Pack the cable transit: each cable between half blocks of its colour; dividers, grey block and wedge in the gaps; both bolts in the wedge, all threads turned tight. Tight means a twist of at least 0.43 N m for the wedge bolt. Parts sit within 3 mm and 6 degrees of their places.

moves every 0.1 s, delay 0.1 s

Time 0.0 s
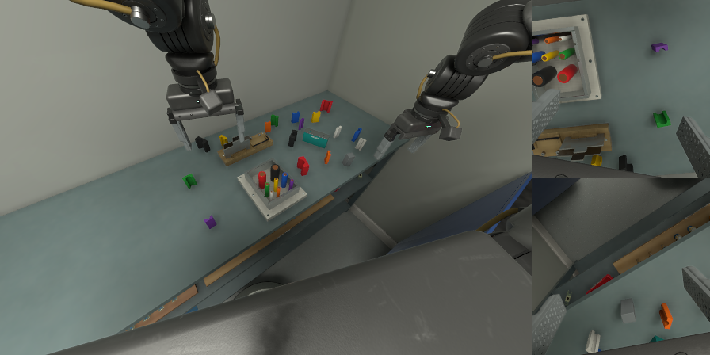C553 R597597345500600500403500478110e627500296 L470571330500600500403500477110e429477281

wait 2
R502500499
R504500498
R507500497501501501500
R509501495501502502500
R512502493501502502500e511504487
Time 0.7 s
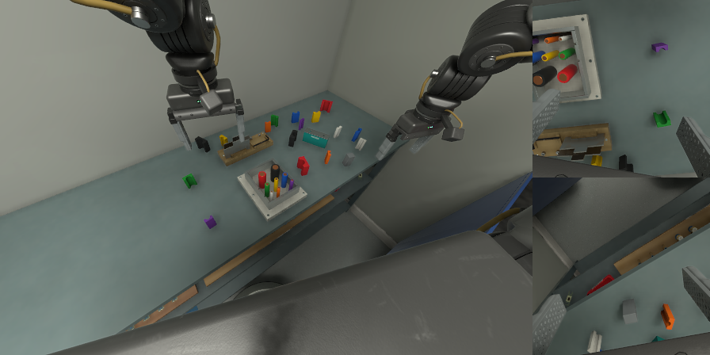C553 R598597344500600500402500478110e628501295 L470571330500600500403500477110e430477281

R514503491501502502500e512504485
R514505490501502502500e514507484
R514507489501502503500e517512482
R514509487501502504500e519515480
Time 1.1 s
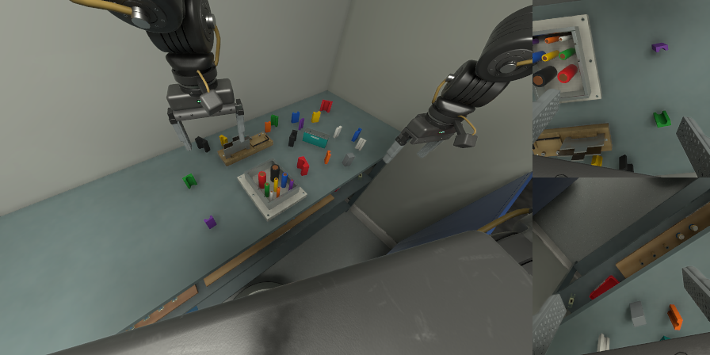C553 R603598341496600502402497481110e633504289 L470571330500600500403500477110e429477281

R512511486501502505500e519518480
R510514485500502506500
R506517484500500506500
R502520484500499507500
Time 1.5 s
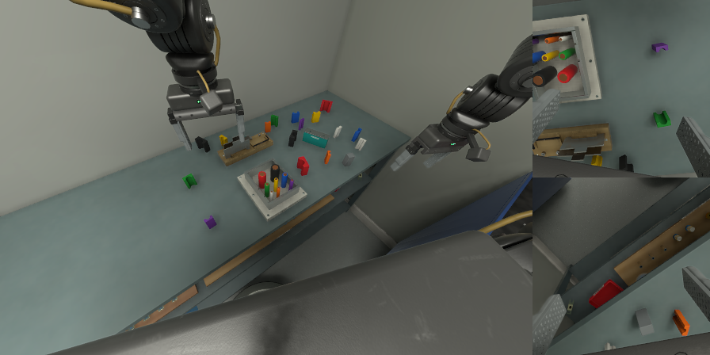C553 R608602335489599503402490484110e641511281 L470571330500600500403500477110e429477281

R496523485500498508500e518532484
R490525486500497509500e517537487
R484526487500495509500e514539492
R478526488500493509500e511539496
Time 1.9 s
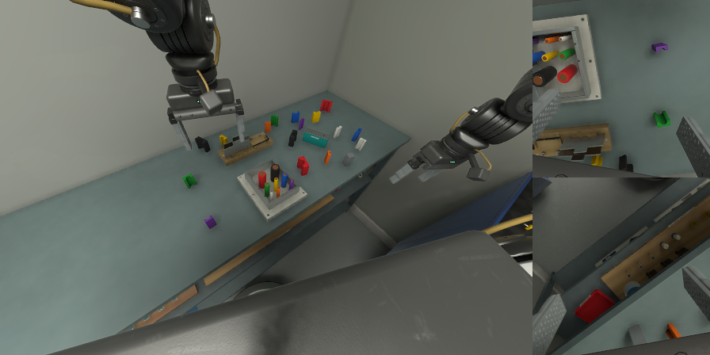C553 R606613329477597503405478480110e649527273 L470571330500600500403500477110e429477281

R472526490501491509500e508543501
R466525492501489510500e504543506
R460523494501487510500e502541512
R457521495501485509500e497539519
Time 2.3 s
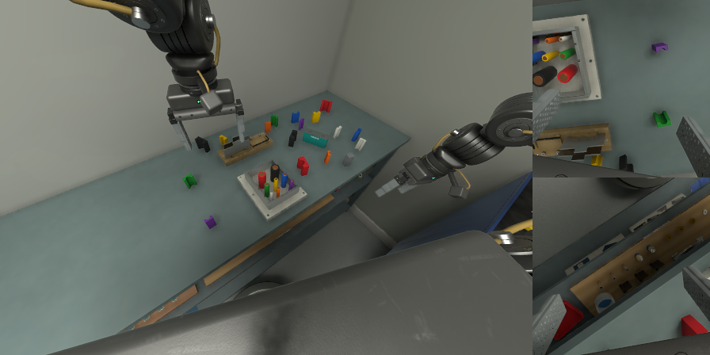C553 R596622326465594501411467469110e651540274 L470571330500600500403500477110e429477281

R454516497502484508500e495537523
R452514496503482507500e491533528
R453510497504481506500e487526532
R454506498505479504500e483520536
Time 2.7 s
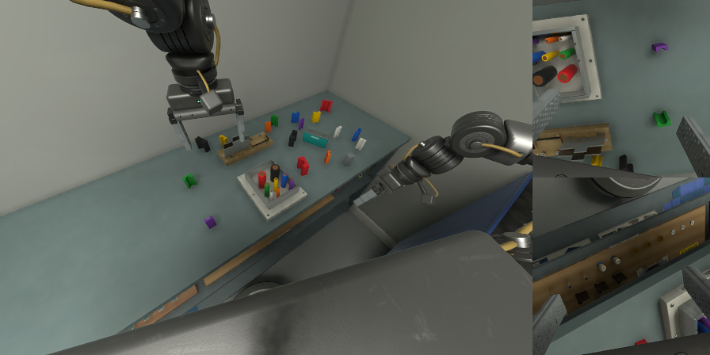C553 R578630324455589495424459450110e649556283 L470571330500600500403500477110e429477281

R456504498505478503500e481514537
R459501498506478502500e478508539
R464499498507478500500e477501538
R470498498507478498500e476494537
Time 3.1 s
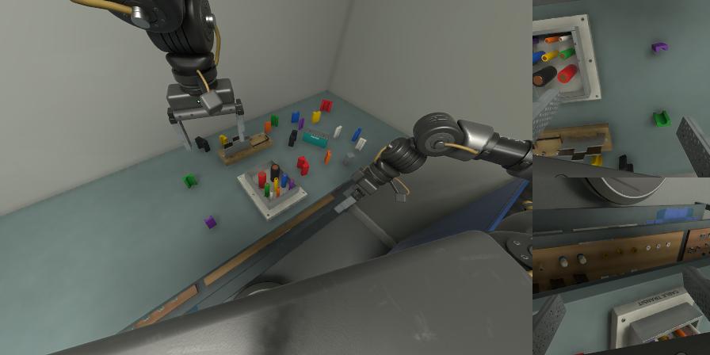C553 R560631323454588487445460427110e642561298 L470571330500600500403500477110e430477281

R475497499508478497500e475491535
R480496500508479496500e474485534
R485495502508480495500e474480532
R491494503508481493500e475477526
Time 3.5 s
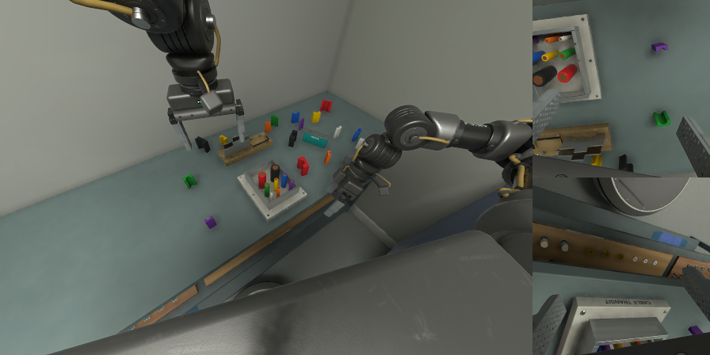C553 R549630323463592484472472408110e630556316 L470571330500600500403500477110e430477281

R496493504508482493500e477474523
R500493505508484492500e478471520
R502492508508485492500e478470517
R504493508508486491500e479472515
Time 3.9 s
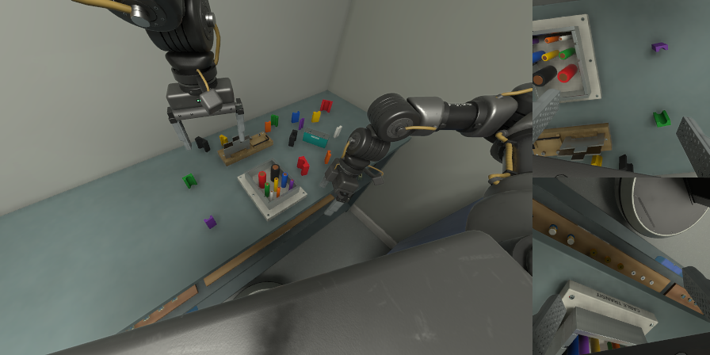C553 R548628325475596486491483402110e623548322 L470571330500600500403500477110e430477281

R506492508507488492500e480473511
R508491508506490492500e483473508
R509492508506491492500e486475506
R509493508505492493500e486479504
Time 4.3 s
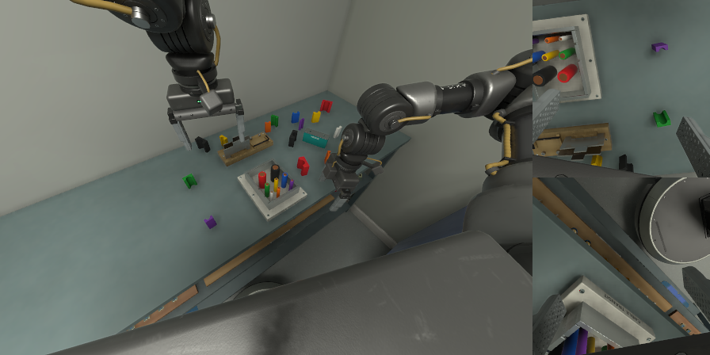C553 R550625328488599493507493400110e615537327 L470571330500600500403500477110e430477281

R507492507504494494500e489481503
R506493506504496495500e491485502
R505495505503496496500e494487501
R504497503502497497500
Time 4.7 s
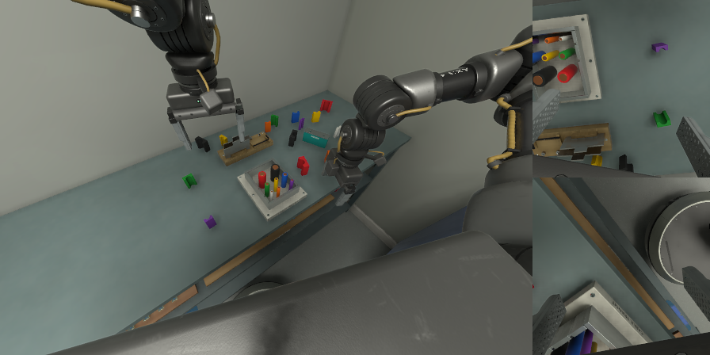C553 R553622331497600498515499401110e611529328 L470571330500600500403500477110e430477281

R502498502
R501499500
hold
hold
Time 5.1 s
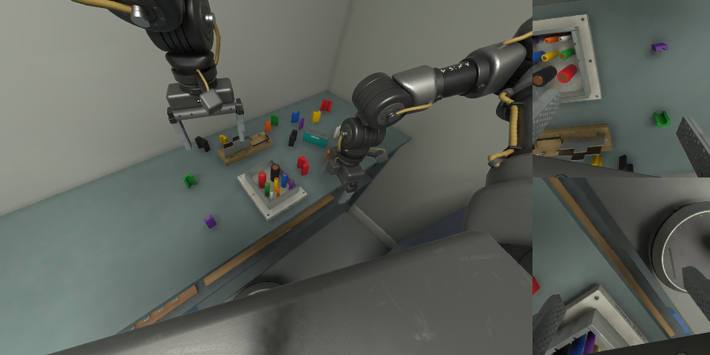C553 R554621332500600500518500402110e609526329 L470571330500600500403500477110e430477281

hold
R500497500e500497500 L499497500e500496500
R500491500e500490500 L500490500e500490500
R500482500e500482500 L500482499e500482500
R500475499e500476499 L500475499e500477499
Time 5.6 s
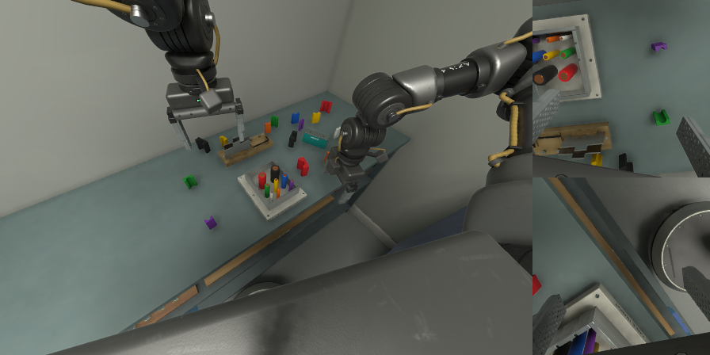C553 R554621332500600500518500402110e609526328 L470570330500600500403500477110e430477281

R500472499e501474499 L500472499e500475498
R500474499e500476499 L500474499e500476499
R499475500e500476500 L500476500e500477499
R500479500e500478500 L499479500e500478500
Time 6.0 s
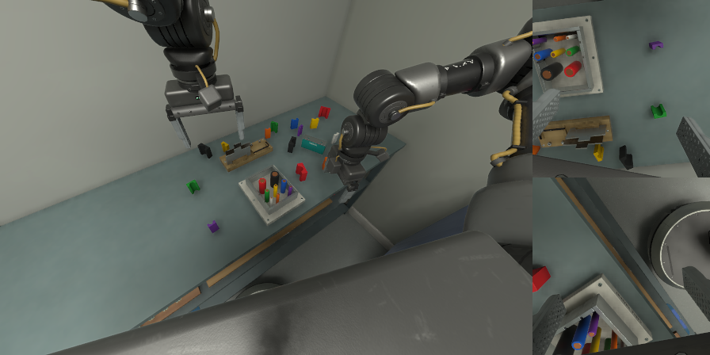C553 R554619332500600500518500402110e610527328 L470569330500600500403500477110e430477281

R500479500e500479500 L500479500e500478500
R500482500e499481501 L500482500e500479502
R500489500e499487502 L500488500e500485503
hold
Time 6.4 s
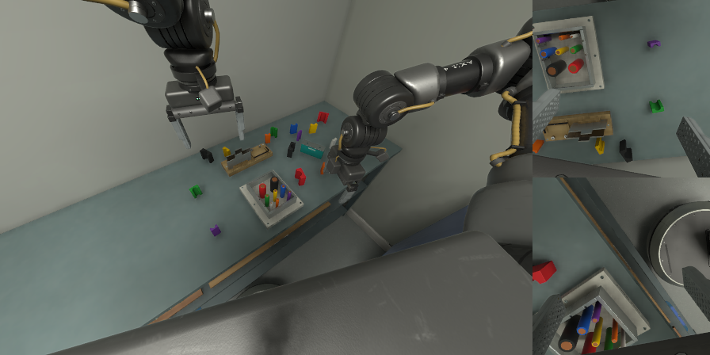C553 R554620332500600500518500402110e610527328 L470570330500600500403500477110e430477281

R500500500
hold
hold
hold
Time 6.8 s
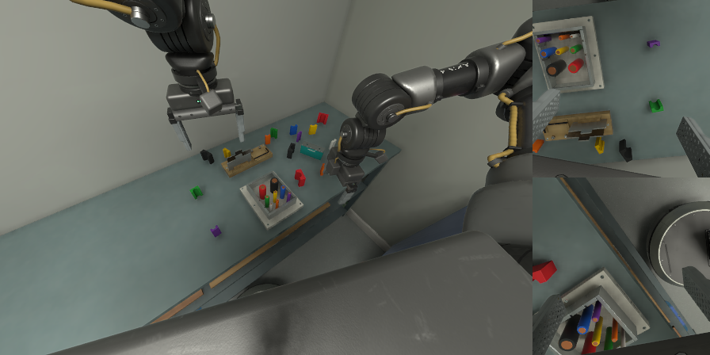C553 R554621332500600500518500402110e609527328 L470571330500600500403500477110e430477281

R501502506500501500500 L494504496500496500500
R503507515500502500460 L486511492500489500460
R507518534500505500460 L469524485500476500500
R511527551500508500460 L453535478500465500500
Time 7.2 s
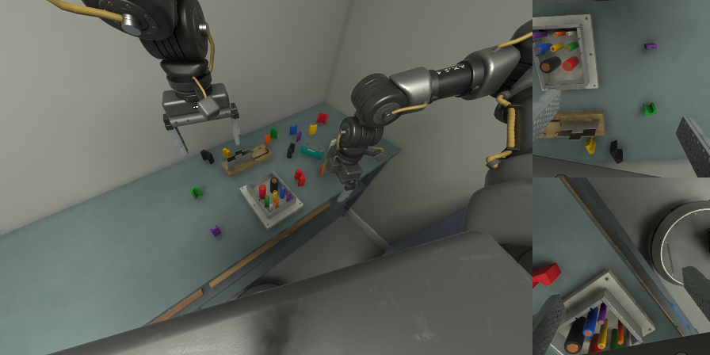C553 R555623336500600500516500401110e609528329 L466574328500600500405500467102e427477282

R514533564500510500500e495521508 L441543472500457500500e438521505
R515534568501511500467e488521511 L437546469500453500500e430530505
R515535569501511500500e481522514 L437547469500453500500e427540504
R516535568501510500500e475525517 L437547468500452500500e425548499
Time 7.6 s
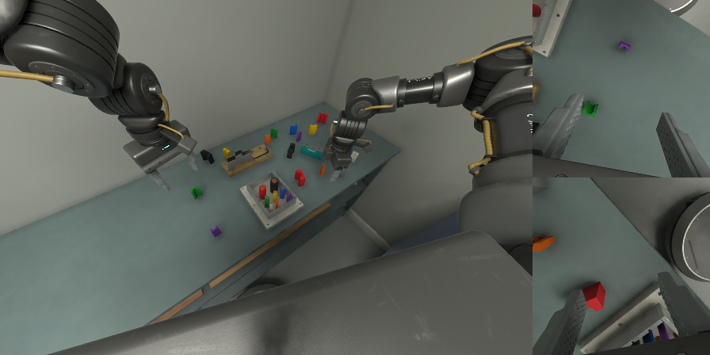C553 R562636361500600499502499400063e608536332 L443591317500600500440500420070e404485284

R516534567502510500500 L437547468500452500500e426555492
R514530561502509499500e467533516 L439546469500453500500e431556483
R510523545502507499500 L440546469500454500500e436558475
R506514526501504500500 L445541471500458500500e446554469
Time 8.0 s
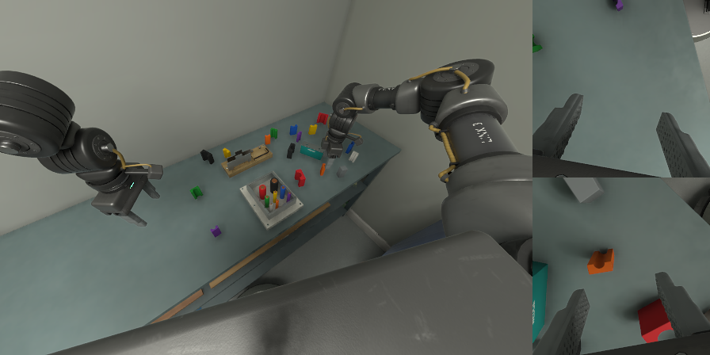C553 R568649386500600499489499401063e596547339 L418610305501600500503500400070e374506281

R502505511 L460529478500470500500e461542472
L477517487500482501500e478527483
R501500500 L492506495500492501500e492511494
hold
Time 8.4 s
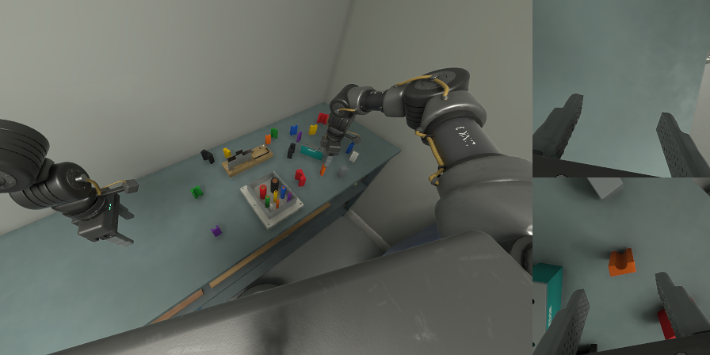C553 R569651391500600500487500401063e592552341 L404621298501600501540500408070e357524271

L501500501
hold
hold
hold
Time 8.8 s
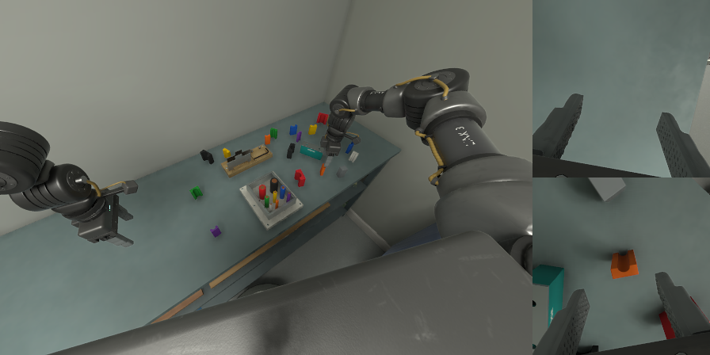C553 R569652391500600500487500401063e591552341 L403621297500600500540500408070e356525270

hold
R500499500 L501499500
R500499500 L500499500
hold
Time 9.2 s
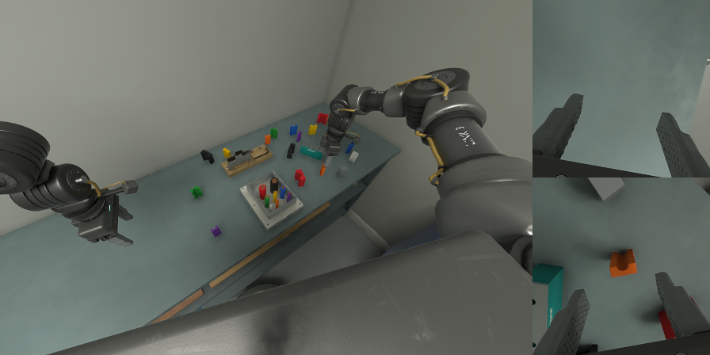C553 R569652391500600500487500401063e591552341 L403621298500600501540500408070e356525271

hold
hold
hold
R500504499500501500475
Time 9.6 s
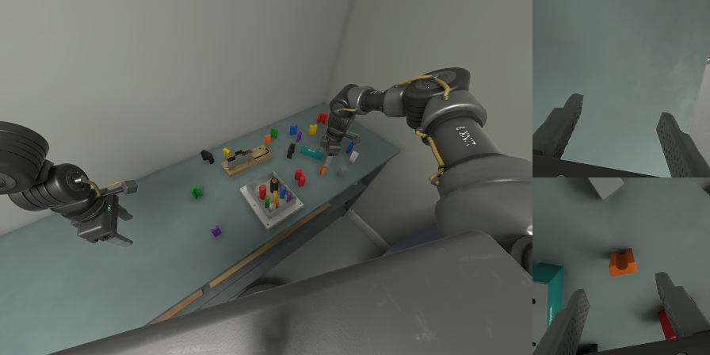C553 R569651391500600500487500401063e591552341 L403621297500600501540500408070e356525270

R499508499500502500500
R499514498500502500500
R498518498500502500500
R499522498
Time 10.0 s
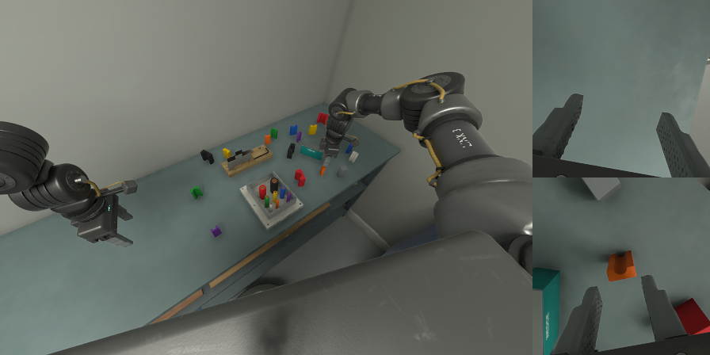C553 R569655390500600500485500401038e591554341 L403621297500600501540500408070e356525270

R499522499
R500517500
R500511500
hold
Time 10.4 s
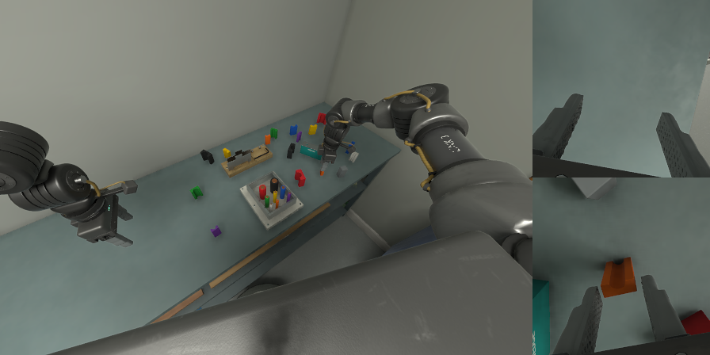C553 R568664390500600500484500401038e589560341 L403621297500600500540500408070e356525270

R500501500
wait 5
R500500500
hold
hold
R500500500500500500462
hold
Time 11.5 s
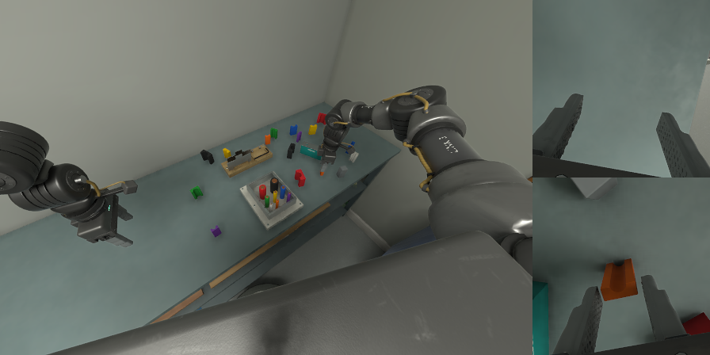C553 R568664390500600500484500401038e588561341 L403621297500600501540500408070e356525270

hold
hold
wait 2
R501496500
R501491500
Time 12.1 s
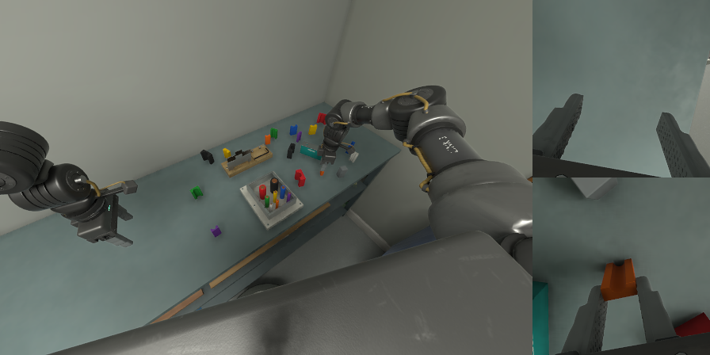C553 R568664390500600500484500401029e588561341 L403621297500600501540500408070e356525270

R500476500
R499458499
R496445496500495500500
R489441488499486500500
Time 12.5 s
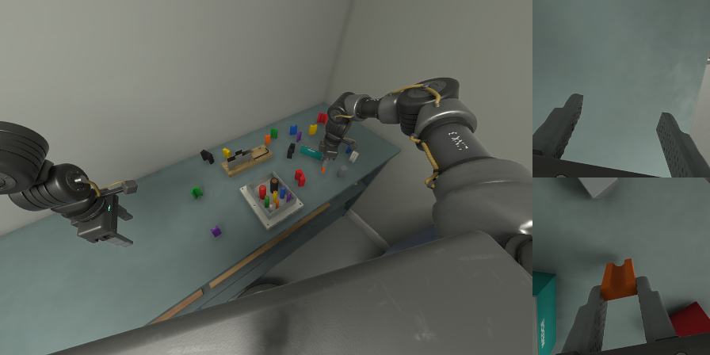C553 R568655390500600501484501401029e591555341 L403621297500600500540500408070e356525270

R479450478499474500500e507459495
R468467468499462500500
R461485460499454500500
R458495458500450500500
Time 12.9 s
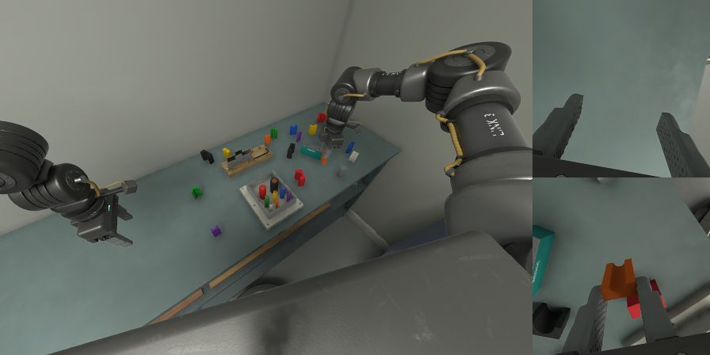C553 R561635383500600500516500401029e595539339 L403621297500600500540500408070e356525270

R458499458500450500500
R459500458499450500500e480489505
R459500458499450500500e475489506
R458500458499449500500e472490506
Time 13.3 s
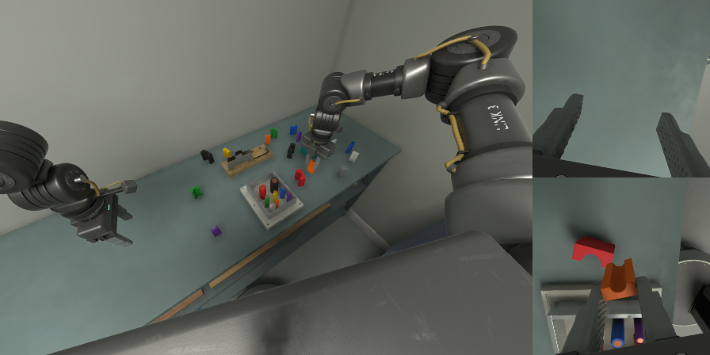C553 R544634366500600500576500435029e590535340 L403621297500600500540500408070e356525270

R458500458500450500500e468492506
R458500458500450500500
R460500460500452500500
R462500460499453500500
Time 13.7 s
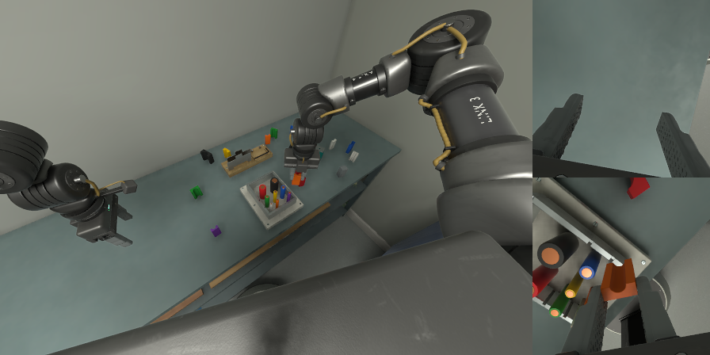C553 R527634349500600501600500500029e577531342 L403621297500600500540500408070e356524270

R469500468499462500500
R479500478499474501500
R490500489500487501500
hold
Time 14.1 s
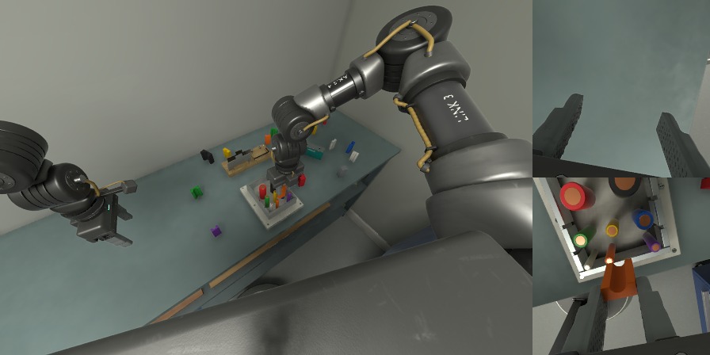C553 R514634336500600500585500553029e564530344 L403621297500600501540500408070e356524270

hold
hold
hold
R499501500
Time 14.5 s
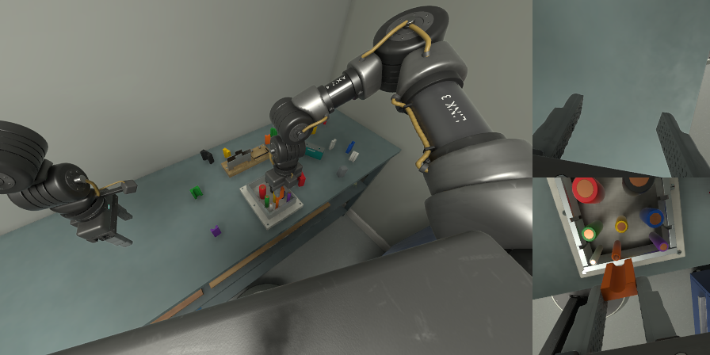C553 R513634335500600500584500555029e563530344 L403621297500600500540500408070e356524270

R499503500
R499505499
R499506499e494502500
R499506498
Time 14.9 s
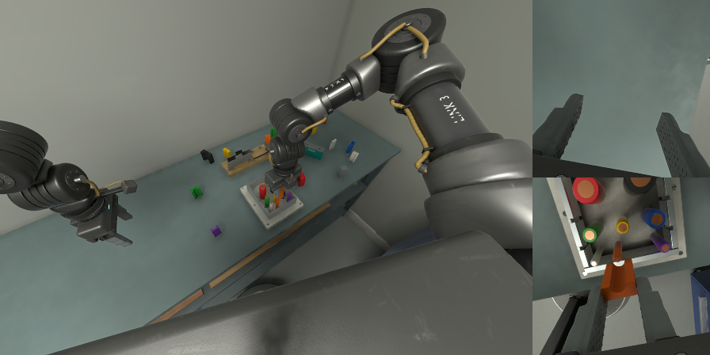C553 R513635335500600500584500555029e563531344 L403621297500600501540500408070e356524270

R499504499500501500500
hold
hold
hold
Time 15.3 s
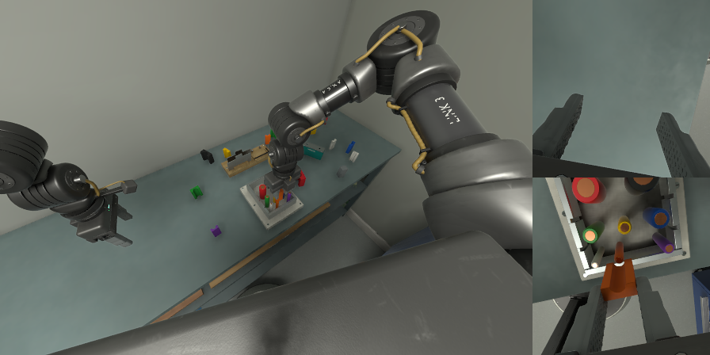C553 R512637335500600500584500554029e561532344 L403621297500600501540500408070e356524270

R500502500
R500504499
R500507499
R500509500
R500511500
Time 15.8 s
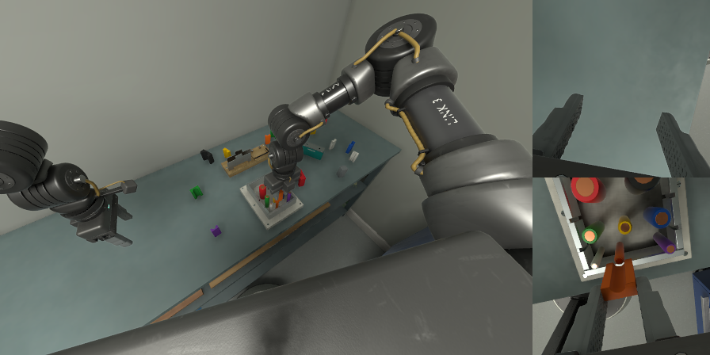C553 R512639335500600500584500554029e561533345 L403621297500600501540500408070e356524270

R500513500
R500516500
R500518500
R500520500 L500500500
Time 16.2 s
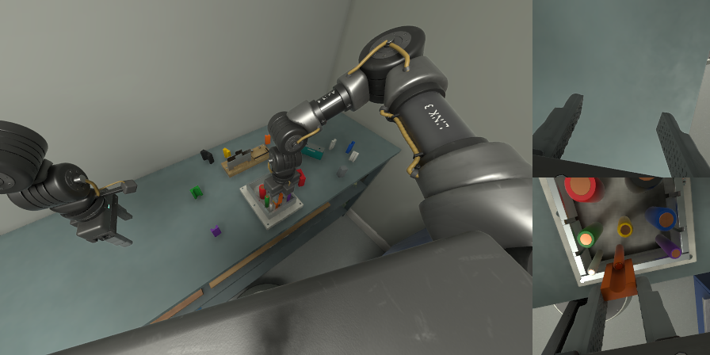C553 R512644335500600500584500554029e560538345 L403621297500600501540500408070e356524270

R500522500
R500524500
R500523500e503528502
R500517500
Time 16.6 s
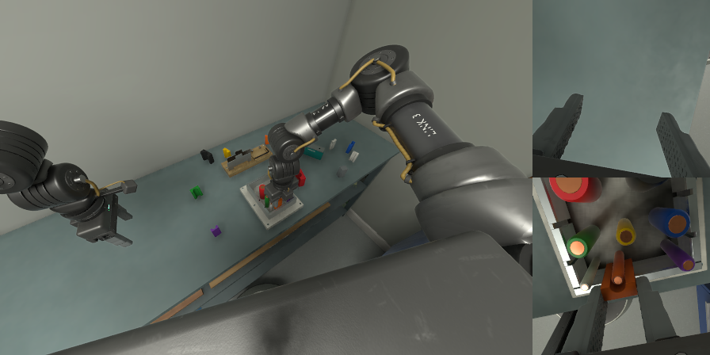C553 R512653335500600500584500554029e559545346 L403621297500600501540500408070e356524270

R500510500
R500505500
hold
hold
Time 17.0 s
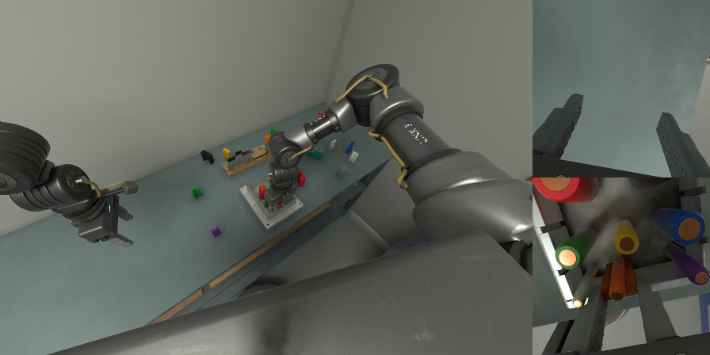C553 R512658335500600500584500554029e560552346 L403622297500600500540500408070e356525270

hold
hold
R500500500499500500510
R500500500500500500503
R500497500
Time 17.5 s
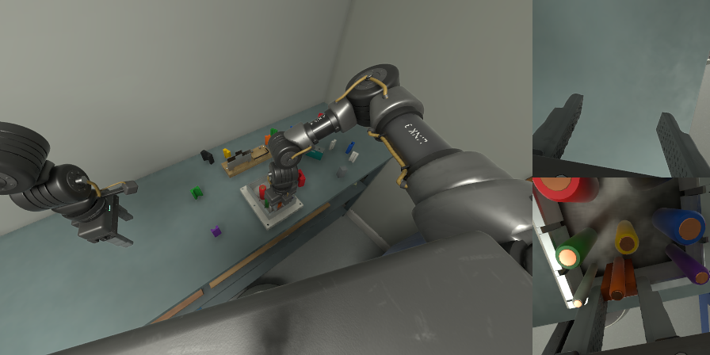C553 R512658335500600500584500554030e560552346 L403622297500600501540500408070e356525271

R498491498
R499483499
R500478500
R503479502500501500500
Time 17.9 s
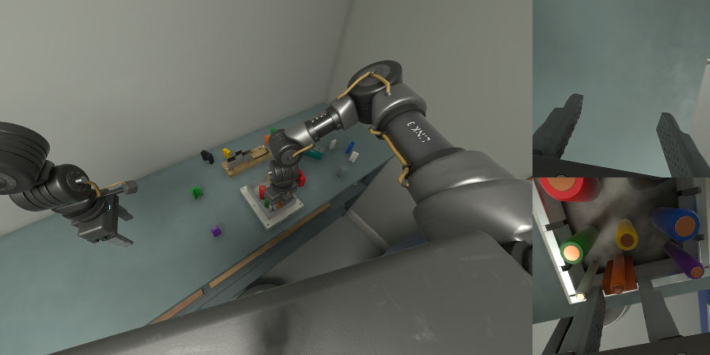C553 R512655335500600500584500554032e561550346 L403622297500600500540500408070e356525270

R506483504500504500500
R517488511499511500527
R532490521499521500500
R546493530500530500500
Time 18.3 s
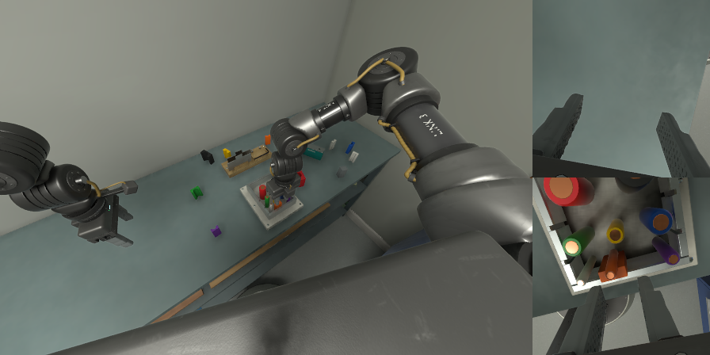C553 R517648338500600500589500545044e570544346 L403622297500600501540500408070e356525271

R553496534500535500500e553496491
R556500536500537500500e550497489
R556501537500538500500e547500487
R555503537500538500500
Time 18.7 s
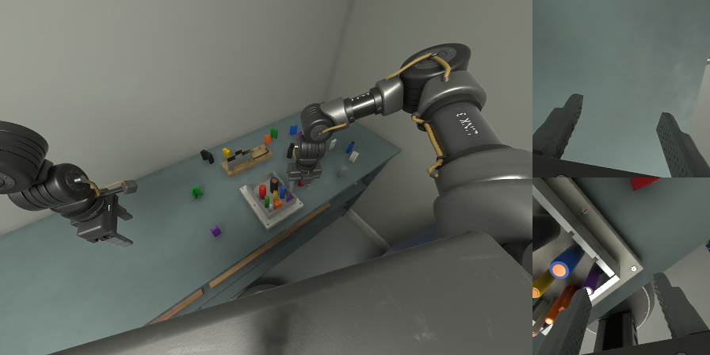C553 R535646349500600500600500504059e585542342 L403621297500600500540500408070e356525270

R555507536500538499500
R556509536500537499500
R556511537500537499500
R556512537500538500500
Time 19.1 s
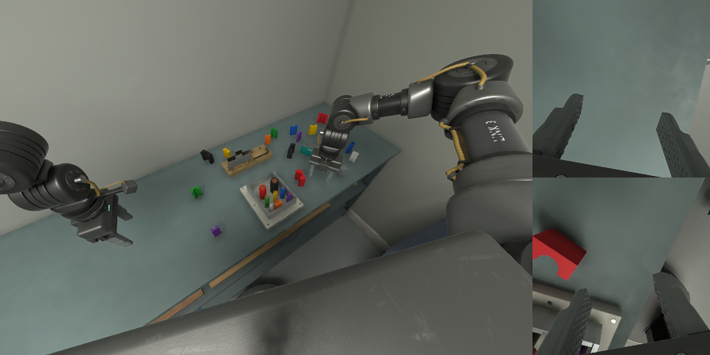C553 R558648364500600499588500453059e601545337 L403621297500600501540500408070e356525270

R556512537501538500500
R553512535501536499500e507513498
R551511534501535499500e500512501
R541509528500528499500
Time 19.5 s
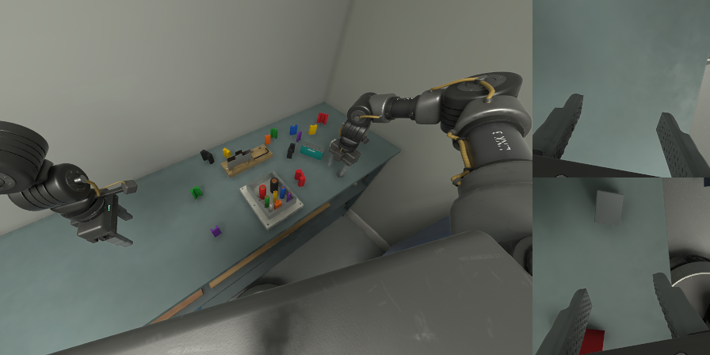C553 R581653378500600499552500415059e607551334 L403621297500600501540500408070e356525270

R527505519501518500500
R512503509501508500500
R504500503501503500500
hold
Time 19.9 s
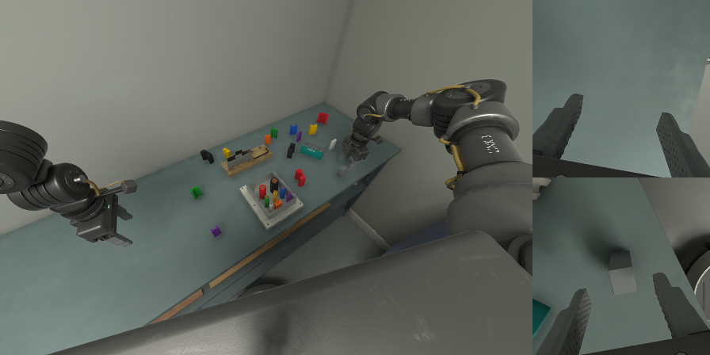C553 R593656386499600500526500403059e606555334 L403621297500600500540500408070e356524270

R500500499500500499500
hold
R499501500500500500475
R499506499500501500500
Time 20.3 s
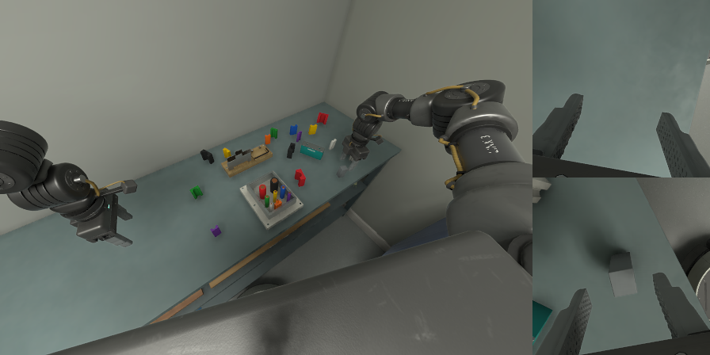C553 R593655386500600500525500403059e606555334 L403621297500600501540500408070e356524270

R499512498500502500500
R499517498500502500500
R499517499500502500500
R499513500
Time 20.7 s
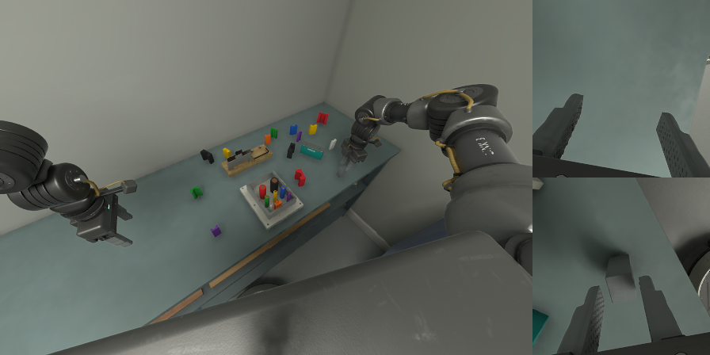C553 R593660386500600500523500403034e605557335 L403621297500600501540500408070e356524270

R499508500
hold
hold
hold
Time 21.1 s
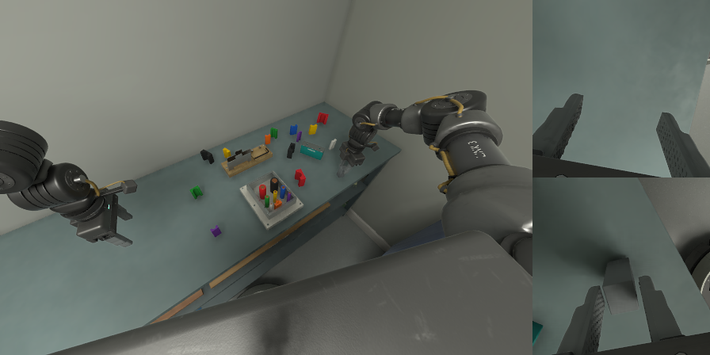C553 R593664386500600500522500402034e604560335 L403621297500600500540500408070e356524270

hold
hold
R500500500500500500466
hold
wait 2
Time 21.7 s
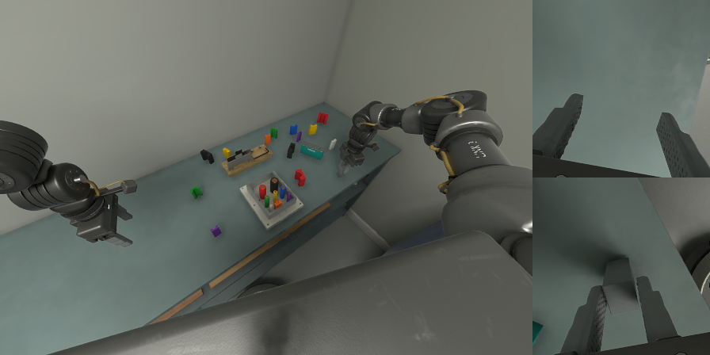C553 R593664386500600500522500402025e604560335 L403621297500600500540500408070e356524270

hold
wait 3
R500496500
R500491500
R500478500
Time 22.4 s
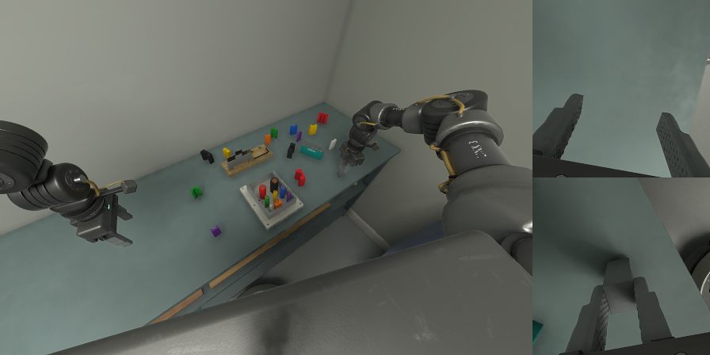C553 R593663386500600500522500403024e604560335 L403621297500600500540500408070e356524270

R500460500
R494446497500499500500
R486441491500498500500e511461493
R471450482499496500500
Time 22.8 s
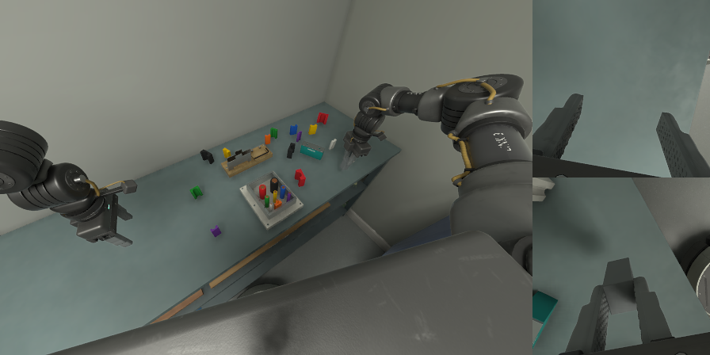C553 R590644384500600500524500403024e609547332 L403621297500600500540500408070e356524270

R456465474499495500500
R446482468499493500500
R442494466500492500500
R441499464500492500500e483496509
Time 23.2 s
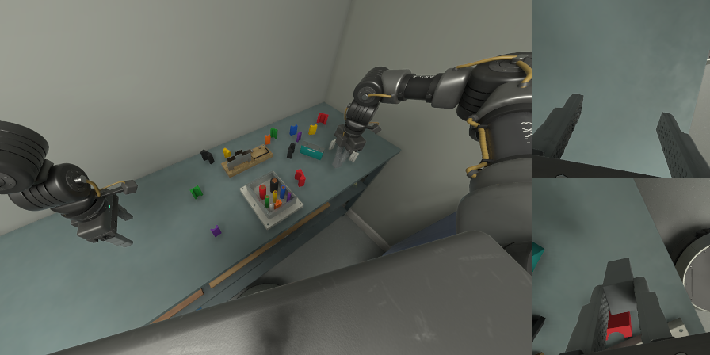C553 R574634375501600500531500405024e610541332 L403621297500600500540500408070e356525270

R441501464499492501500
R441500464499492501500
R440501464499492501500
R440500464500492500500e460498516
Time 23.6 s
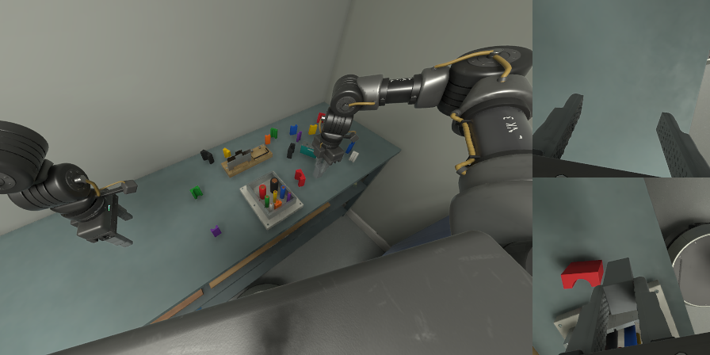C553 R550634361500600500541500409024e601541336 L403621297500600500540500408070e356525270

R441500465500492500500
R443502466499493500500
R447505468499493500500
R459507475500494500500
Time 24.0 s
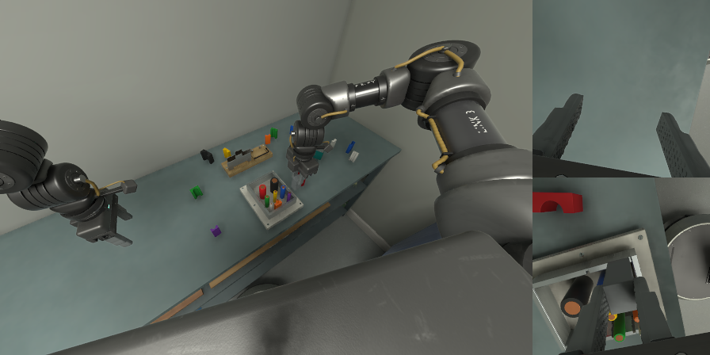C553 R524635346501600500552500414024e579541344 L403621297500600500540500408070e356524270

R475507484
R488505492500499501500
hold
hold
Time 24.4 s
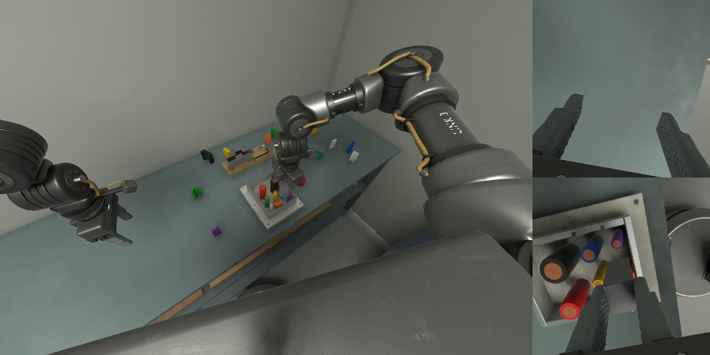C553 R517637342500600500554500416024e572543345 L403621297500600500540500408070e356524270

hold
R500500500
hold
R501502500
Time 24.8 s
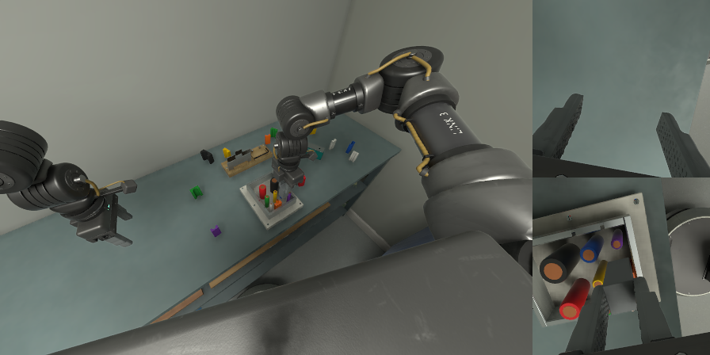C553 R517637342500600500554500416024e572544345 L403621297500600501540500408070e356524270

R501504500
R501507500
R501509500
R500511500e499504501
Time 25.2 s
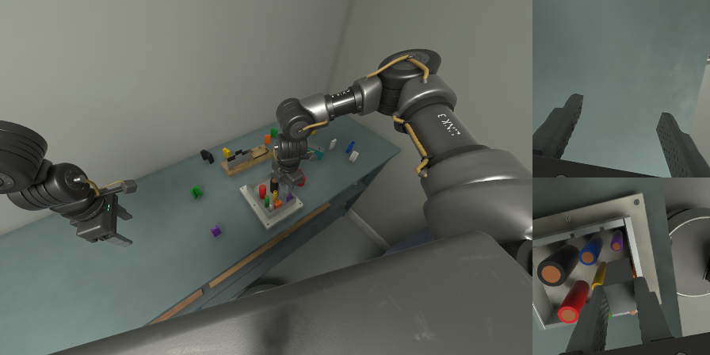C553 R517639342500600500554500416024e572545345 L403621297500600500540500408070e356524270

R500512500
R500514500
R500518499
R500521499
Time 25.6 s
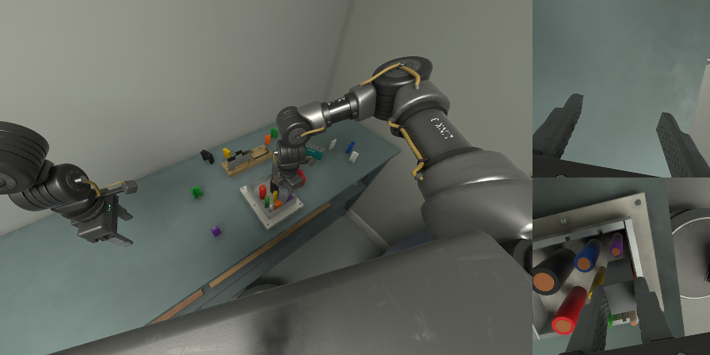C553 R517645342500600500554500416024e571548346 L403621297500600501540500408070e356525270

R500523499
R500524499
R500523500501500500500
R500517499
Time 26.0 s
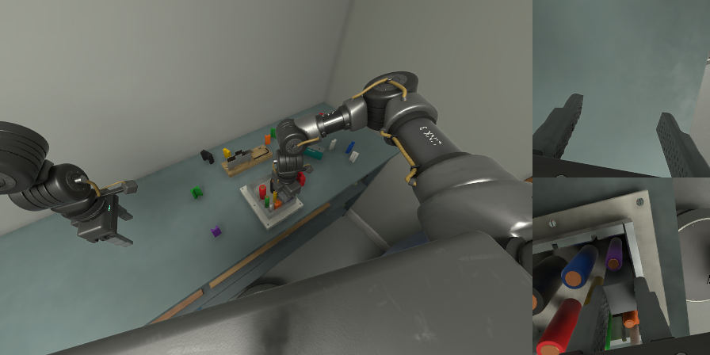C553 R517655342500600500554500416024e570555346 L403621297500600501540500408070e356525270

R500509500
R500503500
hold
hold
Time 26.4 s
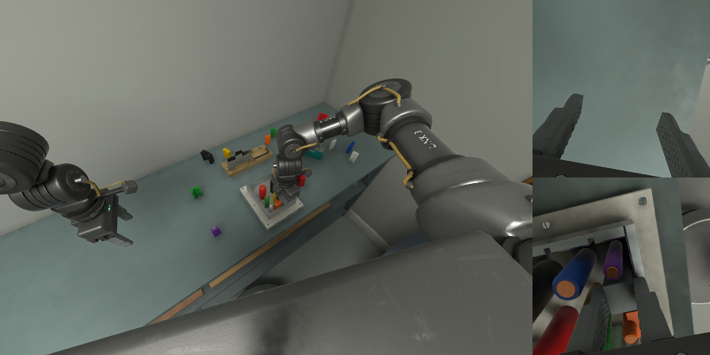C553 R517658342500600501554501416024e569559346 L403621297500600501540500408070e356525270

R500501500500500500510
R500501500500500500504
R500497500
R500491500
R500483500
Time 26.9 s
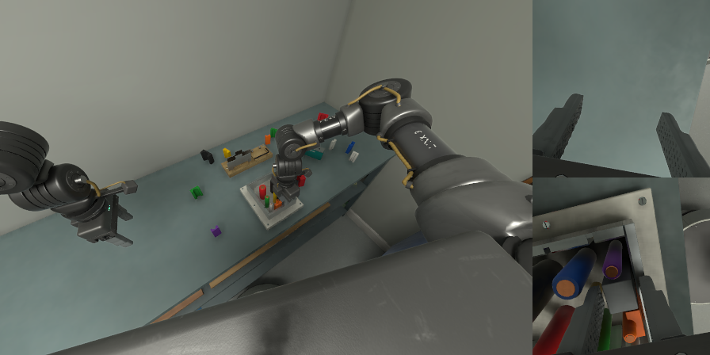C553 R517657342500600501554501416029e569559345 L403621297500600500540500408070e356525270

R500478500
R498479498500498500500
R493484496500495500500
R480488491499486500535e480488502
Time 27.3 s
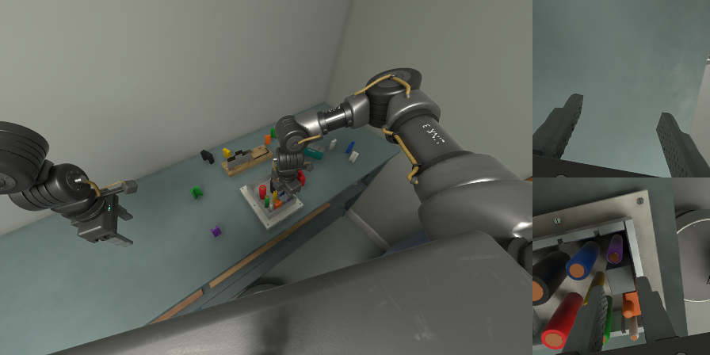C553 R516649341500600501557501418028e569552346 L403621297500600501540500408070e356525270

R463490484499473500500e461489501 L500500500
R448493478500462500500e443491498
R440496473500455499500
R437500472500453499500
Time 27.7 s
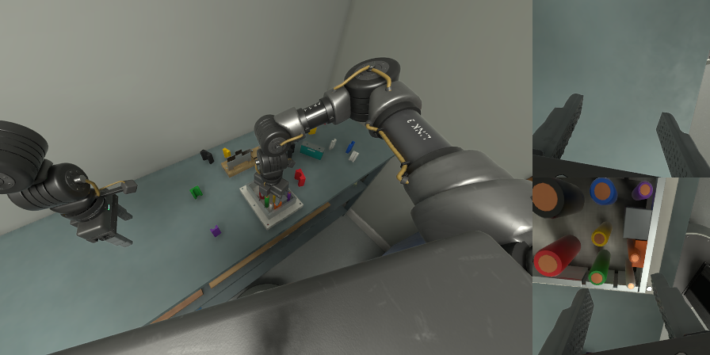C553 R500646335500600500584500445062e556549346 L403621297500600500540500408070e356524270

R437505472500453500500
R437509472500453501500
R438512472499453501500e434504474 Le500499500
R439514472499454500500
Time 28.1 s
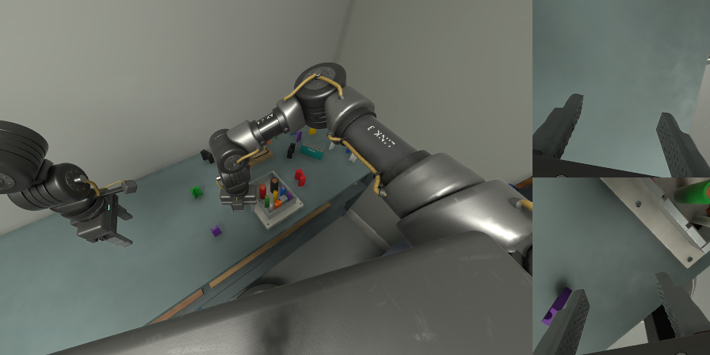C553 R475648324500600500600500508063e529549341 L403621297500600500540500408070e356524270

R441514474500456500500
R452511478500464501500
R469507486500477501500e473509481
R486504494500488501500e490510492
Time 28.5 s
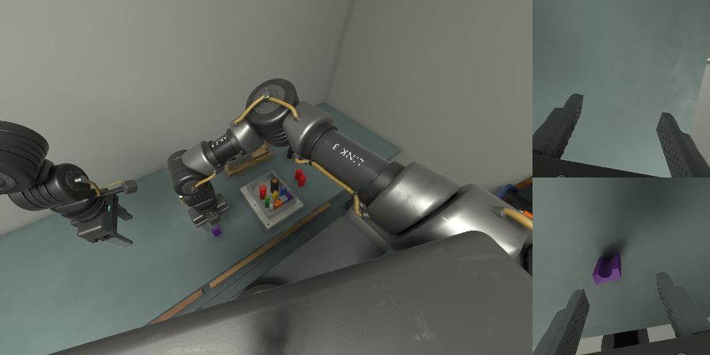C553 R453653315501600500580500560063e506552329 L404621297500600501540500408070e357524271

Re498508499
R501500501
hold
hold
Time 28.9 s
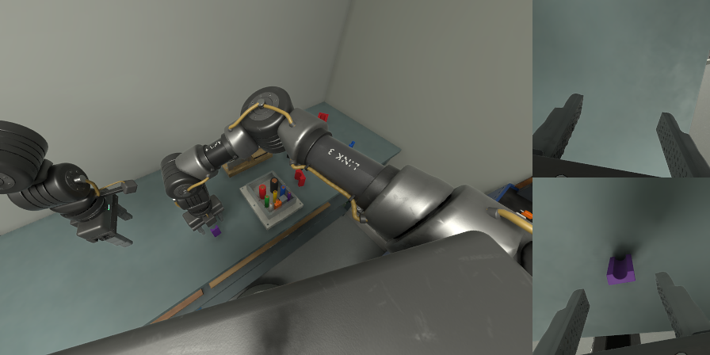C553 R451654314500600499576500565063e502554326 L403621297500600500540500408070e356524270

hold
hold
R501506500500501500475
R501513501500502500500
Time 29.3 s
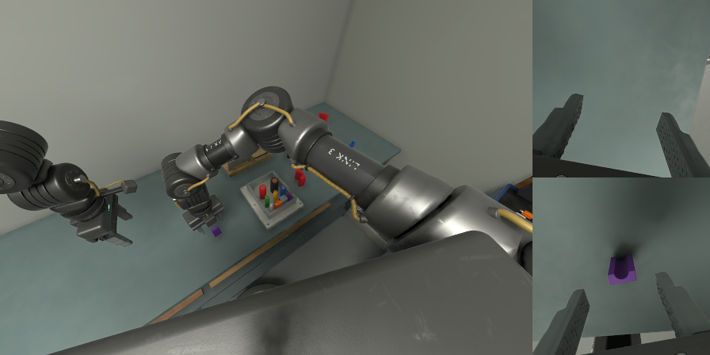C553 R451654314500600500576500565063e503554327 L403621297500600501540500408070e356524270

R500517500500503500500
R499517501e500517498
R500513500e501517499
R500508500e503512500
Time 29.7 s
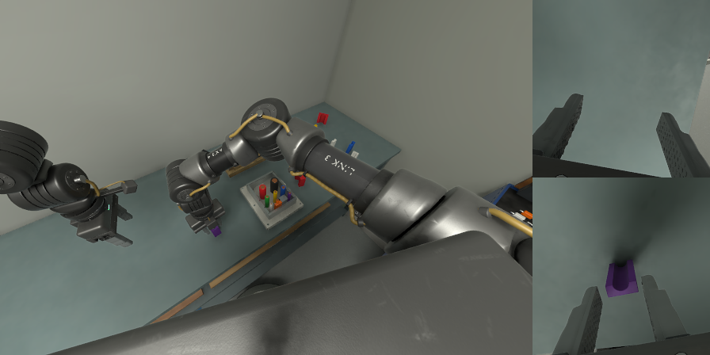C553 R451661314500600499578500562038e502559326 L403621297500600501540500408070e356524270

R501503500e500507500
hold
hold
hold
R500500500500500500462
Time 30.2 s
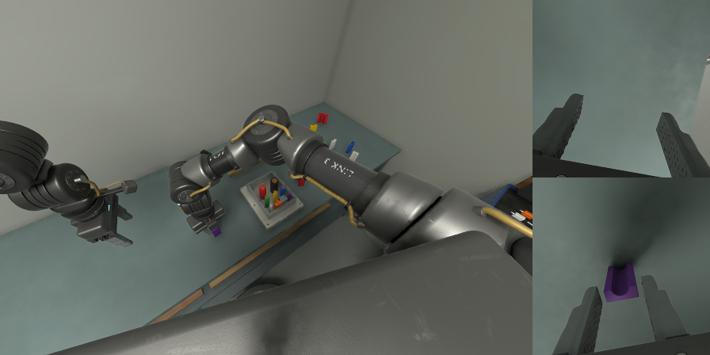C553 R451662314500600500578500562038e503563326 L403621297500600501540500408070e356524270

hold
hold
hold
hold
hold
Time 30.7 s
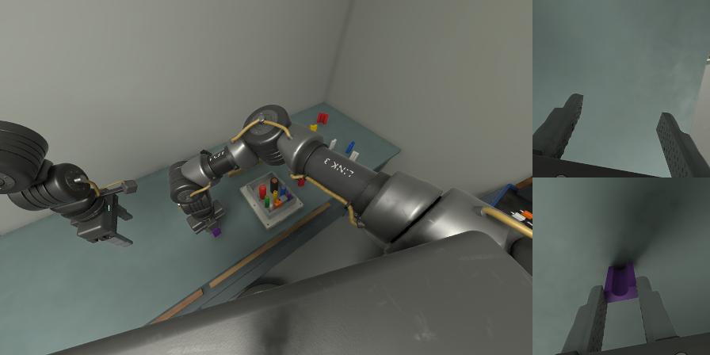C553 R451662314500600500578500562029e503563326 L403621297500600501540500408070e356524270

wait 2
R500496500
R500490500
R500476500
R501458500
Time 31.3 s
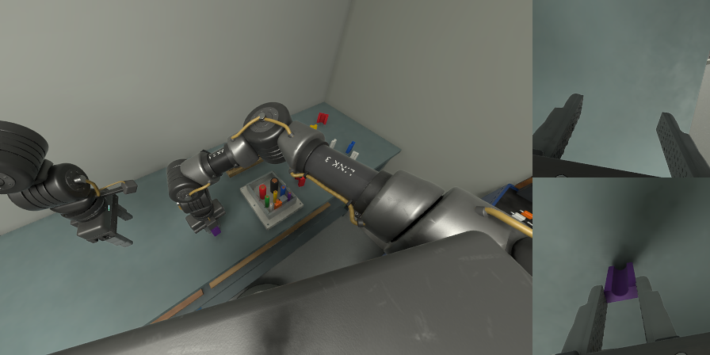C553 R451658314500600500578500562029e503560326 L403621297500600500540500408070e356524270

R509444503500501500500
R522441509
R538451517500502500500e535453520
R553469523e548462524
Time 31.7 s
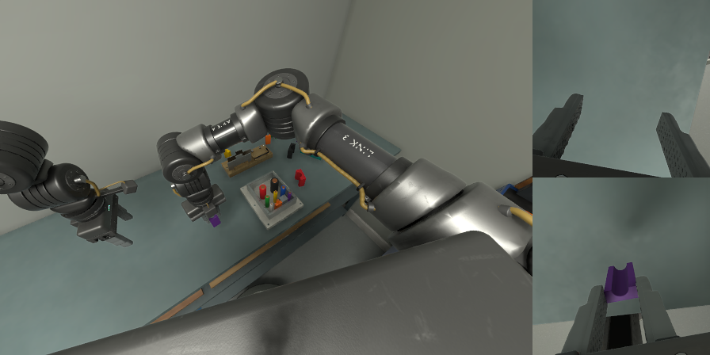C553 R458636317500600500579500561029e513543333 L403621297500600501540500408070e356524271

R563486527499502499500e559478527
R567496529499503499500e563490525
R567499529
R565500528500502500500
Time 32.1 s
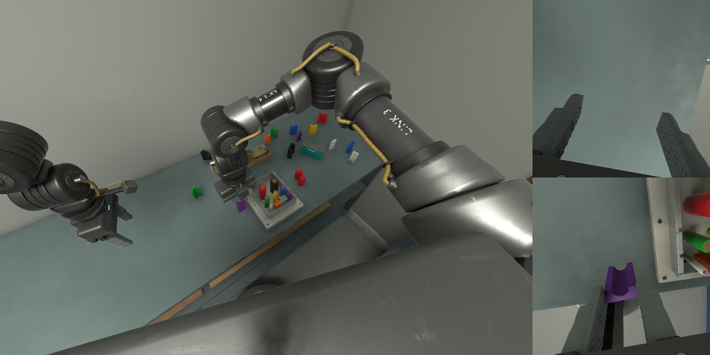C553 R481632327500600500581500559029e530537340 L403621297500600501540500408070e356524270

R565500528500503500500
R565500528500503499500
R564502527500502499500
R559506525500502499500
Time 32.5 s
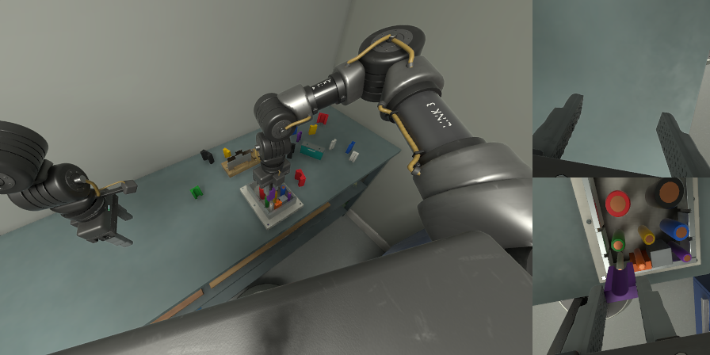C553 R507632338500600500583500556029e558536345 L403621297500600501540500408070e356524270

R547508520e546502497
R530507513500501500500e526502496
R514505506500501500500
hold
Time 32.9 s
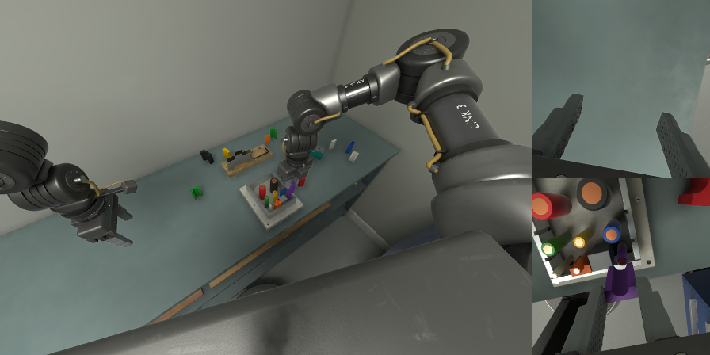C553 R523635344500600500584500555029e576537344 L403621297500600500540500408070e356524270

hold
hold
hold
R500502501
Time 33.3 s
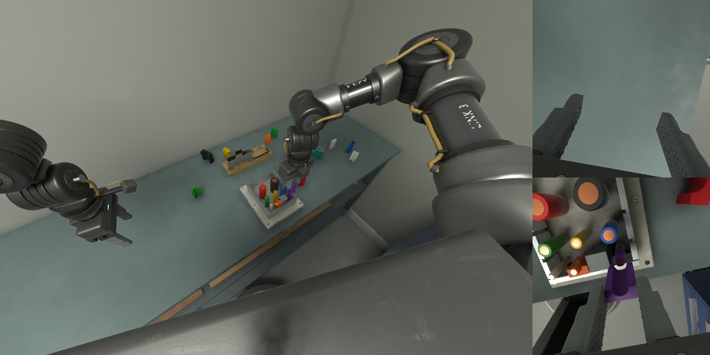C553 R524635345500600500584500554029e578537343 L403620297500600500540500408070e356524270

R499504500
R499507500
R500509500
R500511500
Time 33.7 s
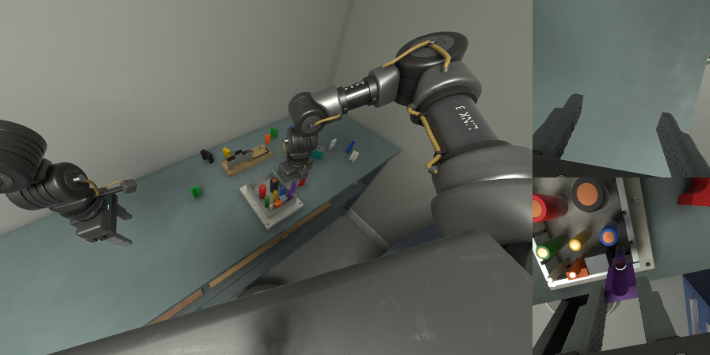C553 R524637345500600499584500554029e577539344 L403620297500600501540500408070e356524270

R500512500
R500515500
R500518500
R500521500
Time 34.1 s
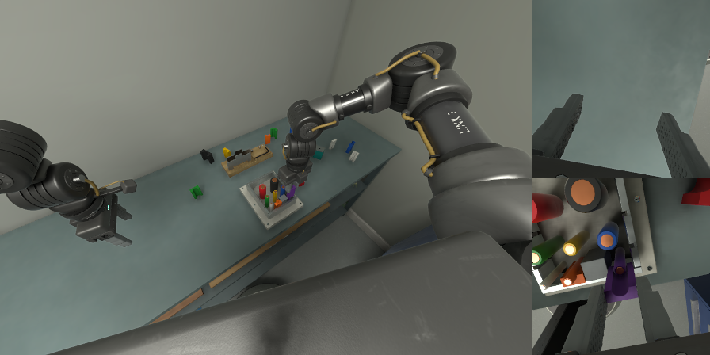C553 R524642345500600499584500554029e577542344 L403620297500600501540500408070e356524270

R500523500
R500521500
R500516499
R500511499
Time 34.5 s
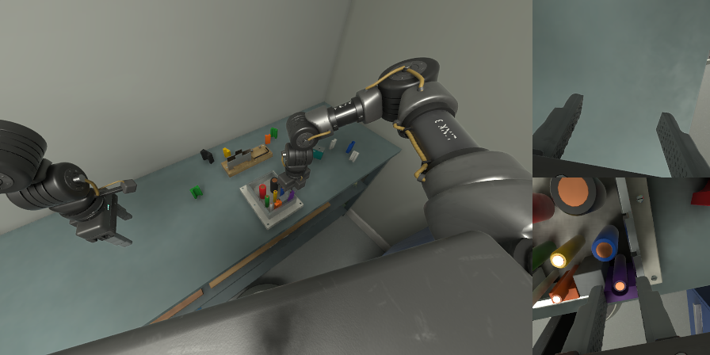C553 R524651345500600499584500554029e575549345 L403620297500600501540500408070e356524270

R500508500
hold
hold
hold
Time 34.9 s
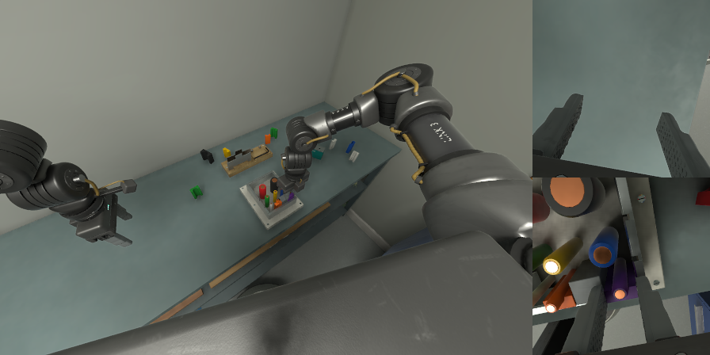C553 R524654345500600500584500554029e575551345 L403620297500600501540500408070e356524270

R500500499500500500510
R500500499500500500503
R501495500
R501486500
R500482500
R500484500
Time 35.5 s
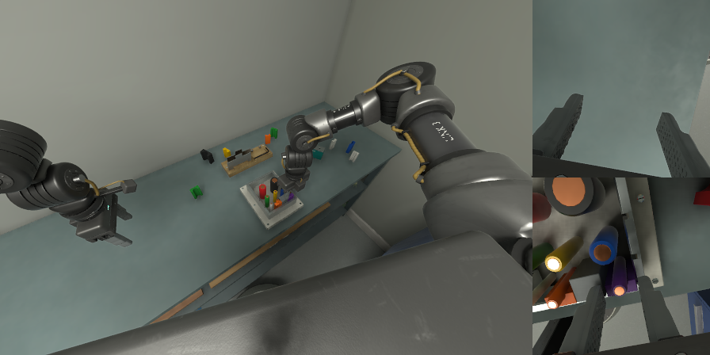C553 R524652344500600500584500554032e576550345 L403620297500600500540500408070e356524270

R500488499
R500489500e501488500
R500491500
hold
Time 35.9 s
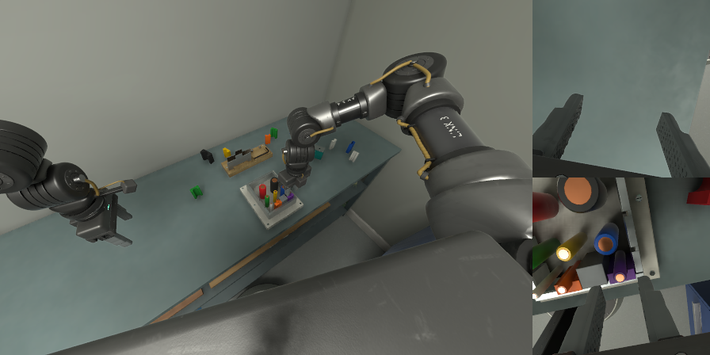C553 R524646344500600500584500554032e576546345 L403621297500600500540500408070e356524270

hold
R500500500
hold
hold
B500500504
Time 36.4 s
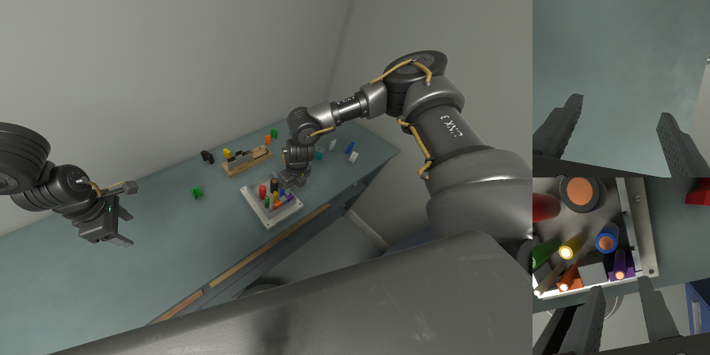C553 R524646344500600500584500554032e576546345 L403622297500600500540500408070e356525271

B500500511
B500500520
L499500499 B500500529
R498499500 B500500536
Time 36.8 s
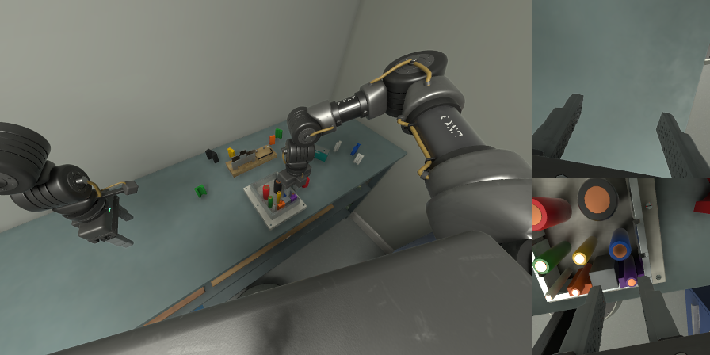C553 R524646344500600500584500554032e577546344 L403622297500600500540500408070e356525272

B500500543
L499500499 B500500550
B500500557
R499500499 B500500563
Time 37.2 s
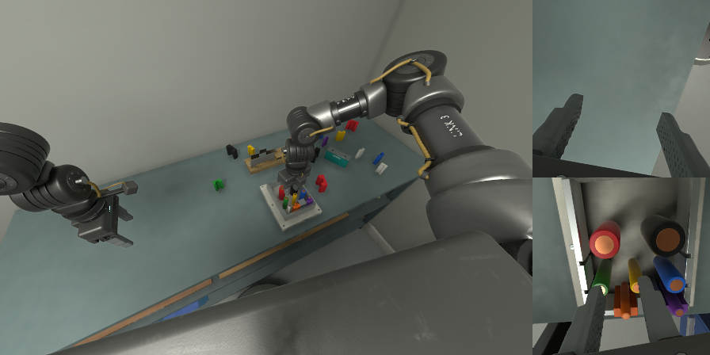C553 R524646345500600499584500554032e576545345 L403622297500600500540500408070e356525270

B500500567
L499500499 B500500571
B500500575
R500500500 B500500579
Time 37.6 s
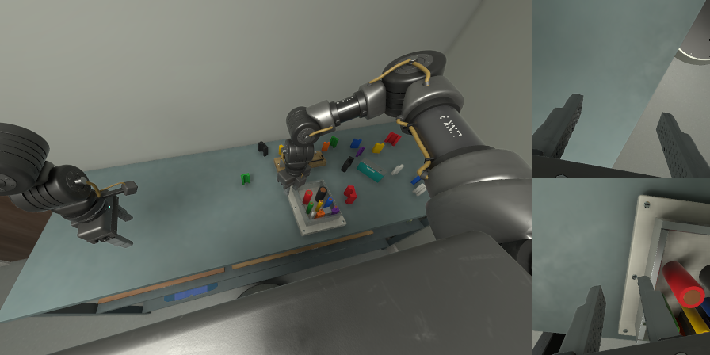C553 R524646344500600499584500554032e579546342 L403622297500600500540500408070e357525274

B500500582
R500500499500499500500 L500500499500499500500 B500500582
B500500582
B500500583
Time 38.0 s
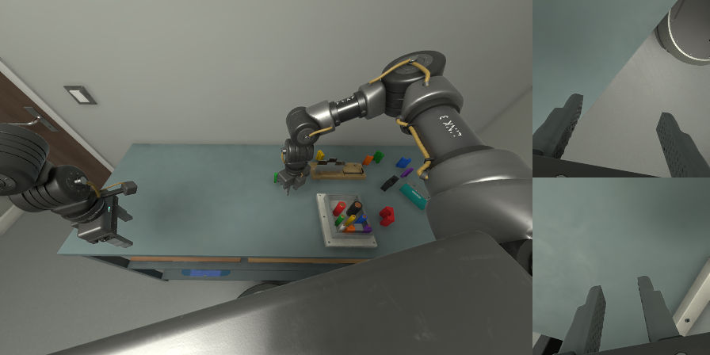C553 R524646344500600499584500555032e580546342 L403622297500600500541500409070e358525274

R500499500 B500500582
R500499500 B500500580
B500500576
B500500574
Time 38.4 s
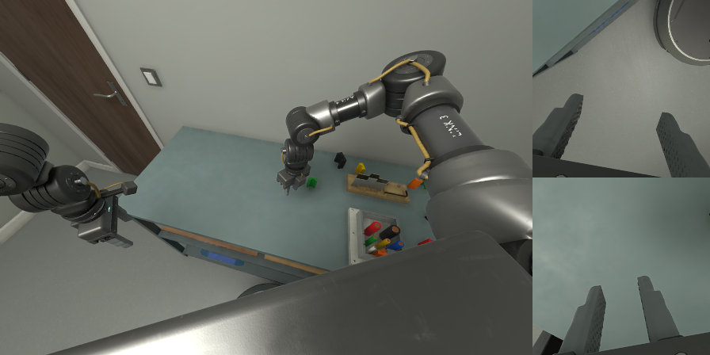C553 R523646345500600499584500555032e579546342 L403622297500600500541500409070e358525274

B500500569
B500500564
B500500560
R501500500 B500500553
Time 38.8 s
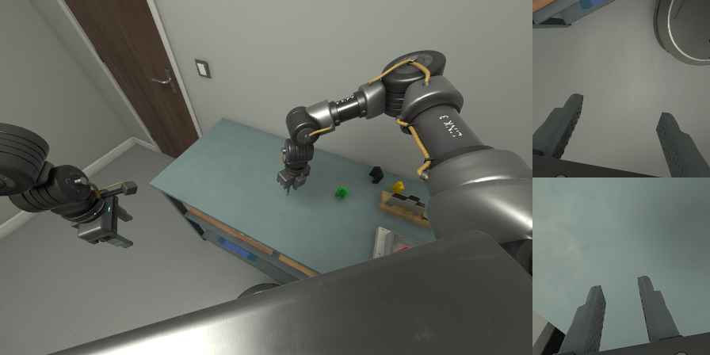C553 R523646345500600499584500555032e578546343 L403622297500600500541500409070e357525273

B500500546
R502500500 B500500539
L501499501 B500500532
L502499501500501500500 B500500524
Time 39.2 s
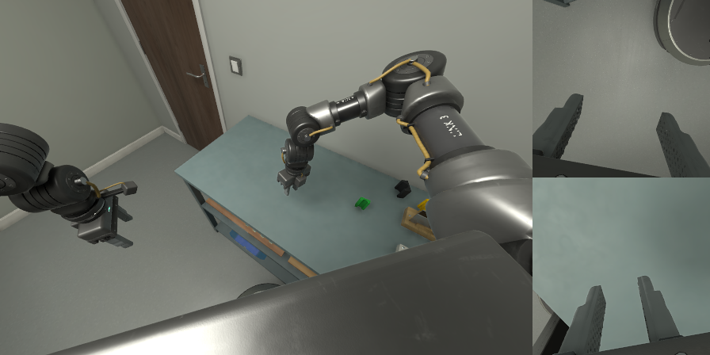C553 R524646345500600499584500555032e576546345 L403622297500600500541500409070e356525270

B500500515
R501500500500501500500 B500500507
L501500501 B495500502
B485500500
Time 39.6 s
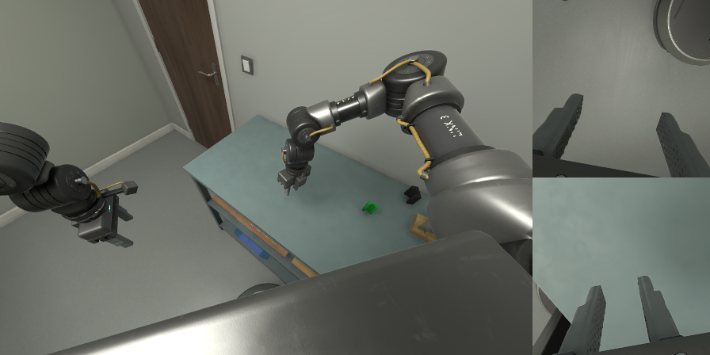C553 R524646344500600499584500554032e576545344 L403622297500600500540500408070e356525270

B471500499
B458500499
B448500499
B441500500
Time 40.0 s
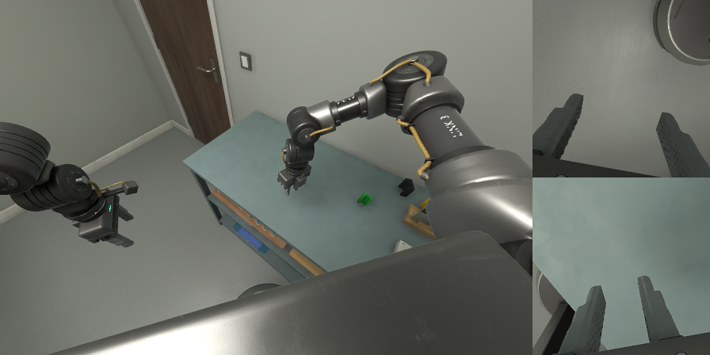C553 R524646344500600499584500554032e576545344 L403622297500600500540500408070e356525270

R501499497 B439500500
B439500500
B444500499
B451500499
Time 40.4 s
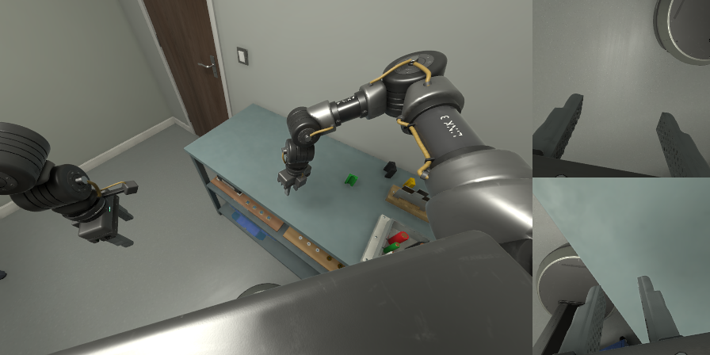C553 R524646345500600500584500554032e575546348 L403622298500600501540500408070e355525274

B462500500
B474500500
R499502504500500500500 B487500500
B497500498
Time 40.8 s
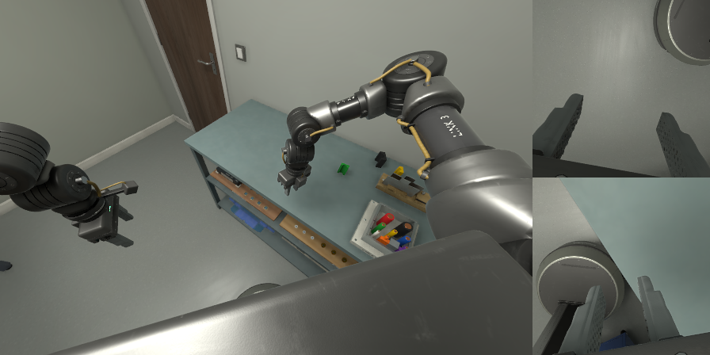C553 R524646345500600500584500554032e576546346 L403621298500600501540501408070e356525272

R499502504 B501500493
B501500487
B500500480
B500500475
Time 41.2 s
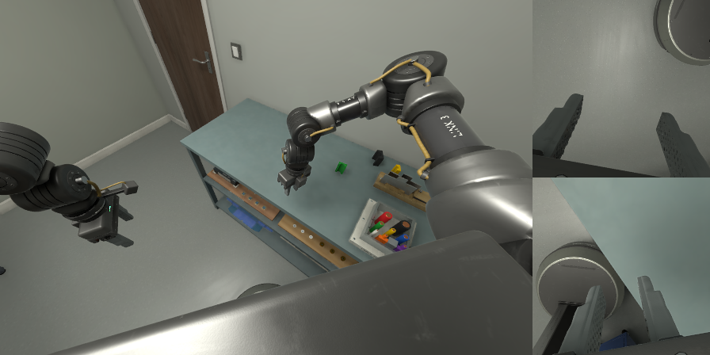C553 R524646344500600500584500554032e576546344 L404622297500600500540500408070e356525269

R502499498 B500500469
L501500501 B500500464
B500500458
B500500453
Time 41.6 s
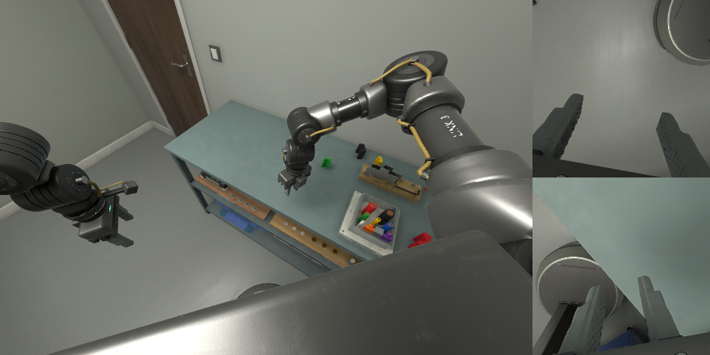C553 R524646344500600500584500554032e574546346 L404622298500600501540500408070e355525268

B500500448
R502499499 B500500443
B500500439
R501500500 B500500436
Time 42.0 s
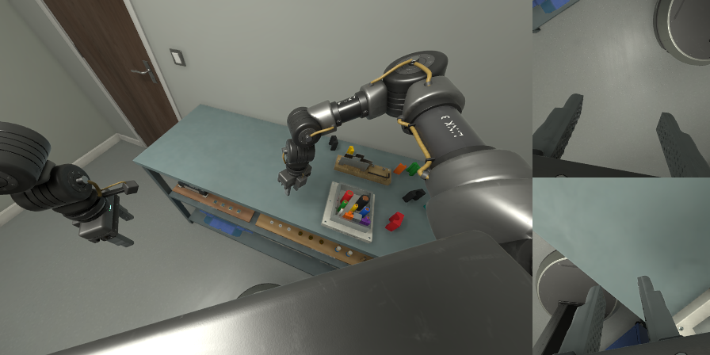C553 R524646345500600500584500554032e573546347 L404622298500600501540500408070e355525267

B500500432
B500500428
L501500500 B500500424
B500500422
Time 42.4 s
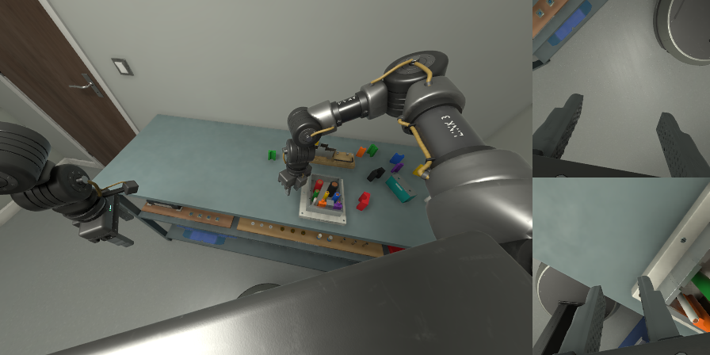C553 R524646344500600500584500554032e577546344 L404622298500600500540500408070e357525271

B500500420
B500500417
B500500416
B500500415
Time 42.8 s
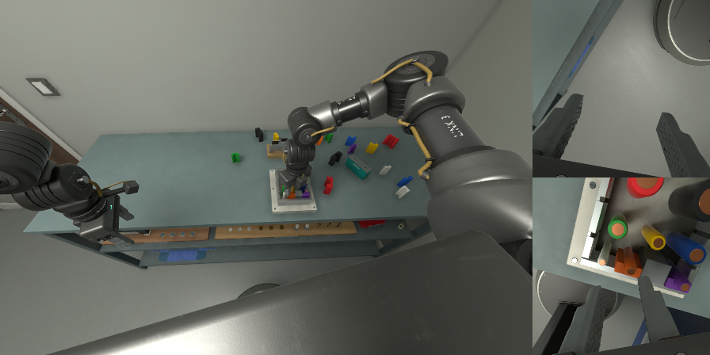C553 R524646344500600500584500554032e573546347 L404622298500600500540500408070e355525266

R501500499 B500500413
B500500413
L501499500 B500500414
B500500415
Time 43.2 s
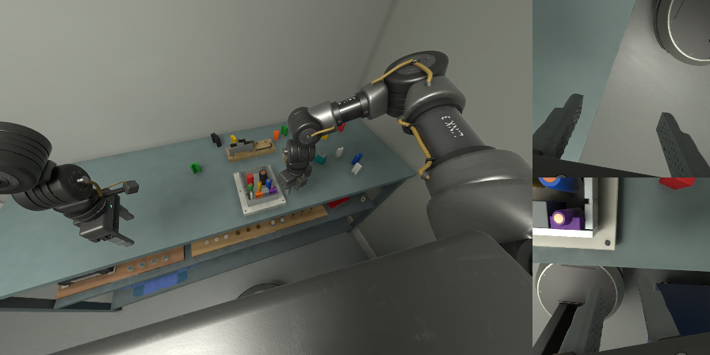C553 R525646344500600500584500554032e573546347 L404622298500600500540500408070e355525266

B500500417
B500500418
B500500418
B500500420
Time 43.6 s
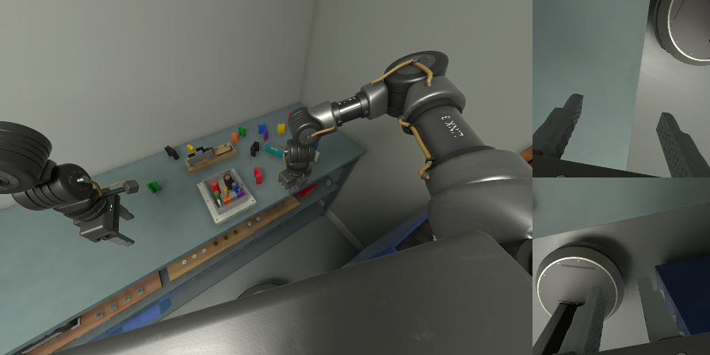C553 R525646344500600500584500554032e573546347 L404622298500600500540500408070e355525266

B500500423
B500500428
B500500431
B500500433
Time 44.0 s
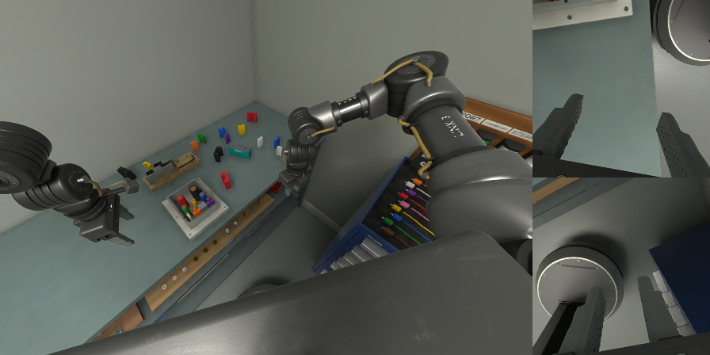C553 R524646344500600500584500554032e577546344 L404622298500600500540500408070e356525271

R499499500 L499500499 B500500437
B500500441
B500500447
B500500451
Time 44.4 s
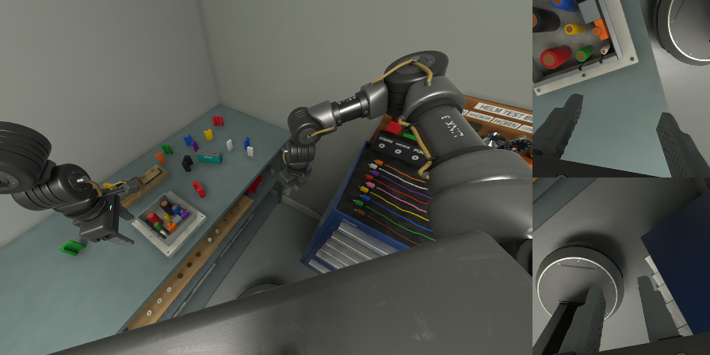C553 R524646344500600500584500554032e576546344 L404622298500600500540500408070e356525271

B500500457
L499500499 B500500462
R499500499 B500500467
B500500473
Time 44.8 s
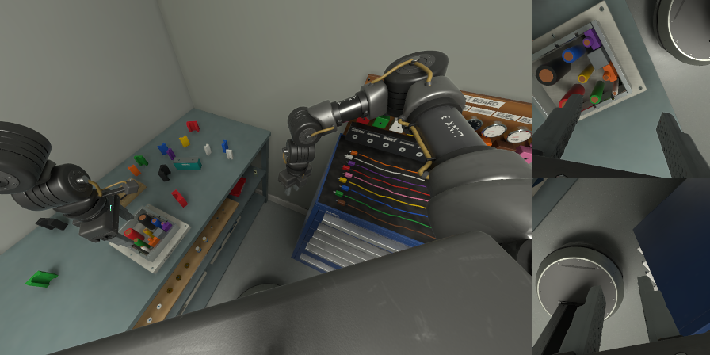C553 R524646344500600500584500554032e576546345 L403622298500600500540500408070e356525271

R499500500 L500500499 B500500479
B500500484
L499500499 B500500490
hold
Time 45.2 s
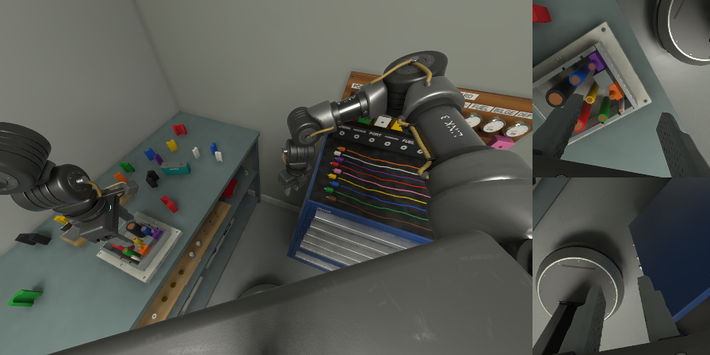C553 R524646344500600500584500554032e576546345 L403622297500600500540500408070e356525270

B507500500
B519500500
R499501502 B533500500
B545500501
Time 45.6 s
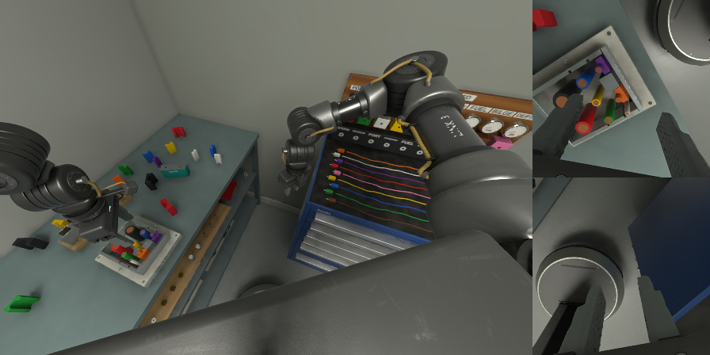C553 R524646345500600501584500554032e576546347 L403621298500600501540501408070e356525273

L499502506 B554500501
B558500500
B559500500
B558500500
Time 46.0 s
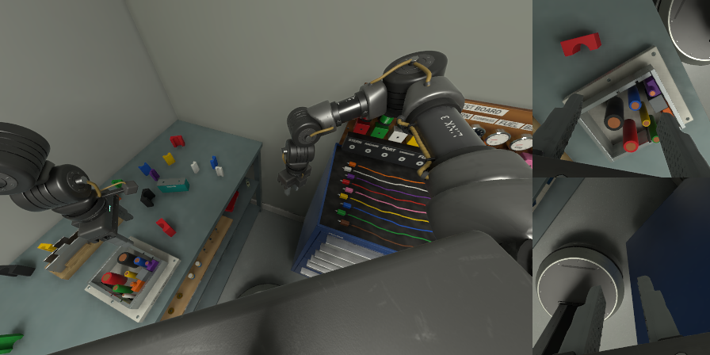C553 R524646344500600500584500554032e577546341 L403622297500600500540500408070e357525266

B552500500
B543500500
B532500500
B520500500
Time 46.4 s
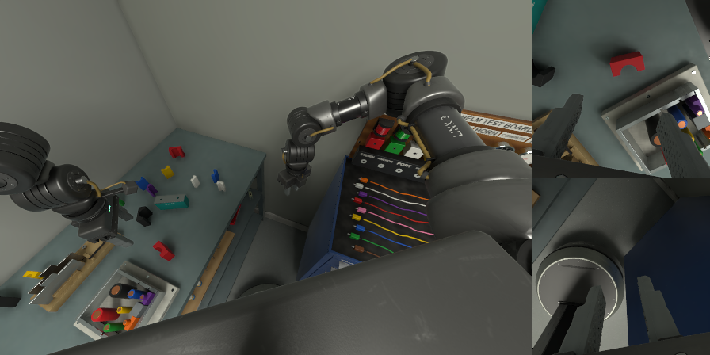C553 R524647344500600499584500554032e577546341 L403622297500600500540500408070e357525267

B507500502
B500500506
B498500513
B499500522
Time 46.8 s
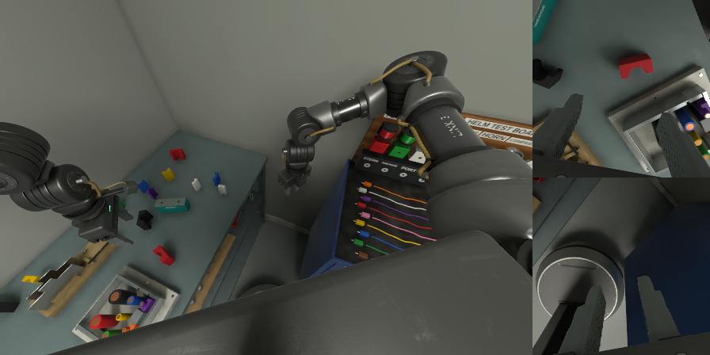C553 R524646345500600500584500554032e576546345 L403621298500600501540500408070e355525271

R498501502 B500500530
B501500537
R498500500 L498501500 B500500544
B500500550
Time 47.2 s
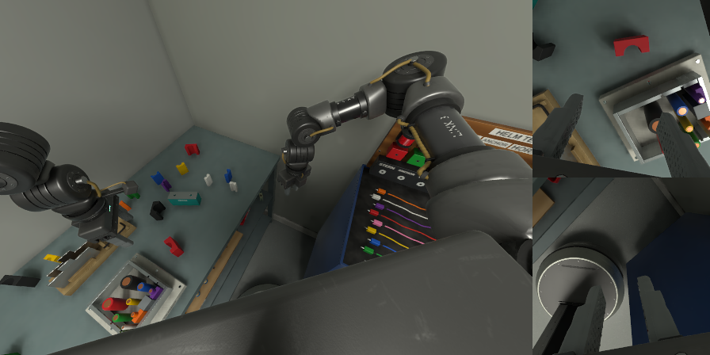C553 R524646344500600500584500554032e578546343 L403622297500600500540500408070e357525272

B500500556
R499499499 L500499498 B500500562
R499500501 B500500567
B500500572
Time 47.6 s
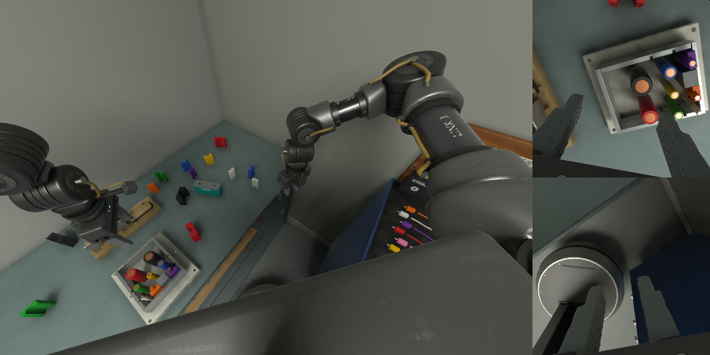C553 R523646345500600500584500554032e579546343 L403622297500600501540500408070e357525274

R500500500500499500500 B500500575
L500500498 B500500578
R500499499 B500500582
B500500583
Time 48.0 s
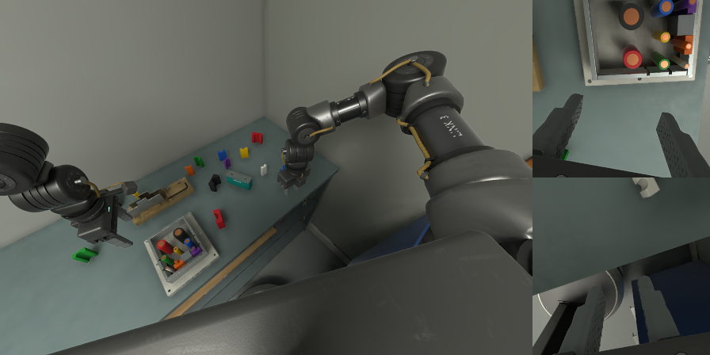C553 R524646345500600500584500555032e576546345 L403622297500600500540500408070e356525270

B500500584
B500500583
B500500583
B500500581
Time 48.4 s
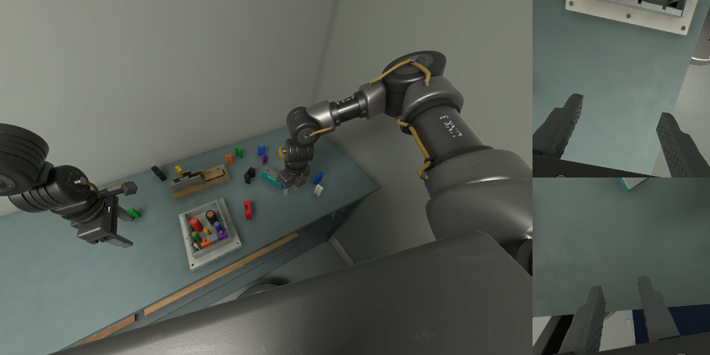C553 R524646345500600500584500555032e580546342 L403622297500600500540500408070e357525274

B500500579
B500500576
B500500572
B500500568
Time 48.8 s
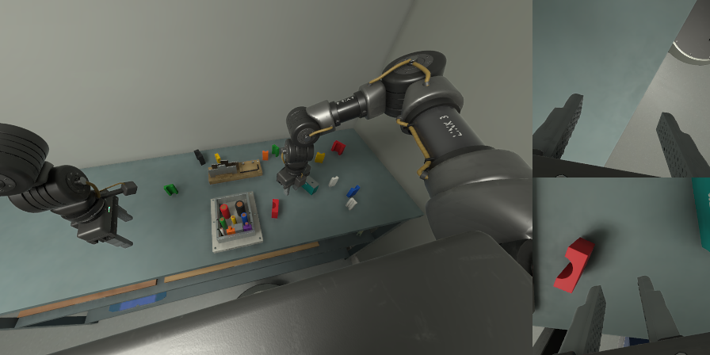C553 R524646345500600500584500555032e579546343 L403622297500600501540500408070e357525274

B500500564
R501500499 B500500557
B500500551
L501499501 B500500545
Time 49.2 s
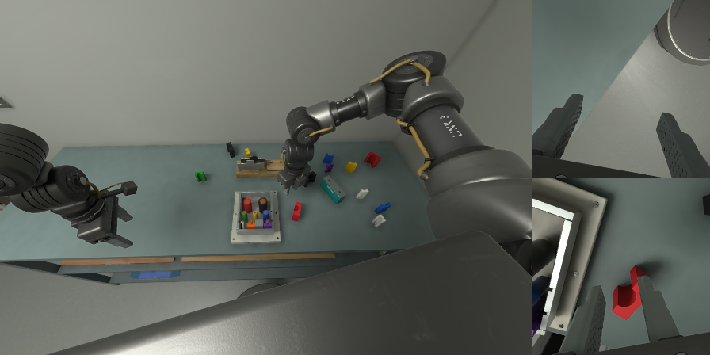C553 R524646345500600500584500555032e578546343 L403622297500600501540500408070e357525273

B500500538
R501500500 B500500530
L501500500 B500500523
B500500515
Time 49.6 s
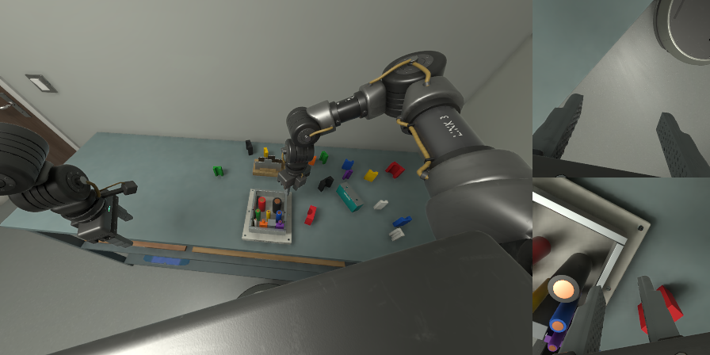C553 R524646345500600500584500555032e576546345 L403622297500600501540500408070e356525270

R502500500500501500500 L502500501 B500500508
hold
hold
hold
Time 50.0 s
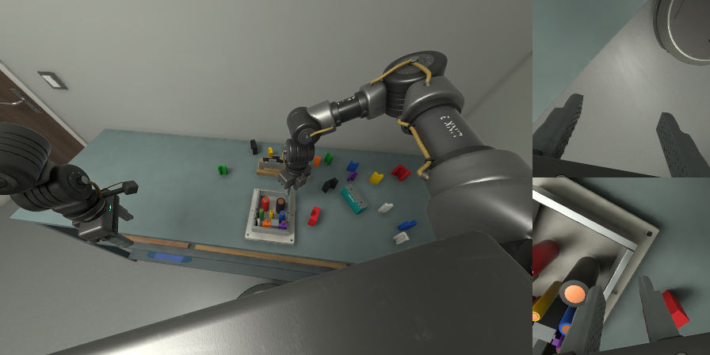C553 R524646345500600500584500554032e576546345 L404622297500600501540500408070e356525271

hold
L499500499
hold
hold
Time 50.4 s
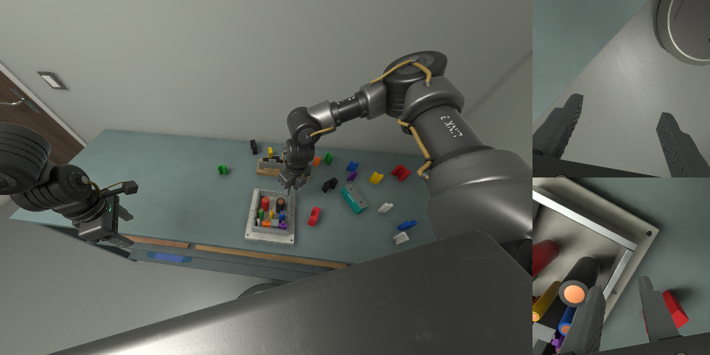C553 R524646345500600500584500554032e576546345 L403622297500600500540500408070e356525271

hold
R504500500500504500500
R510501499500510500531
R522502498500523500500
R533503497500535500500
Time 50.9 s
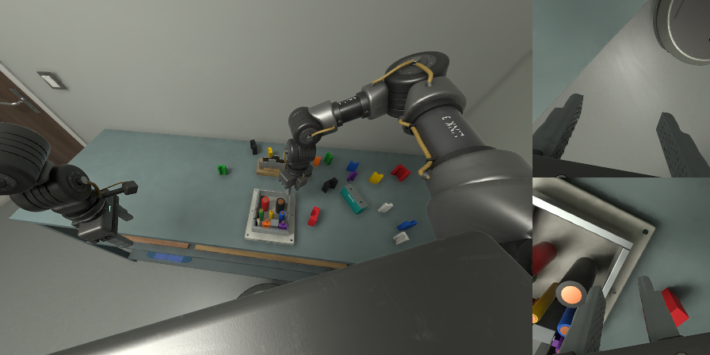C553 R526646344500600500587500549034e578546344 L403622297500600500540500408070e356525270

R541503497500543500500
R545503496500546500500e544504486 Le500499500
R546503497500548500500e544504483
R546504496500549500500e545502481
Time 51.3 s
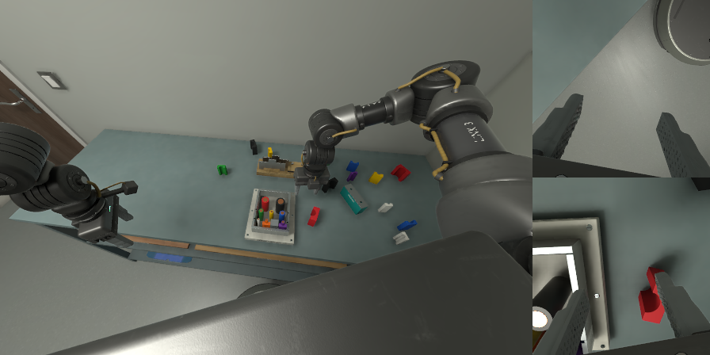C553 R543648343500600500599500488063e598549338 L403622297500600500540500408070e356525270

R545504496500549500500
R545503496500548499500
R545505496500548499500
R545503497500548500500
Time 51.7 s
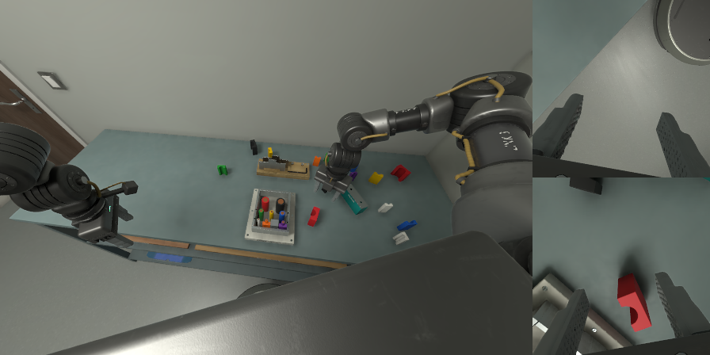C553 R559649341500600500575500434063e611550331 L403622297500600500540500408070e356525271

R545503496500548500500
R546503496500548500500e535501470
R545504497500548499500
R545504497500548499500
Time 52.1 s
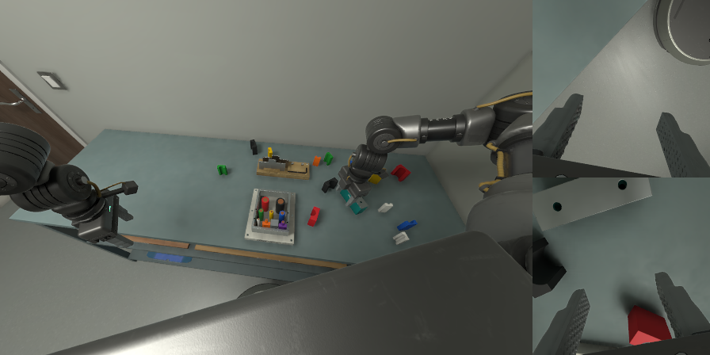C553 R577651339500600500517500402063e626552319 L403622297500600500540500408070e356525270

R545504496500548500500
R545503496500548500500
R546503496500548500500
R545504497500548500500
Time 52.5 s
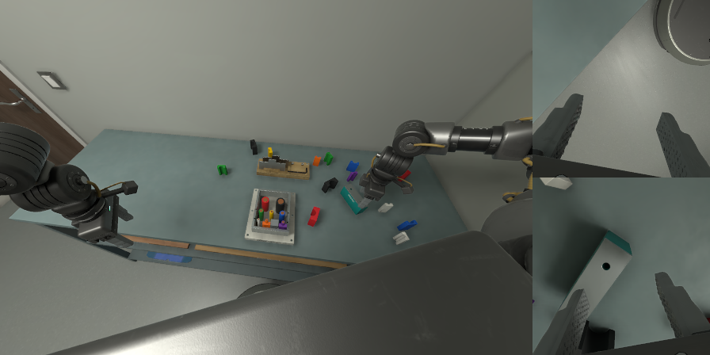C553 R596652338500600500451500413063e638553306 L403622297500600500540500408070e356525270

R545504496500548499500
R544503497500547499500
R543503497500546500500
R539503497500542500500
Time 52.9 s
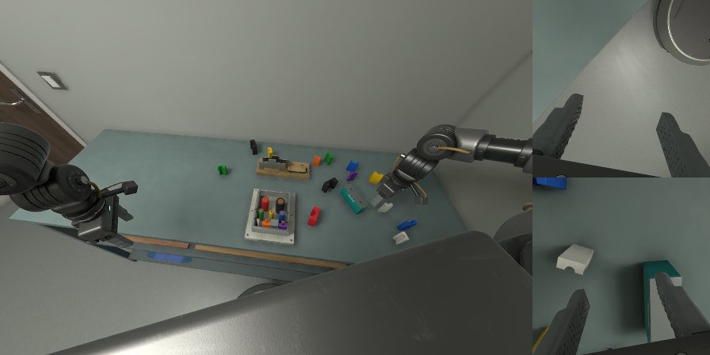C553 R614653336500600500408500462063e645554294 L403622297500600500540500408070e356525270

R528502498501530500500
R516501499501517499500
R507501499500508499500
R502500500
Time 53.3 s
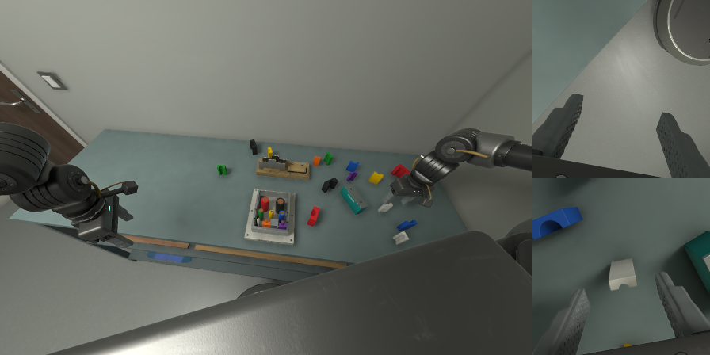C553 R626655335500600500400500505063e648555287 L403622297500600501540500408070e356525271

R499500500500500500500
hold
hold
R499506499500499500475
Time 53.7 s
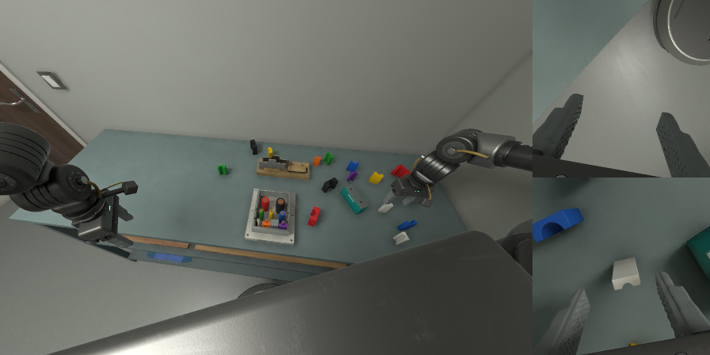C553 R626655335500600500400500508063e648555287 L403622297500600500540500408070e356525270

R497512499
R497517499
R497517499e497500509
R498513500
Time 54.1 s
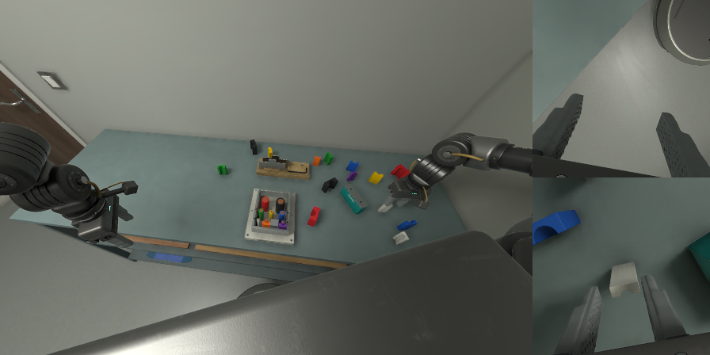C553 R626659335500600500400500507038e647556289 L403622297500600500540500408070e356525270

R499507500
R500503499
hold
hold
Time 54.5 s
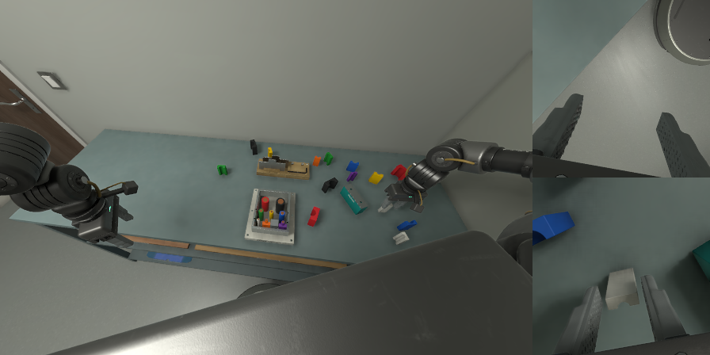C553 R625663334500600500400500507038e646556291 L403622297500600500540500408070e356525270

R500500500
hold
R500500500500500500462
hold
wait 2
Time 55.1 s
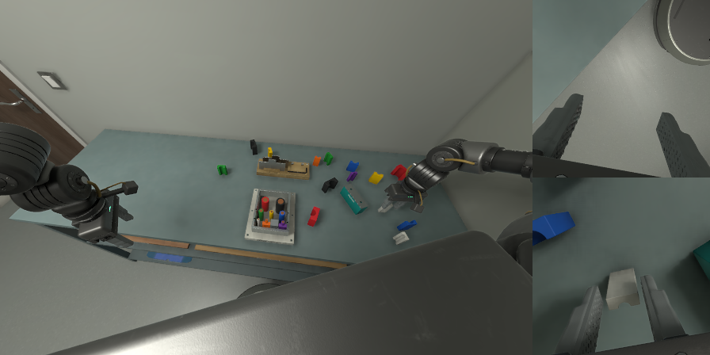C553 R625663334500600500400500507030e646556291 L403622297500600500540500408070e356525270

hold
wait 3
R500496500
R500490500
R500477500
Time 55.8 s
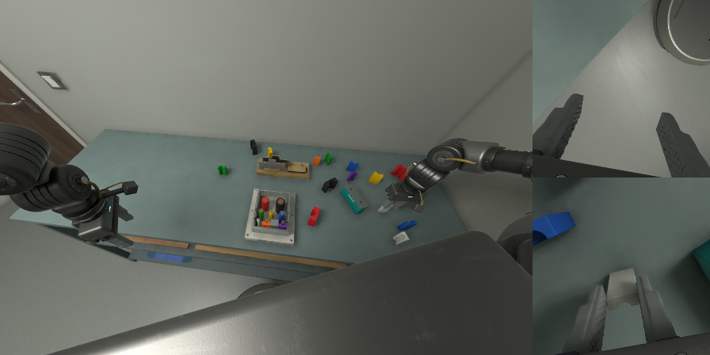C553 R625662334500600500400500507029e646556291 L403622297500600500540500408070e356525270

R499459500500499500500
R495445499500494500500
R488441497500484500500
R479451496499472500500
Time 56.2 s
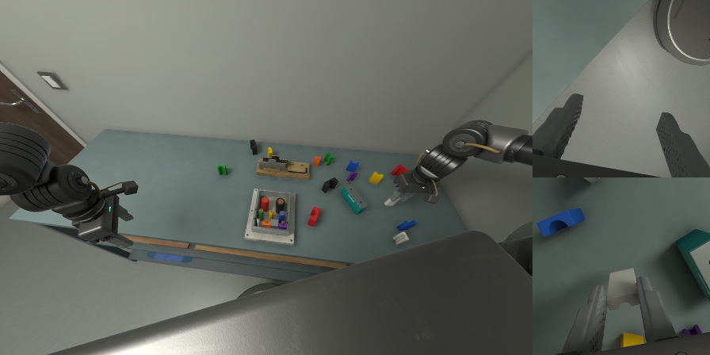C553 R623642334500600501400500497029e649552284 L403622297500600500540500408070e356525271

R470469495499461500500
R464485495499453500500
R462494495500449500500
R463499494500450500500
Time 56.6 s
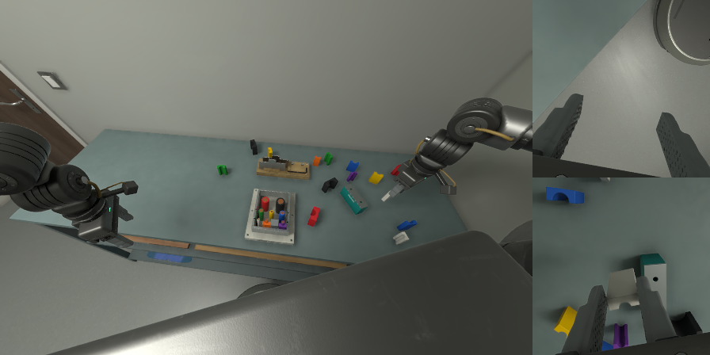C553 R612633333500600500415500448029e648551286 L403622297500600500540500408070e356525270

R463500494500450500500e488494524 Le500501500
R462500493500450500500e487492525
R462499494500449500500e485491527
R462500494499450500500e481490530
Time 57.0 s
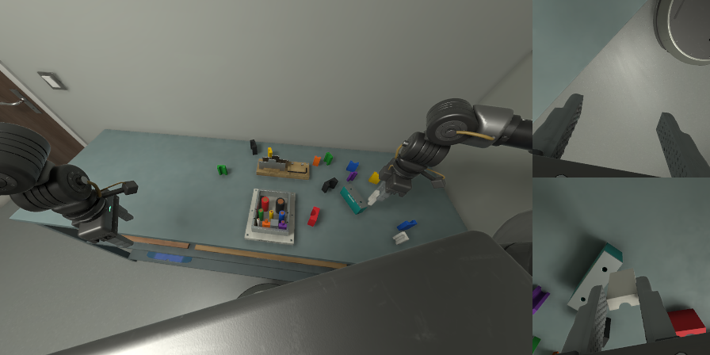C553 R597633330500600501469501405029e644549296 L403622297500600501540500408070e356525271

R463500494499450500500e479490531
R463500494500450500500e477491531
R463500494500451501500e475491530
R462500494500451501500e470488532
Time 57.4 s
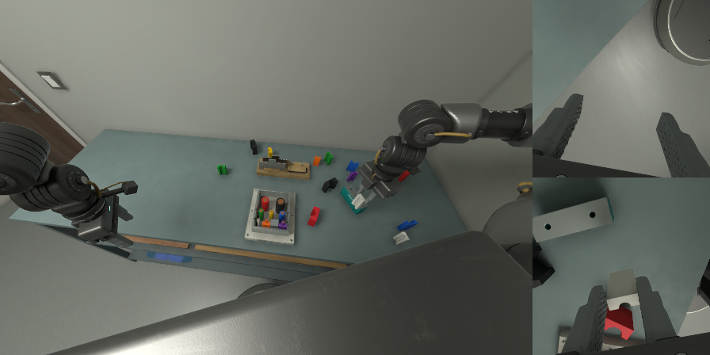C553 R582633328501600500538500407029e636545308 L403622297500600500540500408070e356525270

R463499494500450500500e468490532
R463499494500450500500e467492531
R463500494500450500500
R462500493499450500500
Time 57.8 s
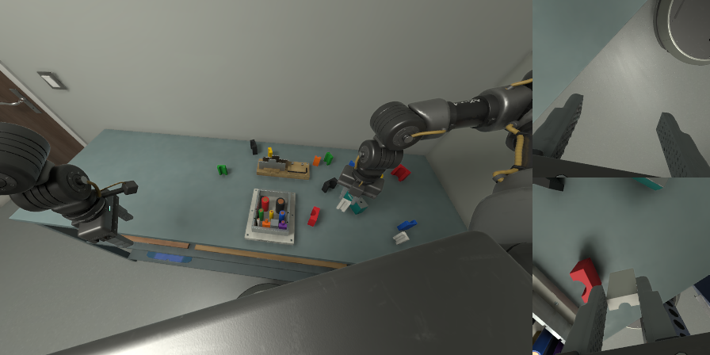C553 R567633326500600500589500453029e624541321 L403622297500600500540500408070e356525270

R463500493499450500500
R463500494500450501500
R463500494500450501500e460497522
R463500494500451500500e454492521
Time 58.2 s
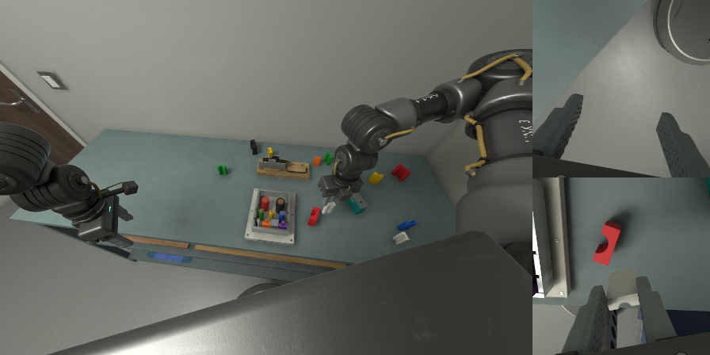C553 R551633324500600500598500522029e608541333 L403622297500600500540500408070e356525270

R463499494500450500500e450487518
R462499494500449500500e453490516
R462499494500450500500e455495513
R463500493500450500500e457500511
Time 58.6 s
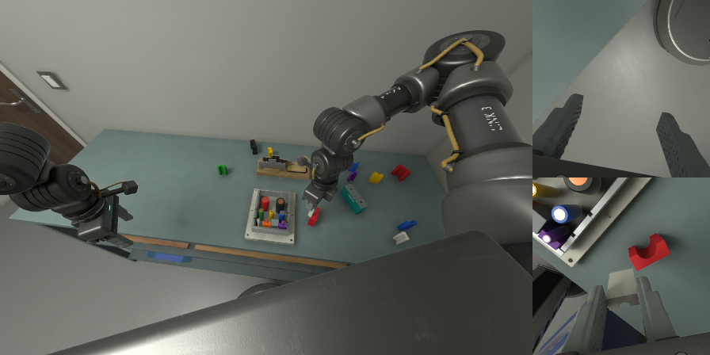C553 R536633322500600500560500580029e589537341 L403622297500600500540500408070e356525270

R464500494500450500500e458501508
R464499494499450501500e461500505
R463500494499450500500
R463500494500450500500
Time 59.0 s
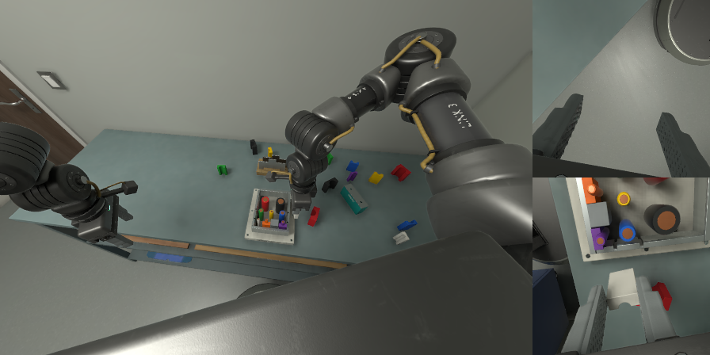C553 R521633320500600500495500600029e571537344 L403622297500600500540500408070e356525270

R463500494500450500500
R463500494500450501500
R463500494500450501500e463499497
R464502494500451501500e461498494
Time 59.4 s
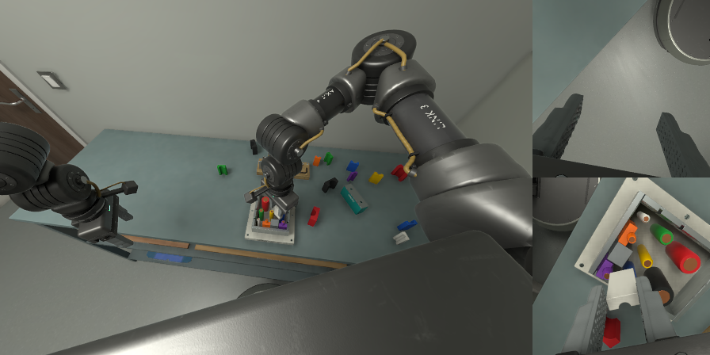C553 R504633317500600500425500566029e551538345 L403622297500600500540500408070e356525270

R465505494500453500500
R471507495500462500500
R481507497500474500500
R491505499500486500500
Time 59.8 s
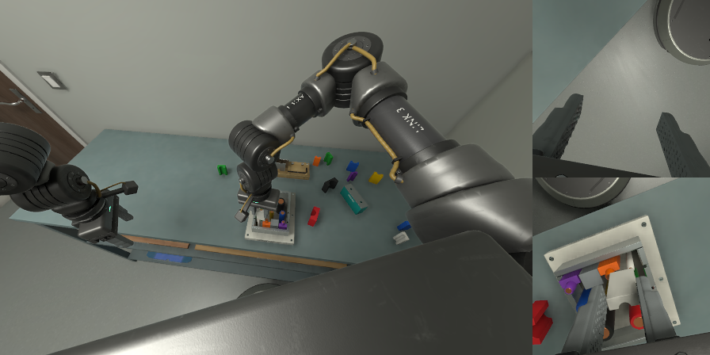C553 R493635316500600500402500522029e541538343 L403622297500600500540500408070e356525271

hold
hold
hold
hold
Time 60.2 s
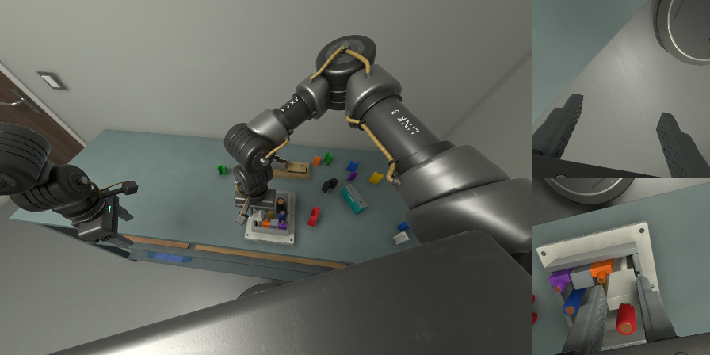C553 R492636315500600500401500514029e538539343 L403622297500600500540500408070e356525270

R499500499
R499501498
R500502498
R501503499
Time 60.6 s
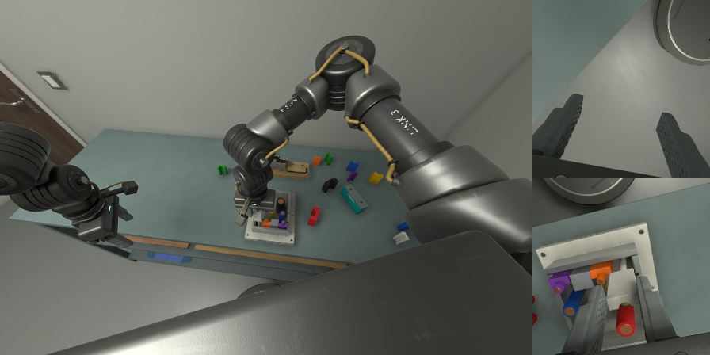C553 R492636315500600500401500514029e538539343 L403622297500600500540500408070e356525270

R501506500500500501500
R500509500
R500511500
R500513500
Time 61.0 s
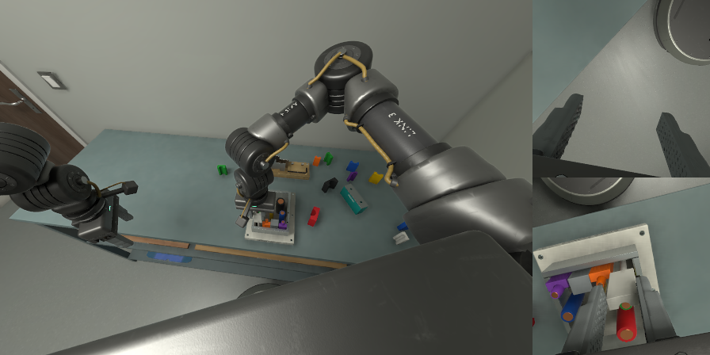C553 R492640315500600500401500514029e537542343 L403622297500600500540500408070e356525270

R500515500
R500517499
R500520499
R500522500
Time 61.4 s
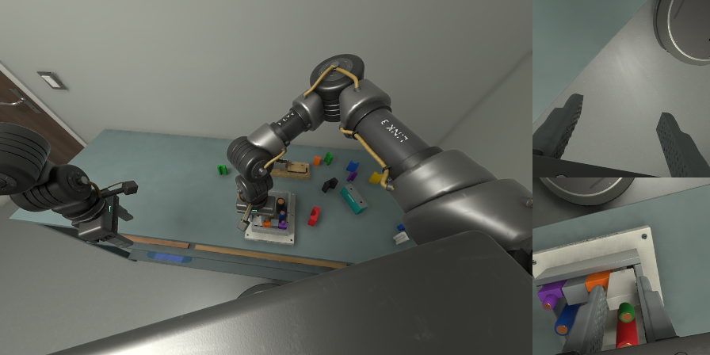C553 R492647315500600500401500514029e537548343 L403622297500600501540500408070e356525270

R500521500
R501518500
R501512499
R500508500
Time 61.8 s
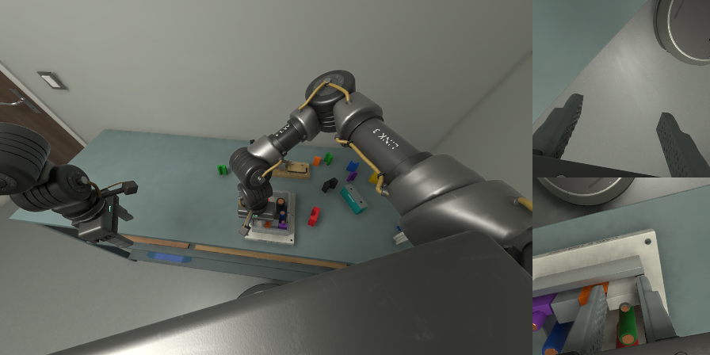C553 R492654315500600500401500514029e536554343 L403622297500600500540500408070e356525270

hold
R500501500
hold
hold
R501500500500500500510
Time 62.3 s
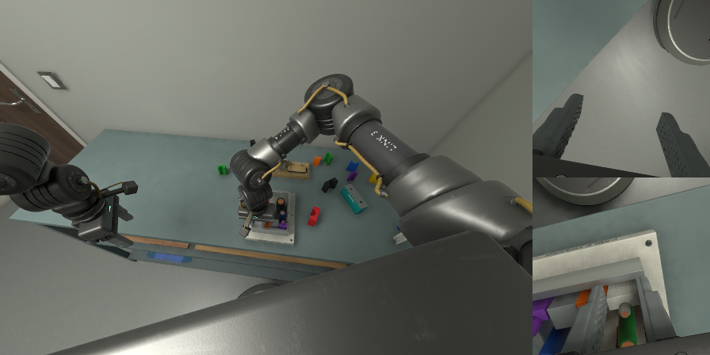C553 R492655315500600500401500514029e536556343 L403622297500600500540500408070e356525270

R500500500500500500503
hold
R500493499
R501484500
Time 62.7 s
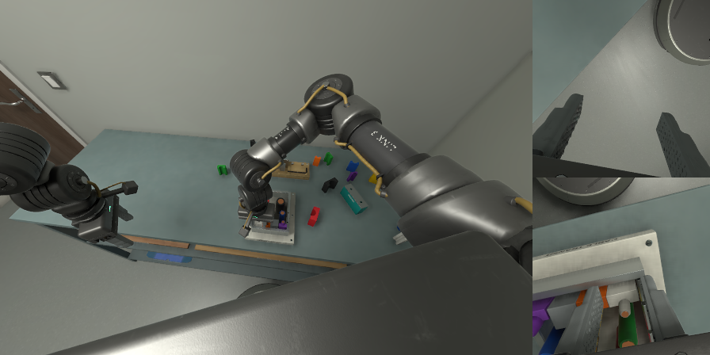C553 R492655315500600500401500514032e536556343 L403622297500600500540500408070e356525270

R504481501500503500500
R509485502500508500531
R522489504500520500500
R536491507499533500500e536491507 Le500500500
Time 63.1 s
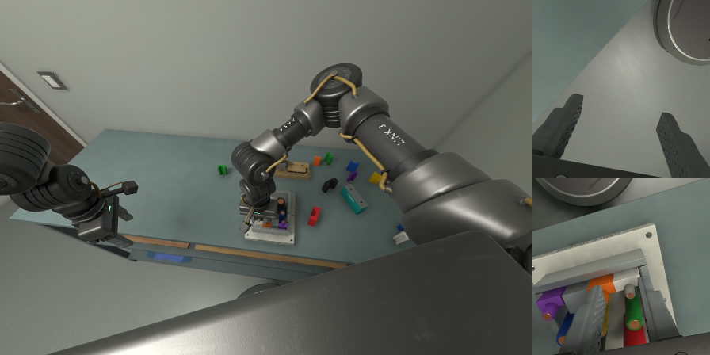C553 R494649315500600500402500522036e539551344 L403622297500600501540500408070e356525271

R547494509499543500500
R551497509500547500500
R553500507500548499500
R552500506500549499500
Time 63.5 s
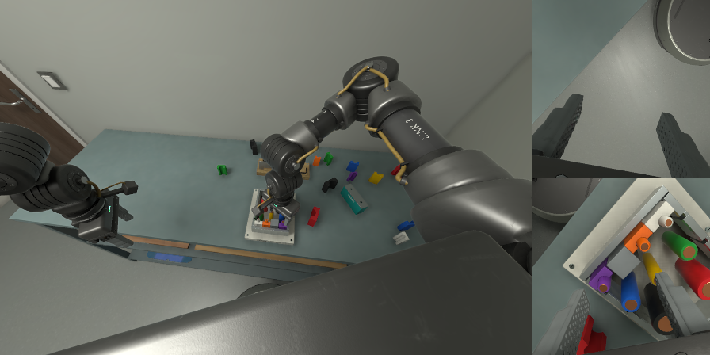C553 R513646318499600500432500573063e556549346 L403622297500600500540500408070e356525270

R552500505500549500500
R552500504500549500500e558498492
R552501503500548500500e558498488
R552501502500549499500e558498484 Le500499500
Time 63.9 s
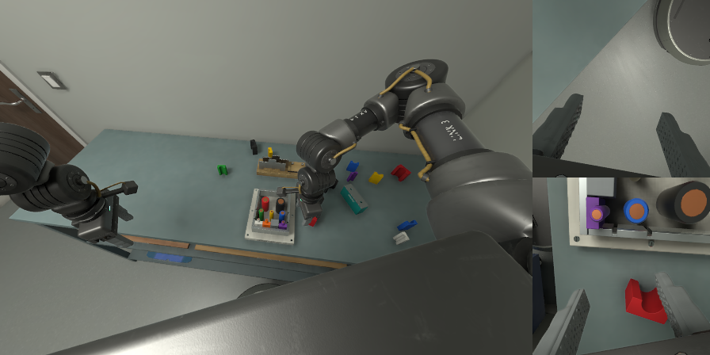C553 R534646320500600500493500600063e579549344 L403622297500600500540500408070e356525270

R552502500500549500500e559501480
R552504499500549500500e559502476
R552505499500549500500
R552506498500548499500
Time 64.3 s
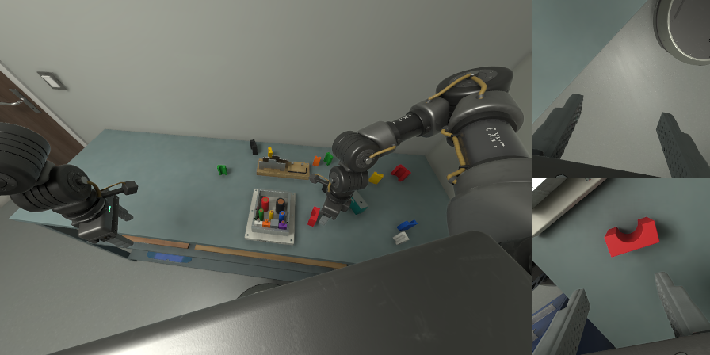C553 R557648320499600500565500576063e610549332 L403622297500600500540500408070e356525270

R551506496500548499500
R551506495500548500500e556510452
R551506494500548500500
R553506493500549500500
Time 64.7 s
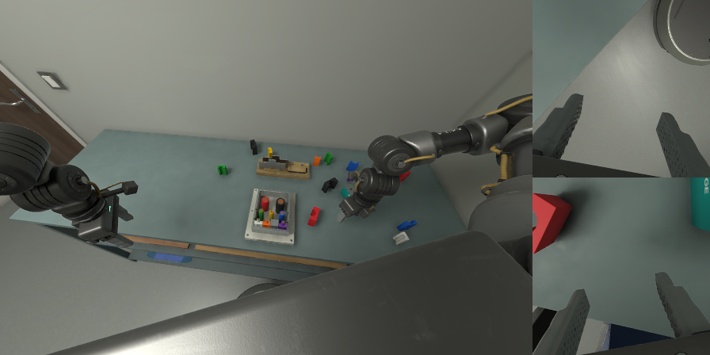C553 R575650318499600500596501527063e627552319 L403622297500600500540500408070e356525270

R551506491500548500500
R551505490500548499500
R550506489500548499500
R550506489500549499500
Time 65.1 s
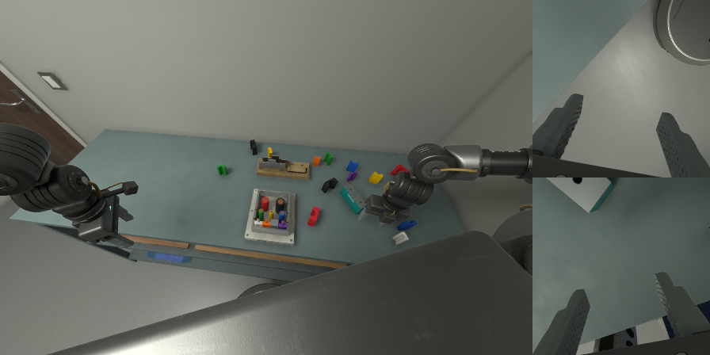C553 R599653313500600500588500452063e647554290 L403622297500600500540500408070e356525271

R551506487500549500500
R551505487500548500500
R549505486500546500500
R546505485500543499500
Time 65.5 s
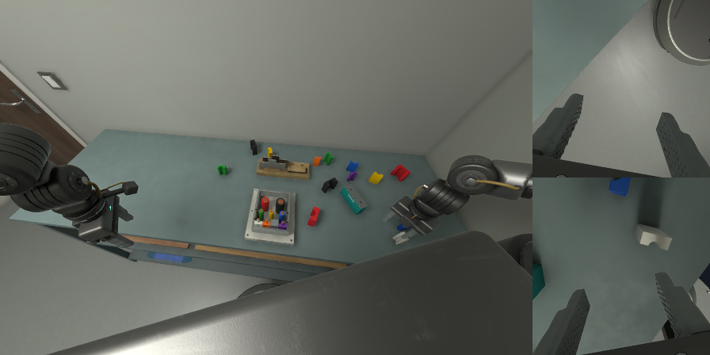C553 R617655309500600500545500411063e652555273 L403622297500600500540500408070e356525271

R534504489500532499500
R520503493500520500500e502503481
R508501497500509500500
R503500499
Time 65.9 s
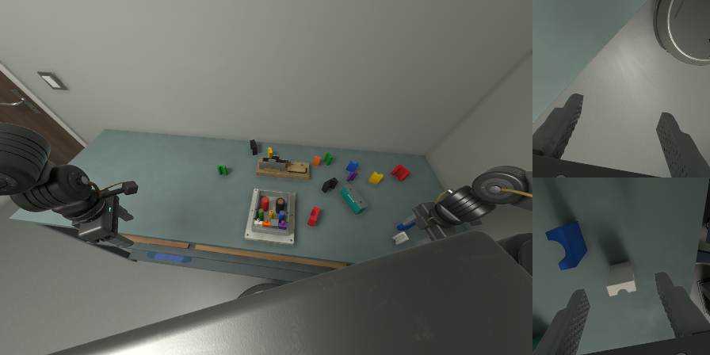C553 R629656304499600500507500400063e654554260 L403622297500600501540500408070e356525271

hold
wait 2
R498506501500498500475
R497513502500497500500
R498517502
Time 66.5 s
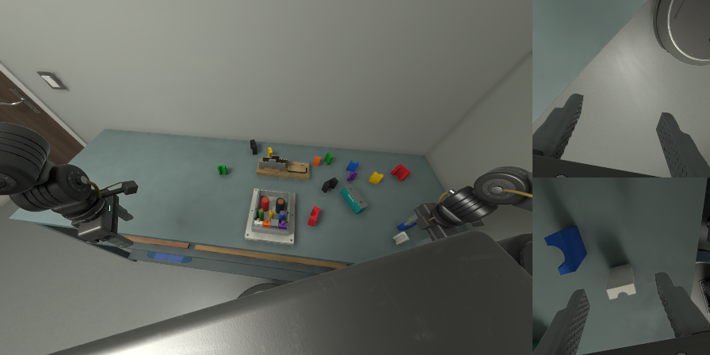C553 R629657304500600500506500400063e655555259 L403622297500600501540500408070e356525271

R499517502500498500500
R499513501
R499508499
hold
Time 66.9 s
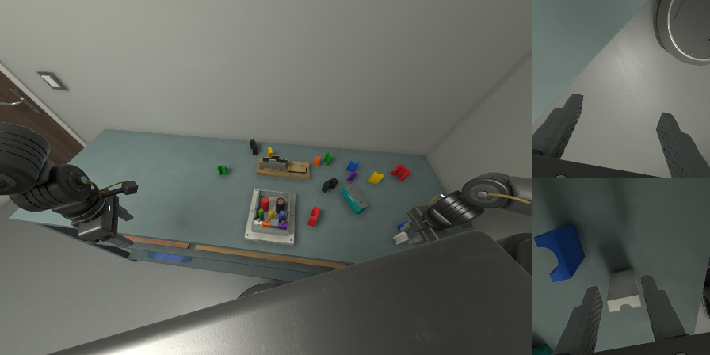C553 R628664305500600500510500400038e654555265 L403622297500600500540500408070e356525270

hold
hold
hold
R500500500500500500462
hold
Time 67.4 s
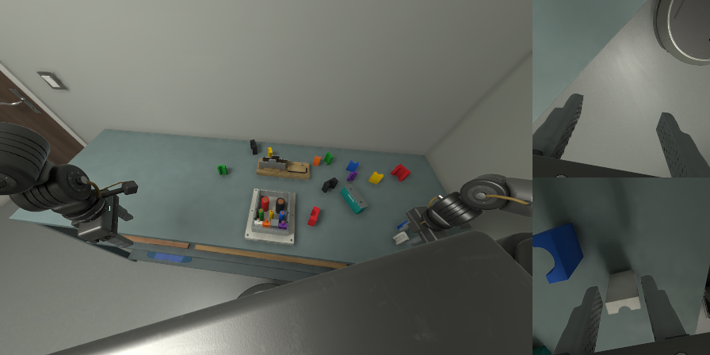C553 R628664305500600500510500400038e654555265 L403622297500600500540500408070e356525270

R500500500
hold
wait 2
R500498500
R500494500e501496499
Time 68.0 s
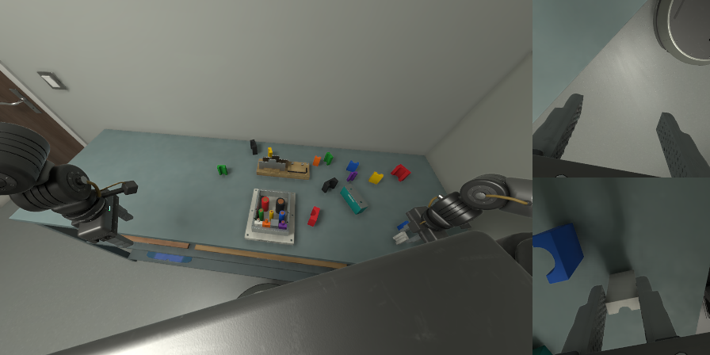C553 R628664305500600500510500400029e654555265 L403622297500600500540500408070e356525270

R500487500e502495493
R500471499
R498454501
R490444504500497500500
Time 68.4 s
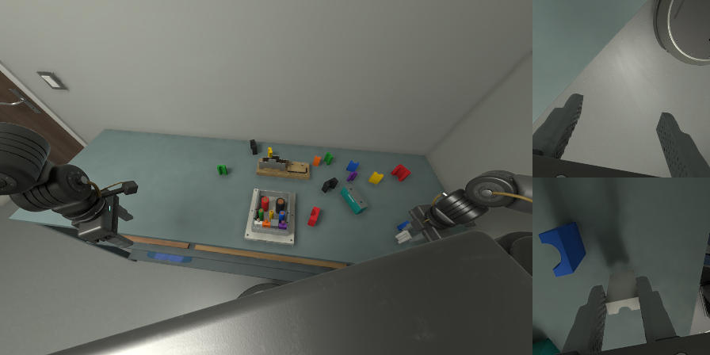C553 R628659305500600500510500400029e654554262 L403622297500600500540500408070e356525270

R478444508500494500500
R462458514499489499500
R447473520499485499500
R438488523499482500500
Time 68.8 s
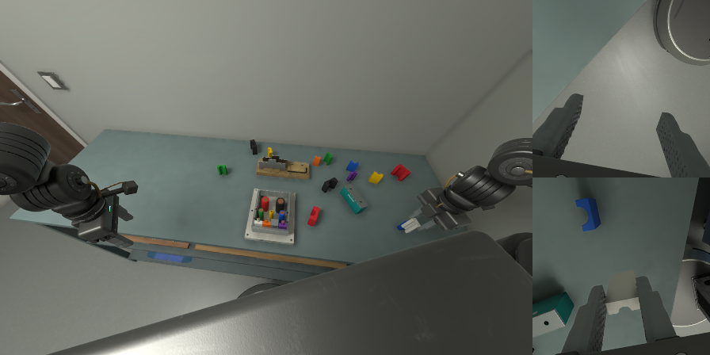C553 R620638308500600501517501401029e654552262 L403622298500600501540501408070e356525271

R435496522500481501500
R435500518500481501500e471501575
R435500515500482501500e462494576 Le500499500
R435499514500482500500e453484575
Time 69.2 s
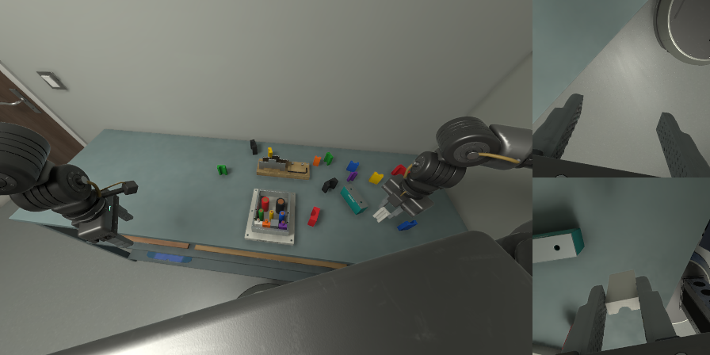C553 R592635317500600500545500411029e642552298 L403622297500600500540500408070e356525270

R435499513500482500500e443475573
R436499511500481500500e437474566
R435499509500481500500e431481559
R435500506500482501500e430490549
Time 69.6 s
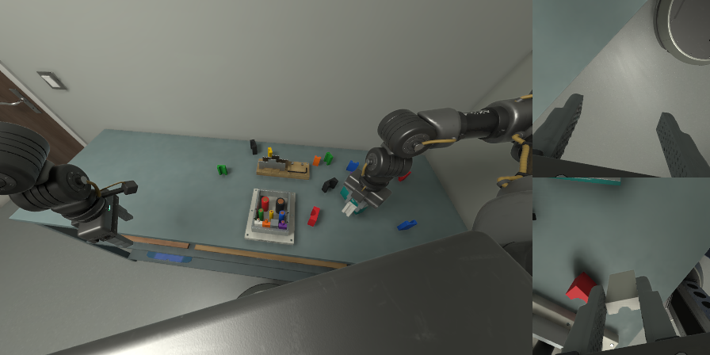C553 R569635322501600500563500423029e625544320 L403622297500600501540500408070e356525270

R434500504499482501500
R435500503500482501500
R433500502500481500500
R434500500500481500500e425494520
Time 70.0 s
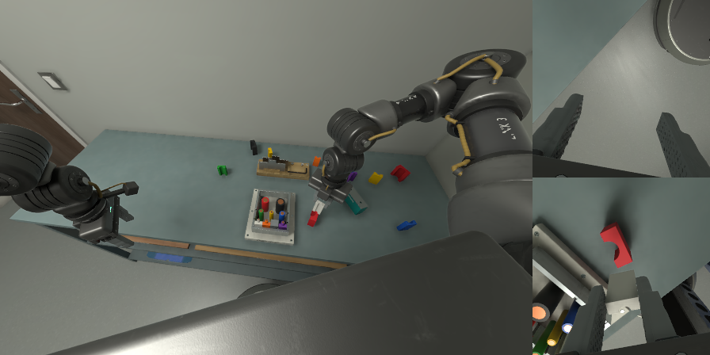C553 R543636325500600500581500441029e596542339 L403622297500600500540500408070e356525271

R433499498500482501500e423487512
R434499496500482501500e428489506
R435500494500482501500e431496501
R439503493500483501500
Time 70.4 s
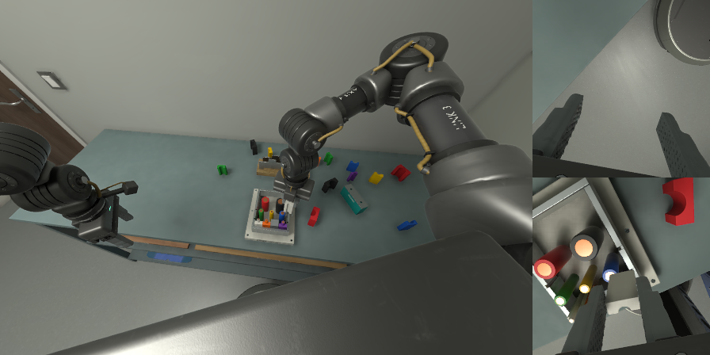C553 R516635325501600500593499464029e566538345 L403622297500600501540500408070e356525270

R445507493500485501500
R463508494500490500500
R480506496500494500500
R494503499
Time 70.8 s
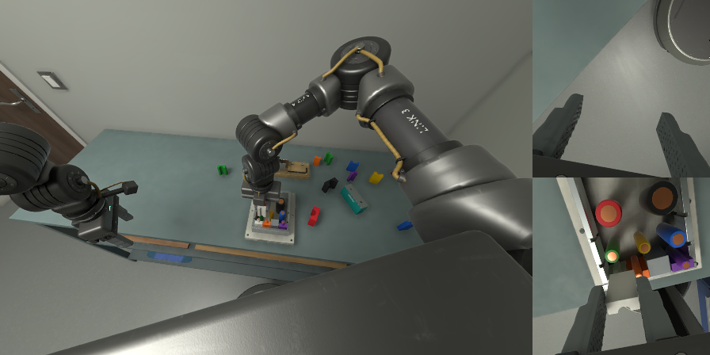C553 R495637322501600499599499484029e544540344 L403622297500600501540500408070e356525270

hold
hold
hold
hold
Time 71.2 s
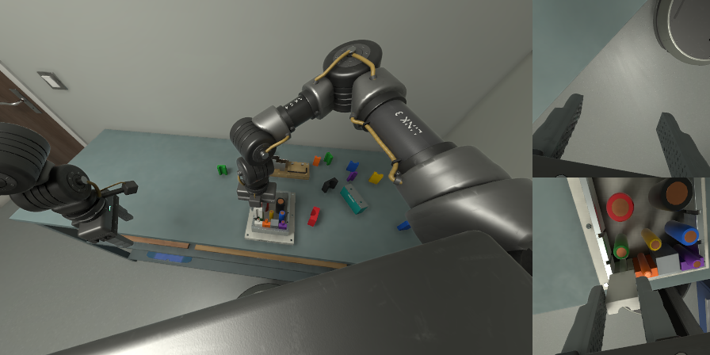C553 R493638322500600500599500486029e542541344 L403622297500600500540500408070e356525270

R500501501
R500503501
R501507501
R501509500
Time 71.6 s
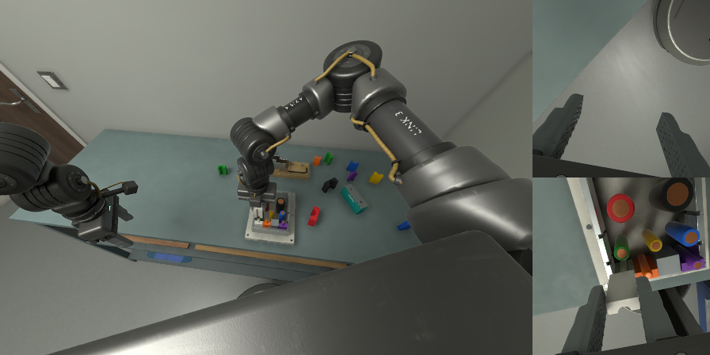C553 R493639323500600500599500486029e542542344 L403622297500600500540500408070e356525270

R500511500
R499512500
R499515500
R500518499
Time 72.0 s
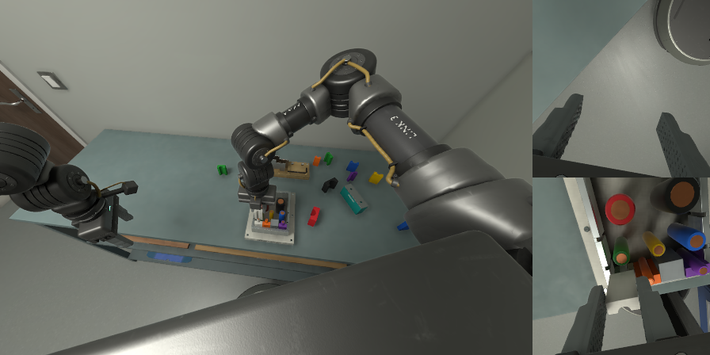C553 R493643323500600500599500486029e542545344 L403622297500600500540500408070e356525270

R500520499
R500523499
R500524499
R501524499
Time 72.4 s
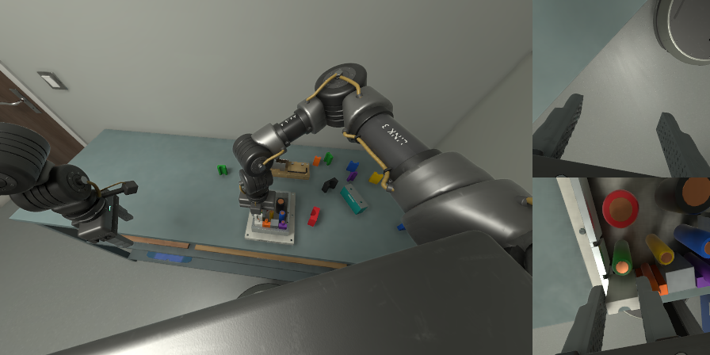C553 R493652322500600499599500486029e540554344 L403622297500600500540500408070e356525270

R500517499
R500510500
hold
hold
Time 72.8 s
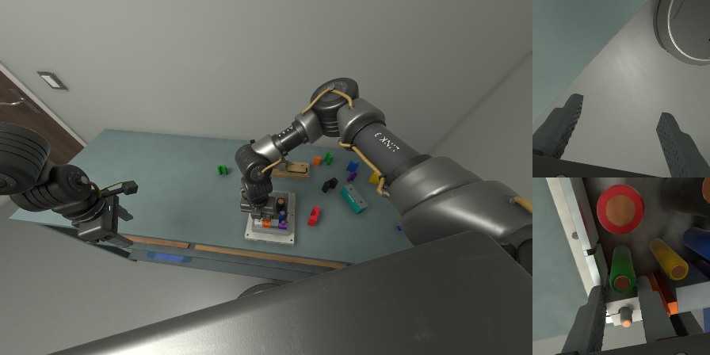C553 R493658322500600500599500486029e540558344 L403622297500600500540500408070e356525270

R500501500500500500510
R500501500500500500503e499498500
R500500500e498495500
R500493500e498492500
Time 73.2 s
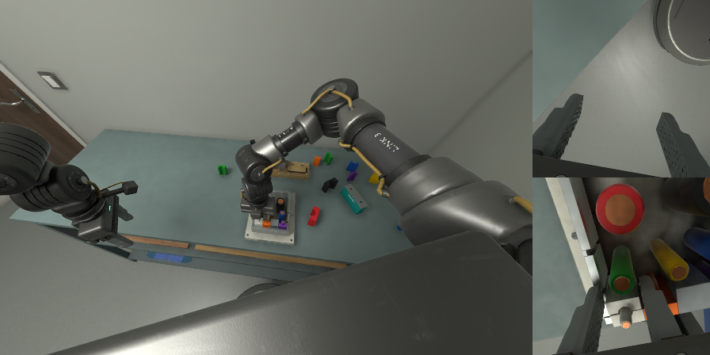C553 R493659322500600500599500486039e540557344 L403622297500600500540500408070e356525270

R500486499
R500480499
R501479501500501500500
R504482503500504500500
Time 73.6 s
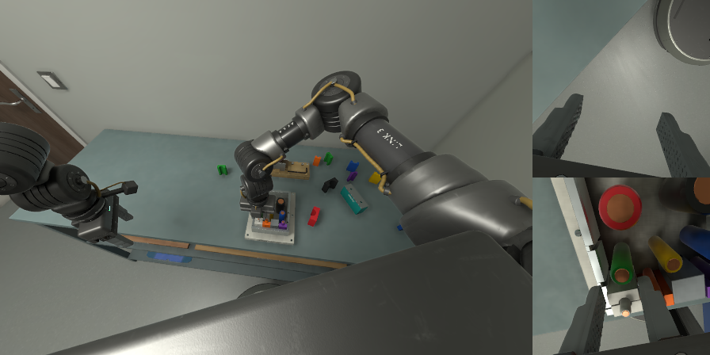C553 R493654322500600500599500486032e540554344 L403622297500600500540500408070e356525270

R507486508500509500531
R516489518500521500500
R525491529500533500500
R532494536500542500500
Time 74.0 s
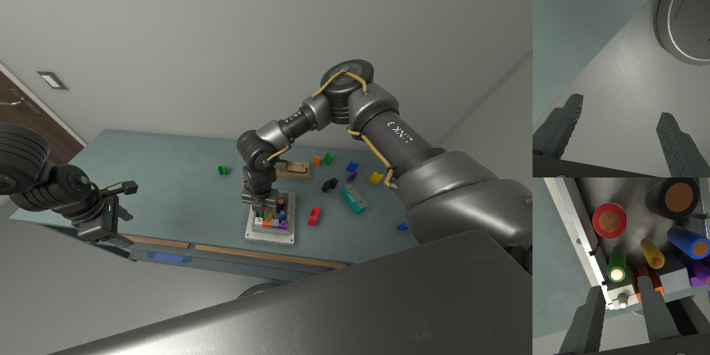C553 R496648326500600500596500472036e546549345 L403622297500600501540500408070e356525271

R535498539500546500500e543498503
R536500540500547500500
R535500540500547500500
R534500539500547500500
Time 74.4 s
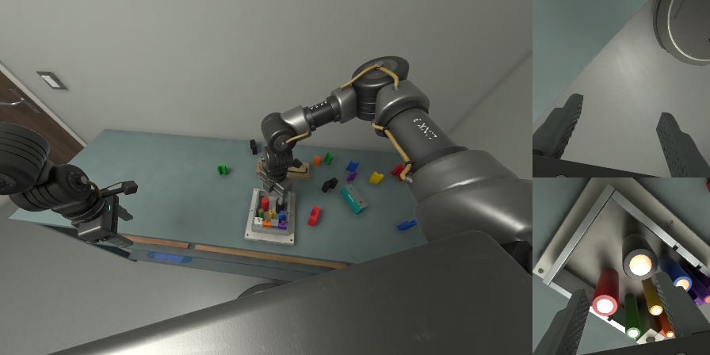C553 R509646340500600500562500422063e562548346 L403622297500600500540500408070e356525270

R535500539500547500500
R535500540500547500500
R535500540500547500500e526501496
R535501540500547499500
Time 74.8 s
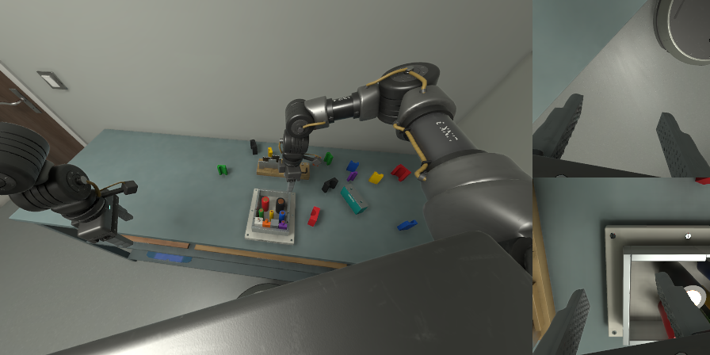C553 R524646356499600500500500400063e577551345 L403622297500600501540500408070e356525270

R535501540501547499500
R534503540501547500500
R535506540500547500500
R535508540500547500500
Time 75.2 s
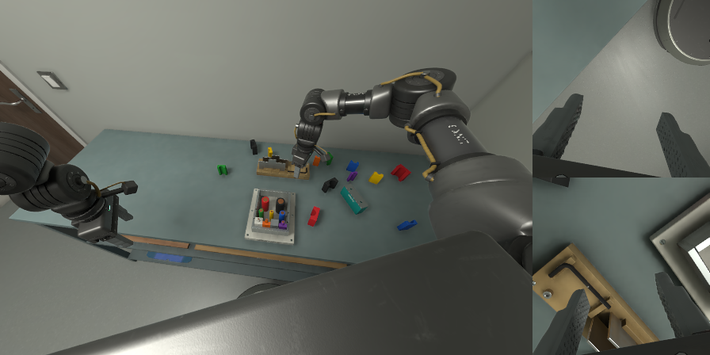C553 R540647374500600500433500426063e586554343 L403622297500600501540500408070e356525270

R535510540500546500500
R534510540501547500500e493511502
R534510539501546499500
R532509537501544499500
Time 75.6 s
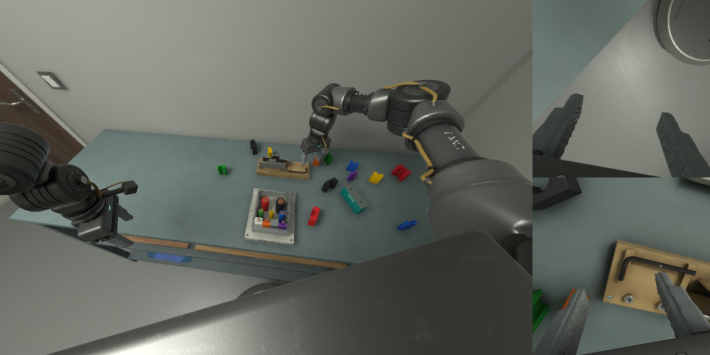C553 R552651388499600499403499475063e585558343 L403622297500600501540500408070e356525270

R529510533500540500500
R521507525500529500500e465512504
R512504515501516499500
R504500507501506499500
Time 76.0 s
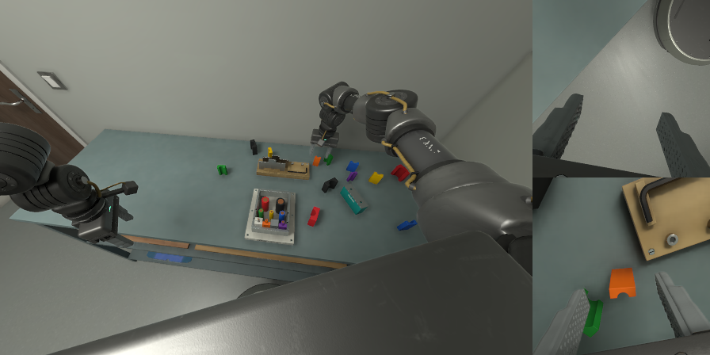C553 R564655401499600499405499530063e573564344 L403622297500600500540500408070e356525270

hold
hold
hold
hold
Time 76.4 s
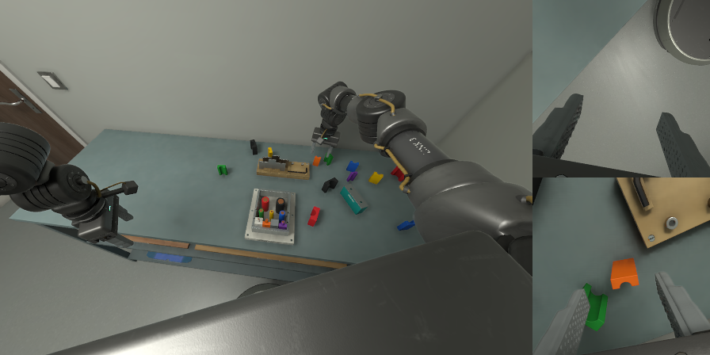C553 R566654403500600500406500535063e570565345 L403622297500600501540500408070e356525271

hold
R498506500500502500475
R498512500500503500500
R498517500500503500500
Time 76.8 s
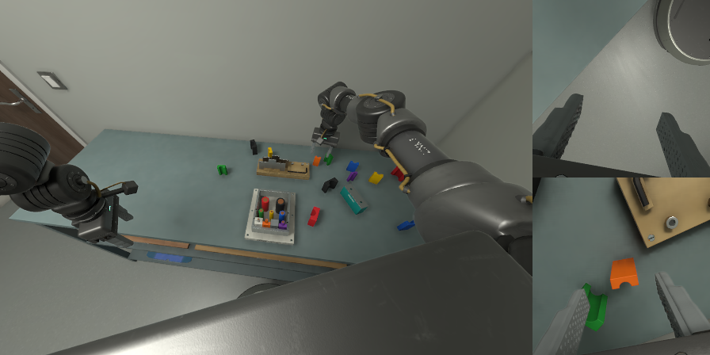C553 R565655403500600500407500536061e569565345 L403622297500600500540500408070e356525270

R498517501501502500500
R499513500
R500507500500501500500
R500503500
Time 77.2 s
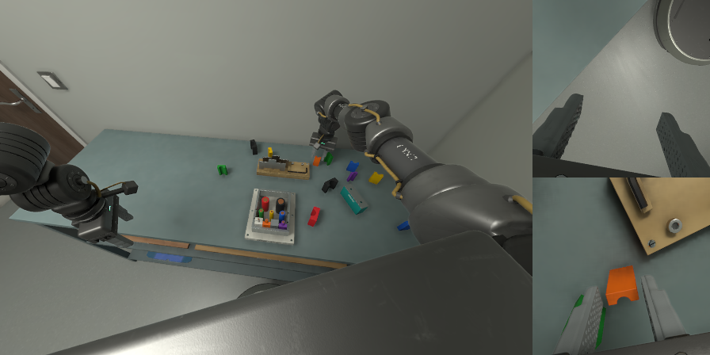C553 R565662403500600500408500539038e565571344 L403622297500600500540500408070e356525270

hold
hold
R500500500
hold
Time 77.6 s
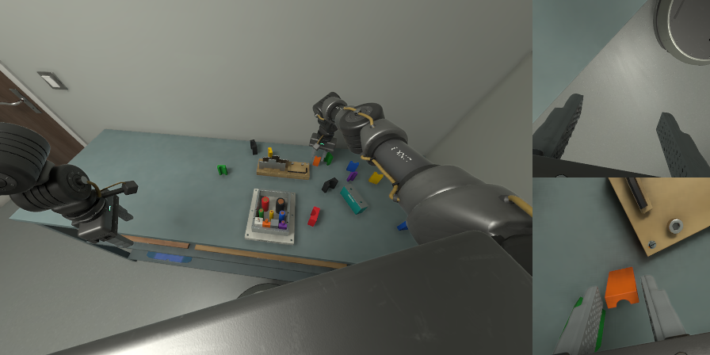C553 R565663403500600500408500539038e563572344 L403622297500600500540500408070e356525270

R500500499500500500462
hold
hold
hold
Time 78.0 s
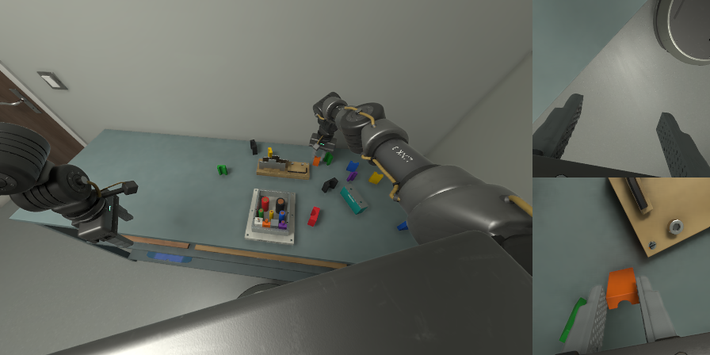C553 R564663403500600500408500539029e563572344 L403622297500600500540500408070e356525270

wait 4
R500496500
R500490500
R501476500
R501458499
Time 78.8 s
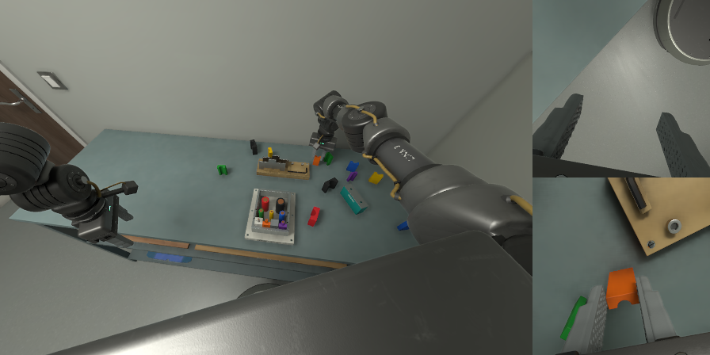C553 R565660403500600500408500539029e566569344 L403622297500600500540500408070e356525270

R497444495500494500500
R490439487500485500500e541448499
R482450476500473500500e538448495
R475469464499461500500e529458493
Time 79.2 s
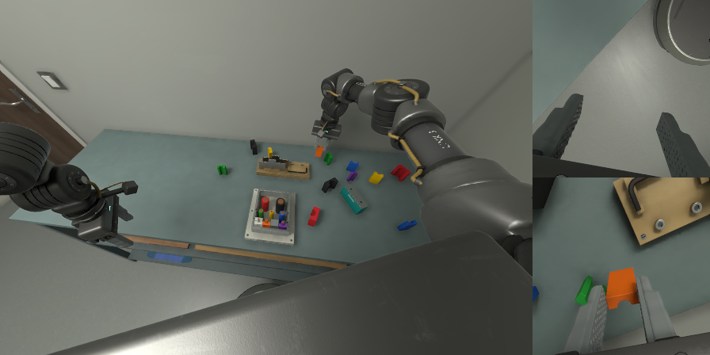C553 R563641401500600501405500531029e578555344 L403622297500600500540500408070e356525270

R469486458499453500500
R467496456499449500500
R467500456499449500500
R467501456499449500500e500491499
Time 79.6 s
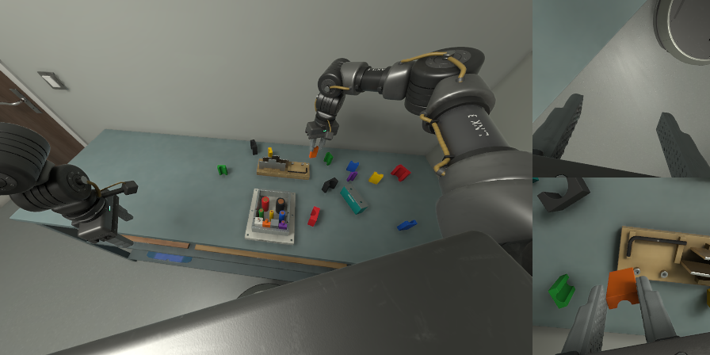C553 R552633386500600501404501471029e588542342 L403622297500600500540500408070e356525271

R467501456499449500500e492490501
R467501456499449500500e488490502
R467500456499449500500e484492503
R467500457499450500500e483492503
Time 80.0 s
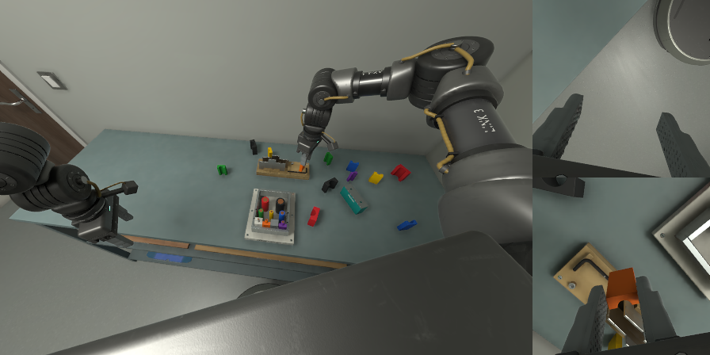C553 R538633369500600501446501416029e586538342 L403622297500600500540500408070e356525270

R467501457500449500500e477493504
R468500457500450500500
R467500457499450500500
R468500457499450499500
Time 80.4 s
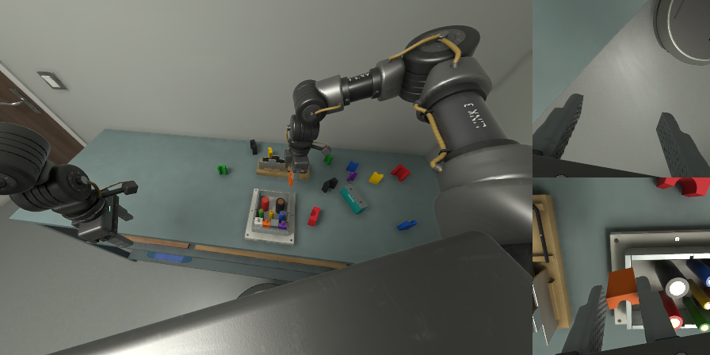C553 R524633352500600501514501401029e578536343 L403622297500600500540500408070e356525270

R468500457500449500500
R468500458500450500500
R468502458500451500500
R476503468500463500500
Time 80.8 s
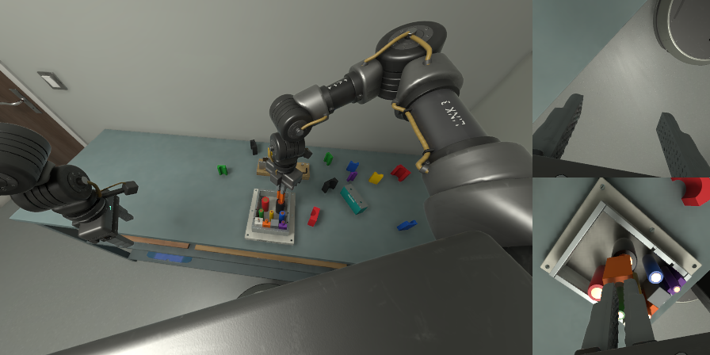C553 R511633335500600501575501434000e564535345 L403622297500600500540500408070e356525271

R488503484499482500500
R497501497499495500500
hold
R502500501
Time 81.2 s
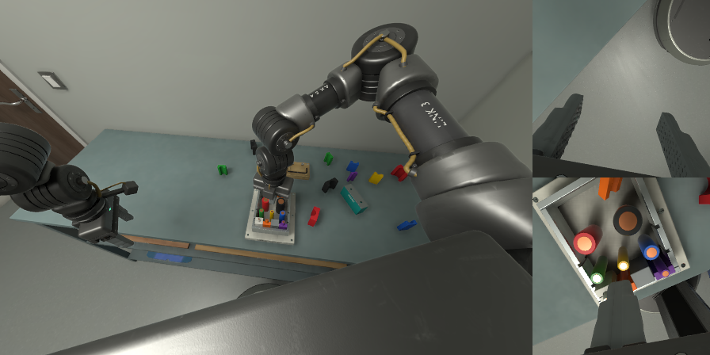C553 R505634327500600500593500463000e555535345 L403622297500600500540500408070e356525271

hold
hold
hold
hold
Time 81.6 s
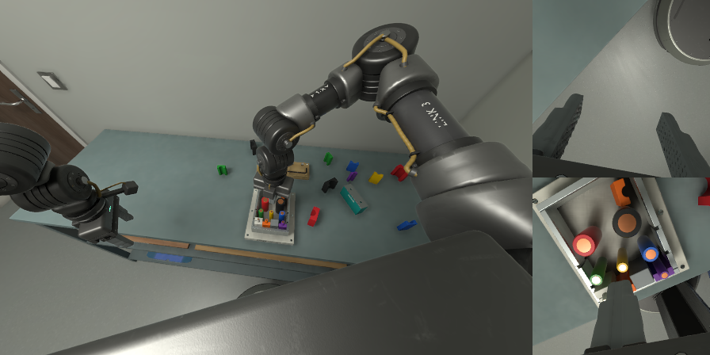C553 R505634327500600500593500463000e555535345 L403622297500600500540500408070e356525271

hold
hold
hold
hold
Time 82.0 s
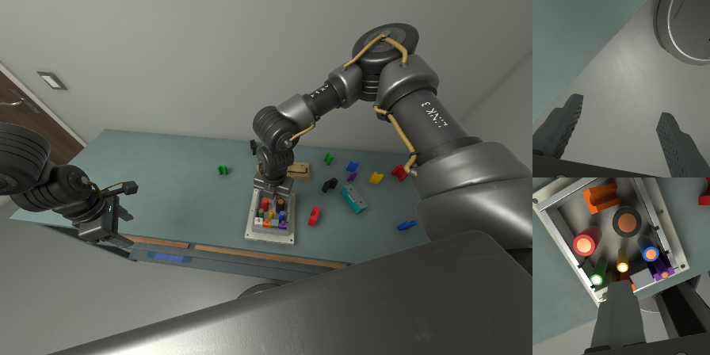C553 R505634327500600500593500463000e555536345 L403622297500600500540500408070e356525270

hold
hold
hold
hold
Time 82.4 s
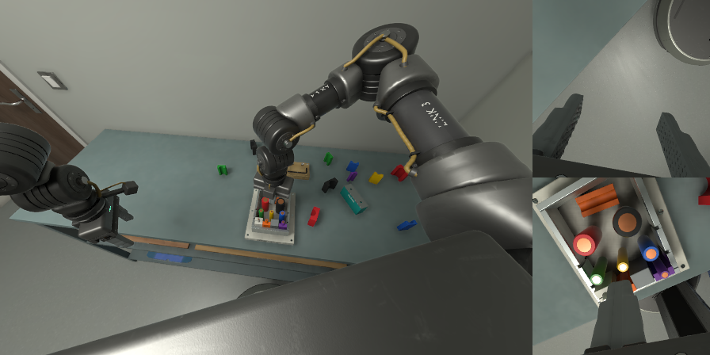C553 R505634327500600500593500463000e555536345 L403622297500600500540500408070e356525271

R501500504500499500500
R502502511500498500540
R505509527500495500540
R508519540500493500540
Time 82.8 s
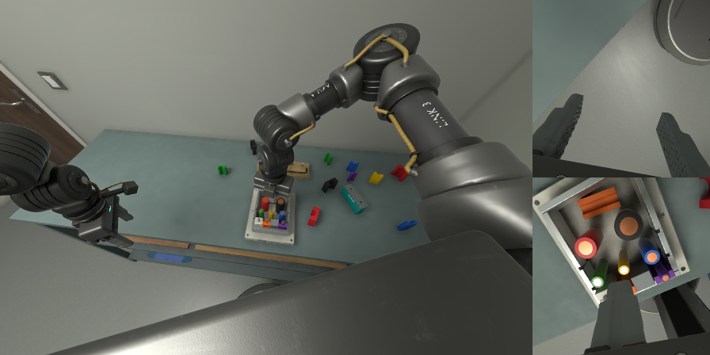C553 R505634329500600500593500464000e556536345 L403622297500600501540500408070e356525271

R509531544500493500540
R508540540500493500540
R506543527500495500540
R502538513501498500538e496526502
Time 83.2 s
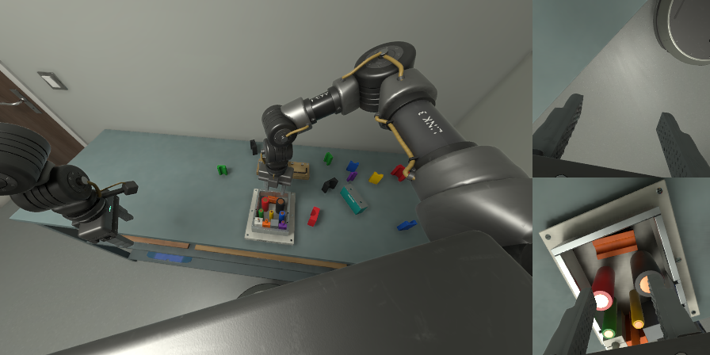C553 R509648346500600499597499474064e560547346 L403622297500600500540500408070e356525270

R500527503e494517500
R500515500
R500506499
hold
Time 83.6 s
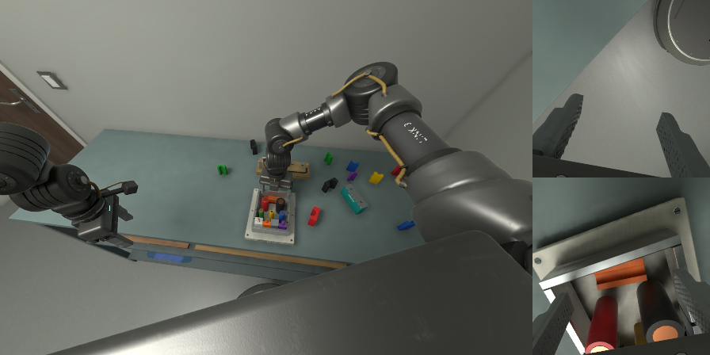C553 R509657348501600500597499475094e558551346 L403622297500600501540500408070e356525270

hold
hold
hold
R498500500501499499475
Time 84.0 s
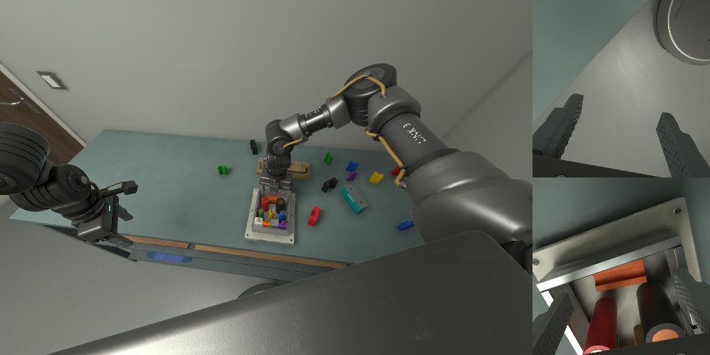C553 R509658348500600500597500475094e558552346 L403622297500600500540500408070e356525270

R497500500501499497500
R496501500501499496500
R497502499501500496500
R499506499501500498500
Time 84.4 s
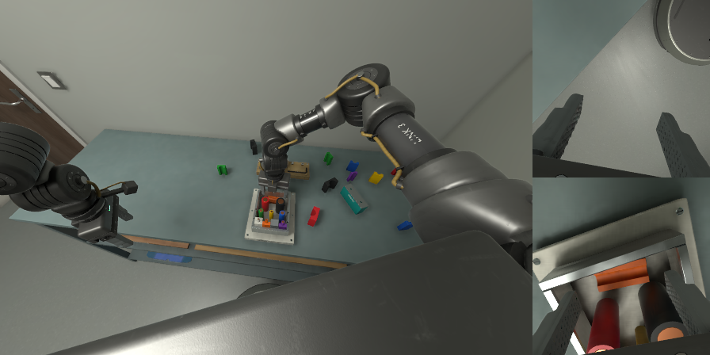C553 R508658348504600502597496476072e555552346 L403622297500600500540500408070e356525270

R501510500
R501515500
R501518501
R501519500
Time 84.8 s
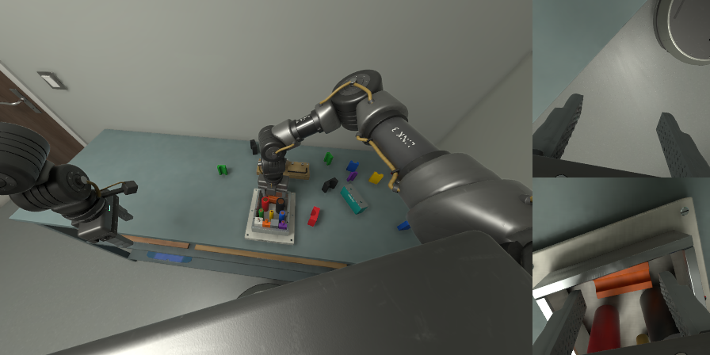C553 R508662348506600502597495476069e553555346 L403622297500600500540500408070e356525270

R501517501
R501512500
R501508500
hold
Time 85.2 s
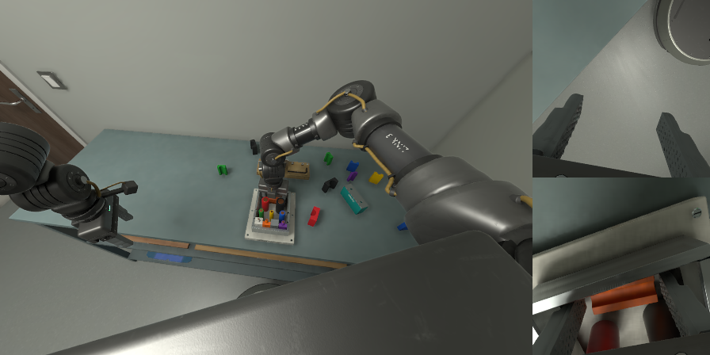C553 R509669348506600502597495476069e552560345 L403622297500600500540500408070e356525270

hold
hold
R500500500500500500460
R500500500500500500460
R500500500500500500460
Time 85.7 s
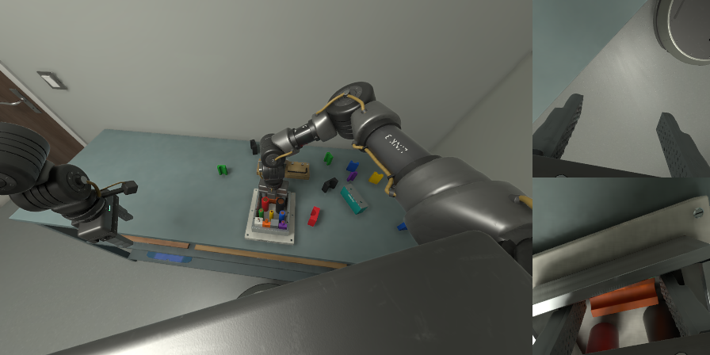C553 R509669348505600502597495476069e552561345 L403622297500600500540500408070e356525270

R500500500500500500460
R500500500500500500490
R500500500500500500490
R500500500500500500490
hold
R500498500
R500494500
R500487500
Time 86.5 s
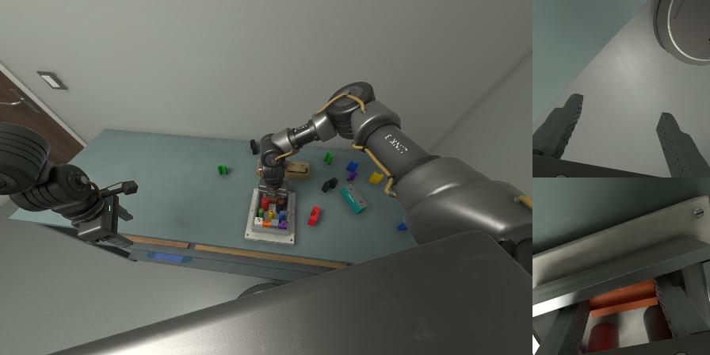C553 R508669348505600502597495476060e552561345 L403622297500600500540500408070e356525270

R500472499
R500456500e506465502
R500445500e507455501
R503445499
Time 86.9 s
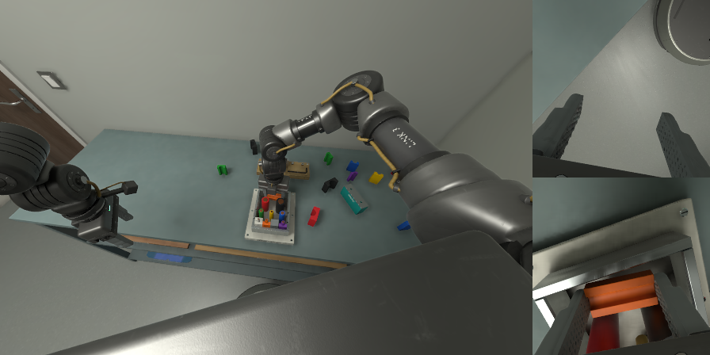C553 R508659348505600503597496476060e554553346 L403622297500600500540500408070e356525270

R512457498500503500500
R524470497500506501500
R542485496499510501500
R555495495499513502500
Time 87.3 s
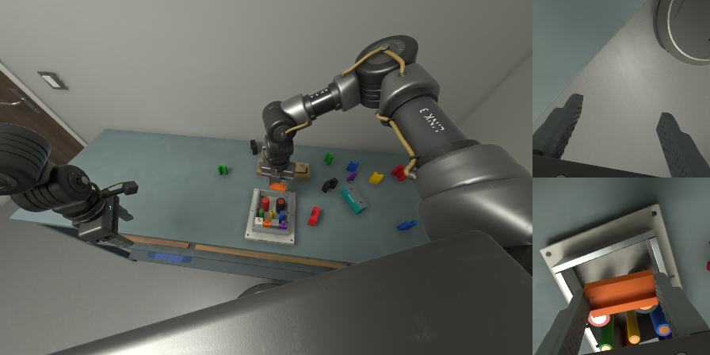C553 R513641348505600503596496472060e562539346 L404622297500600500540500408070e357525271

R564500494499515502500
R564502493499515502500e567501486
R564508492499516502500e566506481
R560516493499515502500e563512478
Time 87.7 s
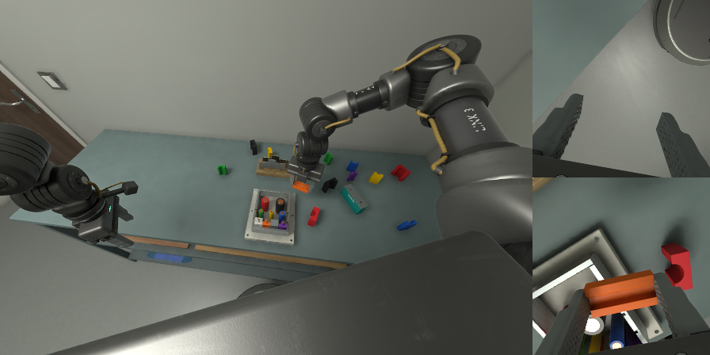C553 R536640345502600501589499454060e586539341 L403622297500600500540500408070e356525270

R549530494499512501500e550526481
R536542496500509501500e534537486
R520549498500505500500
R508550500
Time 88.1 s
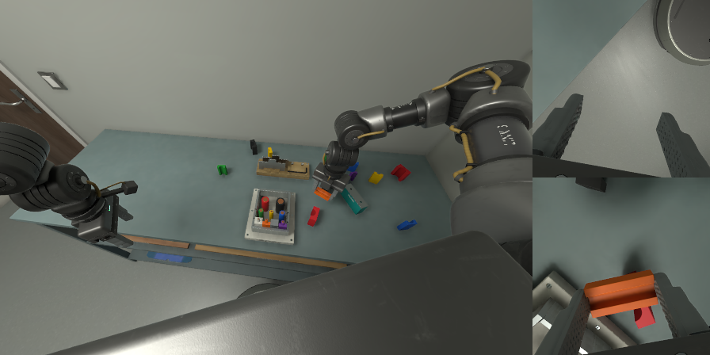C553 R556651342500600500579500439060e607548334 L403622297500600501540500408070e356525271

R500547500
R499543500
R499531500
R500518500
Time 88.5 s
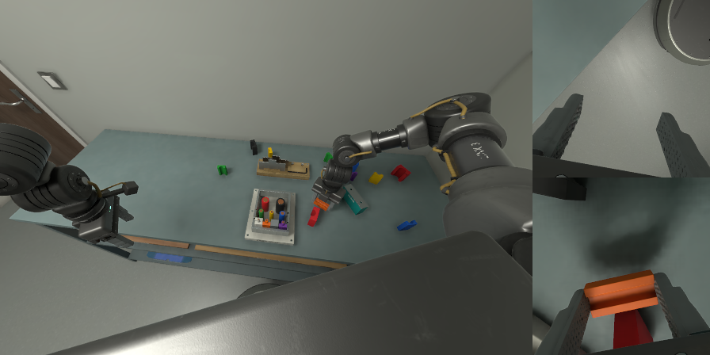C553 R559672342500600499578499438060e605564334 L403622297500600500540500408070e356525270

R500509500
R500505500
hold
hold
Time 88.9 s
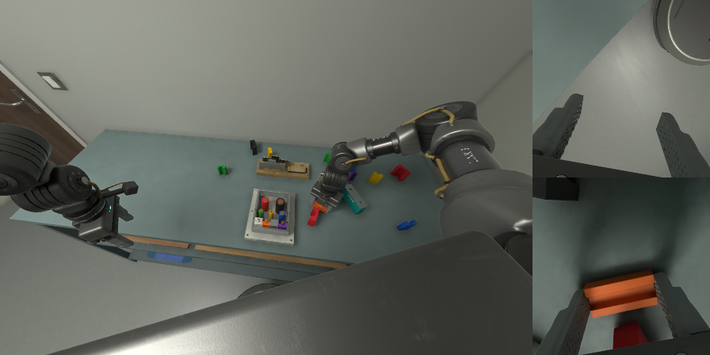C553 R559675342500600500579500438060e604566334 L403622297500600501540500408070e356525271

hold
hold
R500502500500500501512
hold
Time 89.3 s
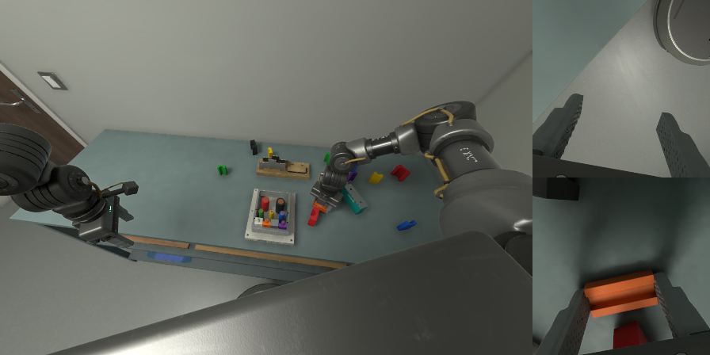C553 R559675342501600500579499438060e604566334 L403622297500600501540500408070e356525271

hold
hold
R500498500
R500494499
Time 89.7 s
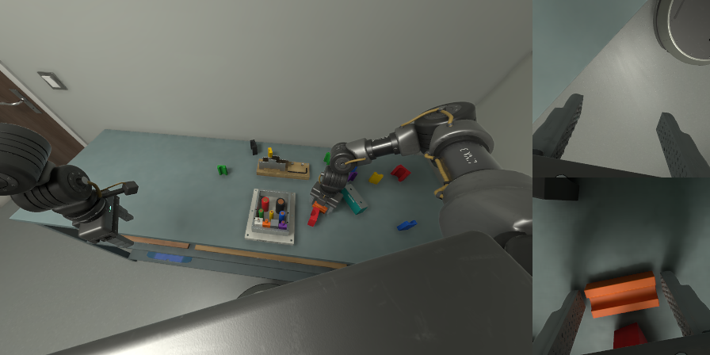C553 R559676342500600500579500438072e604566334 L403622297500600500540500408070e356525270

R499488499
R500483500
R500480501
R500481500e504486500
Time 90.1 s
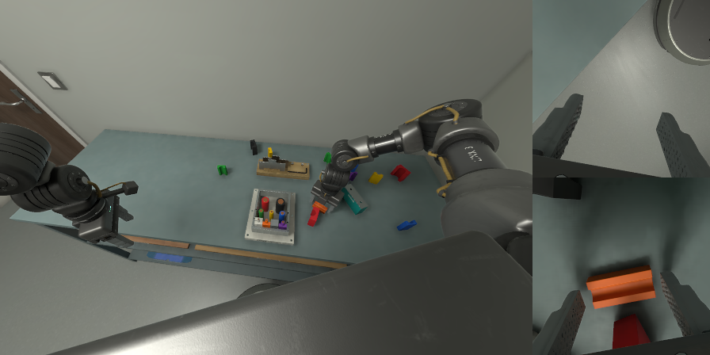C553 R559672342500600500579500438072e606564334 L403622297500600500540500408070e356525271

R500476499500498501500e505482499
R500467499501496502500e511476496
R501467500504488504491
R502478499508478508500
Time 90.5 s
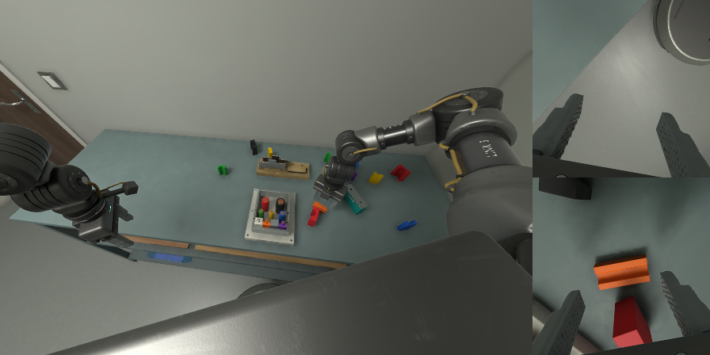C553 R559662342499600500580501440072e608556333 L403622297500600500540500408070e356525270

R503491497512470510500
R504497497515466511500
R504499497518464510500
R503499497520464509500
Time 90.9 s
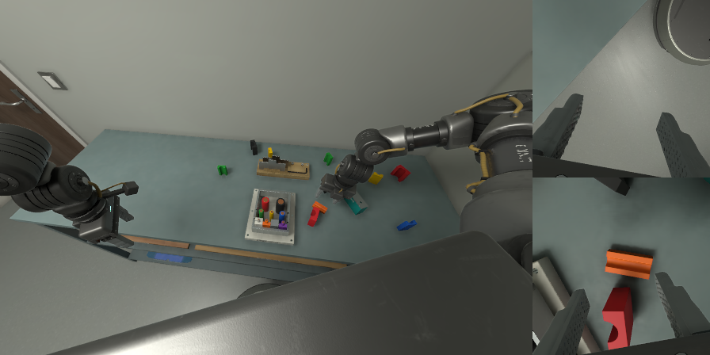C553 R559656341484598512595518475063e622555323 L403622297500600500540500408070e356525271

R503498498522465507500
R503497498524465506500
R503497498526466505500
R503498497528468504500
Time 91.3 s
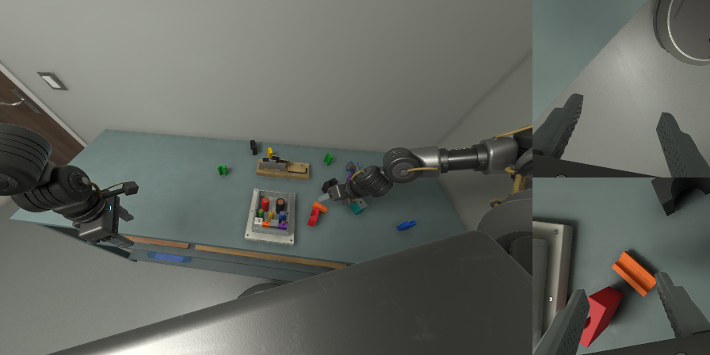C553 R561655340465589528592527530063e637560306 L403622297500600500540500408070e356525271

R504500497528471503500
R504504497527474501500
R503513498522480501500
R502525499514489500500
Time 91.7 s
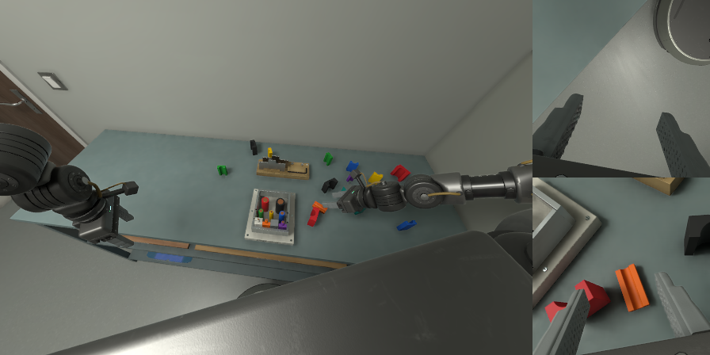C553 R562655339448575541570509571063e644563294 L403622297500600501540500408070e356525271

R501529500506495500500
R500522500e493517506
R499512500e498511500
Re500506498
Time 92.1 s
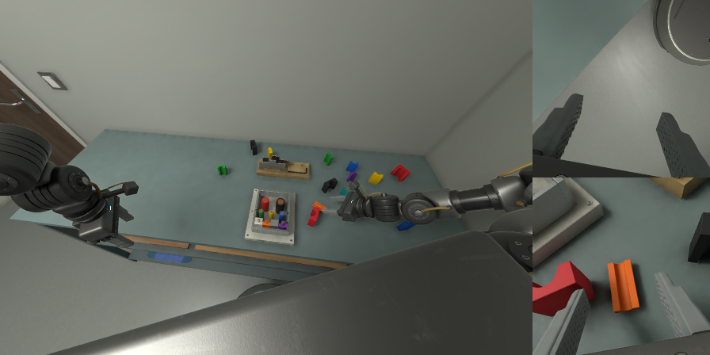C553 R563665339444570544562500579063e642569295 L403622297500600500540500408070e356525270

hold
hold
hold
R504505497500500500475
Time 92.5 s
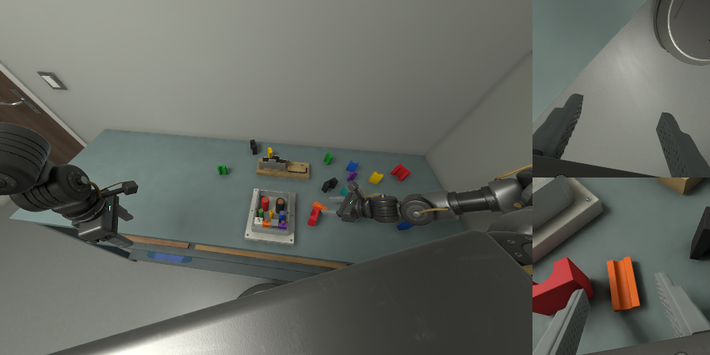C553 R562665339444570544562500579063e642570295 L403622297500600501540500408070e356525271

R507509494
R507510493500501500500
R505508495
R501507498
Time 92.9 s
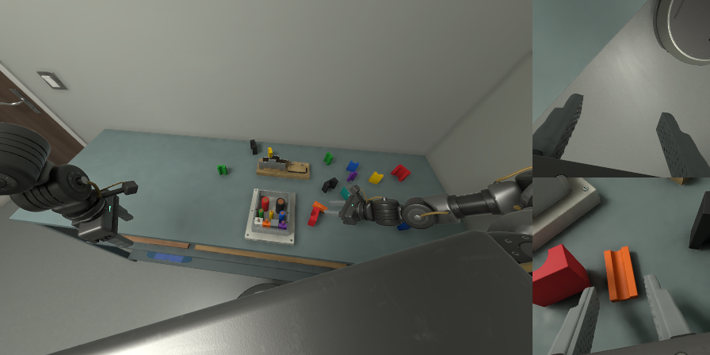C553 R564668337444570544562500578038e642571294 L403622297500600500540500408070e356525270

R497506502
R495506504
R494507505
R494507504
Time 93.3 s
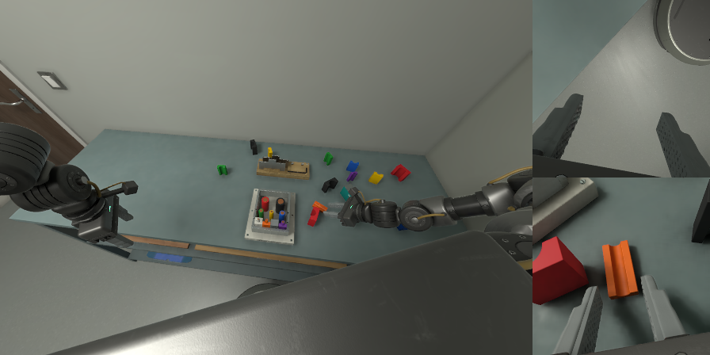C553 R564671337444570545563500578038e641573295 L403622297500600500540500408070e356525270

R495507504
R496505503
R497503502
R499501501
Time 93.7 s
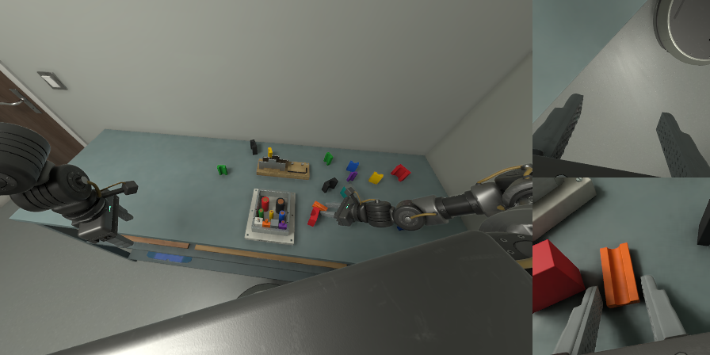C553 R562674339444570545563500578038e639576298 L403622297500600500540500408070e356525270

hold
R500500500
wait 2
R500500500500500500462
hold
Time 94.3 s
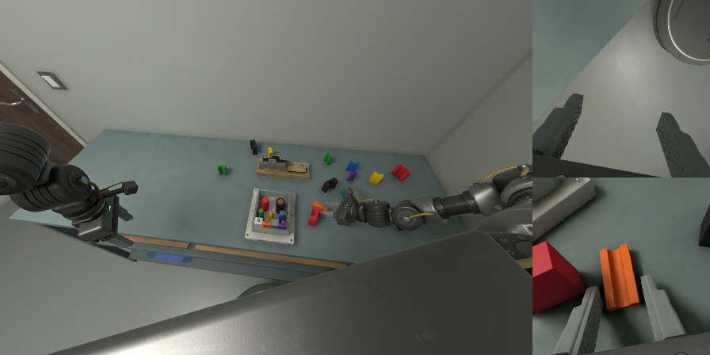C553 R562674339444570545563500578038e639576298 L403622297500600500540500408070e356525270

hold
hold
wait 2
R500496500
R500491500
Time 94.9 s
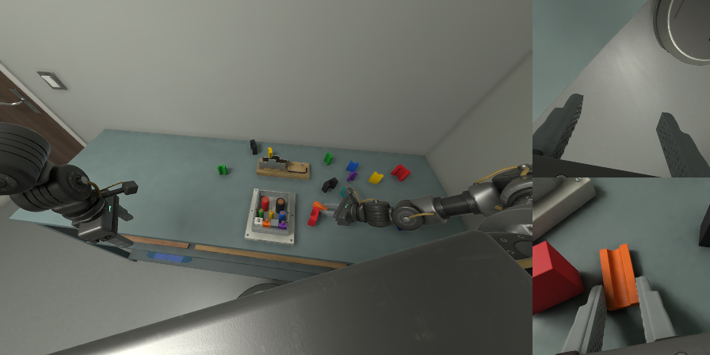C553 R562674339444570545563500578029e639576298 L403622297500600500540500408070e356525270

R500477500
R500460499
R500446499
R499442499498501501500
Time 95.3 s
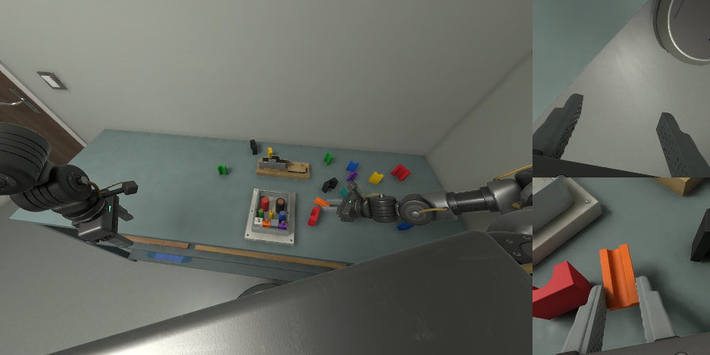C553 R562662339444570545563500578029e642571295 L403622297500600500540500408070e356525270

R500451499491504502500
R501469499481508504500
R502485500471513505500
R503497500465516505500e493493517
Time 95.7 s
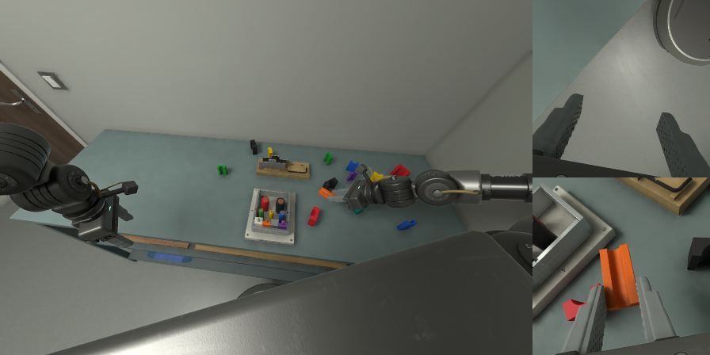C553 R562646339444575537568515571029e647560288 L403622297500600501540500408070e356525271

R503501500463518504500
R503502499462519502500
R503502498462520499500
R503501498463520497500e482496531
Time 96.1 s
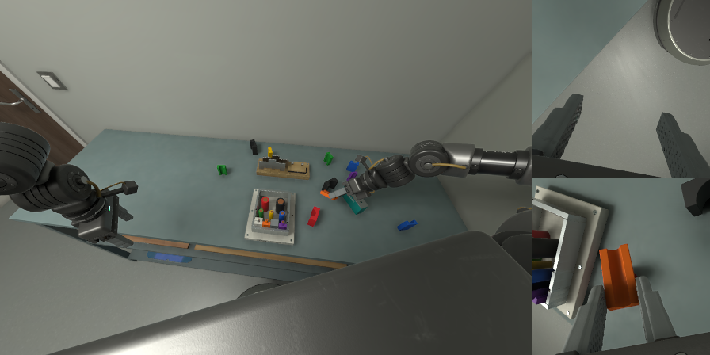C553 R563645338446583510580548535029e644558295 L403622297500600500540500408070e356525270

R502500498463520495500
R503500498463521493500
R503500498463521491500
R503499498464520490500
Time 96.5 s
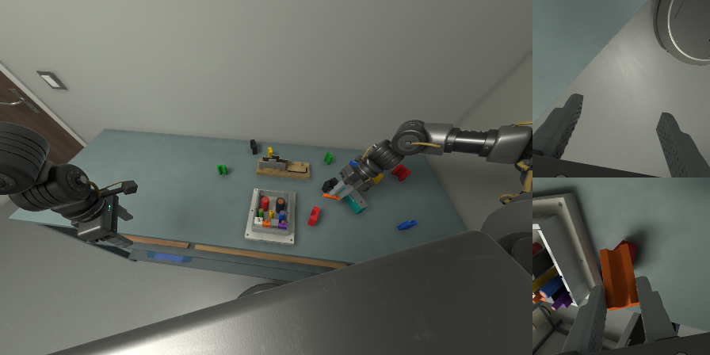C553 R564645337450584481586548485029e637557307 L403621297500600501540500408070e356525270

R503499498465519488500
R503501498466518486500
R502508499471515486500
R502521499478511489500
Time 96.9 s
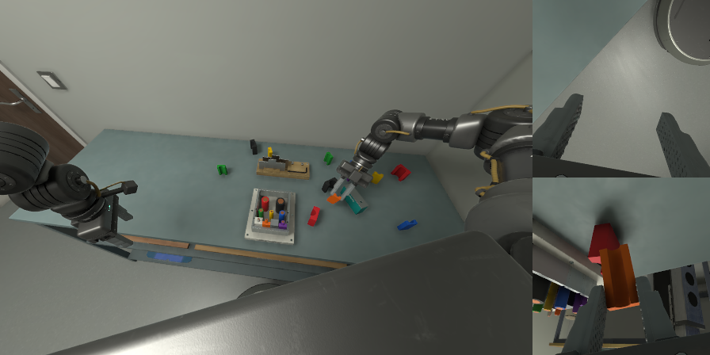C553 R566645337454576454582517446029e626558319 L403621297500600501540500408070e356525270

R501533499487506493500
R501541499
R501537500499500499500
R501525500
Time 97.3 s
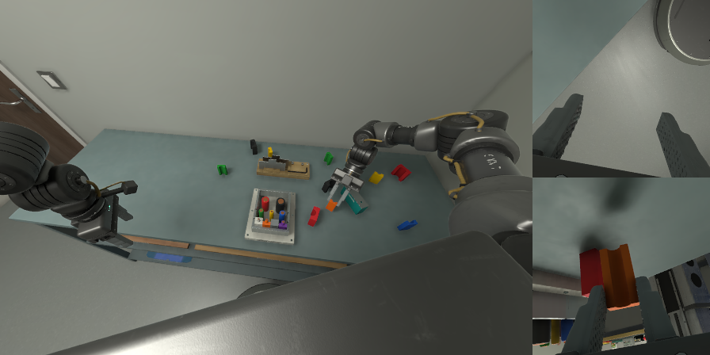C553 R566658336457571445579500438029e614566327 L403621297500600500540500408070e356525270

R500514500
R500507500
R500504499
R500502500
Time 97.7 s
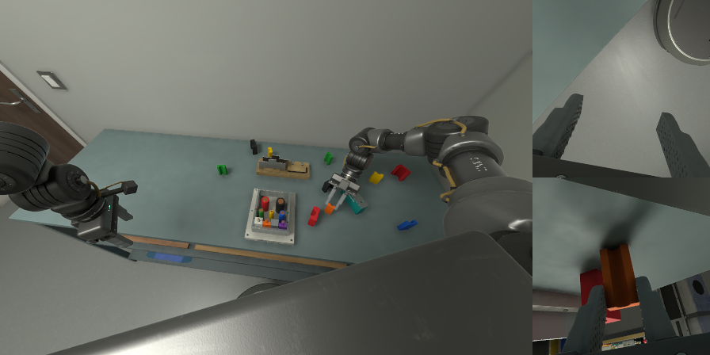C553 R566664336457572445579500438029e611571329 L403621297500600500540500408070e356525270

hold
hold
R500500500501500500512
hold
hold
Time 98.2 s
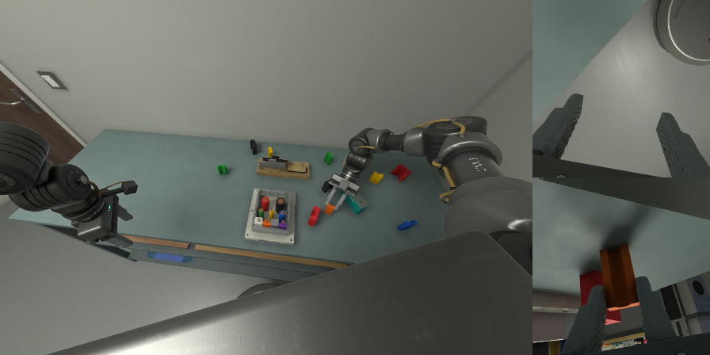C553 R566664336457572445579500438029e611571329 L403621297500600500540500408070e356525270

hold
hold
hold
R501498501
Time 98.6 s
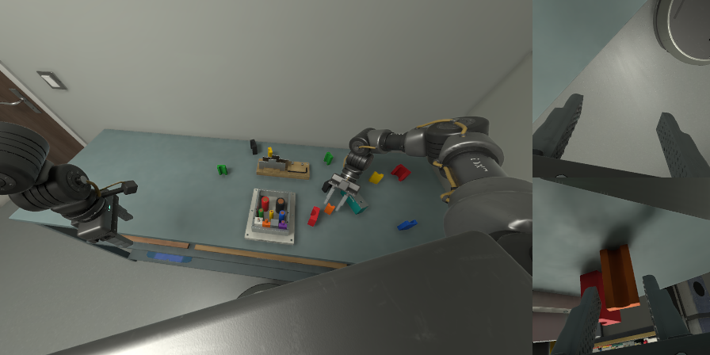C553 R566664336457572445579500438041e611571329 L403621297500600500540500408070e356525270

R502496503
R505492506e498491503
R507488509
R507485509
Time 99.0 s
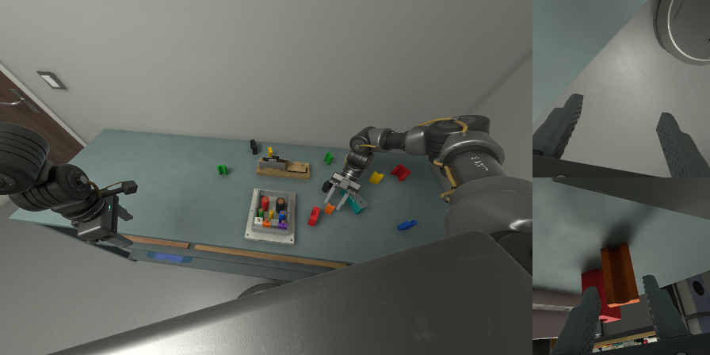C553 R567663337457572445579500438041e611570329 L403622297500600500540500408070e356525270

R503484505
R500484499504500497522
R497483496510500492500
R496486494515500488500
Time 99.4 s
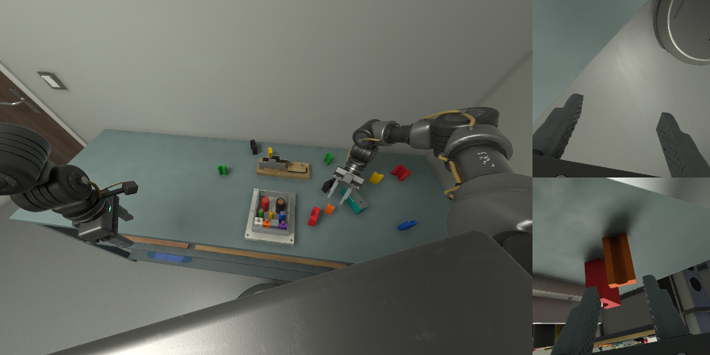C553 R569657339458573447579500438041e613565328 L403622297500600500540500408070e356525270

R495493493519500485500
R495500493522500484500
R494502493523500483500
R495502494522500483500
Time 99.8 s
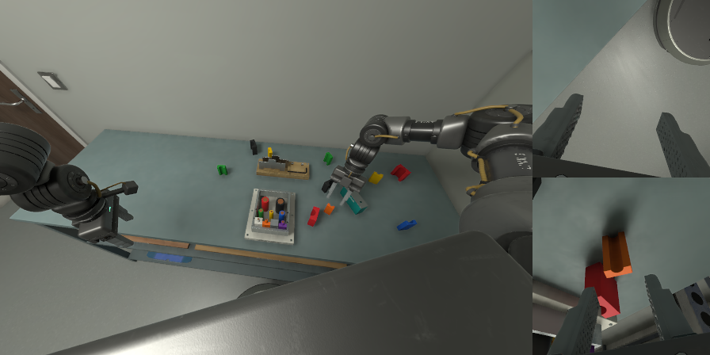C553 R567654337475591467579500438052e622560323 L403622297500600500540500408070e356525271

R495502495521500484500
R496501496518500487500
R497500497512500492500
R499499499506500496500
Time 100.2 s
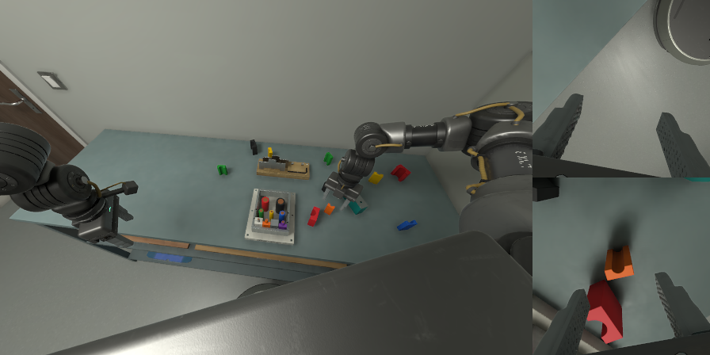C553 R565655335496600495578500438063e620559324 L403622297500600500540500408070e356525271

R500500500502500498500
hold
hold
hold
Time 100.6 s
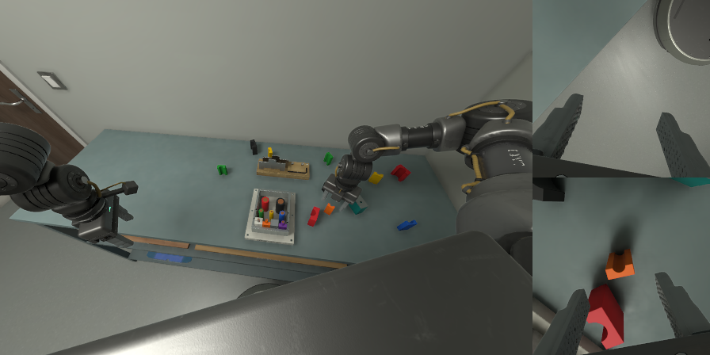C553 R565655335500600500578500438063e618559326 L403622297500600500540500408070e356525270

hold
R500506500500500500475
R501513500500499500500
R501518500e496506502
R500517500e496506502
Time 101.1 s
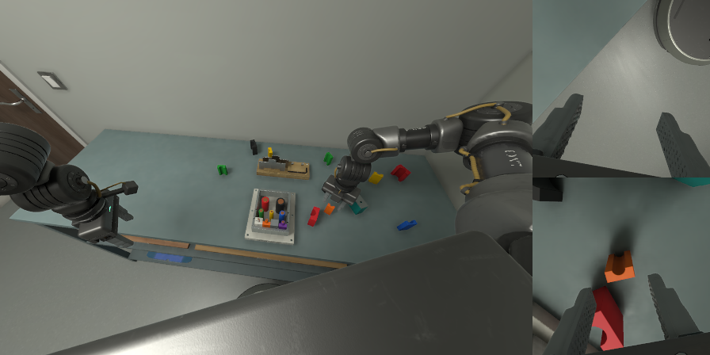C553 R565658335500600500579500439038e618561326 L403622297500600501540500408070e356525271

R500513500
R500508499
hold
R500501500
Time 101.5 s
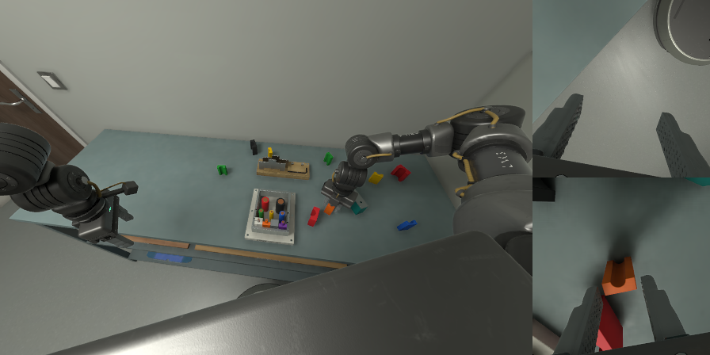C553 R565663335500600500579500439038e617563326 L403622297500600500540500408070e356525270

hold
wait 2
R500500500500500500462
hold
hold
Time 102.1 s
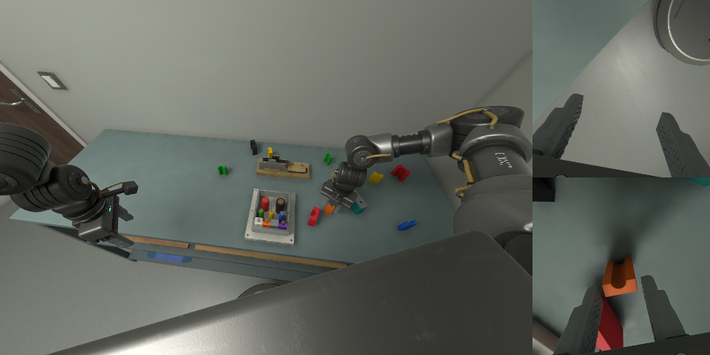C553 R565663335500600500579500439038e617563326 L403622297500600500540500408070e356525270

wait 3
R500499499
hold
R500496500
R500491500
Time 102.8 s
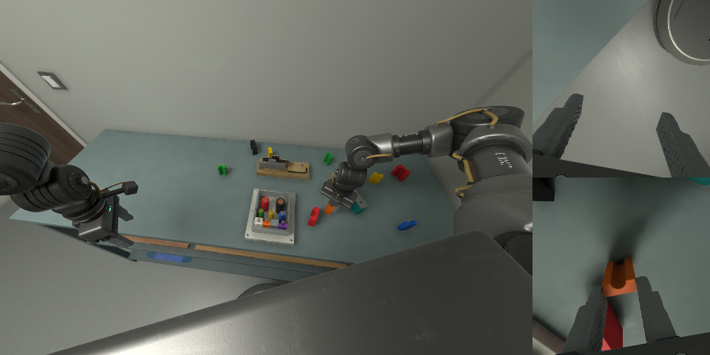C553 R565663335500600500579500439029e617563326 L403622297500600500540500408070e356525270

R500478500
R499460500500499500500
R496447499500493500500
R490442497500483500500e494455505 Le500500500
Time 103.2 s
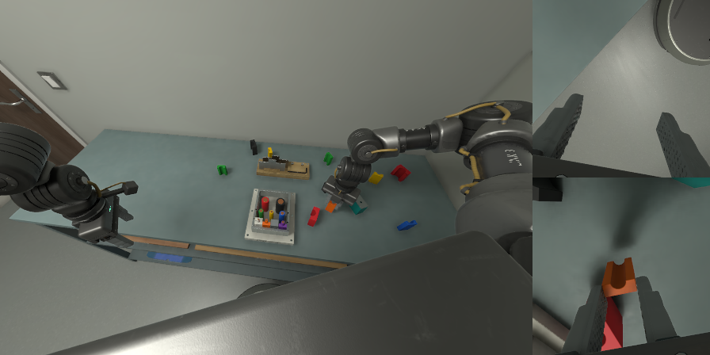C553 R565654335500600500579500439029e618558326 L403622297500600500540500408070e356525270

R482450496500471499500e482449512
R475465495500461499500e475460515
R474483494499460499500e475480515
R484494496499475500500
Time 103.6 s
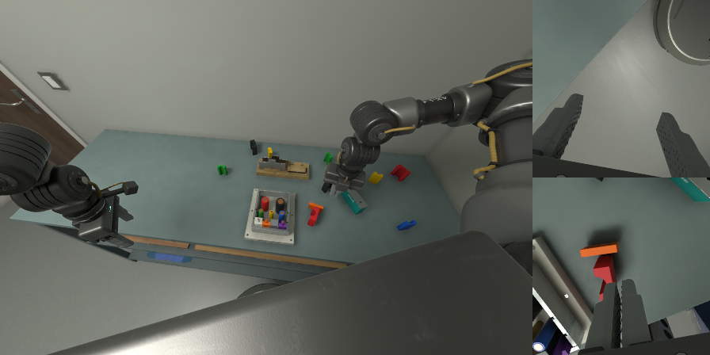C553 R558635334500600501596501471000e613541329 L403622297500600501540500408070e356525271

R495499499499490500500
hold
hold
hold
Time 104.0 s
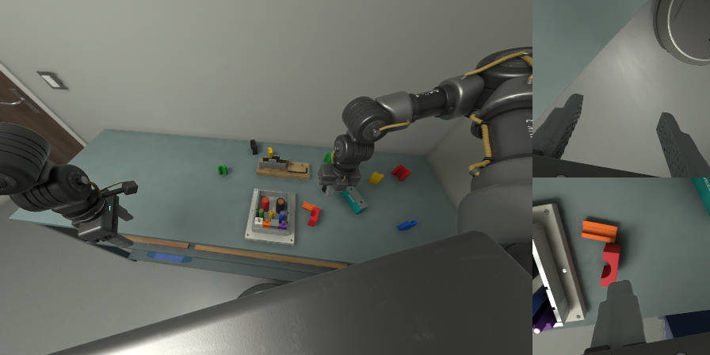C553 R554633333500600500600500493000e609540331 L403622297500600500540500408070e356525270

hold
R498503501500495500500
R498509503500489500540
R495520507500475500540
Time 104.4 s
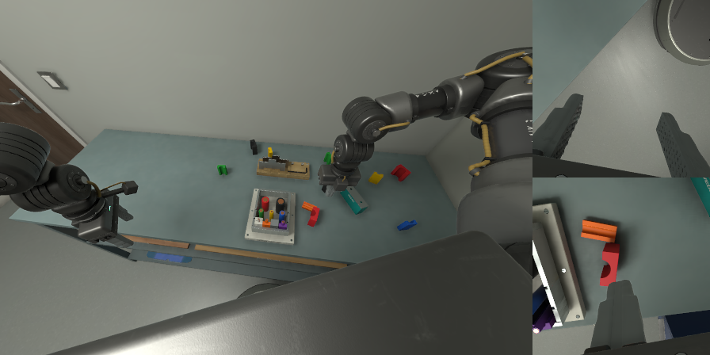C553 R554634333500600500600500495000e610540332 L403622297500600500540500408070e356525270

R493530511500463500540
R490536514500454500540e485521510
R489538515500451500537e483522510
R489538514501451500500e482522509 Le500500500
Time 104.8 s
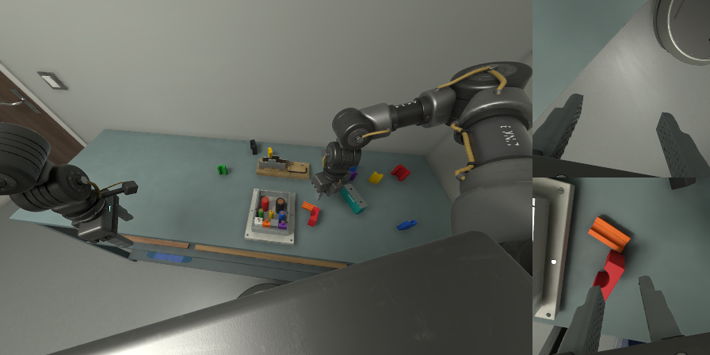C553 R551646337500600499588500548048e603549336 L403622297500600501540500408070e356525270

R491535512501455500500e485520507
R493524509500467501500
R496514506500480501500
R498506502500491500500
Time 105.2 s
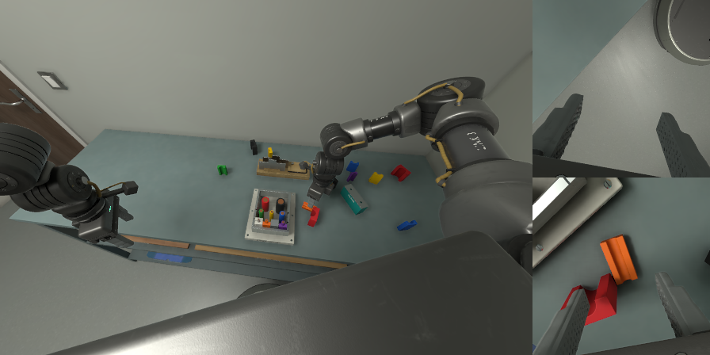C553 R548658342501600500553500585063e598555338 L403622297500600500540500408070e356525270

R500502501501497500500
R500500500
hold
hold
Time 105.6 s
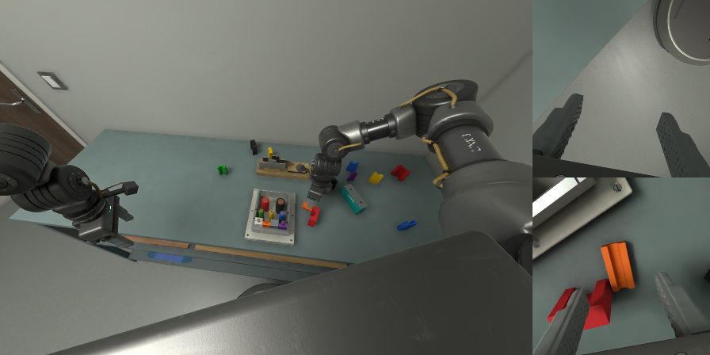C553 R547660342500600500546500589063e598556338 L403622297500600500540500408070e356525271

R500500499500501500475
R499500499
R498501498
R498503499
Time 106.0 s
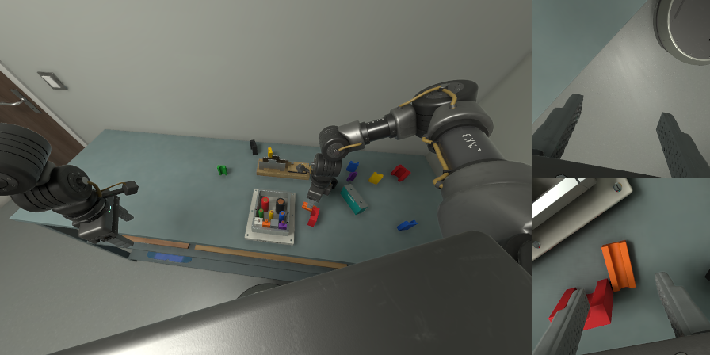C553 R547660342500600500546500589063e597556338 L403622297500600500540500408070e356525271

R499508499
R500514500
R501521499
R500524500
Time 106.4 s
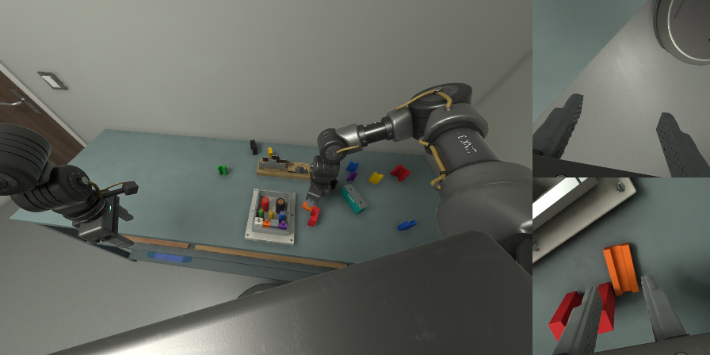C553 R547663342500600500546500589038e597559339 L403622297500600501540500408070e356525271

R500526500
R500523500
R500517500
R500510500
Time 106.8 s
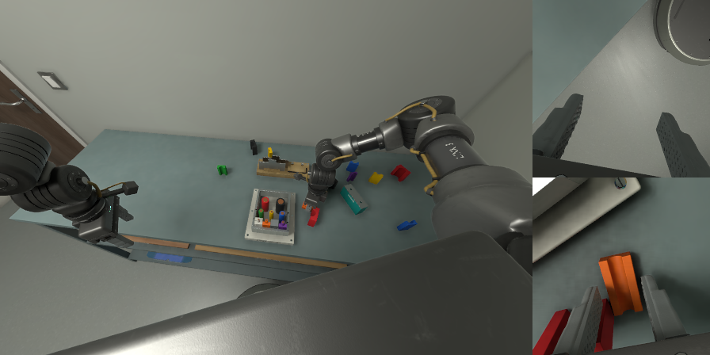C553 R547674342501600500546500589038e595567338 L403622297500600500540500408070e356525270

R500505500
hold
hold
hold
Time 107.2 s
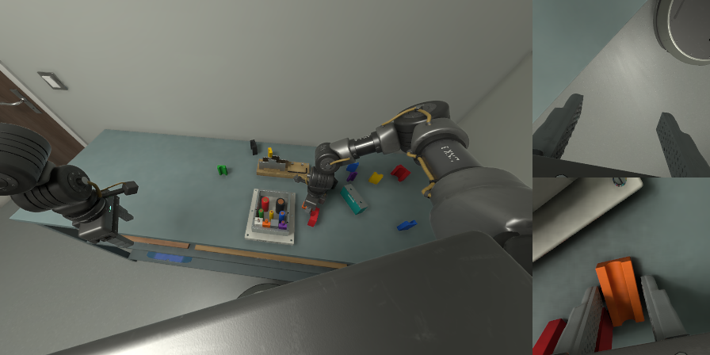C553 R547676342500600500546500589038e594568338 L403622297500600500540500408070e356525271

R500500500500500500462
hold
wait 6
R500498500
R500495501
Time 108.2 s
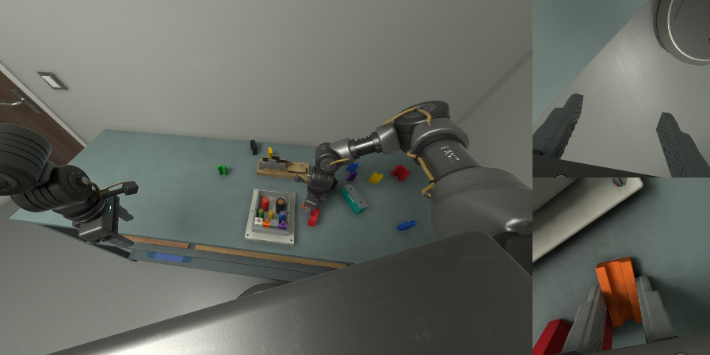C553 R547676342500600500546500589029e594568338 L403622297500600500540500408070e356525271

R502493504500501500500
R505493510
R507495516
R509498520500501500500
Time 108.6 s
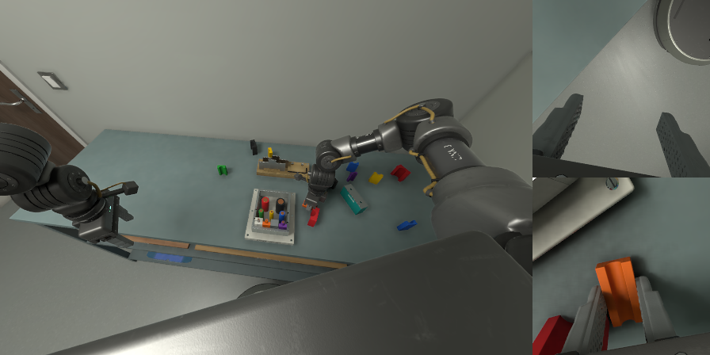C553 R548674344500600500547500588029e595566338 L403622297500600500540500408070e356525271

R509502519
R507505515500501500500
R505506509
R502506504
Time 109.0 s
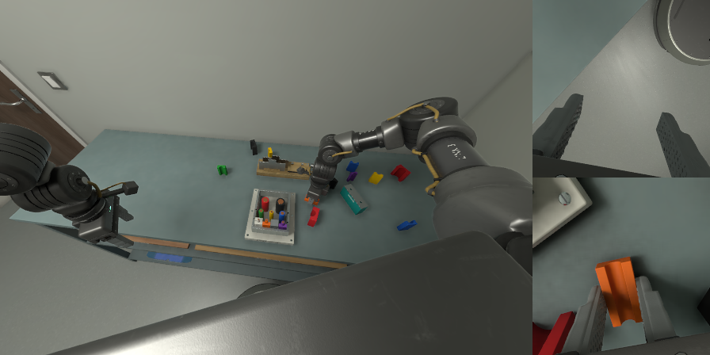C553 R551674351500600500548500588029e596566338 L403622297500600500540500408070e356525270

R501504501e498500501
R500502500
hold
hold
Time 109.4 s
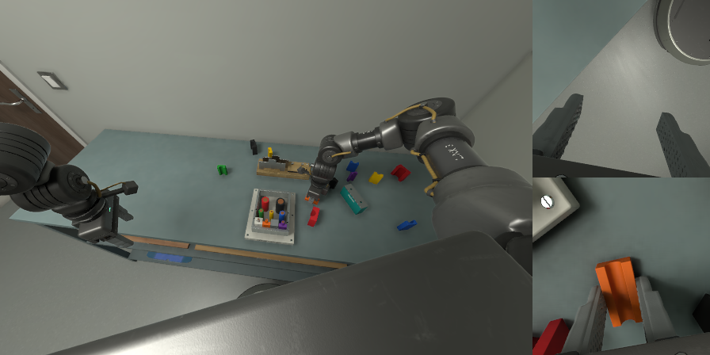C553 R552676352500600500548500588029e596566338 L403622297500600501540500408070e356525270

R500500500500500500512
hold
hold
hold
hold
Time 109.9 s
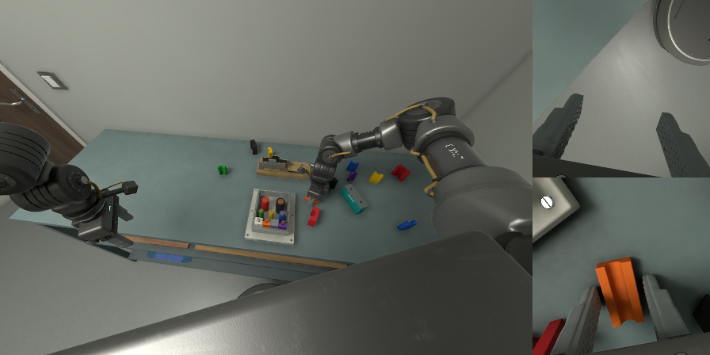C553 R552676352500600500548500588041e596566338 L403622297500600501540500408070e356525270

R500496500
R500491500
R500485500
R500482499
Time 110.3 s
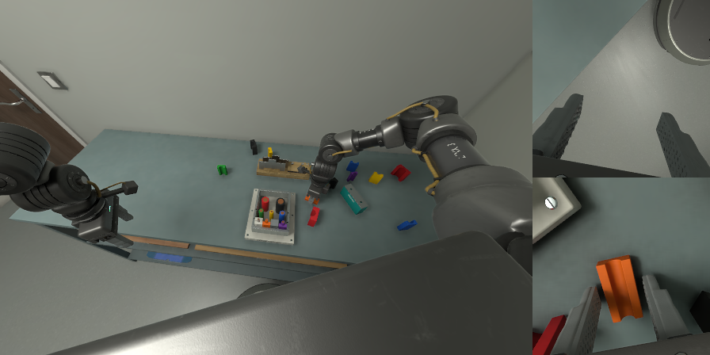C553 R552673352500600500548500588041e596565338 L403622297500600500540500408070e356525270

R500482500
R500482500
R501475500500500501500
R501466499501500503522
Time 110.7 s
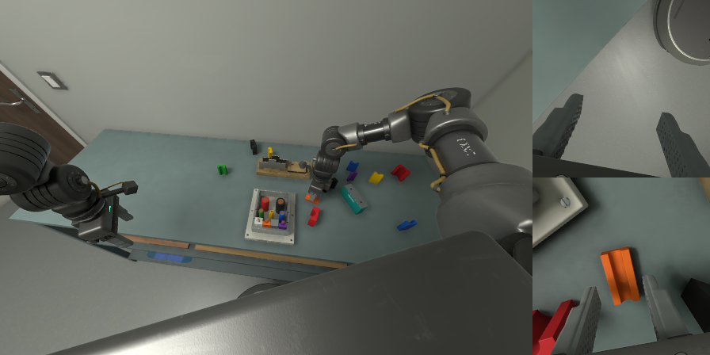C553 R552666352500600500548500588041e598560338 L403622297500600500540500408070e356525270

R503470498505500509500
R506482496508500515500
R509493495510500520500
R510497494511500522500
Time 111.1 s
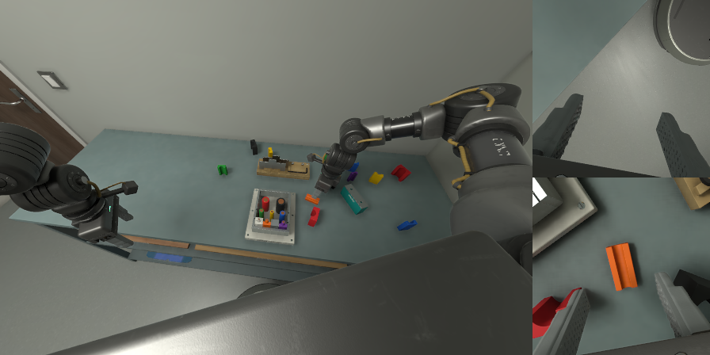C553 R553656351486599508548500588063e611555332 L403622297500600500540500408070e356525270

R510498494512500523500
R509497495512500524500
R509497495512500524500
R510499495512500523500
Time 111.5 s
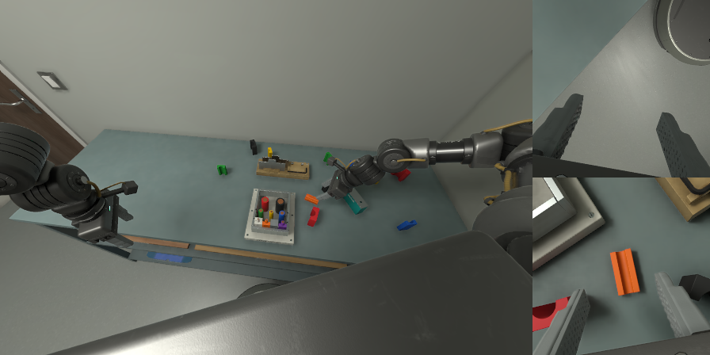C553 R557655349453585525548501588063e636561307 L403622297500600500540500408070e356525270

R509507496510501519500
R508518498508501514500
R504528499505500508500e496515502
R501532499
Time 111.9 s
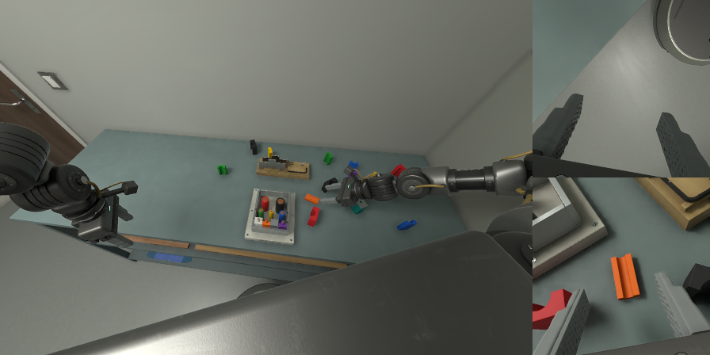C553 R560659348438571534549500587063e641565299 L403622297500600501540500408070e356525271

R499526500
R500517499
hold
R501502499
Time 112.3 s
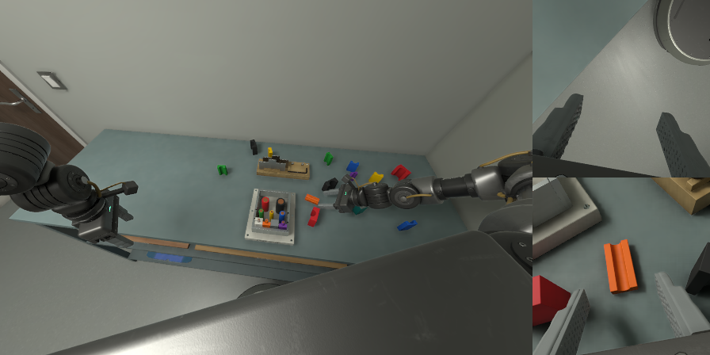C553 R560668347437570535548500588063e638570302 L403622297500600500540500408070e356525270

hold
hold
hold
R495504503500500500475
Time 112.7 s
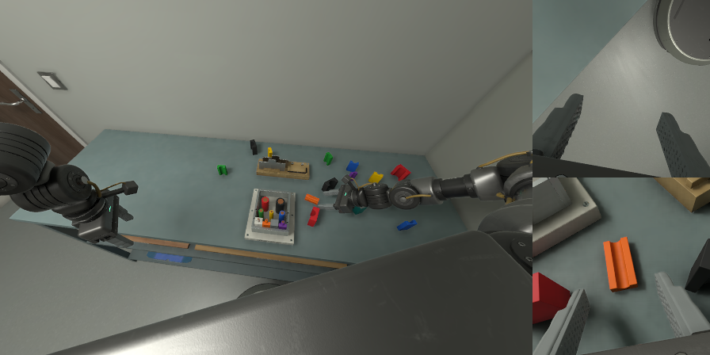C553 R560668347437570535548500587063e638571302 L403622297500600500540500408070e356525270

R492508505
R489511506
R489512506
R491510504
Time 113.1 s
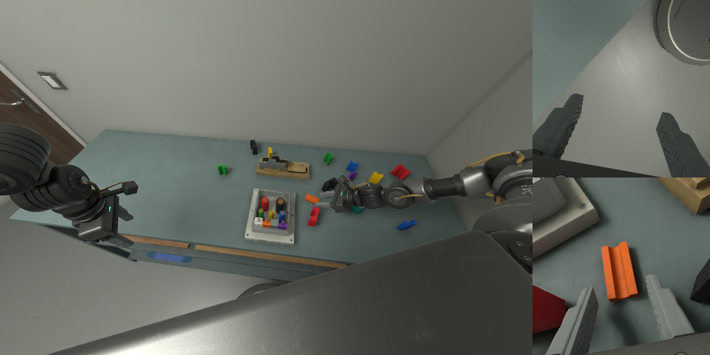C553 R556672349437570535548500588038e634574306 L403622297500600500540500408070e356525270

R495506503
R498502501
hold
hold
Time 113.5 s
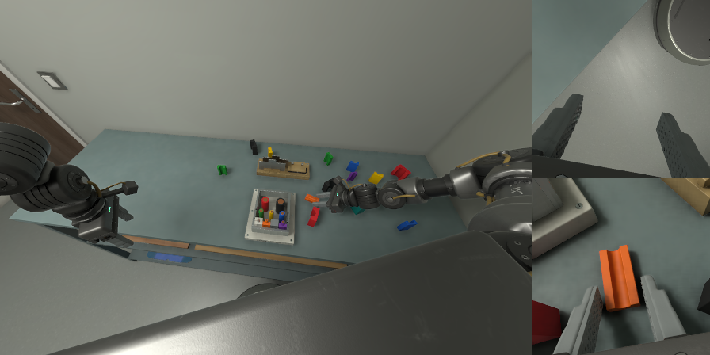C553 R555674350437570535548500588038e633576307 L403622297500600500540500408070e356525270

hold
R500500500500499500462
hold
hold
hold
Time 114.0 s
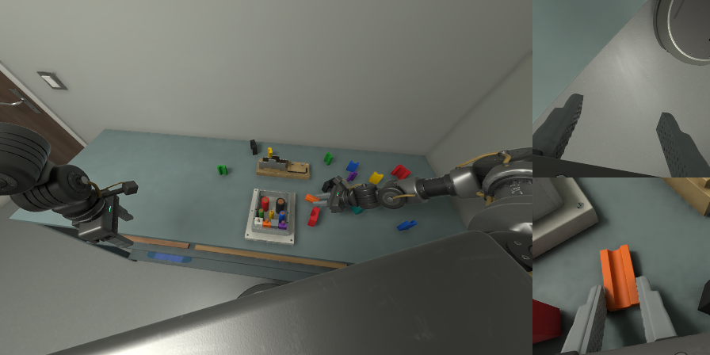C553 R555674350437570534548500588029e633576307 L403622297500600500540500408070e356525270

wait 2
R500498500
R500494500
R500486500
R500469500
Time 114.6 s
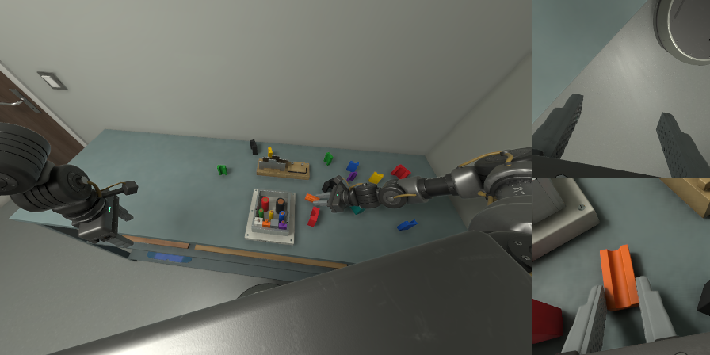C553 R555673350437570534548500588029e633575307 L403622297500600500540500408070e356525270

R500452500
R500443500498501500500
R500445499495503501500
R500460500485507502500
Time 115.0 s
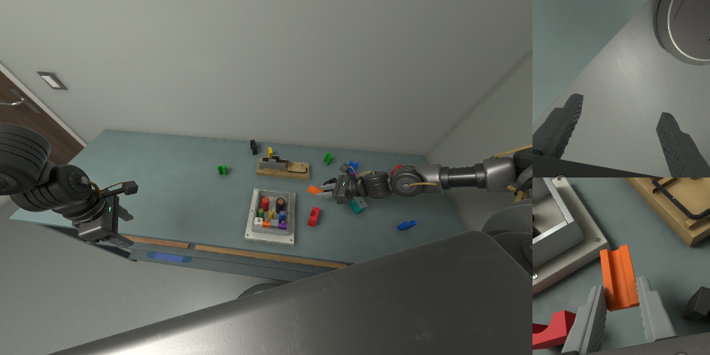C553 R555654350438570534549501587029e639566302 L403622297500600500540500408070e356525271

R501477500475512503500e500483504
R502492500467516502500e492487515
R503499500463519501500e487490521
R504502499461521499500
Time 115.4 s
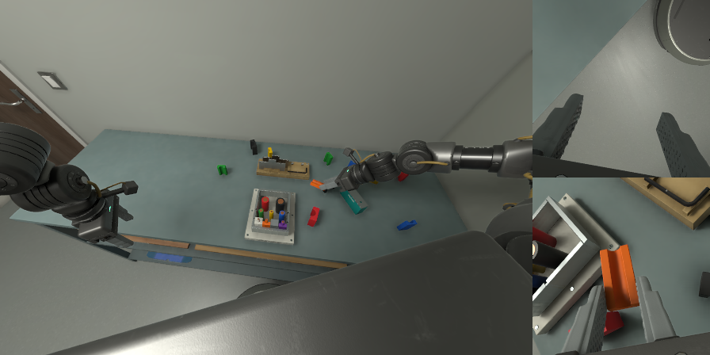C553 R556645350439577519562532571029e640559302 L403622297500600500540500408070e356525271

R504501499461522497500
R503501498462523495500
R503500498462523493500
R503500499463523491500
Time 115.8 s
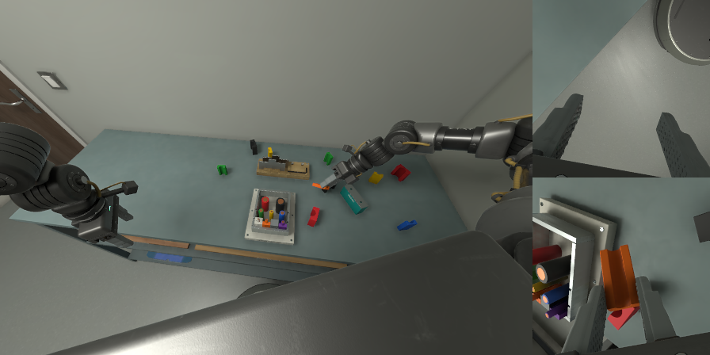C553 R557646349444582493579556524029e633556311 L403622297500600501540500408070e356525271

R503500499463522489500
R503500499464522487500
R503499499465522485500
R504500498466521483500e463501529
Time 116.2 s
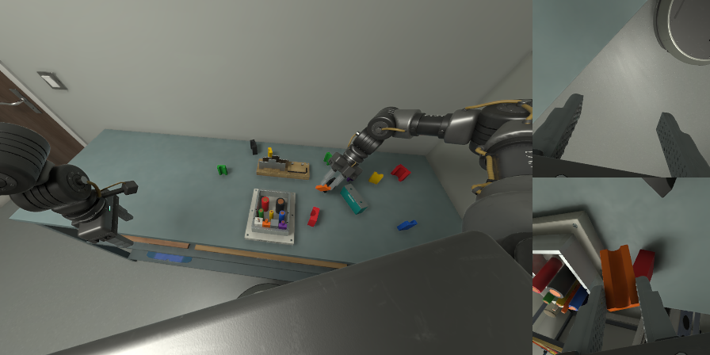C553 R559645349450580468586542470029e623557322 L403622297500600500540500408070e356525270

R504503498468519482500
R503515499475514485500
R501528500483509489500
R501539499491505494500
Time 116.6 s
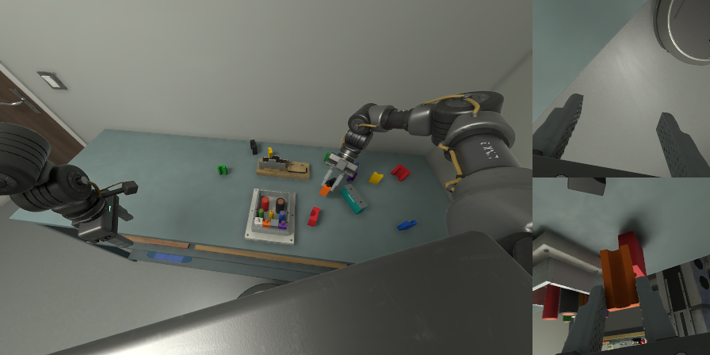C553 R560651348456572446579503439029e604562335 L403622297500600501540500408070e356525270

R501541500
R501532499
R501519499
R500509500
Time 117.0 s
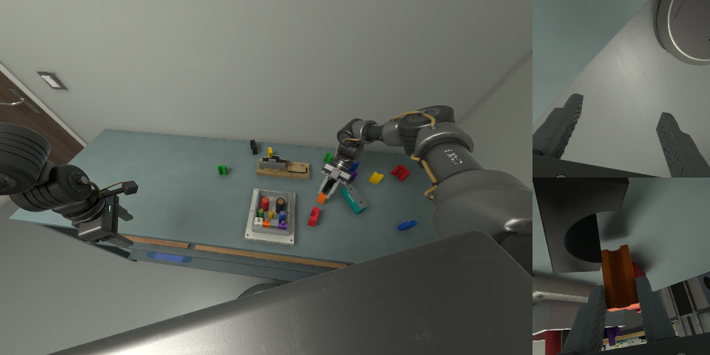C553 R560663348457571445578500438029e597570336 L403622297500600500540500408070e356525270

R500505500
hold
R500501500
hold
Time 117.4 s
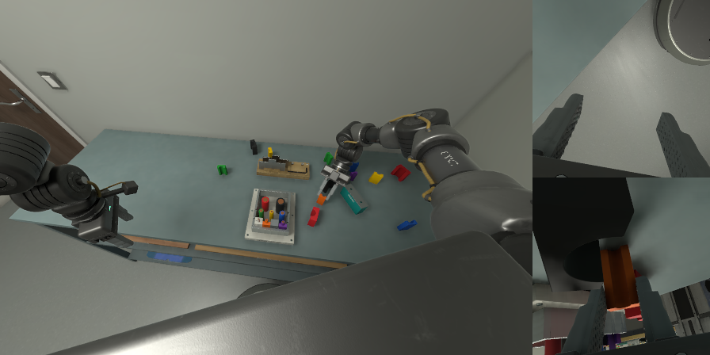C553 R560665348457572445578500438029e597572336 L403622297500600500540500408070e356525270

hold
hold
R500500500500500500512
hold
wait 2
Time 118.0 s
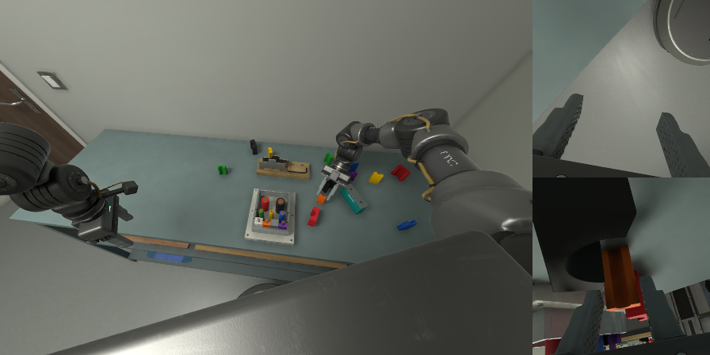C553 R560665348457572445578500438041e596572336 L403622297500600500540500408070e356525270

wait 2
R501498501
R502496503
R504492506
R507488509
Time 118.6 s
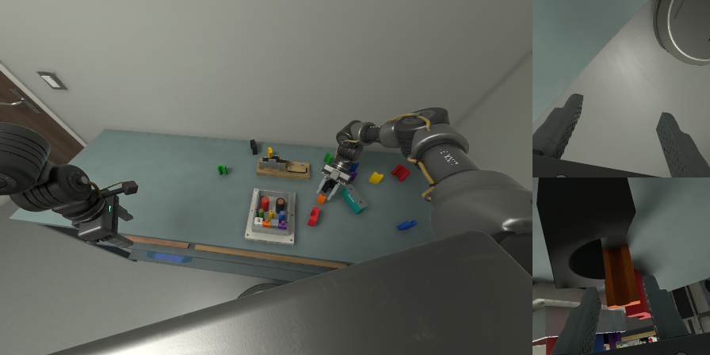C553 R561663350457572445578500438041e596571337 L403622297500600500540500408070e356525270

R507485508
R503484504501500500500
R500483499504500497522
R498482496509500492500
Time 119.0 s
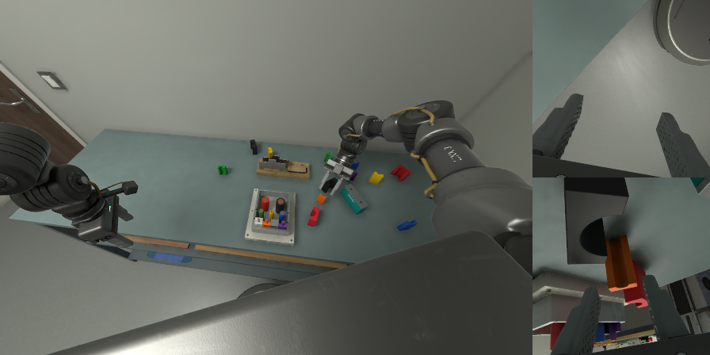C553 R563658352457572446578500438041e596567337 L403622297500600500540500408070e356525270

R497486494515499488500
R496493494520499485500
R494499493522500484500
R494502493523500483500
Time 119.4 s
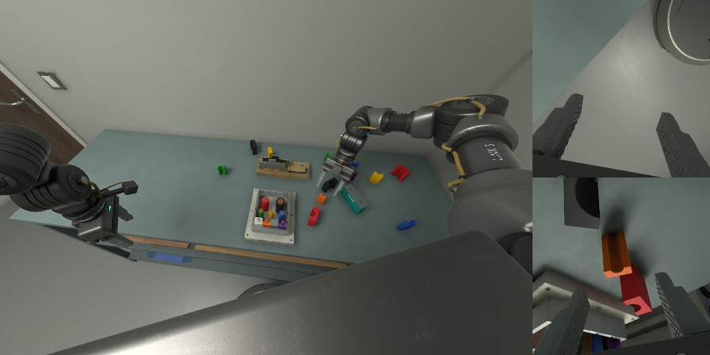C553 R561654350472589463579500438063e610560332 L403622297500600500540500408070e356525271

R494502494522500483500
R495501495521500484500e493494505
R496501496518500487500e490493507
R497500497512500492500e491496506
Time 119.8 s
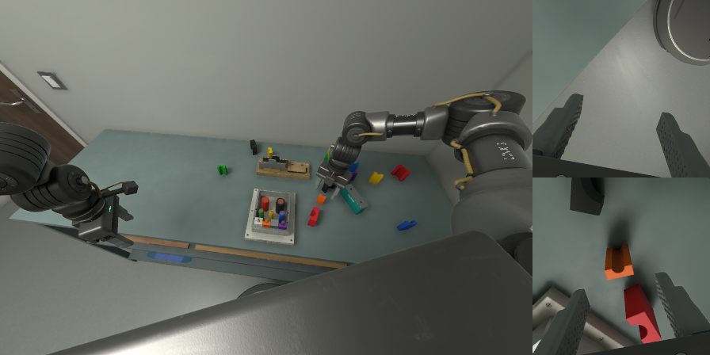C553 R559655347494599492578500438063e613557330 L403622297500600500540500408070e356525270

R499500499506500496500
R500500500502500498500
hold
hold
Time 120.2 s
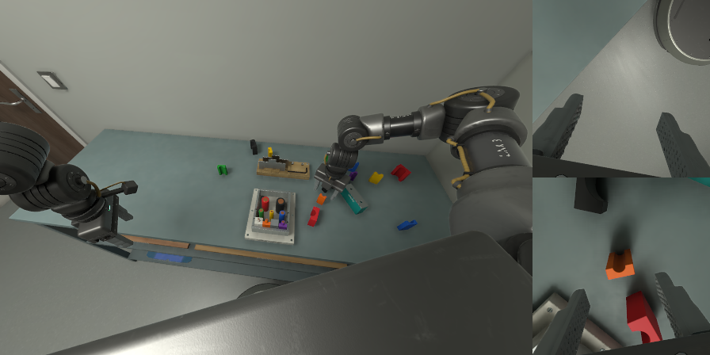C553 R559654347500600500578500438063e610556332 L403622297500600501540500408070e356525270

hold
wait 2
R500506500500501500475
R500513500
R501518500500501500500
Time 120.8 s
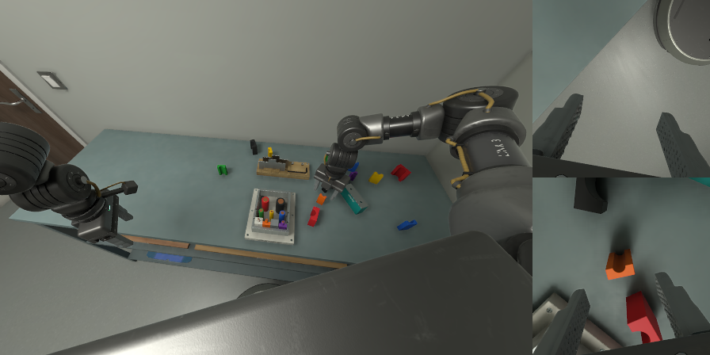C553 R559655347500600500578500438063e610556332 L403622297500600501540500408070e356525270

R500517500500501500500
R500513500
R500507500
R500503500
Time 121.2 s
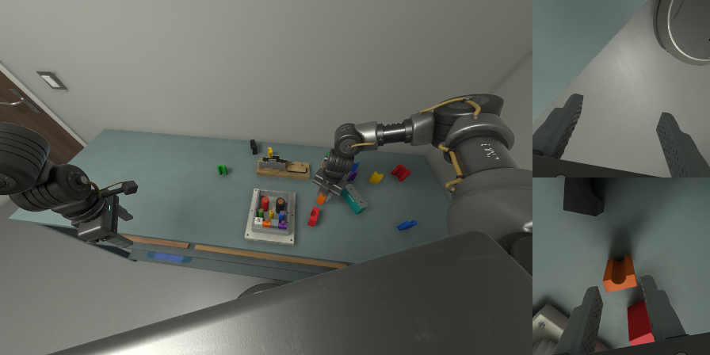C553 R558662347500600500577500437038e608561332 L403622297500600500540500408070e356525270

R500501500
hold
hold
R500500500500500500462
hold
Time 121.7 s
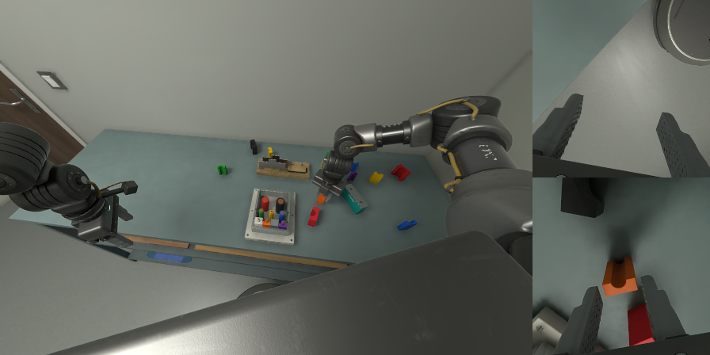C553 R559663347500600500577500437038e608561332 L403622297500600500540500408070e356525270

hold
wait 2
R500499500
R500498500
R500493500
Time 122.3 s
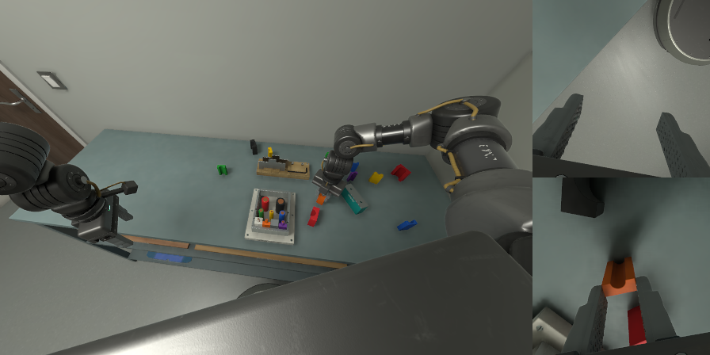C553 R559662347500600500577500437029e608561332 L403622297500600500540500408070e356525270

R500486499
R500469499
R499453499500498500500
R493443497500488500500e502464499
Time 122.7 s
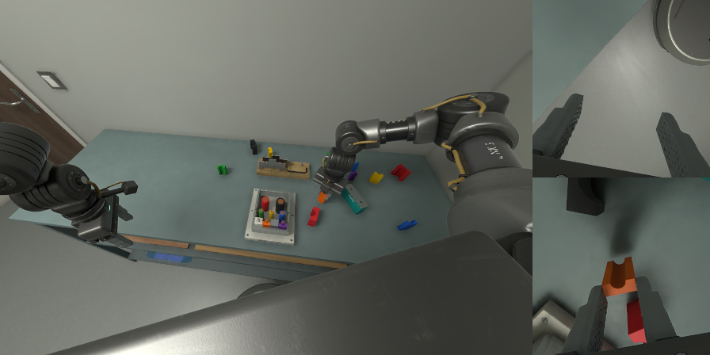C553 R559656346500600500577500437029e610558332 L403622297500600500540500408070e356525270

R487444494500477500500e492456503
R480458491500465499500e485461507
R476475489499456499500e477474510
R473489488499451499500e474488512
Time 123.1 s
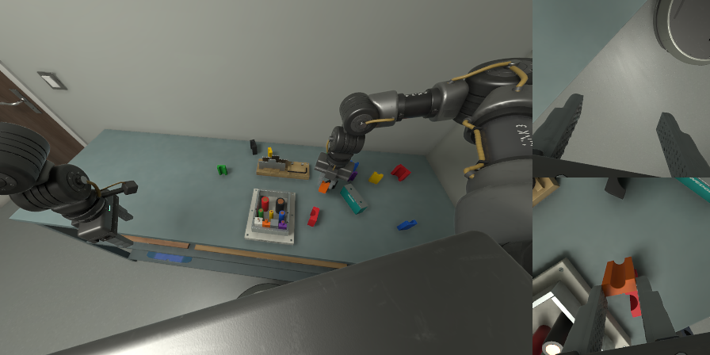C553 R554636345500600501592501461029e608542333 L403622297500600501540500408070e356525271

R473497489499451500500e474494512
R474500488500451500500e475497511
R474500487500451501500e475497510
R473500487500451501500
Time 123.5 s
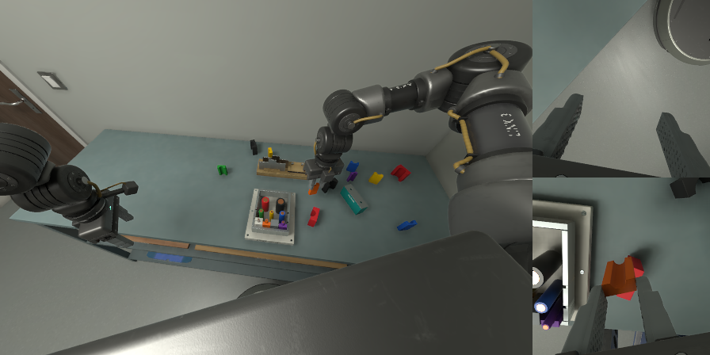C553 R543633340501600500596499528029e598539337 L403622297500600500540500408070e356525270

R472500488500452500500
R473500488500452500500
R473500488500451500500
R473500488500451501500e471496506
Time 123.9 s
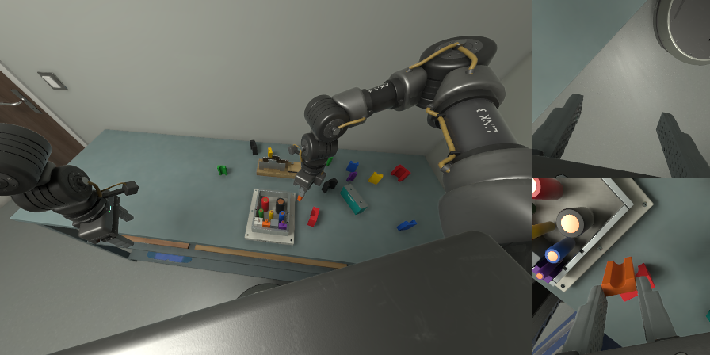C553 R532633335500600500557500582029e586539342 L403622297500600500540500408070e356525271

R474500488500451500500
R474499488500451500500
R473499488500451500500
R473500488500451500500
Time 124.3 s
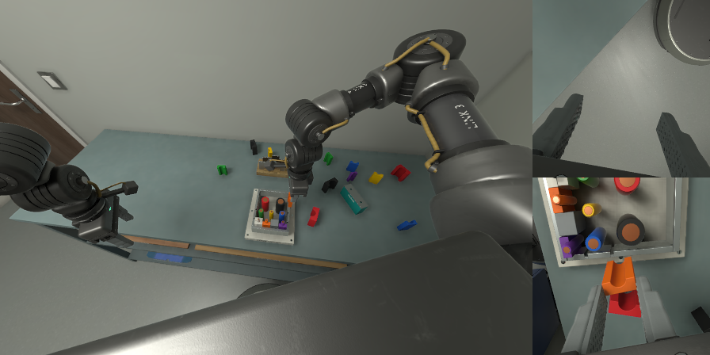C553 R521633331500600500491500600029e574537344 L403622297500600500540500408070e356525271

R473500488500451500500e467497501
R473500488500451500500e467496500
R474500488500452500500e469497499
R475504488500453500500e471501499
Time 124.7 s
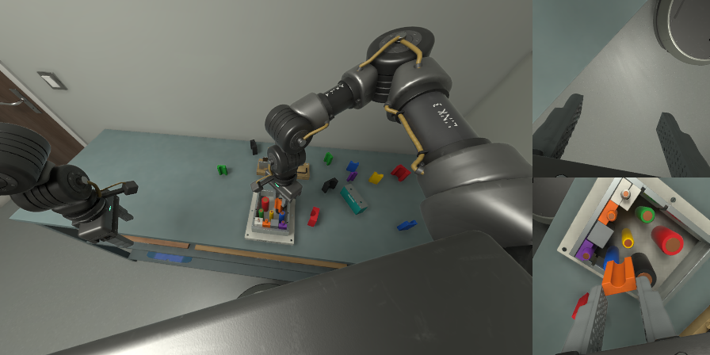C553 R510633326500600501430500571029e560536345 L403622297500600500540500408070e356525270

R477507489500457500500
R483508493500469500500
R490506496500481500500
hold
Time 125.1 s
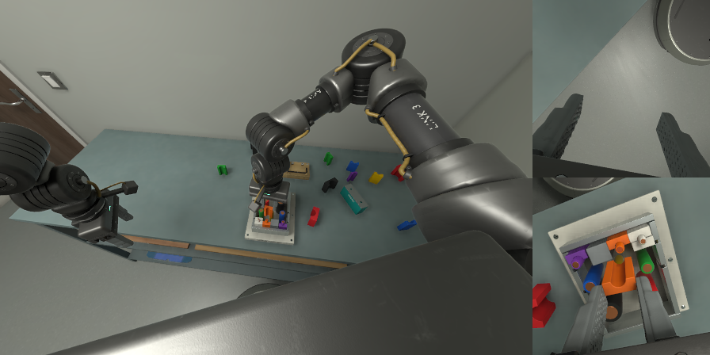C553 R501635322500600500402500522029e550538345 L403622297500600501540500408070e356525271

R500501499
R501500499500500500500
hold
R500500500
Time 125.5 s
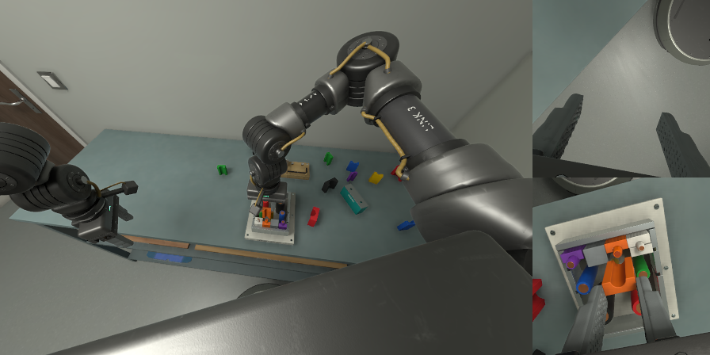C553 R500636322500600501401500515029e548538345 L403622297500600500540500408070e356525270

R500501500499500500500
R500503500
R501505499499499500500
R501508499
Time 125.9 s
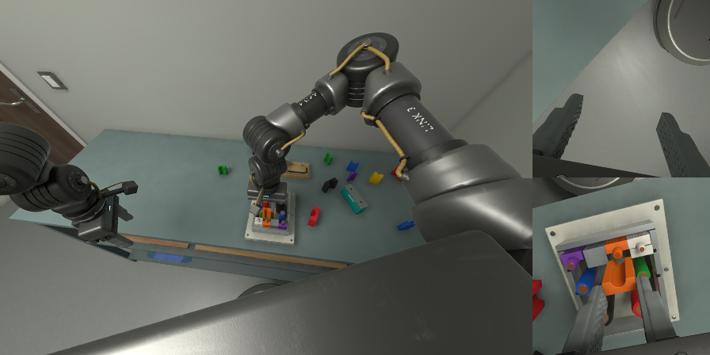C553 R500637322500600500401500515029e548539345 L403622297500600500540500408070e356525270

R500509500
R500510500
R500510500
R500509500
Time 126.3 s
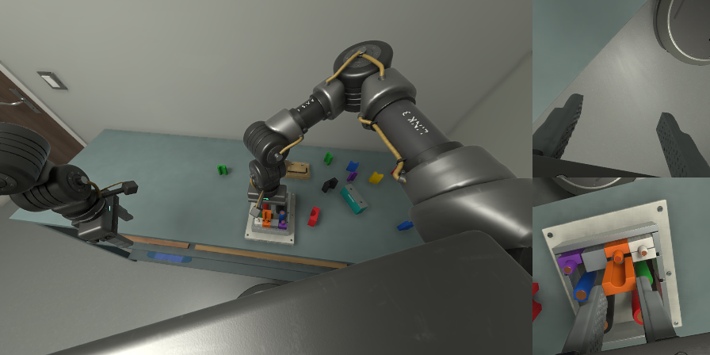C553 R500641321500600499401500514029e548542345 L403622297500600500540500408070e356525270

R500506500
hold
hold
hold
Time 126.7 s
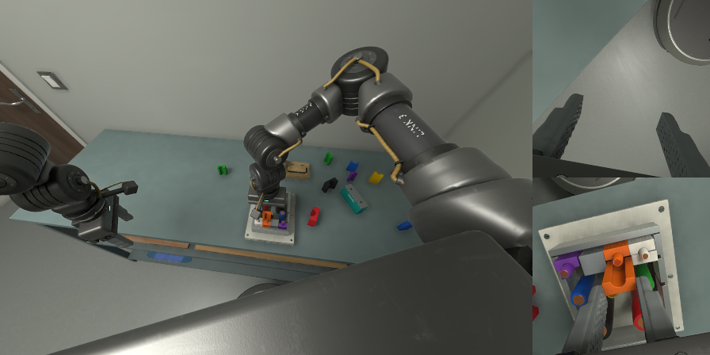C553 R500643321500600499401500514029e548544345 L403622297500600500540500408070e356525270

R501505500
R501511500
R500518499
R500521499
R500521498
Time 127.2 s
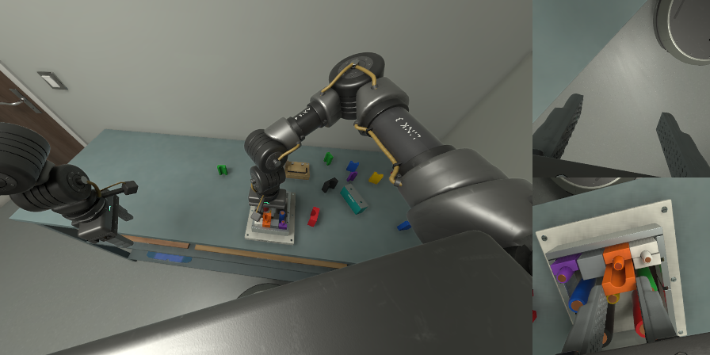C553 R500647321500600499401500514029e547547345 L403622297500600500540500408070e356525270

R499517498
R500512499
R500507500
R500504500
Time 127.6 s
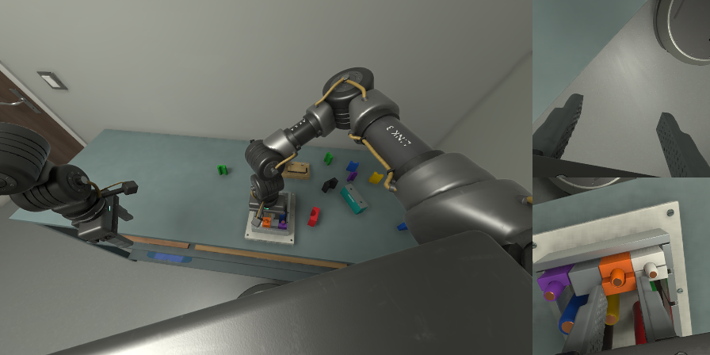C553 R500654321500600499401500514029e546554345 L403622297500600500540500408070e356525270

hold
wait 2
R500500500500500500510
R500500500500500500503
hold
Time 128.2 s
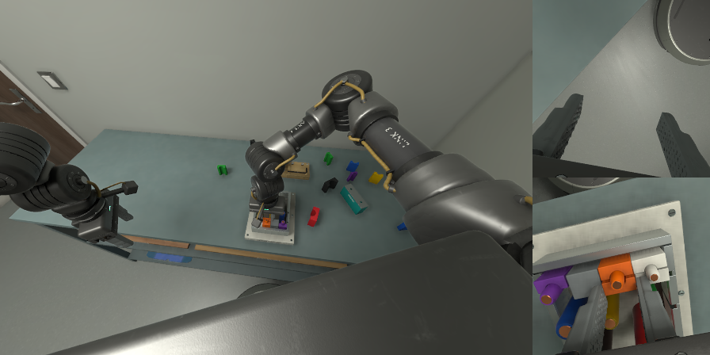C553 R500655321500600499401500514029e546555345 L403622297500600500540500408070e356525270

R501494500
R501485500
R503482501500502500500
R506485503500505500531
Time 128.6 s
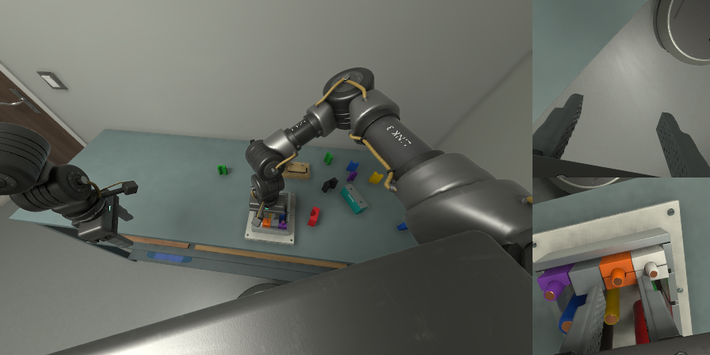C553 R500653321500600499401500514032e547553345 L403622297500600500540500408070e356525270

R518489510500515500500e520487502
R534490520500526500500e540489503
R547492527500536500500e556491502
R554496531500541500500
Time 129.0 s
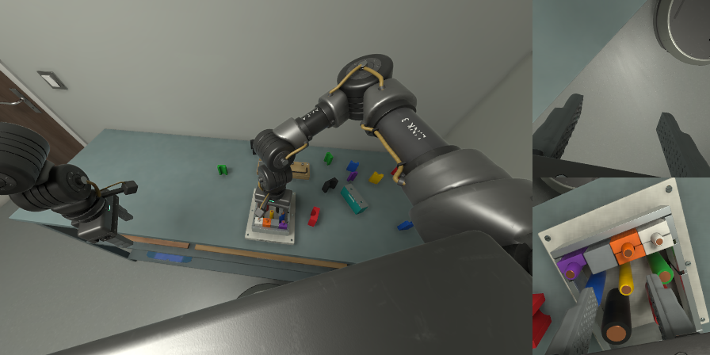C553 R510647326500600499408500539061e562547346 L404622297500600501540500408070e357525271

R556499532500543499500
R556500532500544499500
R555501532500544500500
R556502532501544500500
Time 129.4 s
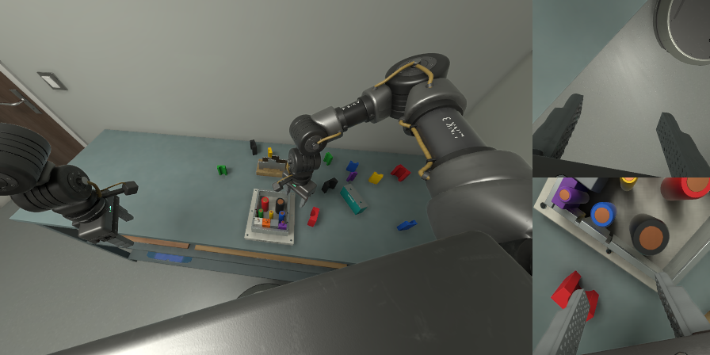C553 R529647337500600499440501580063e581547344 L403622297500600500540500408070e356525270

R556503532501544499500
R556505532500543499500e543501482
R556507533500544500500
R555508532501543500500
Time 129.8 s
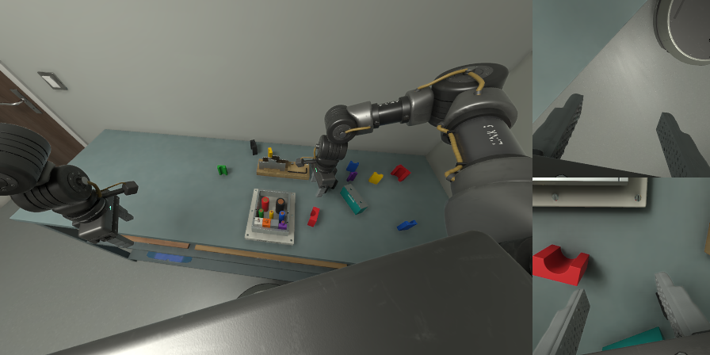C553 R552648350500600499498501600063e602548336 L403622297500600500540500408070e356525271

R556508532501544499500
R556507532500544499500
R556507532500543500500
R555507532501543500500
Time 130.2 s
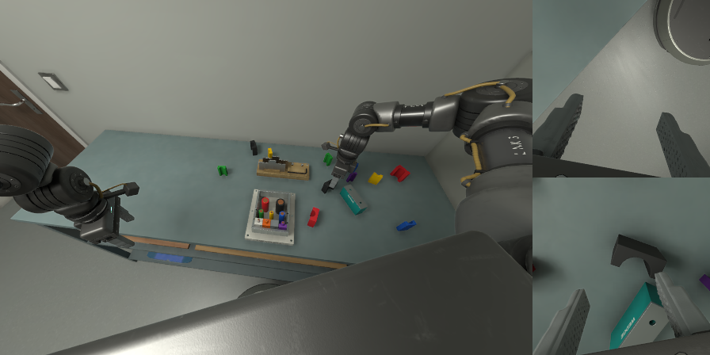C553 R578652364500600499563501578063e616553328 L403623297500600500540500408070e356526271

R554507531501542499500
R550507529501539499500
R539505523501531500500
R524503515501520500500
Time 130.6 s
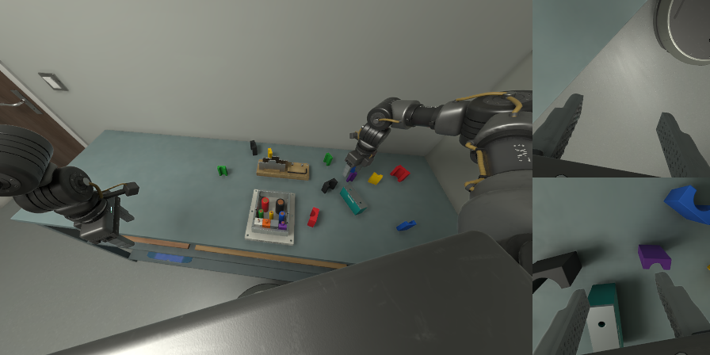C553 R597655375500600499593500537063e618556326 L403623297500600501540500408070e356526271

R511501507500509499500
hold
hold
hold
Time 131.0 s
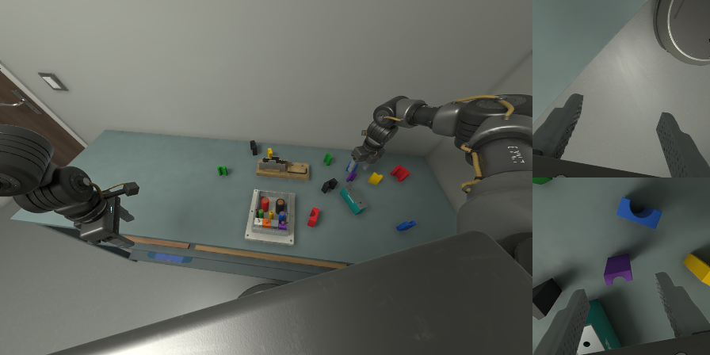C553 R604656378500600500598500519063e617557327 L403623297500600500540500408070e356526271

R500500500
R500501500500500500475e502505498
R499507501500501500500e500509500
R498512501500502500500e497510501
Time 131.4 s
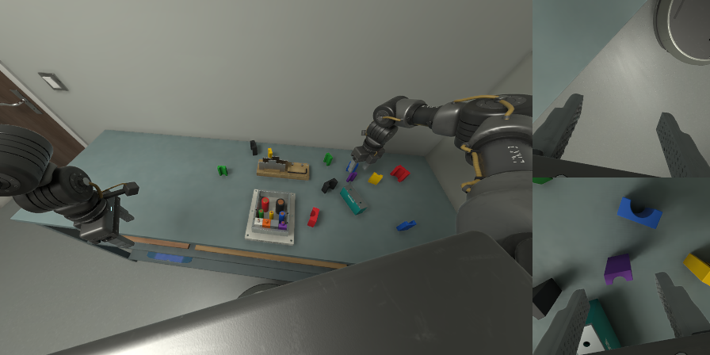C553 R604655378500600500598500519063e618557327 L403622297500600501540500408070e356525271

R498515501e495509502
R499517500e495508501
R499515499
R499508500
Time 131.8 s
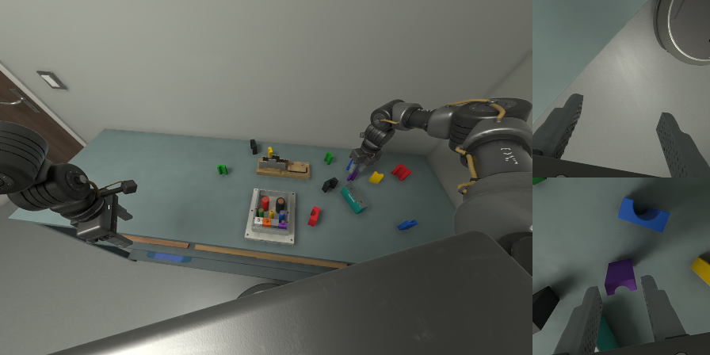C553 R603660379500600500598500517038e616560327 L403621297500600501540500408070e356524270

hold
hold
R500499500501501500462
hold
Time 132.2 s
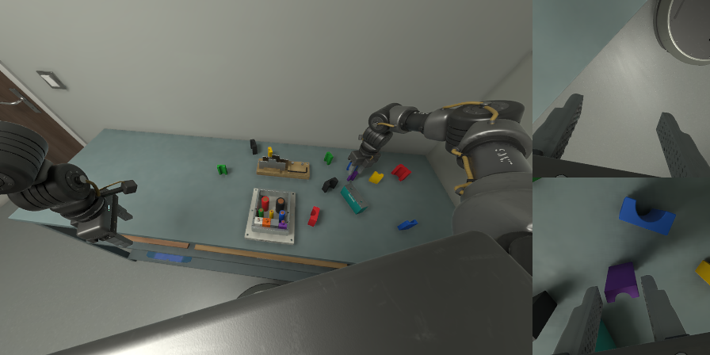C553 R603662379500600500598500517038e615561328 L403621297500600500540500408070e356524270

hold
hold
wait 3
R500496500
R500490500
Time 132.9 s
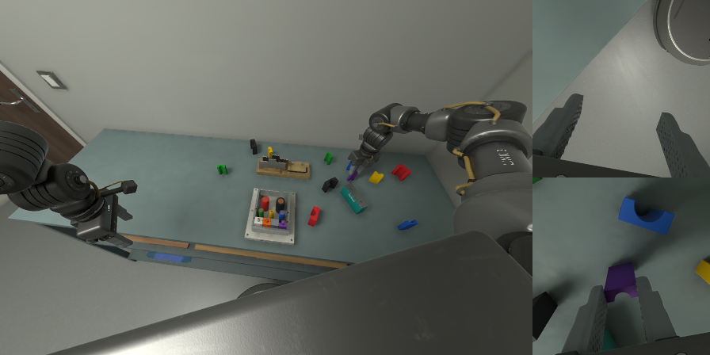C553 R603662379500600500599500517029e616561327 L403621297500600500540500408070e356524270

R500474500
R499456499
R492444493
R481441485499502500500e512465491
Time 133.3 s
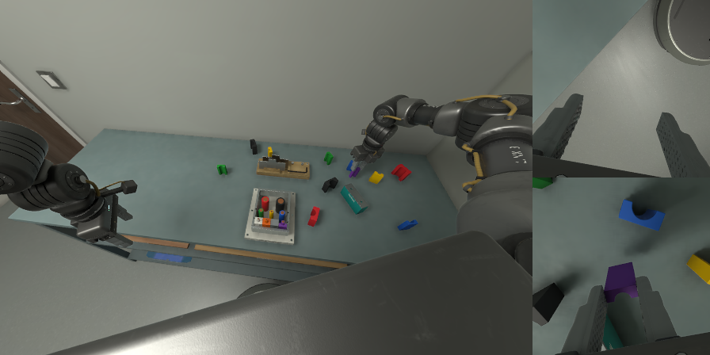C553 R603649379500600501599500517029e620553324 L403621297500600500540500408070e356524270

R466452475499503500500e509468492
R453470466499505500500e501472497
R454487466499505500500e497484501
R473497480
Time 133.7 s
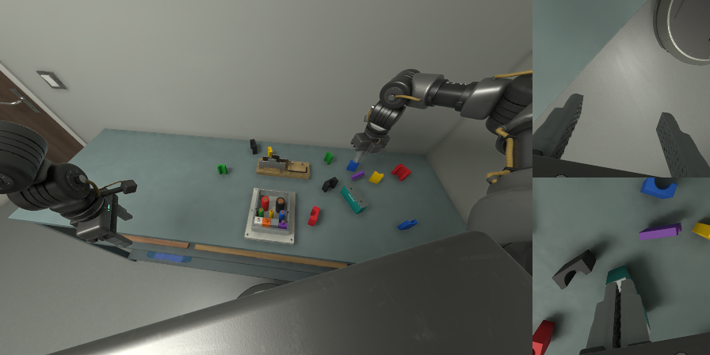C553 R591633370500600501599500513000e622543323 L403621297500600500540500408070e356524270

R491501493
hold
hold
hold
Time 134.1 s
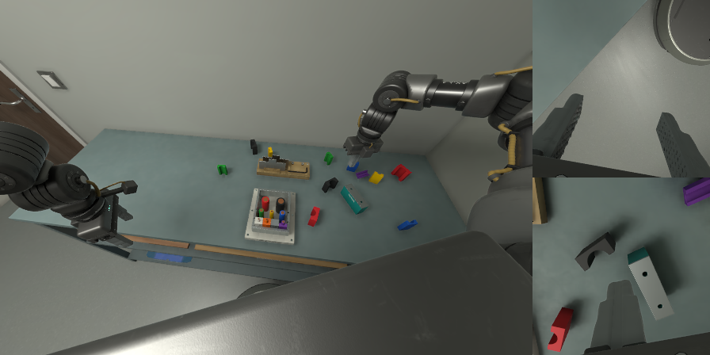C553 R584633365500600500599500510000e621542323 L403621297500600500540500408070e356524270

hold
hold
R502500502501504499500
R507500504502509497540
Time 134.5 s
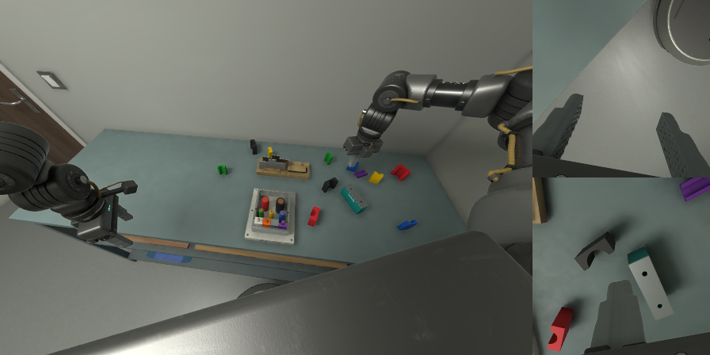C553 R584633365500600500600500510000e622542323 L403621297500600500540500408070e356524270

R514500509504520493540
R519500513507530489540e489495508
R523500517510536487540e486493510
R525501518513539487540e486496510
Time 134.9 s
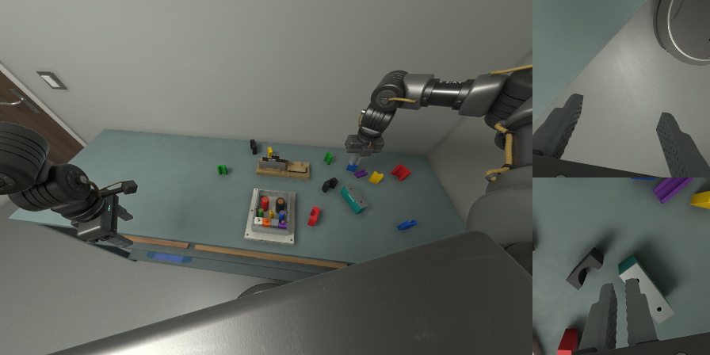C553 R588633368509599504598491485018e619541325 L403621297500600501540500408070e356524270

R526512518516540488531e486507511
R527525518518539489500e484517513
R527539518520538490500
R525547517521535491500
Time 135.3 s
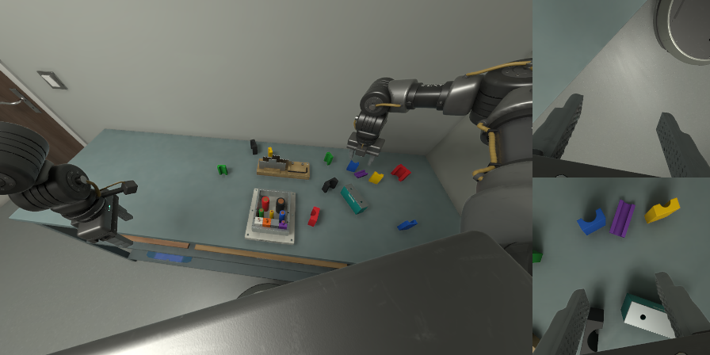C553 R599637376531594513573485434063e614543329 L403621297500600501540500408070e356525270

R520551513518528492500
R514548509513520495500
R507535505508510497500
R503521501
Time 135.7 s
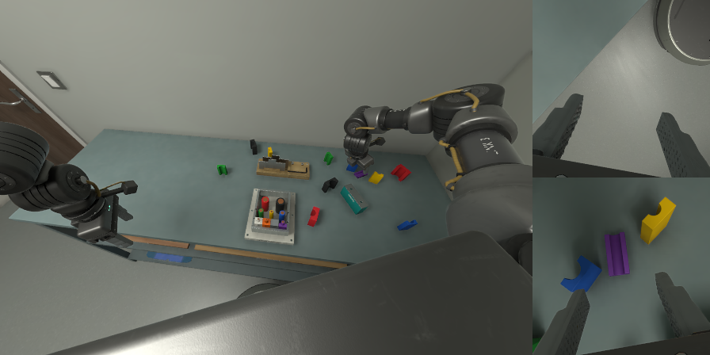C553 R608656381548586518540497408063e606558334 L403621297500600500540500408070e356525270

R500509499501500500500
hold
hold
R500500500
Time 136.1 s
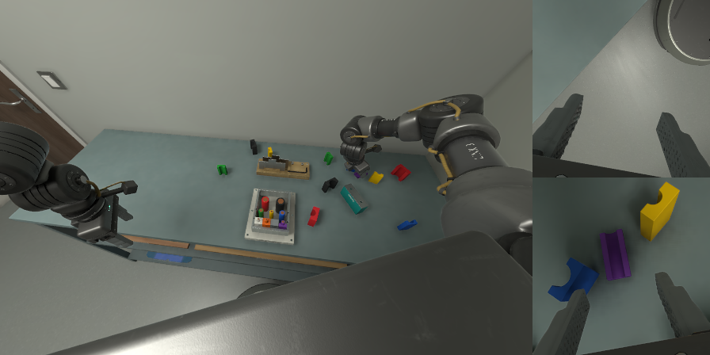C553 R608662382549585519537500407063e604562335 L403621297500600501540500408070e356525270

hold
R500500500500500500473
R499500501500501500500
R498501501
R499502502500501500500
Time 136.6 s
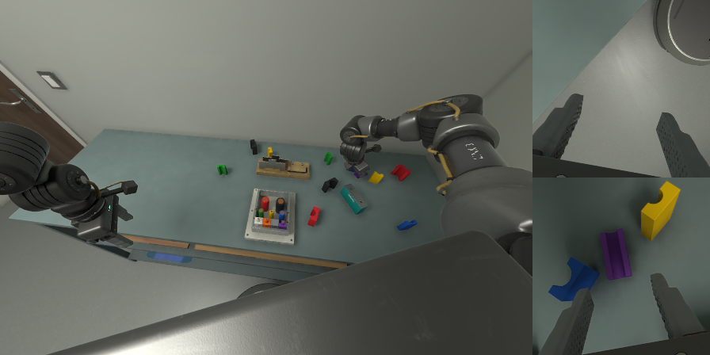C553 R608662382549585519536500407048e604562335 L403621297500600500540500408070e356525270

R501505502
R504508502
R507513502
R510517503
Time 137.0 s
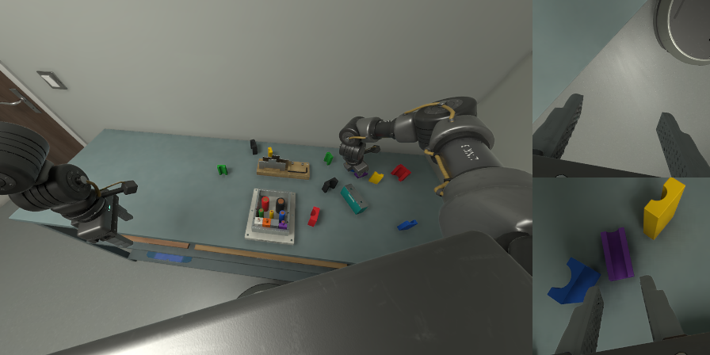C553 R609664383549585519535500406036e603564335 L403621297500600500540500408070e356525270

R511519504
R511518505
R508515504
R506510502
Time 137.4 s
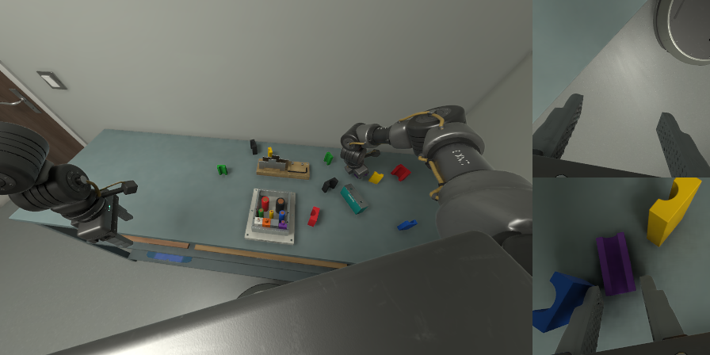C553 R613672384549585518535500406036e602569335 L403621297500600500540500408070e356525270

R503506501
hold
hold
hold
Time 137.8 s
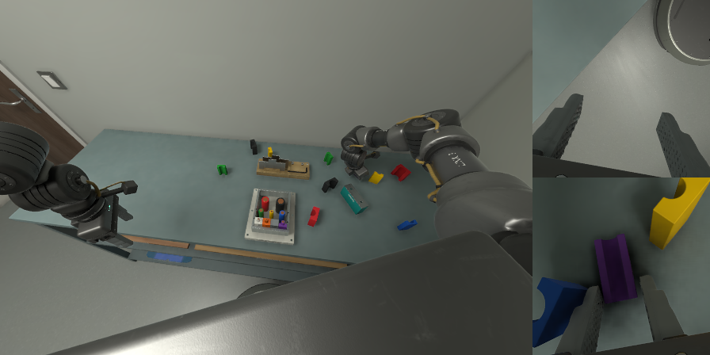C553 R614674385549585519536500407036e601571334 L403621297500600500540500408070e356525270

R500499500500500500464
hold
hold
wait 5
R500496500
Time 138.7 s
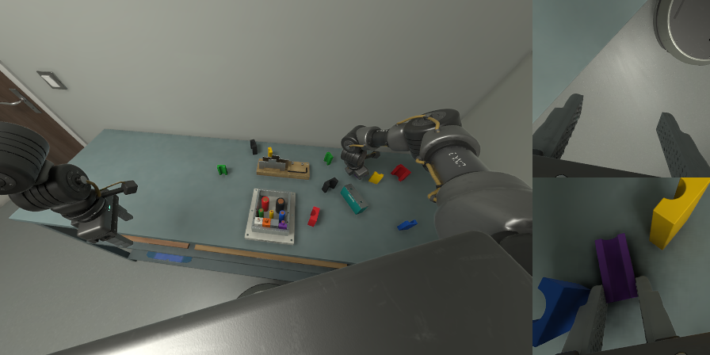C553 R614674385549585519536500407029e601571334 L403621297500600500540500408070e356525270

R500491500
R500477500
R500459499
R500446499501501501500
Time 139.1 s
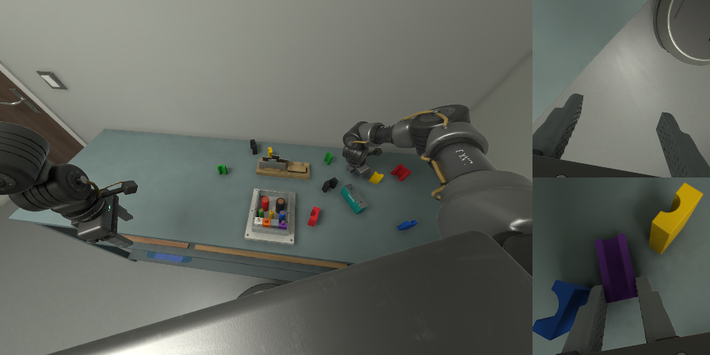C553 R614668385549585519536500407029e603568334 L403621297500600500540500408070e356525270

R500442499502502503500
R499452499505505508500
R498471498510509515500
R498488497514513522500e544490469
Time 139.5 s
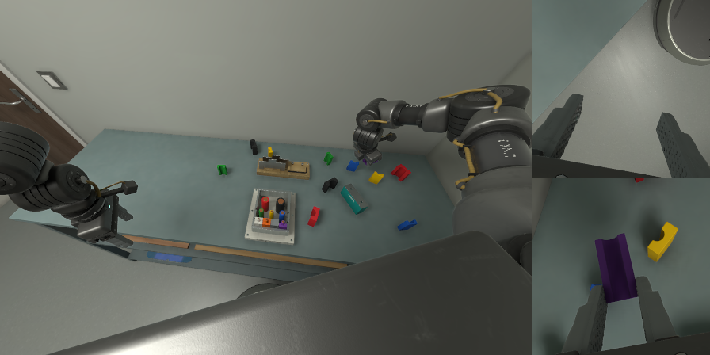C553 R614647385543588522531508405029e613555330 L403622297500600500540500408070e356525270

R497497497516515527500e547498461
R496500496516516530500
R495500496515516532500
R495500496513516533500
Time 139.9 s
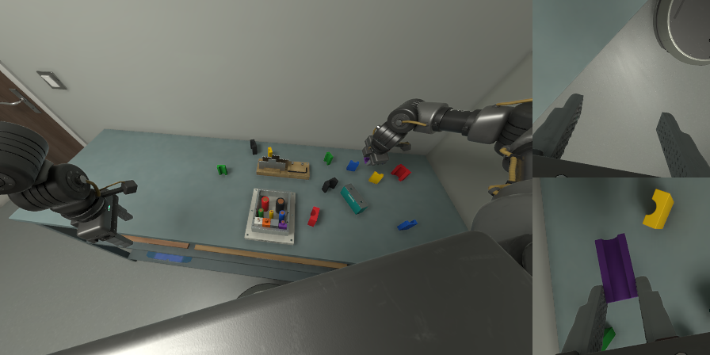C553 R612646383516592535503535406029e629553316 L403621297500600500540500408070e356524270

R495499496511516533500
R496498496509516533500
R496498497508515534500
R496497496506514535500
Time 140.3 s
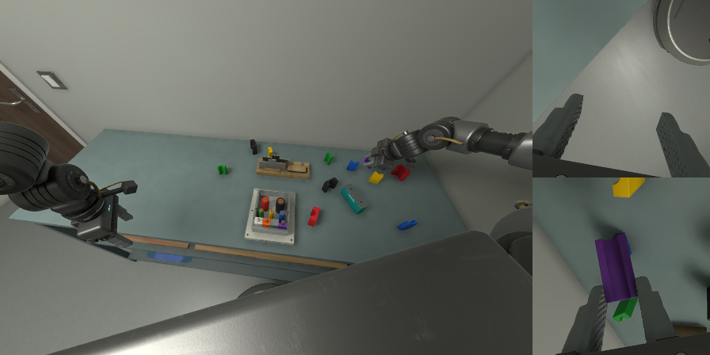C553 R610645382485586549465541416029e642556299 L403621297500600500540500408070e356525270

R497497495505513535500
R497497495503512535500
R497498495502511535500
R498506496501510532500
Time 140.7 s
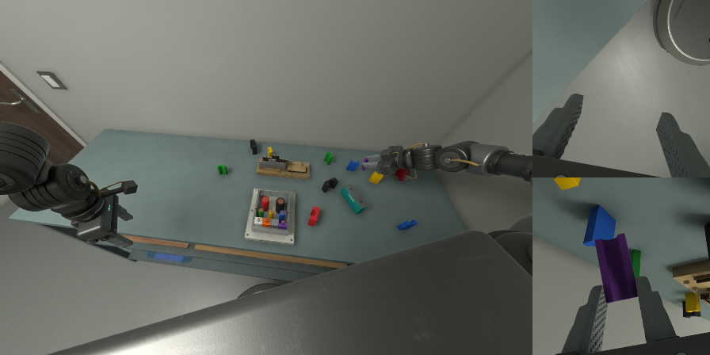C553 R609644380457568559435521428029e647558289 L403621297500600501540500408070e356524270

R499519497500507525500
R499532498500503515500e488524518
R499541498500501507500e484529522
R499537500
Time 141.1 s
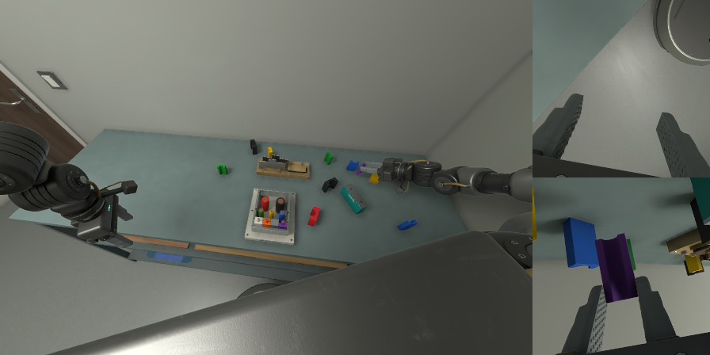C553 R608655379443553563426500433029e643568293 L403621297500600501540500408070e356524270

R499526499
R500514499
R500508499
R500504500
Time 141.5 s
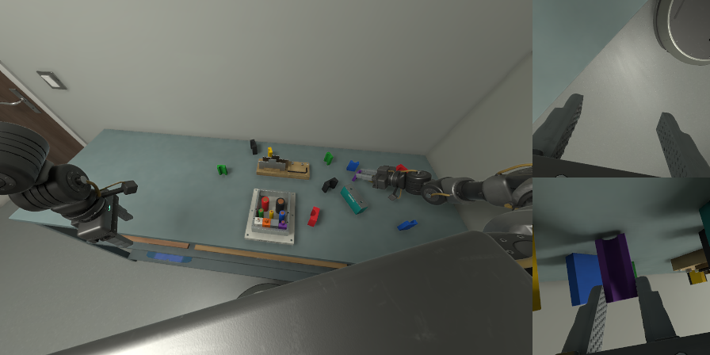C553 R608662379443553563425500434029e641573296 L403621297500600500540500408070e356525270

hold
hold
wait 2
R500500500500500500512
hold
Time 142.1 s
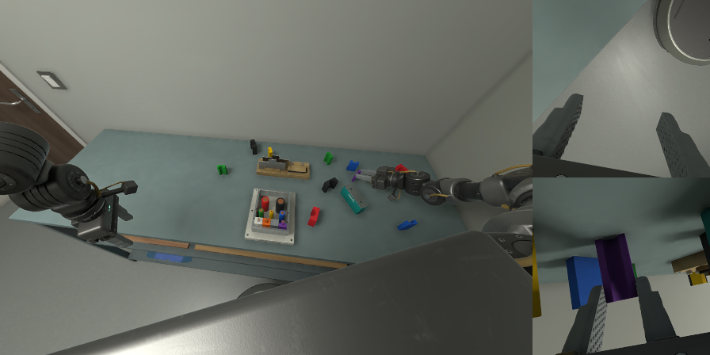C553 R608663379443553564425500434029e640575296 L403621297500600500540500408070e356525270

hold
hold
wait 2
R501499498
R503497496
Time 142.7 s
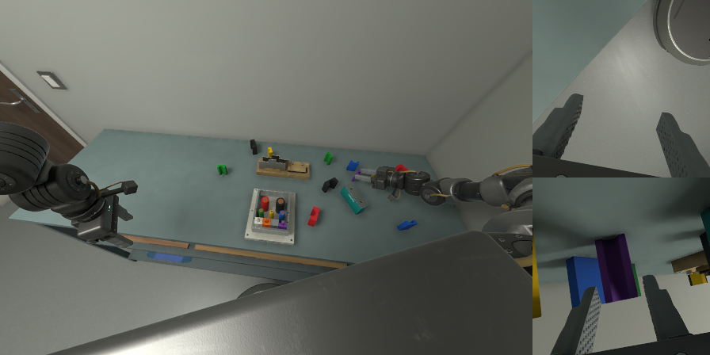C553 R608663379443553564425500434041e640575296 L403621297500600500540500408070e356525270

R507494493
R510491490
R509488490
R505487494
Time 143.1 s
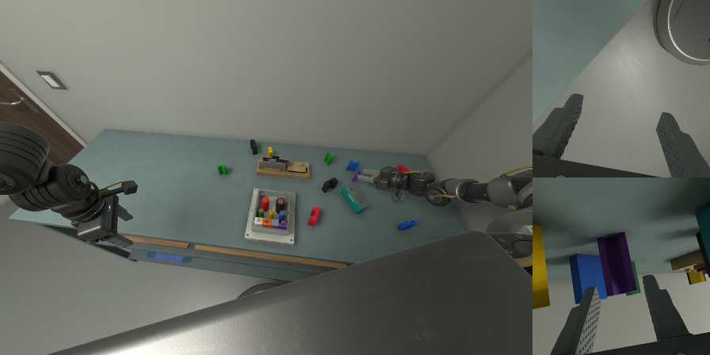C553 R611661376443553563425500434041e642572294 L403621297500600500540500408070e356525270

R500484500498500498500
R498479503494500494500
R497480503489500490522
R496490503485500486500
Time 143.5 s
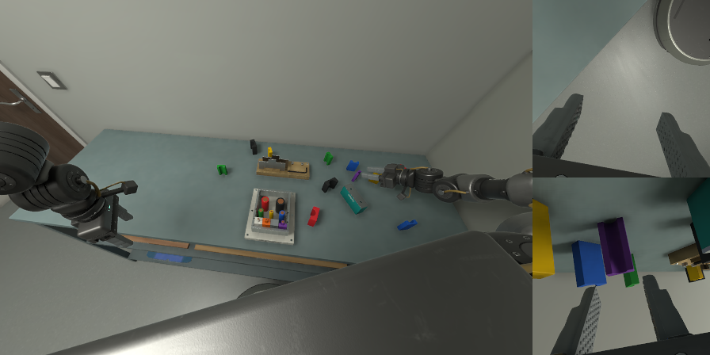C553 R612655375446557562425500434041e645566290 L403621297500600500540500408070e356525270

R495500503482500484500
R496504503480500482500
R497505504480500482500
R497504504480499482500e478492539
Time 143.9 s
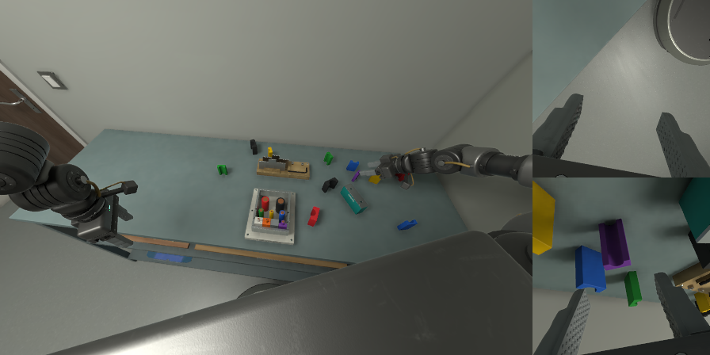C553 R610653377459579546425500434063e645560294 L403621297500600501540500408070e356525271

R497504503480500482500e471489547
R497502503480500481500e465492549
R497502503480500482500
R497502503481500483500
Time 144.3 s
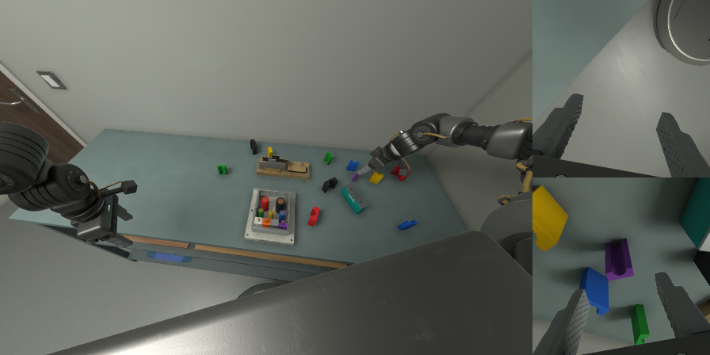C553 R609653378483597519425500433063e631556314 L403621297500600501540500408070e356524270

R498501503485500486500
R498501502491500491500
R500500500495501495500
hold
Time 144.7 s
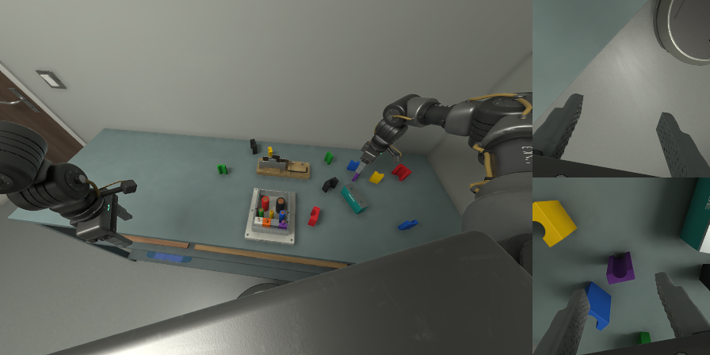C553 R608653379498600502426500433063e621555324 L403621297500600500540500408070e356524270

hold
hold
hold
hold
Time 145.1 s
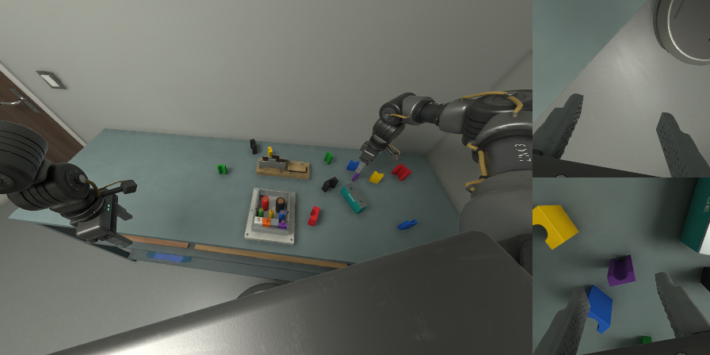C553 R608653379500600500425500434063e619555326 L403621297500600501540500408070e356524270

hold
R500507500500500500475
R500513500
R499518500
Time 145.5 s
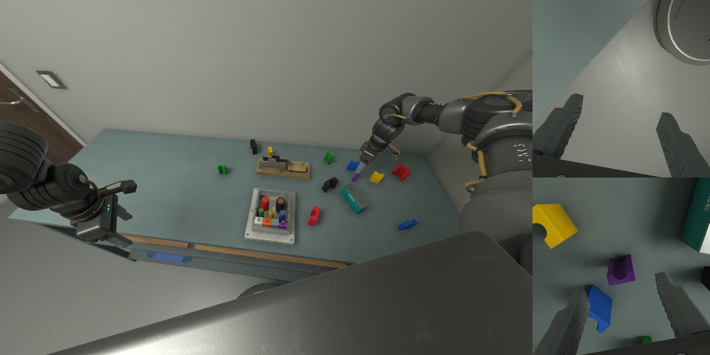C553 R608654379500600500425500434063e619555326 L403621297500600500540500408070e356524270

R499518500
R500513501
R500508500
hold
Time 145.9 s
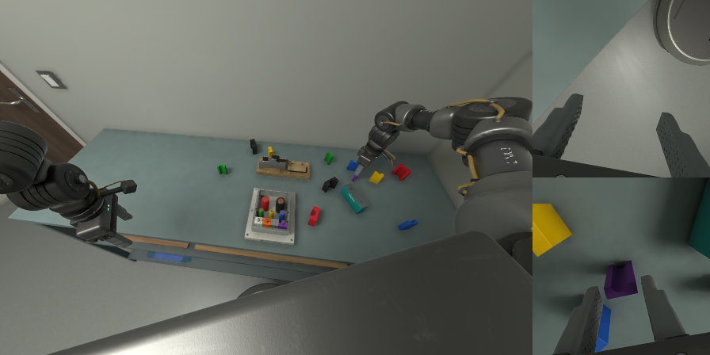C553 R608661379500600500425500434038e617559327 L403621297500600500540500408070e356524270

hold
hold
R500500500500500500462
hold
hold
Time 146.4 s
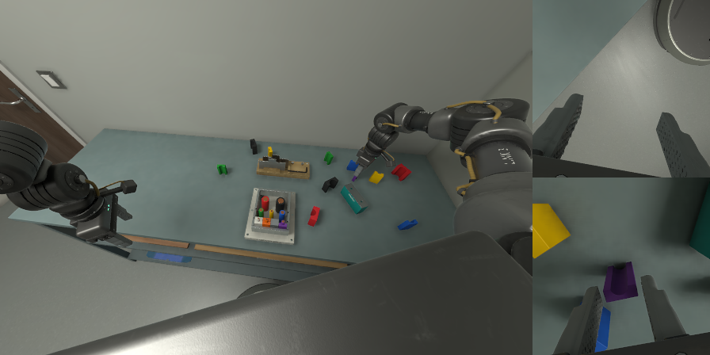C553 R608662379500600500425500434038e616560327 L403621297500600500540500408070e356524270

hold
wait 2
R500498500
R500493500
R500486500
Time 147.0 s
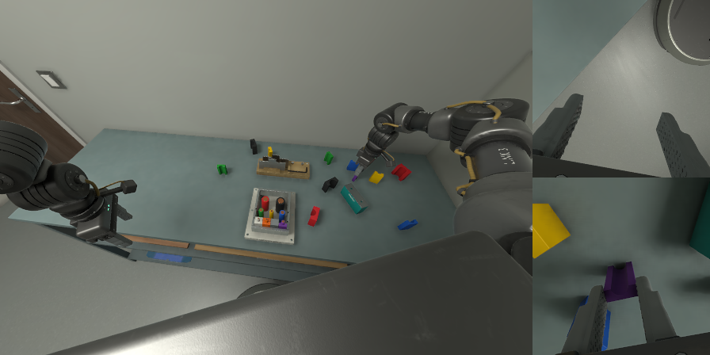C553 R608661379500600500425500434029e617559327 L403621297500600500540500408070e356524270

R500469499e507478496
R498452498500497500500
R492442494500488500500
R485444490500477500500
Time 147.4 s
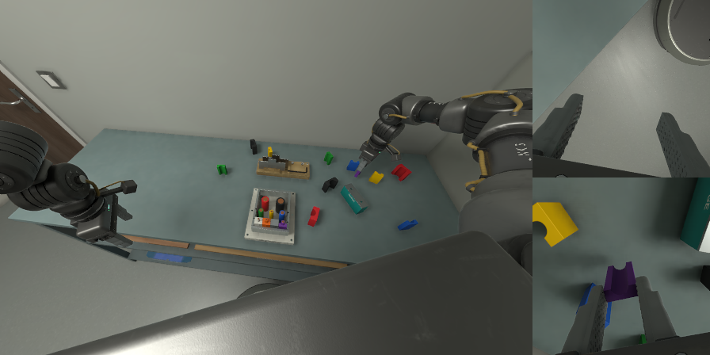C553 R608650379500600500426500433029e619552325 L403621297500600500540500408070e356524270

R479458485500464500500
R474475482499455500500
R472490480499451500500e502487497
R471497481499451500500
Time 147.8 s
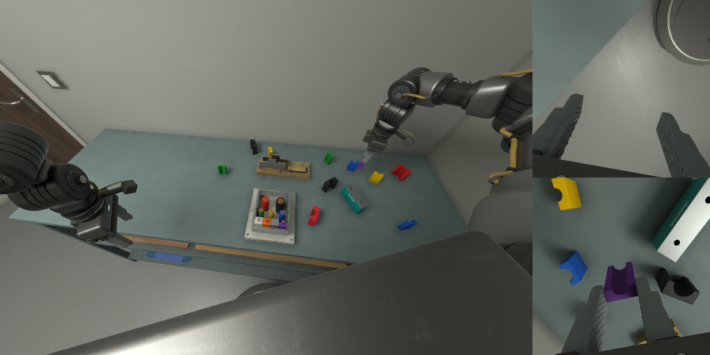C553 R600633374500600500462500407029e623543322 L403621297500600500540500408070e356524270

R470500480500451500500
R471500480500451500500
R471499480500451500500
R471499480500451500500e492491505
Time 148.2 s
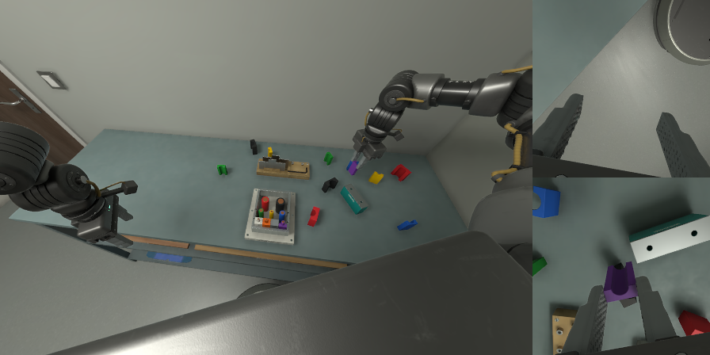C553 R588633366500600500530500404029e623540322 L403621297500600500540500408070e356525270

R471500480500451500500
R470500480499451500500
R471500480499451500500
R471500480499451501500
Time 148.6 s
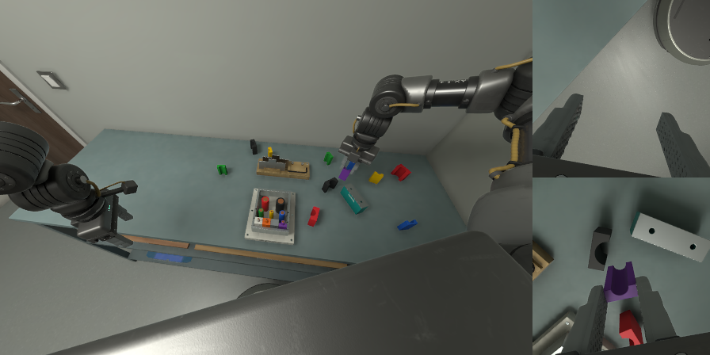C553 R576633358501600500584500446029e619537324 L403621297500600500540500408070e356524270

R471500480500451501500e486495509
R471500480500451500500e482492511
R471499480500451500500
R471500480499452500500
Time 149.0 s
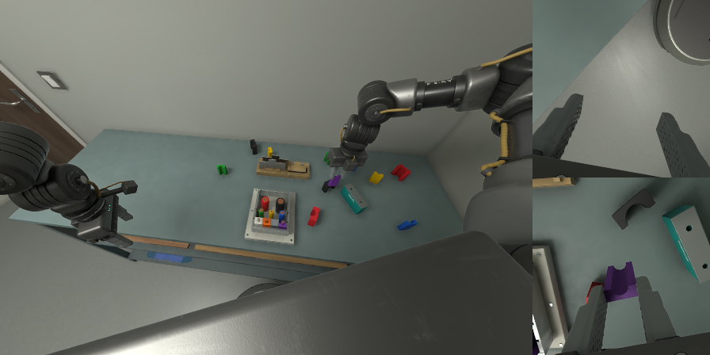C553 R563633349501600500598499520029e611534329 L403621297500600500540500408070e356525270

R471500481499451500500
R471500480500451500500e475495513
R472499480500451501500e476494511
R471499480500451501500e473495511
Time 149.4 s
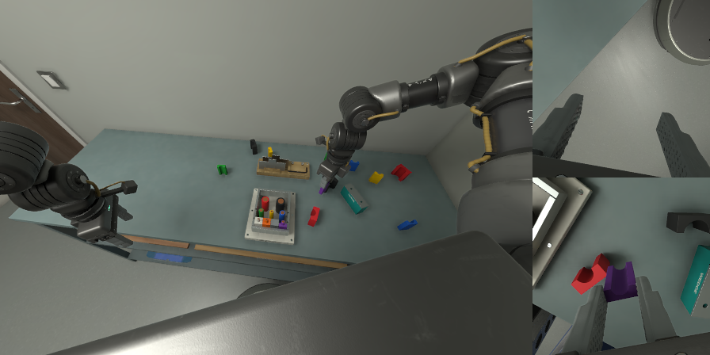C553 R553633342501600500570500572029e605534333 L403621297500600500540500408070e356524270

R471500480499451500500e471497512
R471500480500451500500e468497512
R471500480500451500500
R471500480500451500500
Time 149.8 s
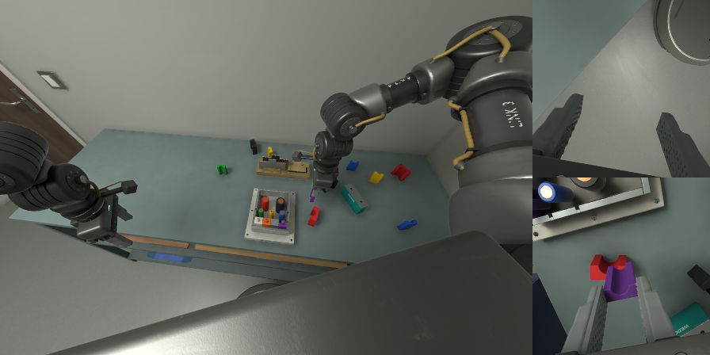C553 R539633334500600500500500600029e589532340 L403621297500600500540500408070e356525270

R471500480499451500500
R471500480499451500500e464498508
R471500481500451500500e461497506
R472500480500451500500e462499505
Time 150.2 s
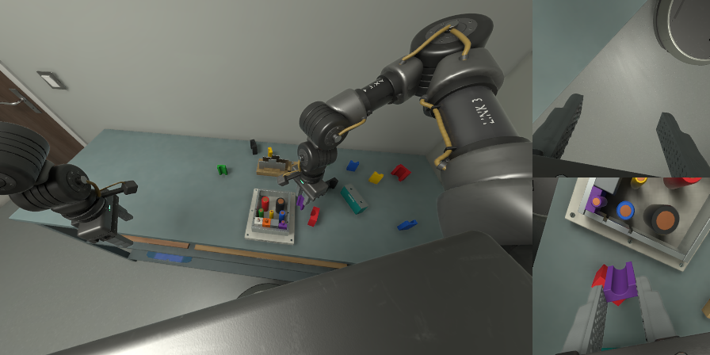C553 R527633326500600500436500577029e574531343 L403621297500600500540500408070e356525270

R473503481499453500500e462504503
R475506483499457501500e466506502
R482508488500470501500e476508502
R490506493500482501500e484507500
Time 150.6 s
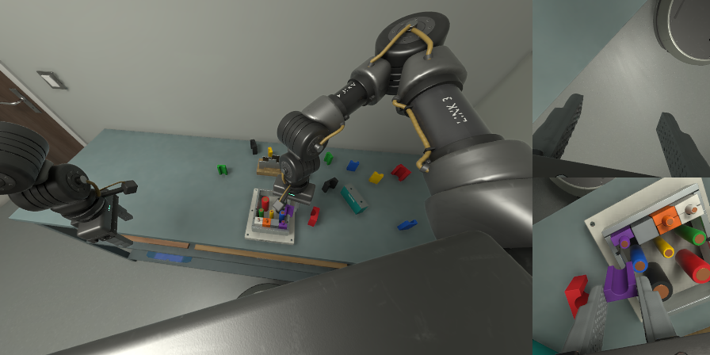C553 R518634320500600500405501530029e563532344 L403621297500600500540500408070e356524270

R496504497500492500500
hold
hold
hold
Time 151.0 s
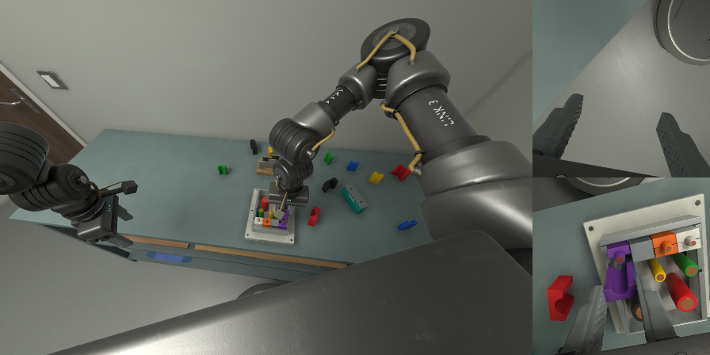C553 R515636318500600500401500514029e559534345 L403621297500600500540500408070e356524270

R500502499
R501504499500500501500
R501506500
R501508500
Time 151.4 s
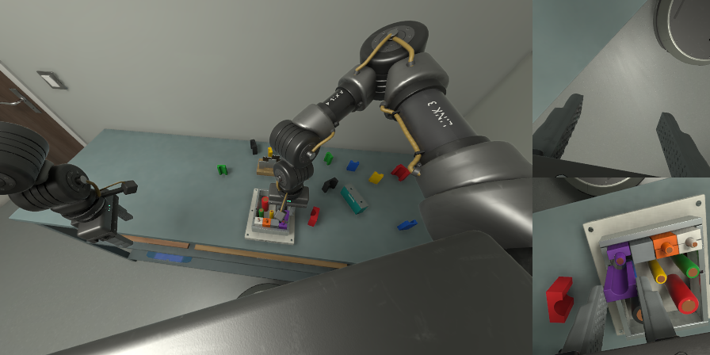C553 R515637317499600500401499514029e559535345 L403621297500600500540500408070e356525270

R500510500
R500511500
R500510500
R500507500
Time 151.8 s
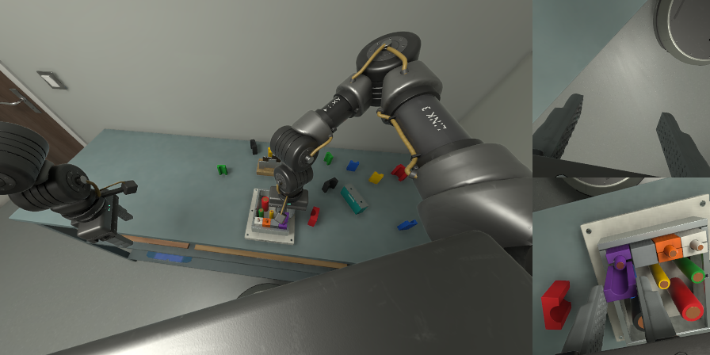C553 R515641317499600500401499514029e559539345 L403621297500600500540500408070e356525270

R500504500
hold
hold
hold
R500505499
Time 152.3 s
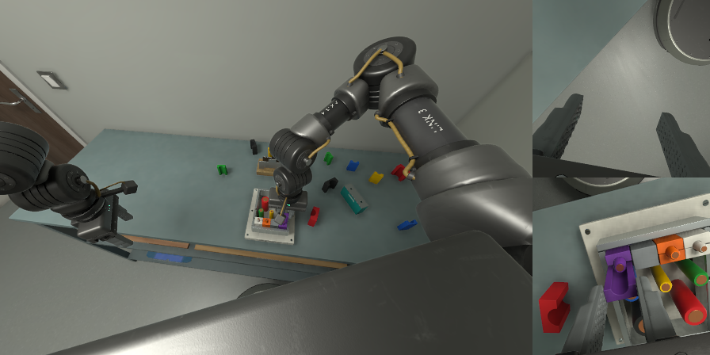C553 R515643318499600500401499514029e559541346 L403621297500600500540500408070e356524270

R500511499
R500518499
R499521499
R499520499
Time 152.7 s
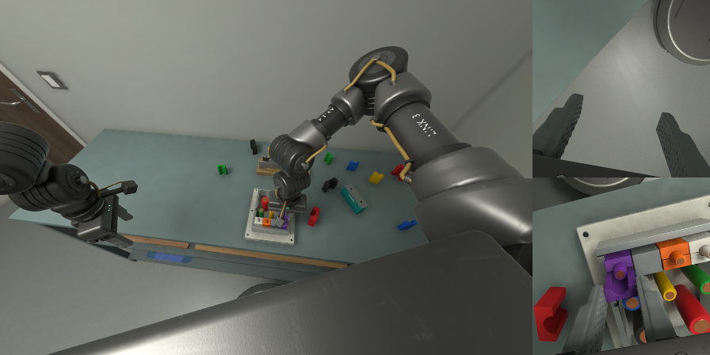C553 R515648317499600500401499514029e558544346 L403621297500600500540500408070e356524270

R499517499
R500512499
R500508499
hold
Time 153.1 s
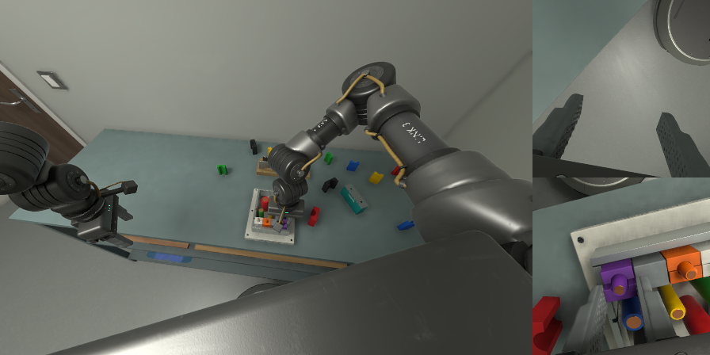C553 R515654317499600500401499514029e557551346 L403621297500600500540500408070e356524270

R500501500
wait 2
R500500500500500500510
R500500500500500500503
R500495500
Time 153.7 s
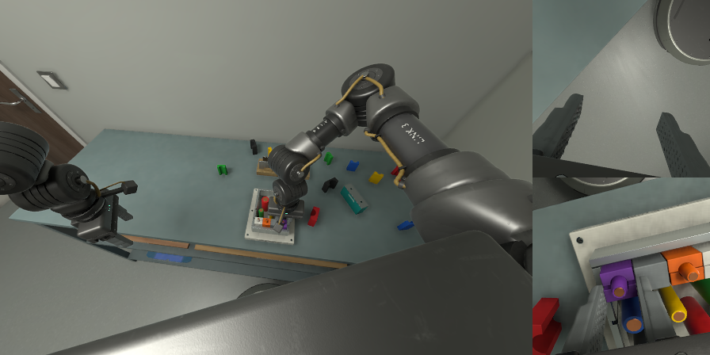C553 R515655317499600500401499514029e557552346 L403621297500600500540500408070e356525270

R500486500
R500482502500502500500
R500484505500506500500
R499488513500516500538e504486499
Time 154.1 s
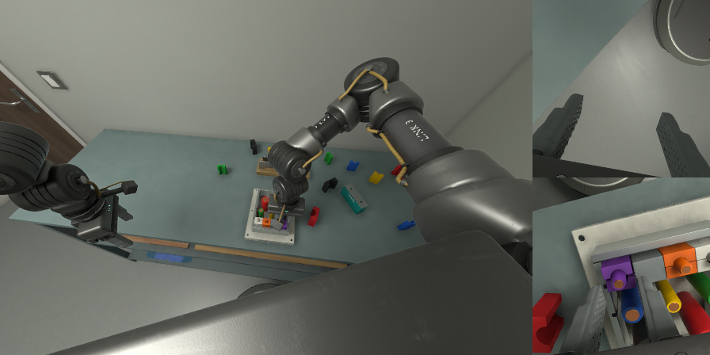C553 R515650318499600500401499516032e559547346 L403621297500600500540500408070e356525270

R497491524500530500500
R497494533499540500500
R496497539499546500500
R496499541500548499500
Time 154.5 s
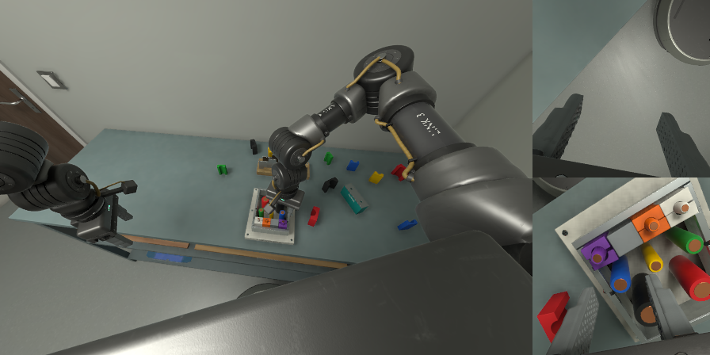C553 R514646326499600500413499549053e562544346 L403621297500600501540500408070e356524270

R496500540500549499500
R496500540500549500500
R496500540501548500500e501505500
R496500540501548500500e497504500
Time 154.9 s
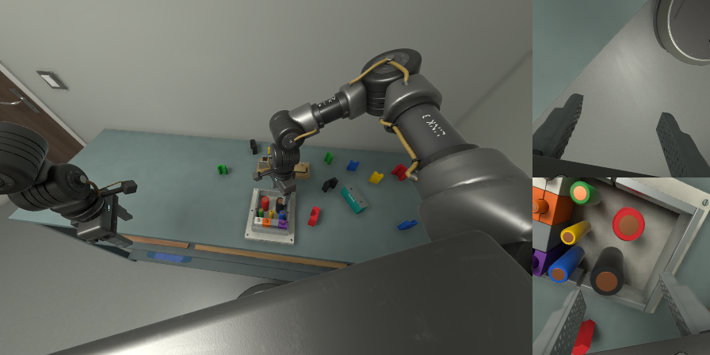C553 R512646344500600499472501596070e565546346 L403621297500600501540500408070e356524270

R496500540501549500500
R495500540500549500500
R495500540500548500500
R496500540500548500500
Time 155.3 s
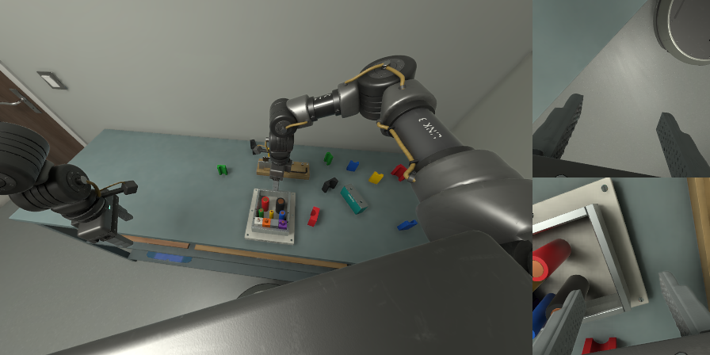C553 R511646358500600499531501595070e563548346 L403622297500600501540500408070e356525270

R496499540501549500500
R496500540501549499500
R495500540501549499500
R495500539501547500500
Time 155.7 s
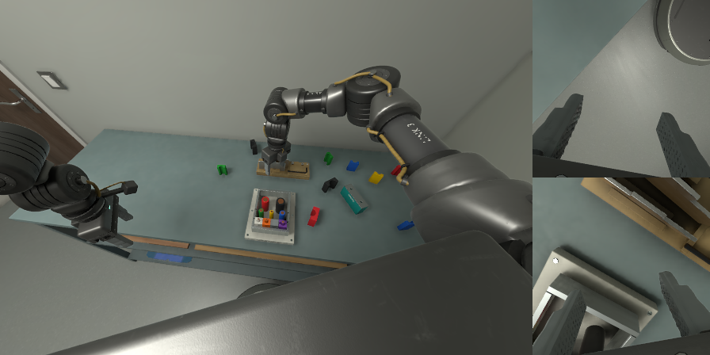C553 R510646375500600499584500554070e557553346 L403621297500600501540500408070e356525270

R496500537501545500500e466505497
R497500531501536500500
R498499521501524500500
R499499510501512500500
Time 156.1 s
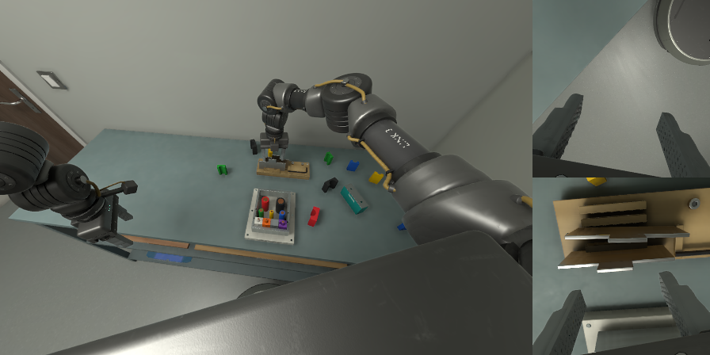C553 R508646389500600500600500496070e544556345 L403621297500600500540500408070e356524270

hold
R501500501500501500500
hold
hold
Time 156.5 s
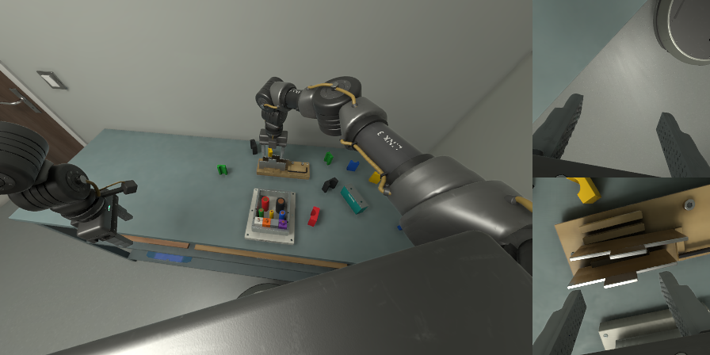C553 R508646392500600500599500485070e541557344 L403621297500600501540500408070e356524270

R499506500500499499475
R498512500
R498517500501499500500
R500517500
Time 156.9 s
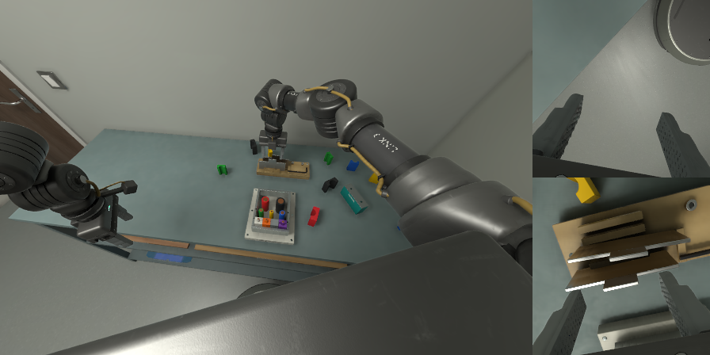C553 R508648392500600500599500485066e539559343 L403621297500600500540500408070e356524270

R501514500
R501508500
R500503500
hold
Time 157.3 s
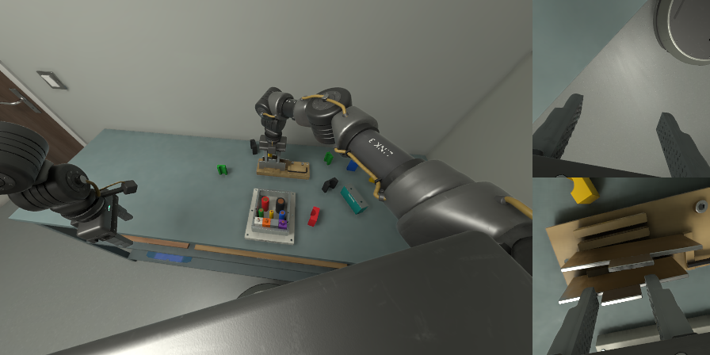C553 R508654392500600501599500486045e538563343 L403621297500600500540500408070e356524270

hold
hold
R500500500
R500500500500500500460
R500500500500500500460
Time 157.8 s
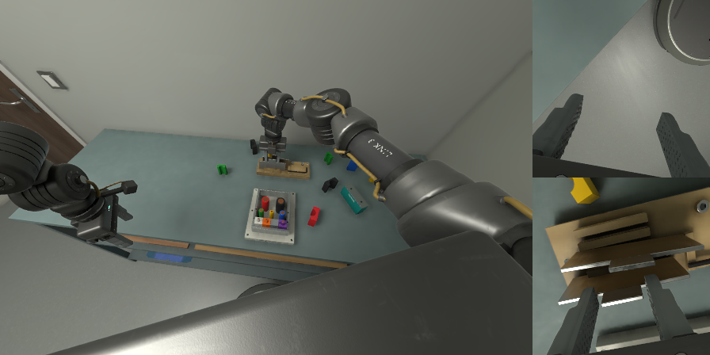C553 R507654392500600501599500486045e538563343 L403621297500600500540500408070e356524270

R500500500500500500460
R500500500500500500460
R500500499500500500490
R500500499500500500490
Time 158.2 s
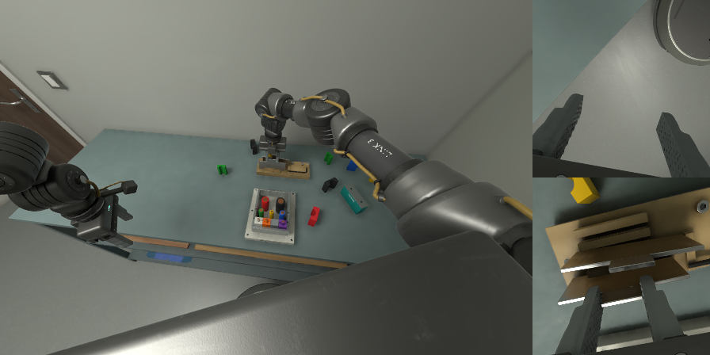C553 R508654392500600501599500486036e538563343 L403621297500600500540500408070e356524270

R500500500500500500490
hold
R500496500
R500491500
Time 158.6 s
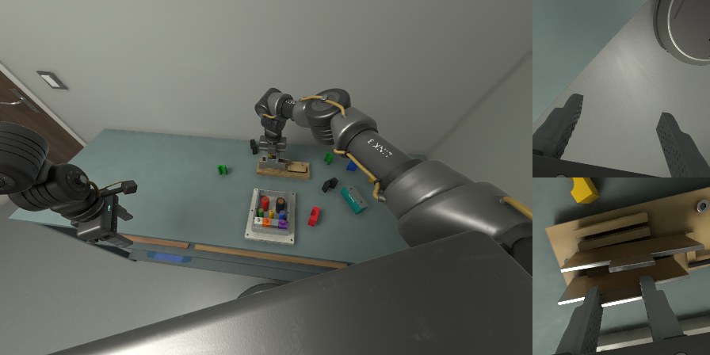C553 R508654392500600501599500486036e538563343 L403621297500600500540500408070e356524270

R500476500
R500458499
R500447497
R500451490e519459505
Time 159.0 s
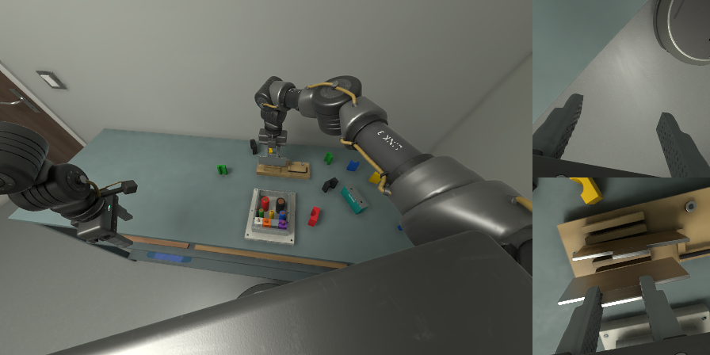C553 R507643392500600501599500486036e541557344 L403621297500600500540500408070e356524270

R500464476e526464503
R499481458e534470503
R499494443e535479502
R499498434e530486501
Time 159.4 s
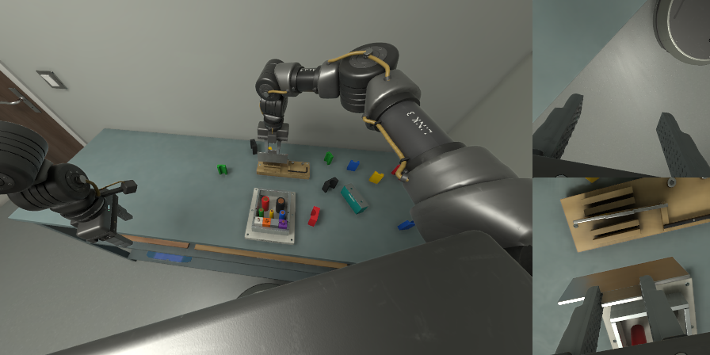C553 R507631380500600501599500486036e551543345 L403621297500600500540500408070e356525270

R498500431e519487499
R497499431e509486498
R497499430
R497500430
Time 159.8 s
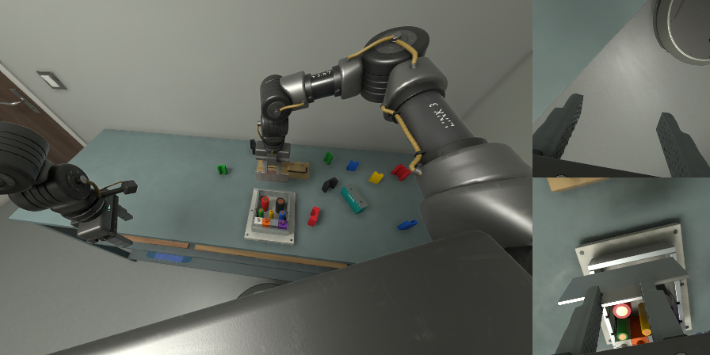C553 R505631353500600502599500486036e560536345 L403621297500600500540500408070e356524270

R498502434
R498506438
R498508451e481506500
R498507469
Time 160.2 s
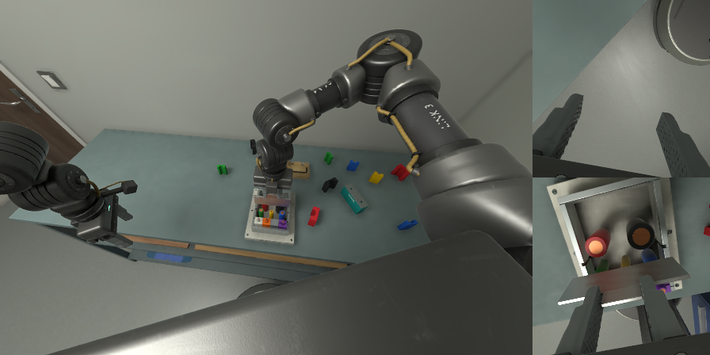C553 R504632328500600501599500486036e557538345 L403621297500600500540500408070e356524270

R499505485
hold
hold
hold
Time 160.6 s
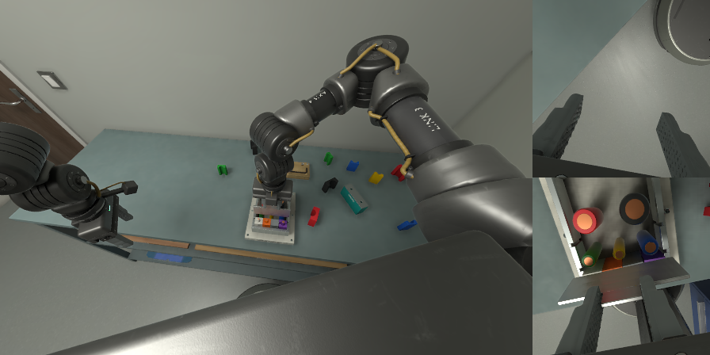C553 R504634322500600501599500486036e553540345 L403622297500600500540500408070e356525270

hold
R500501499
R500503500
R500506500
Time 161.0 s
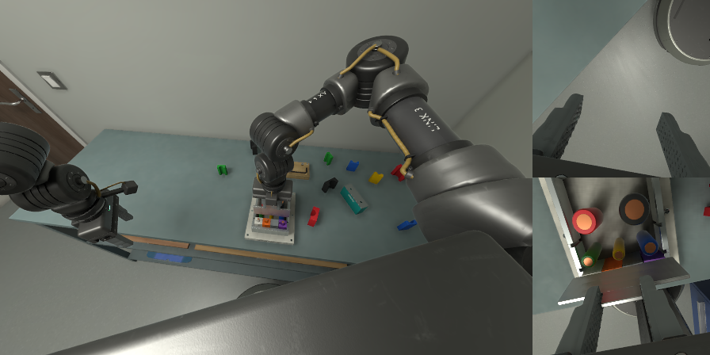C553 R504635322500600501599500486036e553540345 L403622297500600500540500408070e356525270

R500508500
R500509500
R500509500
R500509500
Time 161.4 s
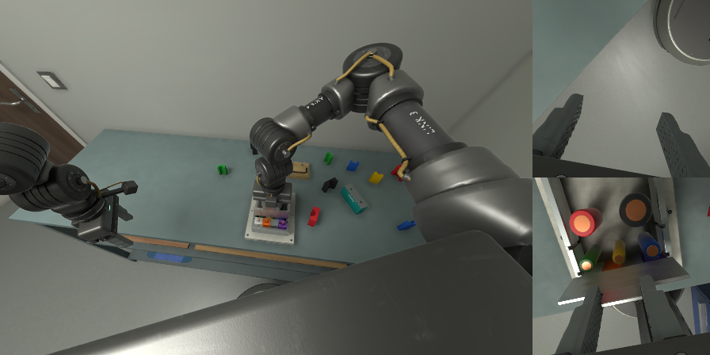C553 R504639322500600501599500486036e553543345 L403622297500600500540500408070e356525270

R500507499
hold
R500501500
hold
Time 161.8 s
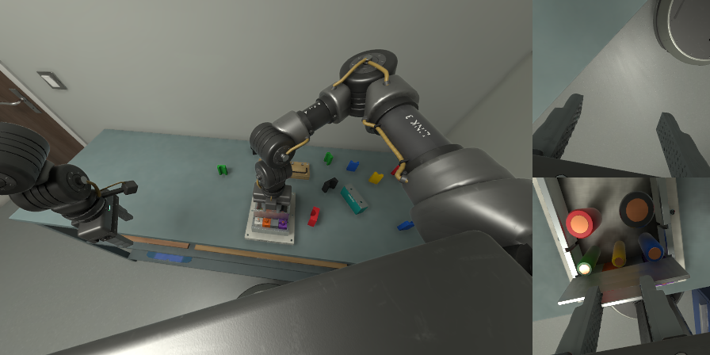C553 R504641322500600501599500486036e552545346 L403622297500600500540500408070e356525270

R501499500
hold
R500500499
R500502498
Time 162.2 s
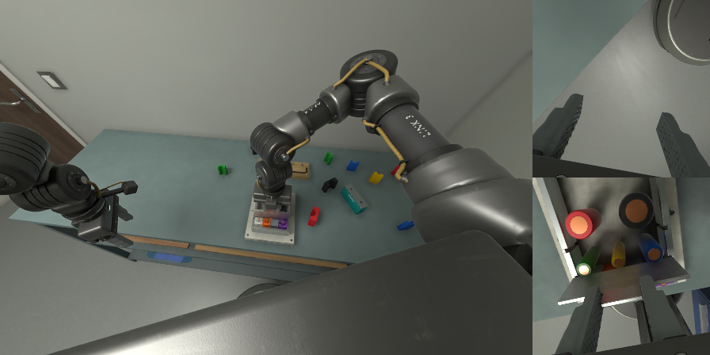C553 R504641322500600501599500486036e553545346 L403622297500600500540500408070e356525270

R500503498
R500504498
R499504498
R500504498
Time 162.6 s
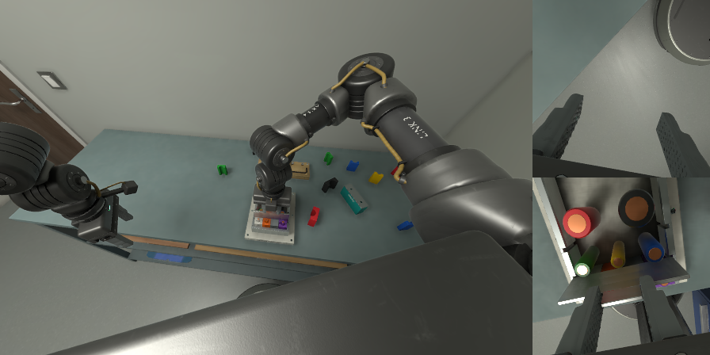C553 R504643322500600501599500486036e552547346 L403622297500600500540500408070e356525270

R500504499
R500505499
R500505499
R500504500
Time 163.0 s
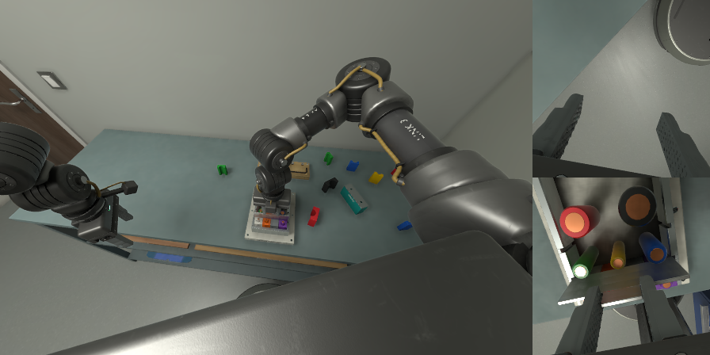C553 R504645321500600501599500486036e552549346 L403622297500600500540500408070e356525270

R501503500
hold
hold
hold
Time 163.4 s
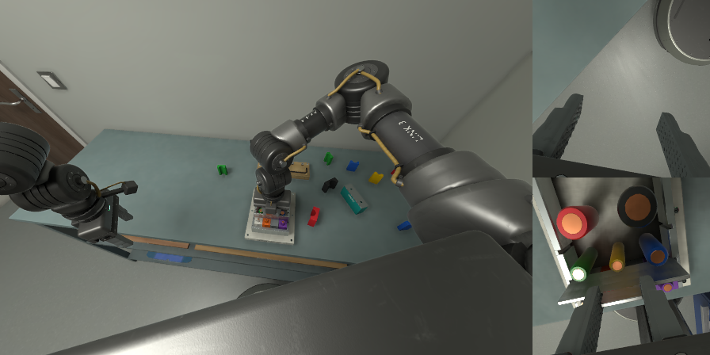C553 R504646321500600501599500486036e552550346 L403622297500600500540500408070e356525270

R500503500
R500507500
R500510499
R500511499
R500511500
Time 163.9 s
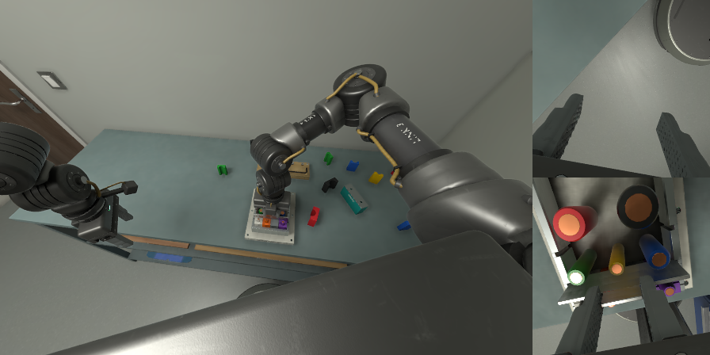C553 R504649321500600501599500486036e551552346 L403622297500600500540500408070e356525270

R500511500
R500509500
R500507500
hold
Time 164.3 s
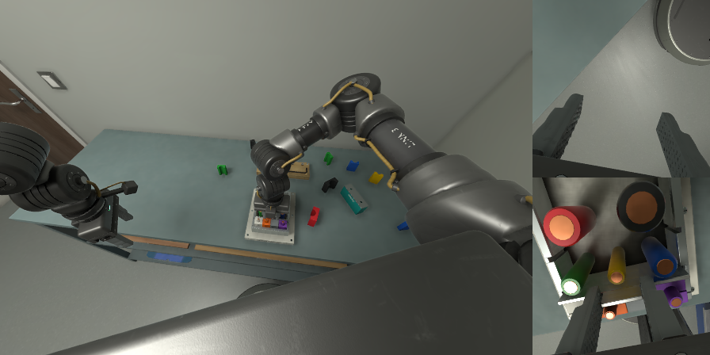C553 R504654321500600501599500486036e551556346 L403622297500600500540500408070e356525270

hold
hold
R500500499500500500510
R500500499500500500503
R500498500
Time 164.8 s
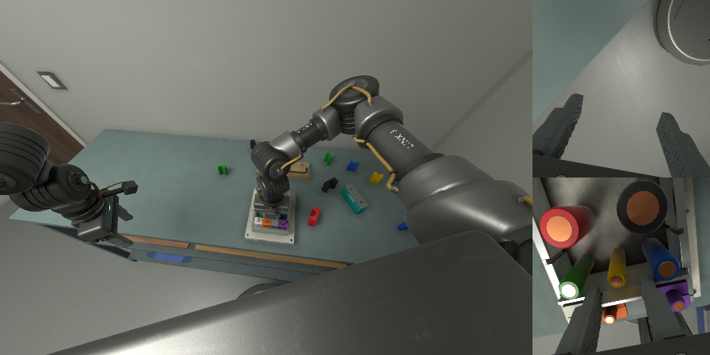C553 R504655321500600501599500486039e551557345 L403622297500600500540500408070e356525270

R501491500
R501483501e501483501
R505483502500501500500
R512486505500501500534
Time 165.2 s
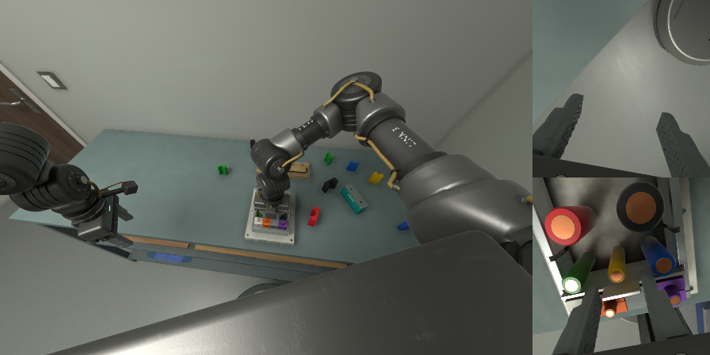C553 R504651321500600501599500486039e551554346 L403622297500600500540500408070e356525270

R529489512500503500500
R545491519500504500500
R556495524500505500500
R561499526500505500500e568495492
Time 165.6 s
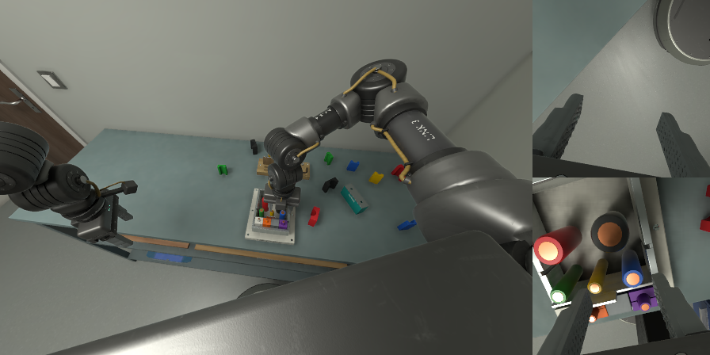C553 R515646326500600501598500482064e564549346 L404622297500600501540500408070e357525270

R562502527500505500500e568495487
R561504527500505500500
R561504527500506500500
R562505526500506500500
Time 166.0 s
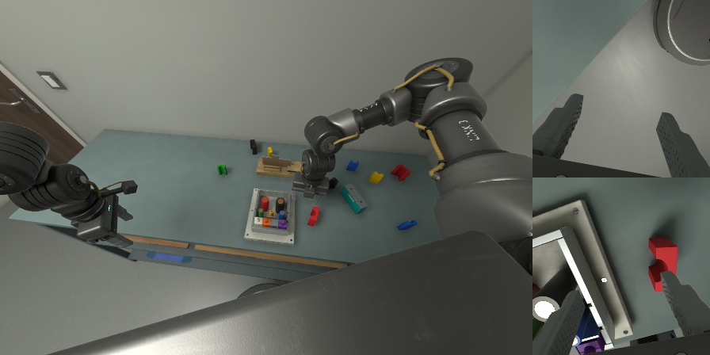C553 R538647336500600501597500476073e591548341 L403621297500600501540500408070e356525270

R561504527500505500500
R561505527500505500500e546499473
R560505527500505499500e539497475
R561505526500506499500e533499476
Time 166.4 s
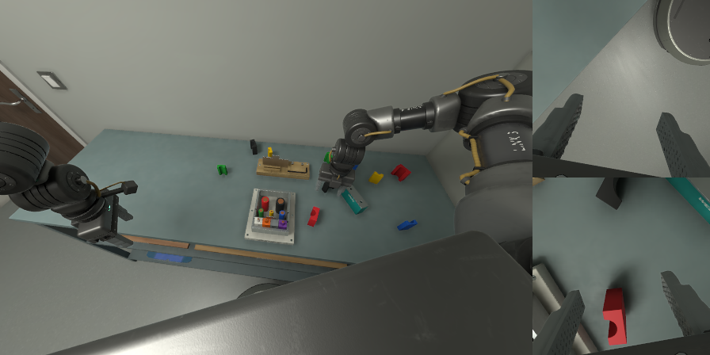C553 R564649347499600500595501468073e613548330 L403621297500600500540500408070e356525270

R560504527500506500500e531505476
R561504527500505500500e526510478
R561505526500505499500e518508484
R561505526501506499500e512504488
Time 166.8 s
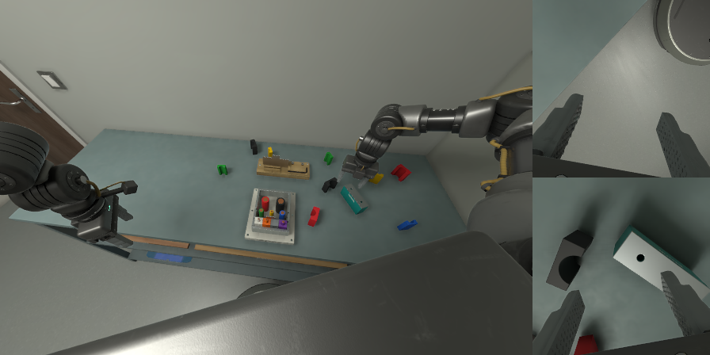C553 R589650357500600500592500461073e626550320 L403621297500600501540500408070e356524270

R561504527501506500500
R559504527500505500500
R557504526500505499500
R552504524500505499500
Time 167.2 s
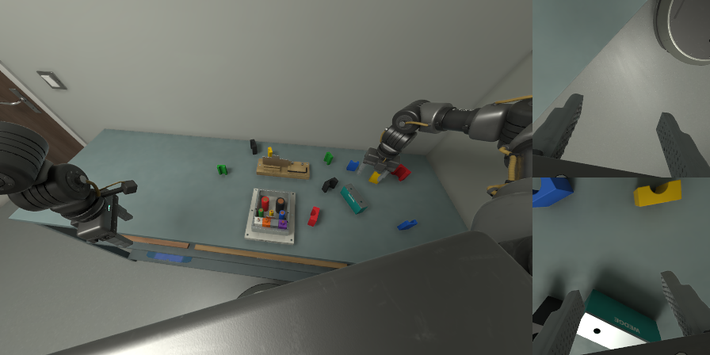C553 R614652367499600500589500454073e629552317 L403621297500600501540500408070e356524270

R537503517
R522502510
R508500504501501499500
R502499501
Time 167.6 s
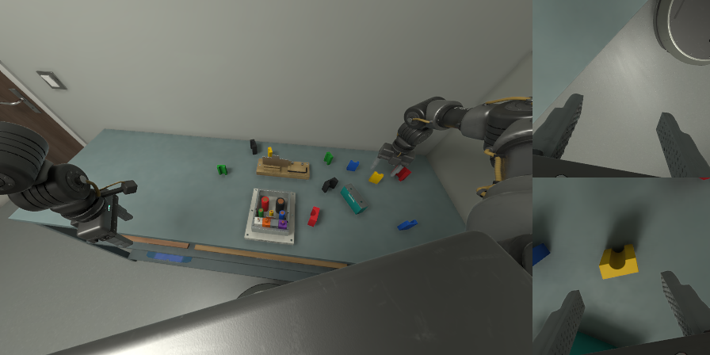C553 R630654374500600499587500450073e625554320 L403621297500600500540500408070e356524270

hold
hold
hold
hold
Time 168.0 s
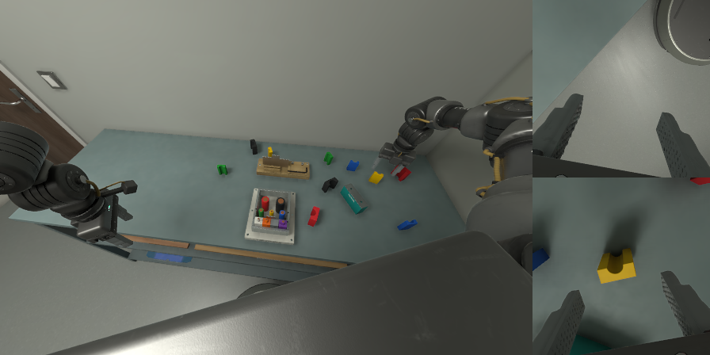C553 R631654374500600500586500449073e626554320 L403621297500600501540500408070e356524270

R498507500500500500475
R497513500
R497518500
R498517501500501501500
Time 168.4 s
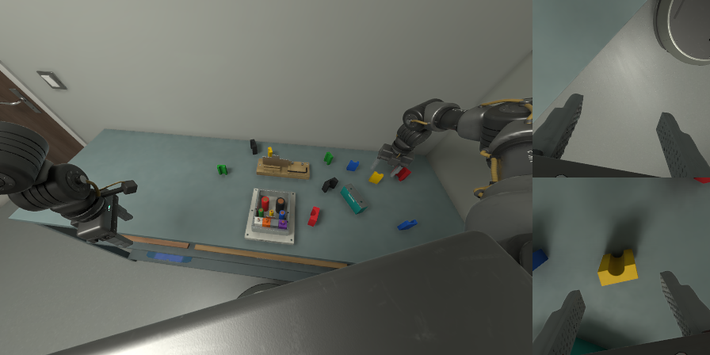C553 R630656374501600500586500449065e625556321 L403621297500600501540500408070e356524270

R499514500
R500508500
hold
R500500500
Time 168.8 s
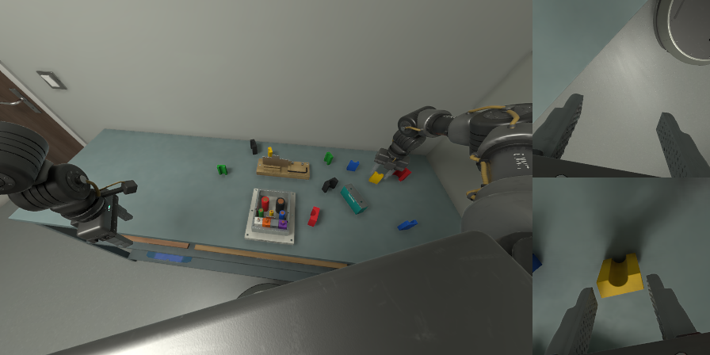C553 R629662374500600500586500449048e623560322 L403621297500600500540500408070e356524270

hold
hold
R500500500500500499460
R500500500500500499460
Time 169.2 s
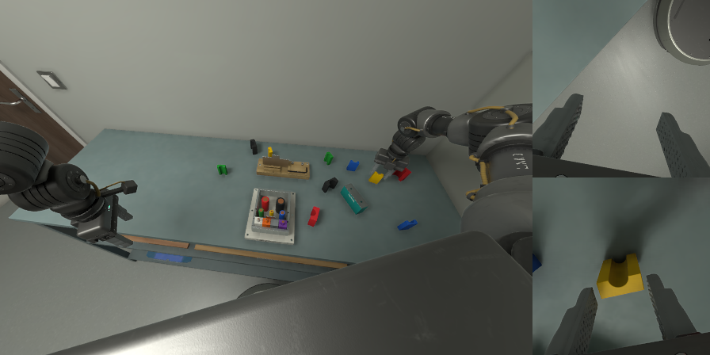C553 R630662375500600500586500449048e623560322 L403621297500600500540500408070e356524270

R500500500500500500460
R500500499500500500460
hold
R500499500
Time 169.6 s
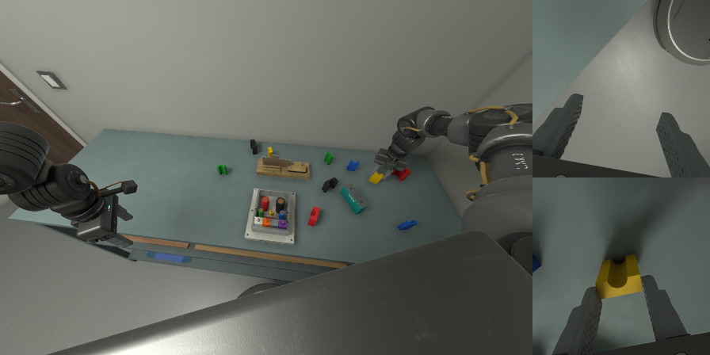C553 R630662375500600500586500449039e623560322 L403621297500600500540500408070e356524270

R500498500
R500494500
R500487500
R500471500
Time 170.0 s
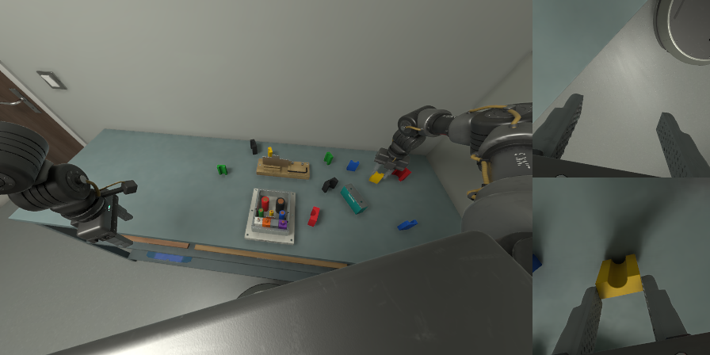C553 R630660375501600500586500448039e624558321 L403621297500600500540500408070e356524270

R498455499
R491445496500499501500
R481444491500498500500
R465456484499497500500
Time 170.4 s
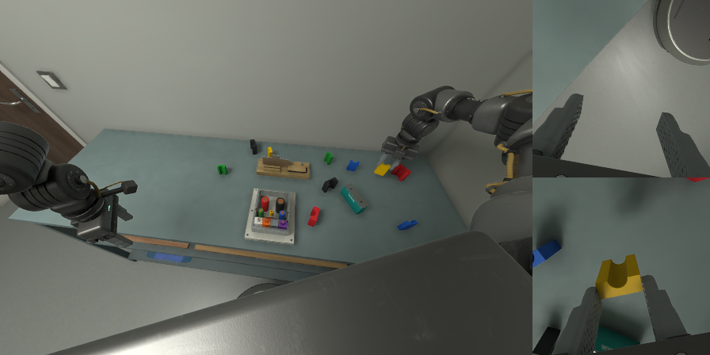C553 R627643374500600501586500449039e628550318 L403621297500600500540500408070e356524270

R451470478499496500500
R442486474499495500500e504491495
R439495474499494500500e499493501
R439500473499494501500e493496507
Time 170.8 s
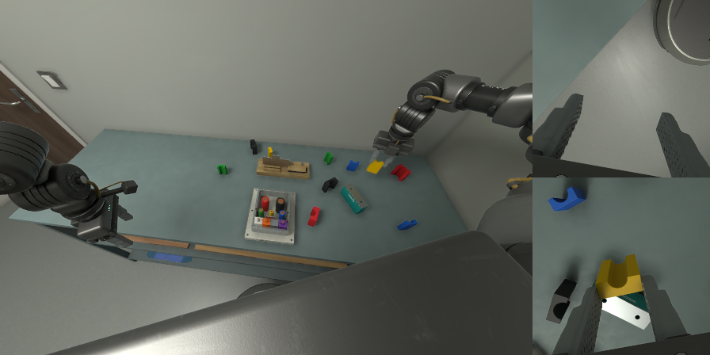C553 R608632366501600501589499454039e632544313 L403621297500600500540500408070e356525270

R439501473499494501500e488497512
R438501473499495501500
R438501472499495501500
R438501472499495500500
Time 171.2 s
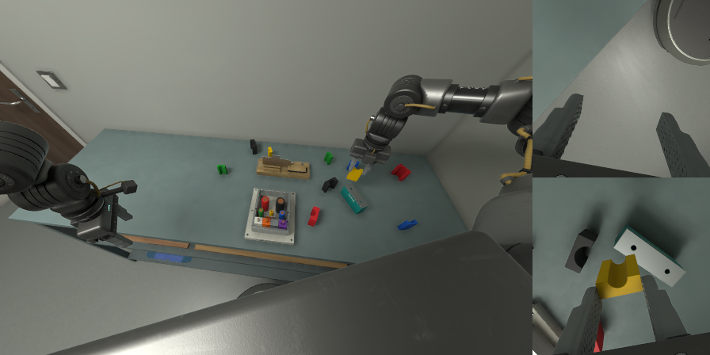C553 R581632354500600500593500462039e625542320 L403621297500600500540500408070e356524270

R437501473500494500500
R438501473500494501500e458490529
R438500473499494501500e451486530
R439500472499495501500e446489529
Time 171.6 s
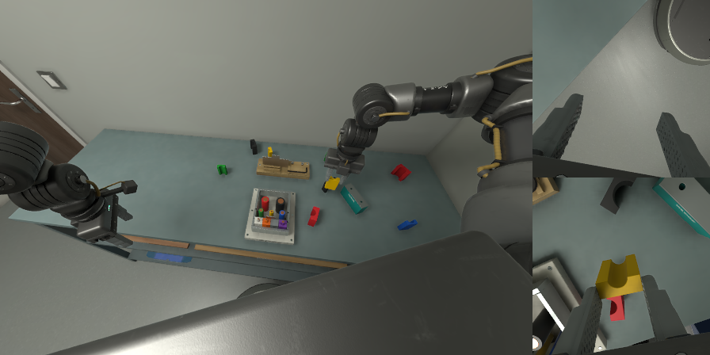C553 R559632345500600501595500469039e615541328 L403621297500600500540500408070e356525270

R439501472499495500500e443496527
R440500473500494500500e440499524
R440499474500494500500e437499521
R439499473500494501500e432499516
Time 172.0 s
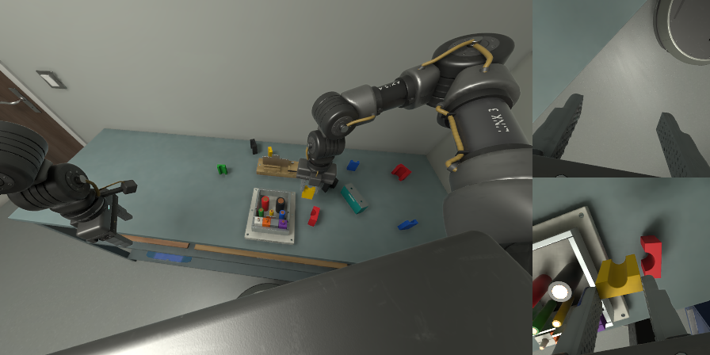C553 R535632335501600500597499476039e592538340 L403621297500600500540500408070e356524270

R440502473500495501500e431501511
R444504475499495501500
R450506478499496500500
R467507485500497500500
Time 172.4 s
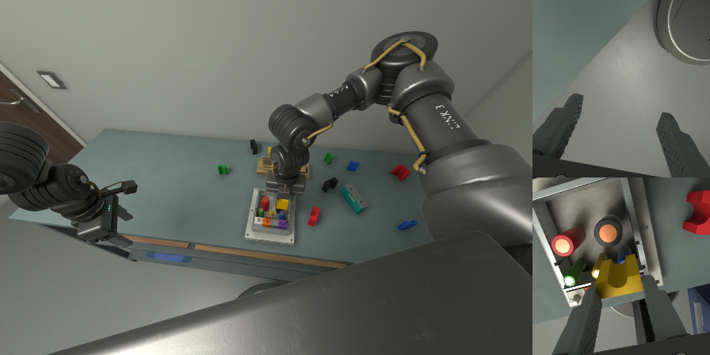C553 R511633325500600500599500484039e565538345 L403621297500600500540500408070e356524270

R482507492
R494504498500499501500
hold
hold
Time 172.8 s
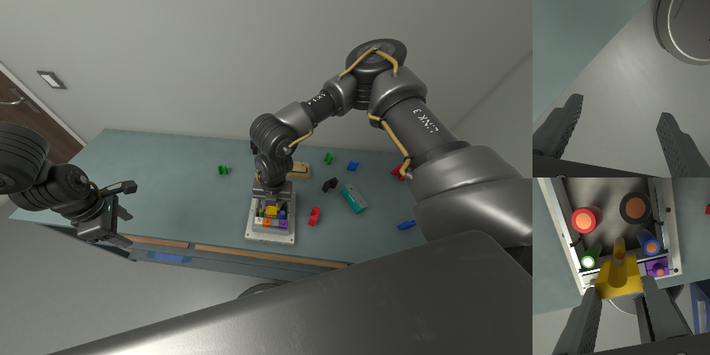C553 R504636322500600500599500486039e553541345 L403621297500600500540500408070e356524270

hold
R500499499
R500500499
R500502500501500500500
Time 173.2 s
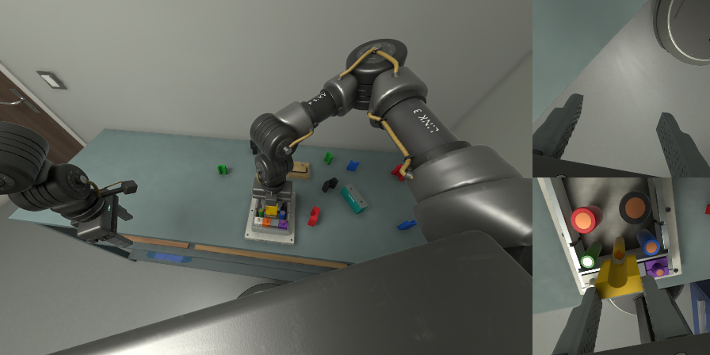C553 R504635322500600500599500486039e554541345 L403621297500600500540500408070e356524270

R501506501
R501508500
R500510500
R500511500
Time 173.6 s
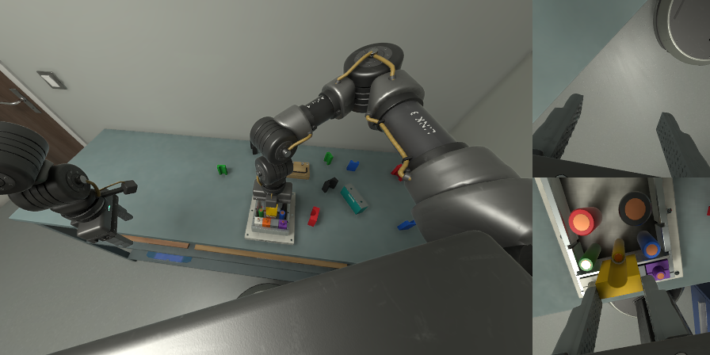C553 R504638322500600500599500486039e553543346 L403621297500600500540500408070e356524270

R500514500
R500516500
R500518500
R500520500
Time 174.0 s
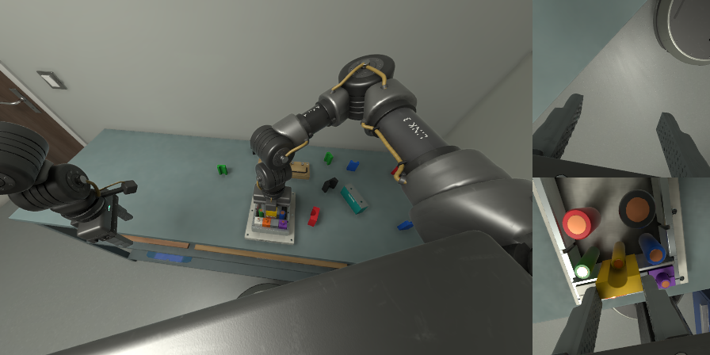C553 R504644322500600500599500486039e553547346 L403621297500600500540500408070e356524270

R500520500
R500518499
R500513499
R500510499
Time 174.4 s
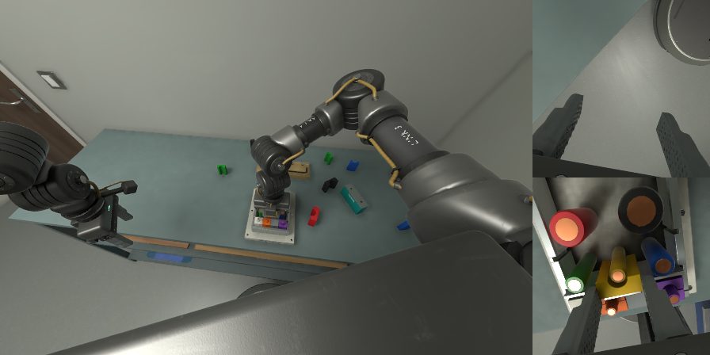C553 R504652322500600500599500486039e552554346 L403621297500600500540500408070e356524270

R500506500e499502500
R500505500
hold
R500501500
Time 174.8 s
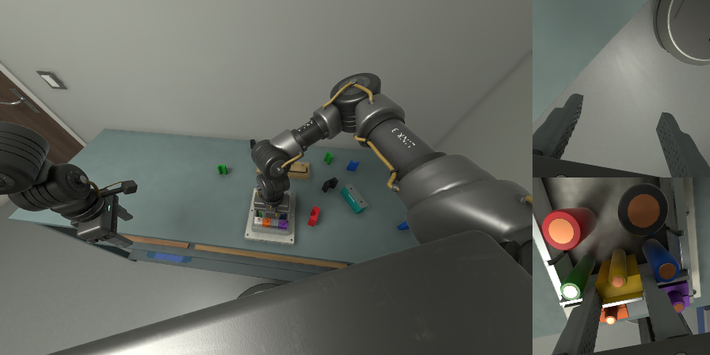C553 R504654322500600500599500486039e551556346 L403621297500600500540500408070e356524270

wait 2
R500500500500500500510
R500500500500500500503
R500495500
R501486500
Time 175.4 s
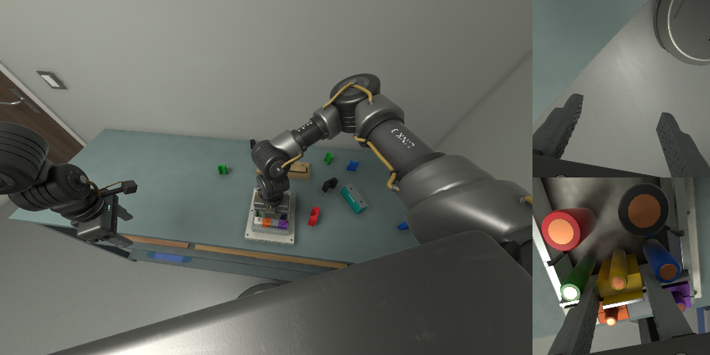C553 R504654322500600500599500486042e551556346 L403621297500600500540500408070e356524270

R503482502
R507484505
R519488513500501500531
R534489525500503500500
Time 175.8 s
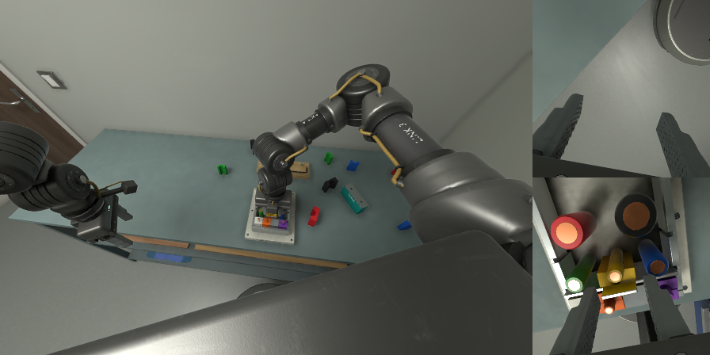C553 R506648323500600501599500486042e554552346 L403621297500600501540500408070e356524270

R547493534500504500500
R554497539500503500500e563490495
R557499540500503500500e563491491
R557500540500504500500
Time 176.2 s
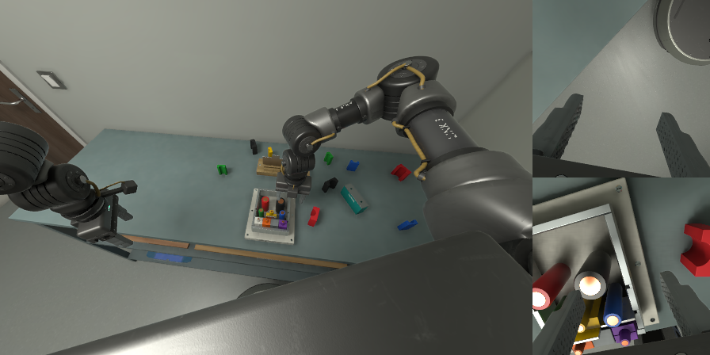C553 R525646337500600501598500482073e574548345 L403621297500600500540500408070e356525270

R556501540500504500500
R556502540500504500500
R555502541500503500500
R555505540500503500500
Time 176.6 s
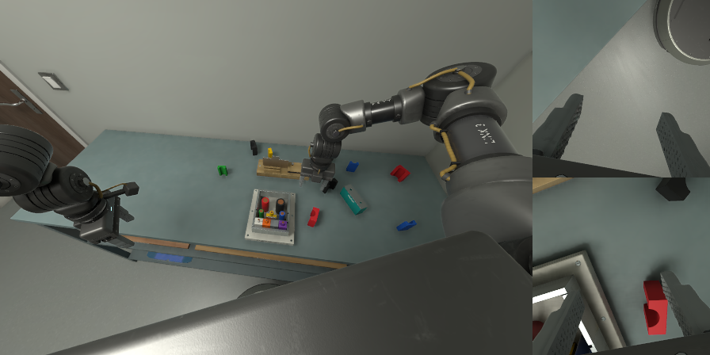C553 R548648353499600500597501476073e597548339 L403623297500600500540500408070e356526271

R556507540500504499500e525500487
R556507540501504499500e518500490
R554506541501504500500
R555506541501503500500
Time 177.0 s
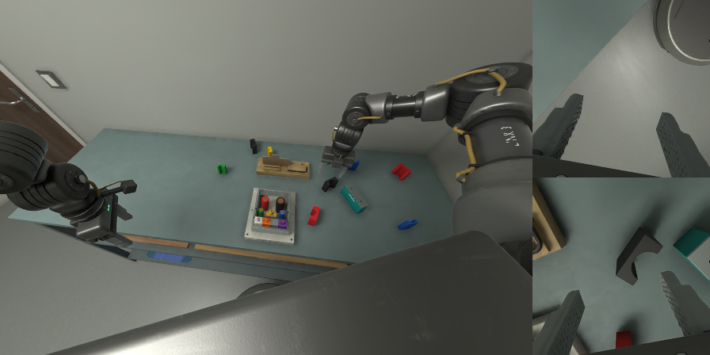C553 R570648369500600500596500471073e608547333 L403621297500600501540500408070e356525270

R556509540500503500500
R555508540500504499500e494515503
R553508539500504499500
R548507535501503499500
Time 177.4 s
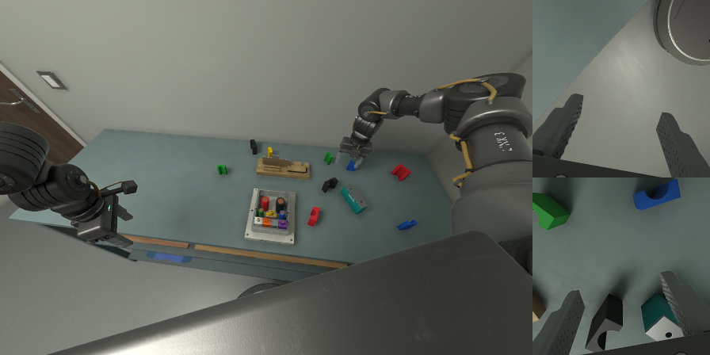C553 R593652385499600500594500466073e609550333 L403621297500600501540500408070e356524270

R541505531501502499500
R527504521501502499500
R514502512e481518507
R505501505500501500500e488511504
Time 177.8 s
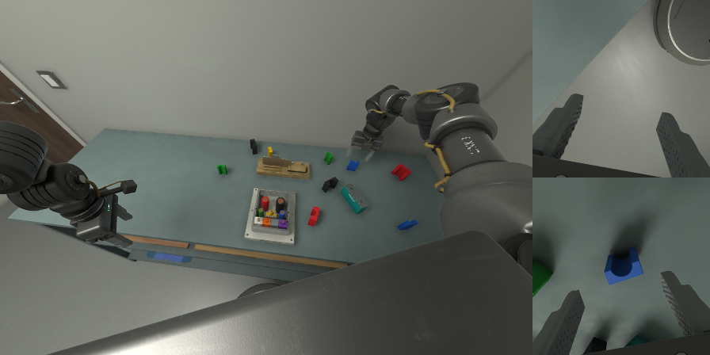C553 R608653395500600500593500464073e600558337 L403621297500600500540500408070e356524270

R501501501
hold
hold
R500506500500494500475
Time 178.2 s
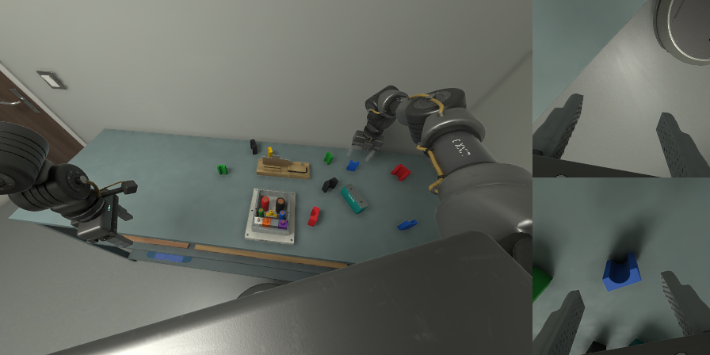C553 R609654396500600500593500463073e597561338 L403621297500600500540500408070e356524270

R500513501500489500500
R499518501500489500500
R499517501500492500500
R500513500
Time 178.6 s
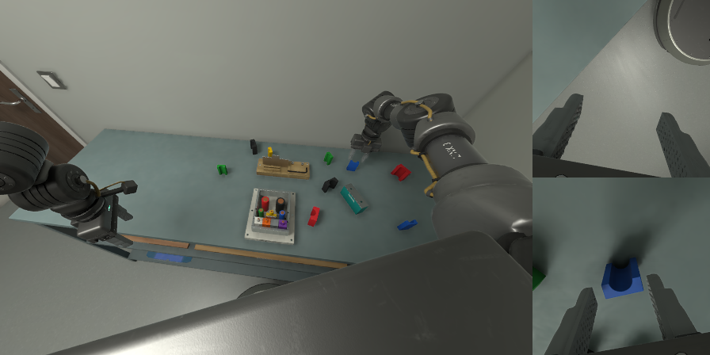C553 R609659396500600500597500475048e595564339 L403621297500600500540500408070e356524270

R500508500
hold
R500501500
hold
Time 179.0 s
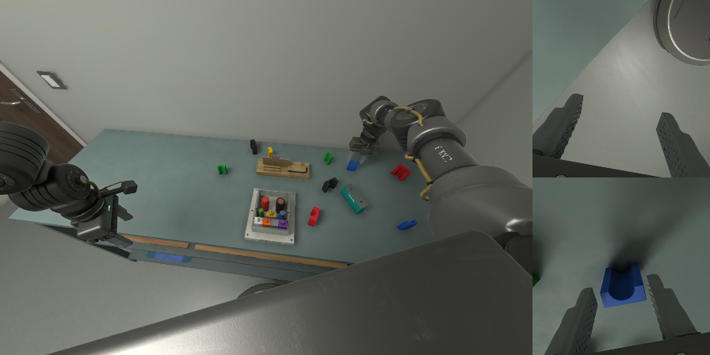C553 R609662396500600500597500477048e593568339 L403621297500600500540500408070e356524270

hold
R500500500500500500460
R500500499500500500460
R500500499500500500460
R500500500500500500490
R500499500500500500490
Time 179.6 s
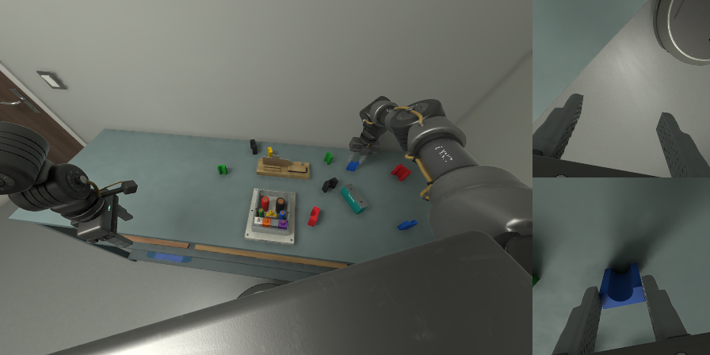C553 R609662396500600500597500477039e593568339 L403621297500600500540500408070e356524270

R500499500500500500490
R500496500
R500491500
R500477500
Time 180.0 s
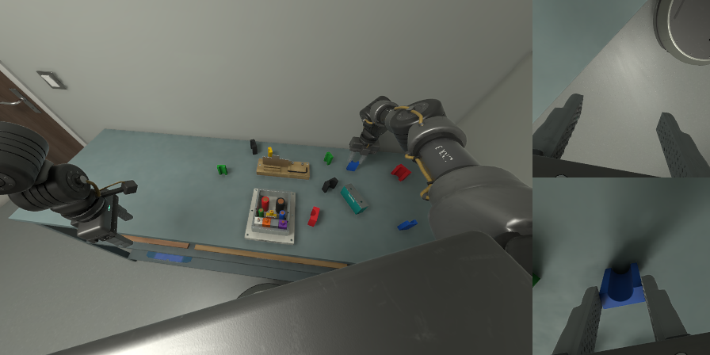C553 R609662396500600500597500477039e593567339 L403621297500600500540500408070e356524270

R500458499
R494445494e527456493
R483440485e534454486
R469449475500499500500e536459481
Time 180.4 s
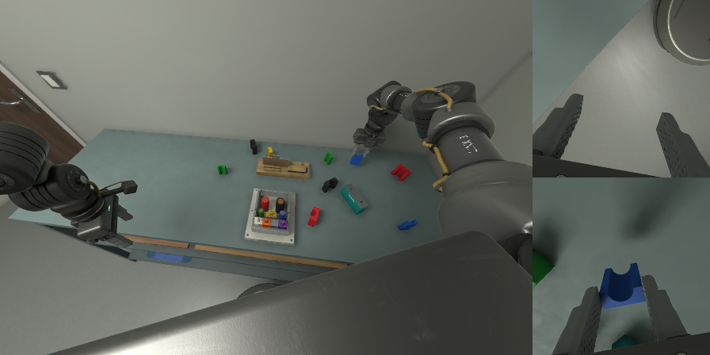C553 R608647395500600500597500477039e600555337 L403621297500600500540500408070e356524270

R457466465500498500500e531471481
R448484458499498500500e522483485
R445495456
R444499456499499500500
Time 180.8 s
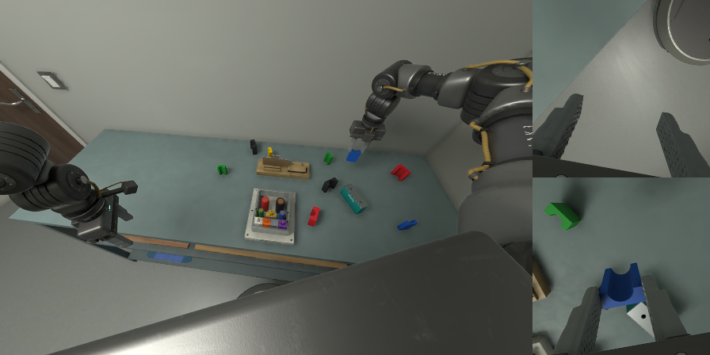C553 R593632384500600501598500479039e613542330 L403621297500600500540500408070e356525271

R444501456499499501500e498498501
R445501455499498501500e490496506
R445501455e483496510
R444501455499499500500e476495514
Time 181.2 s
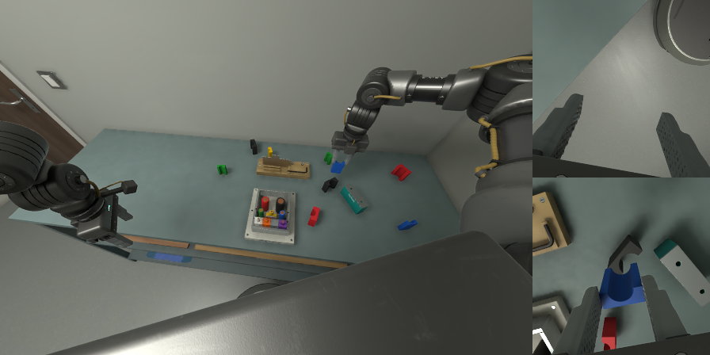C553 R570632366500600501598500481039e613541329 L403621297500600500540500408070e356524270

R443502455499499500500e468491517
R444501456499498500500e461492519
R445501455e455496520
R445501455498499501500e451499519
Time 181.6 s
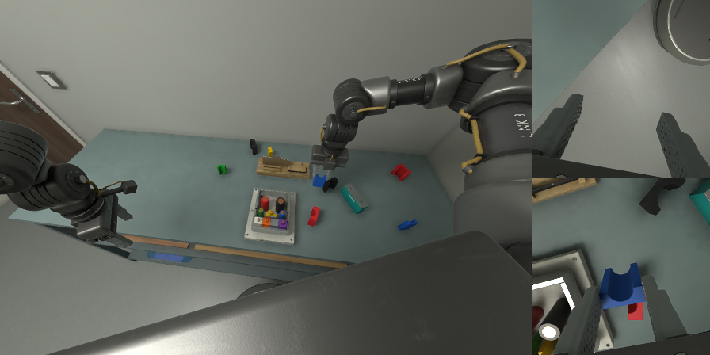C553 R548632350501600501598500483039e601538336 L403621297500600500540500408070e356524270

R445501455499498501500
R447503458
R450506460
R460508468499499500500
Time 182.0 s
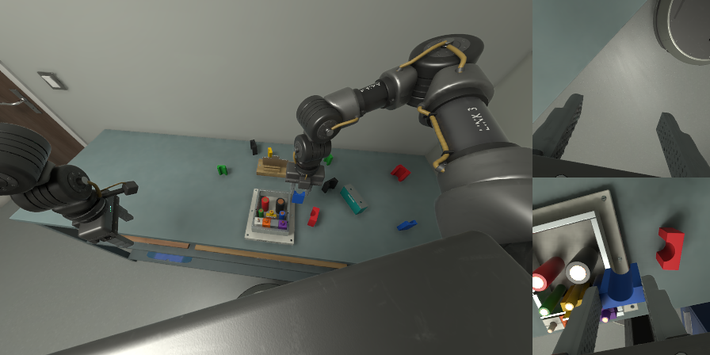C553 R526633332500600501599500485039e580539343 L403622297500600500540500408070e356525271

R476507480
R490505491
hold
hold
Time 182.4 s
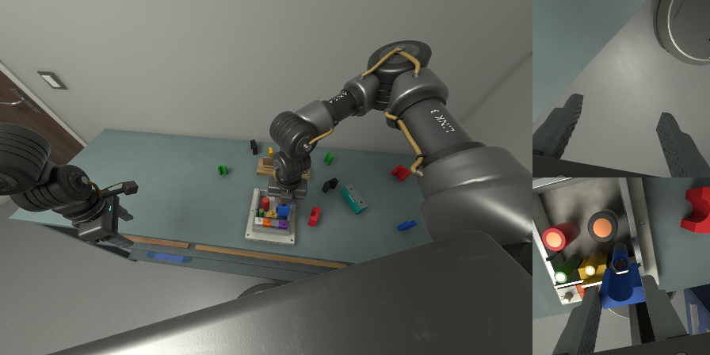C553 R515636323500600500599499486039e565542346 L404622297500600500540500408070e357525271

hold
hold
R499501501
R499504501
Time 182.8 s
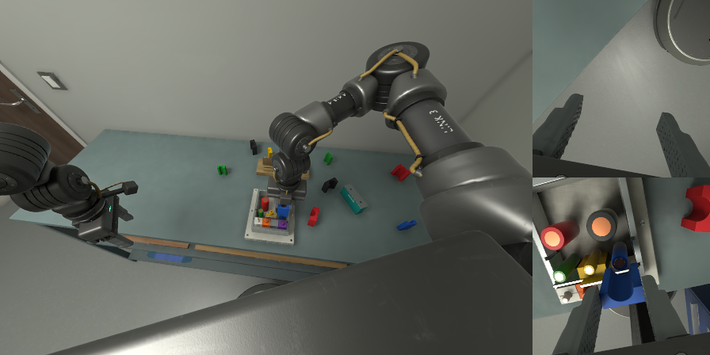C553 R514636323500600500599500486039e564542346 L403622297500600500540500408070e356525270

R500507501
R501509500
R500510500501500501500e498505500
R500510500
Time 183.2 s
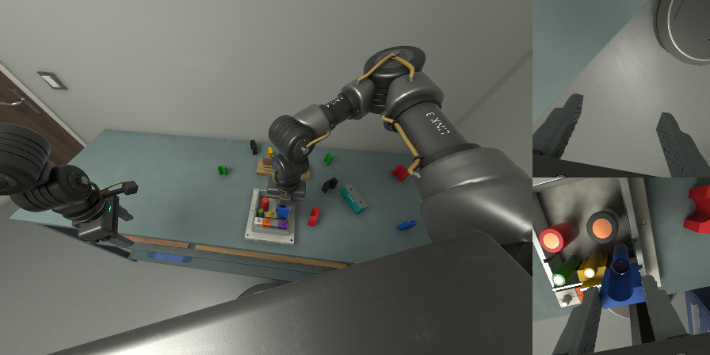C553 R514639323500600500599500486039e564544346 L403622297500600500540500408070e356525270

R500510500
R500509500
R500507500
hold
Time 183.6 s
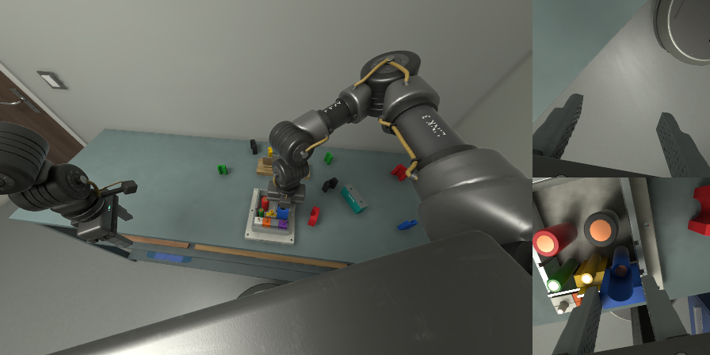C553 R514642324499600501599501486039e564546346 L403621297500600501540500408070e356524270

hold
hold
R500503500
R500509500
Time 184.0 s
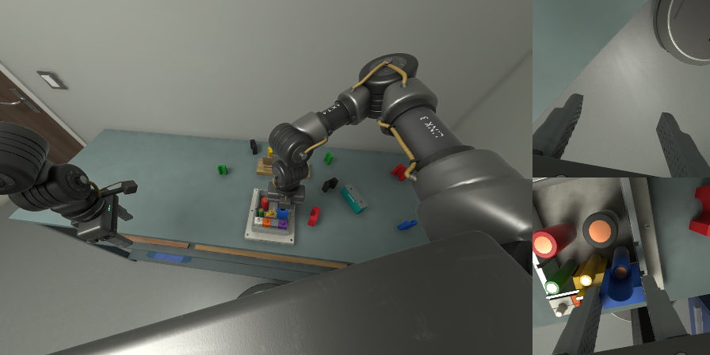C553 R514643323500600500599501486039e564547346 L403621297500600501540500408070e356524270

R500516500
R499521500
R499521500
R500518500
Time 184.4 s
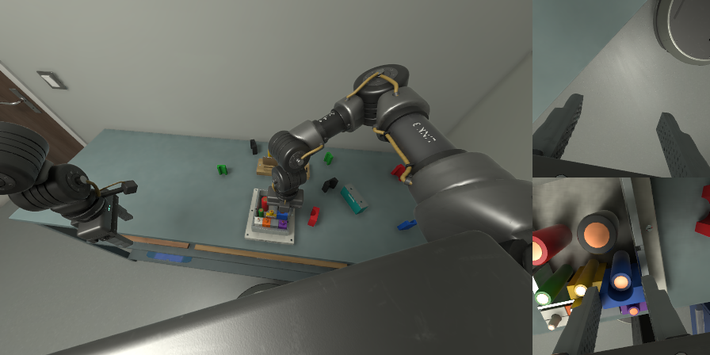C553 R514650323500600500599500486039e563552346 L403621297500600500540500408070e356524270

R500512500
R500508500
hold
hold
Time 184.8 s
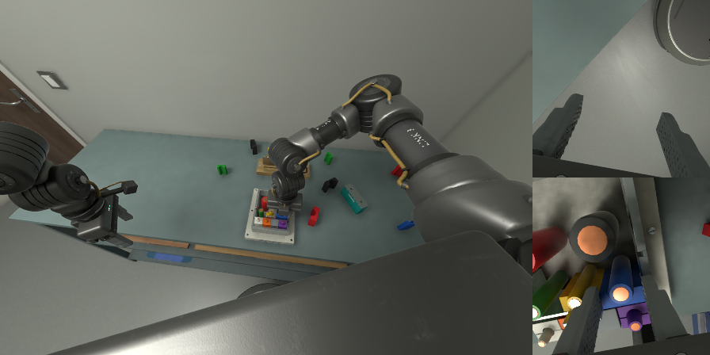C553 R514655323500600500599501486039e563557346 L403621297500600500540500408070e356524270

R500500500
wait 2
R500500500500500500510
R500500500500500500503
R500495500
R498487500
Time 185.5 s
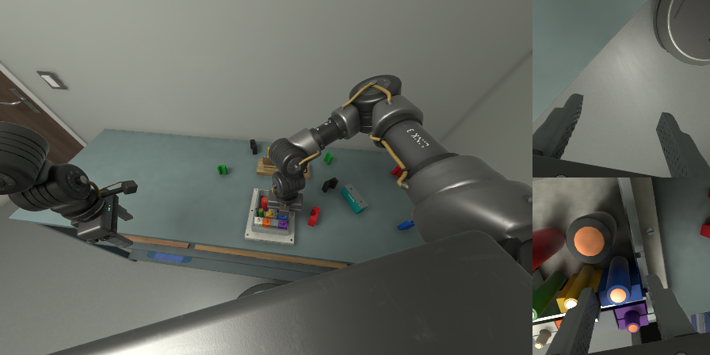C553 R514655323500600500599500486045e563557346 L403621297500600501540500408070e356524270

R501482500500501500500
R507483500500505500500
R522487499500514500531
R541490498499526500500e540490497
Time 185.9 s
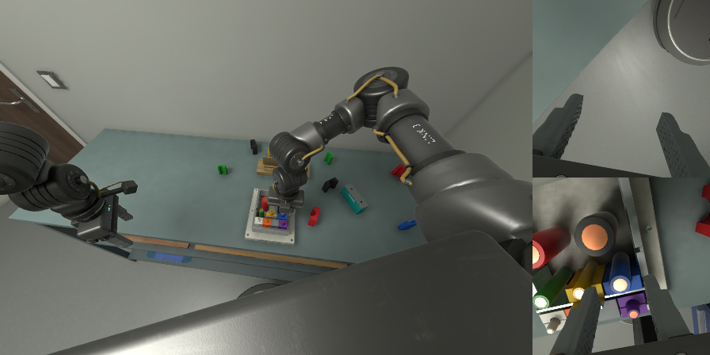C553 R516648323500600501598501481042e568552346 L403621297500600500540500408070e356524270

R557494497499536500500e557492492
R565498497500542500500
R567502497500544500500
R568504497500545500500
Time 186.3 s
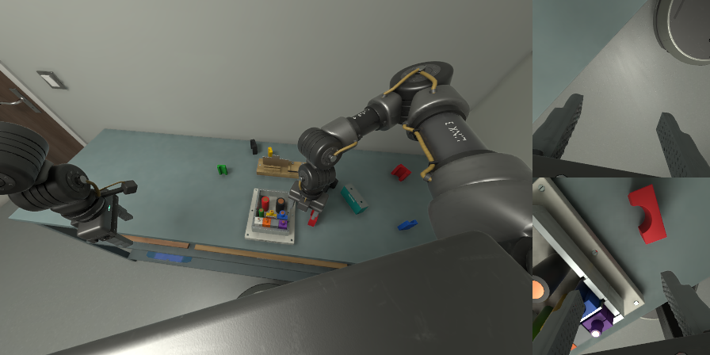C553 R538646322500600500576501435073e593550340 L403621297500600500540500408070e356524270

R567506496499545500500
R568506496500545500500e575501456
R568507497500545499500
R568507497500545499500
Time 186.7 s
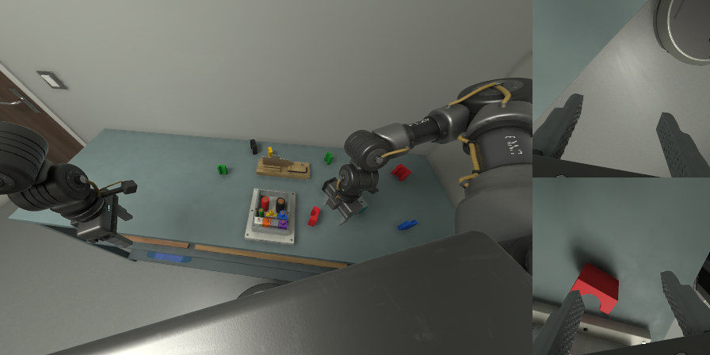C553 R562648320499600500531500405073e616551328 L403621297500600500540500408070e356524270

R568506497500545500500
R568506496500545500500
R567507496500544500500
R568507497500545499500
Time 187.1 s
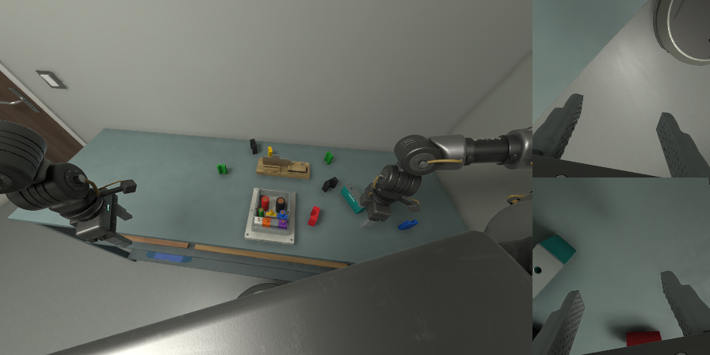C553 R590650319499600500469500405073e641552301 L403621297500600500540500408070e356524270

R567507497500545499500
R568506497500545500500
R566506497500544500500
R563506497500541499500
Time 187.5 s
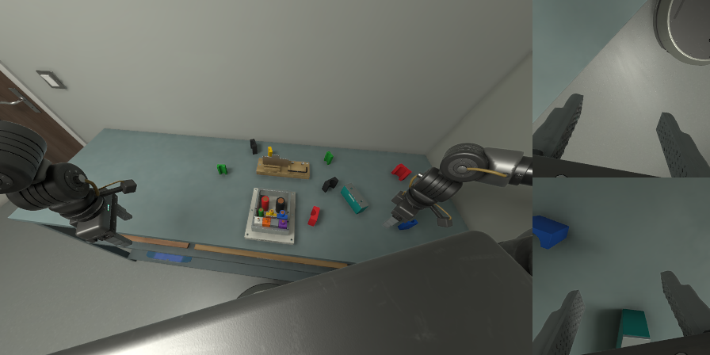C553 R617653317500600500418500443073e652555276 L403621297500600500540500408070e356524270

R551505498500533499500
R534503499500522499500
R516501500500511500500
R505500500
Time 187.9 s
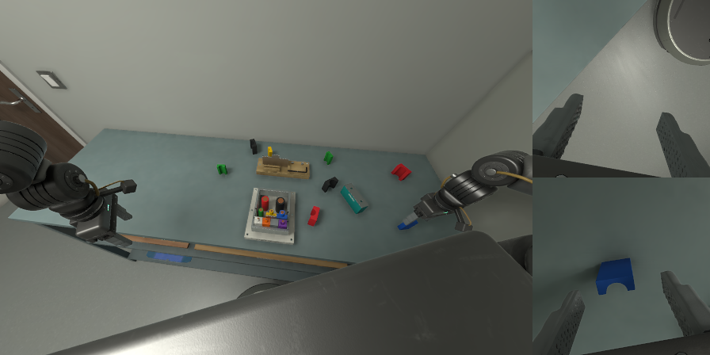C553 R638655316500600500401500486073e654555266 L403620297500600501540500408070e356524270

hold
R500500500500500499500
hold
hold
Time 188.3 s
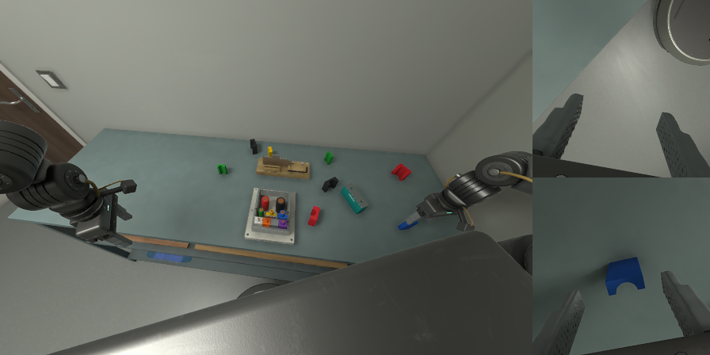C553 R640655316500600500401500490073e654555265 L403621297500600500540500408070e356524270

R498506501500499500475
R497513501
R498517501
R499517501
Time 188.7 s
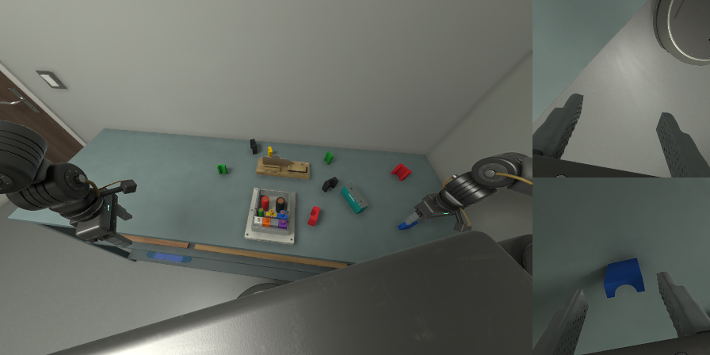C553 R639657316500600500401500489059e654555267 L403621297500600501540500408070e356524270

R499513500e498497510
R499508499
hold
hold
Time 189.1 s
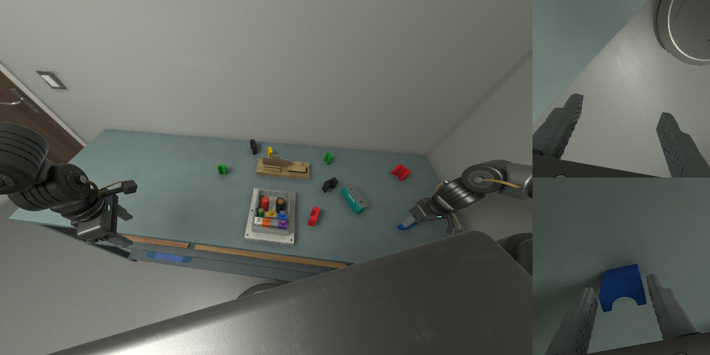C553 R639664316500600500401500489048e653555271 L403621297500600501540500408070e356524270

hold
hold
hold
R500500500500500500460
R500500500500500500460
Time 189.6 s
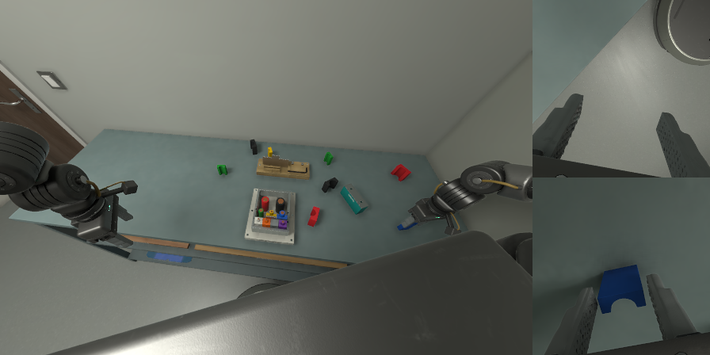C553 R639664316500600500401500489047e653555271 L403621297500600500540500408070e356525270

R500500500500500500460
R500500500500500500490
R500500500500500500490
R500500500500500500490
R500497500
R500491500
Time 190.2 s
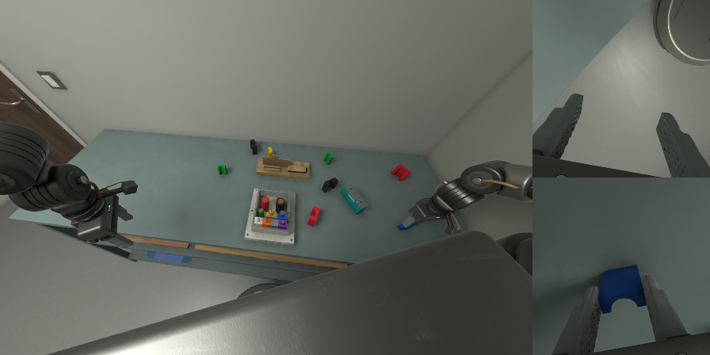C553 R639664316500600500401500489039e653555271 L403621297500600500540500408070e356525270

R500478500
R500461500
R494447502500496500500
R485442505500490500500
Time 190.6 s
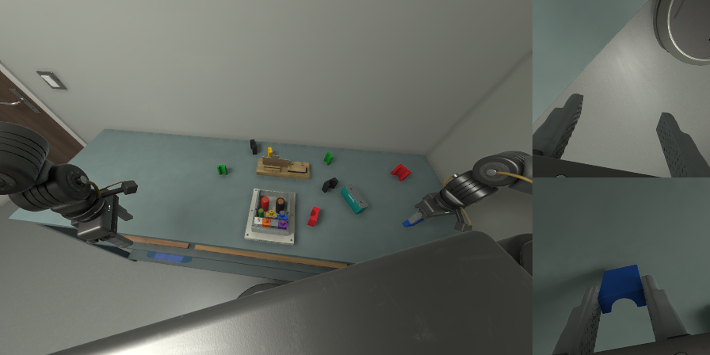C553 R638653316500600500401500489039e654554266 L403621297500600500540500408070e356525270

R470449511500479500500e498492510 Le500501500
R454466517499468500500e495493531
R441483520499460499500
R435493521499457500500
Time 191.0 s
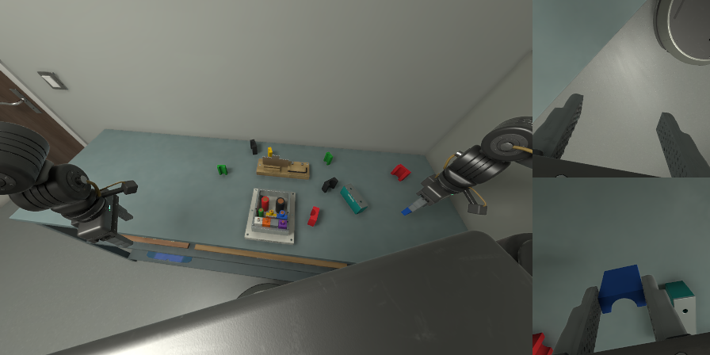C553 R625635322500600500410500457039e653552269 L403621298500600501540500408070e356525271

R434499518499456500500
R435500515500456500500
R434500512500456501500e470497558 Le500501500
R434500510500456501500e464487559 Le500502500
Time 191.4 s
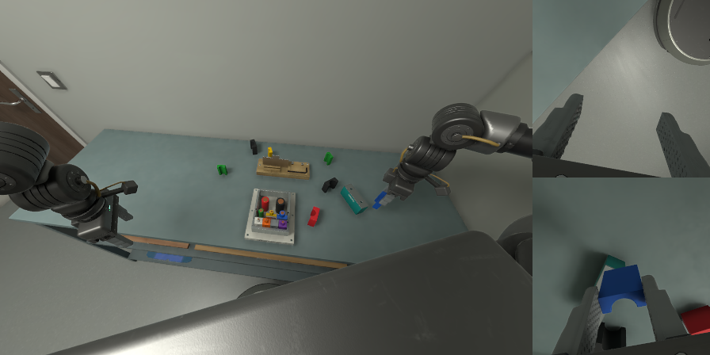C553 R599634329501600500451501413039e646553291 L403621297500600500540500408070e356525270

R434499508500456500500e456477561
R434499506500456500500e449475559
R434499504500456500500e445482554
R434500501500456500500e439488550
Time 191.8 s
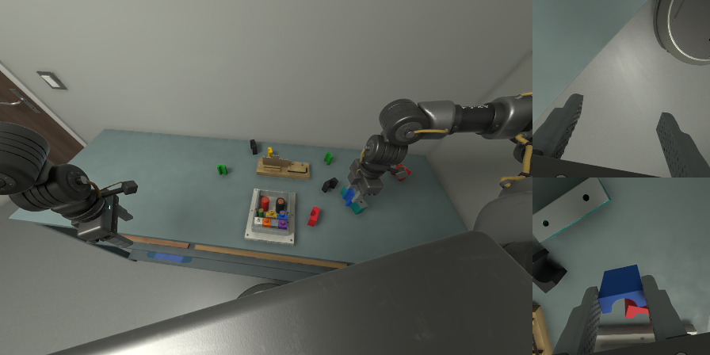C553 R569634333501600500519500402039e623544322 L403621297500600500540500408070e356525270

R434500498500456501500e433485544
R434500496500457501500e431486538
R433499495500456500500e430492533
R432499493500456500500e427497526
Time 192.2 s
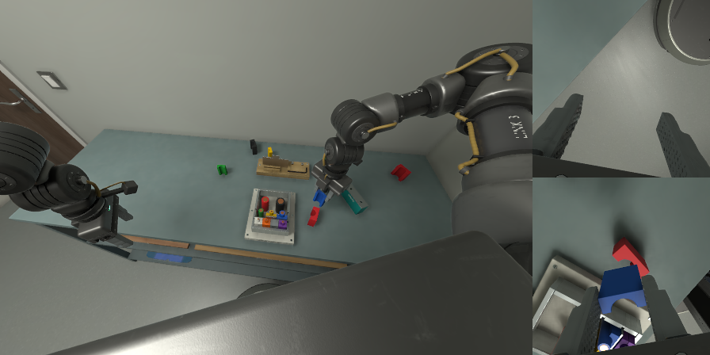C553 R545635332500600501567500426039e603539335 L403621297500600500540500408070e356525270

R435502491500458500500e430500520
R440506489500461500500e435504514
R453507490500469501500e450505508
R472507493500481501500
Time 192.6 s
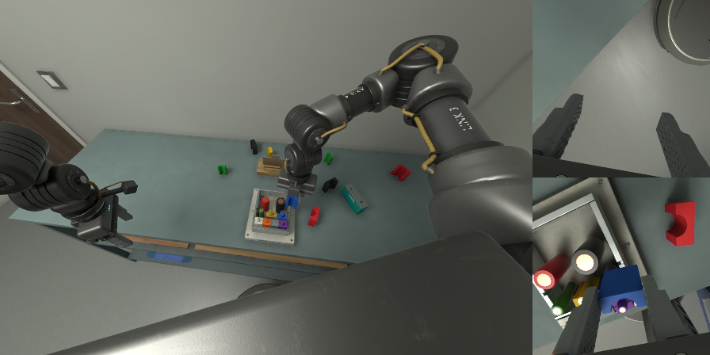C553 R520636329501600500597499474039e575539344 L403621297500600501540500408070e356525270

R488504497500492501500
hold
hold
R501500501500500500500
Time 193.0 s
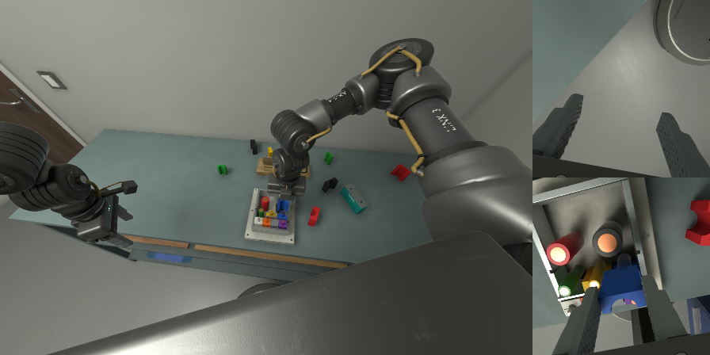C553 R515637328500600500599500486039e566541345 L403621297500600500540500408070e356525270

R500500500
hold
R500502500
R501504501
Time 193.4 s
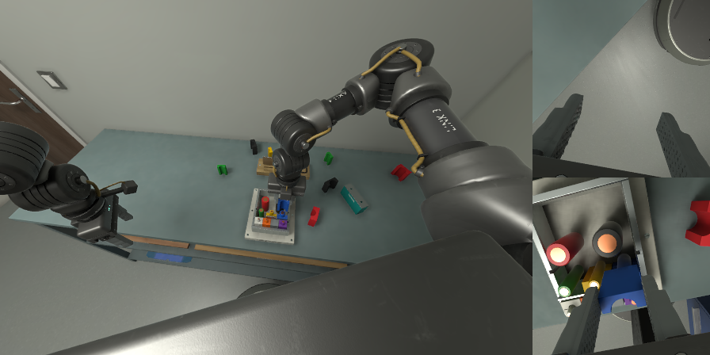C553 R515637328500600500599500486039e566541345 L403621297500600500540500408070e356525270

R501507501
R501508500
R500511500
R500513500
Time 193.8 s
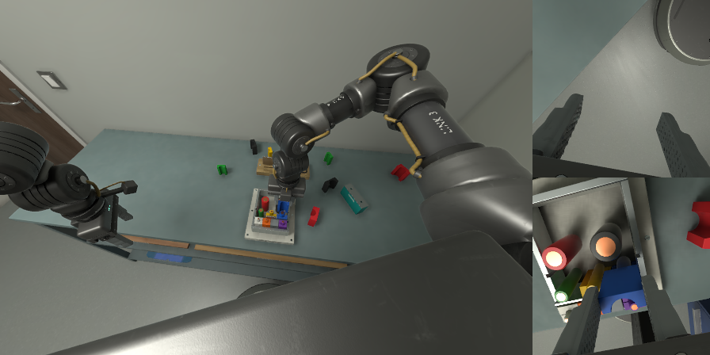C553 R515640328500600500599500486039e566543346 L403621297500600500540500408070e356525270

R500515499
R500517499
R500520499
R500523499
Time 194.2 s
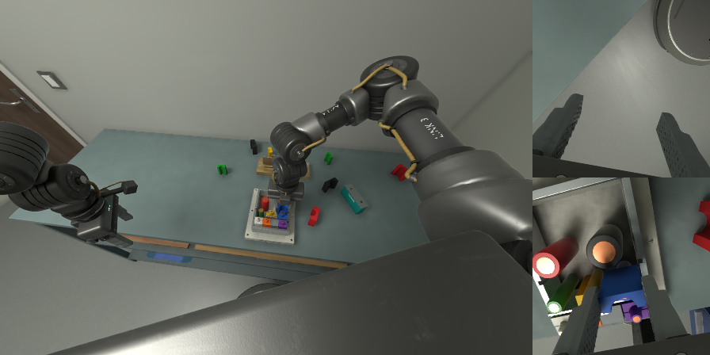C553 R515647328500600500599500486039e565548346 L403621297500600500540500408070e356525270

R500524499500500500500
R500523499
R500517499
R500510499
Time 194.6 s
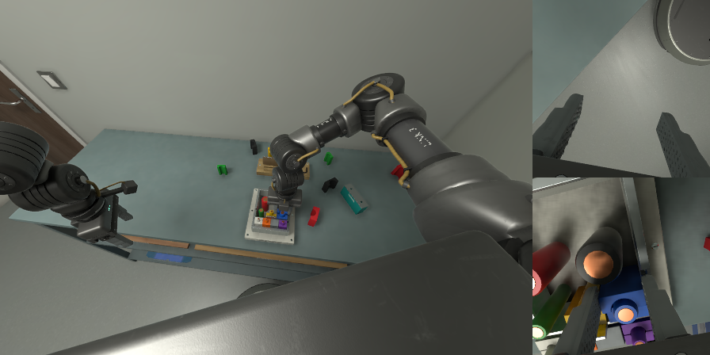C553 R515657328500600500599500486039e564558346 L403621297500600500540500408070e356525270

hold
R500501500
hold
hold
R500501500500500500510
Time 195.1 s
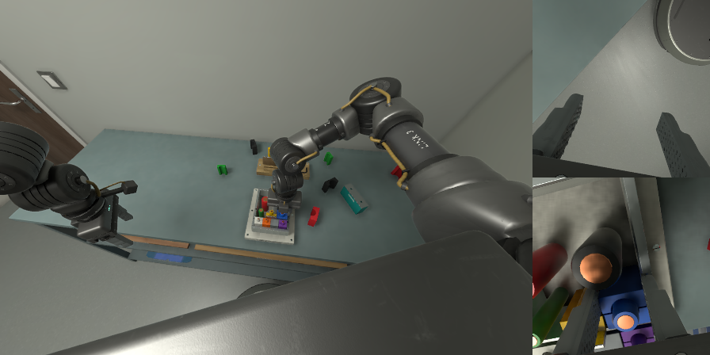C553 R515658328500600500599500486039e564558346 L403621297500600501540500408070e356525270

R500501500500500500503
R500497500
R500491500
R498483500
R499478499e500479501
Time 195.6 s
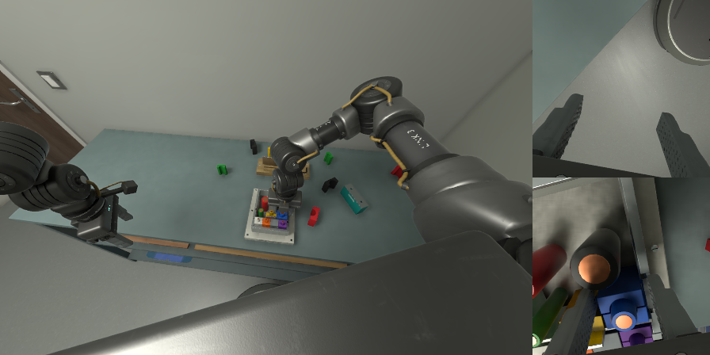C553 R515657327500600500599500486049e564557346 L403621297500600500540500408070e356525270

R499478498
R499482499
R500487500
R501490500
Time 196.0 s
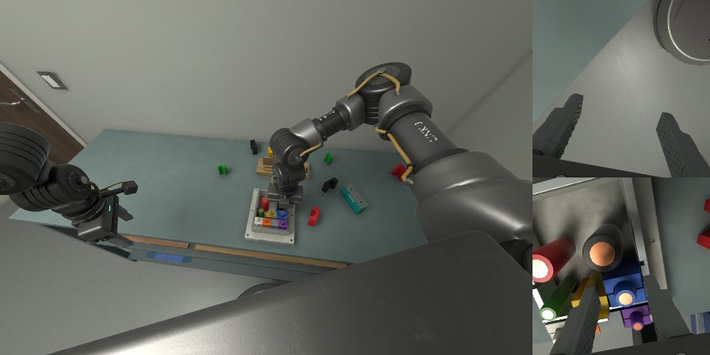C553 R515649328500600500599500486042e564551346 L403622297500600500540500408070e356525271

R500492500
R500495500
hold
hold
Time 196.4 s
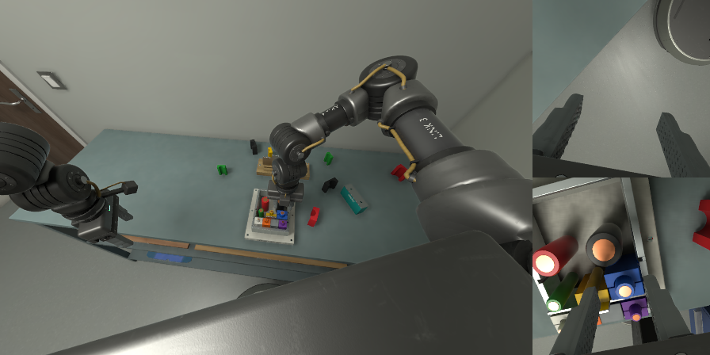C553 R515646327500600500599500486042e565548346 L403622297500600500540500408070e356525270

hold
B500500501
B500500509
B500500524
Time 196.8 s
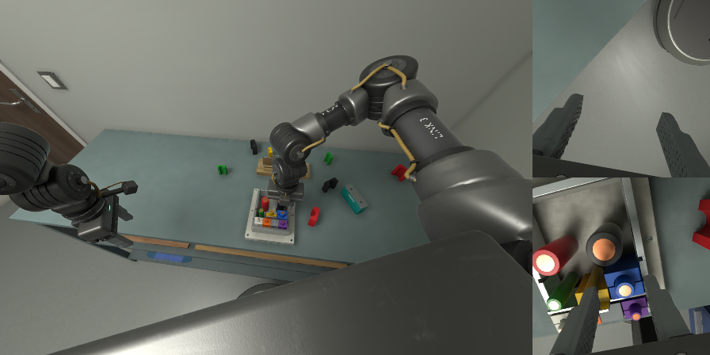C553 R515646327500600500599500486042e565548346 L403622297500600500540500408070e356525271

L499500499 B500500541
R497500499 B500500555
L497501498 B500500564
L498500498 B500500568
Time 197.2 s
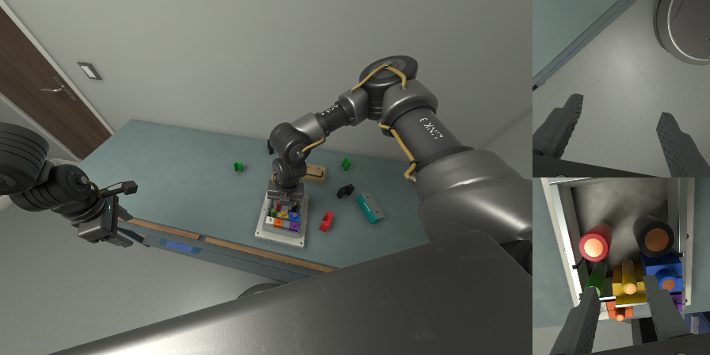C553 R514646327500600500599500486042e568548344 L403622297500600500540500408070e357525274

B500500566
B500500562
B500500551
B500500536
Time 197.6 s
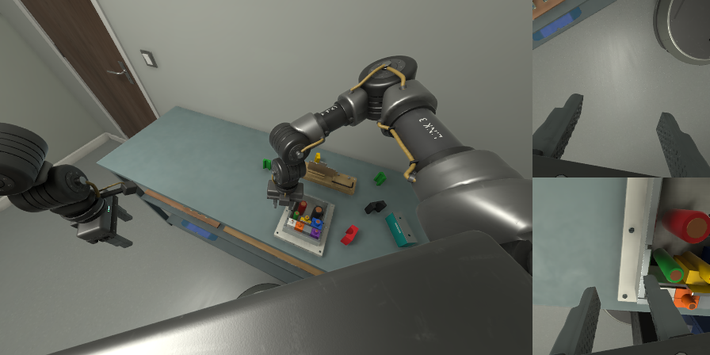C553 R514646328500600500599500486042e567548345 L403622297500600501540500408070e357525273

L501500501 B500500520
R502500501
R503500501 L503500502
hold
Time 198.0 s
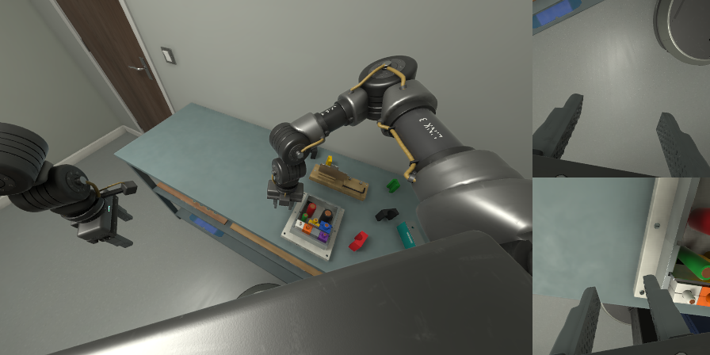C553 R515646328500600500599500486042e565548346 L403622297500600501540500408070e356525270

hold
hold
hold
R500500505500501500500
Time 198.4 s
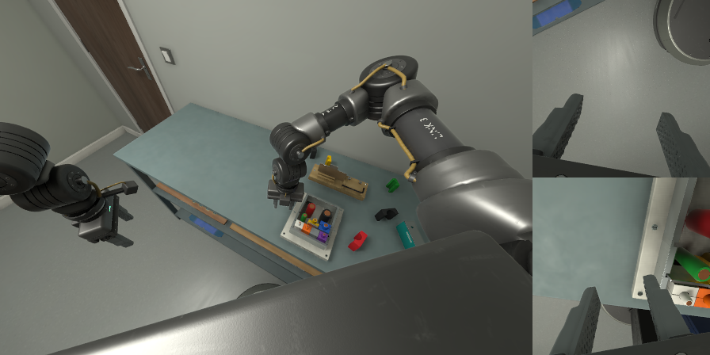C553 R515646328500600500599500486042e565548346 L403622297500600500540500408070e356525270

R500502514500502500531
R499504532501504500500
R498506549501506500500
R497507561502507499500
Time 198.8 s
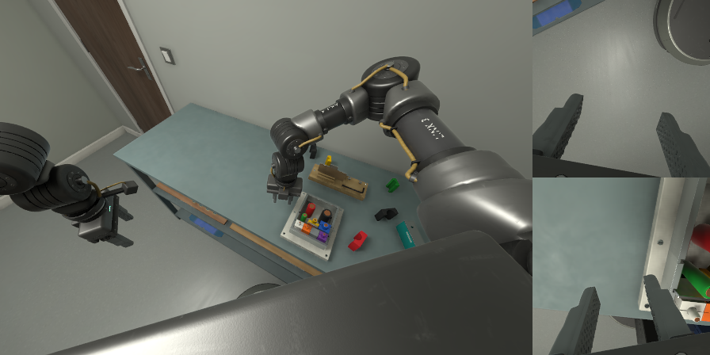C553 R514647336500600501598500482050e566548346 L403622297500600501540500408070e356525271

R497508566502507499500e494501501
R497508567502507499500
R497507568502508500500
R497507568503508500500
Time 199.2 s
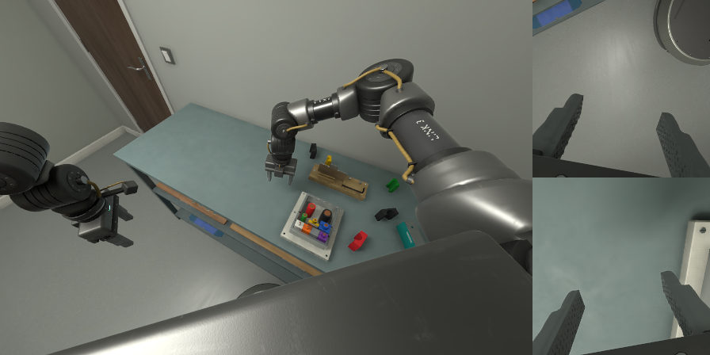C553 R514650362502600502596499472073e564550346 L403622297500600501540500408070e356525270

R497507568503508500500
R497508564503507499500
R497507558502507499500e448518493
R497505542502505500500e457515492
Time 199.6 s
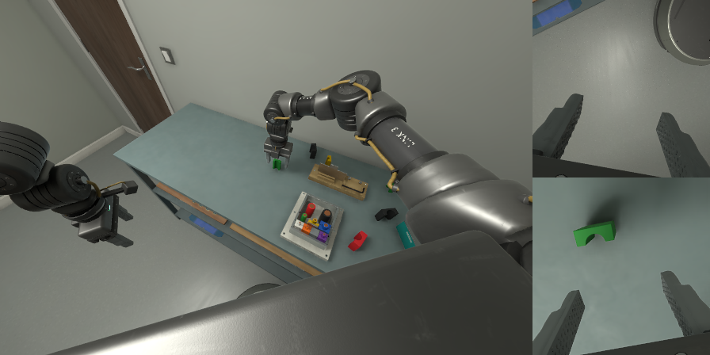C553 R513653388503600504592499462073e551555346 L403622297500600501540500408070e356525270

R497501526502503500500
R499500511
hold
hold
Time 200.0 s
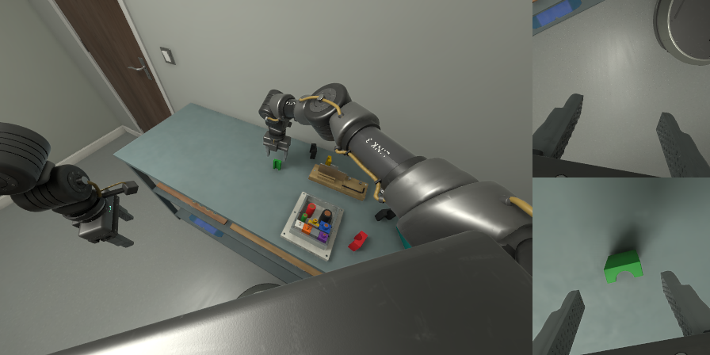C553 R513654398503600505591499458073e538560343 L403622297500600500540500408070e356526271

hold
hold
R501506500500500500475
R502512500500499501500
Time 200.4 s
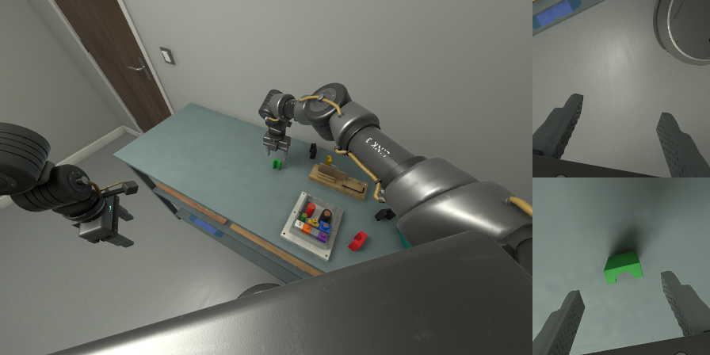C553 R513655398503600506591500458073e538561343 L403622297500600500540500408070e356526270

R503517500
R503518501
R501514501
R499508500
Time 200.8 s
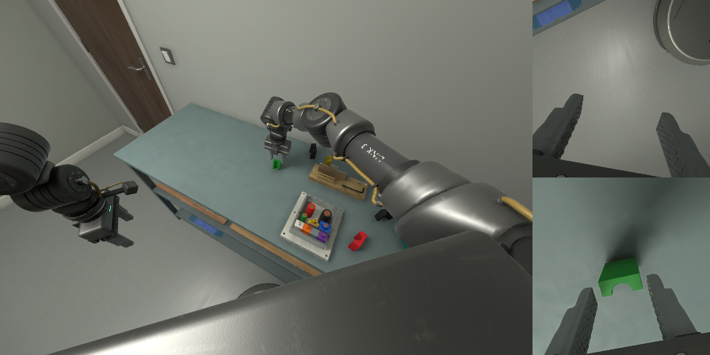C553 R514661398502600505591500459048e537565342 L403622297500600500540500408070e356526270

R499503500
hold
hold
hold
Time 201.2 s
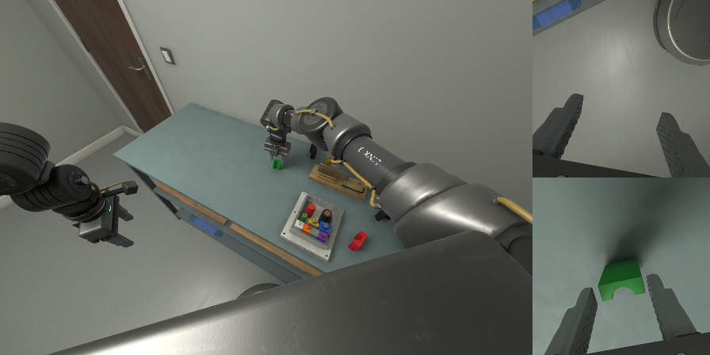C553 R514662398502600506591500459048e536568342 L403622297500600501540500408070e356526271

R500499500500500500460
R500499500500500500460
R500500500500500500460
R500500500500500500490
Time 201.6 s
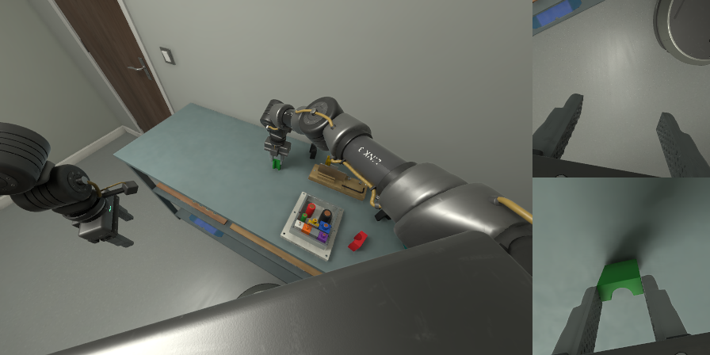C553 R514662398502600505591500459039e536567341 L403622297500600500540500408070e356526270

R500500500500500500490
R501500500500500500490
R501496499
R500491499
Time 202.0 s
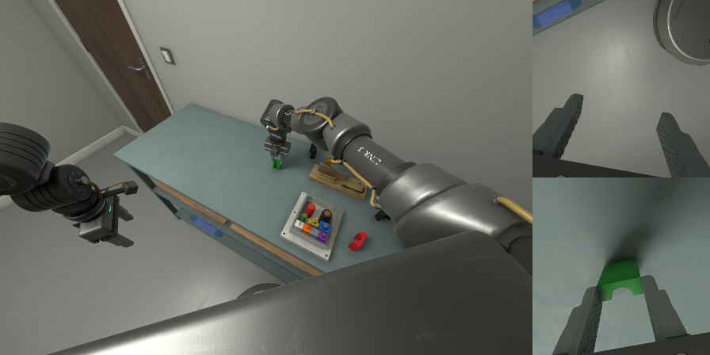C553 R514662398502600505591500459039e536567341 L403622297500600500540500408070e356526270

R500476500
R500458500e514470508
R502444495499494500500
R504441484498483499500
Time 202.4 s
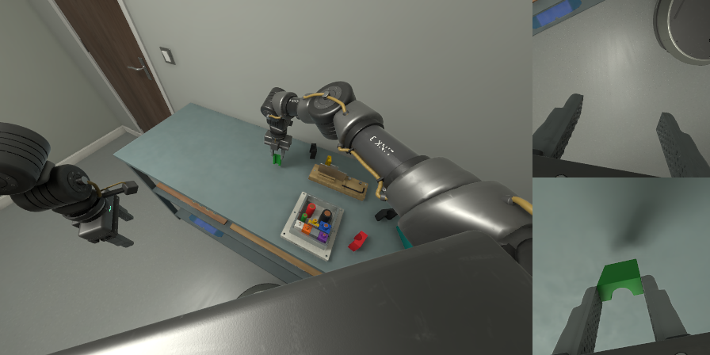C553 R514651398502600506592500460039e540560343 L403622297500600500540500408070e356526270

R508450473498471499500
R511467463497460499500
R513485457497453499500
R513495455497449499500
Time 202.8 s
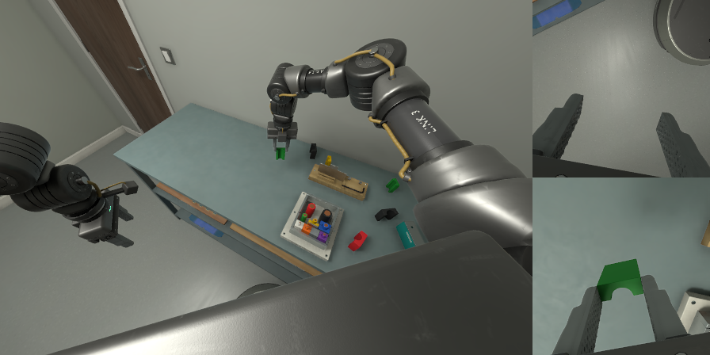C553 R517633387501600504600498502039e555541346 L403622297500600500540500408070e356526271

R513500455497449499500e529479496
R512501455497449499500
R512501455497450500500
R513500455497450500500
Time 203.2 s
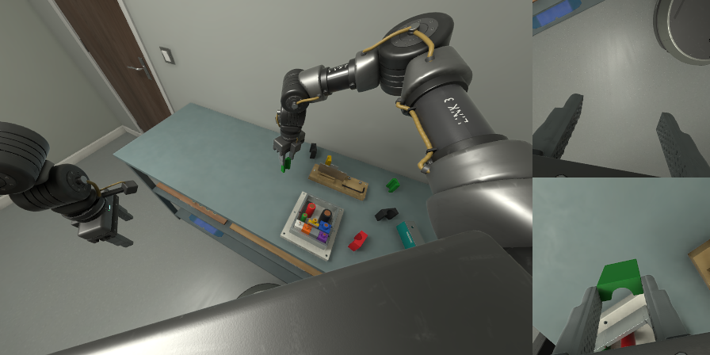C553 R522632367500600502569498573039e570531344 L403621297500600500540500408070e356525270

R513500455497450501500e522493496
R513501455498450501500e522499497
R513500456498451501500
R513500456498450501500
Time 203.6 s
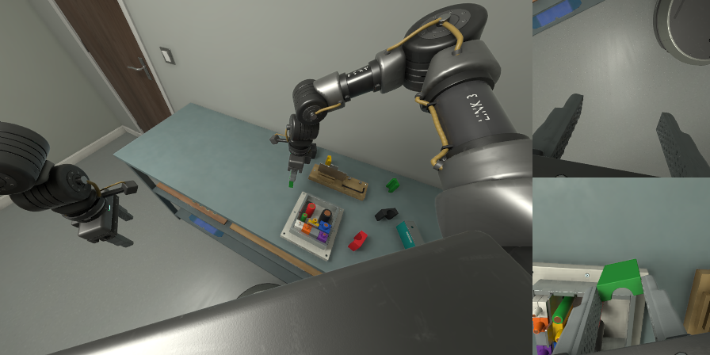C553 R526633351499600500515501599039e576529342 L403622297500600500540500408070e356525270

R512500456498449502500
R512500455499450502500e515503498
R512502457499452502500e512509499
R512506459499454502500
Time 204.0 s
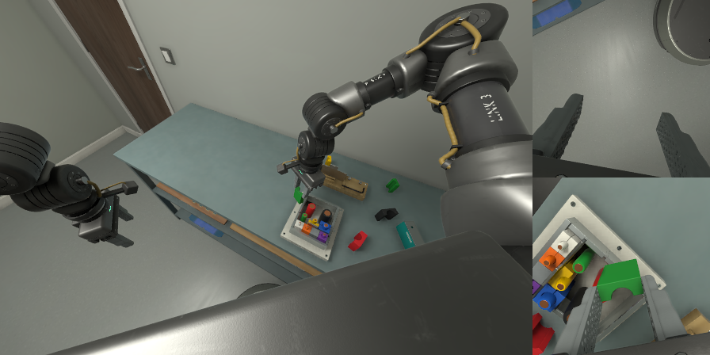C553 R531633333498600497447501585039e582529341 L403622297500600500540500408070e356526271

R510508467499462502500
R506507478499475501500
R502505489499487501500
R500502496500495500500
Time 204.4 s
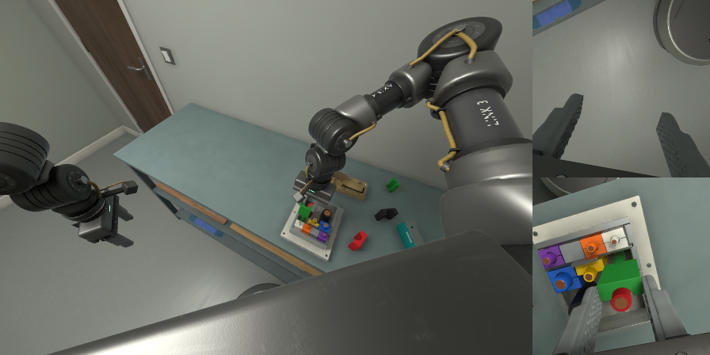C553 R534635322497600495414500552039e584533341 L403622297500600500540500408070e356525270

hold
R501500500500500500500
hold
hold
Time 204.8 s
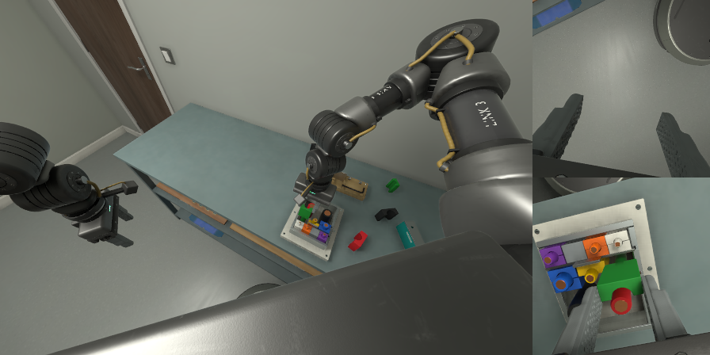C553 R534636321497600495413500550039e585534341 L403622297500600500540500408070e356525270

R501500499
R501501498499500499500
R501502498
R500503499
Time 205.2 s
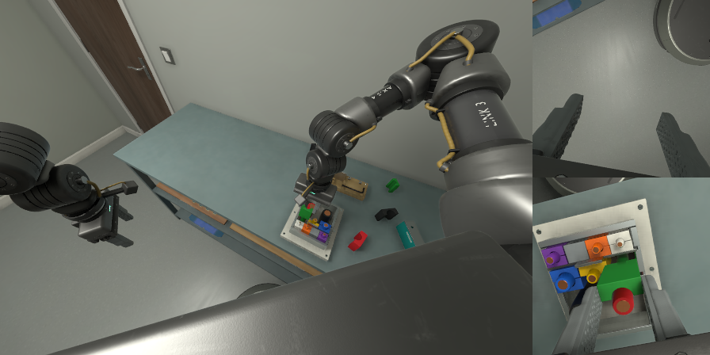C553 R534636321498600494413501550039e584534341 L403622297500600500540500408070e356525270

R500506500
R500509500
R501510500
R500510500
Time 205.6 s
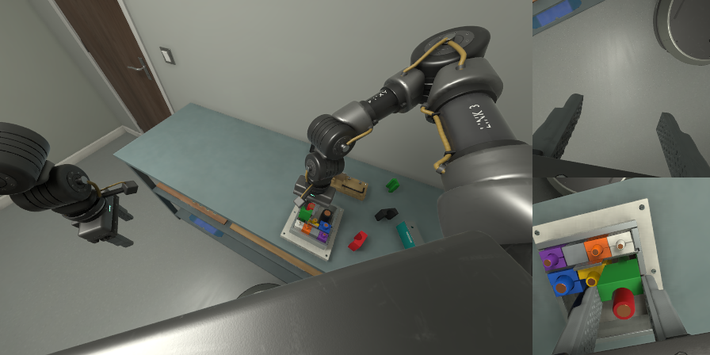C553 R534639321498600494413501550039e584537342 L403622297500600500540500408070e356525270

R500510500
R500510500
R500506500
hold
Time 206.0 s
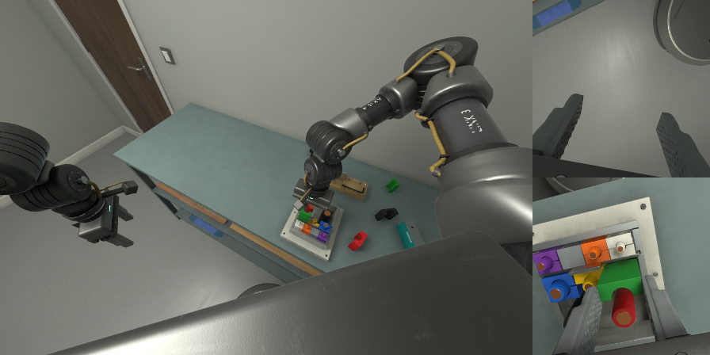C553 R534643321498600494413501550039e584540343 L403622297500600500540500408070e356525270

hold
hold
R500504500
R500509500
R500516500
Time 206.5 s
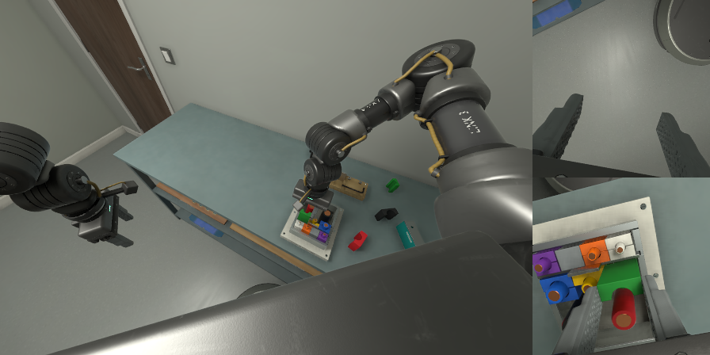C553 R534644321498600494413501550039e584541343 L403622297500600501540500408070e356525271

R500520499
R500521499e501522501
R501517499e504522500
R501512500e505516500
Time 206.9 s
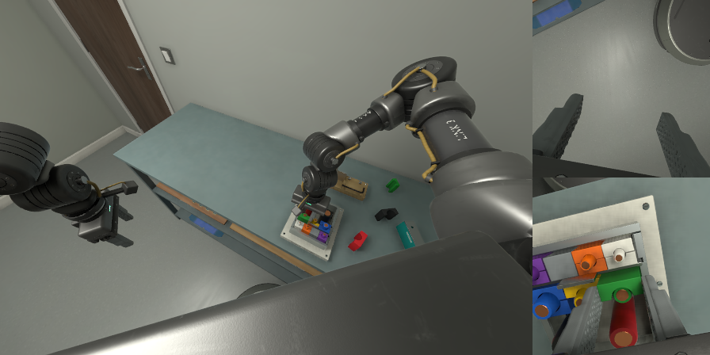C553 R534652320498600494413501550039e583548343 L403622297500600500540500408070e356525270

R500507500
R500504500
hold
R500500500
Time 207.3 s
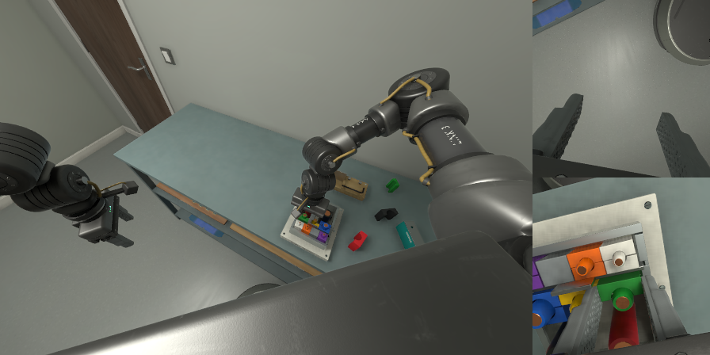C553 R534655320498600494413501550039e584553343 L403622297500600500540500408070e356526271

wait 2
R500500500500501500510
R500500500500501500503
R500495500500500500500
R501486499
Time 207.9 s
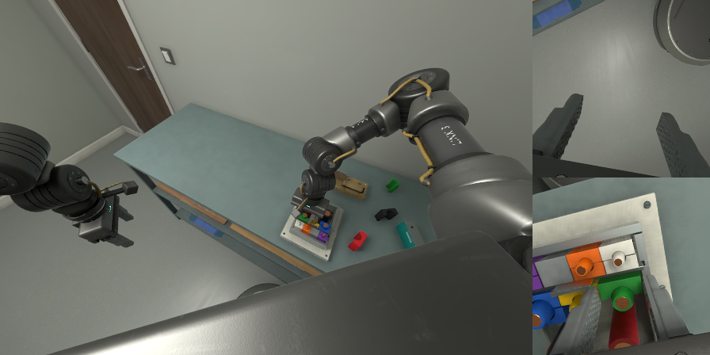C553 R534655321498600494414501551047e584553343 L403622297500600500540500408070e356526271

R502481500500502500500
R506484501500506500500
R516488506500516499531
R528490512500530498500
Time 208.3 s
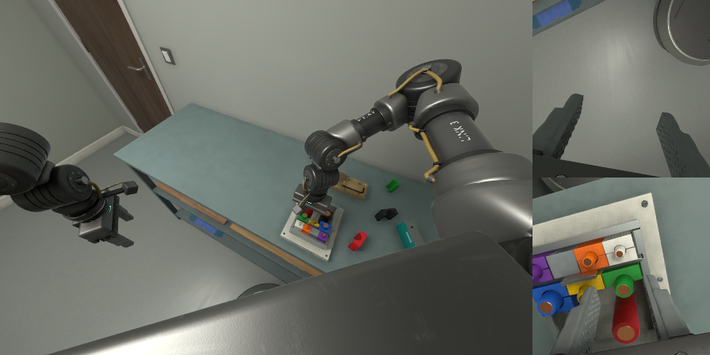C553 R535649321498600494415501553042e586548343 L403622297500600501540500408070e356526271

R538493516499541497500
R544497518500547497500e548493480
R545500518500548497500e550503476
R546500518500549497500e551509472
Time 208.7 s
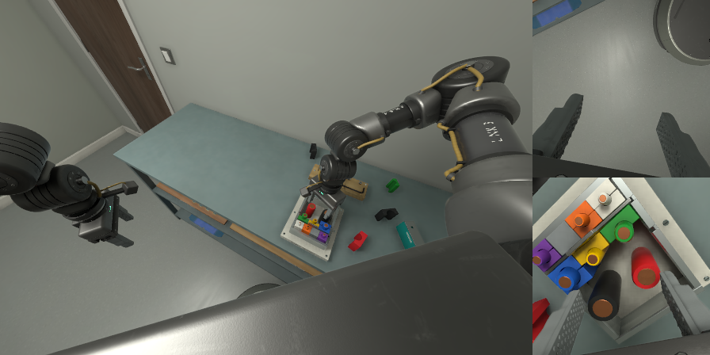C553 R551646327498600495460504592073e607546334 L403622297500600500540500408070e356526270

R546500518500549497500e547505471
R546500518500549497500
R544501518500548498500
R545502519500549498500
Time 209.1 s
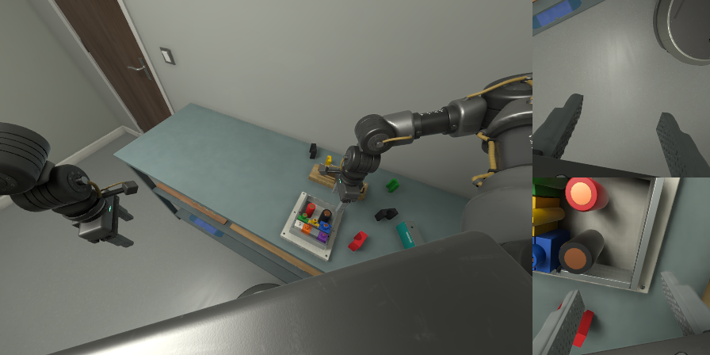C553 R567646333498600495519505598073e620547325 L403622297500600500540500408070e356526270

R545503519501549497500
R545505518501549497500
R545506518500549498500e519503479
R545506518500548498500e514502483
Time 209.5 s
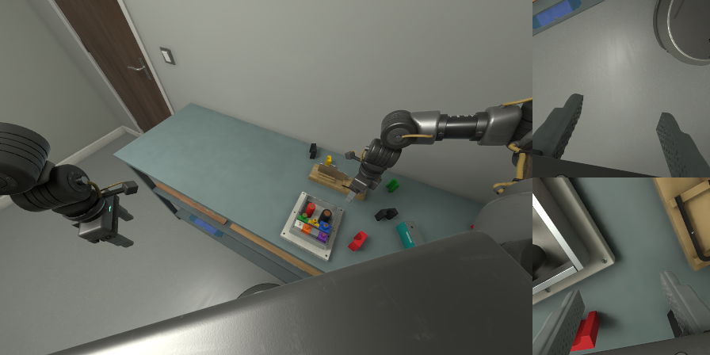C553 R586647341499600497577503563073e631549314 L403622297500600500540500408070e356526270

R545506519501549498500e512503484
R545506519501549498500e510504487
R545507518501549498500
R545506519501548498500
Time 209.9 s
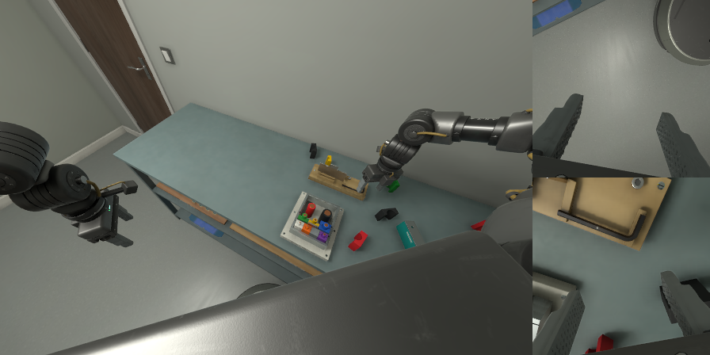C553 R604650348499600498600501499073e637550307 L403621297500600500540500408070e356525270

R545506519501549499500
R545506519501549499500
R545506518500549499500
R545506518500548499500
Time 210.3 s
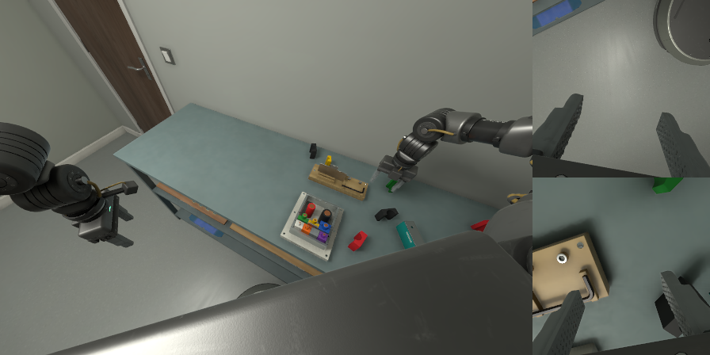C553 R623653355499600499577500436073e638553305 L403622297500600500540500408070e356525270

R544506518501548499500
R542506517501546498500e490506512
R534505514501537499500
R522502510501524499500
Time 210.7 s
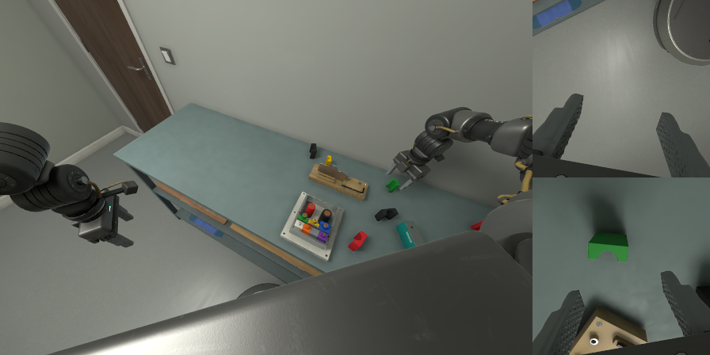C553 R641655362499600499521499402073e636556308 L403622297500600501540500408070e356525270

R511501505500512499500
R504500502500505499500
hold
hold
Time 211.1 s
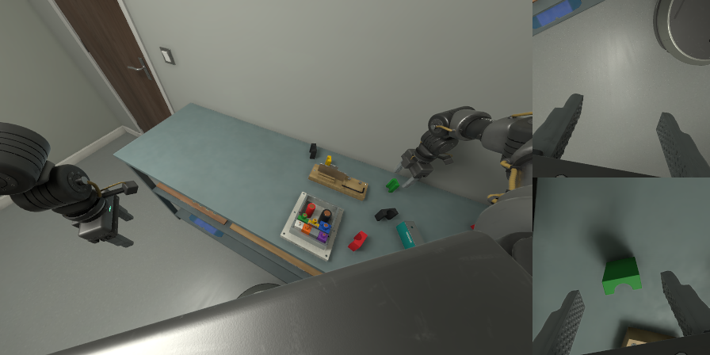C553 R647656365500600500497500400073e633558312 L403622297500600500540500408070e356526270

hold
R499506500500500500475
R498513500500501500500
R498517500
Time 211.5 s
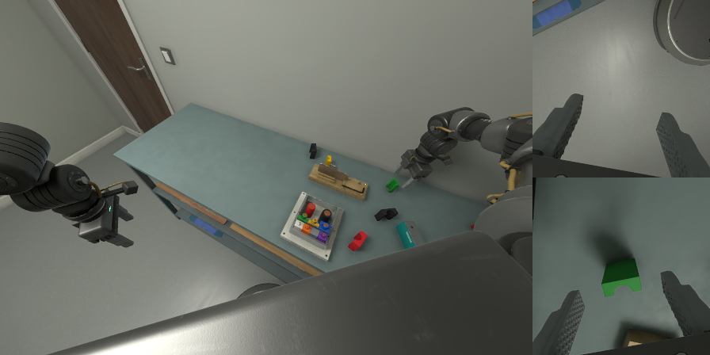C553 R647659365500600500496500400067e632559312 L403622297500600500540500408070e356526271

R499517501500501500500
R500513501
R500508500
hold
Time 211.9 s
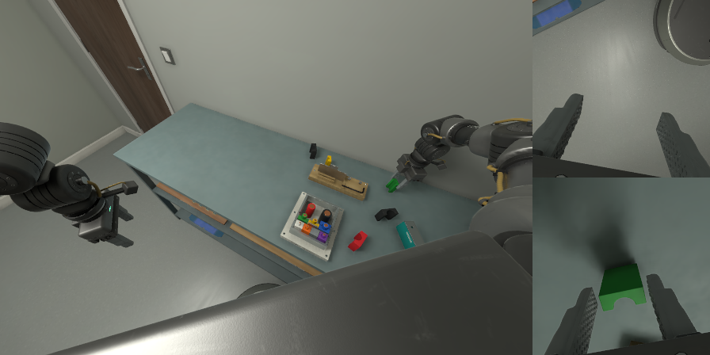C553 R647664365500600500495500400048e631562313 L403622297500600500540500408070e356525270

hold
hold
R500500500500500500460
R500500500500500500460
R500500500500500500460
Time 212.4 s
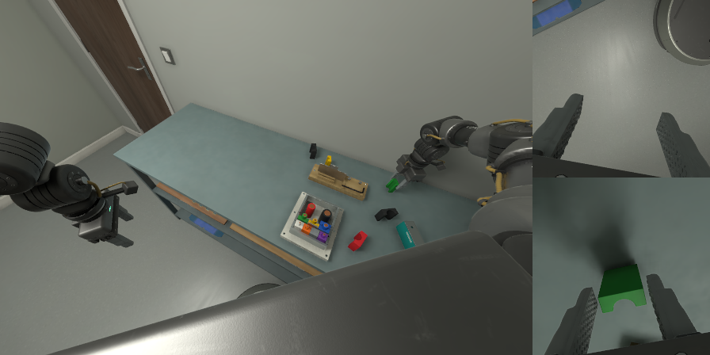C553 R647664365500600500495500400048e631563314 L403622297500600500540500408070e356526270

R500500499500500500461
hold
hold
R500500500
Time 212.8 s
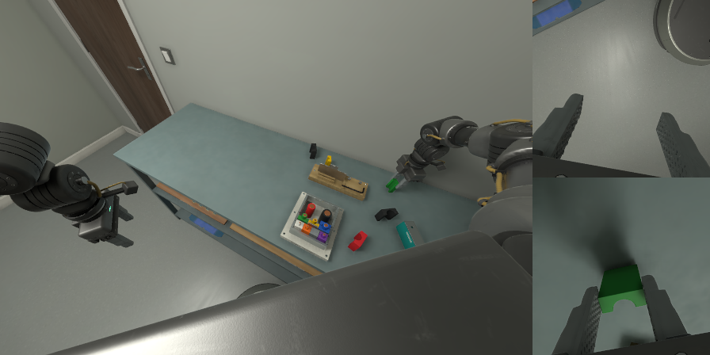C553 R647664365500600500495500400039e631563313 L403622297500600500540500408070e356526270

hold
R500497500
R500491500
R500477500
R499459500
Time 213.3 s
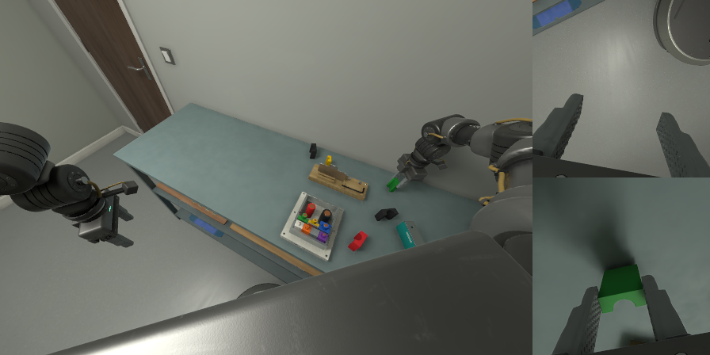C553 R647662365501600500495500400039e631562313 L403622297500600500540500408070e356525270

R492446497500498501500
R480441492500495501500
R465449486500490500500
R450466480500485500500
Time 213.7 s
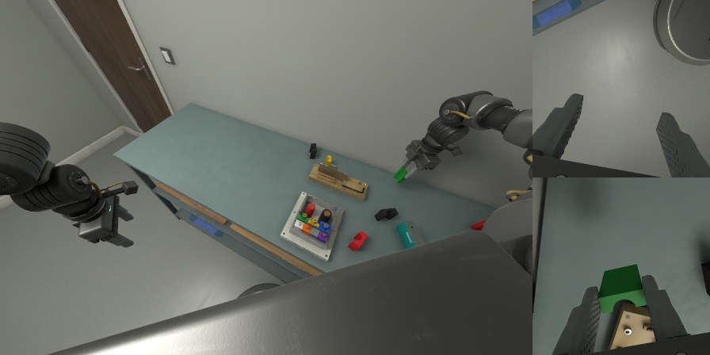C553 R642641363500600501500501400039e637552307 L403622297500600500540500408070e356526270

R440483476499482500500e507492488
R436494475499482500500e502494496
R434499476499482501500
R434501475499481501500
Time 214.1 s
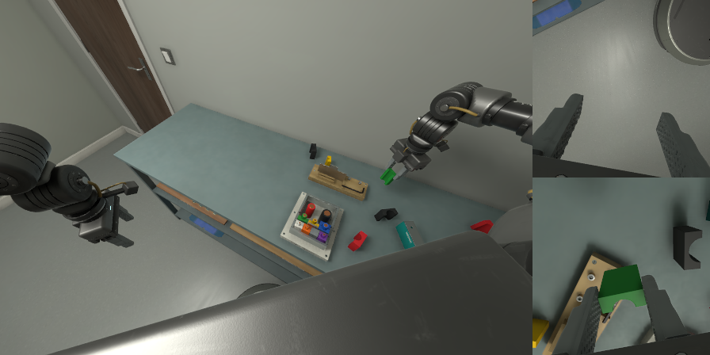C553 R618635354501600501523501403039e641548301 L403622297500600500540500408070e356526271

R434501475499481501500
R435501474499481501500e483495522
R434501474499481501500e476490529
R434500474499481500500e469488535
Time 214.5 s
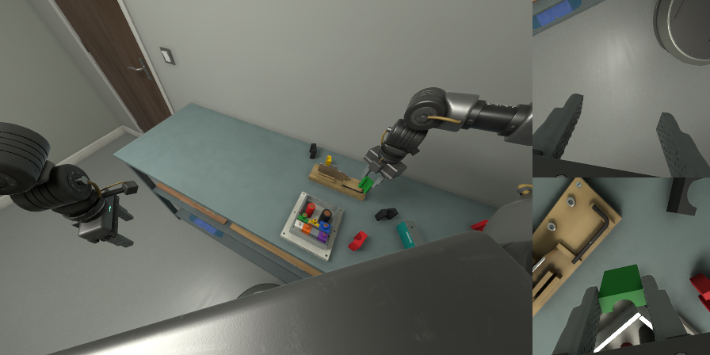C553 R592634345500600501548500412039e637547307 L403622297500600500540500408070e356525271

R434500474499482500500e465492538
R434501474500482501500e456495540
R435501475499481501500e449494541
R435501475499481501500e437487542
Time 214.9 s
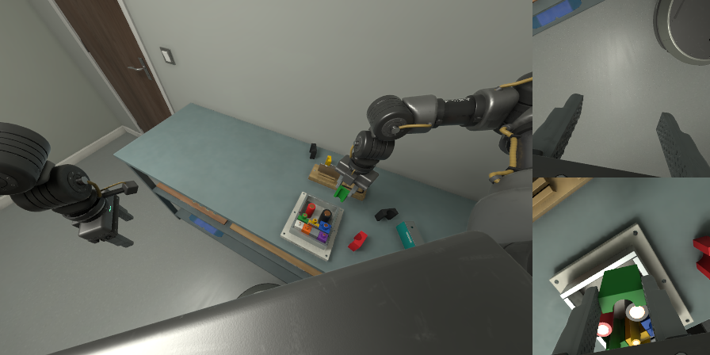C553 R563635334500600501571500429039e618543326 L403622297500600500540500408070e356526271

R438502475499482500500e433489539
R441505476500483500500e431498533
R454508481500487500500e444506523
R472507489500492501500
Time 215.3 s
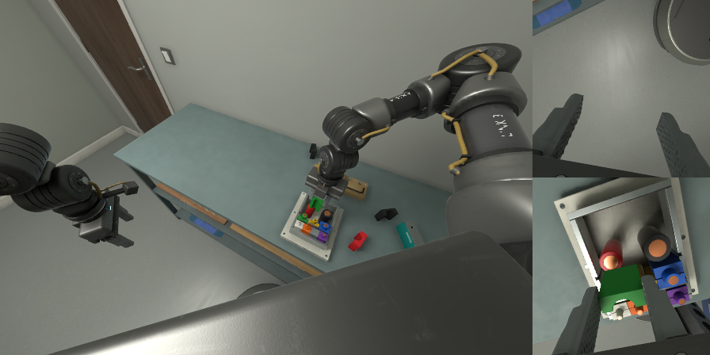C553 R542636326501600501584500446039e597540338 L403622297500600500540500408070e356525271

R488505495
R498503498
hold
hold
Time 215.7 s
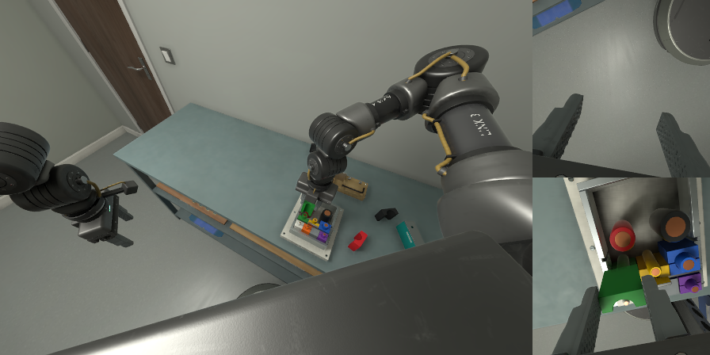C553 R537638325500600500586501450039e588542341 L403622297500600501540500408070e355525270

hold
hold
hold
R501502500
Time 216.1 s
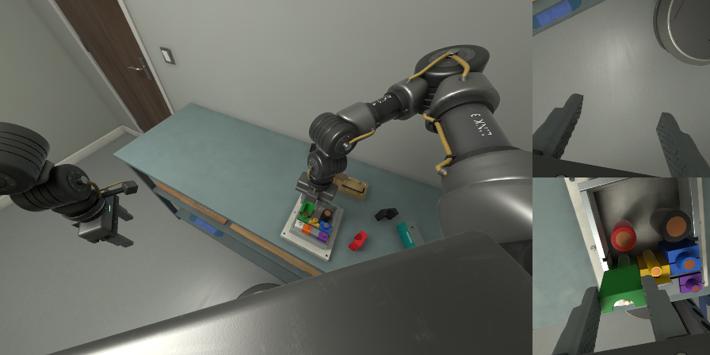C553 R537638325500600501586500450039e589542341 L403622297500600500540500408070e356525270

R501504501
R500507501
R499509500
R499511499
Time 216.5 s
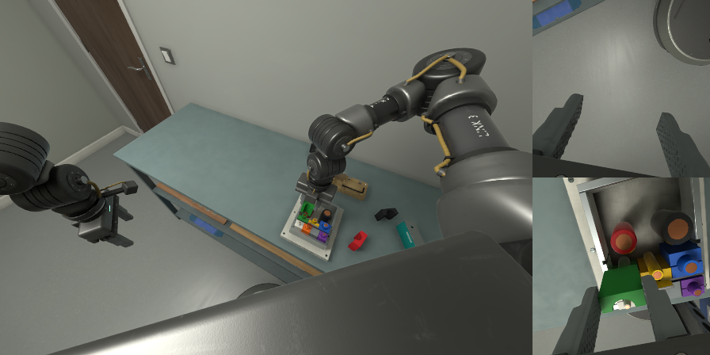C553 R537640325500600501586500450039e588543342 L403622297500600500540500408070e356525270

R500513499
R500515500
R500517500
R500520499
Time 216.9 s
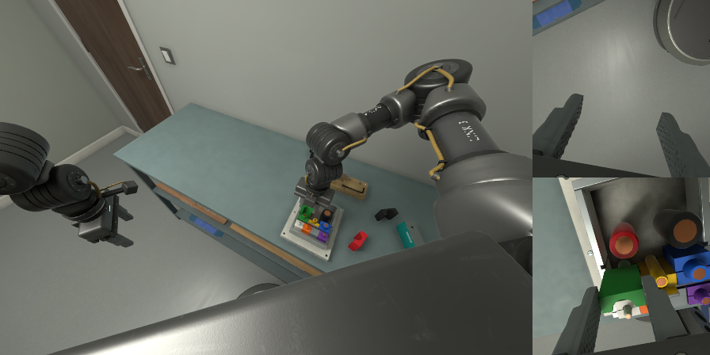C553 R537645325500600500586500450039e588548342 L403622297500600500540500408070e356525270

R500523498
R499524499
R499524499
R500517500e499511500
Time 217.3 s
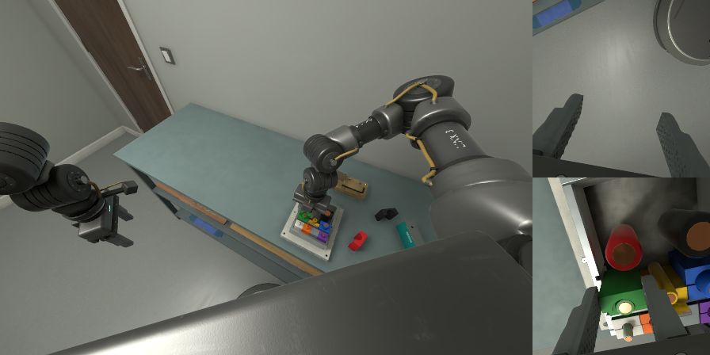C553 R537655325500600500586500450039e587556342 L403622297500600500540500408070e356525270

R500510500
hold
hold
hold
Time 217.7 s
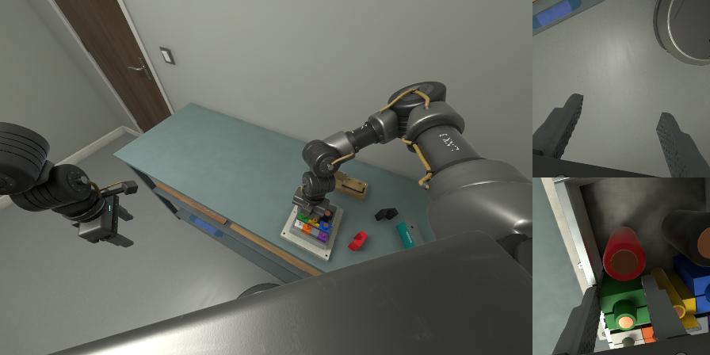C553 R537658325500600501586500450039e586559342 L403622297500600501540500408070e356525270

hold
R500501500499500500510
R500501500500500500503
R500497499
R500491499
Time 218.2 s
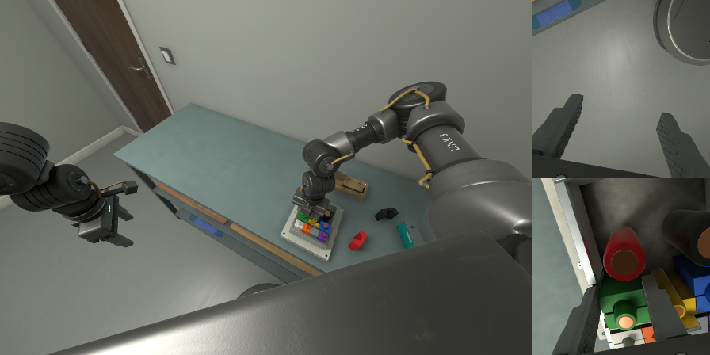C553 R536658325500600500586500450046e586559342 L403622297500600501540500408070e356525270

R500484500
R500479500
R502480503500501500500
R504483507499504500500
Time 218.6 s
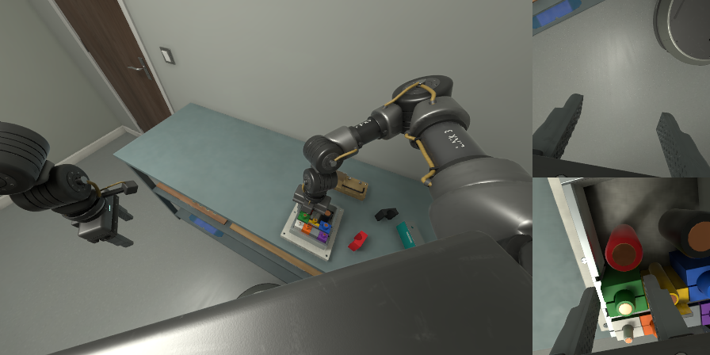C553 R536653324500600501586500450042e587555342 L403622297500600500540500408070e356525270

R512487521499510500531
R521490538500517500500
R530494551500523500500
R534497559500527500500e532492487
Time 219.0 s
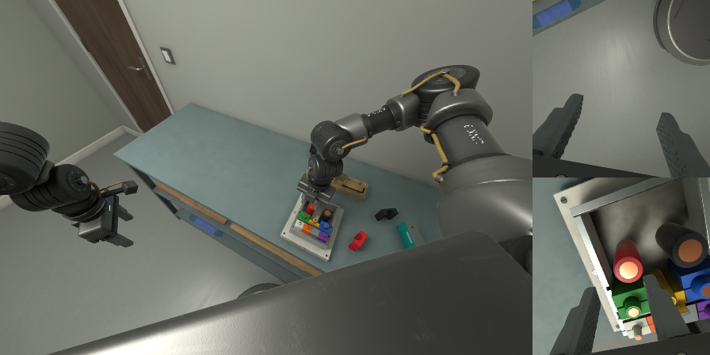C553 R541647332500600500579500439047e594550340 L403622297500600501540500408070e356525270

R535499561500529500500e522493490
R534500561500529500500
R534500561501529500500
R535500562501528500500
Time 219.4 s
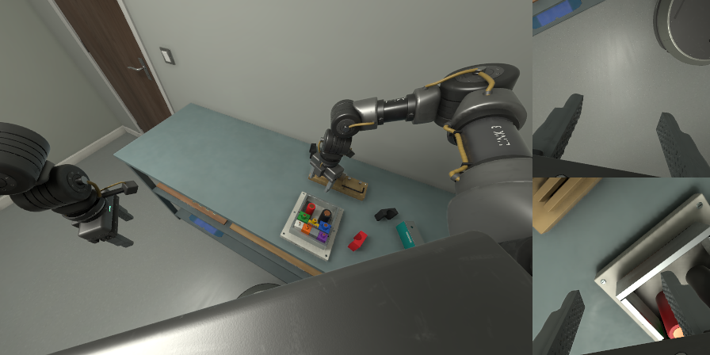C553 R557646359500600499546500411073e605548335 L403622297500600501540500408070e356526271

R535500562501528499500
R535500561500529499500
R532501558500528499500
R530502556501526500500
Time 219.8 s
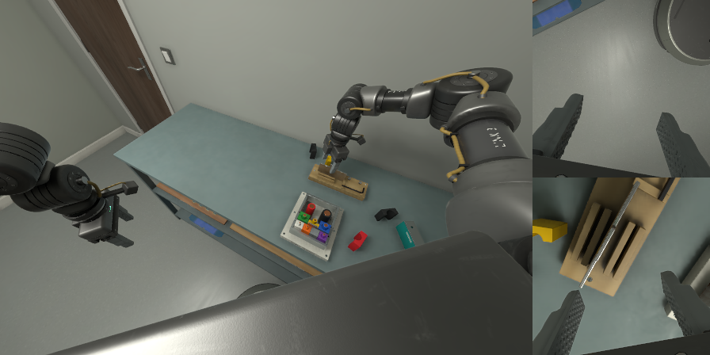C553 R571646383500600499507499400073e599551338 L403622297500600501540500408070e356526270

R525507548501522499500e458515515
R518515533501515499500e461519512
R509520520501508499500
R504519508
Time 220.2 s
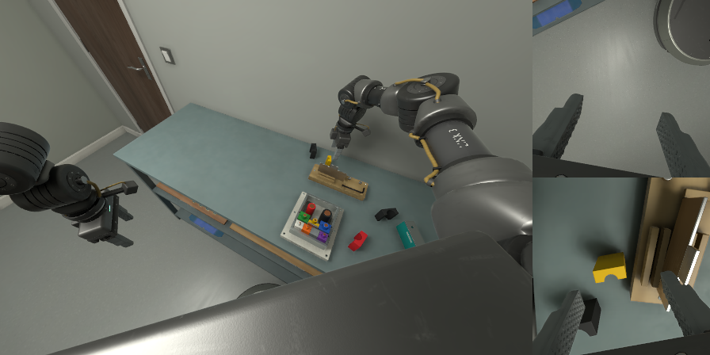C553 R581650400500600500480499402073e584558343 L403622297500600501540500408070e356525270

R501513502
R500506500501500500500
hold
hold
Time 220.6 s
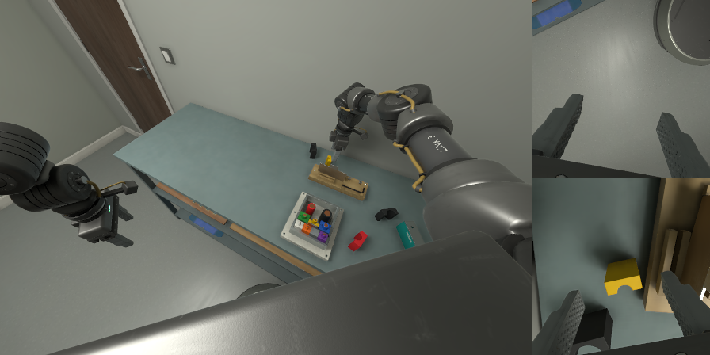C553 R582654401500600500479500402073e583561343 L403622297500600500540500408070e356525270

hold
R499506501500500500475
R499512501
R499517500
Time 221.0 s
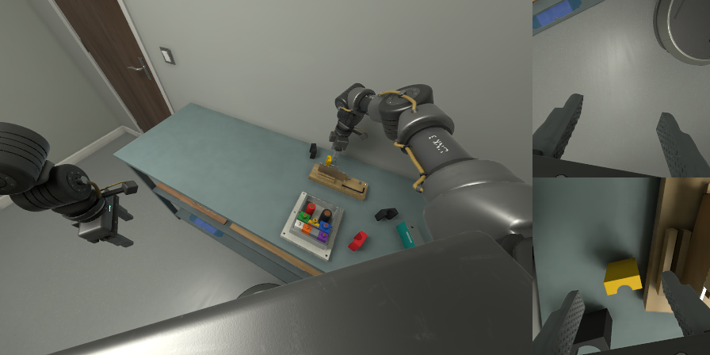C553 R582655401500600500479500402073e582562343 L403622297500600500540500408070e356525270

R499517500
R500513500
R500508500
R500503500
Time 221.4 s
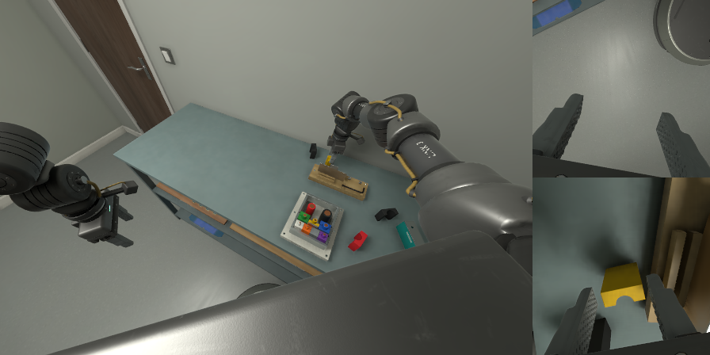C553 R581662401500600500479500402048e578568343 L403622297500600500540500408070e356525270

R500501500
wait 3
R500500500500500500460
R500500500500500500460
R500500499500500500460
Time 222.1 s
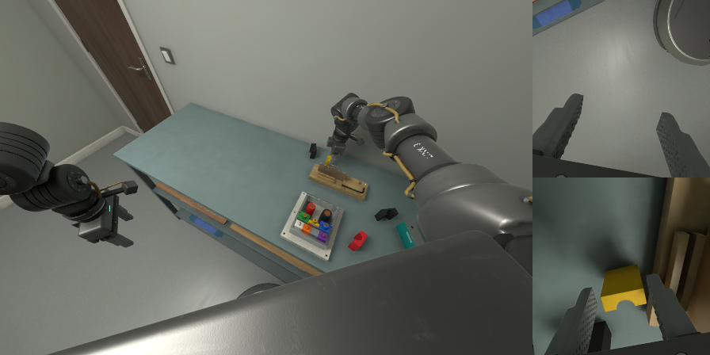C553 R581662402500600500479500402048e578568343 L403622297500600500540500408070e356525270

R500500499500500500460
hold
R500500500
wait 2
R500495500
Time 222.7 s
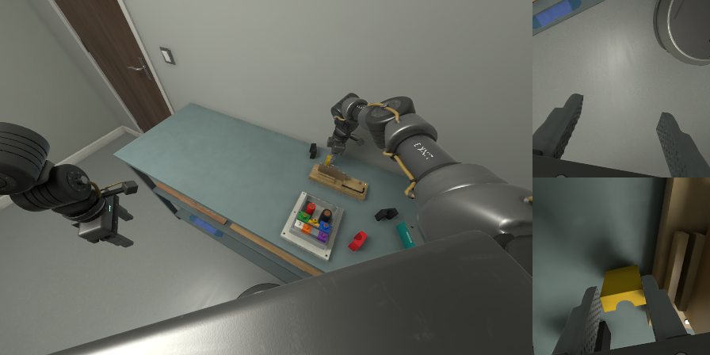C553 R581662401500600500479500402039e578568343 L403622297500600500540500408070e356525270

R500488500
R500475500
R500461500
R500450499
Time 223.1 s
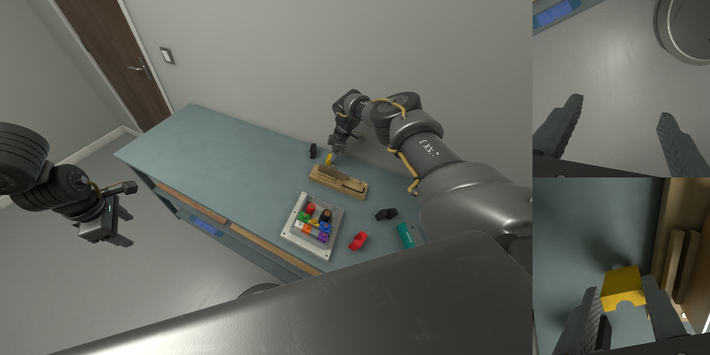C553 R581658401500600500479500402039e581564343 L403622297500600500540500408070e356525270

R500447499
R500454499
R499467499
R500482500
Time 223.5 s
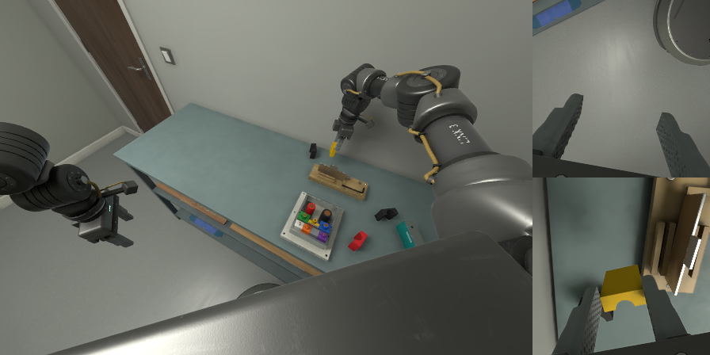C553 R581638402500600501479501402039e587550342 L403622297500600500540500408070e356525271

R500493500
hold
R500500500
hold
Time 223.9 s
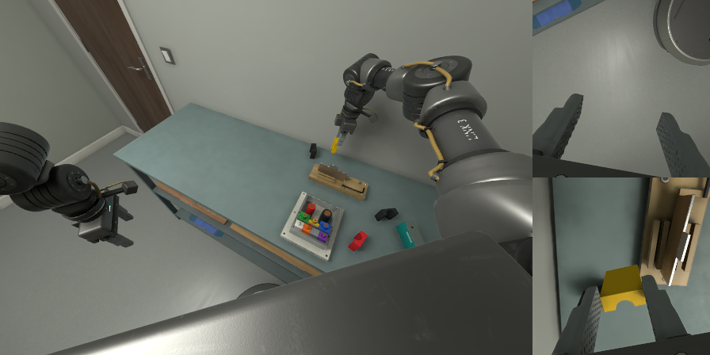C553 R581633401500600500479500402039e587547342 L403622297500600500540500408070e356525270

hold
B500500499
B500500489
B500500472
R503500499 L502500501 B500500454
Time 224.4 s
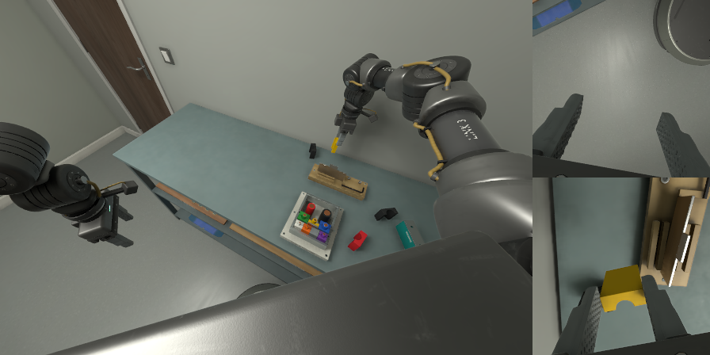C553 R581633402500600500479500402039e589547341 L404622297500600501540500408070e357525273

B500500446
R505501500 B500500448
B500500460
R498499499 B500500479
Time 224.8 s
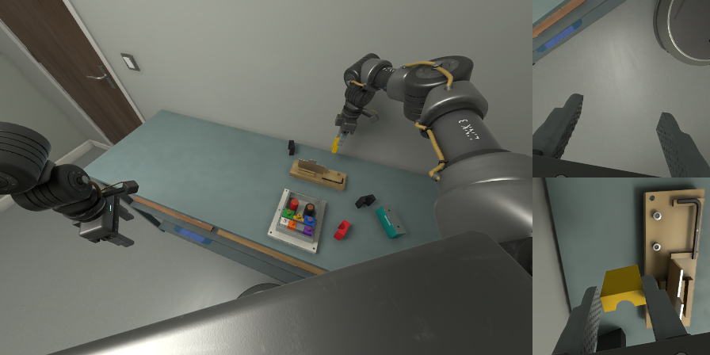C553 R582634401500600500479500402039e587547342 L403622298500600500540500408070e355525270

R494497499
L495501498
R497499500
hold
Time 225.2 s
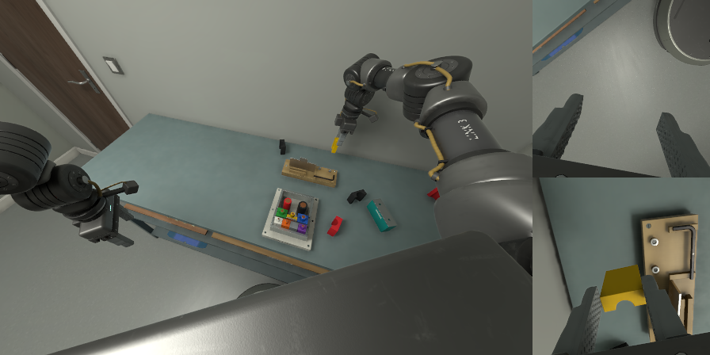C553 R582633401500600500479500402039e588547342 L404622298500600500540500408070e356525271

hold
L502499500
hold
hold
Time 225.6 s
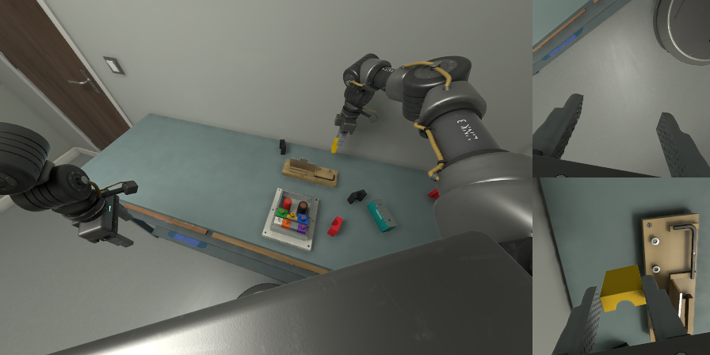C553 R581634401500600500479500402039e587547342 L403622297500600500540500408070e355525270

hold
hold
R498500496500498500500
R493500489500494500500
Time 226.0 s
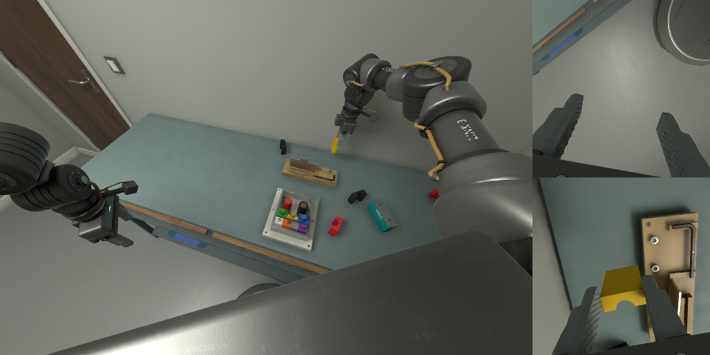C553 R582633401500600500479500402039e588547342 L403622297500600500540500408070e356525270

R482500474500486500500
R472499460500478500500
R465498451500473500500
R462499447499471500500
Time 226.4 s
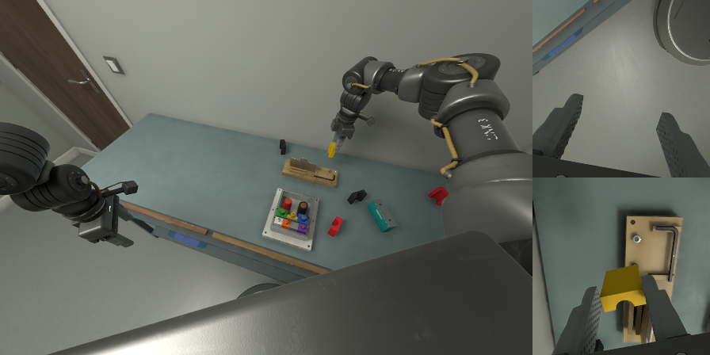C553 R573634390500600501501501400039e599543337 L403622297500600500540500408070e356525270

R461499446499470501500
R461500446499470501500e504492497
R461500446499470500500e496494501
R460500445499470500500e490495504
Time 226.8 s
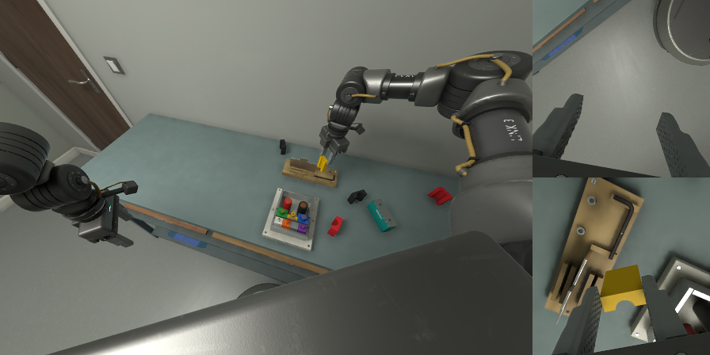C553 R559633372500600501537501407039e603542336 L403622297500600500540500408070e356525270

R461500446499470500500
R461500446499470500500
R461500445499470500500
R461501446499470500500
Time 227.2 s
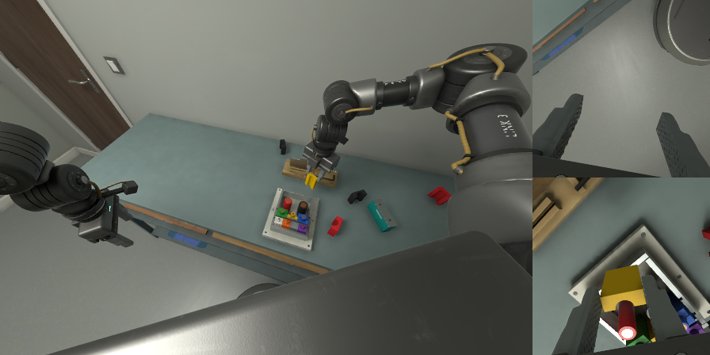C553 R543633350500600500571500430039e597540338 L403622297500600500540500408070e356525271

R465503452499473500500
R470506458499477500500e462501511
R480506472499485500500e472502507
R490505486500492500500
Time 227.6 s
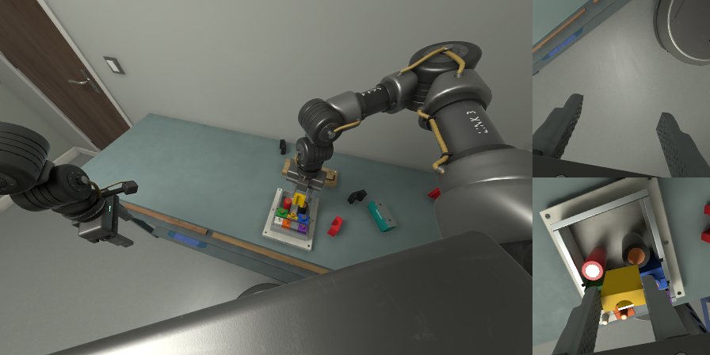C553 R529635331500600500592500461039e582541343 L403622297500600500540500408070e356525271

hold
hold
hold
hold
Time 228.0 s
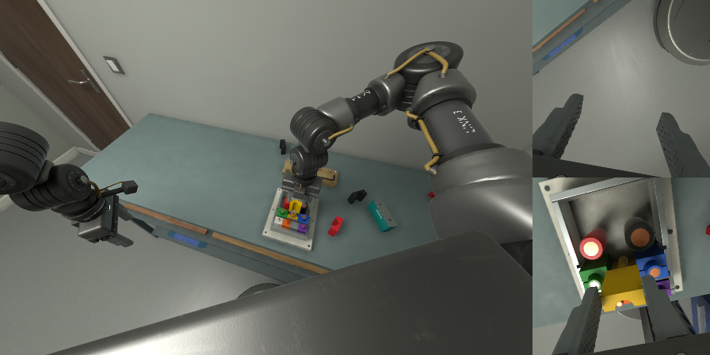C553 R526636327500600500595500468039e578541344 L403621297500600500540500408070e356525270

hold
R500502500500500501500
R500504500
R500507500
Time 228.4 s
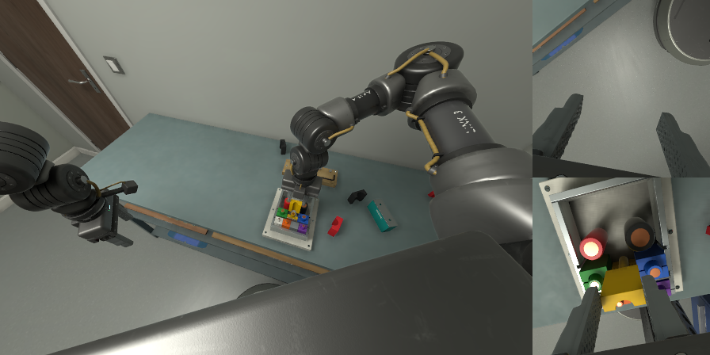C553 R526636327499600500595500468039e579542344 L403622297500600500540500408070e356525270

R500508500
R500510500
R500510500
R500509499
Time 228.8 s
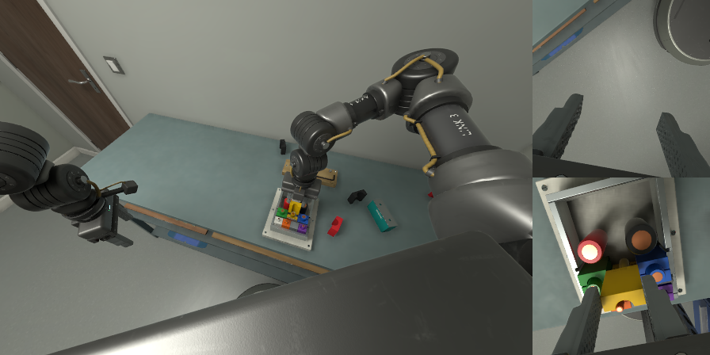C553 R526639327499600500595501468039e579545344 L403621297500600500540500408070e356525270

R500508499
hold
hold
hold
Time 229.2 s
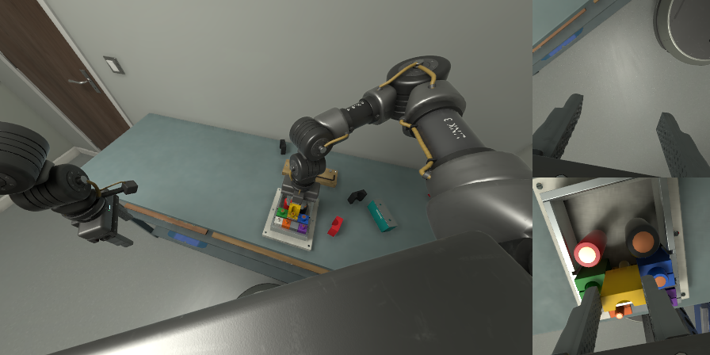C553 R526642327499600500595501468039e578547344 L403622297500600500540500408070e356525270

R500505500
R500511500
R500518499
R500521499
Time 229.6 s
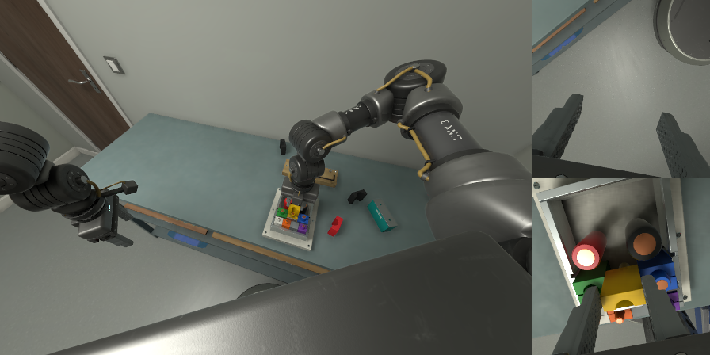C553 R526646327499600500595501468039e578551345 L403622297500600500540500408070e356525270

R500521499
R499517499
R499512499
R500508499
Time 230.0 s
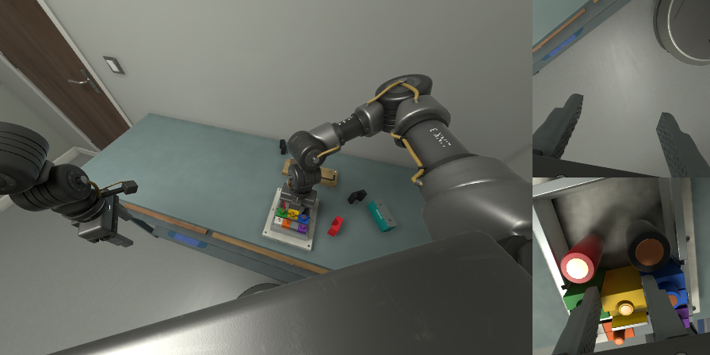C553 R525653327499600500595501468039e577556344 L403621297500600500540500408070e356525270

hold
hold
hold
R500500500500500500510
R500500500500500500503
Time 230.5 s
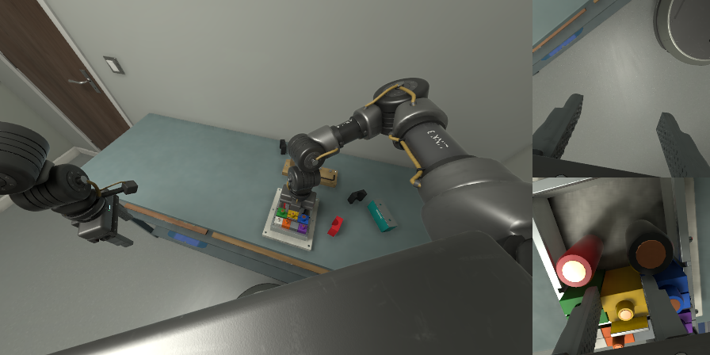C553 R525655327499600500595501468039e577558344 L403622297500600500540500408070e356525270

R500495500
R501486499
R501482502e502482501
R502485507
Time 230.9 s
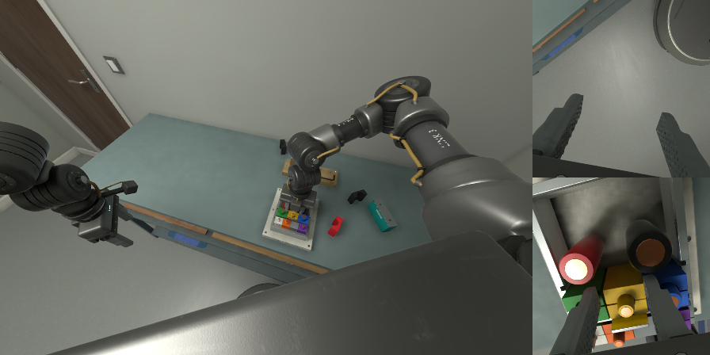C553 R526651327499600500595501468042e578554344 L403622297500600500540500408070e356525270

R505489520500500500528
R510491538
R515493552
R517497560500501500500
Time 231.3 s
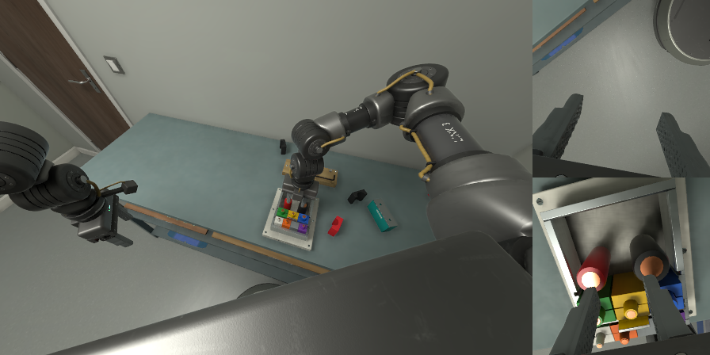C553 R528647335499600500595501468046e582550344 L403621298500600501540500408070e356525271

R518499564e509495497
R517500565e502493500
R517499564e495495501
R517499563
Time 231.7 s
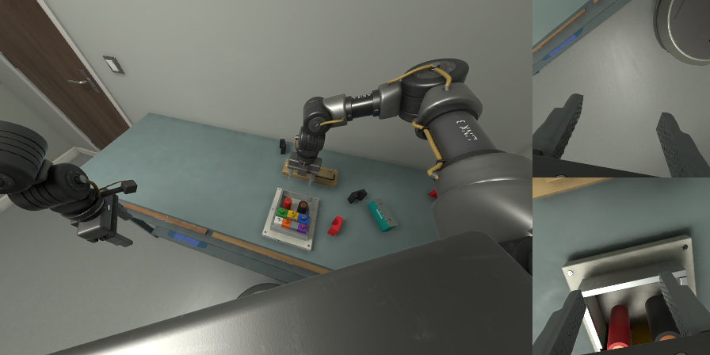C553 R535646360499600499594501467070e586548342 L403621297500600500540500408070e356525270

R517501562501500499500
R516500560
R513500549
R508500530
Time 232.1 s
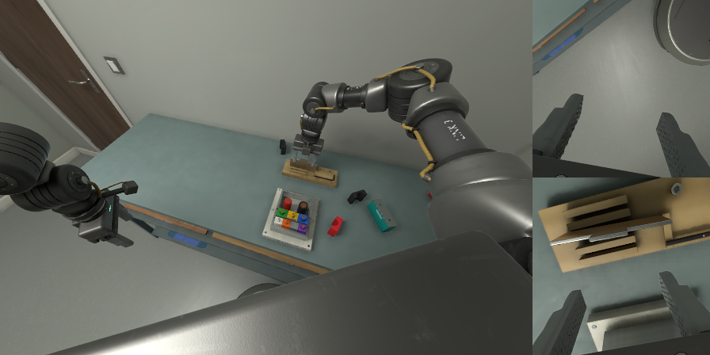C553 R542646385500600499594500467070e579549344 L403622297500600501540500408070e356525270

R503500515
hold
hold
hold
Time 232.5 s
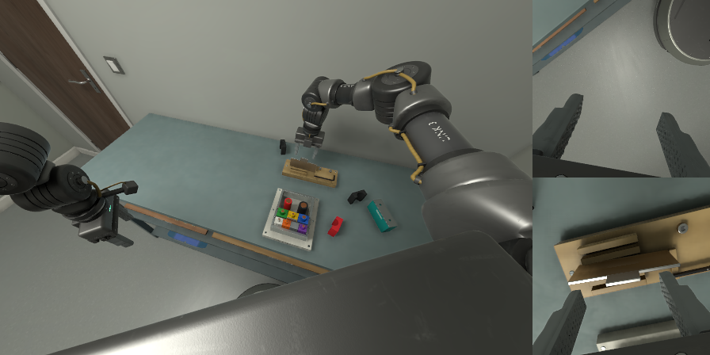C553 R545646393500600500594500467070e574550345 L403622297500600500540500408070e356525270

R500500500
R500501500500501500475
R500506500500503500500
R501512499501504500500
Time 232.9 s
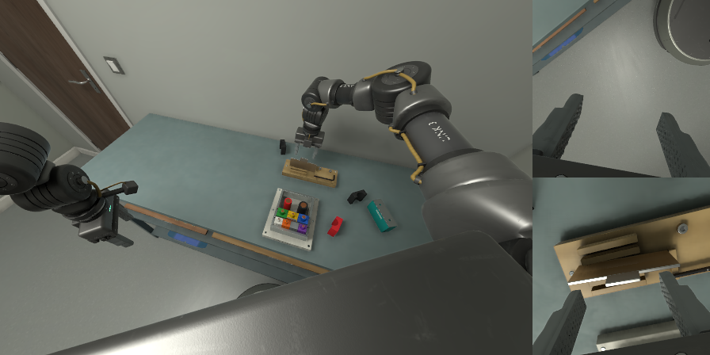C553 R545647393500600500594500467070e574551345 L403622297500600500540500408070e356526270

R501517499501504500500
R501518499
R501514500
R501508500
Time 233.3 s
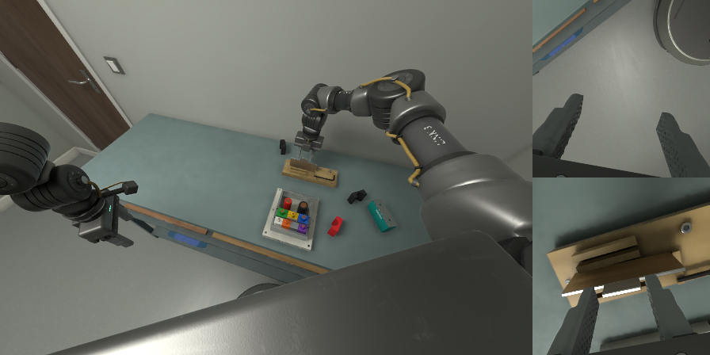C553 R545653393500600501592500462045e573556345 L403622297500600500540500408070e356526270

R500503500
R499500500500501500500
R500500500
hold
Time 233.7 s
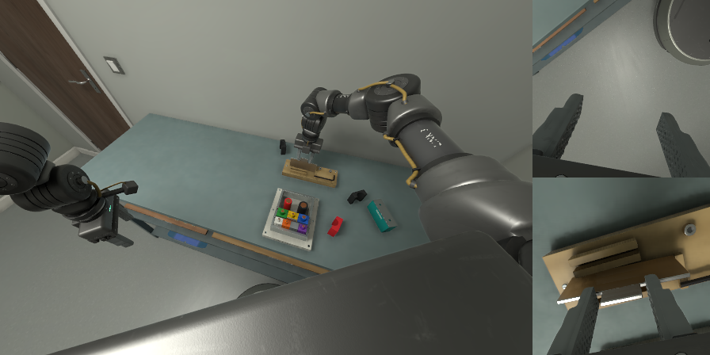C553 R545655393500600501592500461045e573556345 L403622297500600500540500408070e356526271

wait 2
R500499499500500500460
R500499499500500500460
R500500500500500500460
R500500500500500500460
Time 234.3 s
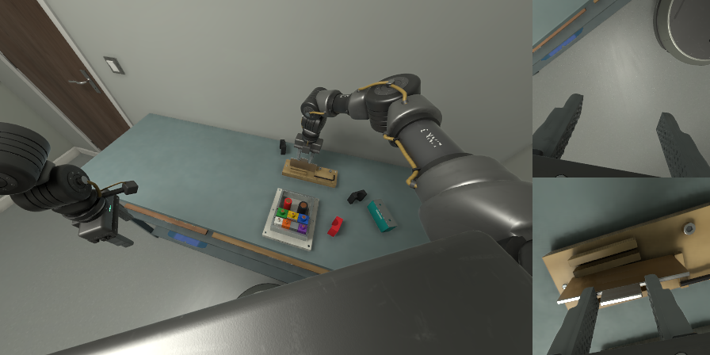C553 R545655393500600501592500461041e573556345 L403622297500600500540500408070e356526270

hold
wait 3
R500499500
R500494500
R500486500
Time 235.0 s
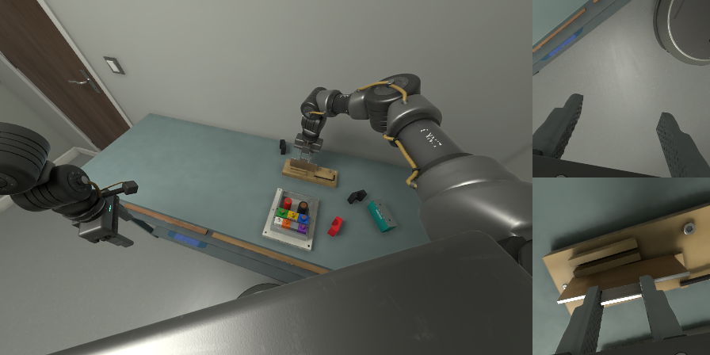C553 R545655393500600501592500461036e573556345 L403622297500600500540500408070e356526270

R499467497
R497451490500499500500
R493448475e522462495
R489457458500499500500e525467493
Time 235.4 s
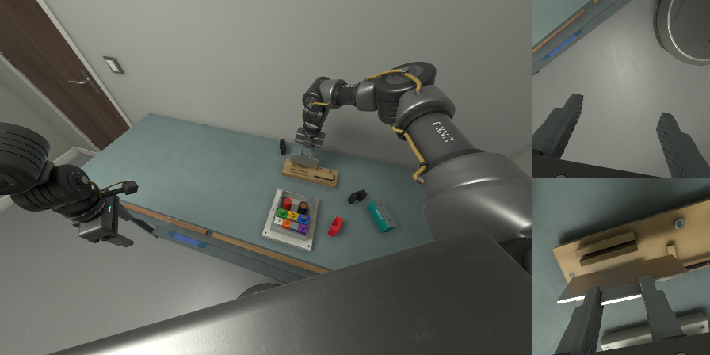C553 R545644391500600501592500461036e577549344 L403622297500600500540500408070e356525270

R485473444500499500500e526479492
R483488438499498500500e520492494
R483497434e514498496
R482499434499498501500e506499498
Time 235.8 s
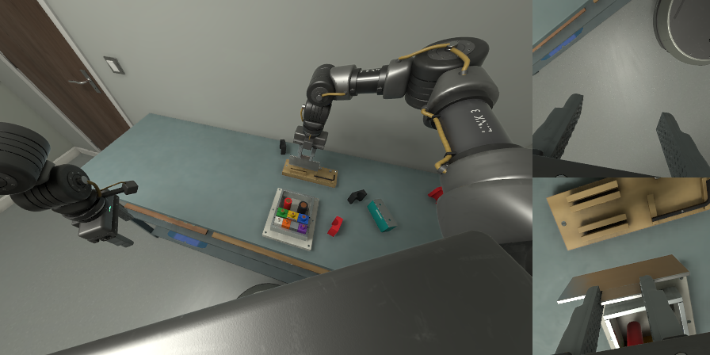C553 R539632372501600501593500463036e586539342 L403622297500600500540500408070e356525271

R481500434e498496500
R481500434499498501500e487489501
R483503437499498500500e481493504
R485507443e477502506
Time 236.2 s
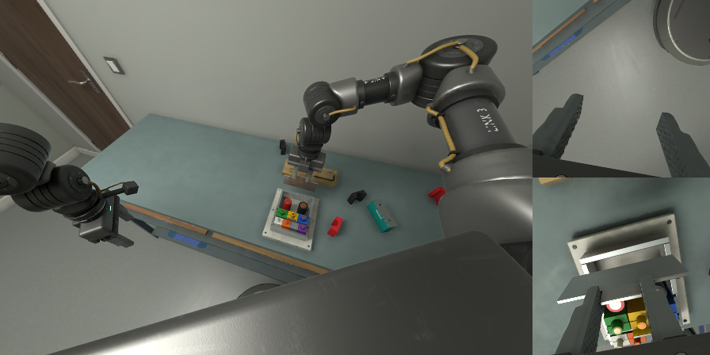C553 R530632343500600501594501466036e584536342 L403622297500600500540500408070e356525270

R489507461499499500500e480506505
R494506479e488506503
R498503492e495503501
Re497501500
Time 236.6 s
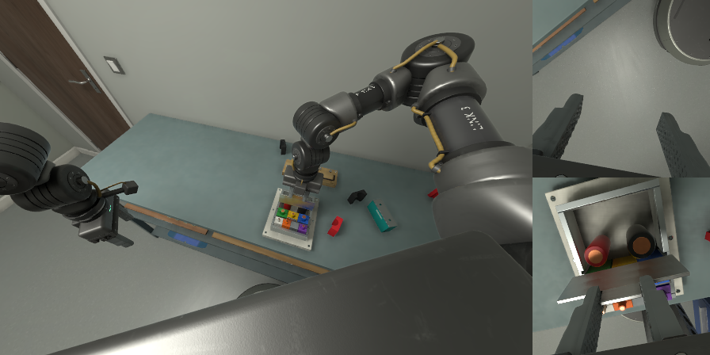C553 R527634330500600501594500467036e579538343 L403622297500600500540500408070e356526271

hold
hold
hold
R499501499
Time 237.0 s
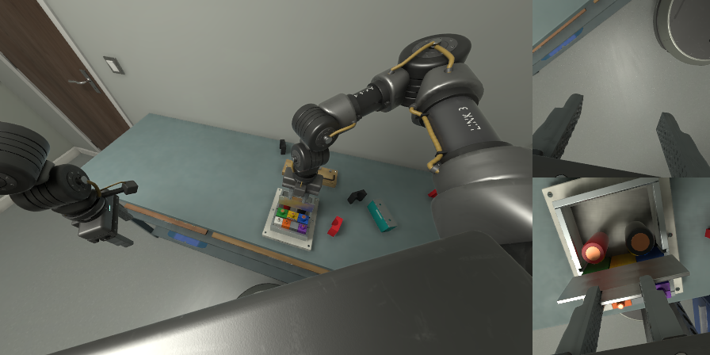C553 R526635329500600500594500467036e578539344 L403622297500600500540500408070e356525270

R499503499
R500506499
R500508499
R500510499
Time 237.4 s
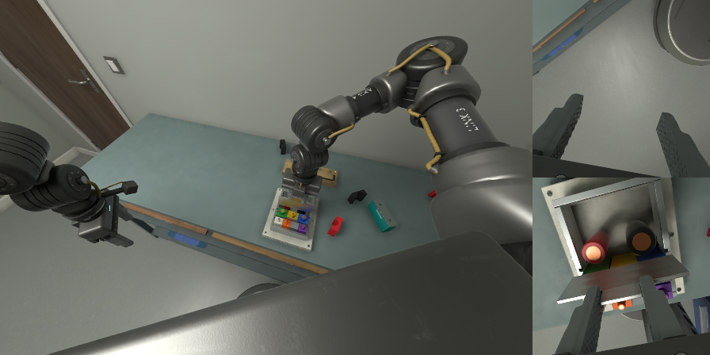C553 R526636329500600500594500467036e578540344 L403622297500600500540500408070e356525270

R500510500
R500509500
R500507500
hold
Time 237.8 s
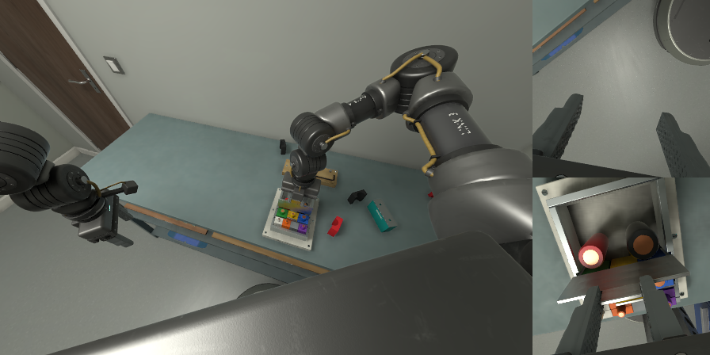C553 R526641328500600500594500467036e578544344 L403622297500600500540500408070e356525270

hold
hold
R500501499
R500503498
R500504497
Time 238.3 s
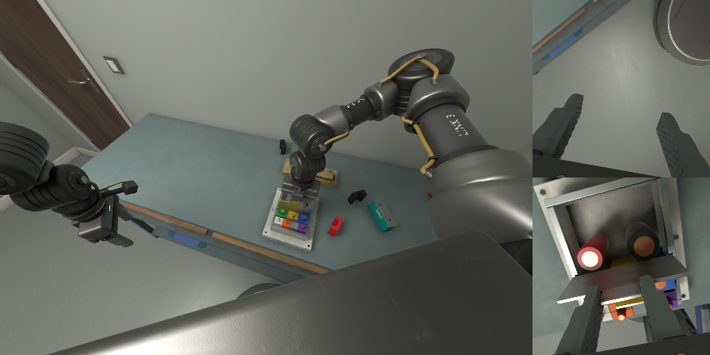C553 R526642329500600500594500467036e578545344 L403622297500600500540500408070e356525270

R499504497
R499504498
R500504499
R500504500
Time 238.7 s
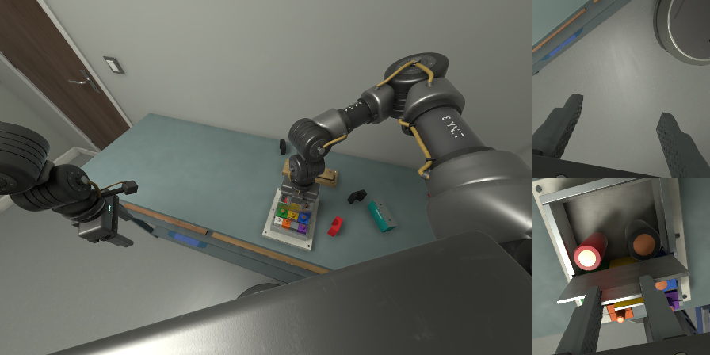C553 R526644328500600500594500467036e577547345 L403622297500600500540500408070e356525270

R500505500
R500505500
R500504499
R500502499
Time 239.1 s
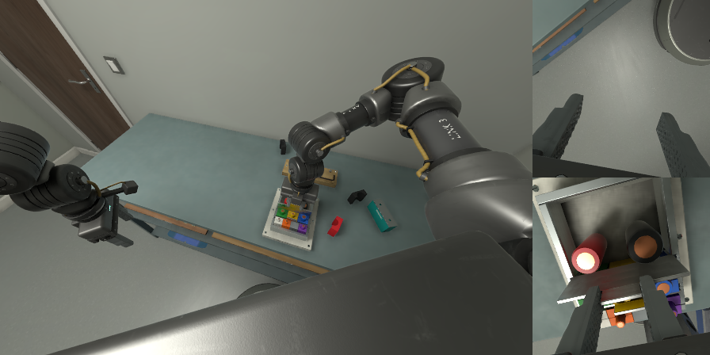C553 R526646328500600500594500467036e577549345 L403622297500600500540500408070e356525270

hold
hold
hold
R500503500
R500507500
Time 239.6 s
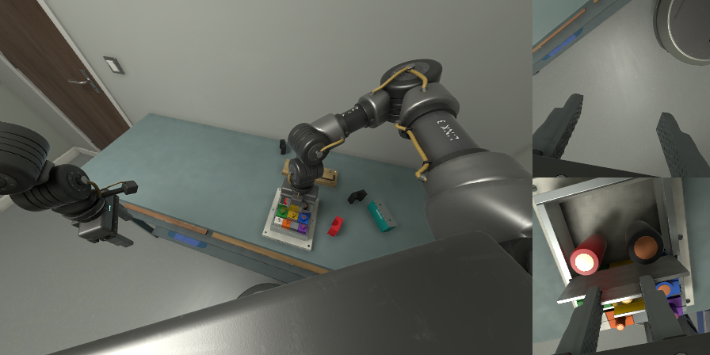C553 R526647328500600500594500467036e577549345 L403622297500600500540500408070e356525270

R500510499
R500510499
R500511499
R500511500
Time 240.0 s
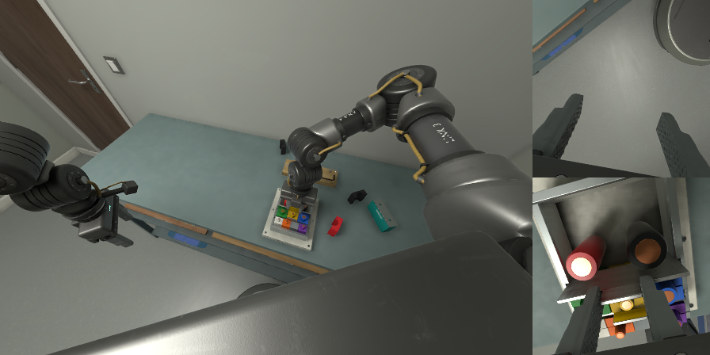C553 R526651327500600500594500467036e576553345 L403622297500600500540500408070e356525270

R500509500e498505500
R500506500e497502500
R500502500
hold
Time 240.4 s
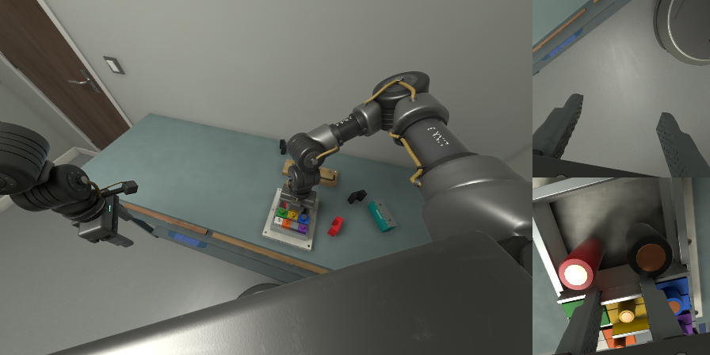C553 R526655328500600500594500467036e575555345 L403621297500600500540500408070e356525270

hold
hold
R500500500500501500510
R500500500500501500503
R500495500500500500500
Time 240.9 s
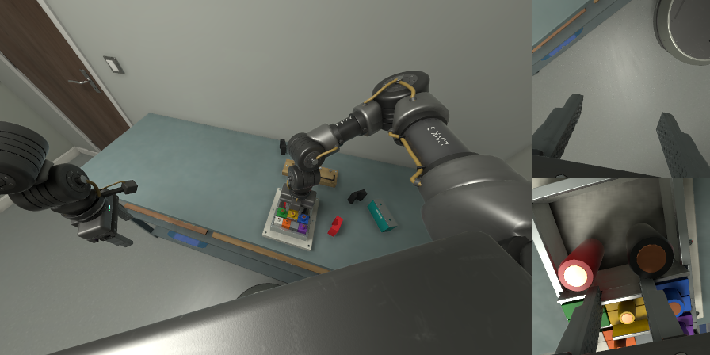C553 R526654328500600500594500466036e576555345 L403621297500600500540500408070e356525270

R500487499
R503482500
R508483501500501499500
R522487503500504499540
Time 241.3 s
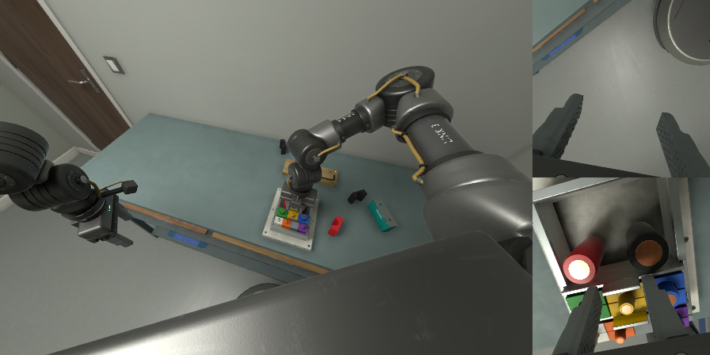C553 R526650328500600500594500467039e576552345 L403621297500600500540500408070e356525270

R541490506500507499540
R557493508500510499540
R565497509500511498540e562492478
R568501509501512498536
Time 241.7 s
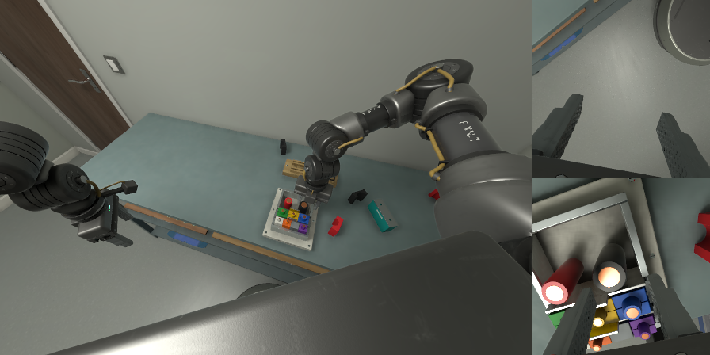C553 R541646330501600500591499458057e592548341 L404621297500600500540500408070e356525270

R567503510501511498500
R566504509501511498500
R567504510501512498500
R567505510501512498500e547502459
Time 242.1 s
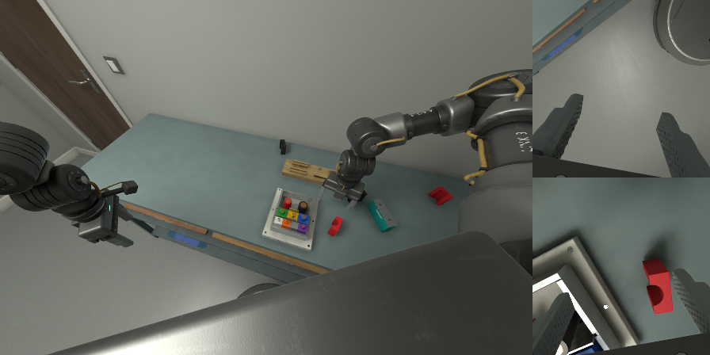C553 R567647333504600501583498445093e617548327 L403622297500600500540500408070e356525270

R568505510501511497500e543501458
R567504510502511497500
R567504510502512498500
R567505509502512498500
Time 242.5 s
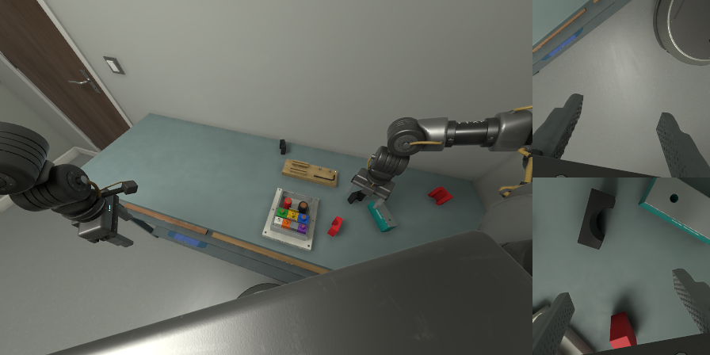C553 R595649337507600501573496432093e635549310 L403622297500600501540500408070e356525270

R568504510502512498500
R567504510502511498500
R567504510502511498500
R567504510502511497500
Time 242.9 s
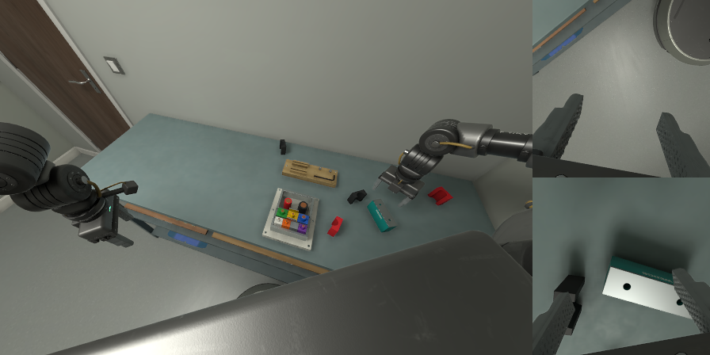C553 R622651340509600502561496421093e644552295 L403622297500600500540500408070e356526271

R567504511502512497500
R566505511502512498500
R567505511502512498500
R567504511502511498500
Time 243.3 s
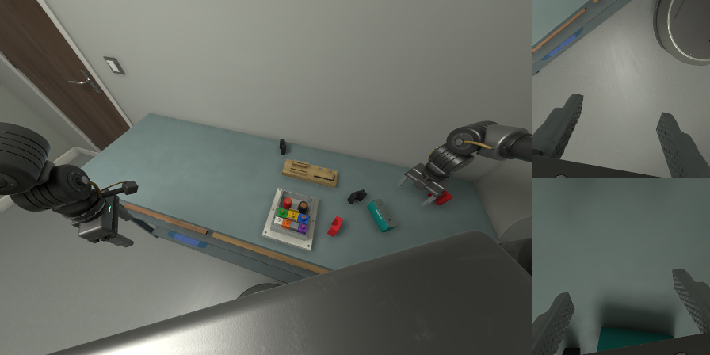C553 R649653344512599503547497412093e647553289 L403622297500600501540500408070e356526271

R566504512503511498500
R564504512503511497500
R560504511502510497500
R550503509502508498500
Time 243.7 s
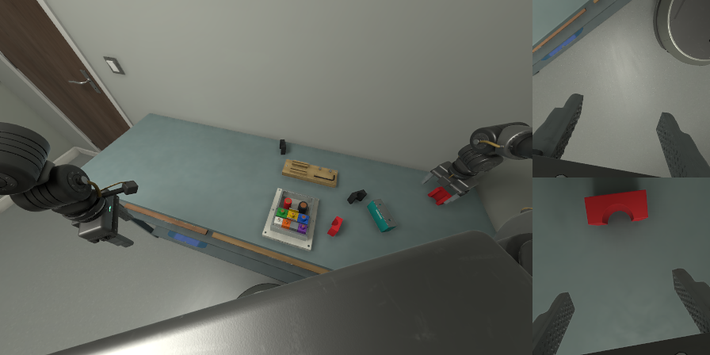C553 R679655347515599503531499405093e642558299 L403622297500600501540500408070e356525271

R532502507502505499500
R516501505501503499500
R505501503
hold
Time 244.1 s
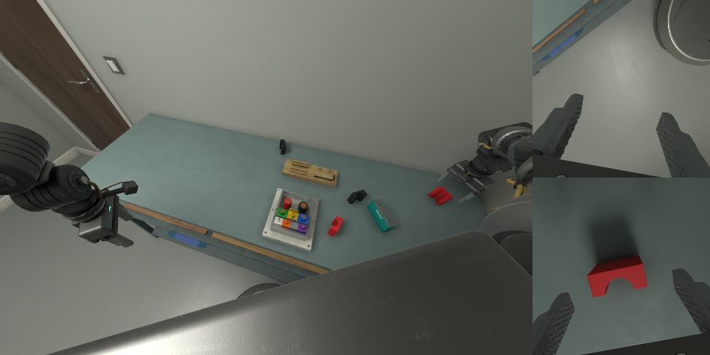C553 R691655349516599504524500403093e637563305 L403622297500600500540500408070e356525270

hold
hold
hold
hold
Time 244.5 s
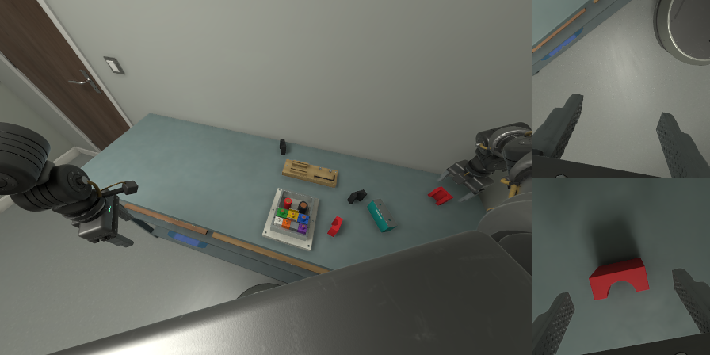C553 R692656349516599504524500403093e636564306 L403622297500600500540500408070e356525270

R499506501500500500475
R498512502500500501500
R499517502
R500517501
R501513501
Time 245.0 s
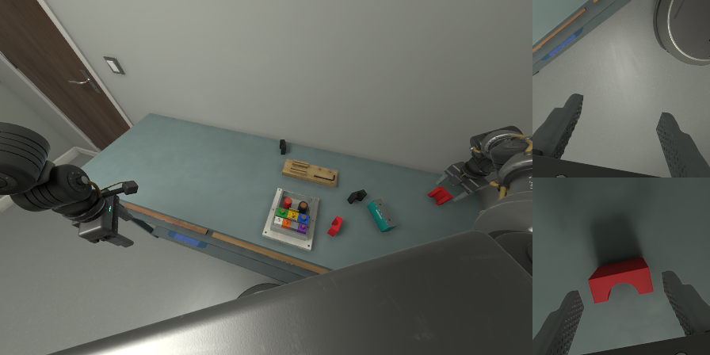C553 R691660350515599504524500403068e634568308 L403622297500600501540500408070e356525271

R501507500
hold
R500500500
hold
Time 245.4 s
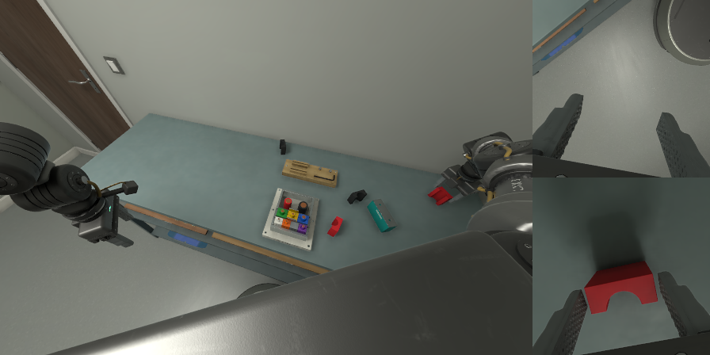C553 R691663350515599504524500403068e632572309 L403622297500600500540500408070e356525270

hold
hold
R500500500500501501460
R500500499500501501460
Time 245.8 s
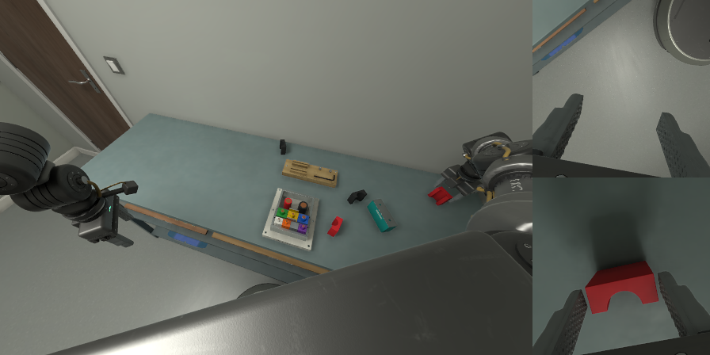C553 R691663350516599504524500403068e632573309 L403622297500600500540500408070e356525270

R500500499500500500460
R500500500500500500460
R500500500500500500490
R500500500500500500490
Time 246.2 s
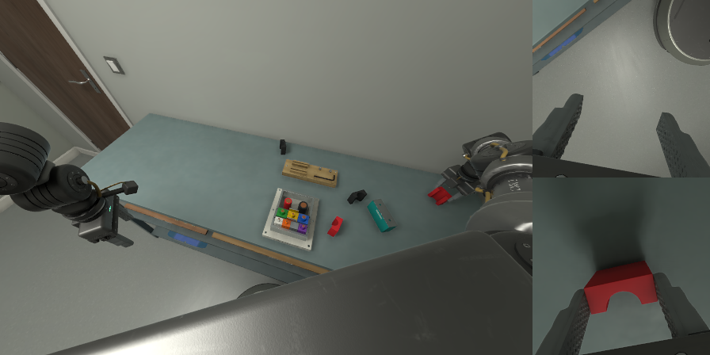C553 R692664350515599504523500403059e631573310 L403622297500600500540500408070e356525270

R500500500500500500490
hold
R500496500
R500491500
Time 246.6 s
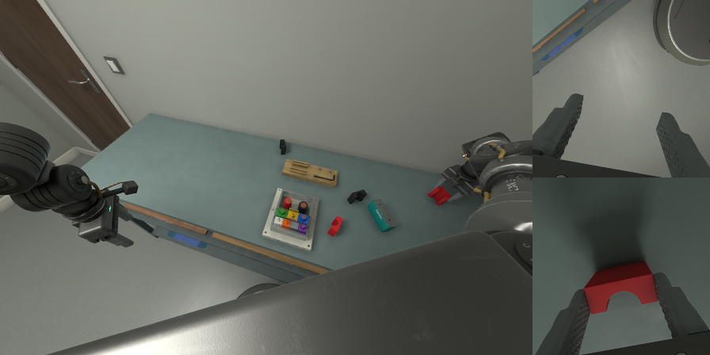C553 R692664350515599504523500403059e631574310 L403622297500600500540500408070e356525270

R500477500
R499460500
R493447498499495500500
R482446497498488500500
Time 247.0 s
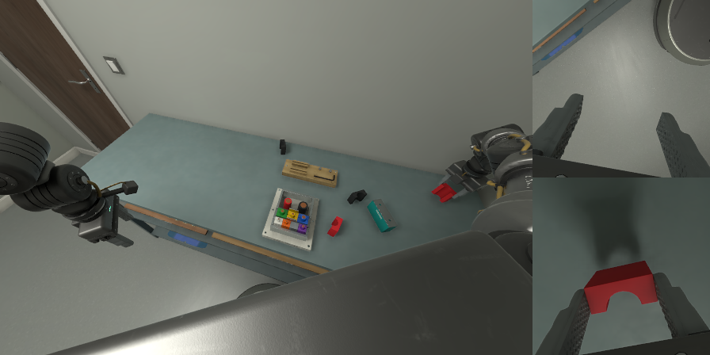C553 R691655350515599504523500403059e634565308 L403622297500600500540500408070e356525270

R469451495496480501500
R453465494494468501500
R439478493492458501500
R432490493491453502500
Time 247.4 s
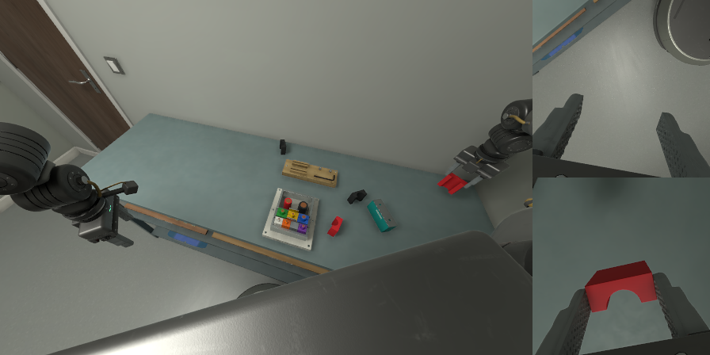C553 R680636349514599503548496412059e644550296 L403622298500600500540500408070e356526271

R431497493491453502500
R430500493492453503500
R430500492493452503500
R430501491493452504500e495494510 Le500501500
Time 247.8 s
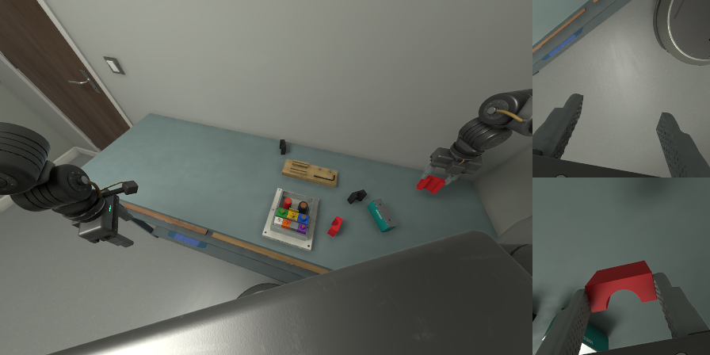C553 R653634347512599500591489460059e647549289 L403622297500600500540500408070e356525270

R430501492493452504500
R430500492493453505500
R430500492493453505500
R430501492494453505500
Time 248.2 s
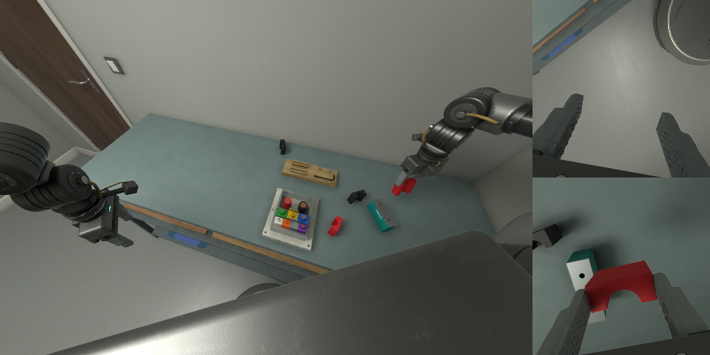C553 R626634344508600497596493525059e644547295 L403622297500600500540500408070e356526271

R429501492494452505500e478489534
R430501491494452506500e471488538
R429500491495452506500e468489539
R430501491495453506500e466492539
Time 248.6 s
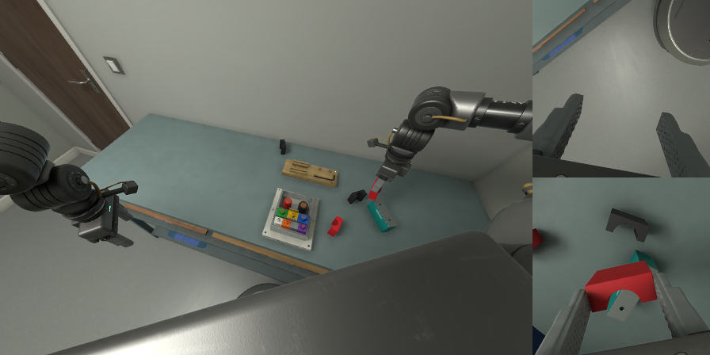C553 R598634342505600494560502580059e636543308 L403622297500600500540500408070e356526270

R430501491496453507500e460493539
R430501491496453507500e455494539
R430501491496452508500e451496537
R429501491497452508500e448497535
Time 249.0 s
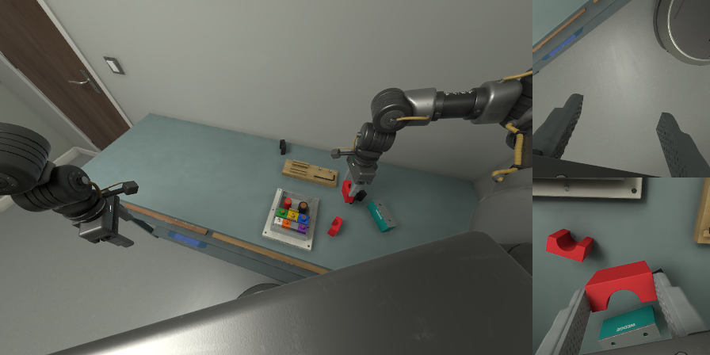C553 R571634339502600492499508600059e621540323 L403622297500600500540500408070e356526270

R429500491497452508500
R430500491498453508500
R432501492498454509500
R437504492499457509500
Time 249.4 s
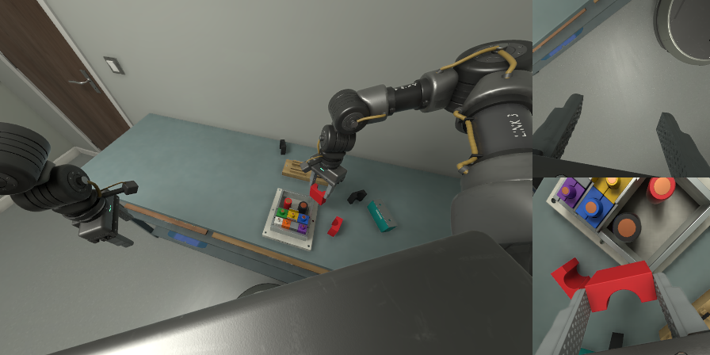C553 R540634336498599487430508571059e593539339 L403622297500600500540500408070e356526270

R447507493500464508500e451504513
R464508495500475505500
R482505498500487503500
R494502499
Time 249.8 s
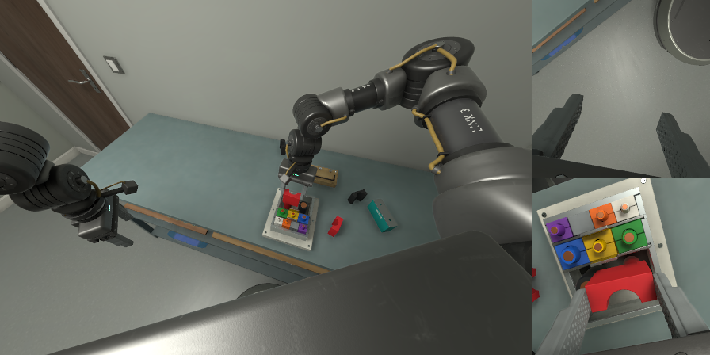C553 R522636334495599485407501536059e580540343 L403621297500600500540500408070e356525270

hold
hold
R501500500
hold
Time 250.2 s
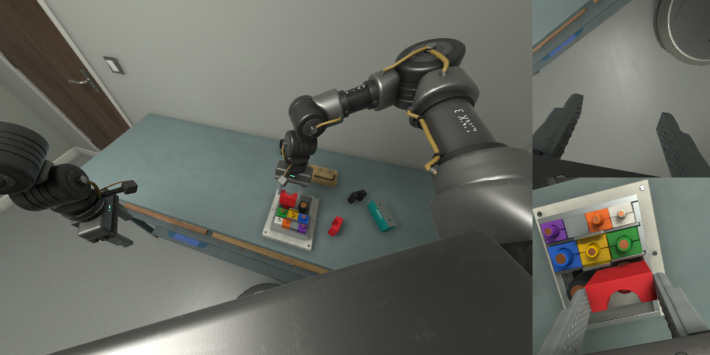C553 R520637334495599485405500532059e578540344 L403621297500600501540500408070e355525270

R500501500
R501503500
R501506500
R501508500
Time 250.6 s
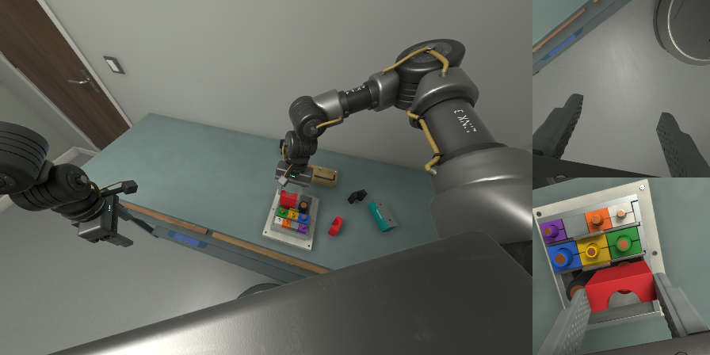C553 R520637334495599485405500533059e579541344 L403621297500600500540500408070e356525270

R500510500
R500512500501500500500
R500515500
R500516500
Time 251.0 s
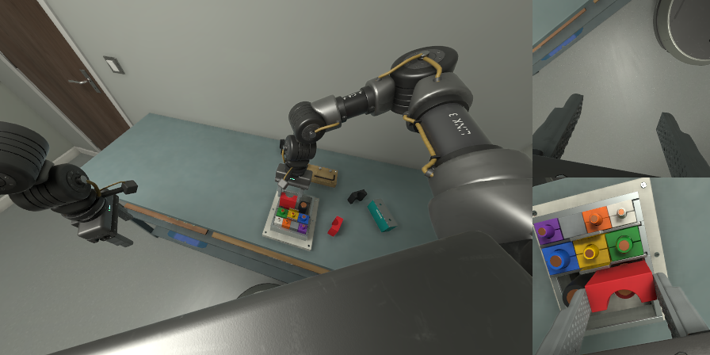C553 R520642334495599485405500532059e578545344 L403621297500600500540500408070e356525270

R500519500
R500522500
R500524500
R500524500
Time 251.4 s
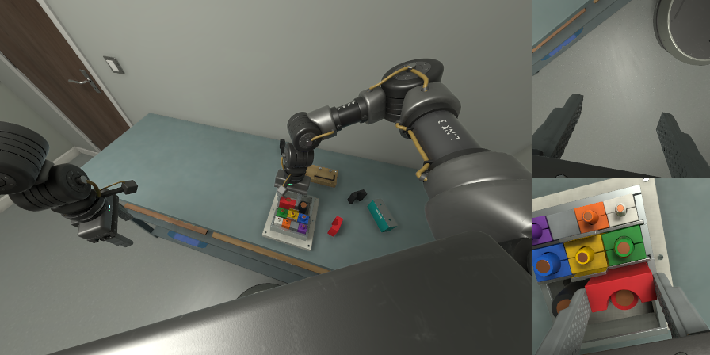C553 R520650334495599486405500532059e576552345 L403621297500600501540500408070e356525270

R500519500
R500511500
R500505500
hold
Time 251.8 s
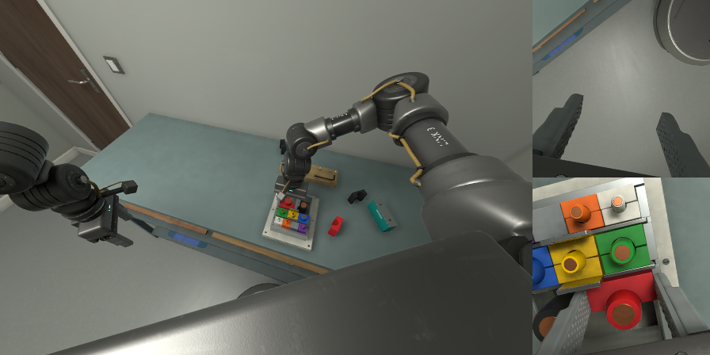C553 R520656334495599485405500532059e576555345 L403621297500600500540500408070e356525270

hold
hold
R500504500500500500510
R500504499500500500503
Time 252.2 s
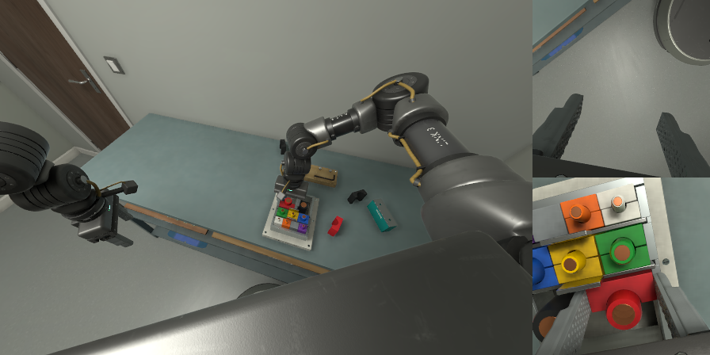C553 R520656334495599485405500532059e576555345 L403621298500600501540500408070e356525271

R500502500
R500495500
R501487500
R501480500
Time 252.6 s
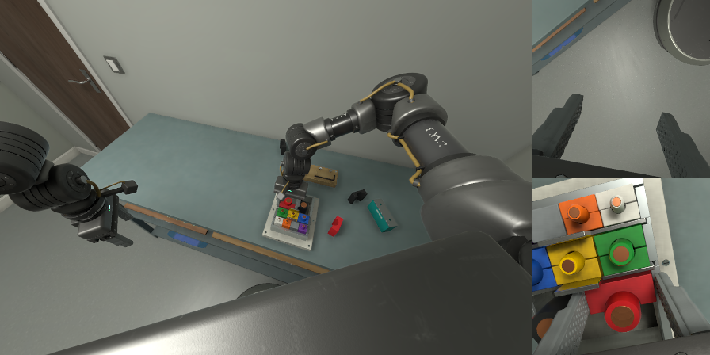C553 R520656334495599485405500532062e576555345 L403621297500600500540500408070e356525270

R502479499500501500500
R505482497500506499500
R512487496500514498531
R525491492501527496500e524491495
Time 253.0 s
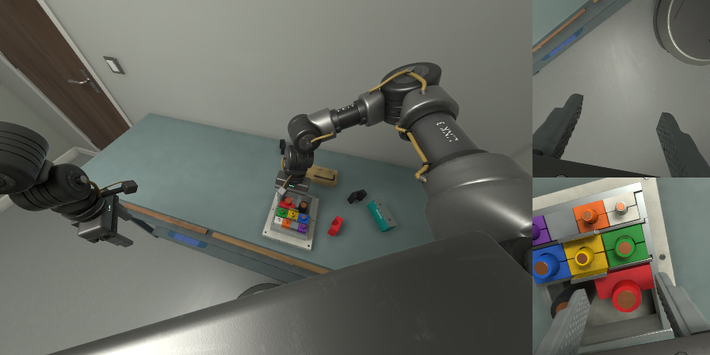C553 R521649334495599486406500535062e578550345 L403621298500600501540500408070e356525270

R536493488501539494500
R544496485502547493500
R545499484502549493500
R545500484502550494500
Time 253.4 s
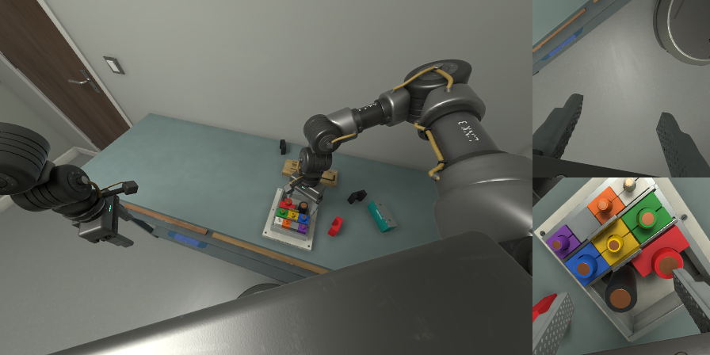C553 R534646329496599490434505575093e590548341 L403622297500600500540500408070e356526270

R545501484502551495500e539501483
R545503485503551495500
R545508485503550496500
R543518485503548497500
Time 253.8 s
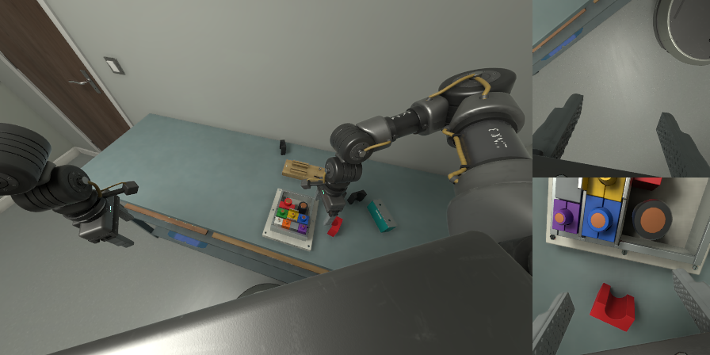C553 R552647323498600496499504600093e606550334 L403622297500600500540500408070e356526271

R537524487502542498500
R525522491502528499500
R513515496501515499500
R504506499
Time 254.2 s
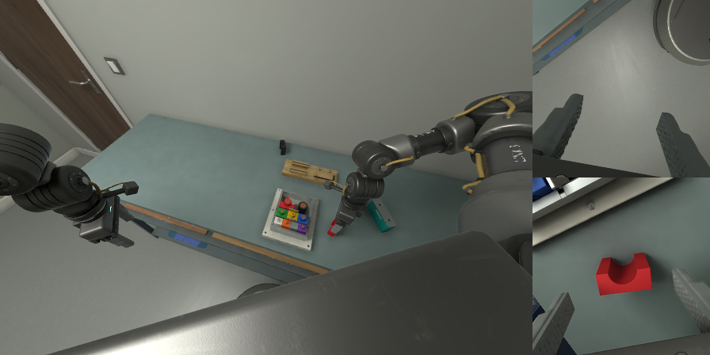C553 R566655317499600499553501585093e619556325 L403622297500600500540500408070e355526271

hold
R500500500500500500500
R500500500
R500500500500500500475
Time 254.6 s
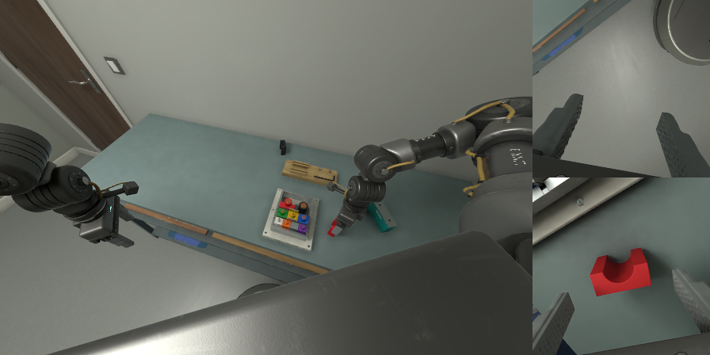C553 R568657317500600500557500582093e621558324 L403622297500600500540500408070e356526271

R499504500e496501503
R499510500e495504503
R499515500
R499517500
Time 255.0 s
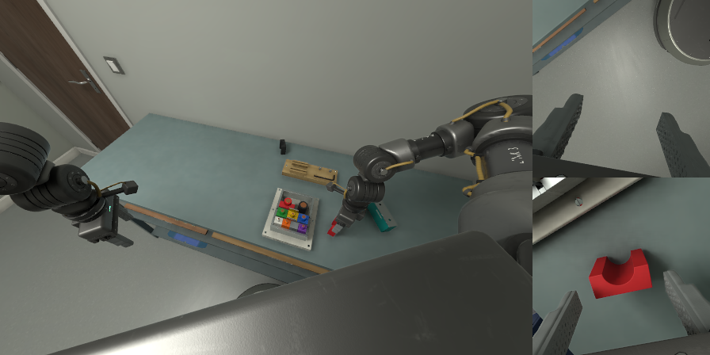C553 R567658317500600500557500582071e619557325 L403622297500600500540500408070e356526270

R500515500
R500510500
R500505500
hold
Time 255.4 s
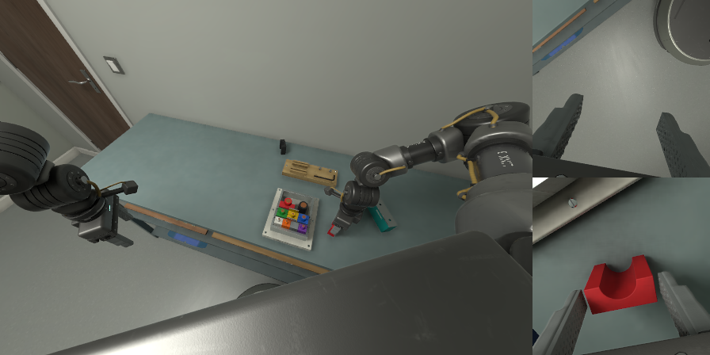C553 R567664317500600500557500582068e618562325 L403622297500600500540500408070e356526270

hold
hold
hold
R500500500500500500460
R500500500500500500460
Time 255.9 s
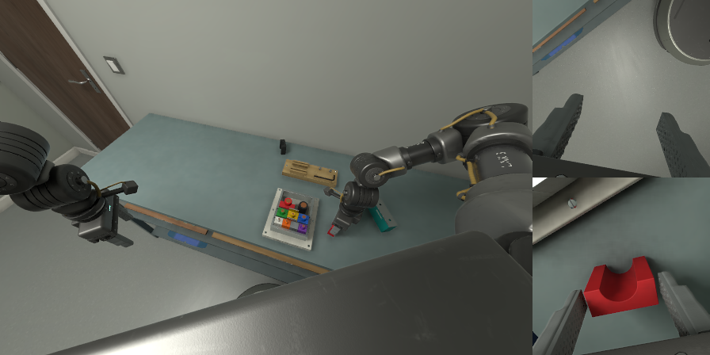C553 R567664317500600500557500582068e619562325 L403622297500600500540500408070e356526270

R500500500500500500460
R500499500500500500460
R500499500500500500490
R500500500500500500490
R500500500500500500490
hold
R500497500
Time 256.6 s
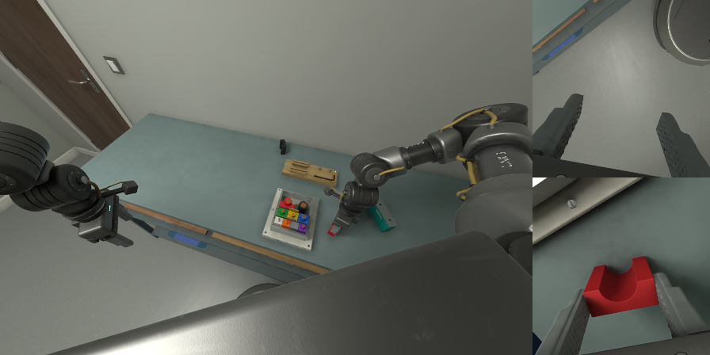C553 R567664317500600500557500582059e618562325 L403622297500600500540500408070e356526270

R500493500
R500483499
R500466499
R498451501500497500500
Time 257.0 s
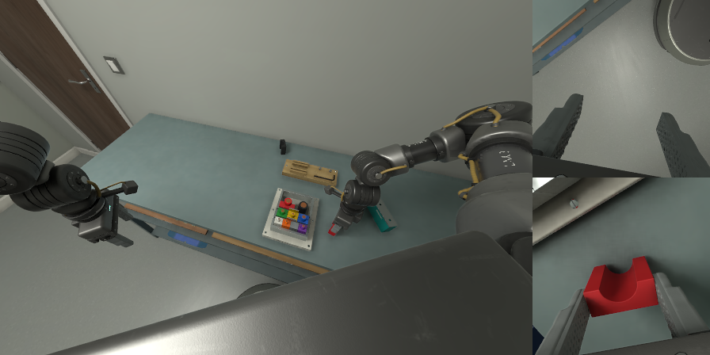C553 R567660317500600500557500582059e620557325 L403622297500600500540500408070e356526270

R492443504500490500500e495459504
R483447508500481499500e484459511
R473460514500468499500e471466518
R464476518500458499500
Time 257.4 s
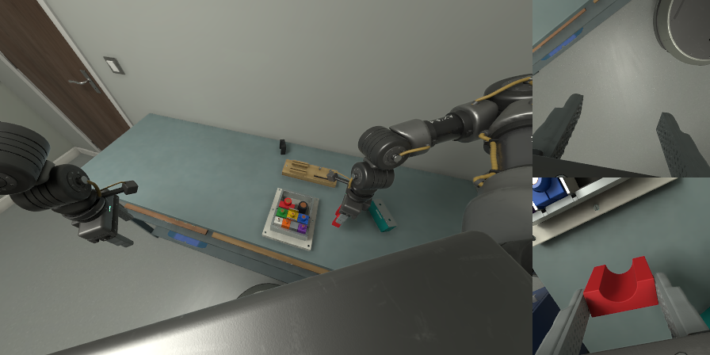C553 R563639320500600500541500591059e615542329 L403622298500600501540500408070e355526271

R459490521500453500500
R459498521500453500500
R459500520500452500500e460497519
R459500520500452501500e460495516
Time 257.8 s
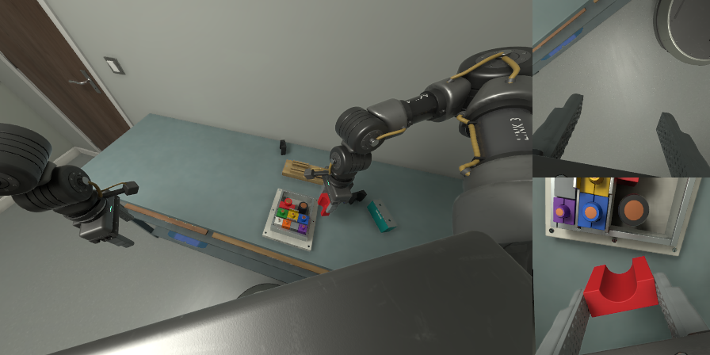C553 R549635327501600500486500599059e603541335 L403622297500600500540500408070e356526270

R459499520500452501500e461497513
R460500520500453500500e463499512
R462504519500454500500e462502510
R467507517500460500500
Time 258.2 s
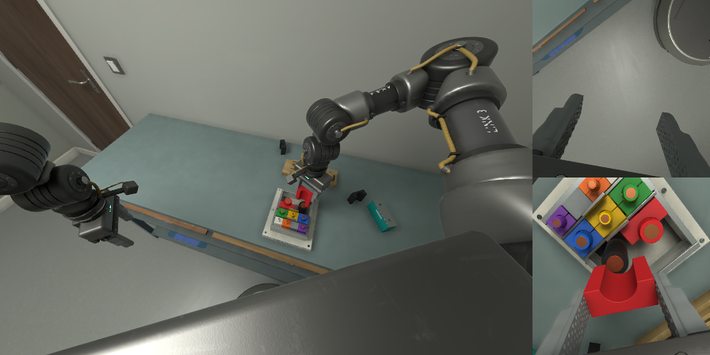C553 R533635335500600500428500569059e586539342 L403622297500600500540500408070e356526271

R477508511501472500500
R488505506501485500500
R496502502500494501500
R500500500500498501500
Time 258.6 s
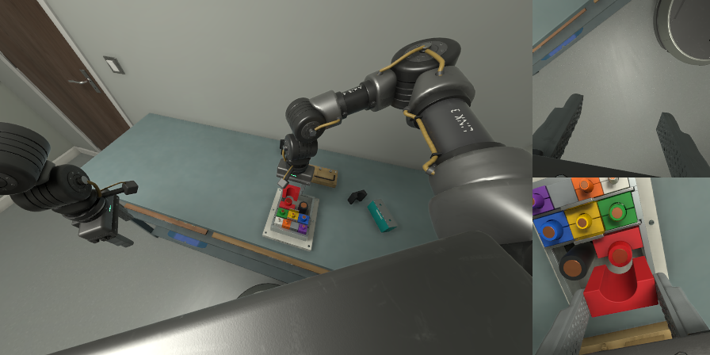C553 R523638340501600500406500534059e576540344 L403622297500600500540500408070e356526270

hold
hold
R499502500
R499504500499500500500
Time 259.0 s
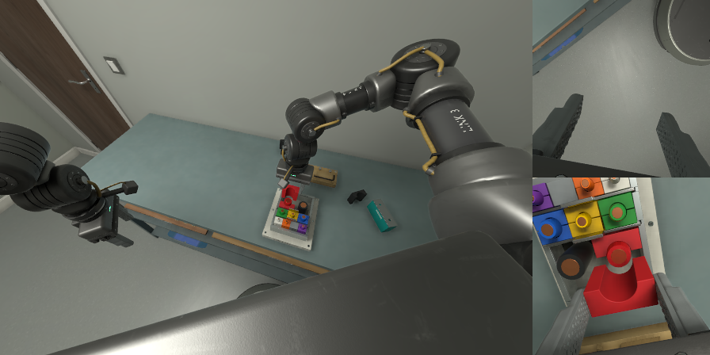C553 R522638340500600500405500532059e576541344 L403622297500600500540500408070e356526270

R500507499
R500508500
R500511500
R500513500
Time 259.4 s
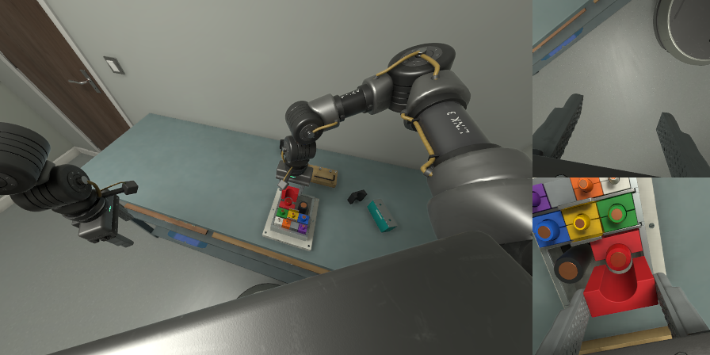C553 R522641341500600499405500532059e576544345 L403622297500600500540500408070e356526270

R500515499
R500517499
R500520499
R500523499
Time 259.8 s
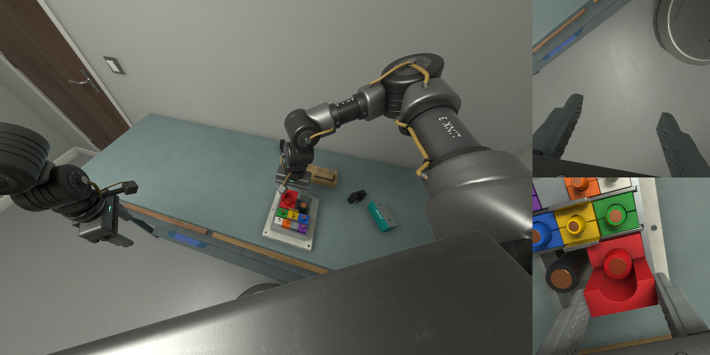C553 R522646340500600499405500532059e575547345 L403622297500600500540500408070e356526270

R500524499
R500523499
R500516499
R499509499
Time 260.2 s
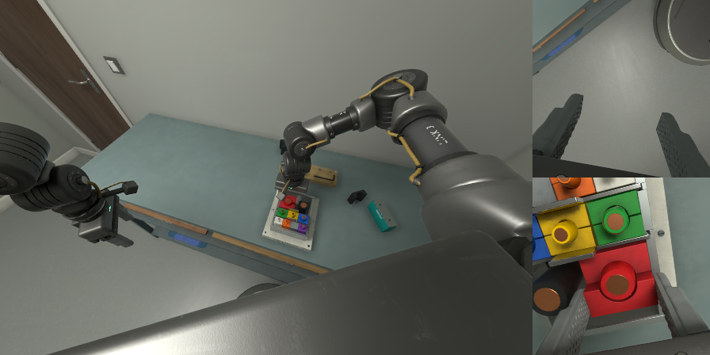C553 R522657340500600499405500532059e574556345 L403622297500600500540500408070e356526270

hold
R500501500
hold
hold
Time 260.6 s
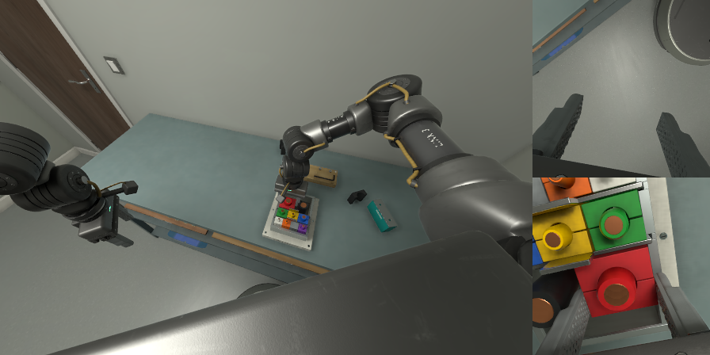C553 R522658340500600499405500532059e573557345 L403622297500600501540500408070e356526271

R500501500500500500510
R500501500500500500503
R500497500
R501490499
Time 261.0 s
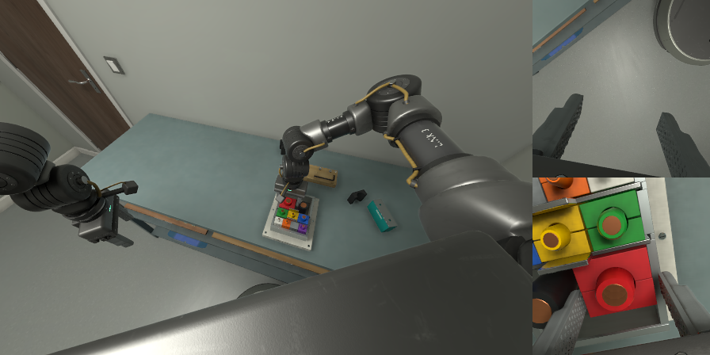C553 R522658340500600499405500532069e573557345 L403622297500600500540500408070e356526270

R501483499
R500478499
R503479500500503500500e504482500 Le500501500
R507483502500507500500
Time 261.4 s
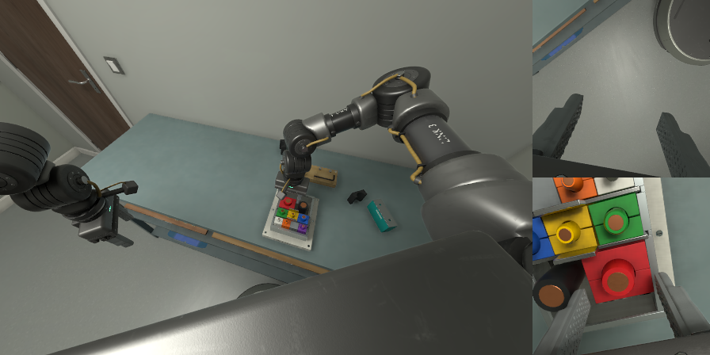C553 R522652340500600500405500533062e574553345 L403622297500600500540500408070e356526271

R518488503500517500531
R533490505500530500500
R546493506500541500500
R553497507500547500500
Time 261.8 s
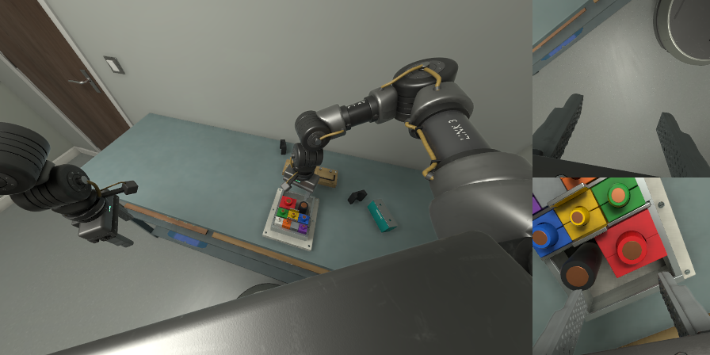C553 R532646341500600500419500559075e583548343 L404622297500600500540500408070e356526270

R554500508500549500500
R553500507500550500500e550500478
R553500507500550499500e546498477
R553500507500549499500
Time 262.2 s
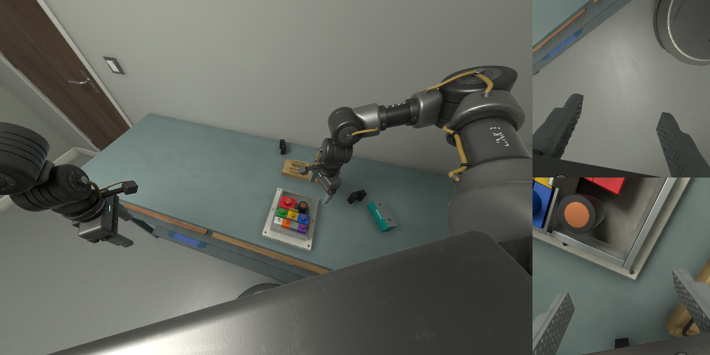C553 R553646344499600500475500597093e603548336 L403622297500600500540500408070e355526270

R553502508500549500500
R554506508500550500500
R554509508500550500500
R553512507500549499500
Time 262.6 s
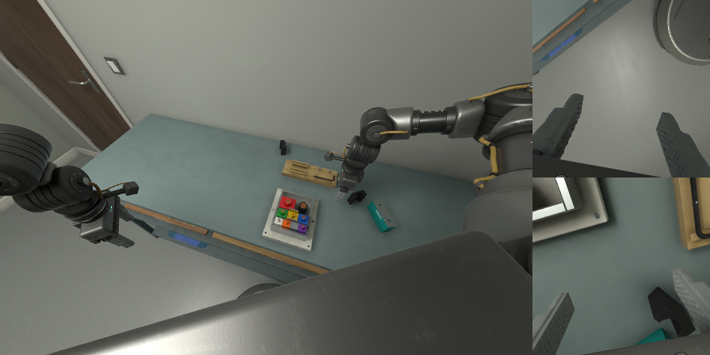C553 R577649347500600500551500586093e624551321 L403623297500600500540500408070e355526271

R551513507500548499500
R549513508500546500500
R541511506501538500500
R527508503501524499500
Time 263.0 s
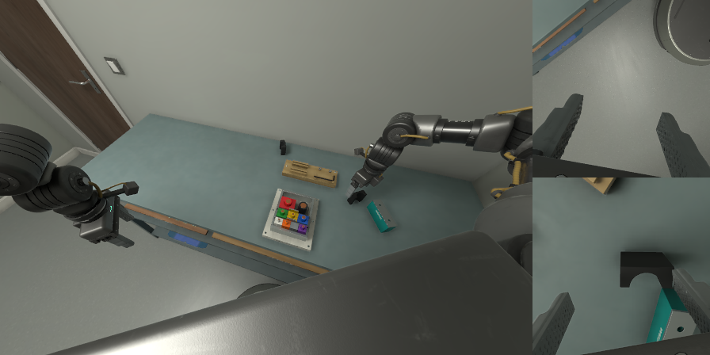C553 R595654349500600500590501544093e632554313 L403623297500600500540500408070e356526271

R513504502500512499500
hold
R500499501500501500500
R499499500
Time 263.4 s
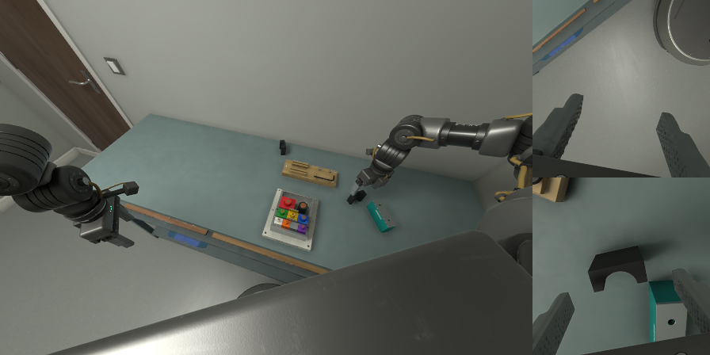C553 R600655350500600500596500528093e634555310 L403623297500600500540500408070e356526271

hold
hold
hold
R499506500500500500475e498499503
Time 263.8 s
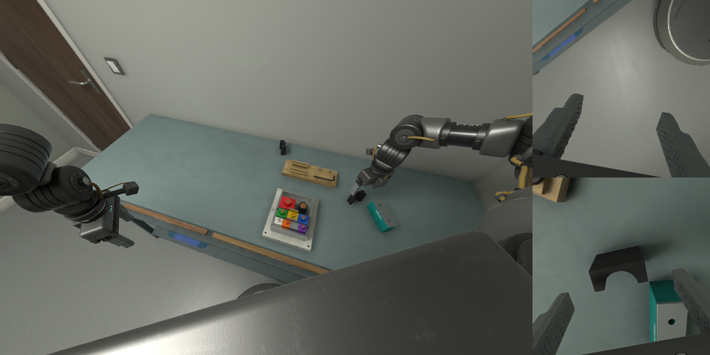C553 R600655350500600500596500528093e634555310 L403622297500600500540500408070e355526271

R498513501
R498517501
R499517501
R500513500
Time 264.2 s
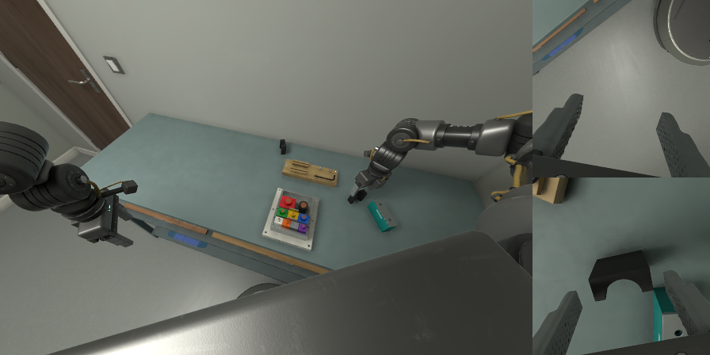C553 R600660350500600500596500528068e633556312 L403621297500600501540500408070e356526270

R500508499
hold
R500501500
hold
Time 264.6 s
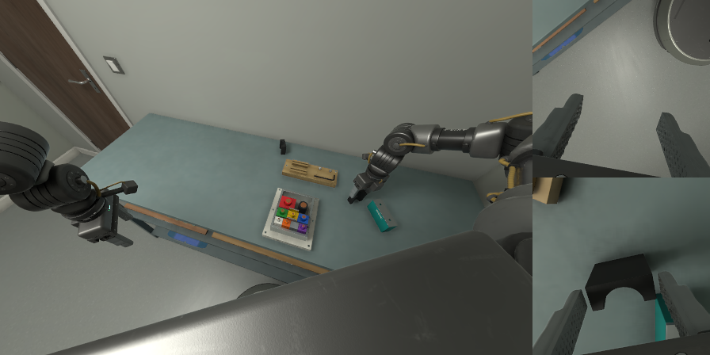C553 R600662350500600500596500528068e632557313 L403621297500600501540500408070e356526270

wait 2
R500500500500501500460
R500499500500501500460
R500499500500500500460
R500500500500500500460
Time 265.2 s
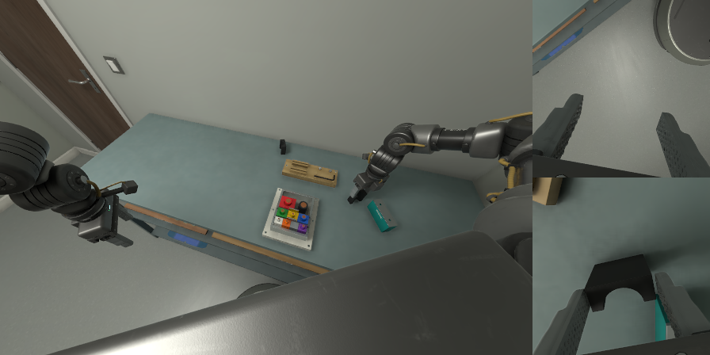C553 R600662350500600500596500528059e632557313 L403621297500600500540500408070e356526270

R500500499500500500490
R500500499500500500490
R500500500500500500490
R500499500
R500496500
R500491500
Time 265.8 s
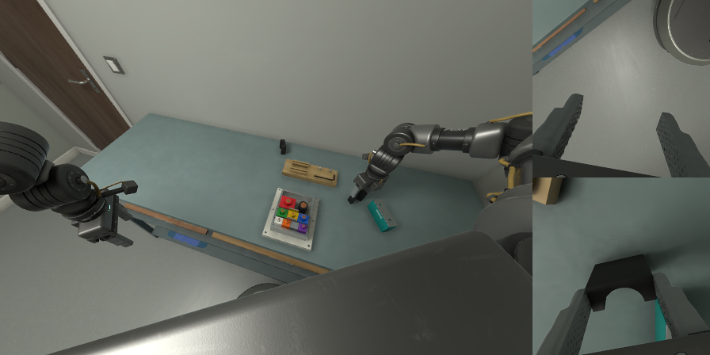C553 R600662350500600500596500528059e632557313 L403621297500600500540500408070e356526270

R499479500
R499461500
R496447498500495500500
R489441496500488500500
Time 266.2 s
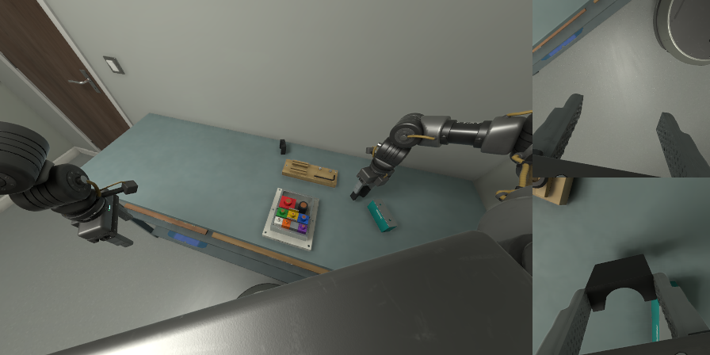C553 R599651350500600500596500528059e634554310 L403621297500600500540500408070e356526270

R479449493500477500500e499478500
R468465489500464500500e491480509
R460481486499455499500e486487517
R457492485499452499500e480493522
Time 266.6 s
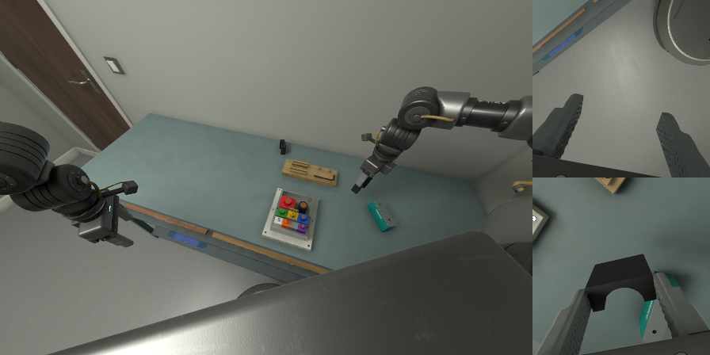C553 R590634347500600501579500562059e634546310 L403622298500600501540500408070e355526271

R456499486499452500500e477493524
R456501485500452501500e474488524
R457499485500452501500e469488525
R457499485500452500500e468491526
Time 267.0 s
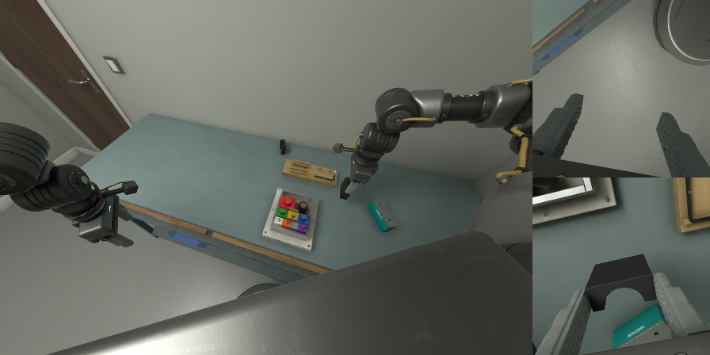C553 R572633341500600500523500597059e625542319 L403622297500600500540500408070e356526270

R457500485500452500500e464495526
R457500485499453500500
R457499485499453500500
R457499485500452500500
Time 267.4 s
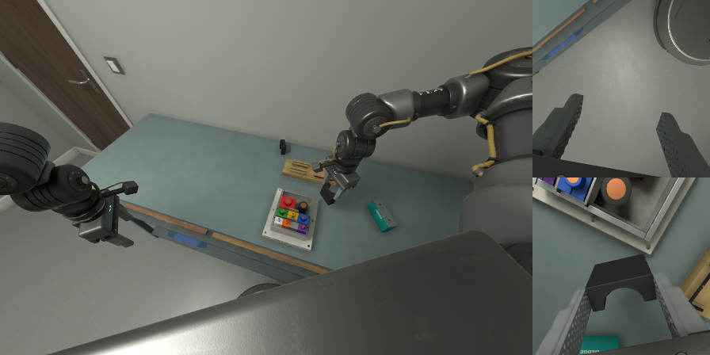C553 R555633336501600500457500590059e611539330 L403622297500600500540500408070e356526270

R458502485500453501500e456499520
R460506487500456501500
R468507489499464500500
R479507493500477500500
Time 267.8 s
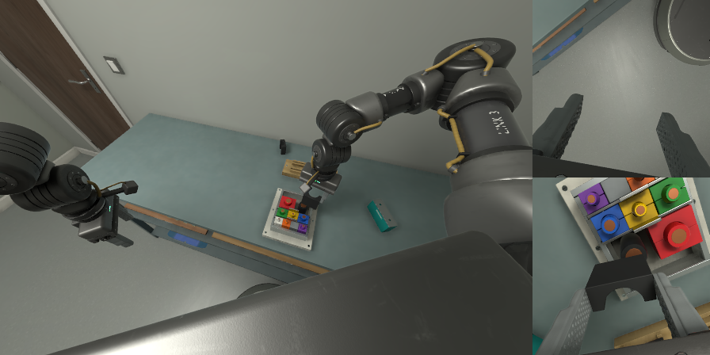C553 R538634330500600500412500547059e594539339 L403622297500600500540500408070e356526271

R490505496500489500500
R498502499500496500500
hold
hold
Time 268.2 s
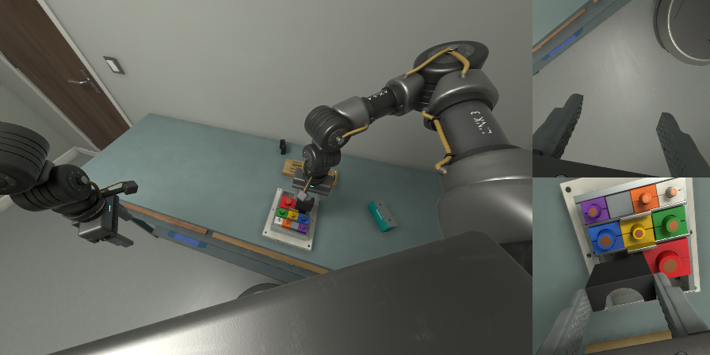C553 R534636329500600500405500532059e587541342 L403622297500600500540500408070e356526270

hold
R499501500
R500504500
R500507499
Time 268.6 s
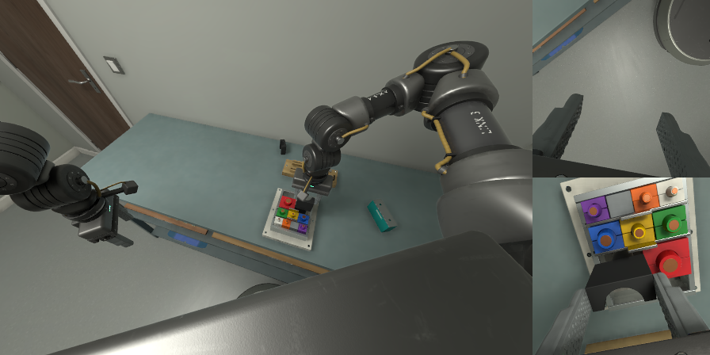C553 R534636329500600500405500532059e587541342 L403622297500600500540500408070e356526270

R501509499
R501510500
R500512500
R500515500
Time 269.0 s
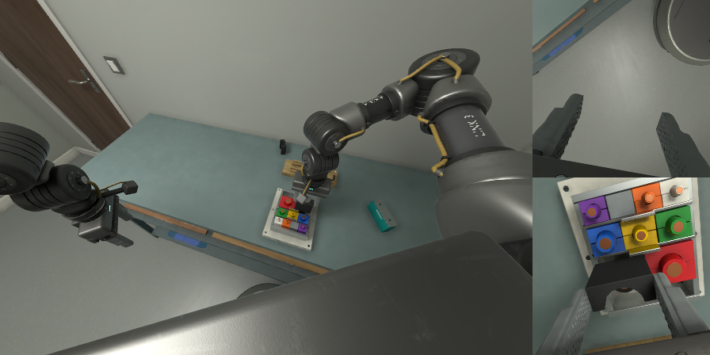C553 R534640329500600500405500532059e587544342 L403622297500600500540500408070e356526270

R500517500
R500520500
R500522500
R500521499e497514501
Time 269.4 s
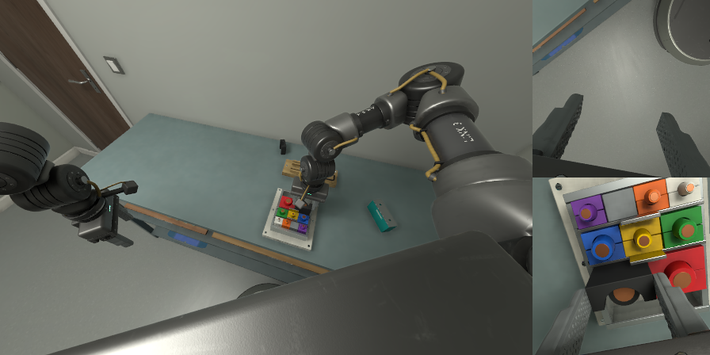C553 R534649329500600500405500532059e586551343 L403622297500600500540500408070e356526270

R500517499
R499511500
R499507500
R500504500
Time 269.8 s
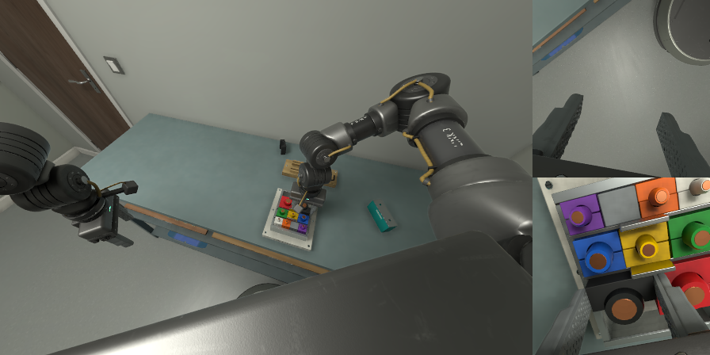C553 R534654329500600500405500532059e585555343 L403622297500600500540500408070e356526270

hold
hold
R500500500500500500510
R500500500500500500503
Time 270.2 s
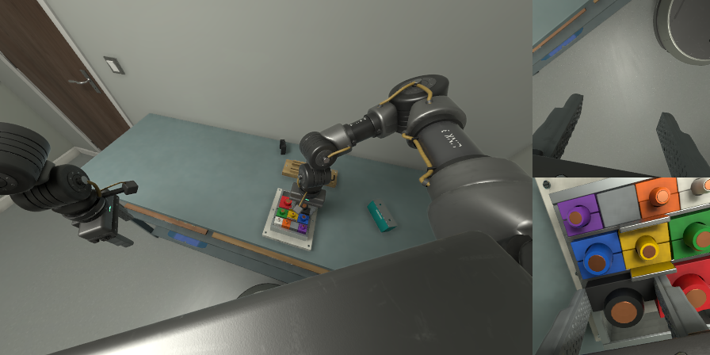C553 R534655329500600500405500532059e585556343 L403622297500600500540500408070e356526270

R500498500
R500491500
R500483500
R500482500
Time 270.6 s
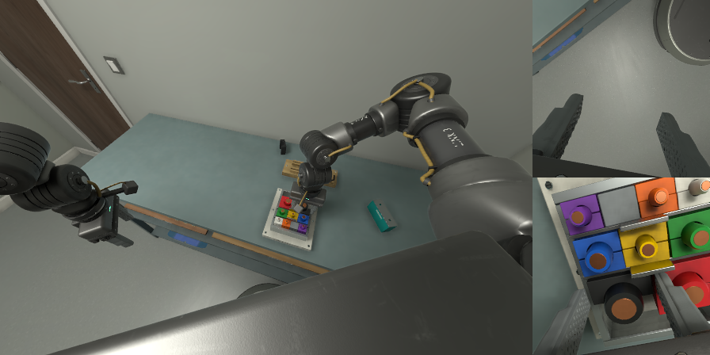C553 R534653329500600500405500532062e585555343 L403622297500600500540500408070e356526270

R500486499
R500489499
R500490500
hold
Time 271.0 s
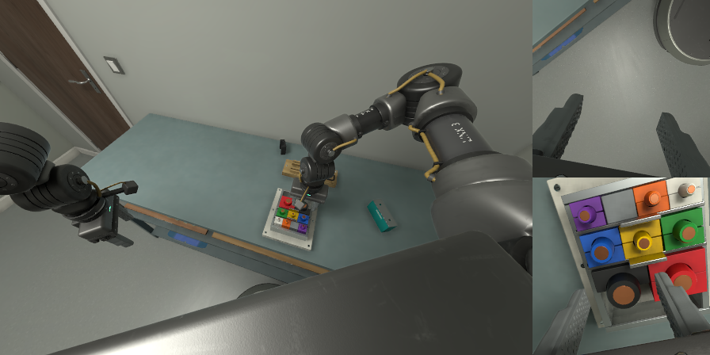C553 R534647329500600500405500532062e586549343 L403622297500600500540500408070e356526270

hold
R501500500
hold
hold
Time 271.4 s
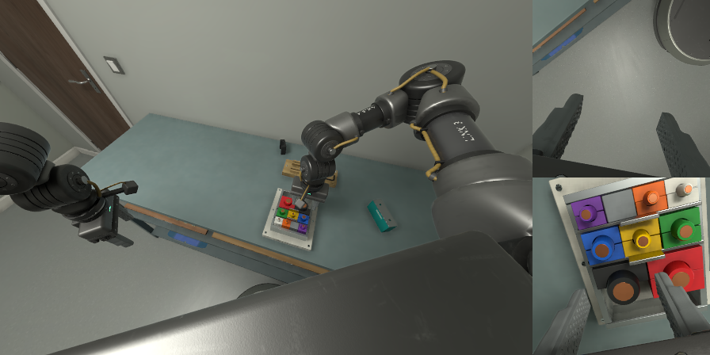C553 R534646329500600500405500532062e586549343 L403622297500600500540500408070e356526270

B500500498
B500500492
B500500484
B500500475
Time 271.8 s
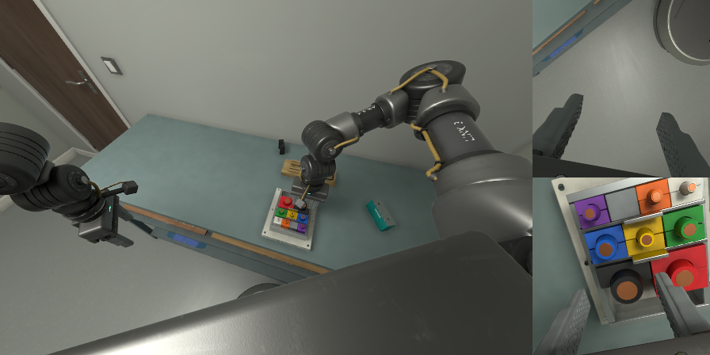C553 R534646329500600500405500532062e586549343 L403622297500600501540500408070e356526270

B500500466
R502500500 L502499501 B500500458
B500500451
B500500445
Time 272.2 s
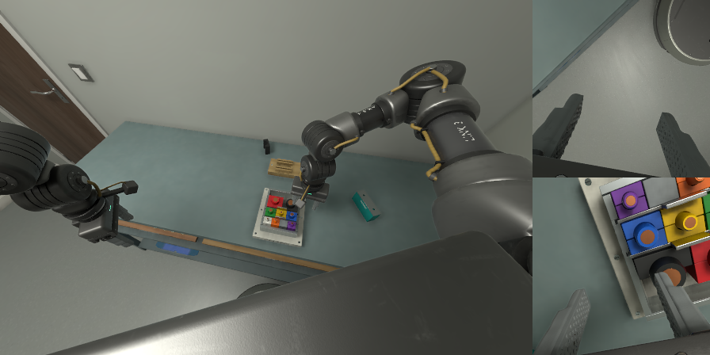C553 R534646329500600500405500532062e584549344 L404622298500600500540500408070e355526268

R501500499500501500500 B500500439
L501500500 B500500434
B500500428
B500500424
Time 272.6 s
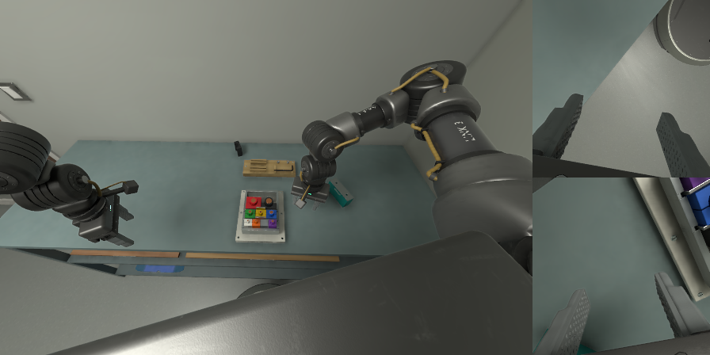C553 R535646329500600500406500533062e583549345 L404622298500600500540500408070e355526267

B500500420
B500500418
B500500418
B500500419
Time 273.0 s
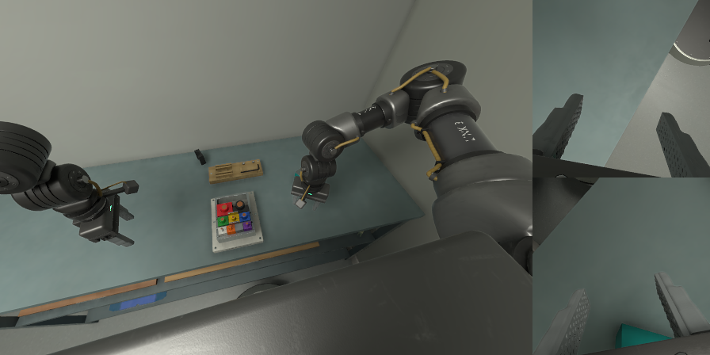C553 R535646329500600500406500533062e582549345 L404622298500600500540500408070e354526266

L500500500 B500500418
B500500419
B500500422
B500500426
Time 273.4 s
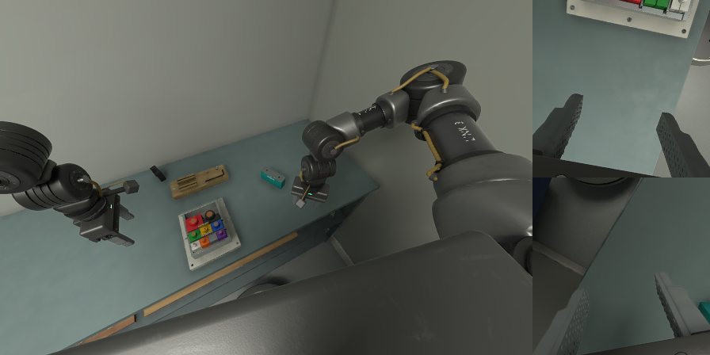C553 R535646329500600500406500533062e583549345 L404622298500600500540500408070e355526267

B500500429
B500500434
B500500440
L499500499 B500500447
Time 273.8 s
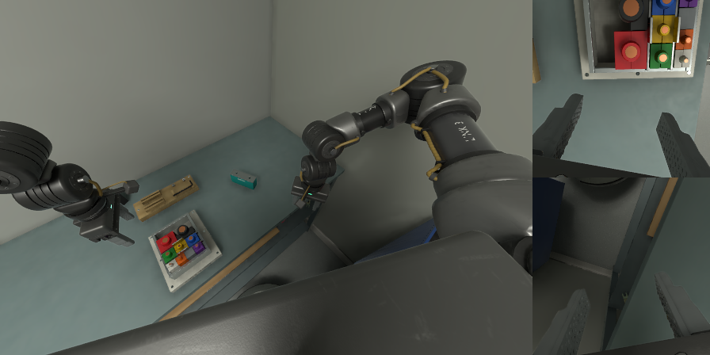C553 R534646329500600500406500533062e583549344 L404622298500600500540500408070e355526268

B500500453
R499499500 B500500460
B500500468
R499500500 B500500476
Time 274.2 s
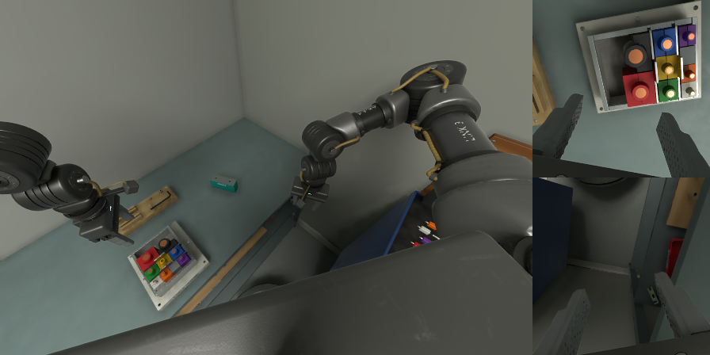C553 R534646329500600500406500533062e585549343 L403622298500600500540500408070e355526269

R499500500 L499500499 B500500485
R498500500 L499500498 B500500494
hold
hold
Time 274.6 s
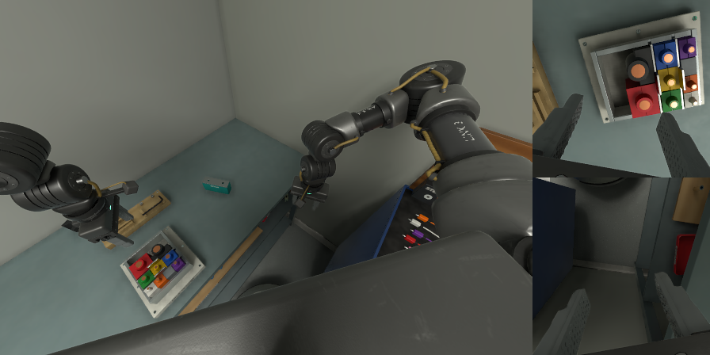C553 R534646329500600500406500533062e586549342 L403622297500600500540500408070e355526270

hold
hold
hold
R503493500500505500500 L495502501500499500500
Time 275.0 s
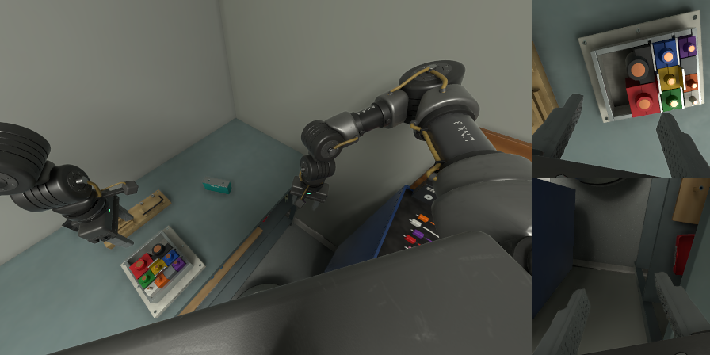C553 R534646329500600500406500533062e586549343 L403622297500600500540500408070e356526270

R507484501500512500508 L487504502500497500523
R515465503500526500500 L471510506500492500500
R522449504500538500500 L456516510500488500500
R527447504500547500500e536455480 L444520512500485500500
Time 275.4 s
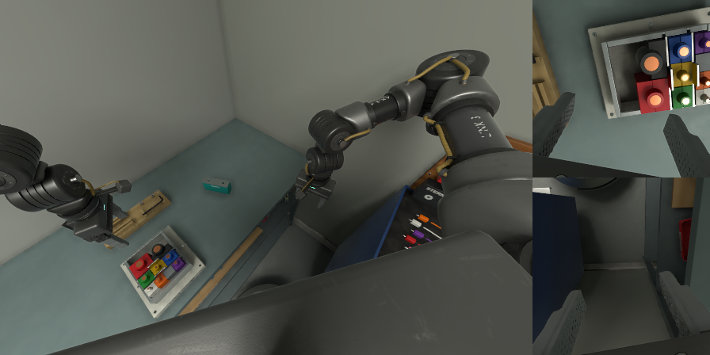C553 R538636330500600500417500556070e590544341 L396625299500600500547500412091e353528267

R529455504500550500500e534456477 L439521513501483500500
R529473505500550500500e531471479 L437522515501483500500
R527488505500546500500e528489483 L436522515500483500500e491521485
R520499504499534500500 L436523515500483501500
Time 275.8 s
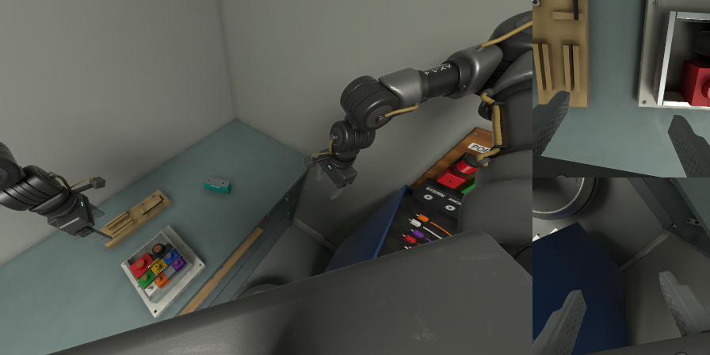C553 R550621332500600501470499595070e604528333 L372633306501600501565500424093e347536258

R512501503499520500500 L436523516500482501500
R505500501500509500500 L437522516501483501500
R502500500 L436522515501483500500e503521511
L436523515501483500500
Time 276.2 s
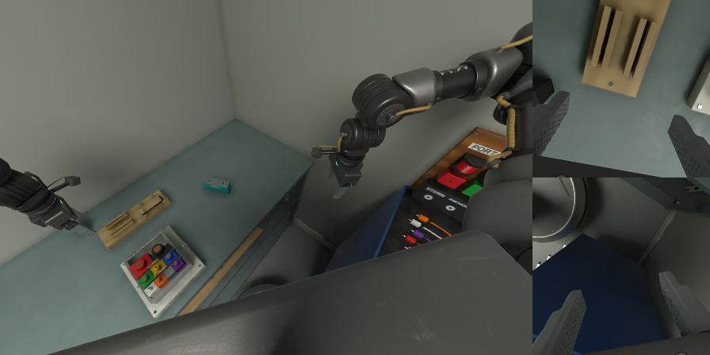C553 R554621332499600500497500600070e610528329 L346642312501600500582500442093e345544256

L437523515501483501500
L443521515500484501500
L448519513500486501500
L462513510500490501500
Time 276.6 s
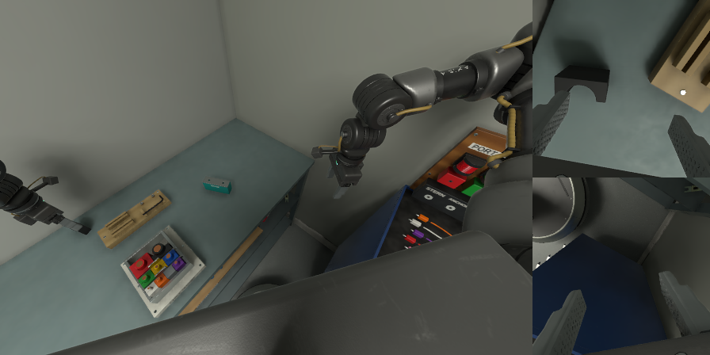C553 R554621332500600500496500600070e610528329 L322651317501600500593499462093e350553267

L476507508501494501500
L490503505501497501500
hold
hold
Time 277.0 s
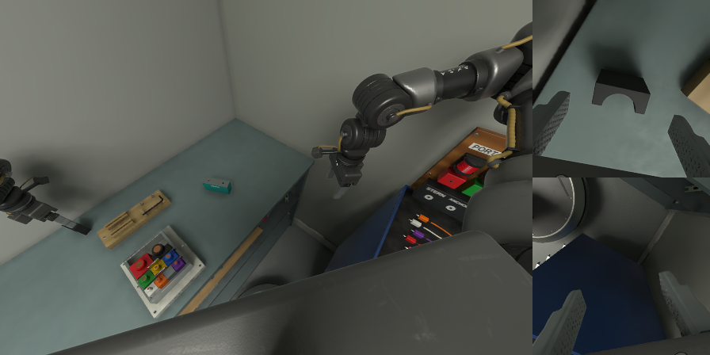C553 R554621332500600500496500600070e610528328 L313654320501600501595500470093e358563278

hold
hold
hold
hold
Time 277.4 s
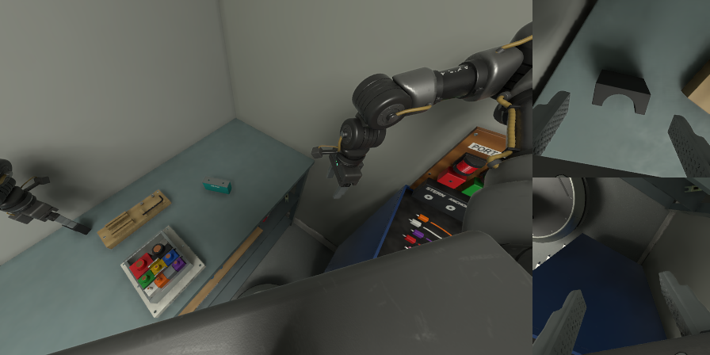C553 R554621332500600500496500600070e610528329 L314654320500600501595500470093e358563278

L500500501
hold
L501500501
hold
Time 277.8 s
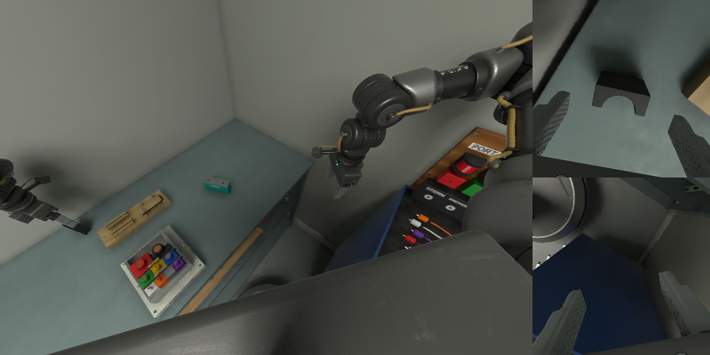C553 R554621332500600500496500600070e610528329 L314654320500600501595500470093e359563279

hold
hold
L500506499500500500475
L500513499
L500517499
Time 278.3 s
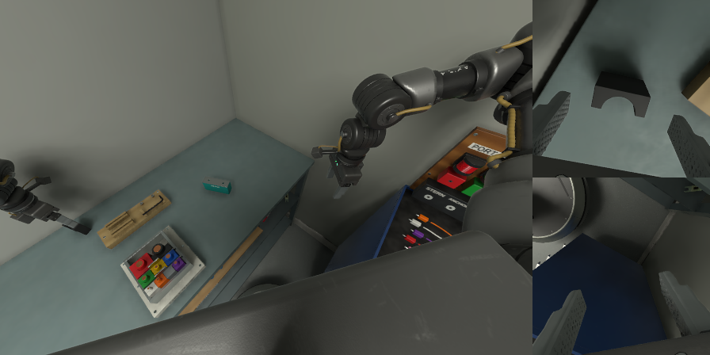C553 R554621332499600500496500600070e610528329 L314656320500600501595500470078e359565280

L499517500
L499513500
L500508500501500500500
L500503499
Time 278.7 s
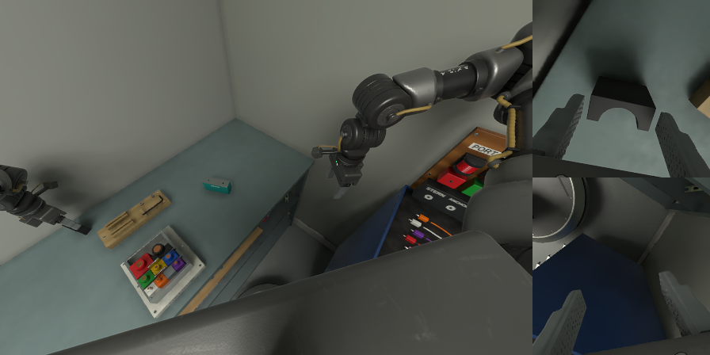C553 R554621332500600500496500600070e610528329 L313661320500600501595500470068e362570281

L500501499
hold
hold
hold
L500500500500500500460
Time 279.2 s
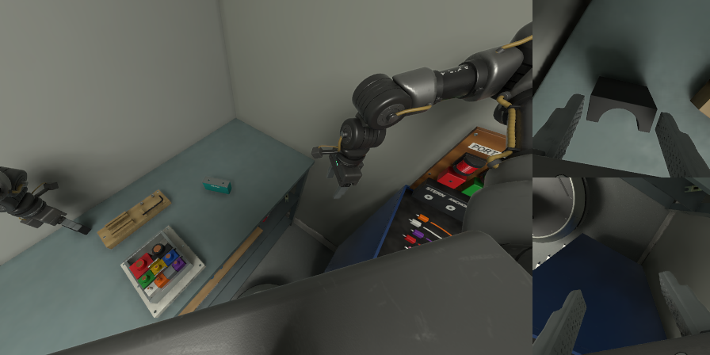C553 R554621332499600500496500600070e610528329 L313662320500600502595500470068e361570280

L500500500500500500460
L500500500500500500460
L500500500500500500490
L500500500500500500490
L500499500500500500490
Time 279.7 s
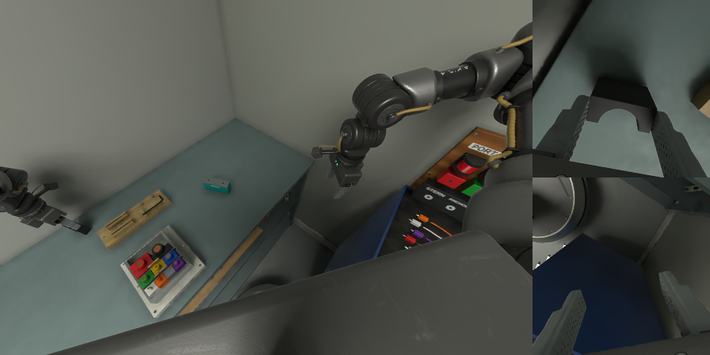C553 R554621332499600500496500600070e610528329 L313662320500600502595500470059e361570281

L500497500
L500492500
L500479500
L501461500
L506448499500498500500
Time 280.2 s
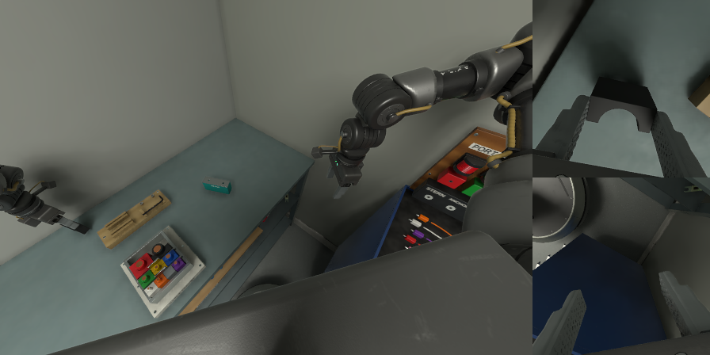C553 R554621332500600500496500600070e610528329 L313659320500600502595500470059e360567279

L515442496500495499500
L530449492499490499500
L546463488499484499500
L558478486500480500500
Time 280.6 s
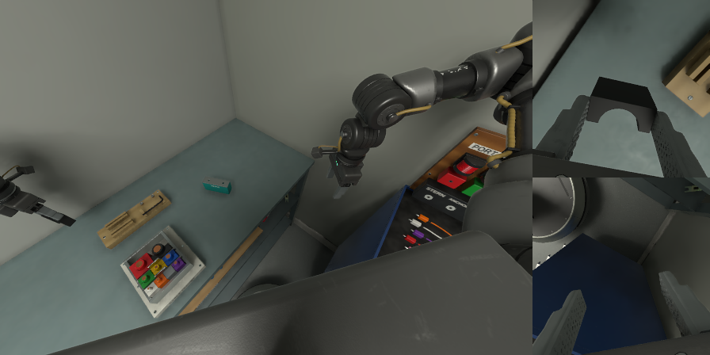C553 R554621332500600500496500600070e610528329 L319638319500600502597500477059e351549268

L562490485500478500500e487492467
L565497484500477499500e492493477
L566501484499477498500e496496488
L567501484499476499500e499497496
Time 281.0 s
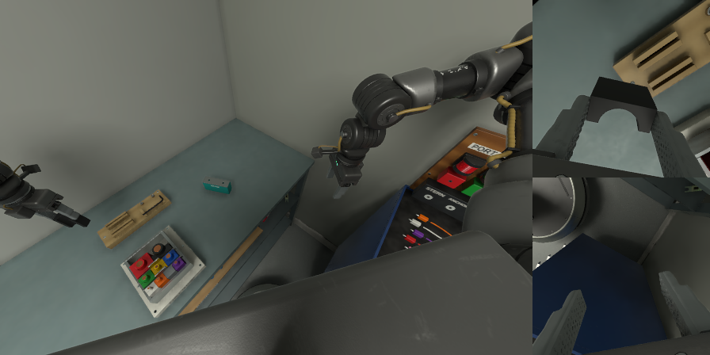C553 R554621332500600500496500600070e610529329 L342632313499600502600501505059e345544254

L565501485499476499500e502493504
L566501484500476499500e505494511
L567501483500477499500
L567501483499477499500
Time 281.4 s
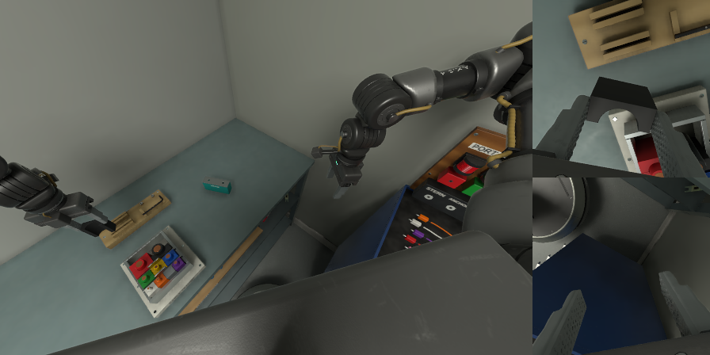C553 R554621332500600500496500600070e610528329 L371632306498600502591501541059e345541256

L566502484499476499500e513498532
L563504485499477499500e520491540
L559507486499479499500e523492543
L547509488499484499500e521497537
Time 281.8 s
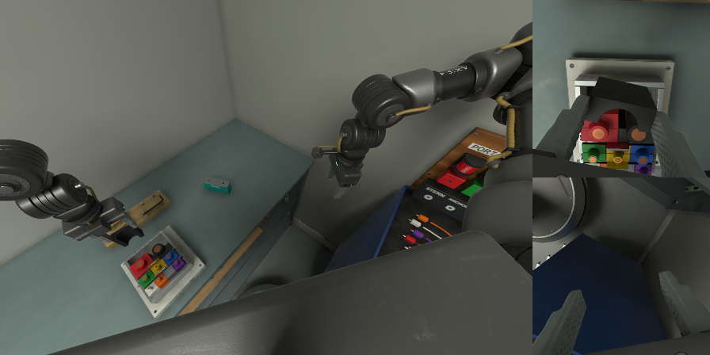C553 R554621332500600500496500600070e610529329 L394633300498600502577500564059e350540266

L530508492500490499500
L513506495500495499500
L504503498
hold
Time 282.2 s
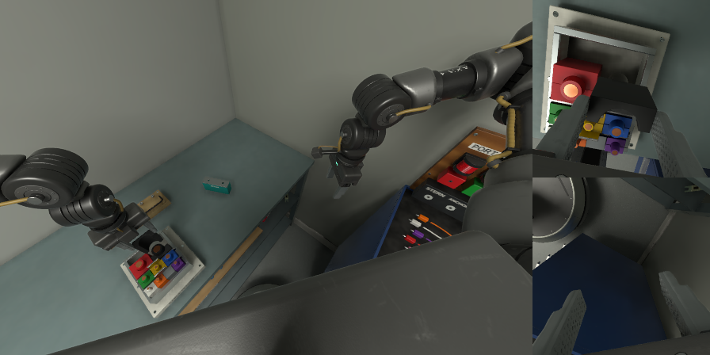C553 R554621332499600500496500600070e610529329 L407635296499600502565500576059e356540277

hold
hold
L500501500
L499503501
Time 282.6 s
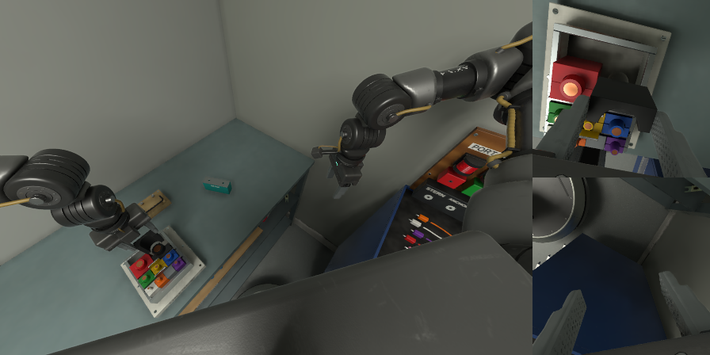C553 R554621332500600500496500600070e610529329 L407636296499600502565500576059e357540277

L499506500
L499509500
L500511500
L500513500
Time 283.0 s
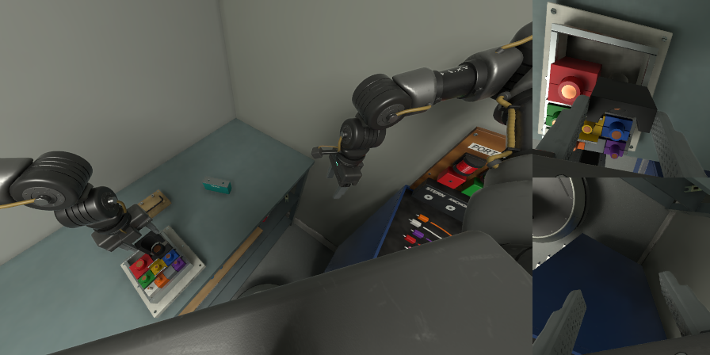C553 R554621332500600500496500600070e610529329 L407638296499600501565500576059e357542277

L500515500
L500517500
L501520499
L501522498
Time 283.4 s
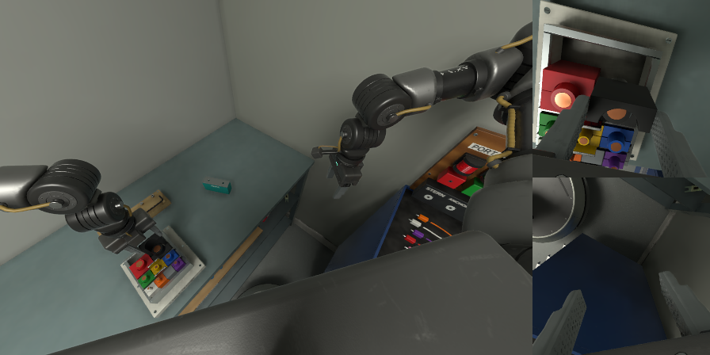C553 R554621332499600500496500600070e610529329 L407644296499600501565500576059e357547278

L501521498
L501518499
L501513500
L500508500
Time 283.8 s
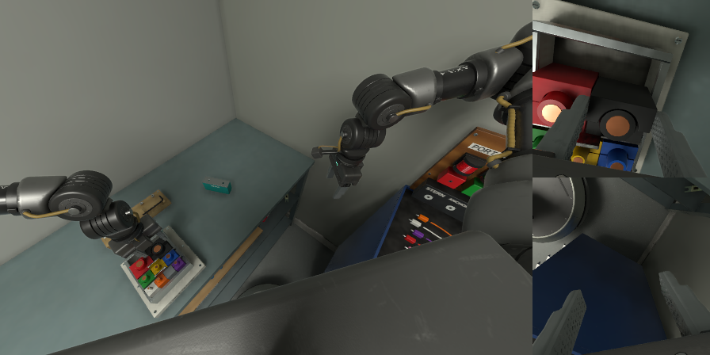C553 R554621332499600500496500600070e610529329 L407653296499600501565500576059e358554279

hold
hold
hold
L500499500500500500510
L500500500500500500503
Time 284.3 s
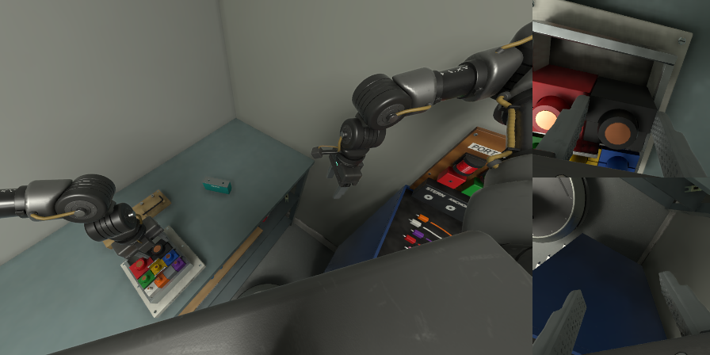C553 R554621332499600500496500600070e610529329 L407655296499600501565500576059e357555279

L500495500
L500486500
L501482503500499500500
L504485507500498500500e505485507
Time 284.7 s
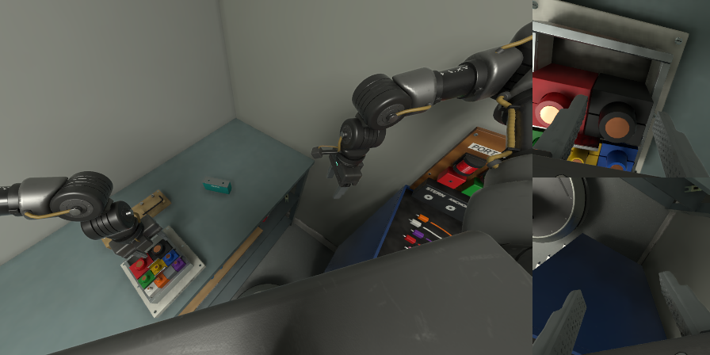C553 R554621332500600500496500600070e610529329 L407651296499600501565500576062e357554279

L510488519500496500508
L518490535499494500500
L524493550499492500500
L528498558500490499500
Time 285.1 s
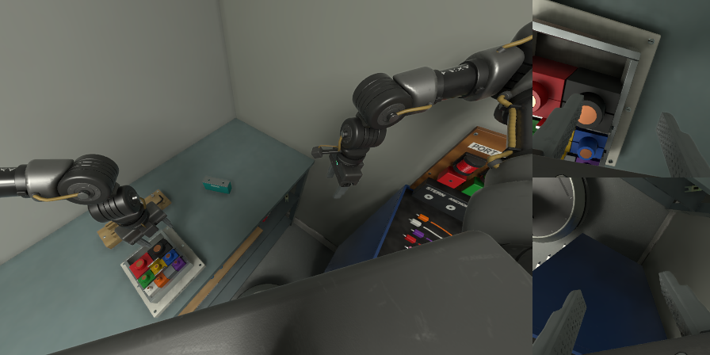C553 R554621332500600500496500600070e610528329 L412646306499600501560500580070e362548285

L529503559500489499500
L529507559500489500500
L529510559500490500500
L529512560501490500500e549511531
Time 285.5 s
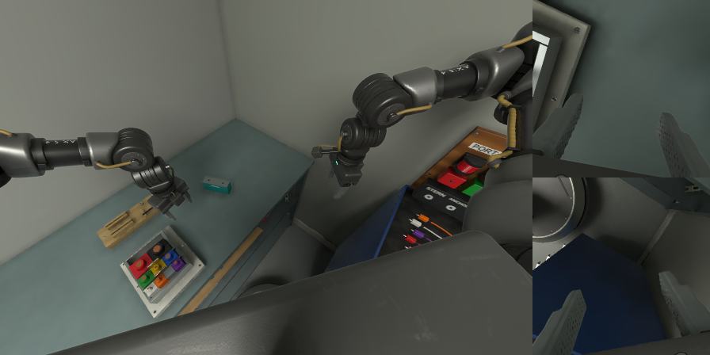C553 R554621332500600500496500600070e610528329 L426648333499600500546501589070e382551302

L528512559501490500500e552512530
L528512559500489500500e558514527
L528512558500489499500e563515524
L527513555501490500500e569517519
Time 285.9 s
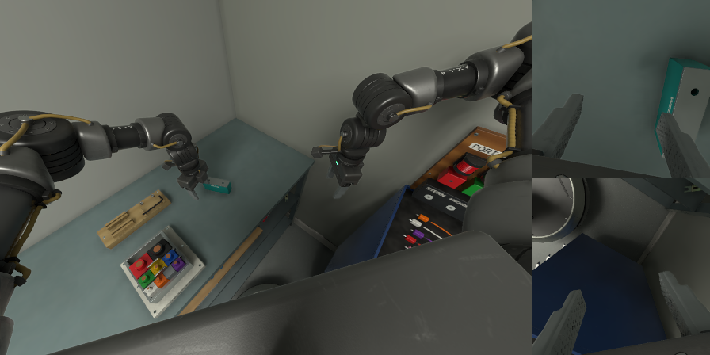C553 R554621332500600500496500600070e610528329 L436653353500600499534501594070e399555310

L521510545501492500500e564516513
L514506529
L505502515501498500500
L501501505
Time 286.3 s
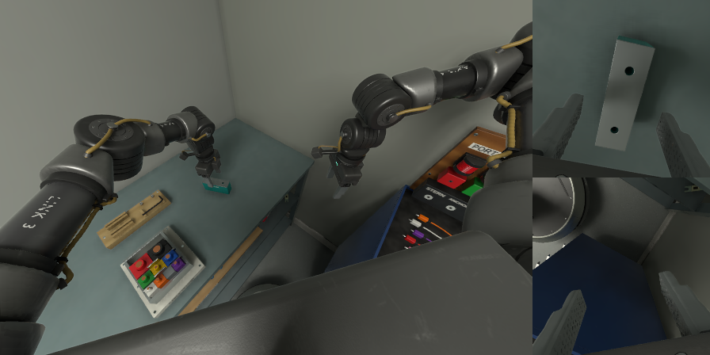C553 R554621332499600500496500600070e610528328 L444656369500600499525501597070e423561316

hold
hold
hold
L499506499500500501475
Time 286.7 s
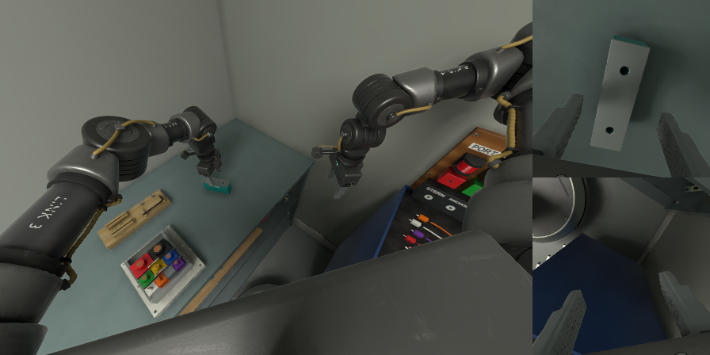C553 R554621332500600500496500600070e610528329 L444656370500600500525500597070e426562316

L498512497
L498517496
L498518497
L499514498
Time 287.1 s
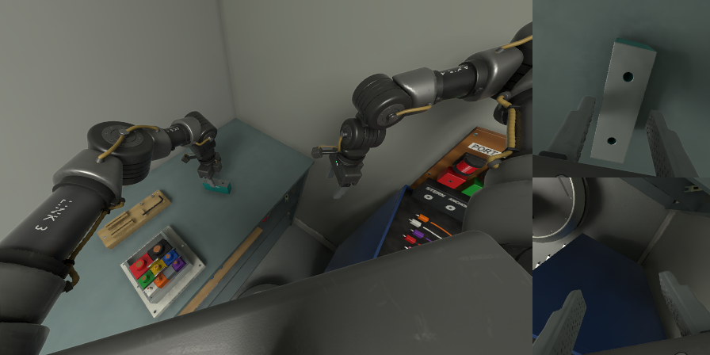C553 R554621332499600500496500600070e610528329 L443661369500600499525501597045e426564316

L500508499
L501503500
hold
hold
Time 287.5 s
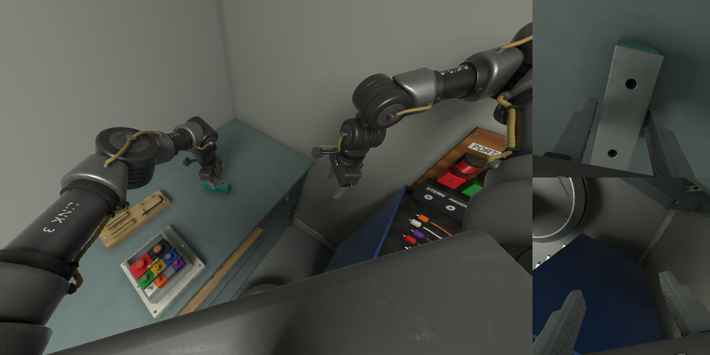C553 R554621332499600500496500600070e610528329 L443665368500600500525501597045e428567315

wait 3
L499500500
hold
L499500499
hold
hold
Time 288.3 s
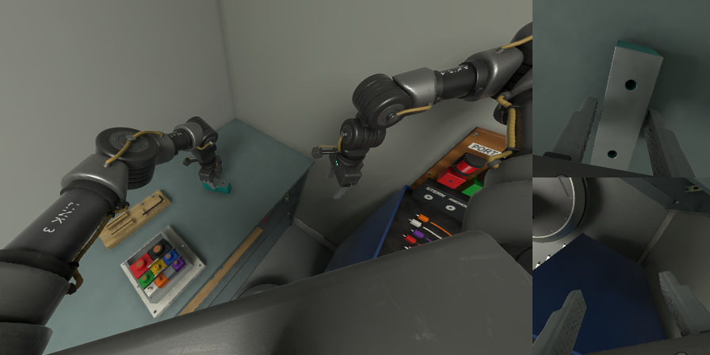C553 R554621332499600500496500600070e610528329 L443665368500600500525500597045e427568315

hold
L500499500500500500460
L500499500500500500460
L500500500500500500460
L500500500500500500465
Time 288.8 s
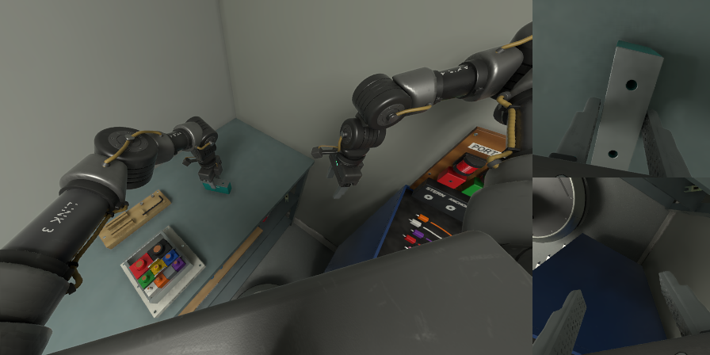C553 R554621332499600500496500600070e610528329 L443664368500600500525500597035e427567315

hold
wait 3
L500497500
L500491500
L500477500
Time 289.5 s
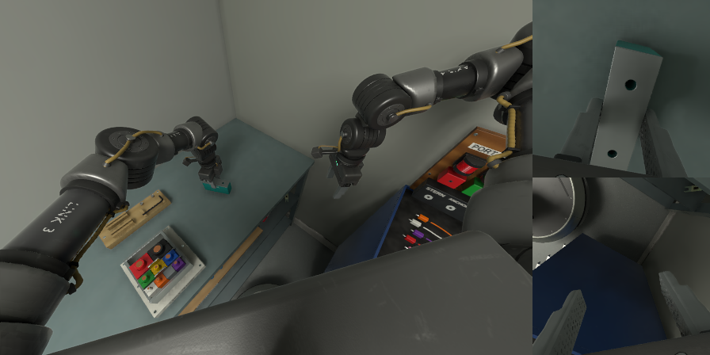C553 R554621332499600500496500600070e610528329 L443664368500600499525501597035e427567315

L500458499
L497443494501504499500
L491438486500511499500
L482448472500522500500e453451489
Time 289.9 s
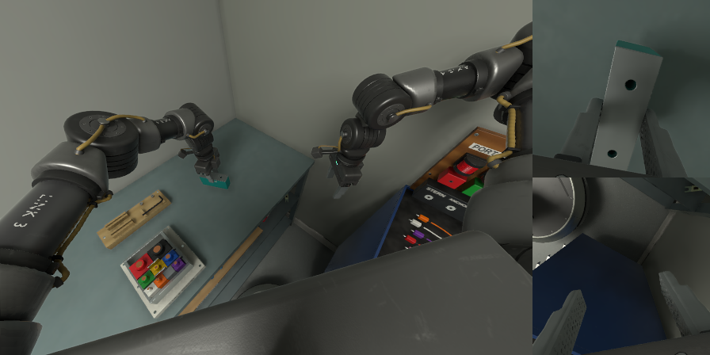C553 R554621332499600500496500600070e610528328 L443650367500600500526500596035e420556315

L472465457500533500500
L465481446500541500500
L462491442499545500500
L463497441499546500500
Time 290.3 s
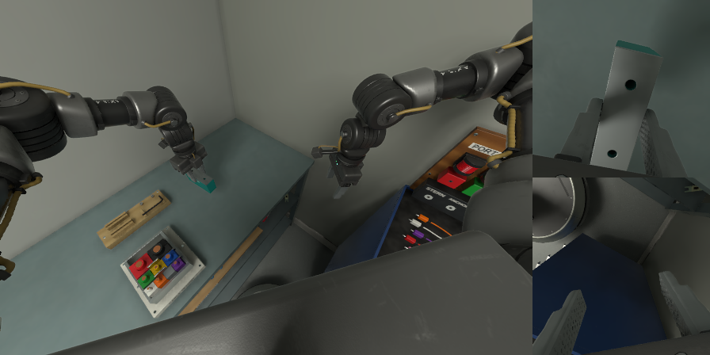C553 R554621332499600500496500600070e610528328 L433635353500600501563499578035e398540309

L463500441499546500500e451484467
L464499442499546500500
L463499441499546500500
L464499441500546500500
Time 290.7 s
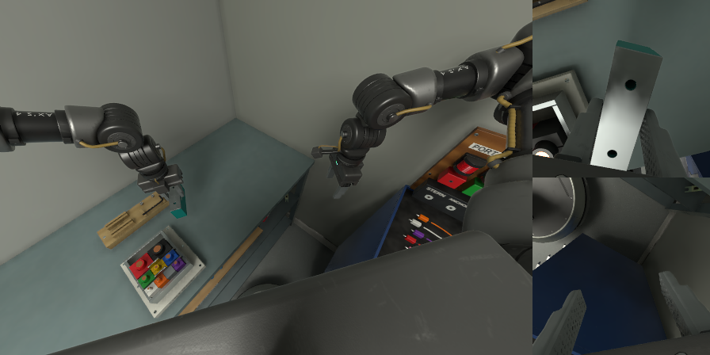C553 R554621332499600500496500600070e610528328 L418635330500600501597500525035e377534296

L463500441500546500500e453505452
L465501444500544500500e456511450
L467505448499541500500e461519450
L475507460499532500500
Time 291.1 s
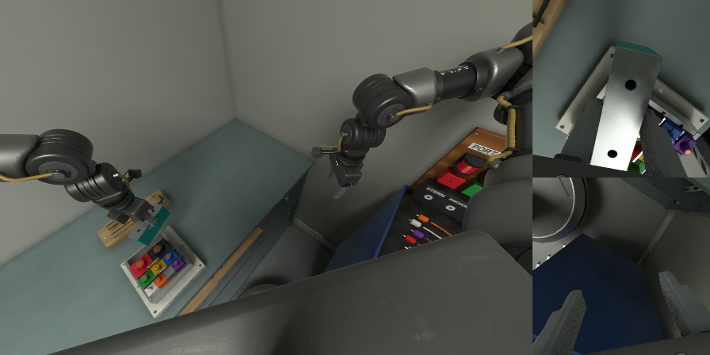C553 R554621332499600500496500600070e610529329 L403635307500600501593500463035e359535278

L485506476499520500500
L494503490500509500500
L499501497
hold
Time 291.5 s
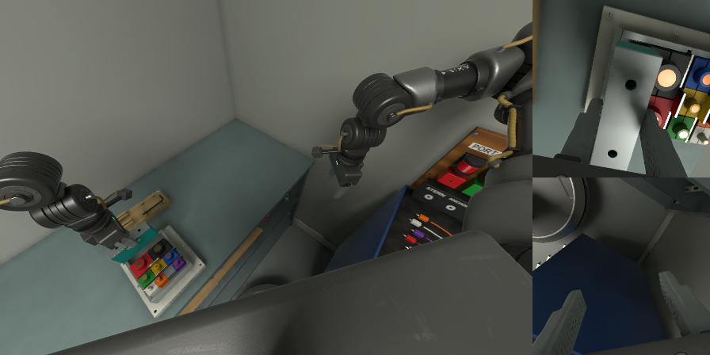C553 R554621332500600500496500600070e611528329 L396638296501600500576500435035e351539267

hold
hold
L500500499
L500502500499500500500
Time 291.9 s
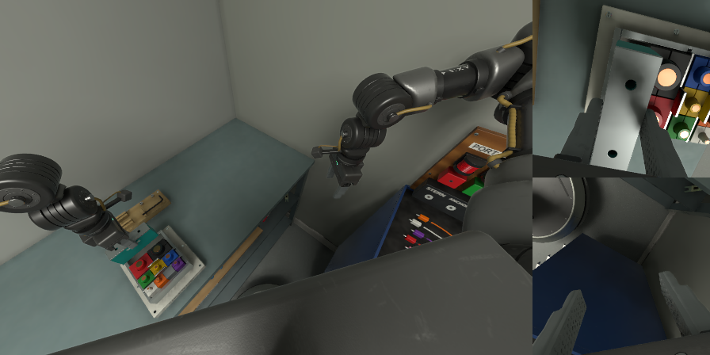C553 R554621332500600500496500600070e610528329 L395638296501600500576500435035e350539266

L500505500
L501507500
L501509499
L500510499
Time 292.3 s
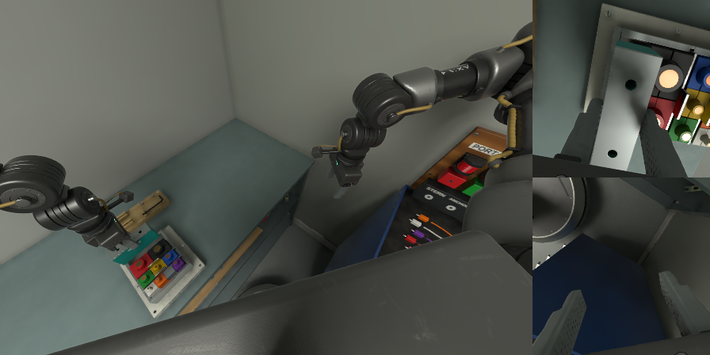C553 R554621332500600500496500600070e610528328 L395640296501600499576499435035e351541267

L499508500
L500506500
L501503500
hold
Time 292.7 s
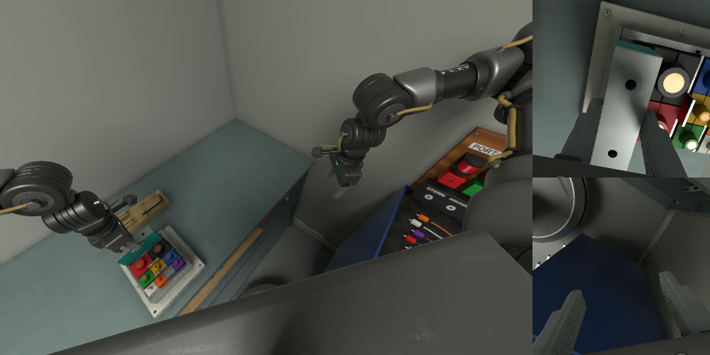C553 R554621332500600500496500600070e610528329 L395644296501600499576499435035e351544268

hold
hold
L501500499
L501502499
L502503498
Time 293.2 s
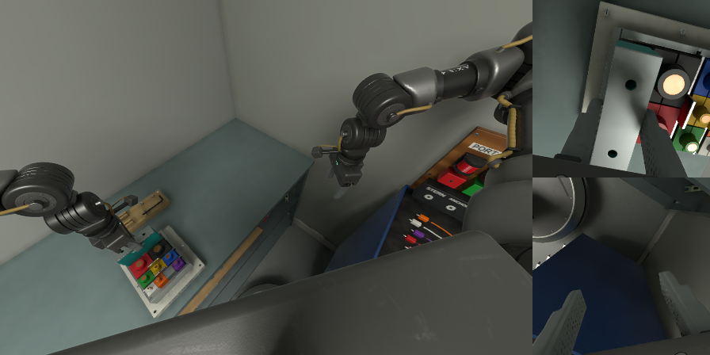C553 R554621332500600500496500600070e610528329 L396645296501600500576499435035e351544268

L502504498
L502504498
L501503499
L501503500
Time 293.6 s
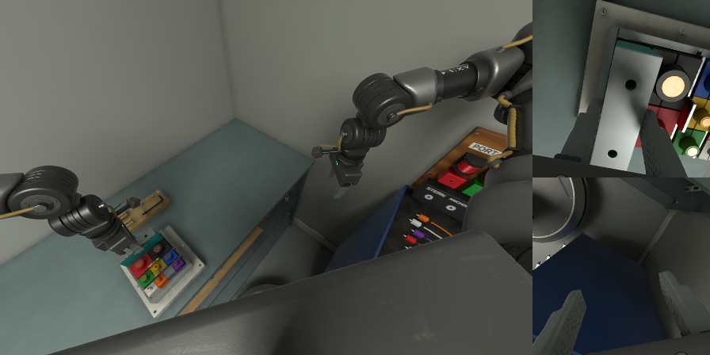C553 R554621332500600500496500600070e610528329 L396647295501600499576499435035e351546269

L500504500
L500506500
L500506499
L500507499
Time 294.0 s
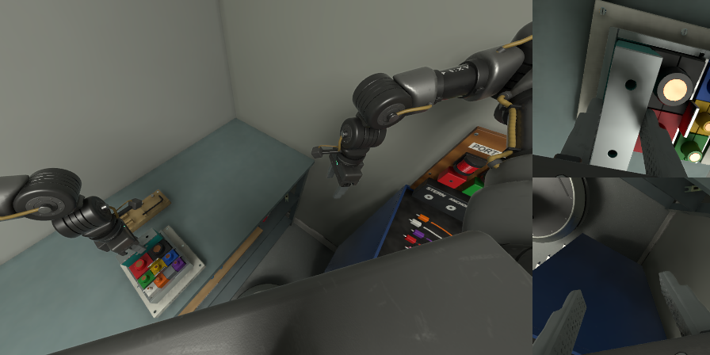C553 R554621332499600500496500600070e610528329 L396649295501600500576499435035e351547269

L500508499
L500508499
hold
hold
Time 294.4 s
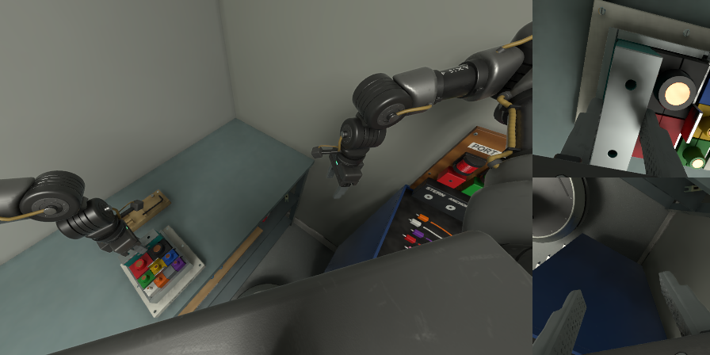C553 R554621332499600500496500600070e610528329 L396651296501600500576500435035e351549270

hold
L499506499
L499510499
L499509499e499511498
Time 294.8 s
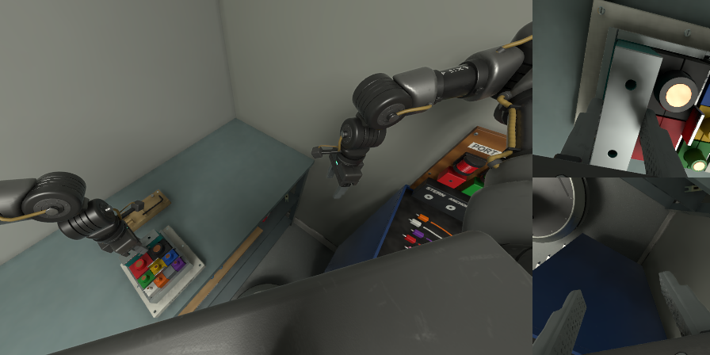C553 R554621332499600500496500600070e610528329 L396652296501600500576499435035e351549270

Le498510497
L499505499
L499507499
hold
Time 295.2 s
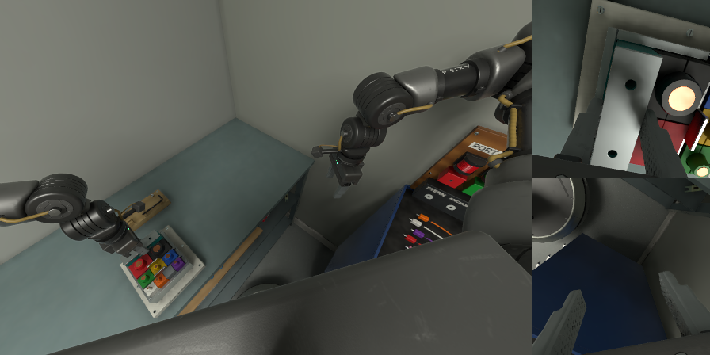C553 R554620332499600500496500600070e610528329 L396653296501600500576499435035e351552269

hold
hold
L500501499
L500500499500500500510
L500500499500500500503
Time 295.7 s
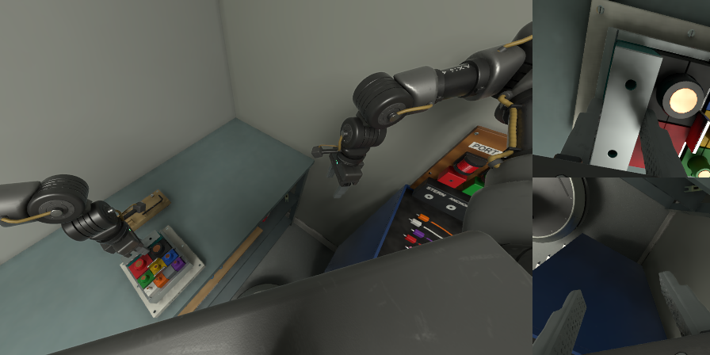C553 R554620332499600500496500600070e610528329 L396654296501600500576499435035e351552269

L500498499
L500490499
L500483500
L499486500
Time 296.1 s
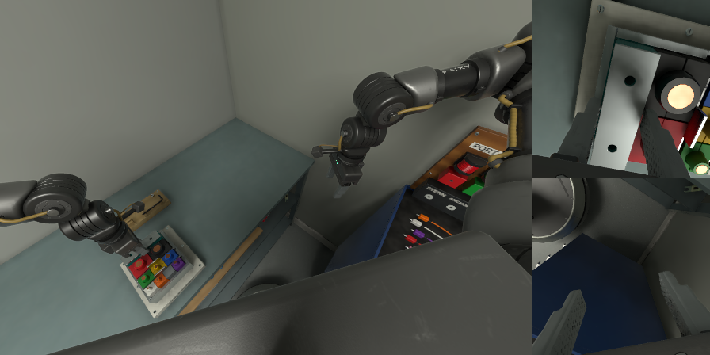C553 R554620332500600500496500600070e610528329 L396651295501600500576499435038e351552269

L499493500500500501500
hold
hold
L500500500
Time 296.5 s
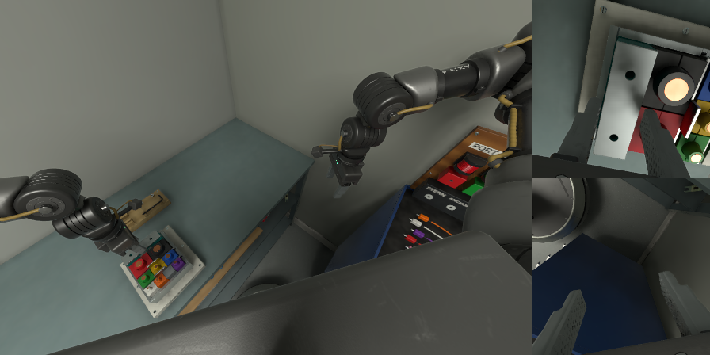C553 R554620332500600500496500600070e610528329 L396649295500600500576500435038e351549268

L500500499500500500474
hold
hold
hold
hold
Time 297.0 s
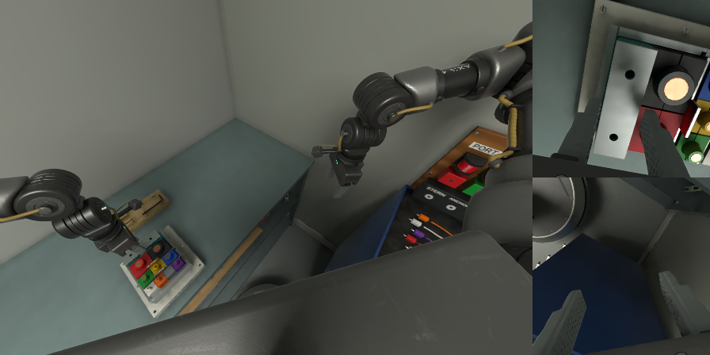C553 R554620332499600500496500600070e610528329 L396649295500600500576500435037e351549268

hold
hold
hold
L500501500
L500503500
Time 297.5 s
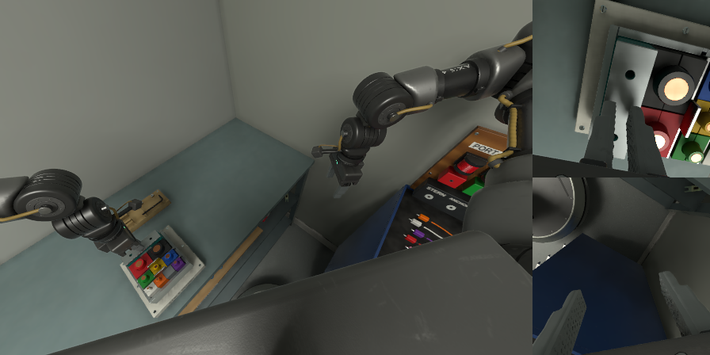C553 R554620332499600500496500600070e610528329 L396649295500600500576500435012e351549268

L500505500
L500508500
L500511500
L500512500
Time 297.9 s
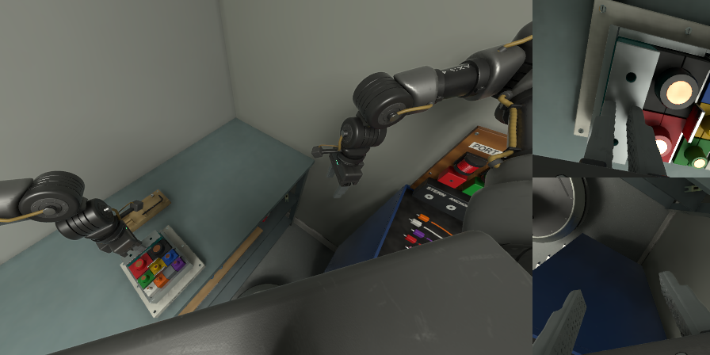C553 R554620332499600500496500600070e610528329 L396651295500600500576500435012e351551269

L500513500
L500514500
L500512500
L500508500
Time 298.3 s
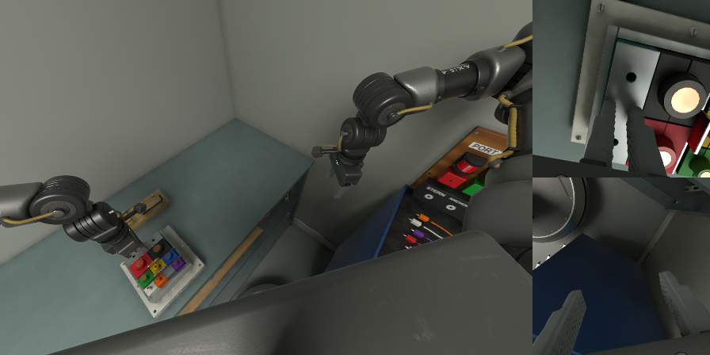C553 R554621332499600500496500600070e610528329 L396655296500600500576500435012e351553270

hold
hold
L500504500
L500500500
L500494500
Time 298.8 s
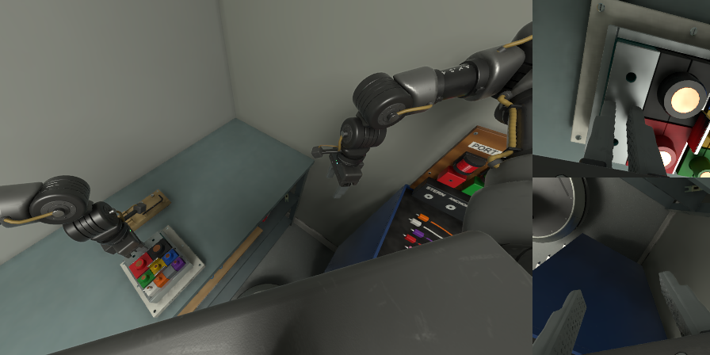C553 R554621332499600500496500600070e610528329 L396654295500600500576500435012e351553270

L499486501500499500500
L497478504500492500500
L494476509500483500535
L489483518500471500500e500485500
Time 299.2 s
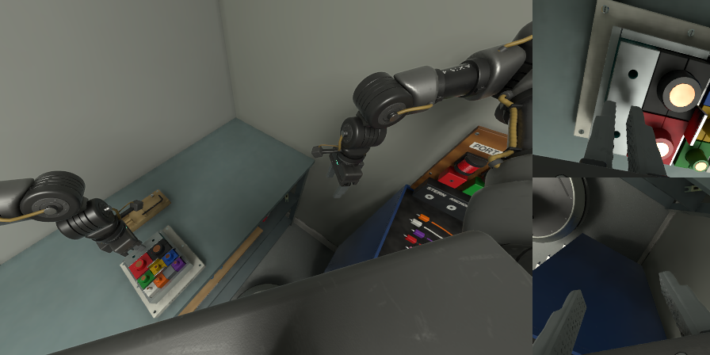C553 R554620332500600500496500600070e610528328 L396650296500600500578500438012e351550268

L485493526500460500500
L482499531500453500500
L481501531500451500500
L481500531500451500500
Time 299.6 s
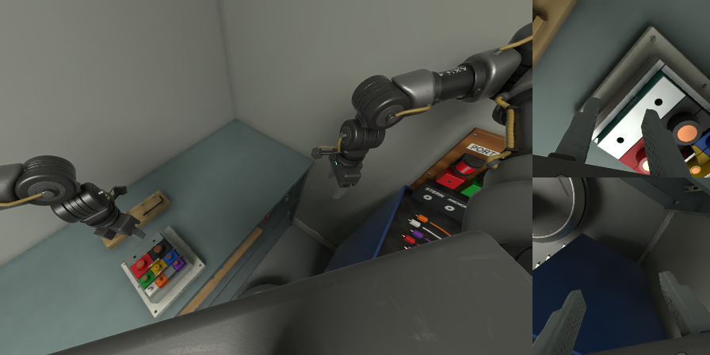C553 R554622332499600500496500600070e610529329 L390647305500600500599500484047e351548269

L481499531500451500500
L481500530500452500500
L481500530500451501500e507502513
L481500531500451501500e509503515
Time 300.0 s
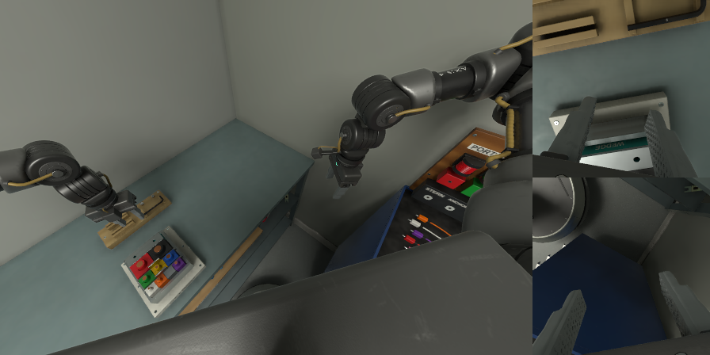C553 R554622332499600500496500600070e610529329 L382646318501600500587500550047e353550273

L481499532501451501500e509504515
L481500531501450500500e509506516
L481502529500451500500
L481509530500451500500
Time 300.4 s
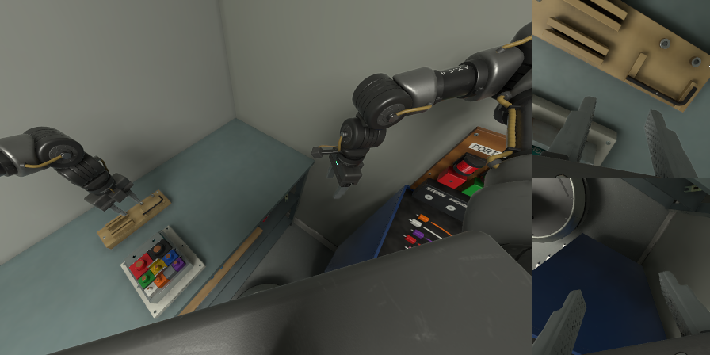C553 R554621332499600500496500600070e610528329 L374646332500600500526500596047e358552280

L481518530500452500500
L483529527500457501500
L487535522500466501500
L492529513501480501500
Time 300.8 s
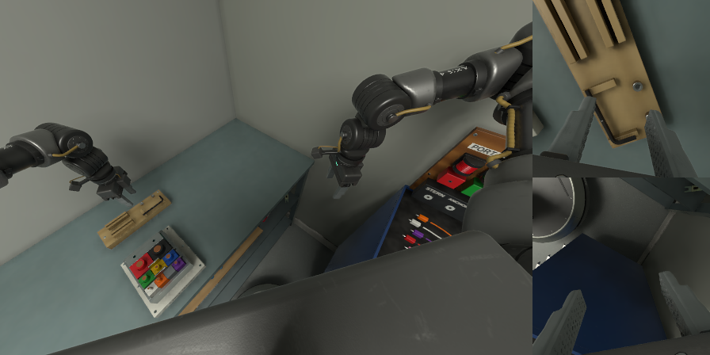C553 R554621332500600500496500600070e610529329 L368653342500600500470501595047e365559287

L496518505501491500500
L499507501
hold
hold
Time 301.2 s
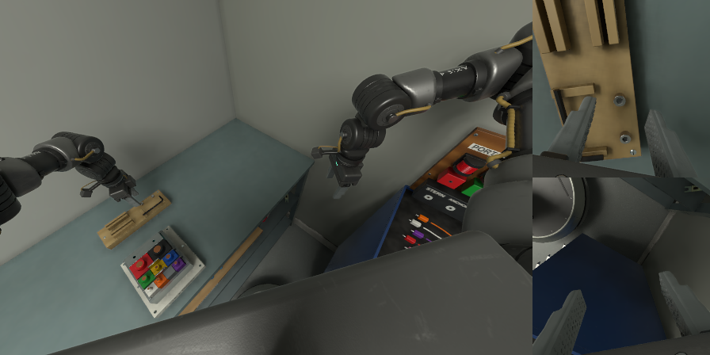C553 R554621332500600500496500600070e610529329 L366661346500600500452500588047e370566291

hold
hold
hold
L500506499500500500475
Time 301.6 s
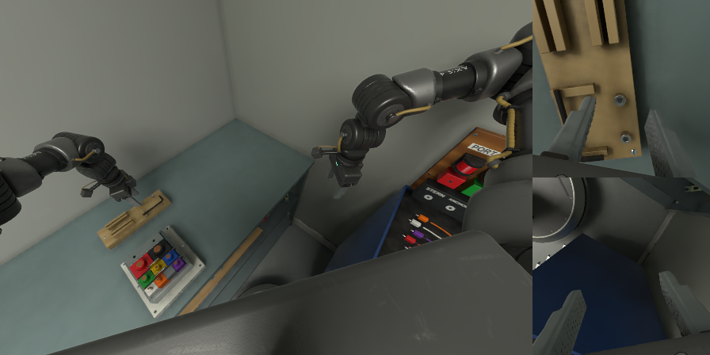C553 R554621332499600500496500600070e610529329 L366661346500600500452500588047e370566291

L500513499
L501518499
L501517500
L500513499
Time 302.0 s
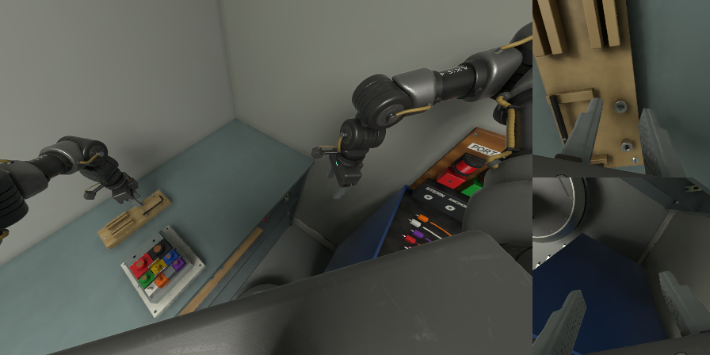C553 R554621332499600500496500600070e610529329 L366665346500600500452500588028e371569291

L500507500
L500503500
hold
hold
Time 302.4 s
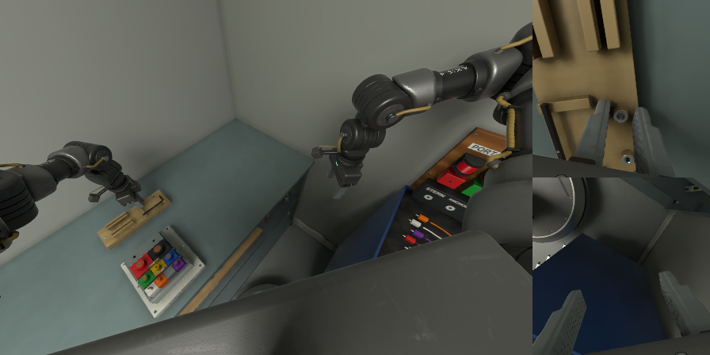C553 R554621332499600500496500600070e610529329 L366669346500600500453500588022e372571292

L500500500500500500478
hold
L500500499
hold
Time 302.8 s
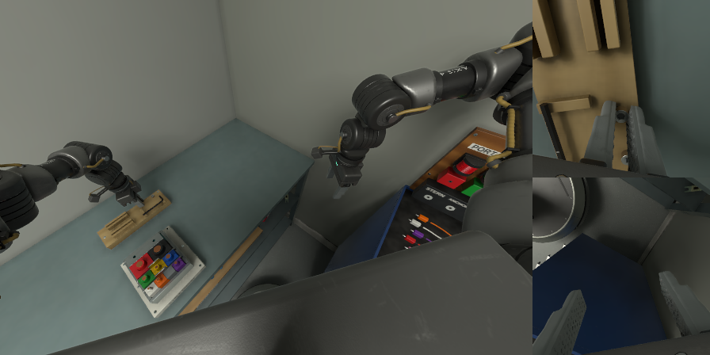C553 R554621332499600500496500600070e610529329 L366669346500600500453500588012e372571292

hold
hold
L500500501
L500494501
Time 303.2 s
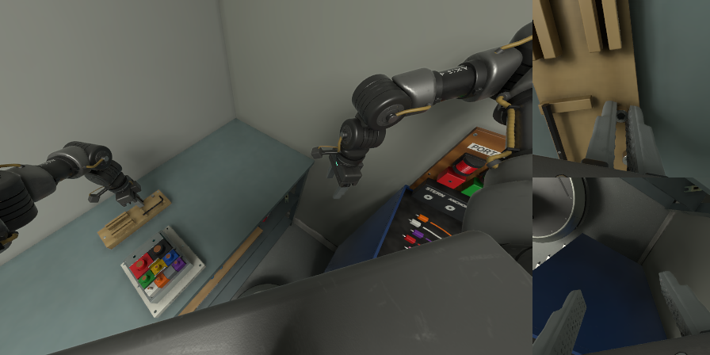C553 R554621332499600500496500600070e610529329 L366669345500600500453500588011e372571292

L500486500
L500467499
L501451497500498500500
L505441489500492500500e477461484
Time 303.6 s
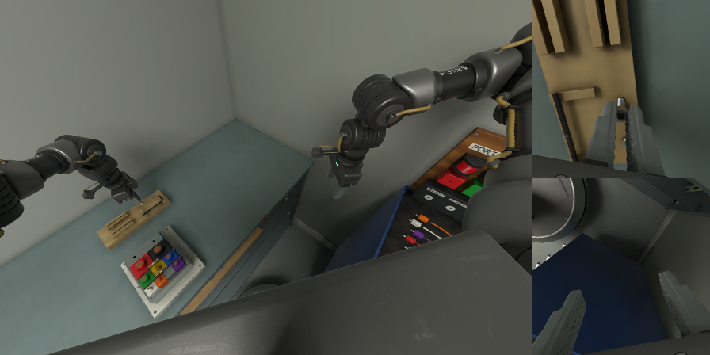C553 R554621332500600500496500600070e610529329 L366657345500600501452500588011e368564289

L510444477500485500500e473454477
L518459459499474500500e472458467
L524476444499465499500e471473460
L528491436499459499500e473485459
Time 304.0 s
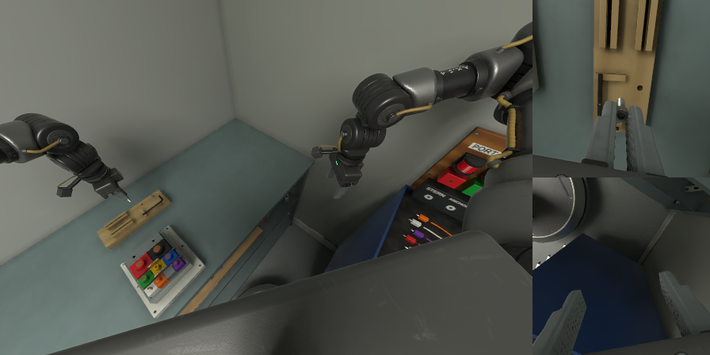C553 R554621332499600500496500600070e610528329 L371641334499600501431499572011e359550281

L529498435499458499500e478493463
L529501435499458499500e481501465
L529501436499458499500e483505467
L528505440499460499500e487508473
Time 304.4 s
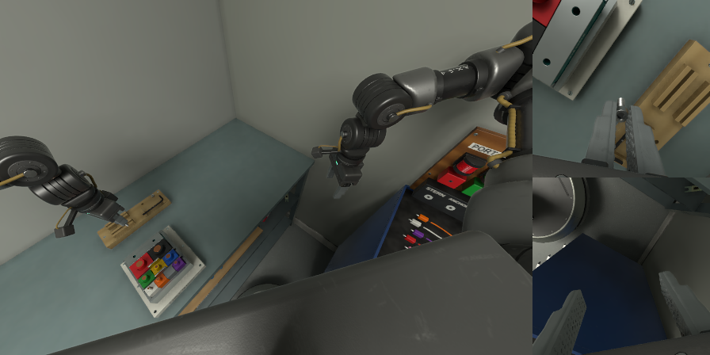C553 R554621332499600500496500600070e610528329 L382639308499600501403499523011e349547266

L525507446499465499500e490508479
L517509462499475499500e495506488
L510507479500486499500e498505494
L504505493
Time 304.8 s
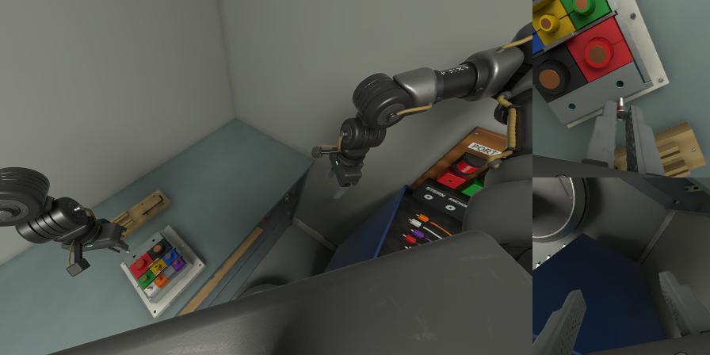C553 R554621332499600500496500600070e610528329 L390642290500600500402500481011e345549257

hold
hold
hold
L501501499500497500500
L501504499500494500500
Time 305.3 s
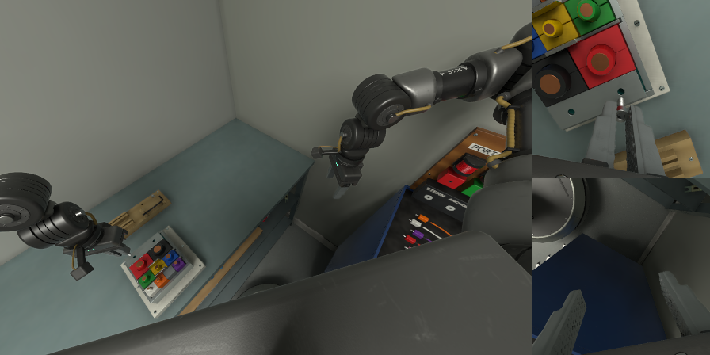C553 R554621332499600500496500600070e610529329 L390643289500600500402500479011e345551256

L501507499500495500500
L500510500
L500510500
L500509500
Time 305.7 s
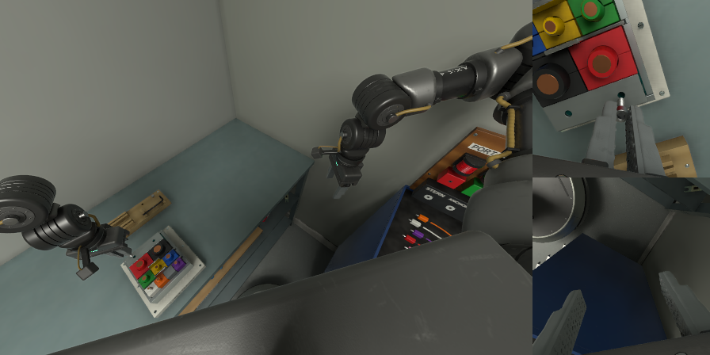C553 R554621332499600500496500600070e610529329 L391645289500600500404500473011e345552257

L500507500
L500506499
L500505499
L500504500
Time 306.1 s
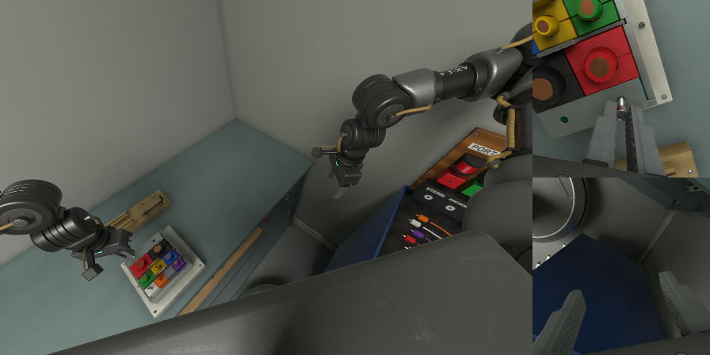C553 R554621332499600500496500600070e610529329 L391649289500600500404500473011e345554257

hold
hold
hold
L500503500
L500506500
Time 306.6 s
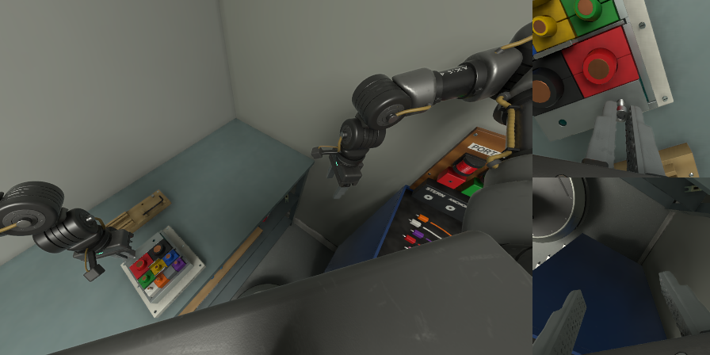C553 R554621332499600500496500600070e610529329 L391650289500600500404500473011e345555257

L500508500
L500507500
L500505500
L501503500
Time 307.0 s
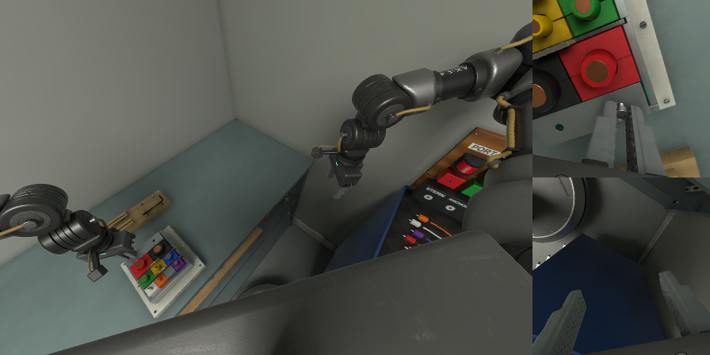C553 R554621332500600500496500600070e610529329 L391653289500600500404500473011e346557258

hold
hold
L500501500500514500500
L500501500500530500500
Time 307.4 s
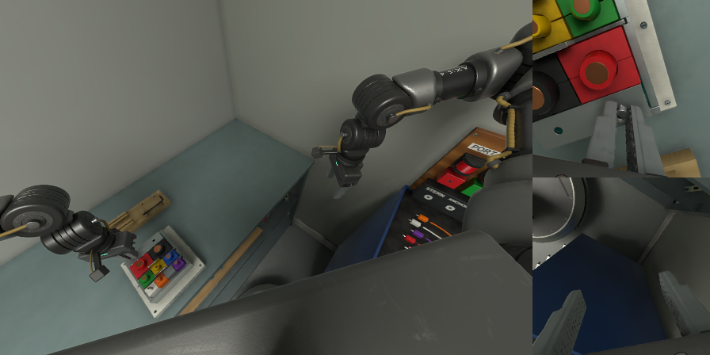C553 R554621332499600500496500600070e610529329 L391653289500600500404500473011e346557258

L500501500500545500500e500498501
L500501500500555500500
L500501500500560501500
L501501500500561501500
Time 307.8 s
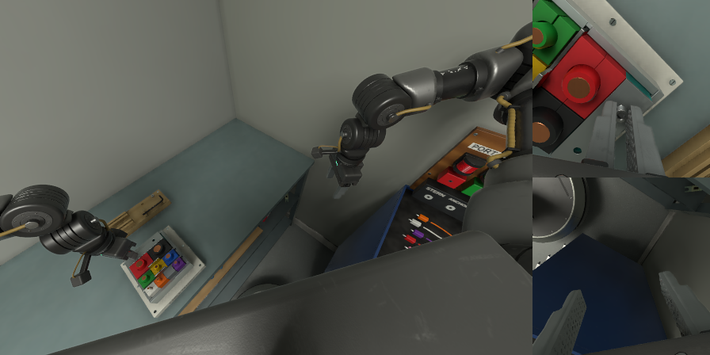C553 R554621332500600500496500600070e610528329 L391653289500600500404500528011e346556258

L501501500500562500500e502498503
L501501500500562500500
L500501500500562500500
R500500500 L501501500500561500500
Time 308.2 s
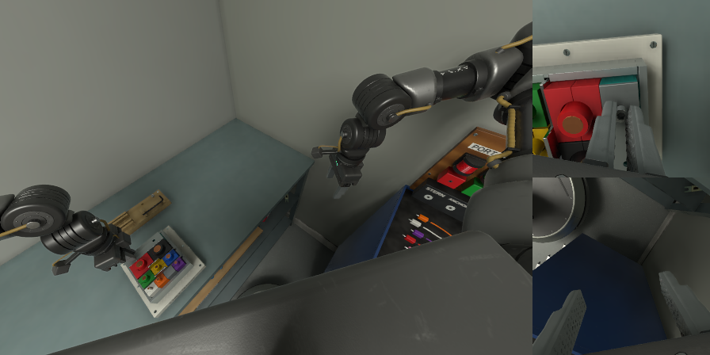C553 R554621332499600500496500600070e610529329 L391653289500600500458500591011e346556259

L501501500500561500500e500498501
L501501499500561500500
L501501499500561500500
L501501499499562500500e499498501
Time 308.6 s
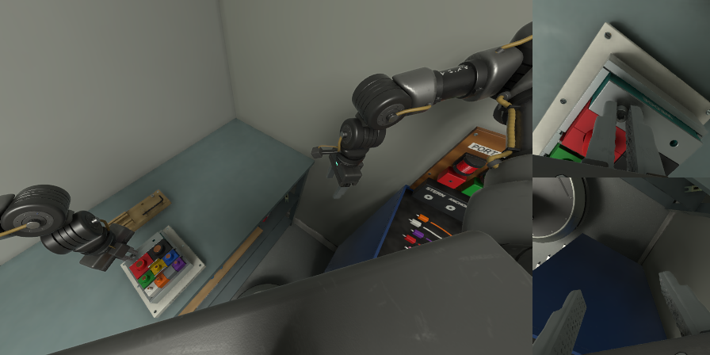C553 R554621332500600500496500600070e610528329 L391653289500600500540500592011e346555259

L500501499499562500500
L500501499500562500500
L500501499500561500500e499497500
L500501499500561500500
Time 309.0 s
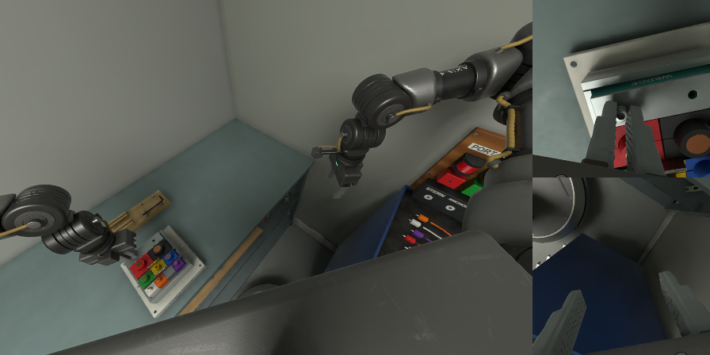C553 R554621332499600500496500600070e610529329 L391653289500600500595500530011e346555259

L500501499499562500500
L500501499499562500500
L500501499500561500500e501498501
L500501499500561500500
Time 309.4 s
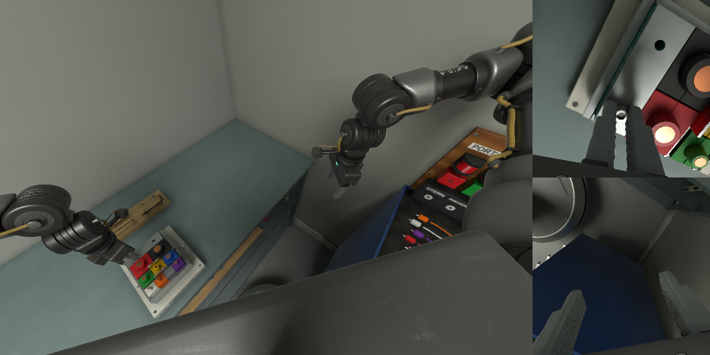C553 R554621332499600500496500600070e610528329 L391653289500600500586500448011e346554260

L499501499500561500500
L499501499500561500500
L499501499500561500500e501497501
L499501500500560500500
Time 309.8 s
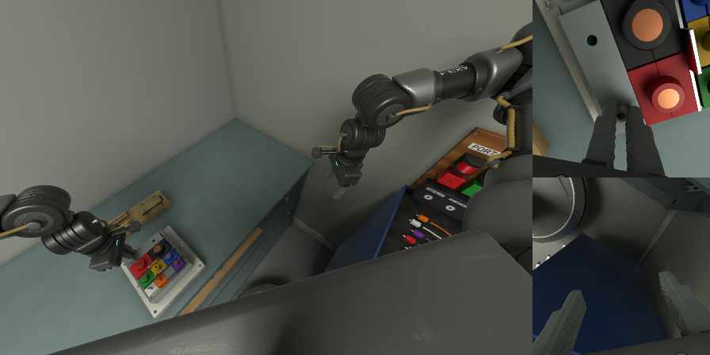C553 R554621332499600500496500600070e610529329 L391653289500600500518500402011e346554260

L499501500500552500500
L499501500500541500510
L499501500500524500506
hold
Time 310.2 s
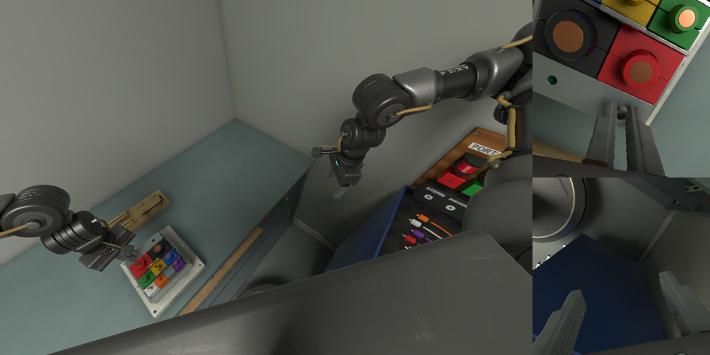C553 R554621332499600500496500600070e610528329 L391653289500600500448500414011e346553260

hold
L500500500500497500500
L501500500500486500500
L501500500500471500500
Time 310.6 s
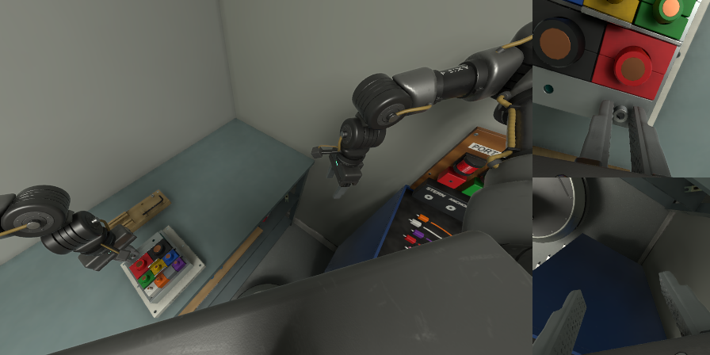C553 R554621332500600500496500600070e610528329 L391654289500600500442500418017e347553260

L500499500500455500500e500499500
L499499500500445500500
L500500500500441500500
L500500500500439500500
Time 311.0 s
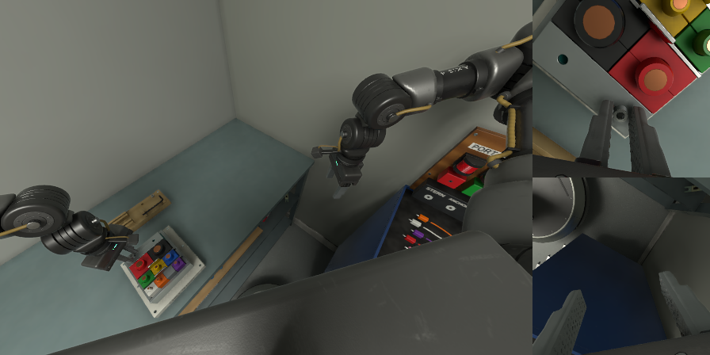C553 R554621332499600500496500600070e610528329 L391653289500600500504500400017e346554260

L500500500500438500500e501500501
L500500500500438500500
L501500500500438500500
L500500499500439500500
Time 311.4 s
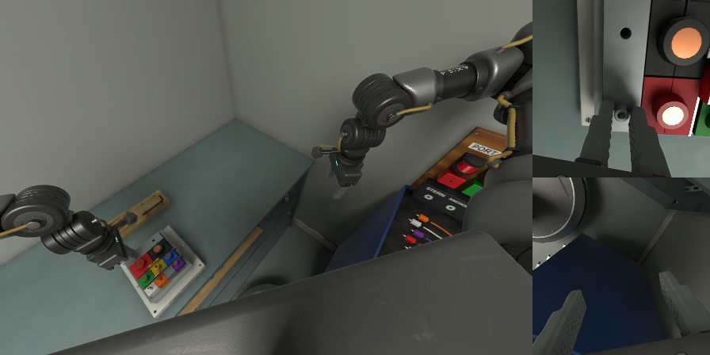C553 R554621332500600500496500600070e610528329 L391653289500600500571500430017e346554260

L500500499500439500500e500500500
L500500499500439500500
L500500501500438500500
L500500500500439500500
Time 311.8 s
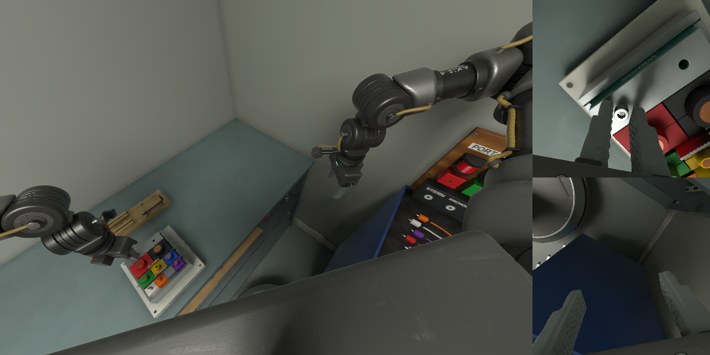C553 R554621332499600500496500600070e610529329 L391654288500600500600500508017e346555259

L500500500500439500500e500501500
L500500500500439500500
L500500500500438500500
L500500500500438500500e500501500
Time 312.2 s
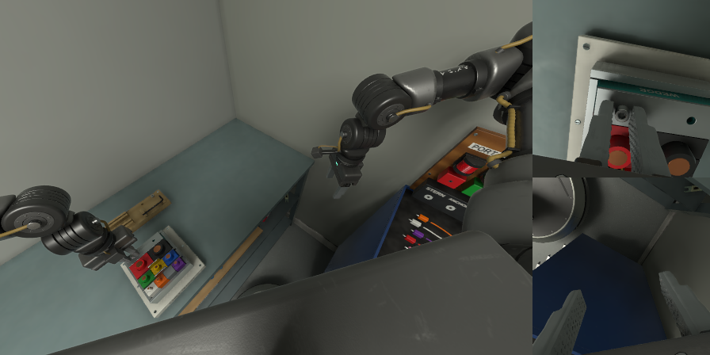C553 R554621332500600500496500600070e610528329 L391654288500600500560500580017e346555259

L500500499500438500500
L500499500500439500500
L500500500500438500500e500499501
L500500500500438500500
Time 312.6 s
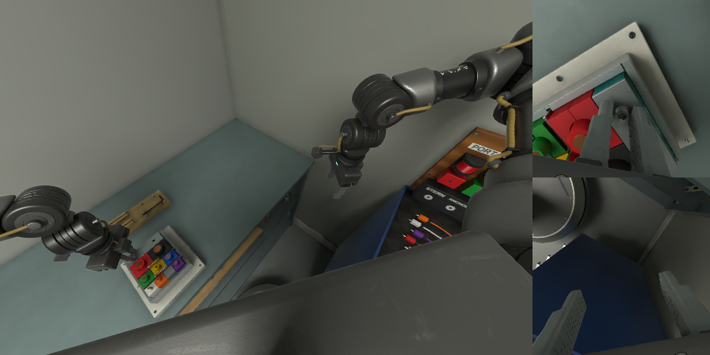C553 R554621332499600500496500600070e610529329 L391654288500600500479500598017e346556259

L500500500500438500500
L500500500500438499500
L500500500500438500500
L500500500500441500500e499499500
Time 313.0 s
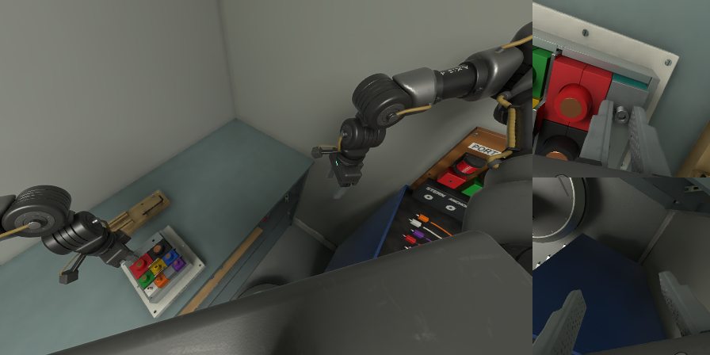C553 R554621332499600500496500600070e610528329 L391653289500600500412500547017e346557258

L501500500500449500500
L500499500500459500500
L500500500500476500500
L500500500
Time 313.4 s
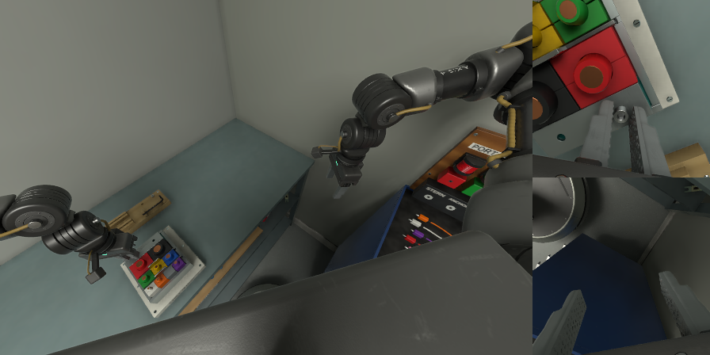C553 R554621332499600500496500600070e610528329 L391653289500600500404500473017e346557258

hold
hold
L500500500500500500483
hold
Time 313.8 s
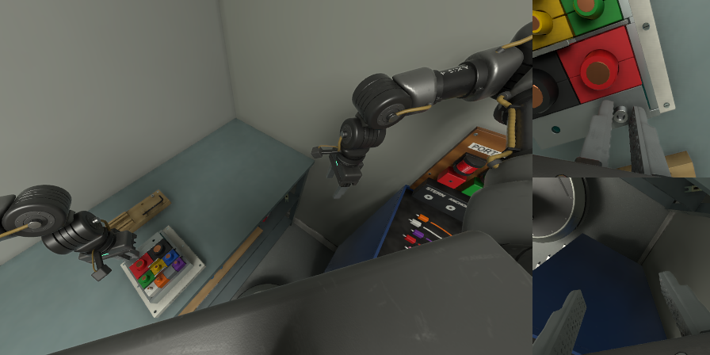C553 R554621332500600500496500600070e610528329 L391653289500600500405500470017e346557258

hold
hold
L500500499500508500500
L500500500500522500500
L500500500500537500500
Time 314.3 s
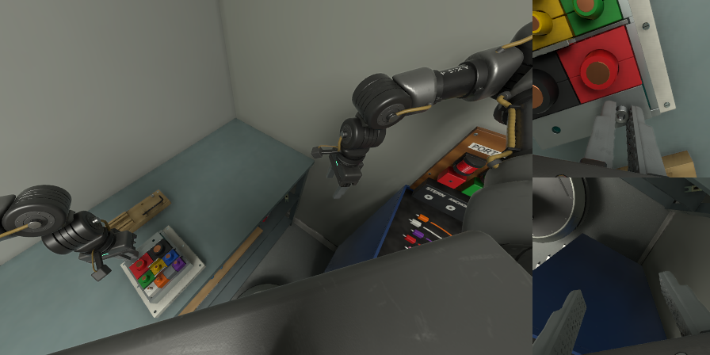C553 R554621332499600500496500600070e610528329 L391653289500600500404500473012e346557258

L500500500500550500500e500497501
L500500499500558500500
L500500499500561500500
L500500499500561500500e500498500
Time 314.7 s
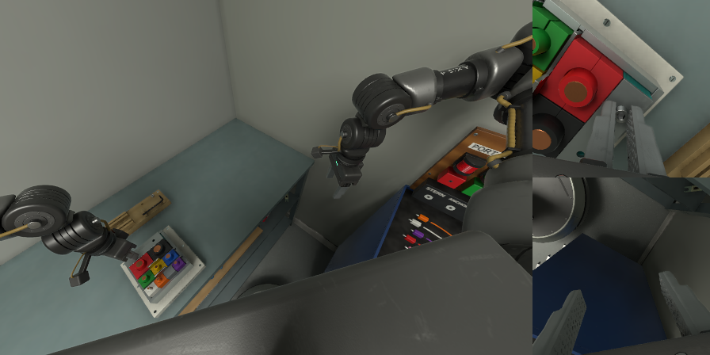C553 R554621332499600500496500600070e610528329 L391654289500600500406500535012e346557259

L500500500500561500500
L500500500500562500500
L500500500500562500500
L500500499500562500500e501496502
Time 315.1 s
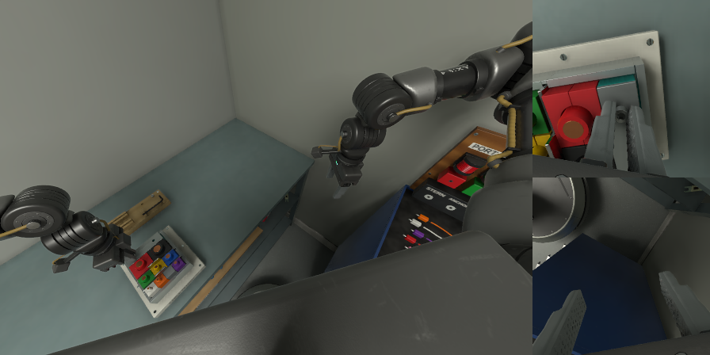C553 R554621332499600500496500600070e610528329 L391653289500600500465500594012e346556258

L500500499500561500500
L500500499500562501500
L500500499500561501500
L500500499500561500500e501498501
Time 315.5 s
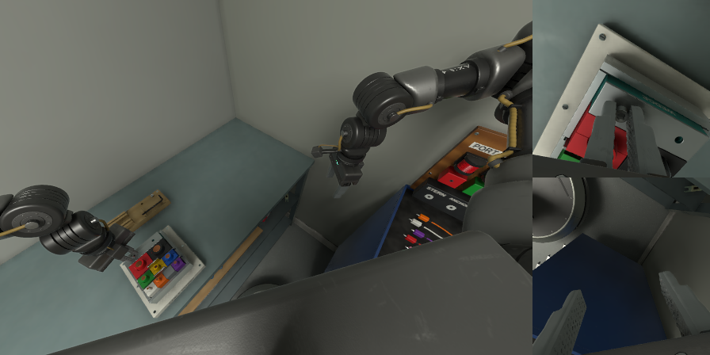C553 R554620332499600500496500600070e610528328 L390653288500600500549500587012e346555259

L500500499500562500500
L500500499500562500500
L500500499500561500500
L500500499500562500500e501496502
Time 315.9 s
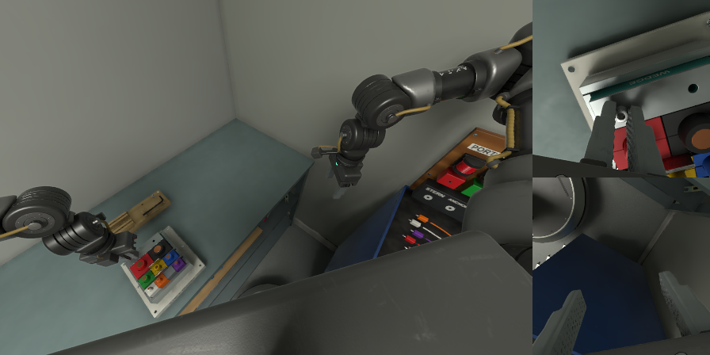C553 R554622332499600500496500600070e610529329 L391654289500600500599500510012e346556259

L500500499500562501500
L500500499500561501500
L500500499499561500500
L500500499499562500500
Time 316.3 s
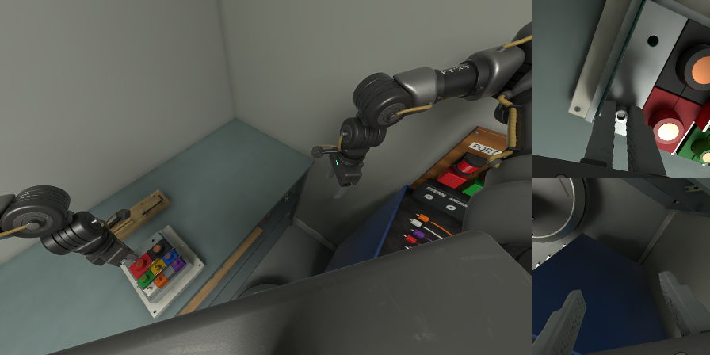C553 R554621332499600500496500600070e610528328 L391653288500600501580501440012e346554260

L500500500500562500500e501497502
L500500500500562500500
L500500500500561500500
L500500499500556500500
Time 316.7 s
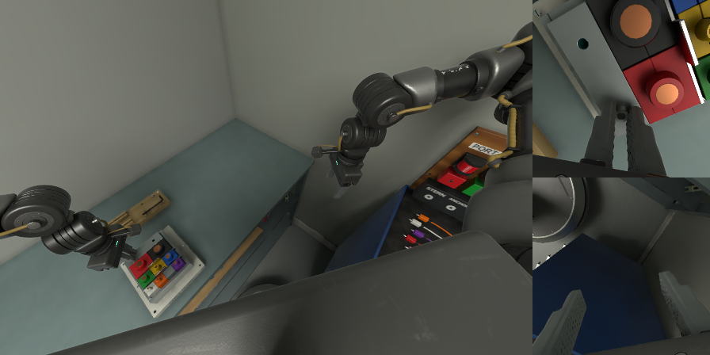C553 R554621332499600500496500600070e610528329 L391653289500600500506500400012e347553260

L500500499500548500500e500497501
L500500500500533500510
L500500500500516500505
hold
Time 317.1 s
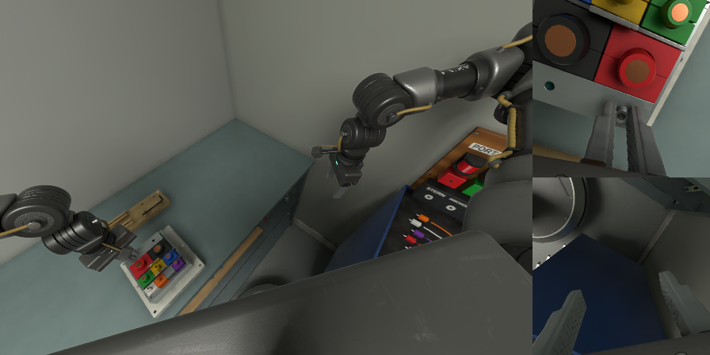C553 R554621332499600500496500600070e610528329 L391654289500600500444500417012e347553261

hold
hold
hold
L500500499500492500500
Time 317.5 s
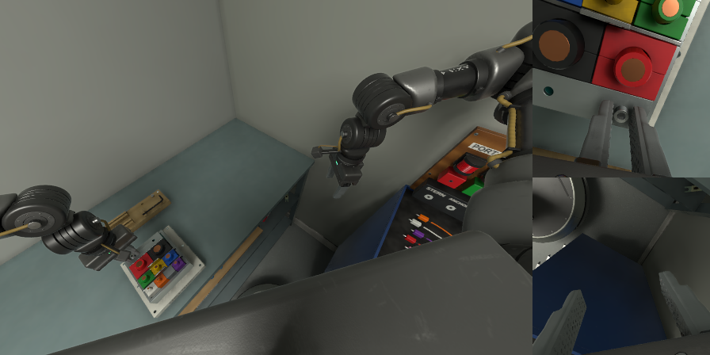C553 R554621332500600500496500600070e610528329 L391654289500600500440500420017e347553261

L500500499500479500500
L500500499500463500500
L500500500500449500500
L500500500500442500500e499499500
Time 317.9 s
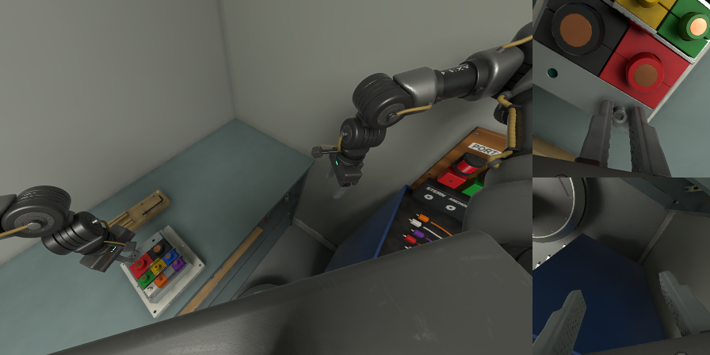C553 R554621332499600500496500600070e610528329 L391654288500600500472500404017e346554260

L500500500500439500500
L500499500500439500500
L500499500500439500500
L500500500500439500500e499501499
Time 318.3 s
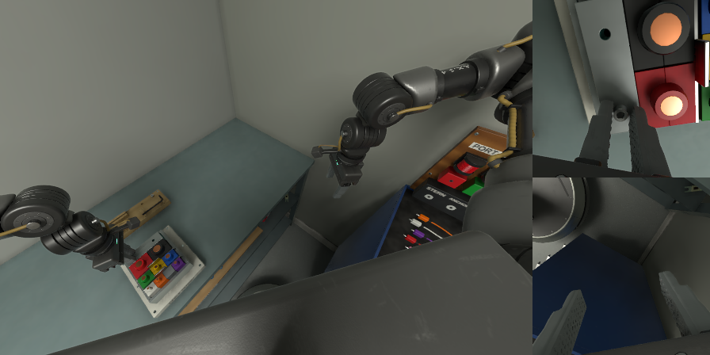C553 R554621332499600500496500600070e610528329 L391653288500600500554500416017e346554260

L500500500500438500500
L500500500500439500500
L500500500500439500500e501502500
L500500500500439500500
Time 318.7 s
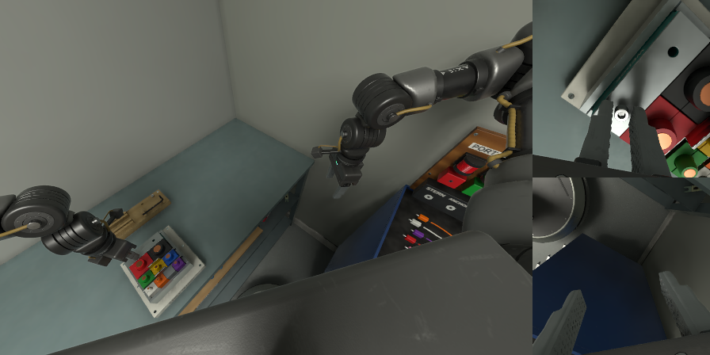C553 R554621332499600500496500600070e610528329 L391654288500600500599500485017e346555259

L500500500500438500500
L500500500500438500500e501500501
L500500500500439500500
L500500500500438500500
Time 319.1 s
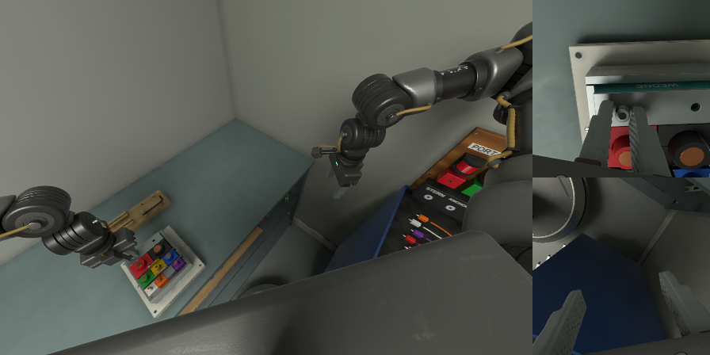C553 R554621332499600500496500600070e610529329 L391654288500600500576500565017e346556259

L500500500500438500500
L500500500500438500500e501501501
L500500500500438500500
L500499500500438500500
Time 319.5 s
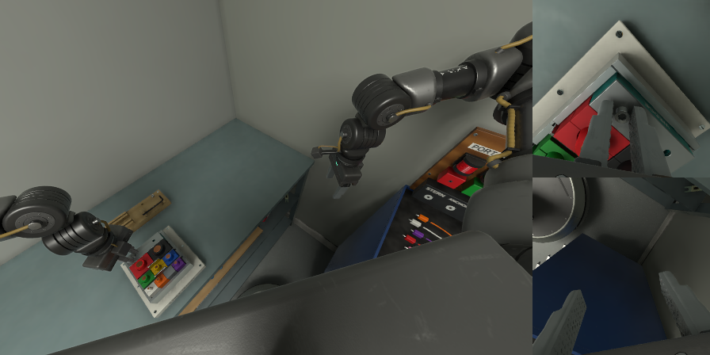C553 R554621332500600500496500600070e610528329 L391654289500600500490500599017e346556259

L501499500500439500500e500499501
L500500500500439500500
L500500500500438500500
L500500499500439500500
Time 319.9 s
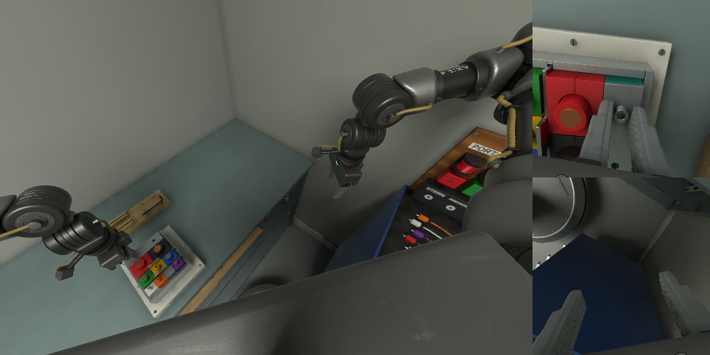C553 R554621332499600500496500600070e610528329 L391654288500600500425500566017e346556259

L500500500500439500500e500501500
L500500500500443499500
L500500500500453499500
L500500499500468500500
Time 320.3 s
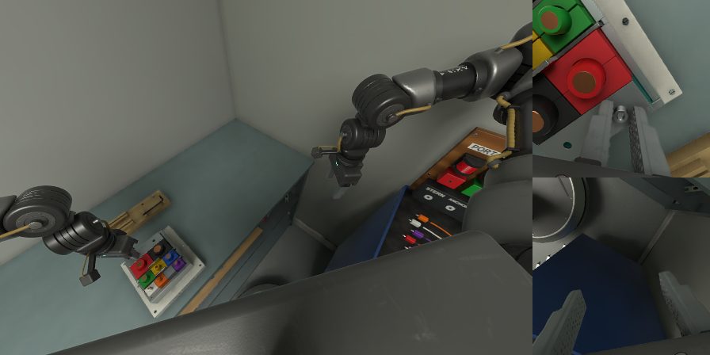C553 R554621332499600500496500600070e610529329 L391654288500600500400500491017e346557258

L500500500500484500500
hold
hold
hold
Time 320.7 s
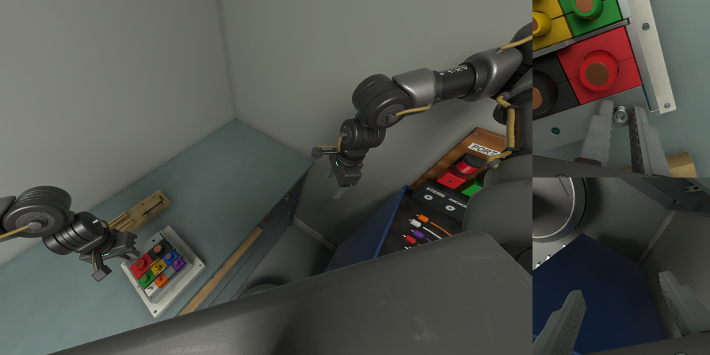C553 R554621332499600500496500600070e610529329 L391654288500600500405500470017e346558258

L500500500500500500483
hold
hold
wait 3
L500500499500508500500
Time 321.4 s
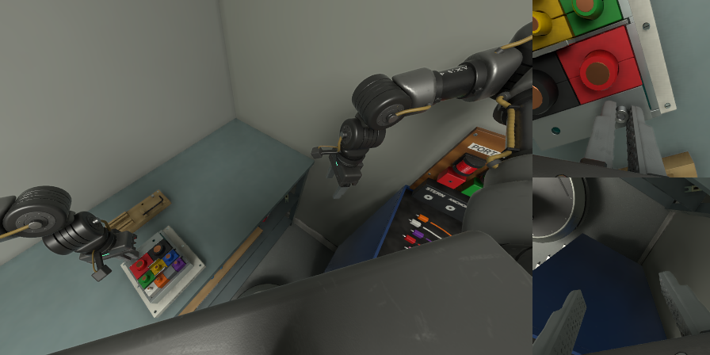C553 R554621332499600500496500600070e610529329 L391654289500600500405500470012e346558258

L500500499500522500500e501497502
L500500499500538500500
L500500499500550500500
L500500499500558500500
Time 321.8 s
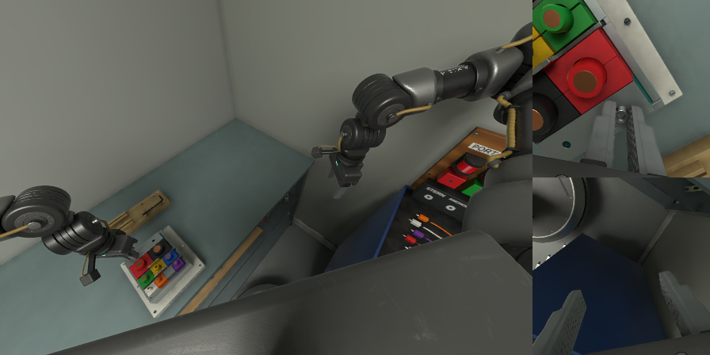C553 R554621332499600500496500600070e610528329 L391654288500600500400500506012e346557258

L500500499500561500500e501497502
L500500499500561500500
L500500499500561500500
L500500499500562500500
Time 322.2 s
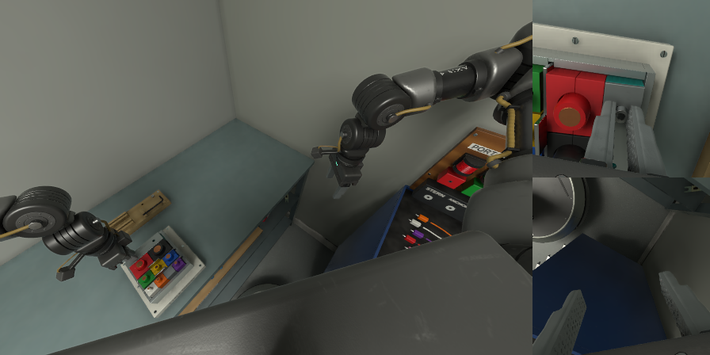C553 R554621332499600500496500600070e610529329 L391654288500600500447500585012e346557258

L500500499500562500500e500498501
L500500499500562500500
L500500499500562500500
L500500499500561500500e502497503
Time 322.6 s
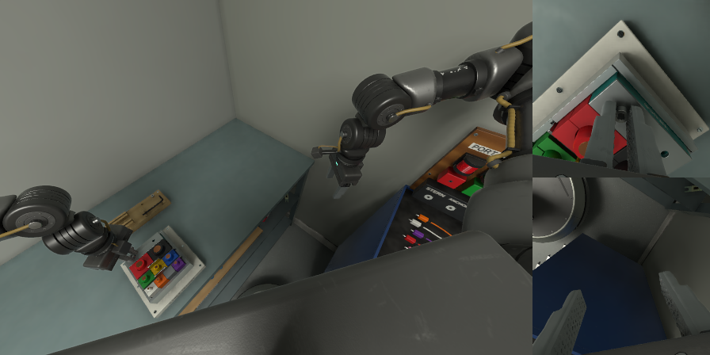C553 R554621332499600500496500600070e610528329 L391654288500600500529500596012e346556259

L500500499500561500500
L500500499500561500500
L500500499500562500500
L500500499500562500500e499498500
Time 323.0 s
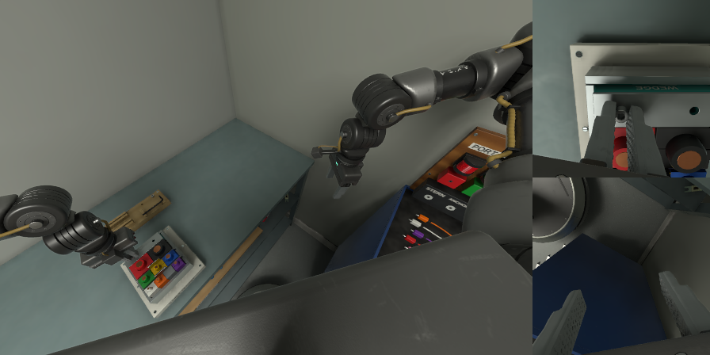C553 R554621332499600500496500600070e610528329 L391654288500600500591500541012e346556259

L500500499500561500500
L500500499500561500500
L500500499500562500500e499497500
L500500499500562500500
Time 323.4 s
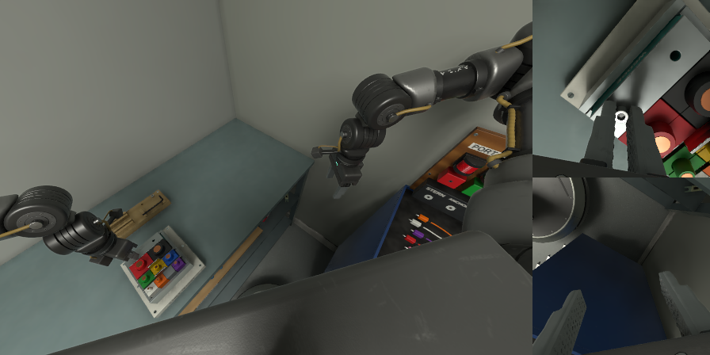C553 R554621332499600500496500600070e610528329 L391654289500600500595500468012e346555260

L500500499500562500500
L500500499500562500500
L500500499500561500500e502497502
L500500499500561500500
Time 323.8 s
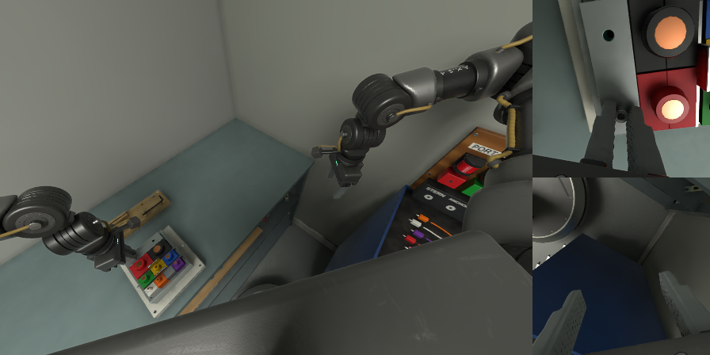C553 R554621332499600500496500600070e610528329 L391654288500600500538500408012e346555259

L500500499500562500500
L500500499500557500500
L500500499500548500500e501496502
L500500499500533500510
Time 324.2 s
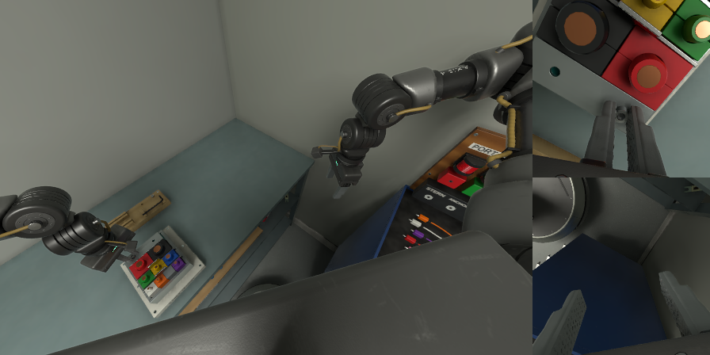C553 R554621332499600500496500600070e610528329 L391654288500600500459500409012e346554260

L500500499500516500505
hold
hold
L500500501500492500500
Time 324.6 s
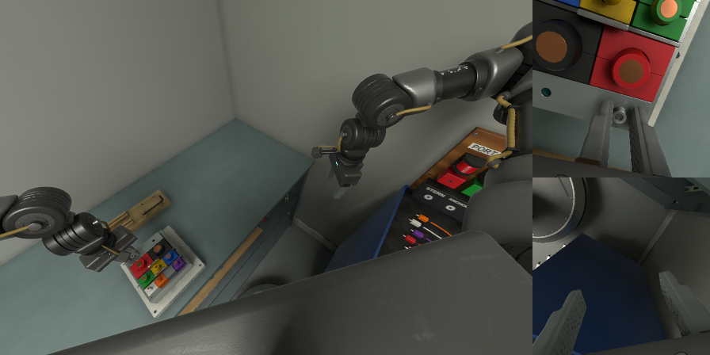C553 R554621332499600500496500600070e610528329 L391654288500600500441500420017e347553260

L500500501500478500500
L500500500500462500500
L500500500500449500500
L500500500500442500500
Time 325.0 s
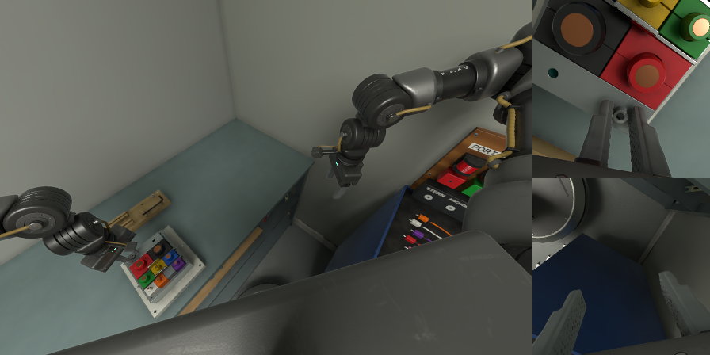C553 R554621332499600500496500600070e610528329 L391654288500600500474500404017e347554260

L500499500500440500500e501500501
L500500499500438500500
L501500500500438500500
L500500500500439500500
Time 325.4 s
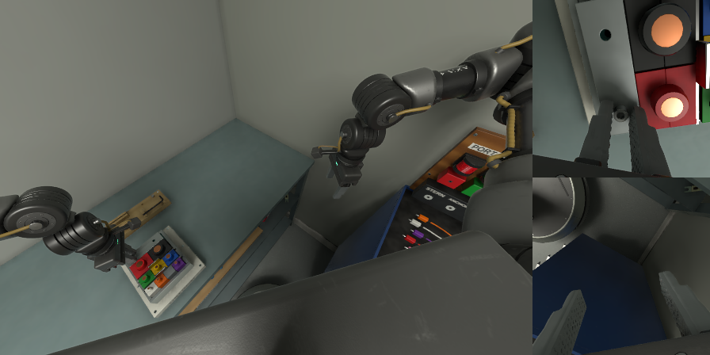C553 R554621332499600500496500600070e610529329 L391654288500600500563500422017e346555260

L500499500500439500500e501500501
L500500500500438500500
L500500500500438500500
L500500500500438500500
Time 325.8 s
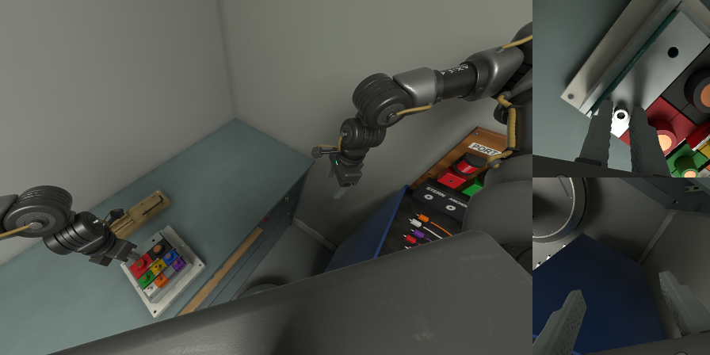C553 R554621332500600500496500600070e610528329 L391654288500600500600500496017e346555260

L500500500500439500500e500500500
L500500500500439500500
L500500500500439500500
L500500499500438500500e500502499
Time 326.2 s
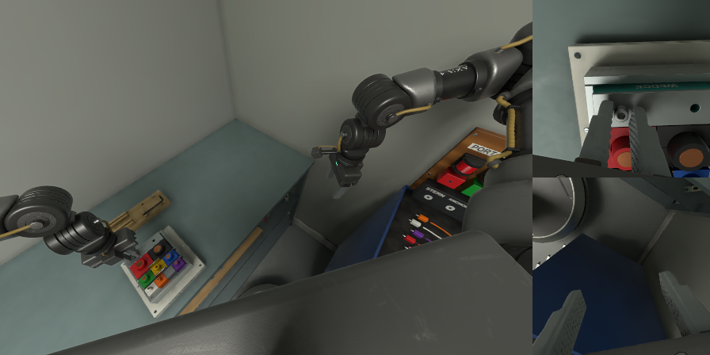C553 R554621332499600500496500600070e610529329 L391655288500600500569500573017e346556259

L500500500500438500500
L500499500500439500500
L500500500500438500500e500500500
L500500500500438500500
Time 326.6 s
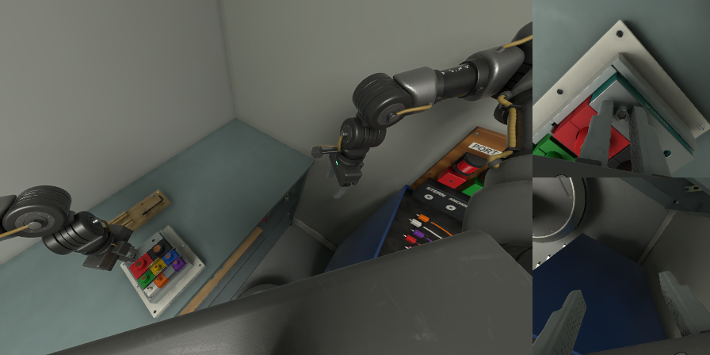C553 R554621332500600500496500600070e610528329 L391654288500600500500500600017e346556259

L500500500500439500500
L500500500500439500500
L500500500500438500500e500501500
L500500499500439500500
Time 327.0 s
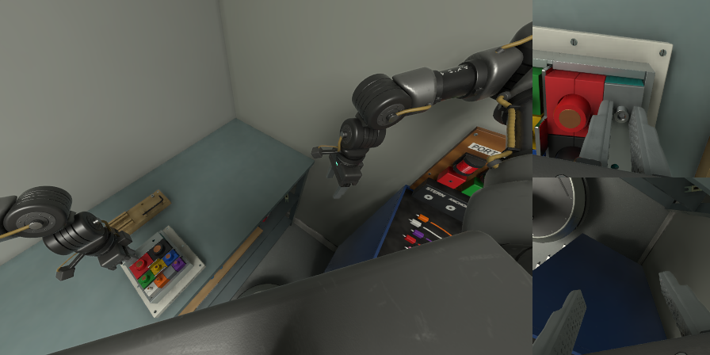C553 R554621332499600500496500600070e610528329 L391654288500600500425500566017e346557258

L500500500500439500500
L500500500500444500500e500501500
L500500500500452500500
L500499500500468500500
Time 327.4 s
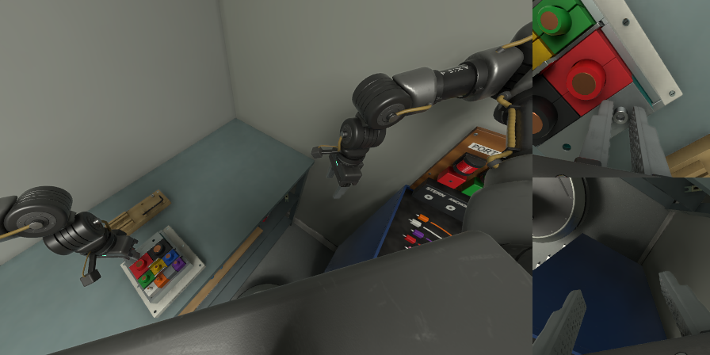C553 R554621332499600500496500600070e610528329 L391654288500600500400500490017e346558258

L500500500500485500500
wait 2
L500500500500500500500
hold
L501499500500500500483
hold
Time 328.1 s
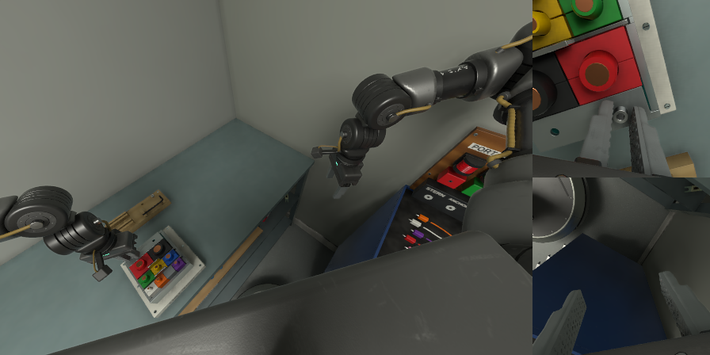C553 R554621332500600500496500600070e610528329 L391654289500600500405500470017e346558258

L500500500
hold
L500500500500502500500
L500500500500514500500
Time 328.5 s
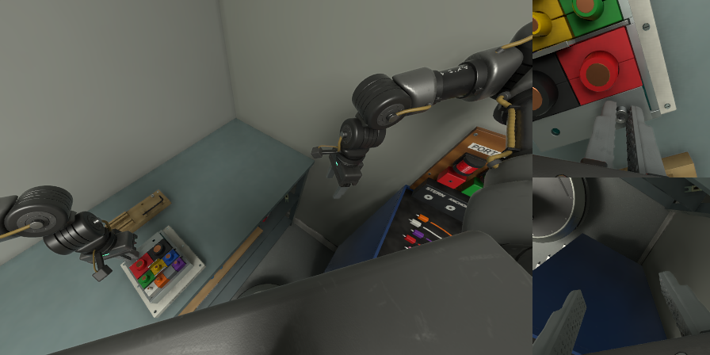C553 R554621332499600500496500600070e610528329 L391654289500600500405500470012e346558259

L500500500500529500500e500497501
L500500499500544500500
L500500500500555500500
L500500500500561500500e499497500
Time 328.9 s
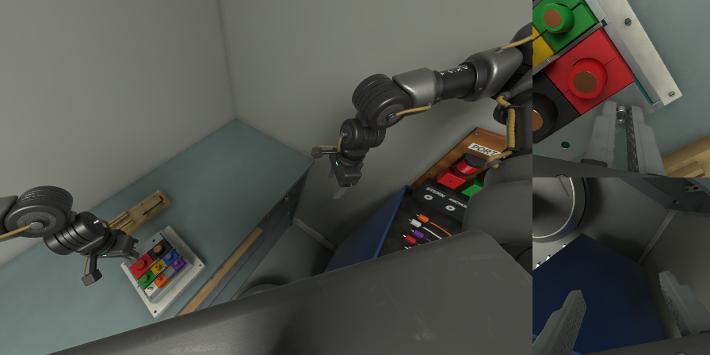C553 R554621332499600500496500600070e610529329 L391654288499600500400499505012e346557259

L500500500500562500500
L500500500500562500500
L501500500500561500500
L501500499500561500500e500497501
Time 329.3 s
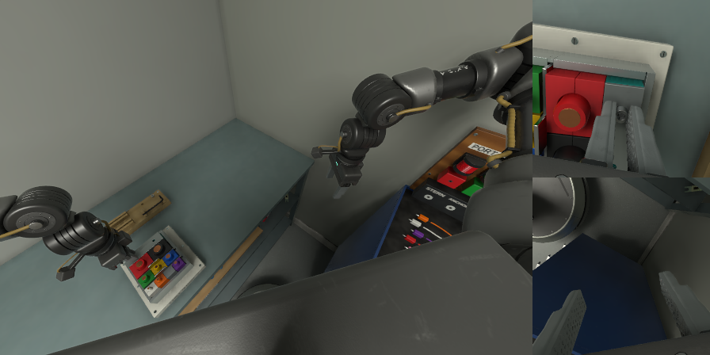C553 R554621332500600500496500600070e610528329 L391654289500600500438500578012e346557259

L500500499500561500500
L501500499500561500500
L501500499500562500500
L501501499500562500500e501498502
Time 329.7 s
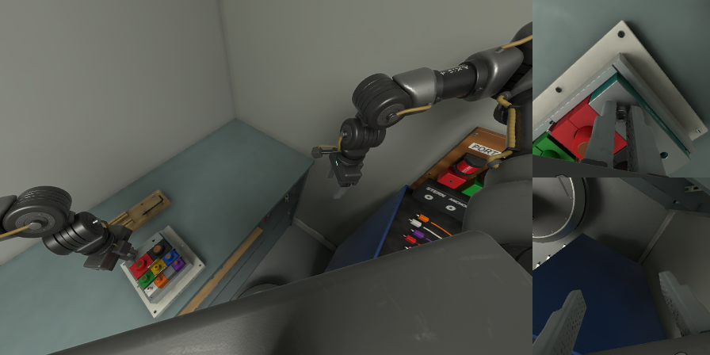C553 R554621332500600500496500600070e610528329 L391654288500600500518500598012e346556259

L501501499500562500500
L501501499500562500500
L500501499500561500500
L500501499499561500500e500497502
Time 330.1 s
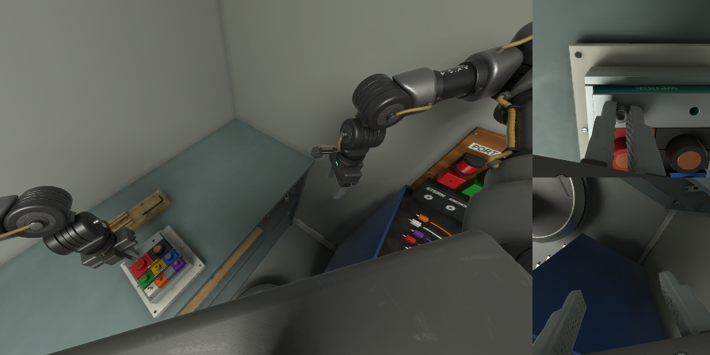C553 R554621332499600500496500600070e610528329 L391654289500600500586500550012e346556259

L500501499499562500500
L500501499500562500500
L500501499500561500500
L500501499500561500500e499496501
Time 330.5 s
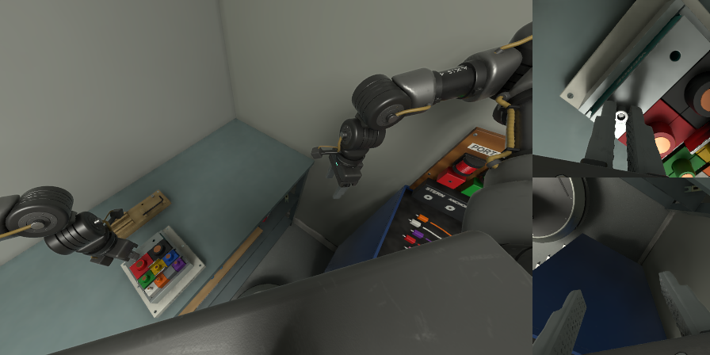C553 R554621332499600500496500600070e610529329 L391655289500600500591500458012e346556260

L500501499500561500500
L500501499500562500500
L500501499500561500500
L500501499500561500500
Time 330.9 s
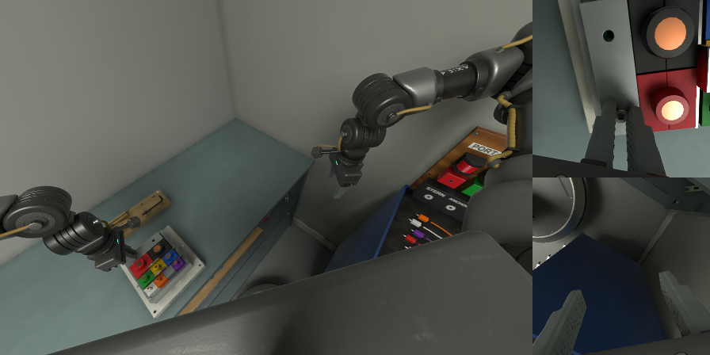C553 R554621332499600500496500600070e610528329 L391654289500600500528500404012e346554260

L500501499500560500500e501497502
L500501499500552500500
L500501499500541501510
L500501499500524500505
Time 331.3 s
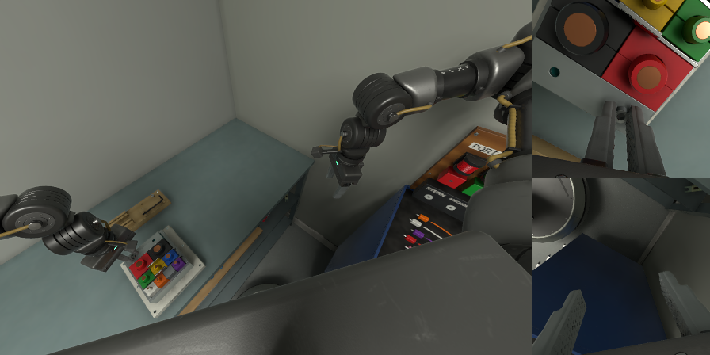C553 R554621332499600500496500600070e610528329 L391654288500600500454500411012e347553261

L500501499500510500500
L499500500
hold
L500499501
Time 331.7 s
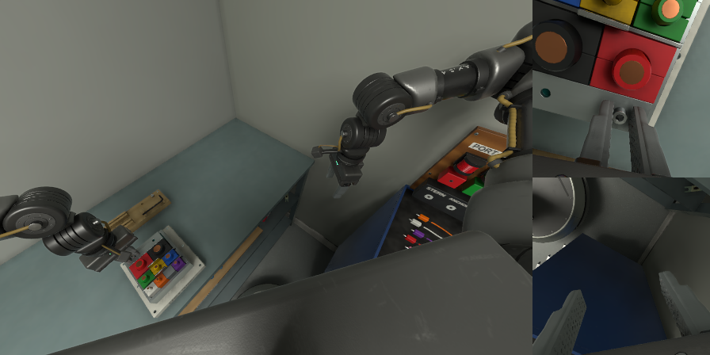C553 R554621332500600500496500600070e610528329 L391654288500600500441500419017e347553260

L500499501500497500500
L500500500500487500500
L500500499500473500500
L500500499500458500500
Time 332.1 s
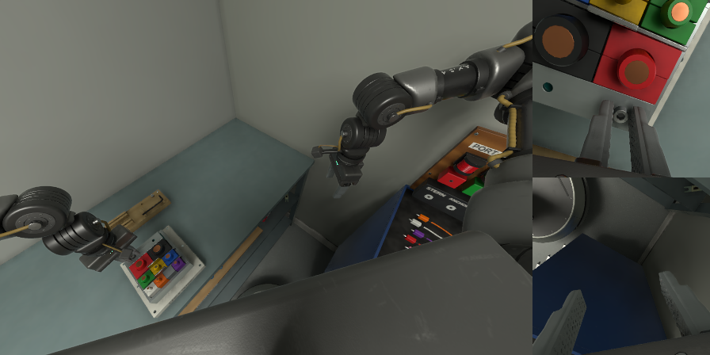C553 R554621332499600500496500600070e610528329 L391654288500600500451500413017e347553260

L500500500500448500500e500499501
L500500500500444500500
L500500500500443500500
L500500500500443500500
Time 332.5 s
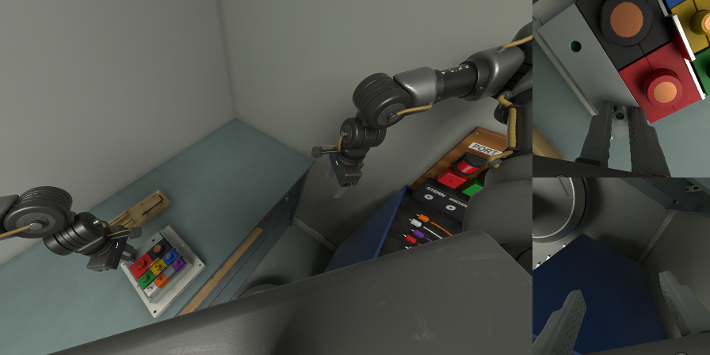C553 R554621332499600500496500600070e610528329 L391654288500600500520500402017e347554260

L500500500500443500500e500501500
L500500500500443500500
L500500500500443500500
L501500500500443500500e499502499
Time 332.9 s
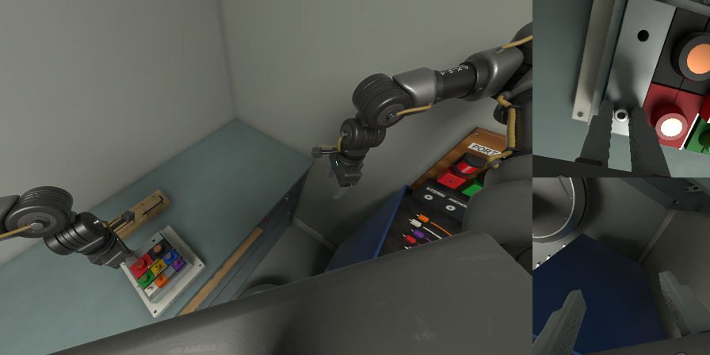C553 R554621332499600500496500600070e610528329 L391655288500600500584500445017e347555260

L500499500500444500500
L500500500500452500500
L500500500500462500500e499498500
L500500500500478500500
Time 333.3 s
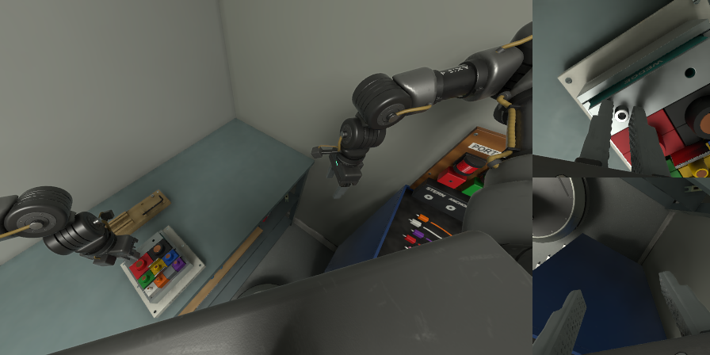C553 R554621332499600500496500600070e610528329 L391655288500600500599500514017e346556259

hold
hold
hold
L500500500500500500483
hold
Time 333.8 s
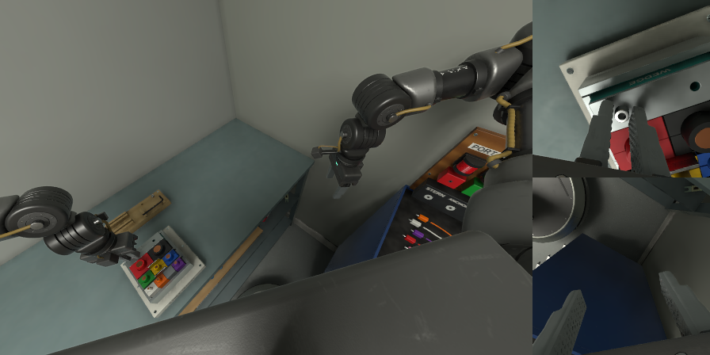C553 R554621332499600500496500600070e610529329 L391655288500600500596500527017e346555260

hold
hold
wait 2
L500500499500507500500
L500500499500520500500
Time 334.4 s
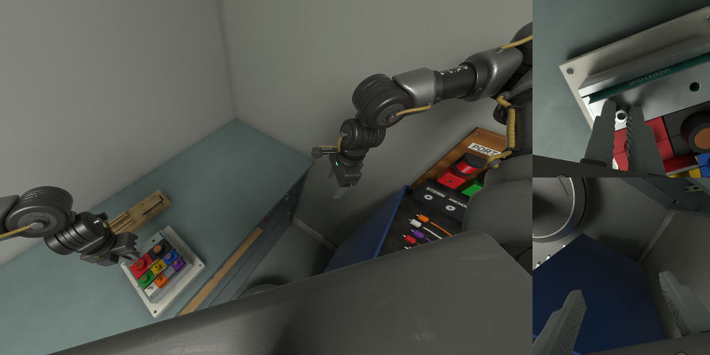C553 R554621332499600500496500600070e610529329 L391655288500600500596500527012e346555260

L500500499500534500500
L500500499500546500500
L500500499500553500500
L501500499500556500500e500496502
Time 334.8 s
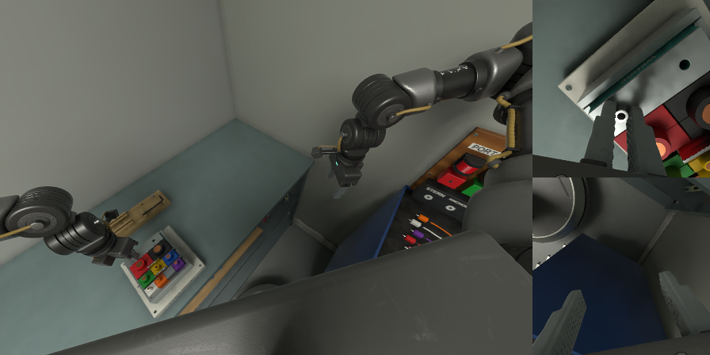C553 R554621332499600500496500600070e610529329 L391655288500600500599500485012e346556260

L501500499500556500500
L501500499500555500500
L500500499500555500500
L500500499500556499500
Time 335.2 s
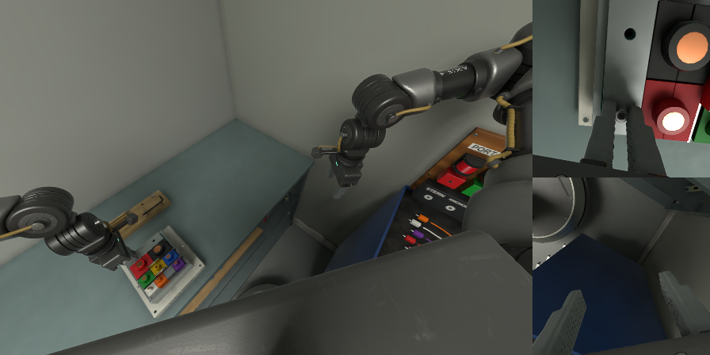C553 R554621332500600500496500600070e610529329 L391655288499600500560501420012e347555260

L501500499500556500500e500497501
L501500499499556500500
L501500499499552500500
L501500499499543500500
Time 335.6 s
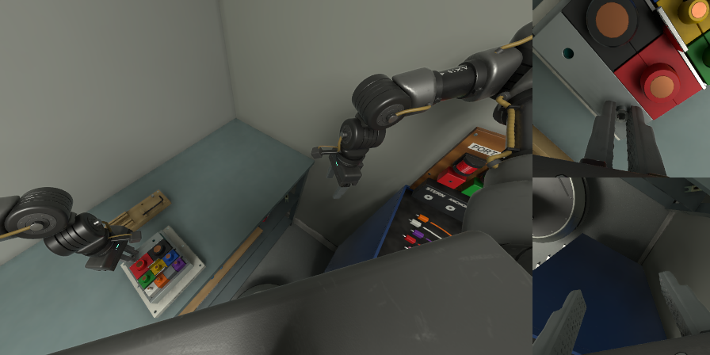C553 R554621332500600500496500600070e610529329 L391655289500600500486500401012e347554260

L500500499500529500510
L500500499500515500505
hold
hold
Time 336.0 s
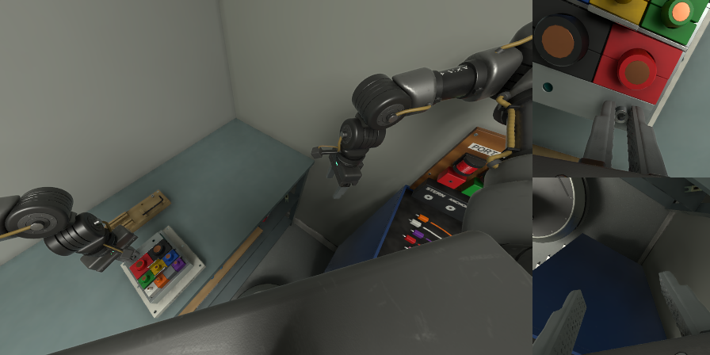C553 R554621332499600500496500600070e610529329 L391655288500600500445500416022e347554260

hold
hold
hold
hold
L500493500
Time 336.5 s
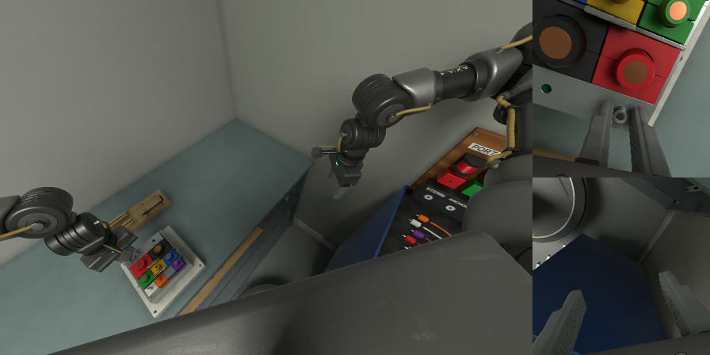C553 R554621332499600500496500600070e610529329 L391655288500600500445500416017e347554260

L500486501500498500500
Re500501500 L499480506500490500500e500485501
L497479513500480500530e502483504
L495485522500468500500
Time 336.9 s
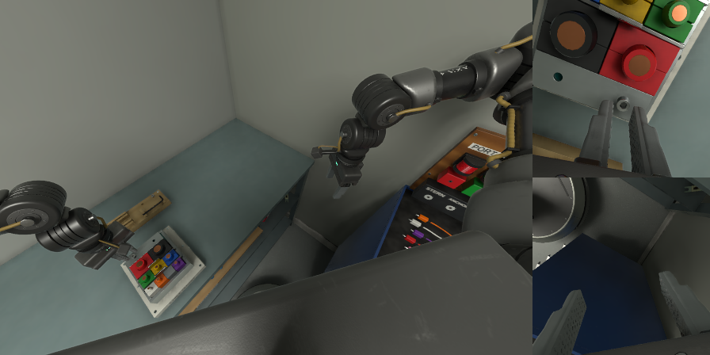C553 R554621332500600500496500600070e610529329 L390649290500600500453500412017e347551260

L493493529500458500500
L492499532500453500500
L491500532500452500500
L491500532500451500500
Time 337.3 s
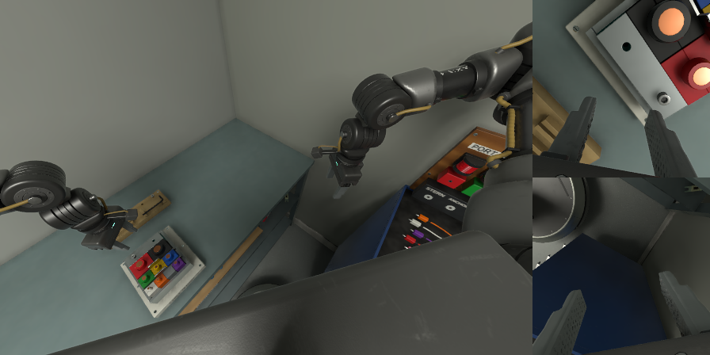C553 R554621332500600500496500600070e610529329 L388646301500600500508500400047e348549264

L492499532500451500500e508500516
L492500532501452500500e509500516
L492500532501452500500e510501516
L492500532500451500500
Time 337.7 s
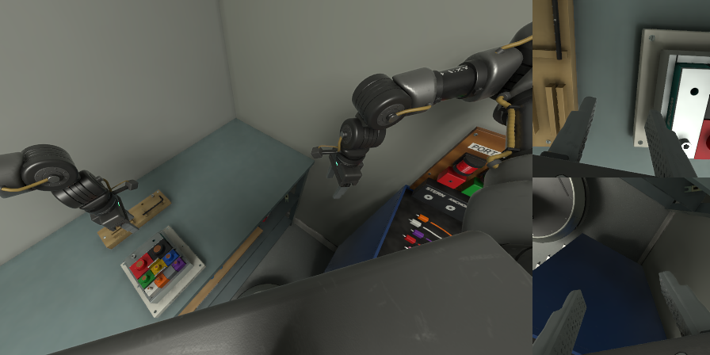C553 R554621332499600500496500600070e610529329 L384646314500600500569500428047e352549271

L491500532500451500500
L492500532500452500500
L492500532501452501500
L492499531500452501500
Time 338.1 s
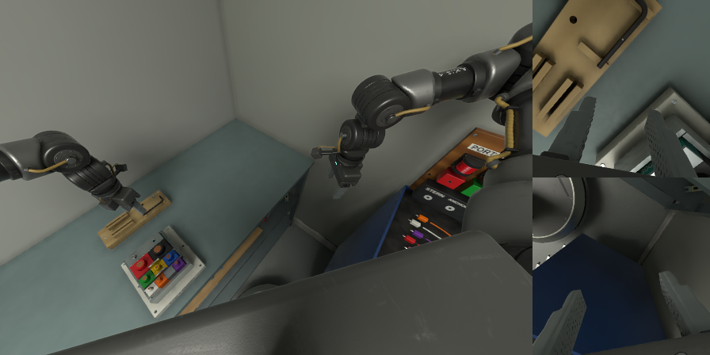C553 R554622332500600500496500600070e610529329 L381647327500600499599499488047e356552277

L492499532501451500500
L492500532500451500500e518504521
L491502532500452500500e521499523
L491509533500452501500
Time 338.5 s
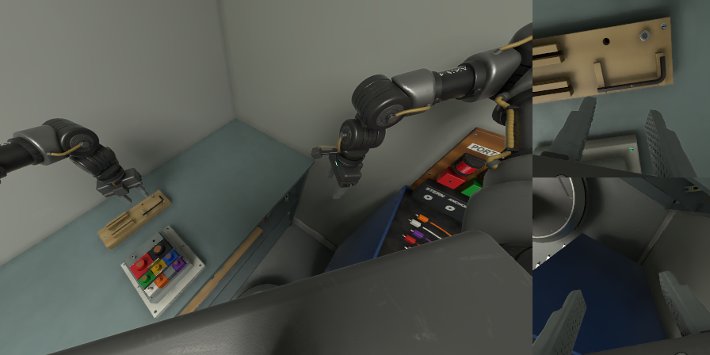C553 R554621332500600500496500600070e610529329 L378647340501600499585500553047e363554285

L492517532500453501500
L494529528500457500500
L494535523501464500500
L496529513501478501500
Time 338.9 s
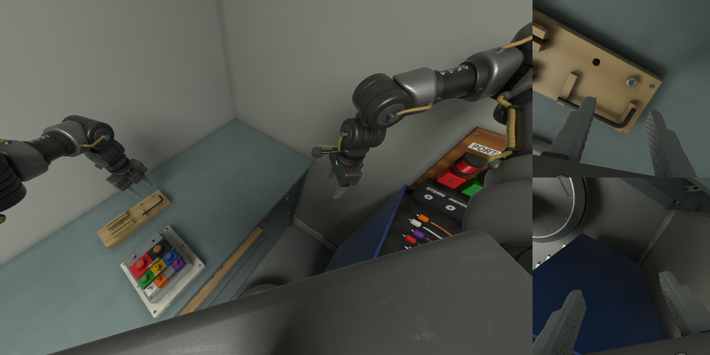C553 R554621332499600500496500600070e610529329 L375654353501600499537500593047e374560296

L497518506500490501500
L498508501
hold
hold
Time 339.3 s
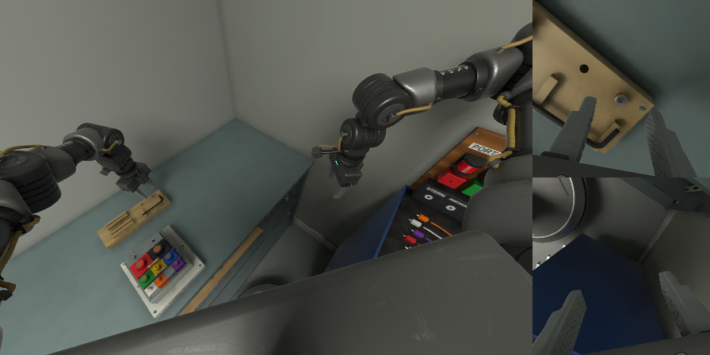C553 R554621332500600500496500600070e610529329 L374661355500600499523501597047e382567300

hold
hold
L500506500501500500475
L500512500
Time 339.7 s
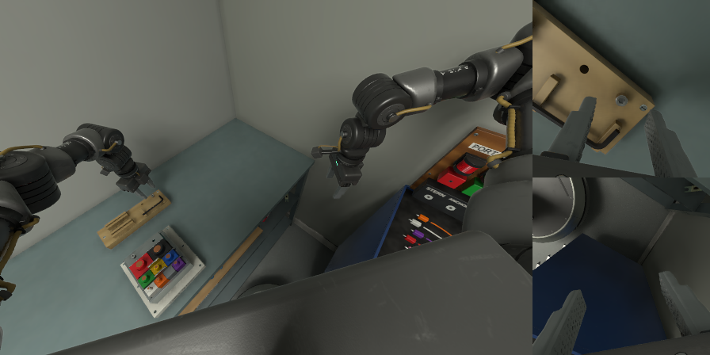C553 R554621332500600500496500600070e610529329 L374661355500600500524500597047e382567300

L500517500500500500500
L499516500
L500513500
L500508500
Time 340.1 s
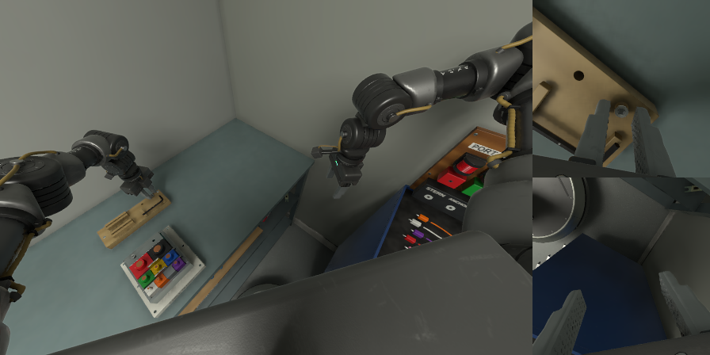C553 R554621332500600500496500600070e610529329 L374667355500600500524500597022e384571301

hold
hold
hold
L500500500
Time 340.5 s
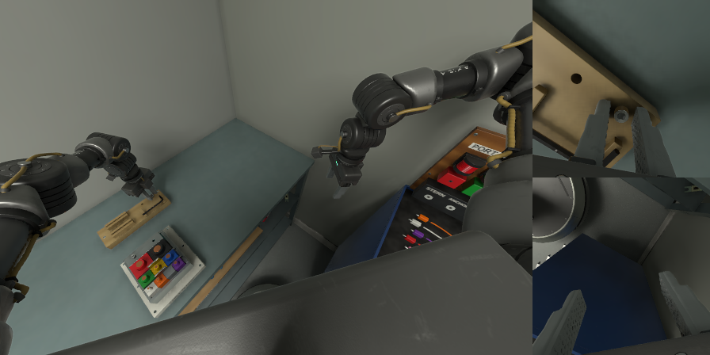C553 R554621332499600500496500600070e610529329 L374669355500600500524500597022e386573301

hold
L500500500500500500478
hold
hold
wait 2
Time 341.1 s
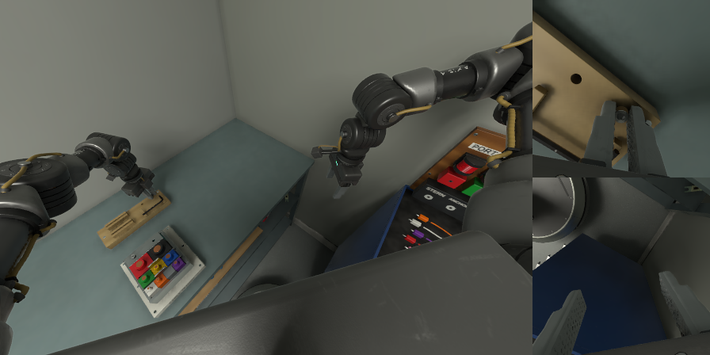C553 R554621332499600500496500600070e610529329 L374669355500600500524500597012e386573301

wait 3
L500496500
L500491500
L500477500
L500460499
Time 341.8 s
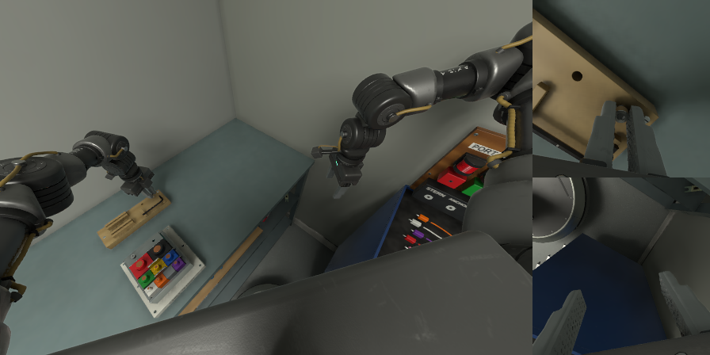C553 R554621332499600500496500600070e610529329 L374667355500600500524500597012e385572301

L502446495500495500500
L507441486500486500500e468455483
L513450474500474500500e466453477
L520467461499462499500e468463472
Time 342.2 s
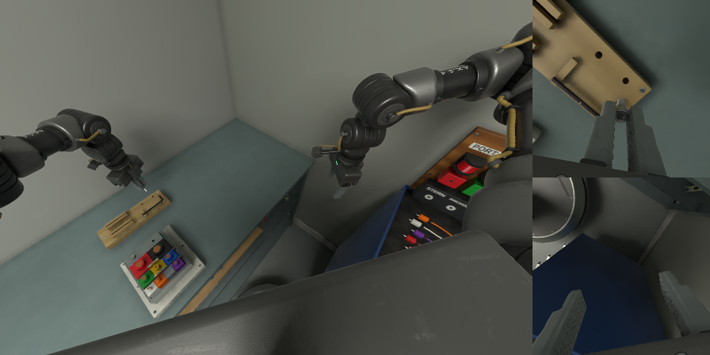C553 R554621332500600500496500600070e610528329 L376645352499600501512499599012e374558296

L524483453499454499500e470476470
L525496451499451499500e476489473
L525500452499451499500e481492477
L526501451499450499500e482493478
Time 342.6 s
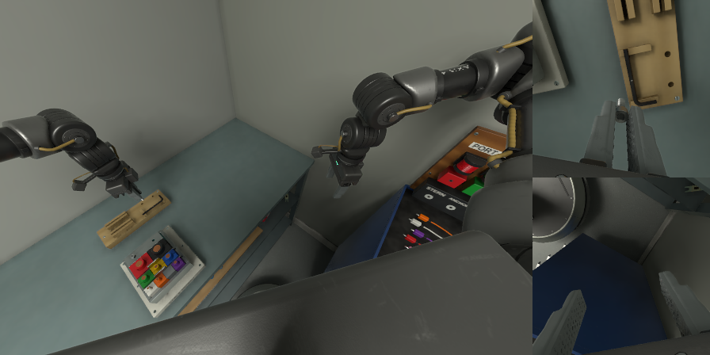C553 R554621332500600500496500600070e610529329 L385639334499600501451499587012e362547285

L527501450500449499500e486500480
L527502450500449499500e486504481
L525503453499452499500e493499489
L524506455499454499500e495499493
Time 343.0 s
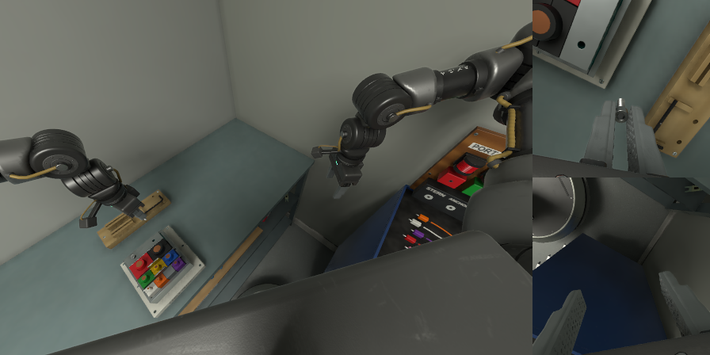C553 R554621332499600500496500600070e610529329 L395640315499600501407499536012e356547276

L519509464499463499500
L513508477499476499500
L506506489499488499500
L502503496
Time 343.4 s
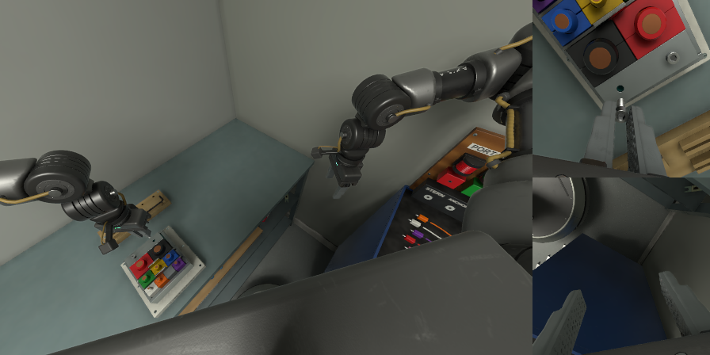C553 R554621332499600500496500600070e610529329 L401643302500600500400500492012e354548274

L500501499500499500500
hold
hold
L501501500500497500500
L501504500500494500500
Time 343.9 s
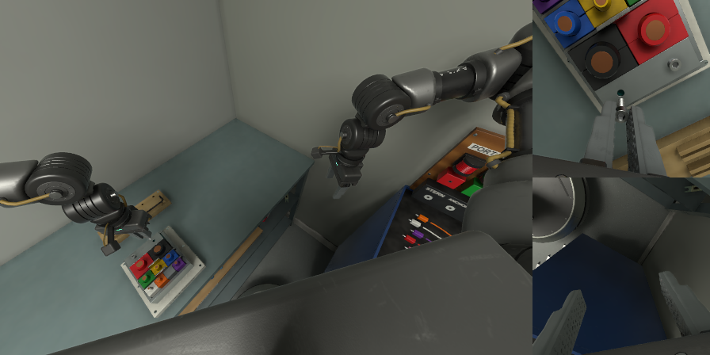C553 R554621332499600500496500600070e610529329 L402643302500600500400500490012e354549274

L501507500500495500500
L500509500
L500510500
L500509500
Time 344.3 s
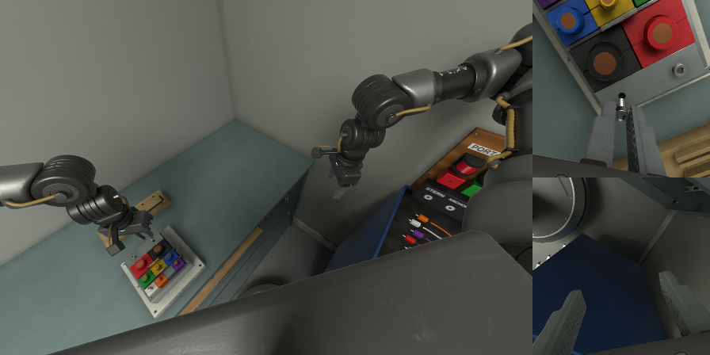C553 R554621332499600500496500600070e610529329 L402646301500600500401500485012e354551275

L500507499
L500505499
L500505500
L500505500
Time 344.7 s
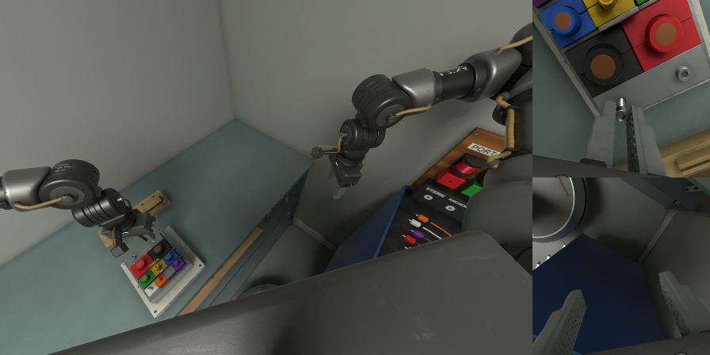C553 R554621332499600500496500600070e610529329 L402649301500600500401500485012e355553275

hold
hold
hold
L500503500
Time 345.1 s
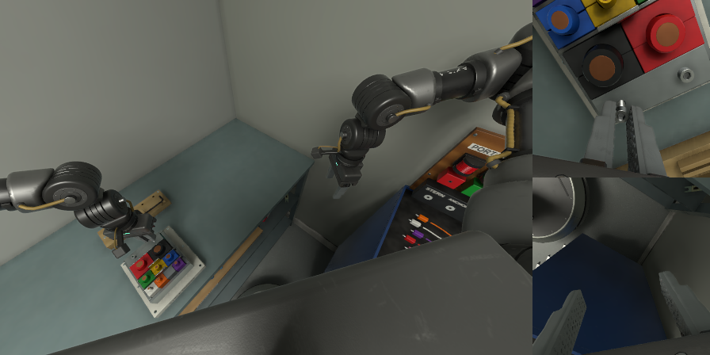C553 R554621332499600500496500600070e610529329 L402650301500600500401500485012e355554275

L500506500
L500507500
L500506500
L500505500
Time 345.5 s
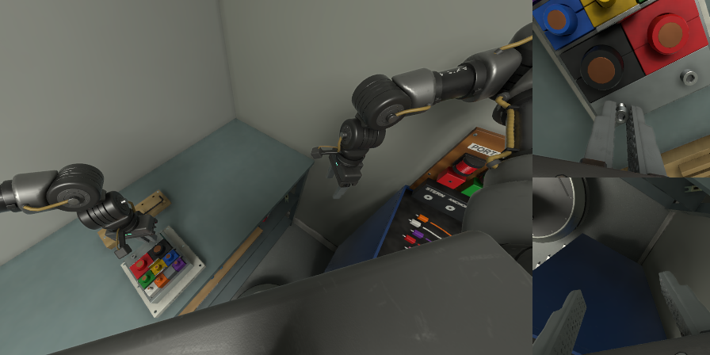C553 R554621332499600500496500600070e610529329 L402652301500600500401500485012e355555275

L500504500
hold
hold
hold
L500501500500514500500
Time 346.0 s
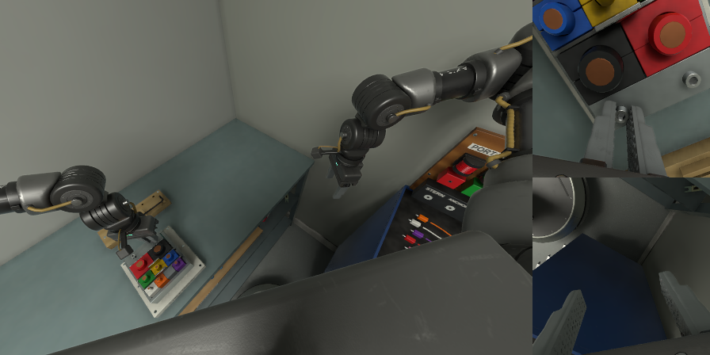C553 R554621332499600500496500600070e610529329 L402654302500600500401500485012e355556275

L500501500500529500500e501497502
L500501500500545500500
L500501500500555500500
L500501500500560500500e501496502
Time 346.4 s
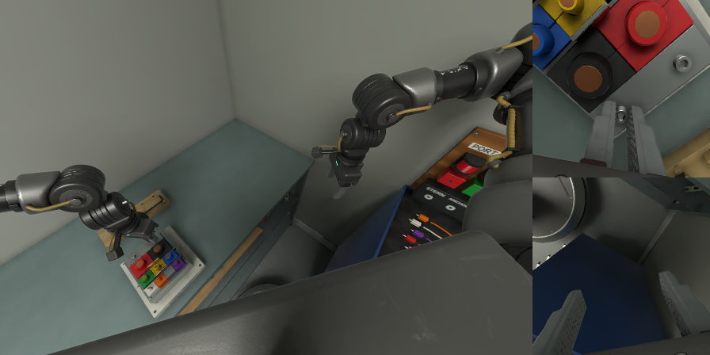C553 R554621332500600500496500600070e610529329 L402653302500600500402500519012e355555276

L500501500500561500500
L500501500500561500500
L500501500500561500500e501495502
L500501500500562500500
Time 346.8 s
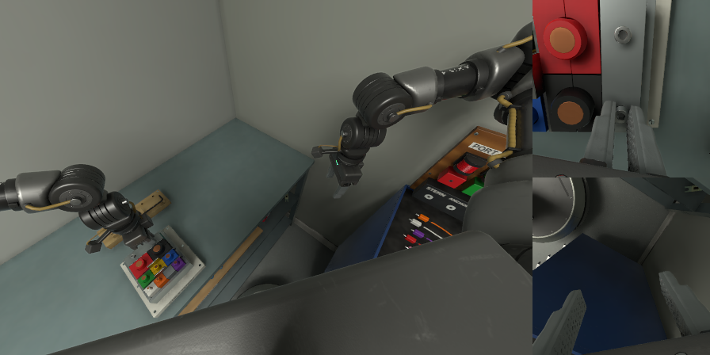C553 R554621332499600500496500600070e610528329 L402653302500600500458500591012e356553277

L500501500501562500500
L500501500501561500500
L500501500500560500500e501496502
L500501499500561500500
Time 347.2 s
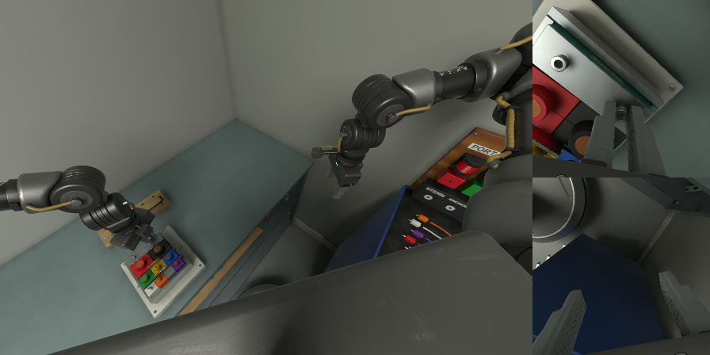C553 R554621332499600500496500600070e610529329 L402654302500600500531500595012e356553277

L500501499500561500500
L500501499500561500500e501496502
L500501499500562500500
L500501499500561500500
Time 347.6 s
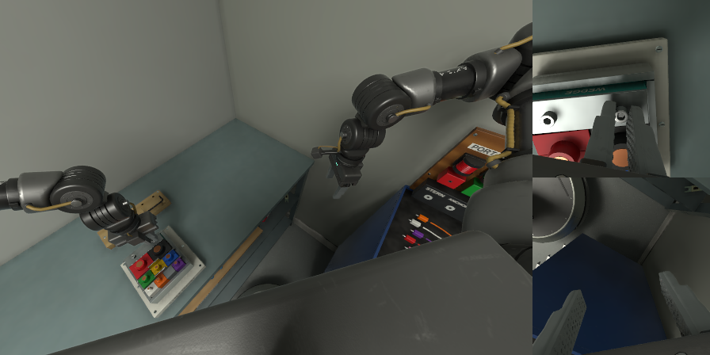C553 R554621332499600500496500600070e610529329 L402654301500600500592500539012e357551278

Re500501500 L500501499500562500500e499505498
L500501499500562500500
L500501499500561500500
L500501500500561500500
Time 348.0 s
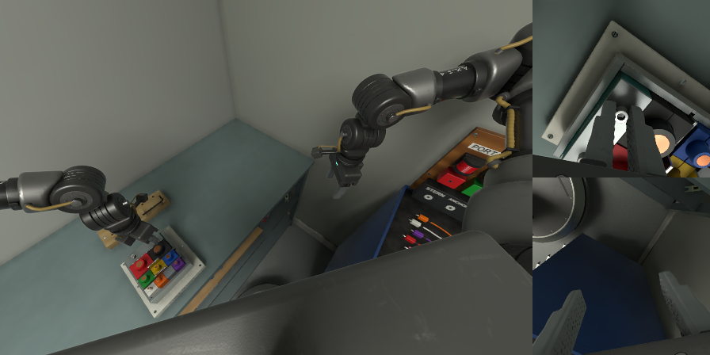C553 R554621332500600500496500600070e610529329 L402654301500600500590500456012e356551278

L500501500500561500500
L500501500500561500500e502495503
L499501500500561500500
Re500500500 L499501500500561500500e498505498
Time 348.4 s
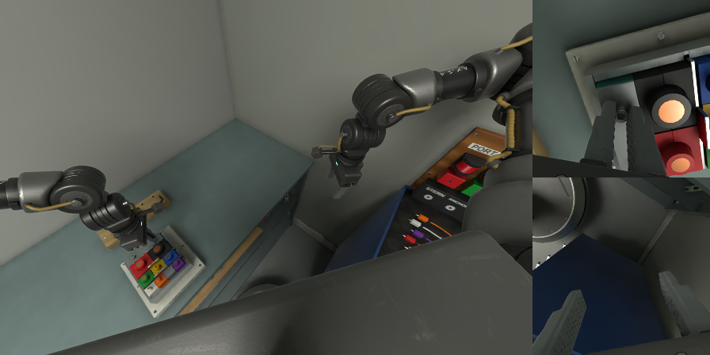C553 R554621332499600500496500600070e610529329 L402654302500600500527500404012e357550278

L499501500500560500500
L500501500500552500500
L500501500500541500510
L500501500500524500505
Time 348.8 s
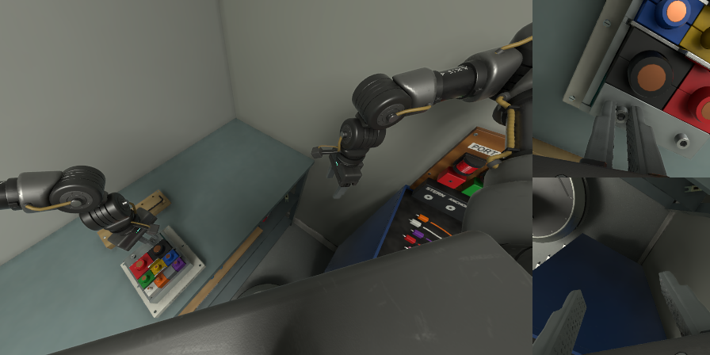C553 R554621332499600500496500600070e610529329 L402654302500600500449500414012e357551278

hold
L500501500500502500500
hold
hold
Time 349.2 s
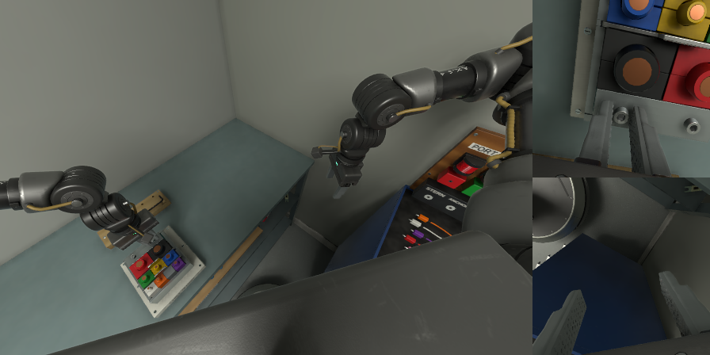C553 R554621332499600500496500600070e610529329 L402654301500600500432500427017e357551278

L500499500500497500500
L500499500500485500500
L500500500500471500500
L500500500500455500500
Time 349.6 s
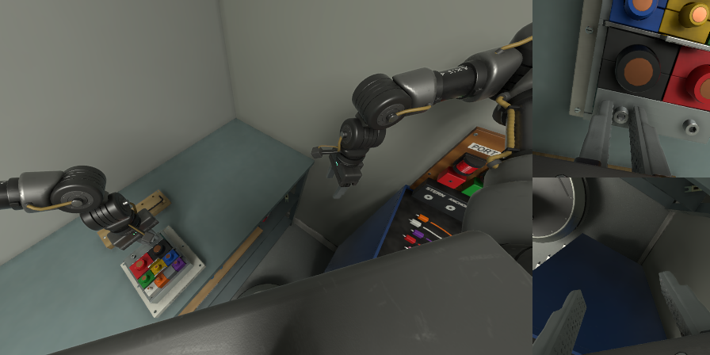C553 R554621332499600500496500600070e610529329 L402654301500600500442500419017e356552278

L499500499500445500500e499503498
L500500499500440500500
L500500500500438500500
L500500500500438500500e500503499
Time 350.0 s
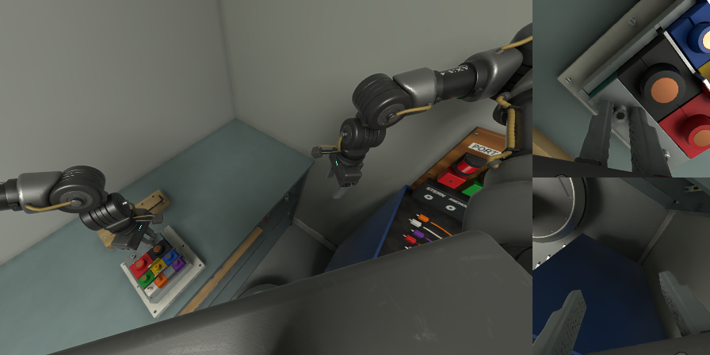C553 R554621332500600500496500600070e610529329 L402654301500600500503500400017e356552277

L500500500500439500500
L500500500500439500500
L500500500500438500500
L500500500500439500500e499501499
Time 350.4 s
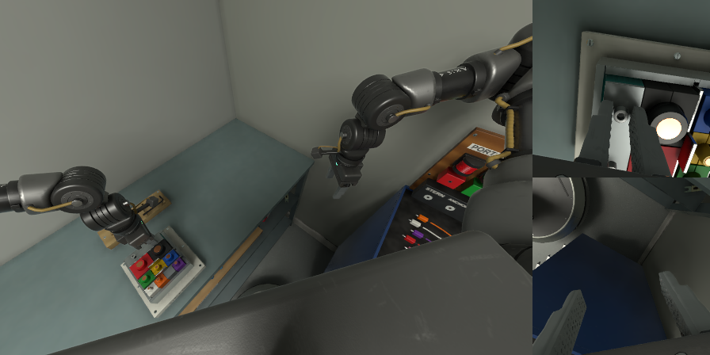C553 R554621332499600500496500600070e610529329 L402654301500600500578500437017e356555276

L500500500500438500500
L500500500500438500500
L500500500500439500500
L500500499500439500500e501503500
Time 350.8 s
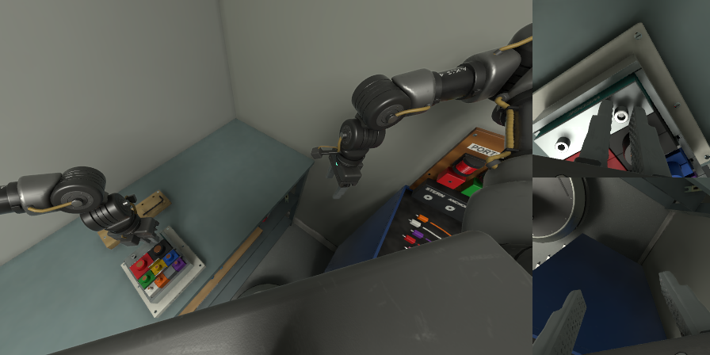C553 R554622332499600500496500600070e610529329 L402654301500600500599500517017e355556275

L500500499500439500500
L500500500500438500500
L500500500500439500500
L500500500500438500500e500502500
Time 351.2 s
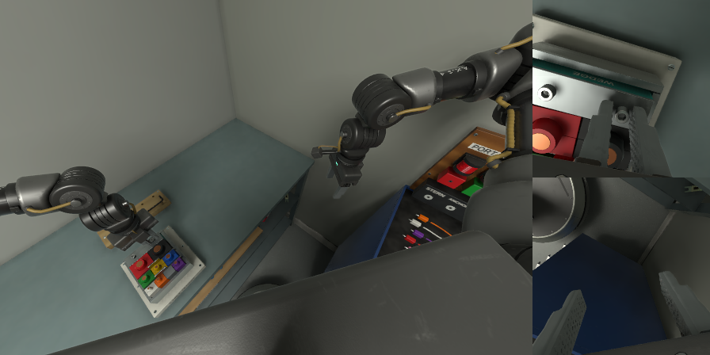C553 R554621332500600500496500600070e610529329 L402654301500600500552500586017e355557275

L500500500500438500500
L500499500500438500500
L500500500500438499500
L500500500500439499500e500501499
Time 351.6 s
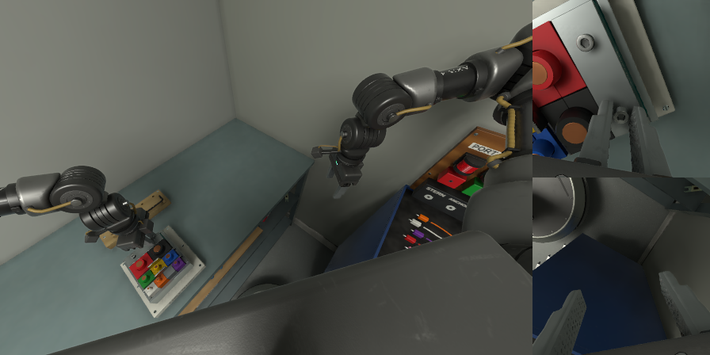C553 R554621332500600500496500600070e610529329 L402654301500600500469499595017e355558274

L500500500500439500500
L500499500500439500500
L500500500500440500500
L500500500500447500500
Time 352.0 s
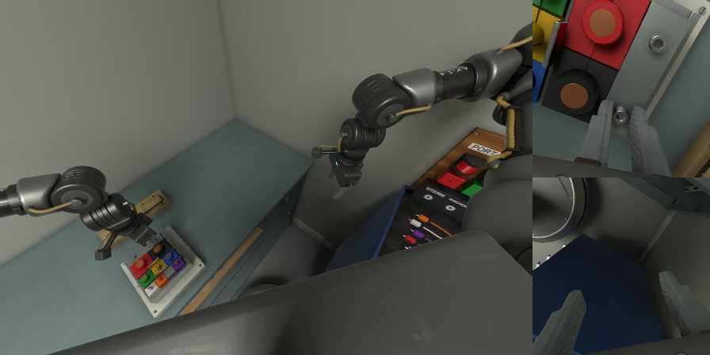C553 R554621332499600500496500600070e610529329 L402654301500600500408500540017e354559274

L500500499500459500500e500501500
L500500500500477499500
L500500500500491499500
hold
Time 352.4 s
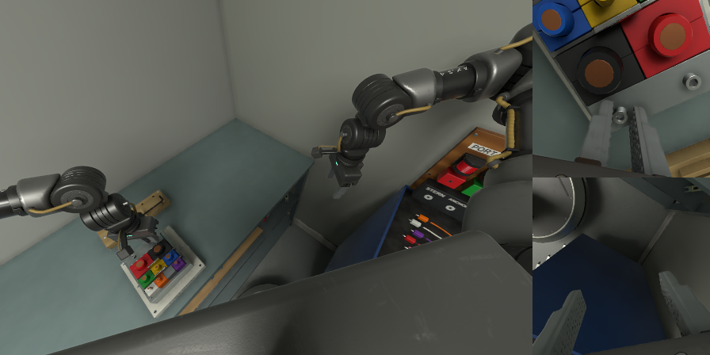C553 R554621332500600500496500600070e610529329 L402654301500600500402500482017e354560274

hold
L500500500500501500483
hold
hold
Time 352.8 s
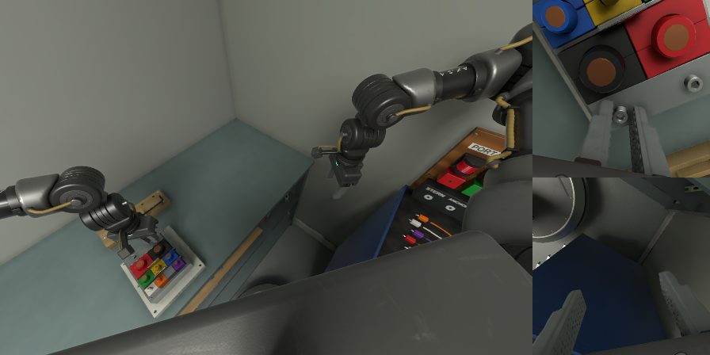C553 R554621332499600500496500600070e610529329 L402654301500600500402500481017e354560273

hold
hold
hold
hold
hold
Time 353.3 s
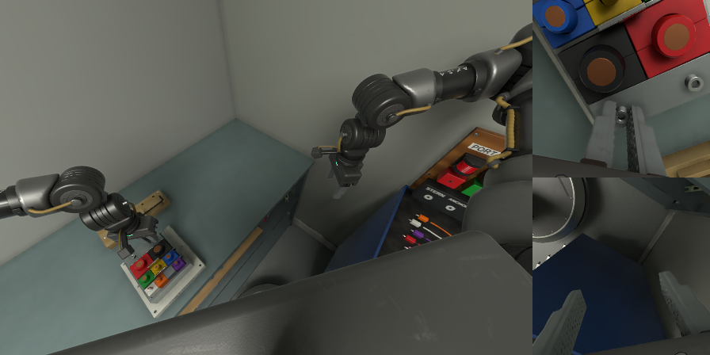C553 R554621332499600500496500600070e610529329 L402654301500600500402500481012e354560273

L500500499500502500500
L500500499500514501500
L500500499500529501500
L500500500500544500500e501496502
L500500500500554500500
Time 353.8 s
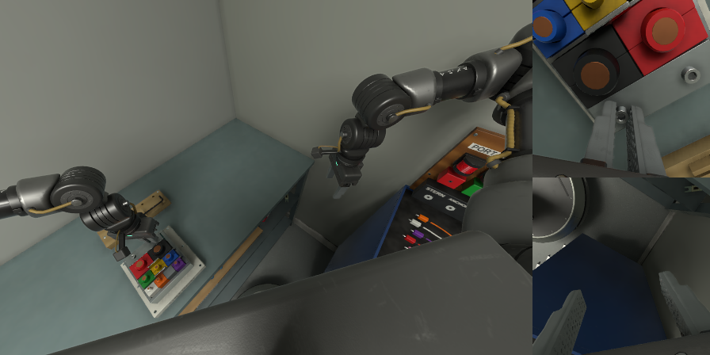C553 R554621332499600500496500600070e610529329 L402654301500600500400500500012e354560273

L500500500500559500500
L500500500500561500500
L500500500500562500500e501496502
L500500500500561500500
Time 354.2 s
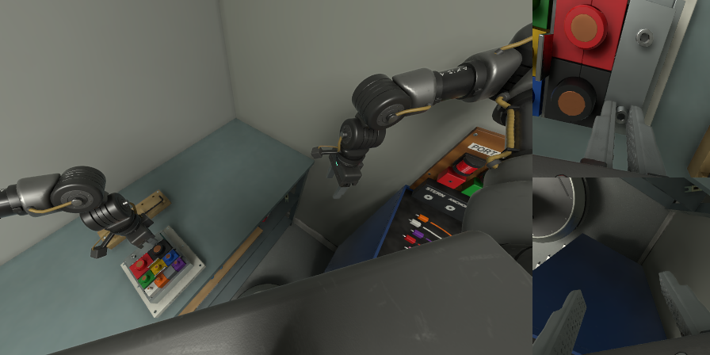C553 R554621332499600500496500600070e610529329 L402654301500600500430500572012e354559274

L500500499500561500500
L500500499500562500500e501496502
L500500499500562500500
L500500500500561500500
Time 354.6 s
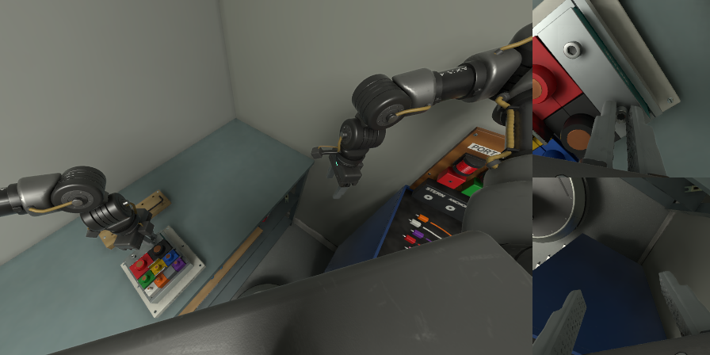C553 R554621332500600500496500600070e610529329 L402654301500600500509500600012e355558275

L500500500500562500500e500497501
L500500500500562500500
L500500499500561500500e500496501
L500500499500561500500
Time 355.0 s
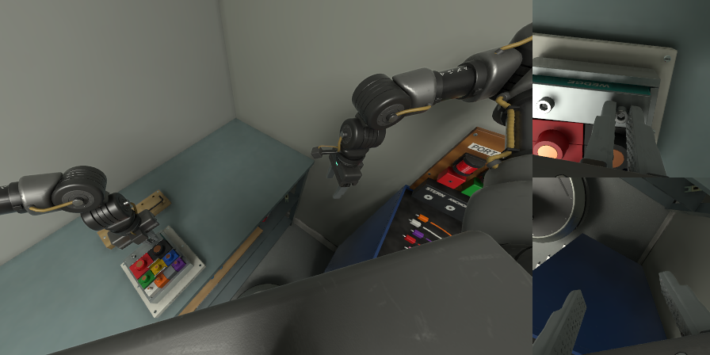C553 R554621332499600500496500600070e610529329 L402654302500600500581501559012e355557276

L500500499500562500500e500496501
Re498498500 L500500499500562500500
L500500499500561499500
L500500499500561499500
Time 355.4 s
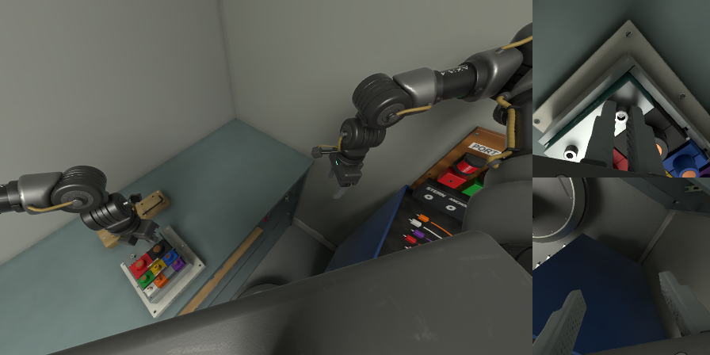C553 R554621332500600500496500600070e610529329 L402654301499600500598501478012e356555276

L500500499500562500500e501494502
L500500500500562500500
L500500500500562500500
L500500499500562500500
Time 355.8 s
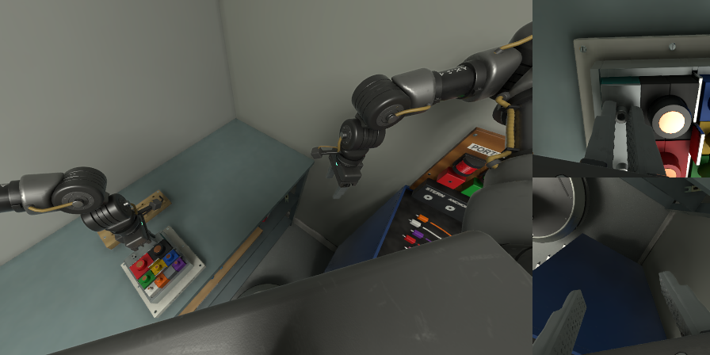C553 R554622332499600500496500600070e610529329 L402655301500600500538500407012e356553277

L500500499500561500500
L500500499500560500500e501495502
L500500500500551500500
L500500500500541500510
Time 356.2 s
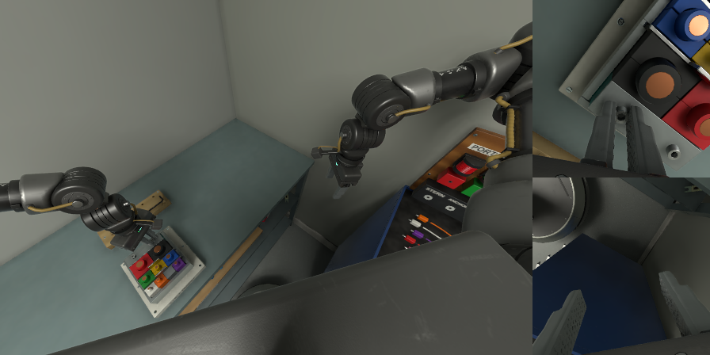C553 R554621332500600500496500600070e610529329 L402654301500600500465500406012e356552277

L500500500500524500505
hold
hold
L500500500500498500500
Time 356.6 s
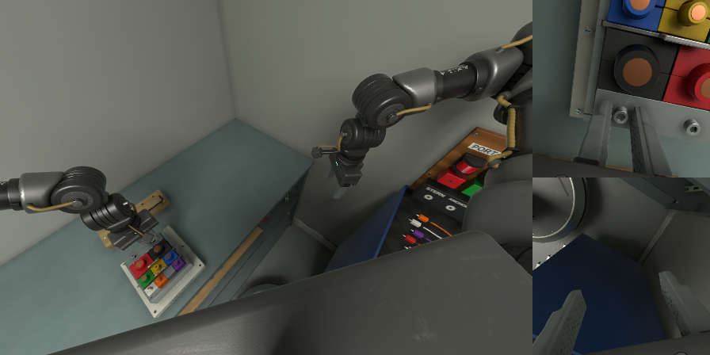C553 R554621332499600500496500600070e610528329 L402654301500600500433500426022e357551278

L500500500500486500500
L500500499500471500500
L500500499500455500500e499501499
L500500499500445500500
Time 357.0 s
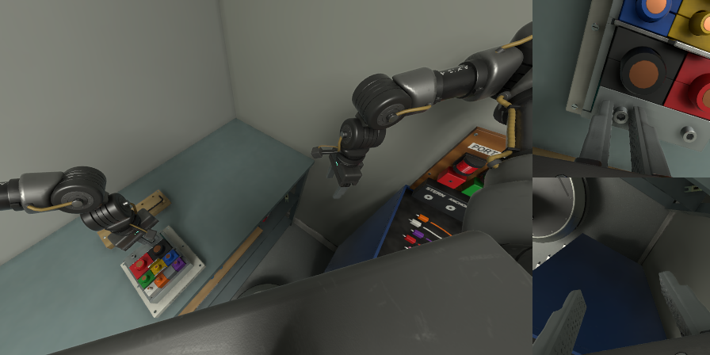C553 R554621332499600500496500600070e610528329 L402654301500600500448500415017e356552277

L500500500500439500500
L500500500500439500500
L500499500500438500500e499501499
L500500500500439500500
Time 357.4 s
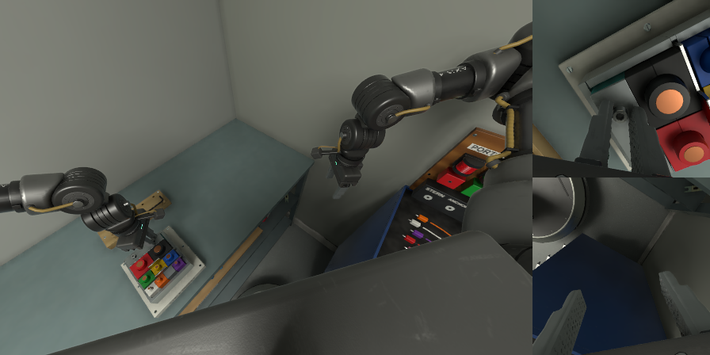C553 R554622332499600500496500600070e610529329 L402655301500600500535500406017e356554277

L500500500500439500500
L500500500500438500500
L500500499500438500500e500503499
L500500500500438500500
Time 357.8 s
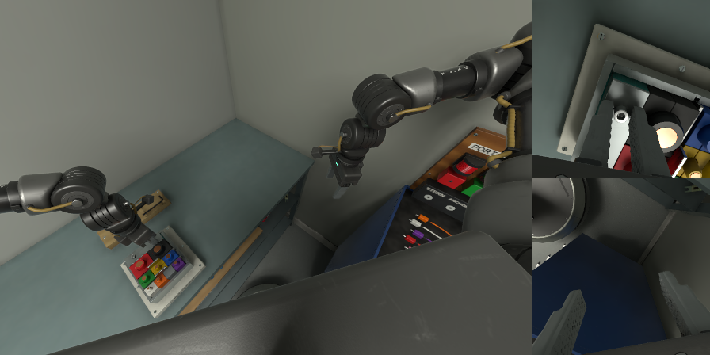C553 R554621332499600500496500600070e610528329 L402654301500600500594500465017e355555276

L500500500500439500500
L500500500500438500500
L500500500500438500500e499502499
L500500500500439500500
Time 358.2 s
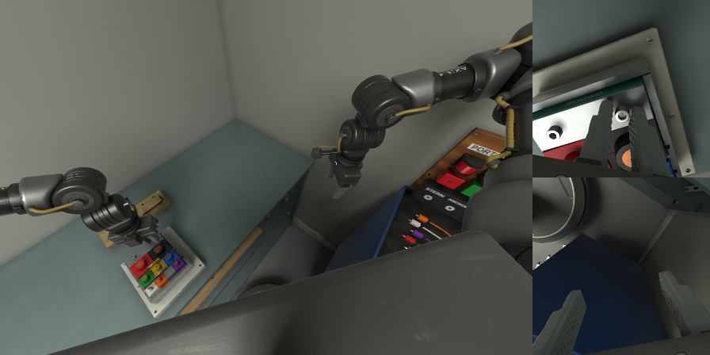C553 R554622332499600500496500600070e610529329 L402655301500600500592500538017e355557275

L500500500500438500500
L501499500500438500500e499502499
L500500500500439500500
L500500500500439500500
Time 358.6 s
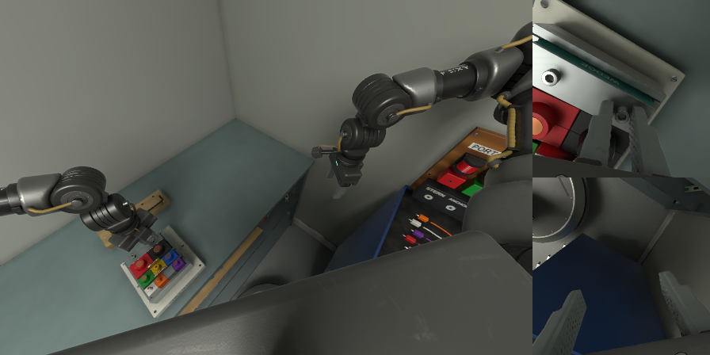C553 R554621332499600500496500600070e610528329 L402654301500600500521500598017e355558275

L500500499500438500500e500504499
L500500500500439500500
L500500500500439500500
L500500500500438500500e500501500
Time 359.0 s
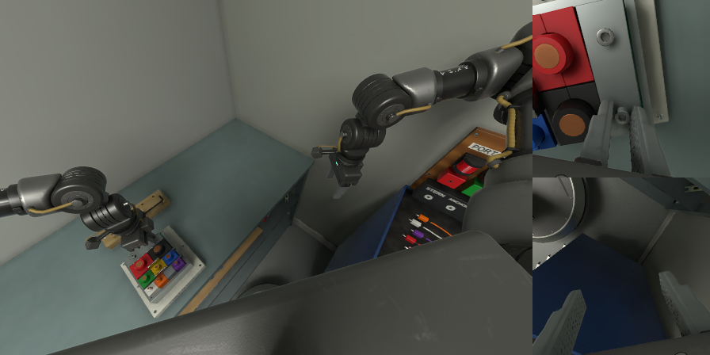C553 R554621332499600500496500600070e610528329 L402654301500600500450500586017e355559274

L500500500500438500500
L500500500500440499500
L500500500500448499500
L500500499500459500500
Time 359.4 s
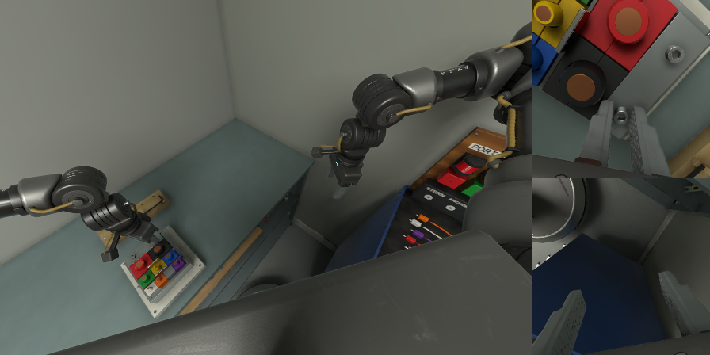C553 R554621332499600500496500600070e610528329 L402654301500600500402500519017e354560274

L500499500500477500500
L500500500500491500500
L500500500
hold
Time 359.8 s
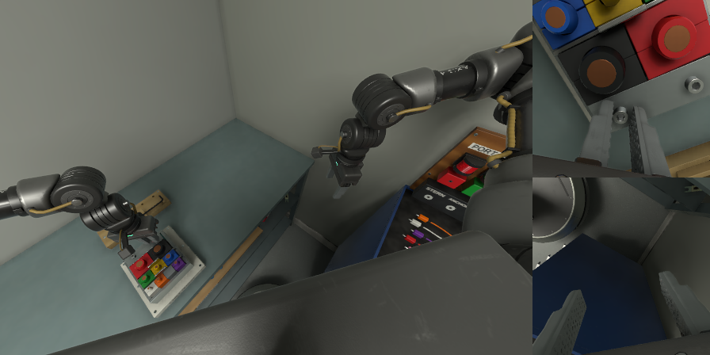C553 R554621332499600500496500600070e610528329 L402654301500600500402500480017e354561273

hold
L500500500500500500483
hold
hold
hold
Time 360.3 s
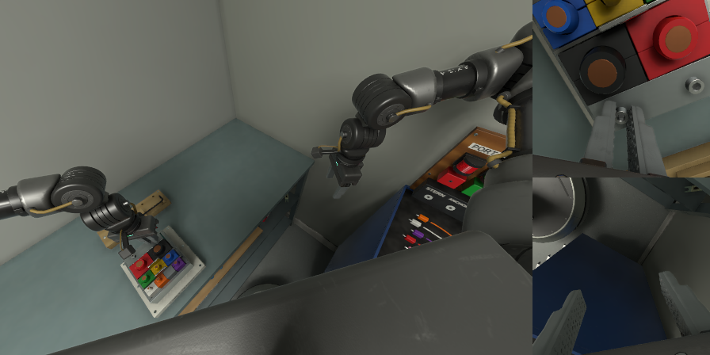C553 R554621332500600500496500600070e610528329 L402654301500600500402500480012e354561273

L500500499500508500500e500496501
L500500499500522500500
L500500500500537500500
L500500500500550500500
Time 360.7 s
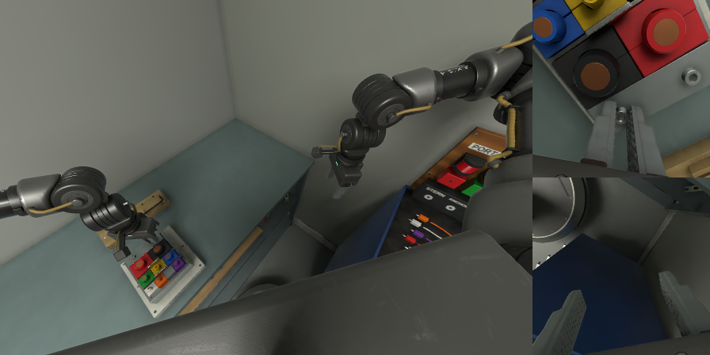C553 R554621332499600500496500600070e610528329 L402654301500600500400500508012e354560274

L500500500500558500500e501496502
L500500500500561500500
L500500500500561500500
L501500500500562500500
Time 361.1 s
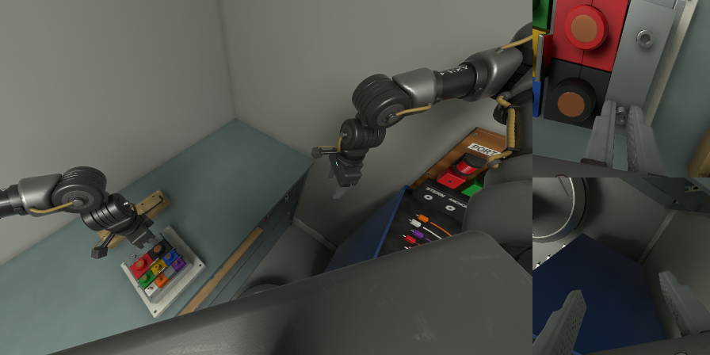C553 R554621332499600500496500600070e610529329 L402654301500600500438500578012e355559274

L501500499500561500500e500494502
L501500499500562500500
L501500499500562500500
L501500499500562500500
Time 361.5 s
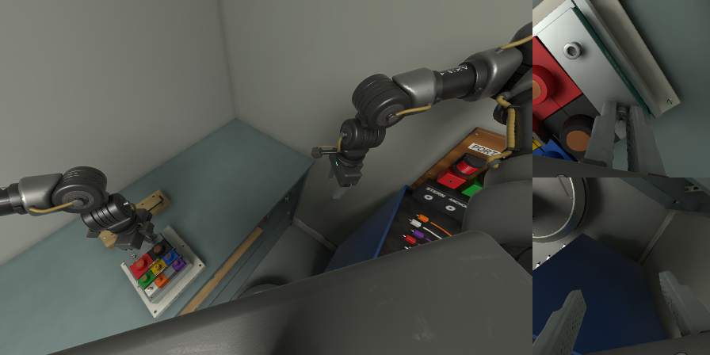C553 R554621332500600500496500600070e610529329 L402654301500600500518500598012e355558275

L501500499500562500500e501496502
L501500499500562500500
L501500499500562500500
L501500499500561500500
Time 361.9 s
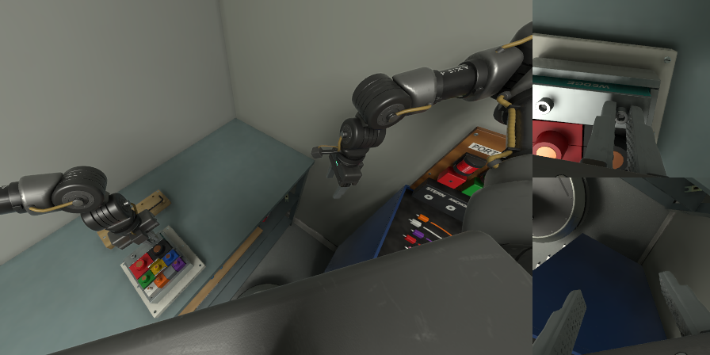C553 R554621332500600500496500600070e610528329 L402654301499600500580500559012e355556276

L501500499500561500500e500496501
L500500498500562500500
L500500498499562500500
L500500498499562500500e501494502
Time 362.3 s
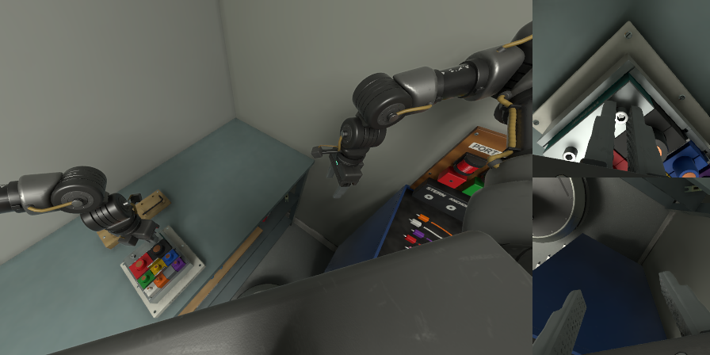C553 R554621332499600500496500600070e610528329 L402654301499600501598501478012e356555276

L500500498499562500500
L500500499500562500500
L500500499500561500500
L500500499499562500500e500495502
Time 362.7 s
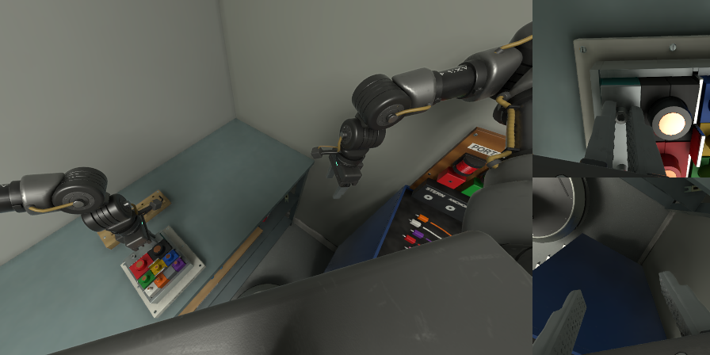C553 R554621332499600500496500600070e610529329 L402655301500600501548501412012e356554277

L500500499499562500500
L500500499500562500500
L500500499500556500500
L500500499500547500500e501495502
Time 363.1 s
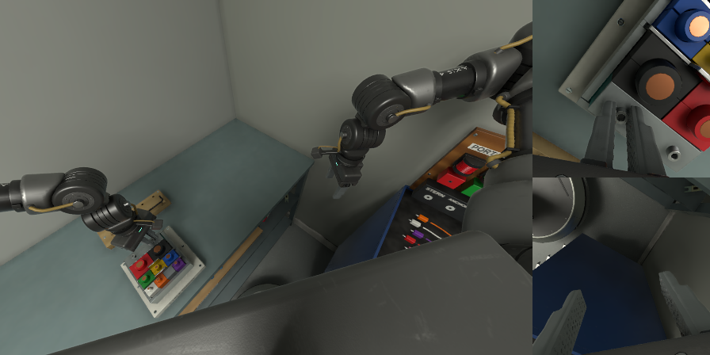C553 R554621332499600500496500600070e610529329 L402655301500600500465500406012e356553277

L500500499500533500510
L500500499500516500505
hold
hold
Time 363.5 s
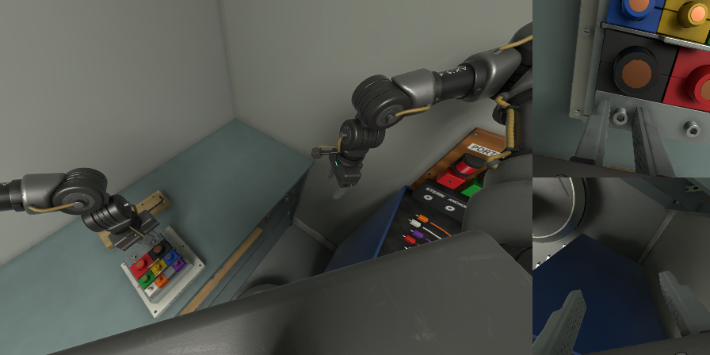C553 R554622332499600500496500600070e610529329 L402655301500600500432500426017e357552278

hold
hold
L500500501500492500500
L500500500500479500500
L500500500500463500500
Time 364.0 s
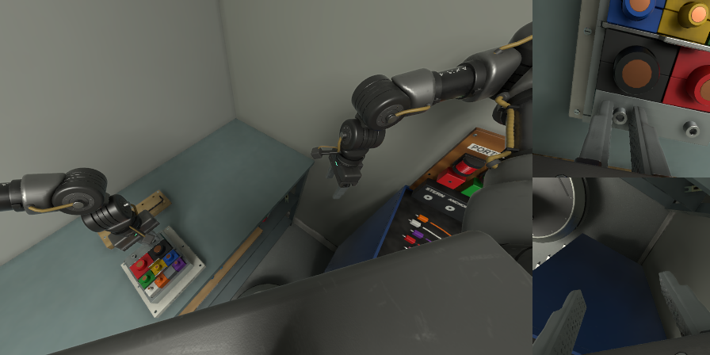C553 R554622332499600500496500600070e610529329 L402655301500600500435500424017e357552278

L500500500500450500500
L500500500500441500500e500502500
L500500500500439500500
L501499500500439500500
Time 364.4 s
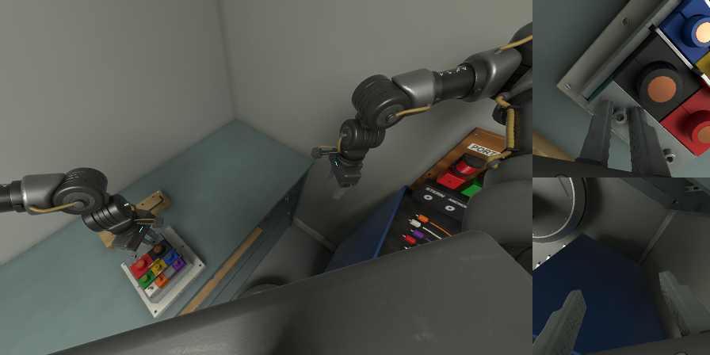C553 R554621332500600500496500600070e610529329 L402655301500600500493500400017e356553277

L501499500500439500500
L500500500500439500500e498503498
L499501499500438500500
L500500499500438500500
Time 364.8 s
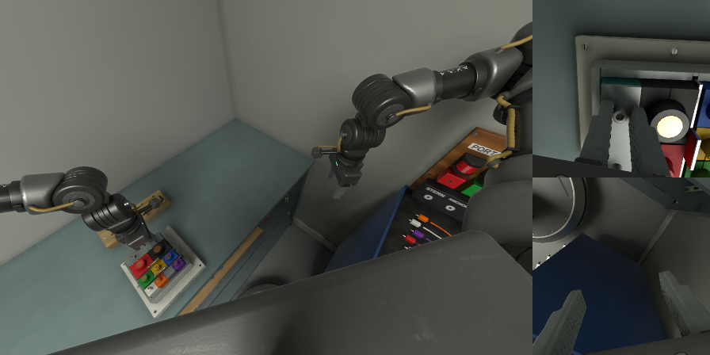C553 R554621332499600500496500600070e610529329 L402655301500600500571500429017e356555277

L500500500500438500500e498503498
L500500500500439500500
L500500500500439500500
L500499500500438500500e500503499
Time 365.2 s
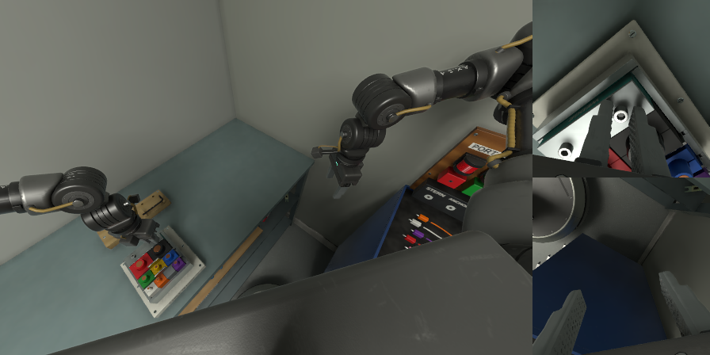C553 R554621332499600500496500600070e610528329 L402654301500600500598500518017e355556276

L500500500500439500500
L500500500500439500500
L500500500500439500500e500503499
L500500500500439500500
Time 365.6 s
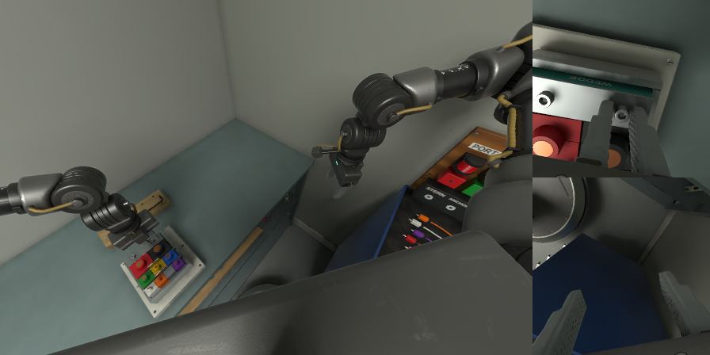C553 R554621332499600500496500600070e610528329 L402654301500600500551500586017e355558275

L500500500500439500500
L500500499500438500500e499501499
L500500500500439500500
L500500500500439500500
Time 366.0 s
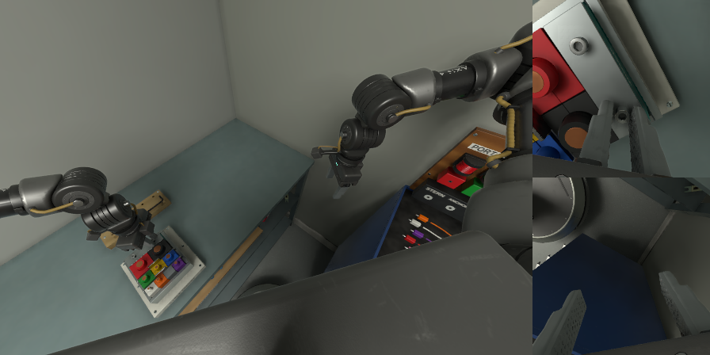C553 R554621332500600500496500600070e610529329 L402655301500600500479500598017e355559275

L500500500500439500500
L500500500500438500500e500501500
L500500500500438500500
L500500500500443500500
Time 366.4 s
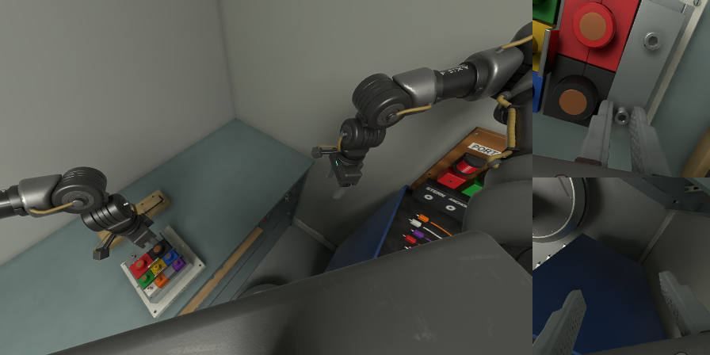C553 R554621332499600500496500600070e610528329 L402655301500600500413500548017e355560274

L500500500500453500500
L500500500500468500500
L500499500500484500500
hold
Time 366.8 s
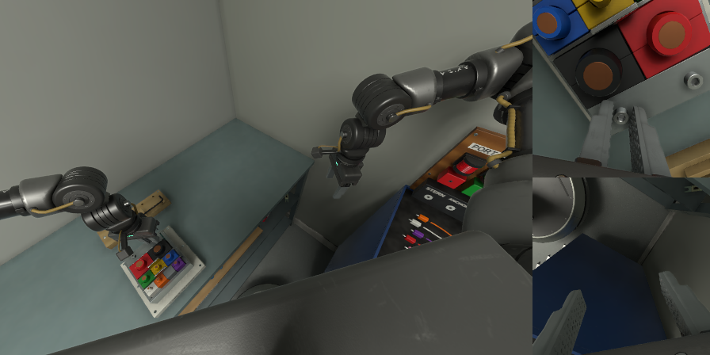C553 R554621332499600500496500600070e610528329 L402655301500600500401500484017e355561274

hold
hold
L500500500500501500483
hold
hold
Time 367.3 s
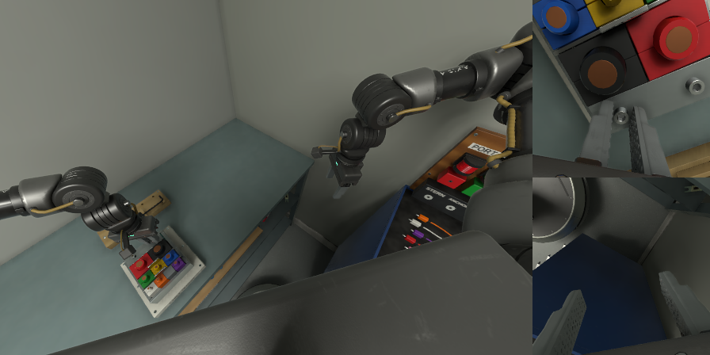C553 R554621332499600500496500600070e610528329 L402654301500600500402500480017e354561274

hold
L500500500500507500500
L500500500500521500500
L500500500500537500500e501496502
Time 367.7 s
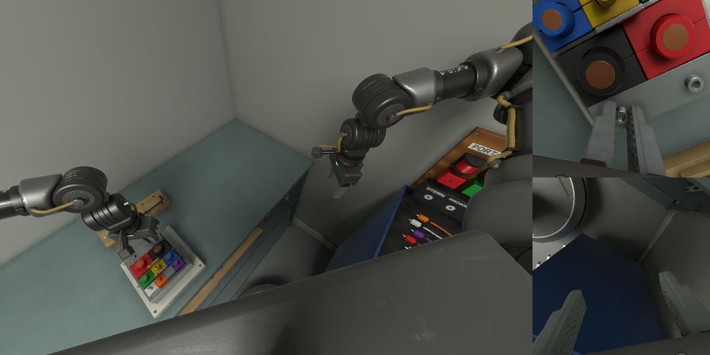C553 R554621332499600500496500600070e610528329 L402654301500600500401499487012e355561274

L500500500500550500500
L501501500500558500500
L501501500500562500500
L501501499500561499500e500497500
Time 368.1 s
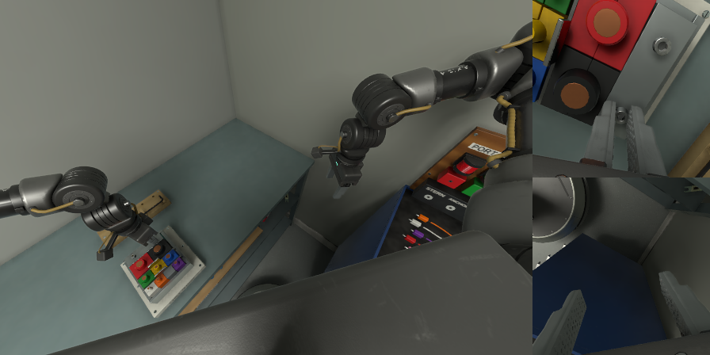C553 R554621332500600500496500600070e610528329 L402654301499600500423499563012e355560275

L501501499500562499500
L501501499500562500500
L501501499500561500500e501496502
L501501499500561500500
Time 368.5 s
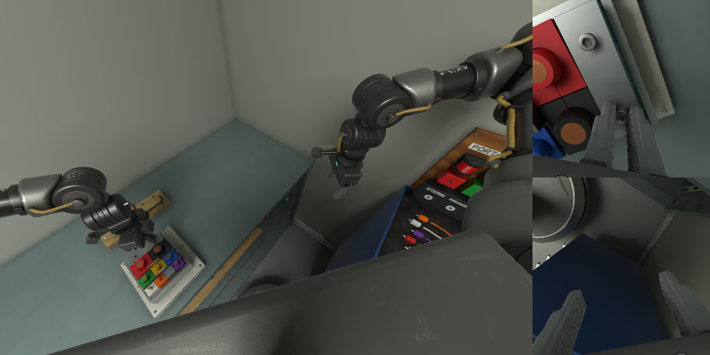C553 R554621332500600500496500600070e610529329 L402655301500600500487500599012e355559274

L501501499500562500500
L501501499500561500500
L501501499500562500500e501496502
L501501499500562500500
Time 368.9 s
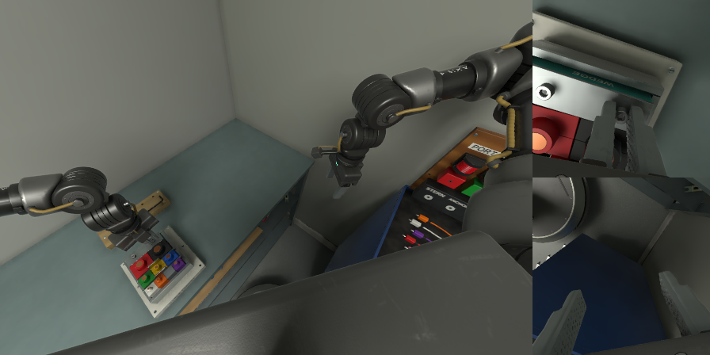C553 R554621332500600500496500600070e610529329 L402655301500600500566500575012e355558275

L501501498500562500500
L501501498499562500500
L501501498499562500500e502496503
L501501498499562500500
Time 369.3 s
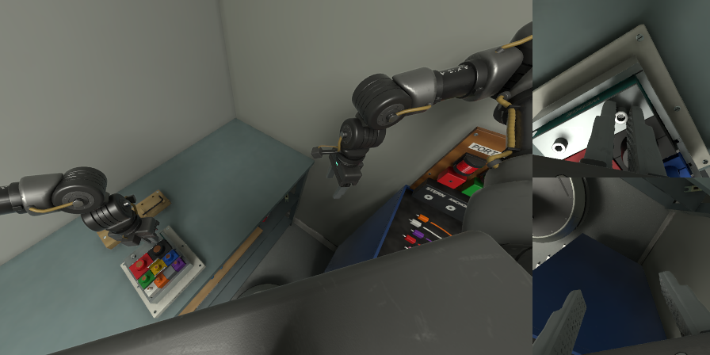C553 R554621332500600500496500600070e610528329 L402655301500600500600500499012e355556276

L500501498500562500500
L500501498500561500500e500495501
L500501498500561500500
L500501498499562500500
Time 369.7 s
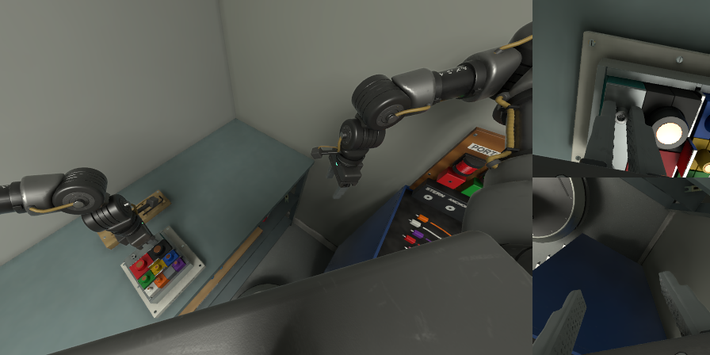C553 R554621332499600500496500600070e610528329 L402655301500600501565501424012e356554276

L500501498499562500500
L500501499500561500500
Re500500500 L500501499500562500500e502495503
L500501499500557500500
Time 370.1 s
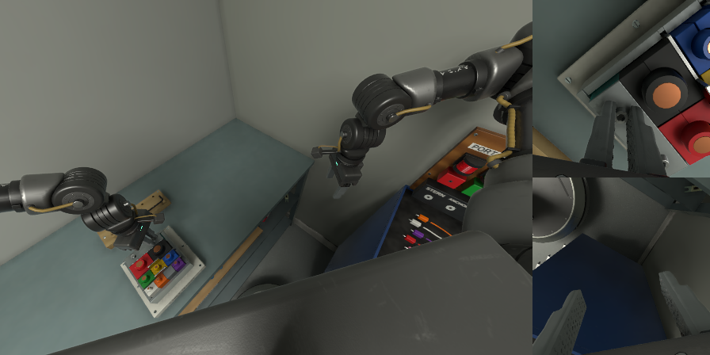C553 R554621332499600500496500600070e610528329 L402655301500600500485500401012e356553277

L500501499500548500500
L500501499500533500510
L500501499500516500505
hold
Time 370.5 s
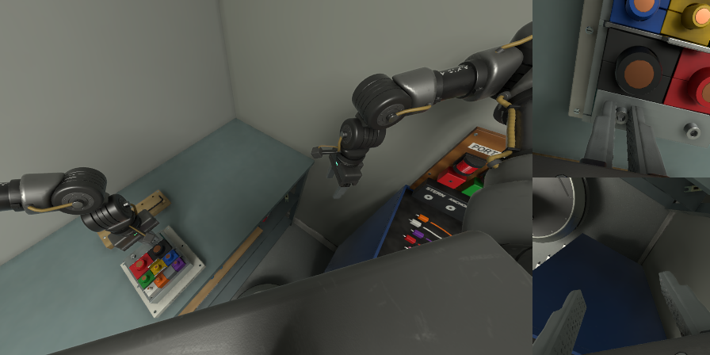C553 R554621332499600500496500600070e610528329 L402655301500600500433500426014e357552278

L500500500
hold
hold
L500500500500493500500
L500500500500480500500
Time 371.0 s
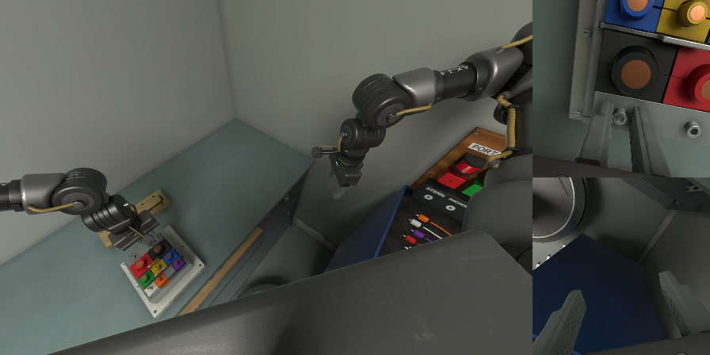C553 R554621332499600500496500600070e610528329 L402655301500600500432500427017e357552278

L500500500500465500500
L500500500500453500500e499500500
L500500500500446500500
L500500500500444500500
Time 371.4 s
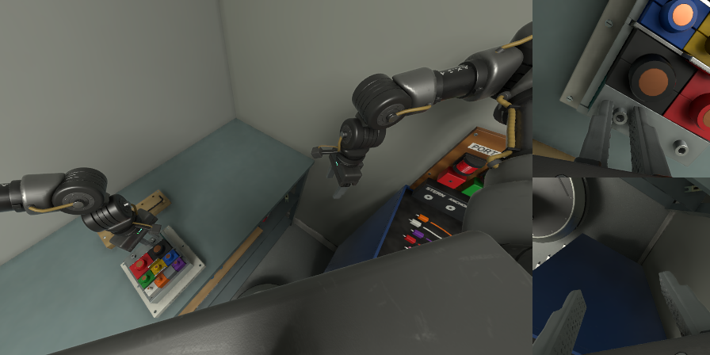C553 R554621332499600500496500600070e610528329 L402655301500600500478500402017e357553278

L500500500500443500500
L500499500500443500500
L500500500500443500500e499503499
L500500499500443500500
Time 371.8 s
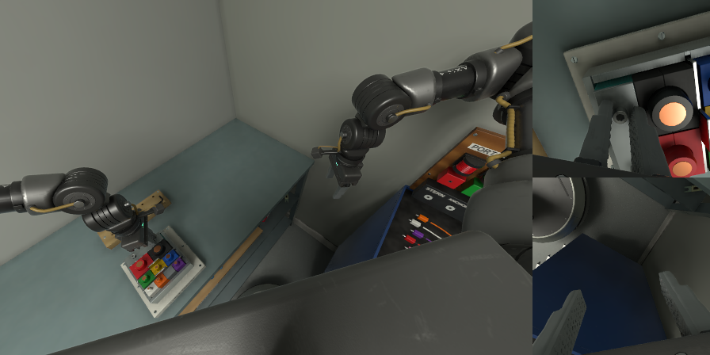C553 R554621332499600500496500600070e610529329 L402655301500600500545500411017e356555277

L500500500500443500500
L500500500500442500500e498502498
L500500500500448500500
L500500499500457500500
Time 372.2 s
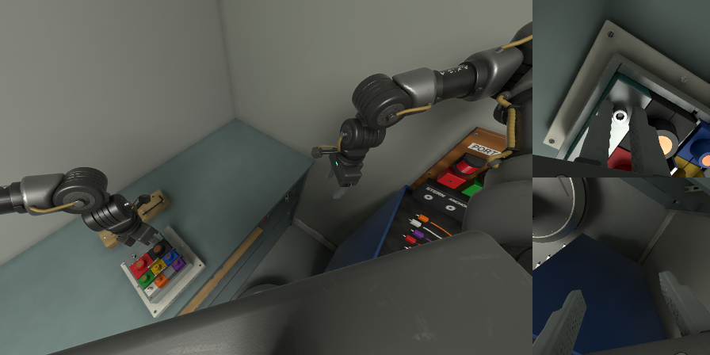C553 R554621332499600500496500600070e610529329 L402655301500600500598500479017e356556276

L500500500500470500500
L500500500500485500500
hold
hold
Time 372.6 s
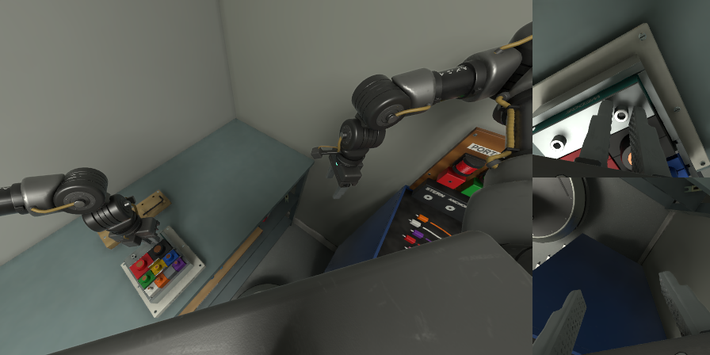C553 R554621332500600500496500600070e610529329 L402655301500600500599500514017e355557276

L500500500500500500483
hold
hold
hold
hold
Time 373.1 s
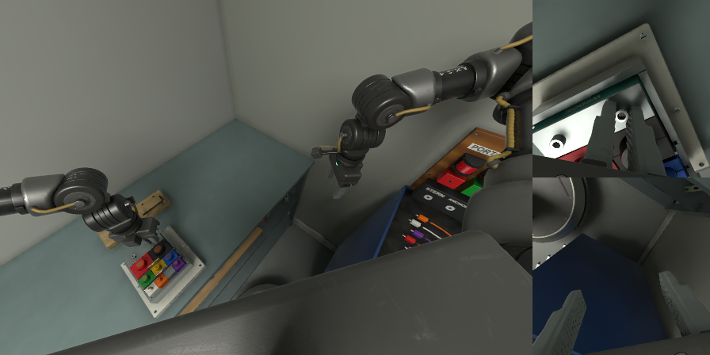C553 R554621332499600500496500600070e610529329 L402655301500600500599500515012e355557276

hold
L500499500500502500500
L500499500500513500500
L500499500500527500500e501495502
L500499500500541500500
L501500500500550500500
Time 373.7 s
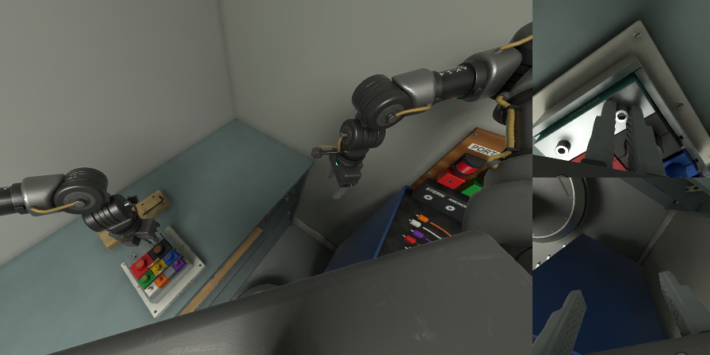C553 R554621332500600500496500600070e610529329 L402655301500600500600500497012e356556276

L501500500500554500500
L501500500500555500500e500495502
L501500500500556499500
L501500500500557499500
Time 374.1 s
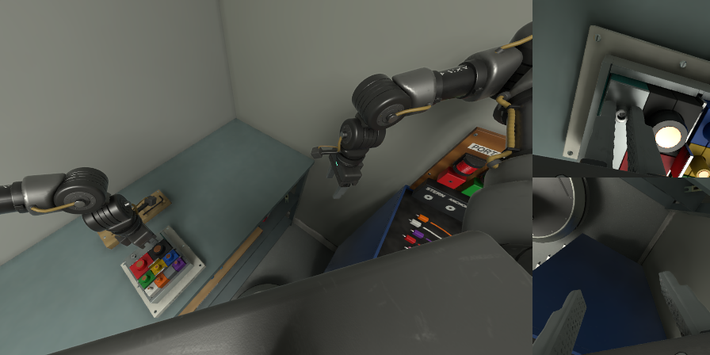C553 R554621332500600500496500600070e610528329 L402655301499600500573500432012e356555277

L501500499500556500500
L501500499500556500500e501495502
L501500499500556500500
L501500499500555500500
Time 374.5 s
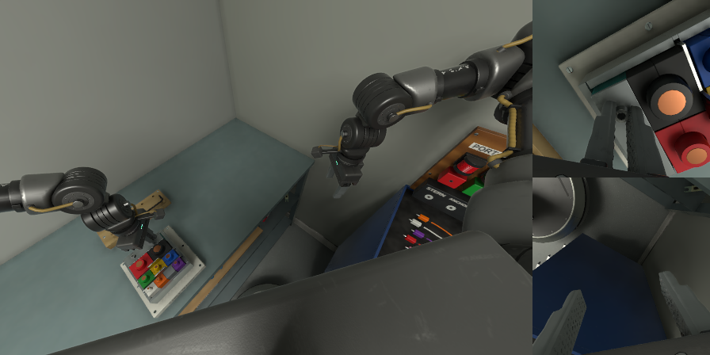C553 R554621332500600500496500600070e610528329 L402655301499600500504500400012e356553277

L501500499500548500500
L501500499500538500510
L501500499500522500505
L501500499500509500500
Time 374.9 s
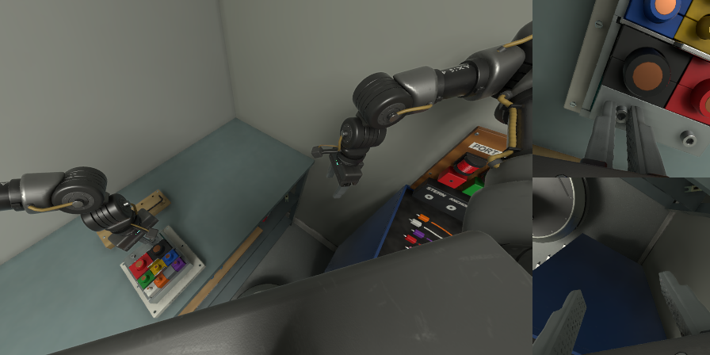C553 R554621332500600500496500600070e610528328 L402654301499600500442500418012e357552278

L500500499
hold
hold
hold
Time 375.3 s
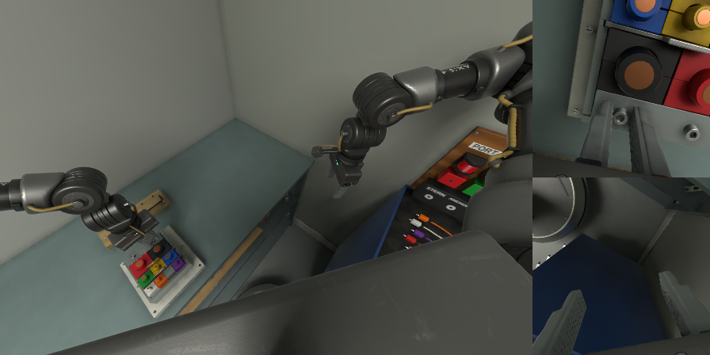C553 R554621332499600500496500600070e610528329 L402655301500600500436500423017e357552278

hold
L500494500e500493501
L500487501500499500500
L498480506501494501500
L496478512503486503507
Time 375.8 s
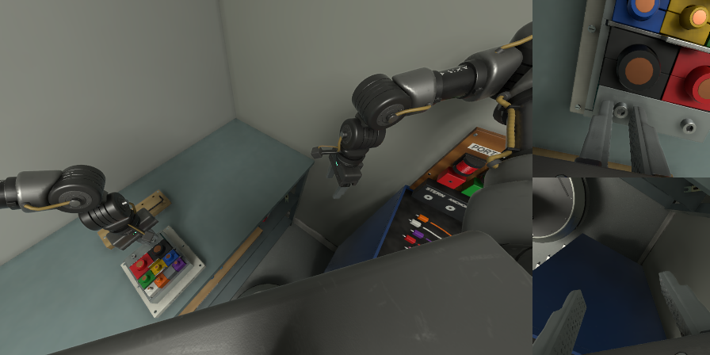C553 R554621332500600500496500600070e610528329 L402652302499600500437500422017e357550278

L492483522506475505500
L490492529509467507500
L488498535512462507500
L487499536514460506500e515500519
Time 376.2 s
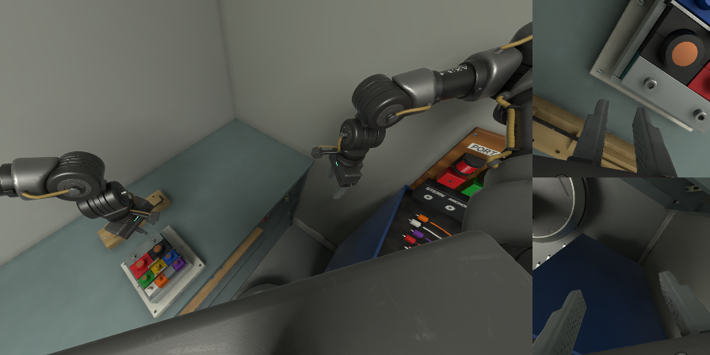C553 R554621332500600500496500600070e610529329 L399646311491599508468505405024e359546280

L487499536516460505500e515500518
L487500535517460504500
L487506535518461502500
L487513535520462501500
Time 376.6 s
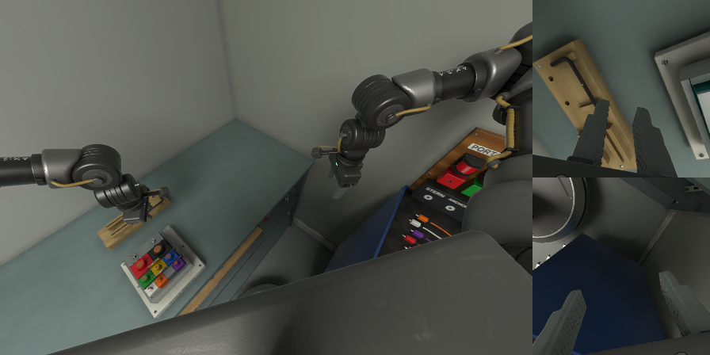C553 R554621332500600500496500600070e610529329 L394647326476595521522526406024e364547287

L487523533520465500500
L489529530519469500500
L492525521514478500500
L496515512509487500500
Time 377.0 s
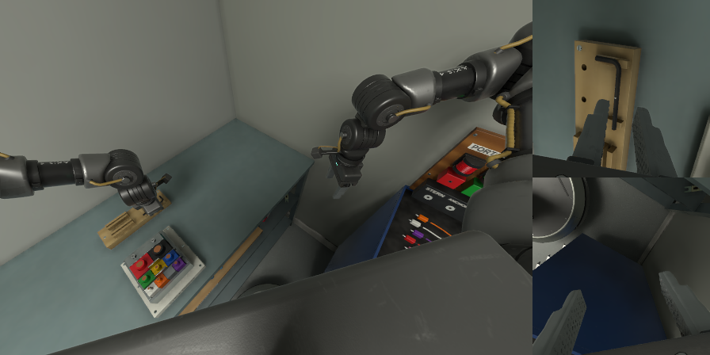C553 R554621332500600500496500600070e610529329 L389656339464588531560547435024e370556292

L498506505505494500500
hold
hold
hold
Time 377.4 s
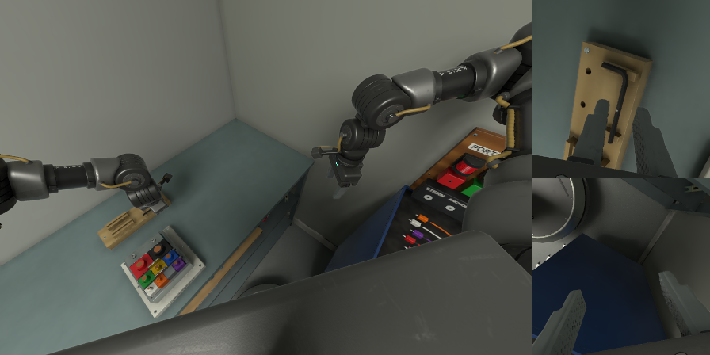C553 R554621332499600500496500600070e610529329 L388658341462586533565550443024e372561294

hold
L497503498500501500489
L493506496
L489511496
L488515498
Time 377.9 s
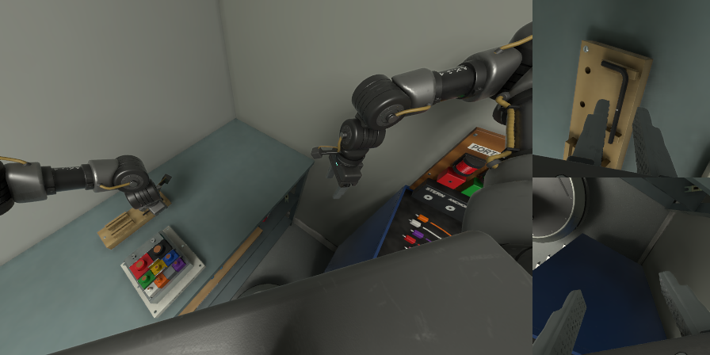C553 R554622332499600500496500600070e610529329 L387660340462586533565550443023e371561293

L489518501
L490517503
L493512504
L496508503
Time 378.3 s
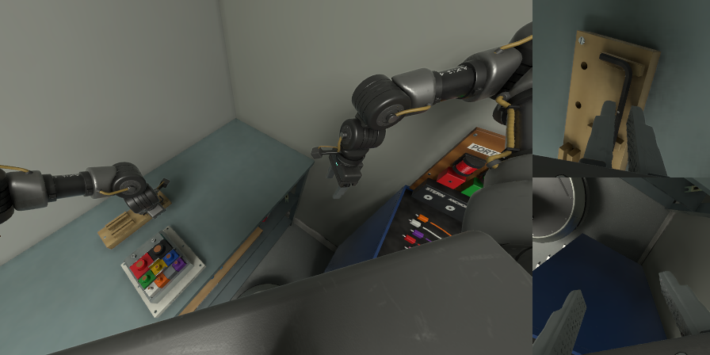C553 R554621332499600500496500600070e610529329 L382667340462586533565550443013e370566290

hold
L500501500
hold
hold
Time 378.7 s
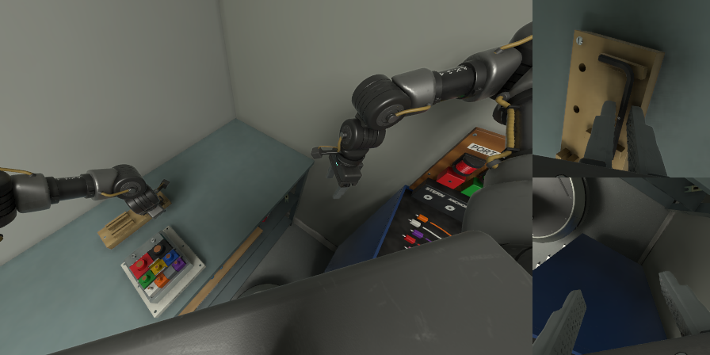C553 R554621332499600500496500600070e610529329 L382668341462586533565550443012e370567291

L500501500500500499488
hold
hold
hold
hold
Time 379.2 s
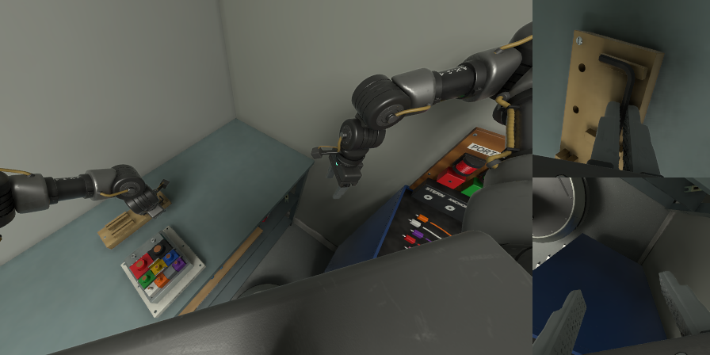C553 R554621332499600500496500600070e610529329 L382668341463587533565550443005e369566290

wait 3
L500498500
L500493500
L500479500500499500500e498483502
L500462499
L503450494502496496500
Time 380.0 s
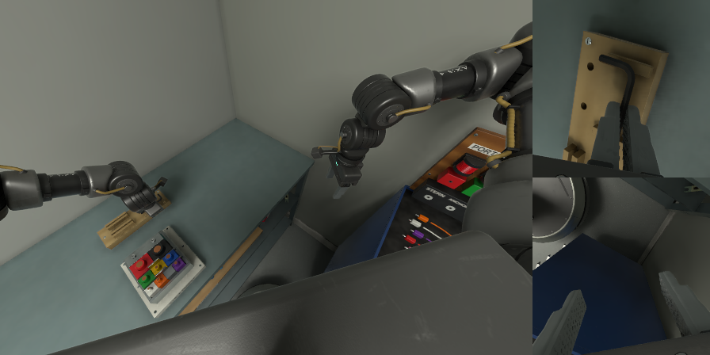C553 R554621332500600500496500600070e610528329 L382662341463587533566550443005e369563290

L505446485506492490500
L508456474510486483500
L510472465513480476500
L512487460513477472500
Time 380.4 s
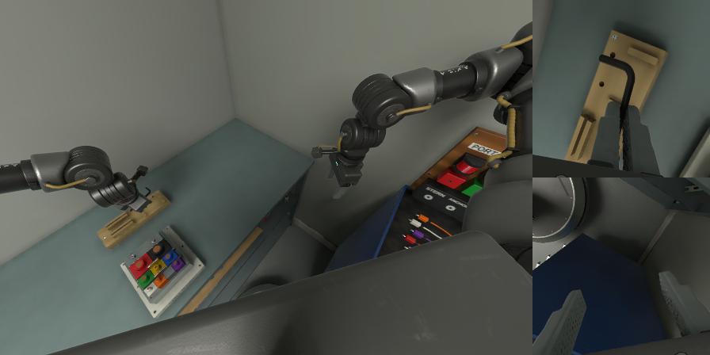C553 R554621332499600500496500600070e610528329 L385643332475589538584540462005e356551277

L513496458512476469500
L514499458510476468500e467512427
L514499458509476467500e473511422
L515499458507476466500
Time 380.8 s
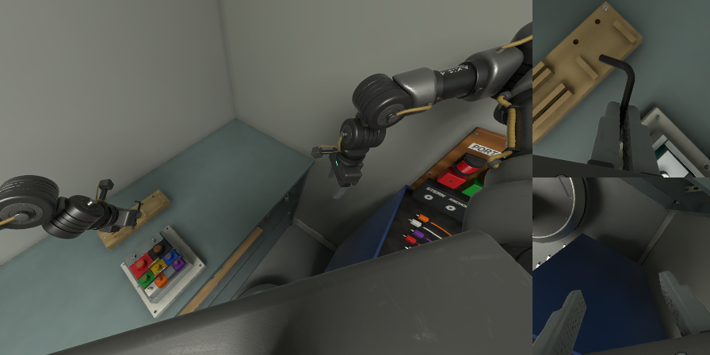C553 R554621332499600500496500600070e610528329 L389641317497589545599508493005e345554257

L514499457506476466500
L514498457504477466500
L513498457502478465500
L513500459500479465500
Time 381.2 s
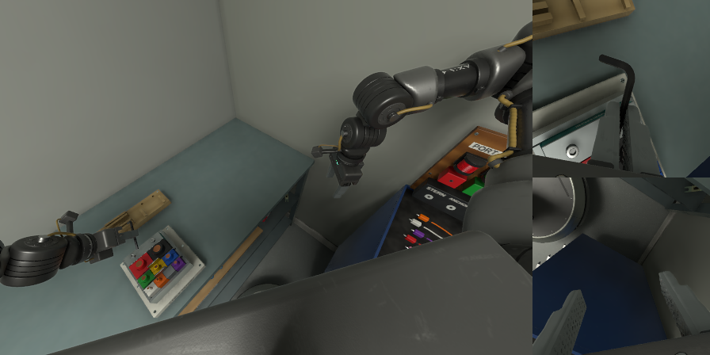C553 R554620332499600500496500600070e610528329 L395640300520582554589462524005e339557226

L512503462499481467500
L510505469498485473500
L505505480499491482500
L502504490499496491500
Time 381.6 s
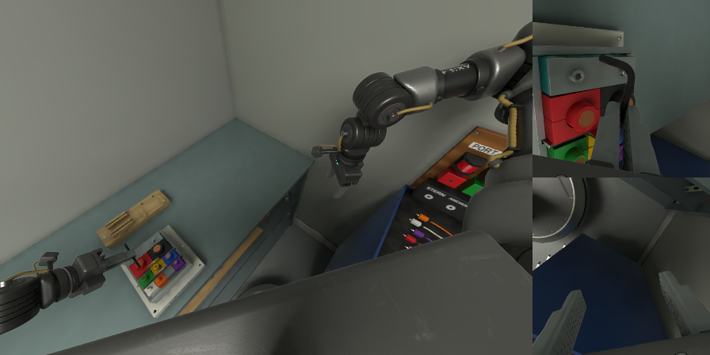C553 R554620332499600500496500600070e610528329 L399641287539571559559432543005e340556205

hold
hold
L501500500500500500500
hold
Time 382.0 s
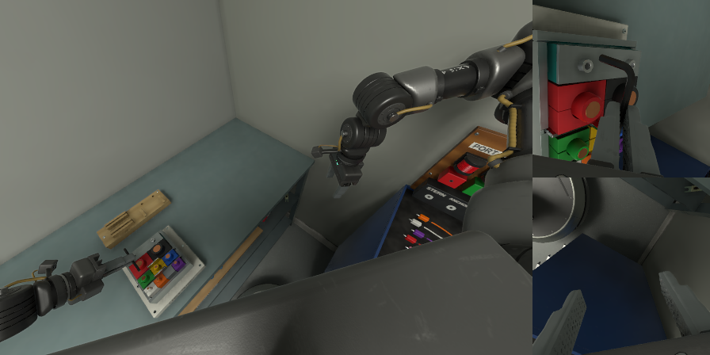C553 R554621332500600500496500600070e610528328 L399642285541569559555429545005e341556203

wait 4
L501500500
hold
hold
hold
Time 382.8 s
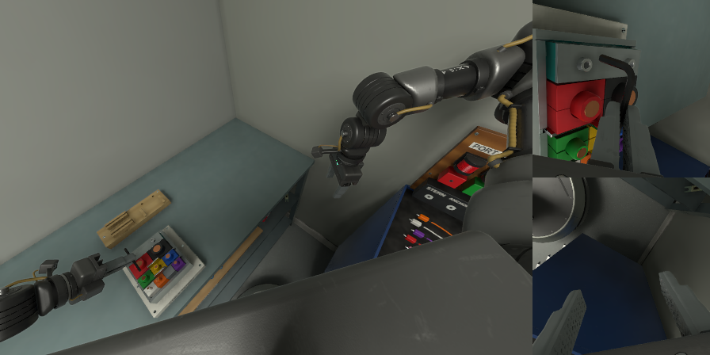C553 R554621332499600500496500600070e610528329 L399642285541569559554429545005e340556203

L501502499500499500500
L501505498
L502507496500499500500
L502508496501498500500
L502507497
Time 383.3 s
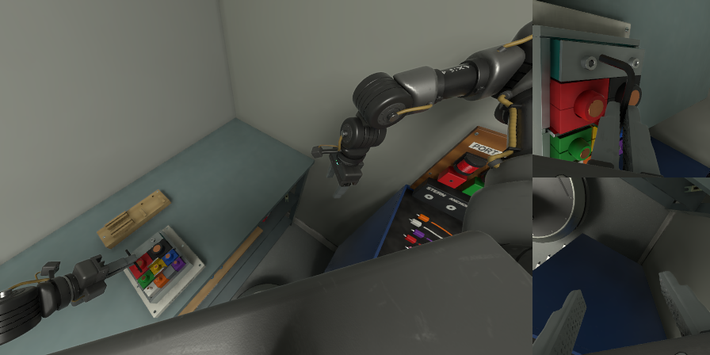C553 R554621332499600500496500600070e610528329 L400644284540569560554429546005e340556204

L502506497
L502504499500499500500
L502504500
hold
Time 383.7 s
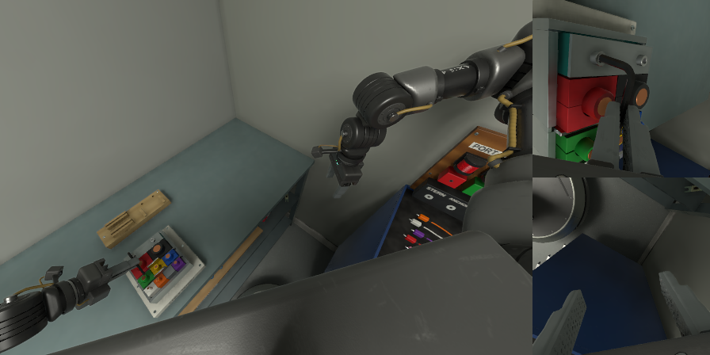C553 R554620332500600500496500600070e610528329 L401647283539569561553429546005e340558205

L501502500
L501501500500500498500
L501501500501501495500
L499499499503502491500
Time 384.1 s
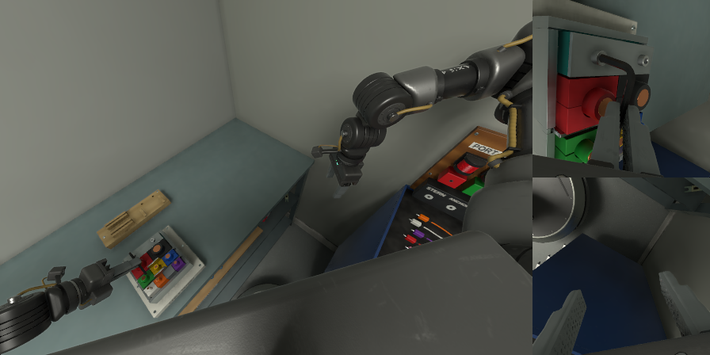C553 R554621332499600500496500600070e610528329 L401647283539568562552428546005e340558206

L498498498504502487500
L496497497504503485500
L495498497504505487500
L495499497503506490500
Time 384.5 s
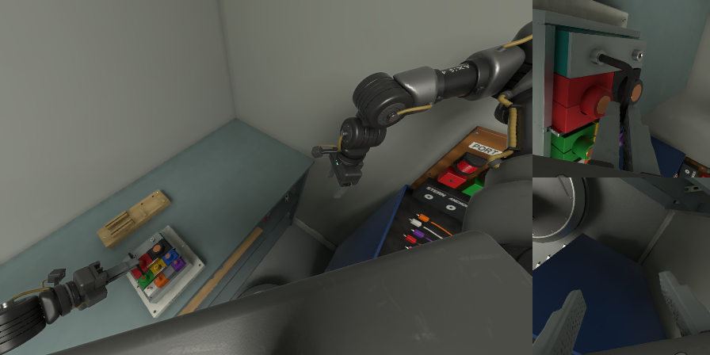C553 R554621332499600500496500600070e610528329 L400646283552558563542418540005e340558205

L496501498501506494500
L497500498500506497500
L497500498500507499500
L497501498500507500500
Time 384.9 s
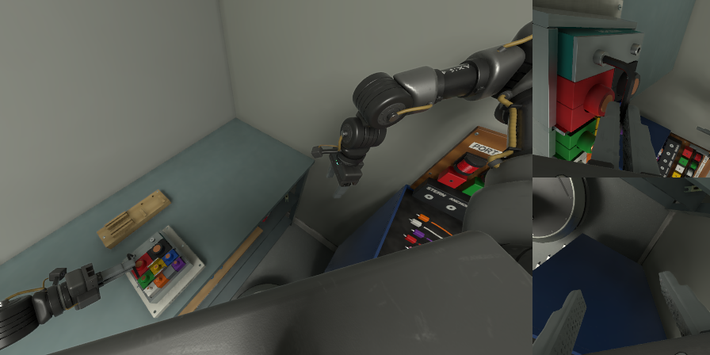C553 R554621332499600500496500600070e610528329 L399646282563550559536413535005e340559206

L497501498500506501500
L498501498500504501500
hold
hold
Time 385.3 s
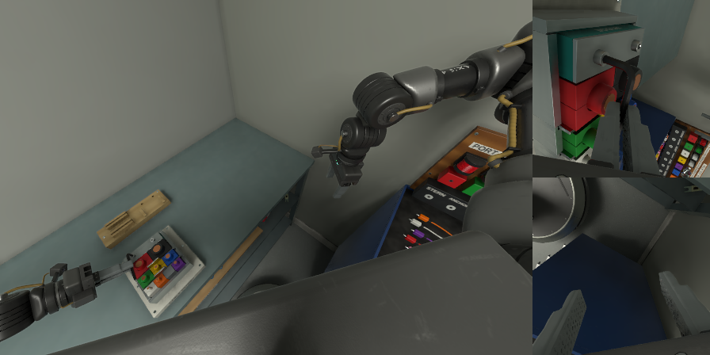C553 R554621332499600500496500600070e610528329 L398646281568550554539413531005e340558207

L498501498500503500500
L497501497500507500500
L496501496499510500500
L495500496499512501500
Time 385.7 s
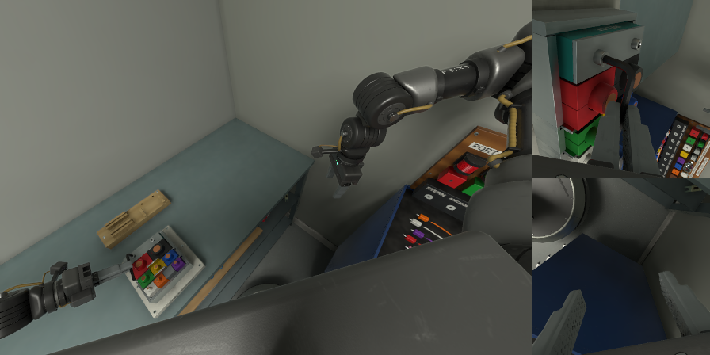C553 R554621332499600500496500600070e610528329 L398646281570549551540413529005e340559207

L494500496500512501500
L494501496500512501500
L494501496500512500500
L493501496500511500500
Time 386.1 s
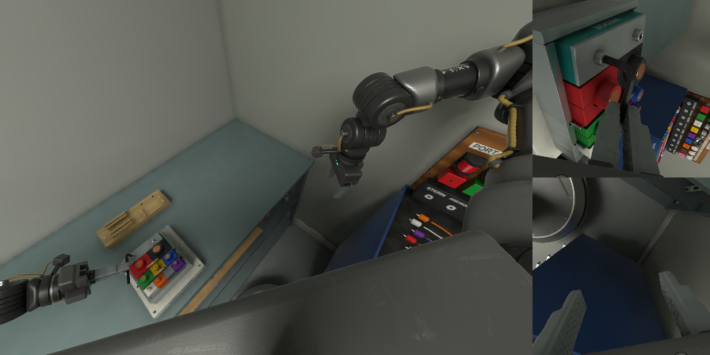C553 R554621332499600500496500600070e610528328 L396646279577550539544413523005e339559210

L493501497500510501500
L493501497500509501500
L493500497500507501500
L493500497501506501500
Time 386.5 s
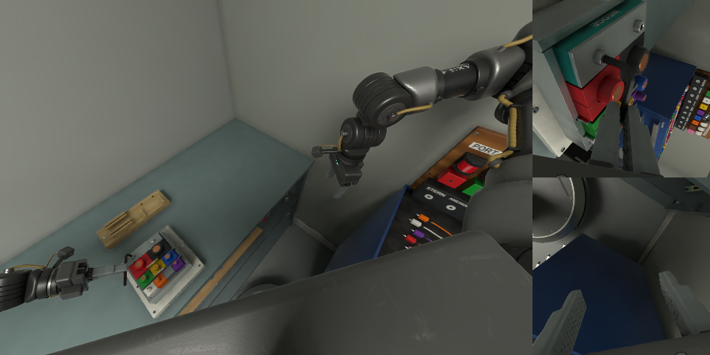C553 R554621332499600500496500600070e610528328 L395646279582550528547413517006e339560215

L493500498501505501500
L493500498501504501500
hold
hold
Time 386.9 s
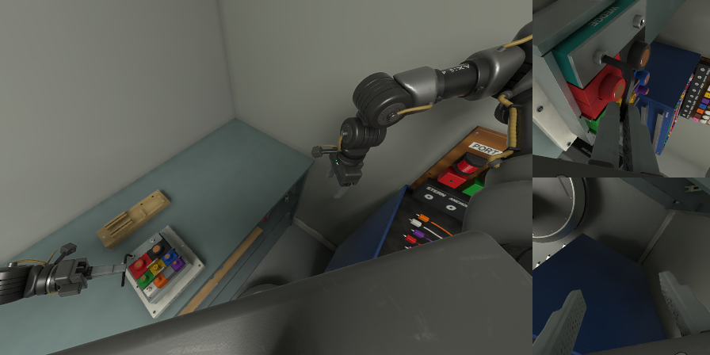C553 R554621332499600500496500600070e610528328 L394646278584550522548413513006e338561217

L496501499501498501500
L499501500501495501500
L500501500500492501500
L501500501500492501500
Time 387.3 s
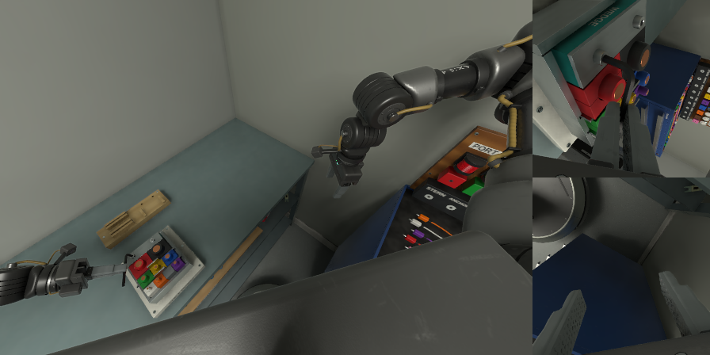C553 R554621332499600500496500600070e610528329 L395646279583550525548413514005e339560216

L501498501500494500500
R501500500 L500497501
L500495501
L500494501
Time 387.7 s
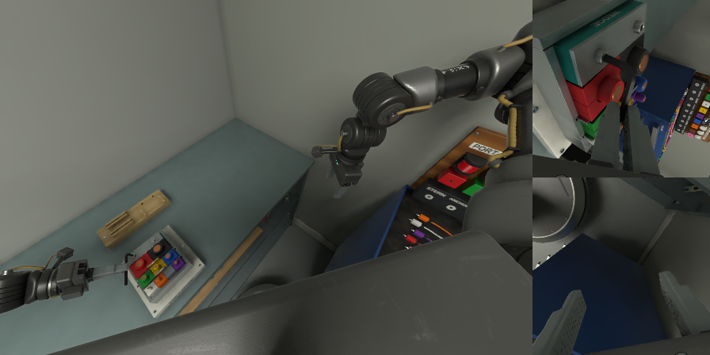C553 R554621332499600500496500600070e610528329 L395646279581550531547413518005e339560213

L498491506
R499500500 L497490509
L498492508
hold
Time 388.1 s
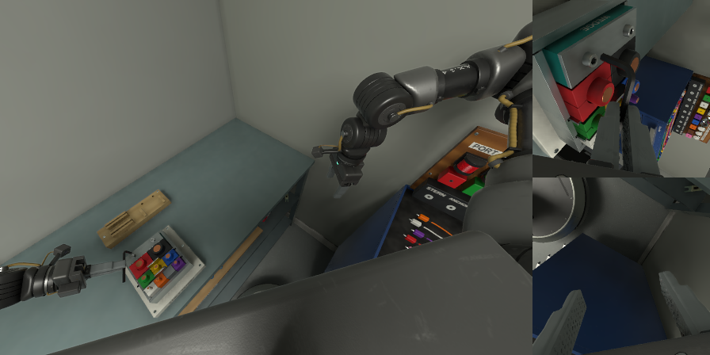C553 R554620332500600500496500600070e610528329 L395643281581550531547413518005e339559213

hold
hold
L502497502500500502500
L505494505501501504500
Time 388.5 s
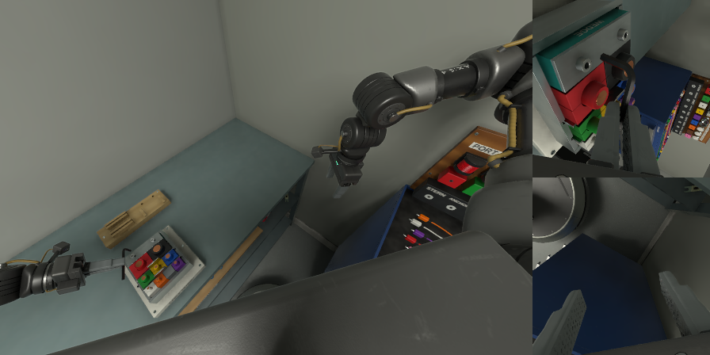C553 R554621332500600500496500600070e610528329 L395642282581550531547413518005e339559213

L513493514502504509500
L522494521503506514500
L526500525504507516500
L524506524503507516500e499502535
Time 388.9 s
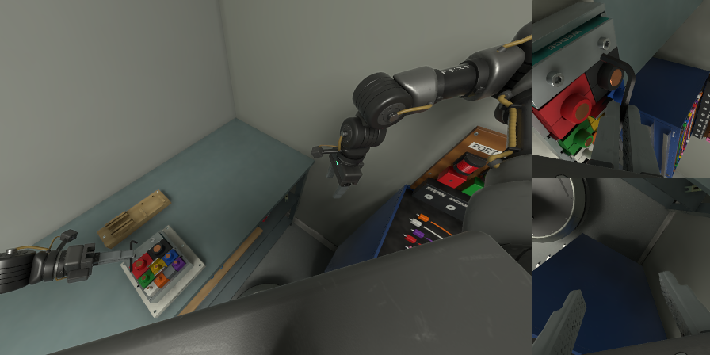C553 R554620332500600500496500600070e610528329 L401640288575560529559420512005e339558216

L516508517502505511500
L508506508501503506500
L503504501
hold
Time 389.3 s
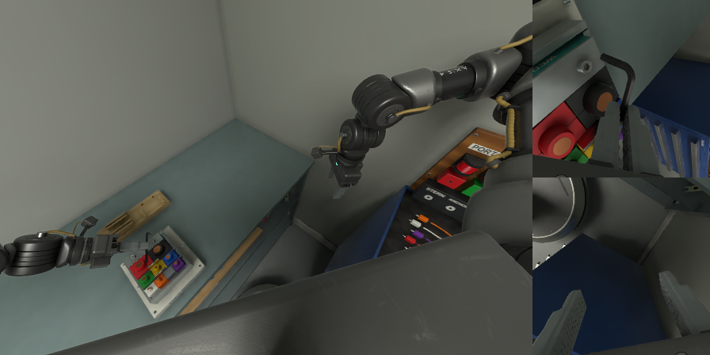C553 R554621332500600500496500600070e610529329 L407643293568569526570429506005e339560226

hold
L500499500
hold
hold
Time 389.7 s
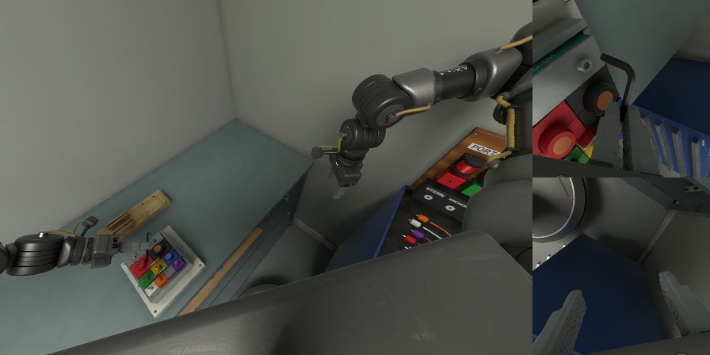C553 R554621332500600500496500600070e610529329 L407643293568569526570429506005e339560227

L500502499499501501500
L499504497
L499507495498502502500
L499508494497502503500
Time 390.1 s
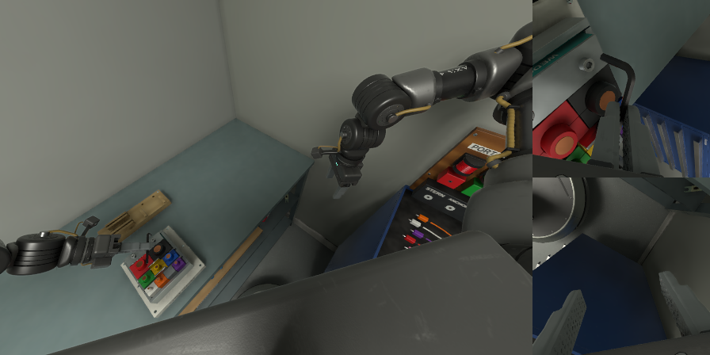C553 R554621332500600500496500600070e610529329 L407644293567570524571430506005e339560227

L499507495496502503500
L499506497
L500505498499501501500
L501504498
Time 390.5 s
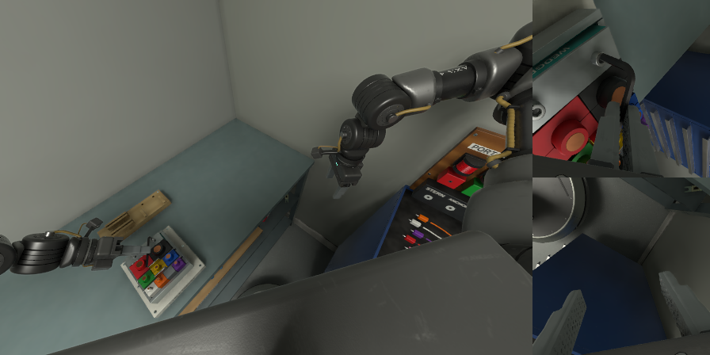C553 R554621332499600500496500600070e610529329 L406647291566573520573432507005e339561229

L502502499
L502502499
L501501500499500498500
L500500500498500495500
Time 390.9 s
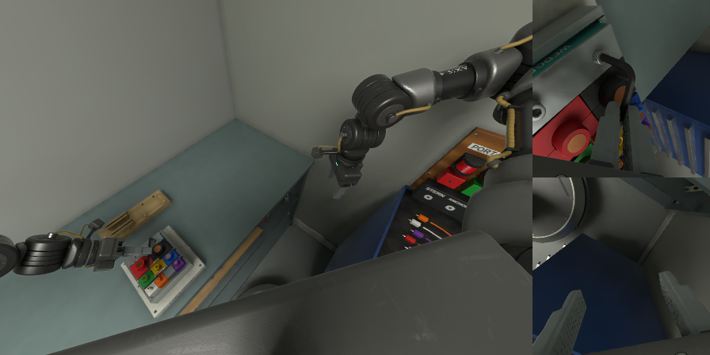C553 R554621332499600500496500600070e610529329 L407648291565573520573432506005e339561229

L499498500497501491500
L497498500496502487500
L496497501495504486500
L494497501495505487500
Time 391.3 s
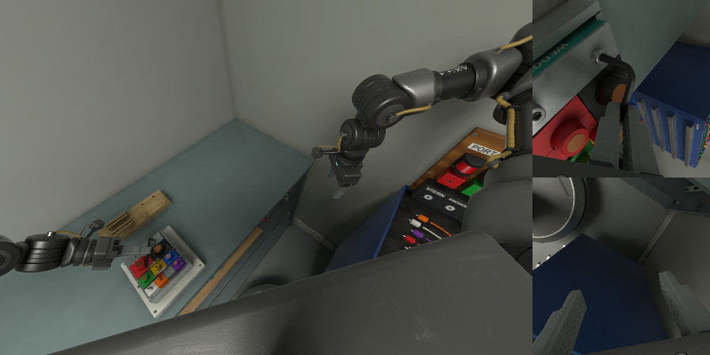C553 R554621332499600500496500600070e610529329 L406647291577562514561421508005e340563231

L495499500496506491500
L495501500497507495500
L496502500498507498500
L496503500498507500500
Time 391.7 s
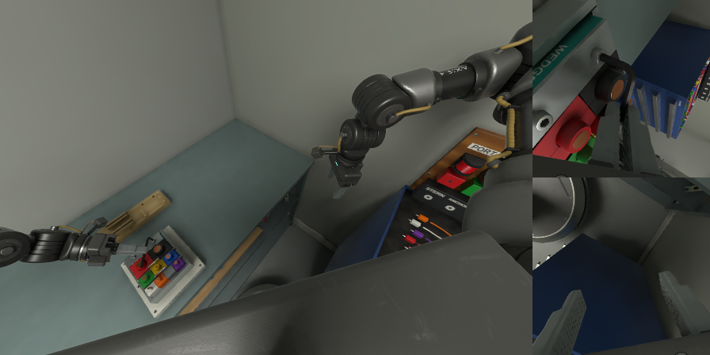C553 R554621332499600500496500600070e610529329 L404646291584554505554416506005e340564236

L496502500499506500500
L497501500500506500500
hold
hold
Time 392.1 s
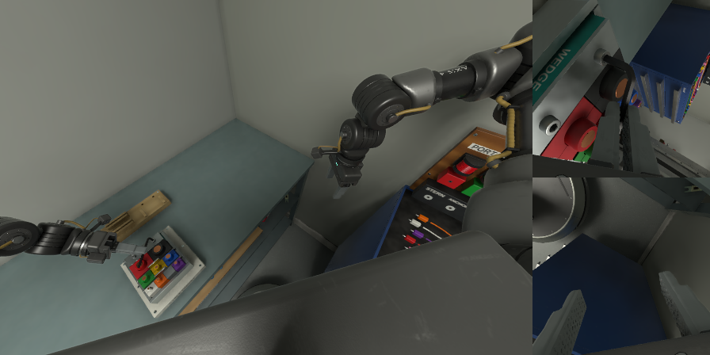C553 R554621332499600500496500600070e610529329 L403647291584554497554416502005e341564242

hold
L497501500500504501500
L495500500500507501500
L494500500500510501500
L493500500500512501500
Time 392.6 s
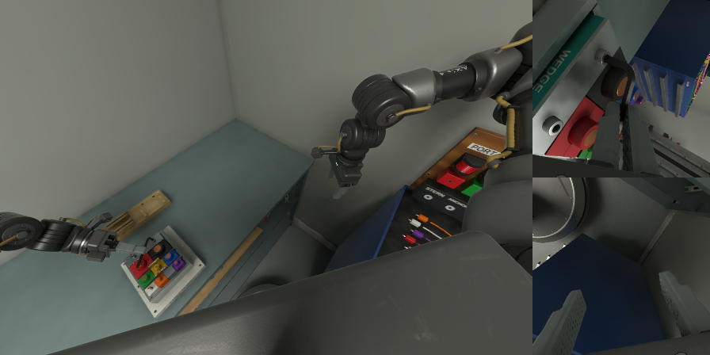C553 R554621332499600500496500600070e610529329 L403647291584554493554416500005e342564245

L493500501501512501500
L493501501501512500500e509492529
L493501501501512500500
L493501502501512501500
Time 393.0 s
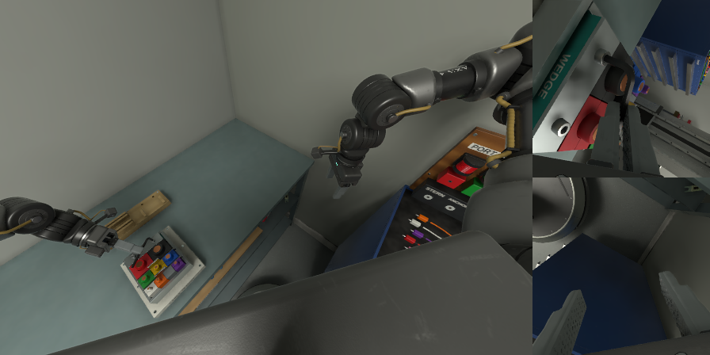C553 R554621332499600500496500600070e610529329 L401647291582554480553416491006e345562255

L493501502501510501500
L493501502501509501500
L494501502501508501500e508499518
L494500502501507501500e507501514
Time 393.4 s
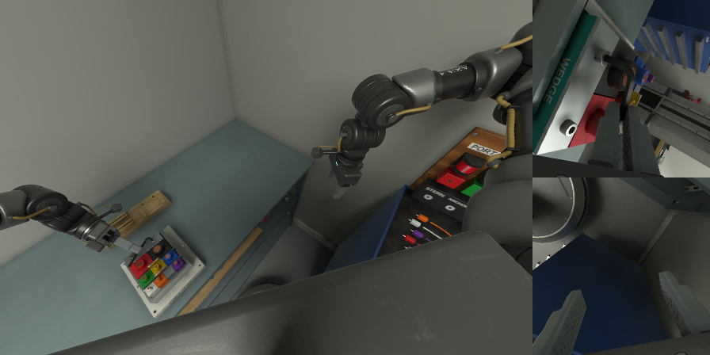C553 R554621332499600500496500600070e609529329 L399647291578554469552416484006e349560265

L494501502501505500500
L494501502501505500500
hold
hold
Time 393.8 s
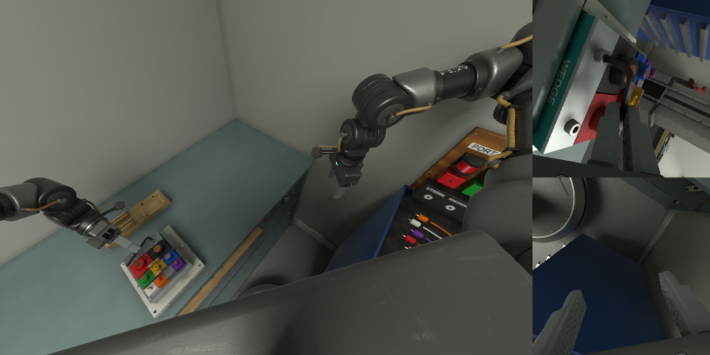C553 R554621332499600500496500600070e610528329 L398647291576554464550416481006e351561269

hold
L498501500502499500500
L500501500502497500500
L501501500502495500500
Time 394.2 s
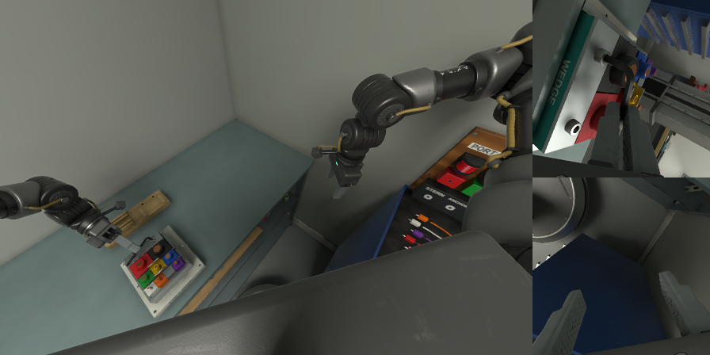C553 R554621332499600500496500600070e610528329 L398647291576554463551416481006e351561270

L502500499501495501500
L502499500
L501497500
L501495500
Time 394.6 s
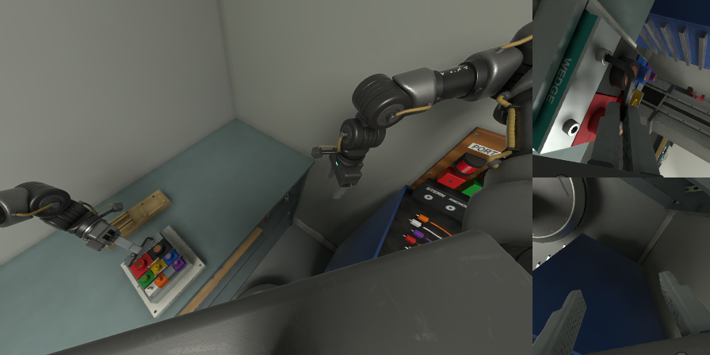C553 R554621332500600500496500600070e610528329 L399647291577555469553417483005e349561264

L501493501
L502491505
L504489509
L504492508
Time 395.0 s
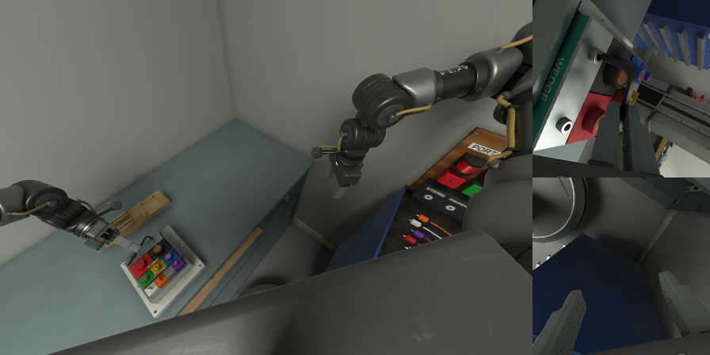C553 R554621332499600500496500600070e610528329 L400645292577555469552417483006e349560264

L502497504
hold
hold
hold
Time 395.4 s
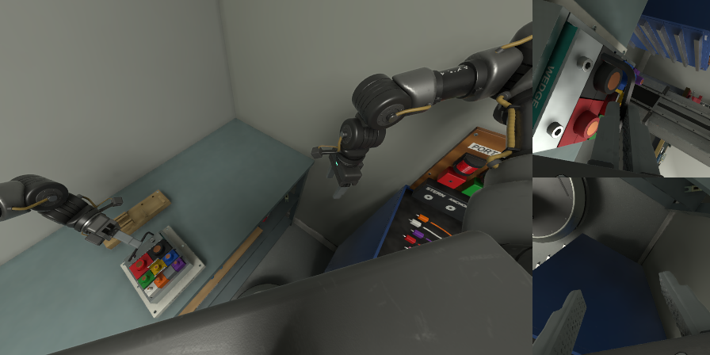C553 R554621332499600500496500600070e610528329 L401643294577555469552416483006e349559265

hold
L499496503502500502500
L498493506504500505500
L495493514508501511500
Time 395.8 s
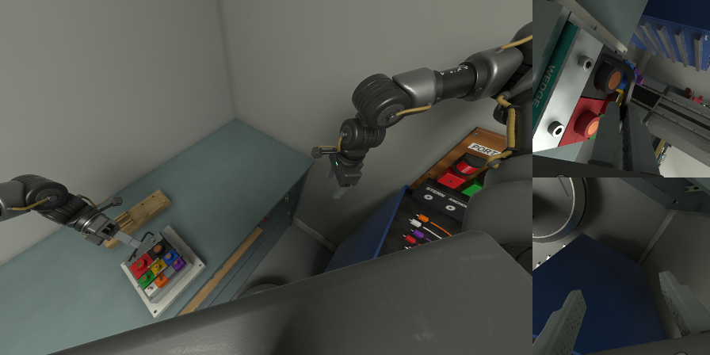C553 R554621332500600500496500600070e610528329 L400642294577556469553417483006e349559265

L492497521512502518500
L490500527515503522500
L489502529516504524500
L488503530516504525500
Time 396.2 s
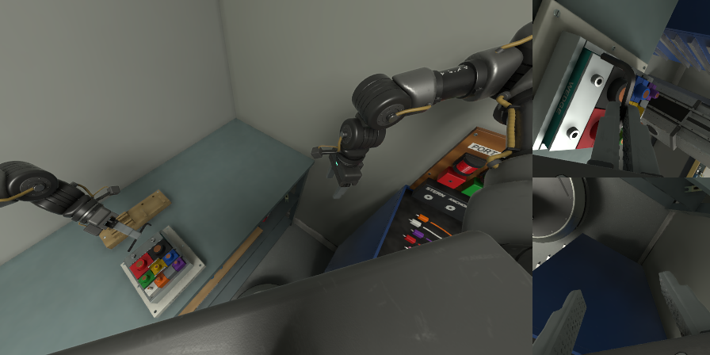C553 R554621332500600500496500600070e610528329 L398641302562575477568434469006e348553263

L488503530516504525500
L488503529515505525500
L487502530514505525500e510484519
L486501530514505526500
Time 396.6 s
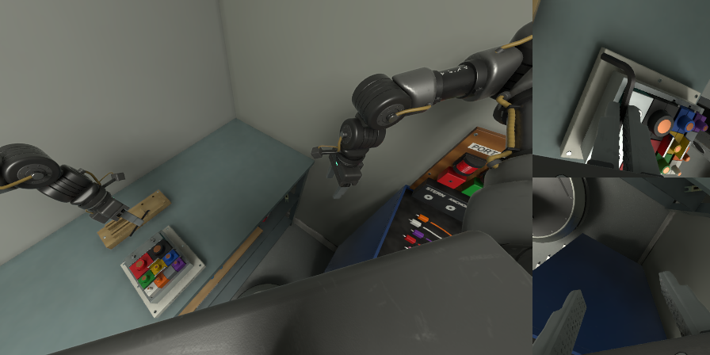C553 R554621332500600500496500600070e610528329 L393642314532595494583469453006e350547267

L487500531514505526500
L487500530513505527500
L487501530512505527500
L487505529512505527500
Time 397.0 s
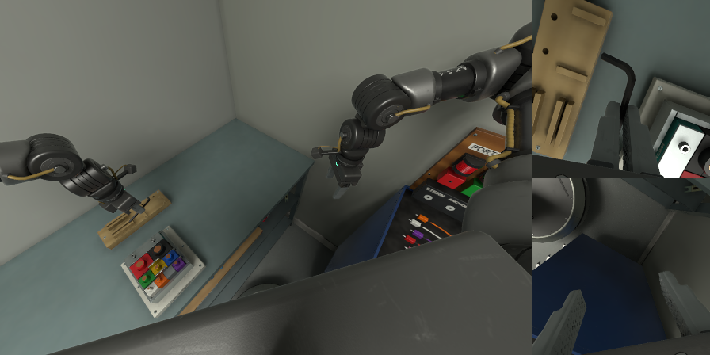C553 R554621332500600500496500600070e610529329 L388643326497599512583509445006e356543277

L488513528511505526500
L489527526510504524500e529532534
L491541521508503520500
L495549512505502512500e518549515
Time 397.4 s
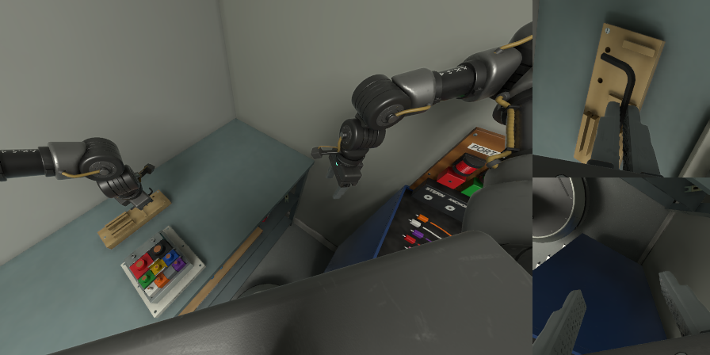C553 R554621332499600500496500600070e610529329 L383647338465589528570545444006e368548291

L497547504e509544503
L498536499e504532498
L499522498e502519498
L500511499
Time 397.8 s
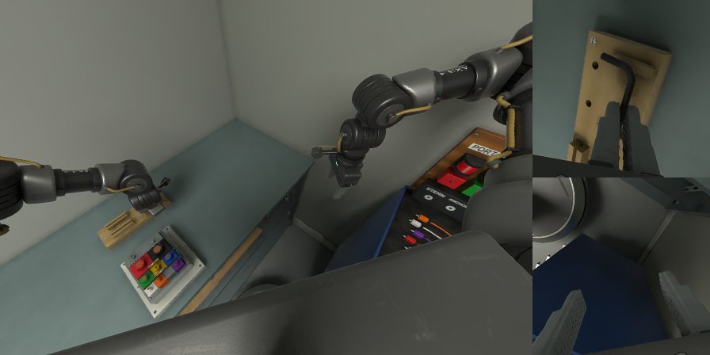C553 R554621332500600500496500600070e610529329 L382665341456584533563555445006e374564294

L501506499
hold
L500503499500499499500
hold
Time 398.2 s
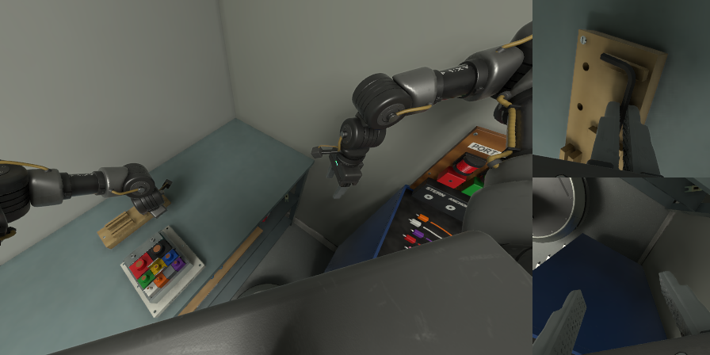C553 R554621332499600500496500600070e610528329 L382667341455583533563555445006e374566295

hold
L500502498
L500502498500500499510
L500502498500500499507
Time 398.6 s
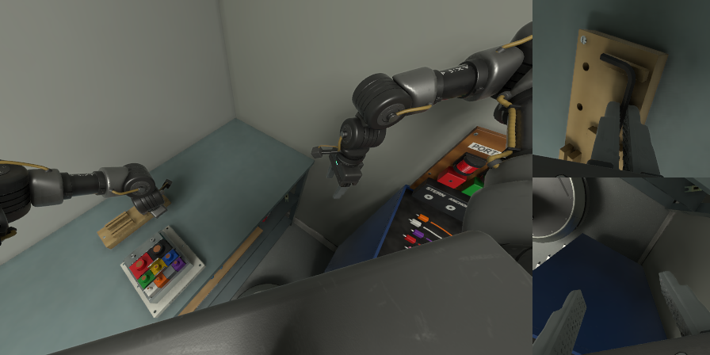C553 R554621332499600500496500600070e610528329 L382667341455583533563555445005e374566295

hold
hold
hold
L501500498
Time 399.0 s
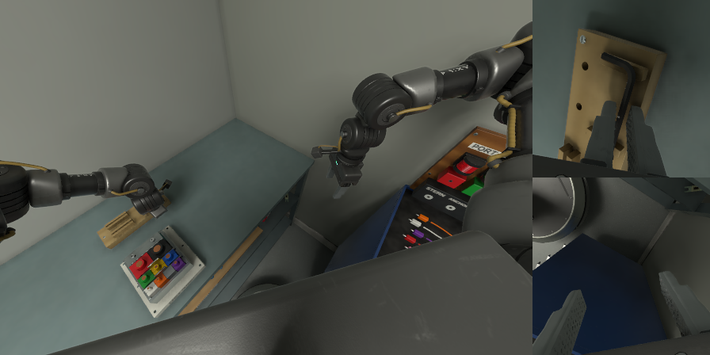C553 R554621332499600500496500600070e610528329 L382667341456583533563555446012e374566294

L502497497
L504492497
L504489497
L503489498
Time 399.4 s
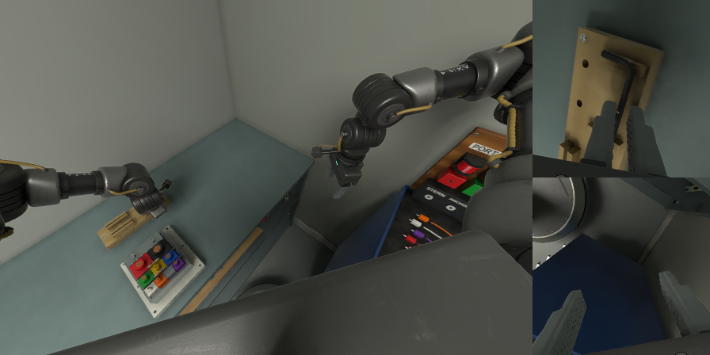C553 R554621332500600500496500600070e610528329 L383665340456584533563555445012e374565294

L501481498499500499500
L502467498497500497500
L505454495494500492540
L510447491490500487540
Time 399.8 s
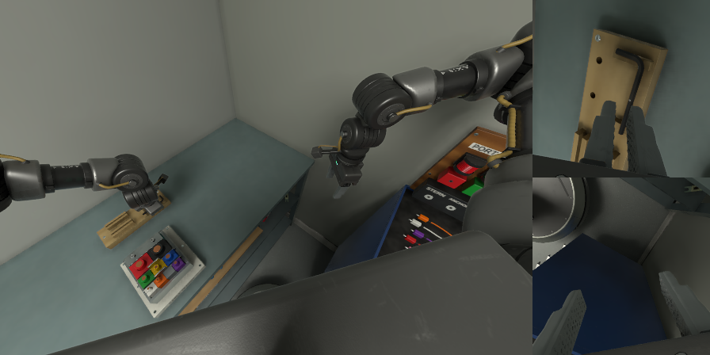C553 R554621332500600500496500600070e610528328 L384653339460587530566550443012e370556292

L513451487487500482540
L515462485485500480538
L515476485485500480500
L515489487486500481500e493490491
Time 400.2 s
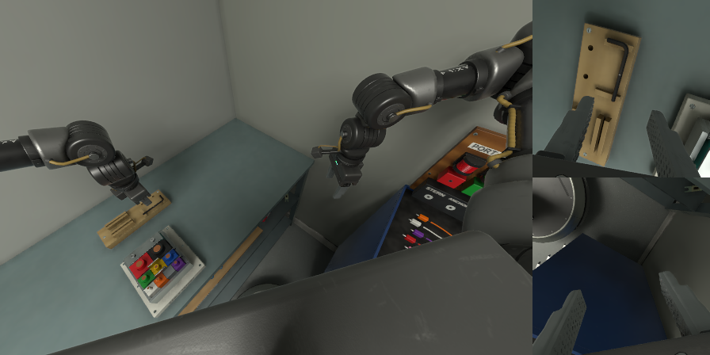C553 R554621332499600500496500600070e610528329 L389638334481597515574524437058e364546287

L512497490489500484500e498492496
L508499494492500489500e500492499
L504499496e499495499
L502500498499500498500e499498499
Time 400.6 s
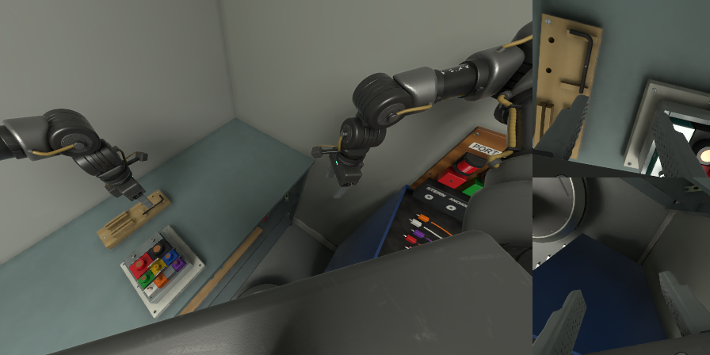C553 R554621332499600500496500600070e610528329 L393636330500600500576501435060e362542284

L501501499
hold
hold
hold
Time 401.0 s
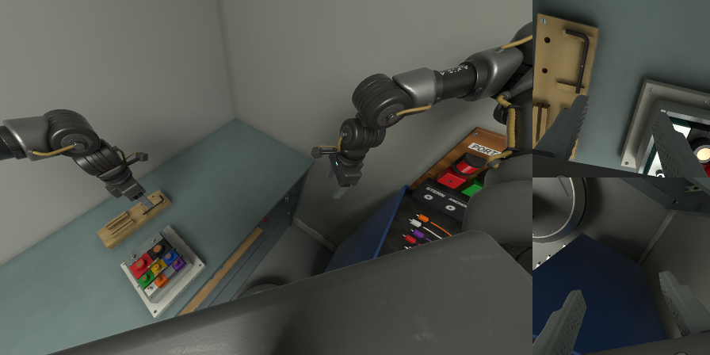C553 R554621332500600500496500600070e610528329 L394636330500600500576500436060e362542284

hold
hold
hold
hold
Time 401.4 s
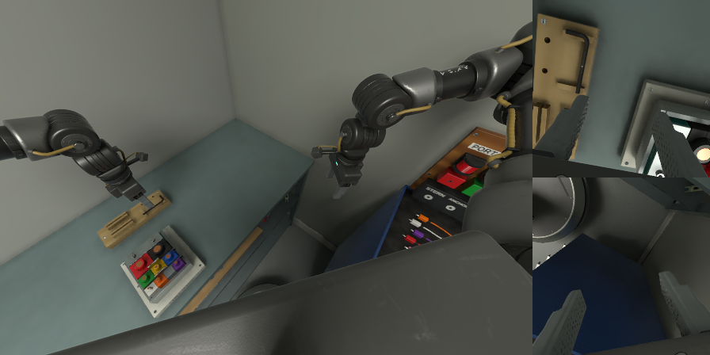C553 R554621332499600500496500600070e610528329 L394636330500600500576500436060e362542284

hold
hold
hold
hold
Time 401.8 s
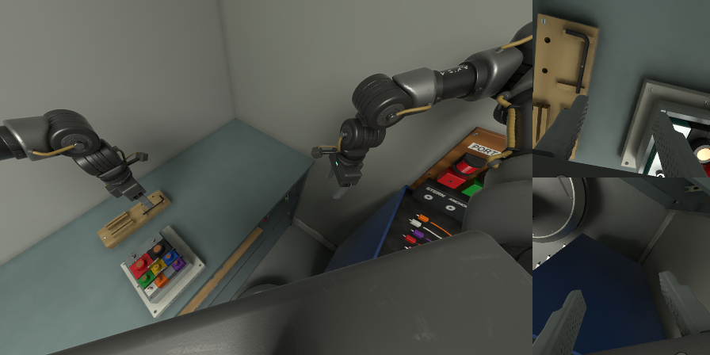C553 R554621332499600500496500600070e610528329 L394636330500600500576500436060e362542284

done
